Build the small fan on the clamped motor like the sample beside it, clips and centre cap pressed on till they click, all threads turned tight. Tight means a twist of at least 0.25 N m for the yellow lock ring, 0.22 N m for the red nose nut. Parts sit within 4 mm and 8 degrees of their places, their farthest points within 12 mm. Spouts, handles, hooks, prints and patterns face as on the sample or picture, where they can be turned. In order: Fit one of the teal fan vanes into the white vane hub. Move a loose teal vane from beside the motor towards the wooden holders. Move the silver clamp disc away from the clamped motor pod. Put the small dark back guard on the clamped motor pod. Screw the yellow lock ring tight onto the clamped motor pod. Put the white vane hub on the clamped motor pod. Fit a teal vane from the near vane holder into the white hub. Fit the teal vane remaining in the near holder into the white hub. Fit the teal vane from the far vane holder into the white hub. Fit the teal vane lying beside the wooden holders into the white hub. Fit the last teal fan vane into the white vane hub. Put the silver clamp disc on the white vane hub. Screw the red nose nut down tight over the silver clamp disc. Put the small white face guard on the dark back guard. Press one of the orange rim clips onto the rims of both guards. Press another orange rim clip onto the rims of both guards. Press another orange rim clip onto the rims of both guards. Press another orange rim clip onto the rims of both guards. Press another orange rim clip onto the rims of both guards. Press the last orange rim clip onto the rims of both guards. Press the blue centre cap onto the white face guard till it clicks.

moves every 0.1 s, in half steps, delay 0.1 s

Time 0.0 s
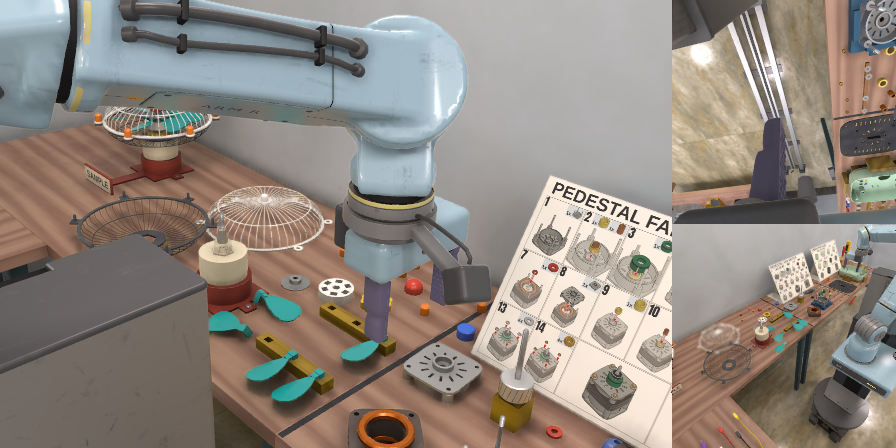C527 R510583373500600500573500569072e435522341

hold
B500500497
B500500490
B500500481
B500500471
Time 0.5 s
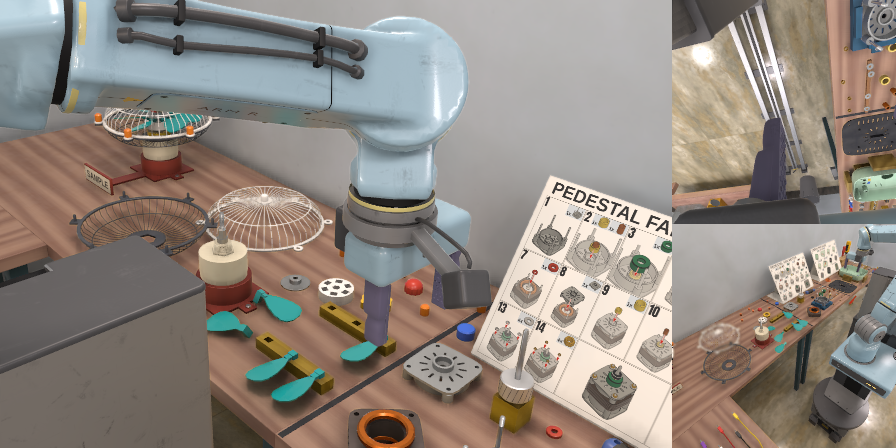C527 R509583370500600500575500567072e434522341

B500500461
B500500452
B500500445
B500500438
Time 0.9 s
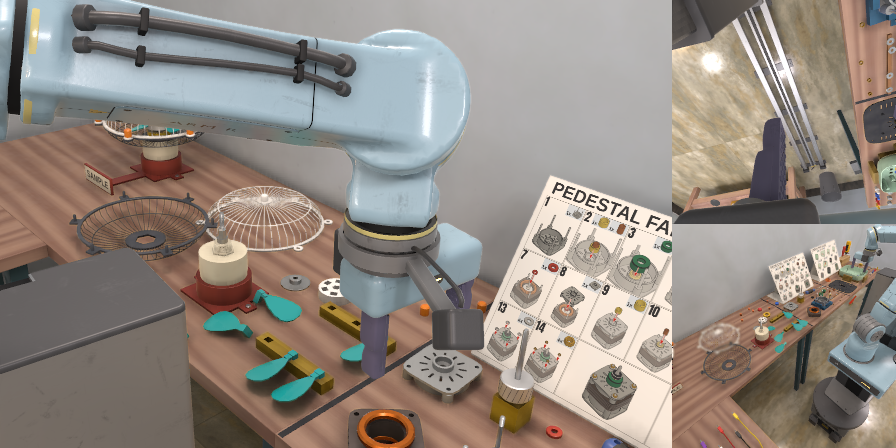C527 R508583358500600500583500556072e429522339

B500500432
B500500429
B500500425
B500500421
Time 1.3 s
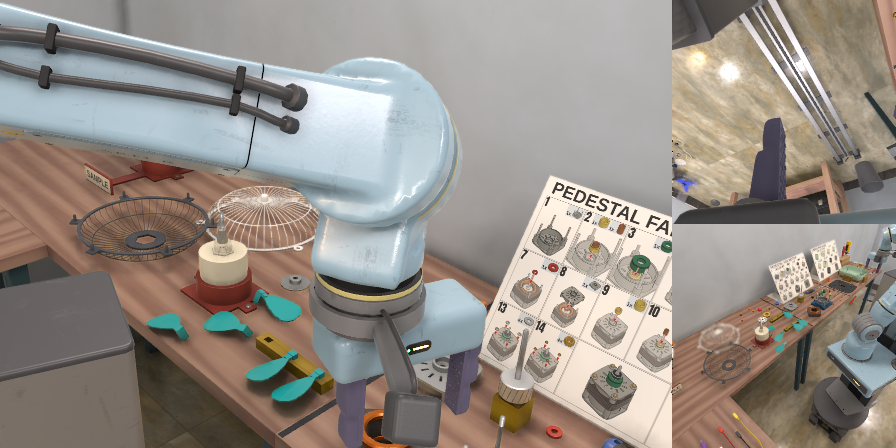C527 R502583338500600500593500536072e421522337

B500500422
B500500420
B500500421
B500500425
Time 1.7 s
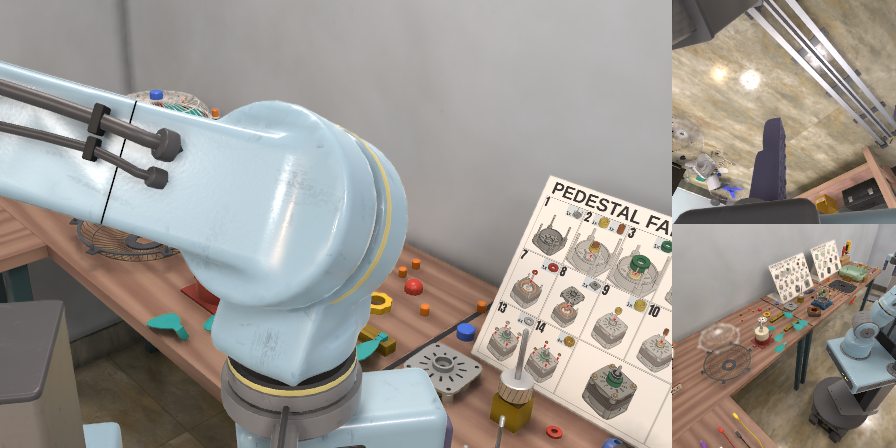C527 R491583320500600500599500513072e413522338

B500500427
B500500433
B500500439
B500500445
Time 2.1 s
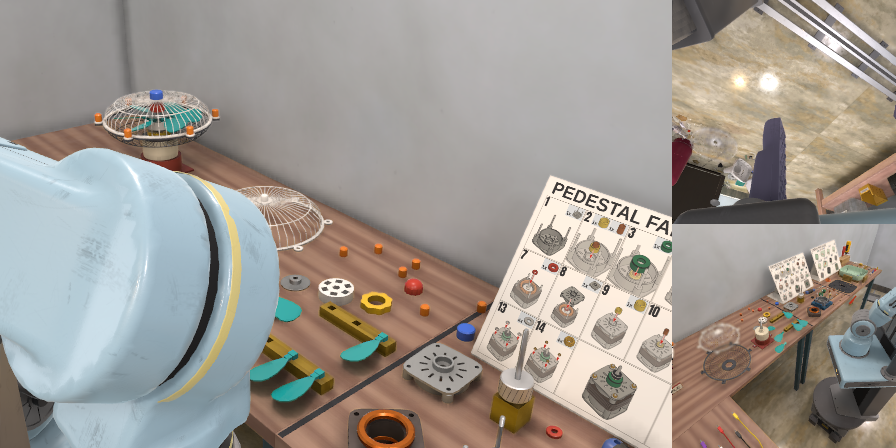C527 R478583306500600500600500492072e405522340

B500500453
B500500462
B500500471
B500500481
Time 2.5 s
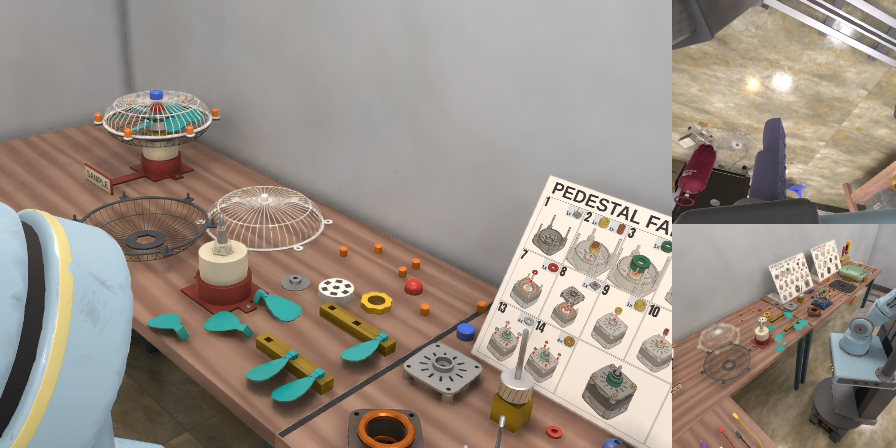C527 R469583299500600500598500479072e401522342

B500500491
hold
hold
hold
hold
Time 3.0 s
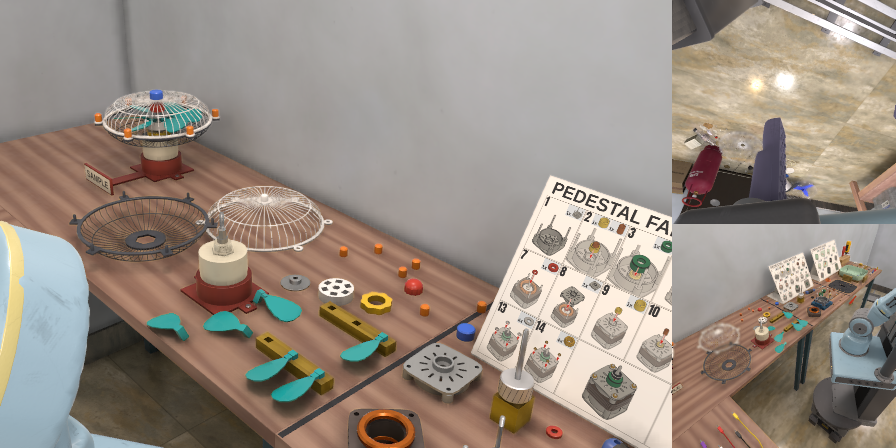C527 R468583298500600500598500478072e400522342

hold
R504496506
R511490513498502500500
R518482521498504500500
R524476530498506502500
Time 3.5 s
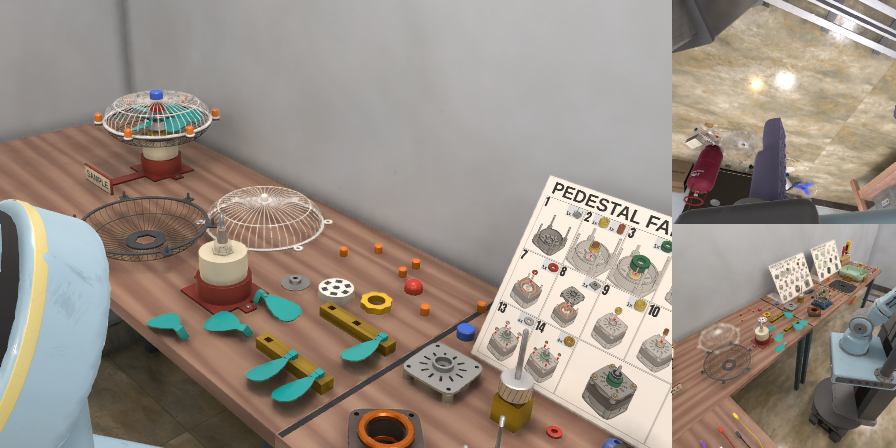C527 R470581301499600499597500476072e402520344

R531470540498508502500e520486521
R536466549496508502500e520484527
R539464557494508502500e527480534
R546462571494510504500e531478540
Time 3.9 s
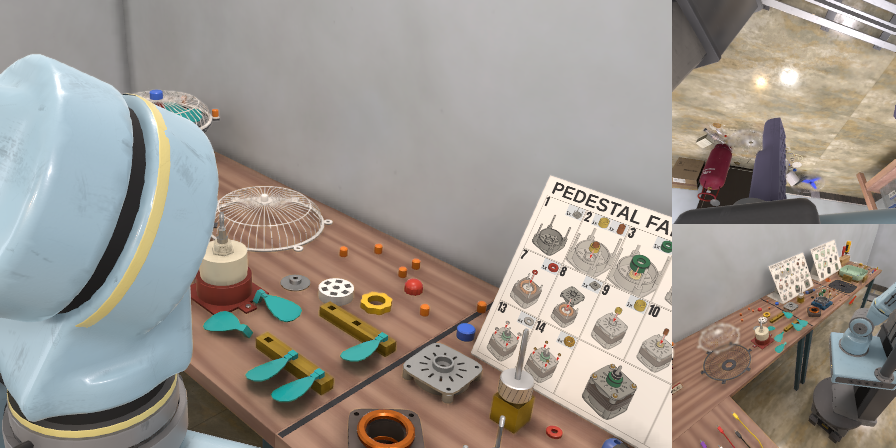C527 R478574311497600496595501470072e407516350

R551462582496512504500e536478545
R552464594494512504500e538478553
R552466604492512507500e541480559
R551470612492514507500e543480561
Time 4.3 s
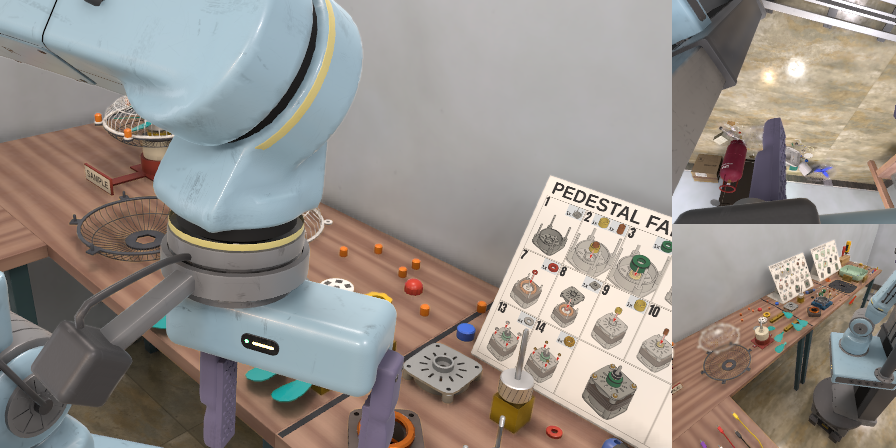C527 R489566331493599492592504462072e415512362

R552476622492514507500
R551482634492512507500
R549490641492510505500
R548498647492508503500
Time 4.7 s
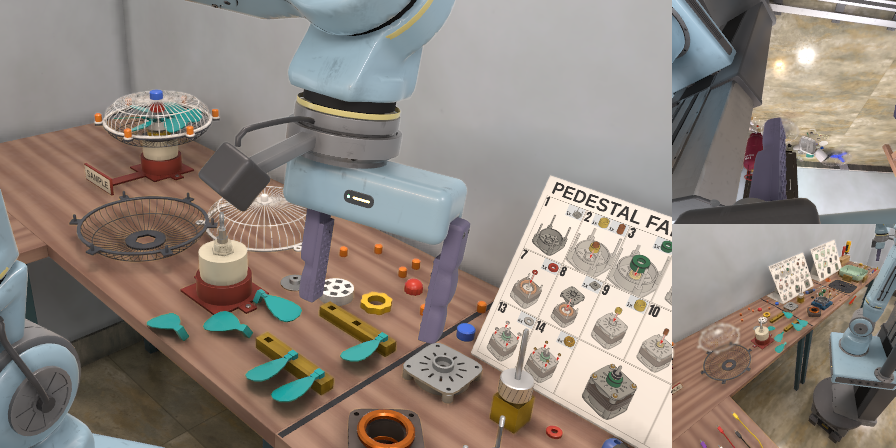C527 R500562360487598486588505453072e425508378

R546506655492506503500
R545512665492502501500
R539520669494498496500
R534528674496494494500e537514585
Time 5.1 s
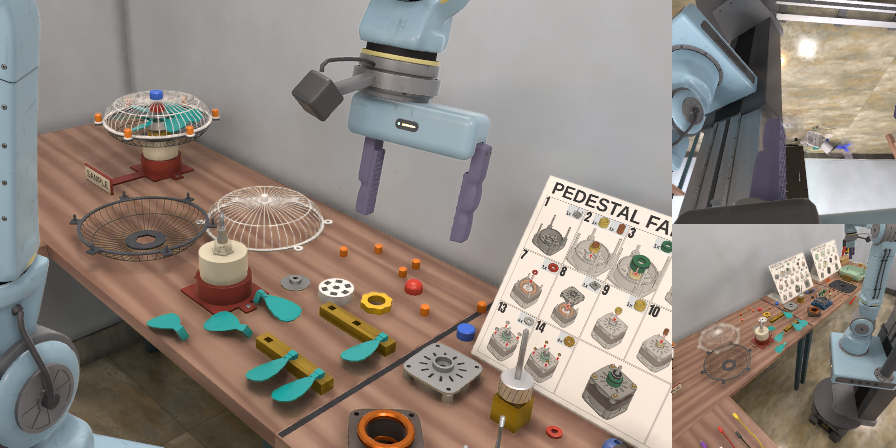C527 R510565396487597480587502451072e435509397

R528538682500492494500e535518588
R519546685502490494500e531522588
R507550686504488494500e525526586
R492556685508486495500
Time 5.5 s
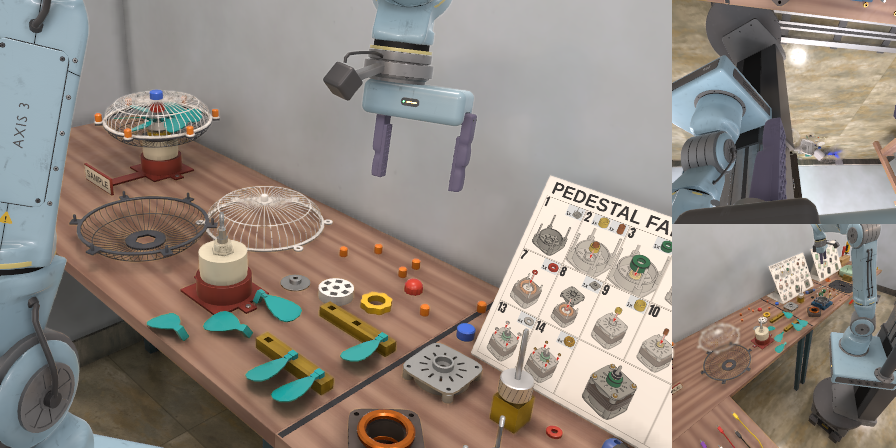C527 R514575436492597478590498457072e442514417

R480560678510486497500
R467564671510488499500
R458566660510490501500e508534572
R451564642510490503500e505532562
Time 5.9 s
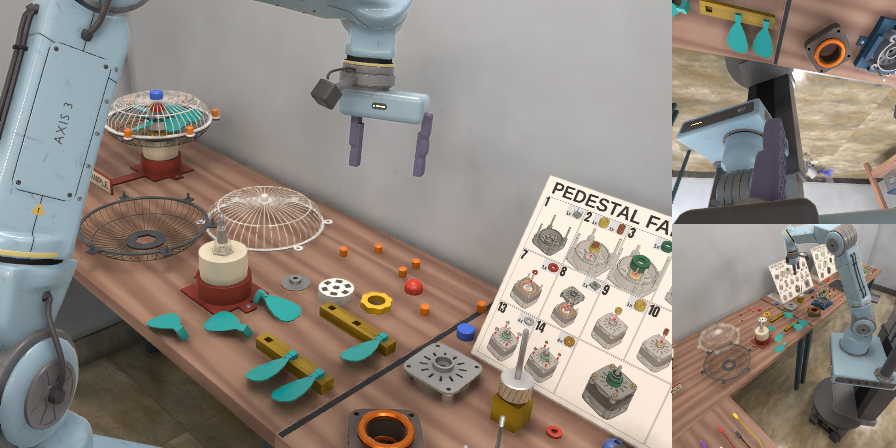C527 R507589474494598484594500465072e444521435

R444562629510492503500e501534558
R439562617510494505500e496534554
R438556603508494505500e496532548
R443550587508496505500
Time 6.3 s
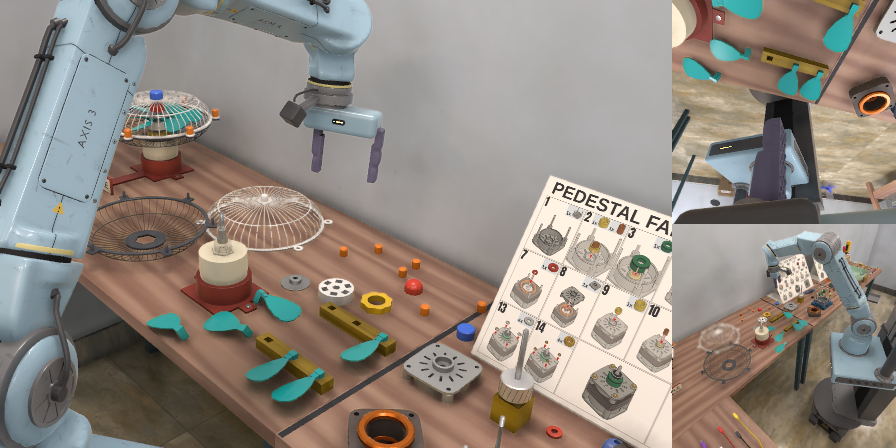C527 R494603499491599489595506470072e444529447

R446544574509498507500
R451538560507498508500
R460530547504498506500
R469524535
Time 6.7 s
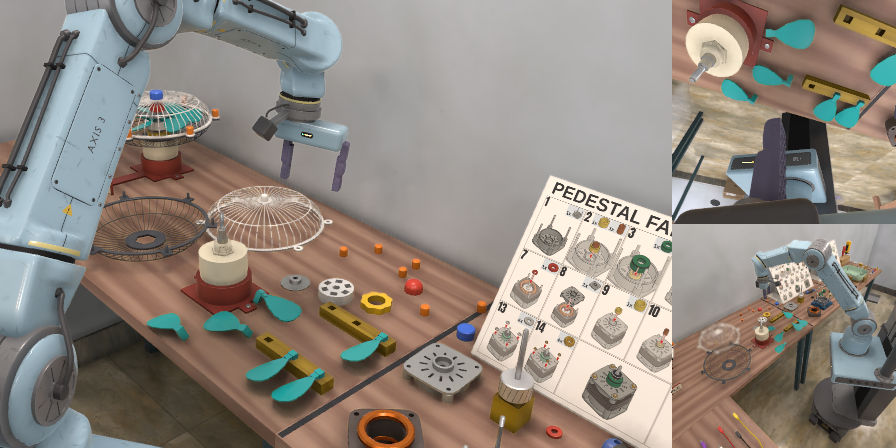C527 R482612513486599493595512472072e442534454

R478516522502500502500
R489508511502500502500
hold
hold
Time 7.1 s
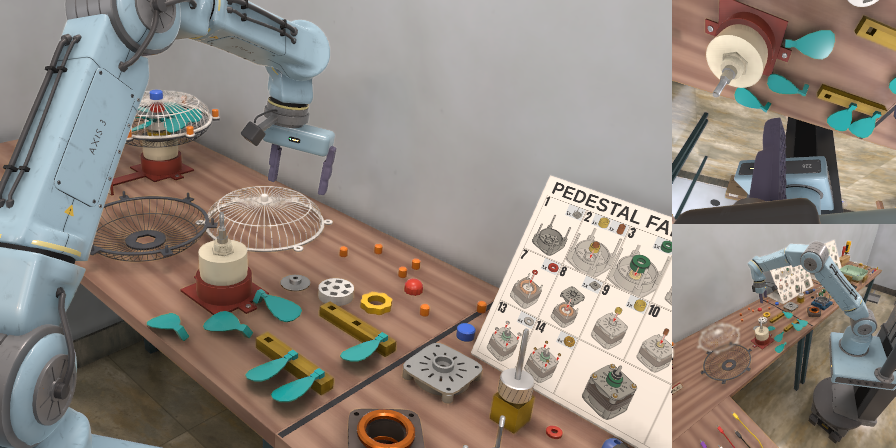C527 R479615516485599494595513472072e442536456

hold
R502498500500504500500
R502500502498508500500
R502518500494522502500
R500542500490538503460
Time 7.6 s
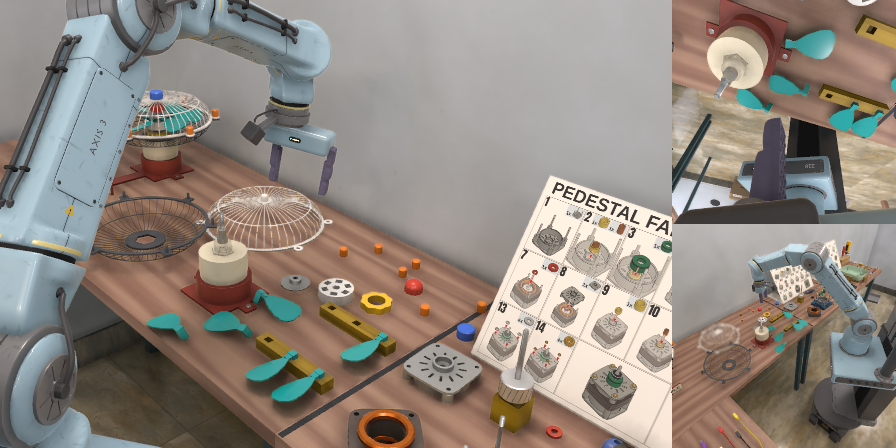C527 R480615516484599494593513467072e442537457

R500556500488550503460
R498558498486558505460
R498556498484564505463
R498554498482564503500
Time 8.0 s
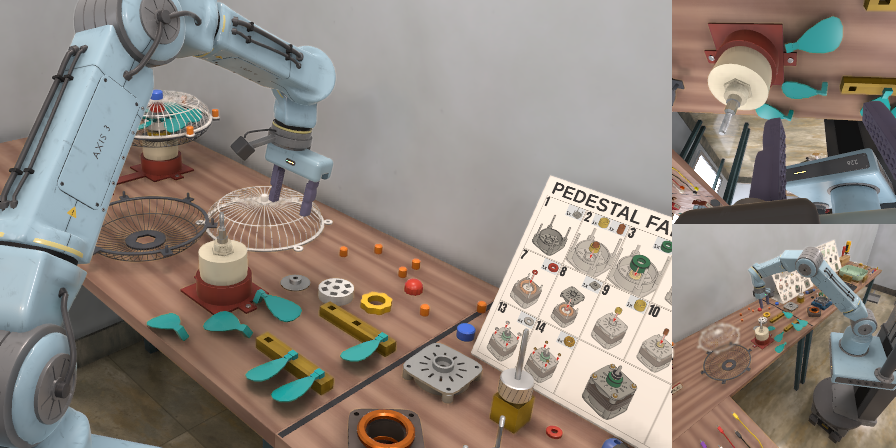C527 R479627516478597492573510432038e442543464

R496552498480562504500
R498550498480560504500
R500550498480560502500
R498550498478562502500
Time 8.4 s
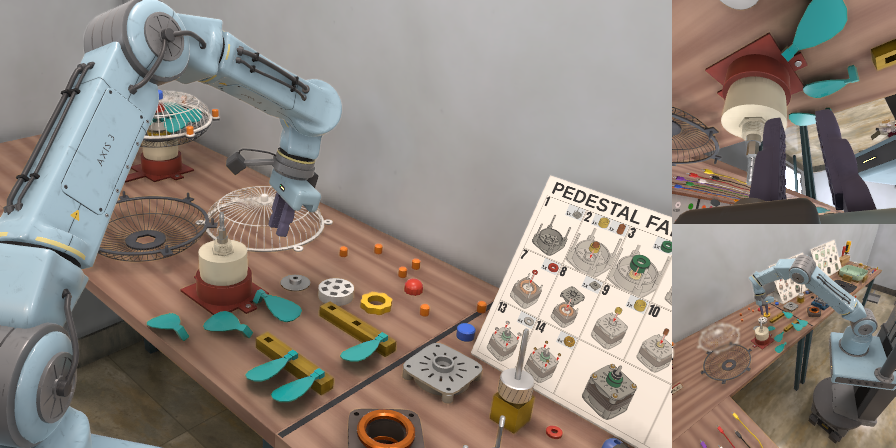C527 R479638515472595489533499405022e441552470

R496550498476562502500
R496552498476560500500
R496556498476558500500
R496558498476556500500
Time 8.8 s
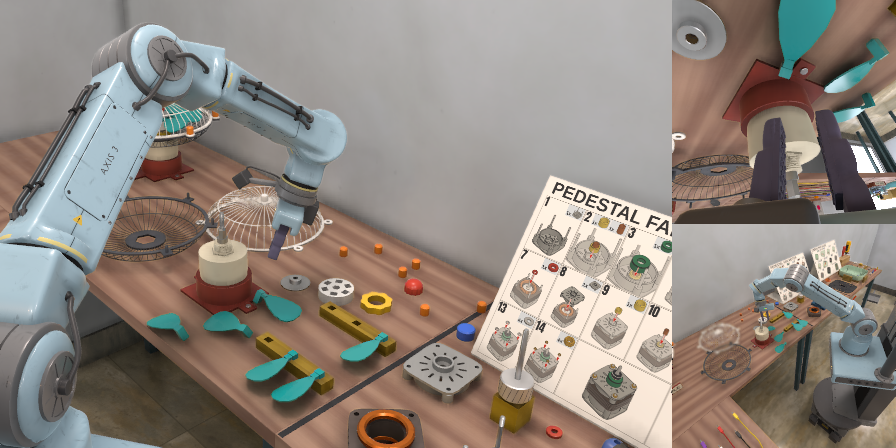C527 R478649515467593487487481403022e440562477

R496552498478548500500
R492546497482538499500
R492534497490526501500
R494522496494514500500
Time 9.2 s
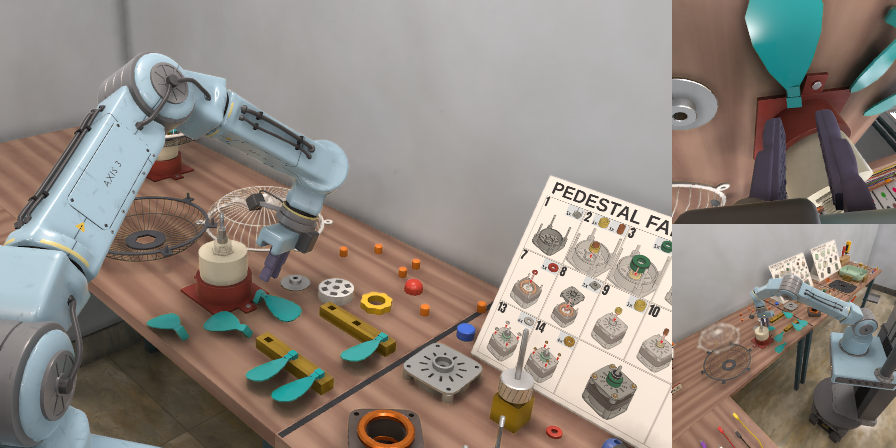C527 R477660514462591485455468417022e439570481

R498510498
hold
hold
hold
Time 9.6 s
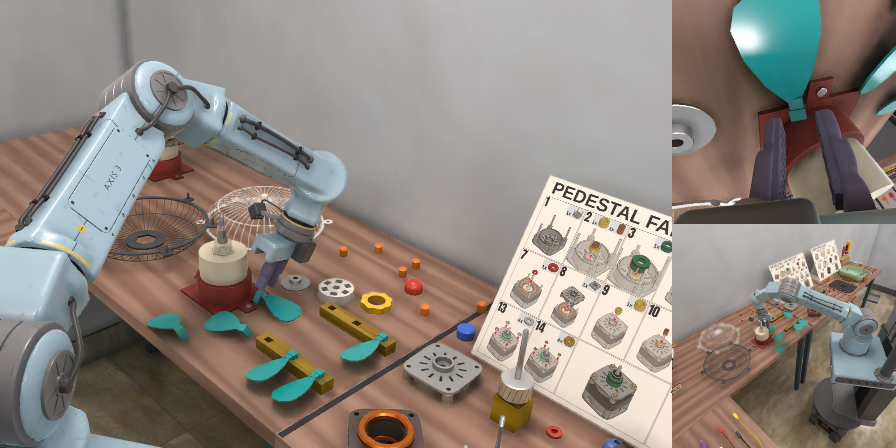C527 R476662514462591485452466419022e439571482

R500504498
R500510494502500498500
R495516492
R494518494e485512507
R494514494e488508505
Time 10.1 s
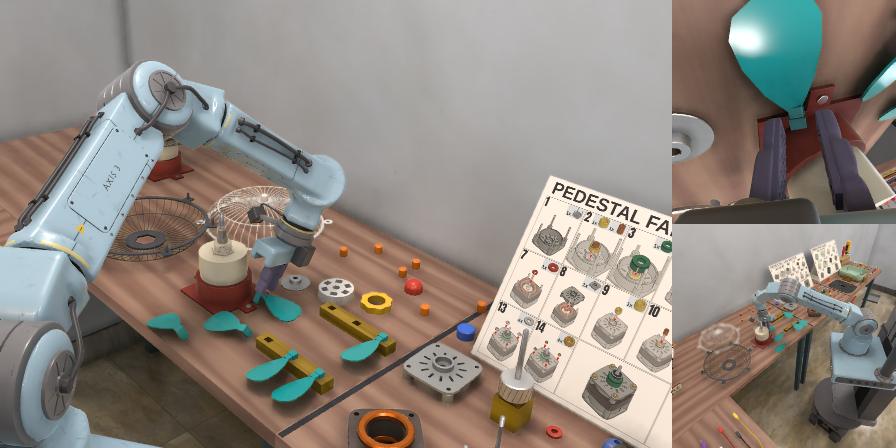C527 R476664513463592486452468419022e437573483

R494506496
R498500496
hold
hold
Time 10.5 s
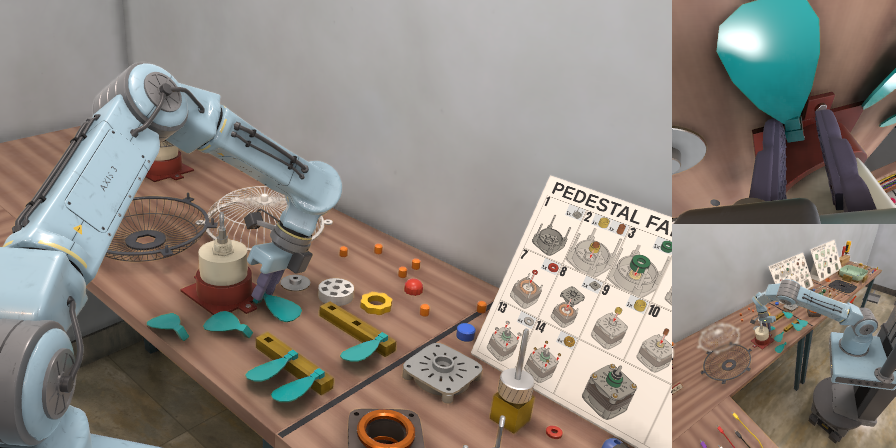C527 R475666512463592486452467419022e437572483

R500498500500500500487
hold
R500500500
hold
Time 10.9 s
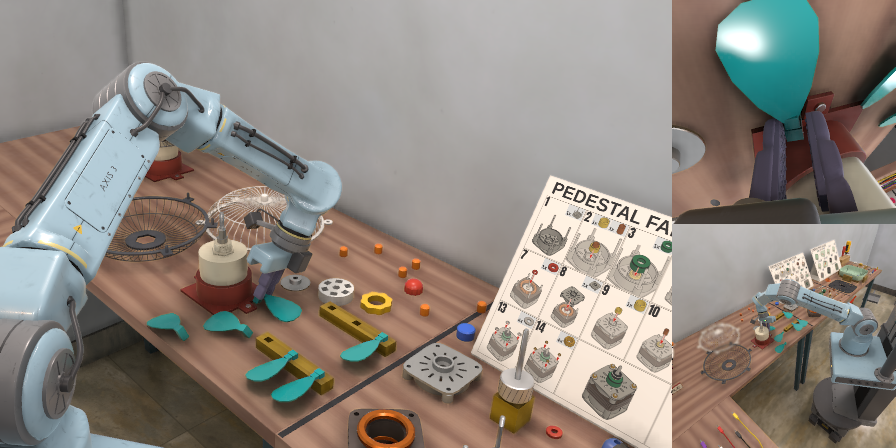C527 R475666512463592486452467419012e437572483

hold
hold
R504492500
R512482499
R528462496504494500500
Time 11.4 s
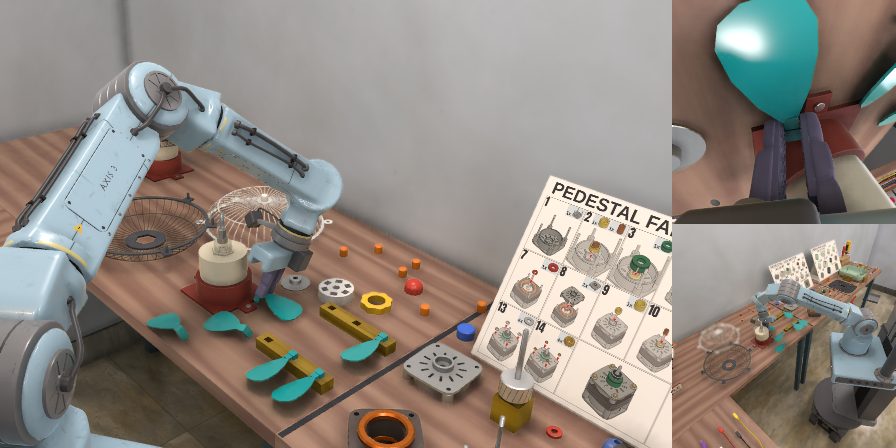C527 R476664512463592485452467419011e437571482

R540450495508484499500
R540458503516466497500
R537478513522450494500
R533490517524442494500
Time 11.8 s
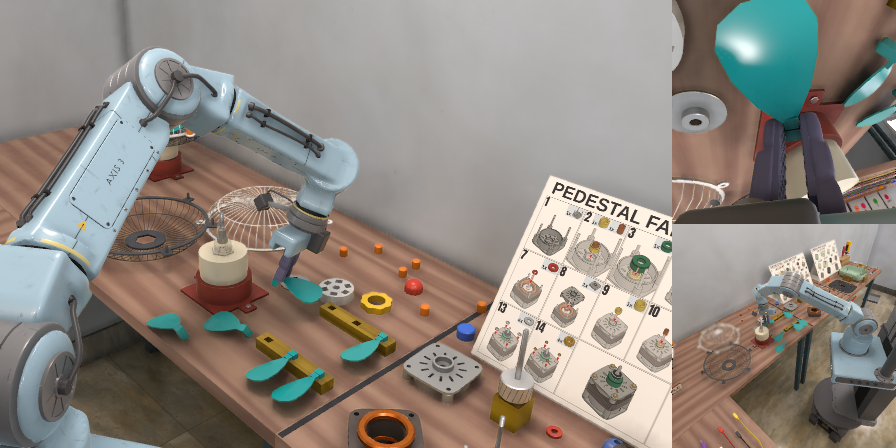C527 R484656512468594487473478406011e443566478

R531494518526438494500
R529496518524438494500
R527496518521440492500
R527498518519440492500
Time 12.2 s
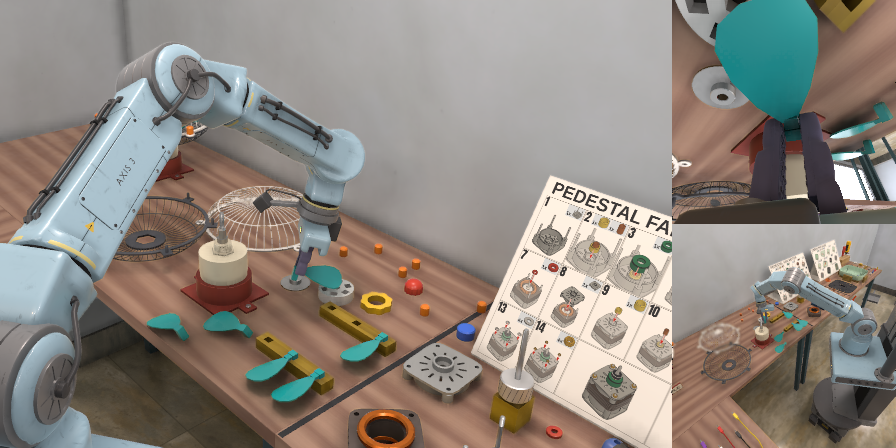C527 R491655516477597491519495402011e448563476

R525498518517438493500
R527500518515438491500e514500495
R527500518515438491500e512502497
R527500518513438491500
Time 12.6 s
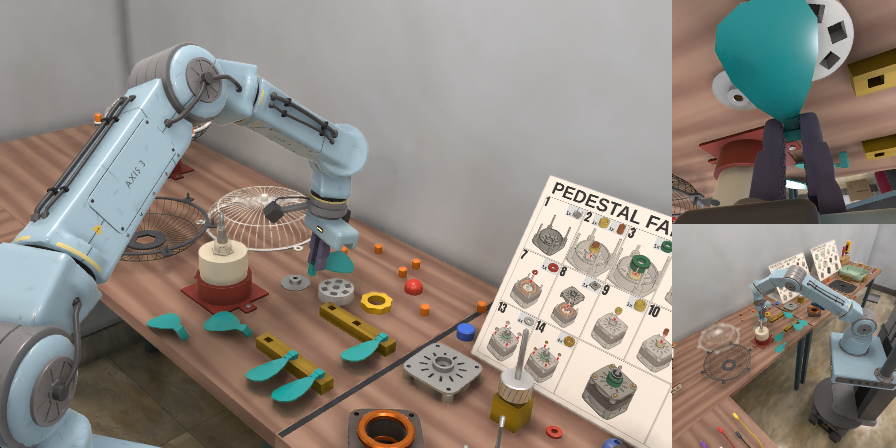C527 R497655520486599494562504422011e452563475

R529500518511438489500
R529504518509440489500
R529506518509442489500
R525512516507450491500
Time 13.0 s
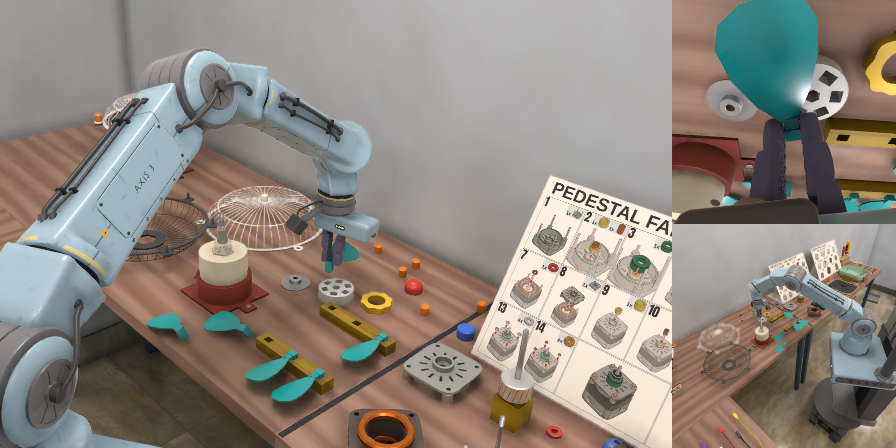C527 R503656524495600497591503459011e456564473

R517514513503462492500
R508516505502480494500
R502512502502492498500
hold
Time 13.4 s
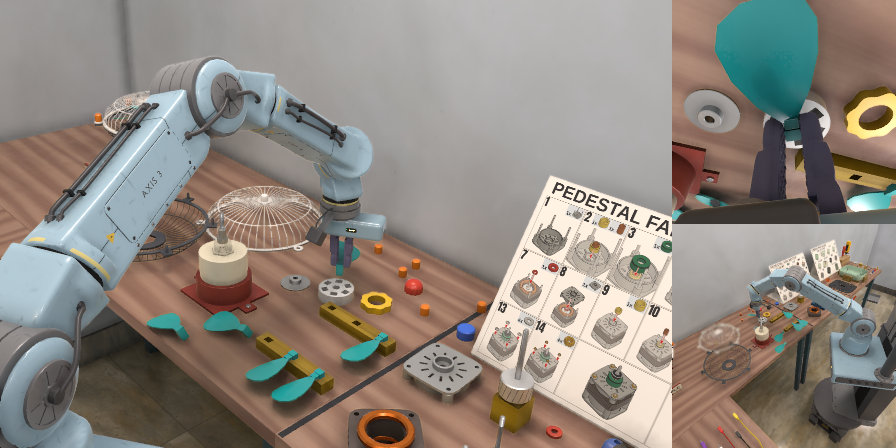C527 R506659526500600499597500477011e458566474

hold
R500500500
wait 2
R500502498
R500506496
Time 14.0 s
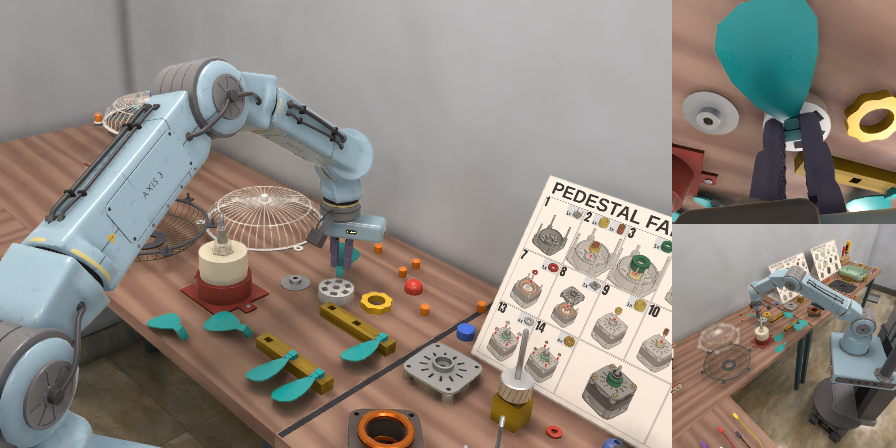C527 R506659526500600499597500477011e458566474

R500510496
R498510496
R500510498
R500510500
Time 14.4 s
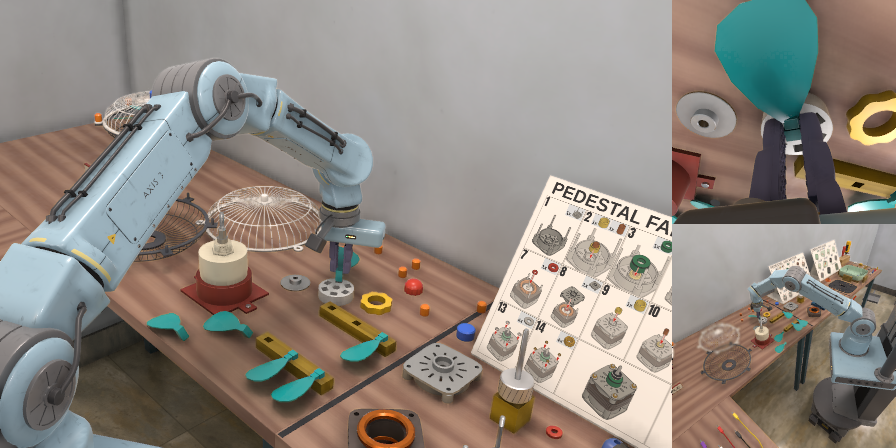C527 R505661525499600499597500477011e458567474

R500510502
R500510500
R500510500
R500510500
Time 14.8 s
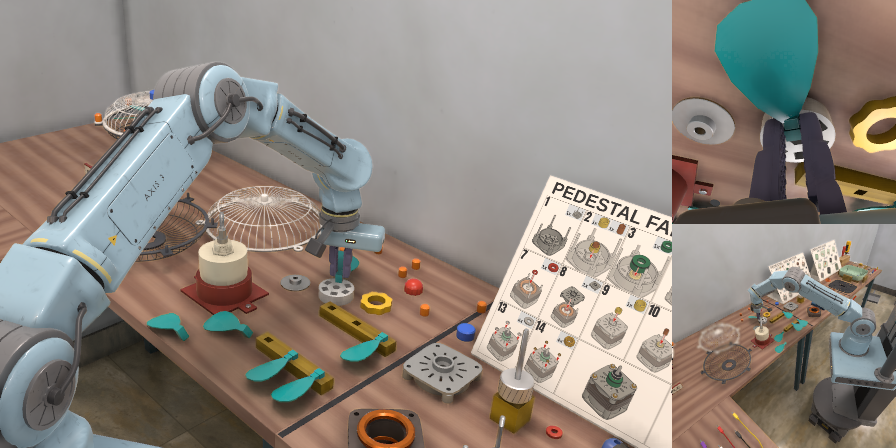C527 R505664525500600499597500477011e459568474

R500510500
R500506500
hold
hold
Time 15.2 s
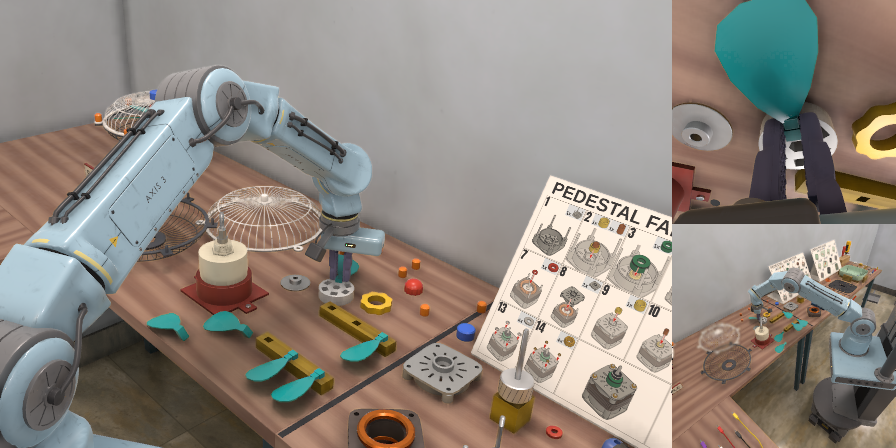C527 R505665525500600499597500477011e459569475

R500500500500500500504
hold
hold
hold
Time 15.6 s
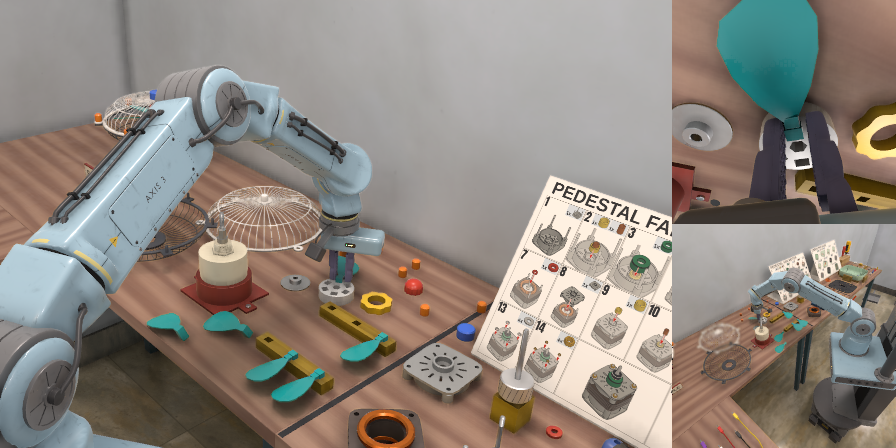C527 R505665525500600499597500477015e459569475

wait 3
R498496502
R498484502
R498472498
R491466489502494498500
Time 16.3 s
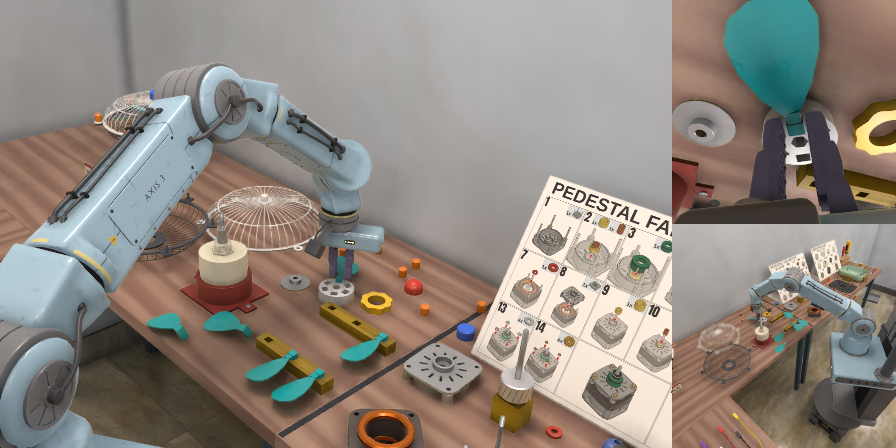C527 R505662525500600499597500477015e458567474

R478470480504484494506
R461480463505472490500
R446492448507462483500
R439500441506454479500
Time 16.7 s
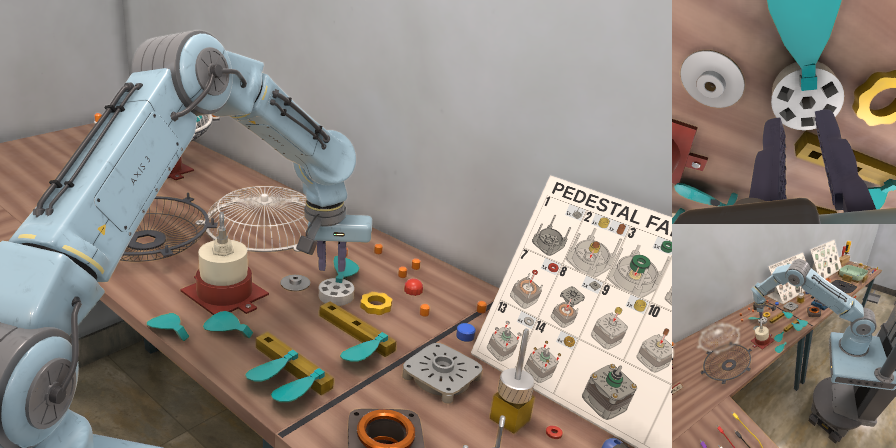C527 R497657517507600503600493496021e451553468

R435504435506444475500
R437506435504442472500
R437508437502444470500
R435508437499444468500
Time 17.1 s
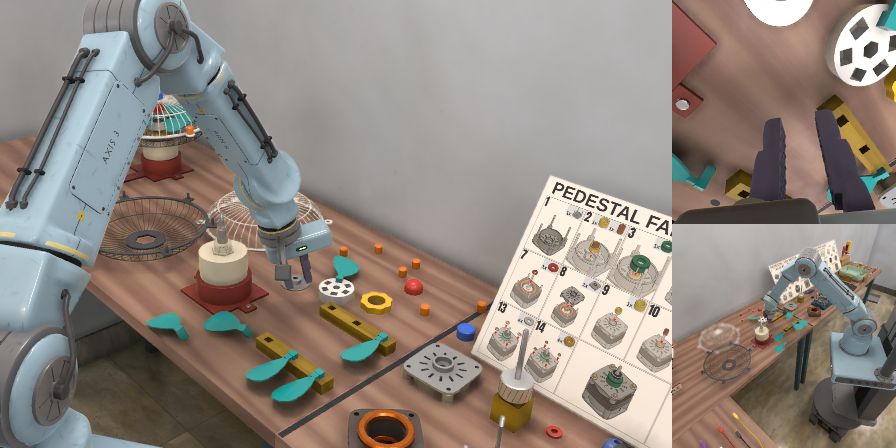C527 R483658503524596513589473536021e440540461

R435508433497444466500
R432512431494448468500
R433516433492454471500
R446520446494464476500e409520515
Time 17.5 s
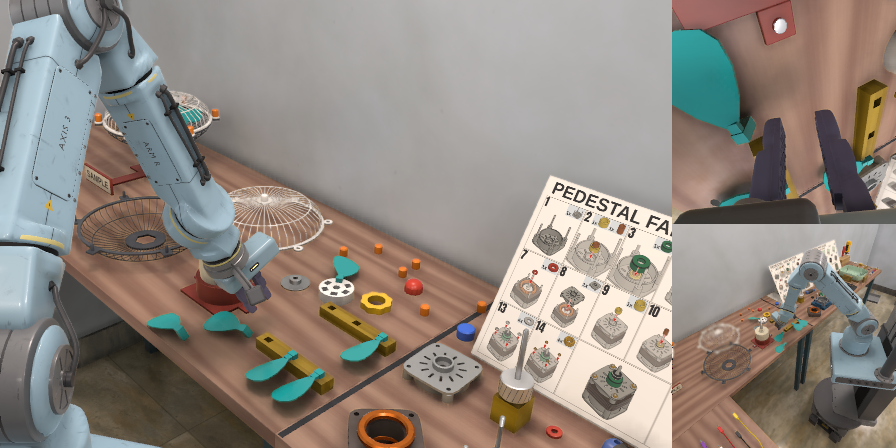C527 R469659488539589522559457568021e418539462

R469520466497480484500e449522516
R493518485497492492500e479518516
R498512496e493512511
R500506502500498500500e498506506
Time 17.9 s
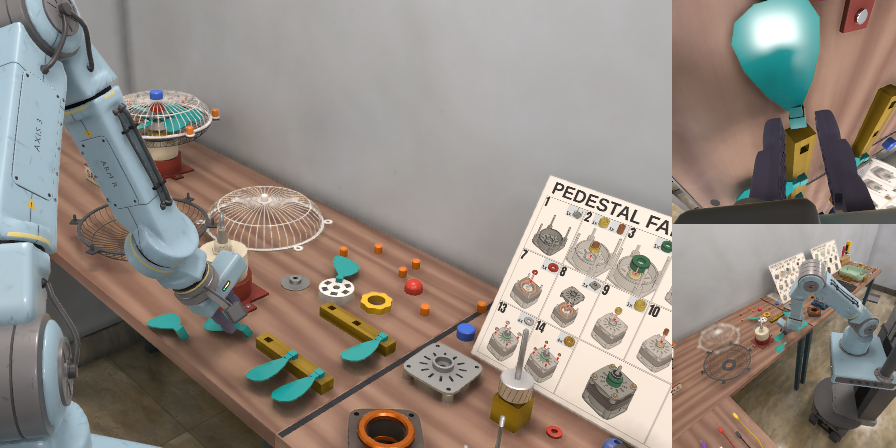C527 R465662483544586525548454574021e410543465

hold
hold
hold
R504502500502502498500
R508506499504502496500
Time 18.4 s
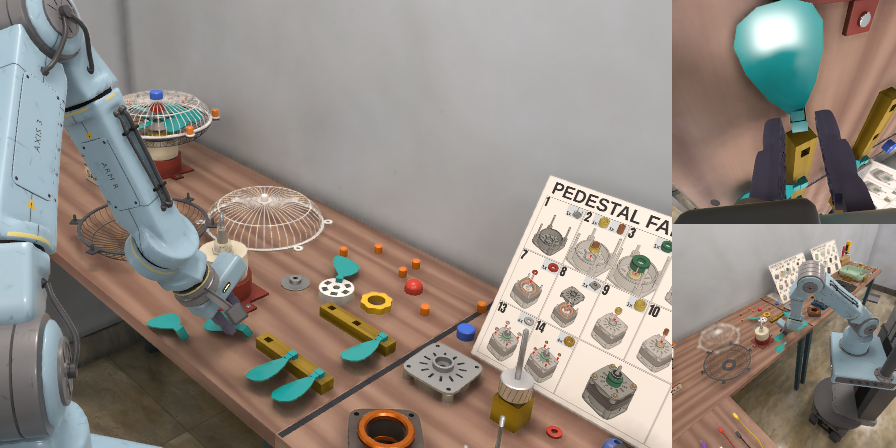C527 R465663484544586525548454575021e410543465

R510510503
R510512505
R506508506
R502502504
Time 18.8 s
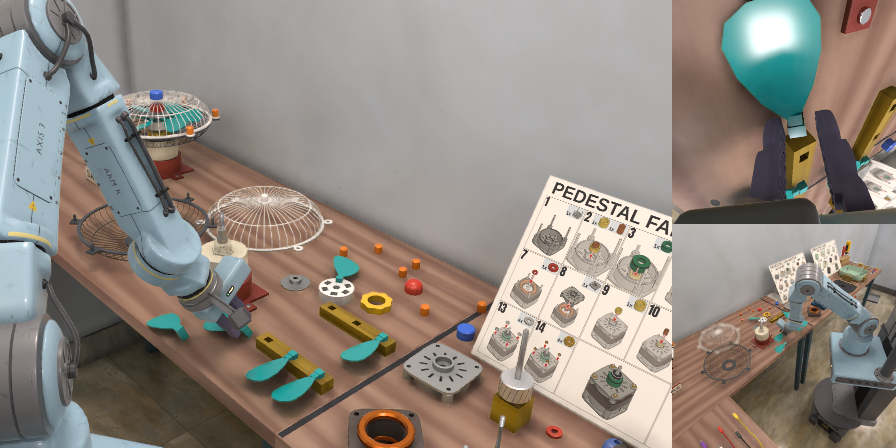C527 R467665484546585526547452574021e411546468

R502500502
hold
hold
R500500500500500500488
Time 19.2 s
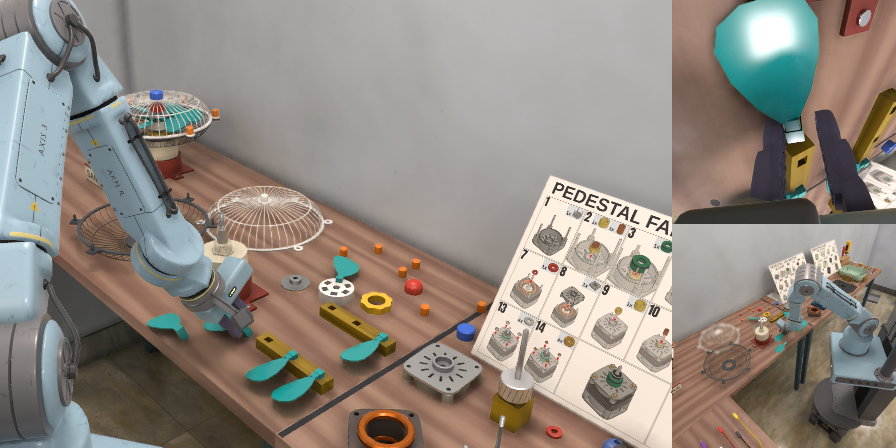C527 R468665485546585526547452574021e411546468

hold
hold
hold
hold
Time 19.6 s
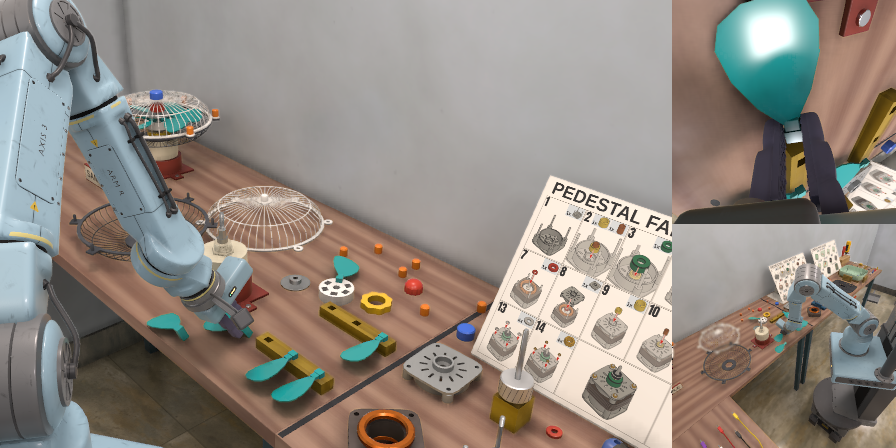C527 R468665485546585526547452574012e411546468

R500500500500500500497
hold
hold
R496490498500502500500
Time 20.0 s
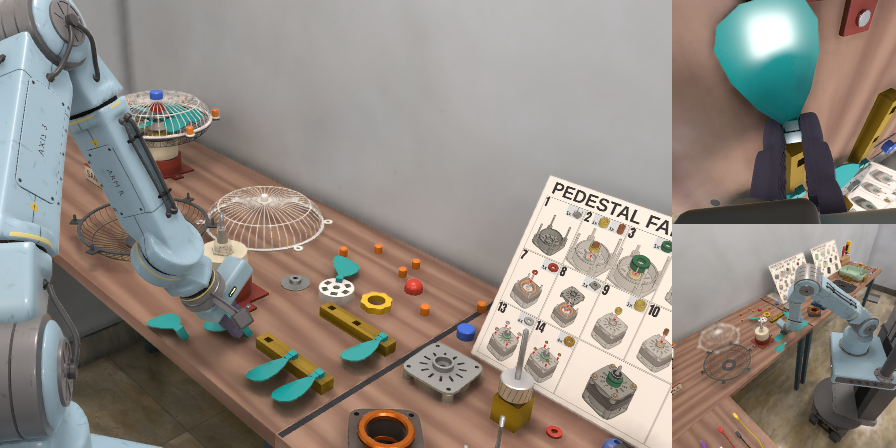C527 R468665485546585526547452574011e411546468

R496480494498504502500
R513468489496512504500
R535464485494522506500
R551472484493528509500
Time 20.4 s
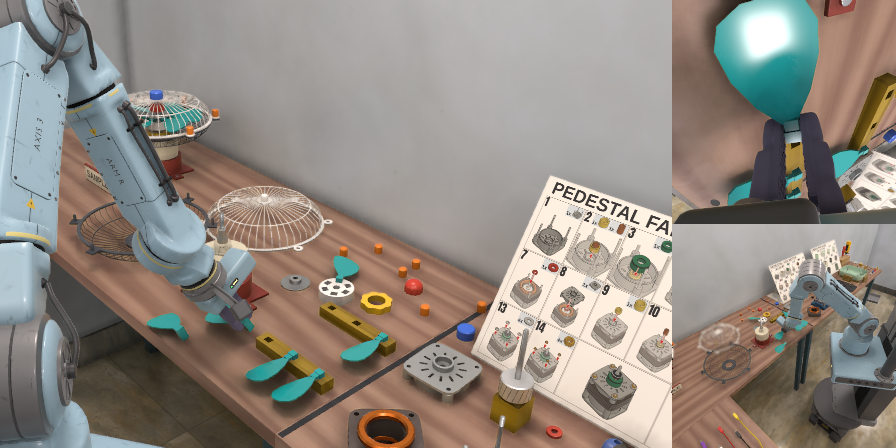C527 R471659483545587520556455570011e413540463

R563482485493532511500
R569492485491536509500
R567498485490536507500
R569504485490534505500
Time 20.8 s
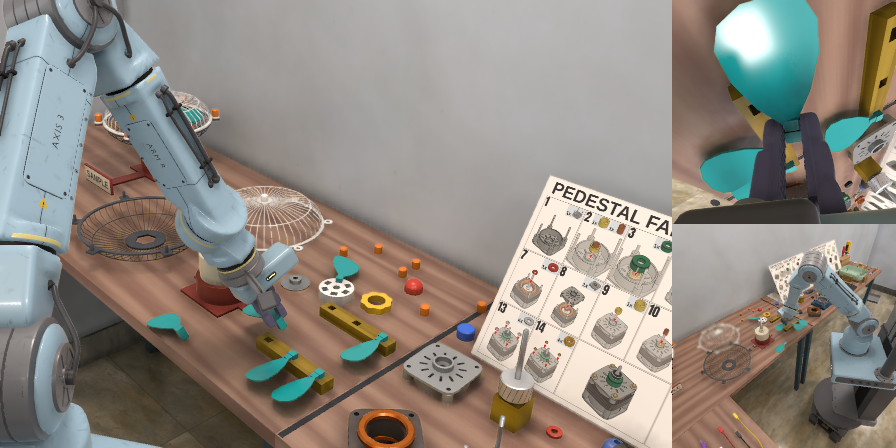C527 R484657479542591503575463555011e424539462

R573508484490534503500
R551518490494524500500
R528526494496512500500
R512526497498506500500
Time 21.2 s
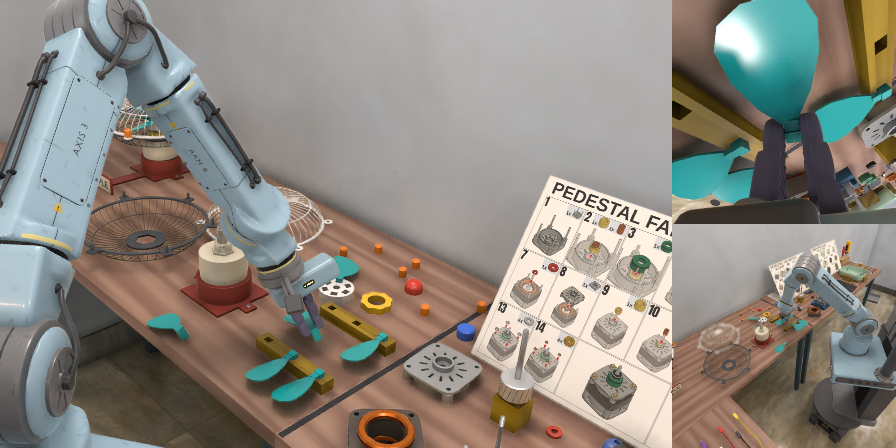C527 R496661477540591491584467542011e432545467

R504520500
R498510500
R498504500
hold
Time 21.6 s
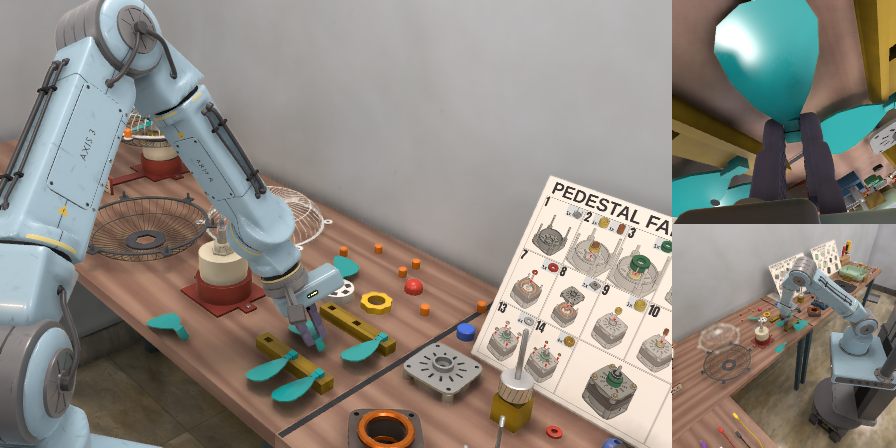C527 R496663477540591490585467541011e433547469

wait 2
R500502500
R498504500
R498508500502500498500
R498510500
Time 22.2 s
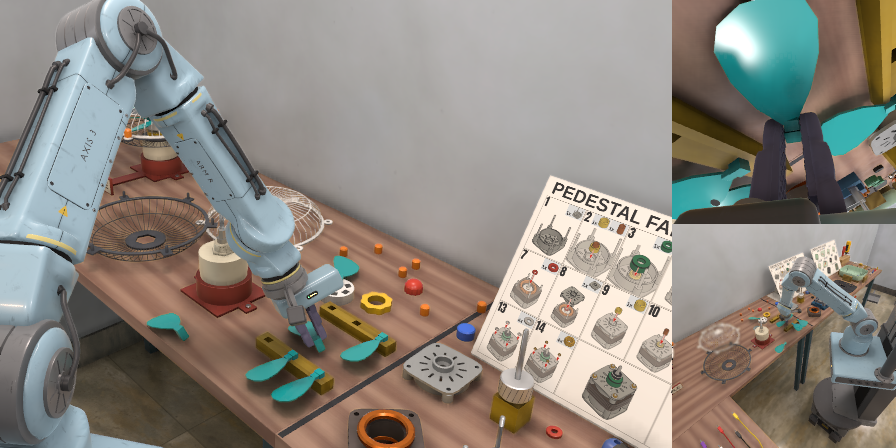C527 R496664477540591490585467541011e433548469

hold
R500502500
hold
hold
R500502500500500500504
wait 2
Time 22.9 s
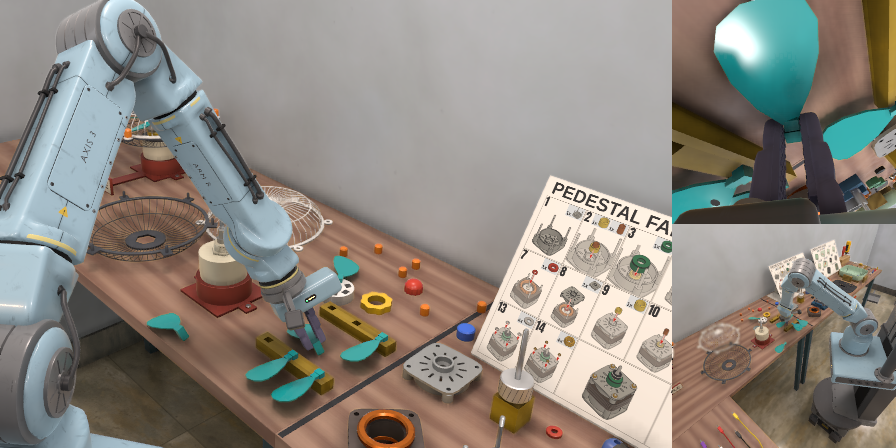C527 R496665477541591491584466541011e432549470

hold
hold
hold
hold
hold
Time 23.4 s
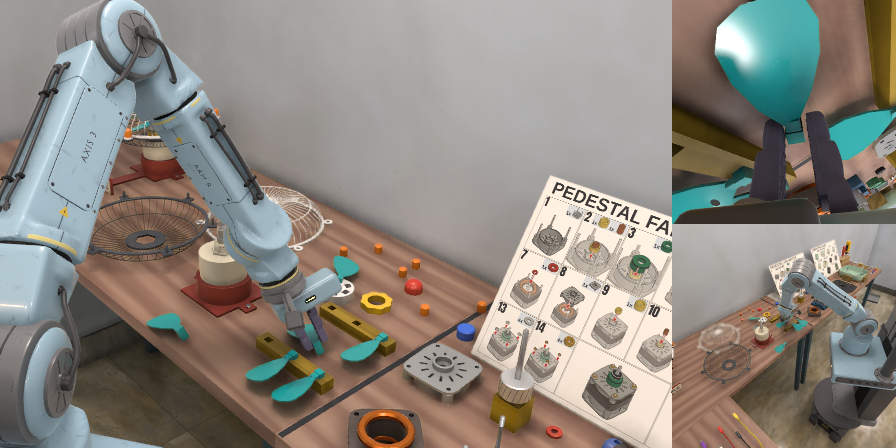C527 R496665477541591491585466541015e433549470

hold
R496498498
R492490501
R490480503
R487472509500500502500
R484468523500498506516
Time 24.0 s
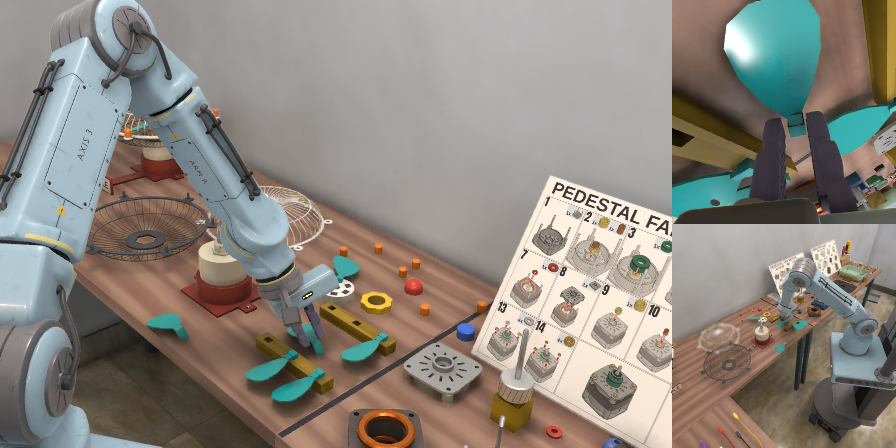C527 R494662477541591491585466541015e430546468

R480474558501498512500
R481486586502496520500e518500497
R482494604504494526500
R483498610504494530500
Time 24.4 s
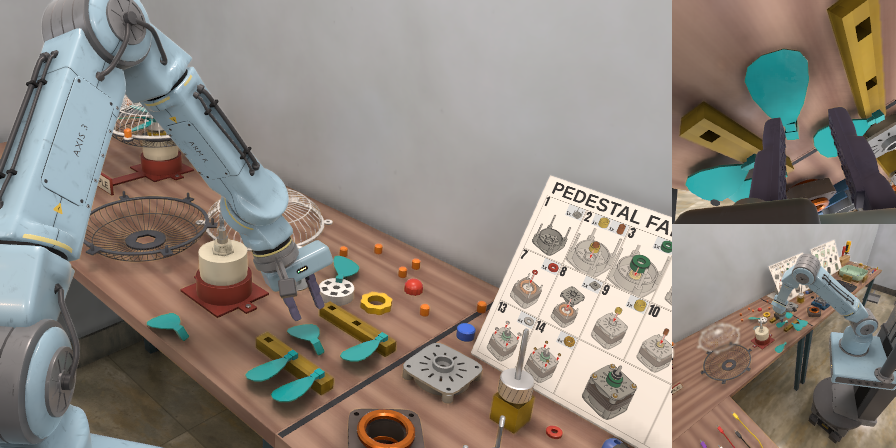C527 R490658492530595493587475543031e434545467

R482502608504496530500
R482504606504496528500
R485508595504496524500
R488512581506496520500
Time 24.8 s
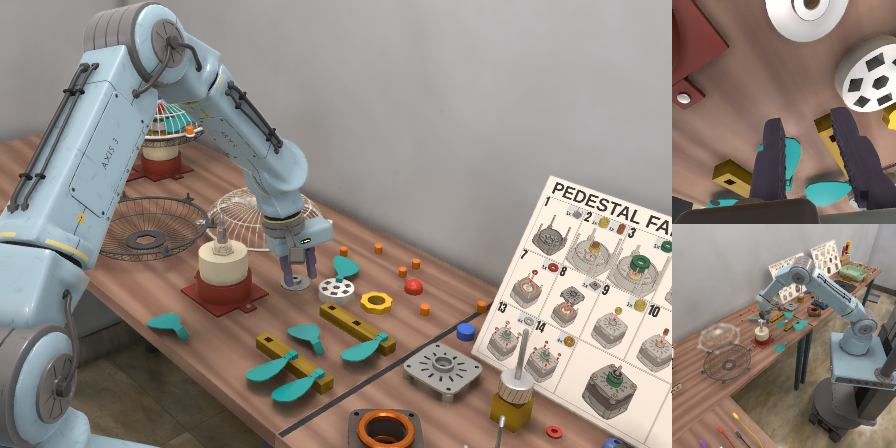C527 R486659515509599496589493546031e444553471

R492516555503498514500
R496518530503500508500
R499516514502500504500
R500510504
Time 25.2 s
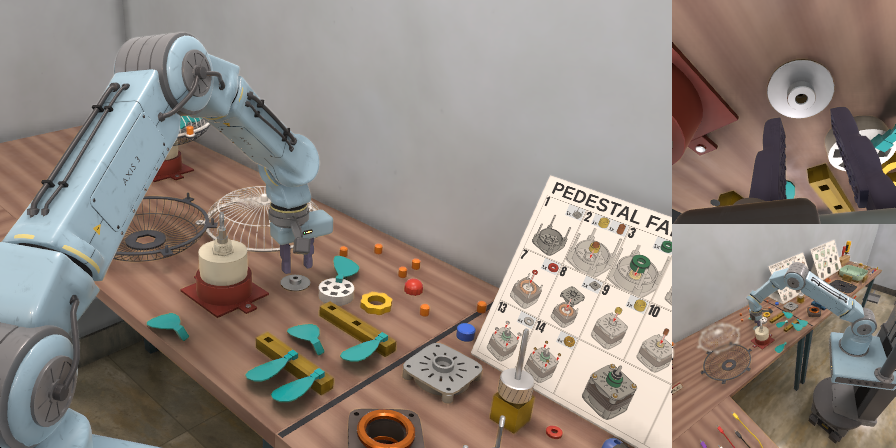C527 R484663526500600499588500547031e448560474

hold
hold
hold
R500506500
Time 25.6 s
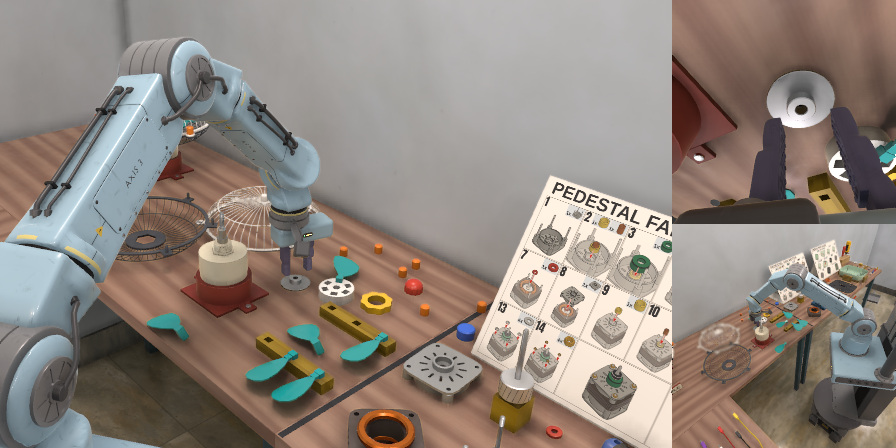C527 R484664526500600499588500547031e448560474

R500514500
R500520500
R502522500
R502518502
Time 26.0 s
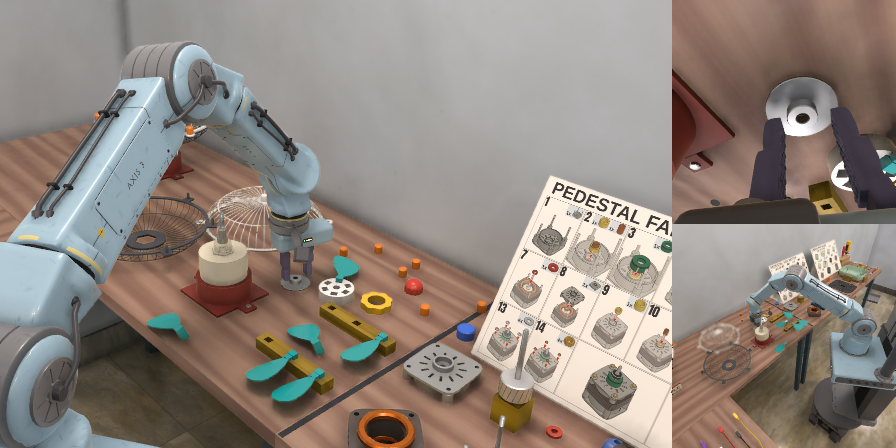C527 R484667526500600499588500547031e449562475

R504510502
hold
hold
R500500502500500500486
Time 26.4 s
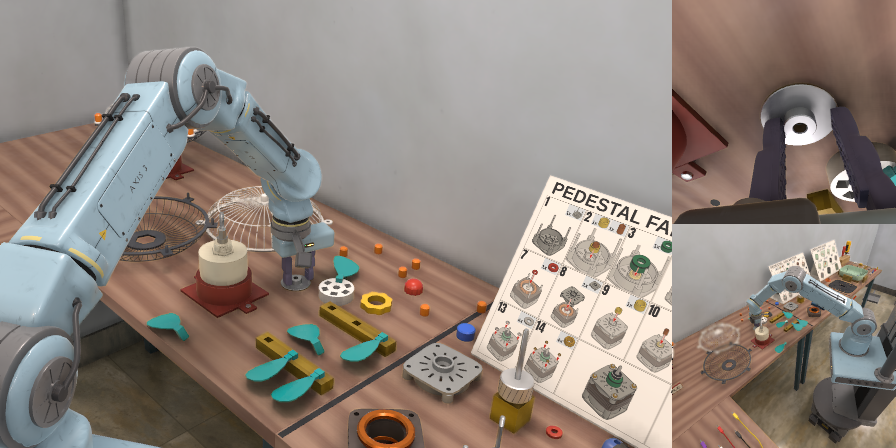C527 R485669526500600499588500547031e450563475

hold
R500500500
hold
hold
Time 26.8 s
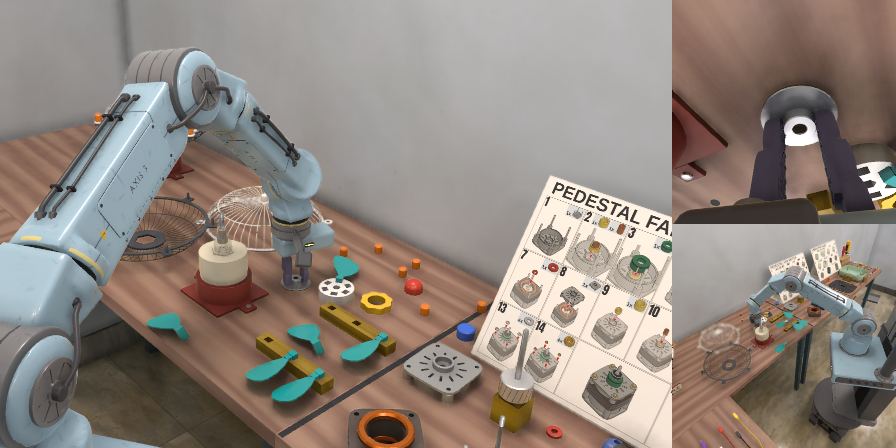C527 R485669526500600499588500547021e450563475

R500500500500500500495
hold
hold
R500490502
R503478508
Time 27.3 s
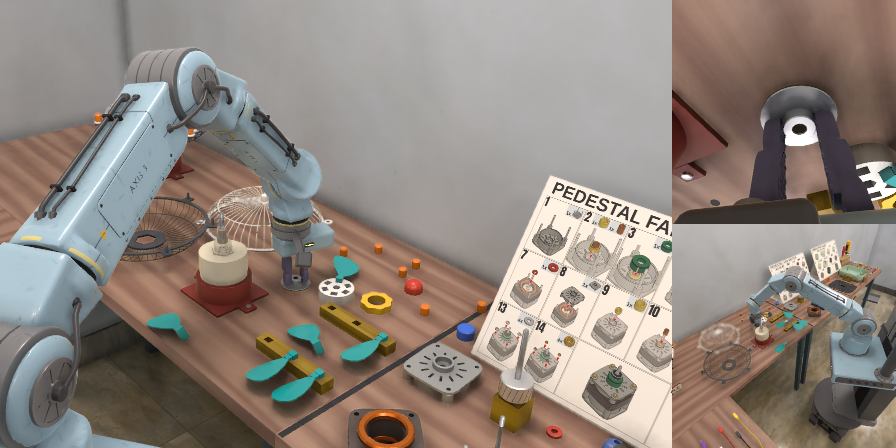C527 R485668526500600499588501547021e450563475

R514474529
R524478554
R531488566
R532496570
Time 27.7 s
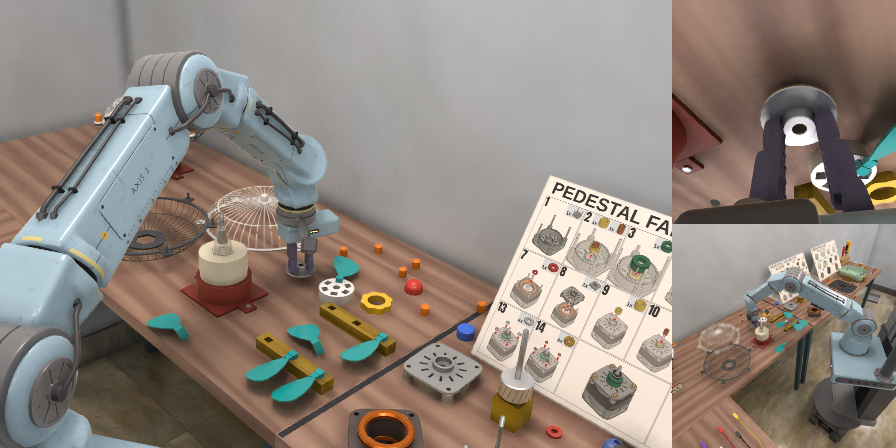C527 R488663535500600499588501547021e452570478

R531504566
R526512554
R519518539
R510516521
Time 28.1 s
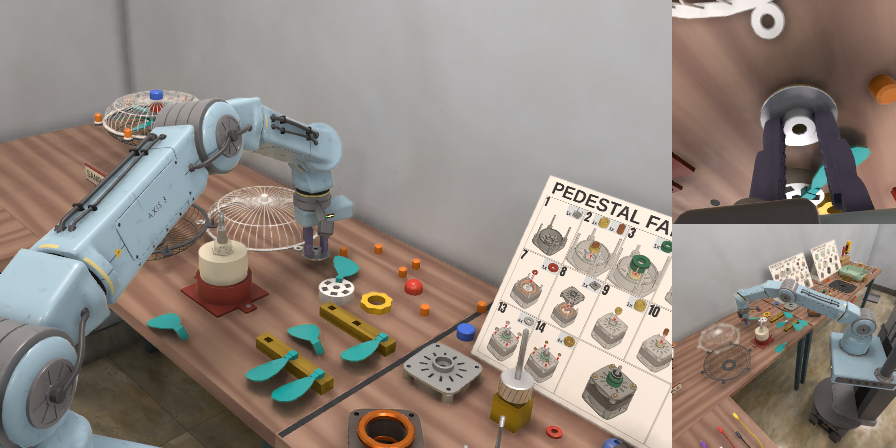C527 R494665548500600498588501547021e457587482

R505512508
hold
hold
hold
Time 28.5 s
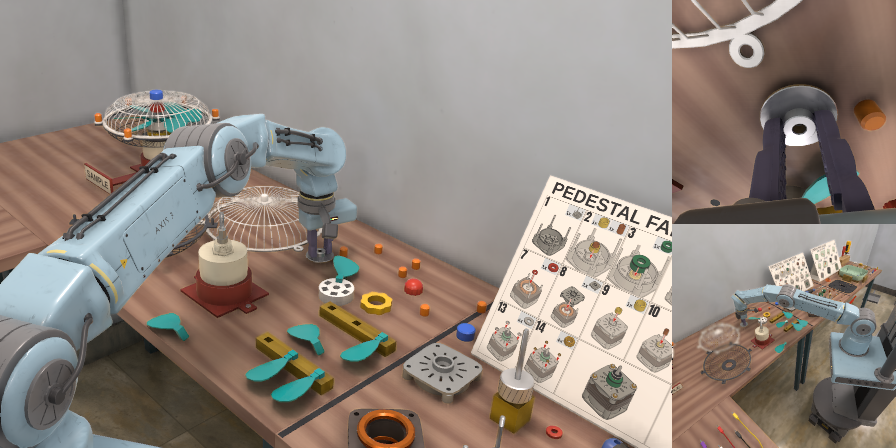C527 R495668550500600499588501547021e458590482

R498500500500502498500
R498504500502500496500
R498506502504500494500
R500510502504500496500
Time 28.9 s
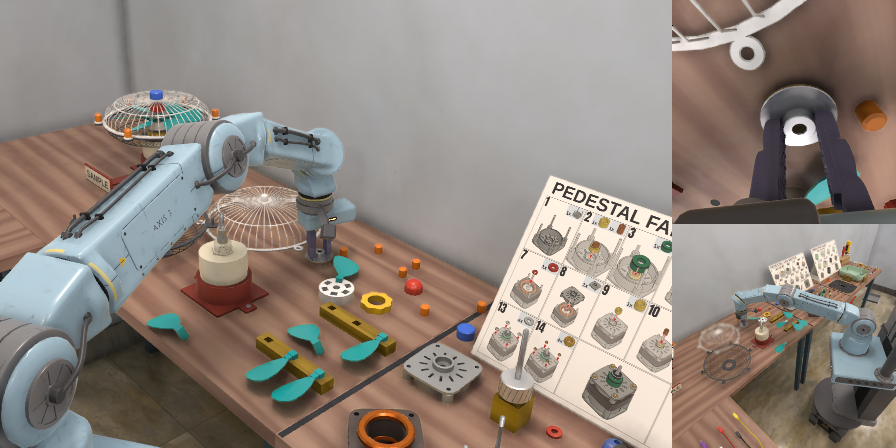C527 R495668550502600500588498547021e457589482

R500510500
R500506500
hold
hold
R500504500500500500510
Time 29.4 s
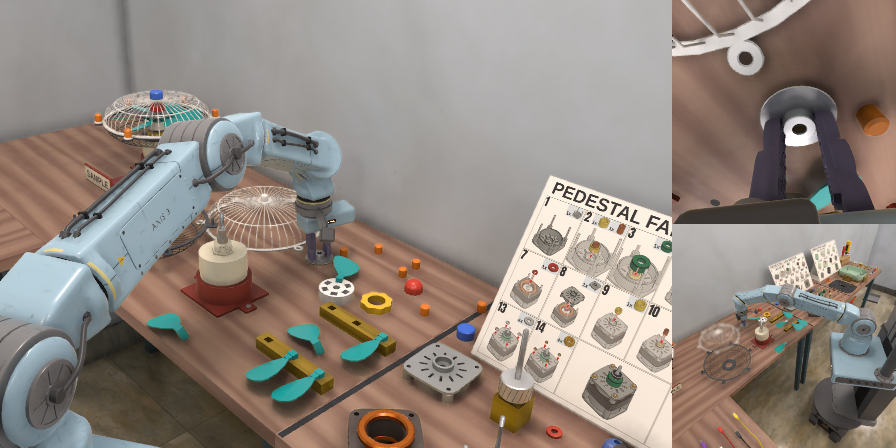C527 R495669550503600501588497547021e456589482

R500504500500500500507
R500502500
hold
hold
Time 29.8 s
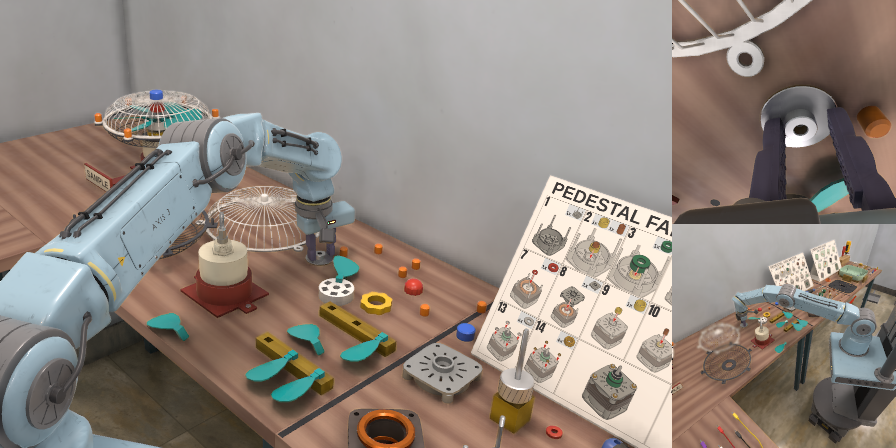C527 R495670550503600501588497547028e456589482

hold
R498498498
R496492498
R494482498
R496470498
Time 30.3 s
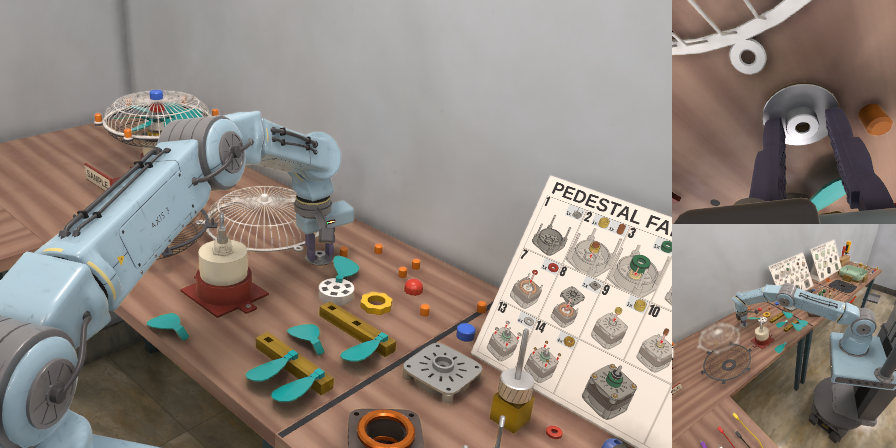C527 R494668550503600501588497547028e456586482

R492450499
R482436495
R451438490e455430491
R422452482498498500500
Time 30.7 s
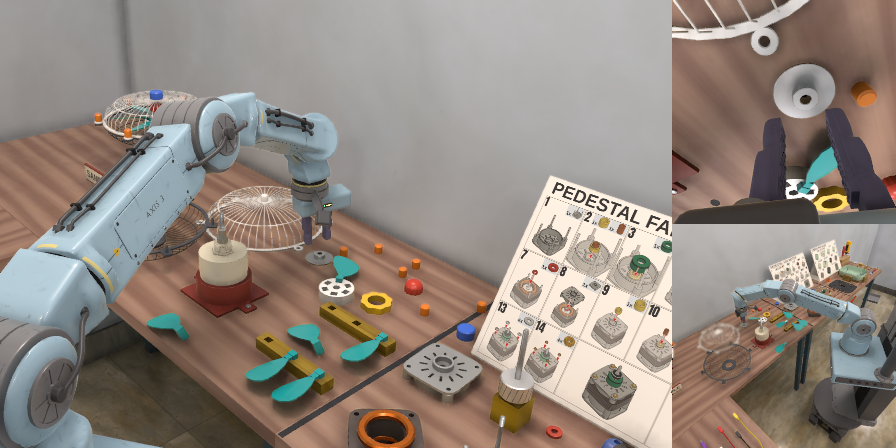C527 R491657549503600501588497547028e451575480

R404466479
R400476476498498502500
R396482476
R394482476498498502500
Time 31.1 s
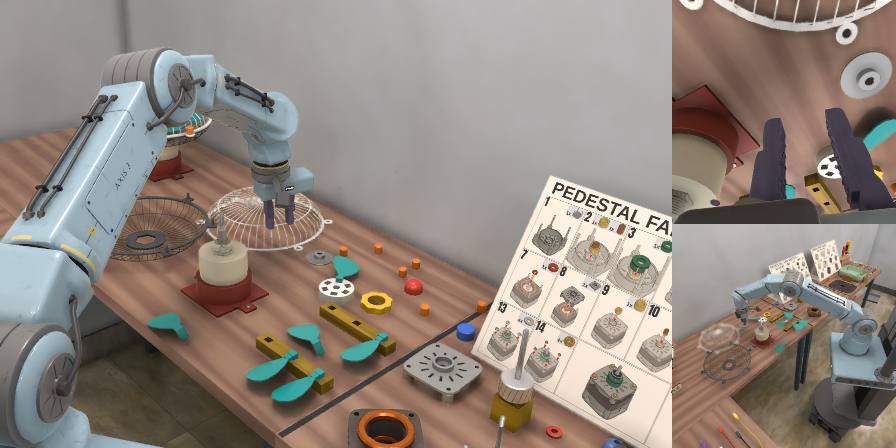C527 R470650544502600500588498548028e436560477

R396482476
R396482476498498502500
R398484476e436464479
R396488476498498502500e434470479
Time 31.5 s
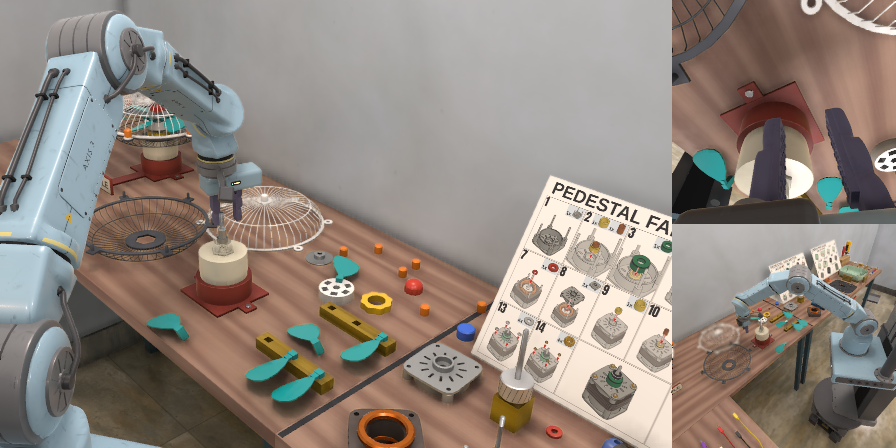C527 R447646539501600499587499549028e422550472

R404500479
R420516482
R451530490
R480534496
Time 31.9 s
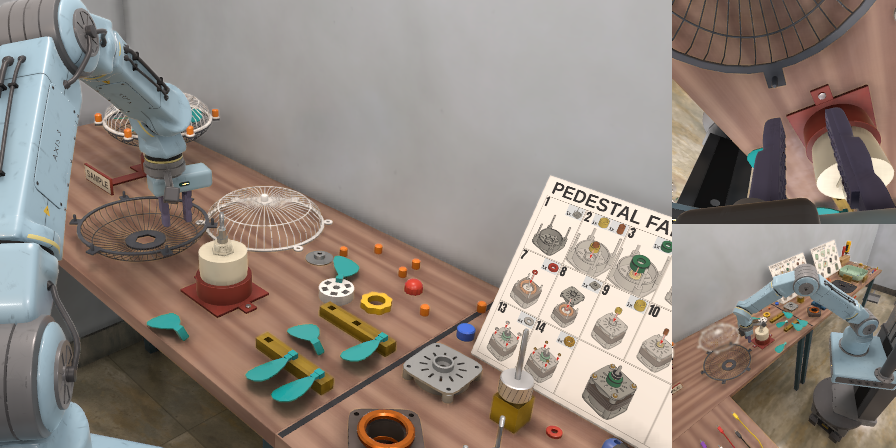C527 R428647534501600499587500549028e412548469

R496530498
R498522500
R500512500
hold
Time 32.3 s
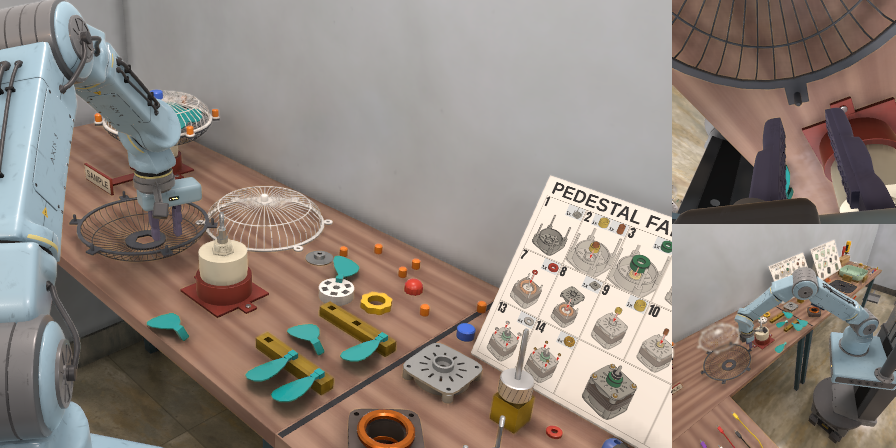C527 R427653534501600499587500549028e412550471

hold
hold
R500504500
R500510500
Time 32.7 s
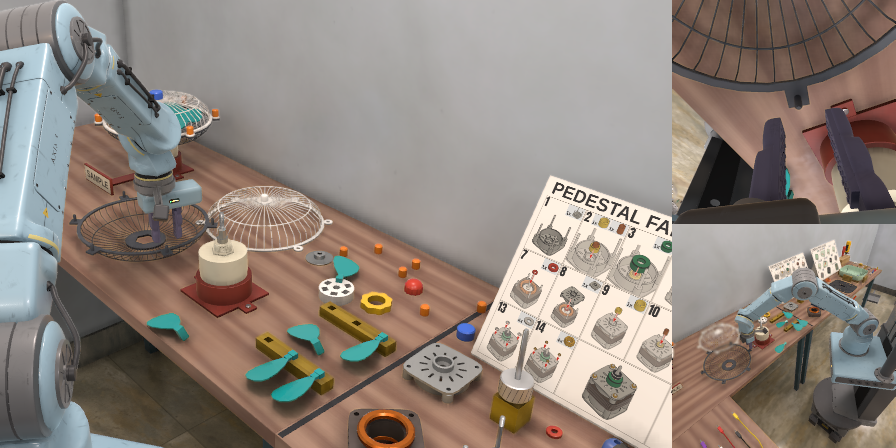C527 R427653534501600499587500549028e412550471

R500518500
R500524500
R500528500
R500528500
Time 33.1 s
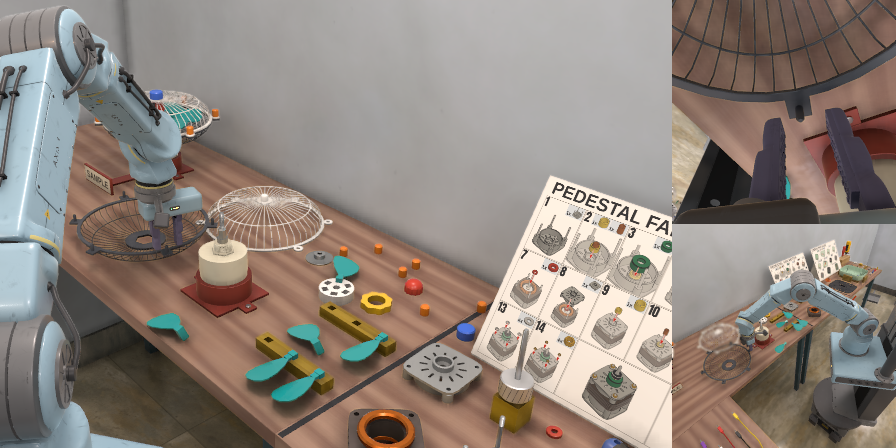C527 R427658534501600499587500549028e412553473

R500526500
R502520502
R504512504
R504504502
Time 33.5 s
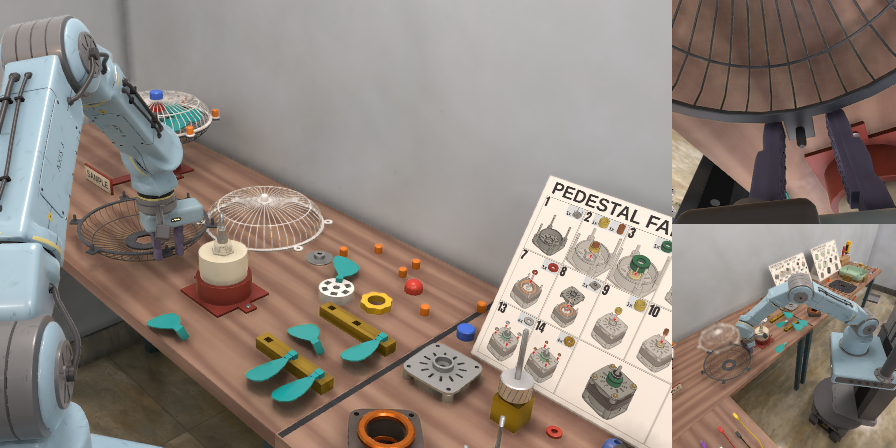C527 R427662534501600499587500549028e413556475

hold
R502500500500500502472
hold
hold
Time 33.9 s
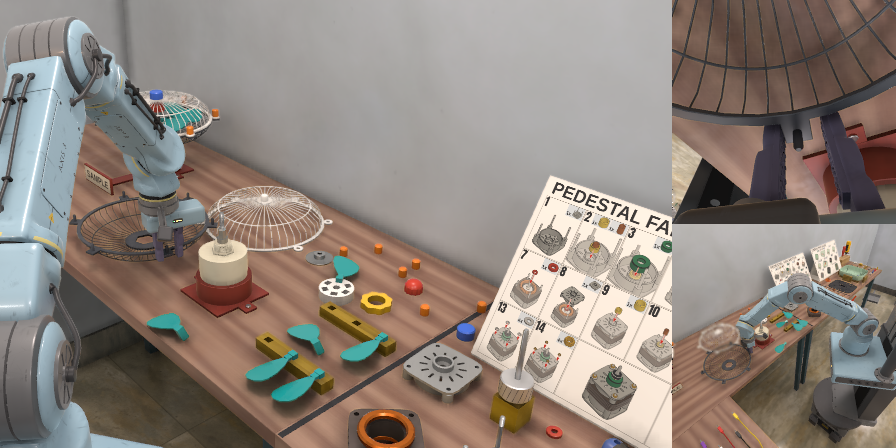C527 R428663534500600499587500549018e414556475

hold
hold
hold
hold
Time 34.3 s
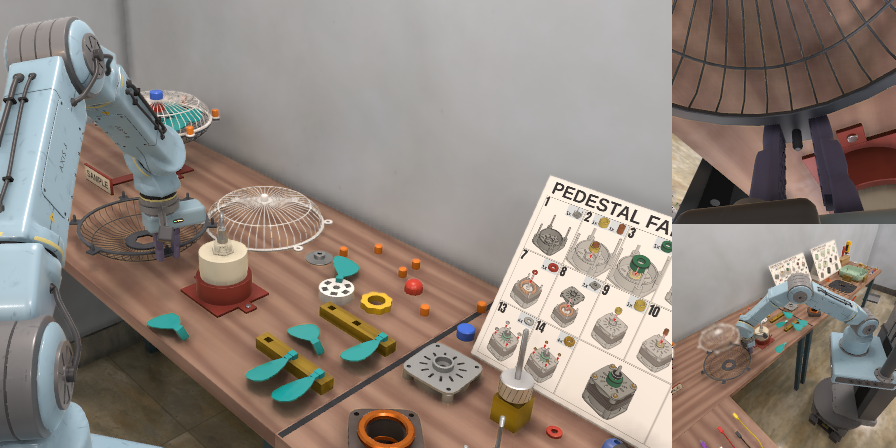C527 R428663534500600499587500549017e414556475

hold
R500488500
R500474500
R500448502502506500500
R500426500502512500500
R503408492500520500500
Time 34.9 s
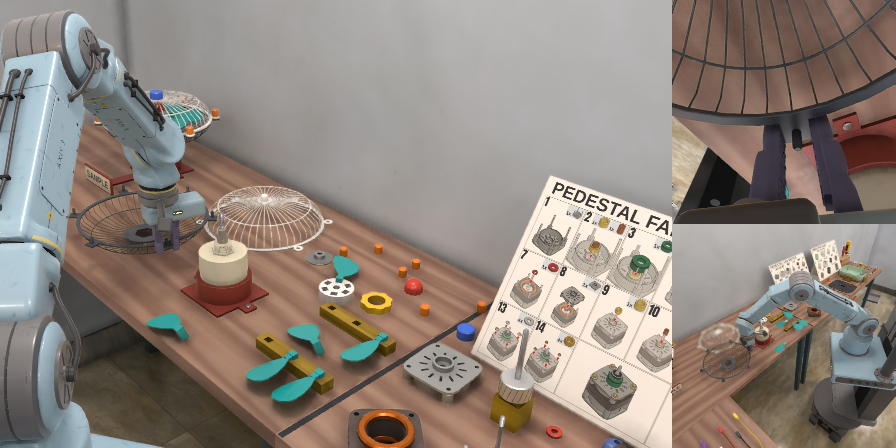C527 R428654534501600499589500547017e413550471

R507400481500528500500e487448457
R513406463500534502500e488442447
R520416442500536502500
R528434428500536500500
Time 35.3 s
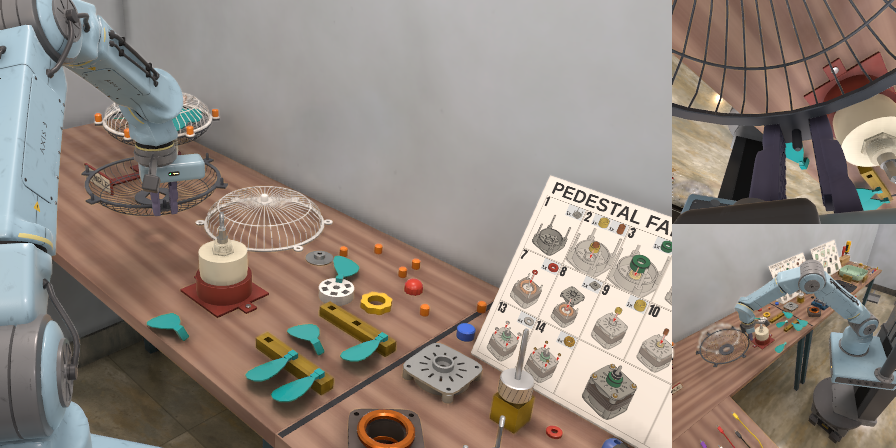C527 R430634529500600499597500525017e411537459

R532452417500536500500
R533460411500538500500
R535462409500536500500
R535464405500534500500
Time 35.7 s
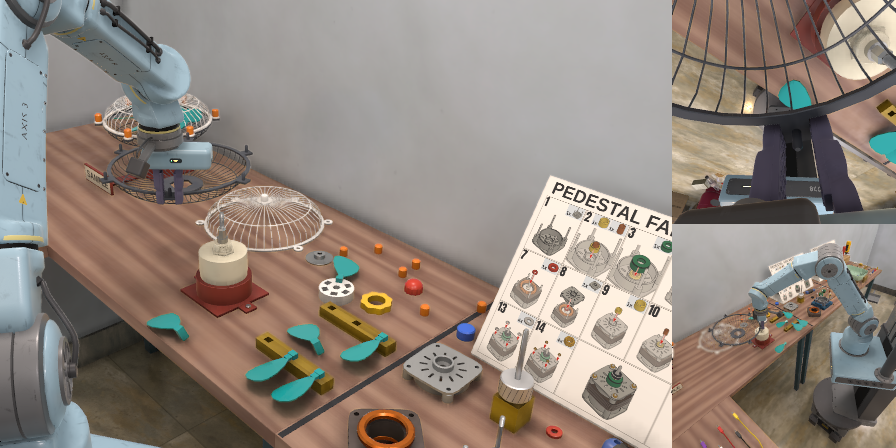C527 R437623510500600499600500497017e412525444

R537468403500534500500
R533488411500528500500
R527512430500520500500
R517540459500512498500e498498500
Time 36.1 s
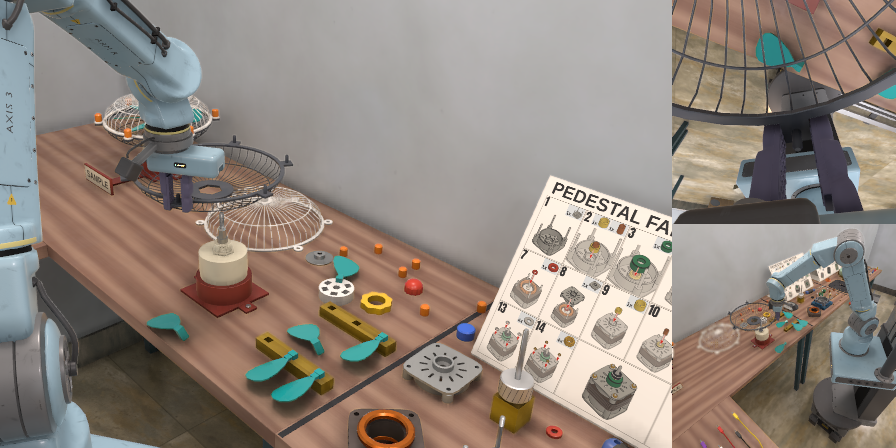C527 R444618491499600499597500474017e415517431

R507560483500506498500
R500566498500502500500
R500554500
R500538500
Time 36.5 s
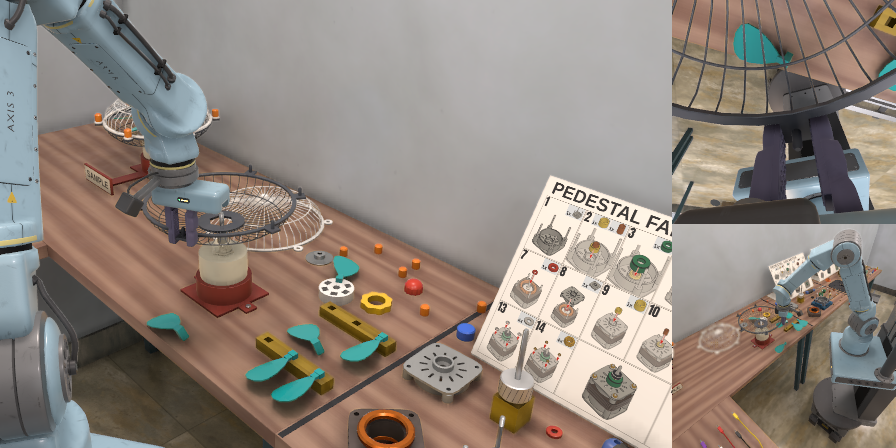C527 R445630487500600499595500470017e415521439

R500522500
R500508500
hold
hold
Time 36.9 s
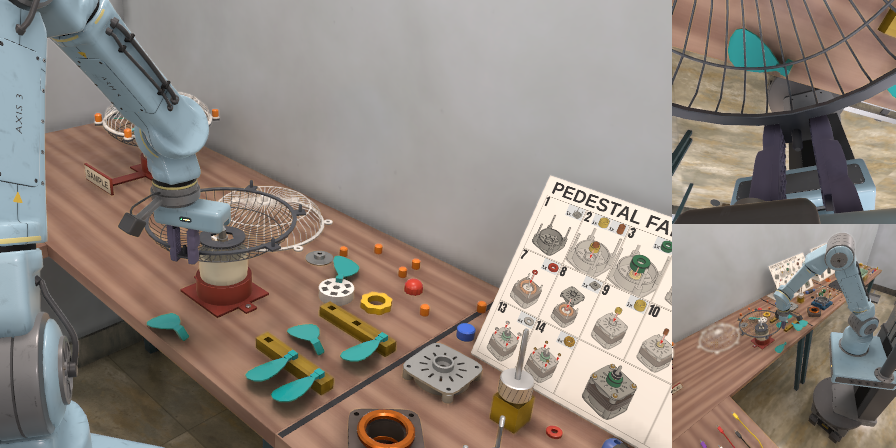C527 R445634487500600499595500470017e415522441

R500500500
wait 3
R500504500502500498500
R500508502
R498510502502502500500
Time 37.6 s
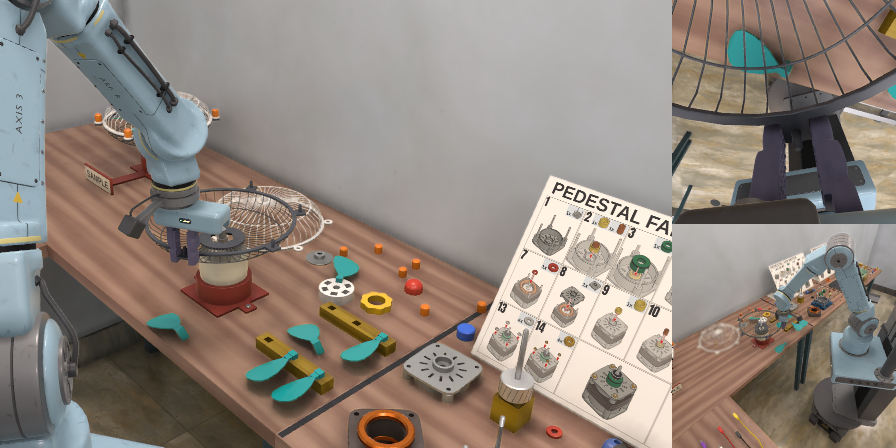C527 R445635487501600499595499470017e415522441

R500510500
R500510500
R500510500
R500510500
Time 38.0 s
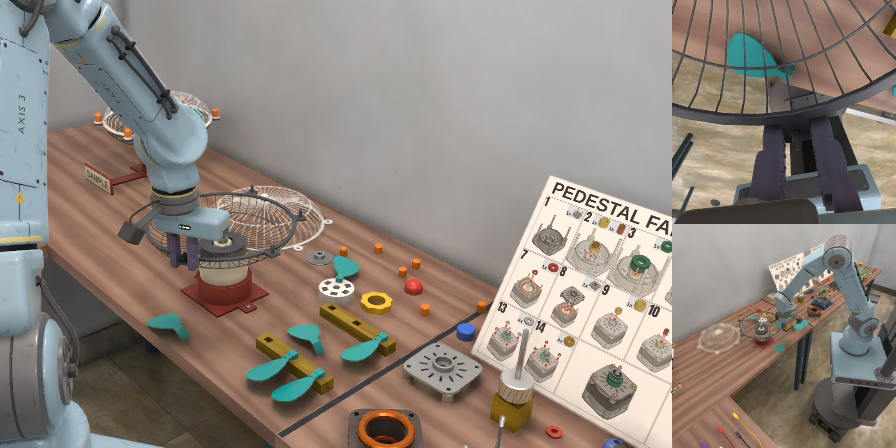C527 R445638487500600499595499469017e415523443

R500510500
R500510500
R500510500
R500506500
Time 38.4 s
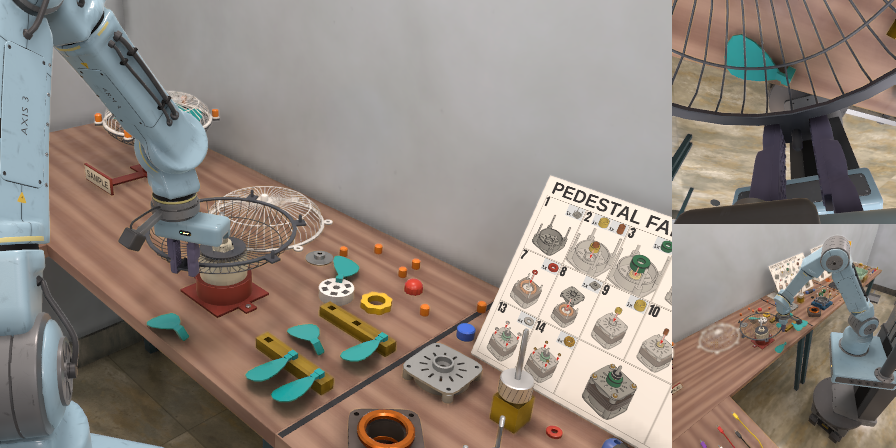C527 R445640487501600499595499469017e415524445

R500502500
hold
hold
R500500500500500500510
R500500500500500500507
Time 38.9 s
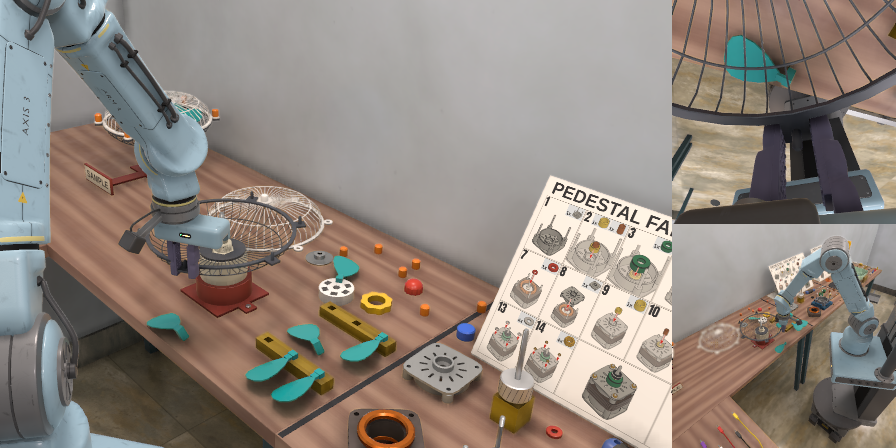C527 R445640487501600500595499469017e415525445

hold
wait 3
R498498500
R494492502
R496480502
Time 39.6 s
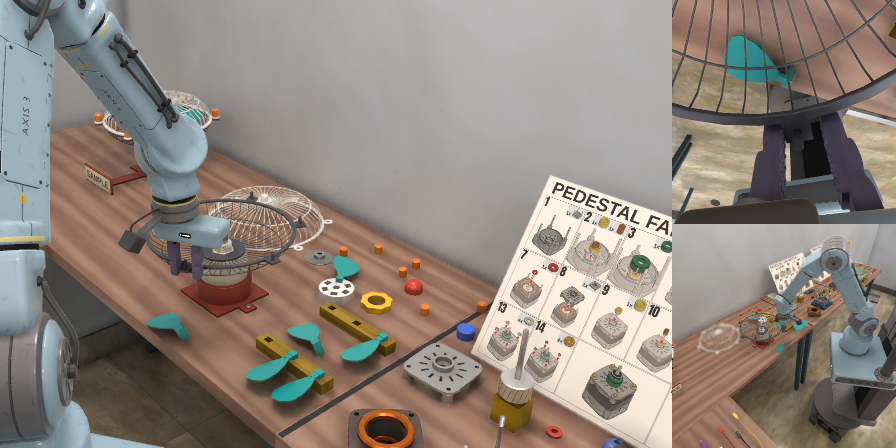C527 R445640487501600500595499469024e415524444

R500470500
R510460503
R525456508500498500536
R556472520
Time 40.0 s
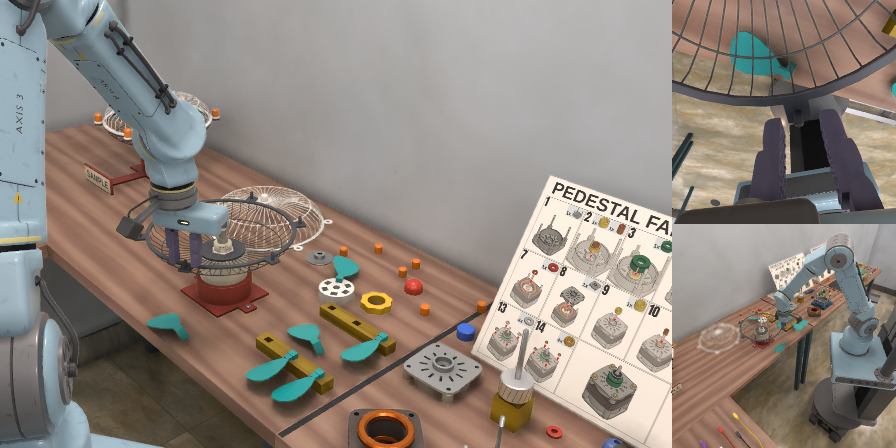C527 R446633488501600500595499469024e416521439

R585492531500498500500
R599508536
R601510536500496500500
R599512536500496500500e552540550
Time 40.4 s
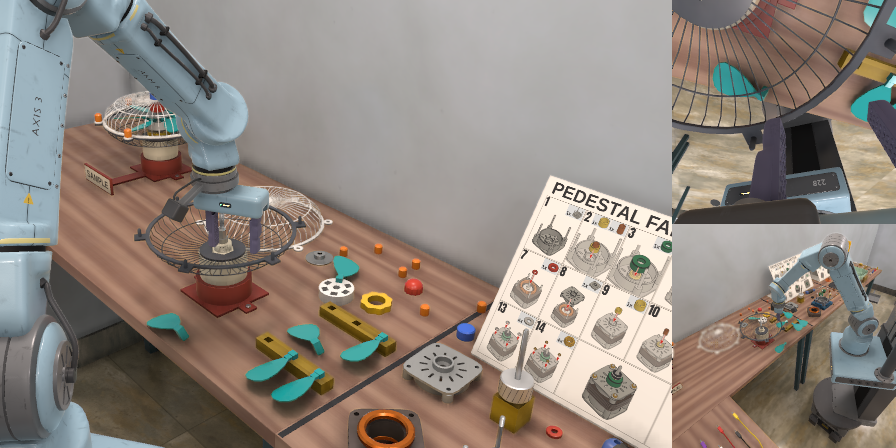C527 R465632494500600500596500471060e426527448

R599512536500496500500
R603512538500496500500
R603512536
R601514536500498500500
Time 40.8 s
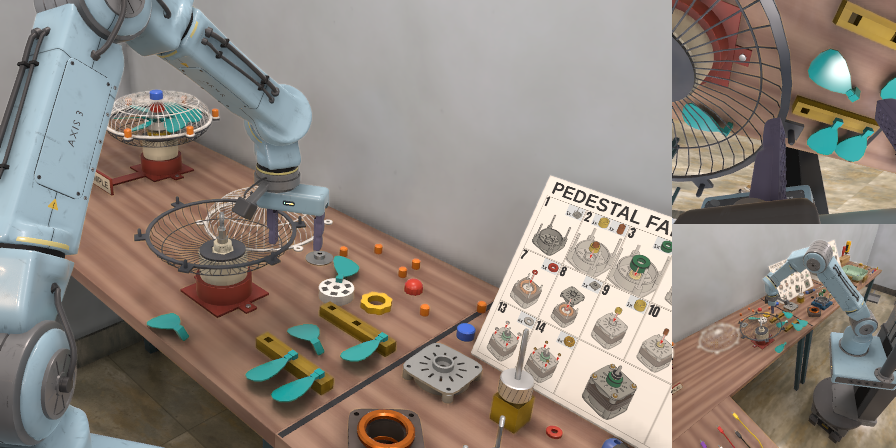C527 R487634502500600499597500474060e439537458

R599516536500496500500
R597530535500496498500
R585548529
R564572523502498500500
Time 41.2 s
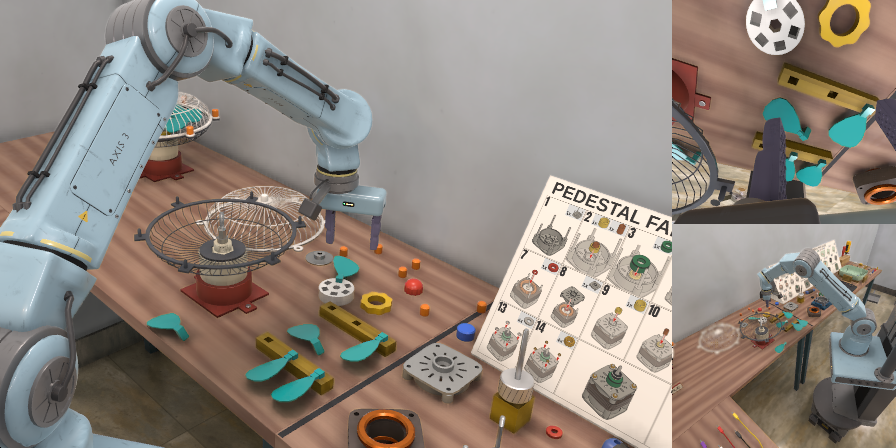C527 R508640510500600498597500477060e455551465

R541588515502496500500
R519588509e522558526
R504572504
R498550500
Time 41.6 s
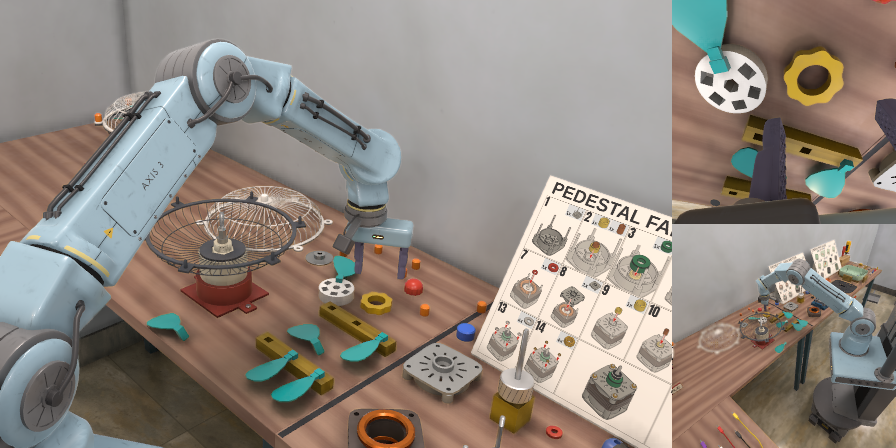C527 R516658513500600499598500479060e461563471

R500530498
R498514500500500500500
hold
hold
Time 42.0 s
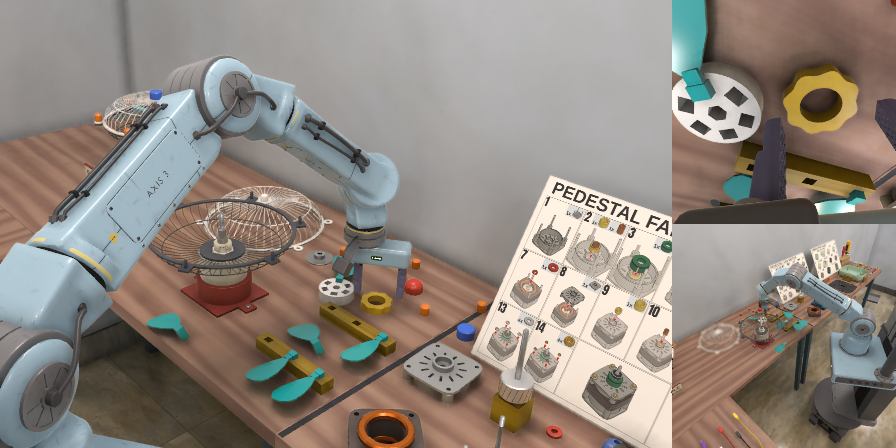C527 R516664513500600499598500479060e462565471

hold
R500506500
R500512500
R502520500
R502522500
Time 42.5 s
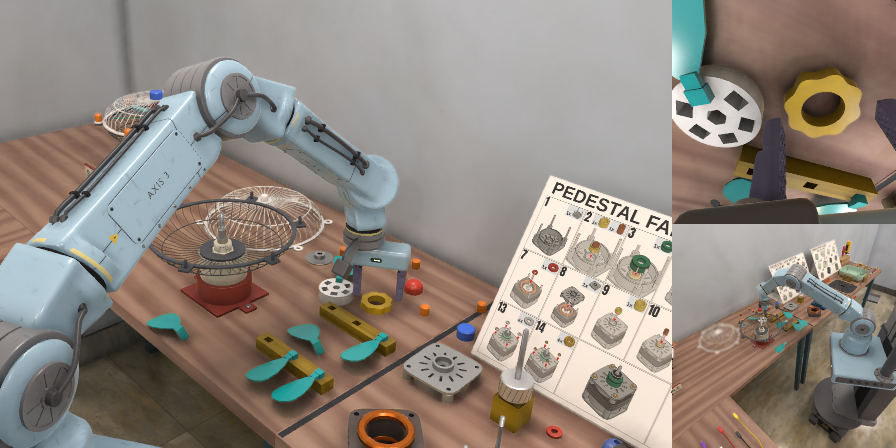C527 R516665513500600499598500479060e462566472

R502518500
R504508500
hold
hold
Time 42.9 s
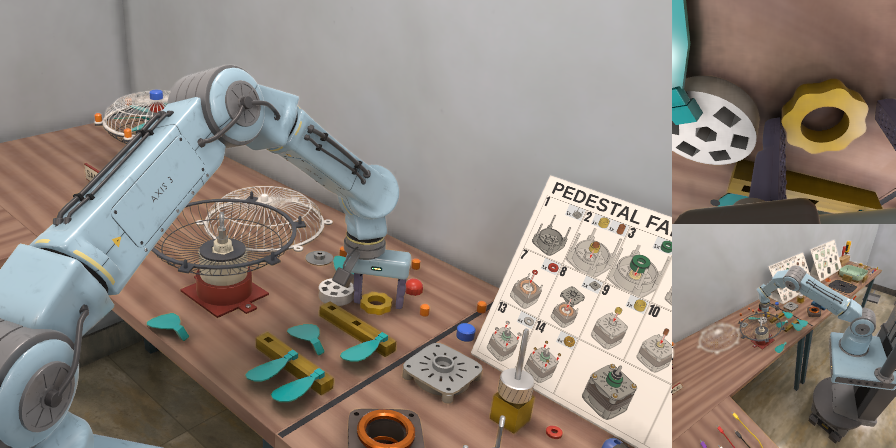C527 R516669512500600499598500479060e464569472

R500500500500500500460
R502500500500500500460
R502500500500500500460
R500500500500500500460
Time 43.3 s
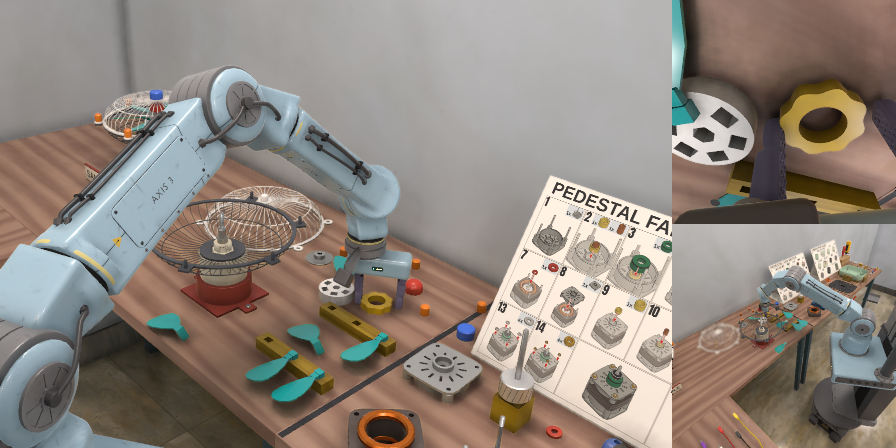C527 R516669512500600499598500479050e464569472

R500500500500500500490
R500500500500500500490
R500500500500500500490
hold
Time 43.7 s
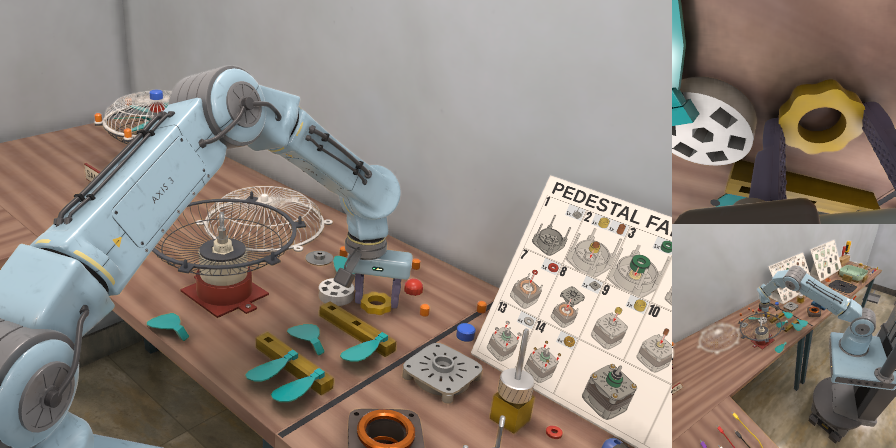C527 R516669512500600499598500479049e464569472

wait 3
R500486500500498500500
R500470500500496500500
R498444500500488500500
R494424500500478500500
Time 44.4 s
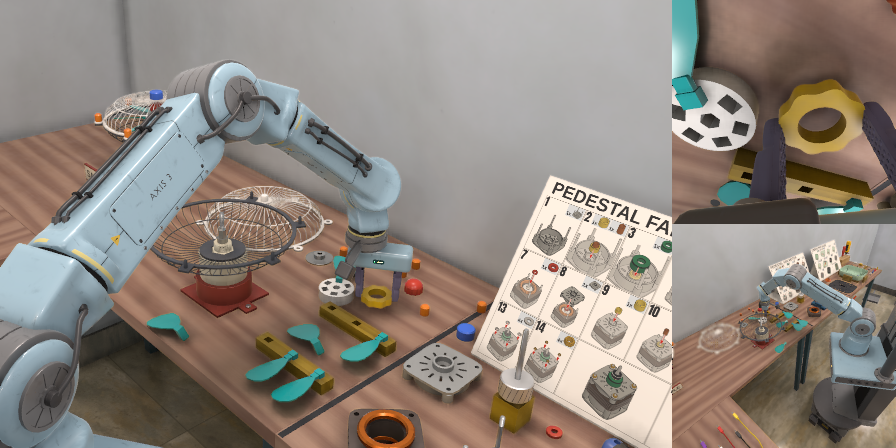C527 R516662513500600499599500484049e463564470

R482408499500470500500
R466406499500466500500
R446422500498464500500
R432438503498462500500
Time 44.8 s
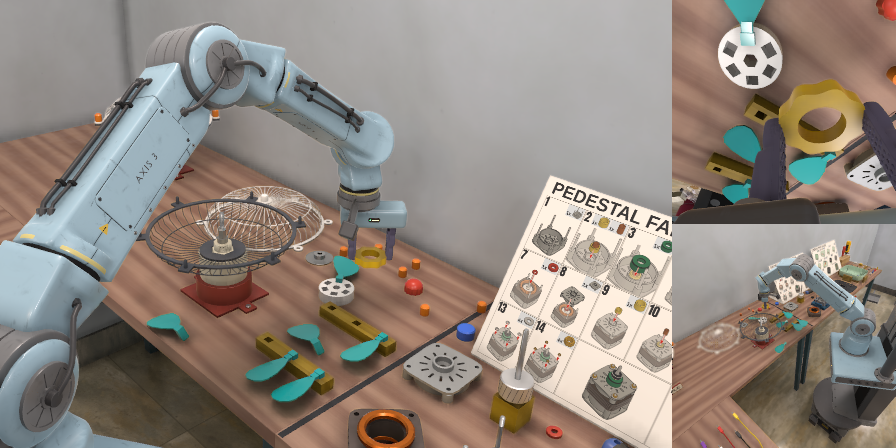C527 R509643513500600499600500508049e457551464

R424456502500462500500e450452482
R418468500500462500500
R416476501500464500500
R416476503500462500500
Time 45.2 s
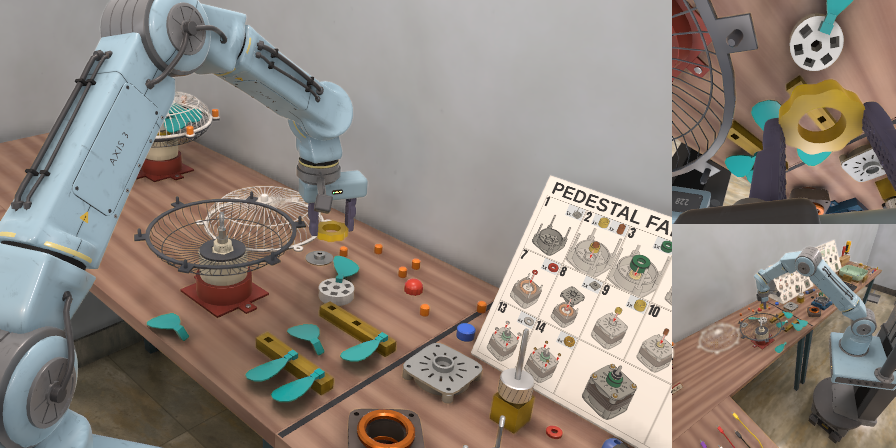C527 R492635513500600499593500536049e446540459

R414474501500462500500
R412474503500462500500
R406474501498462500500
R404474502498464500500
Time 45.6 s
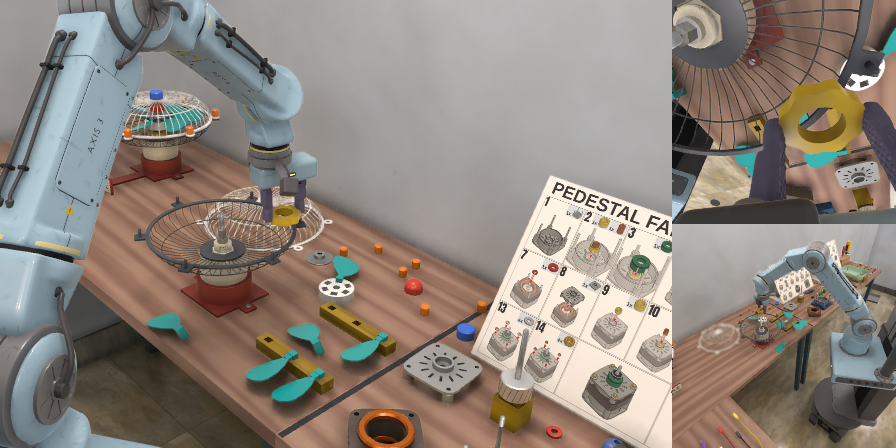C527 R472629514500600499579500562049e437533454

R402478502500468500500
R408490501500472500500
R438520503500482500500
R476548502
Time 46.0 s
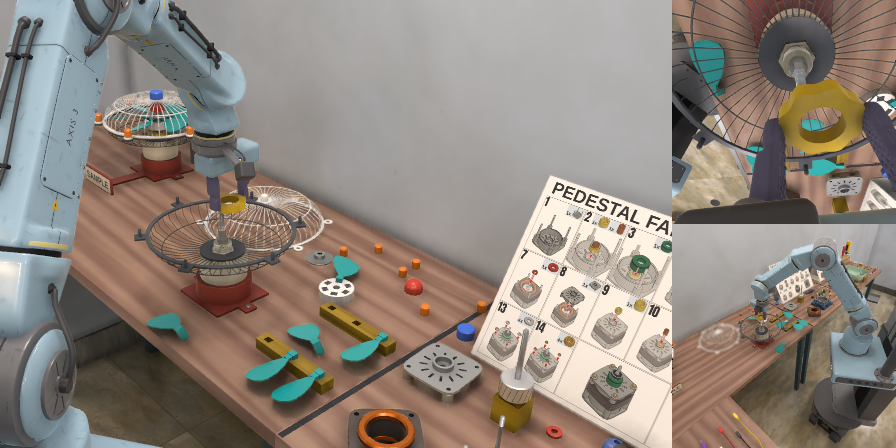C527 R454628514501600499564500577049e430529451

R494560500500498502500
R500558500e500522528
R502542500e498518522
R500524500
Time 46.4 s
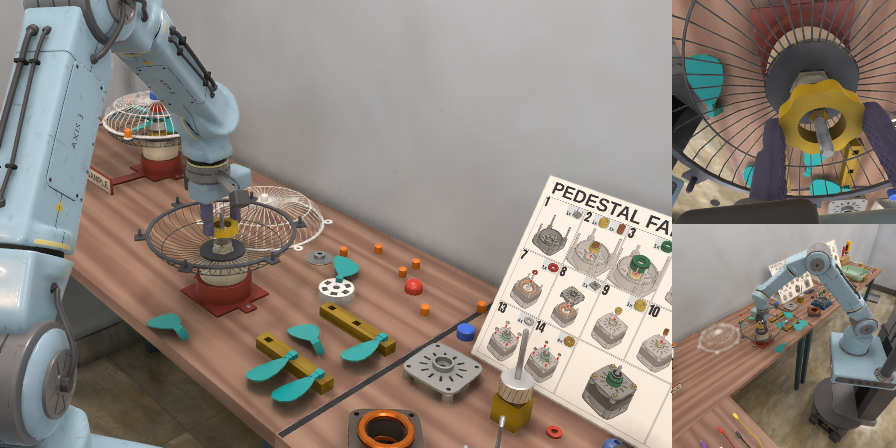C527 R453640514500600499564501577049e430534456

R500510500
R500504500
hold
hold
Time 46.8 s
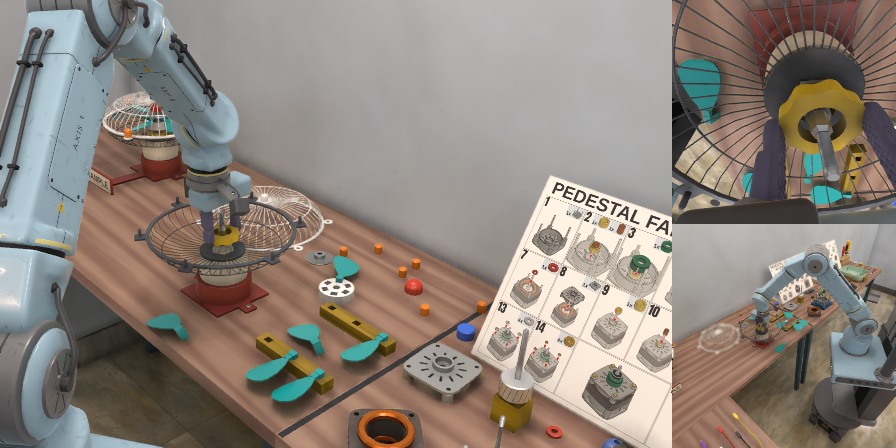C527 R453641514500600499564501577049e430534457

hold
R500504500
R500508500
R500510500
R500508500
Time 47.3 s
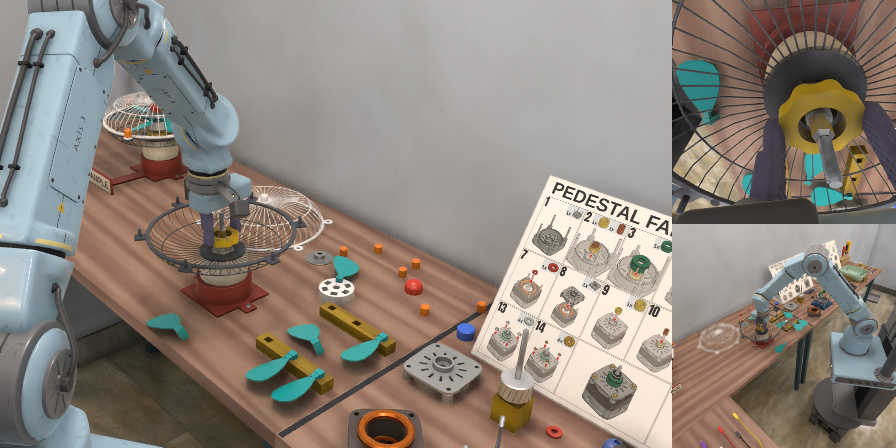C527 R453643514500600499564501577049e430535458

R500508500
R500508500
R500508500
R500506500
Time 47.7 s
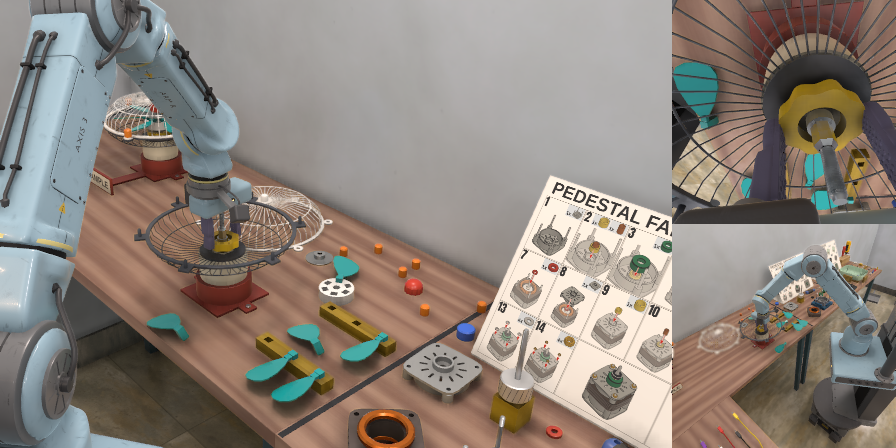C527 R453644514500600499564501577049e431536459

hold
hold
R496502504500522500500
R493502509500546500500
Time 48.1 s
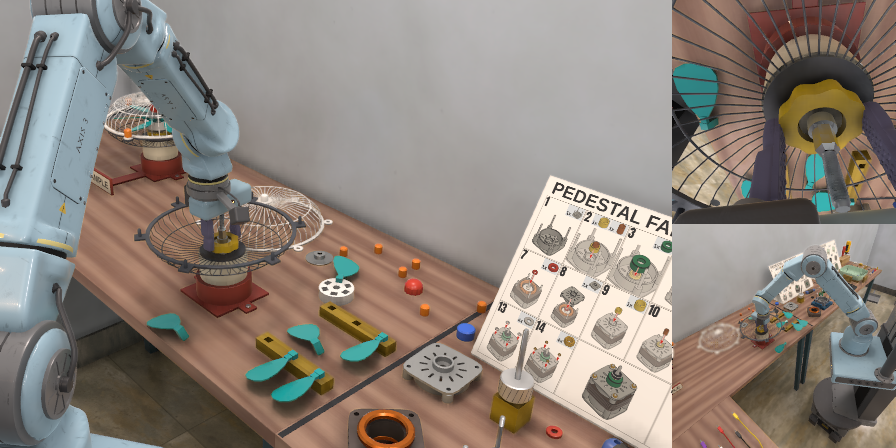C527 R452645514500600499569501573049e430536459

R491502513500572500500
R491502519500590500500
R494504521500600500500
R496504522500600500500e456526524
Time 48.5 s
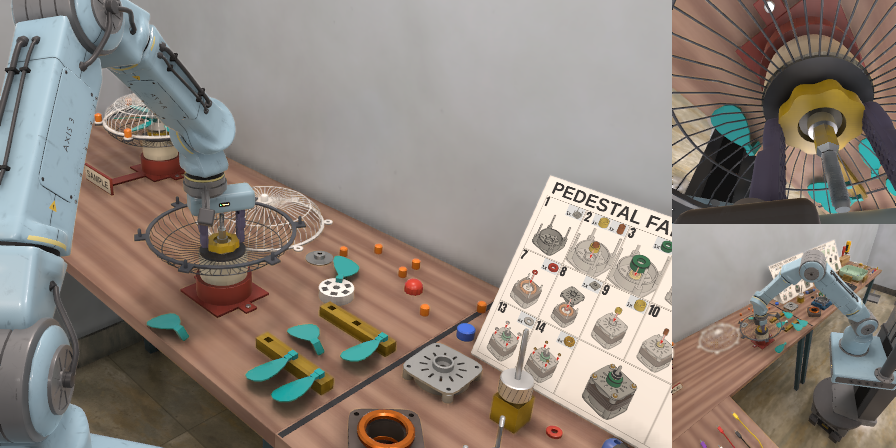C527 R451645517500600499598500518049e423539462

R500504524500602500500e456530526
R504504522500600500500e462530525
R508506521500602500500e466532525
R512506519500602500500e468534525
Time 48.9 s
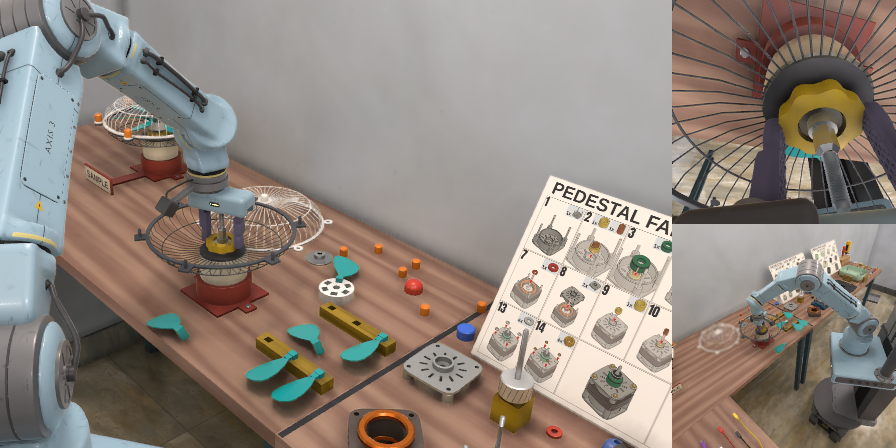C527 R452645522500600499583499444049e414545467

R515506515500602500500e470536524
R517506513500602500500e472538524
R519506509500602500500e476538524
R518508505500600502500e478538522
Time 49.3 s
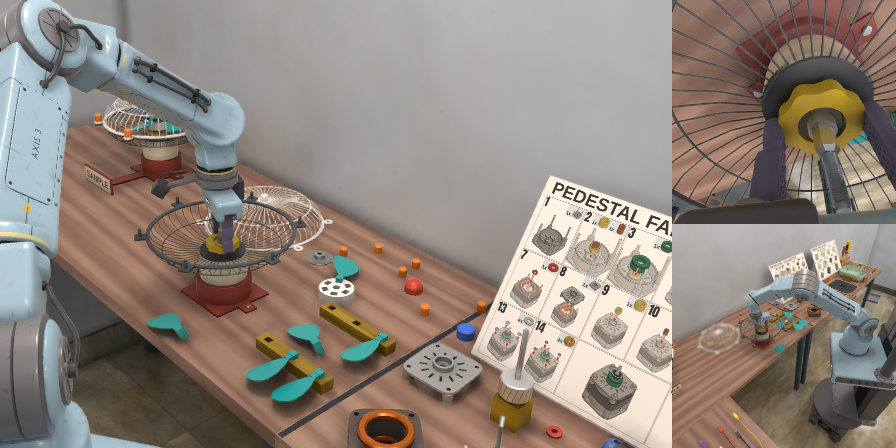C527 R456644525501600499521499402049e408552472

R520508500498602500500
R520508494498602500500
R517508491498604500500
R515508487498604500500
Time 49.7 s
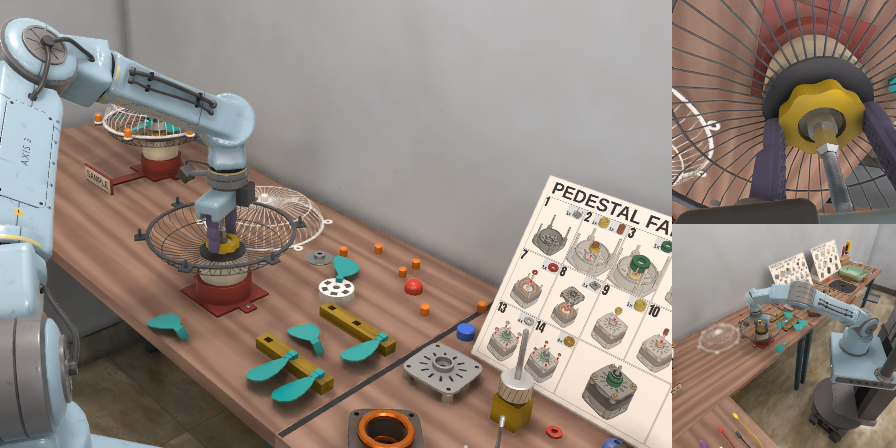C527 R461644524501600500447500415049e403560476

R511510483498602502500e473542516
R509510481498604502500e471546516
R504510478498604502500
R500510478496598502500
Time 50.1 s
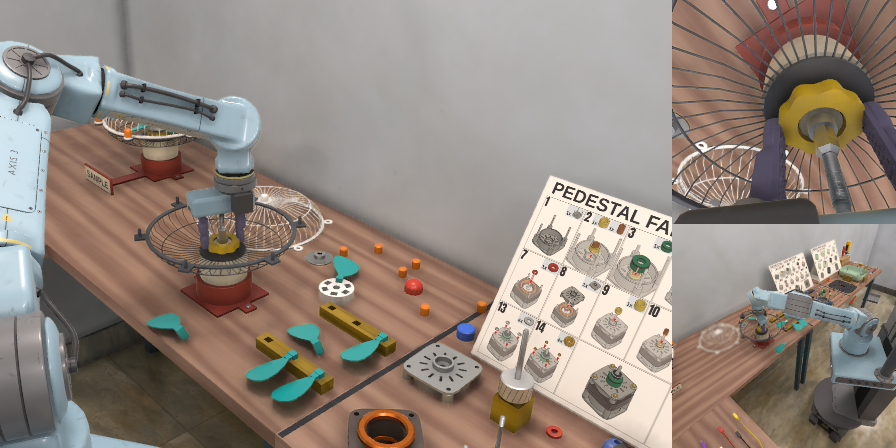C527 R464644520501600500403501477049e397568478

R497510482496580502500
R495510486498556502500
R495510492498530502500
hold
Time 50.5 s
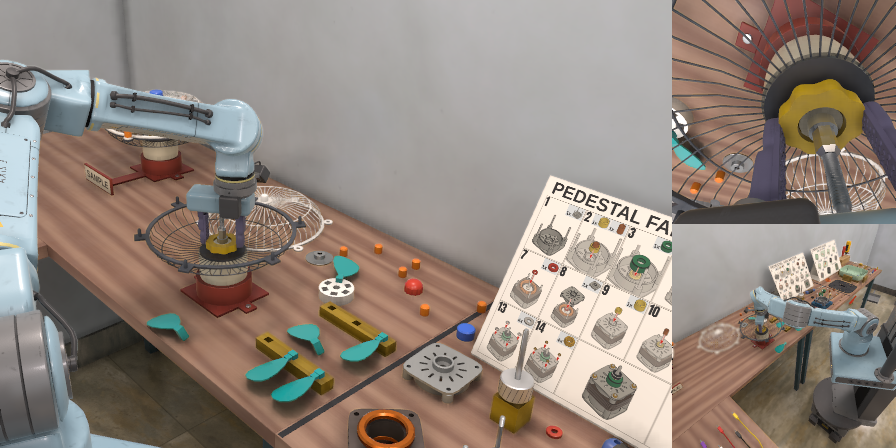C527 R464644518502600500402501520049e393573479

R496510498498502502500
hold
R500500500500500500500
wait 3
R500500500500500500513
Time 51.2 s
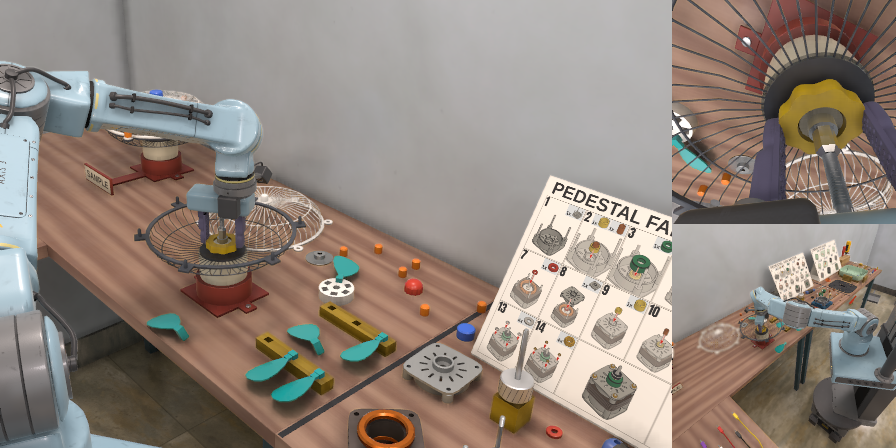C527 R464644517501600500402501521049e393573479

hold
hold
hold
hold
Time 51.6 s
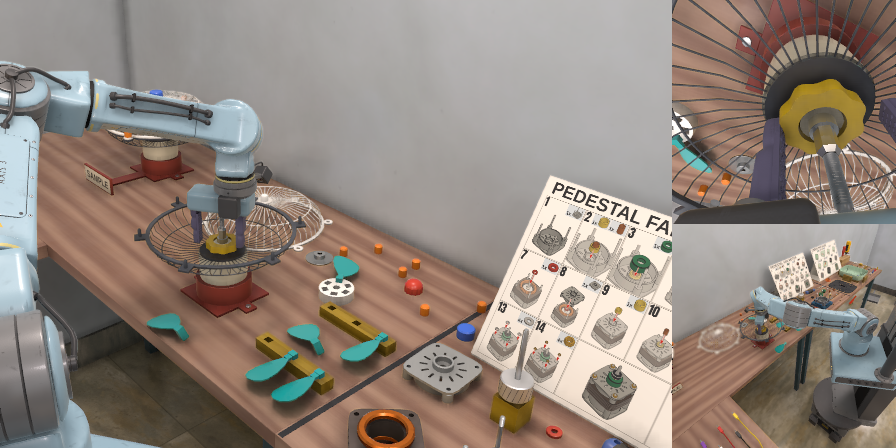C527 R464644517502600500402501521063e393573479

R502504500
R504508498498498502500
R506508502498482502500
R505502510500460502500
R501498518500434502500
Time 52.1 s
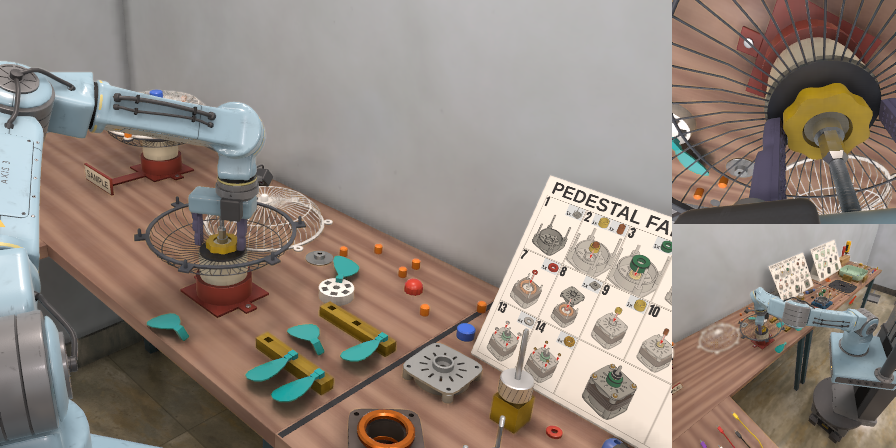C527 R465645518500600499401501511063e396571480

R498498524502412500500
R492500527502400500500
R488498525502396500500e523470490
R484498521500398500500
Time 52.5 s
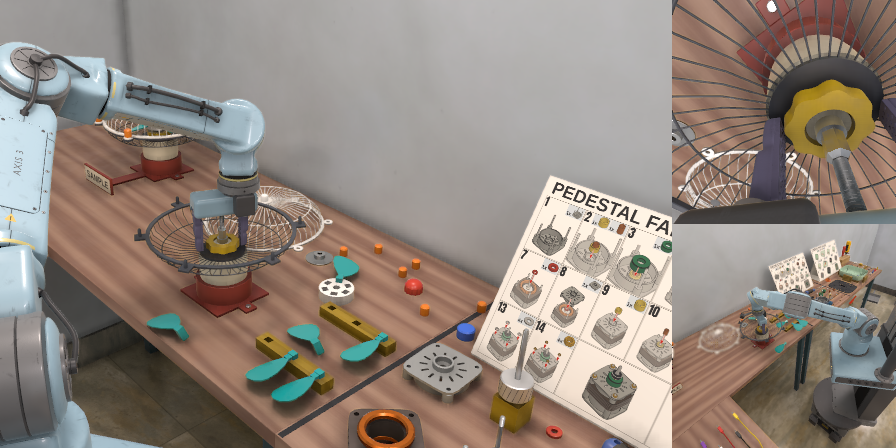C527 R463645523500600499415500447063e402564478

R479498518500398500500
R477498512502400502500
R475498508502398502500
R472500502500396500500
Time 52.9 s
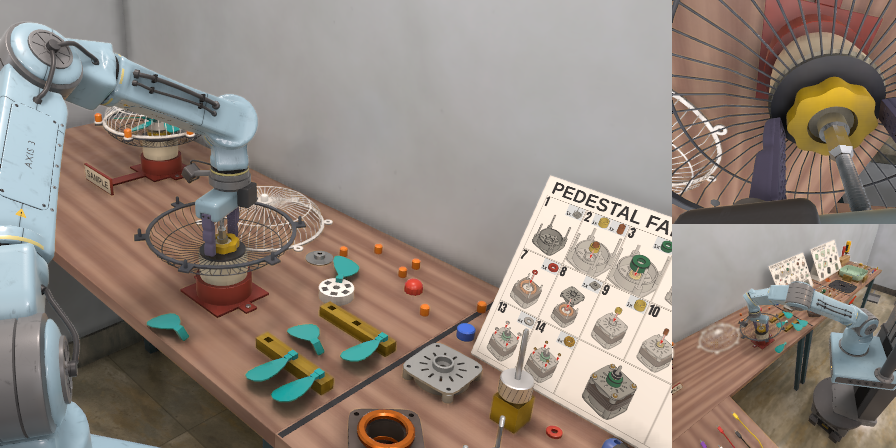C527 R459645526500600499478499402063e407556474

R474500496500400498500e511470483
R473498492502398500500e512466479
R477498486500400500500
R480500481500396500500
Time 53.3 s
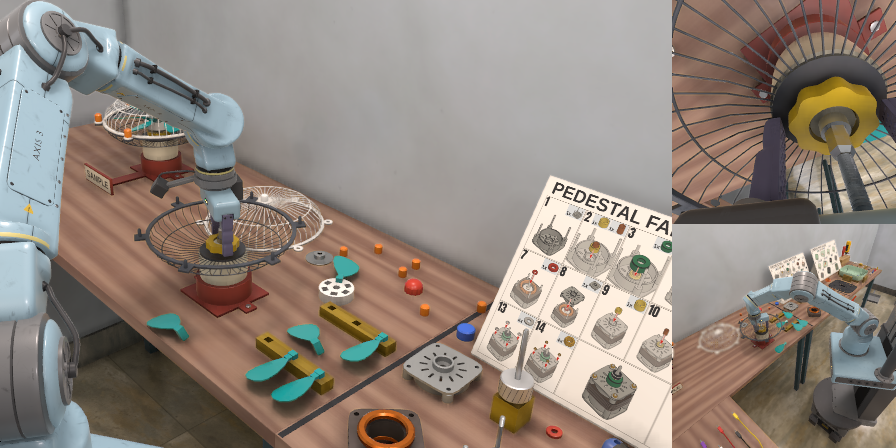C527 R453645526500600499544499410063e409551471

R484498479500396500500
R490498475500398500500
R494500472500398500500
R498500472500400500500
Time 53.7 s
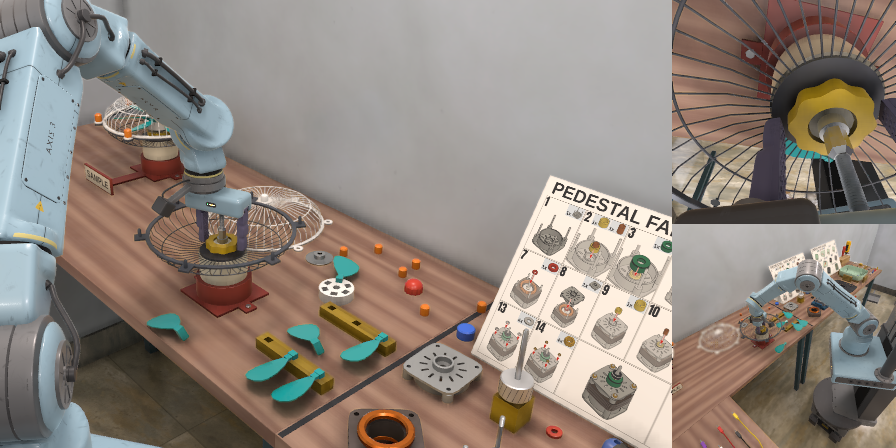C527 R450645520500600499598499478063e419541464

R504498474500398500500
R510498475500398500500e540478477
R514498475500398500500e540482479
R518500478500398500500e545486480
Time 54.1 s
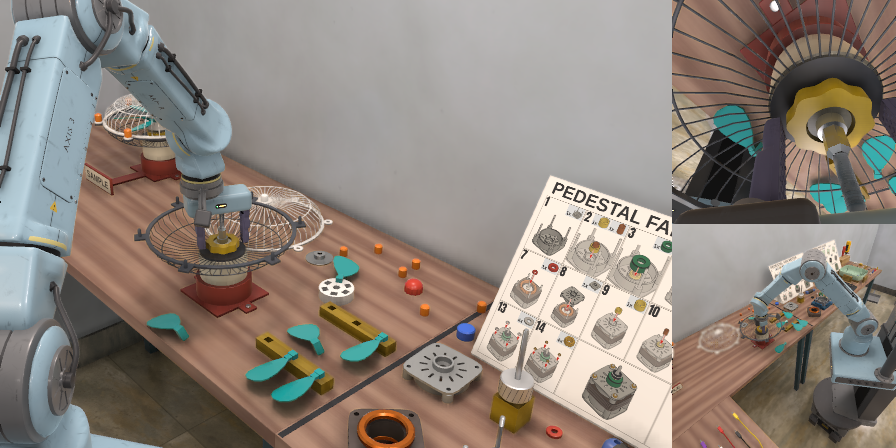C527 R451645514500600499584500554063e428536459

R523500482500400500500
R525500488500400500500
R527498492500398500500
R530498498500396500500
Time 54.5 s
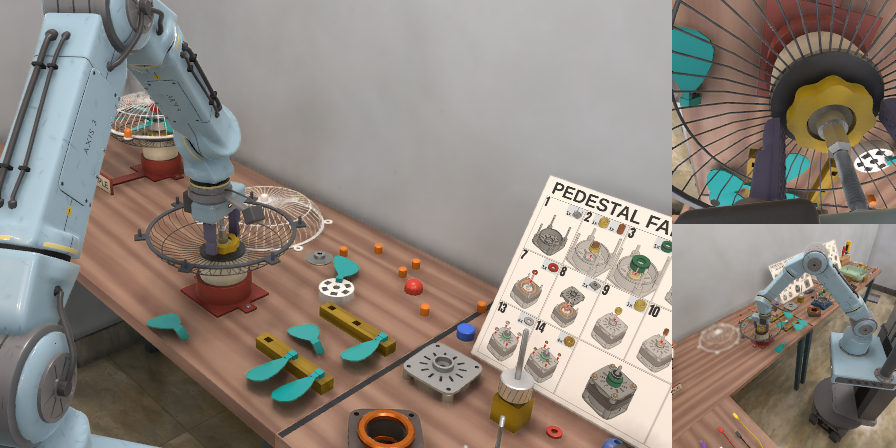C527 R455645511500600499522501598063e439535455

R530498504500400498500
R525500506500416498500
R517500507498438500500
R507500510498464500500
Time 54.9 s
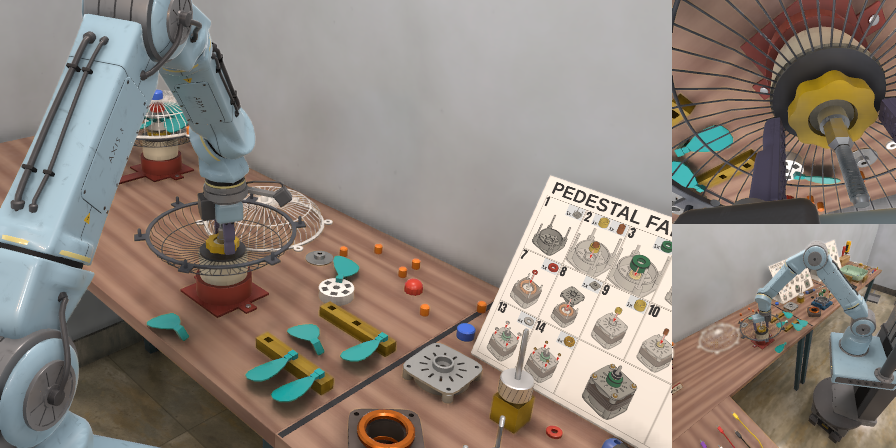C527 R461645511501600499454501589063e449536454

R497500510500488500478
R492500507
R498500502
hold
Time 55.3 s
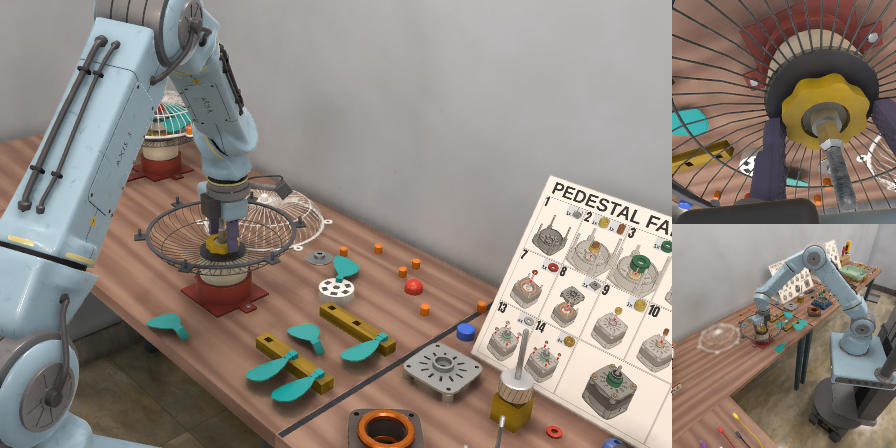C527 R460645513500600499445501584051e449537455

hold
hold
hold
hold
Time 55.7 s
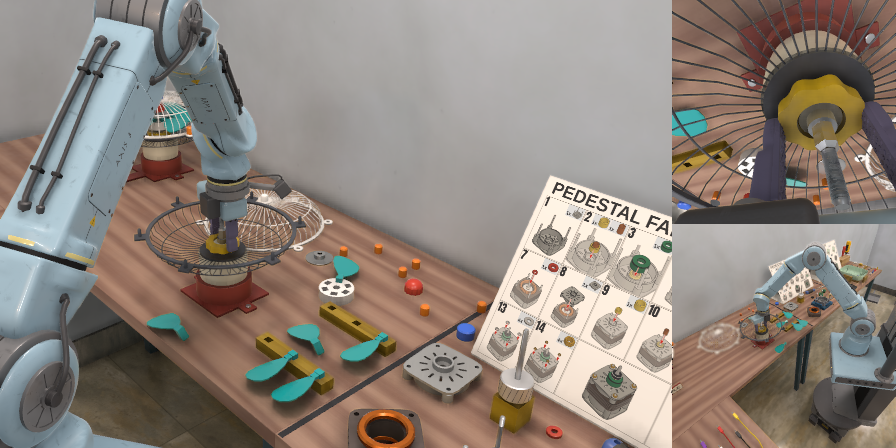C527 R460645514500600499445501584050e449537455

R498502496500522500500
R492502497500548500500
R484502495500574502500e463494509
R480504498502594502500
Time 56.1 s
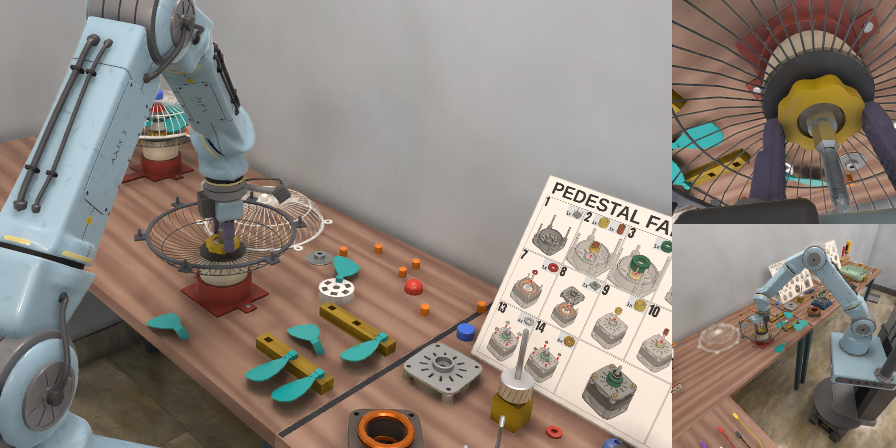C527 R458645513501600499475502597049e444536456

R478504502502604502500
R479504508502604502500
R479504512502604502500
R481504518502606500500
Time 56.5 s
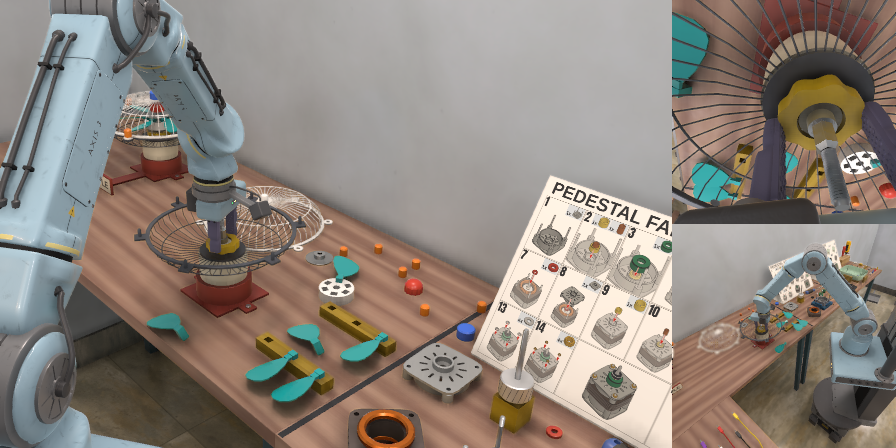C527 R454645513500600498552502585049e434536458

R484506521502604500500e449514520
R488506523502604500500e450518522
R492506527502604500500e454522522
R498506526502604500500e458524523
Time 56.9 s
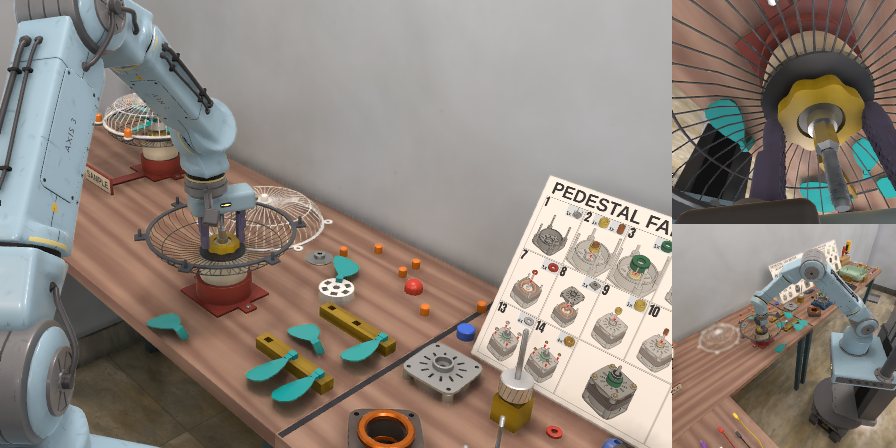C527 R451645516500600498597501523049e423539462

R502506528502602500500
R506508526502602498500
R512508525500604498500
R516508521500604498500
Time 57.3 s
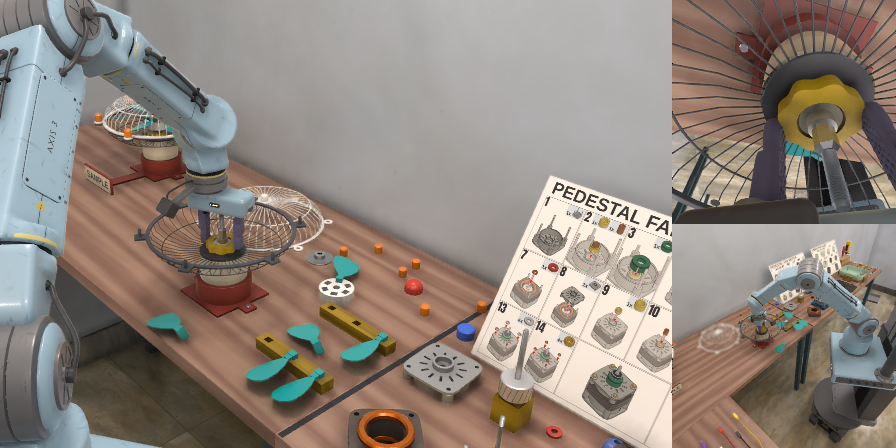C527 R452645521500600498585499447049e415545467

R520508519500604498500e466538527
R521508512500604498500e466540527
R523510508500604498500e470540524
R524510502498604498500e474542524
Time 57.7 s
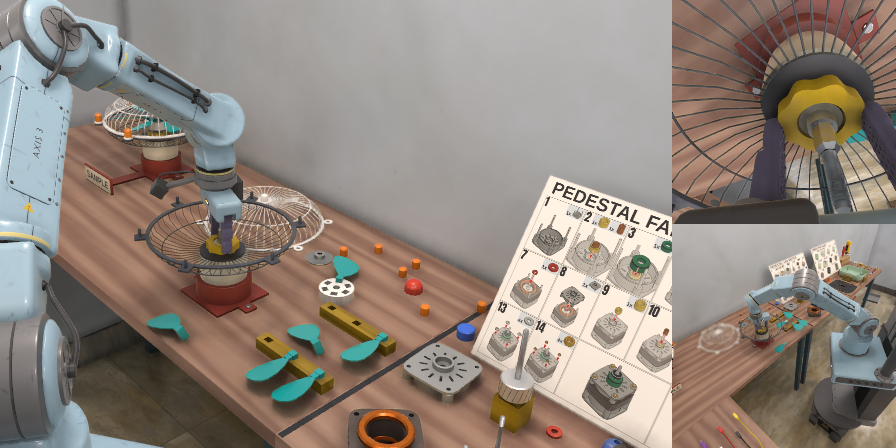C527 R455645525500600499522500402049e408552472

R524510498498606498500e474542522
R523510492498606498500e476542522
R521512486496604500500e475542520
R517512483496604500500
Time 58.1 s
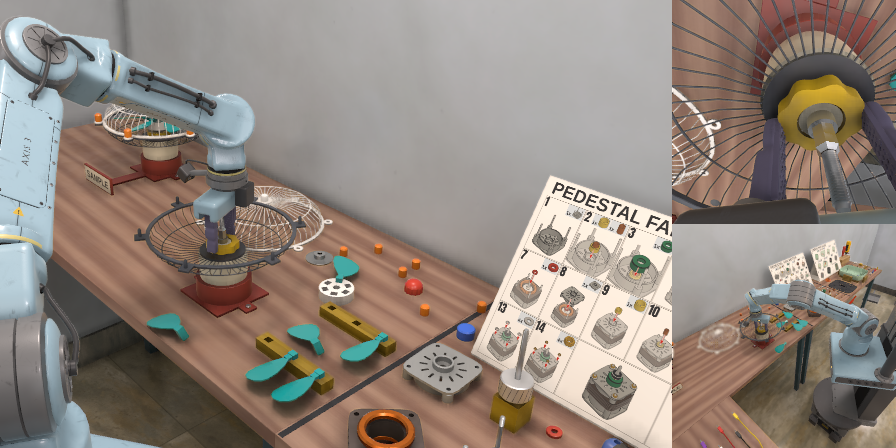C527 R460644524500600501446501416049e403559475

R512512479496606500500
R508512475494606500500
R504512474494604502500
R498514472494602502500e469548514
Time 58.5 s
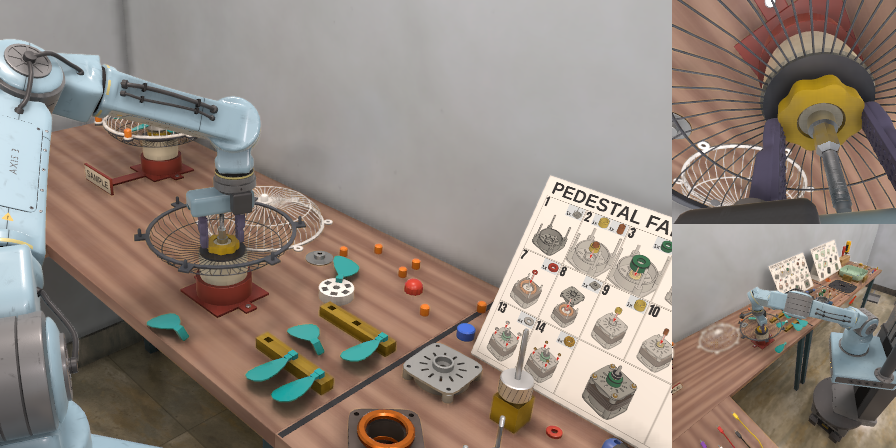C527 R464644521501600501402501481049e397567478

R494514476496582502500e473544512
R493514483496558502500
R491512487496532502500
R491512493
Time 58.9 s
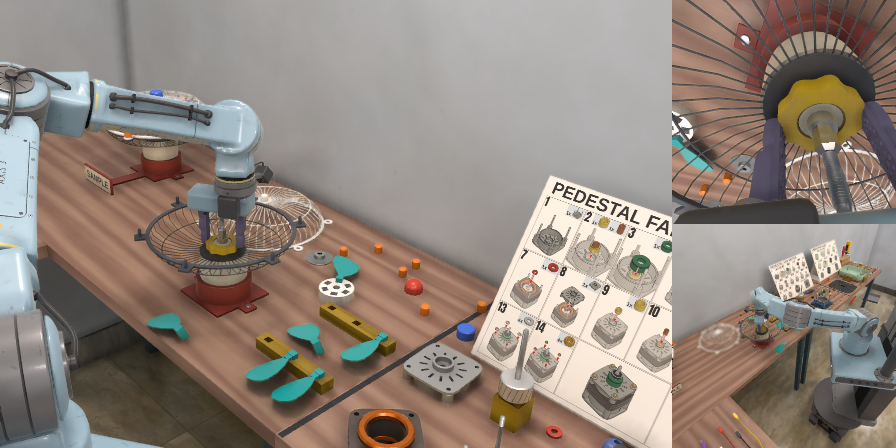C527 R464644518502600501404502527049e393573479

hold
hold
R500500500500500500500
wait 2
R498500500
R498500500500500500513
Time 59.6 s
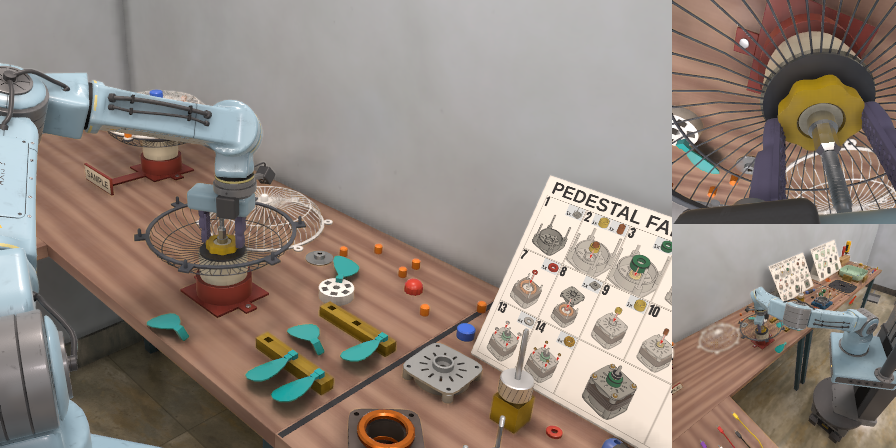C527 R464644518502600501404502528049e393573479

hold
hold
hold
R500502500
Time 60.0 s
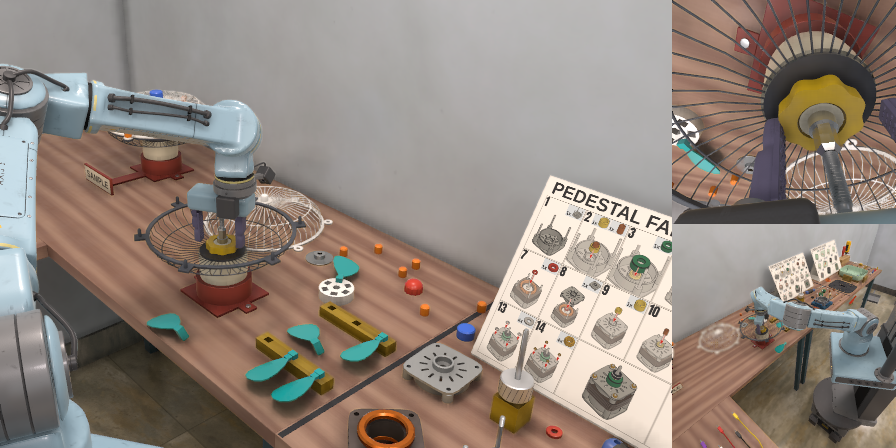C527 R464644518502600501404502528063e393573480

R502506498498500502500
R504508500498492504500
R506506506498472502500
R505502512500446500500
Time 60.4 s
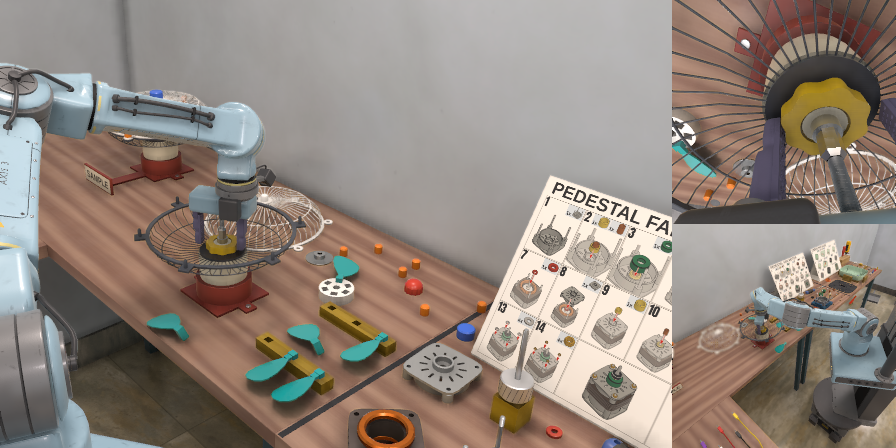C527 R465645518501600500402501518063e395573480

R500500520502420500500
R494498527502404502500
R490498525500398502500e527468492
R486498523500396500500
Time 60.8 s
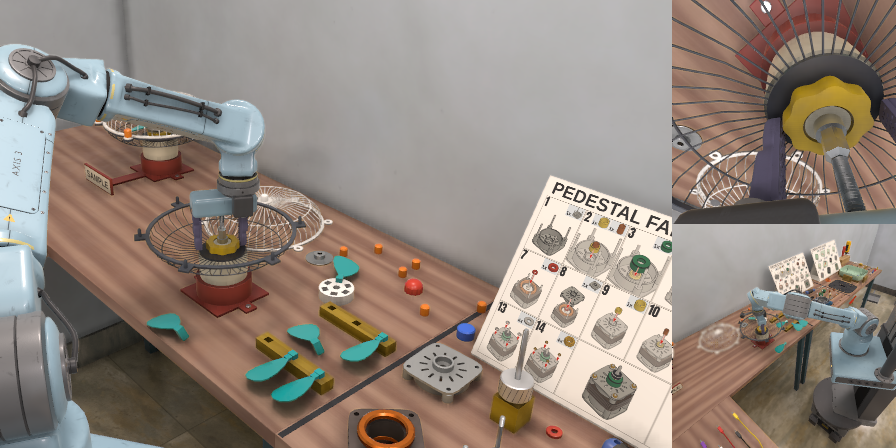C527 R464645523500600499412500452063e401565478

R481500520502398500500
R477498514502400500500
R475498510502398500500
R474498506500398500500
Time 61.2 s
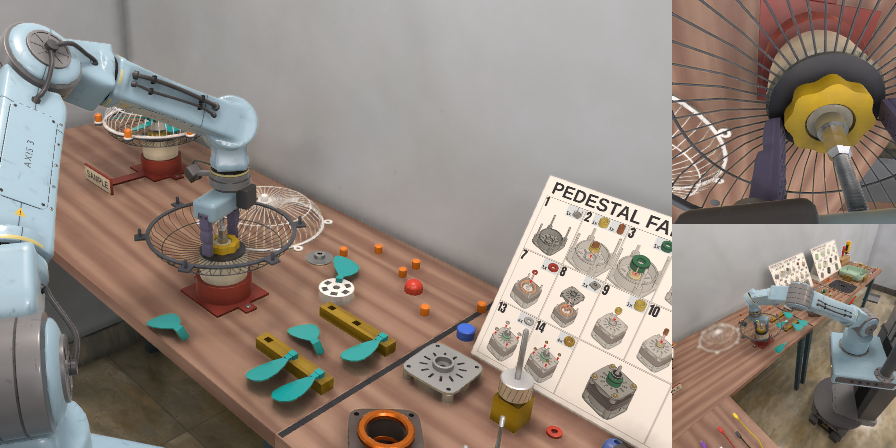C527 R459645526500600500471500404063e406558475

R474500500500396500500e517470483
R476500496500400500500e515470483
R475498490500398500500e518466478
R477498484500396500500e522464476
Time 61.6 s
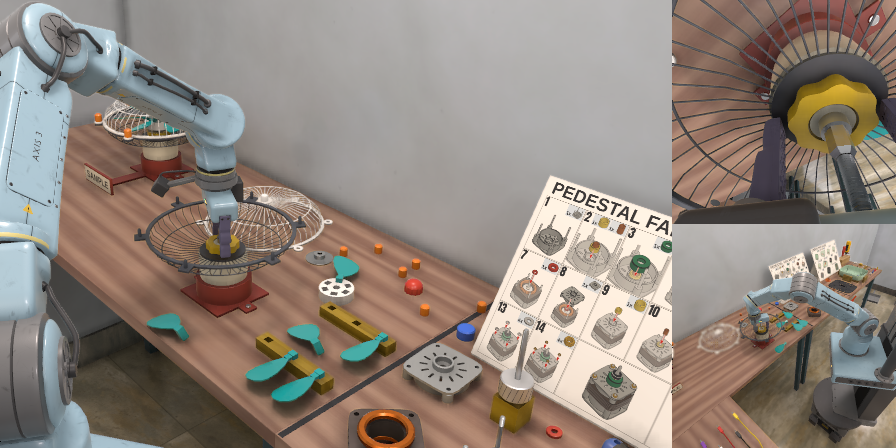C527 R453645525500600499547499412063e410550471

R480500479500396500500e526464476
R486500479500400500500e528466476
R492500477500400500500e532468475
R494498472500396500500e536468475
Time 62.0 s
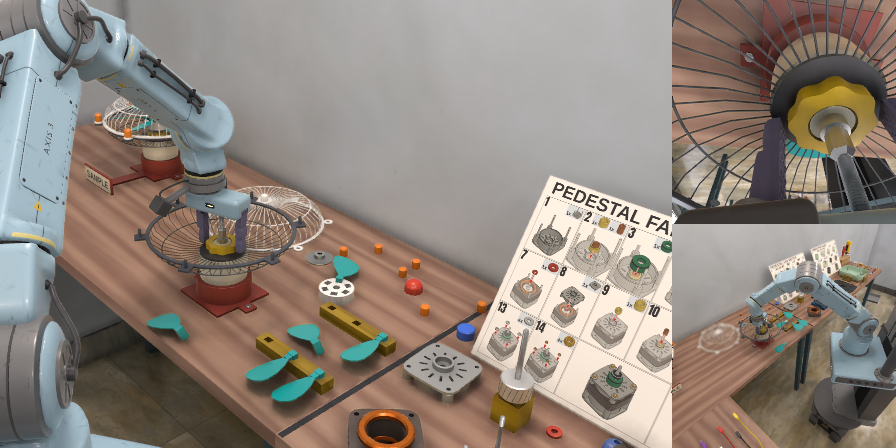C527 R450646521500600498596499471063e416543466

R500498472500398500500e540470475
R506500473500400500500e542474477
R512500475500396500500e546478476
R514498477500398500500e546482478
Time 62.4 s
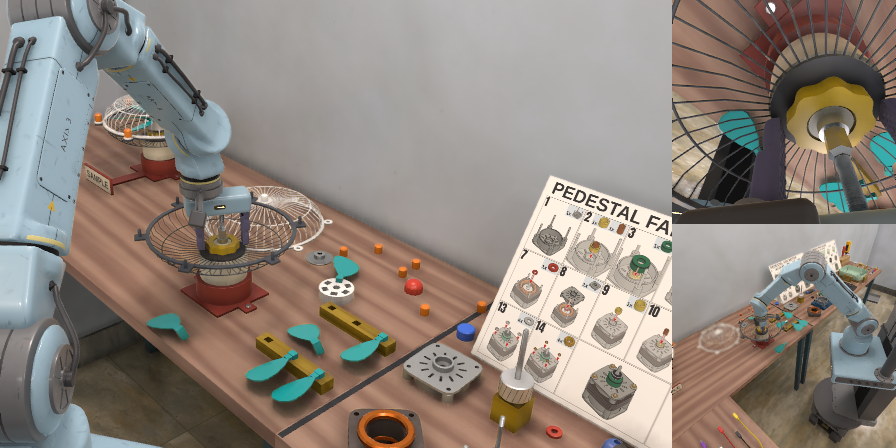C527 R450646515501600499588500548063e426537460

R518500478500398500500e549486480
R523500484500398500500e551490482
R527500488500398500500e553494484
R530498494500398500500e551498486
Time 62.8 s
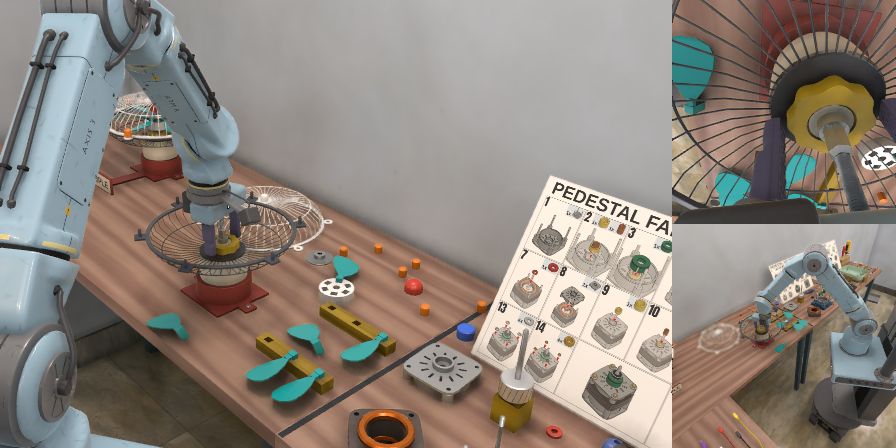C527 R455646511501600499529501596063e437535456

R530498500500398500500
R526500504498406500500
R520500504498426500500
R513500507500452500500
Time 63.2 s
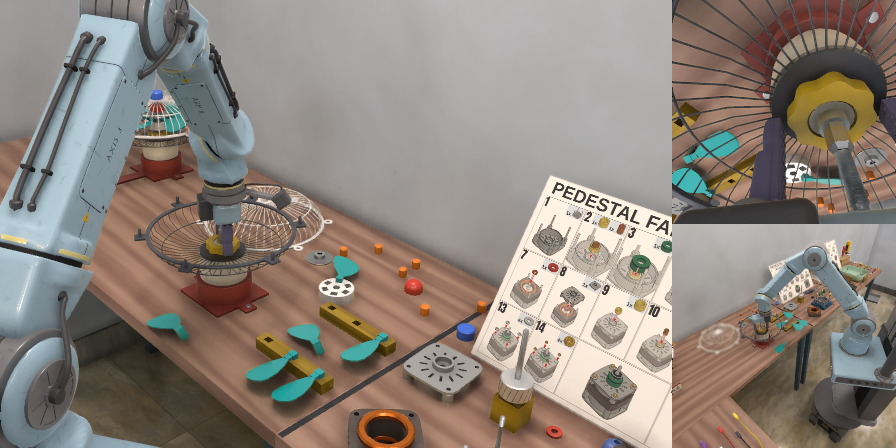C527 R460645511500600499461501592063e447536454

R503500510500478500500
R495500510500496500478
hold
hold
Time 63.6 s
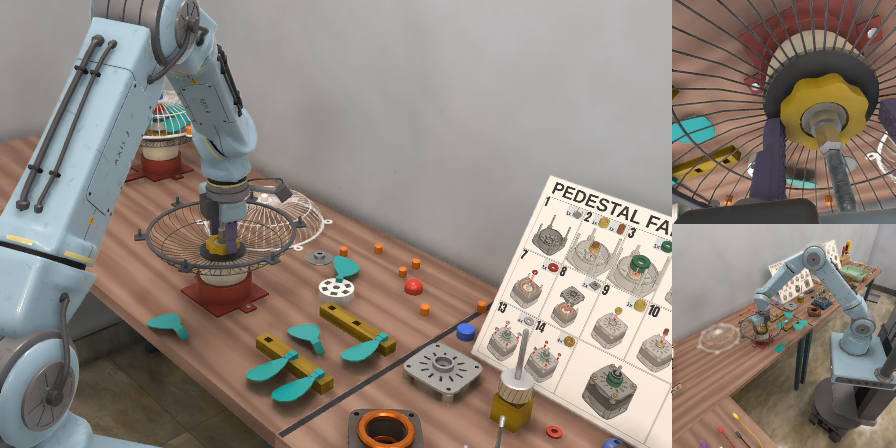C527 R460645513500600499452501588054e448537455

R500500500500500500500
hold
hold
hold
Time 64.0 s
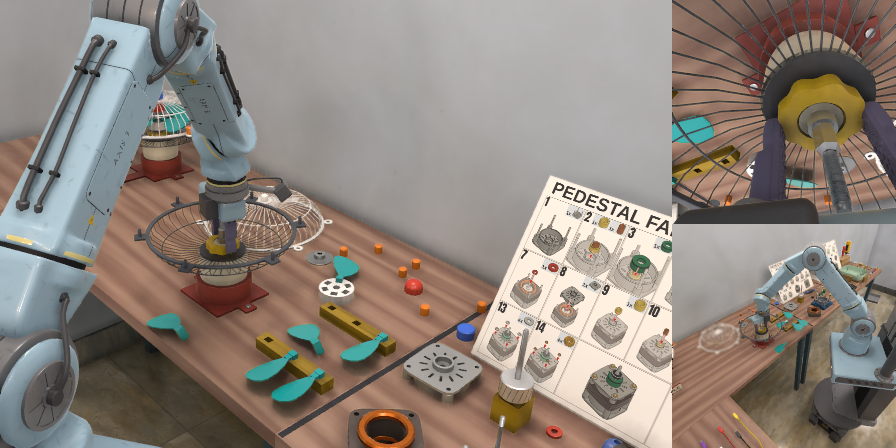C527 R460645513500600499452501588050e448537455

hold
R496502496500522500500
R490502497500548500500
R484502497500572502500
R480504500502592502500
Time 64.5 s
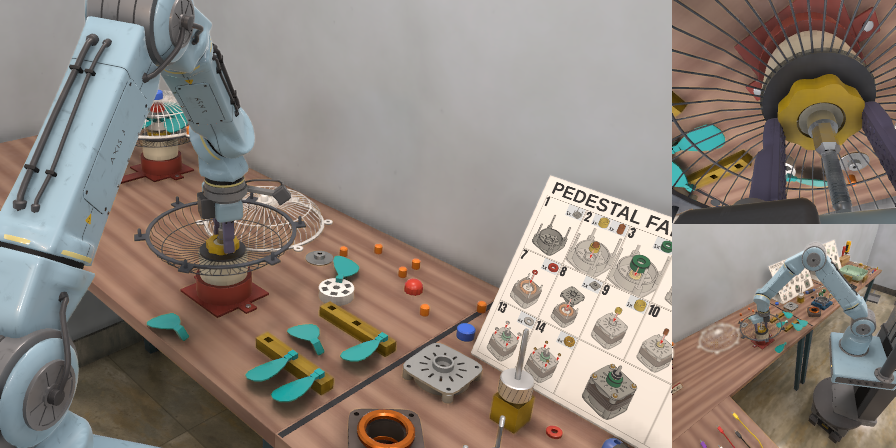C527 R459645513500600499474501597050e444536456

R476504504502602502500e449498514
R477504508502604502500
R479504512502604500500
R481506518502604500500
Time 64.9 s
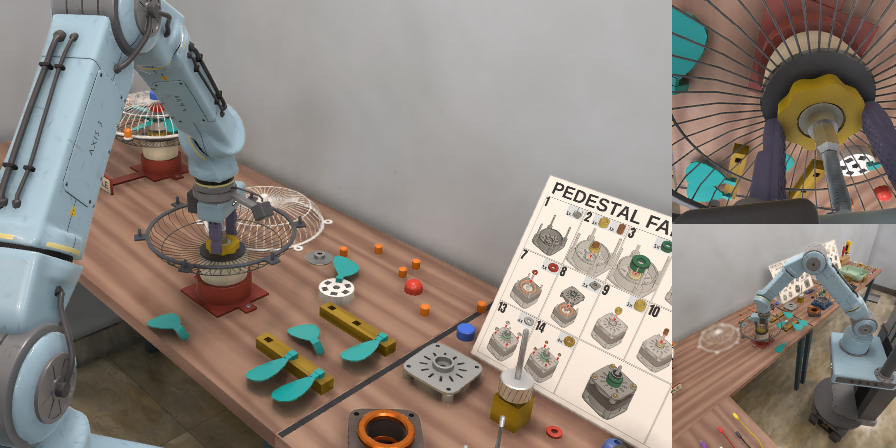C527 R454645513500600498549501587049e433536459

R484506521502602500500
R488506523502604500500
R492506525502604500500e452522522
R496506526502602500500e452526526
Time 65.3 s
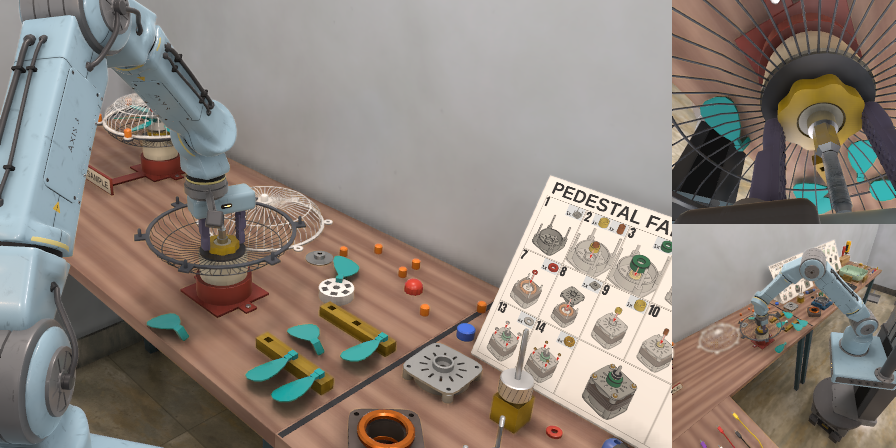C527 R451645516500600498596500527049e423539463

R502508526502602500500e460528525
R506508526502602500500e464532525
R510508523500602500500
R514508521500602498500
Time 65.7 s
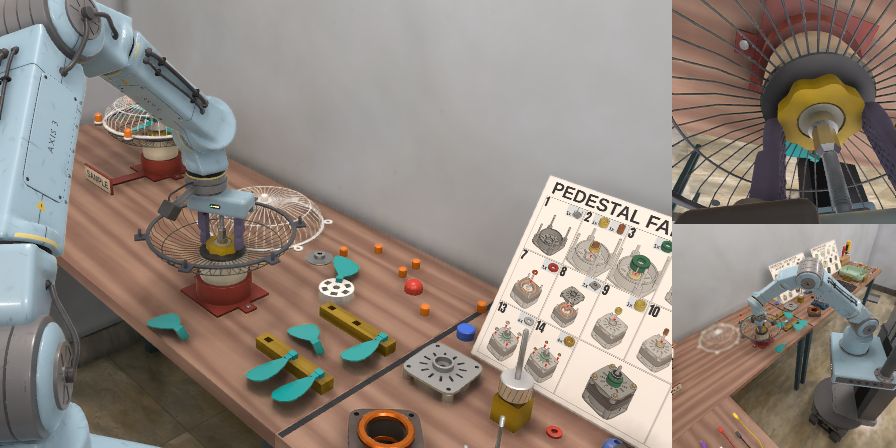C527 R451645521500600499588500452049e414545467

R517508517500604498500
R519510513500600498500
R523510508498604500500e470542526
R522510504498604500500
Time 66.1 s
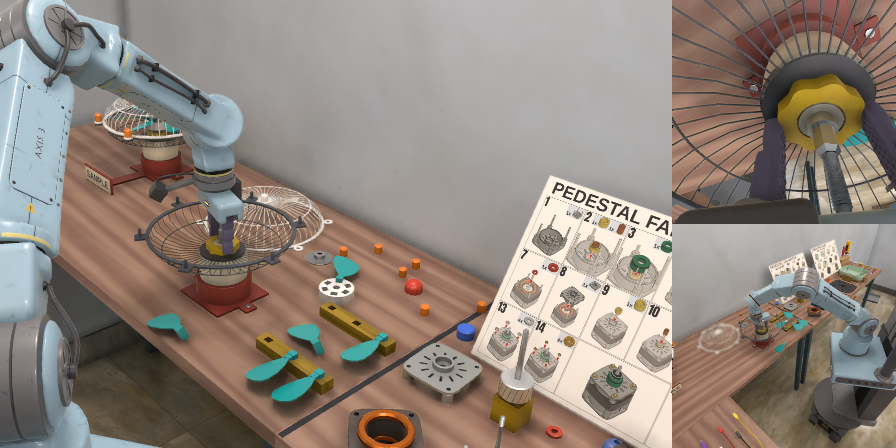C527 R455645524500600499529499404049e408552472

R522510498498602498500
R521510492498604498500
R519512488496604500500
R517512483496604500500
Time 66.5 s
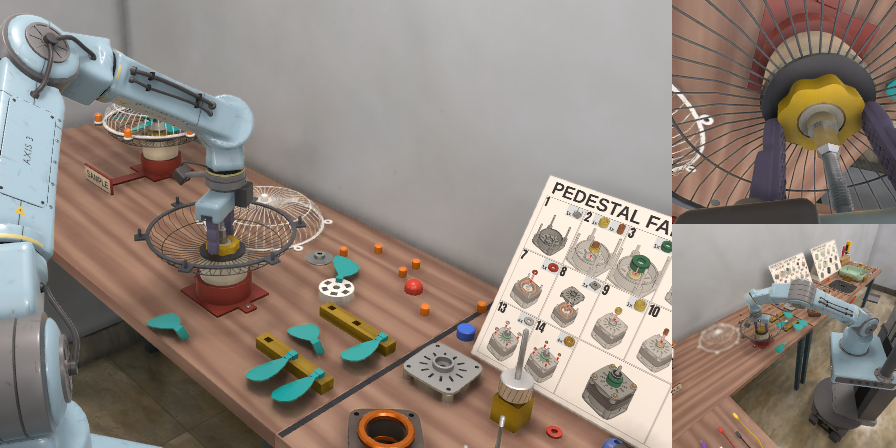C527 R460645524500600500453500412049e403559476

R512512479496604500500e469546518
R508512477494602500500e469548516
R504514474494604502500e471548514
R500514474496602502500
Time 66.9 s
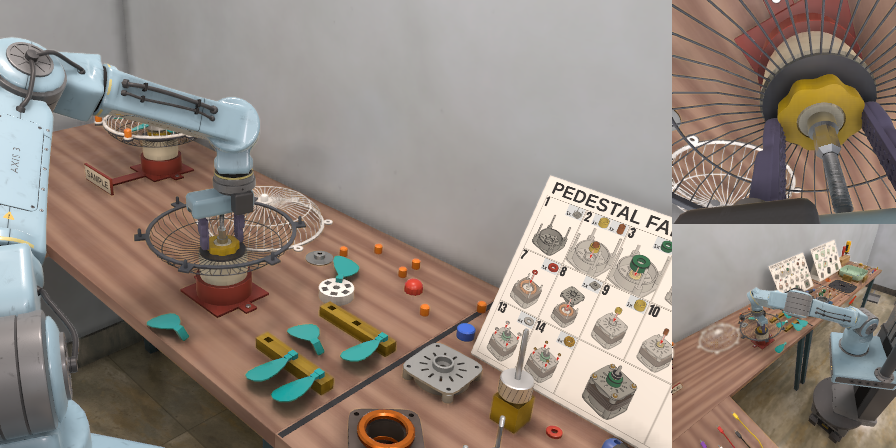C527 R463645521501600501404501471049e397568478

R494514476496580502500
R493514483496558502500
R491514489496532502500
hold
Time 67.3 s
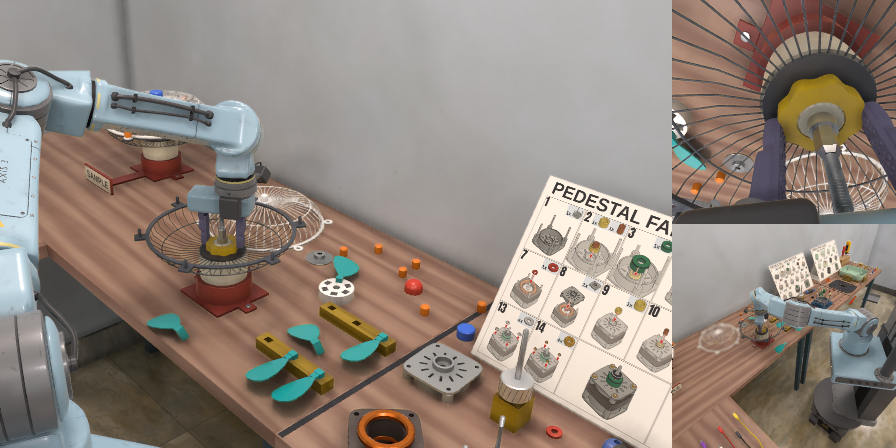C527 R464644518502600501403502525049e393573480

hold
R500500500500500500500
hold
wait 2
R498500500500500500513
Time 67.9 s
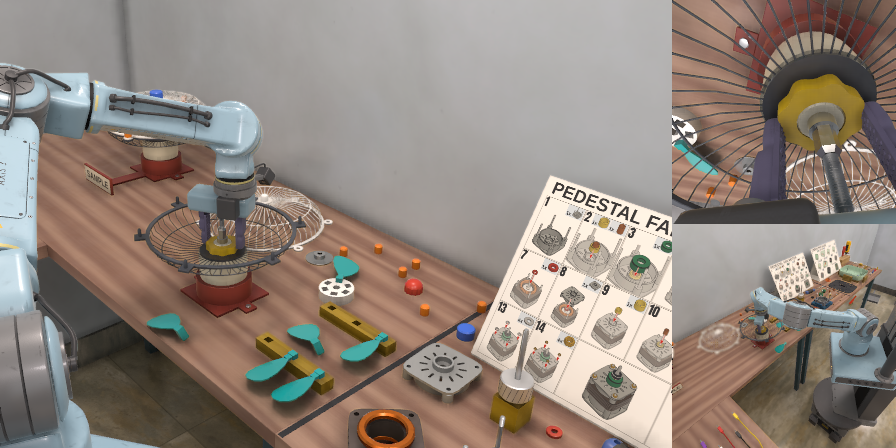C527 R464644518502600501404502527049e393573480

hold
hold
hold
hold
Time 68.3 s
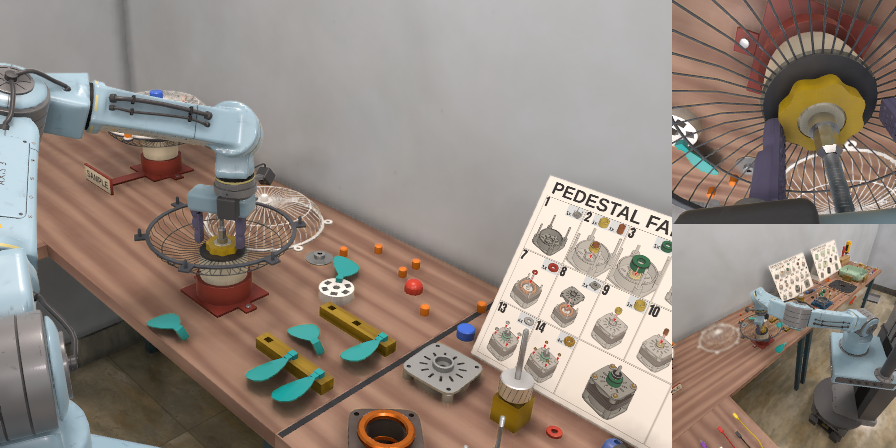C527 R464644518502600501404502527063e393573480

R500504500
R504508498498498504500
R506508502498482504500
R505502510500460502500
R501502518500432500500
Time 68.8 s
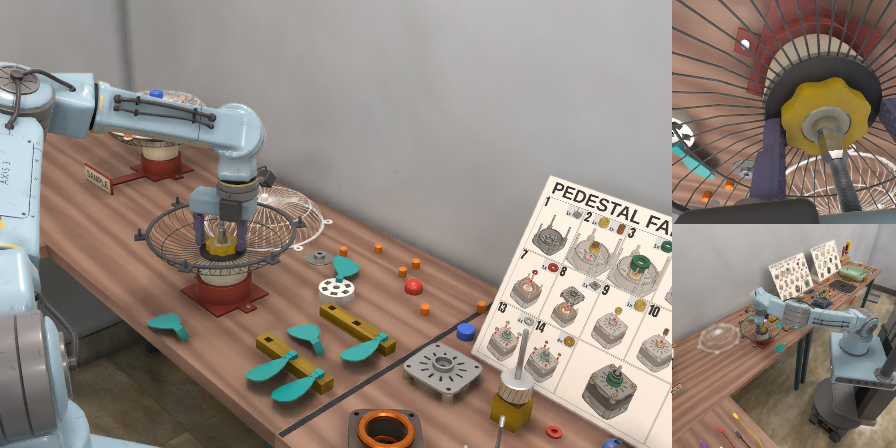C527 R464645518500600500402500518063e396572480

R498500524500410500500
R492500525502402500500
R488500525502398500500e521472490
R482500522502396500500
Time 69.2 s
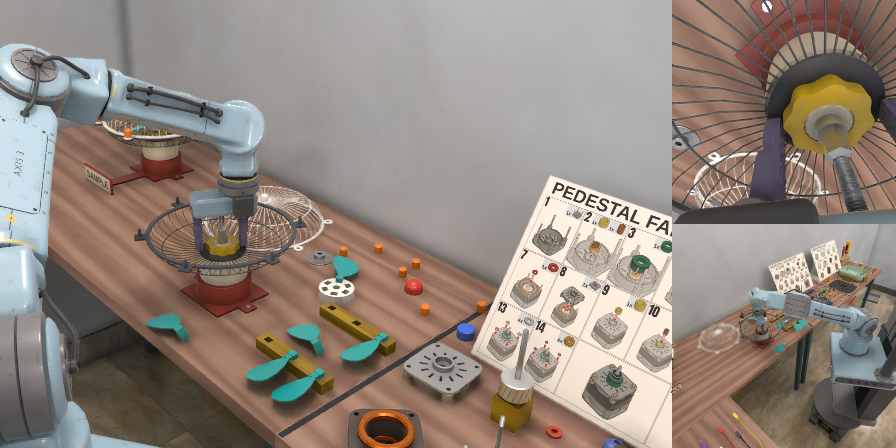C527 R463646523500600500412500452063e402564478

R479500518500398500500
R477500512500398500500
R477498508502400500500
R474498502502400500500
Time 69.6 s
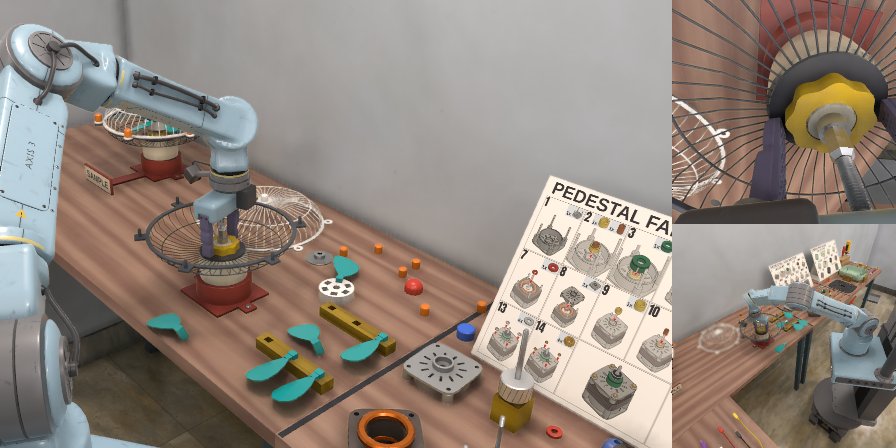C527 R459646526500600499473499404063e407557475

R474498496500398500500e515468483
R475500492500398500500e515468481
R475500488500396500500e520466478
R480498481500398500500e524464476
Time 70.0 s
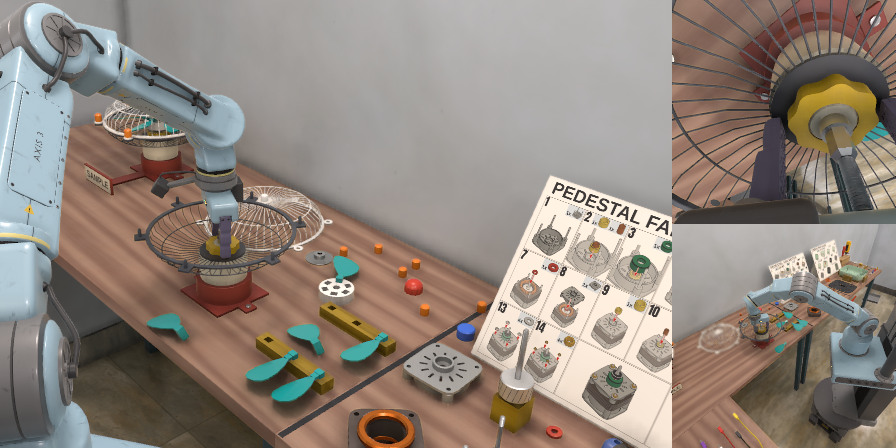C527 R453646525500600499549499413063e411550470

R484498479502398500500e526464476
R488500477502398500500
R492500475500398500500
R498498472500398500500
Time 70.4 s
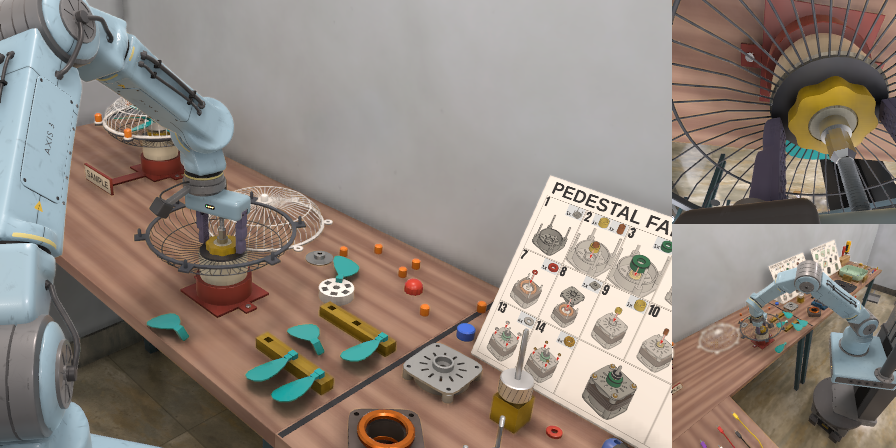C527 R449646520500600499596500472063e418542465

R504498472500396500500
R508500473500398500500
R512500477500400500500
R518500478500400500500
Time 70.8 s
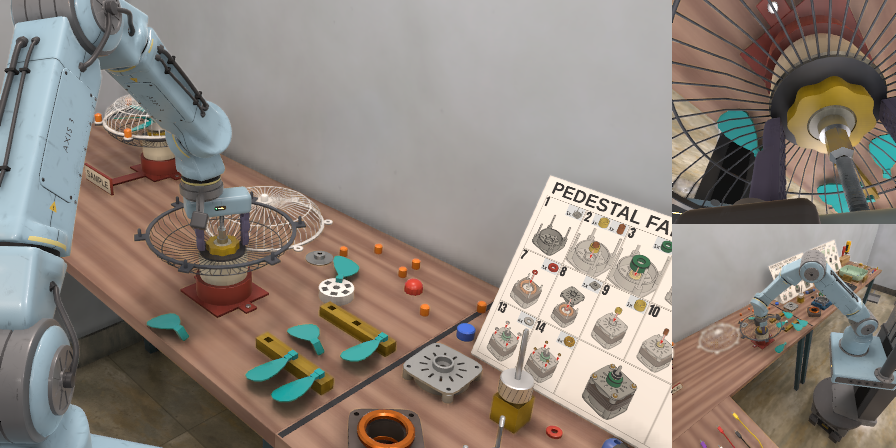C527 R450646514500600499587501549063e428537460

R523498482500398500500
R519500486500416500500
R515500493500438500500
R510498501500466500500
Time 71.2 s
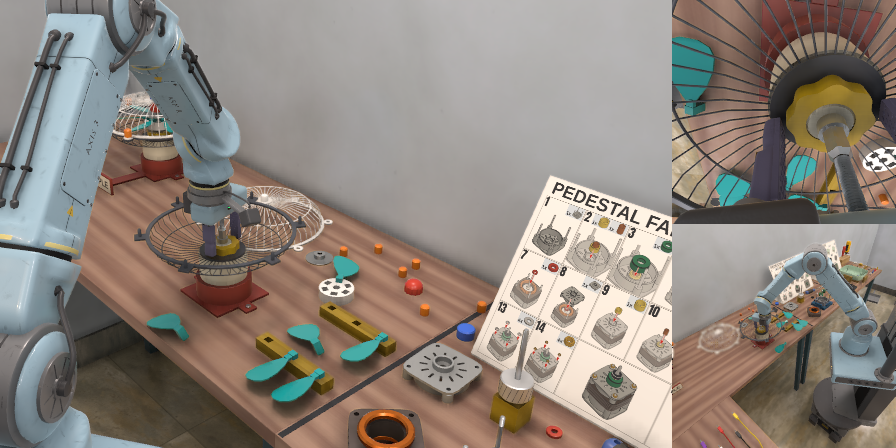C527 R454646511500600499536501593063e438535457

R507500510500488500478
R503500510
hold
hold
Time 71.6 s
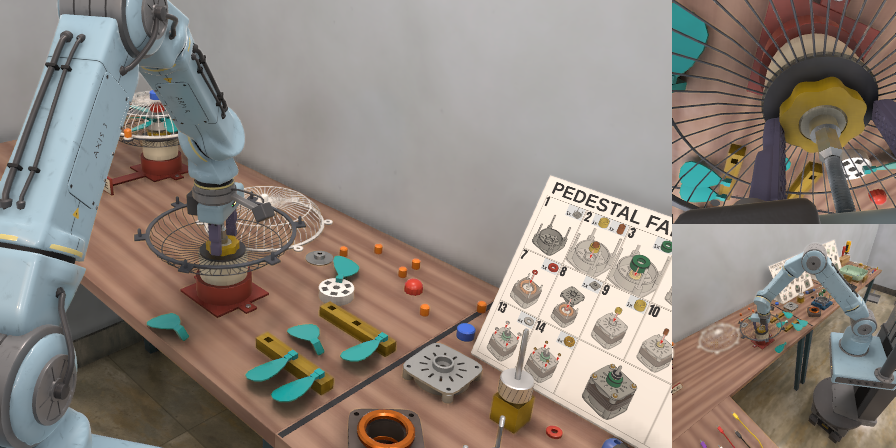C527 R455646512500600498526502597050e439536457

hold
hold
hold
hold
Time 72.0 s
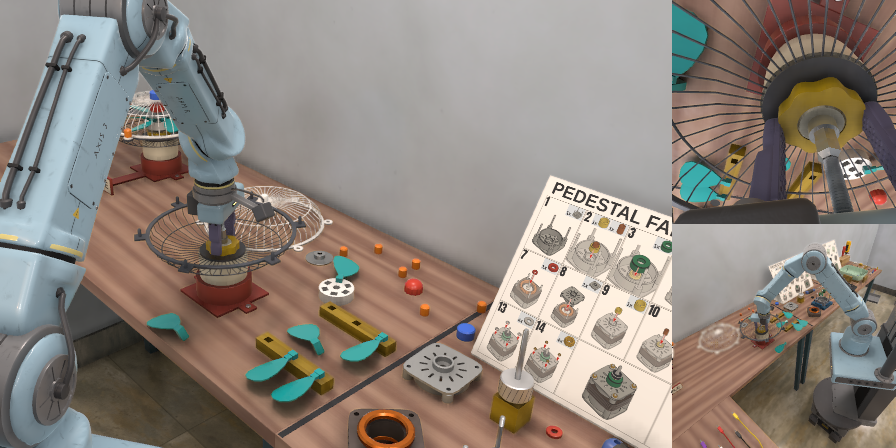C527 R455646512500600498526502596049e439536457

R496502502502522500500e482500505
R490502505502546500500
R487504509500568500500
R483504513500588500500
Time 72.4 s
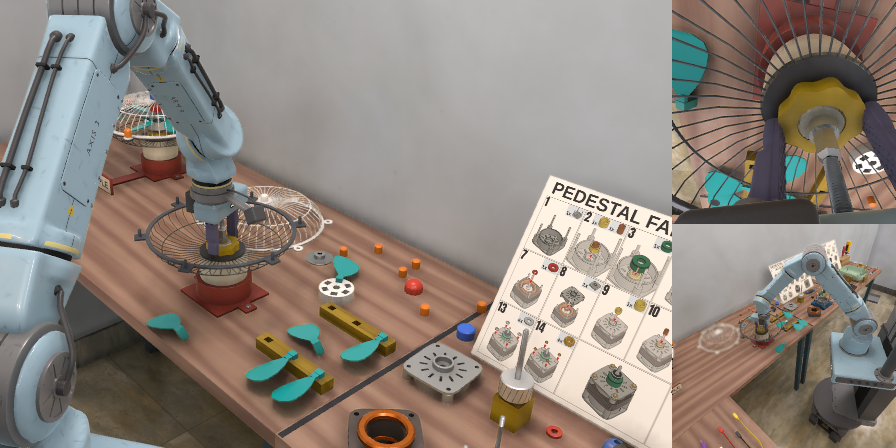C527 R454646513500600498555501584049e434536459

R483504517502596500500
R487504519502598500500
R490504523500598500500e454520522
R494506525500598500500e454524524
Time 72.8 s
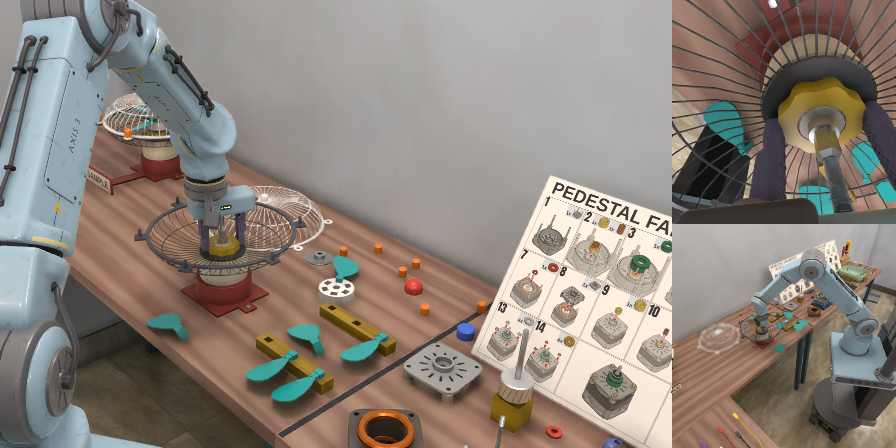C527 R451646516500600498597500525049e424539462

R498506524500598500500e460526523
R502506524500596500500e462528523
R506506524500598500500
R510506521500598500500
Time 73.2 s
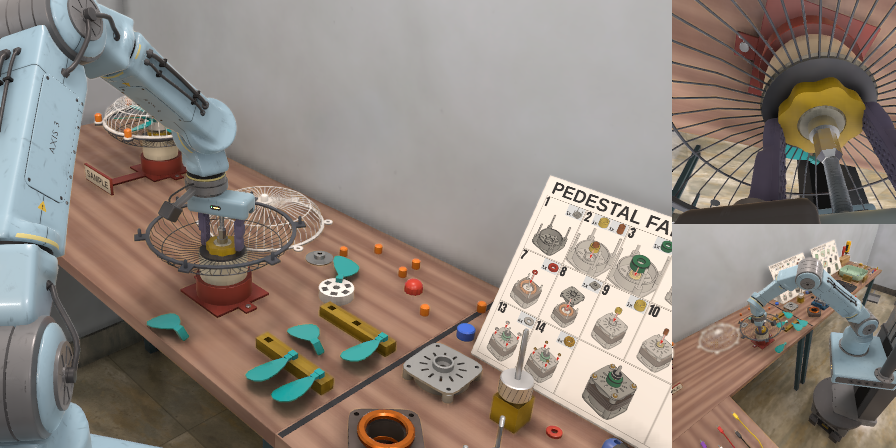C527 R451646521500600499588499452050e416544467

R514508519500598500500
R517508517500598500500
R519508513500598500500e472538524
R521508508500598500500e472540524
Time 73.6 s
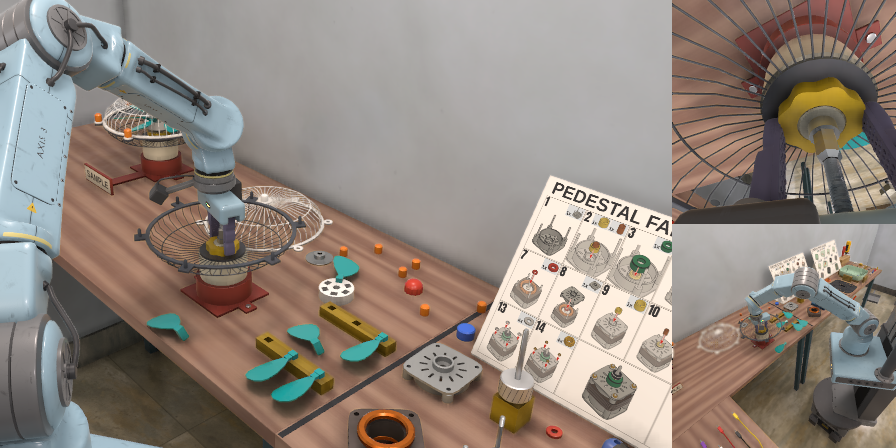C527 R455646524500600499532499405050e409551471

R520508504498598500500
R520510500498596500500
R516510497498578500500
R512510497498556500500
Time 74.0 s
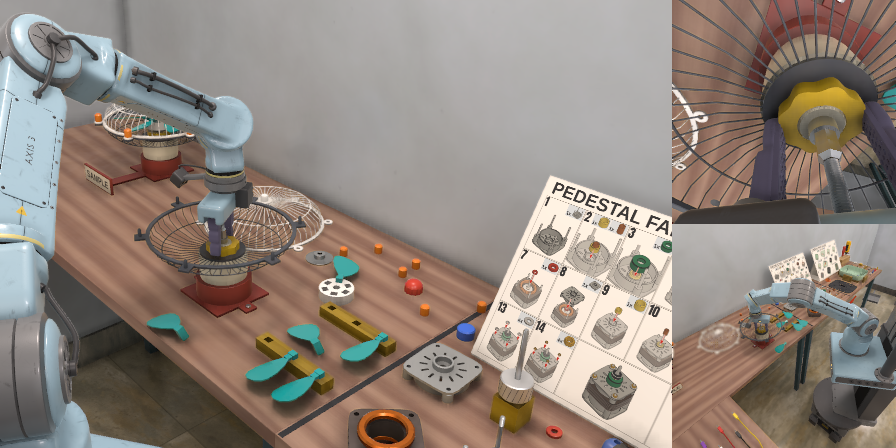C527 R459646525500600500465500406049e405558475

R508510495498542500500
R506510496498532500500
R504510496498526500500
R504510496498522500500
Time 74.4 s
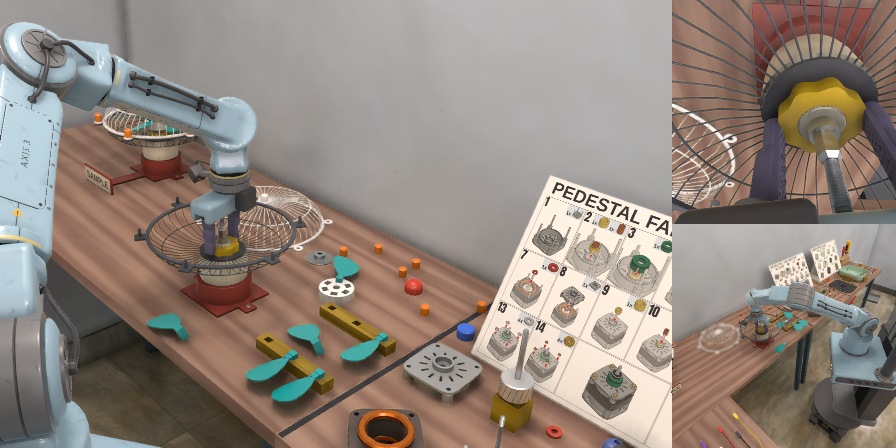C527 R461645524501600500442501418049e403560476

R502510498498516500500
R502510498498512500500
R500510498498508500500
hold
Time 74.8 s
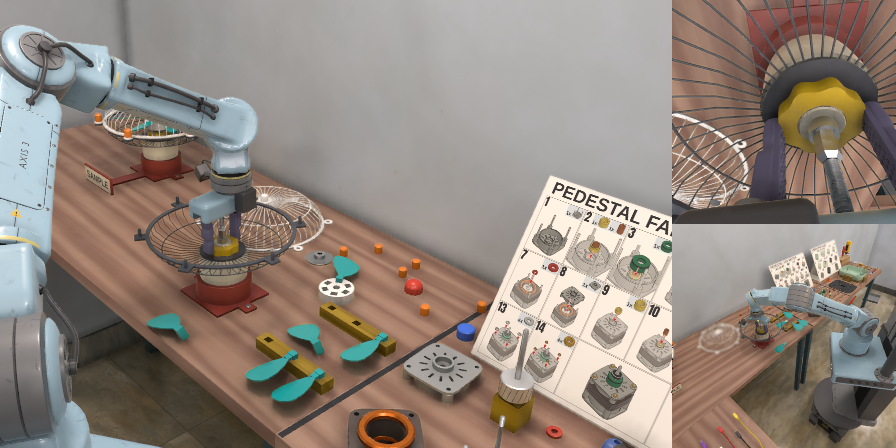C527 R461645524501600500437500423049e403561476

hold
R500500500500500500500
hold
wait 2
R500500500500500500511
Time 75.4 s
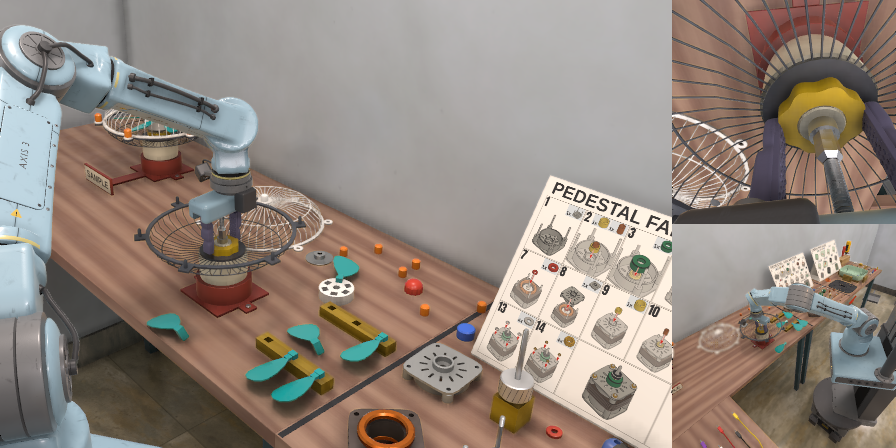C527 R461645524501600500437500423049e403560476

hold
hold
hold
hold
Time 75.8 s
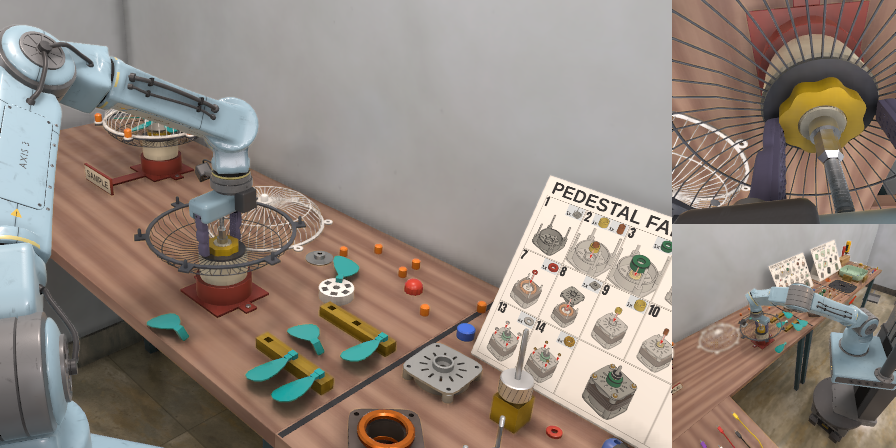C527 R461645524501600500437501423061e403560476

hold
R502500502498502500500
R504498506498504500500
R504488504
R502472500
R502442500
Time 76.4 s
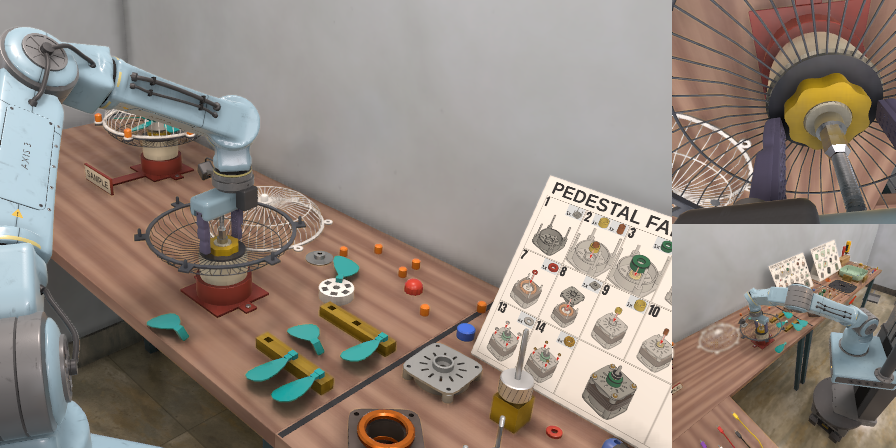C527 R462644524501600499435500424061e404560476

R504424500
R520434498
R542456501500502500511
R572484502
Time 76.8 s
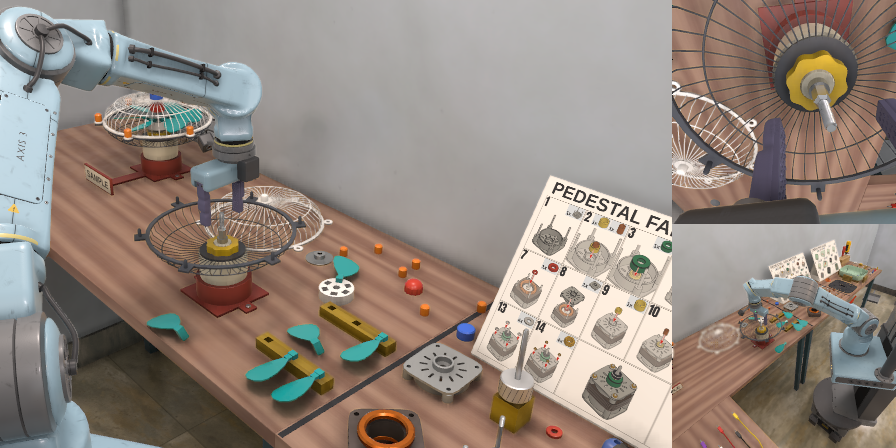C527 R465630525501600499435500424061e408553473

R594504501500502500500
R608514500500504500500
R606516502e584536523
R604522502500504500500e584542520
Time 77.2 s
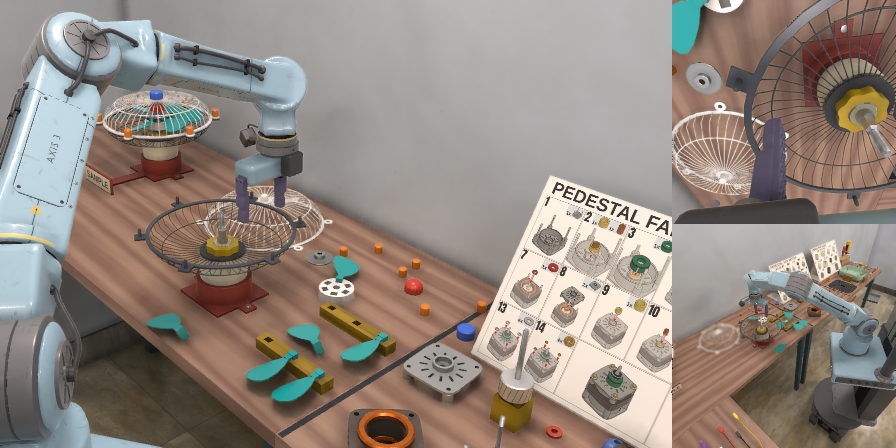C527 R486630525500600499433499425072e425559477

R600530500500504500500e585546515
R592550499500504500500
R574570500
R546586500502502500500
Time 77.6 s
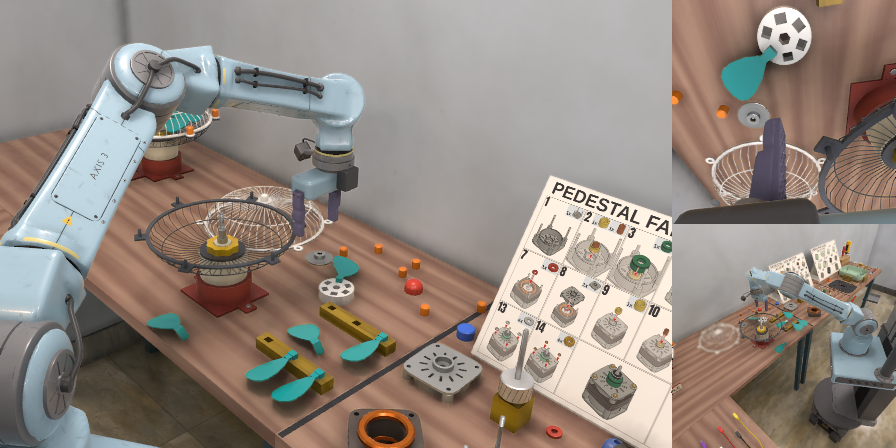C527 R507640525499600498431498427072e443570481

R524592500502504500500
R508584501
R500568500500502498500
R498546498
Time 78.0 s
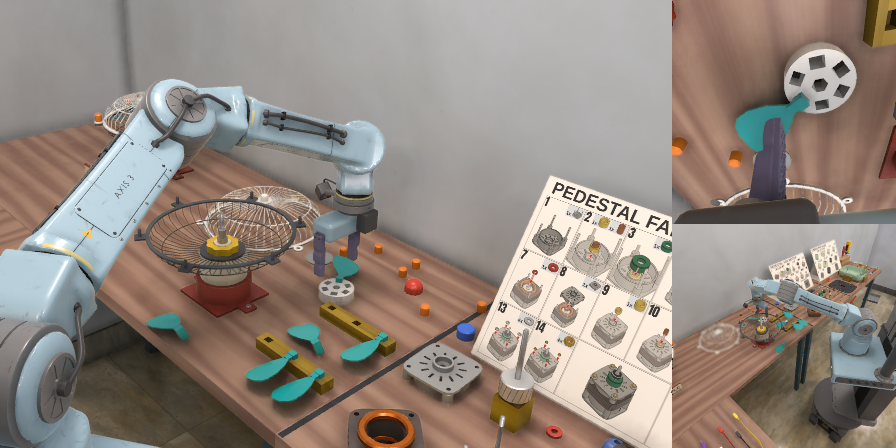C527 R512658525500600499430499429072e446581483

R498526500
R500510500
R500504500
hold
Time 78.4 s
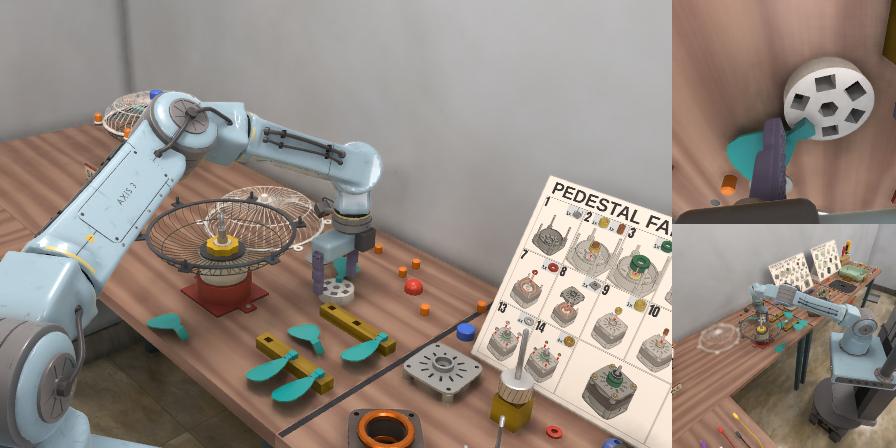C527 R511663524500600499430499429072e446583484

hold
R502506500500498500500
R502512502500496500500
R502518502
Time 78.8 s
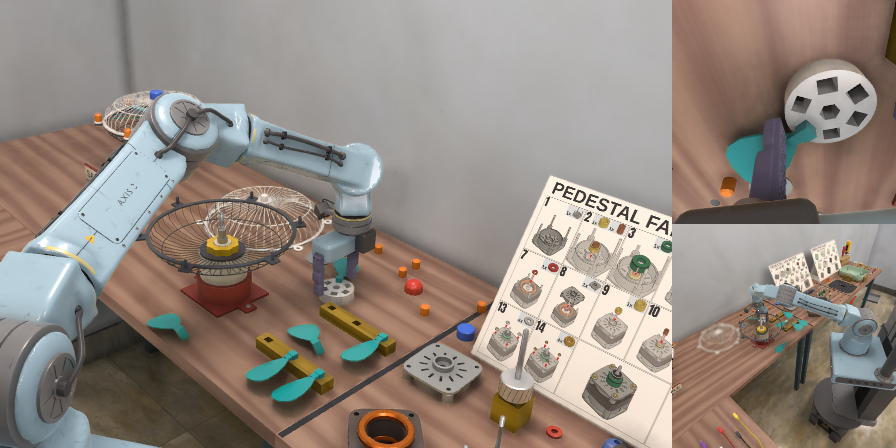C527 R512665525500600499431499428072e447584484

R500522500
R498516498
R496508496
hold
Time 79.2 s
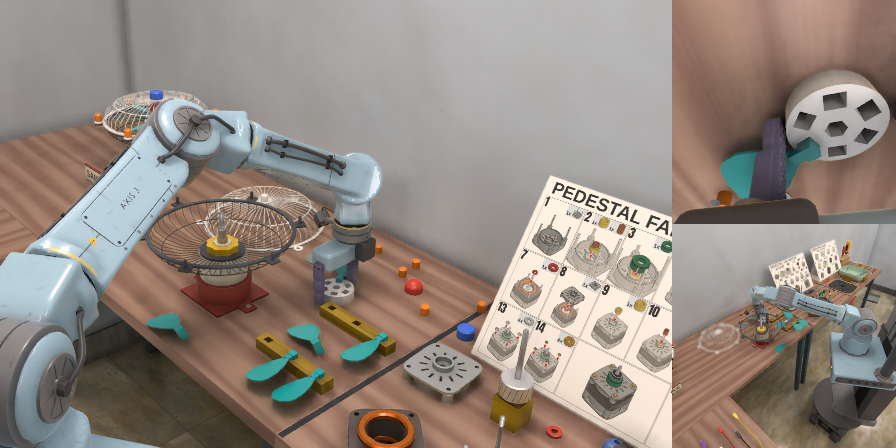C527 R511668524500600499431499428072e447585485

hold
R500500500502500500484
hold
R500500500500500500500
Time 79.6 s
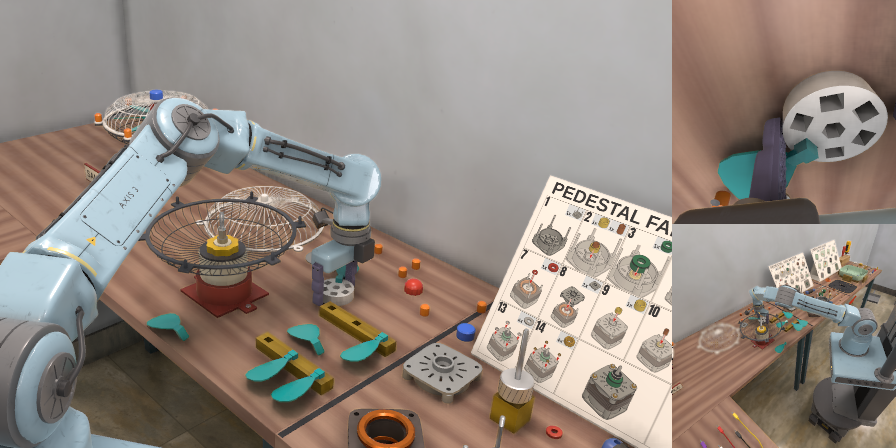C527 R511668524501600500431500428072e446585485

hold
hold
hold
hold
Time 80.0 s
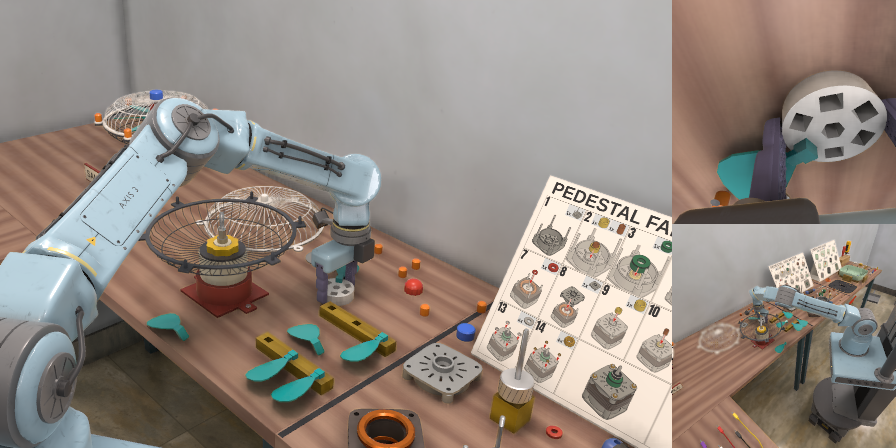C527 R511668524500600499431500428061e447585485

R500500500500500500493
R500500500500500500504
hold
hold
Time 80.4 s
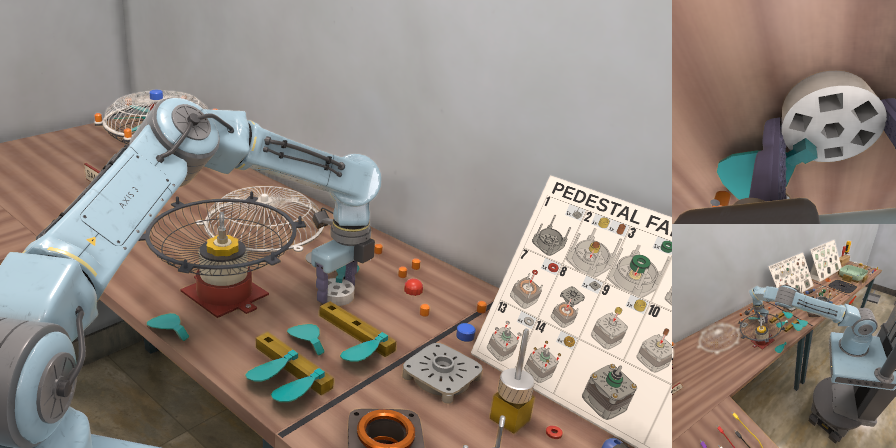C527 R511668524500600499431500428061e447585485

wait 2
R500486500
R500470498
R501452490e492472495
R502440480e489460491
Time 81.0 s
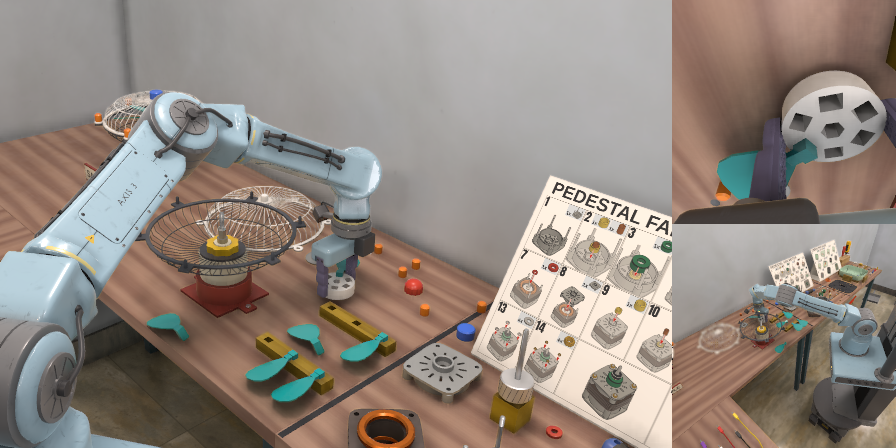C527 R511664524500600499431500428061e446583484

R502426476e489446485
R498416478e489444483
R491408487
R477402494498502500500
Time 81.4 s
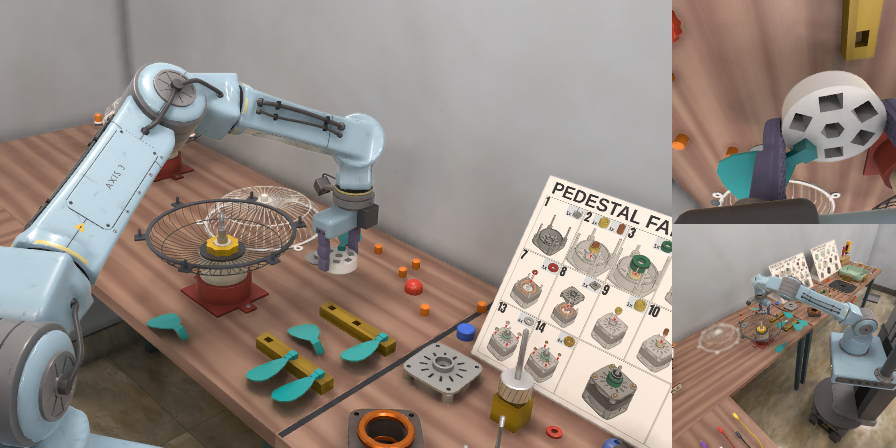C527 R511644519500600500431500428061e442569480

R454412500498504500500
R428430506500504500500
R407450511
R399470512500502500500
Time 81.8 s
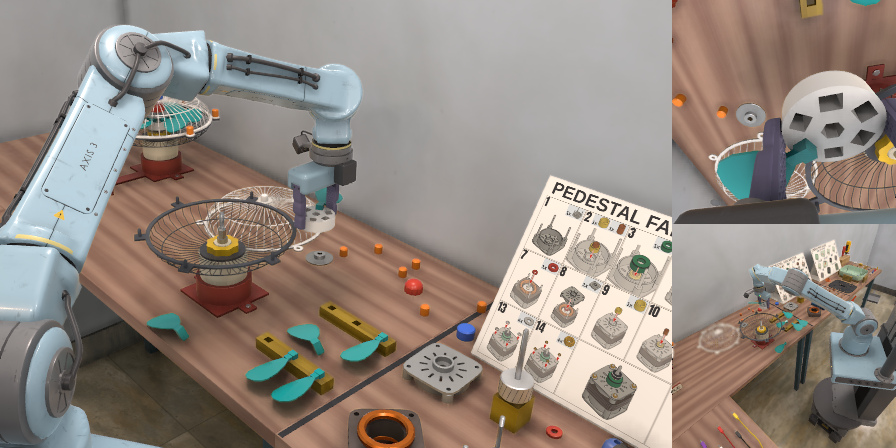C527 R496628520500600500429500429061e430557476

R395482512498504502500e415478489
R393484512e417484488
R395488514500502500500
R407494511500502500500
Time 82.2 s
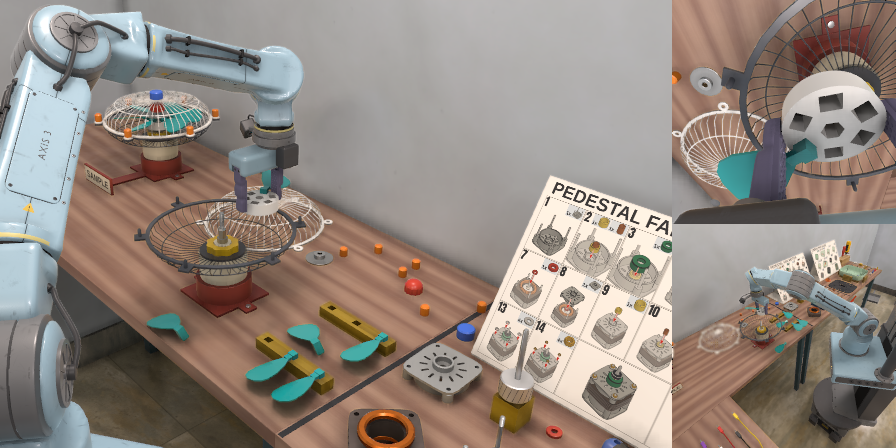C527 R473624523500600499428500431061e412553473

R430506507500502500500
R462514505
R486514503
R496510500
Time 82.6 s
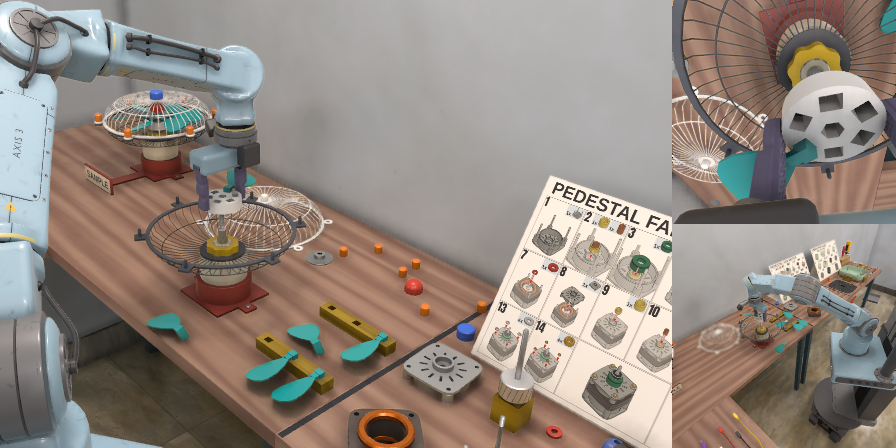C527 R463626524501600500427500432061e404553471

hold
R500502500
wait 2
R500502500
R500506500
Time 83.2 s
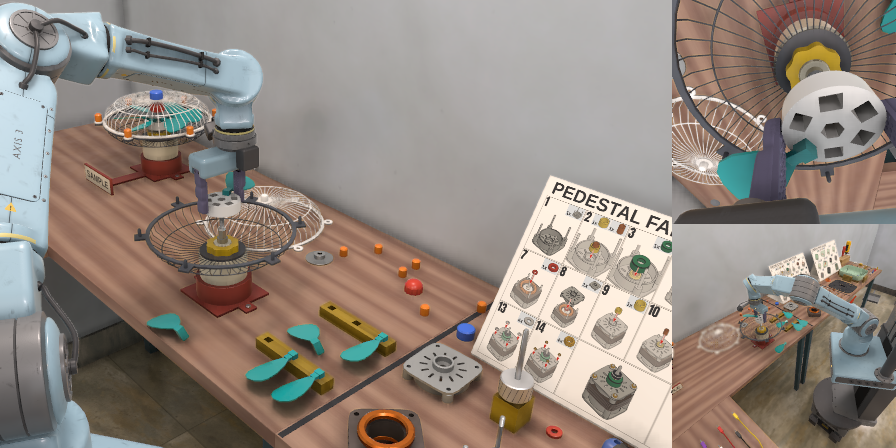C527 R463627524501600500427500431061e404553472

R500508500
R500510500
R500510500
R500512500
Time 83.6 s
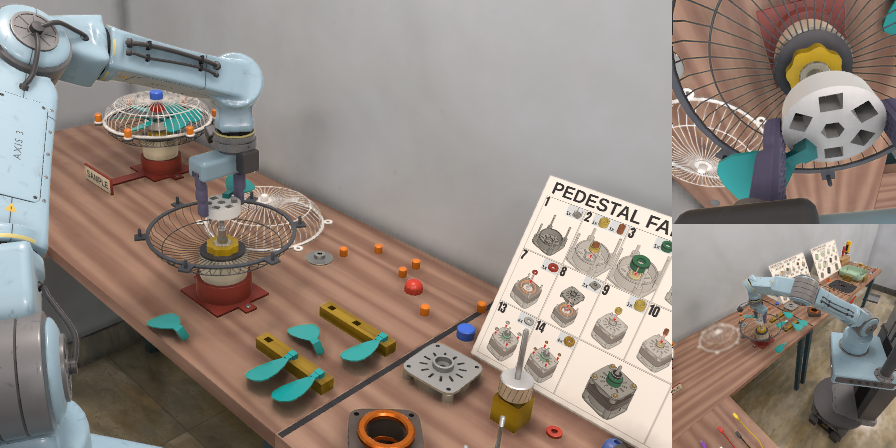C527 R463629524501600500427500432061e404554472

R500512500
R500510500
R500510500
R500512500
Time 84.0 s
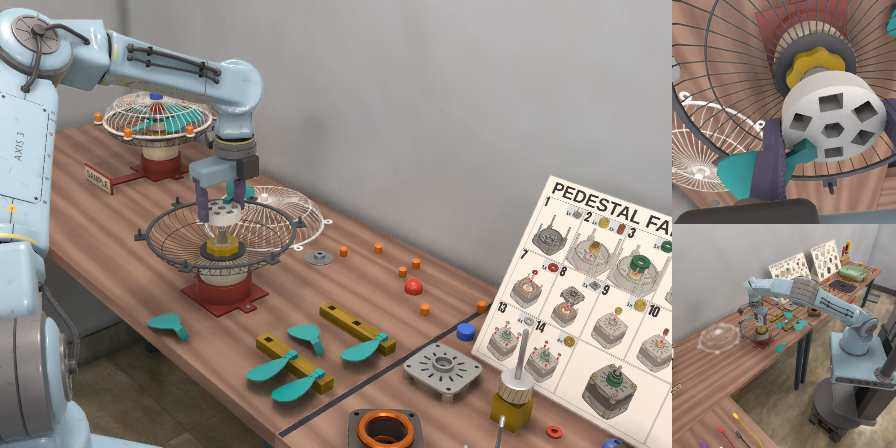C527 R463631524501600500427500432061e404555473

R500512500
R500510500
R500510500
R500510500
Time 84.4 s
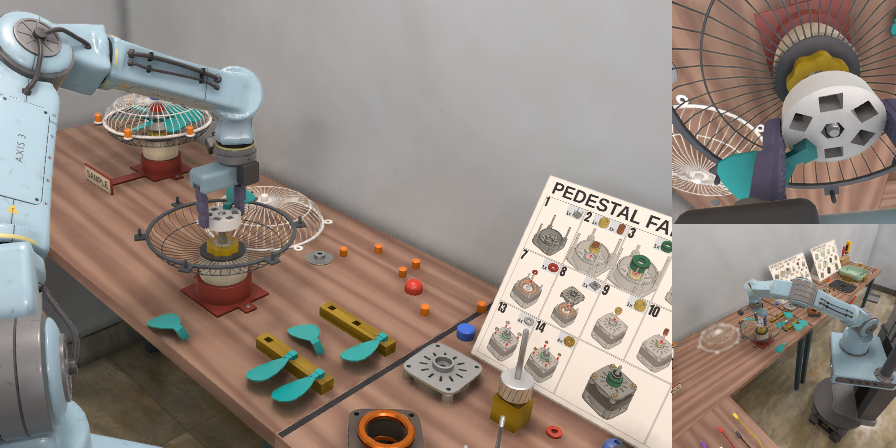C527 R463634524501600500427500432061e404556474

R500510500
R500510500
R500510500
R500512500
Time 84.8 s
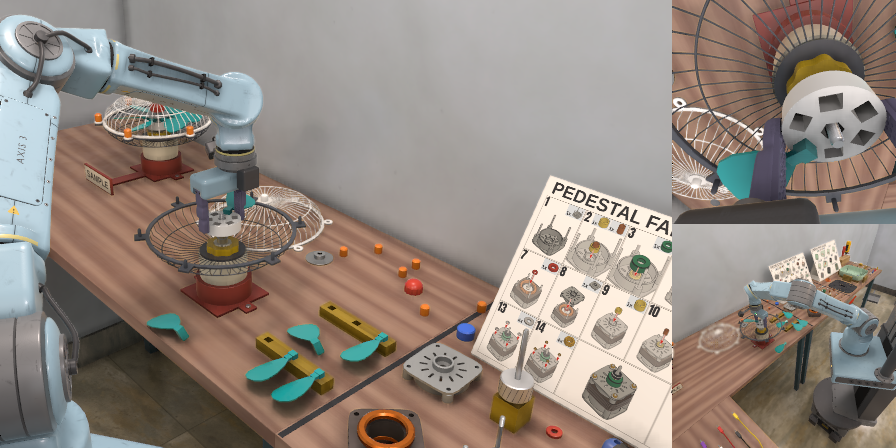C527 R463636524500600499427500432061e404557474

R500512500
R500512500
R500510500
R502512500
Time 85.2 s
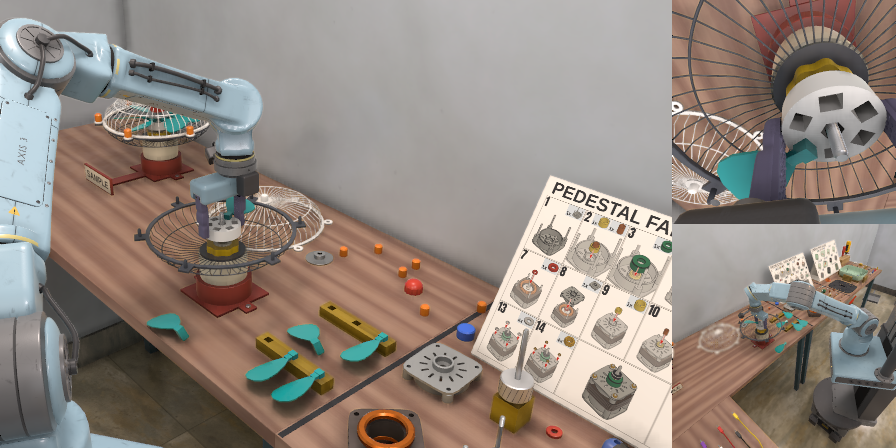C527 R463639524501600500427500432061e404559475

R502508500
hold
R500502500500500500500
hold
hold
R500500500
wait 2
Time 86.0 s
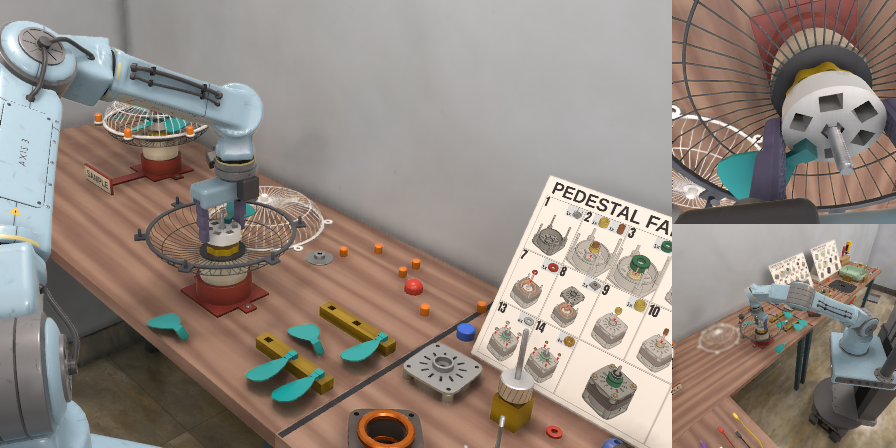C527 R463640524501600500427500432061e404559475

hold
R500500500500500500510
R500500500500500500507
hold
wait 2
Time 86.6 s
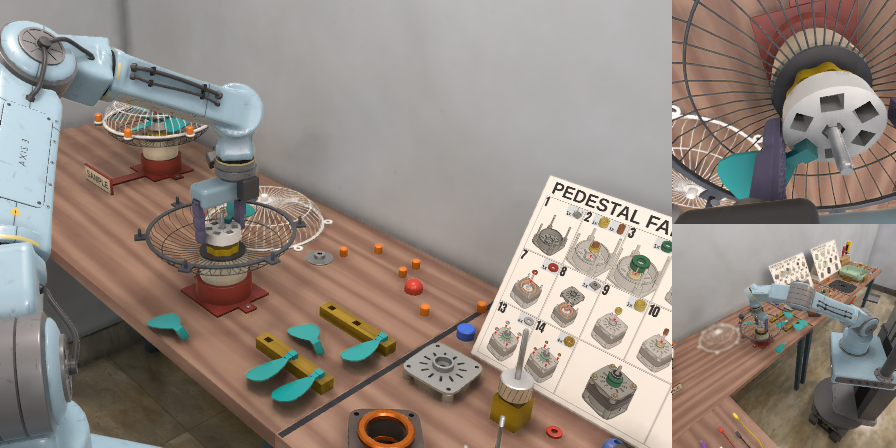C527 R463640524501600500427500432068e404559475

hold
R502498502
R504494504
R504486504
R502472502
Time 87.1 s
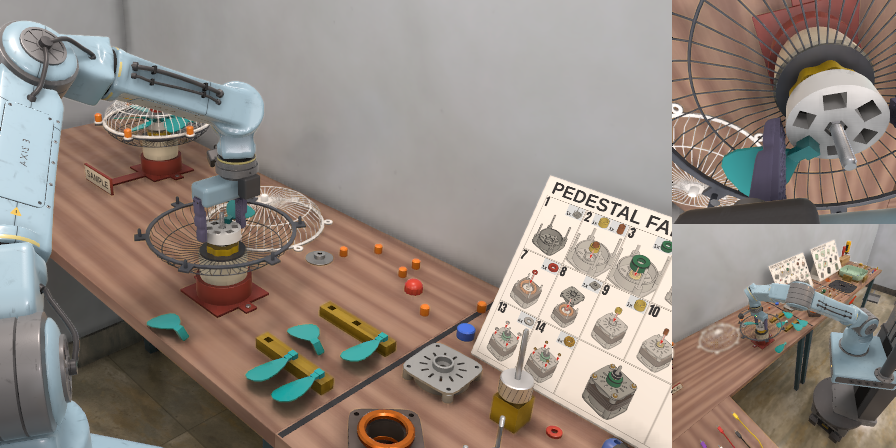C527 R464638525501600499427500432068e404559475

R502450500
R502436496500498500500
R510448477500488500500
R520472452500476500460
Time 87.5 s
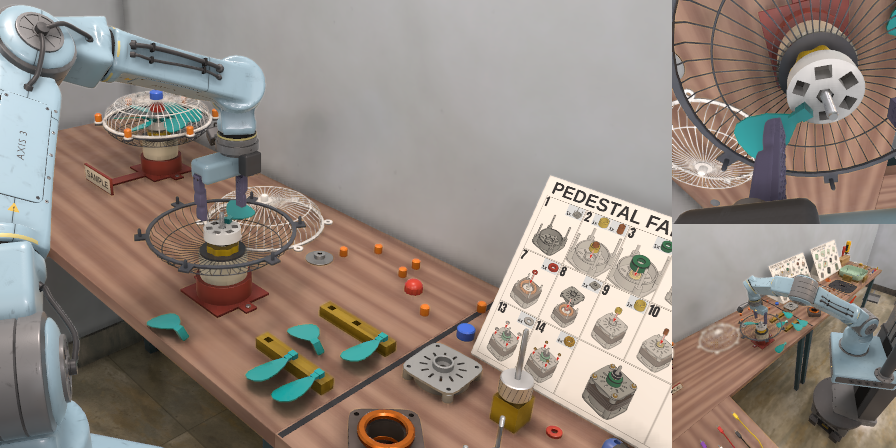C527 R464627523500600500430500429068e406551471

R530498427502460500460
R535512411502446498460
R539518407500438498463
R537520409500434498500
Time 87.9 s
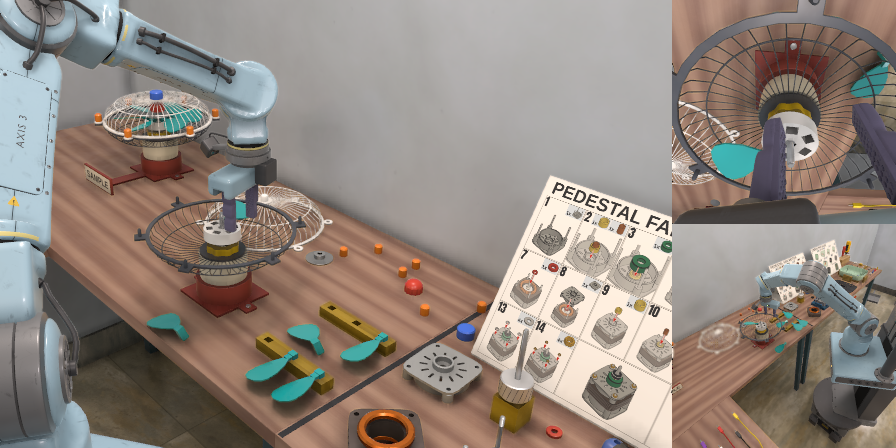C527 R472628505501600500461501408031e412539462

R535520413500434496500e541458461
R533520415500436496500e543462461
R533522415500436496500e551464460
R536526417500436496500e555468462
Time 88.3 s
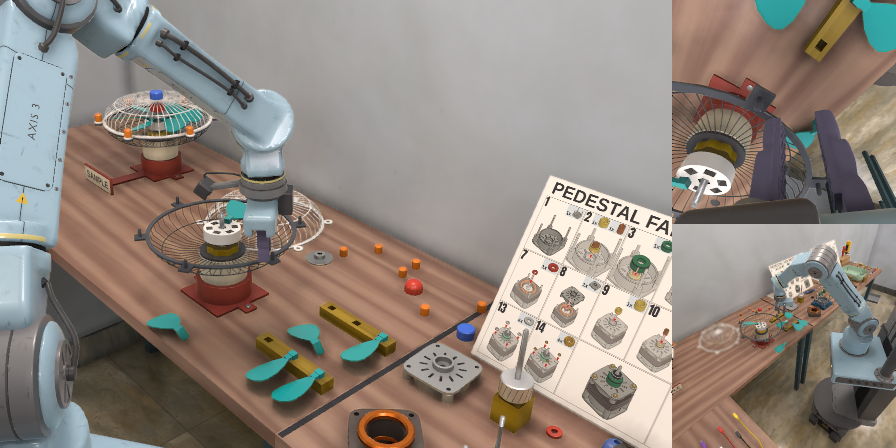C527 R479633485503600501509501400021e422530453

R534540421500434496500e562480471
R531558429500434496500
R522572448500444496500
R514576469500454496500
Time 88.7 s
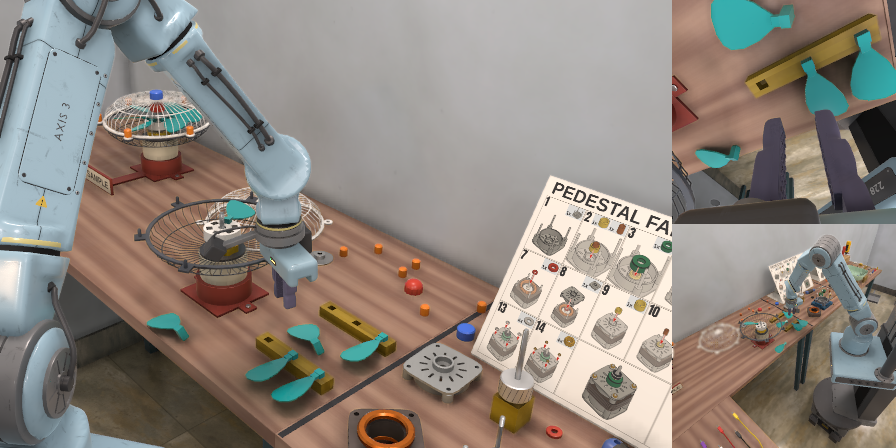C527 R485645470504600502554500416021e437529449

R507568485498468498500
R504554496500480498500
R502538500500490498500
R502522500
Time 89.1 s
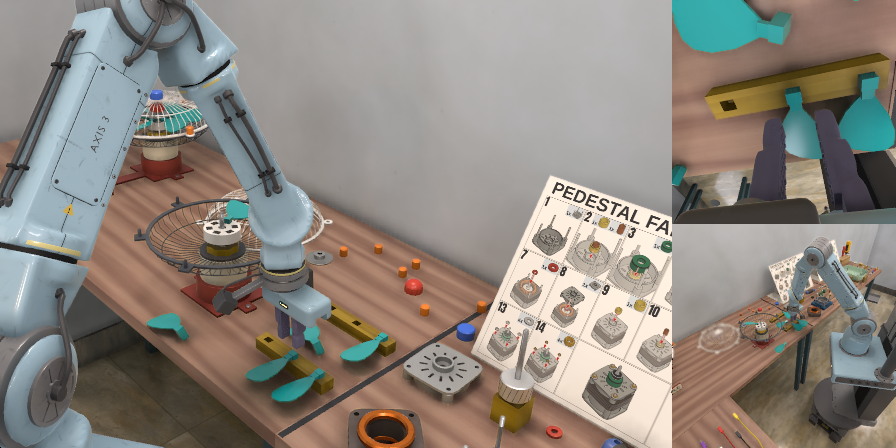C527 R486657468505600502568498427021e447534452

R500512500
hold
hold
hold
R500504500
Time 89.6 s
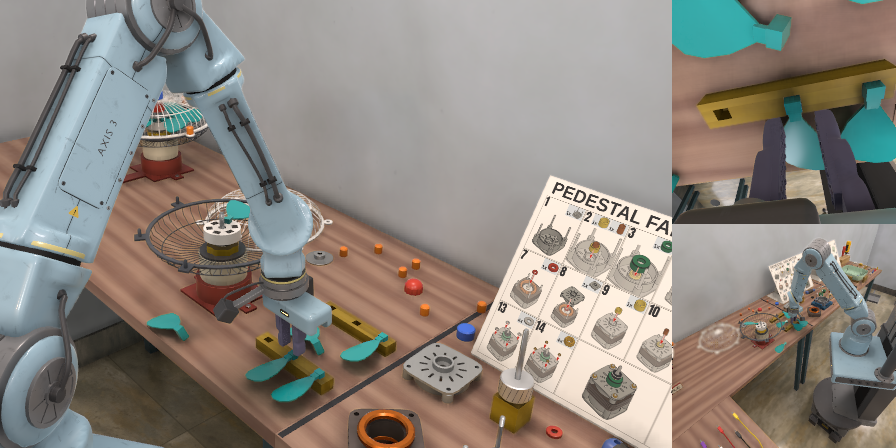C527 R486659468505600502568498427021e448535453

R498512500500500502500
R498520500
R500522500
R502516498
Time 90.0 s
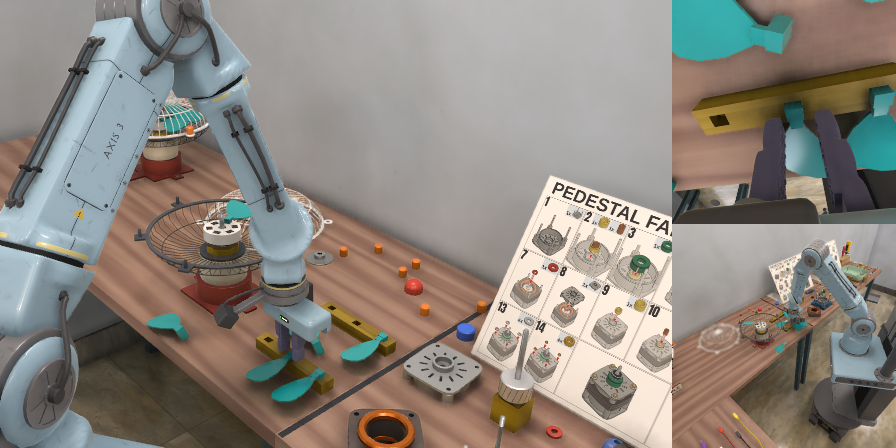C527 R486663468504600502568498427021e451537454

R504506496
hold
R502500500
R502500500500500500488
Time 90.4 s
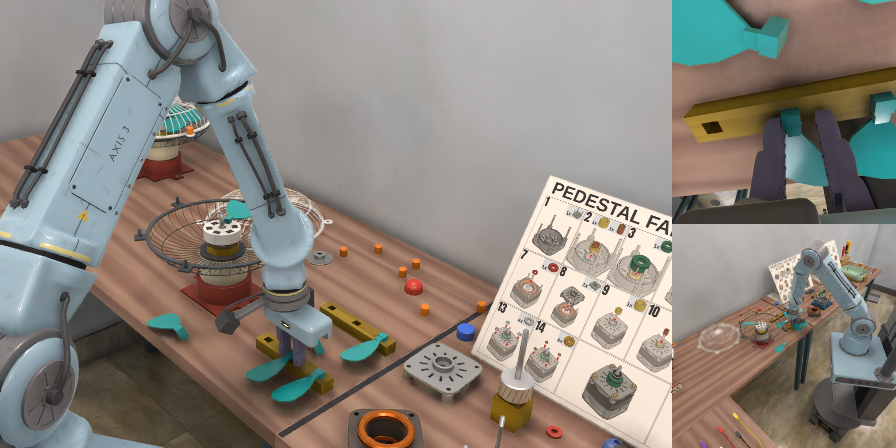C527 R487663467504600502568498427021e452537454

R500500500
hold
hold
hold
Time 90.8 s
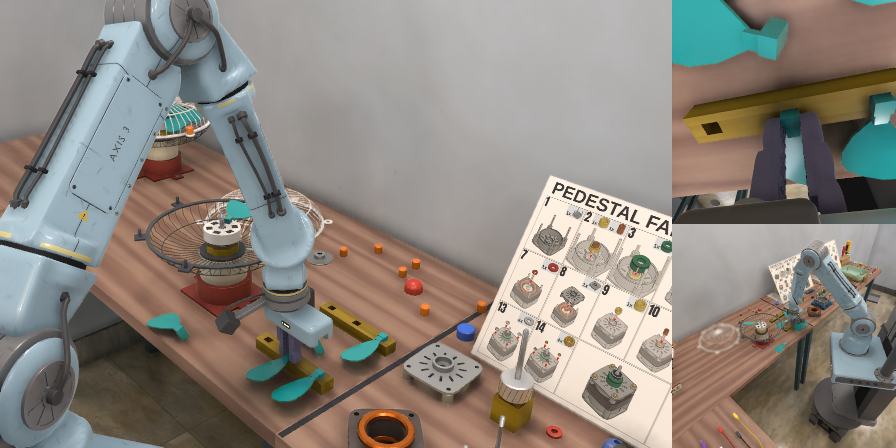C527 R487663467504600502568498427011e452537454

hold
R500486500500500500497
R500468500
R498440500500502500500
R496420502500506502500
R485408515500512502500
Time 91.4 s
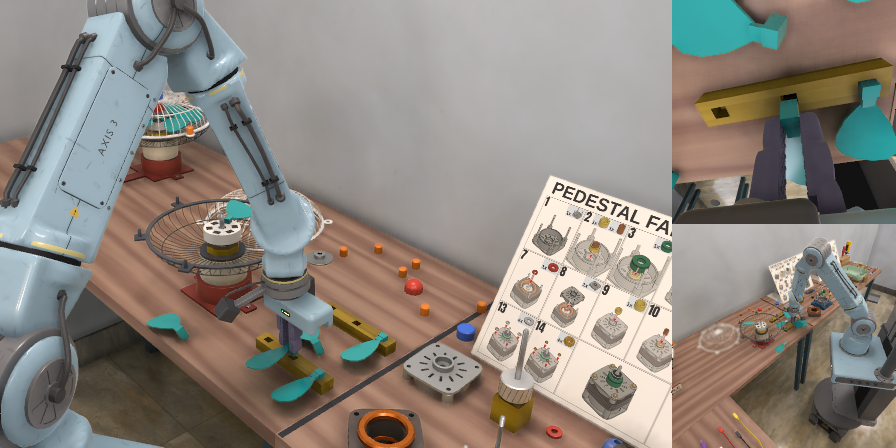C527 R487654468504600502567499426011e444530449

R475408534498518502500
R460422555498522502500
R449444570498524502500
R440462583498524502500e429512522
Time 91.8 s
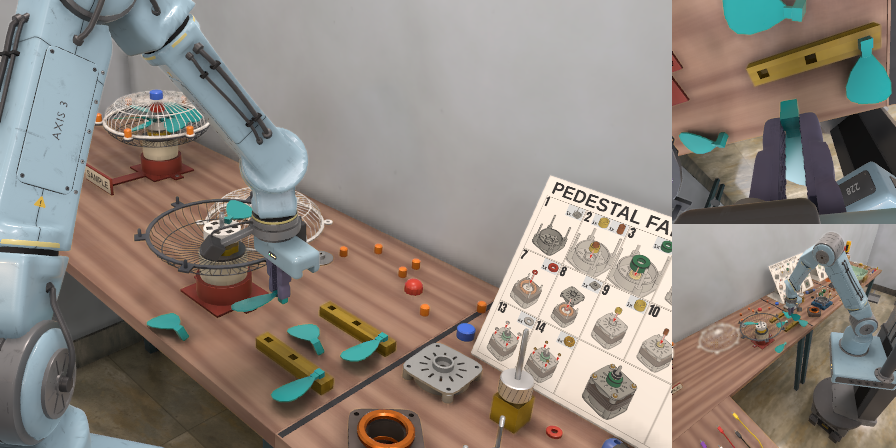C527 R480636477503600502556500417011e428525446

R437474587498524502500
R439478587498524502500
R439476587498524502500
R439478587498524502500
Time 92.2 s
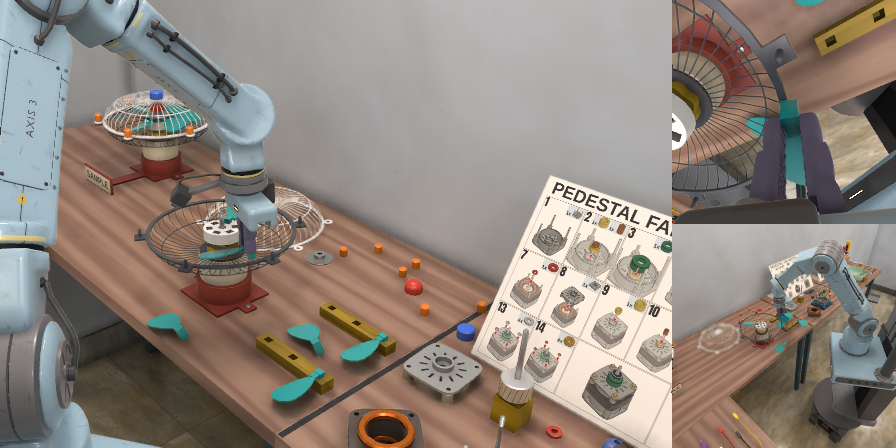C527 R467629496502600500539499408011e415530452

R437480587498522500500
R442486581500518500500
R448496574500514502500
R466510549500510502500
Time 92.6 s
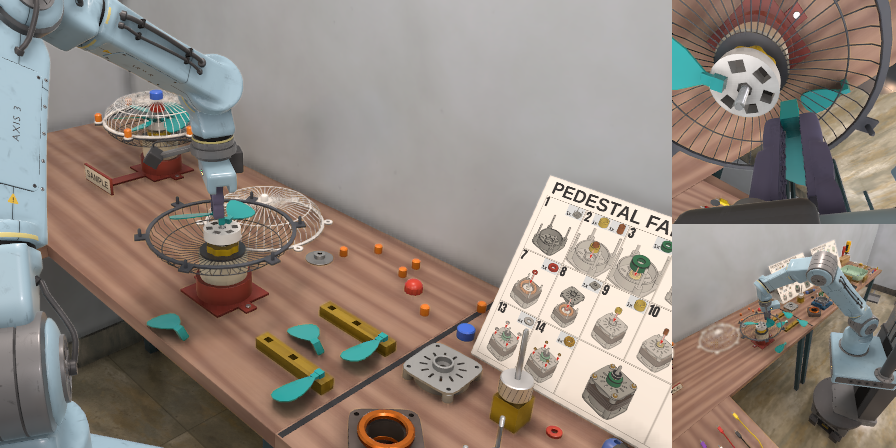C527 R454625515502600499525498403011e407537459

R485522519
R496524504
R502522500
R502512500
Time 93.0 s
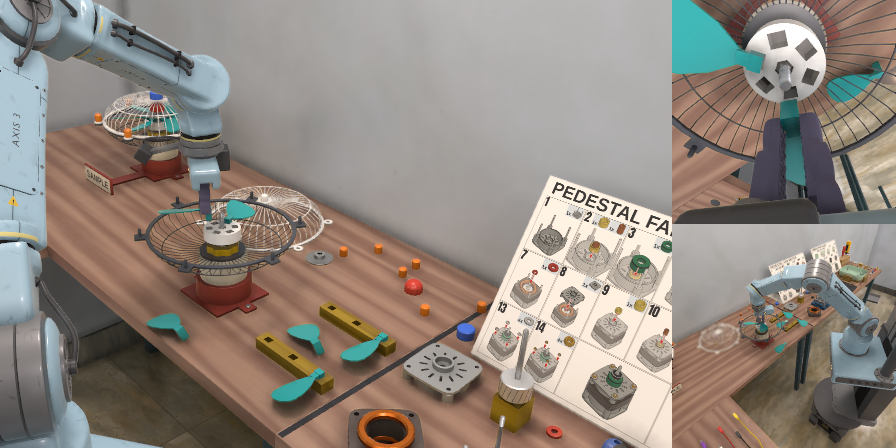C527 R450630519501600499522498402011e406541462

hold
hold
hold
R500504500498500500500
R500508500496498498500
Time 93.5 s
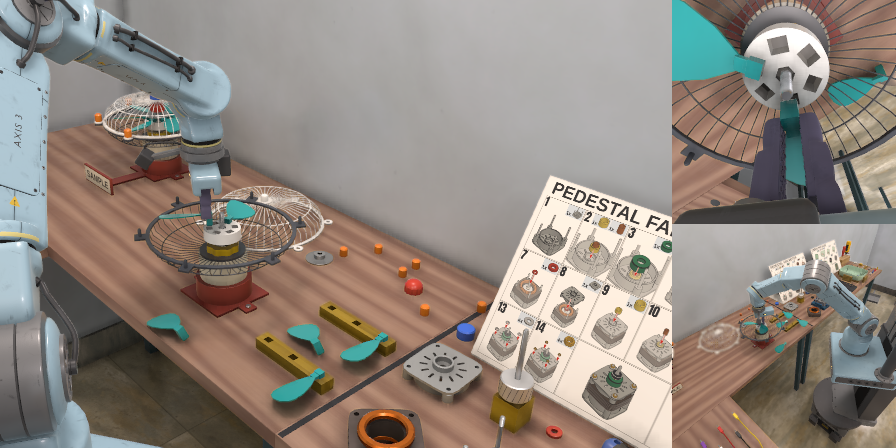C527 R451631519501600499522499402011e406541462

R500510500
R498510500500500500500
R500510498
R500510498
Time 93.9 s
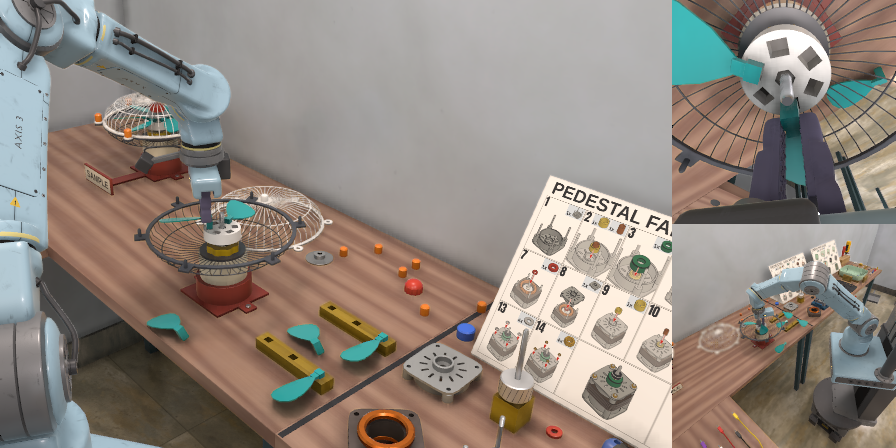C527 R451633519502600497522497403011e406542463

R500510500
R500510500
R500510500
R500508500
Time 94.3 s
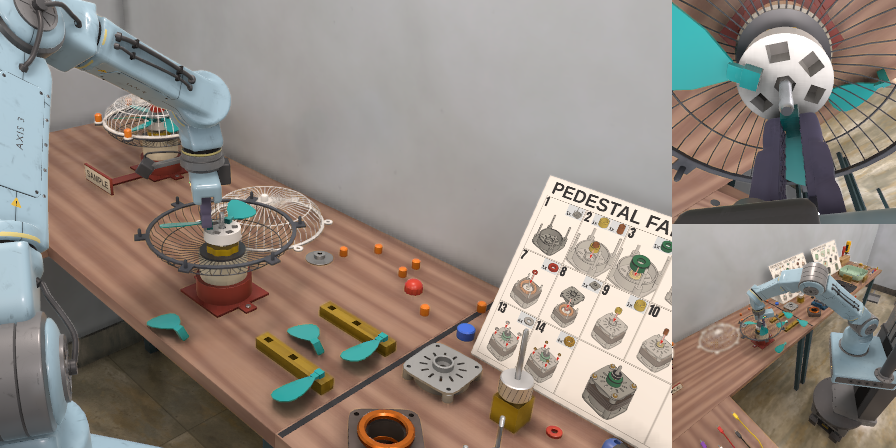C527 R451635519502600497522497403011e406543464

R500506500
hold
hold
R502500500500500500504
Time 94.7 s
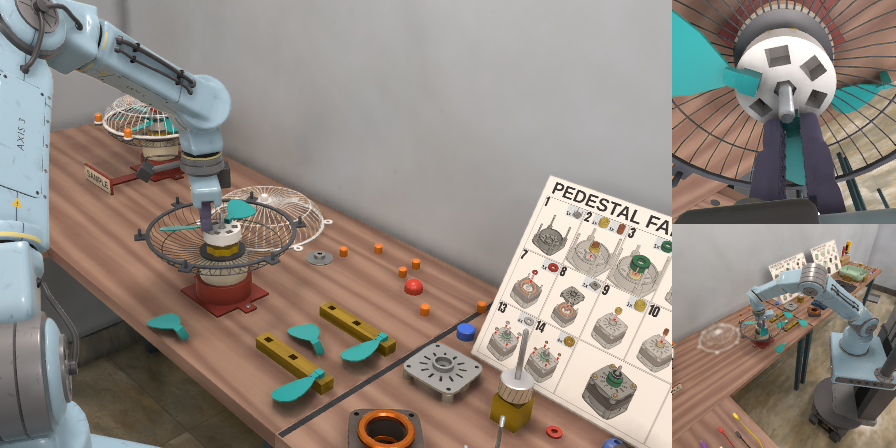C527 R451636519502600497522497403011e406543464

hold
R500500500
hold
hold
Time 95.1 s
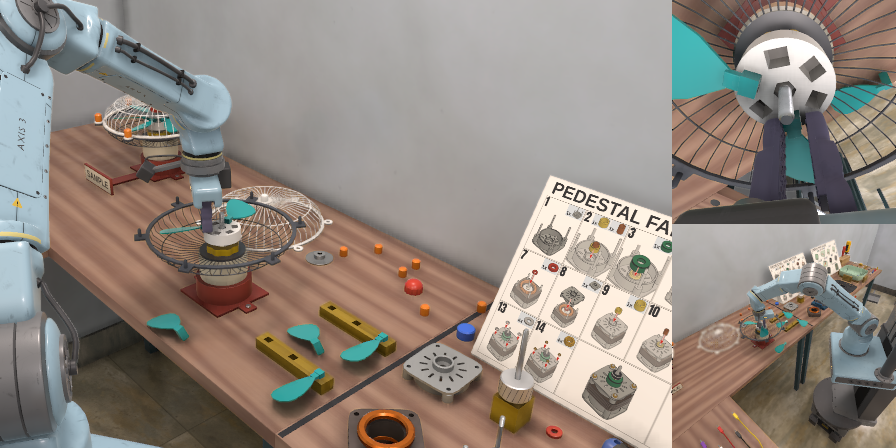C527 R451636519502600497522497403015e406543464

hold
R500498502
R500496502
R500488502e494500498
R500476500
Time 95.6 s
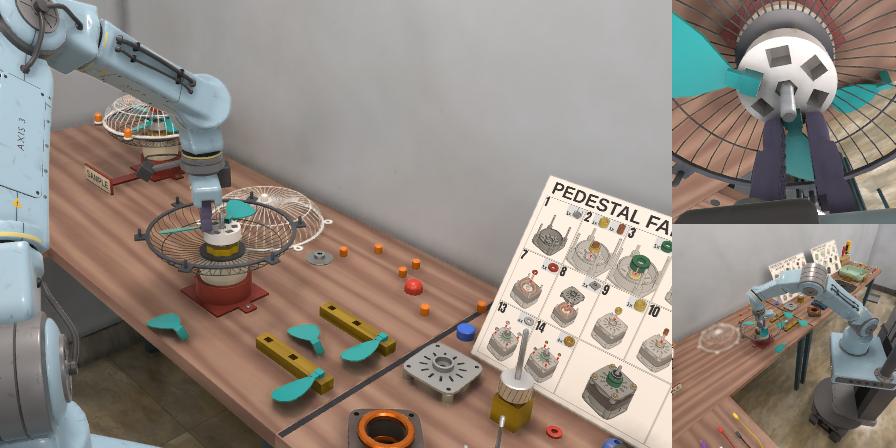C527 R451636519502600497522497403015e405543464

R500460498
R507452491500498500506
R526470468500494500500
R544496442500490500500
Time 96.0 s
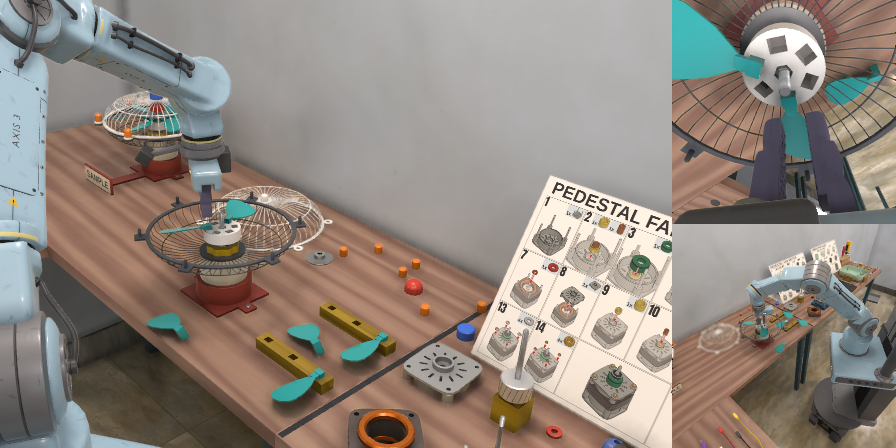C527 R452627518502600498524497403021e406538460

R556516425500486500500
R560526417502482500500
R564528415502480500500
R562528417502480498500
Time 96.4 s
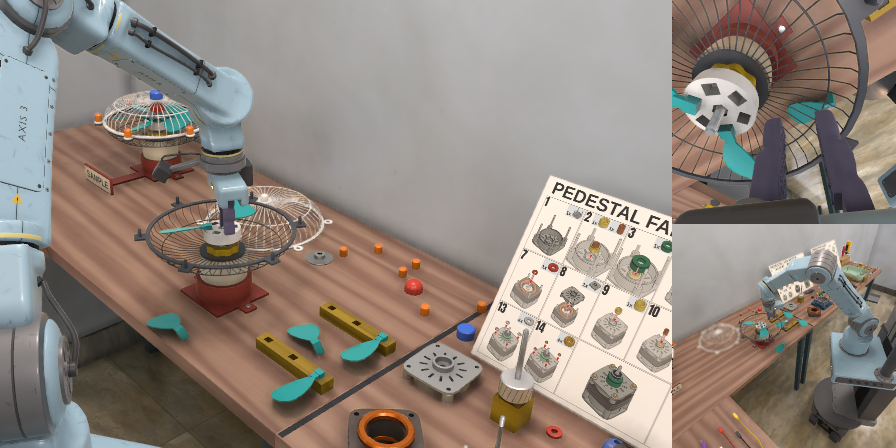C527 R464631501502600499535498406021e416532454

R562530417502480498500
R562530417500478498500
R564528417500478498500
R562530417502478498500
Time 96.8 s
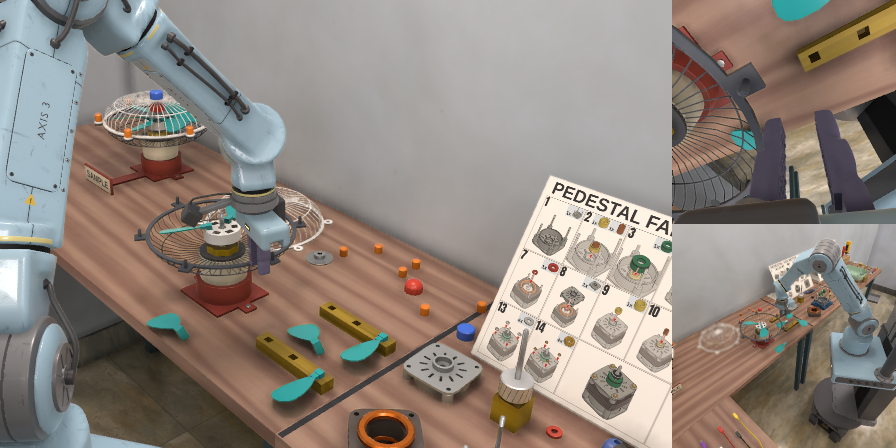C527 R478637482503600500550498413021e429528450

R562532417502480498500
R560536419500482498500e569502487
R551546432500484500500e572512494
R542556447502486500500
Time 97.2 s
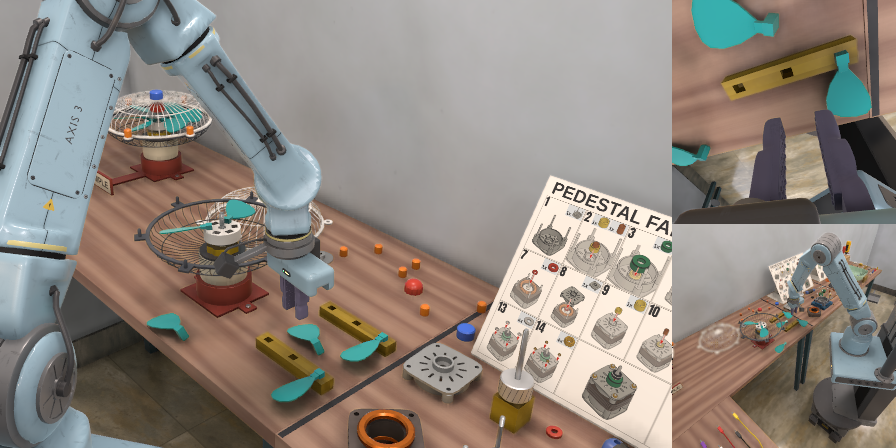C527 R491645464504600501562498422021e445528446

R528556468502490498500
R515550481500492498500
R506536494
R502522498
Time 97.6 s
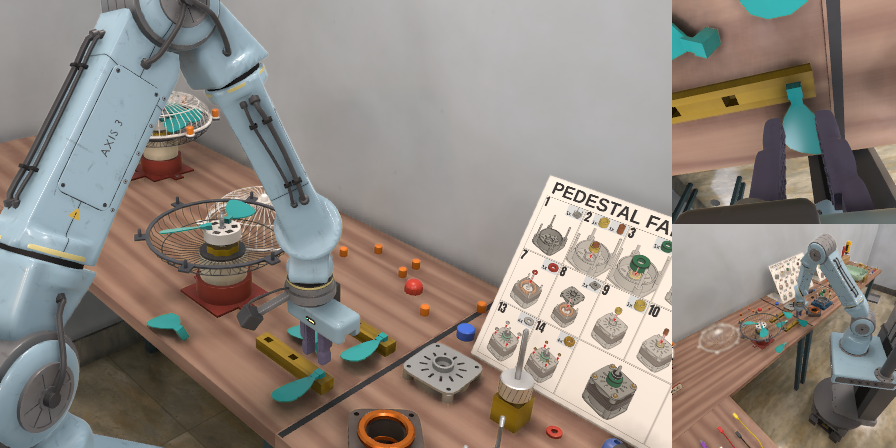C527 R496657457504600501568498426021e457533447

R500510500
hold
hold
hold
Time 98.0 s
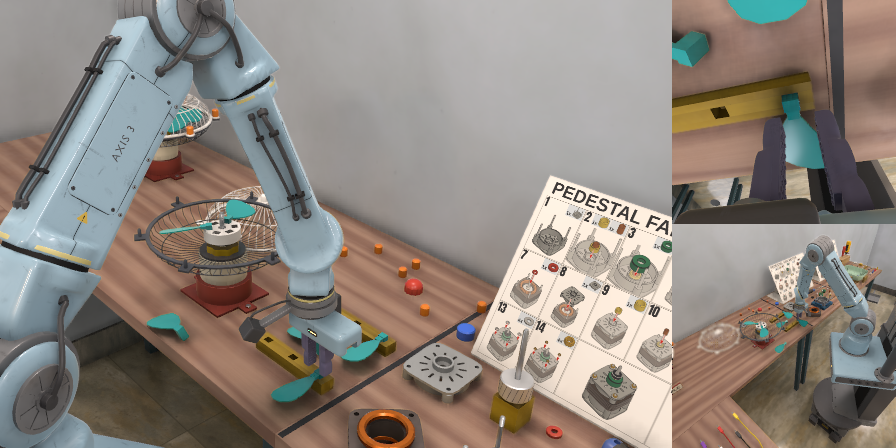C527 R496659457504600501568498426021e458534447

R500504502
R500512502
R500520502
R500522500
R502514500
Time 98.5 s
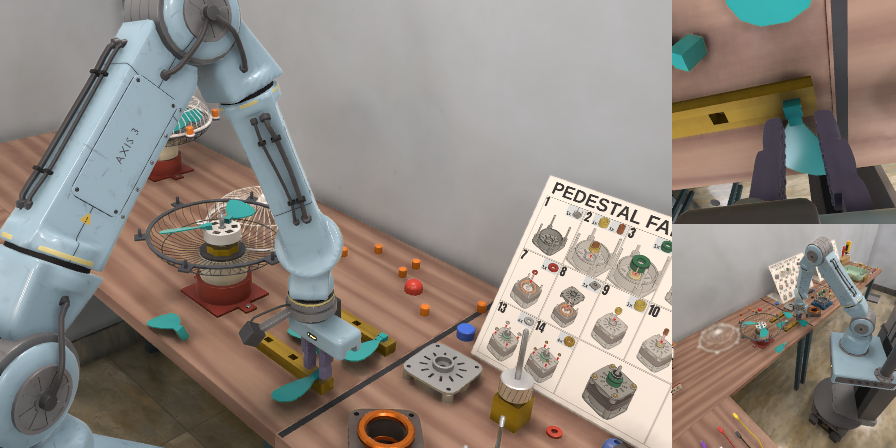C527 R496662457504600501568498426021e461536448

R504506498
R502502498
hold
hold
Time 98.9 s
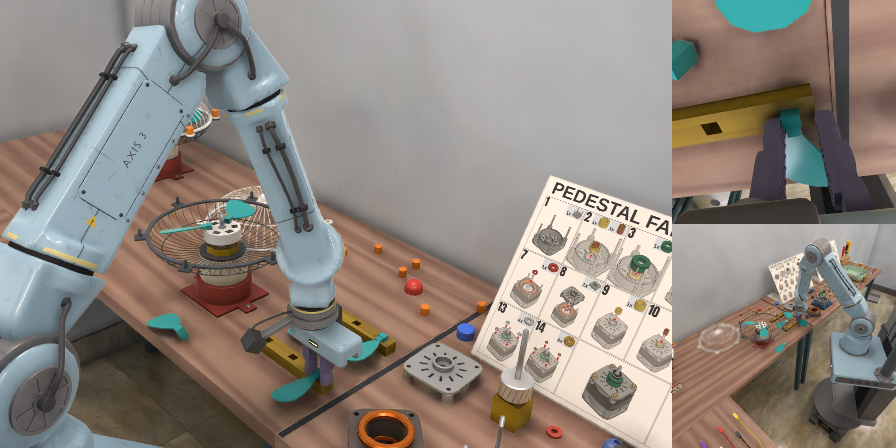C527 R496663457504600501568498426021e462537448

R500500500500500500488
hold
hold
hold
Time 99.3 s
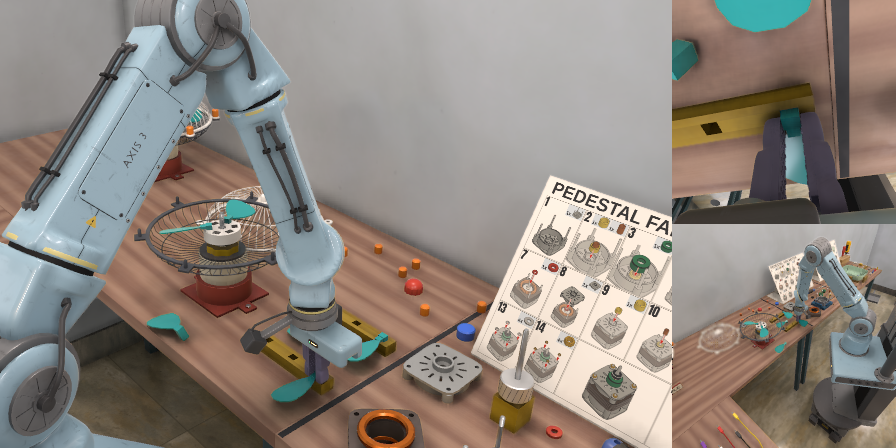C527 R496663457504600501568498426012e462537448

hold
R500500500500498500497
hold
hold
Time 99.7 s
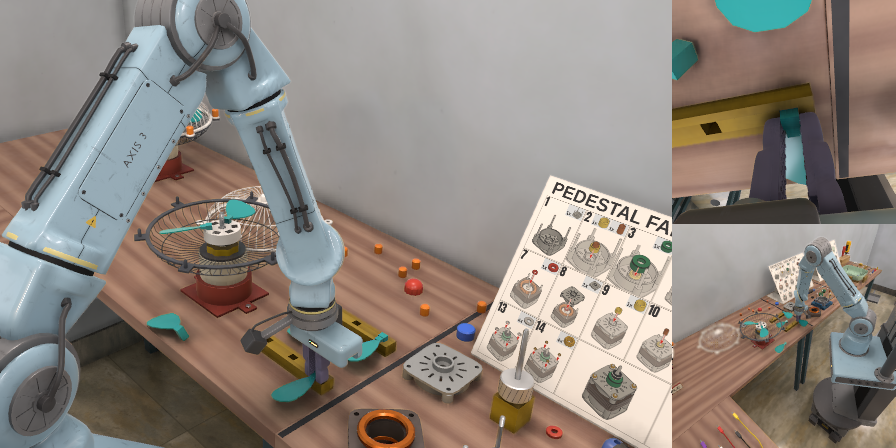C527 R496663457504600501568498427011e462537448

R500484500
R500464500
R494438502500498500500
R489418511500494500500
R472414532498488500500
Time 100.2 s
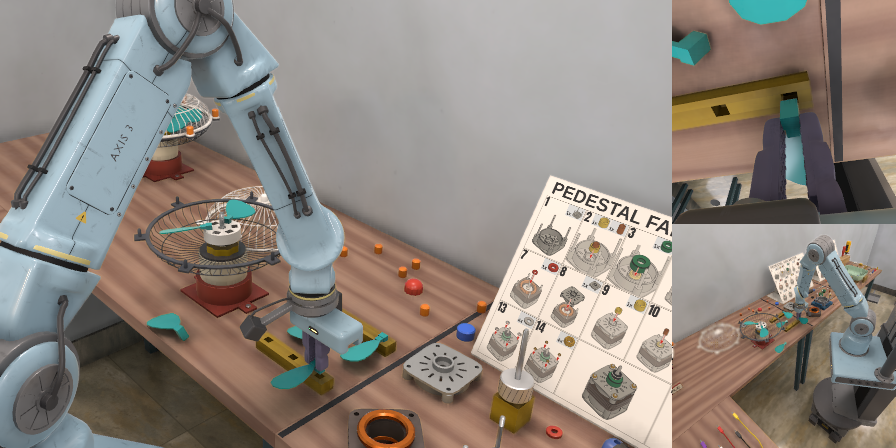C527 R496653457504600501569498428011e451529444

R458426553496484500500
R447444568496482500500
R440458577498480500500
R436466583498478502500e443500513
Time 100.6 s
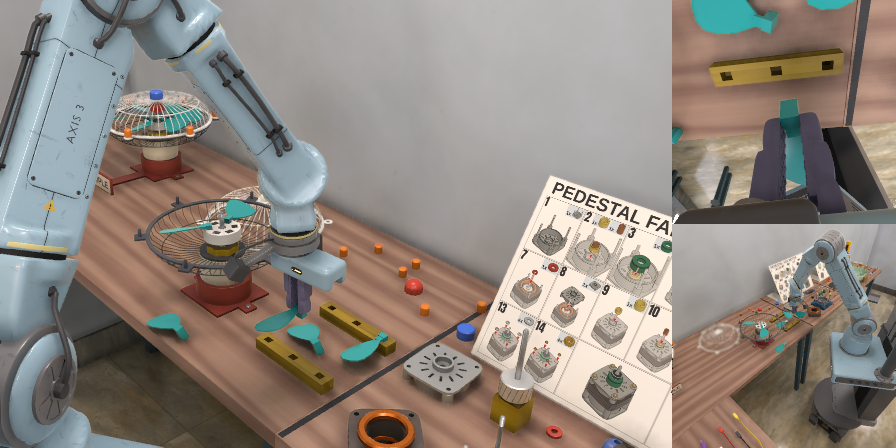C527 R486638470504600500578497437011e436525443

R436470581496478502500
R436470581496478500500
R438470581498478500500
R436470583498478500500
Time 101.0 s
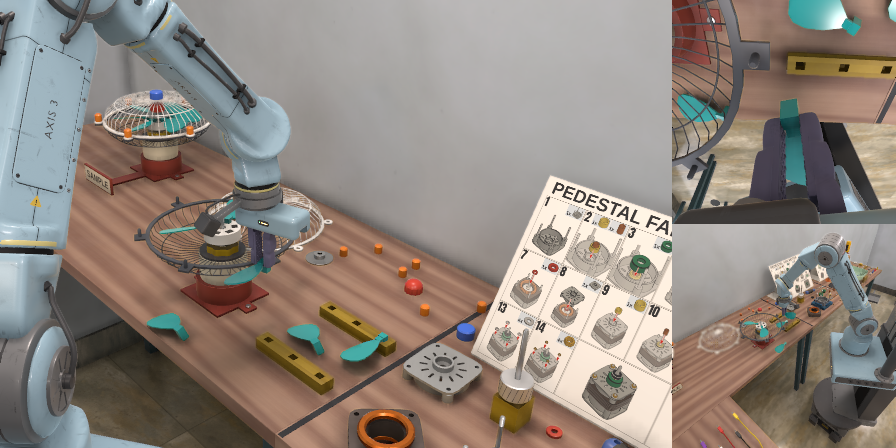C527 R472631489503600499587497451011e425526446

R436472581498480502500
R436480583498482502500
R442490577498484502500
R456508558500488500500
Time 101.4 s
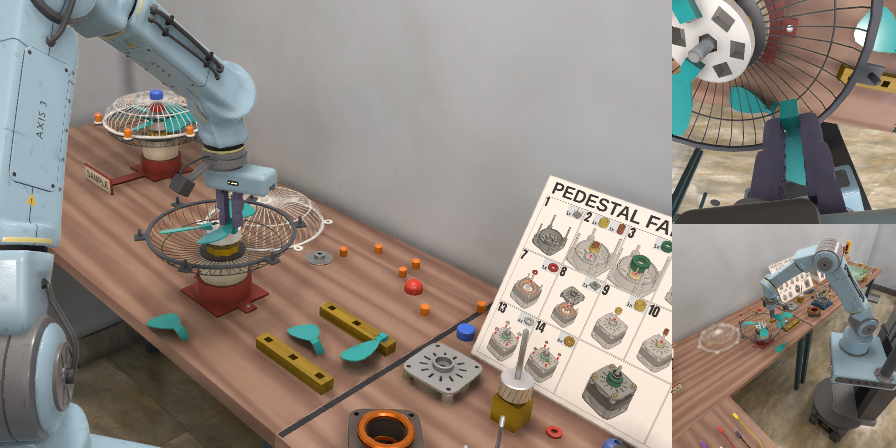C527 R458626507502600497594497465011e419530452

R476522530500494500500
R491524513
R498518504
R500510500
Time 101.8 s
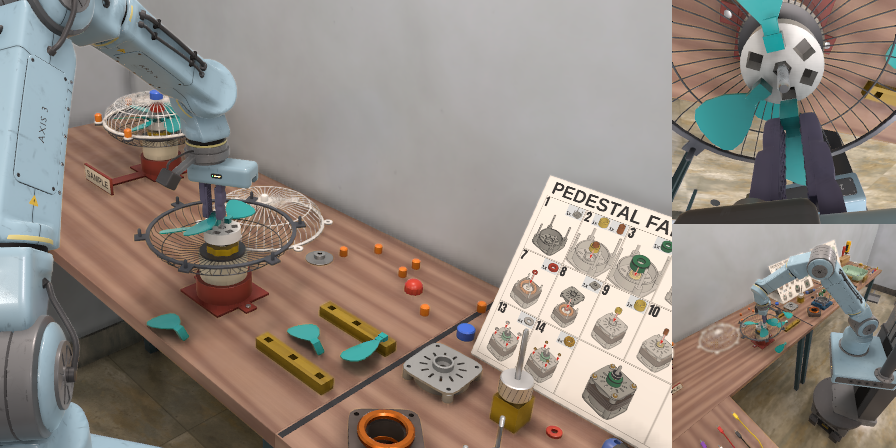C527 R453630513502600497595497469011e418533456

hold
hold
hold
R500502498500498500500
R500506500
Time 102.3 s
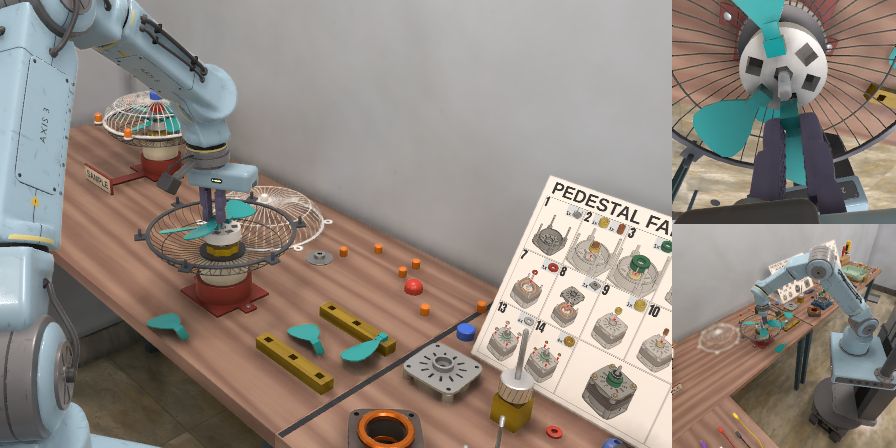C527 R454631513502600497595497469011e418533456

R500508500502498500500
R500510500
R500510500
R500510500
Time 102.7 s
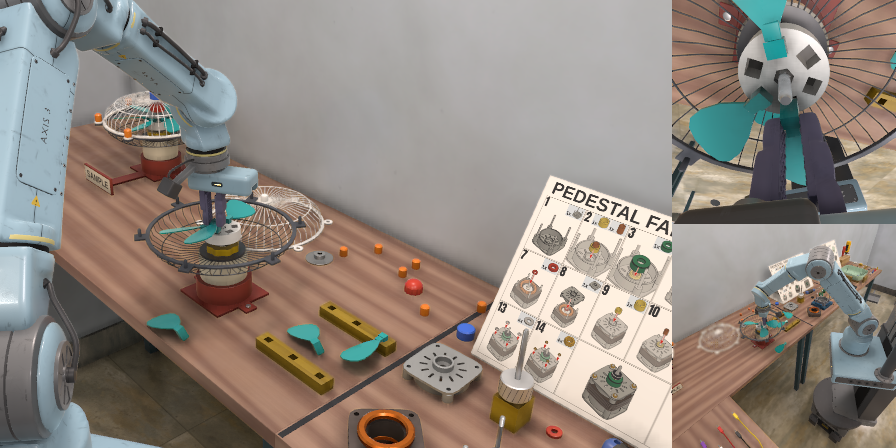C527 R454633513502600498595497470011e419533456

R500510500
R500510500
R500510500
R500508500
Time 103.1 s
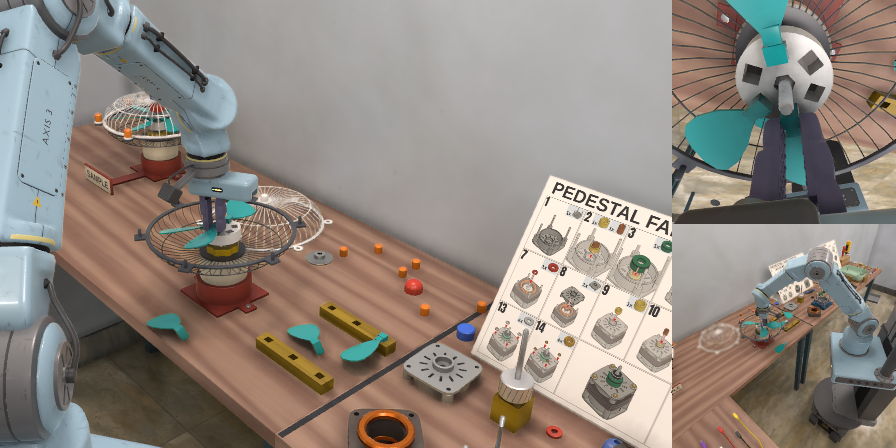C527 R454635513502600498595497470011e419534457

R500506500
R500504500
hold
hold
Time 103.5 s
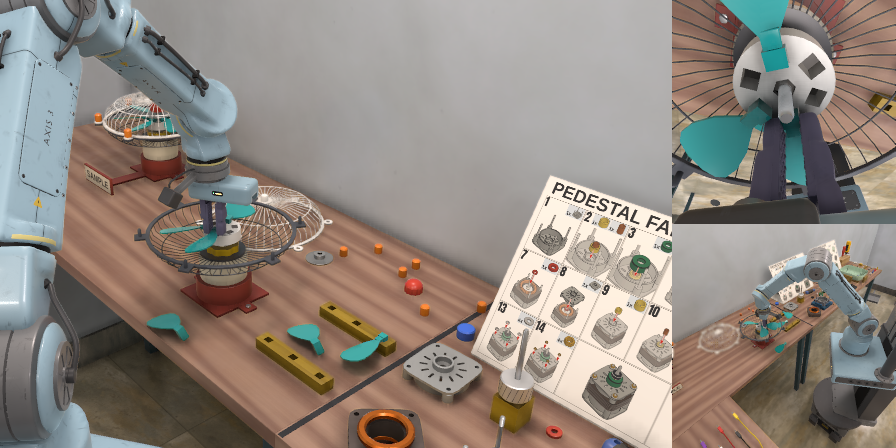C527 R454637513502600498595497470011e419535458

hold
R500500500500500500504
hold
hold
hold
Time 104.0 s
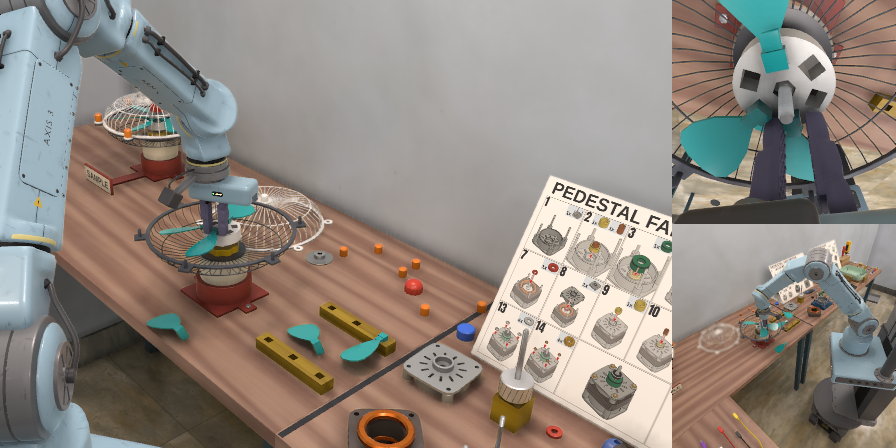C527 R454637513502600498595497470015e419535458

hold
hold
R498498500
R498494500
R498482500
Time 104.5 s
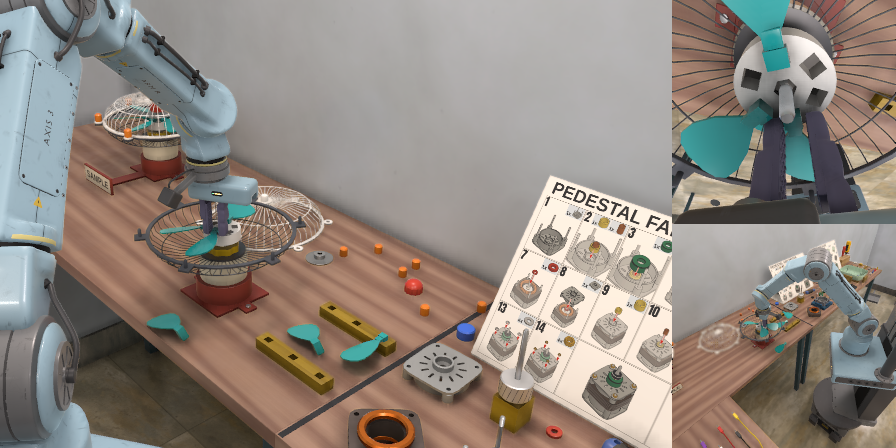C527 R453636513502600498595497470015e419534458

R502470500
R515468493500502500500
R537476483500506500506e509490489
R566494469502510500500
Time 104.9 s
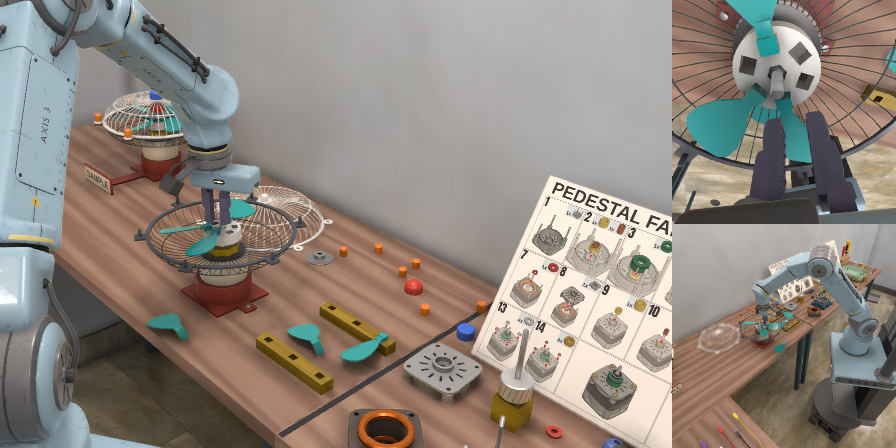C527 R457630511502600498595497468017e420532455

R587510459502516500500
R597520454502518500500
R593522455502520500500
R595522452502522500500
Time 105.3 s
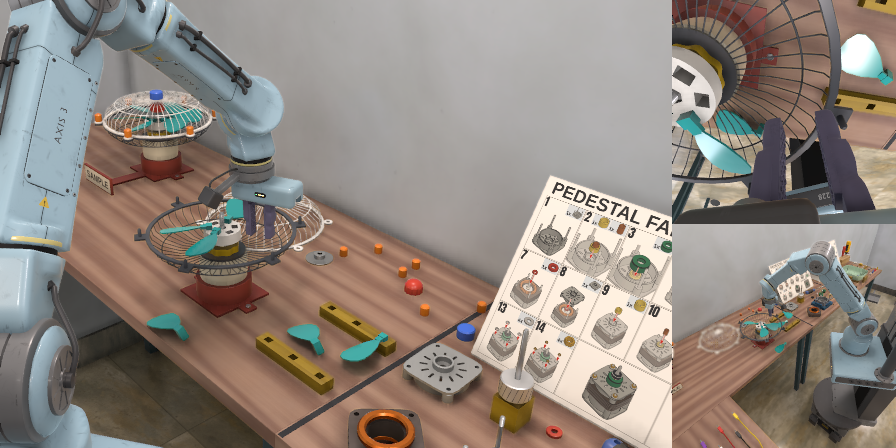C527 R477633501502600499590498456021e430532454

R597522454502522498500
R595522454502522498500
R597524454502522500500
R597524454502522500500e559524507
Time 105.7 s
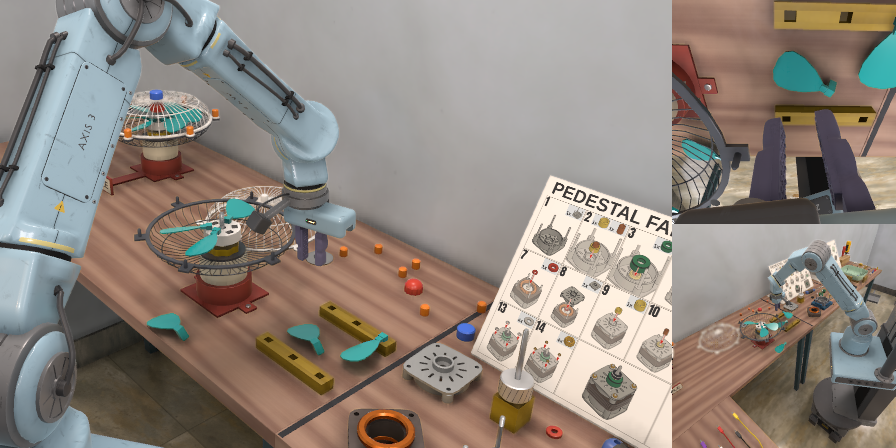C527 R498638491503600500581498441021e443535455

R595528454502520500500
R585542459502518498500
R575558464502518498500
R550568476502514500500
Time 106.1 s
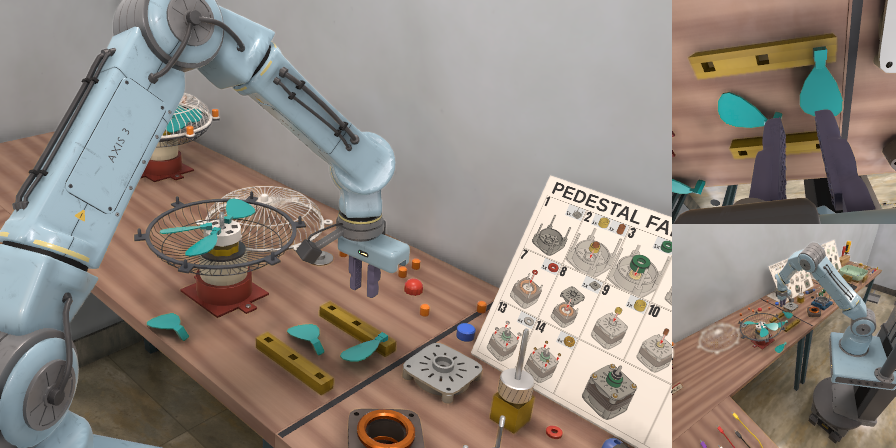C527 R517648482504600501571498430021e457543457

R527568490502510500500
R510550497
R502532500
R500512500
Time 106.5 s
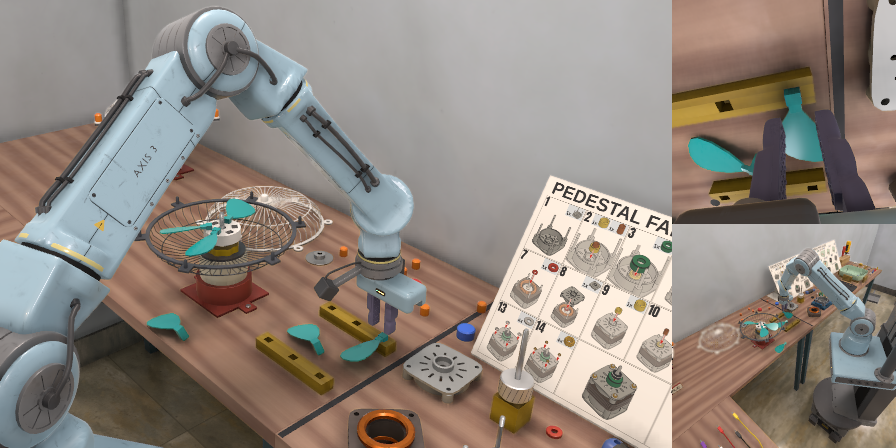C527 R520659480504600502568499427021e463549460

R500504500
hold
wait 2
R500504500
R500512502
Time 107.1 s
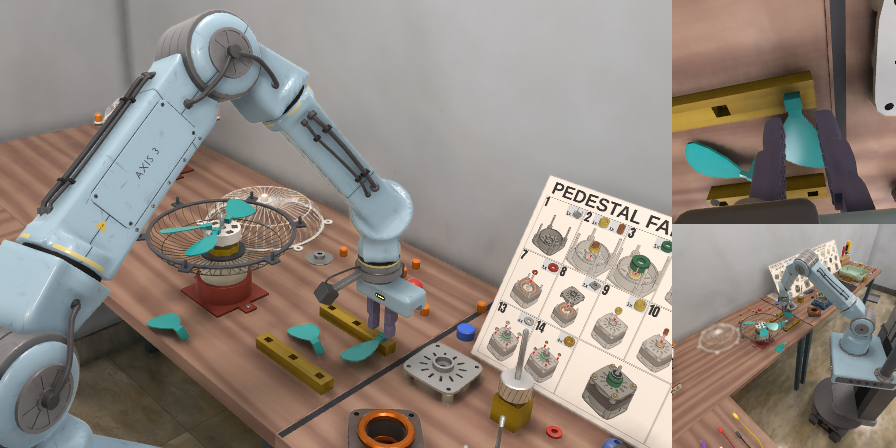C527 R520660480504600502568499427021e463550460

R502520502
R502522502
R502516498
R502506496
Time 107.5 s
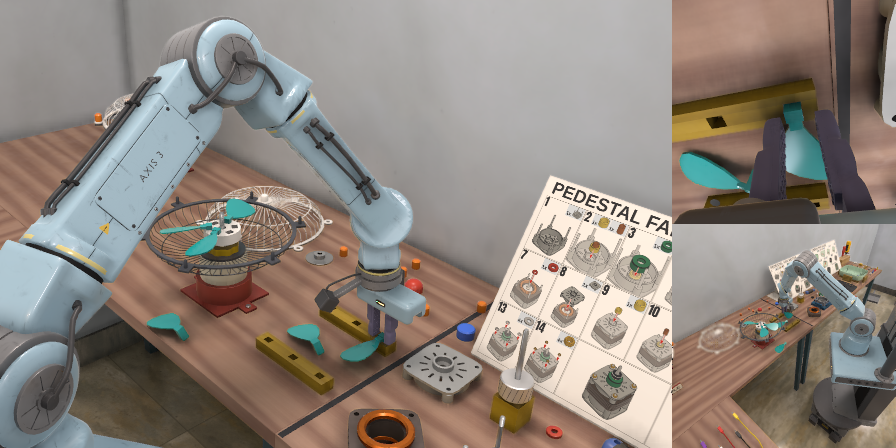C527 R520664481504600501568498427021e465552461

hold
R502500500
R502500500500500500488
hold
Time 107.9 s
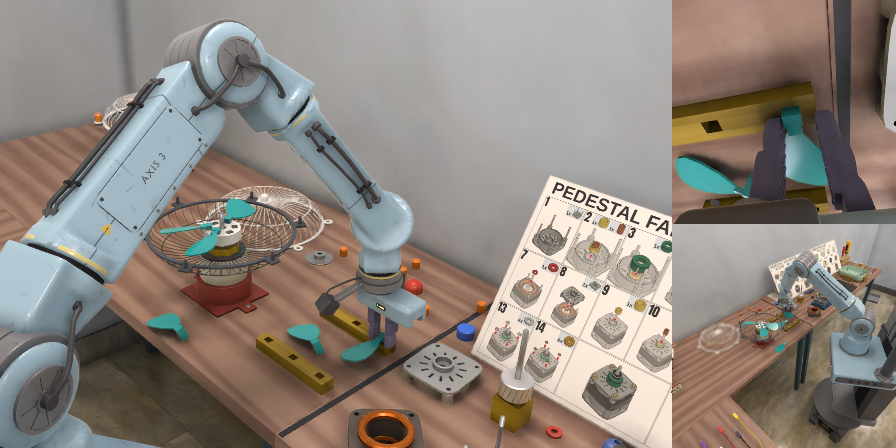C527 R521664480504600502568499427021e466552461

hold
hold
hold
R500500500500500500497
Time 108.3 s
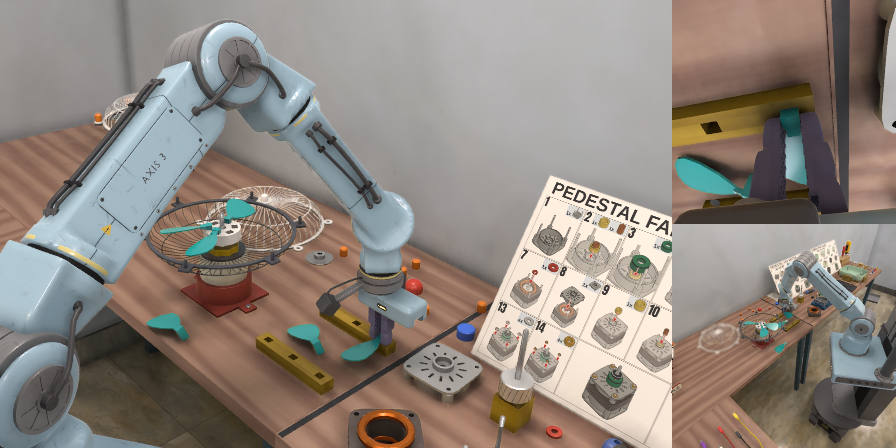C527 R521664480504600502568499427012e466552461

hold
hold
R500490500
R498476500
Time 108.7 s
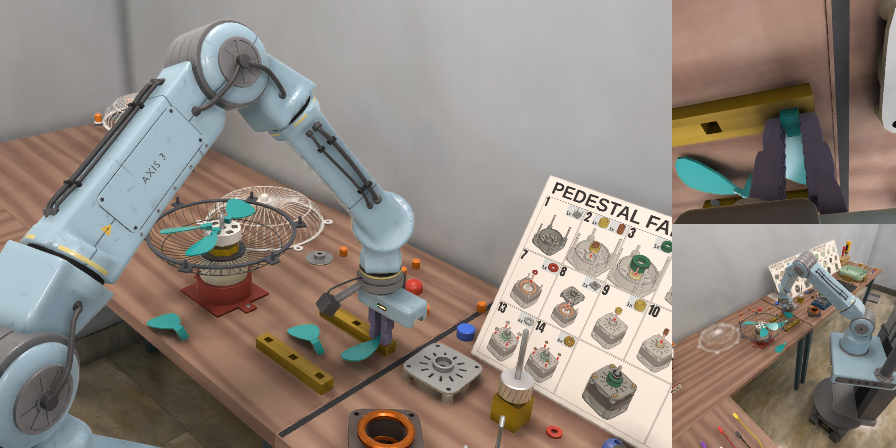C527 R521663480504600502568499427011e465552461

R496452500500496500500
R492432503500488500500
R475418512498472500500
R454416522498456500500e450448476
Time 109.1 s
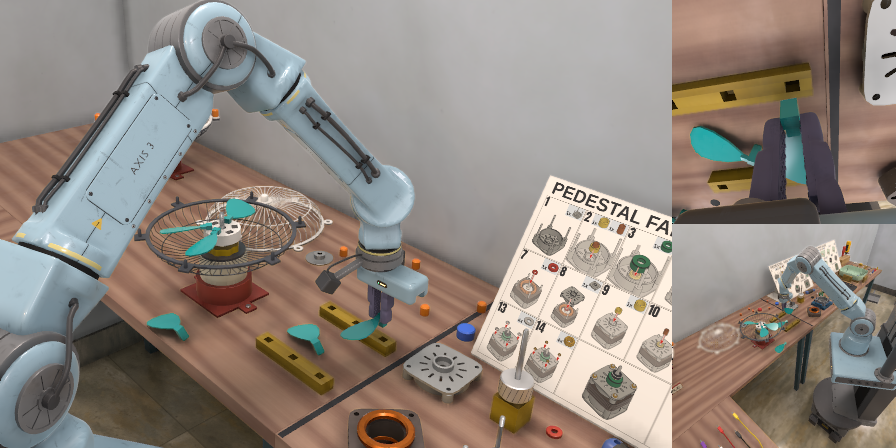C527 R518650481503600502576499434011e460543456

R433430535498444500500
R419450542496438500500
R415464547496436500500
R413470545498436500500
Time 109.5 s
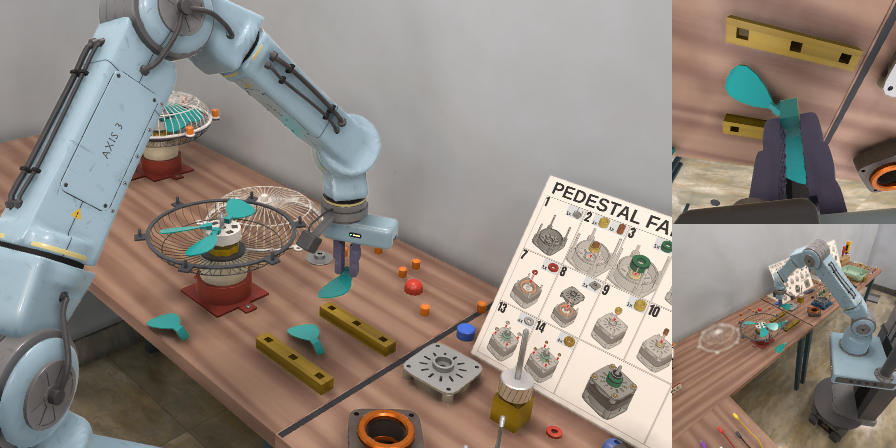C527 R502637490502600501597498474011e449534452

R415472545498436500500
R417472545498436500500
R415472547498434500500
R413470547498436502500
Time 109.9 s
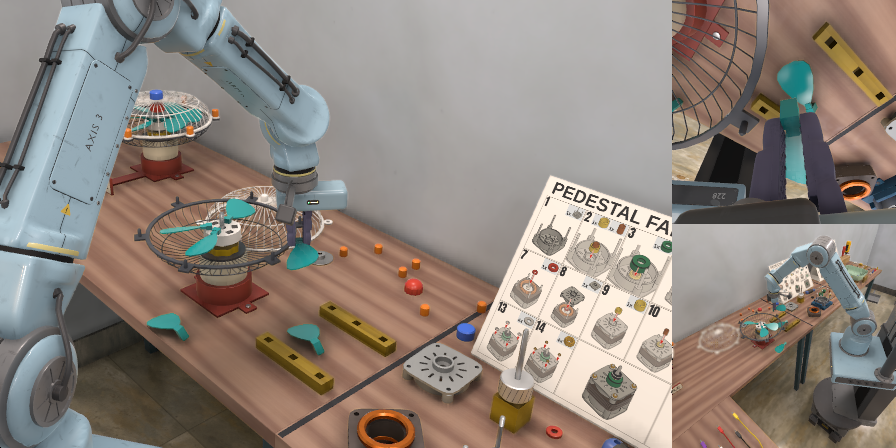C527 R483631501501600500597499525011e441530449

R411472547498440502500
R411476547498446500500
R423486542500458500500
R442500531500470502500
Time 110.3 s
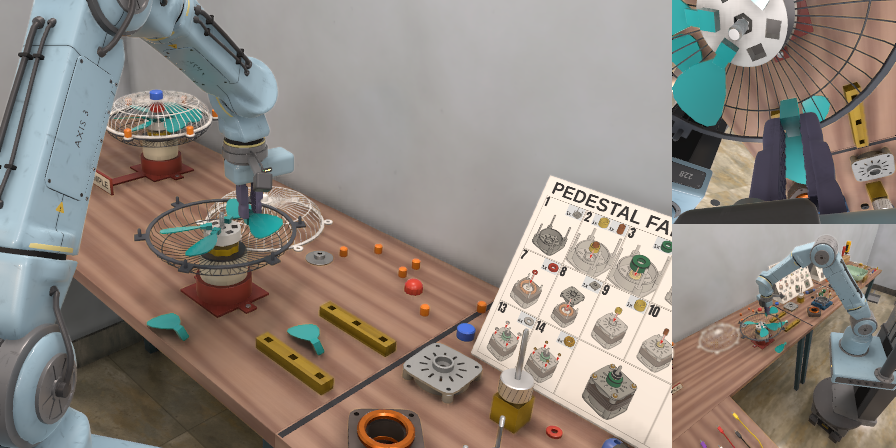C527 R464626511500600500579500561011e435528449

R469514516500484502500
R489522507500494500500
R498522502
R500518500
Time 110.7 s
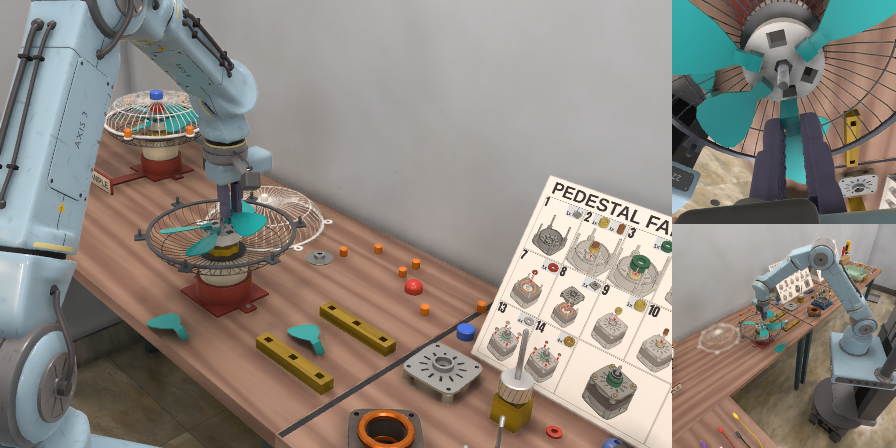C527 R460630513500600499574500567011e434530451

hold
hold
hold
R500500500
R500506500e494502506
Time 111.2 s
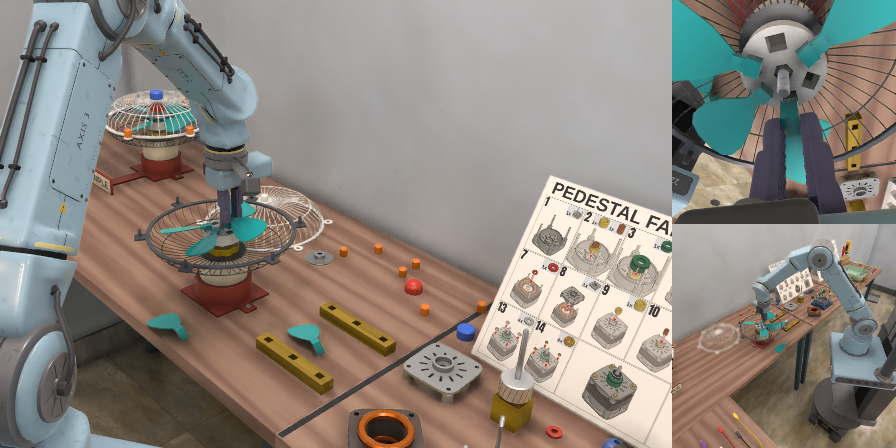C527 R460631513500600500574500567011e434531452

R500510500500502500500
R500510500
R502510500
R500510500
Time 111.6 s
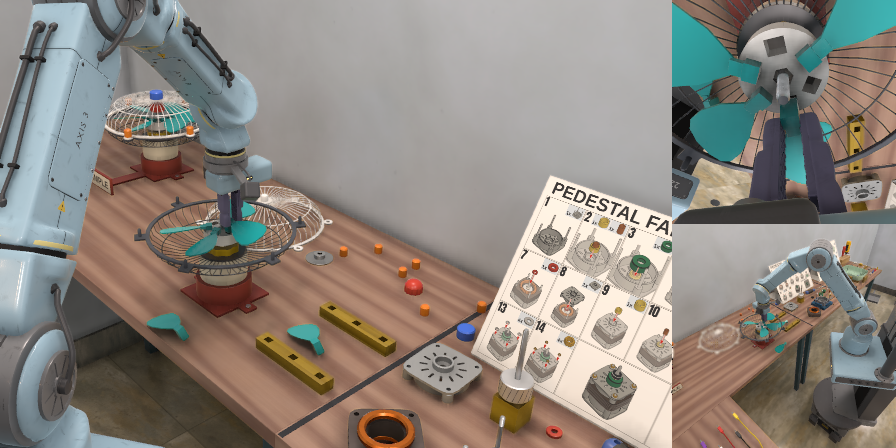C527 R460633513500600500575500567011e434531453

R500510500
R500510500
R500510500
R500510500
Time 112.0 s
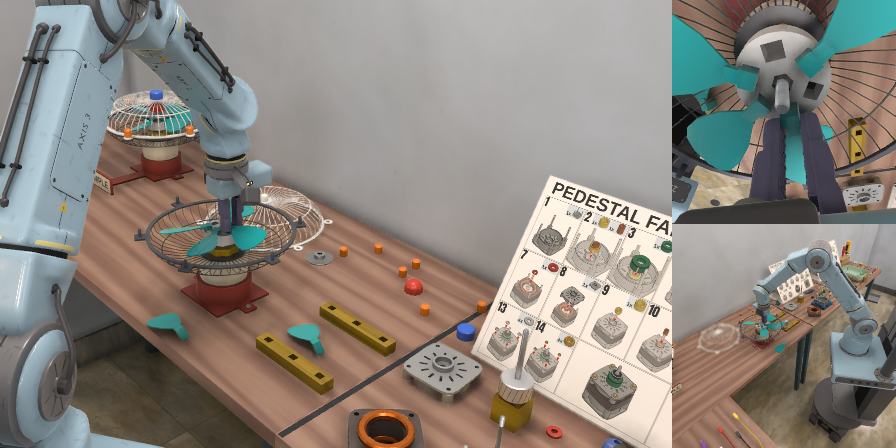C527 R460635513500600499575500567011e434532454

R500510500
hold
hold
hold
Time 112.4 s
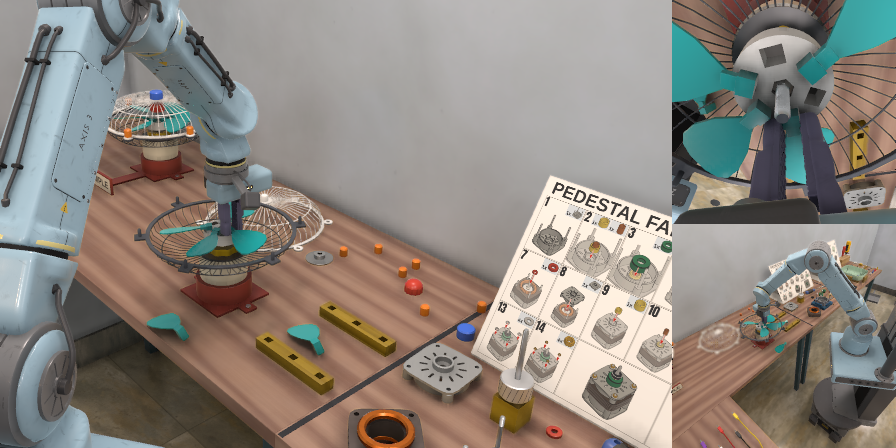C527 R460637513500600500575500567011e434533455

R500500500500500500504
hold
hold
hold
hold
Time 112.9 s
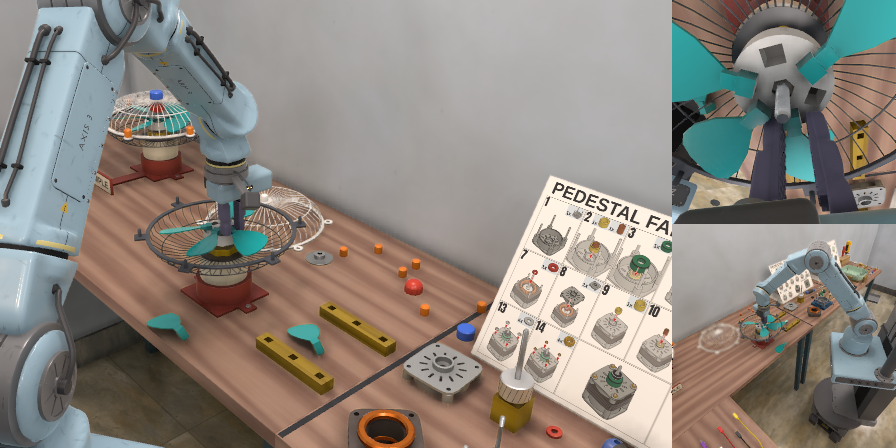C527 R460637513500600499575500567015e434533455

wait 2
R498496498
R498486498
R500478498
R506472494
R515470485500502498500
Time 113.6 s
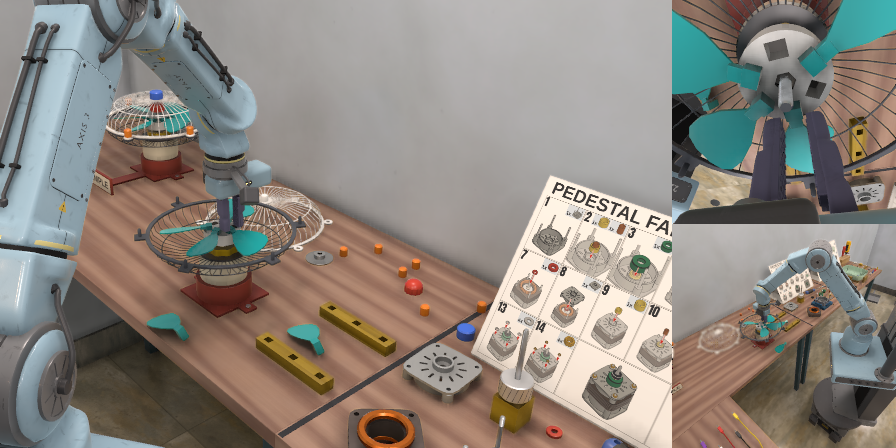C527 R460633512500600500575500567015e434531452

R537480457497508490500
R557496431495514484506
R566508421496518480500
R572516416496520476500
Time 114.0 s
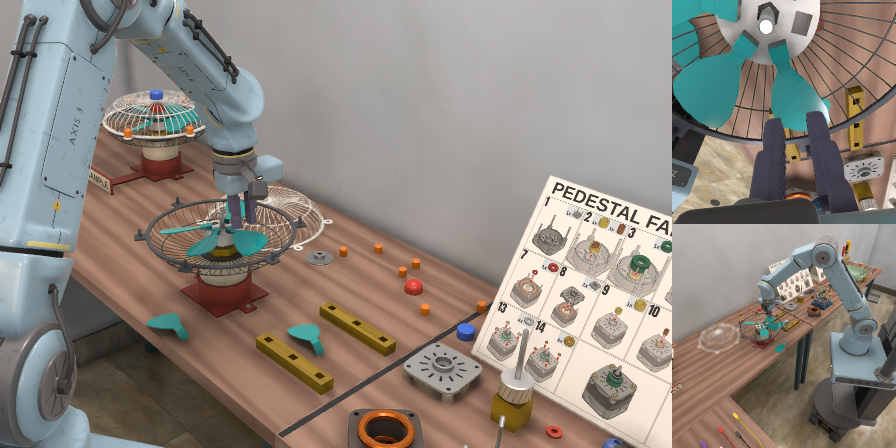C527 R469630501508600497579495561022e434526446

R570526416496520476500
R566538425496520476500e487508513
R557560437498518476500e485526539
R546580452498516476500
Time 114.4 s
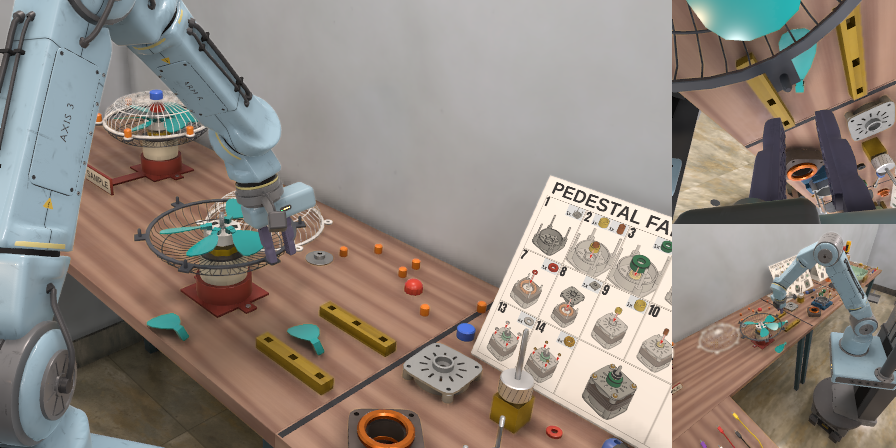C527 R484637484525596492586481548021e432528449

R534586471499514482500
R519580486501510488500
R515566493
R516552495
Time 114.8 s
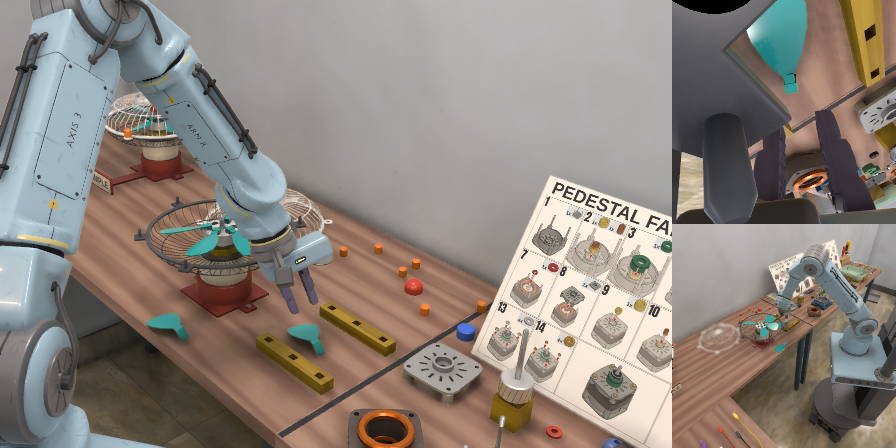C527 R491654478536593489587471541021e432539462

R514534497
R508520497
R502510500
hold
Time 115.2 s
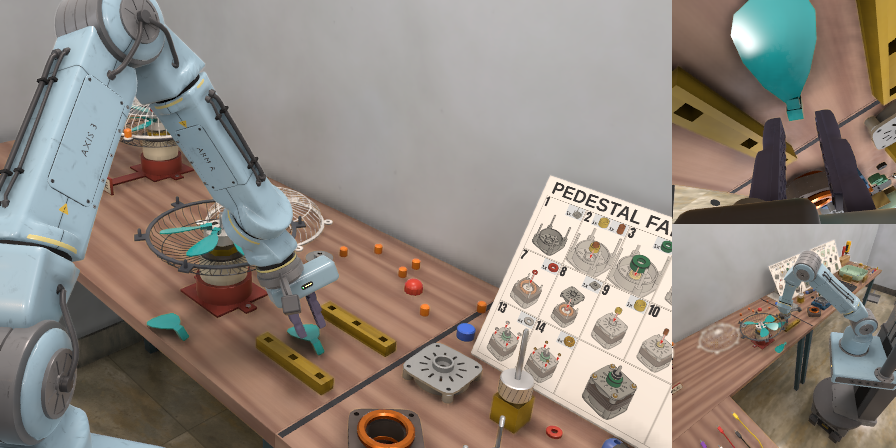C527 R493661477536593490587471541021e435543465

R500500500
hold
hold
R502504500500500498500
R506510500
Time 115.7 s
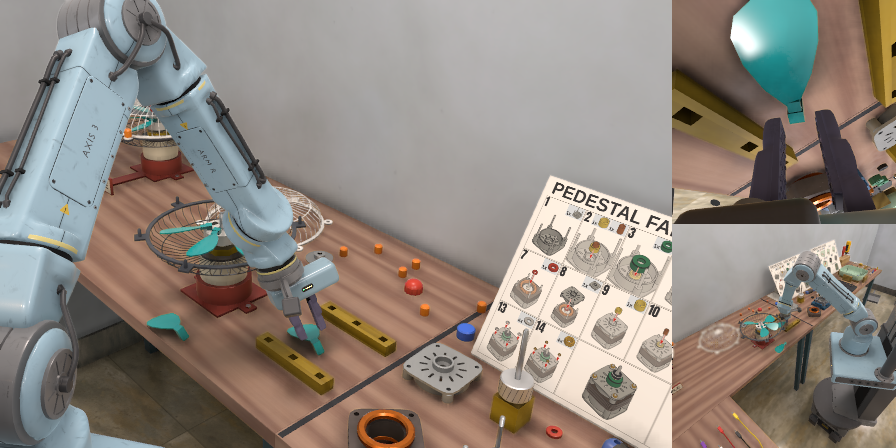C527 R494661477537592490586470541021e435543465

R508518499
R508520497
R508514499
R508504501
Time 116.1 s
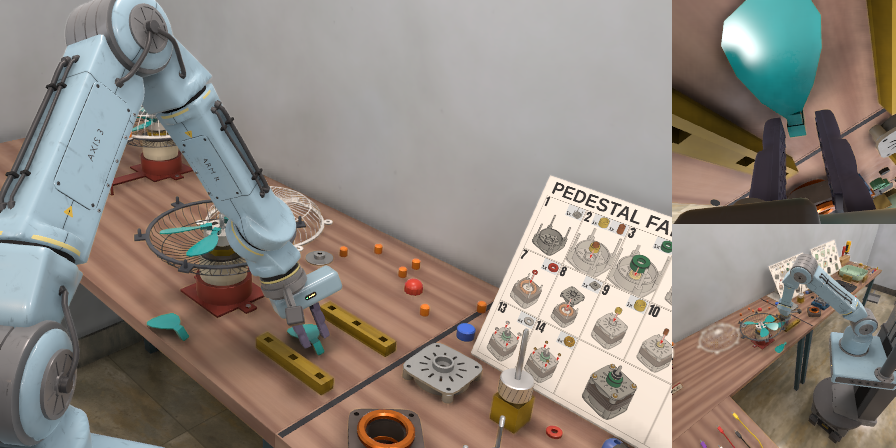C527 R495665476537592489586470541021e437546467

hold
hold
R500500502500500500488
hold
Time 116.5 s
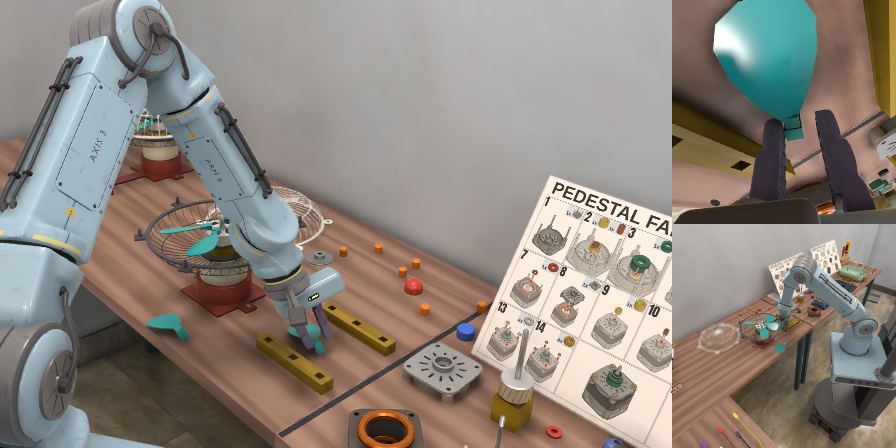C527 R496665477537592489586470541021e437546467

hold
hold
R500500498500500500497
hold
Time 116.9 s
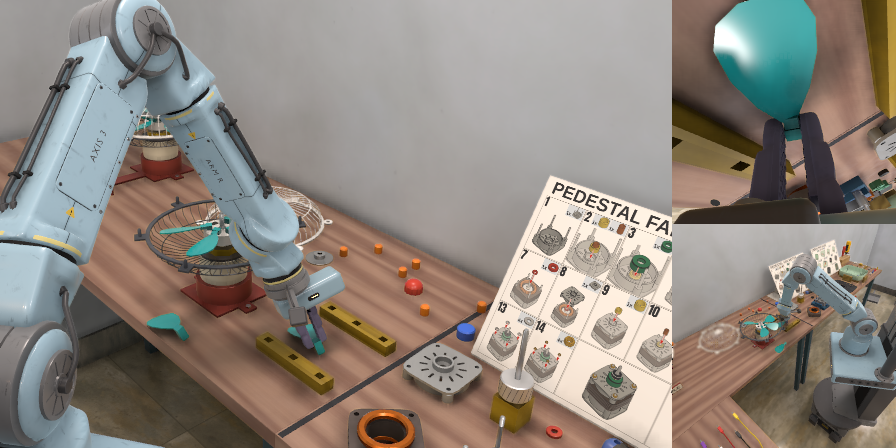C527 R496665477537592489586470541011e437546467

R500500500
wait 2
R496490500
R492474503500502500500
R490450503504512502500
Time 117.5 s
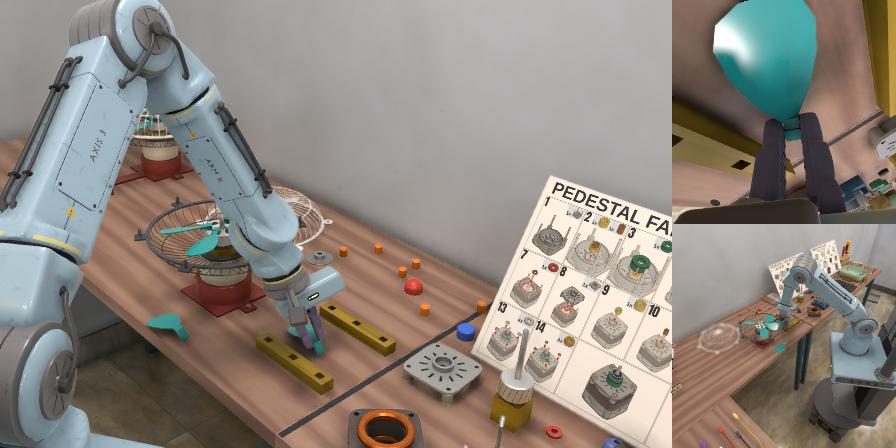C527 R495663477537592489586470541011e436544466

R490428503510524503500
R492410501516540505500
R490402505521554508500
R485410515521558508500
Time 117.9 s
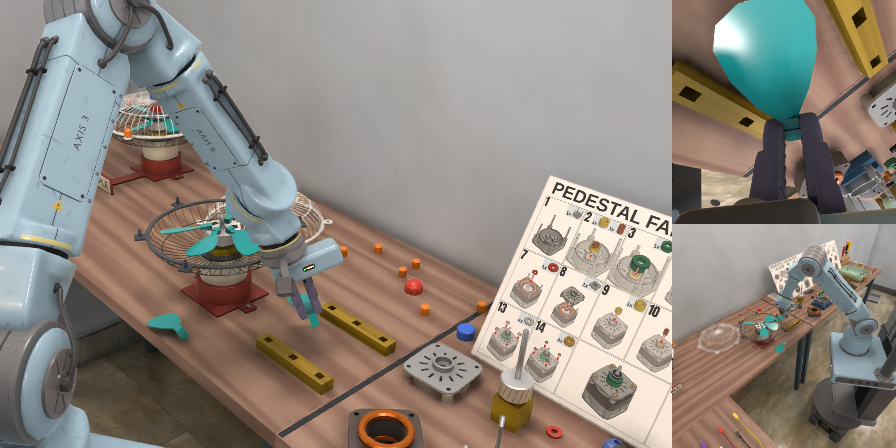C527 R493647478532594490594470516011e433532454

R478418528519562509500e467470466
R467436545519562511500e465488487
R460452555517562511500
R455470564515562511500
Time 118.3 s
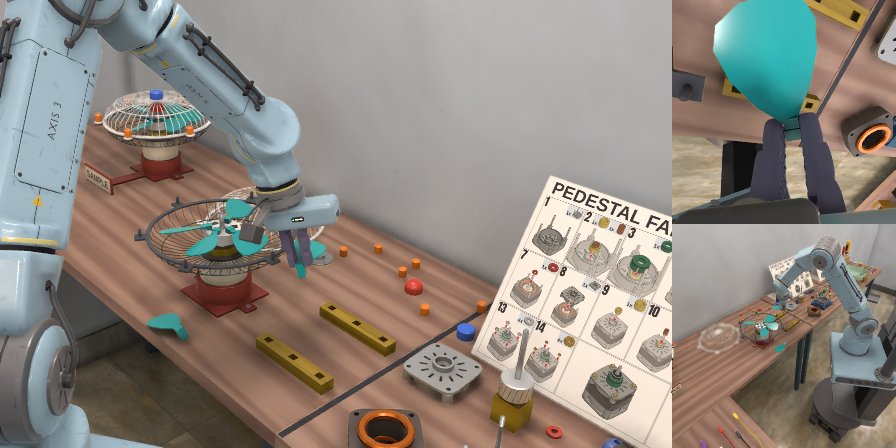C527 R487630485521597493592477467011e426528450

R453482568513562511500
R451488572511562511500
R450490576511562511500
R446492580509564511500
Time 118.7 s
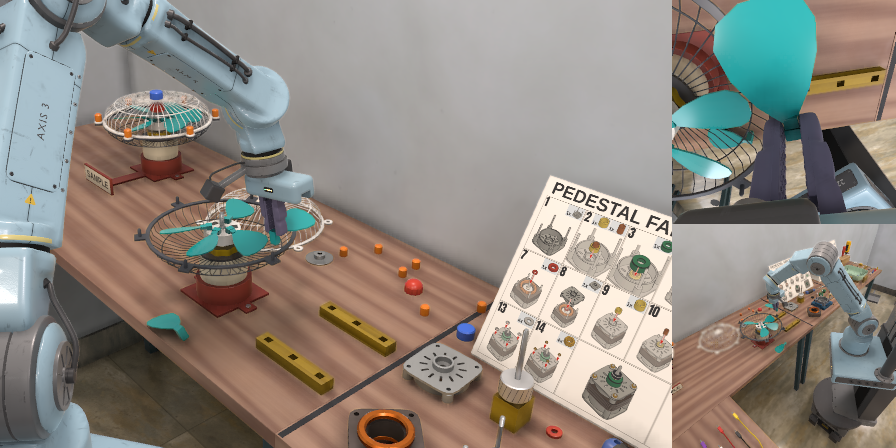C527 R477626501511599495567489427011e420533456

R444494583507562511500
R446500578507552510500
R453508568505542508500
R473518540502526506500
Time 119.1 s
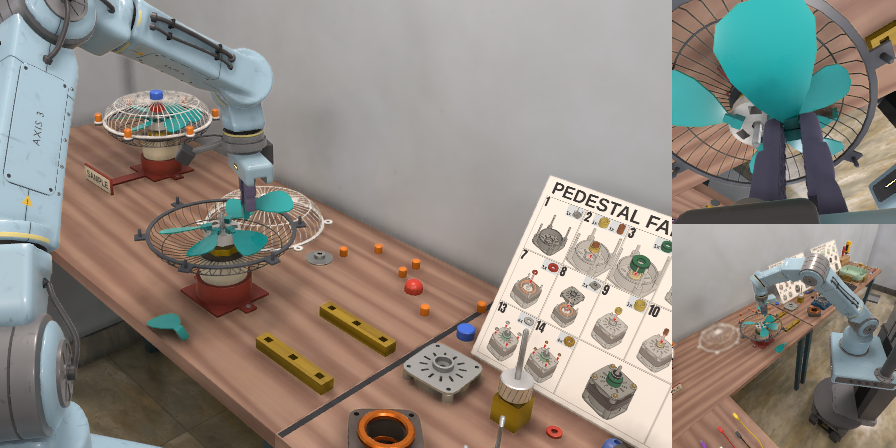C527 R466625518502600497531497405011e414541464

R491524515
R500524502500502502500
R500520500
R500512500500500500500
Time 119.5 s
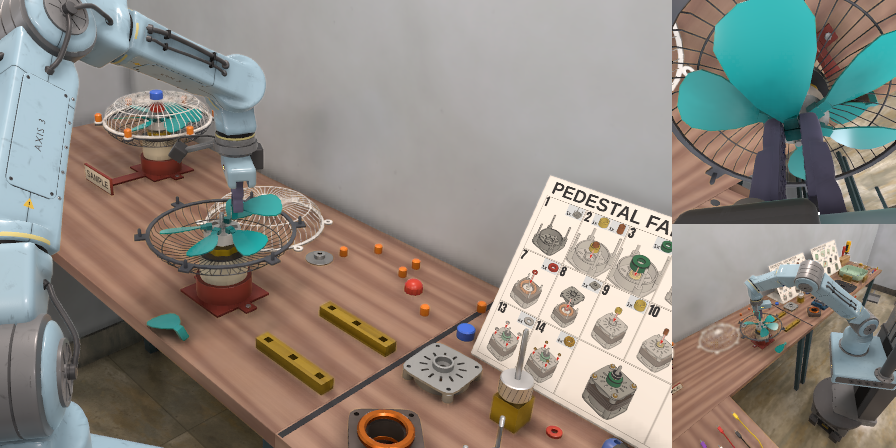C527 R463630522500600498522498403011e414545467

hold
hold
hold
R500502500
R500506500502500500500
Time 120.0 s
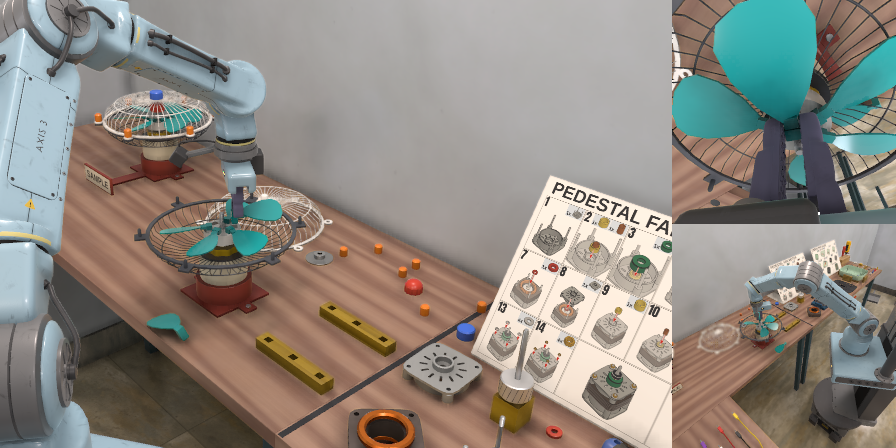C527 R463631522500600498522498403011e414545467

R500510500
R500508500
R500510500e492508505
R500510500
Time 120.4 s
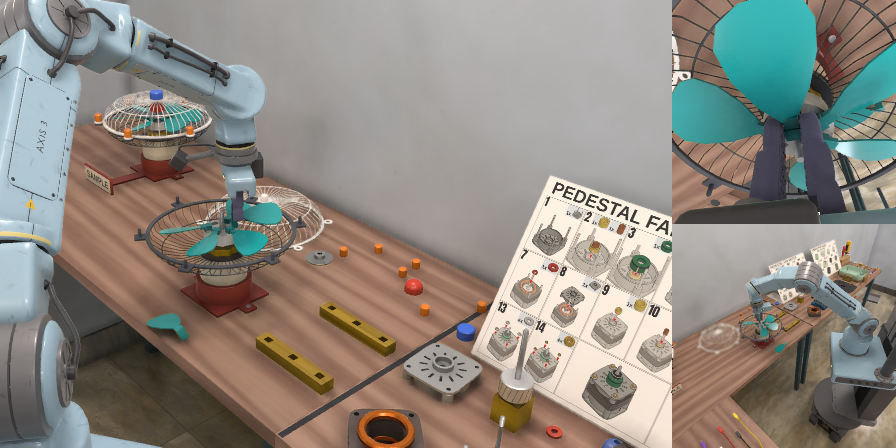C527 R463633522500600499522499403011e414546468

R500510500
R500510500
R500512500
R500510500
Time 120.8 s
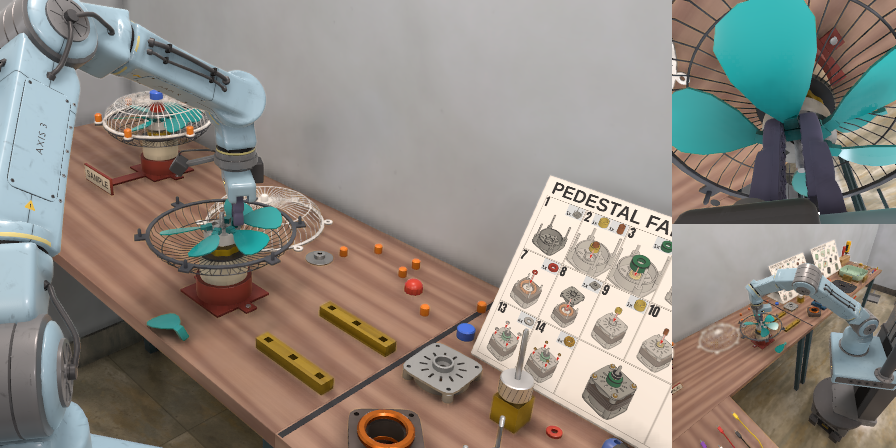C527 R463636522500600499522499403011e413547469

R500508500
hold
hold
R500500500500500498504
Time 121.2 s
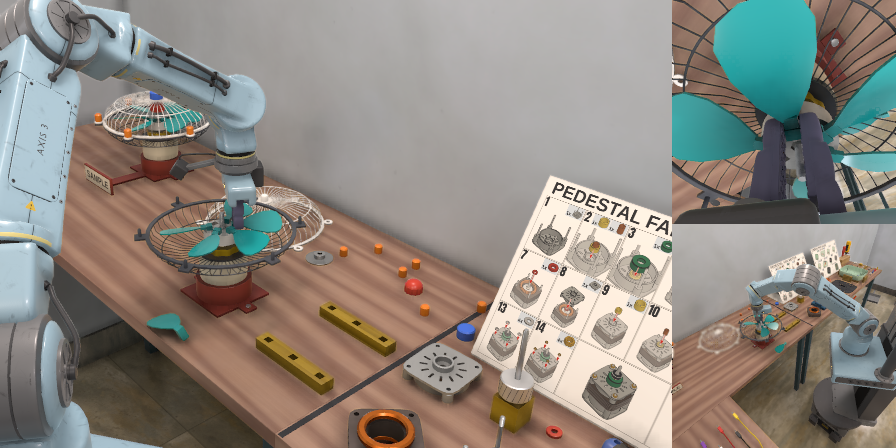C527 R463637522500600499522499403011e413547469

hold
hold
hold
hold
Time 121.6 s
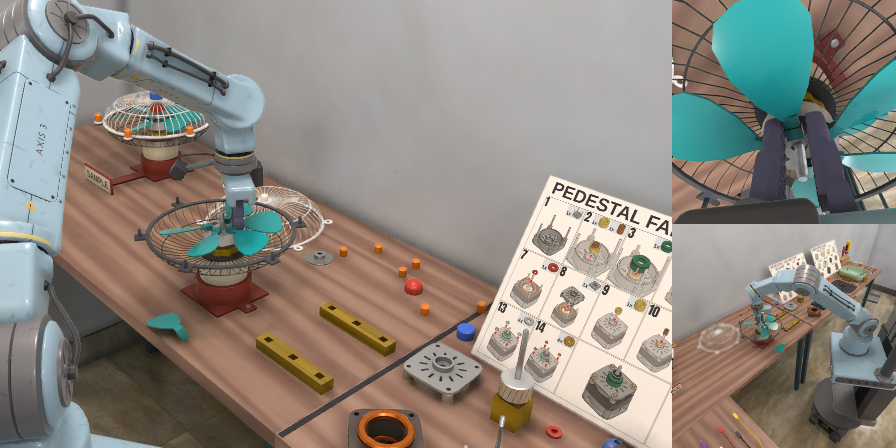C527 R463637522501600498522498403015e413547469

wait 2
R500496502
R500486502
R500476502
R498462498
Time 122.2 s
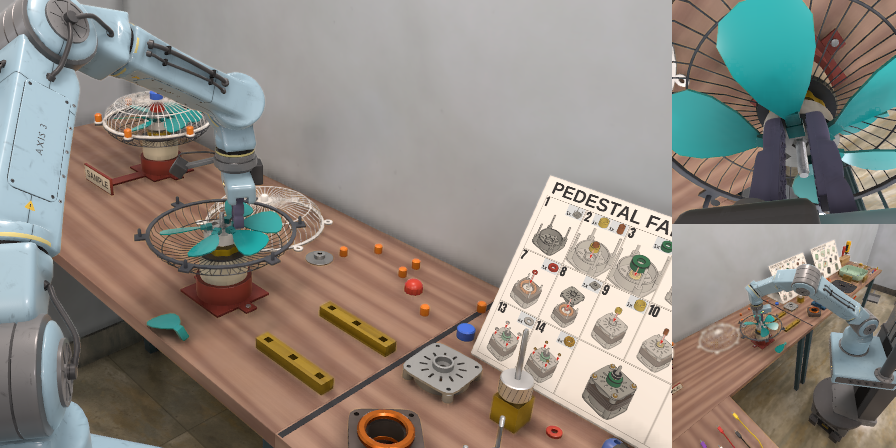C527 R463634522501600499522498403015e413546468

R493452490500504498506
R475462466501518492500
R455480441505530488500
R444494426507540483500
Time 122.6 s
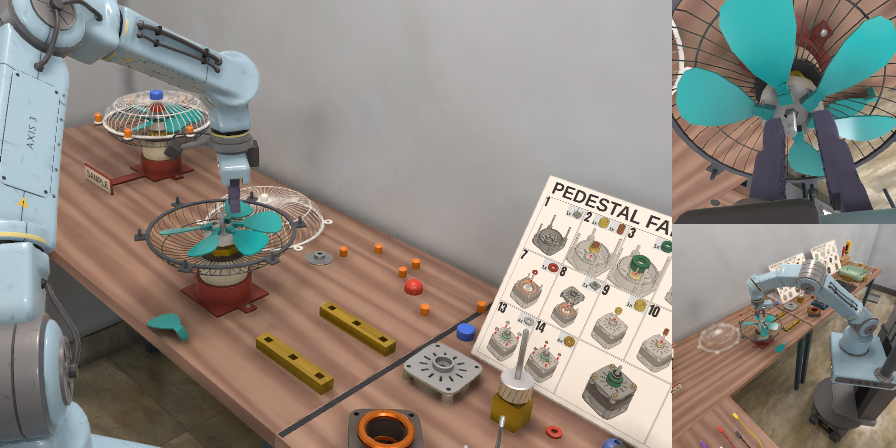C527 R459626517505600499513499401021e405539460

R446502420508548479500e411468437
R444508420512552477500e422466428
R444510420514554477500e428470425
R446526422516554479500e415496440
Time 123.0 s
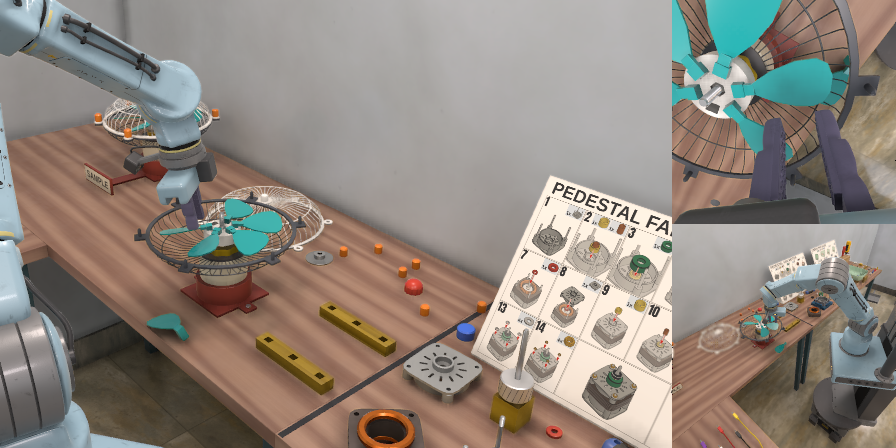C527 R447626500522598504477509403021e387532445

R450548428520554478500
R466574447521552480500
R483592467523548482500
R501594486519536486500
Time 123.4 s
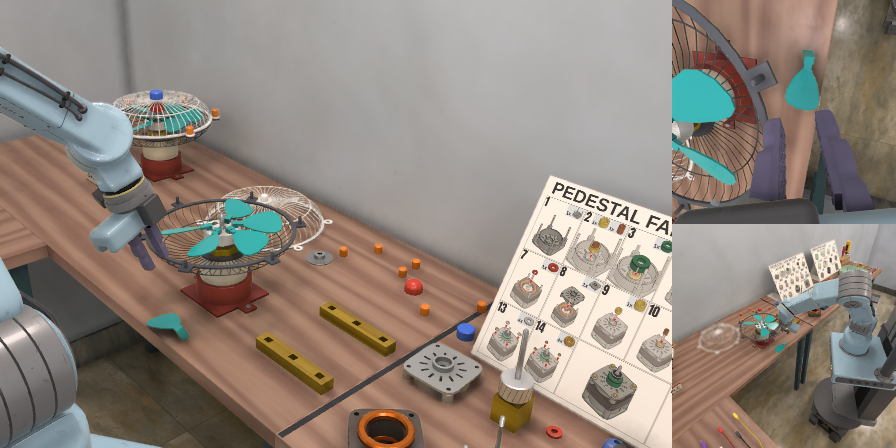C527 R438638486539592507445530422021e367542443

R508584495513526489500
R514568503508514495500
R519554507504504500500
R518536505
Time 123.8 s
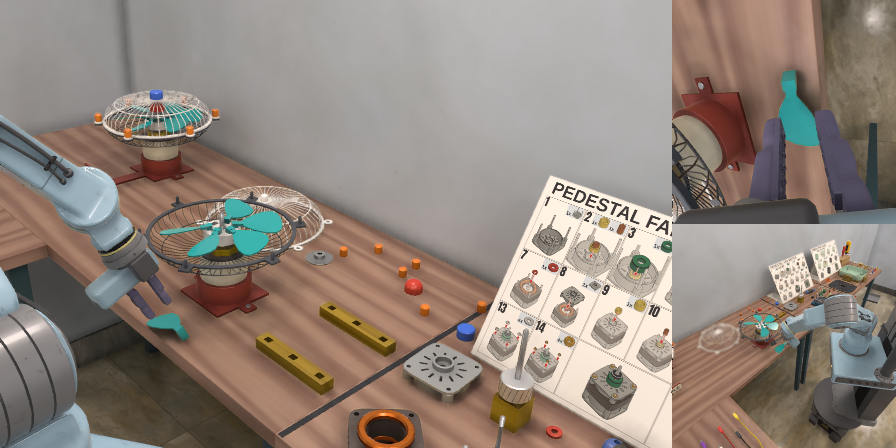C527 R441655485547588508435541435021e368552453

R510520503
R502510502
hold
R500500500
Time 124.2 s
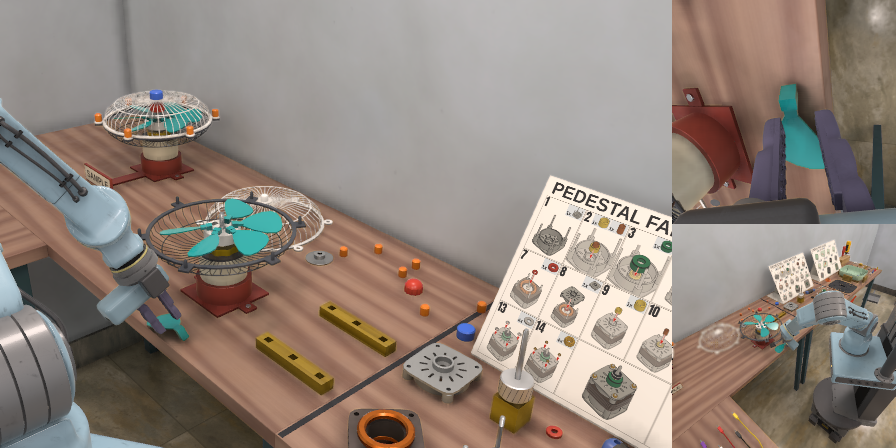C527 R443659485547588508435541435021e372552456

hold
hold
hold
R504504502
R508508501502500498500
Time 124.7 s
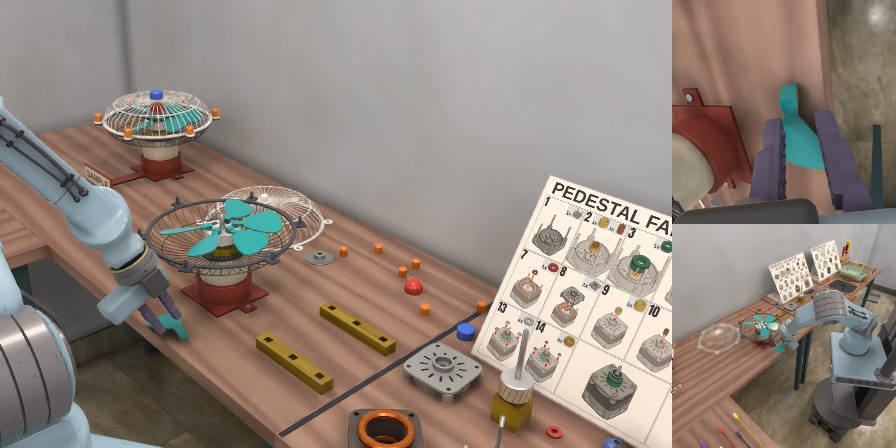C527 R444660485547588508435540435021e373552457

R510512503
R510516503
R506514502502498500500
R502508498
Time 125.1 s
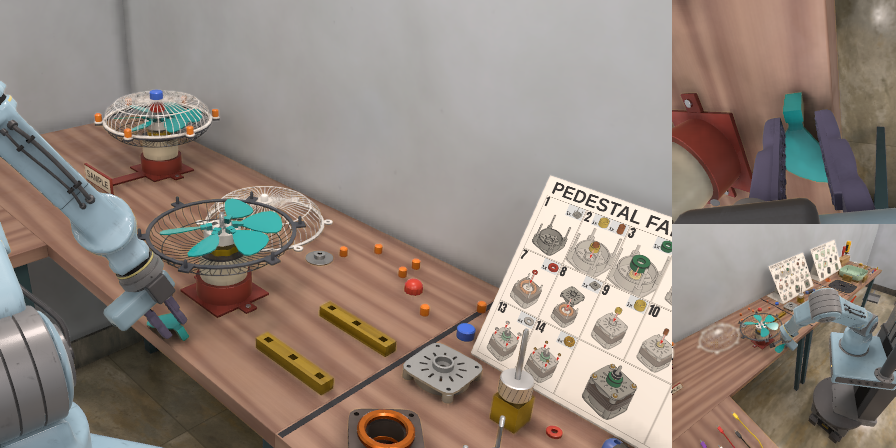C527 R446663486548587509436542435021e378551460

R500502496500500500500
hold
hold
R500500500500500500488
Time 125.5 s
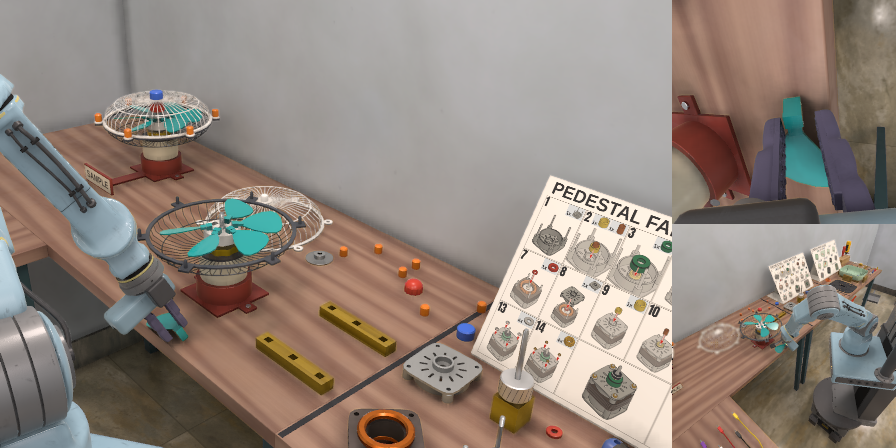C527 R445663485548587509436542435021e379551460

hold
hold
hold
hold
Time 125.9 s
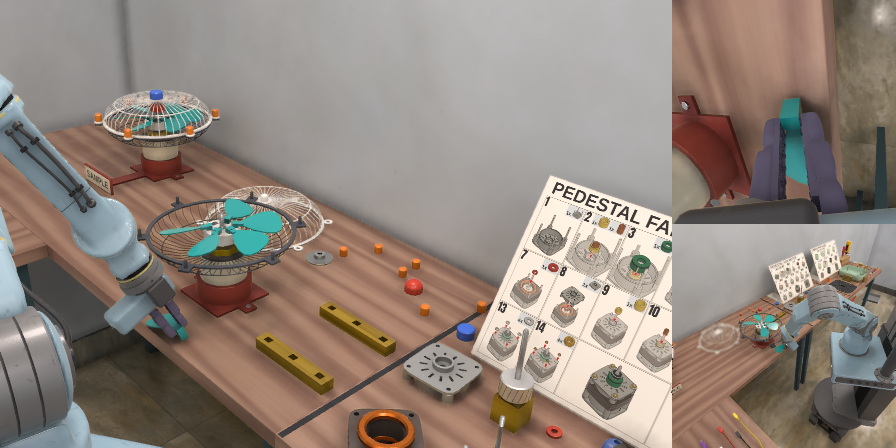C527 R445663485548587509436542435012e379551460

R500500500500500500497
R500500500500500500497
R500500500500500500497
R500500500500500500497
R498496500
R494486500
R488472497
R481452483
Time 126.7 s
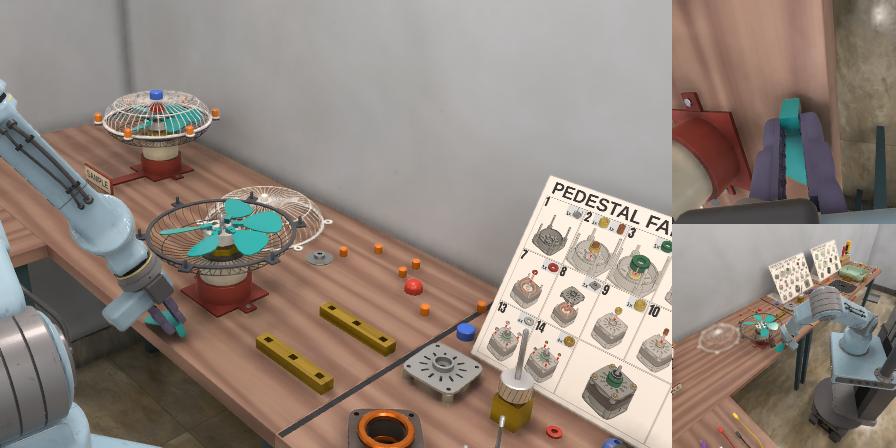C527 R444660485548587509436542435012e374551457

R478436472
R484424475498500504500
R491414485497500508500
R498406494497498512500
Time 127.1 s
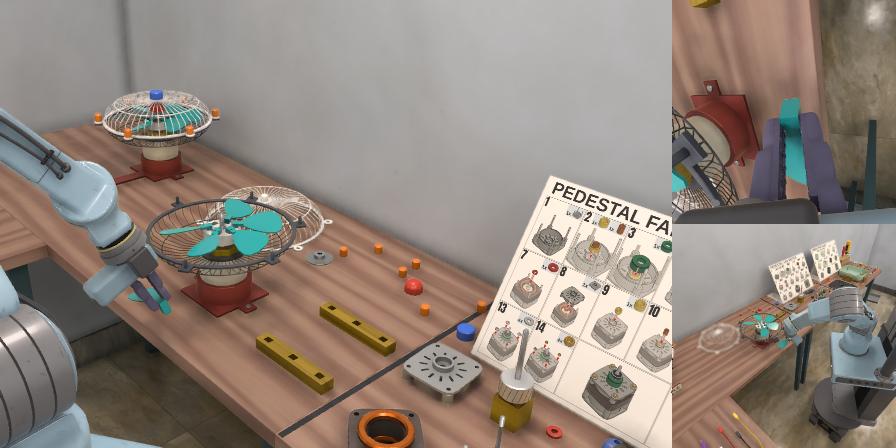C527 R440643481545589509435539435012e366543442

R500400504497498514500
R510406523497498516500
R516424547497498516500
R526454576497498518500
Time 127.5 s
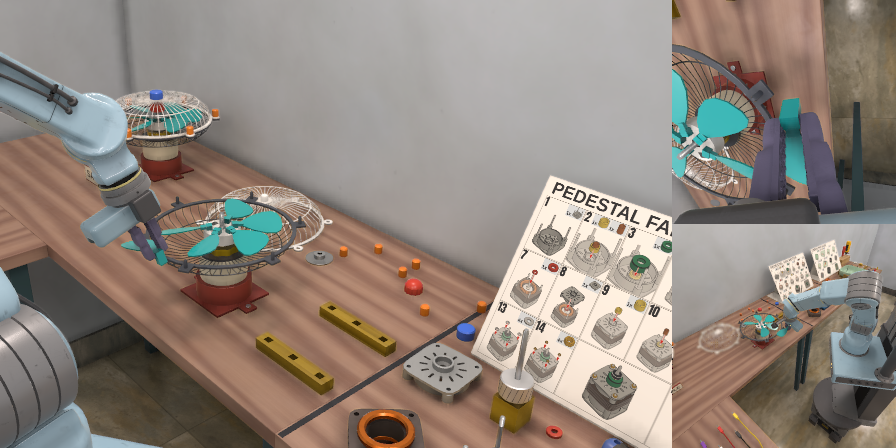C527 R441624486533594508432530433012e372534435

R531482594498498520500
R534504602500496520500
R534512604500496520500
R534518604499496518500
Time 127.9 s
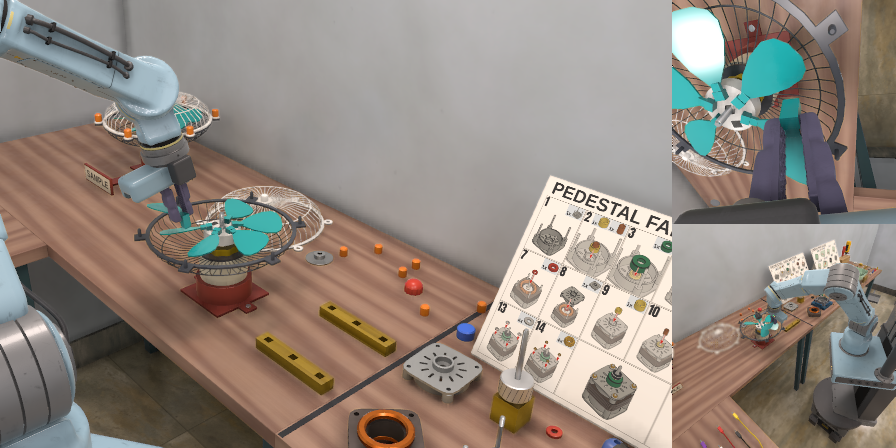C527 R448623507518598507429518431012e387537451

R532522598499496516500
R524526574501498512500
R516528549501498508500
R506522526
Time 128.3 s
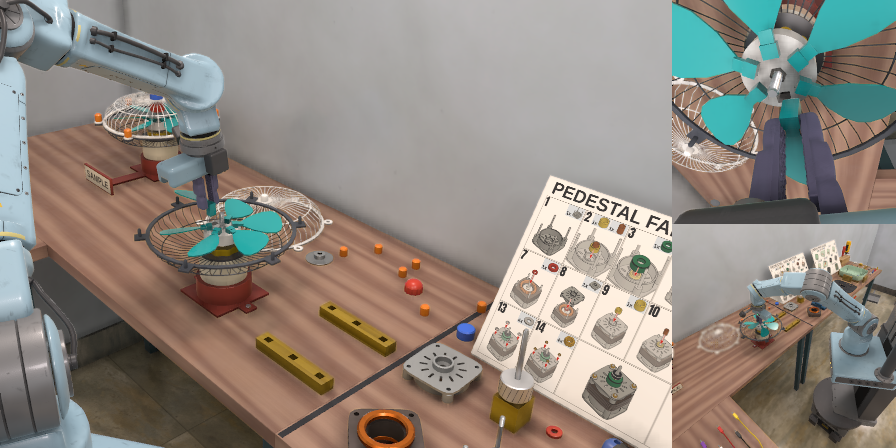C527 R453629524508599506429510430012e398546465

R503516510502500502500
R498508500
hold
hold
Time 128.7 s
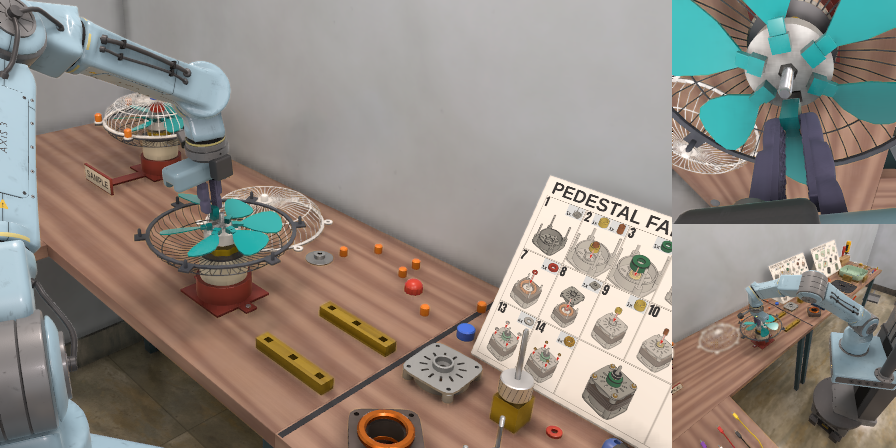C527 R454631525507599507429510430012e399547466

hold
R500502500
R500506500500500498500
R500510500
R500512500
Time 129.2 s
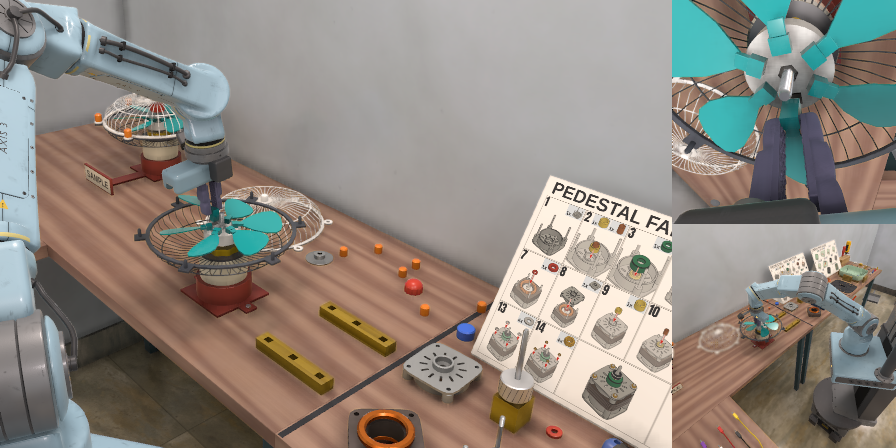C527 R454632525508599507429511430012e398547466

R500512500
R500512500
R500510500
R500510500
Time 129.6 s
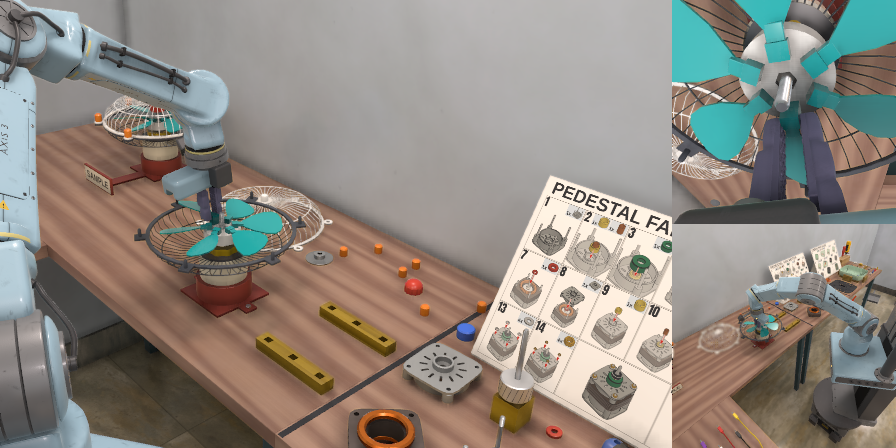C527 R454635525508599507429511430012e398549467

R500508500
hold
hold
hold
R500500500500500500504
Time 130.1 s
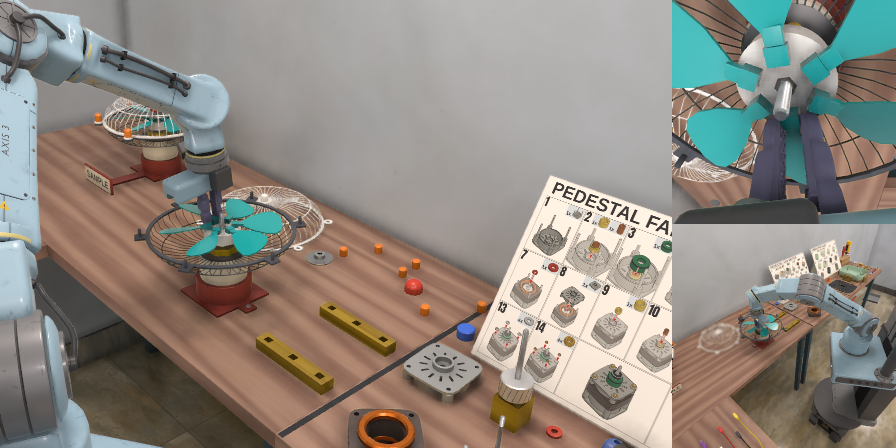C527 R454636525508599507429511430012e398549467

hold
hold
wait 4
R500496502
R500482502
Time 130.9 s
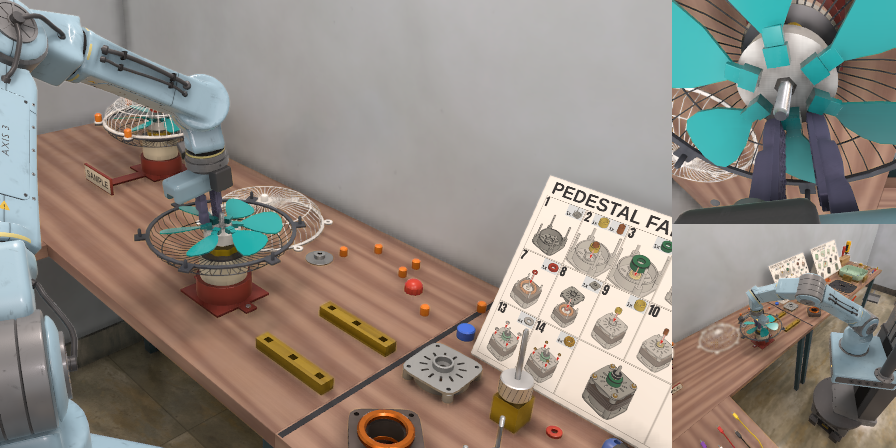C527 R454636525508599507429511430016e398549467

R500468500
R504458500500502500500
R516456505500506500516
R546474524502516502500
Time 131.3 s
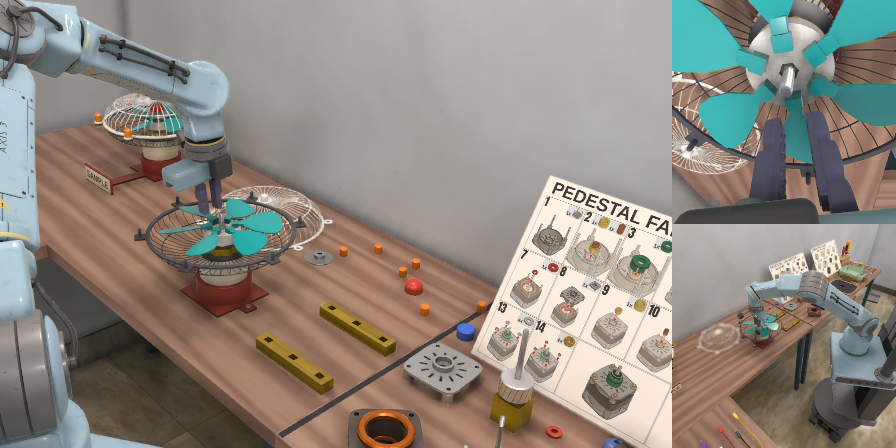C527 R454628525508599507429511431016e400546465

R575498540504526504500
R588514547504532506500
R588518547504534506500
R586522545503536508500
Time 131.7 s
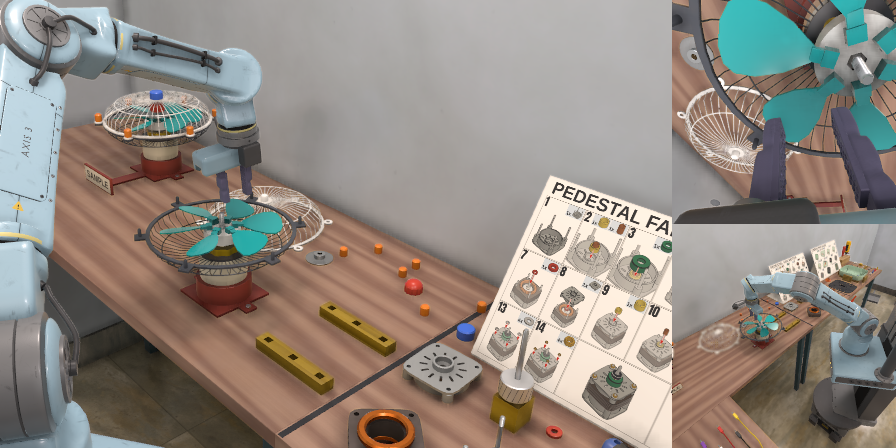C527 R470628534507599508416510447032e414556475

R582522542503536508500
R582522542504538506500
R578528542504536506500
R571546539504536506500
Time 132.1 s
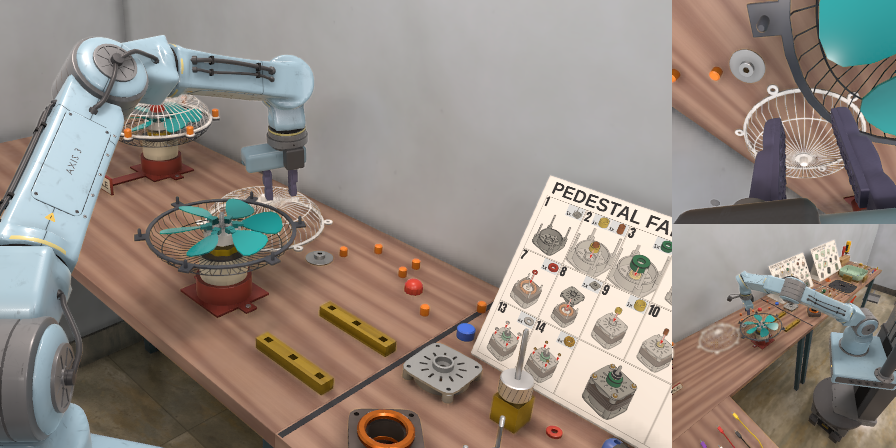C527 R489633543504600509404506473032e432570482

R565564535502536506500
R546584526502534506500
R529598518502528506500
R511588511502516504500
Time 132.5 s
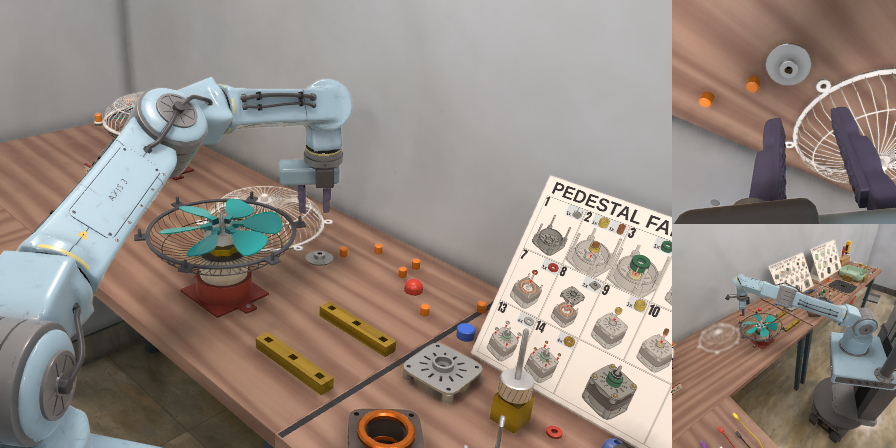C527 R501648550502600509400502499032e446588485

R503576508502508500500
R498552506
R498530504
R502514500
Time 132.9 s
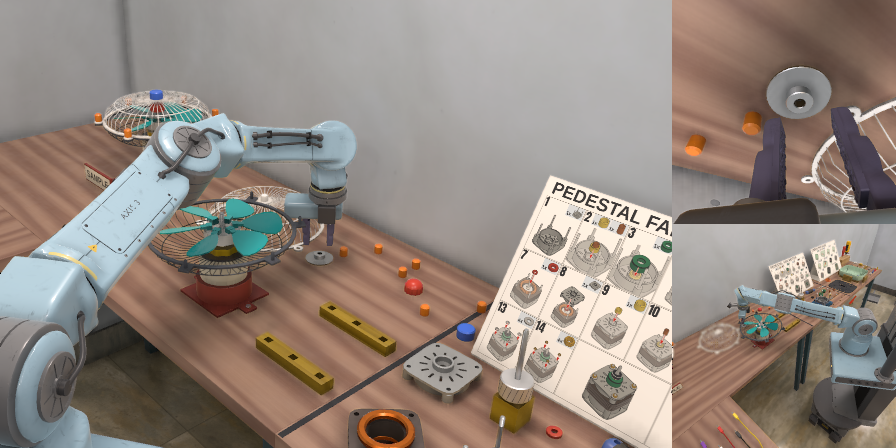C527 R501662551502599510400501505032e447595487

hold
hold
hold
R500504502
R500512502500500502500
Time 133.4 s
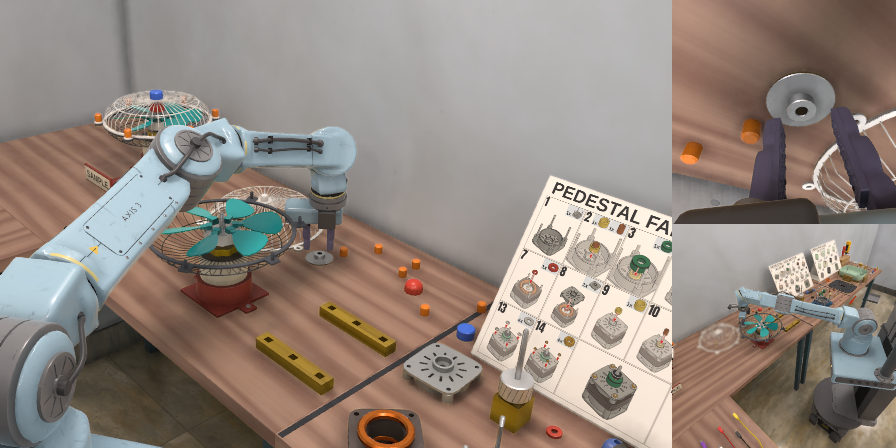C527 R502664551502599510400501504032e447595487

R500520502
R500520502
R496514502
R496508502
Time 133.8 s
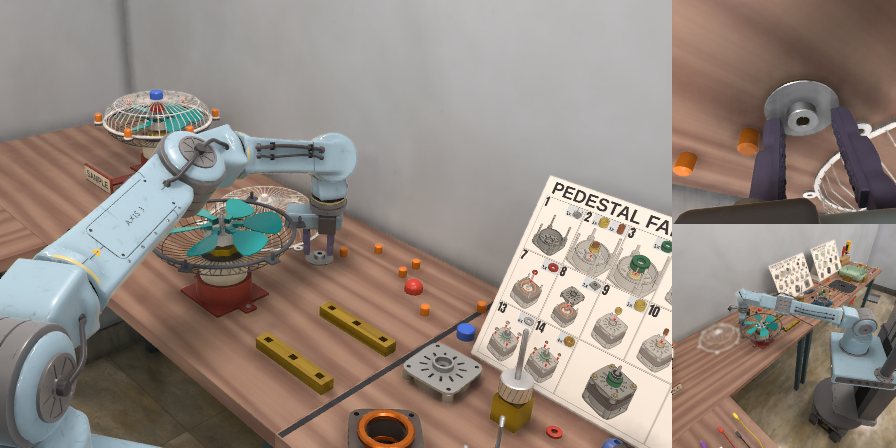C527 R502668552501599510400500504032e448598487

R496504500
hold
hold
R500498500500500500485
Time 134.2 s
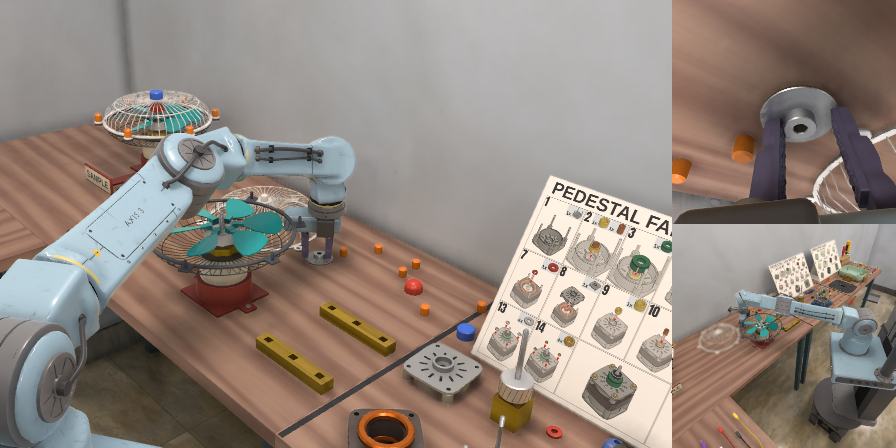C527 R501668552501599510400500504032e448598487

hold
R500500500
hold
hold
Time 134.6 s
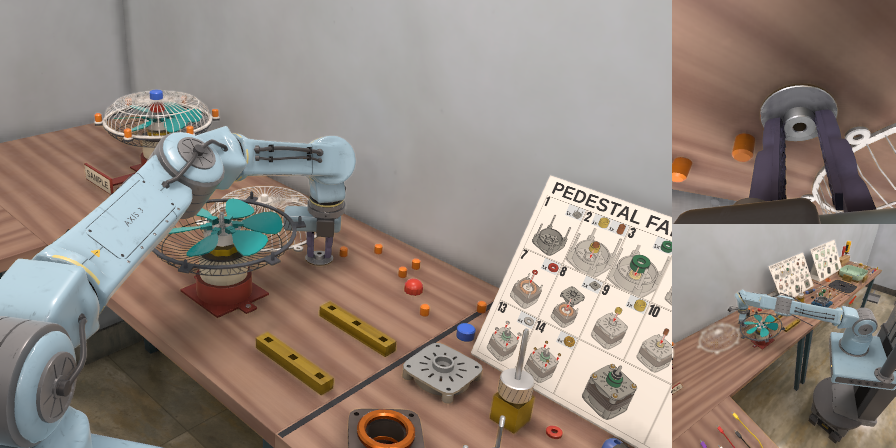C527 R501668552501599510400500504021e448598487

R500502500500500500495
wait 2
R500490500
R500474498500498500500e494488500
R500446498500496500500e492476499
R500424498500492498500e496458496
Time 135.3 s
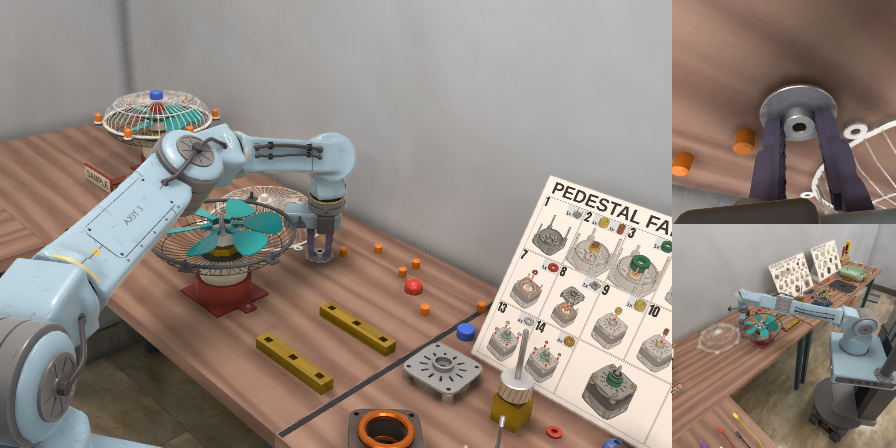C527 R501664551501599510400500504021e446595487

R498406498500486498500e499444490
R494398494498482498500e497444488
R483398485498480498500
R466406475500478498500
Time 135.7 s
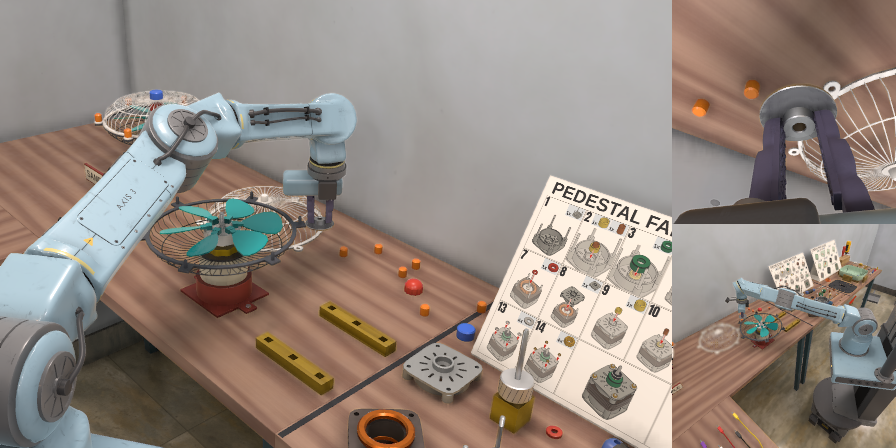C527 R500643551501600510400502492021e444582484

R445424460500476496500
R428448447498476496500
R417466440496476496500
R415476436498476496500
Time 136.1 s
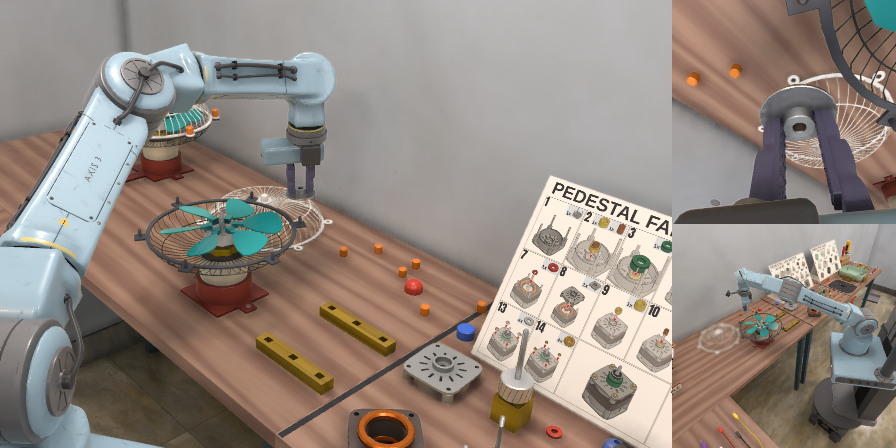C527 R487628541502599510404504474021e425562479

R417482436498478498500
R413484435498480498500
R419490438498482498500e422450454
R428498445498486498500e433462459
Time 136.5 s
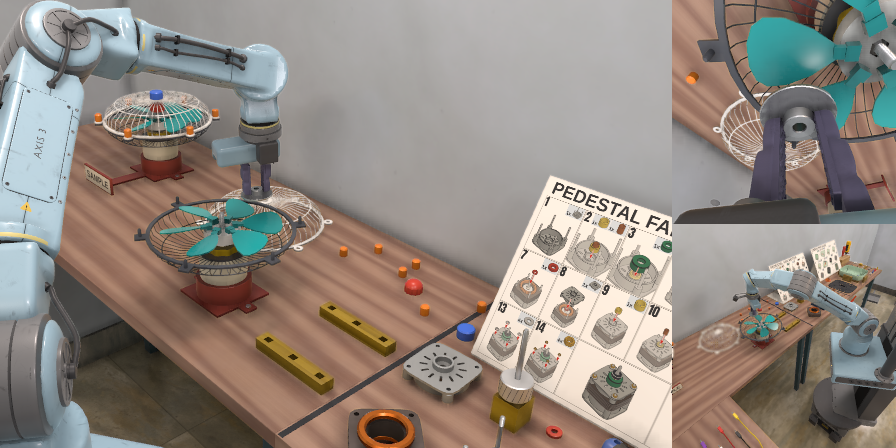C527 R468624527502600510409506459021e407548469

R451508464498492498500e458478473
R477514482498496500500
R494514494
R498510498
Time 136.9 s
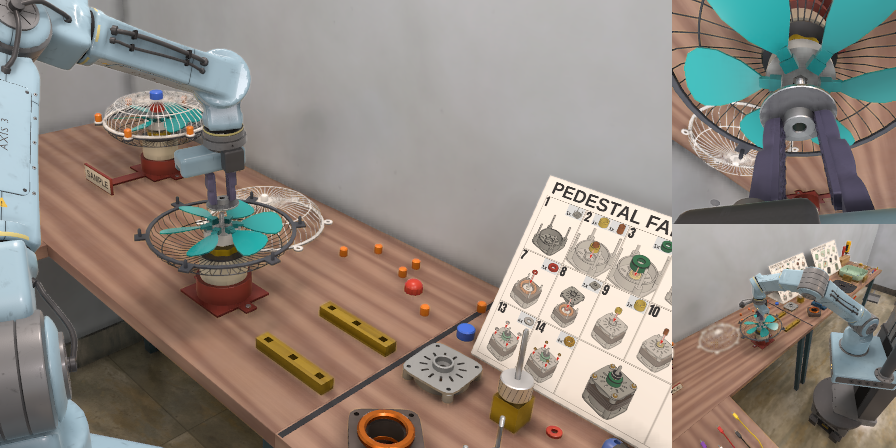C527 R460625521502600509412506453021e401545465

hold
hold
hold
R500502500
R500504500500500506500
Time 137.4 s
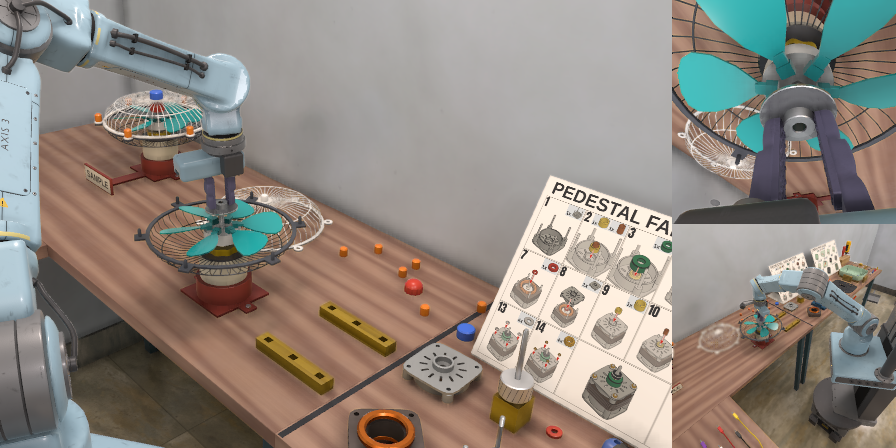C527 R460626520502600508412506453021e401545465

R500508500501500514500
R500510500
R500510500500500504500
R498510500
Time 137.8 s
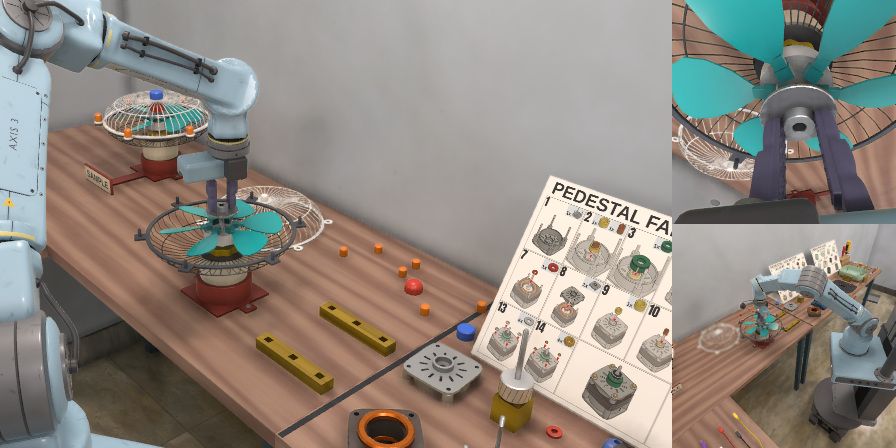C527 R459628520496600509411501453021e405545466

R502512500
R500512500
R500510500
R500510500
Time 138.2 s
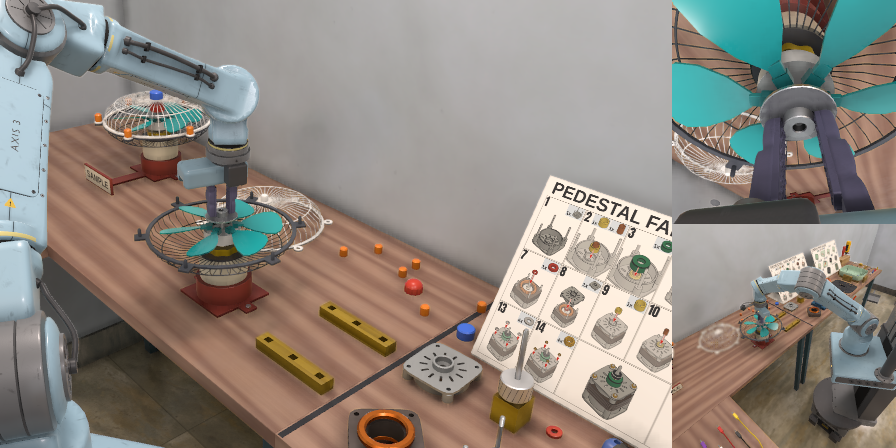C527 R459631520496600509412500453021e405546467

R500510500
R500510500
R500510500
R500506500
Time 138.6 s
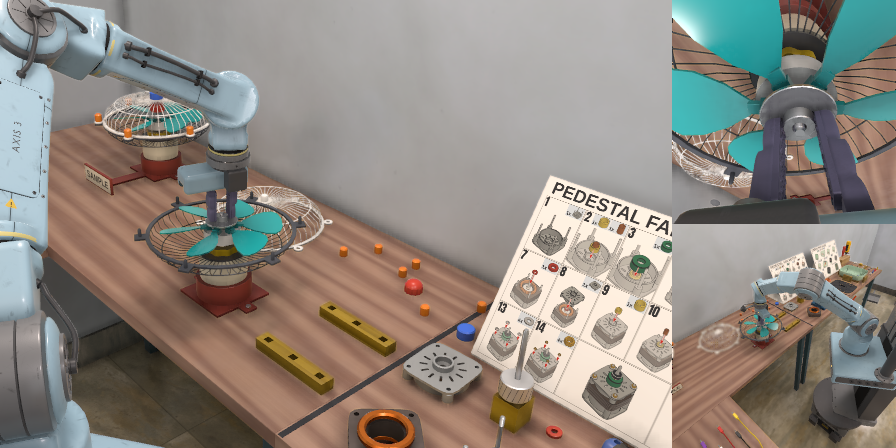C527 R460633520496600509411500453021e405547468

hold
hold
R500502500500500500510
R500502500500500500507
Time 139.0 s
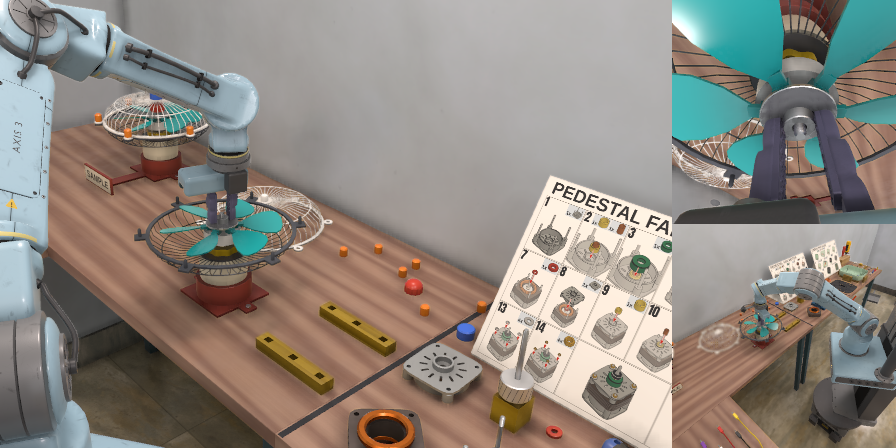C527 R460633520496599509411500453021e405547468

hold
hold
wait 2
R502498502
R504492504
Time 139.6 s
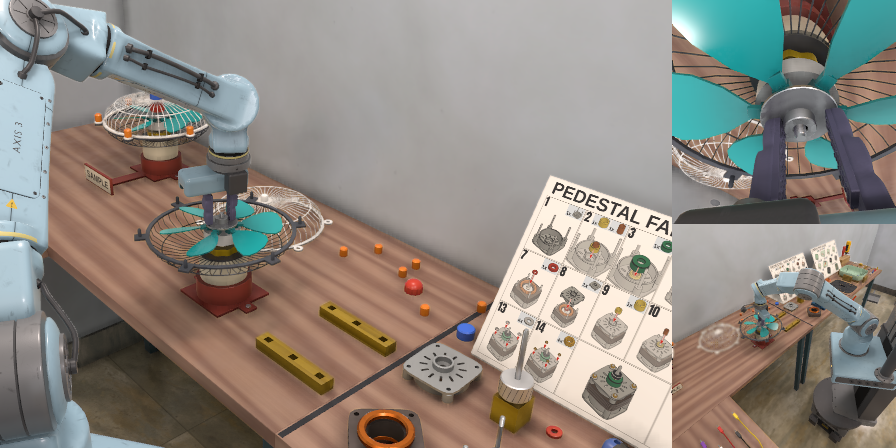C527 R460633520496600509411500453028e405547468

R504482502
R506474498500498500500
R518472497502490498500
R536476501502480496515
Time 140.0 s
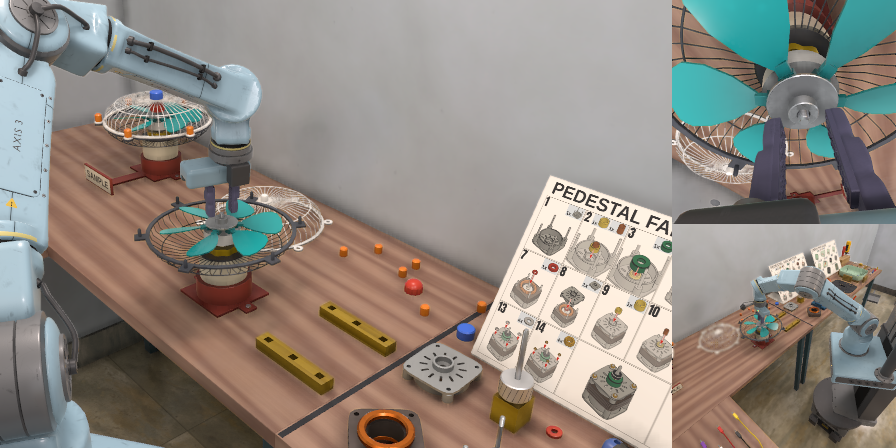C527 R462628520496599509413501451028e407545466

R567494505502464494500
R591510507501446492500
R597518508501438492500
R589520509501434490500
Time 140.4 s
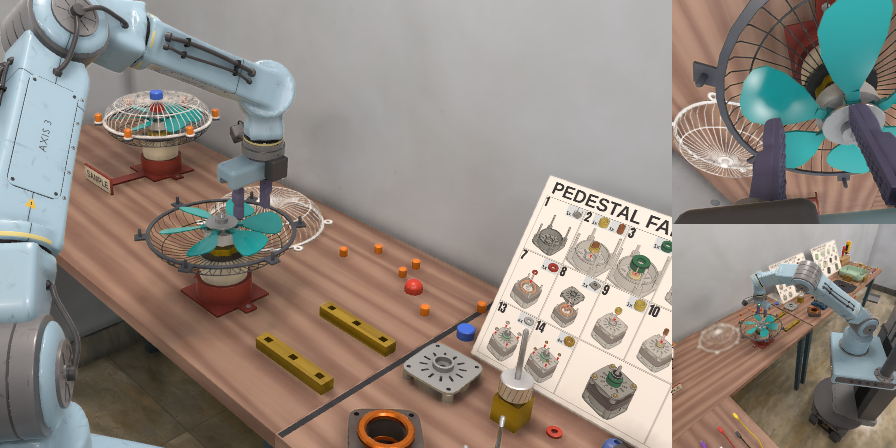C527 R479629522497600509437505423043e422546469

R583522508501436490500
R579520506501436490500
R579520506501436490500
R575520506501438490500
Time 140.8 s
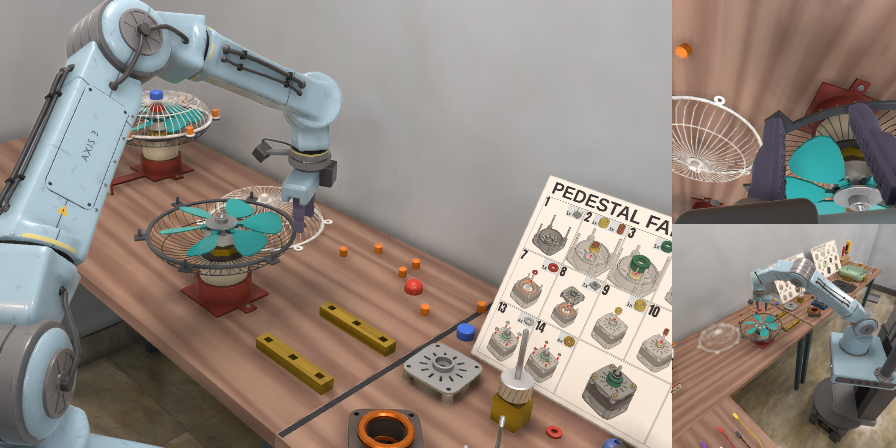C527 R497634523500600508482508402043e439551470

R573520506499436492500
R577520506499434490500
R579520506499436490500
R579520506499438490500
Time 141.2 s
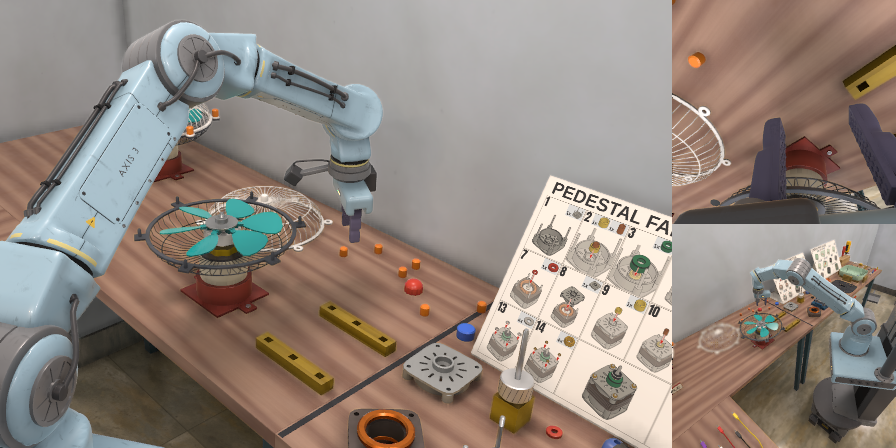C527 R513639525502600508531507405043e455557470

R585526507497436490500
R585534507497438490500
R573548506497444492500
R559562505498454494500
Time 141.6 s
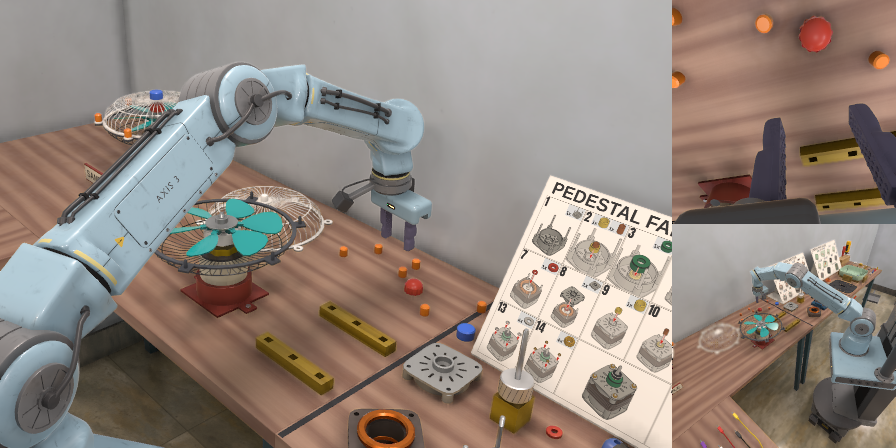C527 R531647526505600507571502430043e471571469

R535568507500474496500
R513562507
R500546504
R500526502500500498500
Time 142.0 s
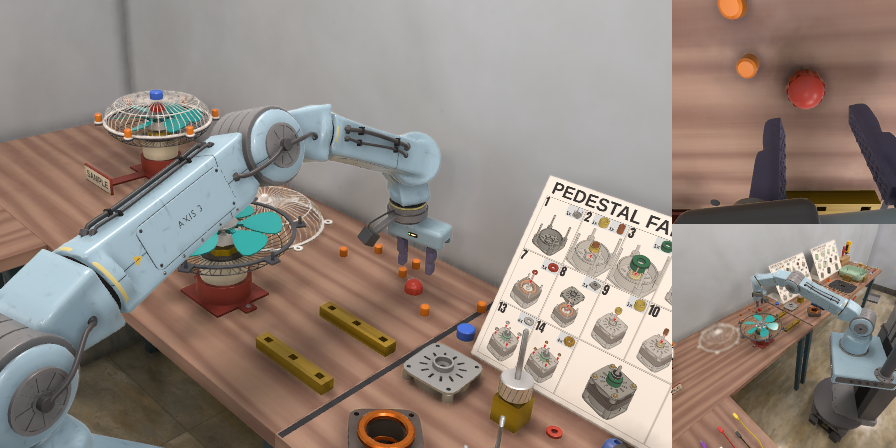C527 R536660527505600507579500439043e476581470

R500510502
R500504502500500500500
hold
hold
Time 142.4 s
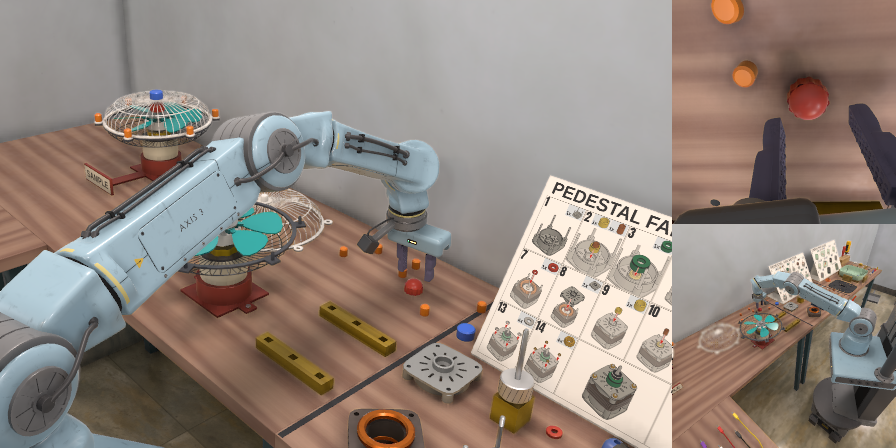C527 R536661527506600507579500439043e477582470

hold
R500506500
R500512500
R500522502
R502528502
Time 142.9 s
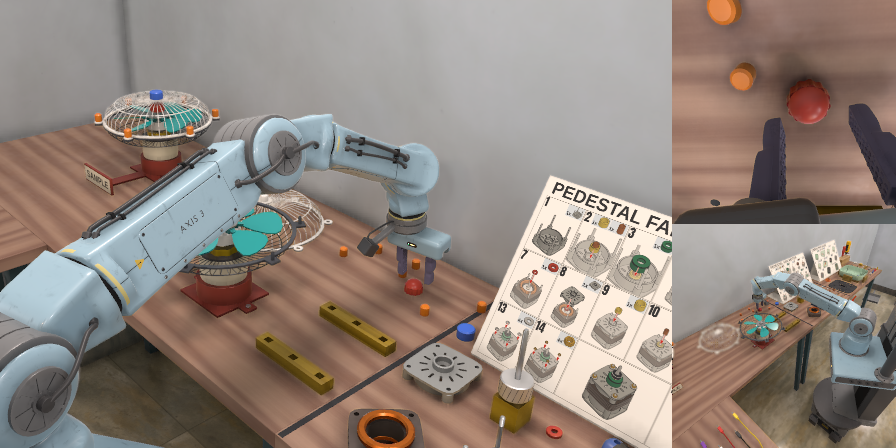C527 R536664527506600507579500439043e477584471

R502528502
R502524500
R504516498
R506506498
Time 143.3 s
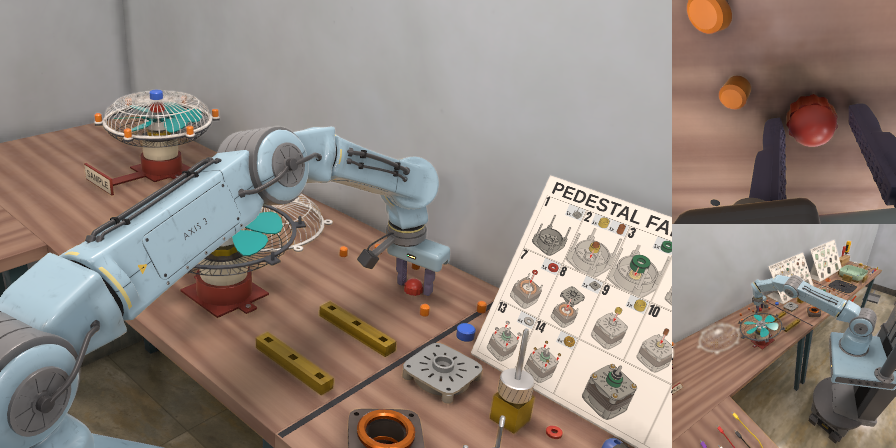C527 R536669527506600507579500439043e478588471

hold
hold
R500500500500500500460
R500500500500500500460
R500500500500500500460
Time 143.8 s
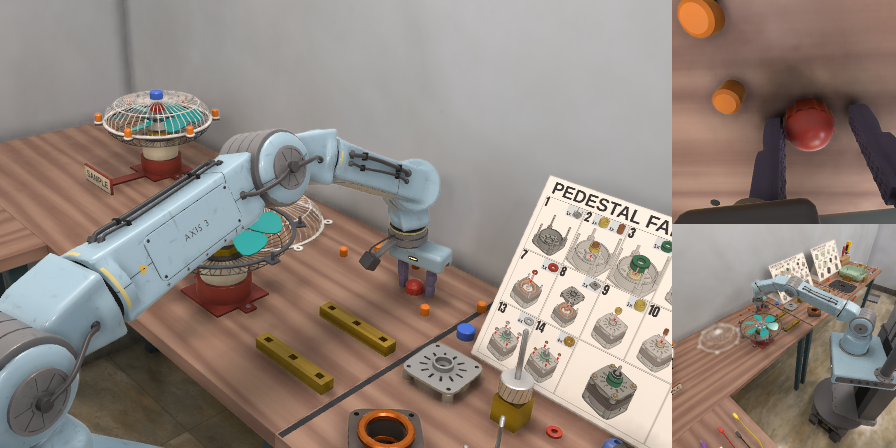C527 R537669527506600507579500439040e478588471

R500500500500500500464
hold
hold
hold
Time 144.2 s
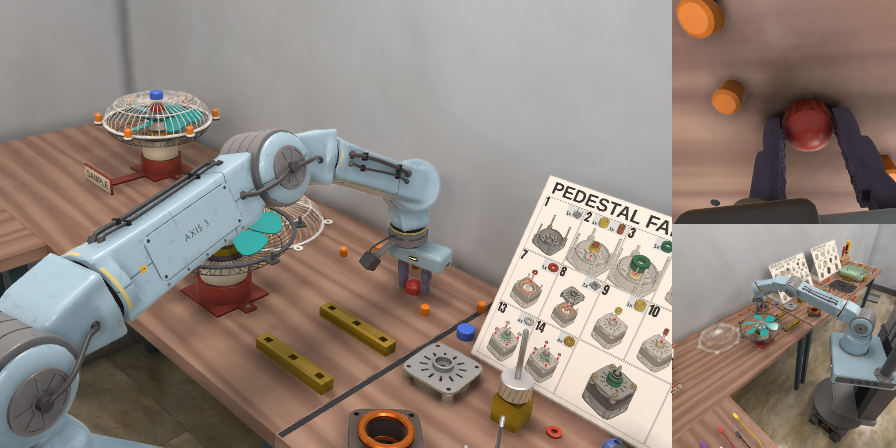C527 R537669527506600507579500439032e478588471

hold
R498484498
R498464498
R494434496500494500500e484456497
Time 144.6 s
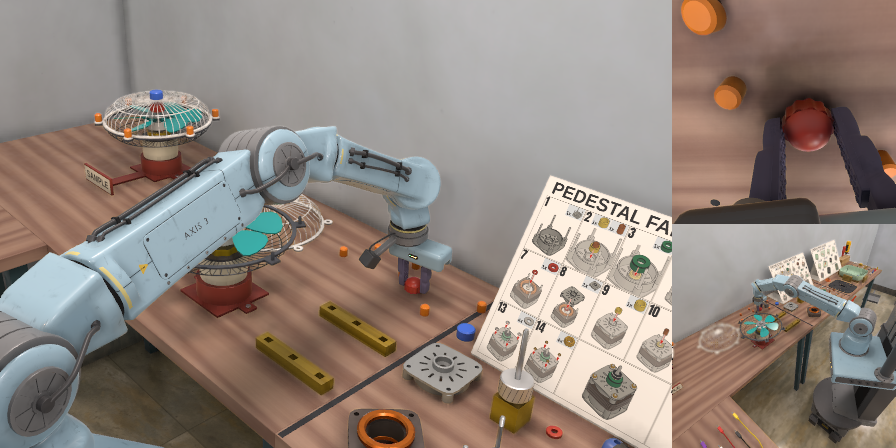C527 R536666527506600508579500439032e478585471

R485414493498484500500
R461408491498470500500
R437420489498458502500
R417438488496450500500
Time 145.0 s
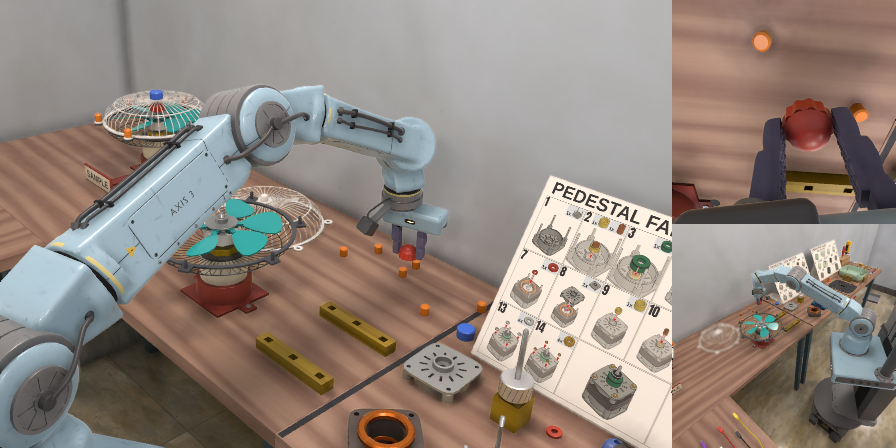C527 R528647525503600508590500457032e471568468

R405456487496446500500
R397464488496440502500
R397468486498436502500
R397470486498434502500
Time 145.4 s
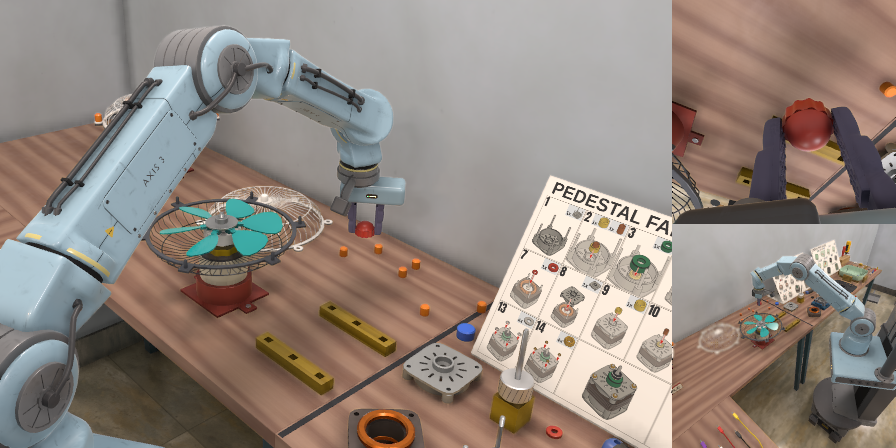C527 R507638522499600507600501501032e460550463

R397470486500436502500
R397472486500436502500
R395470486500436502500
R395470486502440502500
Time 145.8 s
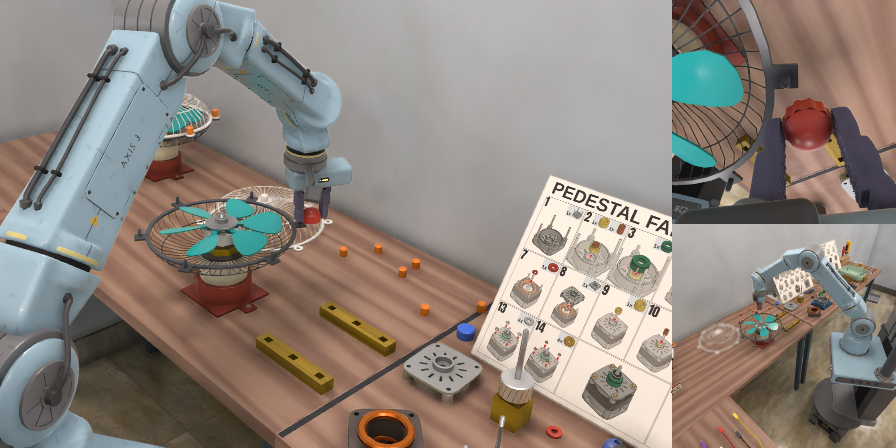C527 R484632519495600505588502548032e451538455

R397470486502442502500
R397474486502446502500
R399480488502454502500
R423494490502468502500
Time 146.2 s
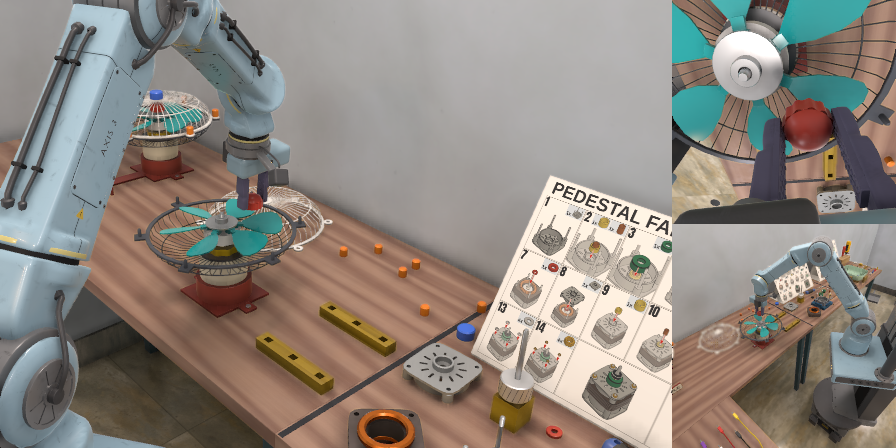C527 R461626516491600505561502579032e444530448

R451506494502480500500
R478510498500490500500
R494510498
hold
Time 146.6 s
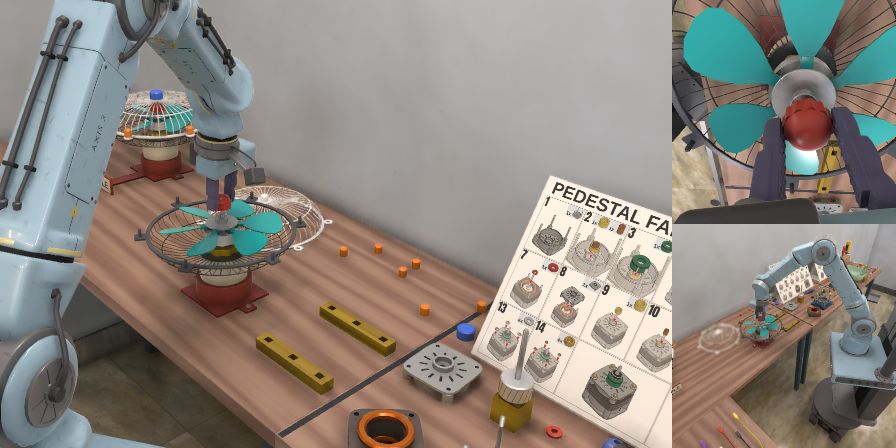C527 R454628515491599504553501585032e442529448

hold
hold
hold
R500504502
R500508502
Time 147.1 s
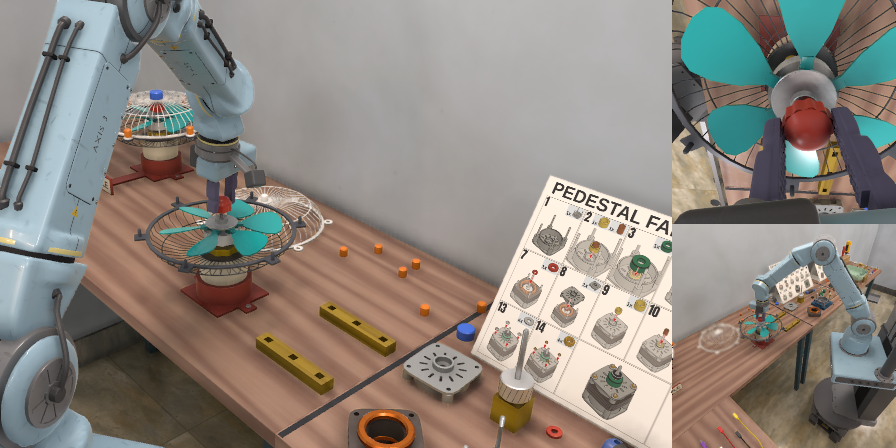C527 R454628515491599504553501585032e442529448

R500510500
R500508500
R500508500
R500508500
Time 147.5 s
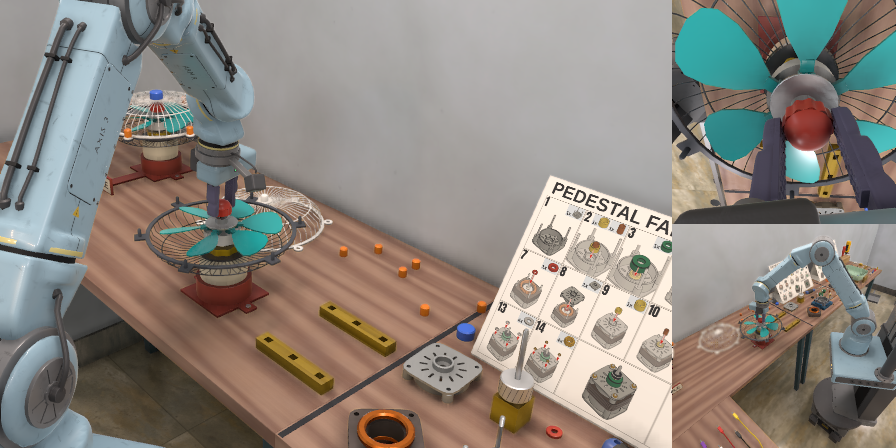C527 R454630516491599504553501585032e442530449

R500506500
hold
hold
R498502502500520500500
R496502504500544500500e474498504
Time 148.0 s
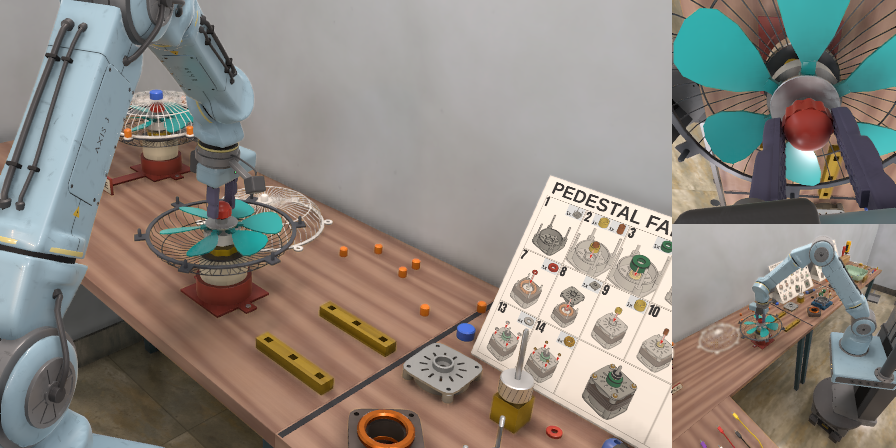C527 R454631515491599504555502583032e442530449

R493502509500570500500
R493502513500588500500
R495502514500596500500
R497502516500598500500
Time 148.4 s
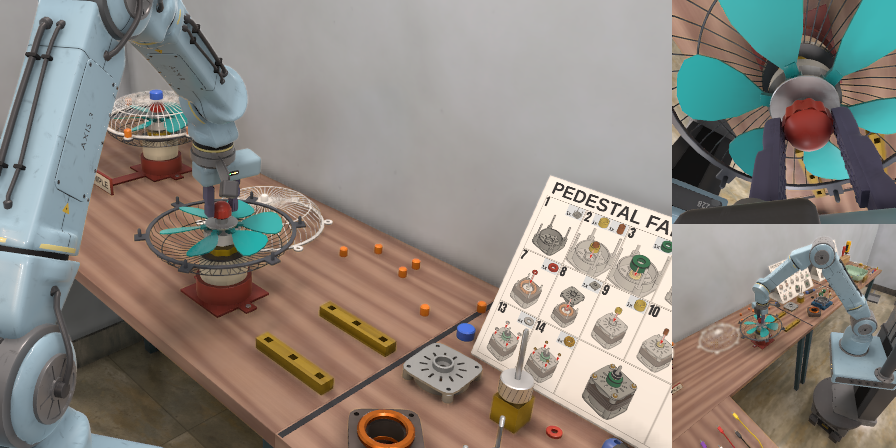C527 R453630517495600508591501542032e433529451

R499502516500600500500
R503502516502598500500e445514520
R505502516500598500500
R507502513500598500500
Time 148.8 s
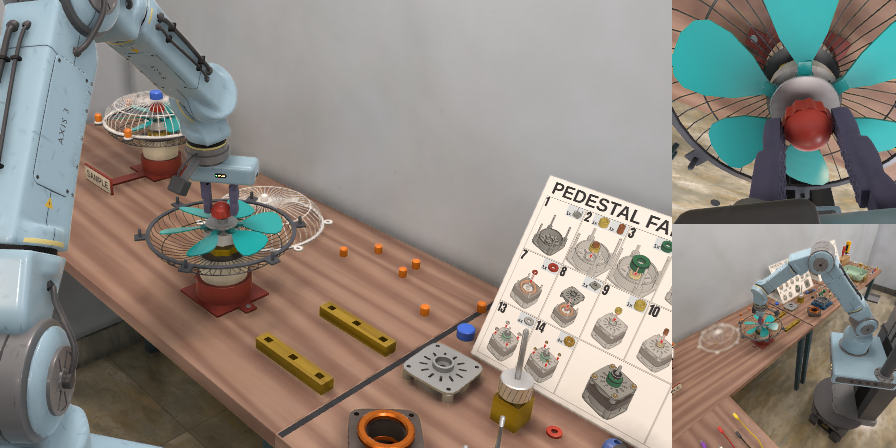C527 R453630520503600509595500469032e422532455

R511502513502600500500
R511502511500596500500
R513502509500598500500
R514502505502598500500
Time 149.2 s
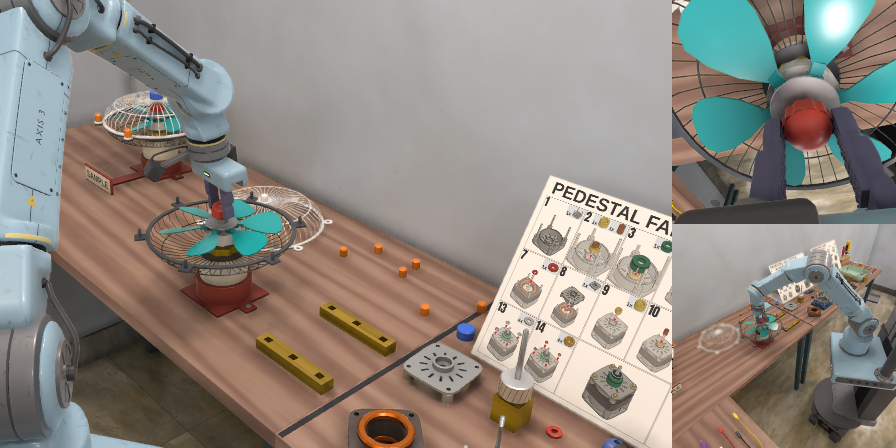C527 R455630522509599504549499413032e412538460

R516502503500600500500e460538531
R516502499500598500500
R516502497500598498500
R514502495500600500500
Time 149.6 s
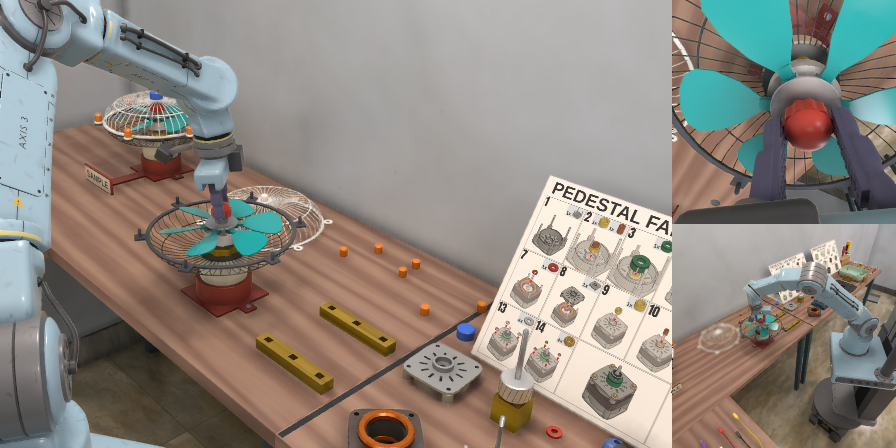C527 R458630523511599497477500403032e405546467

R513502491500600498500
R511502489500598498500
R509502487500600500500
R505502486500596500500
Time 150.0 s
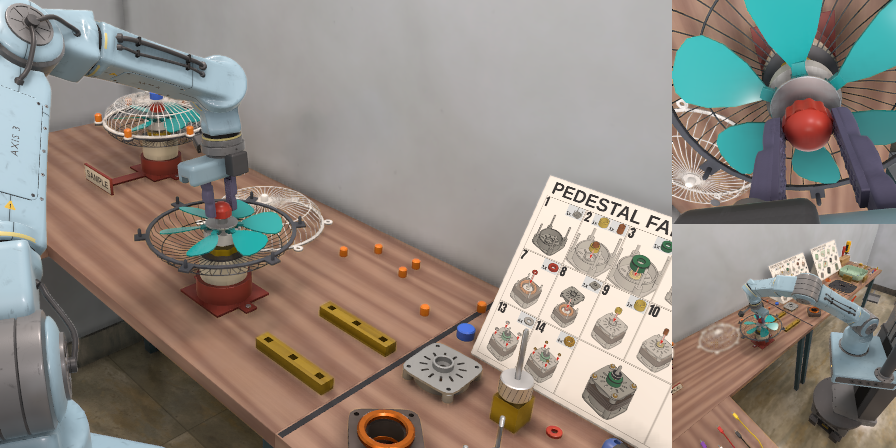C527 R461630521507599491417501445032e402553471

R503502484498598500500e481540520
R501504484498596500500
R499504486498578500500
R497504490498556500500
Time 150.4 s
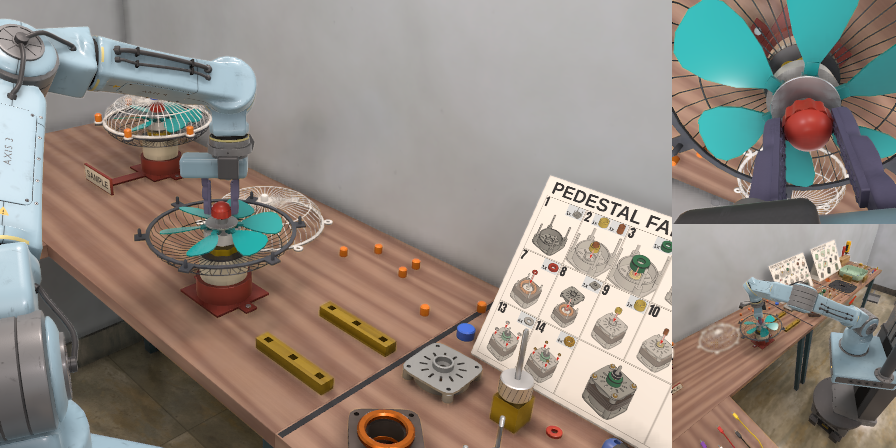C527 R461630518500599490401501512032e398560475

R497504492498530500500
hold
R500504496498502500500
hold
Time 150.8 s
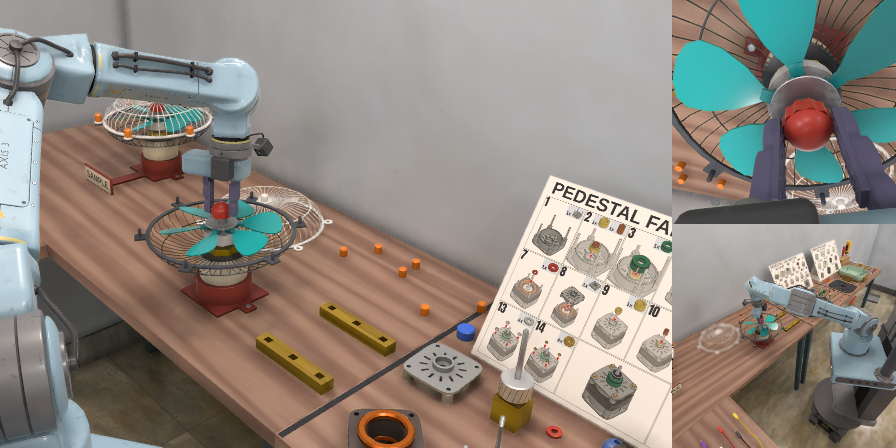C527 R461630518498599490405501531032e397561475

R500500500500500500500
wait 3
R500500500500500500510
R500500500500500500508
hold
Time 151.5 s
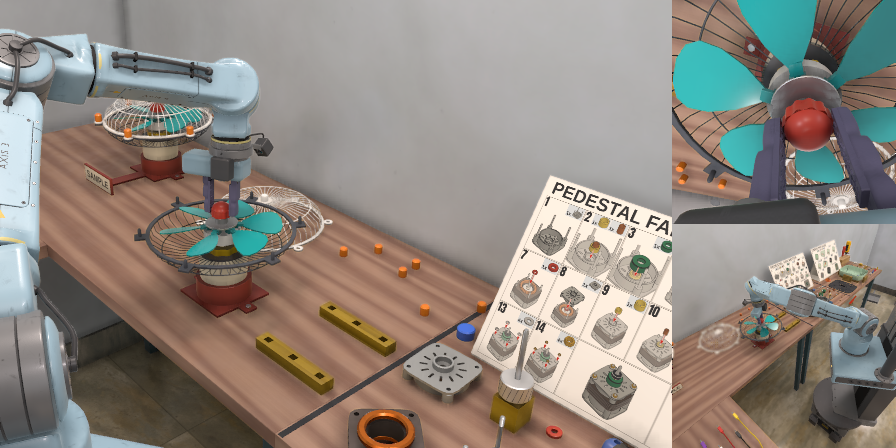C527 R461630518498599490405501531036e397562475

hold
hold
R502500498
R504502498498498500500
R506502500498482500500
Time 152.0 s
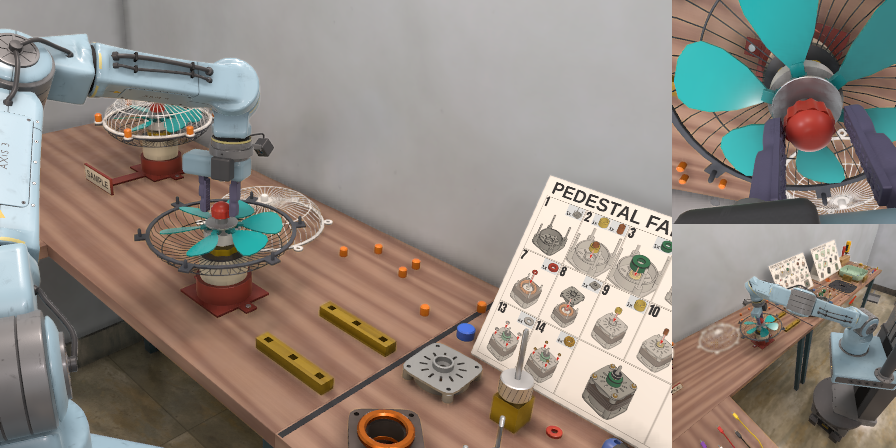C527 R462630517498599490405502531040e398562475

R504500506500458500500
R501498512502430500500
R501498518502406500500
R497500518502396502500
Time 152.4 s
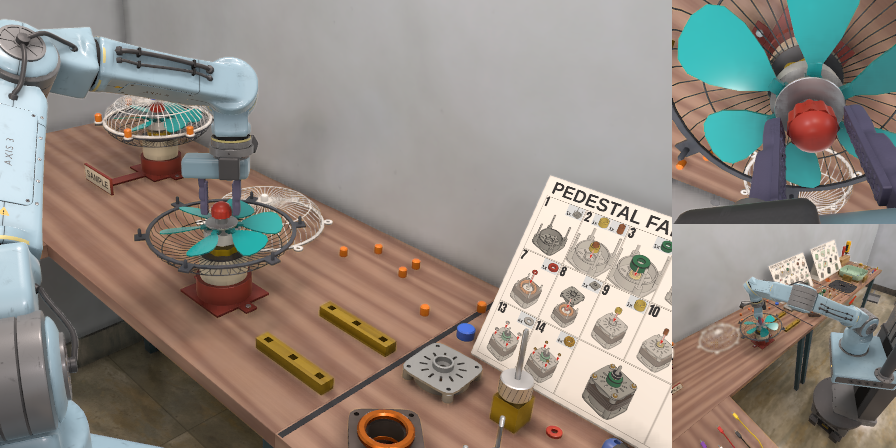C527 R462630520503599490402501481040e401557473

R493498519502394502500
R489498517502394502500
R487500513502392502500
R485500509502392502500e520464476
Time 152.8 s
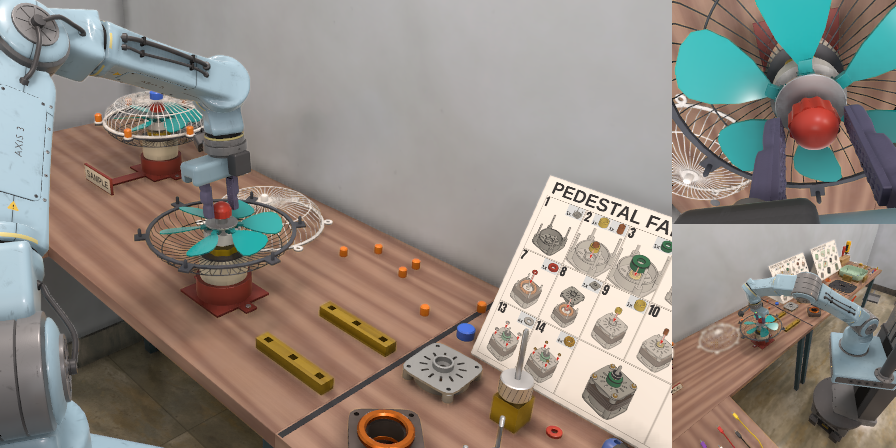C527 R460630523508600495447500415040e406548468

R483500507500392502500e522466476
R482500503500392502500e528464474
R482498499500394502500
R481498493500394502500
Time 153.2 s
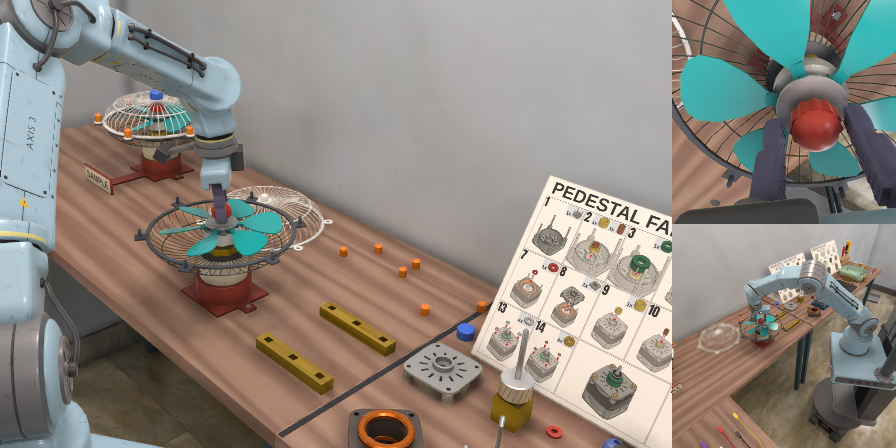C527 R456630524507600501525500403040e412540463

R483500491498392502500
R487500487498394500500
R489500487498392500500
R493500483498392500500
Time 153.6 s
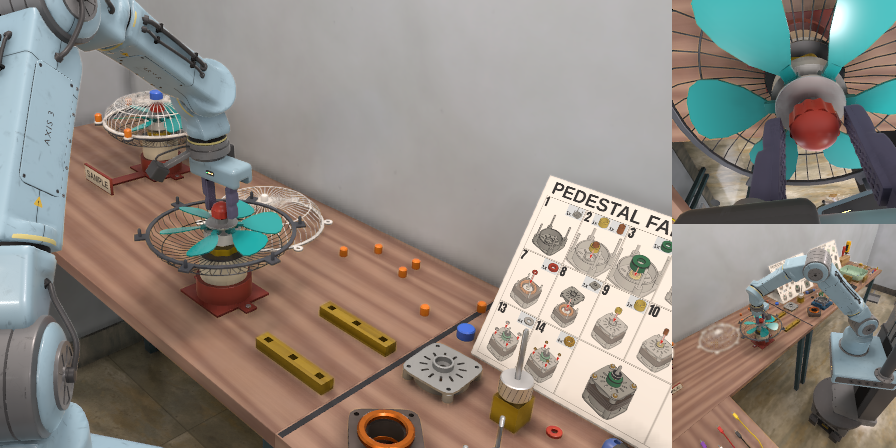C527 R453631521503600504588499453040e421534457

R495500482498392500500
R498500480498394500500
R503500482498394500500
R509502481498394500500
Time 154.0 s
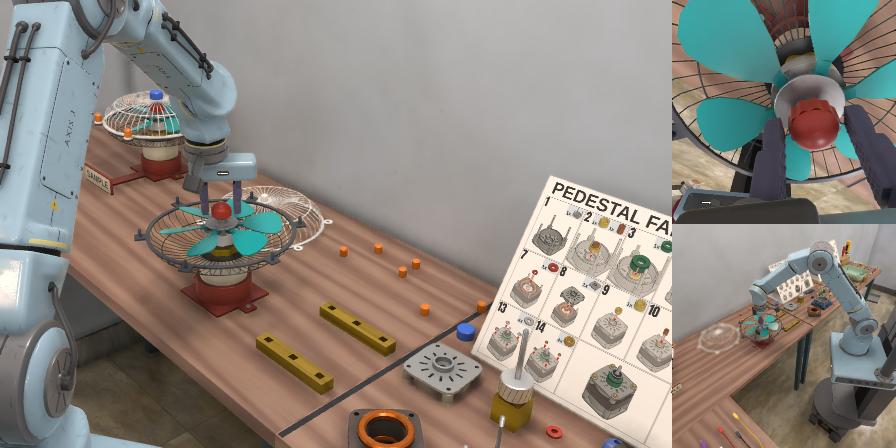C527 R452631517499600502594500533040e431531453

R511500483498392498500
R513500487498394498500
R515500491498396498500
R519500492500394498500
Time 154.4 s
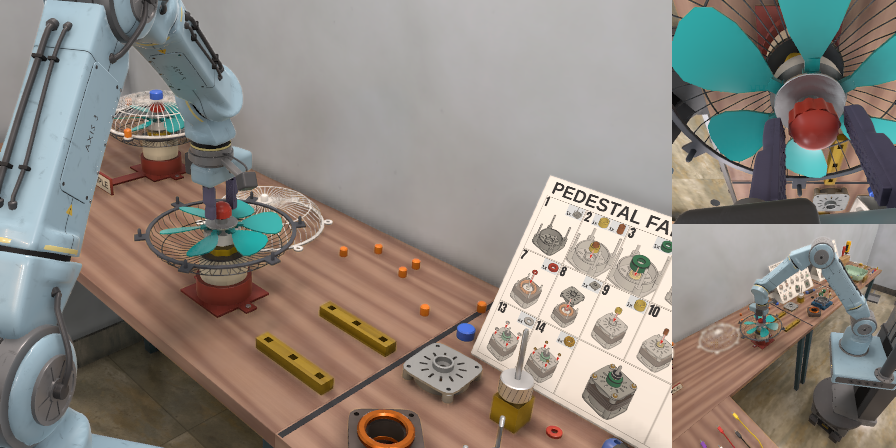C527 R455631514498600499539501592040e440530450

R522500496500394498500e531502492
R522500500500392498500
R518500505500394498500
R517498507500410498500
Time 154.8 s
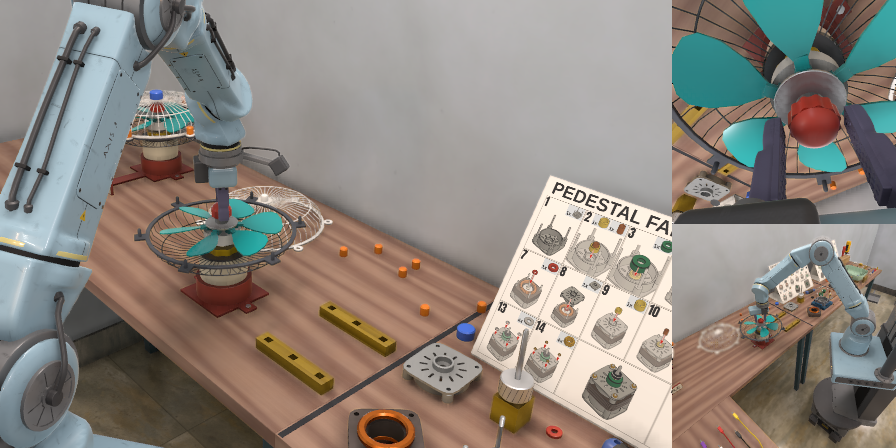C527 R459631514499600499460501591040e448531448

R511500507500436498500
R502500506500462498500
R498500506500486500483
R496500504
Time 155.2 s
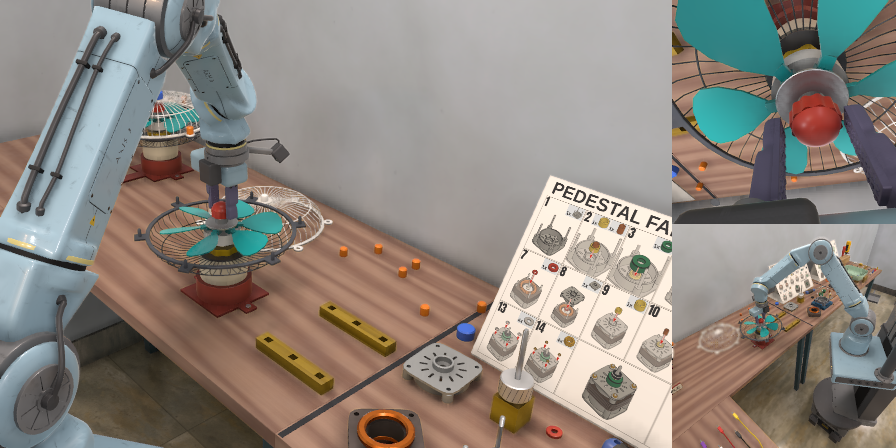C527 R460631515500600499433501574036e450532449

hold
hold
hold
hold
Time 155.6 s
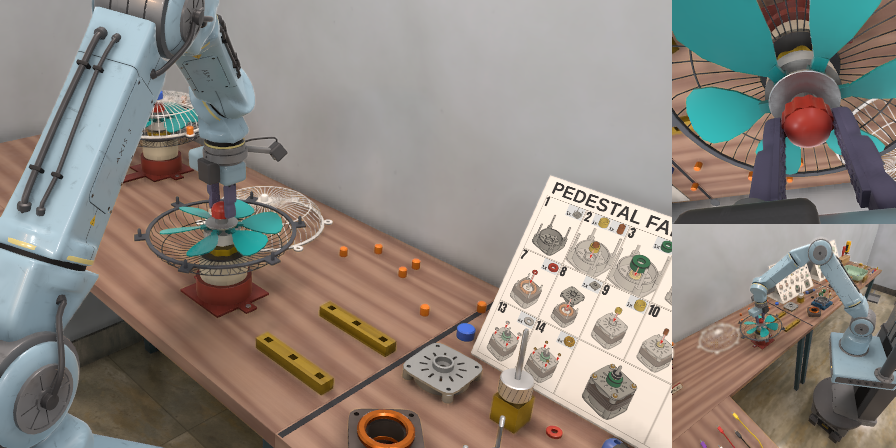C527 R459631516500600499433500574032e450532449

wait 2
R500502498500522500500
R494502498500546500500
R490502499500570502500
R488502499502592502500
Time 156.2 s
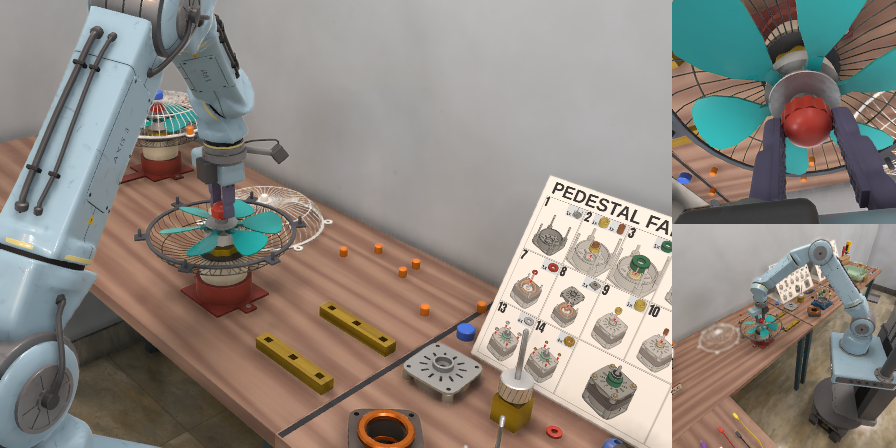C527 R459631516500600499451501587032e448532449

R486504501502600502500
R486504503502602502500
R487504507502604500500
R487504511502602500500e457502513
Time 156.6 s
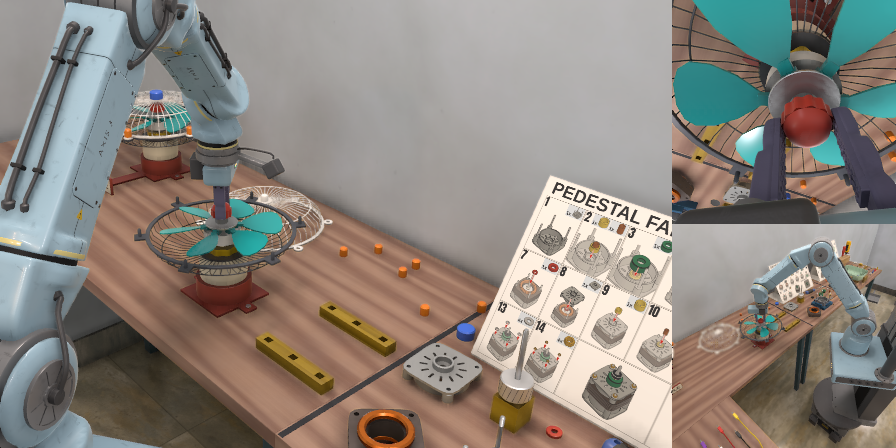C527 R456631515500600499523502597032e440531451

R489504513502600500500e457504515
R491504515502600500500e461506517
R493504517502600500500
R497504518502602500500
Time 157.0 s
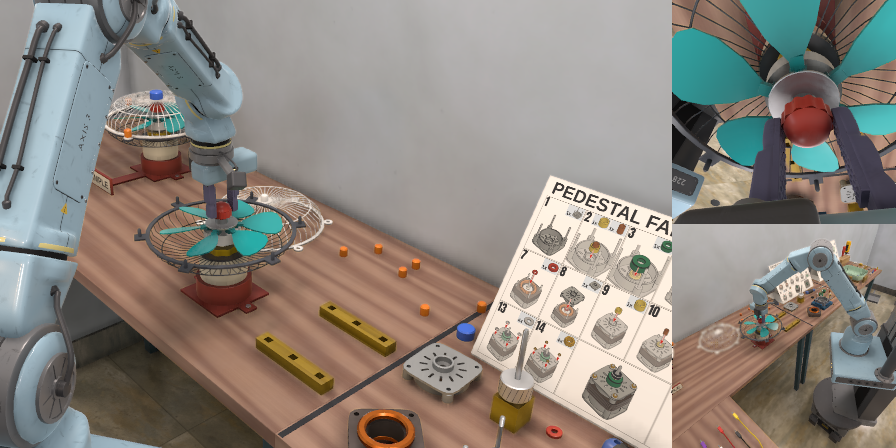C527 R454631516500600498584501554032e431532454

R499504518502602500500
R503504518502602498500
R507504517502600498500
R509504515502600498500
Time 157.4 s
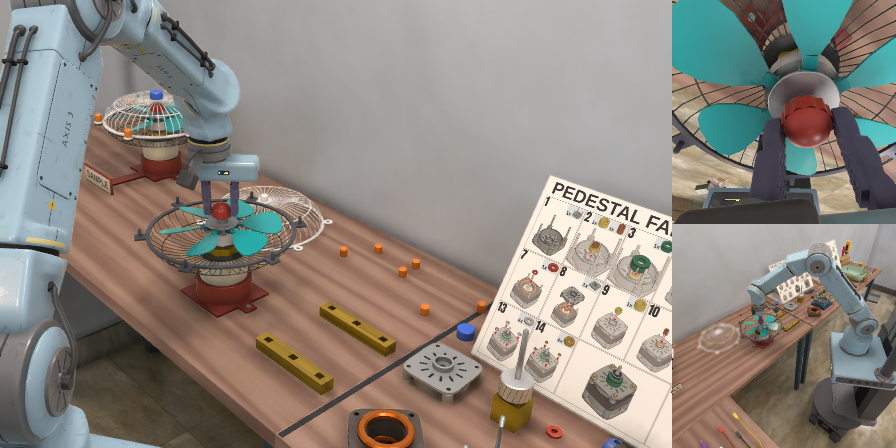C527 R453631519500600499598500482032e424534457

R511504513500602498500e462522523
R513504511500600498500
R517504509500602498500
R516504505500602498500
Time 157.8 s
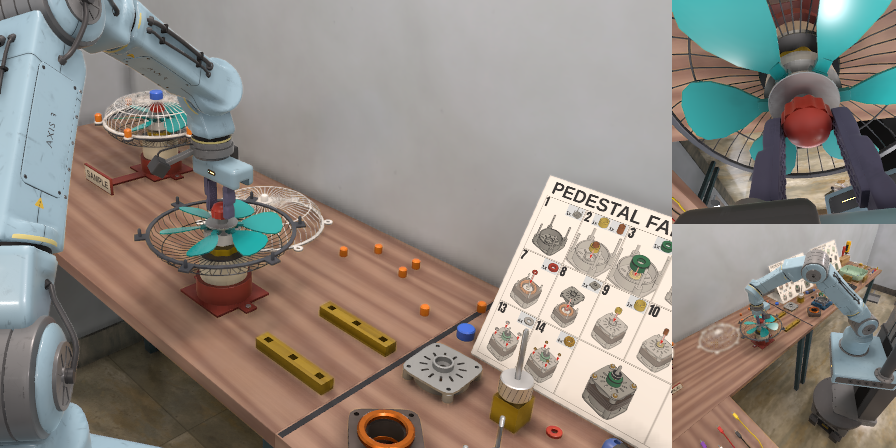C527 R454630522500600499558499419032e417538461

R518504503500602498500
R518504499500600500500
R516504495498602498500e466528521
R515504493498602500500e464530521
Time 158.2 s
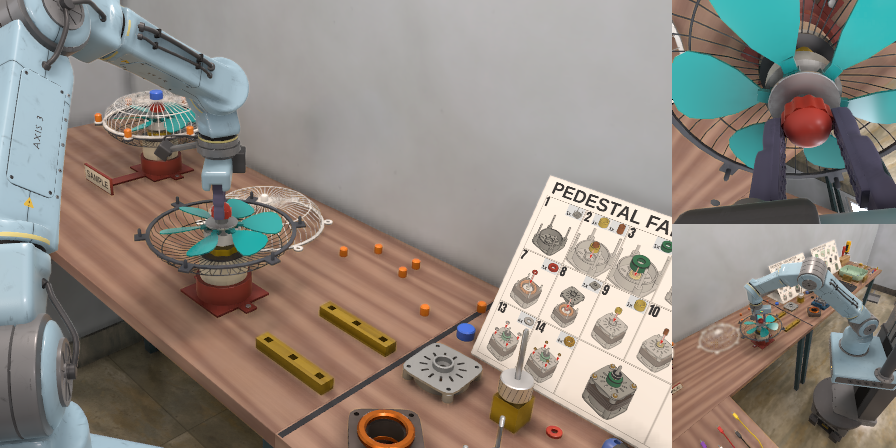C527 R457630523500600500486500401032e411543465

R513504489500602500500
R511504487498602500500
R507506485498604500500
R505506484498604500500
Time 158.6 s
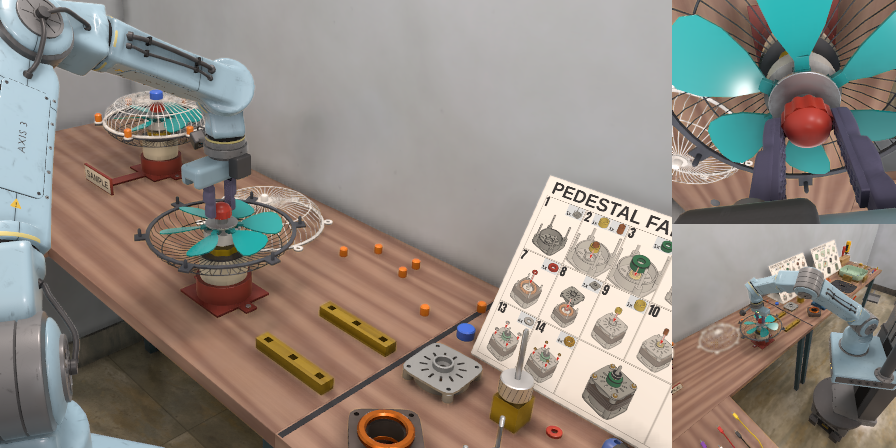C527 R460630522501600500422501438032e404549469

R501506482498600502500
R497506482498596502500
R495508484498580502500
R493508489498556502500e475530512
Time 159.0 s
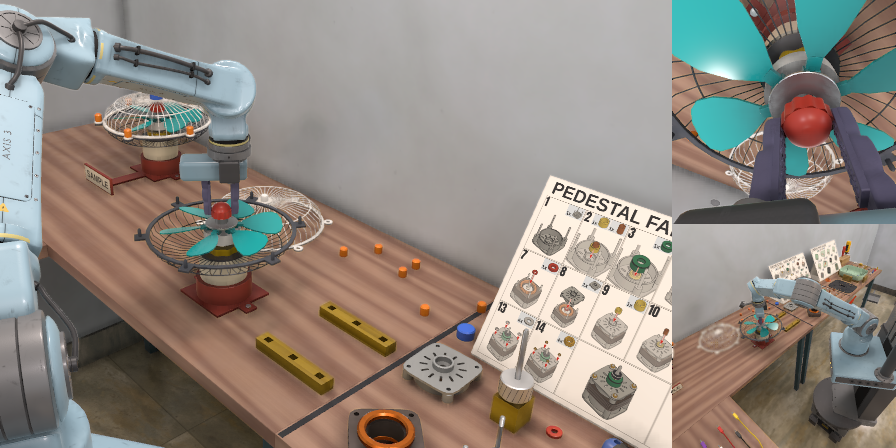C527 R461630519501600500400501506032e397556472

R491508493498532502500
R492508495
hold
hold
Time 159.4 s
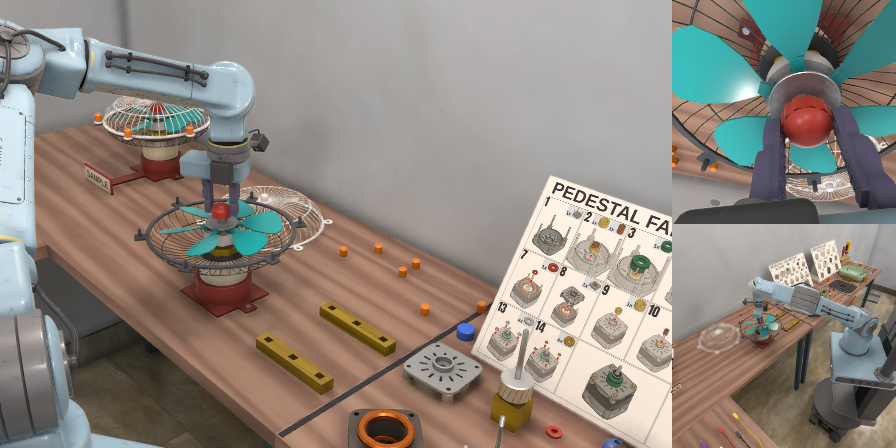C527 R461630518502600500403501526032e395558473

R498500500500500500500
hold
R498500500
hold
R500500500
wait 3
R500500500500500500510
R500500500500500500508
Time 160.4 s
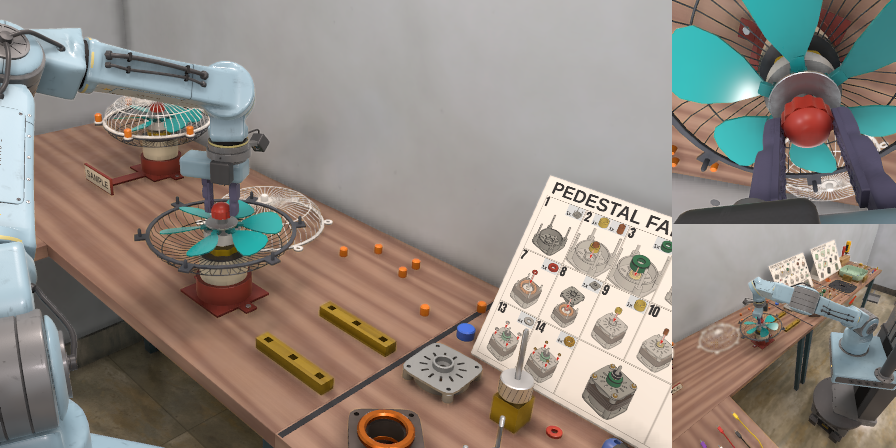C527 R461630518502600500403501526034e396558473

hold
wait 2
R502502500
R504502500498496502500
R504502502498476502500
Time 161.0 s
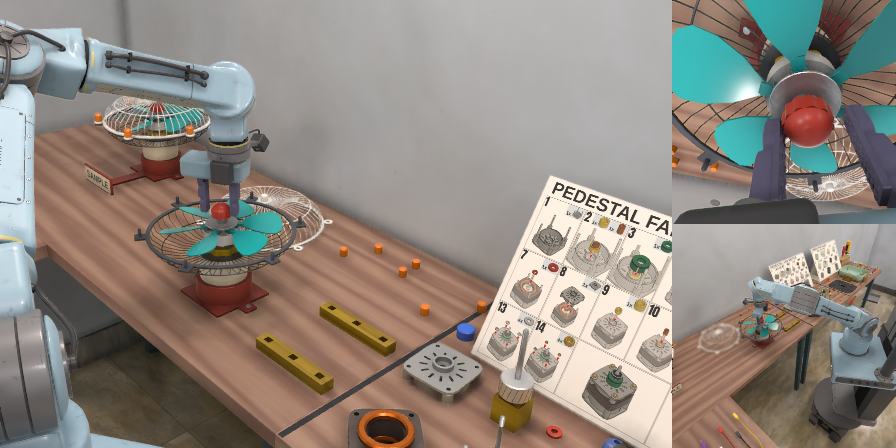C527 R462630518501600500403501525040e396558473

R503500508500450500500
R501498514502422500500
R497498516502404500500
R493498517500396500500
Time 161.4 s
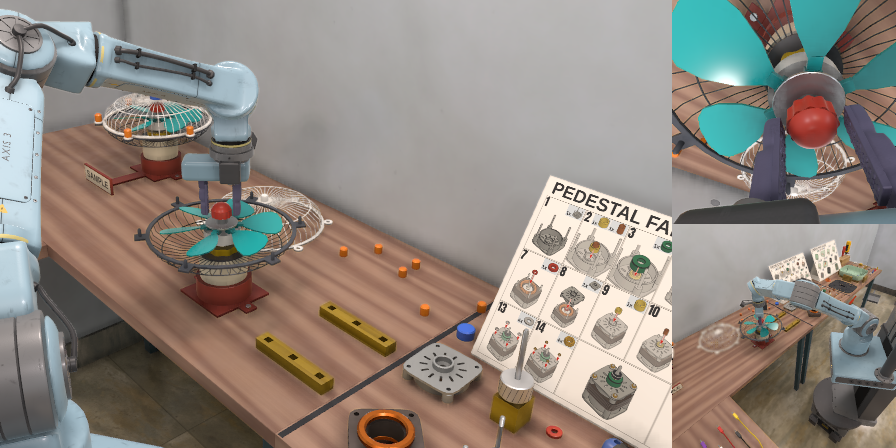C527 R462630521500600500402500480040e402552471

R489498515500392500500
R487500513502392500500
R485500509502394500500
R482500505500394498500e523478484
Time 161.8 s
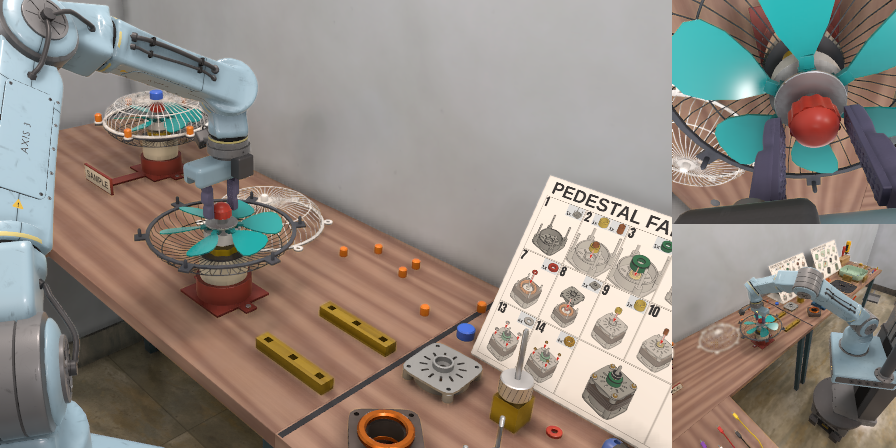C527 R459630523500600500448500414040e410545467

R482500503500394498500e521480484
R482500499500394500500
R484500495500392500500
R485500489500394500500
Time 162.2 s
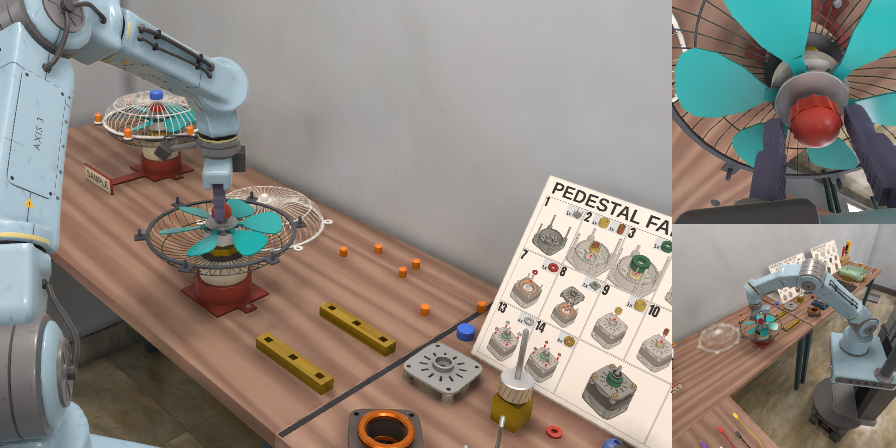C527 R456631524500600500527500404040e416540463

R485500487498392500500
R489500487500392500500
R491500485500392500500
R496500480500394500500
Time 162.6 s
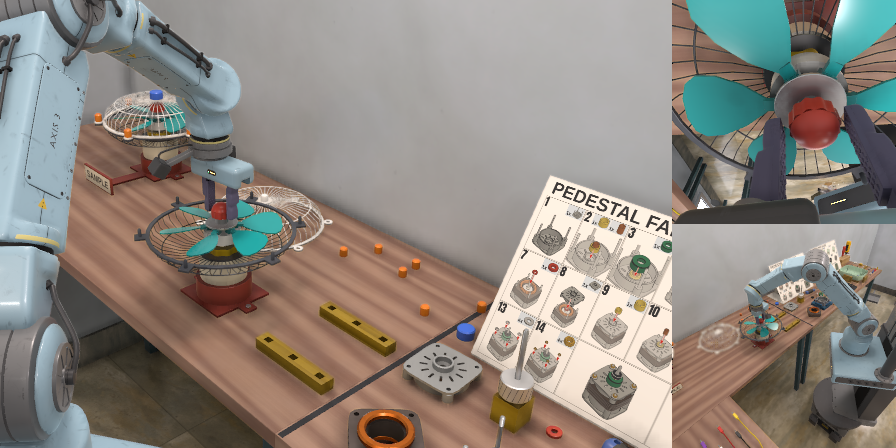C527 R452631521500600499589500455040e423535458

R499500482500394500500
R503500482500392500500
R507500483500394500500
R511502483500394500500
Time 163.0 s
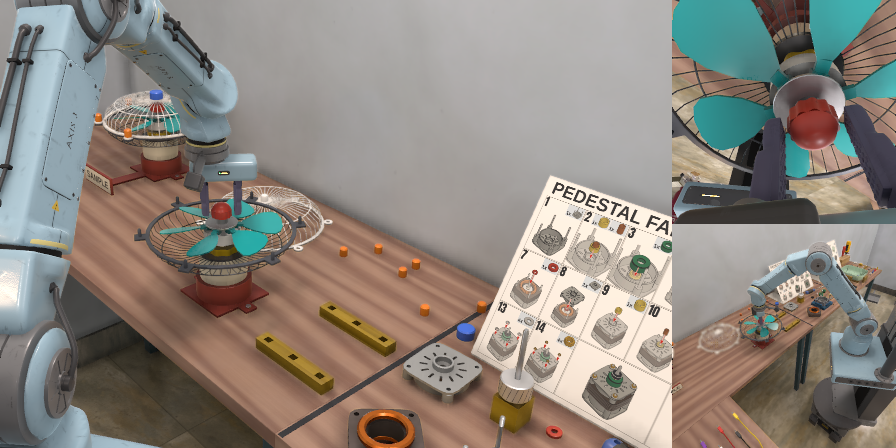C527 R452631517500600499594501534040e431532453

R513500485500392500500
R515498489500392500500e533492485
R517500493500394500500
R518500497500394500500
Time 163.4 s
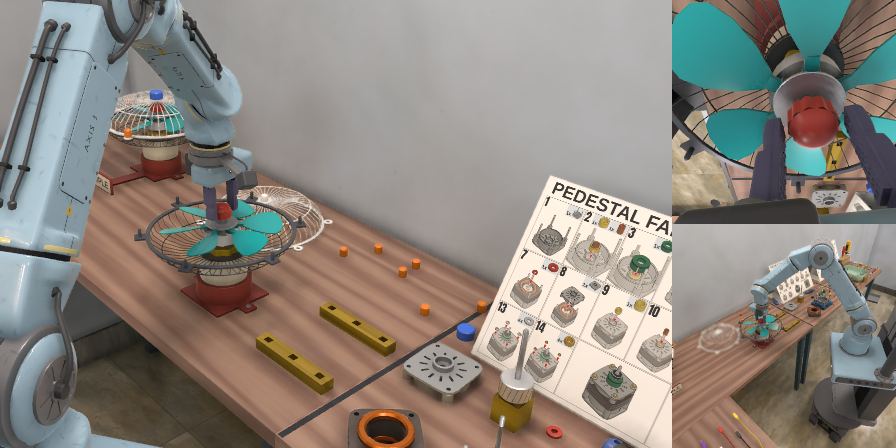C527 R455631514500600499538501592040e440530450

R520500498500394500500
R520500502500392498500
R519500507500398498500
R515498507500420500500
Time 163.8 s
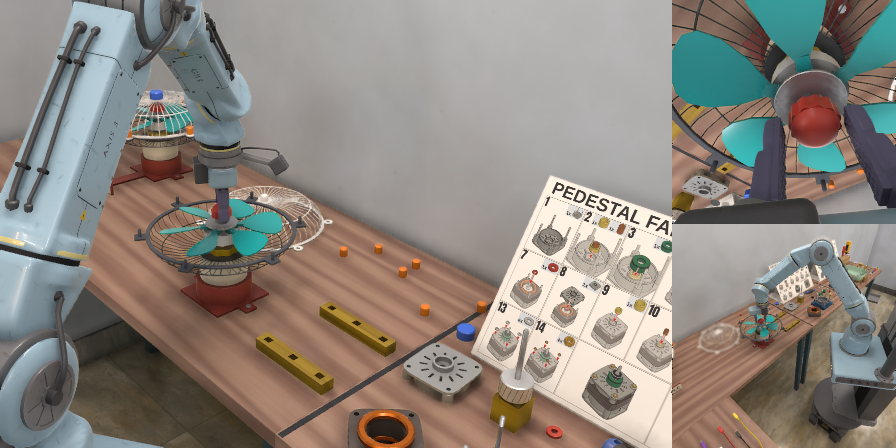C527 R459631514501600499459501591040e448531449

R508500505500442500500
R500500506500470500500
R496500506500492500483
R496500504
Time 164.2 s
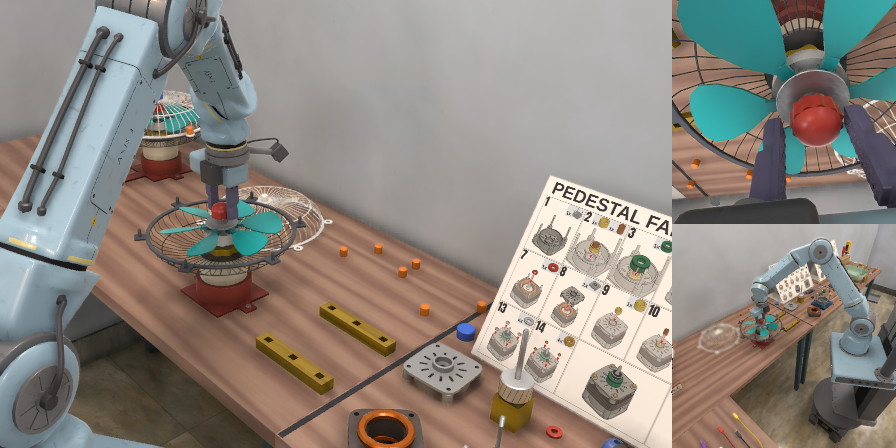C527 R460631516500600500429501571040e451532449

hold
hold
hold
hold
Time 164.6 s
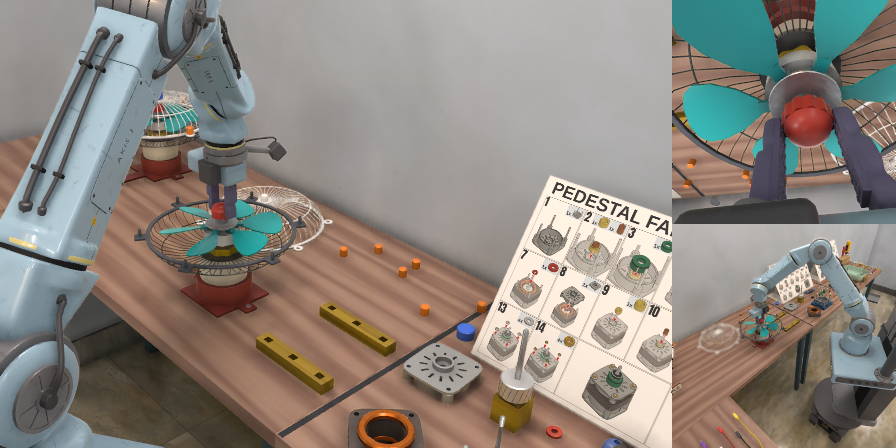C527 R459631516500600500429500571032e451532449

hold
hold
R500500498500522500500
R494502498500546500500
R490502497502572502500
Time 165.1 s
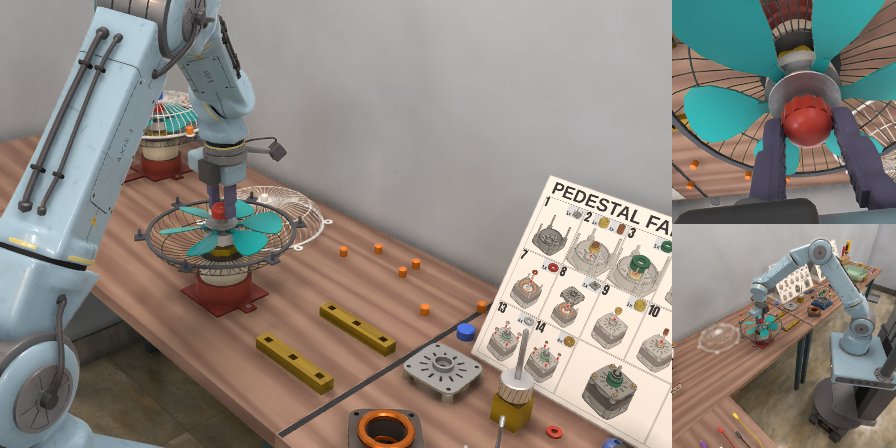C527 R459631516500600499438501579032e449532449

R488502499502590502500
R486502501502600502500
R486504503502602502500e459498509
R487504507502600502500
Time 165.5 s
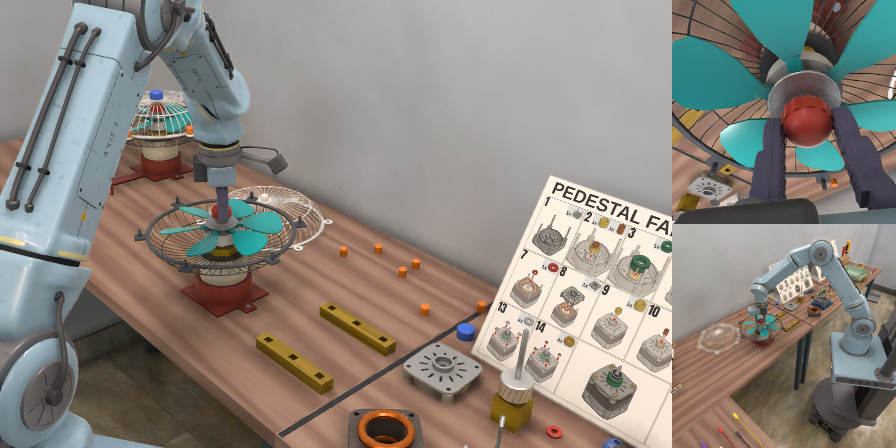C527 R457631515500600499501501600032e442531450

R487504511502600500500
R489504515502602500500
R491504517502602500500
R493504519502602500500
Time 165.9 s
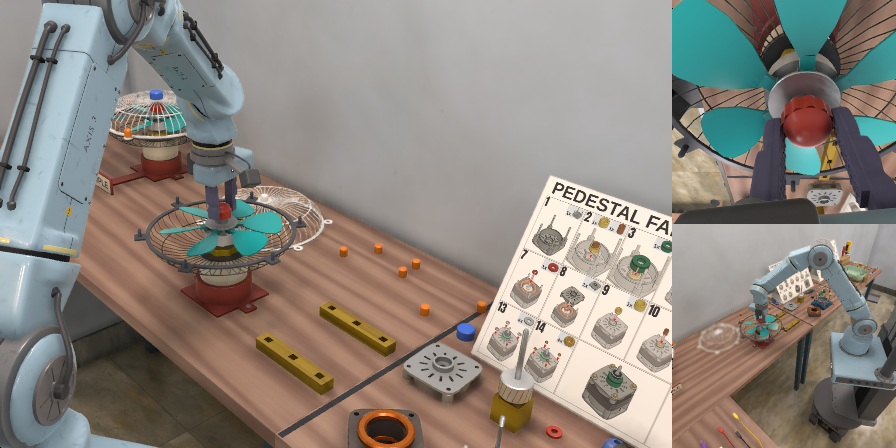C527 R454631515500600498570502572032e434531453

R498504520502602500500
R500504520502602498500e462512521
R504504520502600498500e462514521
R508504519502602498500e464516521
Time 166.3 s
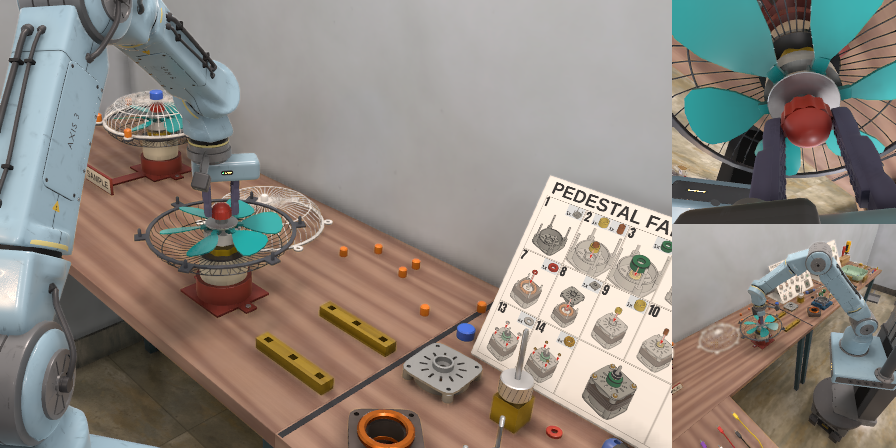C527 R453631518500600498600500503032e426534457

R509504517502600498500e468518521
R513504515502602498500e468520521
R515504513502602498500
R517504509500602498500
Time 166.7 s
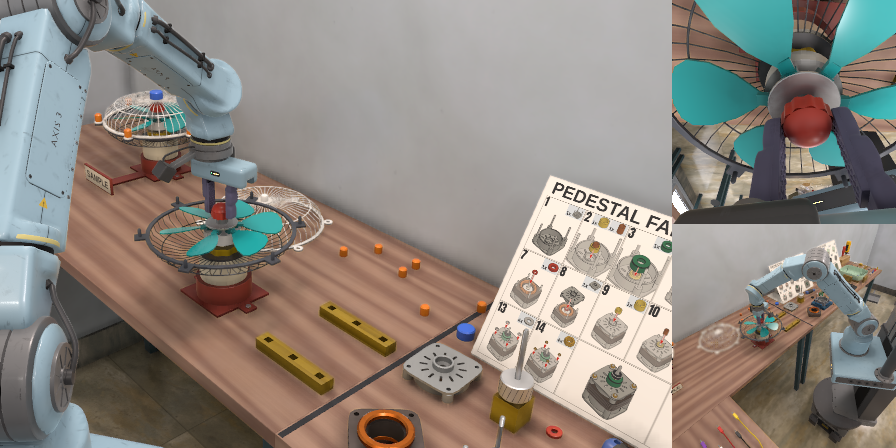C527 R454631521499600498574499433032e419537461

R519504507500602498500
R518504503500602498500
R518504499500602498500
R518504495500602498500
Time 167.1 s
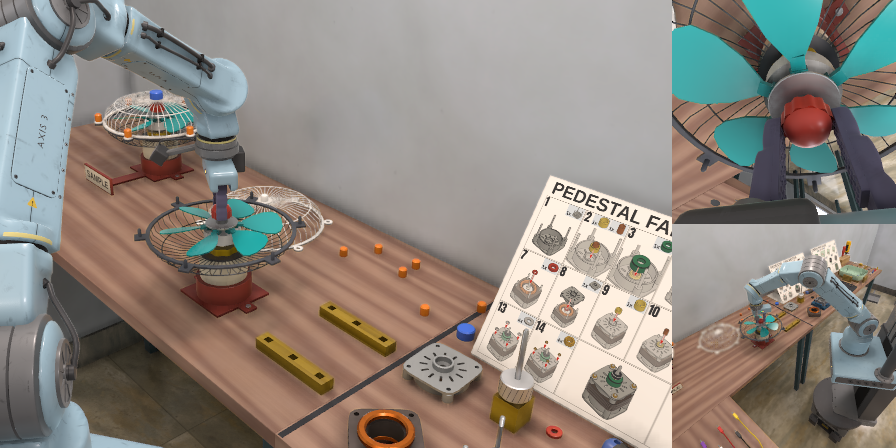C527 R456631523499600499516499401032e414540463

R515504493498604500500e464530521
R513504489498602500500
R511504487498602500500
R509504485498602500500
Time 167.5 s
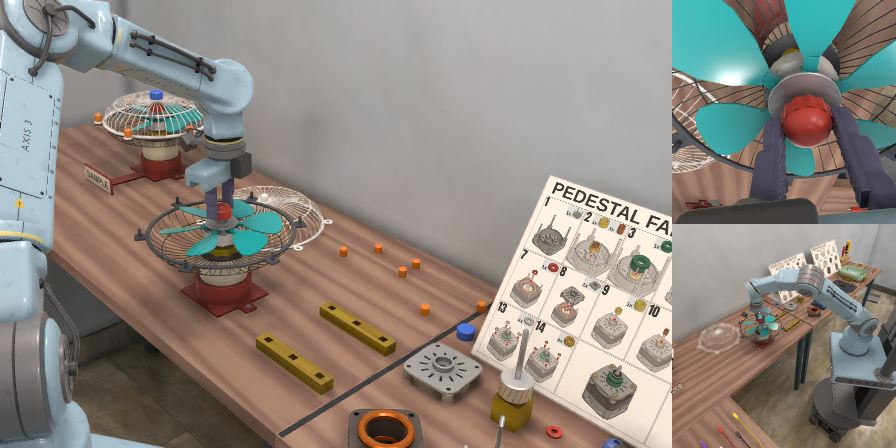C527 R459630522500600500436500423032e406547468

R505506484498604500500
R501506482498600500500
R499506482498598502500
R495506484498580502500e467538515
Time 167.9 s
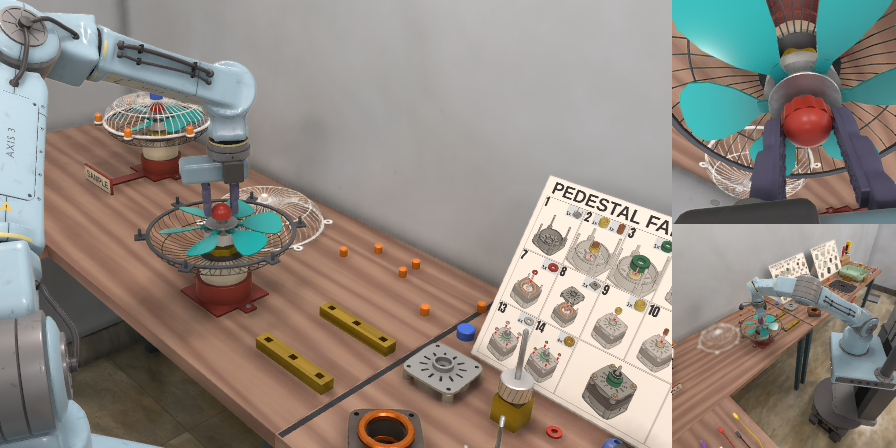C527 R461630520501600501401501490032e399554471

R493508489498558502500e475532512
R491506493498530502500
hold
hold
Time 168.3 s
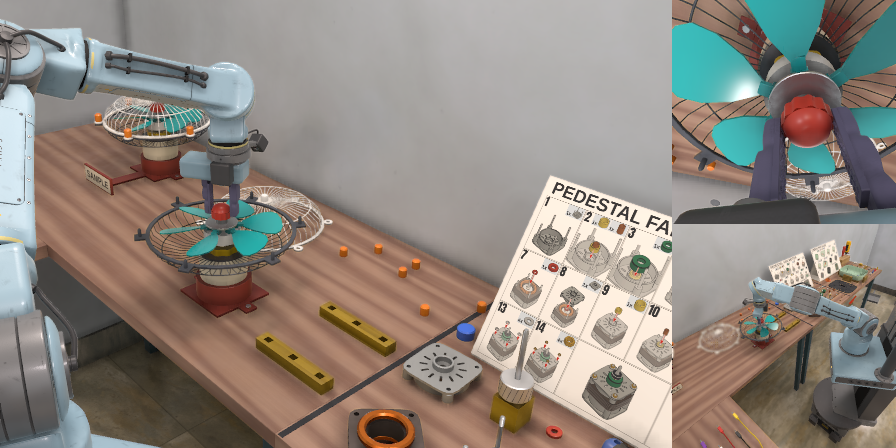C527 R461630519502600501403501526032e395558473

R498500500500500500500
hold
R498500500
hold
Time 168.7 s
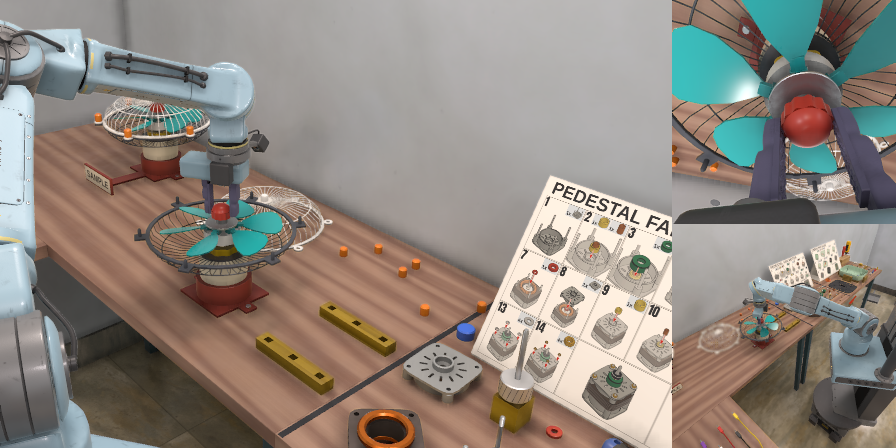C527 R461630519502600501403501526032e395558473

R500500500
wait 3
R500500500500500500510
R500500500500500500508
hold
hold
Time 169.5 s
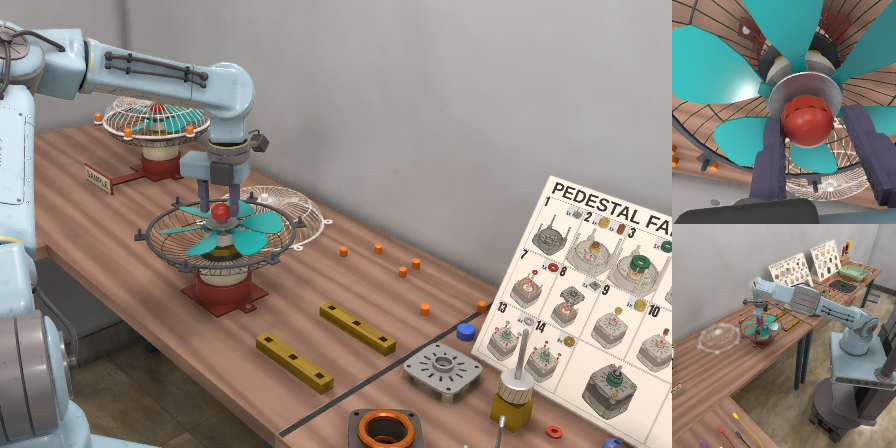C527 R462630518502600501403502526040e396558473

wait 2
R504502500
R504502502498486500500
R504502506498464500500
R501500510500438502500
R499498514502412500500
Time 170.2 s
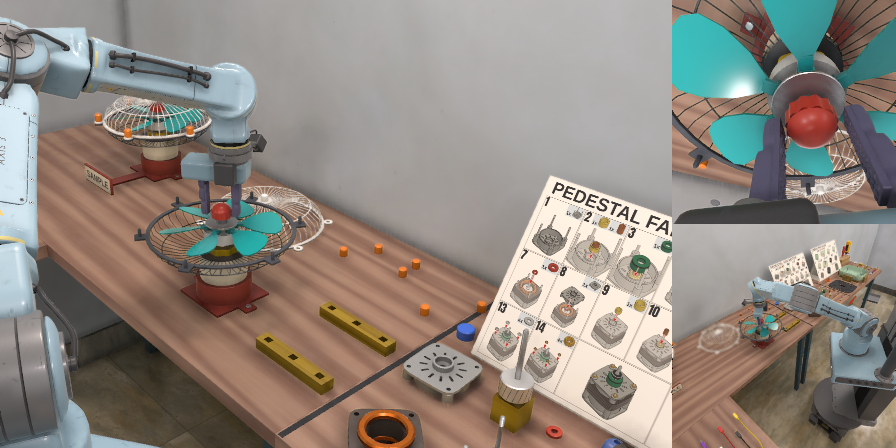C527 R462630519501600500400501507040e399555472

R495498516502398500500
R491498517500394500500
R489498515500396500500
R485500511500396500500
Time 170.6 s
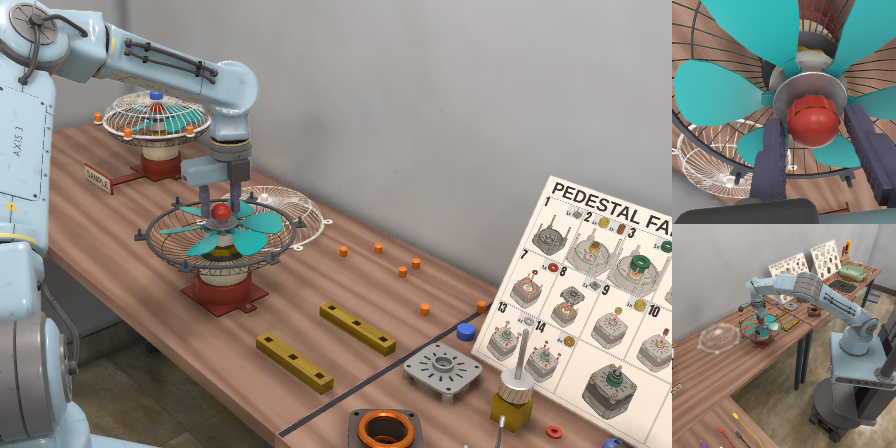C527 R461631523500600500424501435040e407548468

R485500507500396500500
R484500503500396500500e523478484
R482498499500396500500
R482500497500396498500
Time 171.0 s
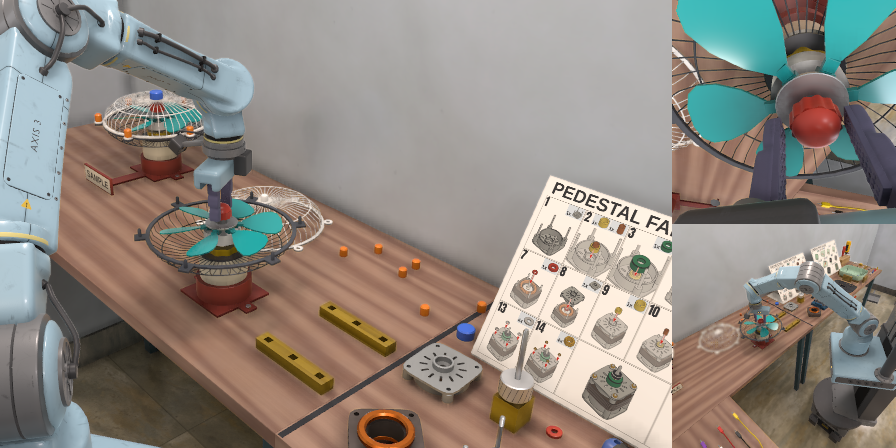C527 R457631524500600500494500400040e413542465

R484500495500396500500
R485500491500398500500
R489500487500396500500
R489500485500394500500
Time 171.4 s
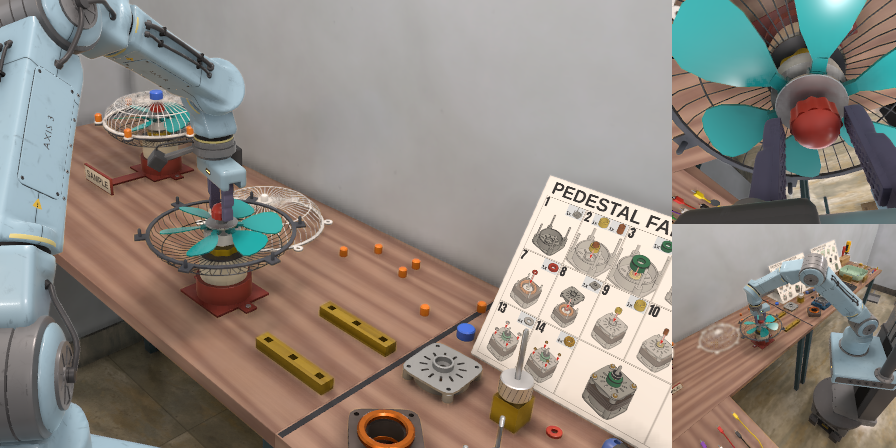C527 R453631523500600499568500426040e420537460

R493502485500396500500
R497502482500396498500
R501500482500396498500
R503500482500396500500
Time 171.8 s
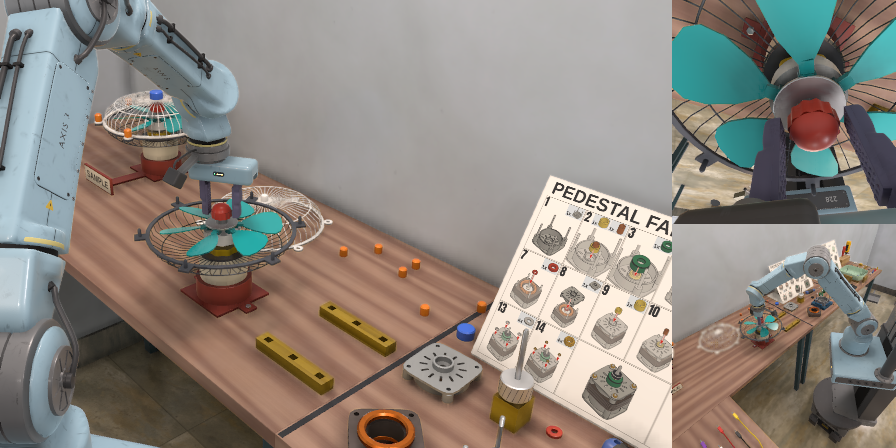C527 R452631519500600499600500498040e427533456

R507500483500398500500
R511500485500396500500
R511500487500394500500
R515500489500394500500
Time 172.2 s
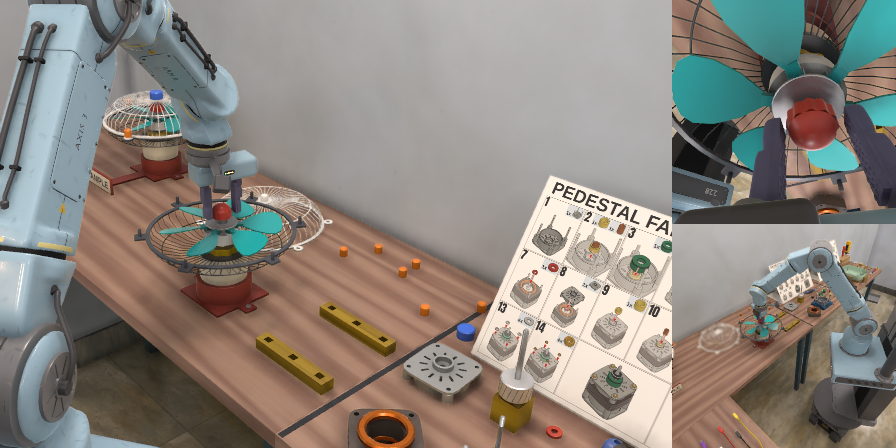C527 R453632515500600499571501570040e436531452

R517498493500396500500
R520500494500394500500e535500489
R518500497500410500500
R512500501500432500500
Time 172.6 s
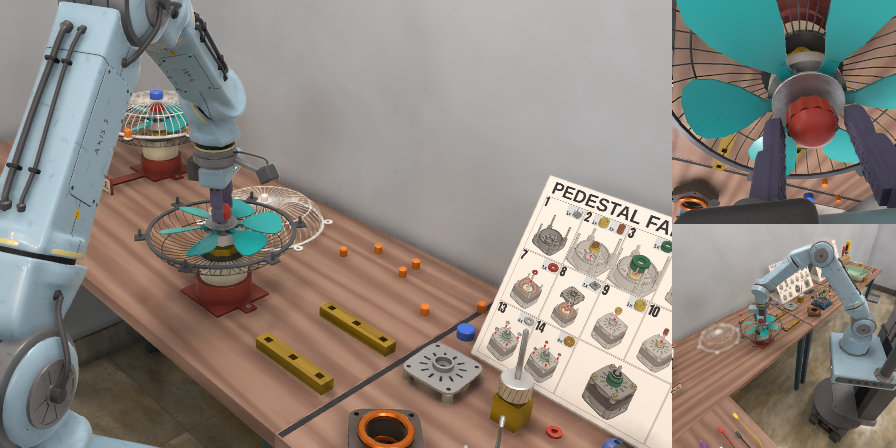C527 R457631514500600499500501600040e444531449

R508500503500458500500
R500500506500482500483
R498500506
hold
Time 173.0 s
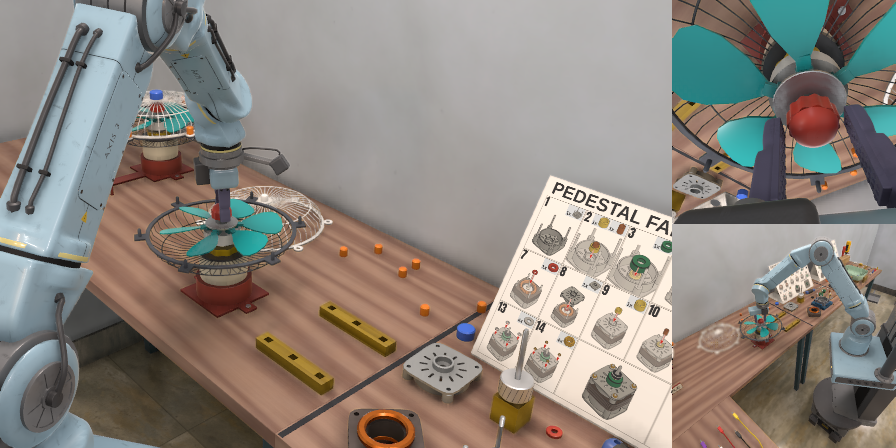C527 R458631515500600499473501596034e446531449

hold
hold
hold
hold
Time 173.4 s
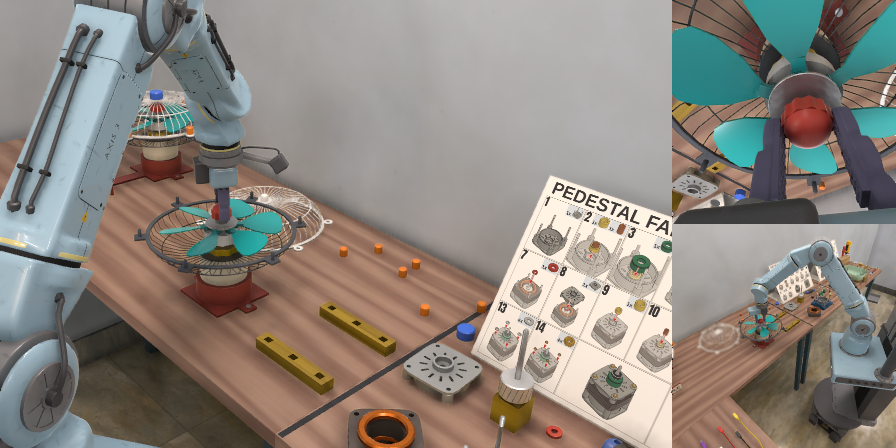C527 R458631515500600500473500596032e446531449

hold
R498500500500522500500
R494502500500546500500
R490502503500570500500
R486504505500588502500
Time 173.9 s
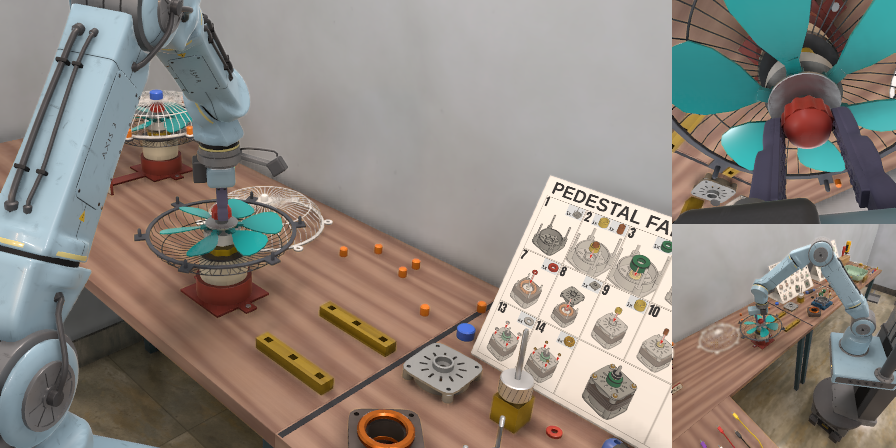C527 R457631515500600499497501600032e443531450

R487504507502596502500
R487504511502598500500
R489504513500598500500
R491504515502598500500e459508519
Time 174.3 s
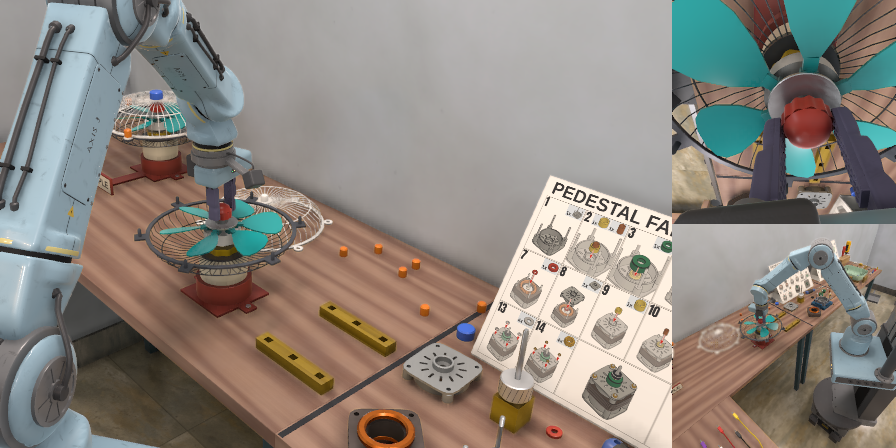C527 R454631515500600499564501577032e435531452

R493504517502600500500e457510519
R495504518500596500500
R499504518500598500500
R504504520502600500500
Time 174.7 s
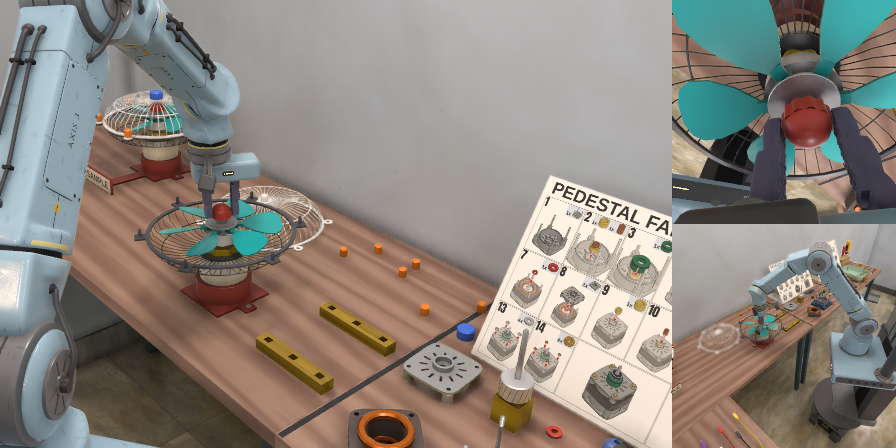C527 R453631518500600498599500513032e427533456

R505504518502598500500
R509504517502598500500
R511504515500598500500
R513504513500598500500e466524523
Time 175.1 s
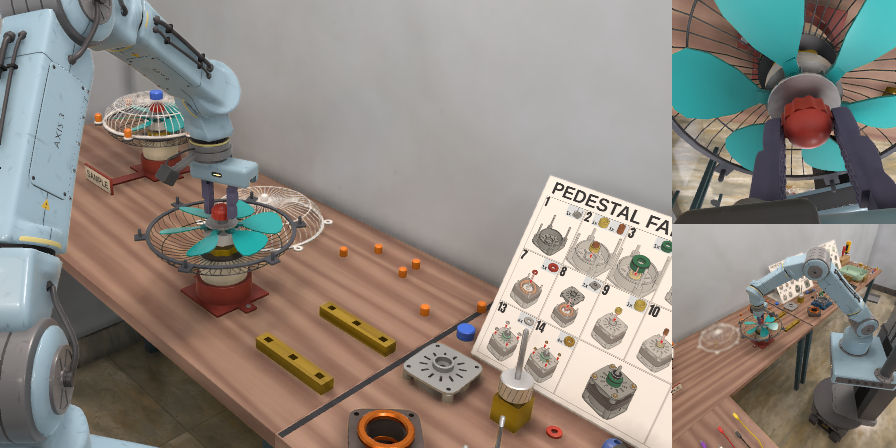C527 R453631521500600498581499442032e421537460

R515504511500598500500
R517504507500600498500
R518504505500598498500
R518504501500598498500
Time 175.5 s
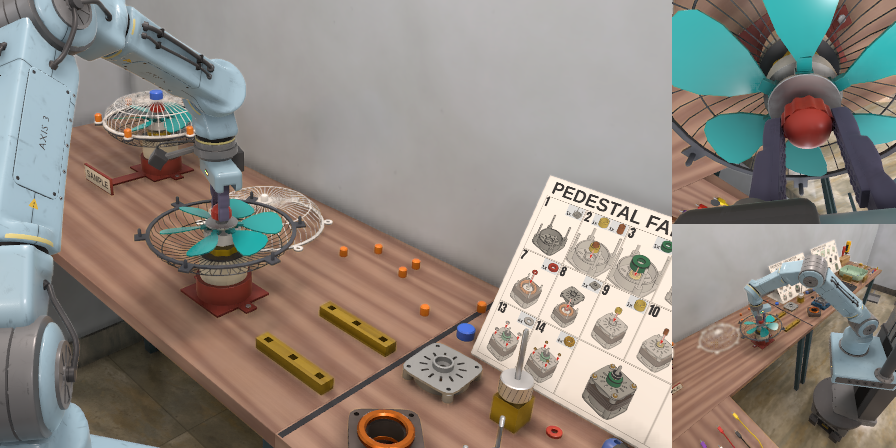C527 R456631523500600499520499402032e414541464

R518504499500598498500
R516504495500598498500
R515504491500598500500e465530519
R513504489500598500500e463532519
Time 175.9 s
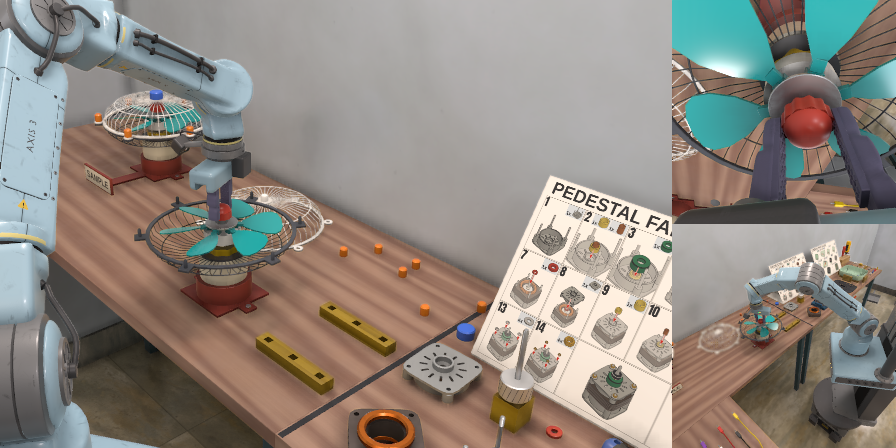C527 R459631523500600500449500414032e407547467

R511504487498600500500
R507504485498600500500
R503506484498598500500
R501506482496596500500
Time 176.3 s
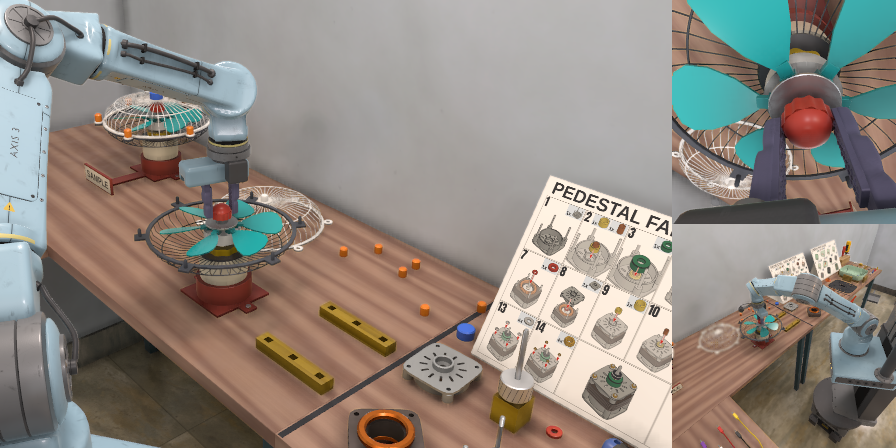C527 R461631521500600501404501471032e400553471

R499506484496580500500
R497506488498556500500
R495506492498530500500
hold
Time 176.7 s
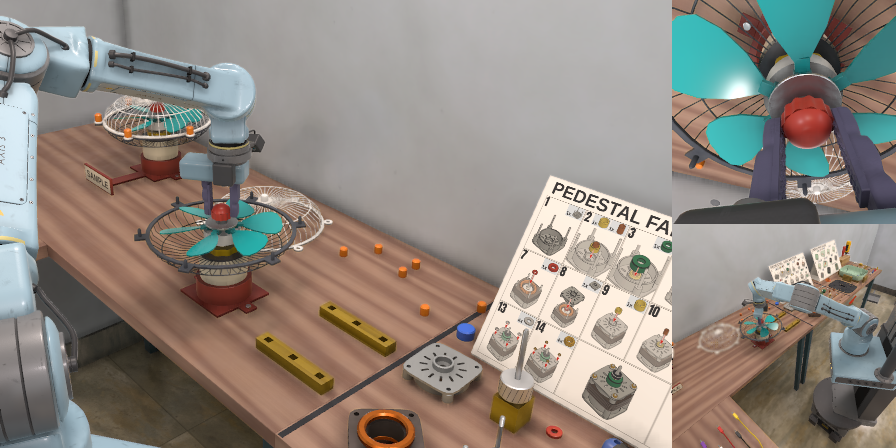C527 R461630519501600501403501523032e396558473

R496506496498502502500
hold
hold
R500500500500500500500
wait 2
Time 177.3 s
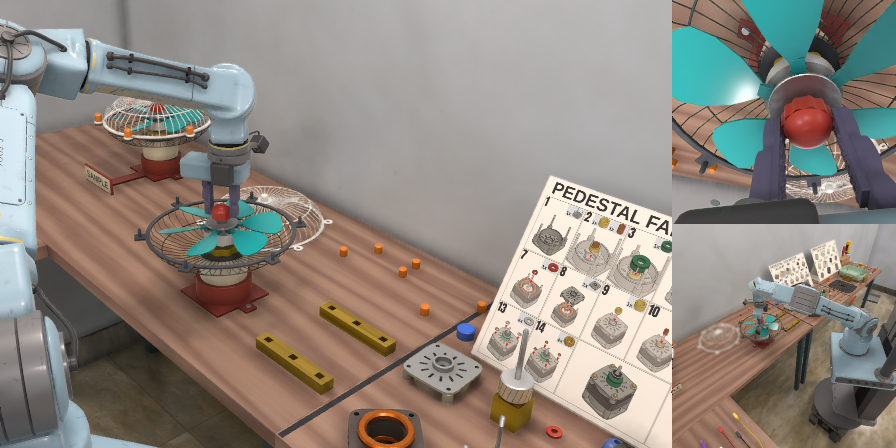C527 R461630518501600501403501525032e396558473

hold
R500500500500500500510
R500500500500500500508
hold
hold
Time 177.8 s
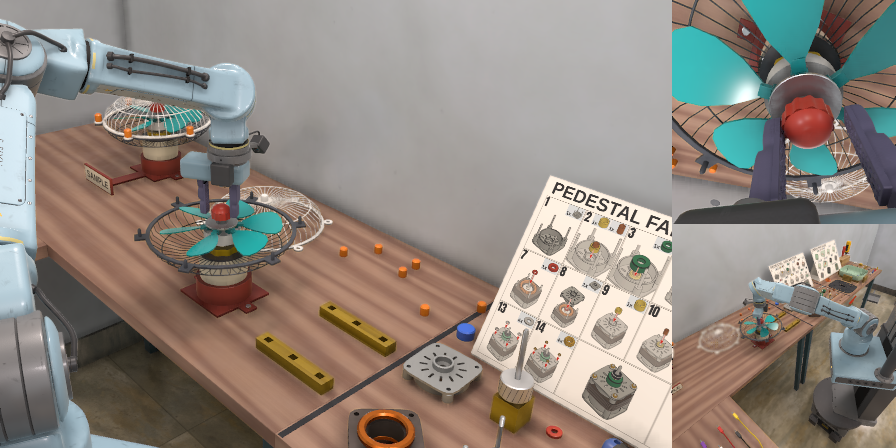C527 R462630518501600501403501525040e396558473

hold
R502500500
R504502500498498500500
R504502502498482500500
R502500506500458502500
R501498512502430500500
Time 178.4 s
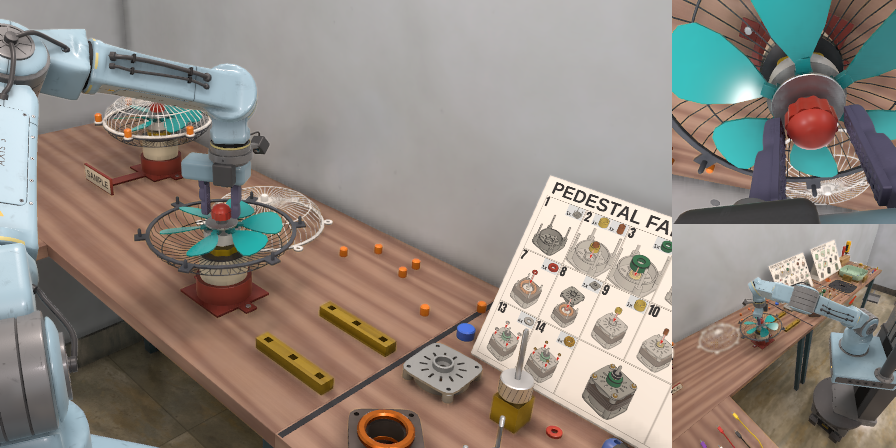C527 R462631519501600500401501515040e399556472

R499498516502408500500
R493498517500396500500
R491498517500392500500
R487500515500394500500
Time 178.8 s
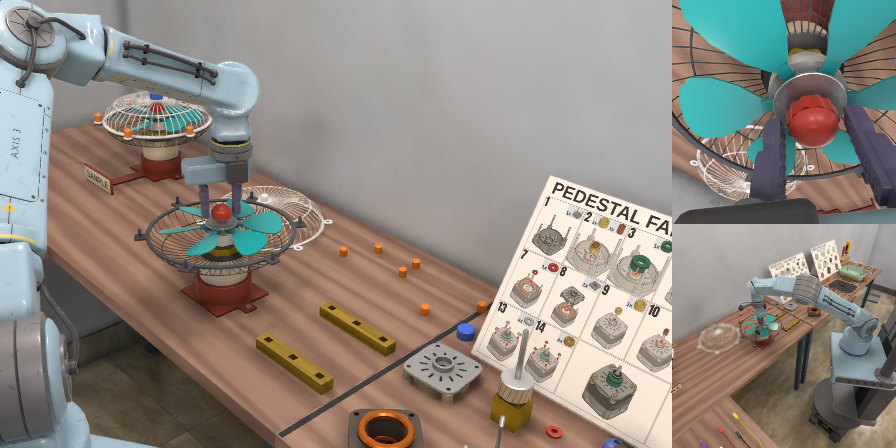C527 R461631522500600500415500447040e406549469

R485500511500392500500
R484500505500392500500
R482500503500394500500e523476484
R482500499500396500500e521478482
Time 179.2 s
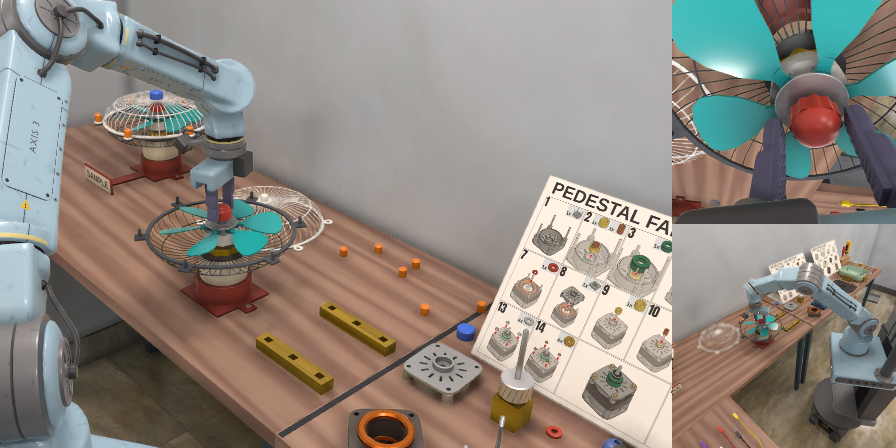C527 R458631524500600499481499402040e413543465

R482500495500394500500e525476480
R485498491500392500500e526476478
R485500489500394500500
R487502487500394500500
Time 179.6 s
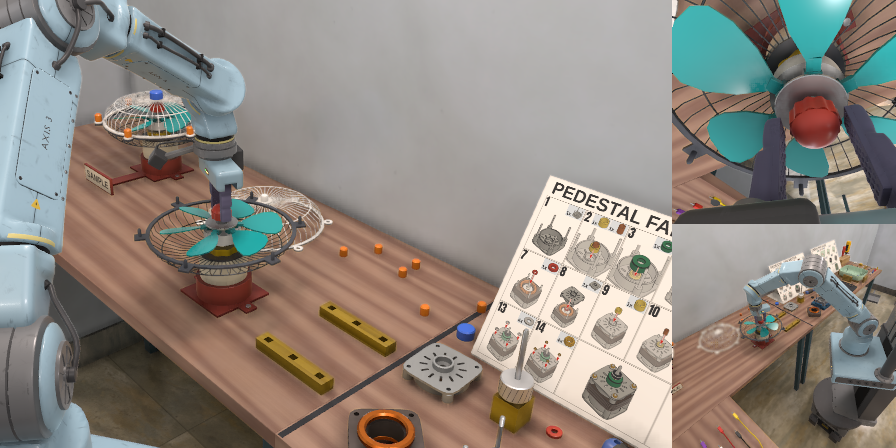C527 R454631523500600499559499419040e419538461

R491500485500392500500
R495500482500392500500
R499500482500392500500
R503500482500392500500
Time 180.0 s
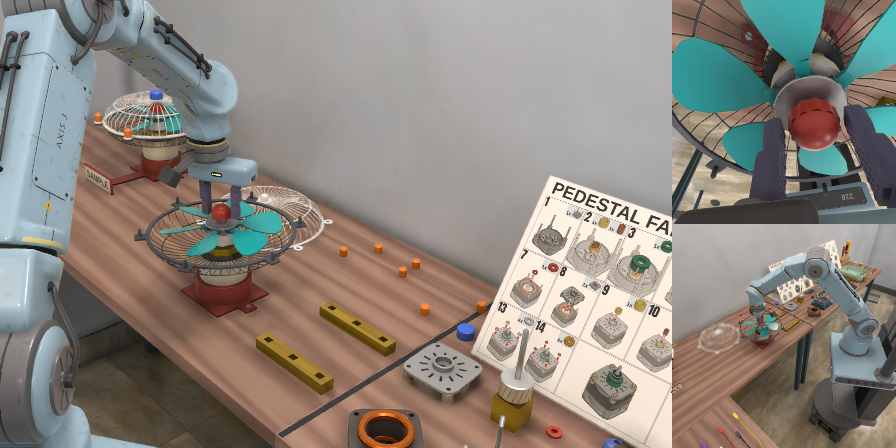C527 R452632519500600499599500488040e426534456

R505500482500392500500
R509500483500394500500
R513500485500392500500
R515500487500392500500
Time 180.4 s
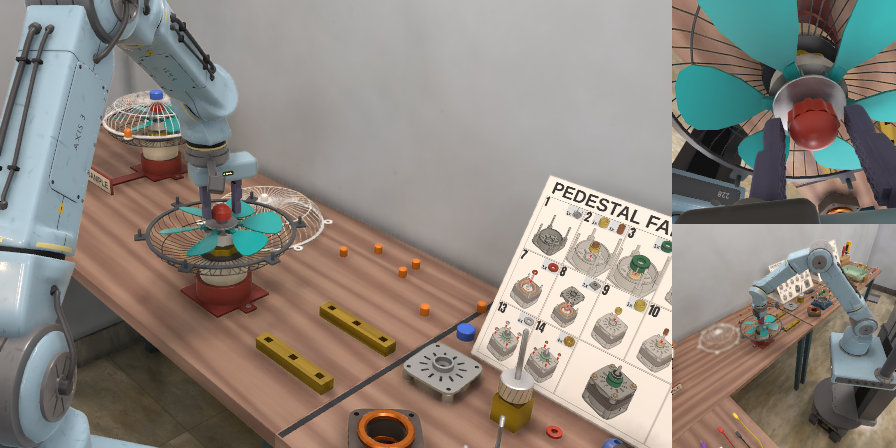C527 R453632516500600499576501565040e435531452

R517498491500392500500
R520498496500394500500
R520500498500394500500
R520500502500394498500
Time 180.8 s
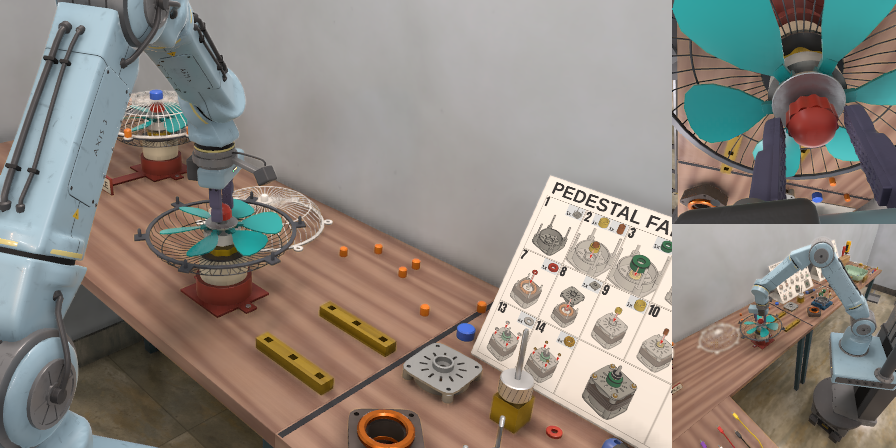C527 R457631514500600499504501600040e445531449

R518500505500396498500
R515500507498412500500
R511500507498434500500
R503500508500462500500
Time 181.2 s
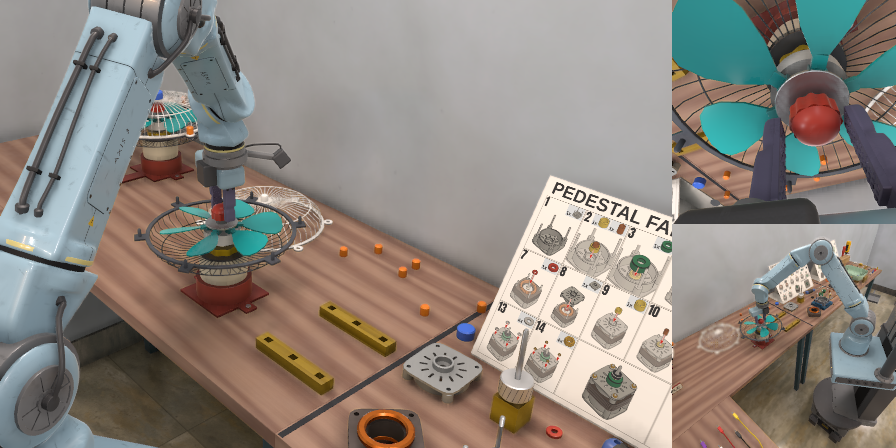C527 R460631515500600499437501578040e452533448

R496500506500486500483
hold
hold
R502500498
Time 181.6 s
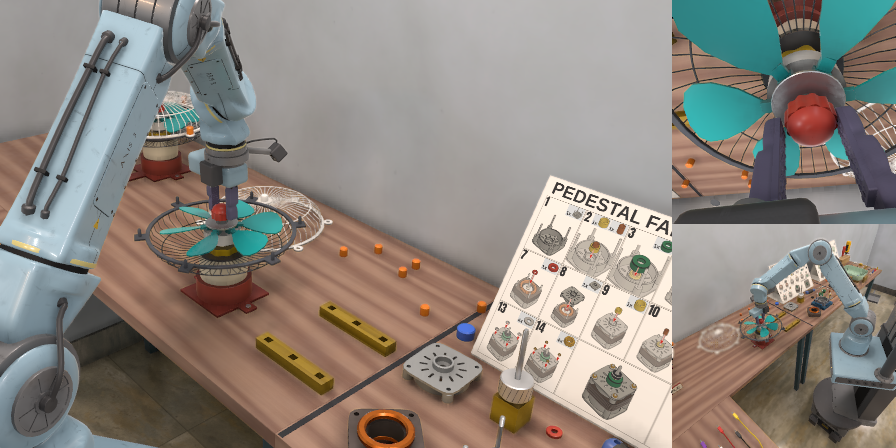C527 R459632516500600499428501570033e452533449

hold
hold
hold
hold
R500500498500522500500
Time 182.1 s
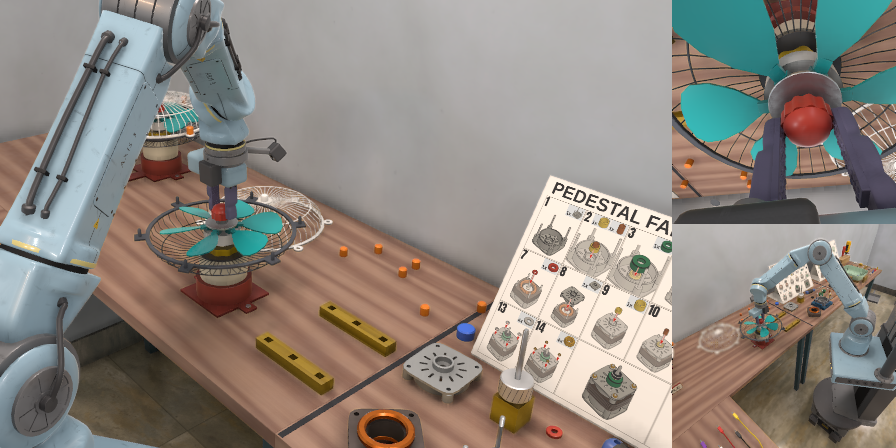C527 R459632516500600499428501570032e452533449

R496502498500548500500e478494506
R492502499500574502500
R488502499502594502500
R486502501502604502500
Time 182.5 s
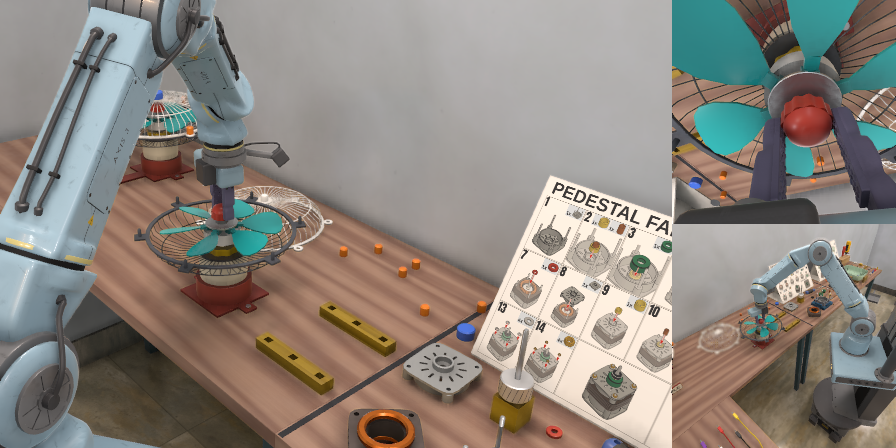C527 R458632515500600499463501593032e447532450

R486504505502606500500
R487504509502604500500
R487504511502606500500e457502513
R489504515502606500500e455504516
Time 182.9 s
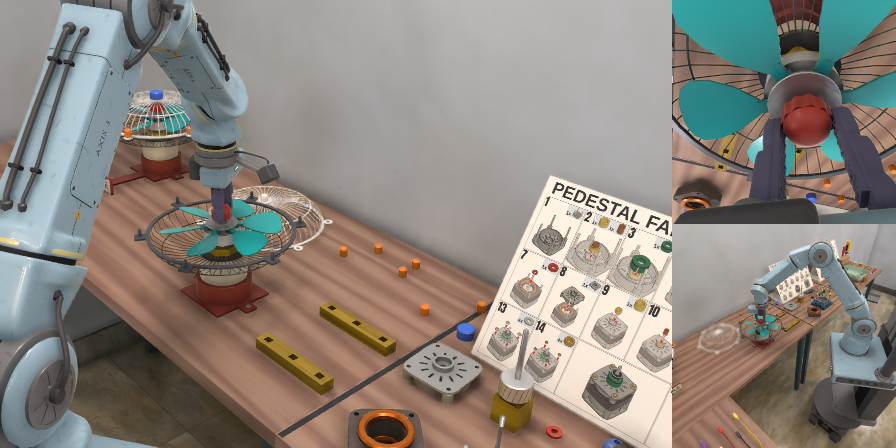C527 R455632515500600498540502592032e438531452

R491504517502604500500e459506517
R495504518502604500500e461510517
R498504520502604498500
R502504520502606498500
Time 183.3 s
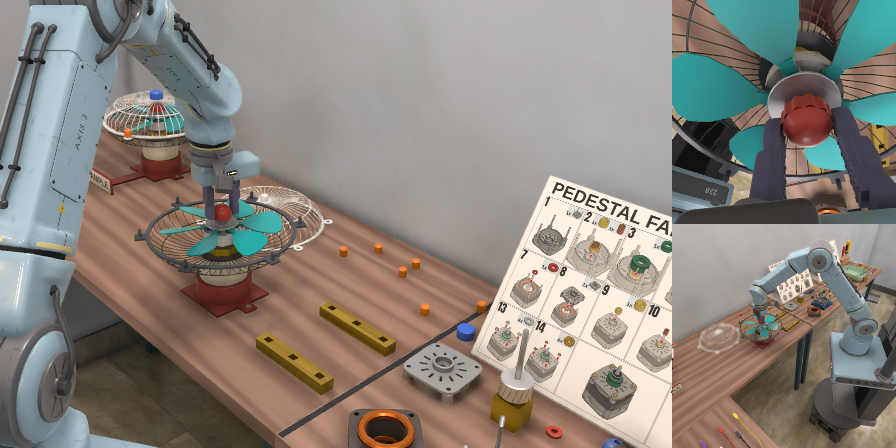C527 R453631517499600498593501537032e430533455

R504504520502606498500
R508504519502606498500
R511504517502604498500
R513504515500606498500
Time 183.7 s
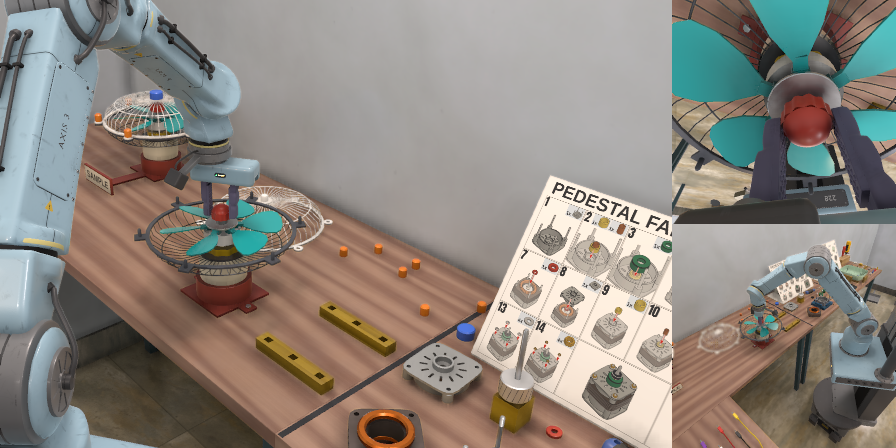C527 R453631520499600499591500460032e423536458

R517504513500608498500
R517504509500604498500e464524523
R518504505500604498500e462524523
R518504501500606498500
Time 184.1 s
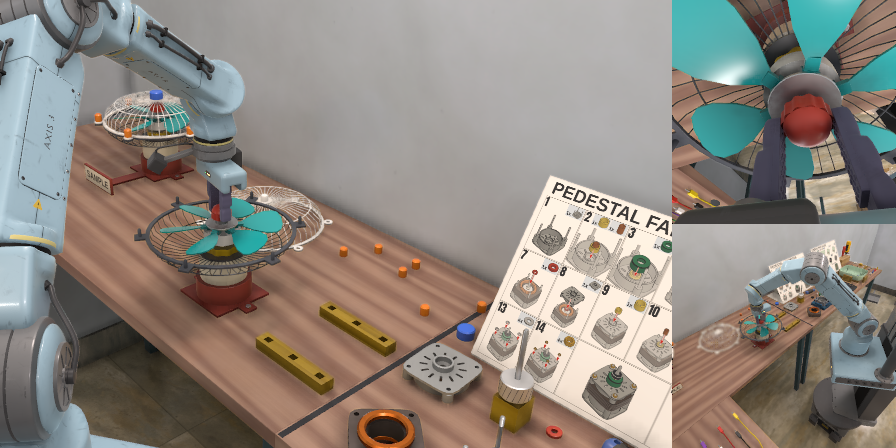C527 R455631522500600499536500407032e415540463

R518504499498604498500
R516504495498586498500
R511504493498562498500
R510504493498546500500
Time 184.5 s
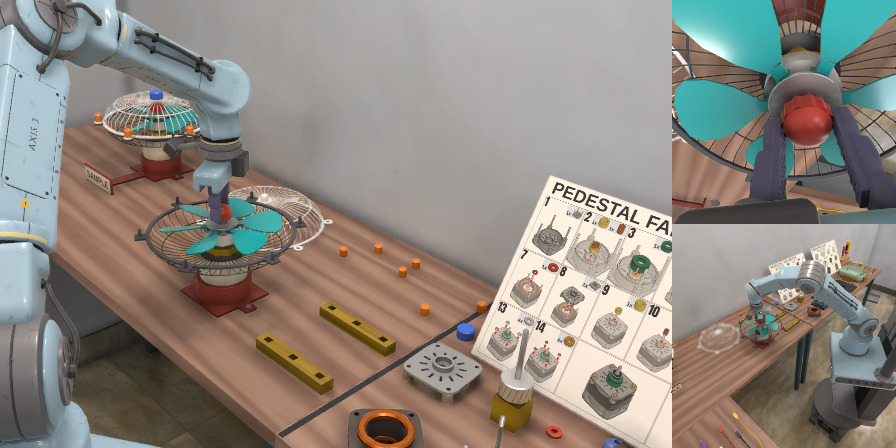C527 R458631523500600500470500405032e410544466

R508504493498536500500
R506504494498530500500
R506504494498526500500
R504504494498520500500
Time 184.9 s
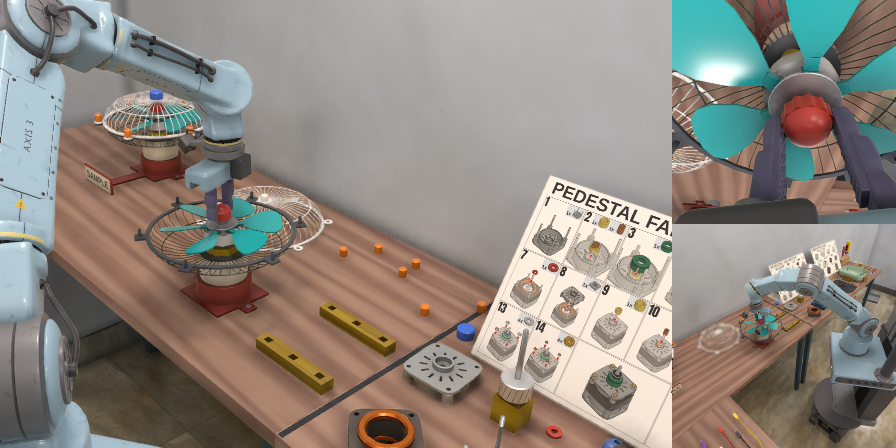C527 R459631523500600500448500414032e408546467

R504504494500516500500
hold
hold
hold
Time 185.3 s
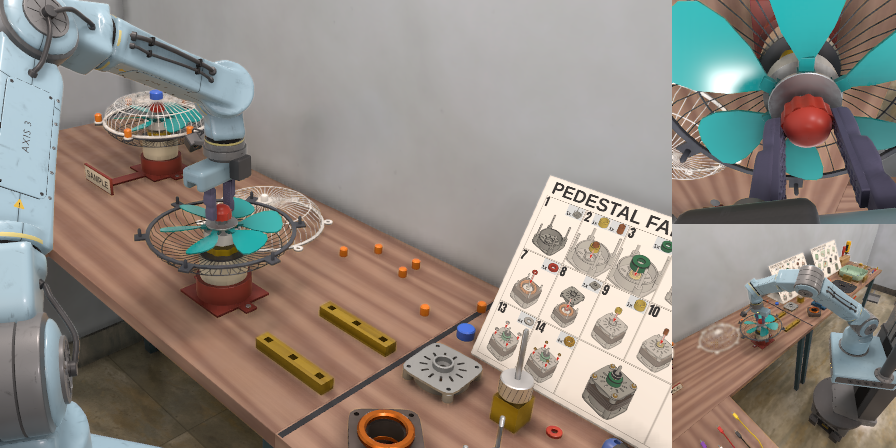C527 R459631523500600500443500418032e408546467

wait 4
R500500500500500500500
hold
hold
hold
R500500500500500500510
R500500500500500500508
hold
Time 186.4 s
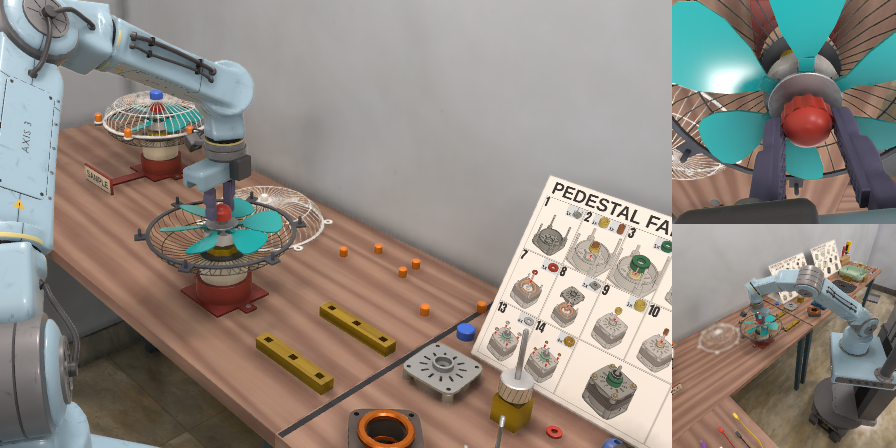C527 R459631523500600500443500418038e408546467

hold
hold
R500500498
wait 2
R502498500500502500500
R504494502498504500500
R504484502
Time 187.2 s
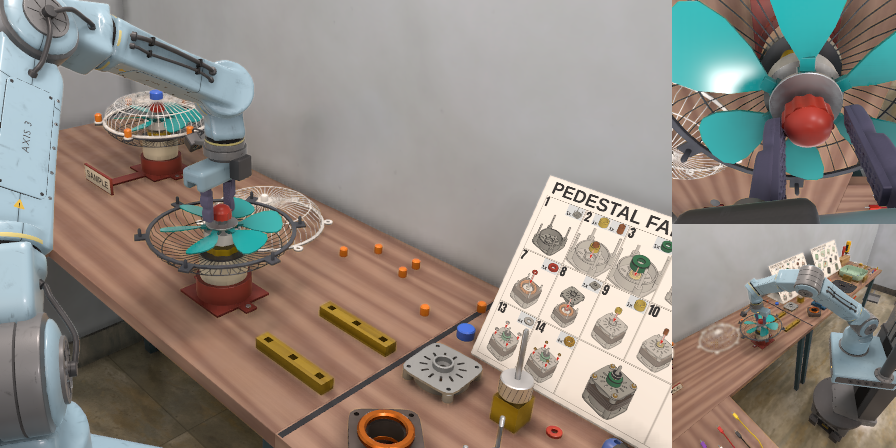C527 R459631523500600500442500419040e408546467

R502474502500502500500
R503466510502504500500
R506468526506510500500
R515488559514522503500
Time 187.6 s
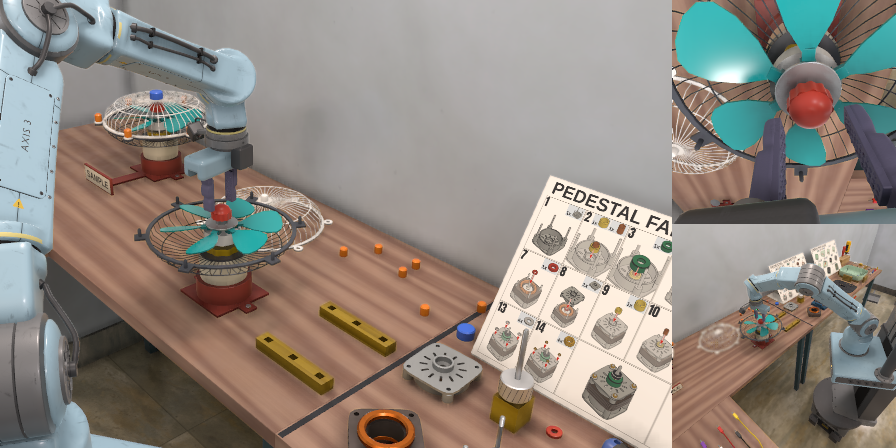C527 R460625525500600501439501420040e409545466

R521508591525534506485
R524526606531542510500
R525530608533548511500
R525530608535550515500
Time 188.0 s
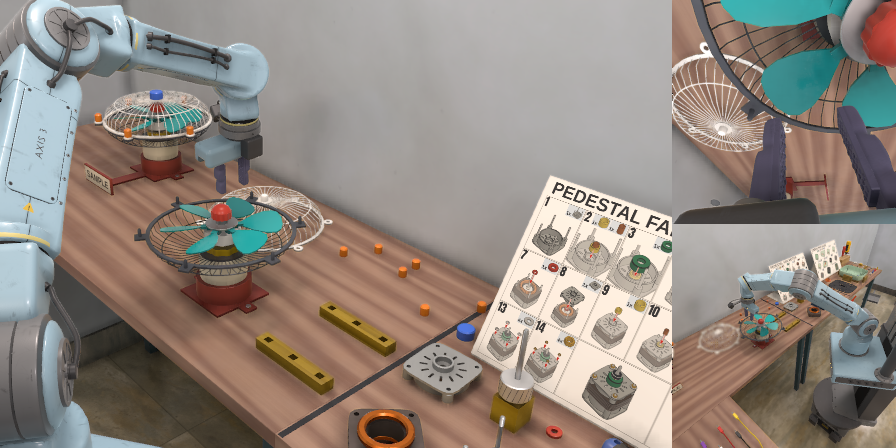C527 R465627544498598520420510441025e415556475

R525532608538550519500
R524534606536548523500
R522540605534544525500
R519552593530536524500
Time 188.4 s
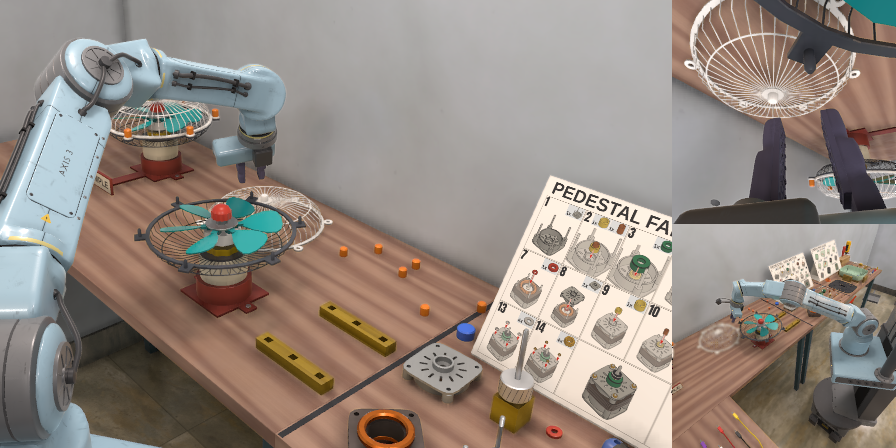C527 R470635568496589545403508477025e423571483

R512560577524528520500e532582528
R507558558513516511500
R499554542506506504500
R500538526
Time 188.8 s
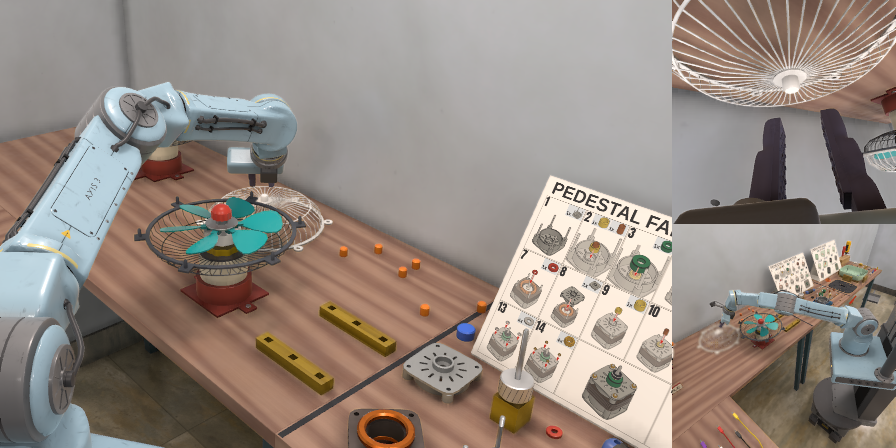C527 R472647583496582557400498495025e430587488

R499522516
R499510508
hold
hold
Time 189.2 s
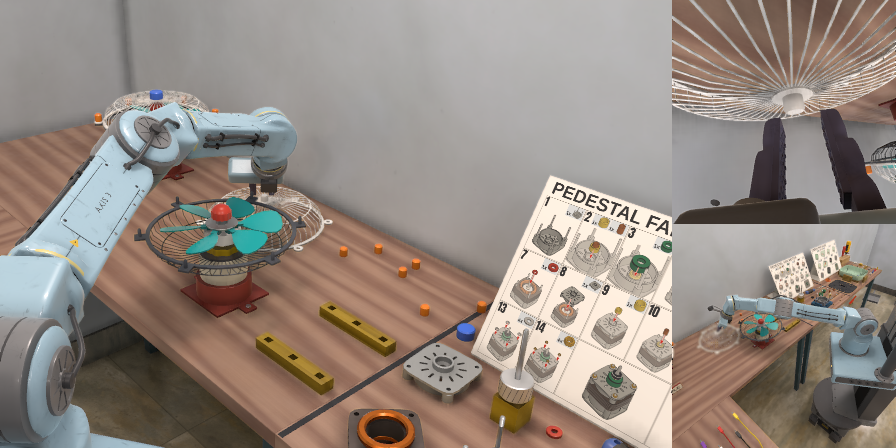C527 R472651586496581558400498495025e432591489

hold
R502504504502500498500
R503510510502500496500
R501516514
R501518514500500498500
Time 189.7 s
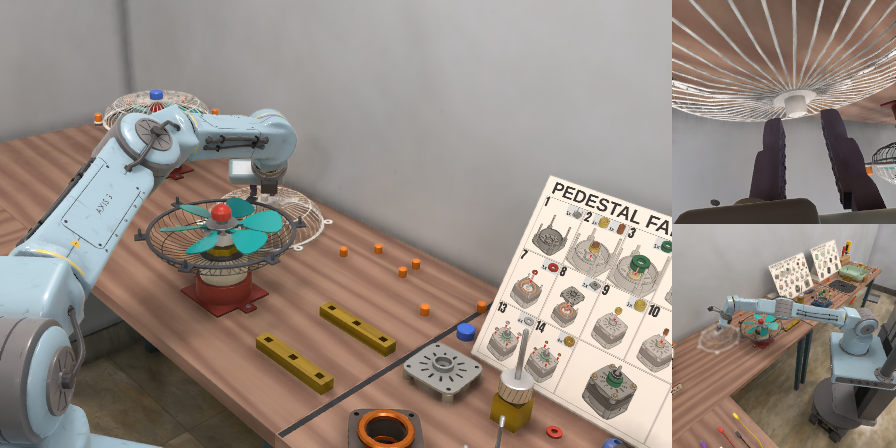C527 R472653587497581559400500495025e433594489

R497512508
R492508505
hold
hold
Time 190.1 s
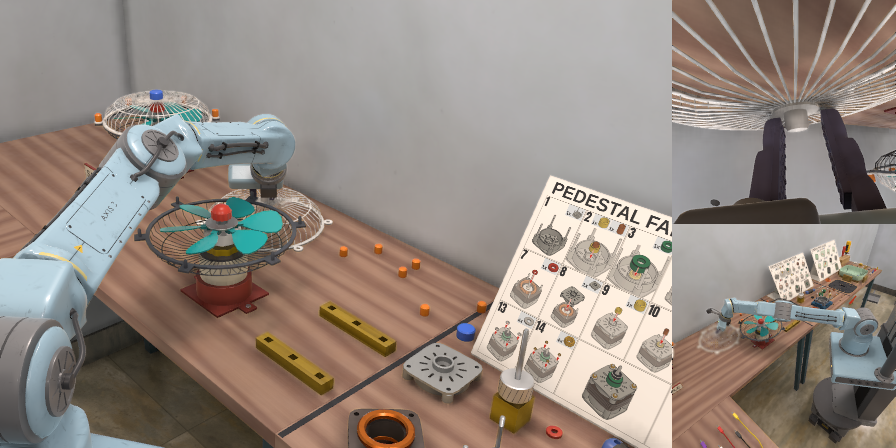C527 R472655589497581559400500495025e433597489

R500498500500500500475
hold
R500500500
hold
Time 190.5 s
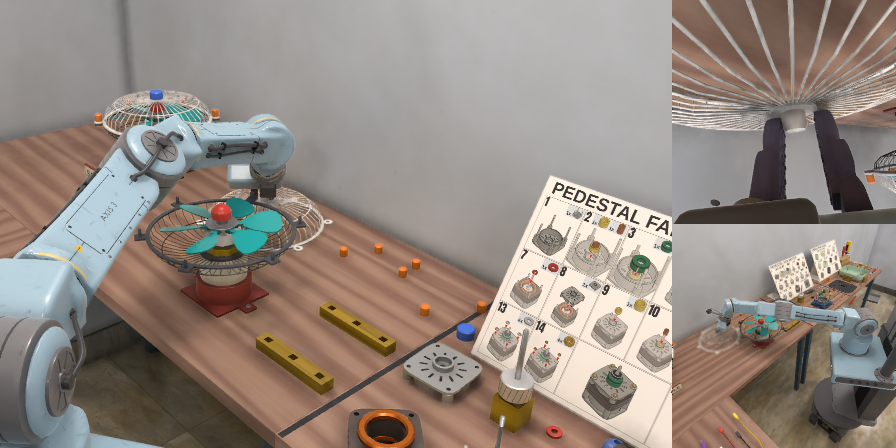C527 R472655589497581559400500495016e433597489

hold
hold
hold
hold
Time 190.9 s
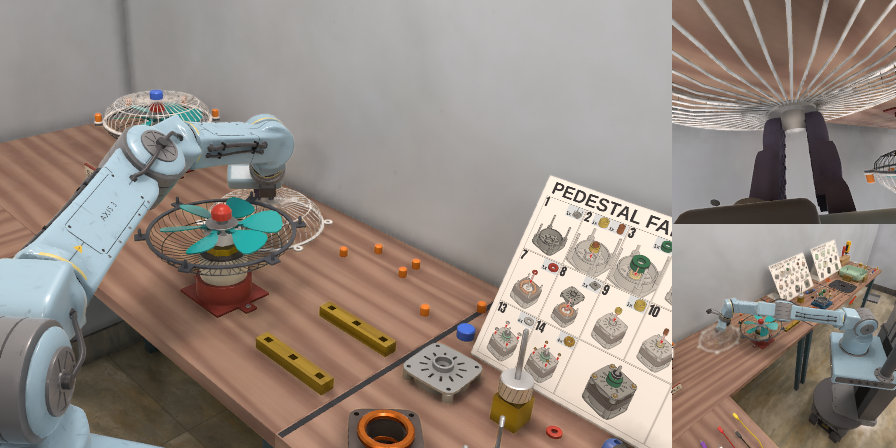C527 R471655589497581559400500495014e433597489

R500494500
R496484500
R480464504
R466446507
R474426504500498500500
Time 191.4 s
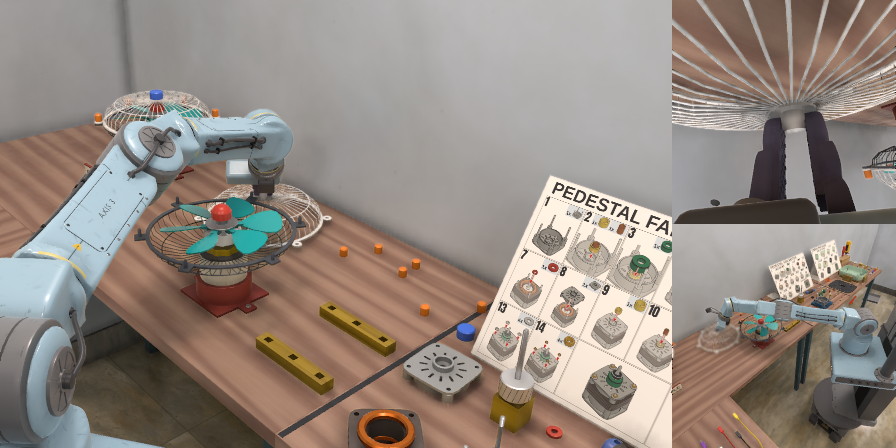C527 R469650590497581559400500495014e430592489

R490408501500496500500
R498398500500496500500
R496396498500496500500
R495396490500496500500
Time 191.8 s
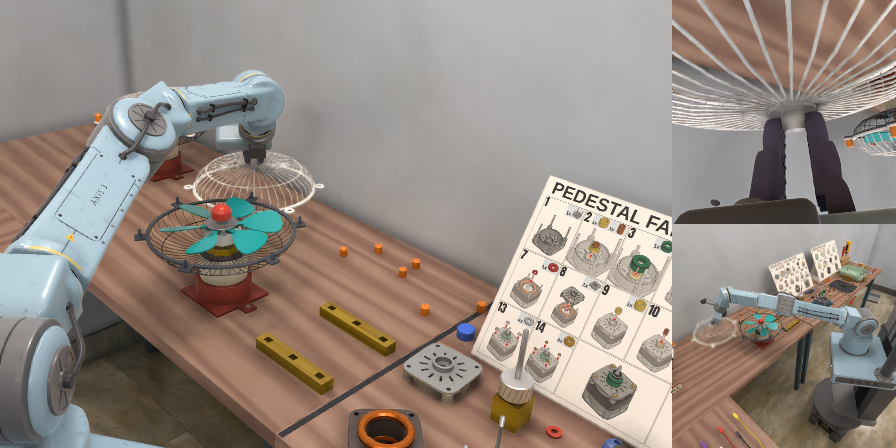C527 R466630590496581559400500492014e432583487

R494398478500494502500
R493426462e466438481
R492456448500496500500
R491470440500496500500
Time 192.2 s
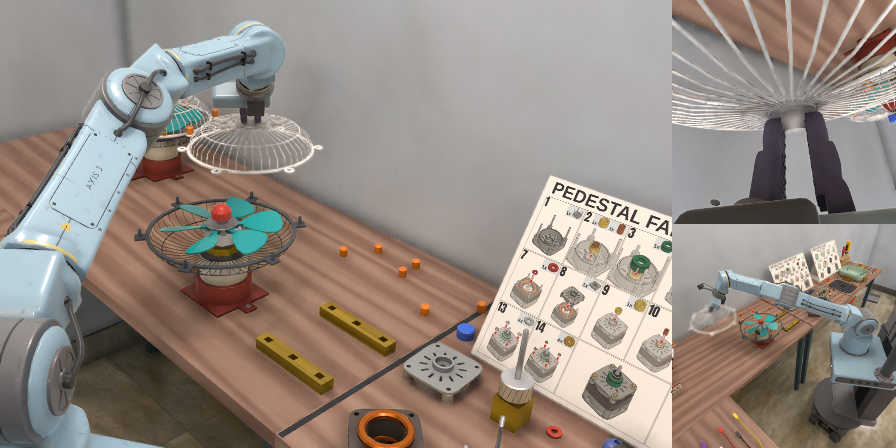C527 R465611584493581559401500489014e426569482

R493482430500496500500
R492496422500494500500
R489504413498494500500
R492506402498496500500
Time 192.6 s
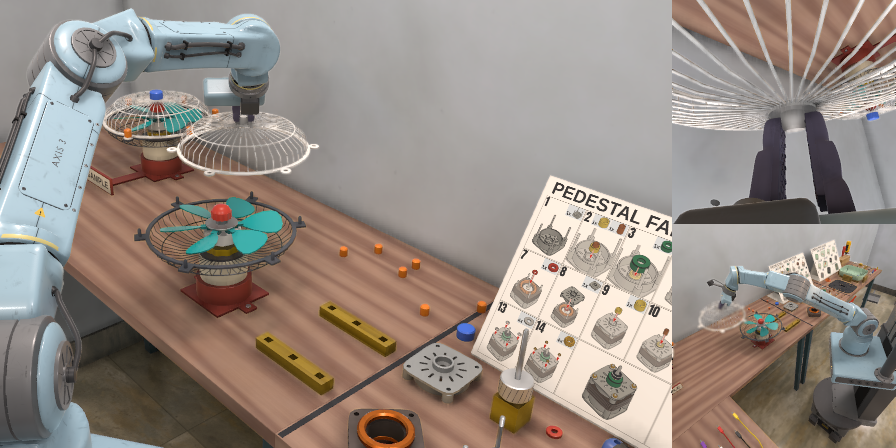C527 R463607568491580559401500485014e416553473

R490508392500494500500e467428442
R489508390500494500500
R491508390498494500500
R489508390498494500500
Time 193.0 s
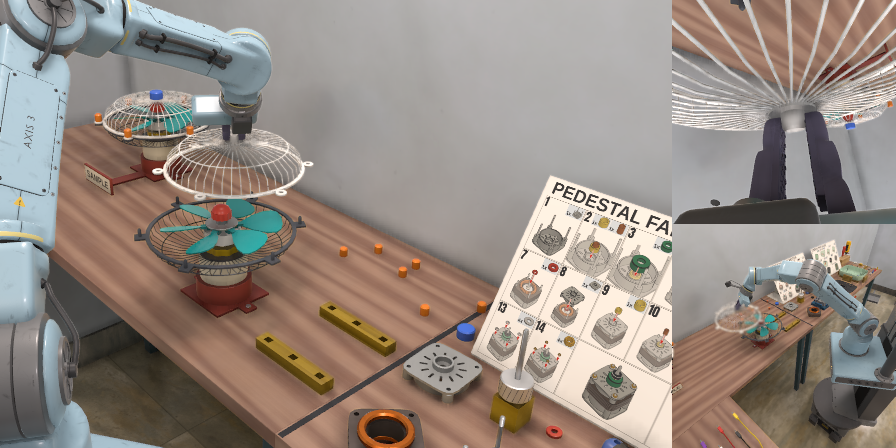C527 R461609545489581558402500481014e411537459

R490514398
R493520410500498500500
R497526432500498500500
R497528464
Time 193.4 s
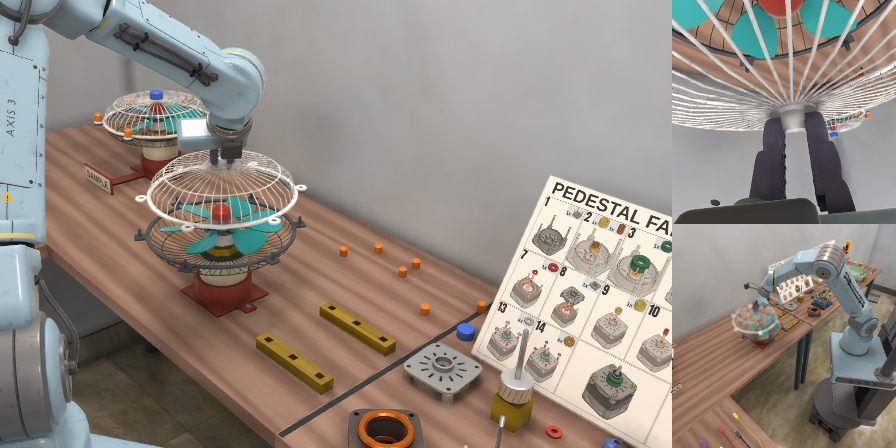C527 R459612524487581558402500478014e412527448

R499528490
R502524500e497514516
R502516500
hold
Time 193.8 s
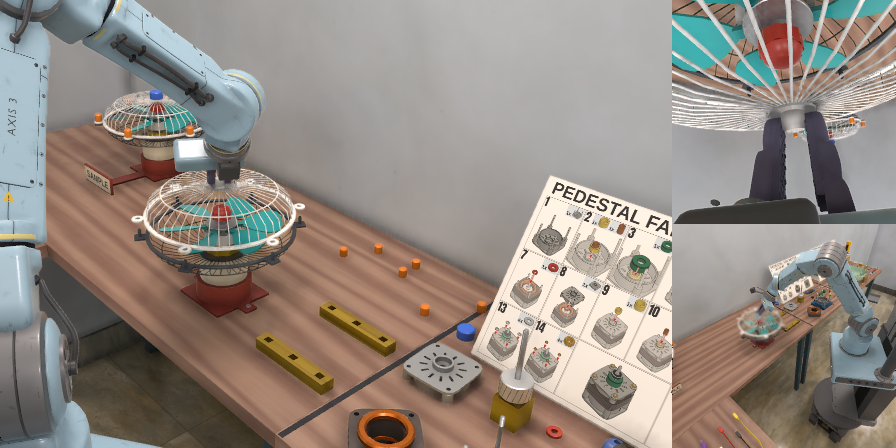C527 R459617521487581557402500478014e412529450

hold
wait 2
R500502498
R502506498
R502508498498502500500
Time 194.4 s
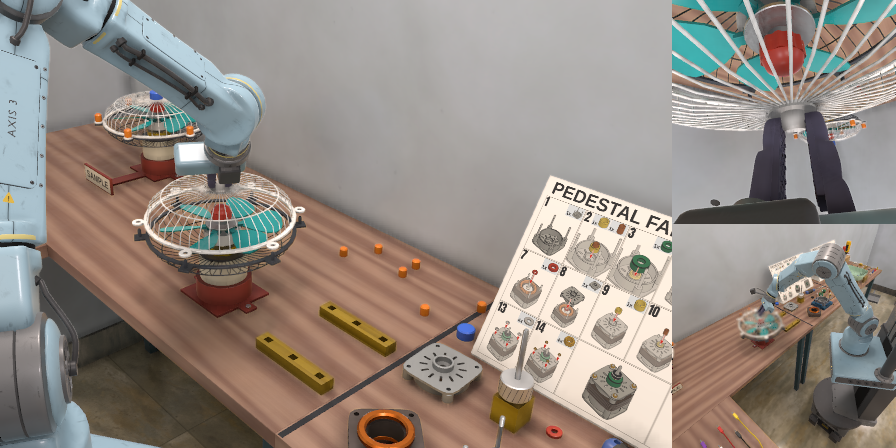C527 R459618520487581557402500478014e412529451

R500510498
R500510500
R500510500
R500510500
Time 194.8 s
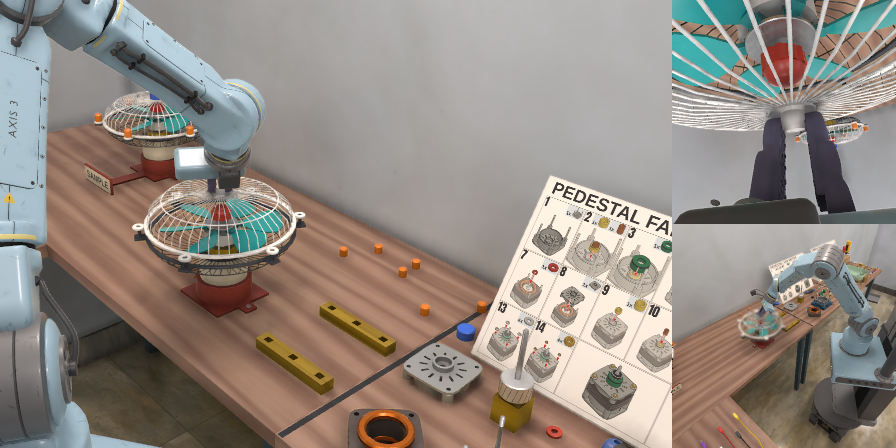C527 R459620520488581557402500479014e412530452

R500510500
R500510500
R500510500
R500508500
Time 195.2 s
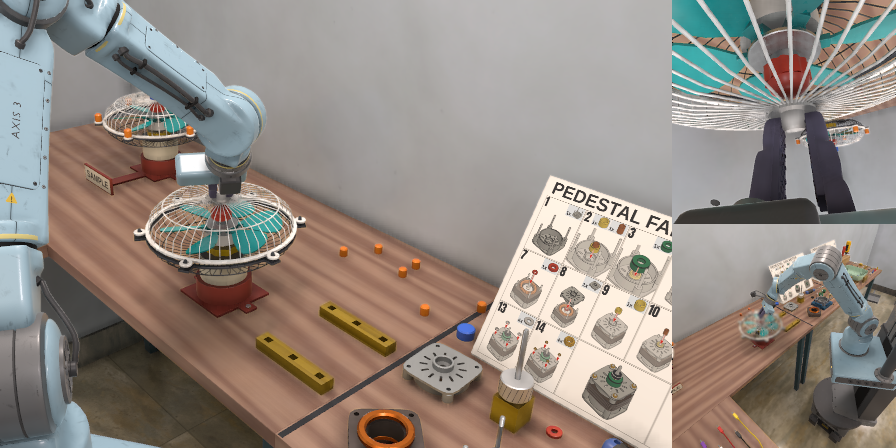C527 R459623520488582557402500479014e412531453

hold
R500500500
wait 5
R500500500500500500510
R500500500500500500506
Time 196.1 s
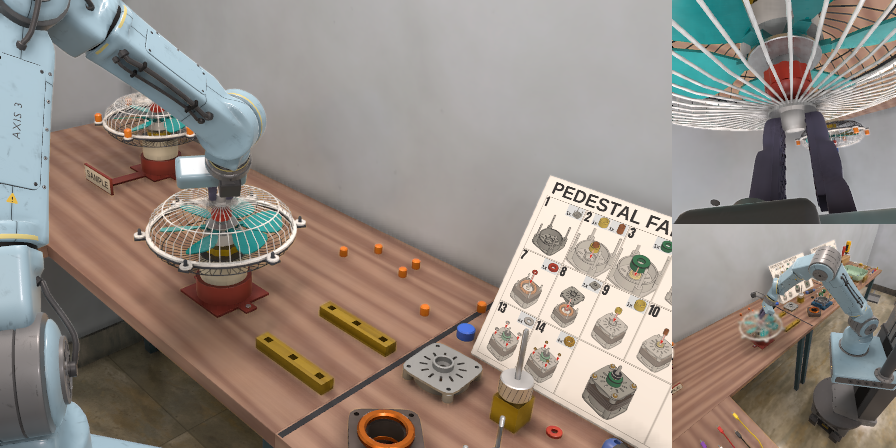C527 R459623520488582557402500479016e412532453

hold
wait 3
R502498500
R504494498
R506488494
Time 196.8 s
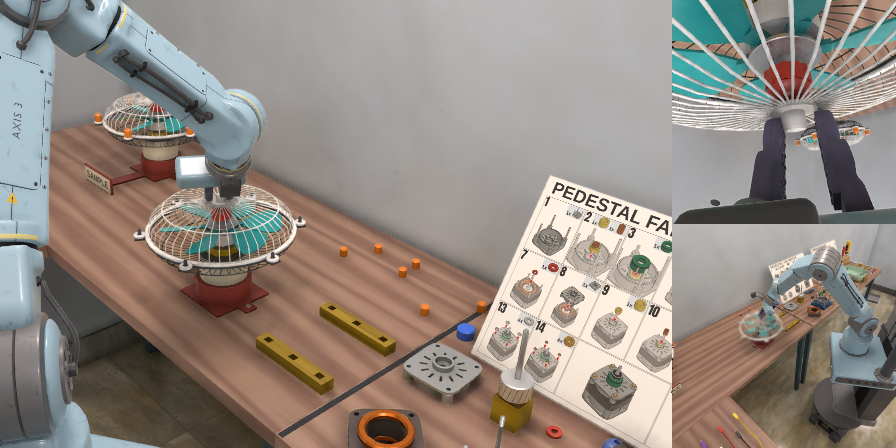C527 R459623520488582557402500479021e412531453

R507482485
R510472477500498498500
R518470475498494496505
R548484476495486490500
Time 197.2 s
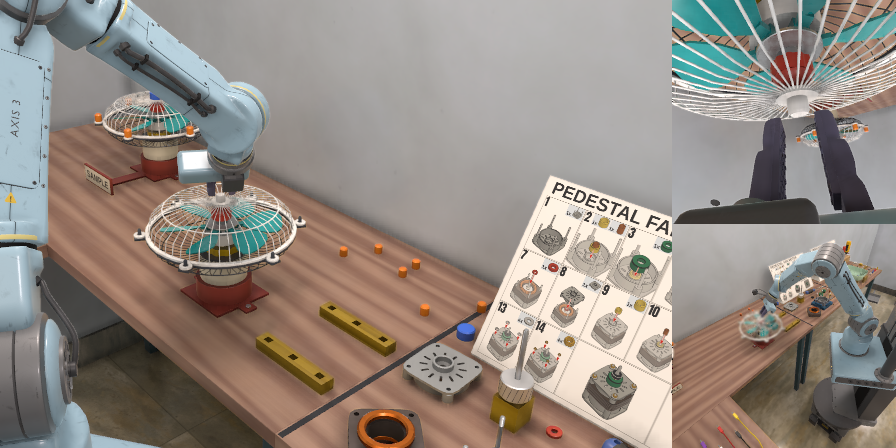C527 R461618517488582556403501478021e414527448

R579508484493478483500
R598526490490468477500
R602534494488462473500
R604536494488458473500
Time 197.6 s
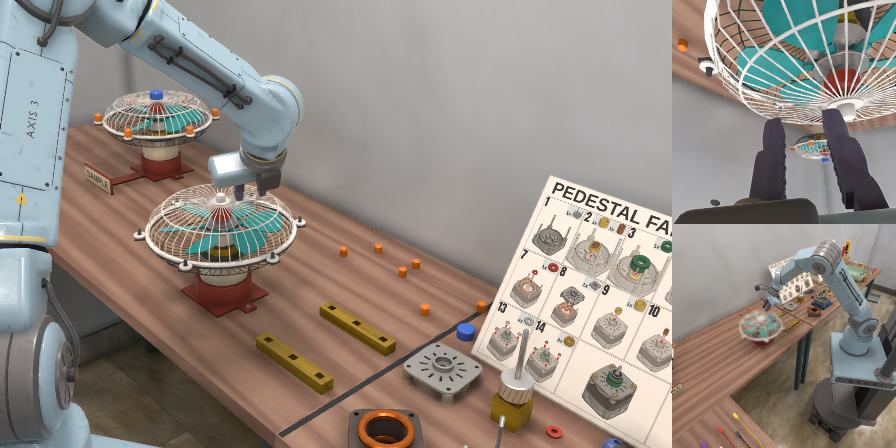C527 R476619513489586550408510462026e422530453

R600536494486454473500
R604536494484450471500
R604536494484448473500
R602536494482446475500
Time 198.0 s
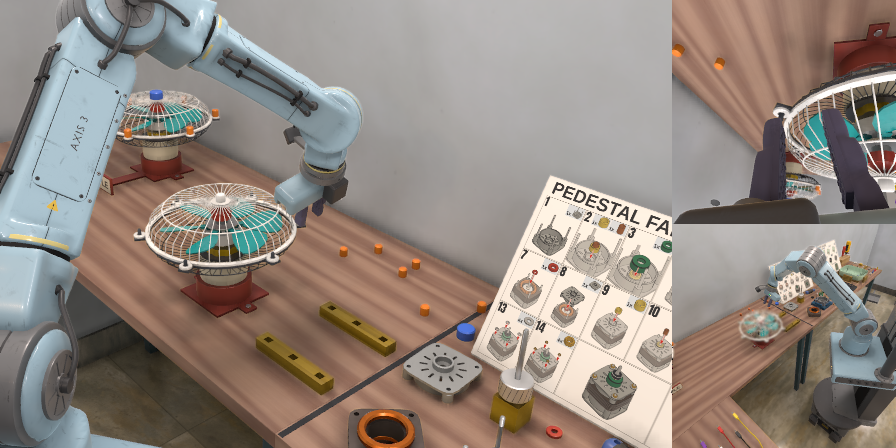C527 R501629512492594534435521427026e443543463

R606538494482444477500e576564528
R602538494482446481500
R602540492481448483500
R596550492481450485500
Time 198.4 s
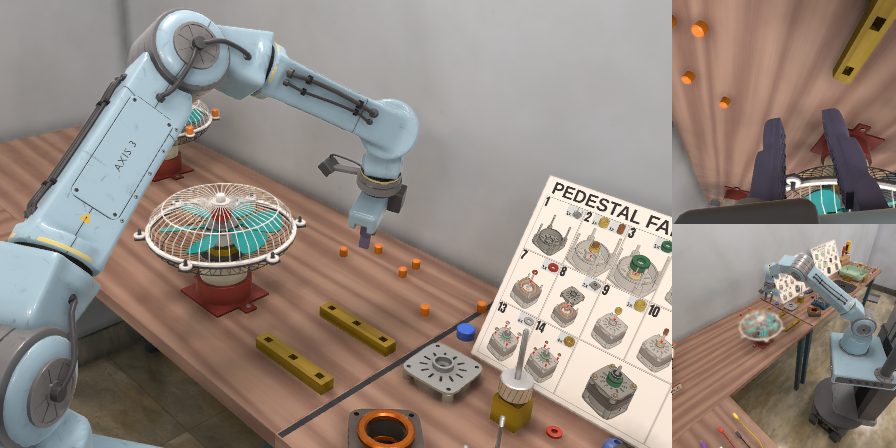C527 R524637511495598518475516405026e461558467

R582562494483452489500
R562572495485458491500
R540574497489468493500
R520566498492476495500
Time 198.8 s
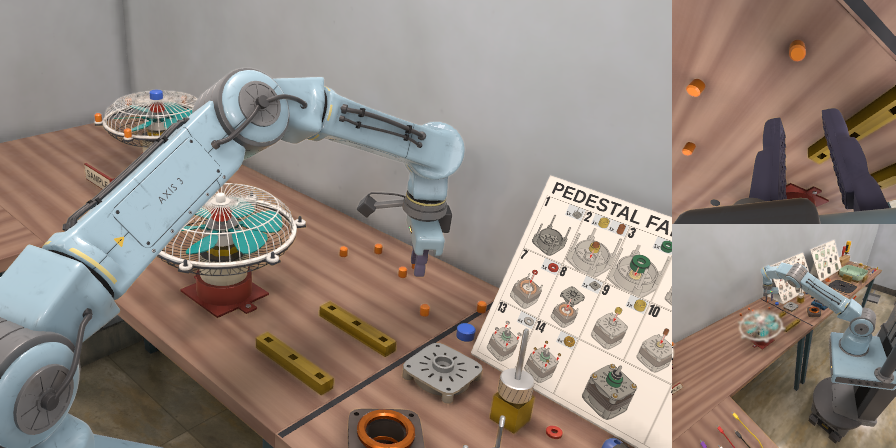C527 R540651509498600504510504401026e474575469

R510554499494482496500
R504536500496490498500
R500522500498494500500
R498510500500498500500
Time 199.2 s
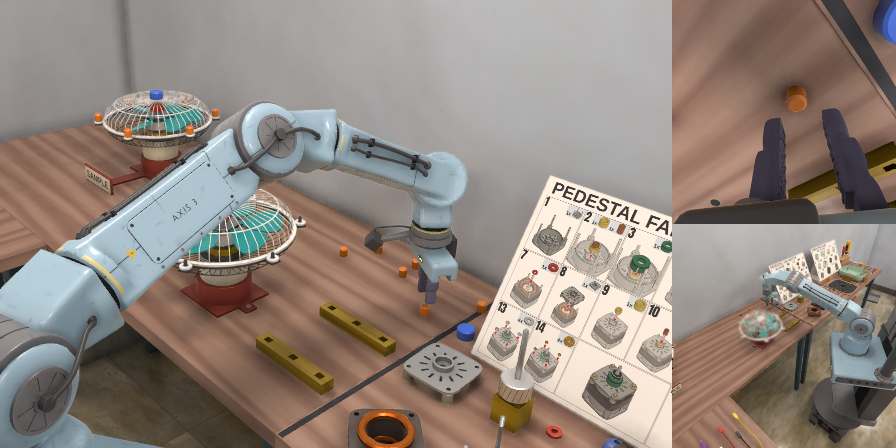C527 R542662509499600499522499402026e476581470

hold
hold
hold
R500504500
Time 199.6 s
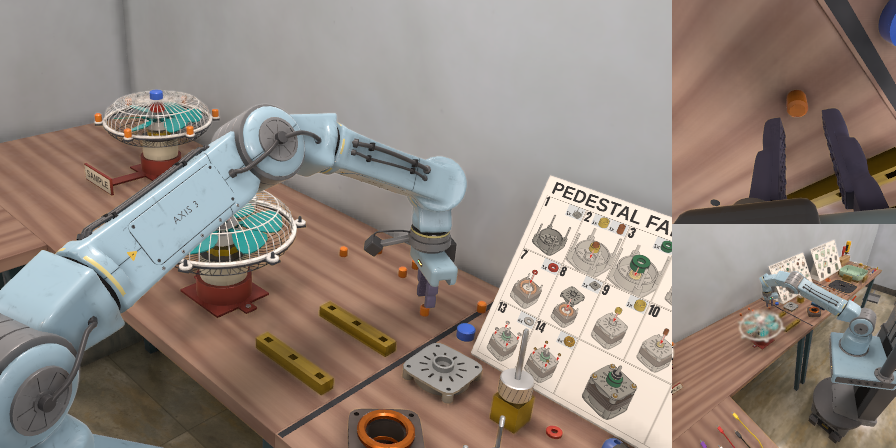C527 R542663509499600499522499403026e476581470

R500510502
R502518502
R502522500
R502522500
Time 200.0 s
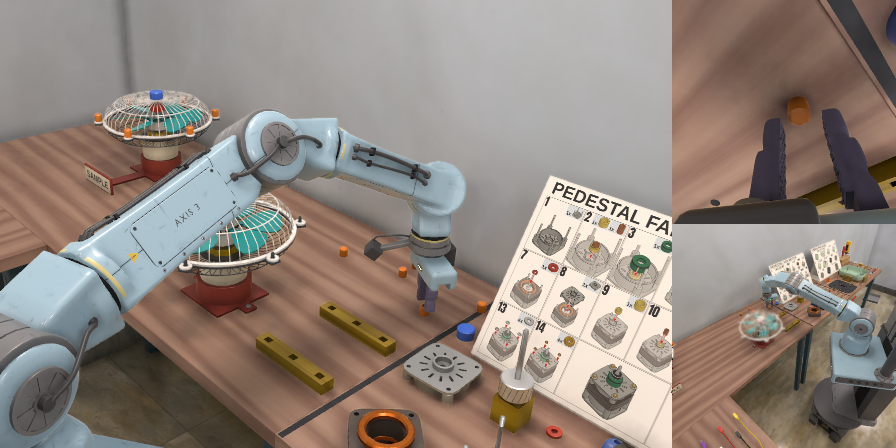C527 R542666509500600499522499403026e477583470

R500518500
R500512496
R502504494
hold
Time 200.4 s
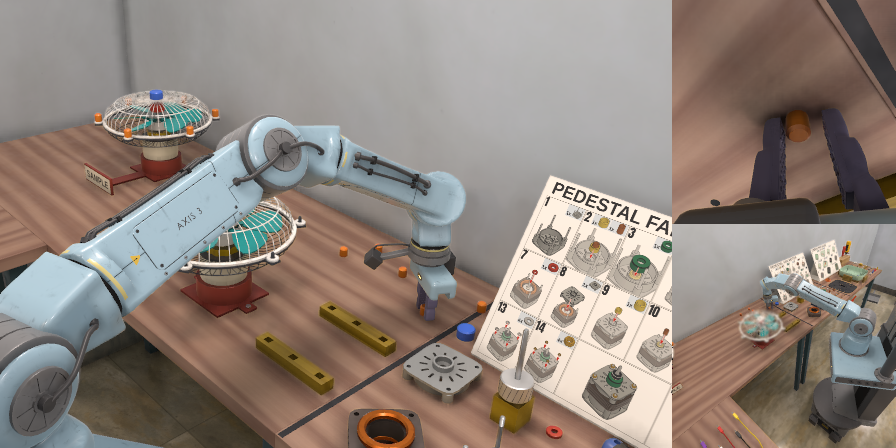C527 R542669508500600499522499403026e477584470

hold
R498500500500500498474
hold
R500500500
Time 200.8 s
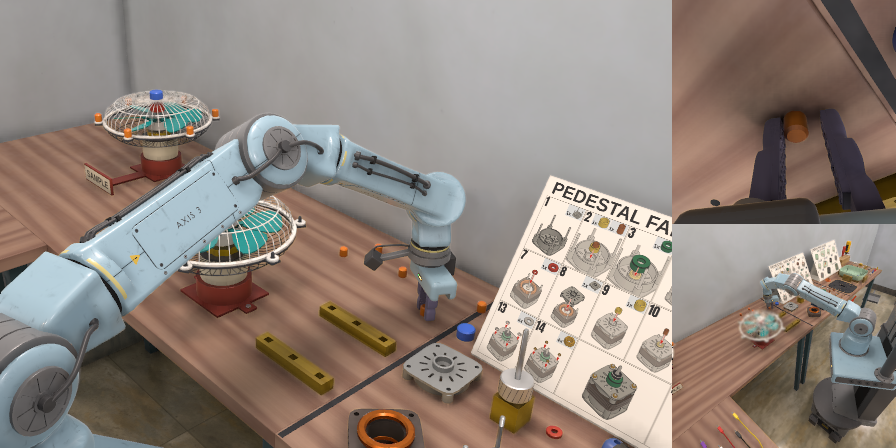C527 R542669508500600499522499403016e477584471

hold
hold
hold
hold
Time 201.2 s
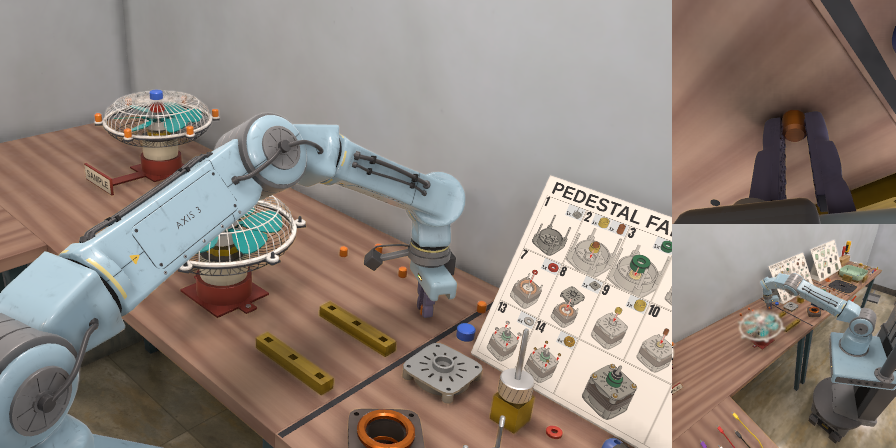C527 R542669508500600499522499402014e477584471

hold
R500488500
R498470500
R496444500500498502500
R490424499500494502500
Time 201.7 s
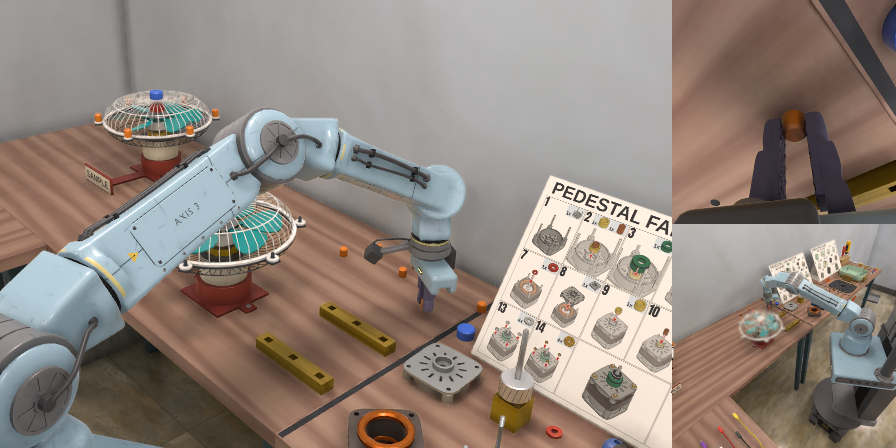C527 R542662508500600499523499403014e476580470

R465424493500488500500e460434497
R437432487500482500500
R414444483498478500500
R408458477498474500500
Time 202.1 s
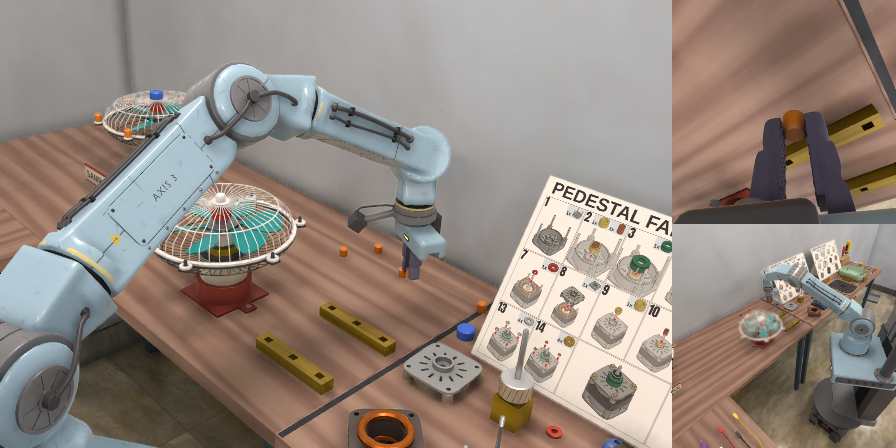C527 R530647505500600499535499406014e464562468

R402466478500472502500
R396466478500470502500
R398466478498468500500
R398466478498466500500
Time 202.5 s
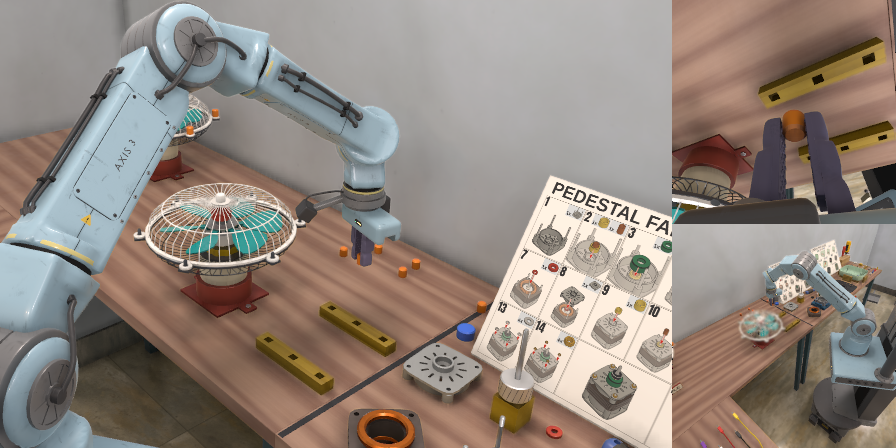C527 R508639500500600499555500417014e449545462

R400466478500466502500
R398466478500466502500e437442459
R400466480500466500500
R400466480498466500500
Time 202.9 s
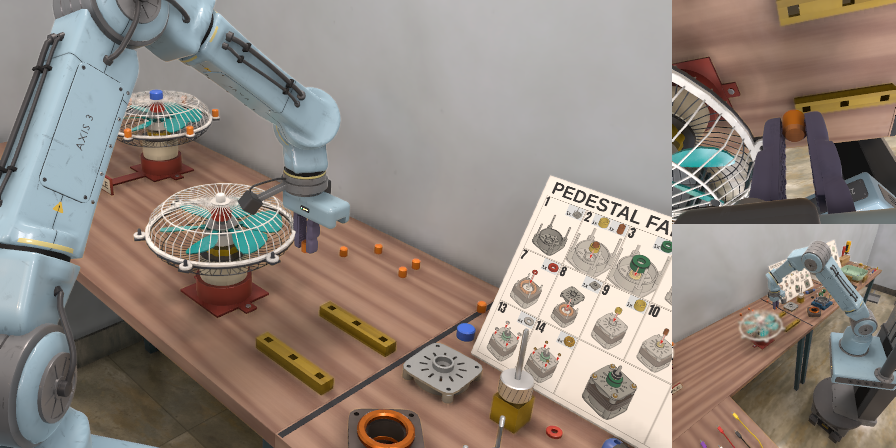C527 R485631496499600499575500433014e435531453

R400466478498466500500
R400466478500468500500
R400468480500472502500
R402472480500474502500
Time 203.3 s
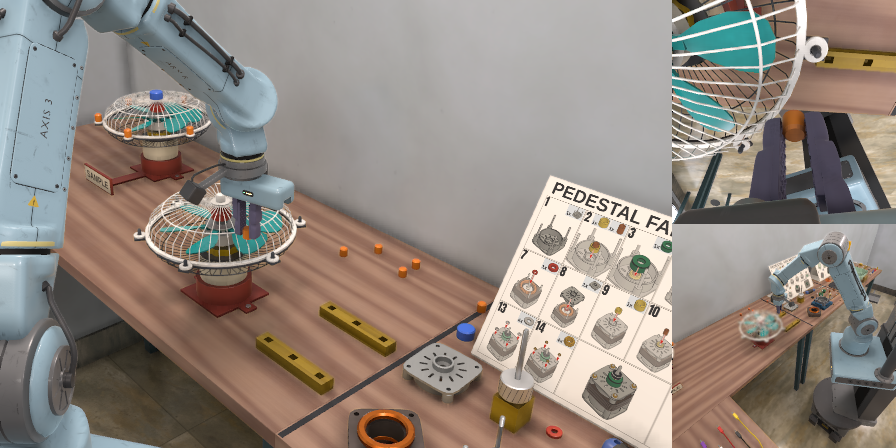C527 R463624491499600499588500453014e424522440

R410492481500476500500
R420512482500480500500
R449530490500486500500
R474538496500490500500
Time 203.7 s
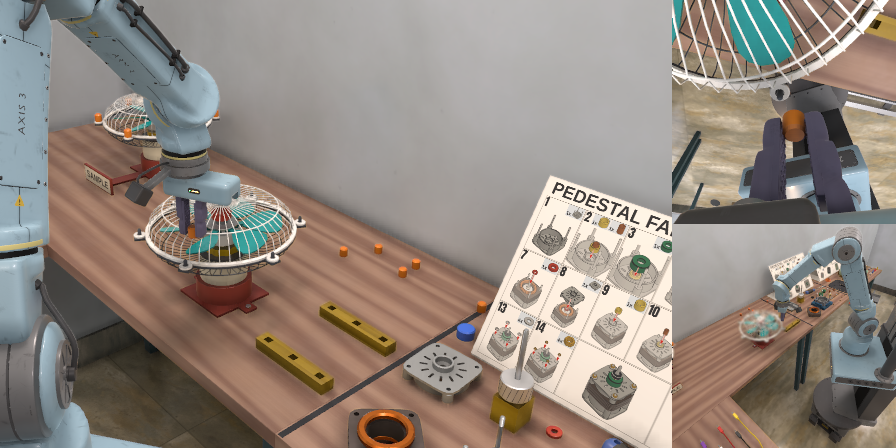C527 R447625487500600499594500467014e419518434

R490536499500494500500
R498524498
R500512500
hold
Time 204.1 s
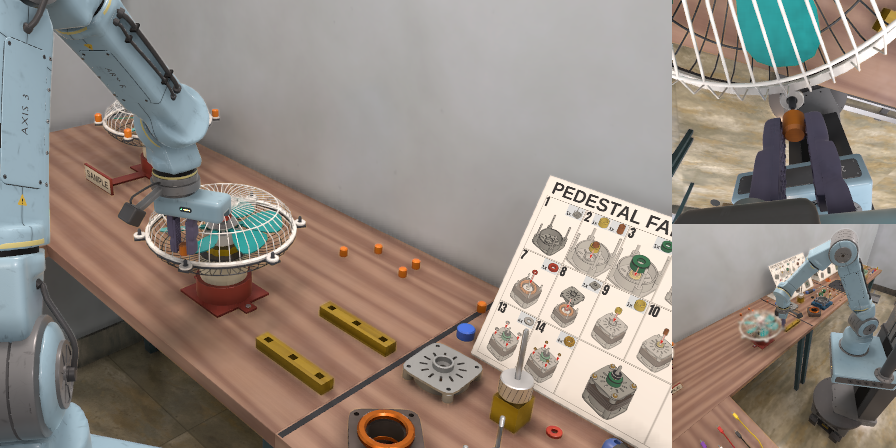C527 R446631487500600499595500470014e419520437

R500500500500498500500
hold
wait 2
R500502500
R500506500
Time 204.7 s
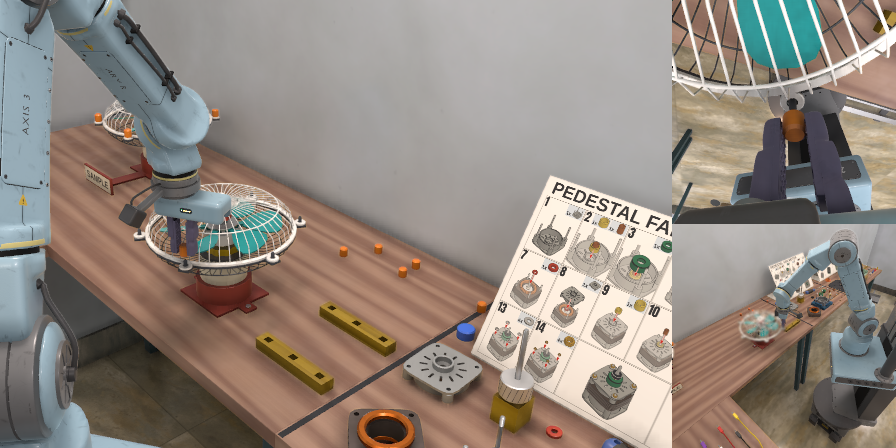C527 R446631487500600499596500470014e419520437

R500510500
R500510500
R500510500
R500512500
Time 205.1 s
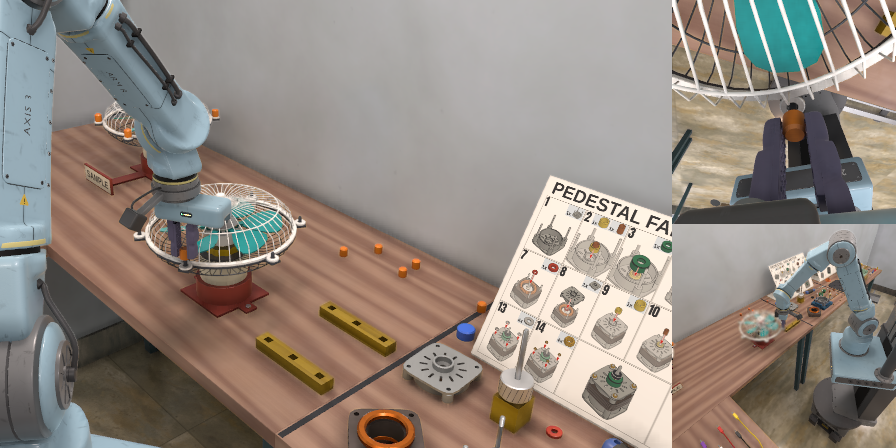C527 R446633487500600499596500470014e419521439

R500512500
R500512500
R500510500
R500510500
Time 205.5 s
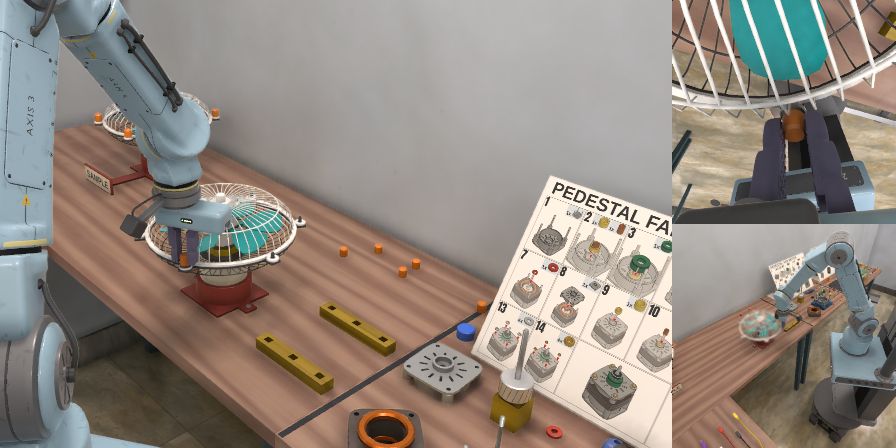C527 R446635487500600499596500470014e419522440

R500516500
R500520500
R500524500
R500528500
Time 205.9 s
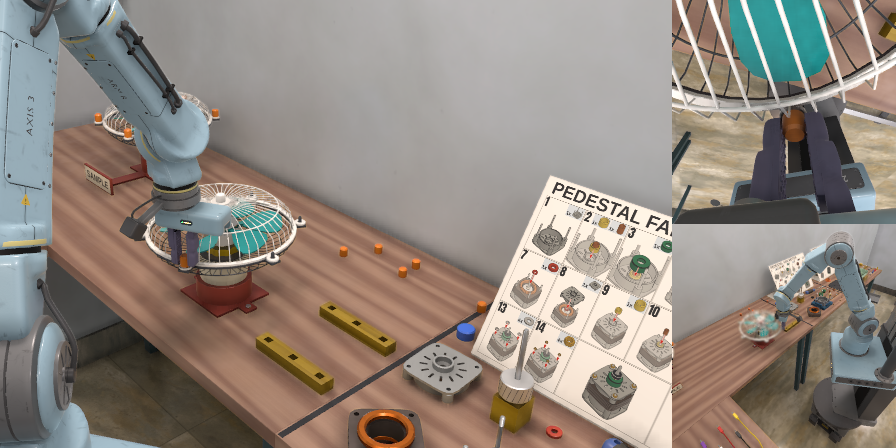C527 R446636487500600499596500470014e419522441

R500502502
hold
hold
hold
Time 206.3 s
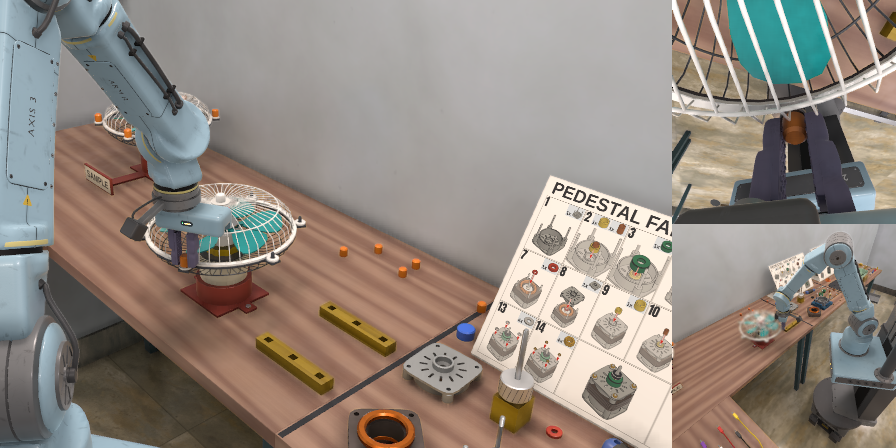C527 R446636487500600499596500470014e419522441

hold
hold
R500498500500500500510
R500498500500502500507
hold
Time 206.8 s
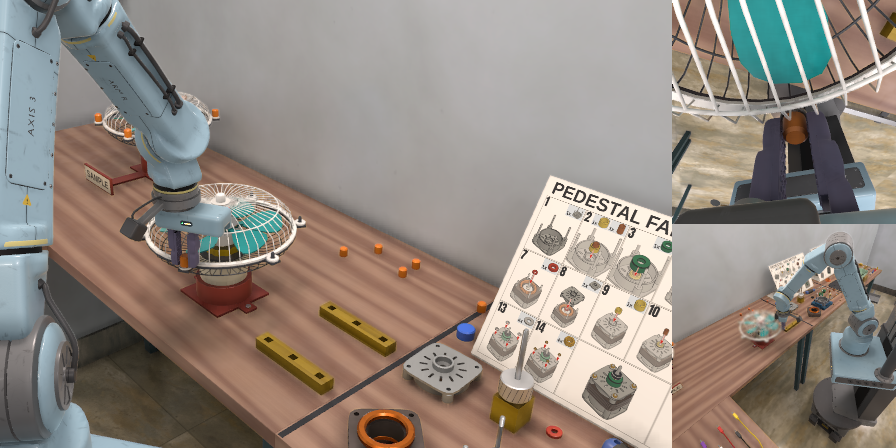C527 R445636487500600499595500470022e419522440

hold
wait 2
R498496500
R496492500
R498482500
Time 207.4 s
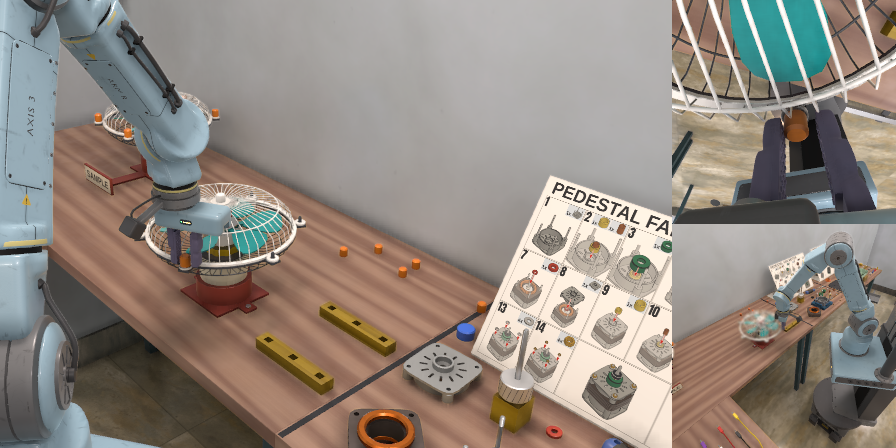C527 R445635487500600499595500470022e419522440

R500468500
R500442500
R504424504500500500504
R525436512500502500500
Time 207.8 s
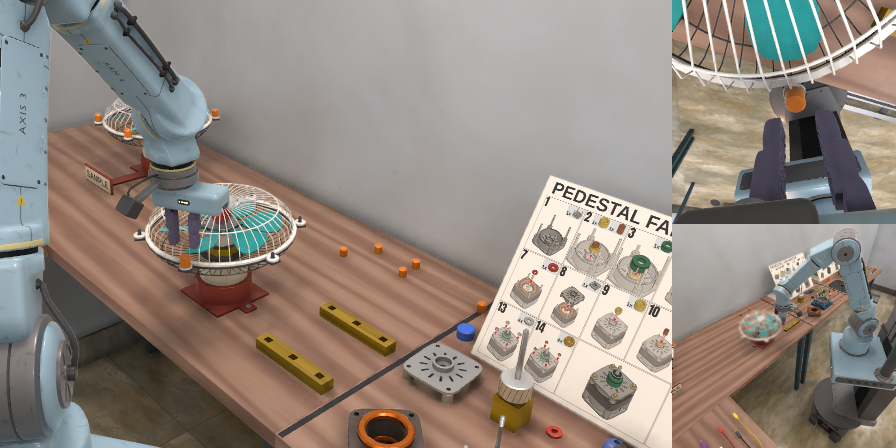C527 R445623488500600499595500470025e419517432

R548460526502504498500
R571488541504506498500
R588508547504506498500
R596522551504506498500
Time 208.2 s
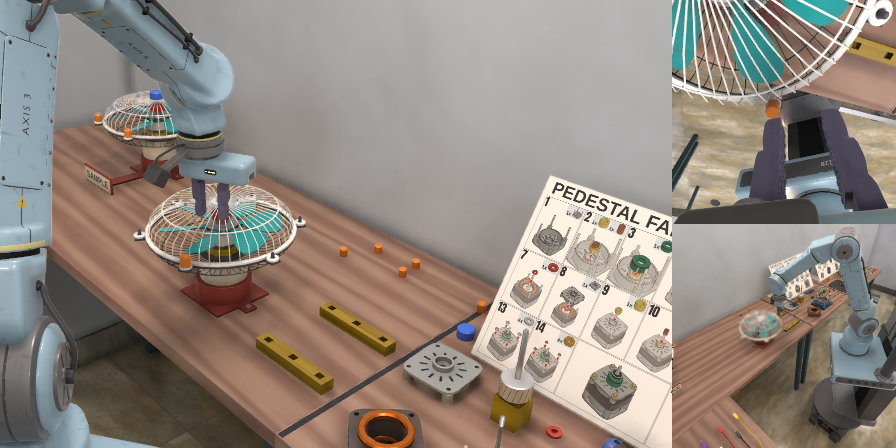C527 R460619495501600501594500466026e424520438

R594526551506508498500
R592526551508508497500
R596526553508510495500
R594526551508510495500
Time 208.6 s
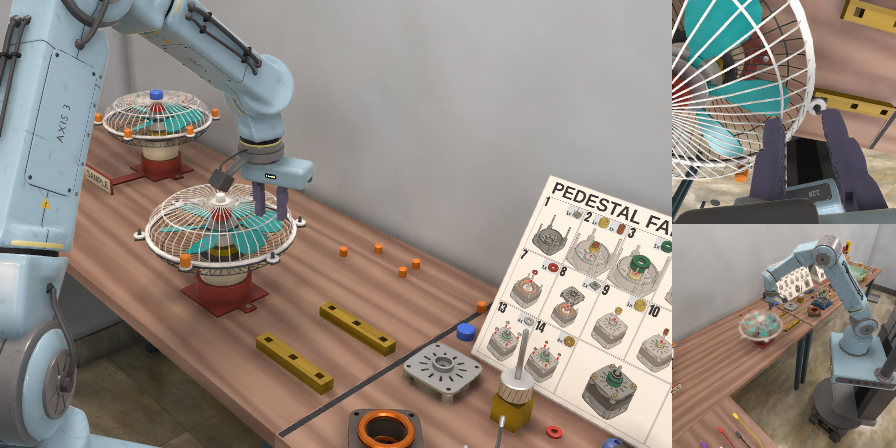C527 R481625507503600505592499460026e434530450

R592526551508510495500
R594526553508510497500
R592524551508508497500
R594526551508508497500
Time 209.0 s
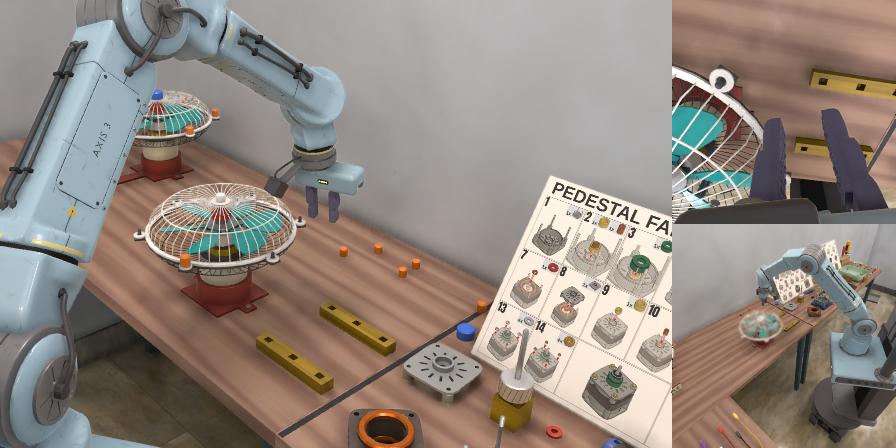C527 R501630518506599510589499454026e447542460

R594528553508510497500
R594528553508510497500
R592528551508508497500
R582536548506506498500
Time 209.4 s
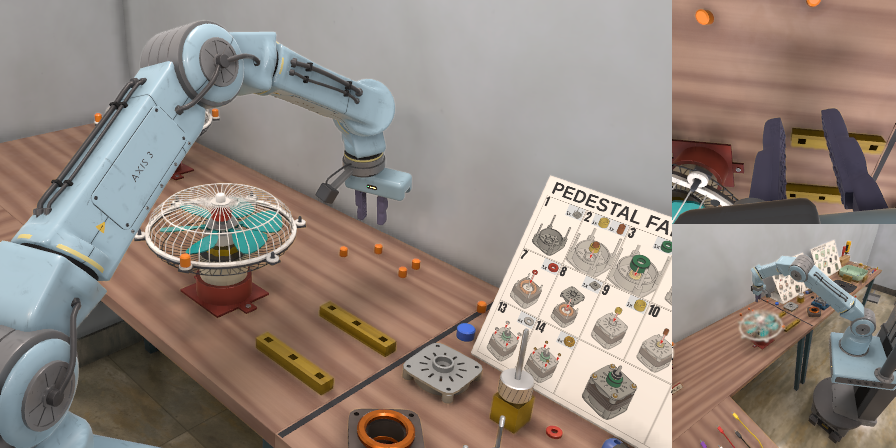C527 R522637529508599515586500449026e462559468

R567546541504504498500
R545568533504504498500
R522586524
R508584519
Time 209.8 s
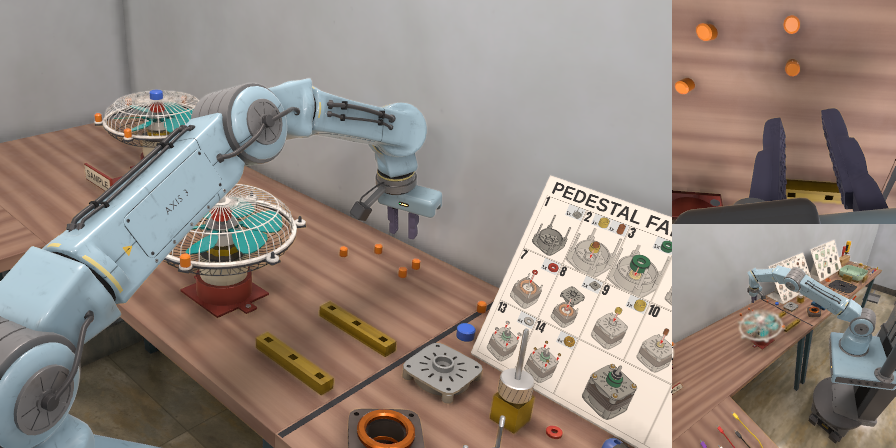C527 R532651536510598516585500447026e471577472

R507570513
R505546508
R502526506
R500514504
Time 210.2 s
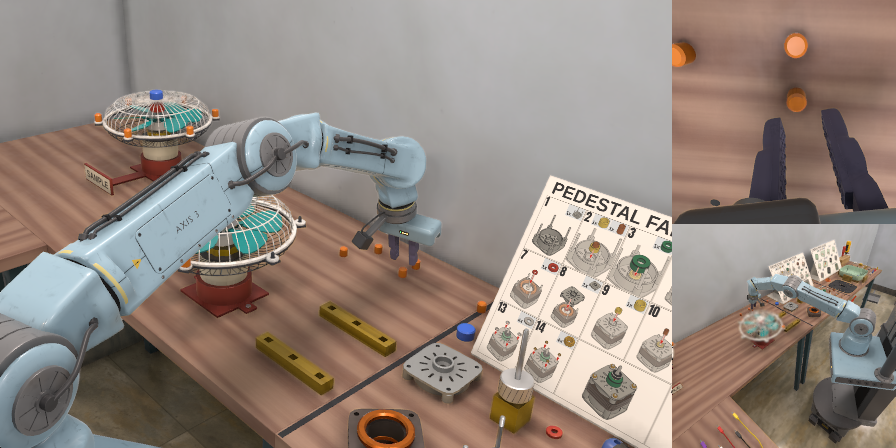C527 R533662538510598516585500447026e474586473

hold
hold
hold
hold
R500504500
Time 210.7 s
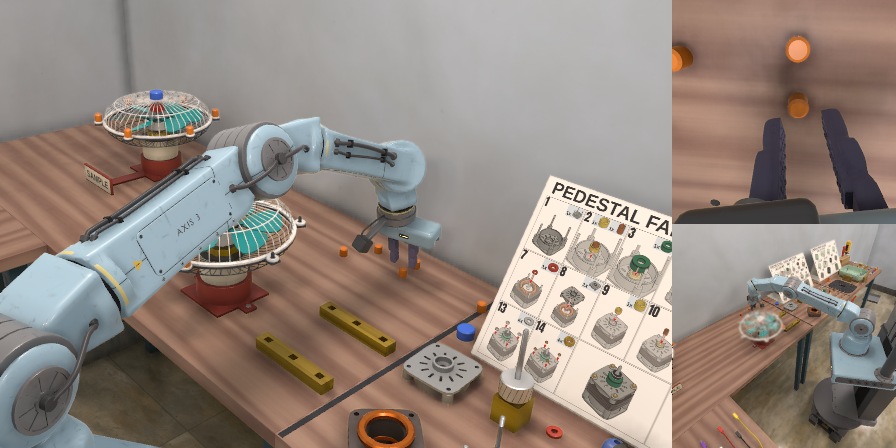C527 R533663538510598517585500447026e474587473

R502508502
R502518502
R504524502
R504524504
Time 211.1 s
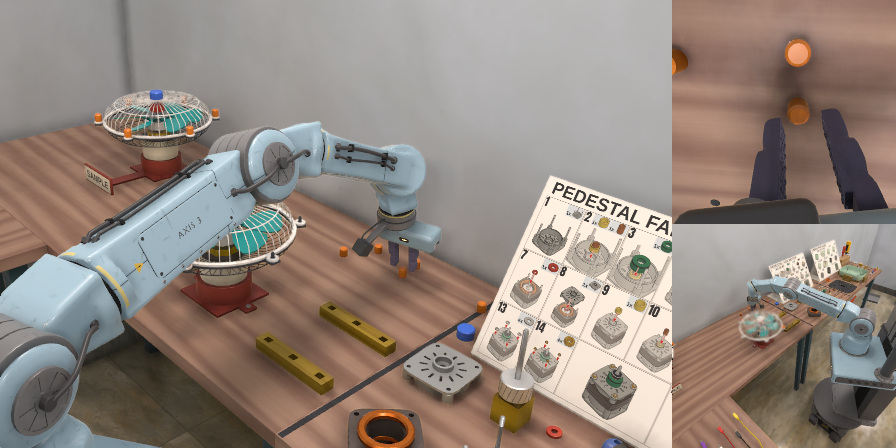C527 R534666538510598516585500447026e475590474

R504518504
R504510500
R504504498
hold
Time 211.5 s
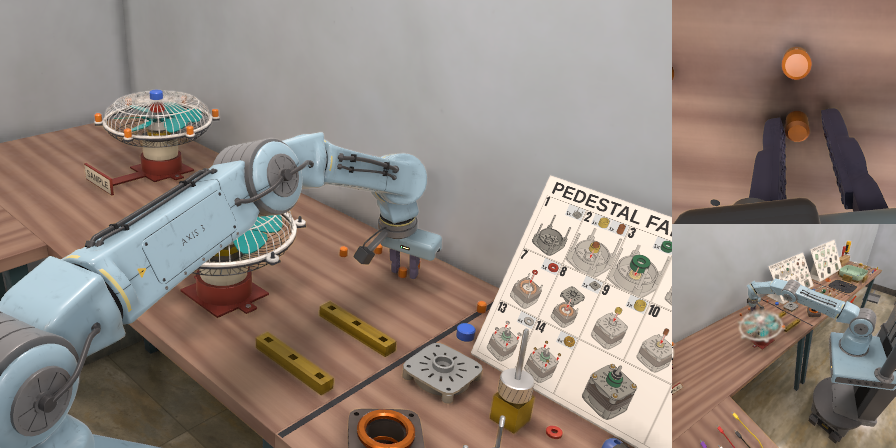C527 R535669539510598516585500447026e476593474

R502500500500500498474
hold
R500500500
hold
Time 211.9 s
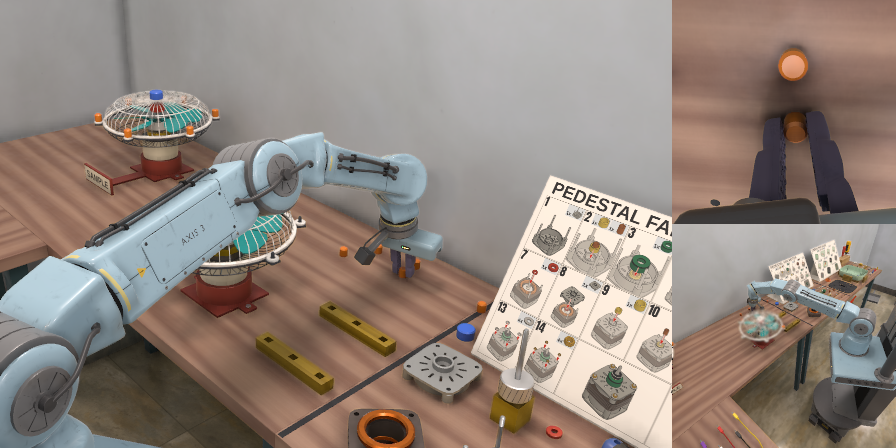C527 R535669539511598516585500447015e476593474

hold
hold
hold
hold
R498488498
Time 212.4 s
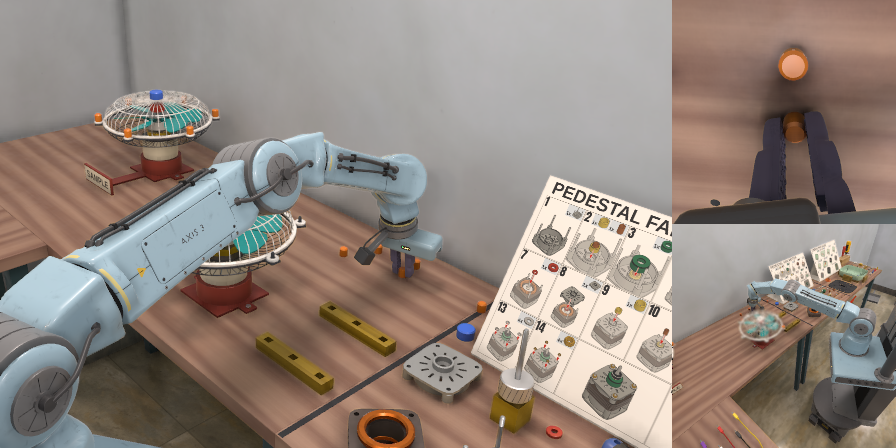C527 R535669539511598516585500447014e476593474

R494472494
R481454491500506502500e472450504
R465444489500516502500
R443438488498526502500
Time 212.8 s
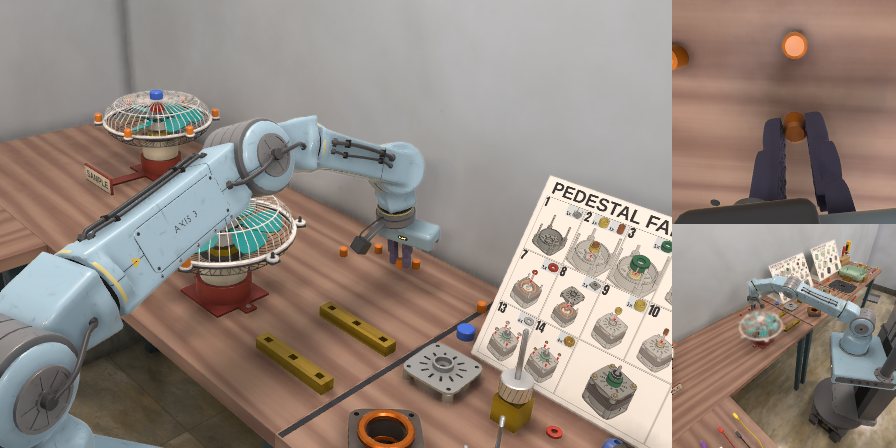C527 R531660537511598516581500442014e470582474

R431438485498534502500
R429444486498536502500
R431448485498538502500
R431450487498538502500
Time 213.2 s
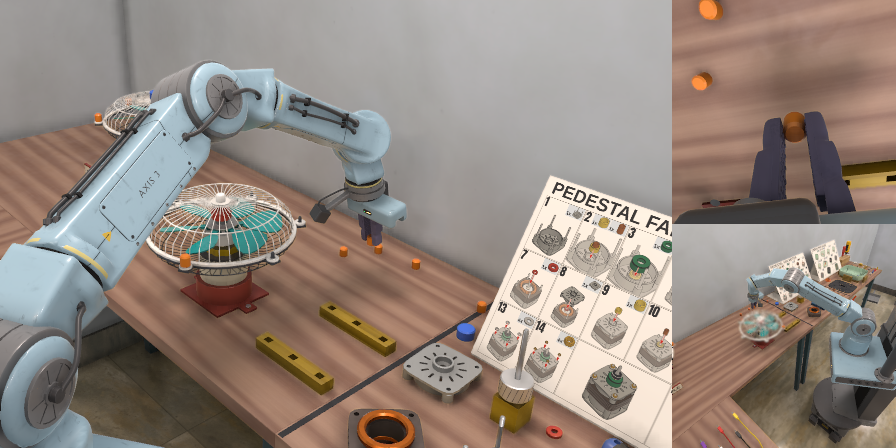C527 R516647534514598512563501422014e453565475

R433450487498538500500
R433450487498538500500
R429450488500536500500
R425452486500534500500
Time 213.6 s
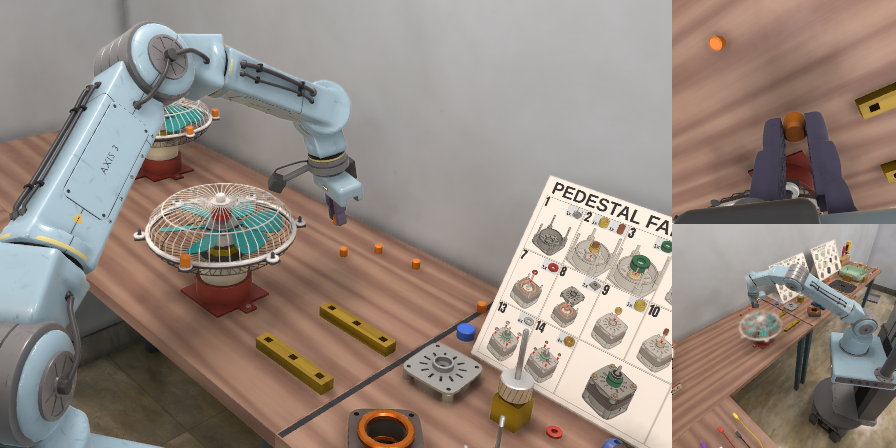C527 R501635531517598508538501408014e437555474

R427460486500530500500
R447480490500520500500
R476500496500510500500
R492508499
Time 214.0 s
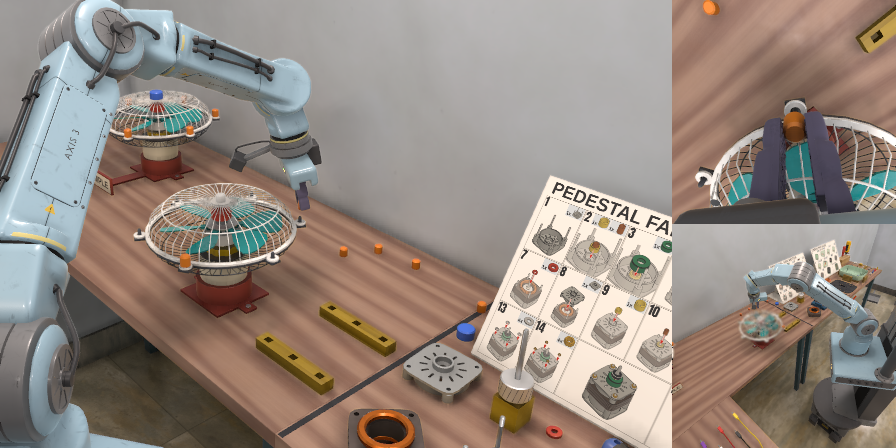C527 R490630529519598505523501403014e426550471

R496506500
R500504500
hold
R500500500
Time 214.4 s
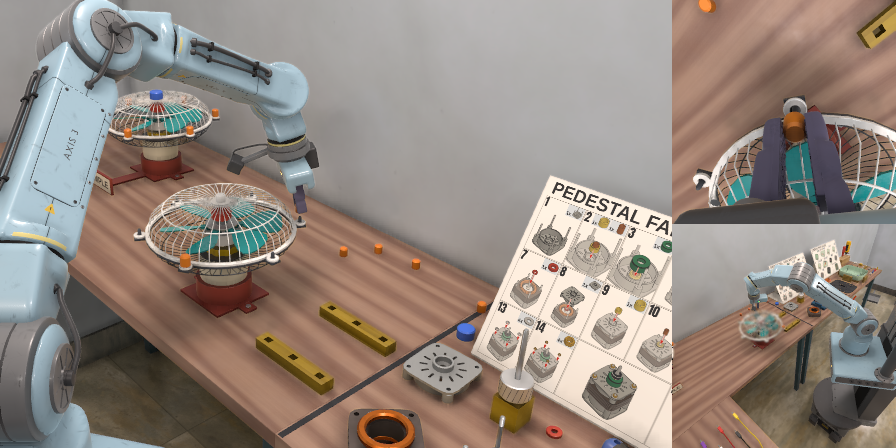C527 R489631529519598506522501403014e426550472

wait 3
R500502500
R500506500498500500500
R500510500
R500512500
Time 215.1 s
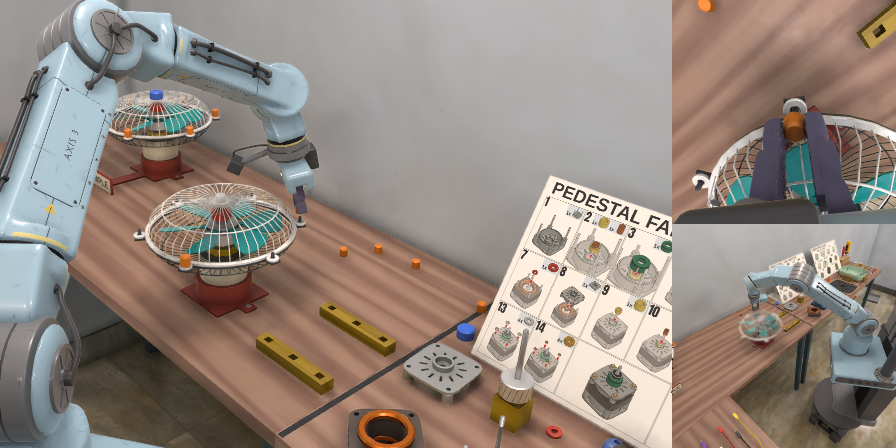C527 R489632529519598505523500403014e426551472

R500512500
R500512500e494510506
R500512500
R500514500
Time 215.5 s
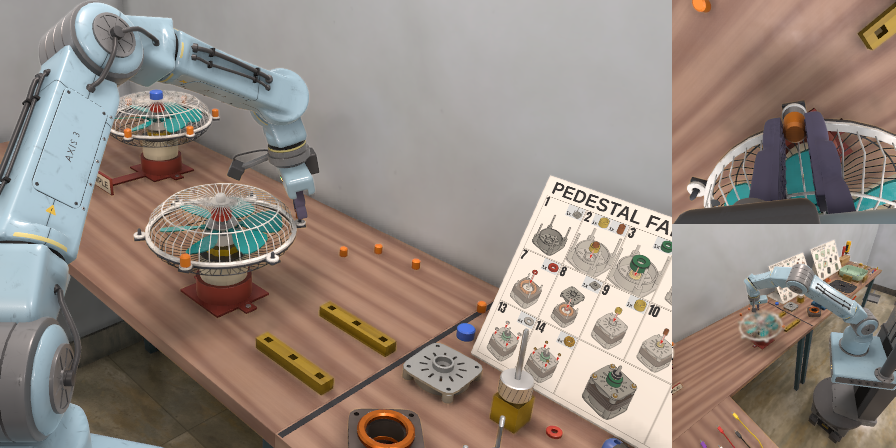C527 R489635528519598504523500403014e425553473

R500512500
R500514500
R500518500
R500522500
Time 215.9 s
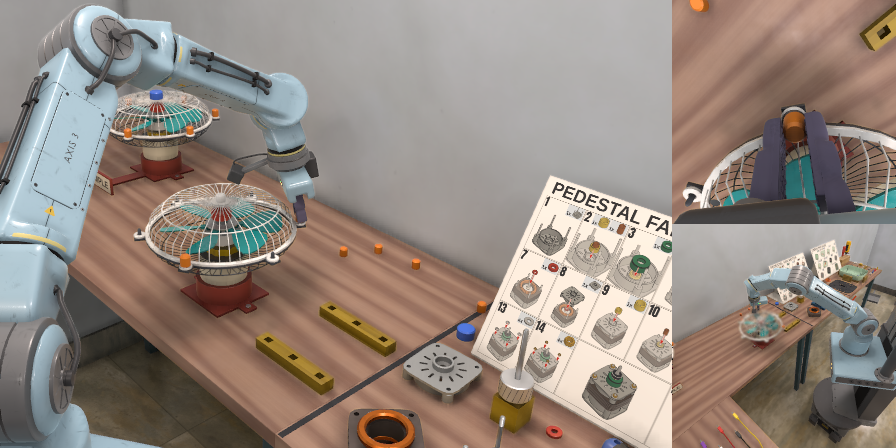C527 R489635528519598505523500403014e425553474

R500528500
R500532502
R500536502
R500502502
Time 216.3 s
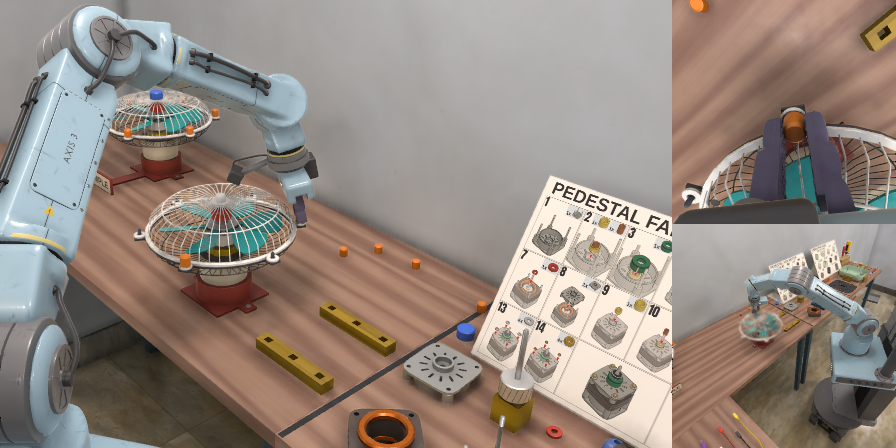C527 R489636528520598505523500403015e425554474

hold
R500498502502500500500
hold
hold
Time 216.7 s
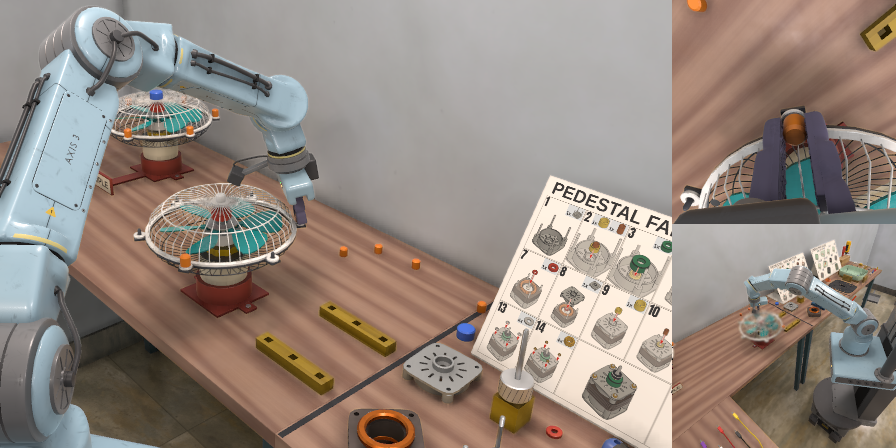C527 R489636528519598504522500403014e425553474

hold
R500498500500500500510
R500498500500500502507
R500498500
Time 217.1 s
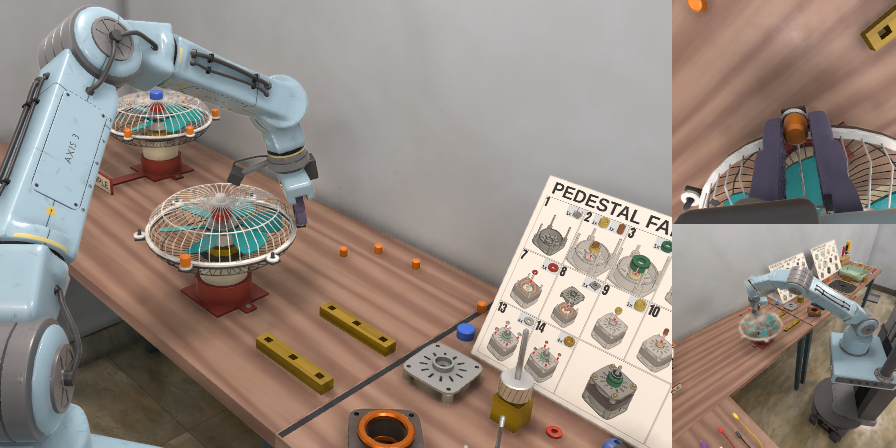C527 R489636529519598504522500403022e425553474

R502498500500500500500
hold
hold
R498498502
R498494504
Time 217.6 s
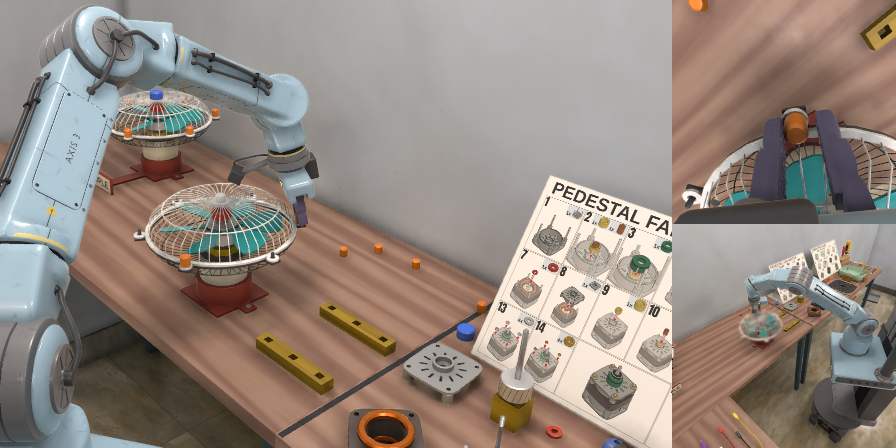C527 R489636529519598504522500403022e425553474

R496484502
R496476500500498502500
R503476508500488502500
R513482517498476502500
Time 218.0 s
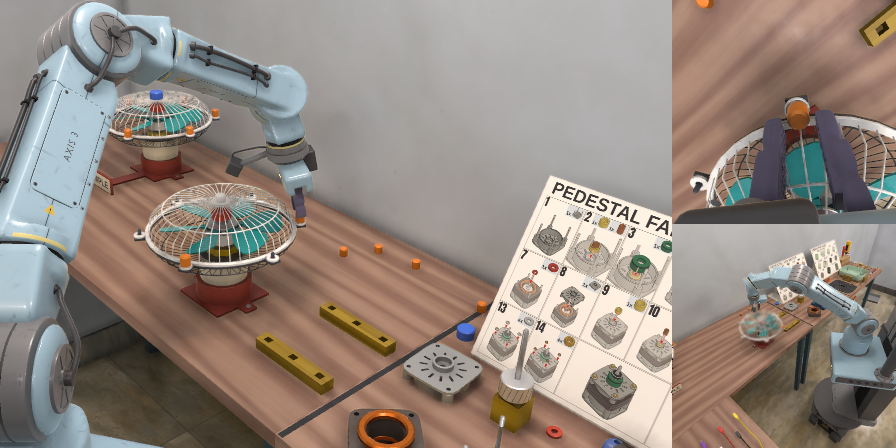C527 R489631530518598505526500403022e426551472

R524496528498458502500
R531508538498442502504
R533514538498436504500
R531516534500436502500
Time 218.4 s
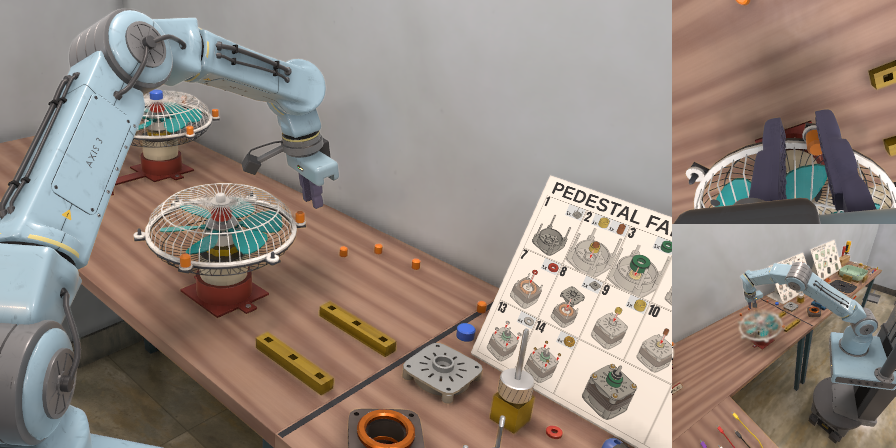C527 R495632537512599509561500421026e438555473

R531516534502434502500
R531518534504434500500
R533520534504434498500
R529524534506436498500
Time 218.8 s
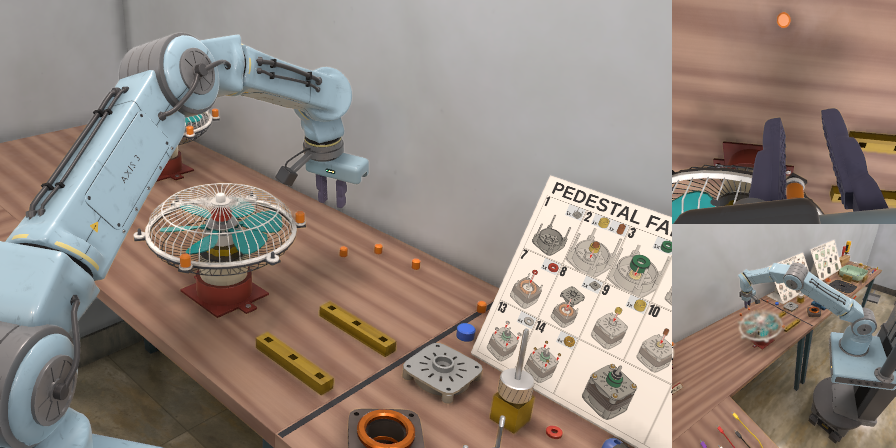C527 R502637545505599515592501461026e452562474

R527534534506442498500
R525546532506450498500
R514568527504472500500
R506586522502490500500
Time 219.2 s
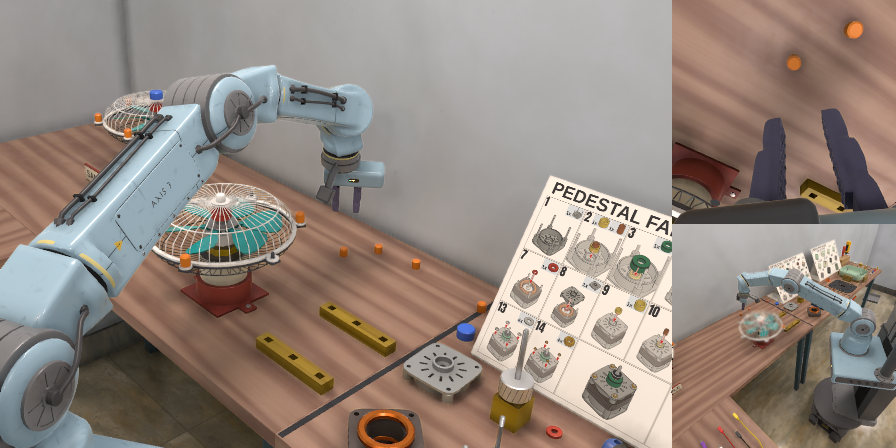C527 R506647551500598519600501496026e462575476

R499580518
R499562514
R501540510
R500524506
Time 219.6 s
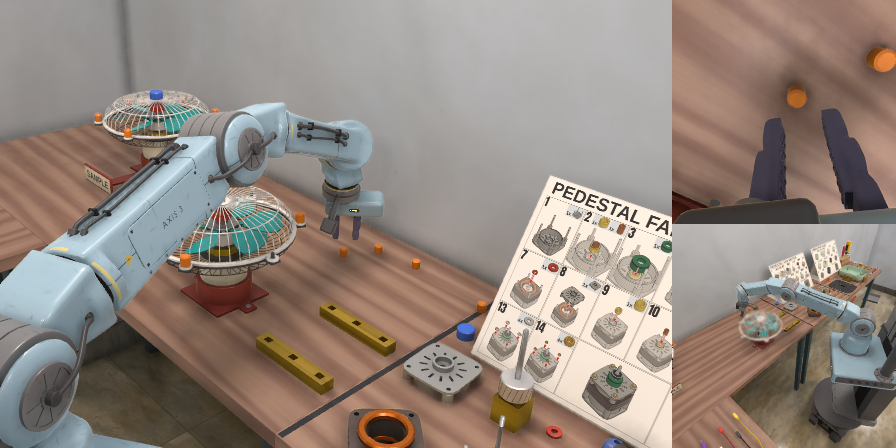C527 R506662554500598520600501497026e464586479

R500510502
hold
R500500500
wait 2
R500504500
R500510502
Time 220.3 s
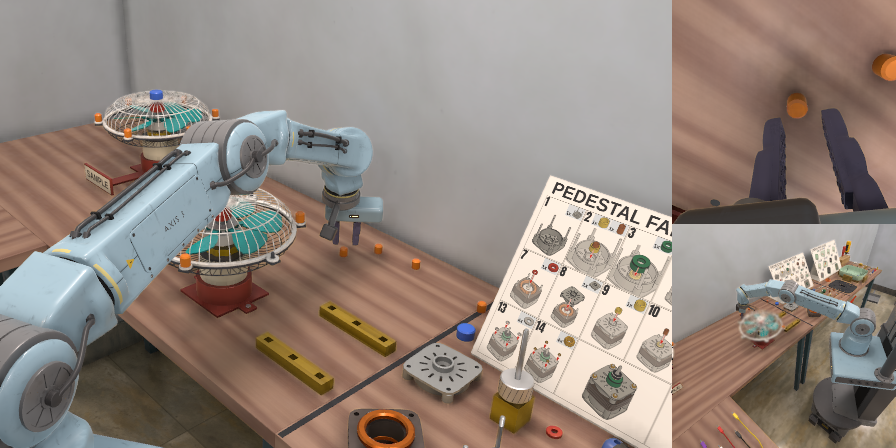C527 R506663555500598520600501497026e464588479

R500518504
R500522504500502500500
R500524504
R500520504
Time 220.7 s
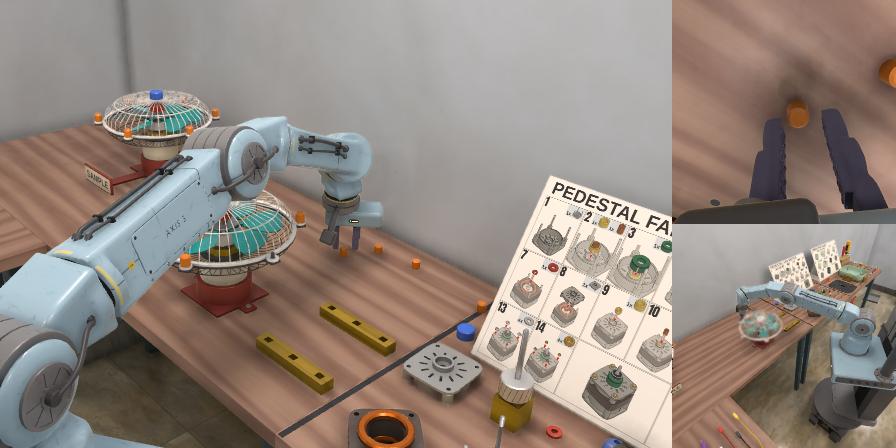C527 R506667555500598520600501496026e465592480

R504512502
R506504502
hold
hold
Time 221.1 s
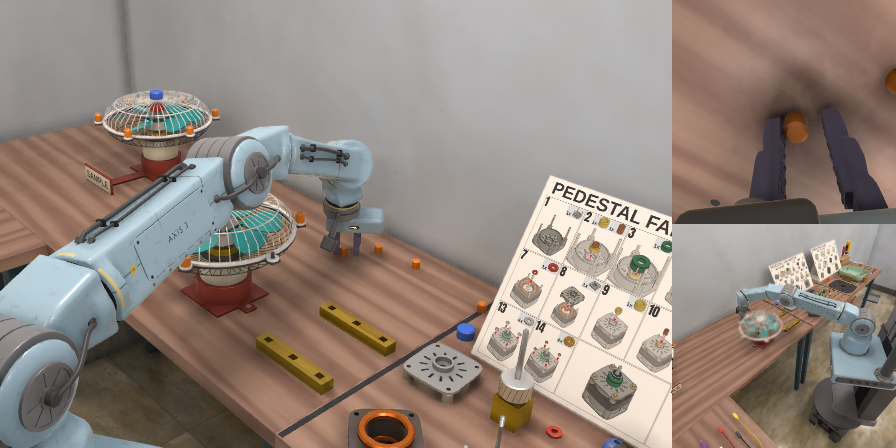C527 R507669556500598520600501496026e465594480

hold
R500500500500500498474
hold
hold
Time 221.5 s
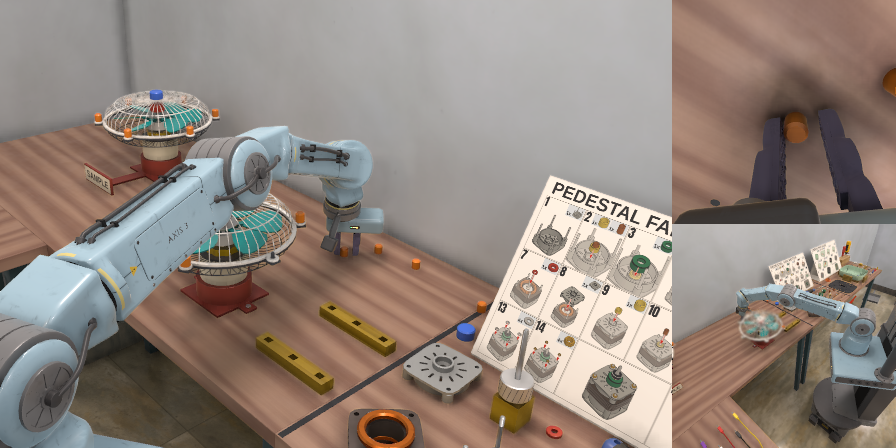C527 R507669556501598520600500496015e465594480

hold
hold
hold
hold
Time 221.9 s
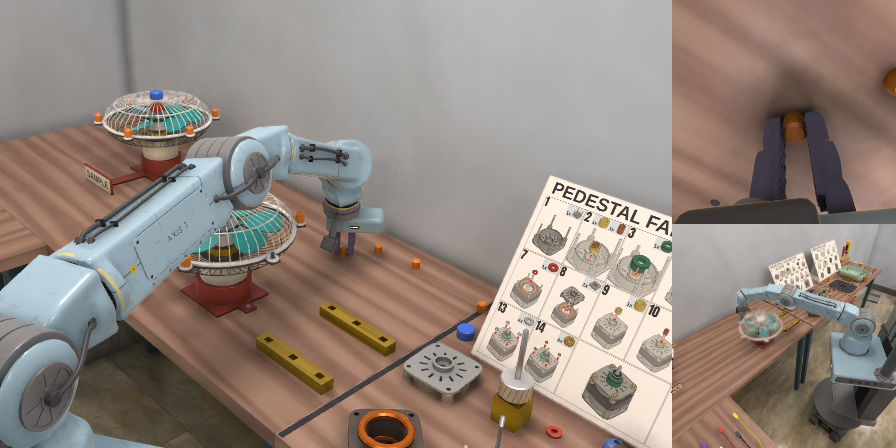C527 R507669556501598520600500496014e465594480

hold
R500488498
R500472494
R499448488
R499428484
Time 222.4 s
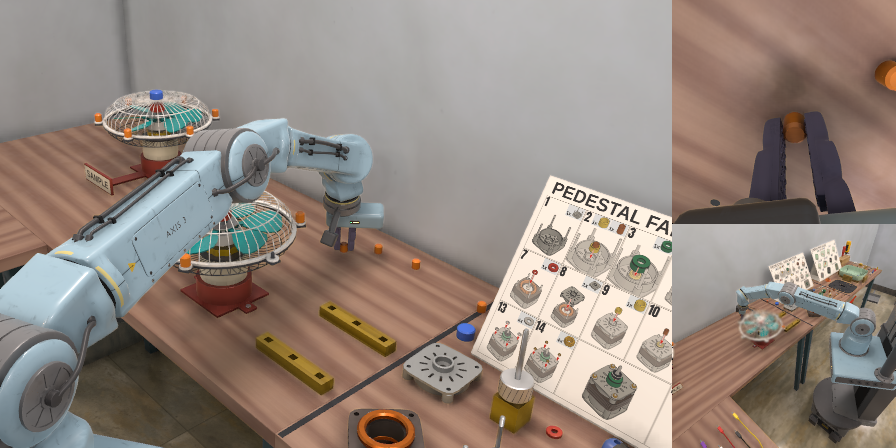C527 R507663555501598520600500496014e464587479

R497414482
R489410483e477428486
R461424489498506502500
R429442496498512502500
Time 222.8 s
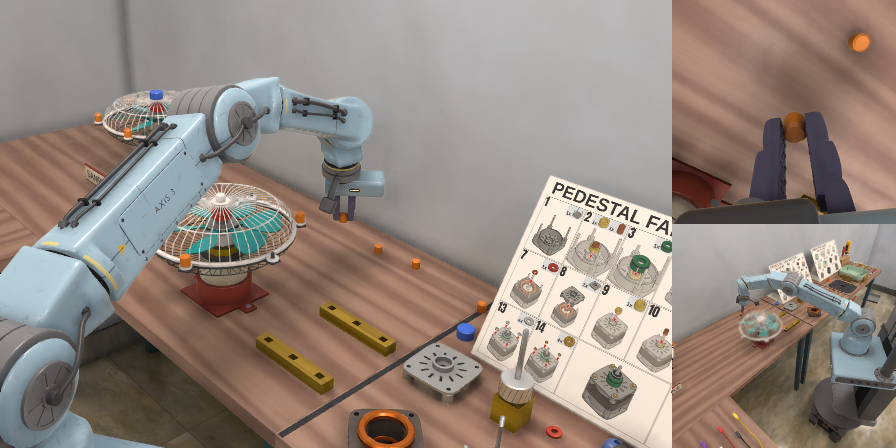C527 R503645551501598520600501494014e459571476

R410454499500516500500
R404456502500518500500
R400460502498518500500
R402464502498518502500
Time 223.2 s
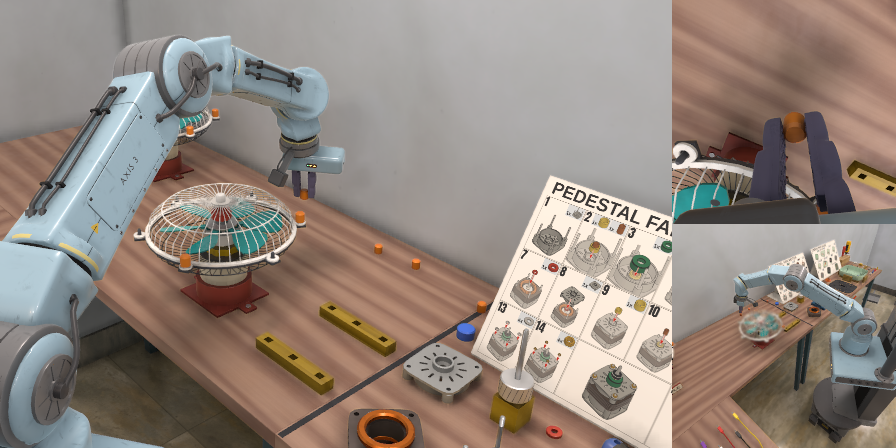C527 R483635552503598519598501481014e442557474

R406470501500516502500
R418480502500512500500
R446496502500508500500
R472508500
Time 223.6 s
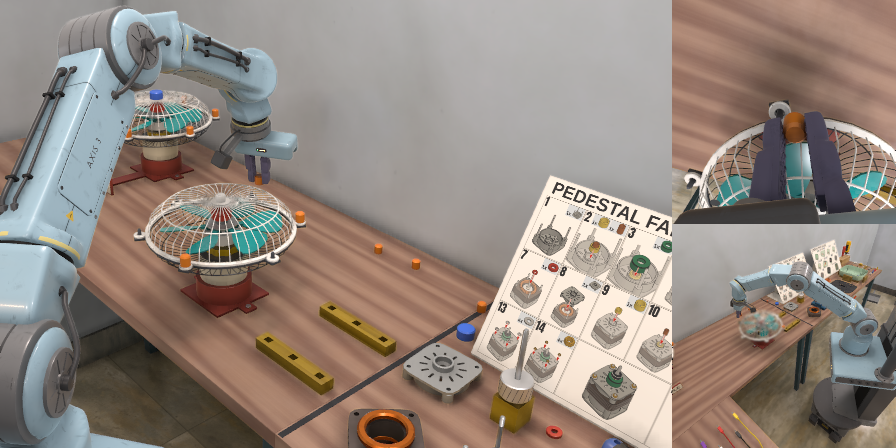C527 R465630552505598519596501471014e430551472

R492510501
R498508500
hold
hold
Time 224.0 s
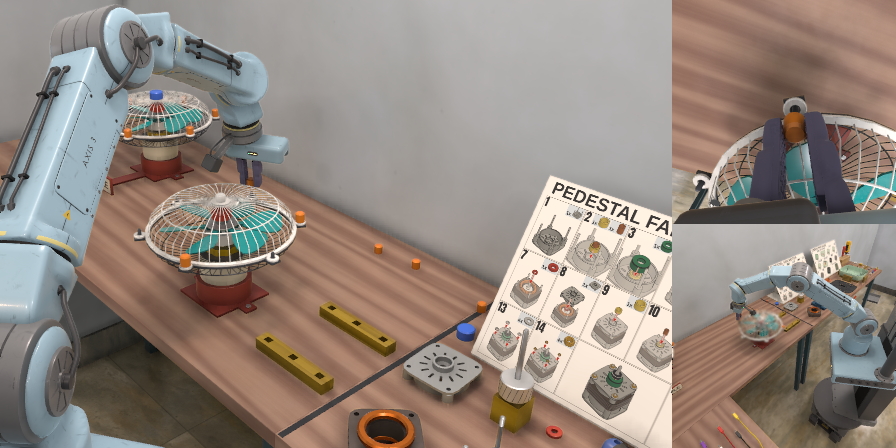C527 R464632552505598519596501471014e429552472

hold
R500502502
R500506500498500500500
R500510500
R502512500
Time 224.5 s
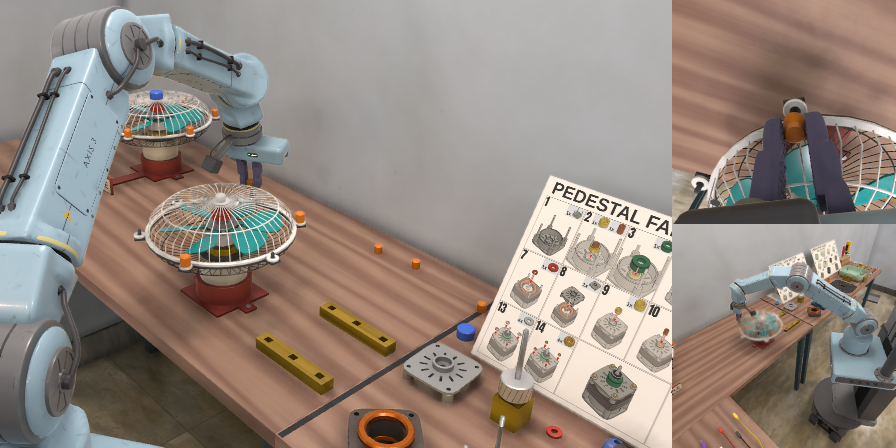C527 R464633552505598518596501471014e430552473

R500512500
R500512500
R500512500
R500514500e492506505
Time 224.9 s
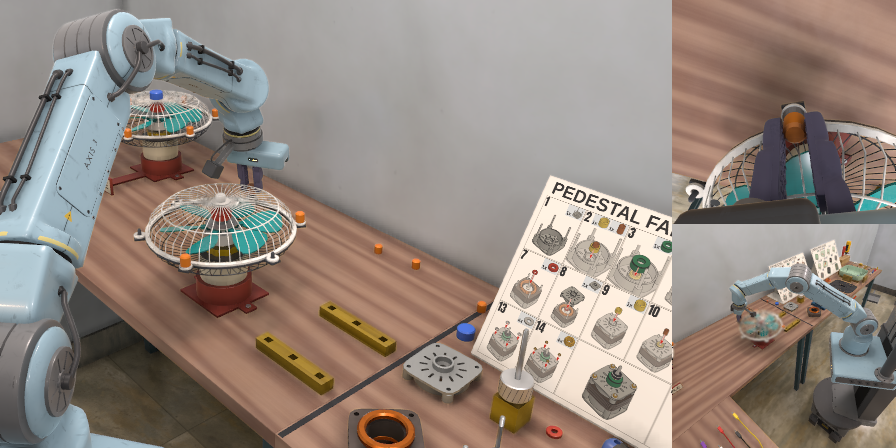C527 R465635552505598518596501471014e430553473

R500512500
R500512500500500498500
R500518500
R500522500
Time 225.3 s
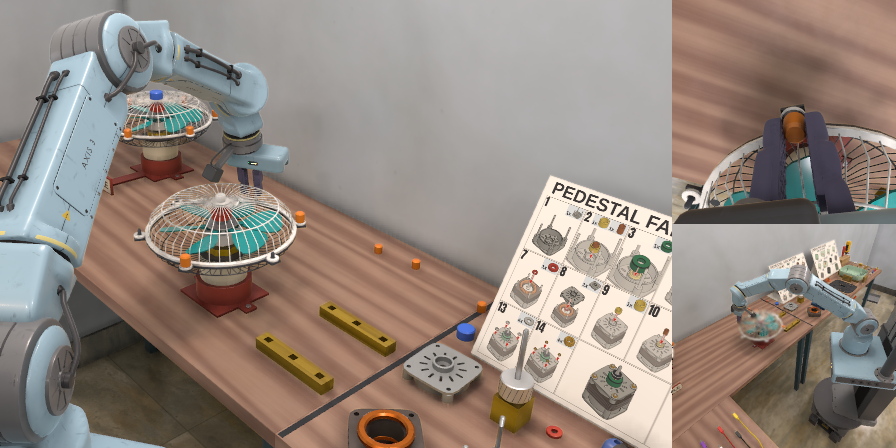C527 R465636552506598519596500471014e428554474

R500524500
R500530500
R500534500
R500540500
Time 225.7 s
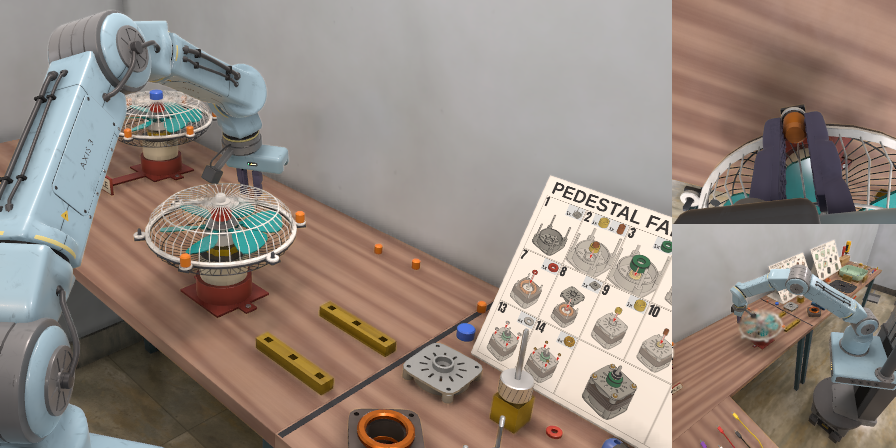C527 R465637552506598520596500471014e428554474

R500502502498500500500
R500500502498500502500
hold
hold
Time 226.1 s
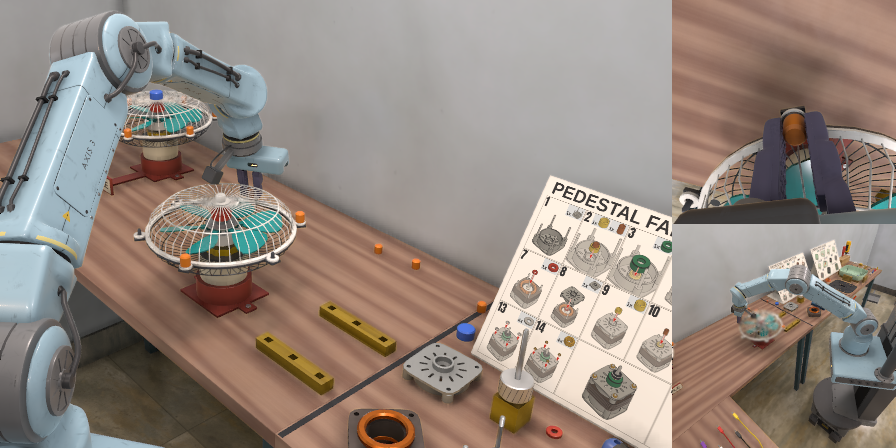C527 R465637552506598519596500471014e429554474

hold
hold
R500498500498500500500
hold
hold
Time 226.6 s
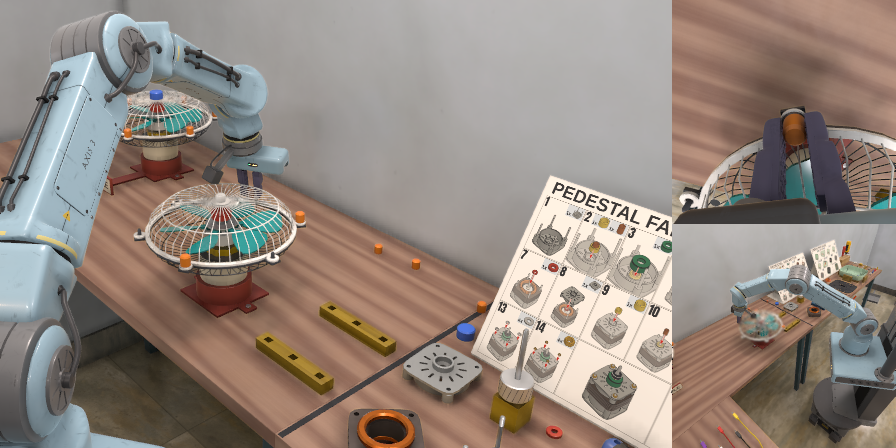C527 R465637552506598518596500471014e428554474

R500496500500500502510
R500496500500500502507
hold
hold
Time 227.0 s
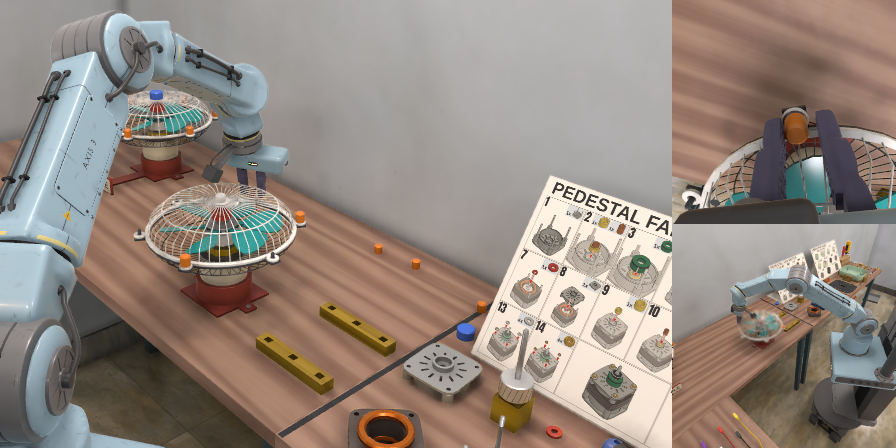C527 R464637552505598518596501471022e429554474

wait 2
R498498500
R496494500
R494486498
R496476496
R503466492
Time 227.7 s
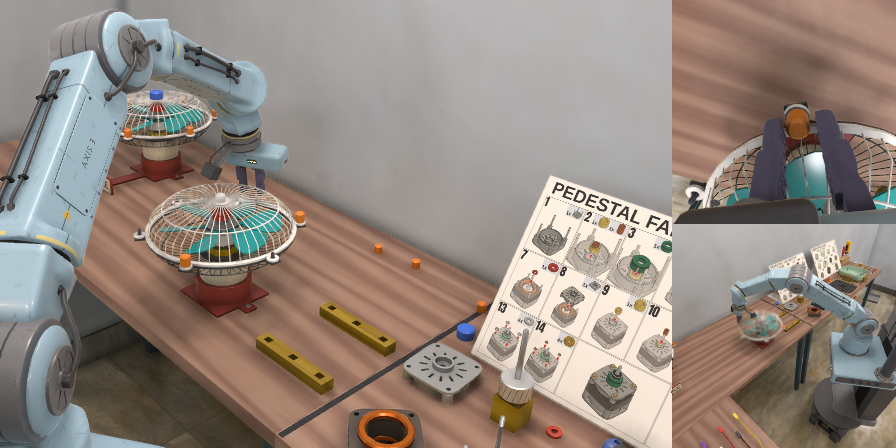C527 R464634552505598518596501471022e428552473

R513462489500502500504
R543478487502504500500
R573506488504506498500
R594526491504508498500
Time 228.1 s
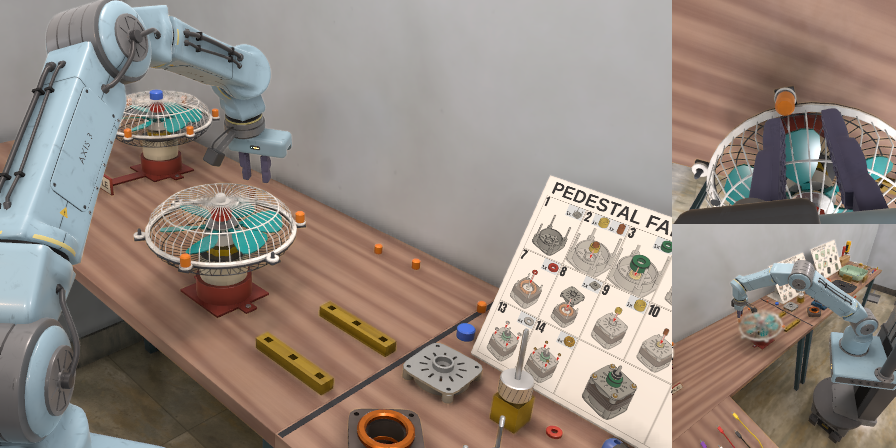C527 R470629549506598519595501469026e433550471

R598532490506508496500
R604536490508510495500
R606538492510512495500
R604538492510512495500
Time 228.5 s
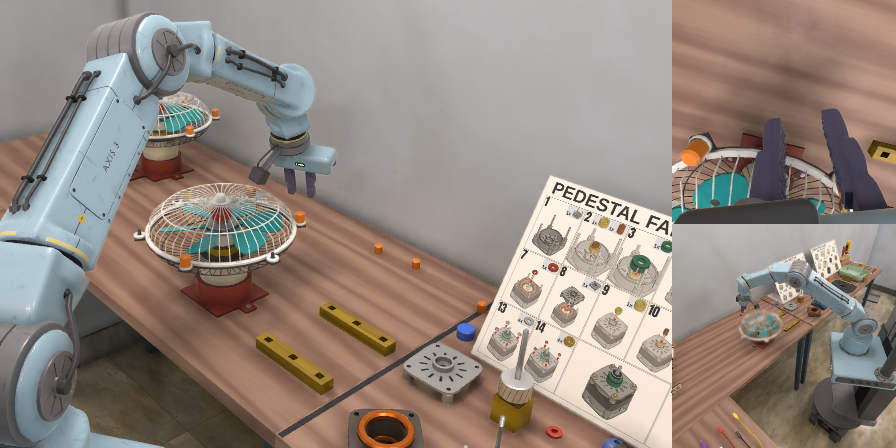C527 R492636547510597523593499462026e445556472

R604536490508512495500
R602534490508510495500
R602536492510510495500
R602538492510512497500e558552499
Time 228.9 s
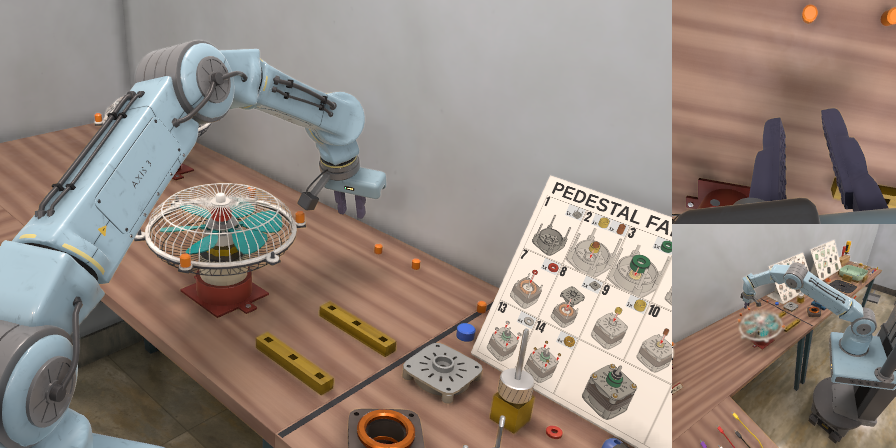C527 R515644545516595528589499454026e459565473

R596540492508510497500
R584548495508508495500
R568552499506506498500
R542548505504504498500
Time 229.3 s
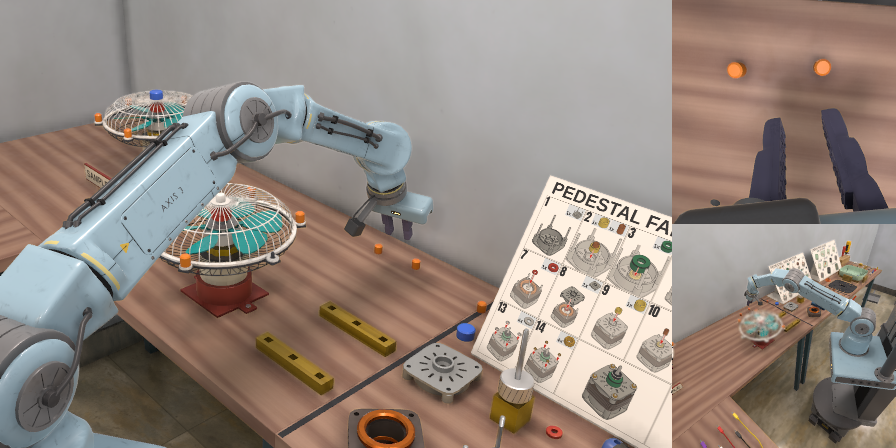C527 R535654543520593532585500448026e472579473

R523542506
R509528507502502500500
R507518508
R502510504
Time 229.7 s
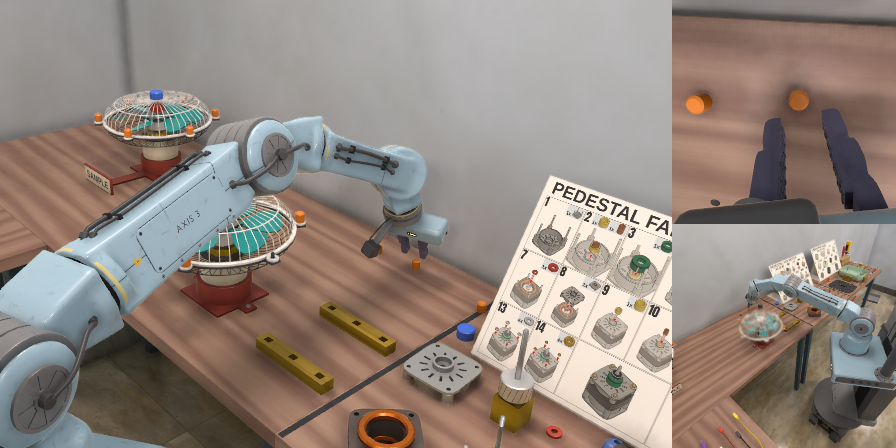C527 R540662545521592533585500447026e475587473

hold
hold
hold
R502504502
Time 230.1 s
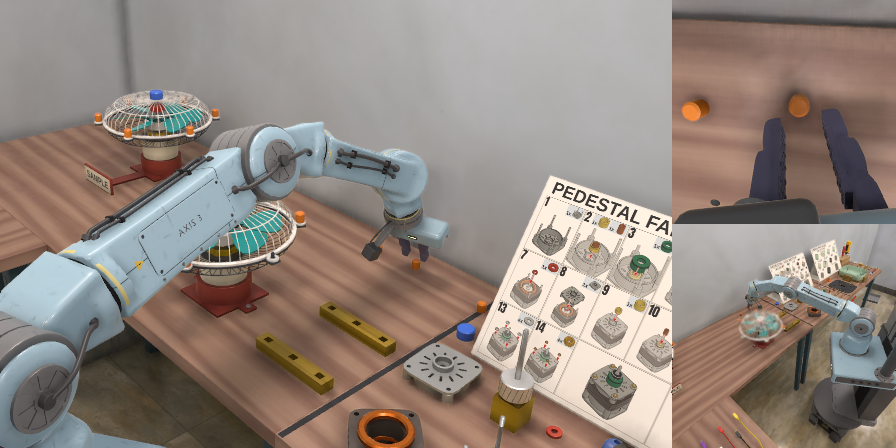C527 R540663545521592533585500447026e475587473

R502508502
R504516504
R507522508
R507522508
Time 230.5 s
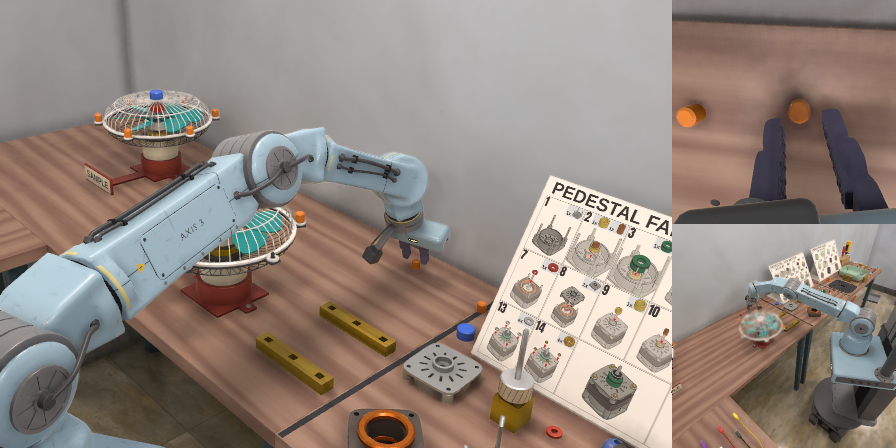C527 R541666546521592533585500447026e476592473

R506518506
R506508502
hold
R502500500
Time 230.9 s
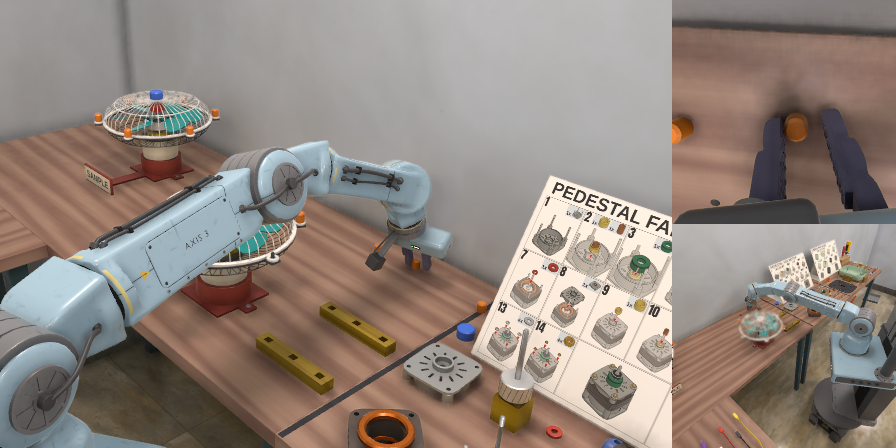C527 R542669547521592533585500447026e477595473

R500500500500500498474
hold
R500498500500500500500
hold
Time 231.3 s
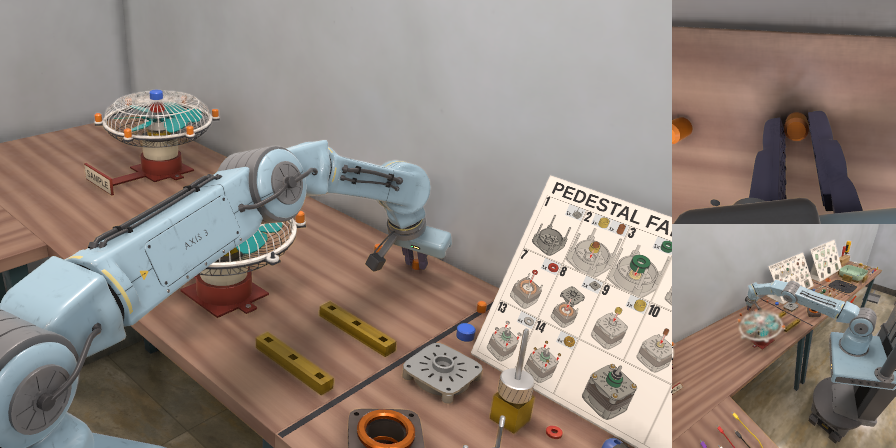C527 R542669547521592533585500447015e477595473

hold
hold
hold
hold
R496488496
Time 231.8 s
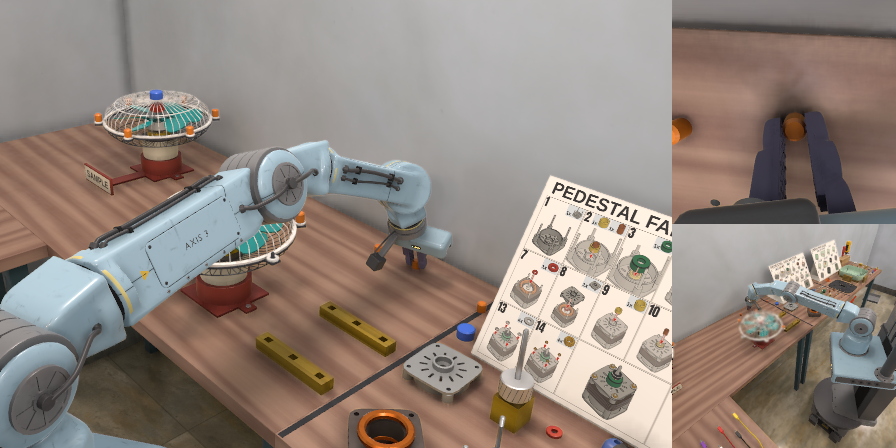C527 R542669547521592533585500447014e477595473

R493472492
R493446490500502500500
R493426490498506500500
R485408489498510502500
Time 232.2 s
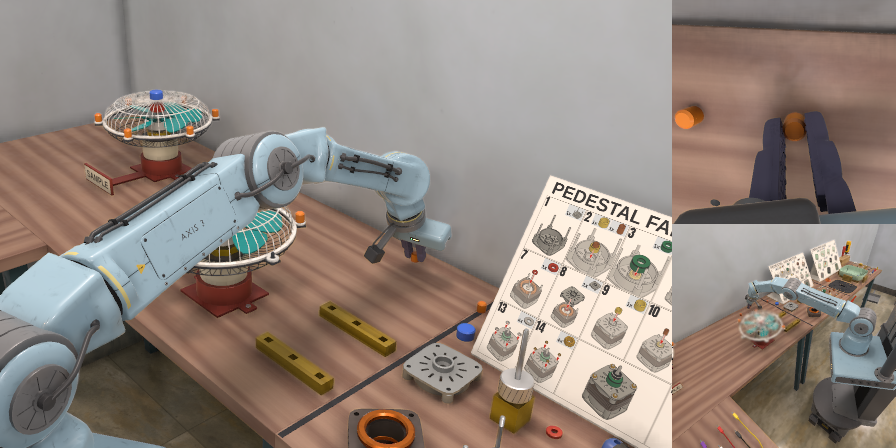C527 R541660545522592533584500445014e474585473

R471404488498512502500
R449414484498512502500
R426428480498514502500
R412448477498516502500e409414497
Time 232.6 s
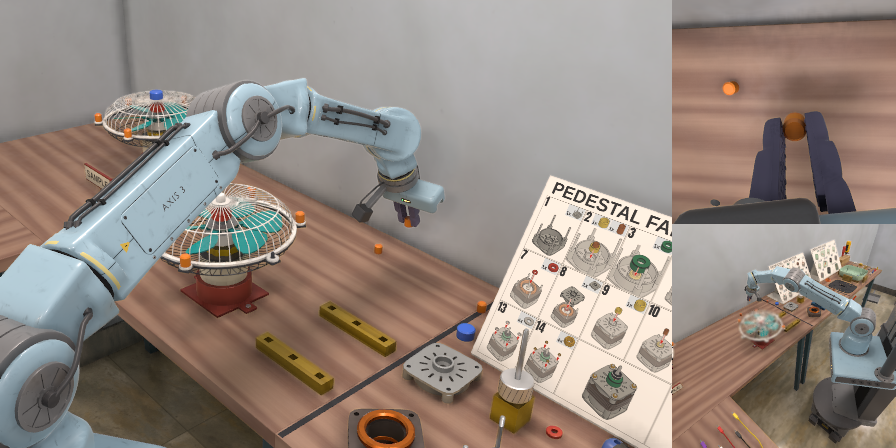C527 R532640542523592530578501438014e463565471

R402462474498516502500
R400472474498516500500
R400476474498518500500
R398476474498518500500
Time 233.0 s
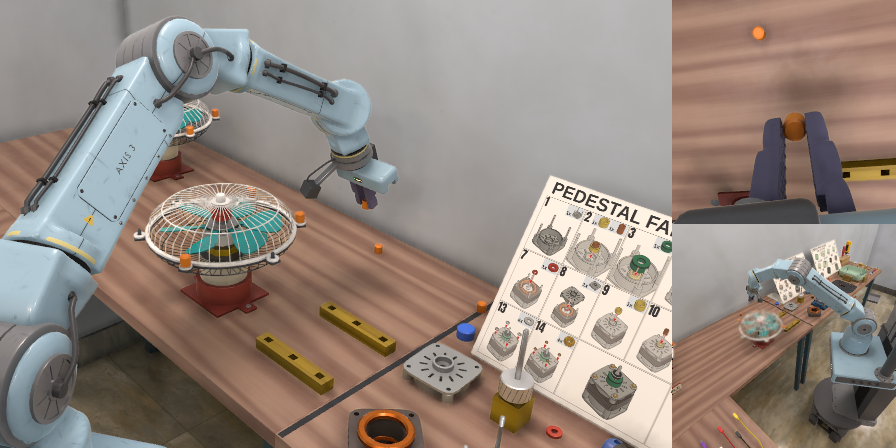C527 R512632536527593527570500428014e442549469

R397474472498518500500
R400474474498520502500
R400476474500520502500
R398476474500518500500e400476474
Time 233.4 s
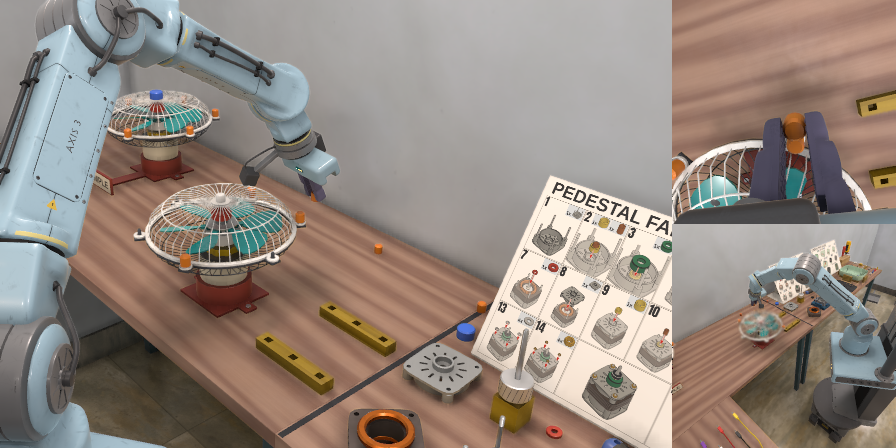C527 R490625530530593522559501419014e421540464

R398474474498518498500
R396474474498520500500
R400476474500520500500
R398474474500518498500
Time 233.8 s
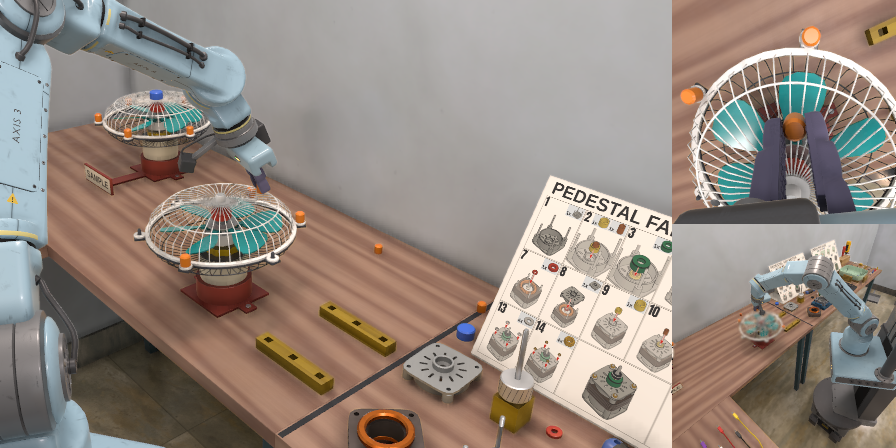C527 R468619524533593518546501411014e401536457

R396474474500518498500
R398474474500518498500
R400478474500516500500
R400490474500514500500e422508458
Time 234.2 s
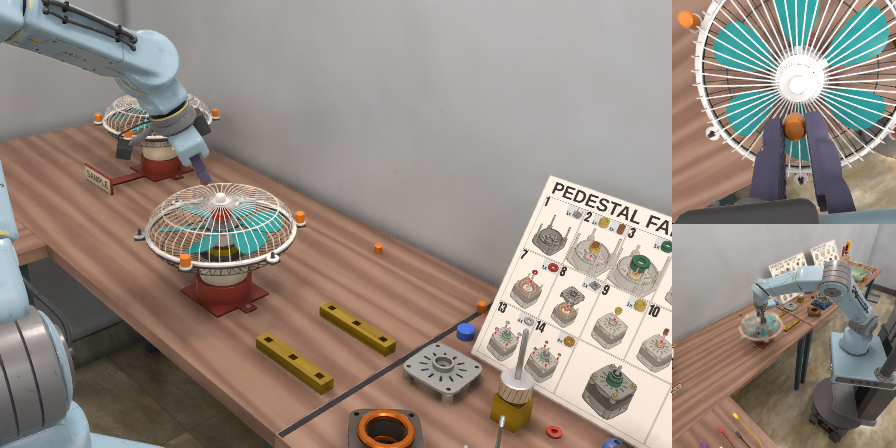C527 R445613519536592514534501406014e383534446

R408506475500514498500e425518466
R426538482500512498500
R453564488500510498500
R475572494
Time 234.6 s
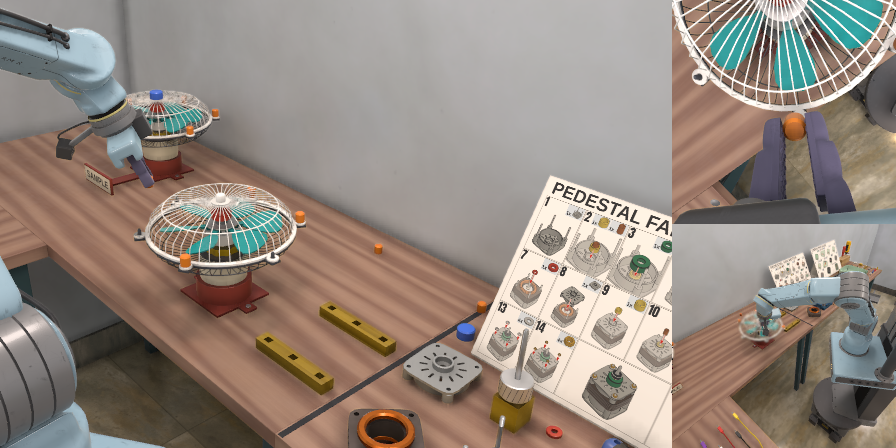C527 R427617514539592511525501403014e369540442

R490562499500504500500
R500544498
R500528500
hold
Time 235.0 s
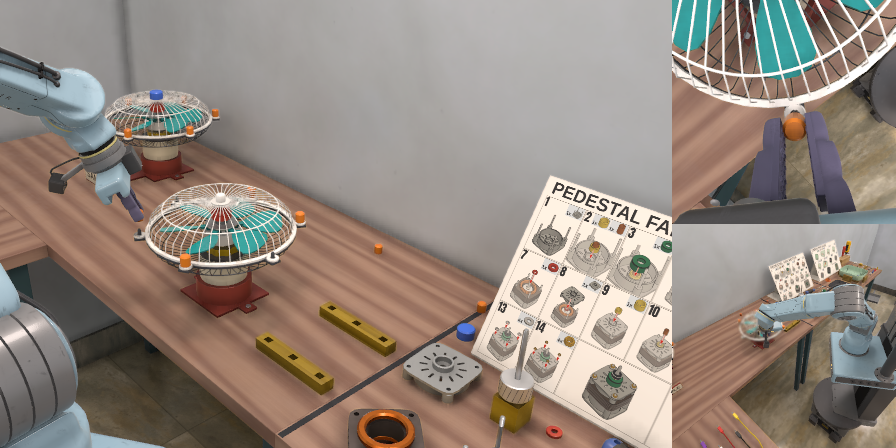C527 R425629513539591510522501402014e367545446

hold
R500500500
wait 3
R498502500
R498504500
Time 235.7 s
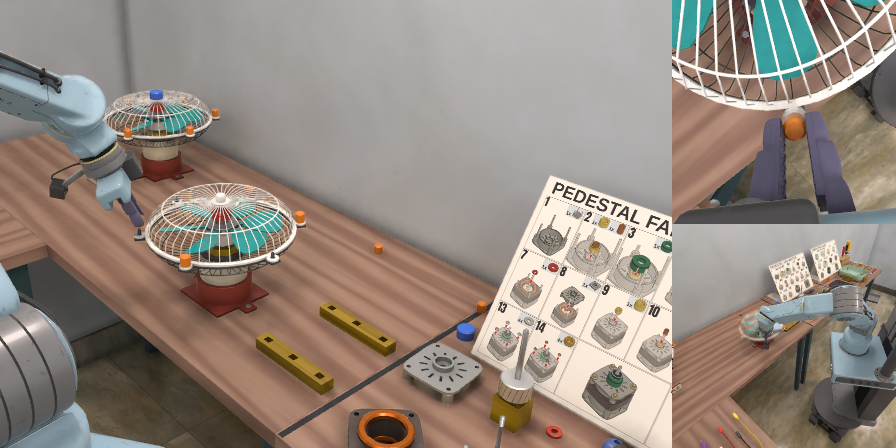C527 R425630513539591510522501402014e367545446

R498508500500500498500
R500510500
R500512500
R500512500
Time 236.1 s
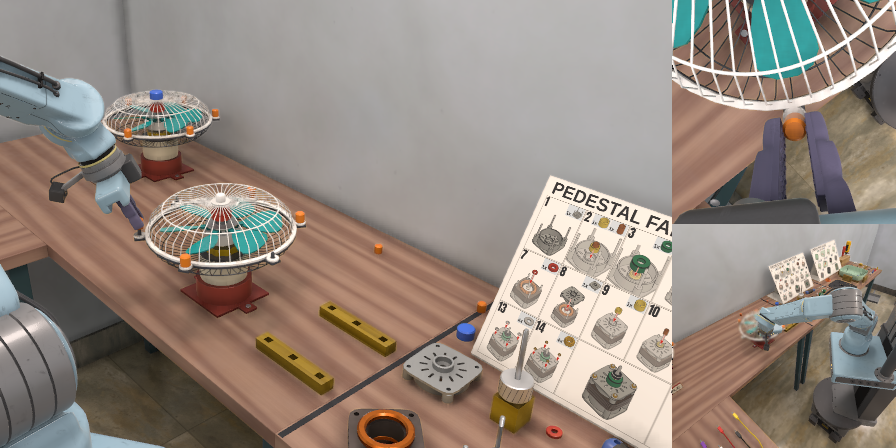C527 R425632513540591510522501402014e366546447

R500512500
R500512500
R500512500
R500514500
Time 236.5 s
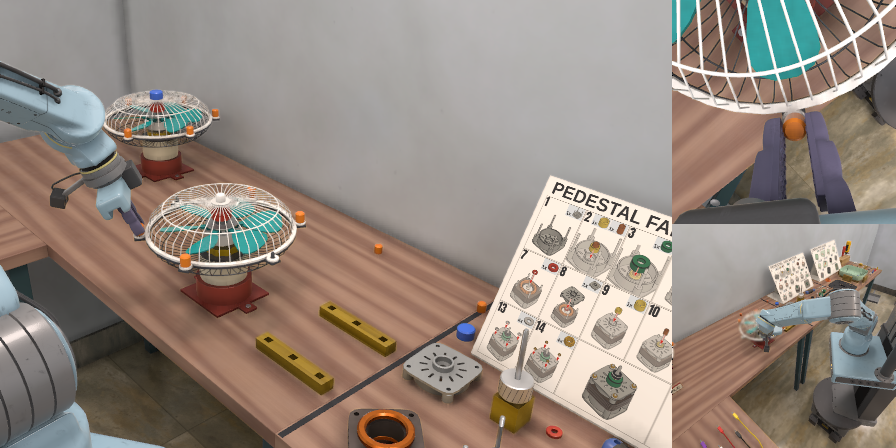C527 R425634513541591510522501402014e366547447

R500518500
R500522500
R500528500498500502500
R500532500
R500500502500500500500
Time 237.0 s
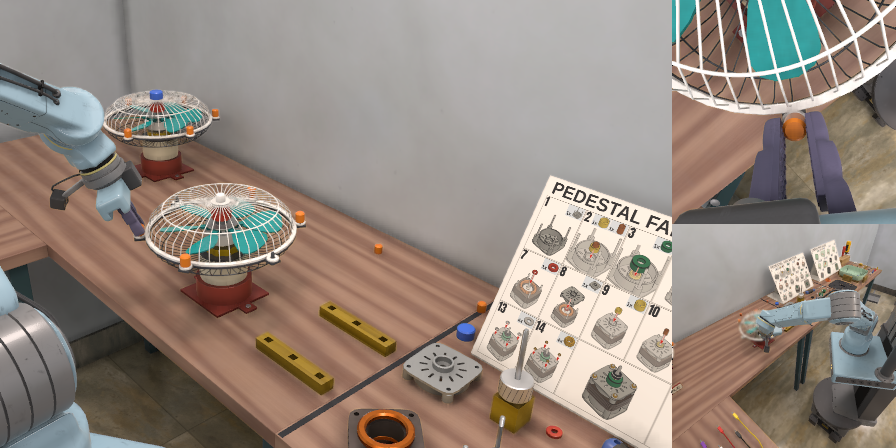C527 R425635513541591510522501402015e366548448

hold
hold
hold
hold
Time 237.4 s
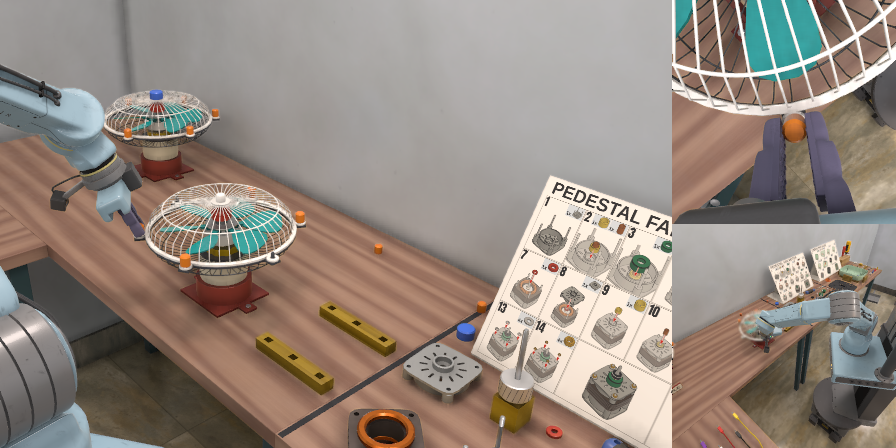C527 R425635513541591510522501402014e366548448

hold
R500500500500500500500
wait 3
R500500500500500500510
R500500500500500500506
hold
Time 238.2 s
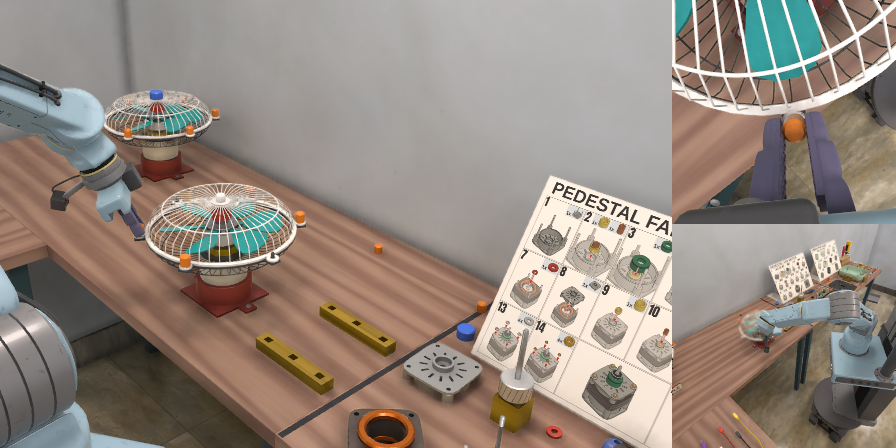C527 R425635513541591510522501402021e366548448

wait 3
R498498500
R496492502500500502500
R492482501
R490468499
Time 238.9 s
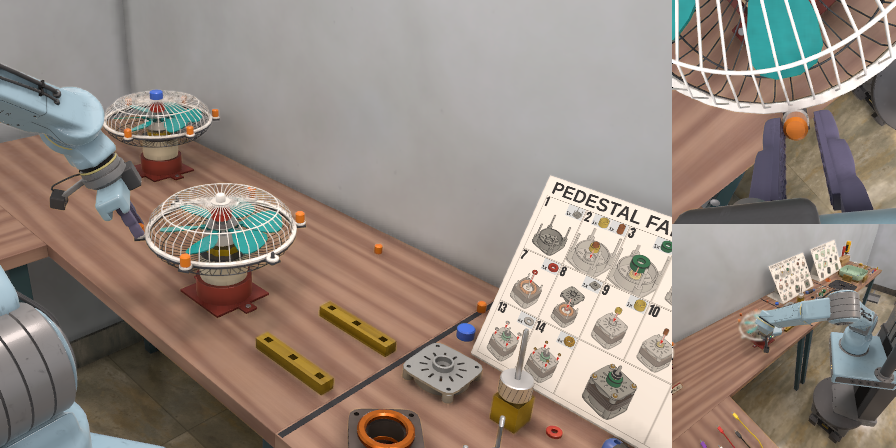C527 R425634513540591510522501402021e366547447

R496442498
R512420499500502502505
R540426499498504502500
R566448499498504502500
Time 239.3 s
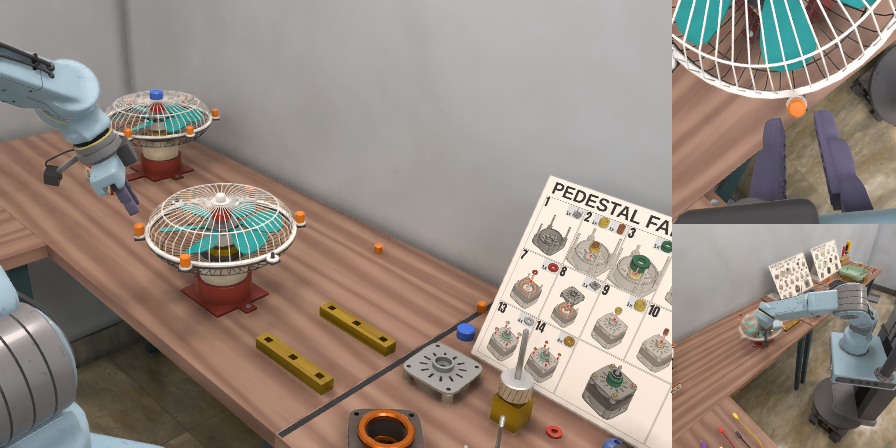C527 R425620513539592510521501402025e370540443

R588476501500504502500
R604500500500504502500
R606514500500506502500
R606518500500506502500
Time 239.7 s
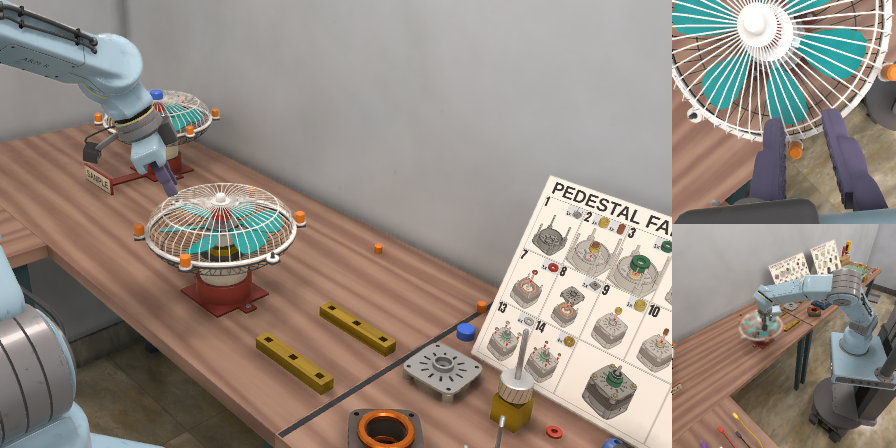C527 R445616513538592507518501402026e383537449

R608518500500506502500
R606518502500506502500
R606516500500506504500
R608516500500506504500e575518540
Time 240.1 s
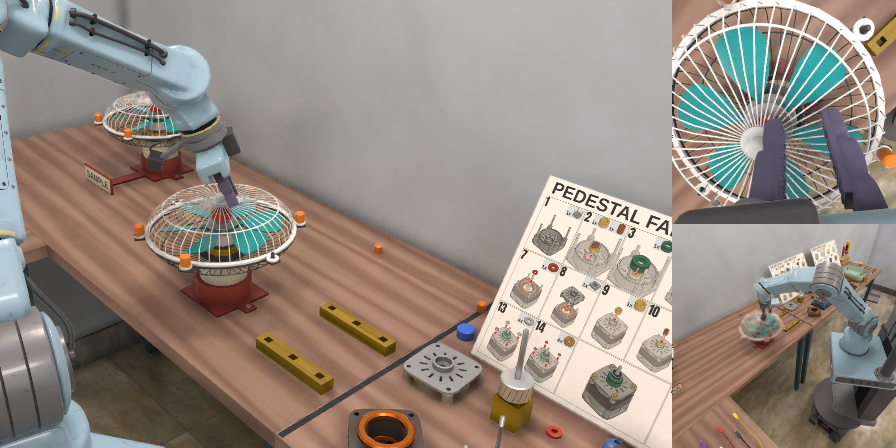C527 R469620513536593505513501401026e400538459

R606516500500506502500
R604518500500506502500
R606516500500506502500
R606516500500506502500
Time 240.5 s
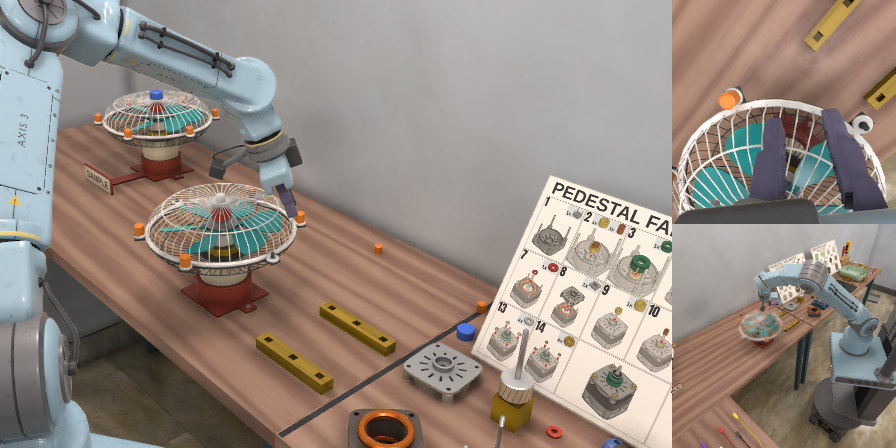C527 R493624513534594503508501400026e417544467

R602516500500506502500
R606516500498506502500
R608516500500506502500
R606518500500506502500
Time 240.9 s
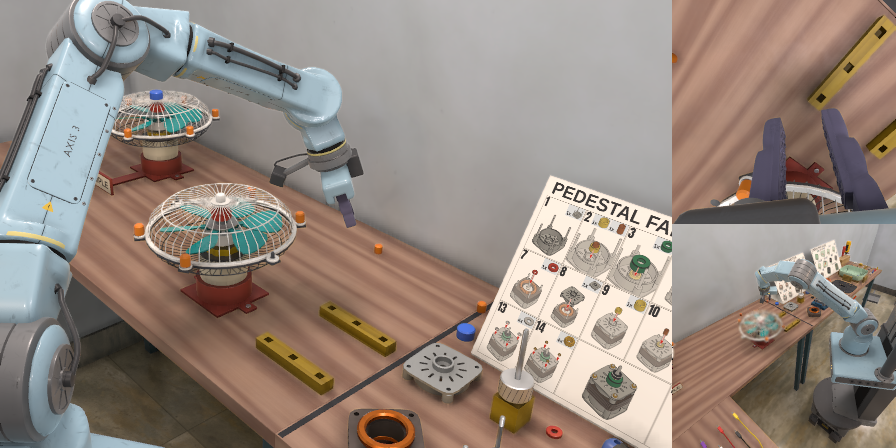C527 R516628513532595501504500400026e437552472

R604516500500504502500
R604518502500504502500
R606520500500506502500
R604522498
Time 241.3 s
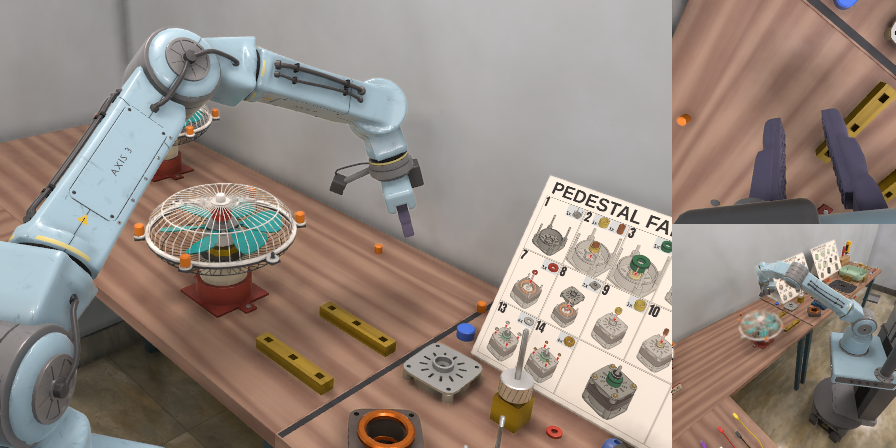C527 R539632513530595499500499400026e458564473

R592534499500504500500
R584550499500504500500
R562574501
R542588501
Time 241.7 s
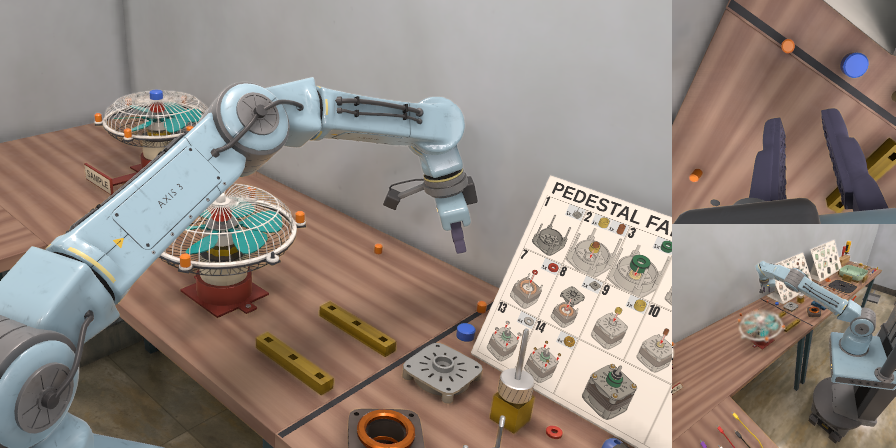C527 R559642512529596498497499400026e477582470

R528586502
R524574500
R518550499
R510530499
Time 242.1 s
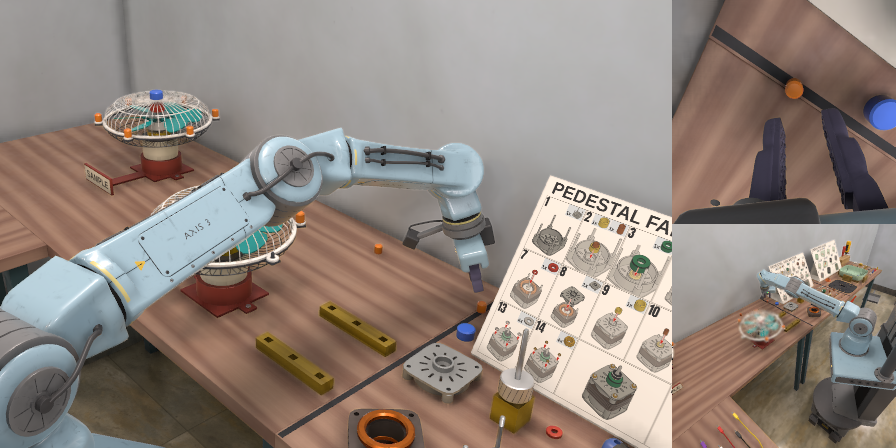C527 R565660512529596498497499400026e484595468

R504514500
hold
hold
hold
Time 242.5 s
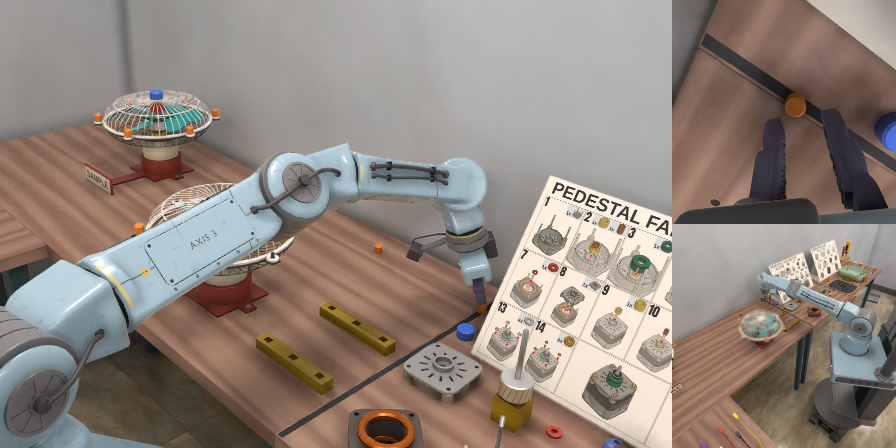C527 R566662512529596498497499400026e485596468

hold
R502504500
R504508502
R506516502500502500500
R508522501500502498500
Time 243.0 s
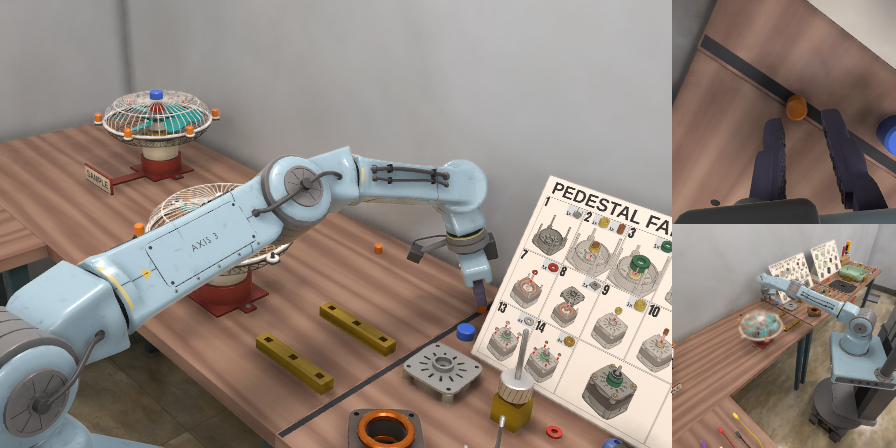C527 R567664512529596498497499400026e486599467

R508524497
R506520498
R504510498
R502504496
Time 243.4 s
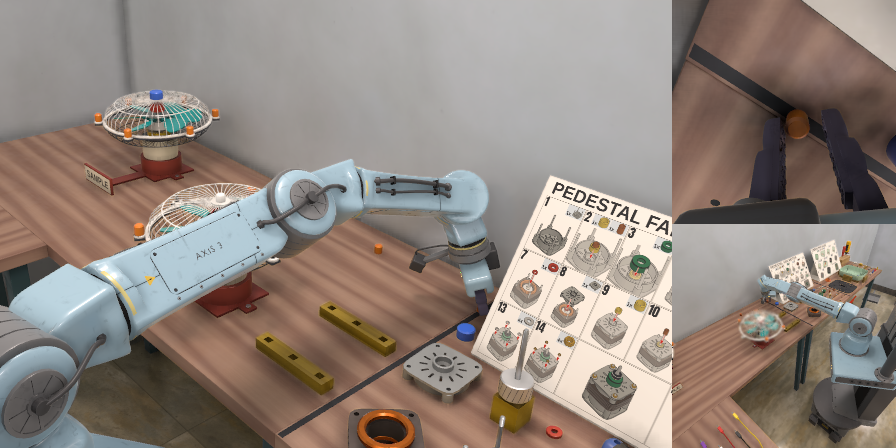C527 R568668512530595498496499400026e487602467

hold
hold
R500502500
R500500500500500500474
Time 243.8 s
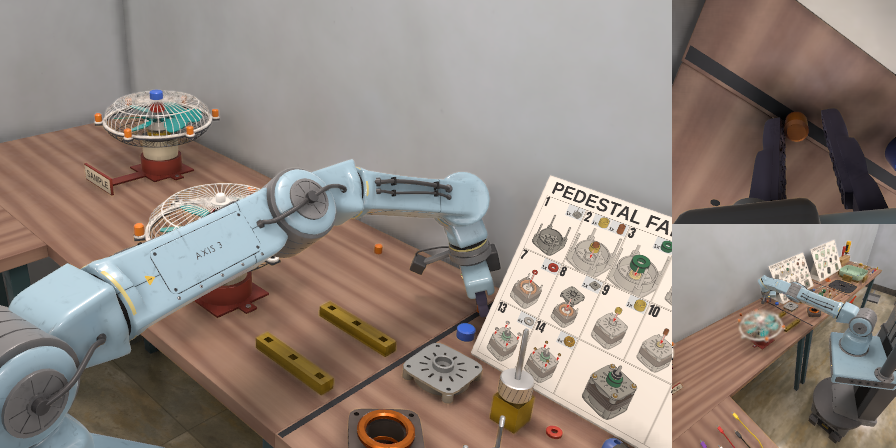C527 R568668511530595498496499400026e487602467

R500500500
hold
hold
hold
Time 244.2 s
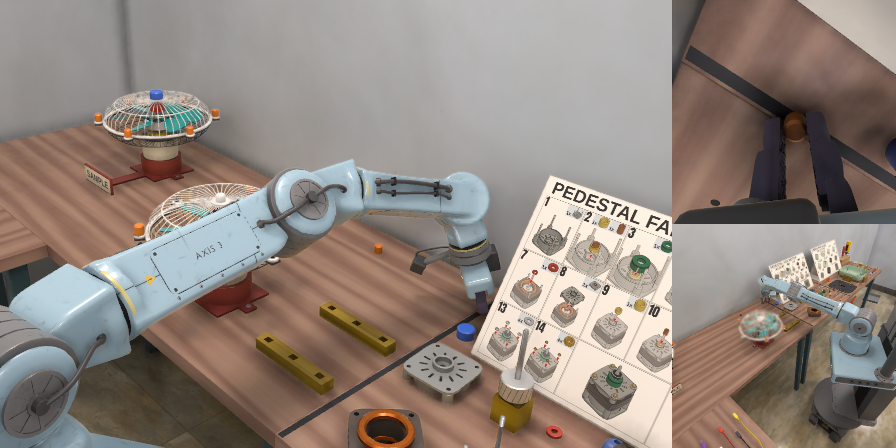C527 R568668511530595498496499400015e487602467

hold
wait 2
R496490500
R492476501
R484452501
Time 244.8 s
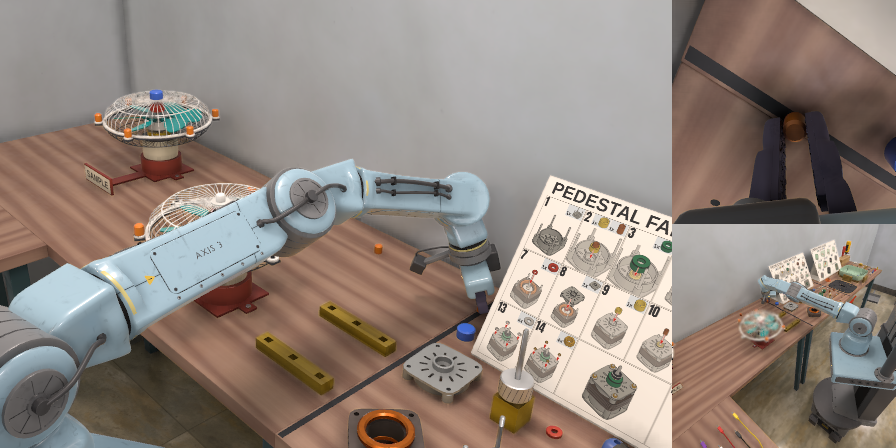C527 R568667512530595498496499400015e486599468

R478432500e467440517
R470412502e459430515
R468404503e461426509
R466402501e462428505
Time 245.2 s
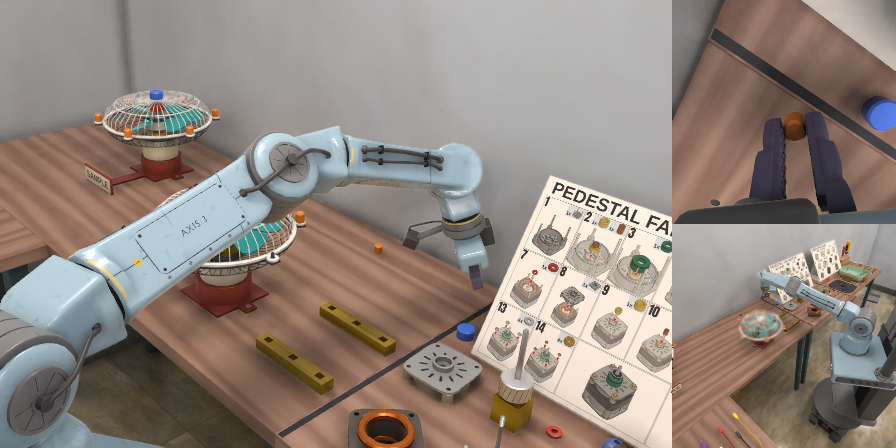C527 R563651512530595498496499400015e478584470

R460412501500502502500
R441436511500506502500
R419460520500510502500
R404476528500512500500
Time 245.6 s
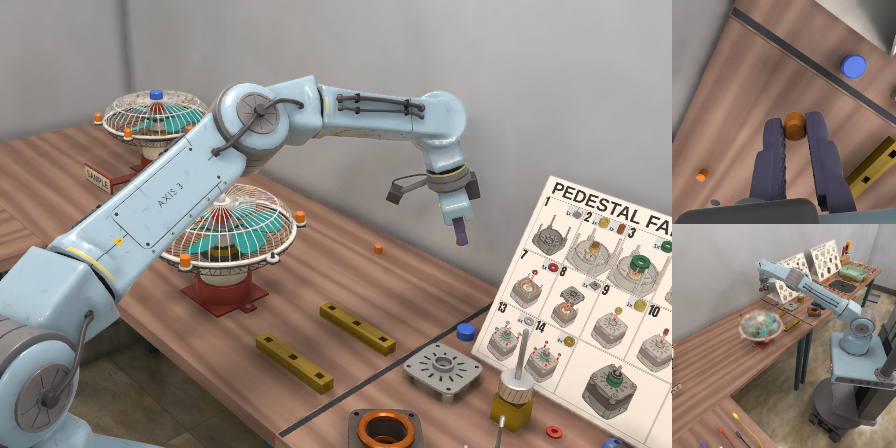C527 R552634514529596498493500400015e465571472

R400482526500516500500
R396486526500518502500
R396488528498518502500
R396486528498518502500e417490517
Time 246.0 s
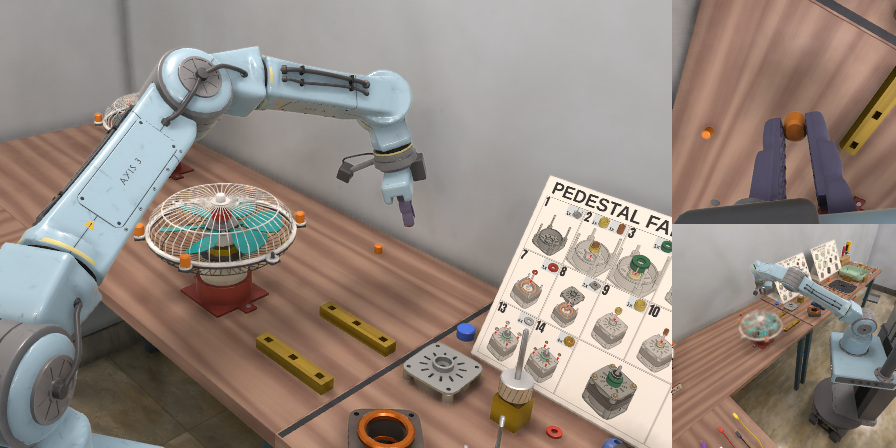C527 R532630519529596495483500401015e451565476

R396486528500520502500e417494515
R394486528500522502500
R398488526500522502500
R398488526500522500500
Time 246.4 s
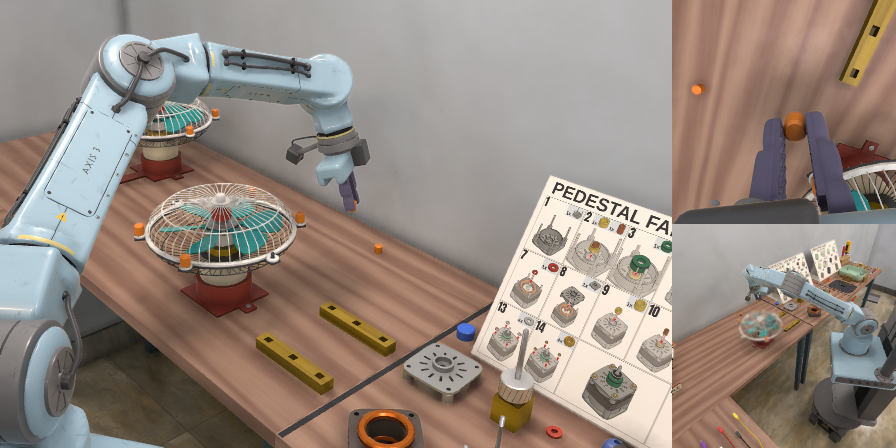C527 R506626526527596490466500406015e429562479

R396486526500522500500
R398486528500522500500
R398486528500522500500
R394486528500520500500
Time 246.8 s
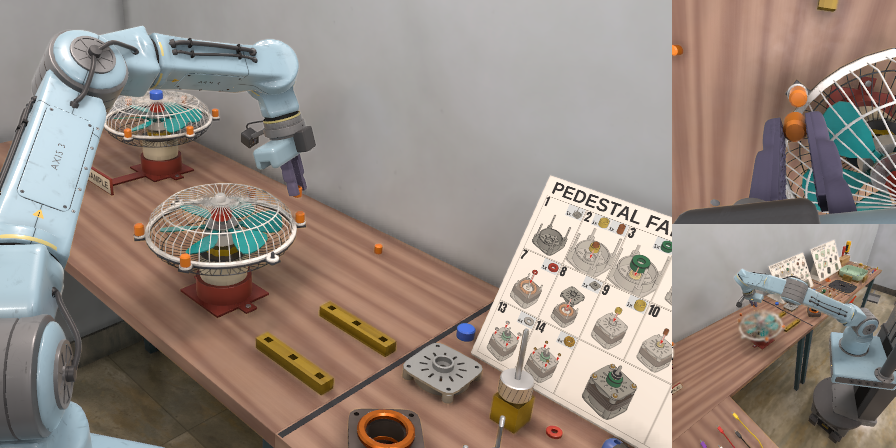C527 R484623532525596486451501413015e414562479

R396488526500520500500
R396488526498520500500e448518500
R398488526498518500500
R396492528500518500500
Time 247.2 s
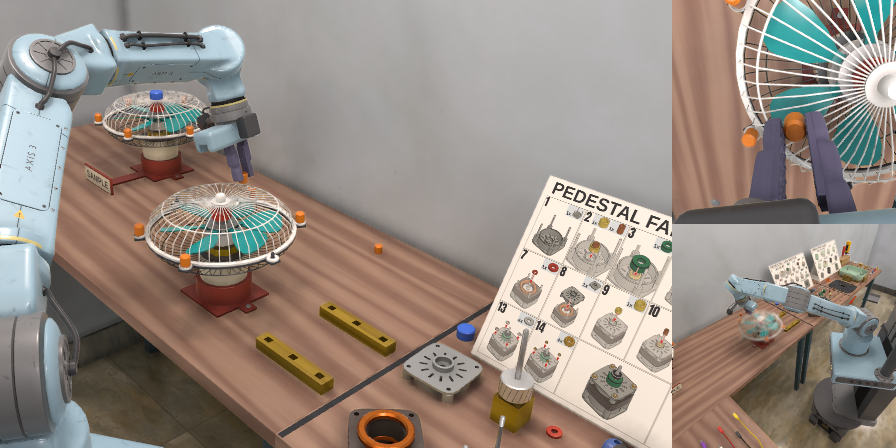C527 R461620538523596482438500422015e402565479

R400498526500518498500
R420516522500514498500
R435532517500510500500
R461542509500506500500
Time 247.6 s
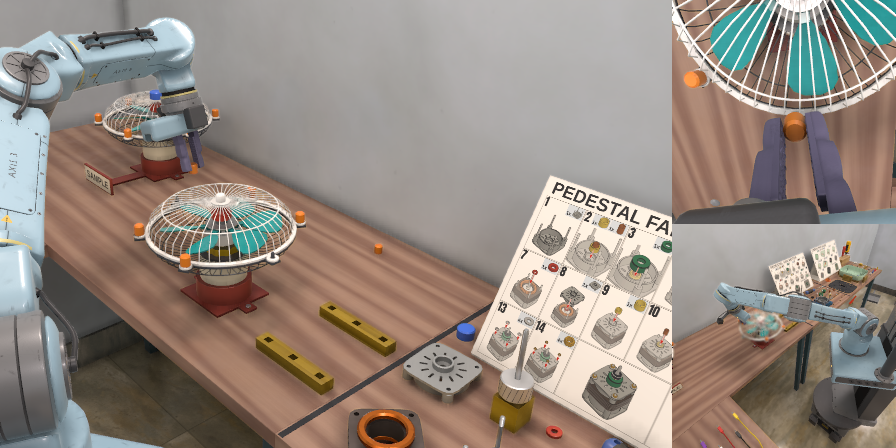C527 R441622543523595479429502430015e395570479

R480542506500504500500
R494534502500504500500
R498522500
R500510500
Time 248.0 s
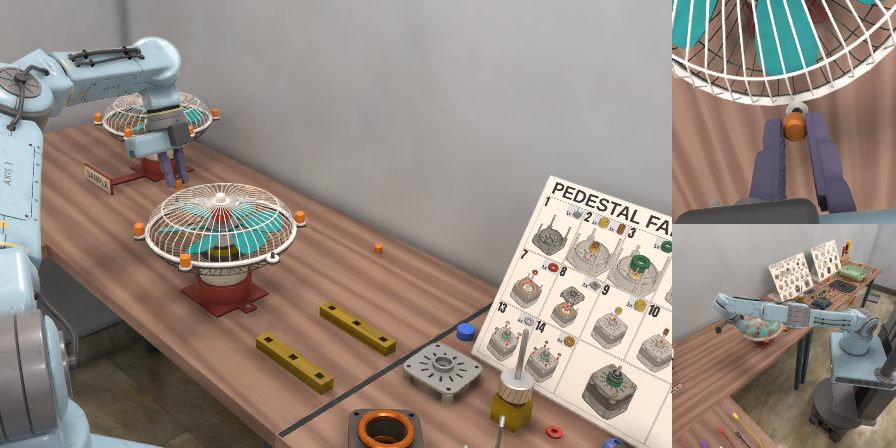C527 R436630544522595478427502432015e393574480

hold
hold
hold
hold
R498504500500500502500
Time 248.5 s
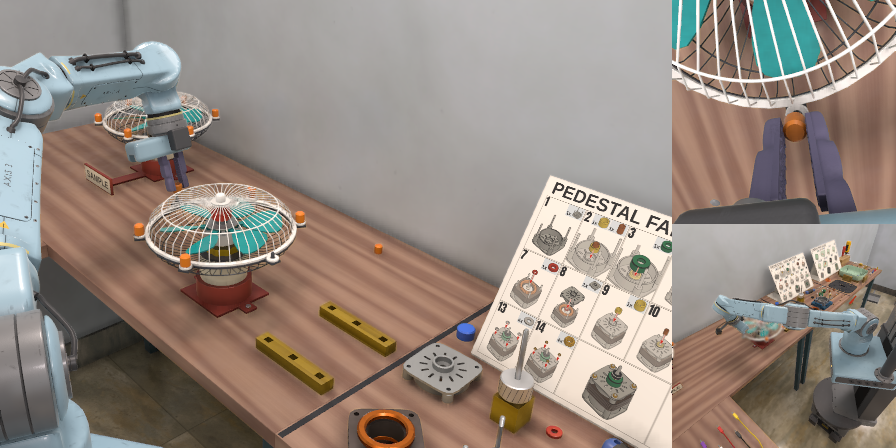C527 R436631544522595479427502432015e393575480

R496510500500498504500
R498512500
R500512500
R500510500
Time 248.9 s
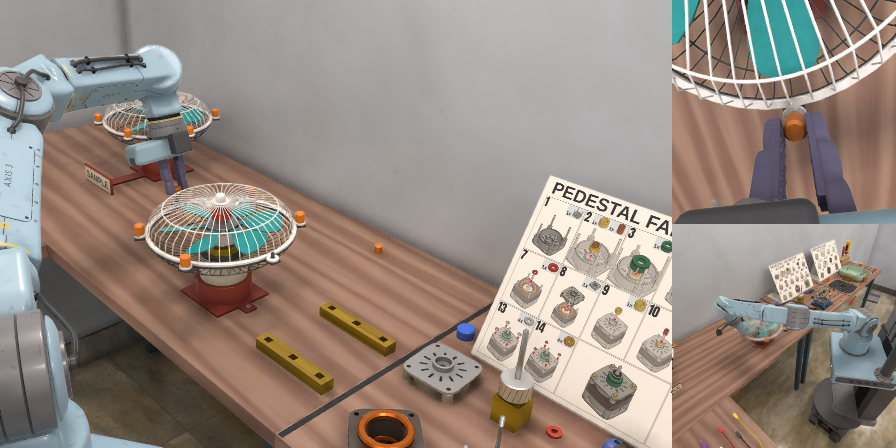C527 R436633544520596479427500432015e393575480

R500510500
R500512500
R500512500
R500512500
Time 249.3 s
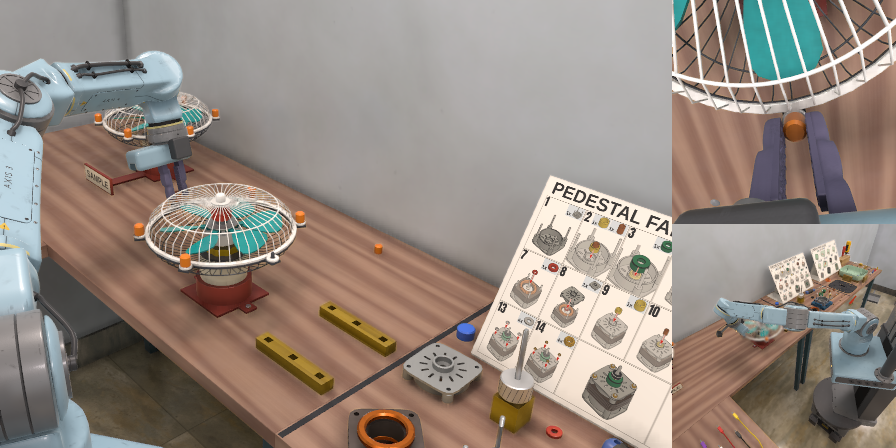C527 R436635544521596479427501431015e393576481

R500514500
R500520500
R500524500
R500530500
R500534500
R500502502
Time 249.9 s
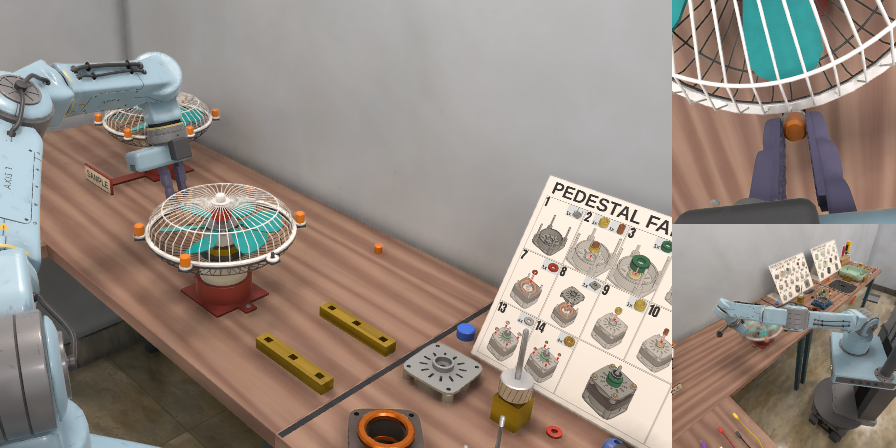C527 R436635544521596479427501431015e393577481

R500500500
hold
hold
hold
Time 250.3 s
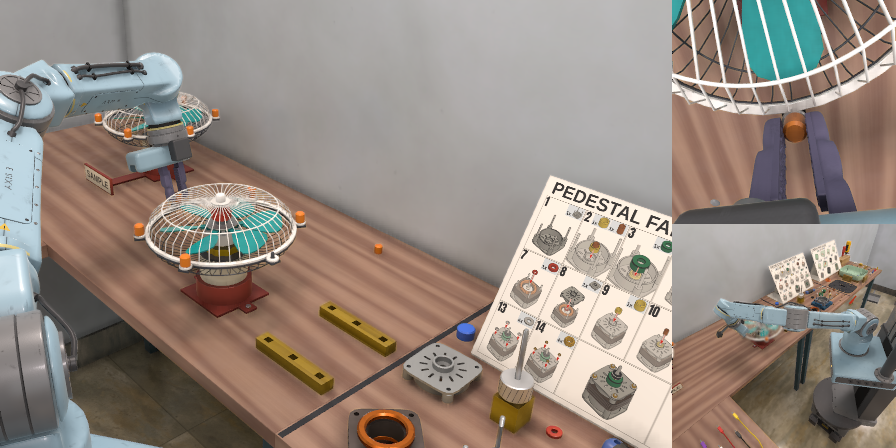C527 R436635544521596479427501431015e393576481

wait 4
R500498498500500500510
R500498498500500500506
hold
R500500498
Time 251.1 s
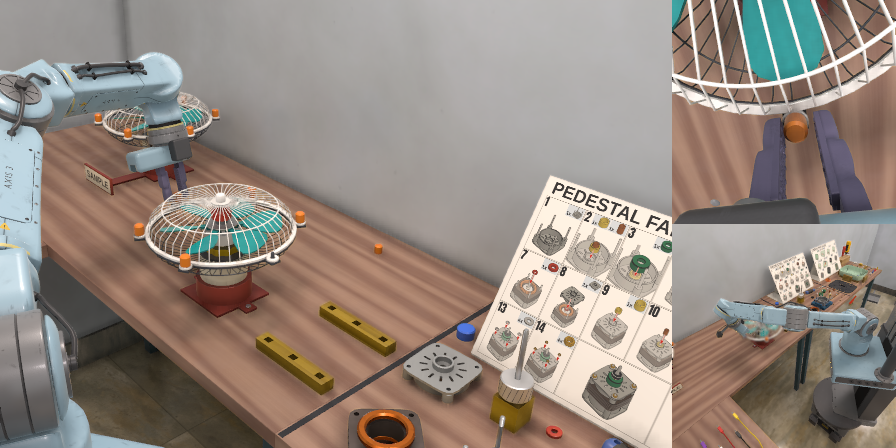C527 R436635544521596479427501431021e393576481

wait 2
R502498502
R502494504
R500484504502500500500
R496472506
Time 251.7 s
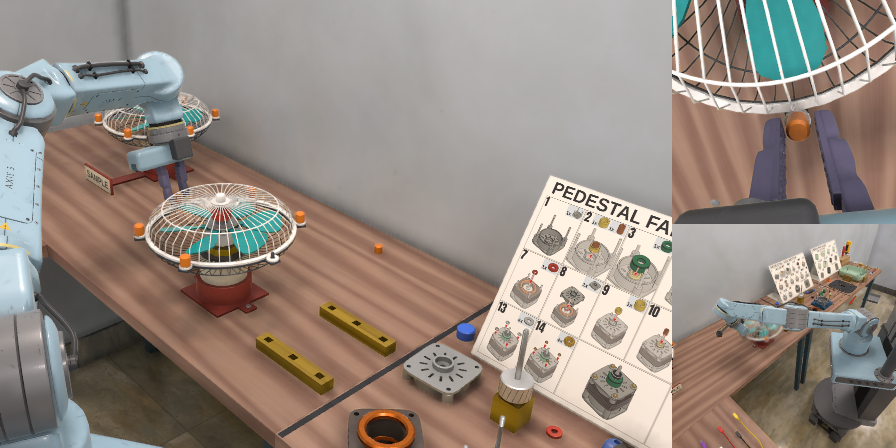C527 R436634545521596479427501431021e393576481

R497448508500494502500
R507434511500486504505
R533442511502476506500
R563460511505468508500
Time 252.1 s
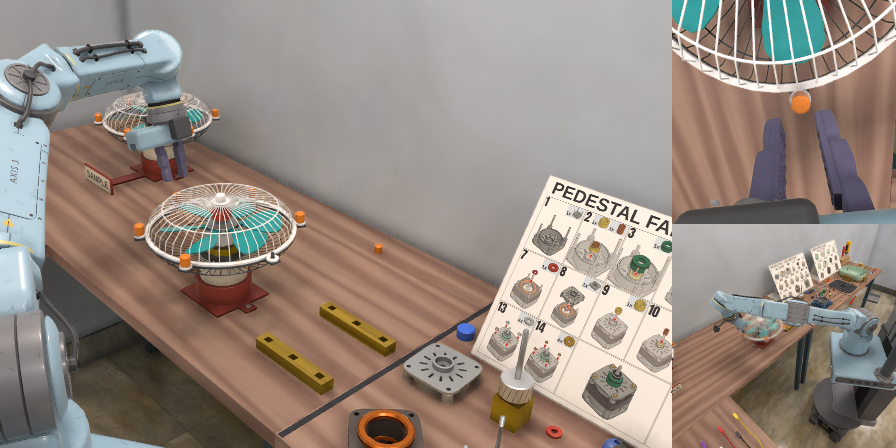C527 R437623547520596482433500426026e399570480

R587488511505458508500
R599510510505450508500
R605522512505442508500
R607524512506440506500
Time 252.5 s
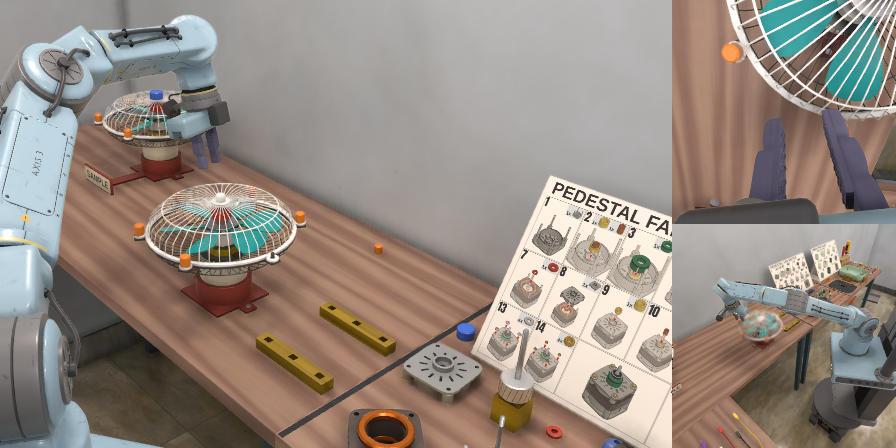C527 R457622549518598491461499408026e413566481

R605524512508438503500
R603524510508436501500
R603526510508436499500e574506500
R599526510508436497500
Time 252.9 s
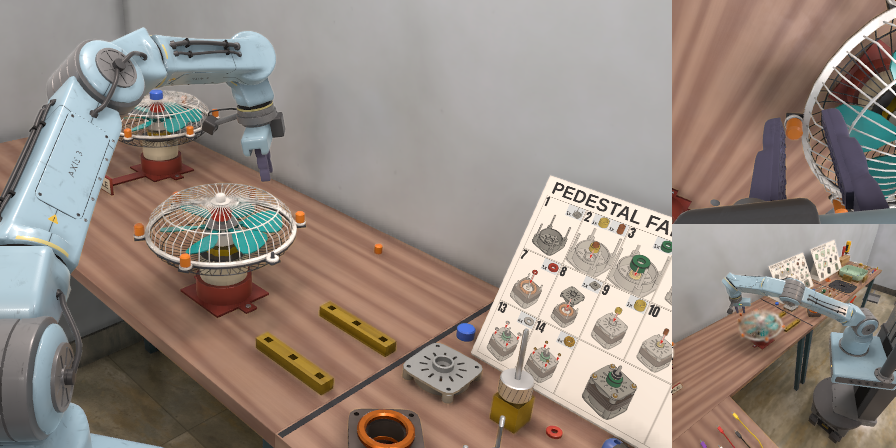C527 R480627552516599505508503400026e430566481

R599526512508436495500
R601522512510436493500
R601526512509436491500
R599532510509438489500
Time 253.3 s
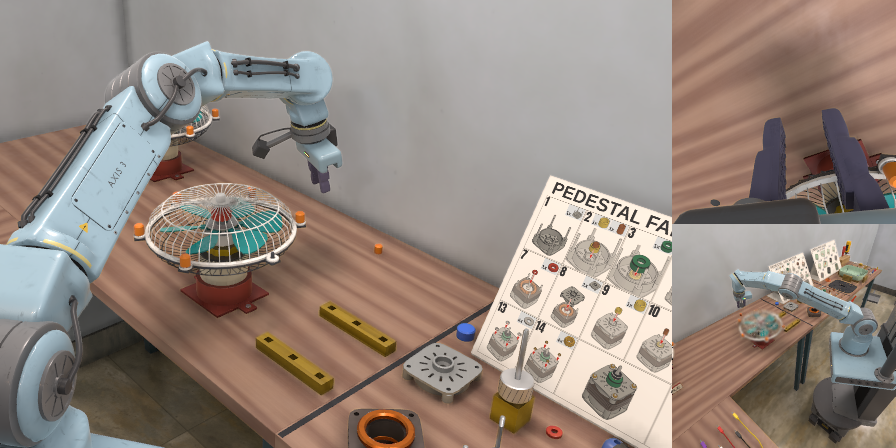C527 R502633554514597518554508416026e449571479

R593550511511442487500
R579568512511446487500
R553582512509450485500
R535590511507456485500
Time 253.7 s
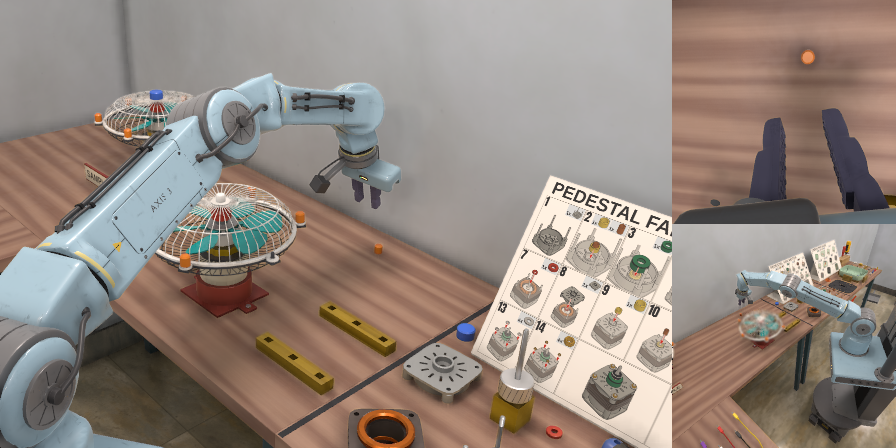C527 R520645556512594531585506448026e466583477

R513580509507468489500
R505566508505478492500
R498542506504488496500
R498528502502494498500
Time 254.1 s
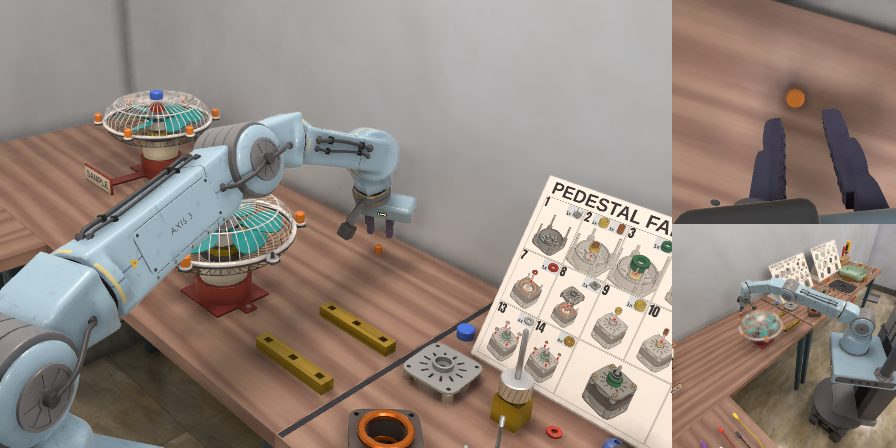C527 R523661558511592537595501469026e470590477

R500512500
hold
hold
R500504502
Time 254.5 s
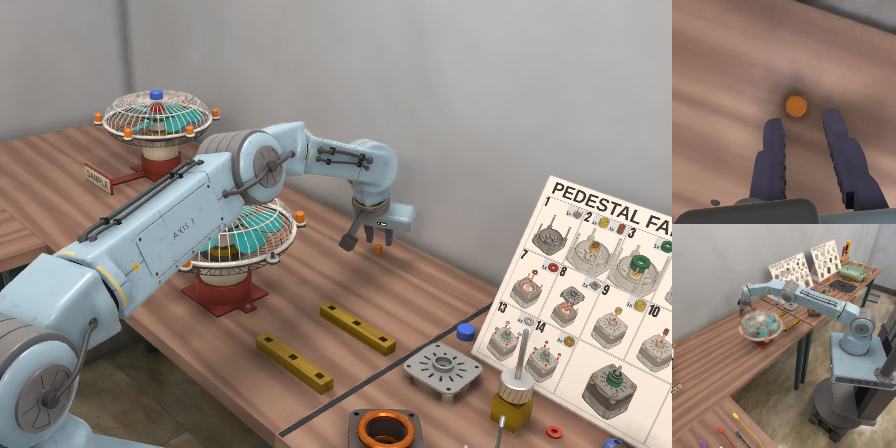C527 R523663558511592538595501470026e470590477

R500508504
R503516508
R503522510
R503522510
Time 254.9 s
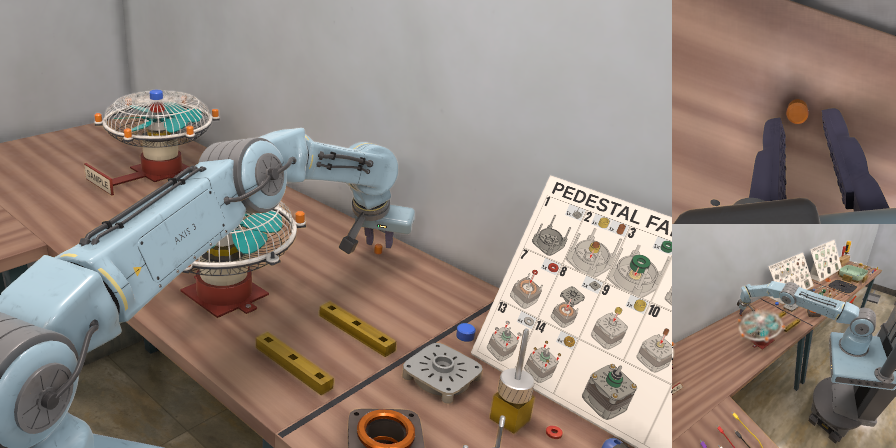C527 R524666559511592538595501470026e471596477

R502518506
R504510504
R506504502
R504500500
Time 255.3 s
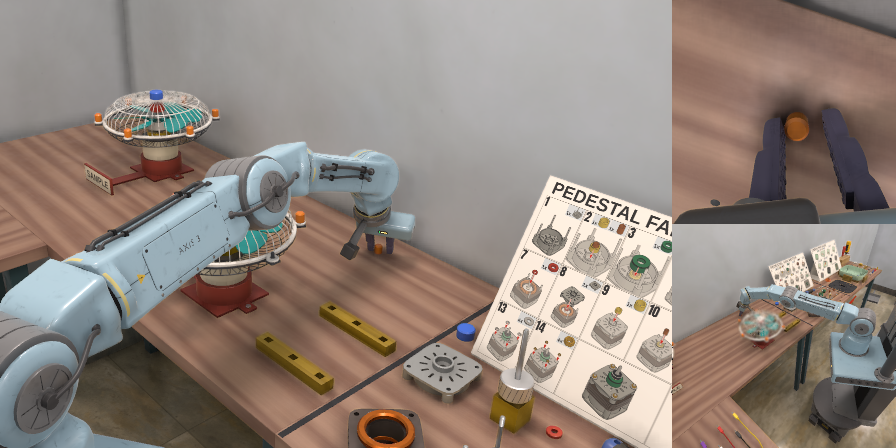C527 R525669560511592538595501470026e472600477

hold
R500500500500500500474
hold
hold
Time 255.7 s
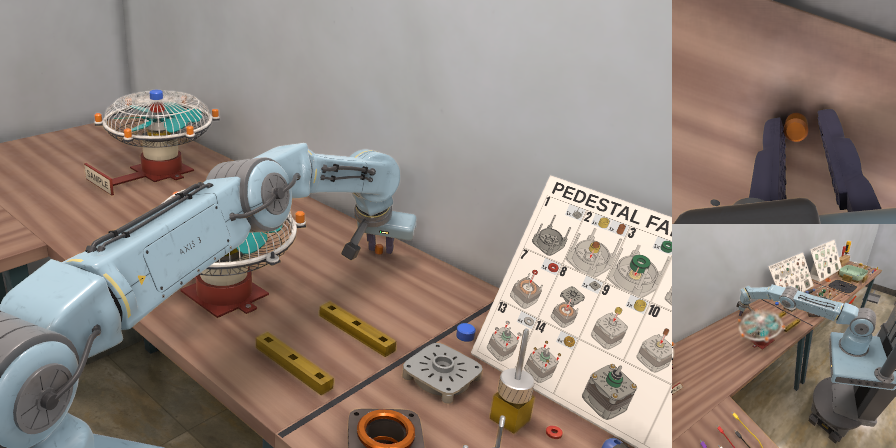C527 R525669560511592538595501470016e472601477

hold
hold
hold
hold
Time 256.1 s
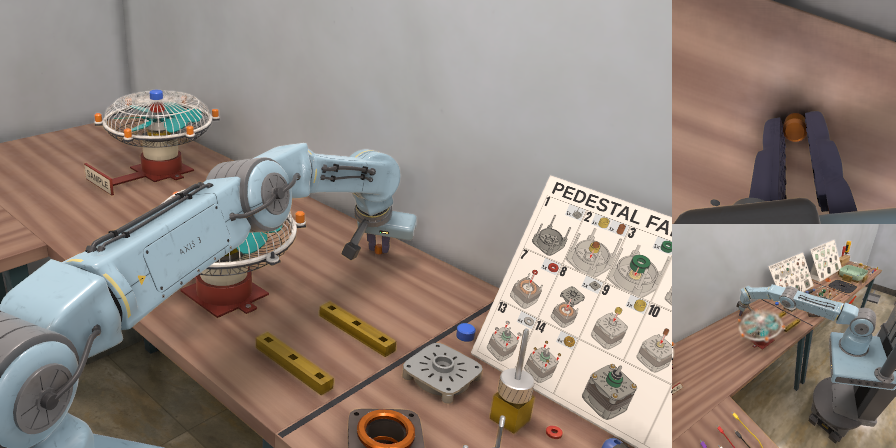C527 R525669560511592538595501470015e472601477

hold
R498492496
R497478490
R495456482
R490442473498498500500
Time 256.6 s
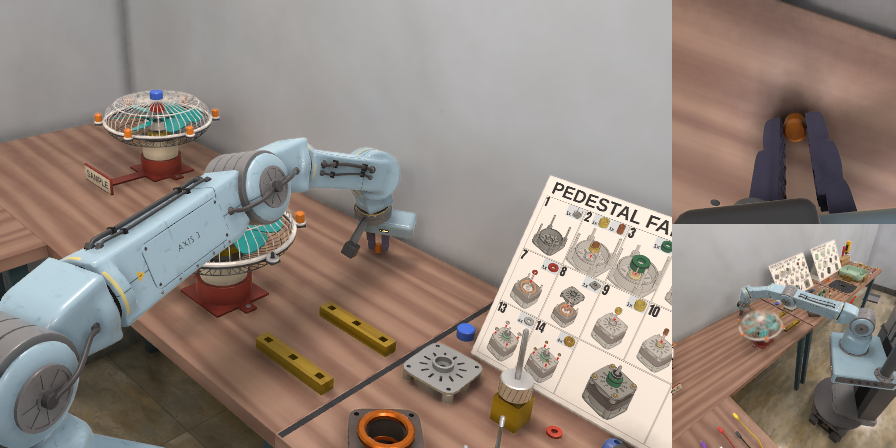C527 R524666559511592538595501470015e471592477

R477440458496488500500
R464448445496480500500e476390476
R455450433494472500500e475388466
R446454426494466500500
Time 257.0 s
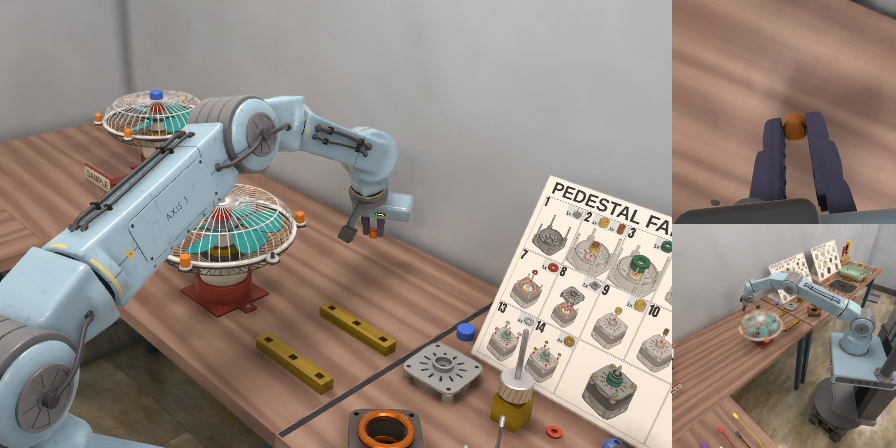C527 R519653549507593537598500480015e466568471

R444460424494464500500
R446460426494462500500
R448462430496462502500
R450464430496462502500
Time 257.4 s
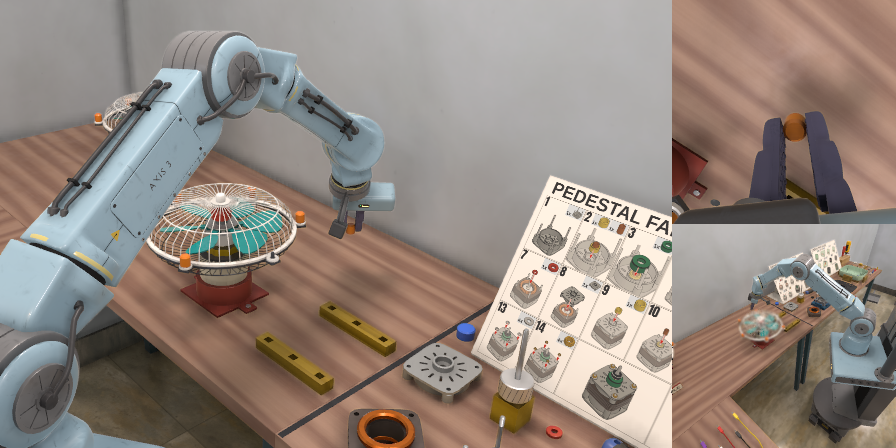C527 R506644532497594534600500507015e464549459

R451466432498462502500
R451466434498460502500
R453464432500462502500
R450462430500462504500
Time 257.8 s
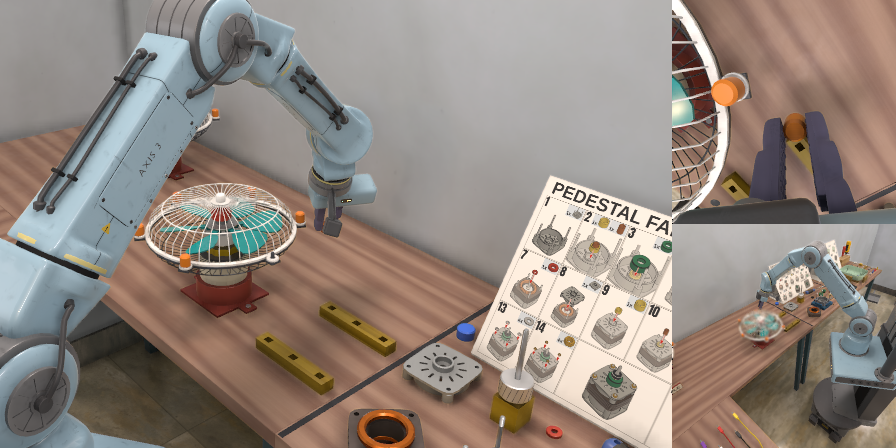C527 R495636518486594531594502535015e463536446

R446460424502462504500
R444462422502464504500
R450476430502470504500
R459492441502476504500
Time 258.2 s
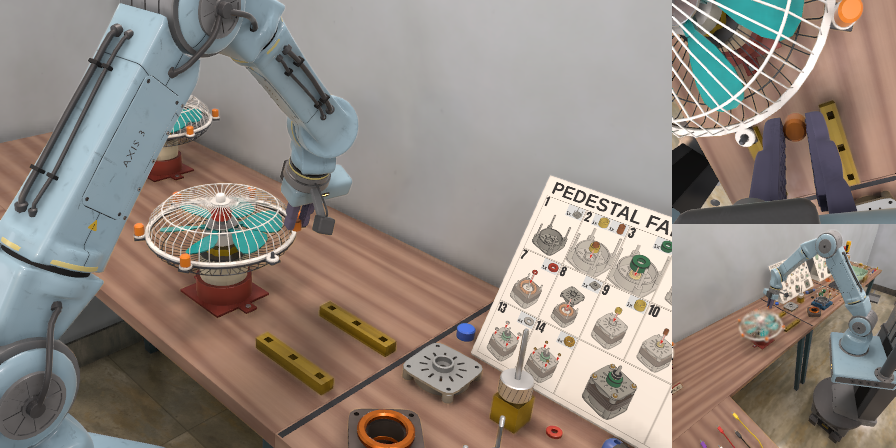C527 R483627501476593528580503559015e460526432

R473508458502484502500
R484518479502490502500
R495520492
R500516498500498500500
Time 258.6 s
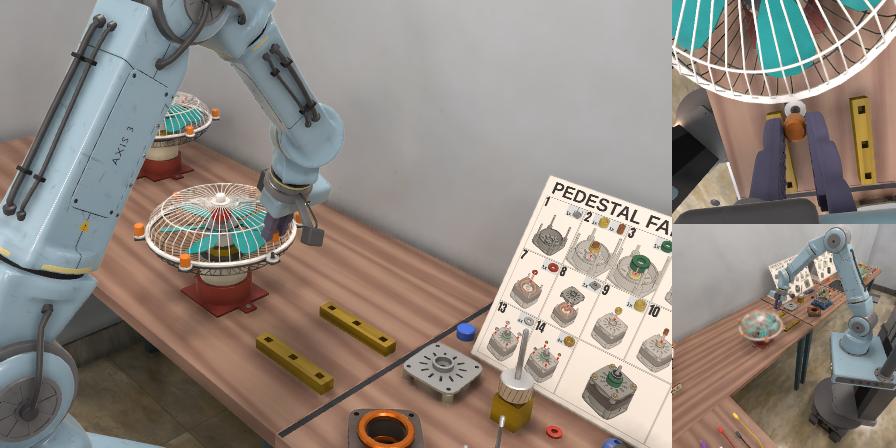C527 R477629494471592527573503568015e461524429

R500508500
hold
hold
hold
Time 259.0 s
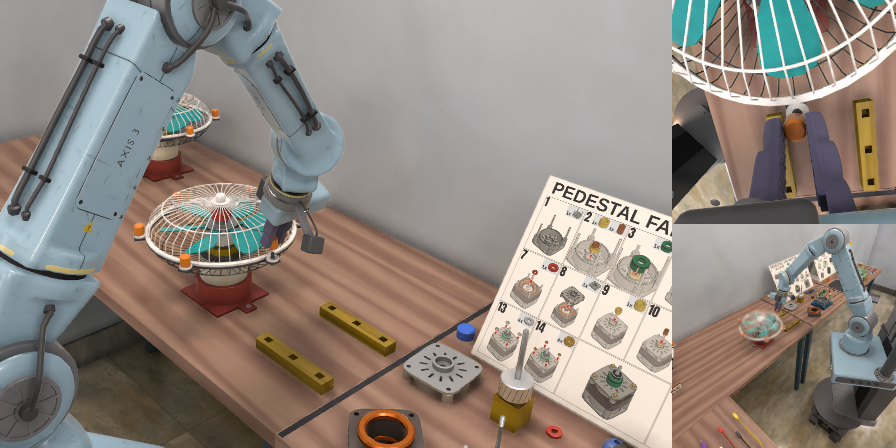C527 R477631493471592527573503568015e462525430

R500502500
R500506502502500500500
R500510502504502500500
R500512502
R500510500
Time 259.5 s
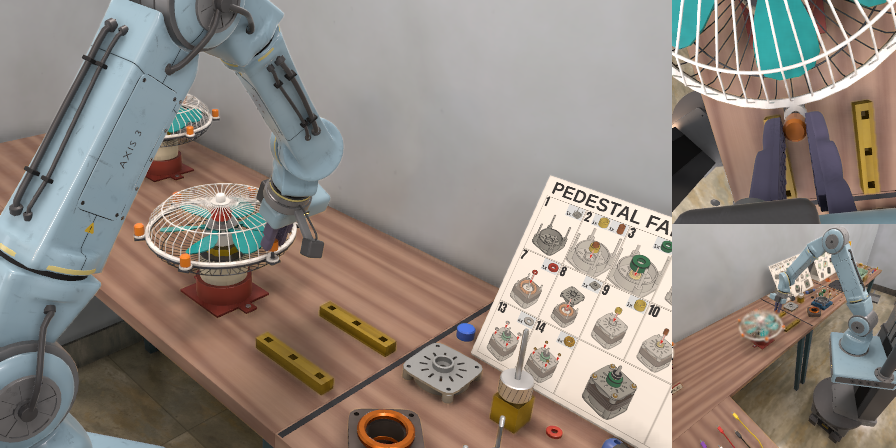C527 R478632494472592528574502568015e463525430

R500512500
R500512500
R500512500
R502512500
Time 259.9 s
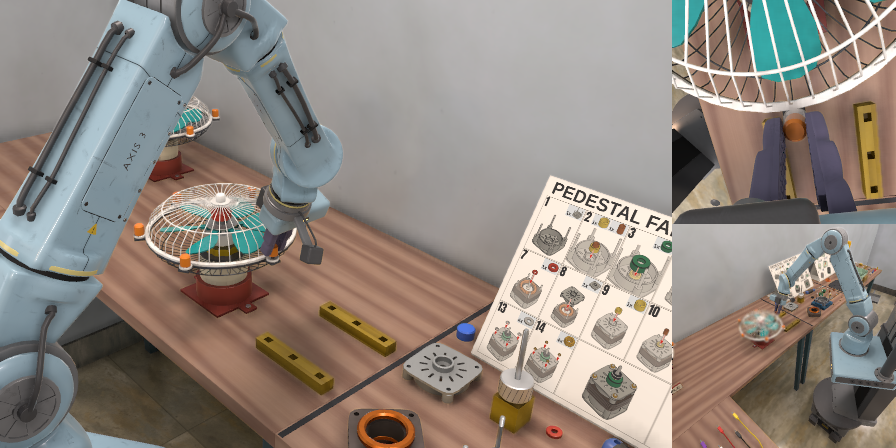C527 R477635494472592528574502568015e464527431

R502512500
R502514500
R502518500e501508512
R502524500
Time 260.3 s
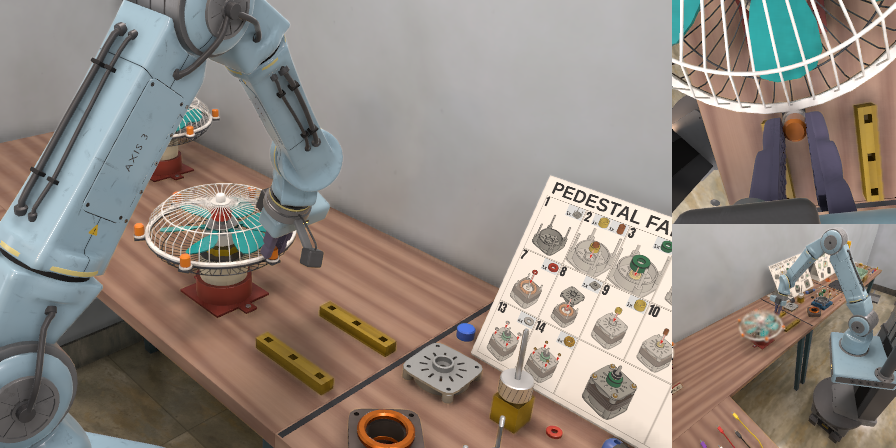C527 R477635494472591529574501568015e464527431

R502528500
R502502502500500500500
R502500502498500500500
hold
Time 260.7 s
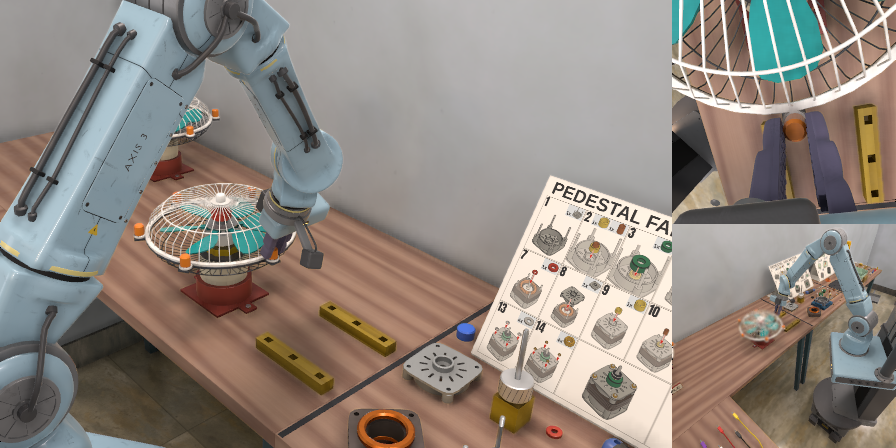C527 R477636494472591529573501568015e464527431

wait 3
R502500500
R502500500498500498500
R502498500
hold
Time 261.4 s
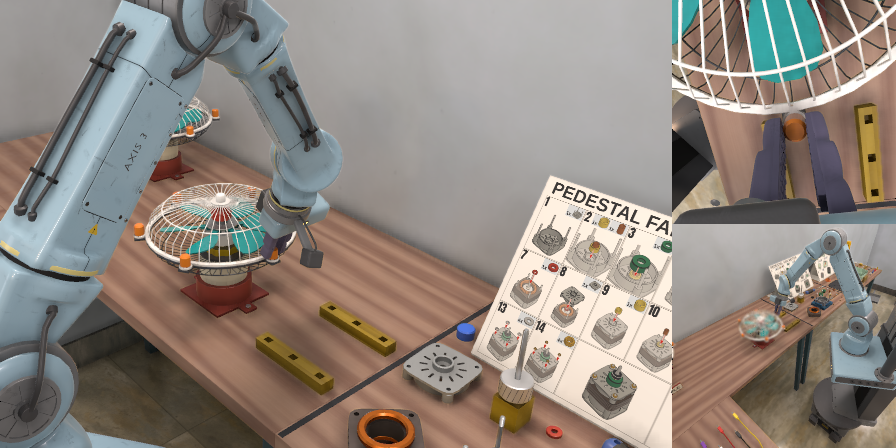C527 R477636494472592528573501568015e464527432

hold
R502498500500500500510
R502498500500500500506
hold
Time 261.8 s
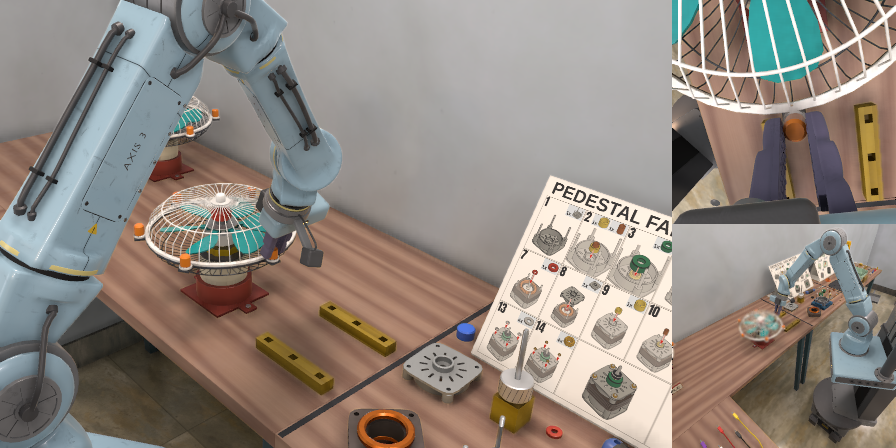C527 R477635494472592528573502568022e464527431

hold
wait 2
R500498498
R500494494498500498500
R501486492
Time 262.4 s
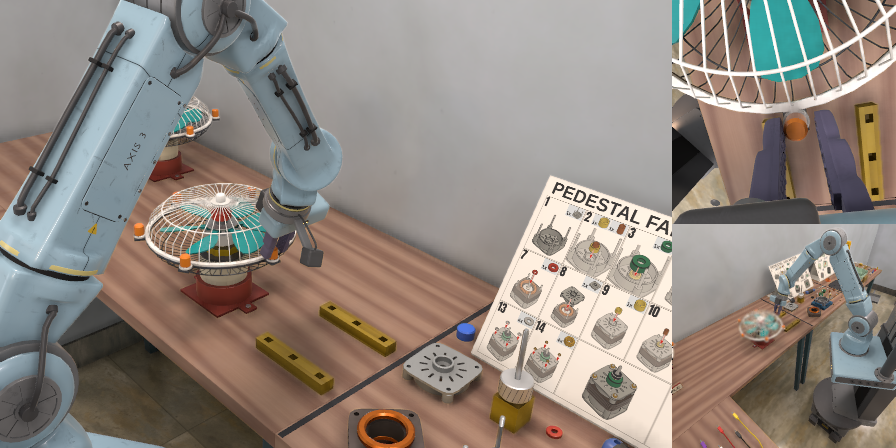C527 R477635493472592528573502568021e463526431

R507478491
R523480490
R543486489496500498519
R571506490494500494500
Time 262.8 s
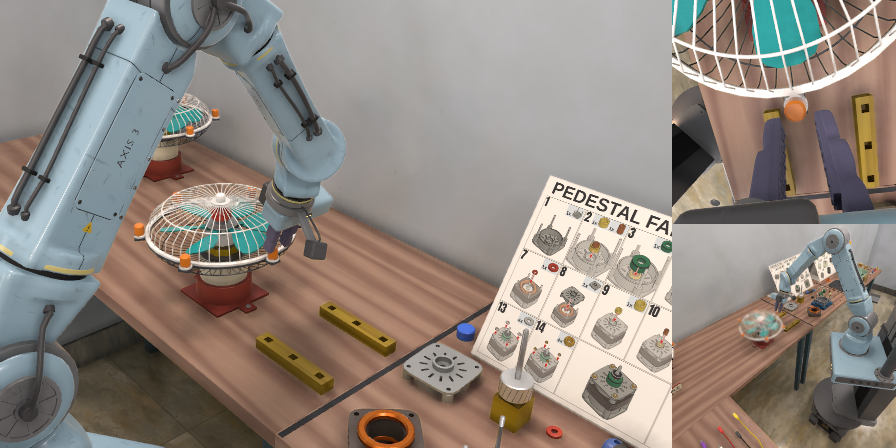C527 R481631491473592527573502568021e463525429

R594526493491500491500
R606538494487500489500
R604540496487500489500
R602542494487502487500
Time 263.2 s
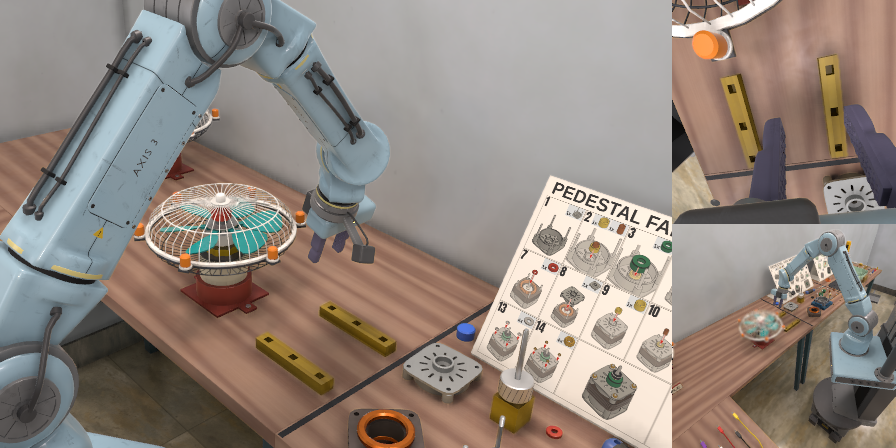C527 R501637490479596519573502568040e472534435

R606542494487502487500
R602540496487500487500
R602542494487500485500e535560537
R602542496487500485500e535566537
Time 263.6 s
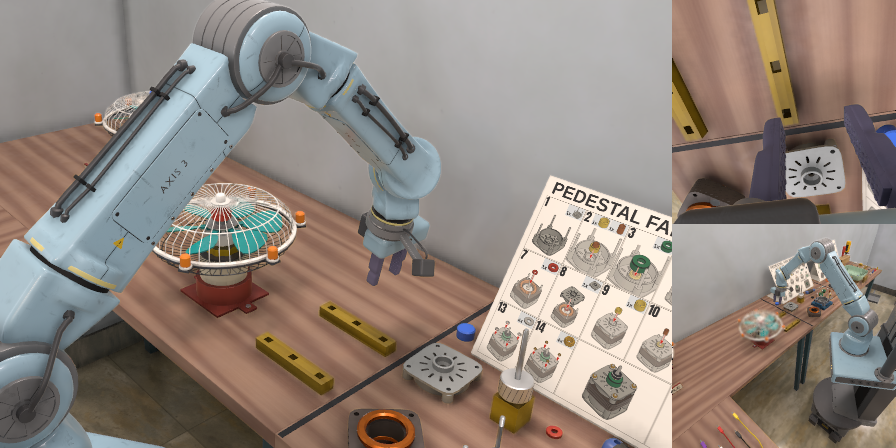C527 R524646488488599510573502568040e481546442

R600540496487500487500e541570531
R598542496489500489500e544574523
R590542497491500491500e542576519
R566540497493502492500e531564514
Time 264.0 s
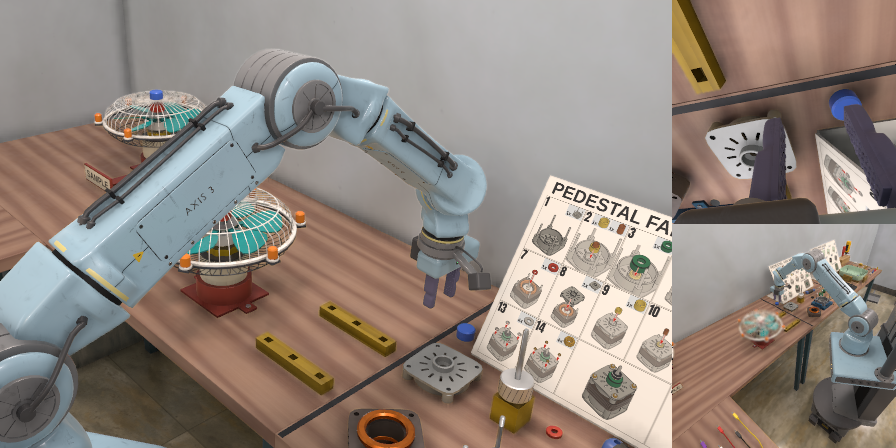C527 R546656487497600500573502568040e491562448

R544536499e523550508
R522524500500500496500
R508512499
R500504500
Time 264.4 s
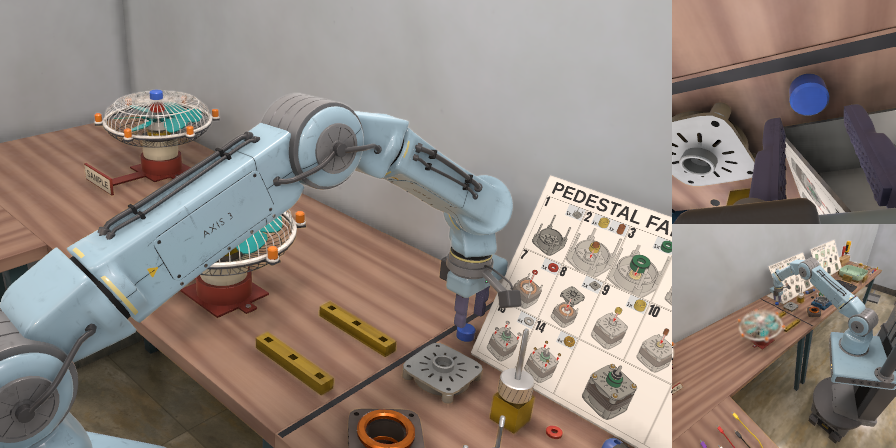C527 R554662487500600498574501567040e494570449

hold
hold
hold
R500506502
R498510502
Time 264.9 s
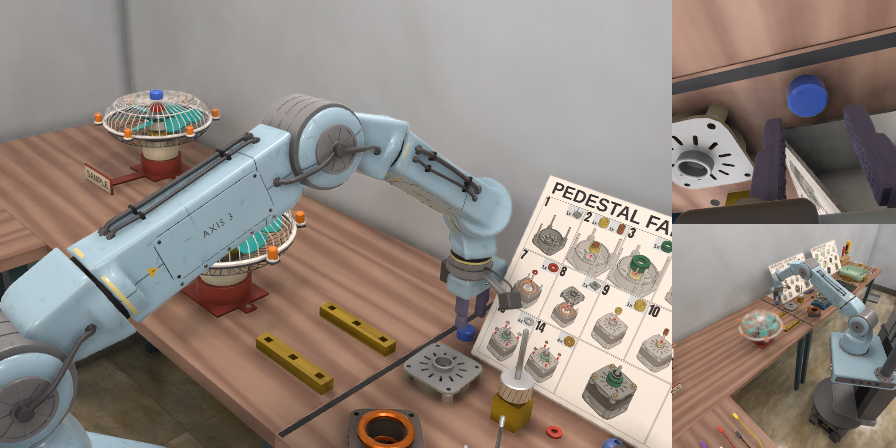C527 R554663487500600498574501567040e494570449

R498518502500500502500
R498524504500498502500
R500526504
R500520502
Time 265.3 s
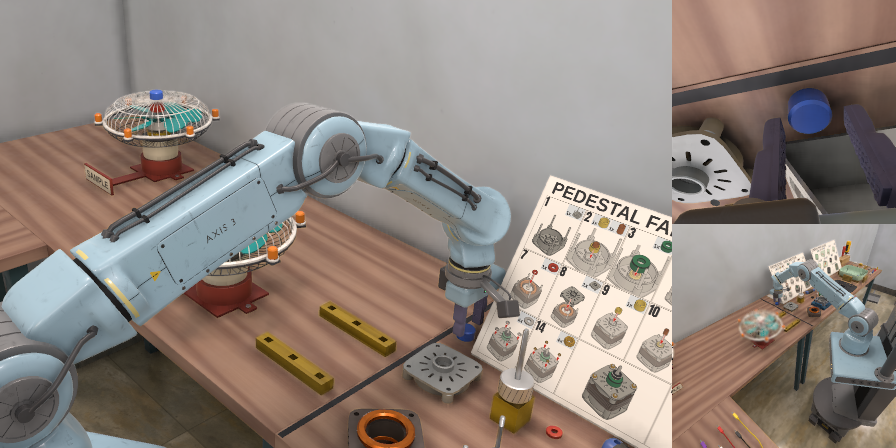C527 R554668488499600498573502568040e495573450

R502512502
R504504504
hold
R502500500
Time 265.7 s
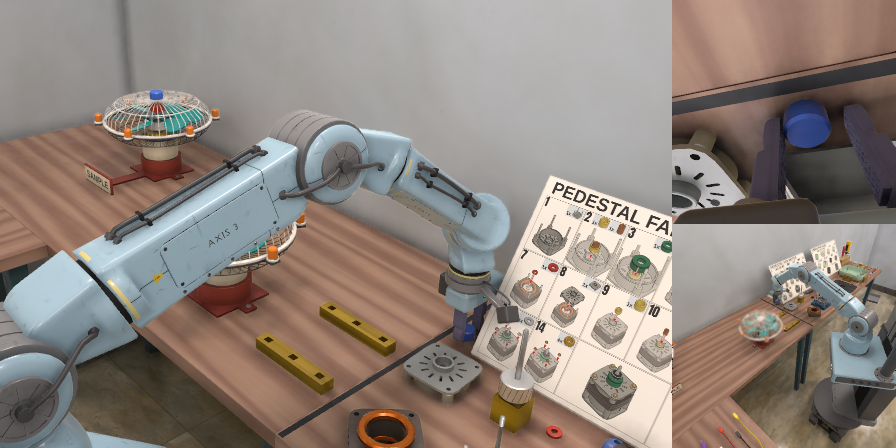C527 R554669488499600498573502568040e496575450

R502500500502500500460
R500500500
R500500500500500500500
hold
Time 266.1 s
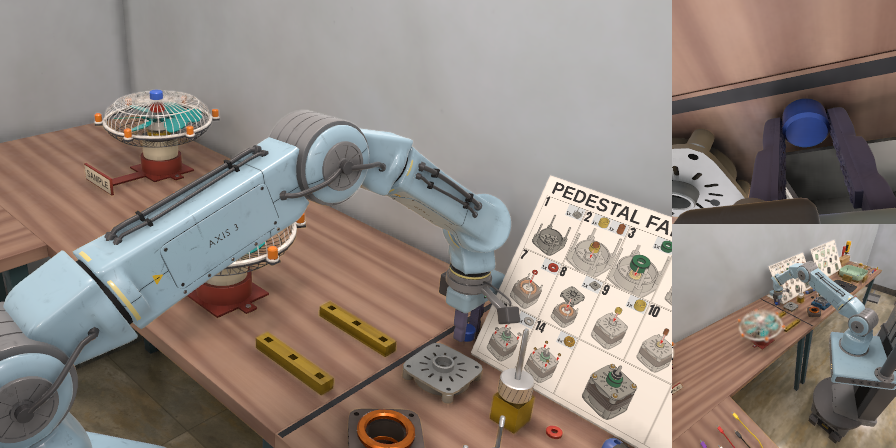C527 R554669488500600499573501568029e496575450

hold
hold
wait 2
R498486500
R492470501
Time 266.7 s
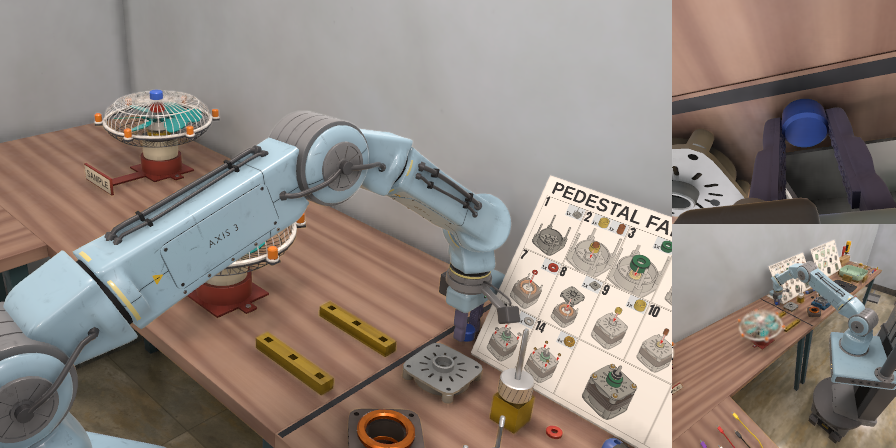C527 R554669488499600499573501568028e496574450

R474452506
R453440514
R429438520
R414444523
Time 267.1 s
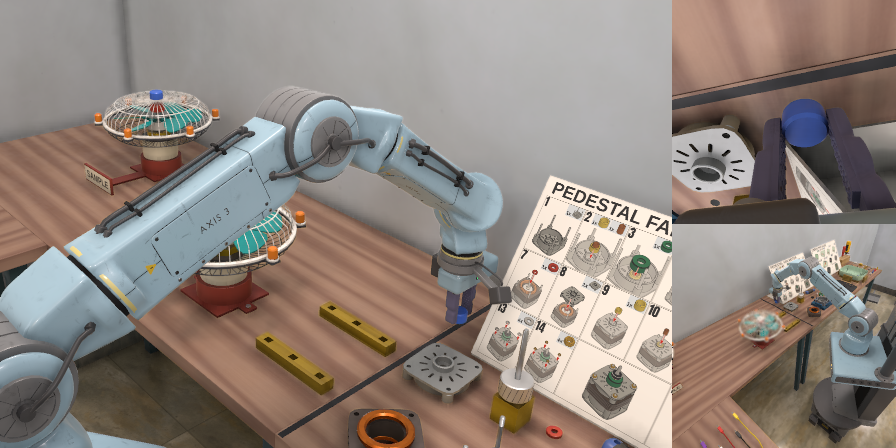C527 R547658490500600499573501568028e488561450

R408452525
R406454527
R404454528e429446510
R404454526
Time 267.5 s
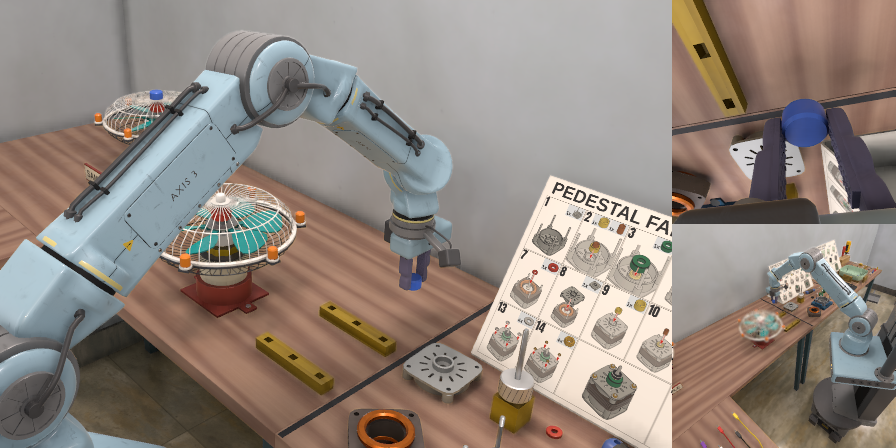C527 R527647496500600499573501568028e473547452

R406456525
R406456525
R406456525
R406456527
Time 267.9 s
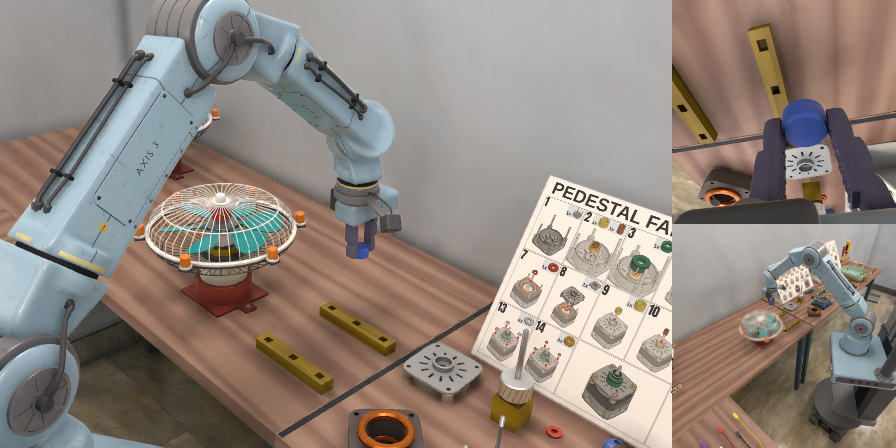C527 R506637502500600499573501568028e458537451

R408456527498500500500
R406454527
R406454525
R406456525
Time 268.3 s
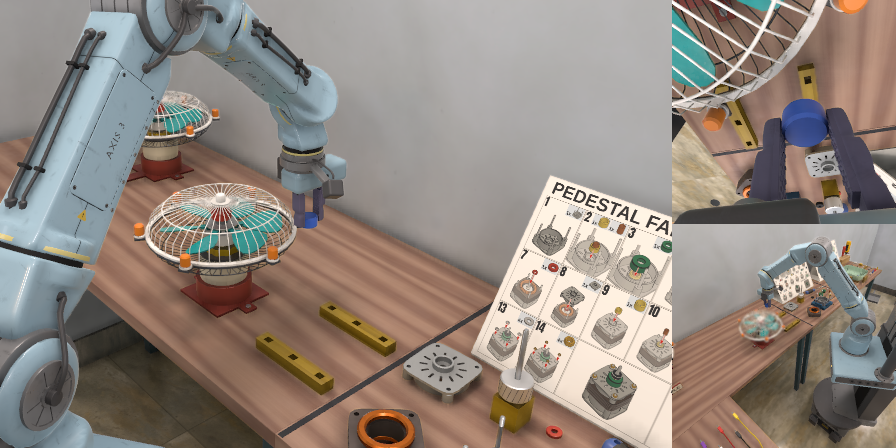C527 R485626508500600498573501568028e446531449

R404456528
R404456528
R408464525e450486496
R418476523
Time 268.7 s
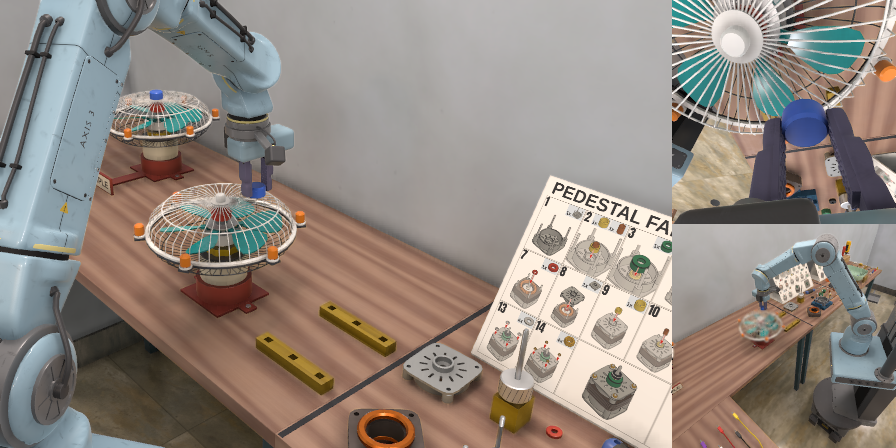C527 R464617514500600498573501568028e434527447

R447496516
R478516506
R494526502500500502500
R498522500
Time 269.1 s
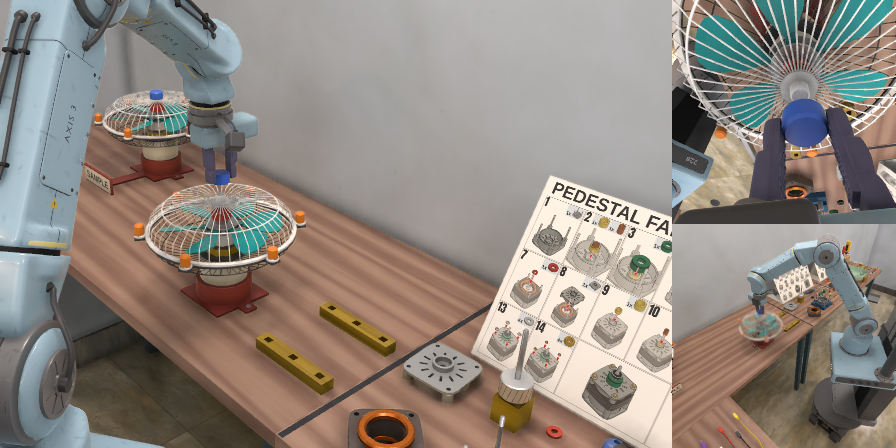C527 R454617516500600497573502568028e431527448

R500512500
hold
hold
R500502500
R502506500502500500500
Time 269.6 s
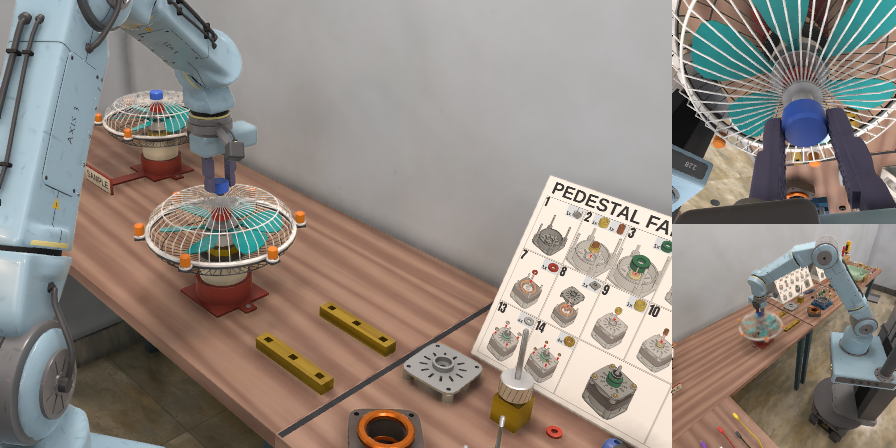C527 R454619516500600498573502568028e431527449

R502510502
R500510502
R500512500
R500512500
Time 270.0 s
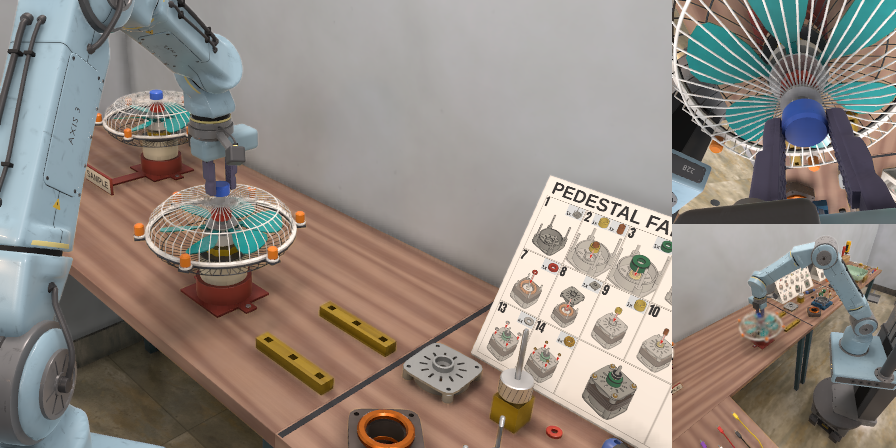C527 R454621516500600499573501568028e432528450

R500510500
R500510500
R500510500
R500512500
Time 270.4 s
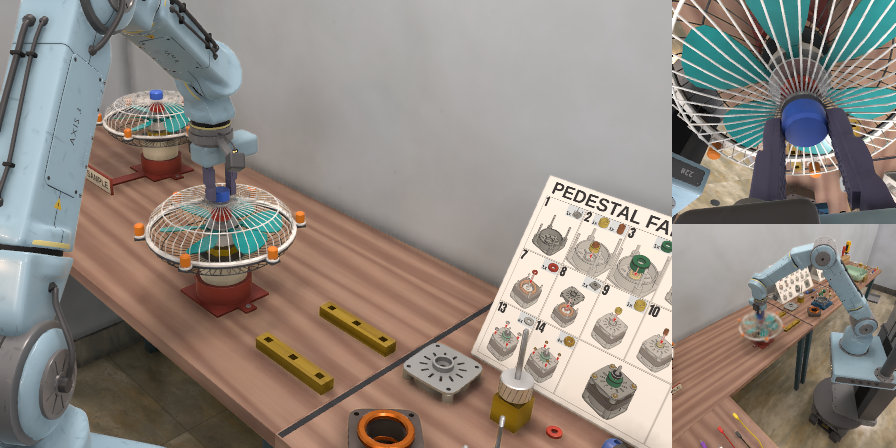C527 R454624516500600499573501568028e432529451

R500514500
R500520500
R500524500
R500528500
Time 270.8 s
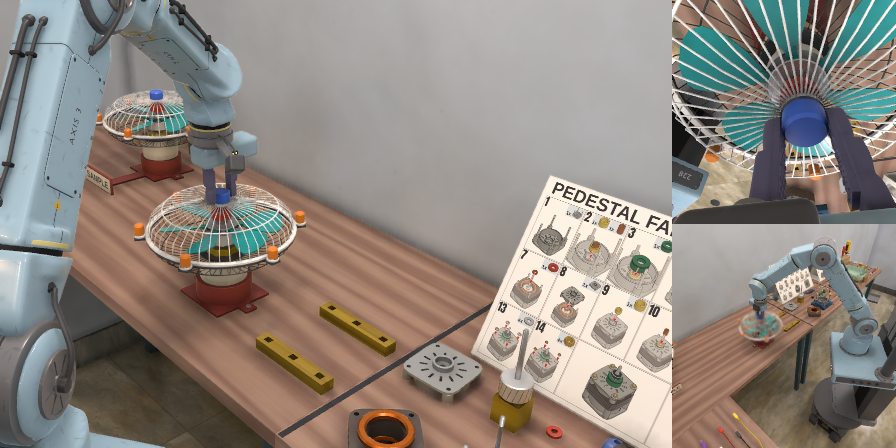C527 R454624516500600500573500568028e432529451

R500534500
R500536500
R500502502498500500500
hold
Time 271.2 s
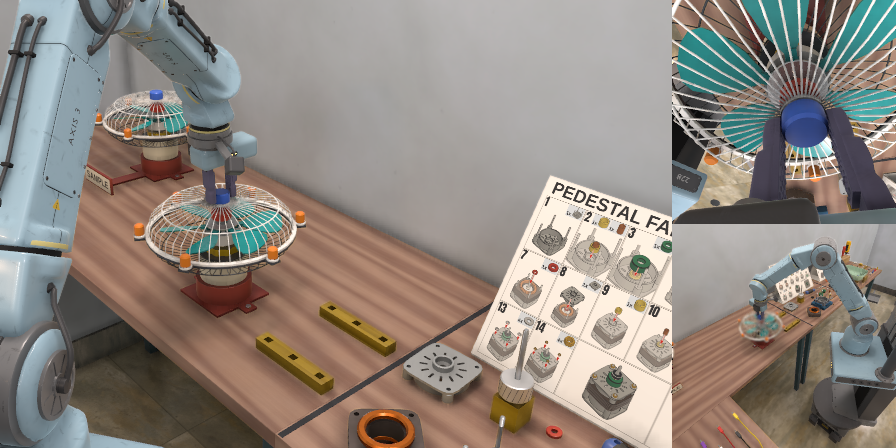C527 R454624516501600501573499568028e431528450

R500502500
hold
hold
hold
R500500498496500502500
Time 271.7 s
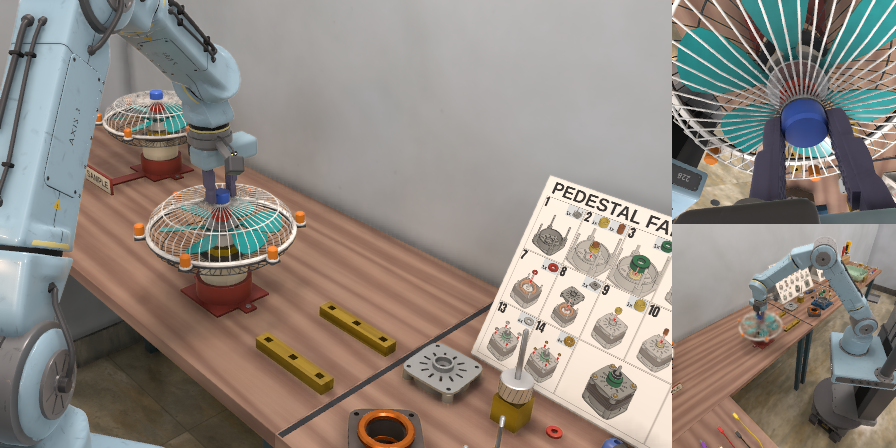C527 R454624516501600500574499568028e431528450

R500498498
hold
hold
R500498500498500502510
R500498500498500502507
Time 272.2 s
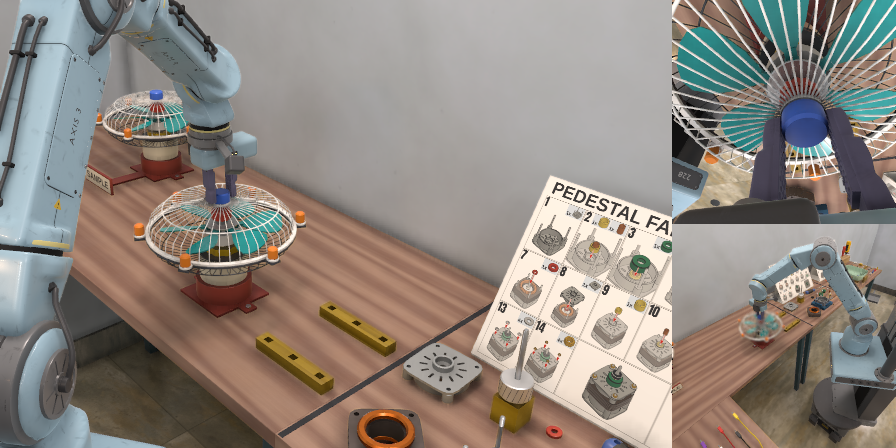C527 R454624516501600500574500568030e432528450

hold
R500500500
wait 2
R498498498
R498494496
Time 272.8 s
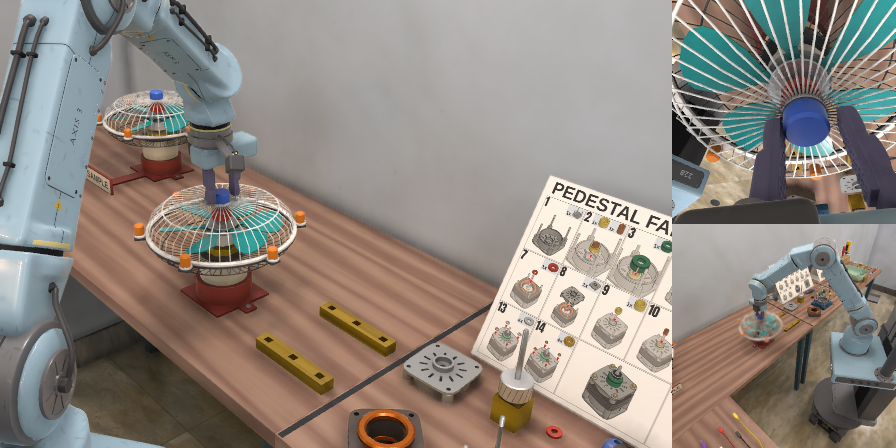C527 R454624516500600499574501568035e432528450

R498480496498500500500
R498466500498500500537
R500446500
R500434500
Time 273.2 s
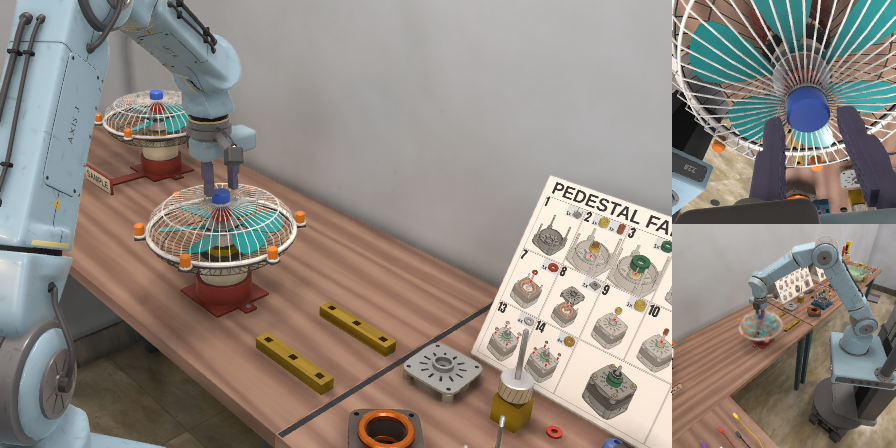C527 R454618516500600498573501568042e431526447

R500446500
R500468500
R500486500
hold
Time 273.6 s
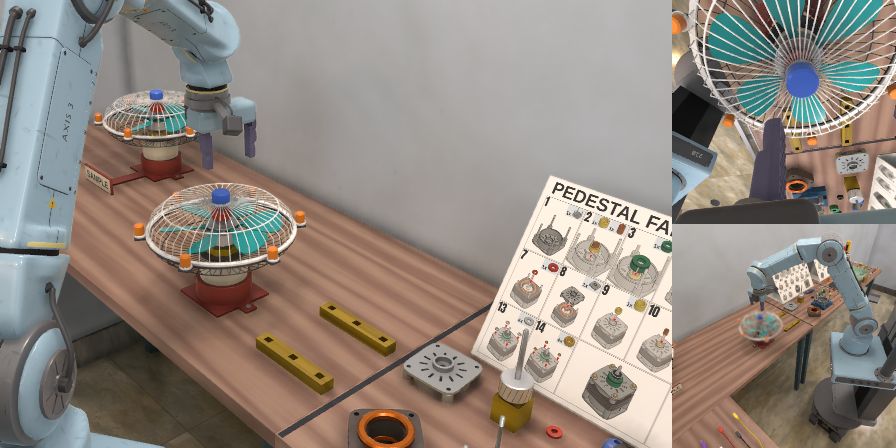C527 R454608516500600498573501568072e431524444

hold
hold
hold
R500500500
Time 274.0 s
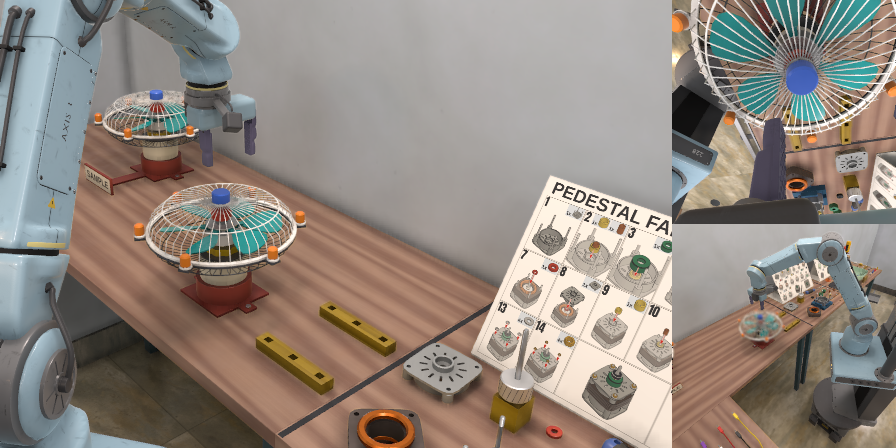C527 R454608516500600498573501568072e431524444

hold
hold
hold
hold
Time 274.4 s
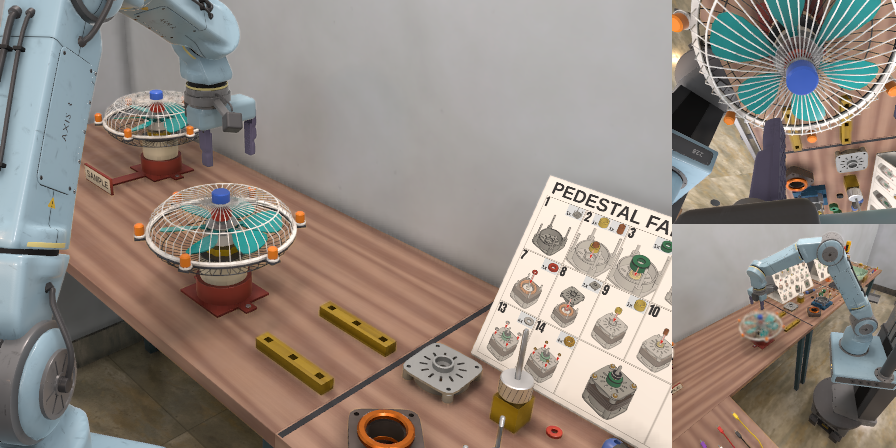C527 R454608516500600498573502568072e431524444

done
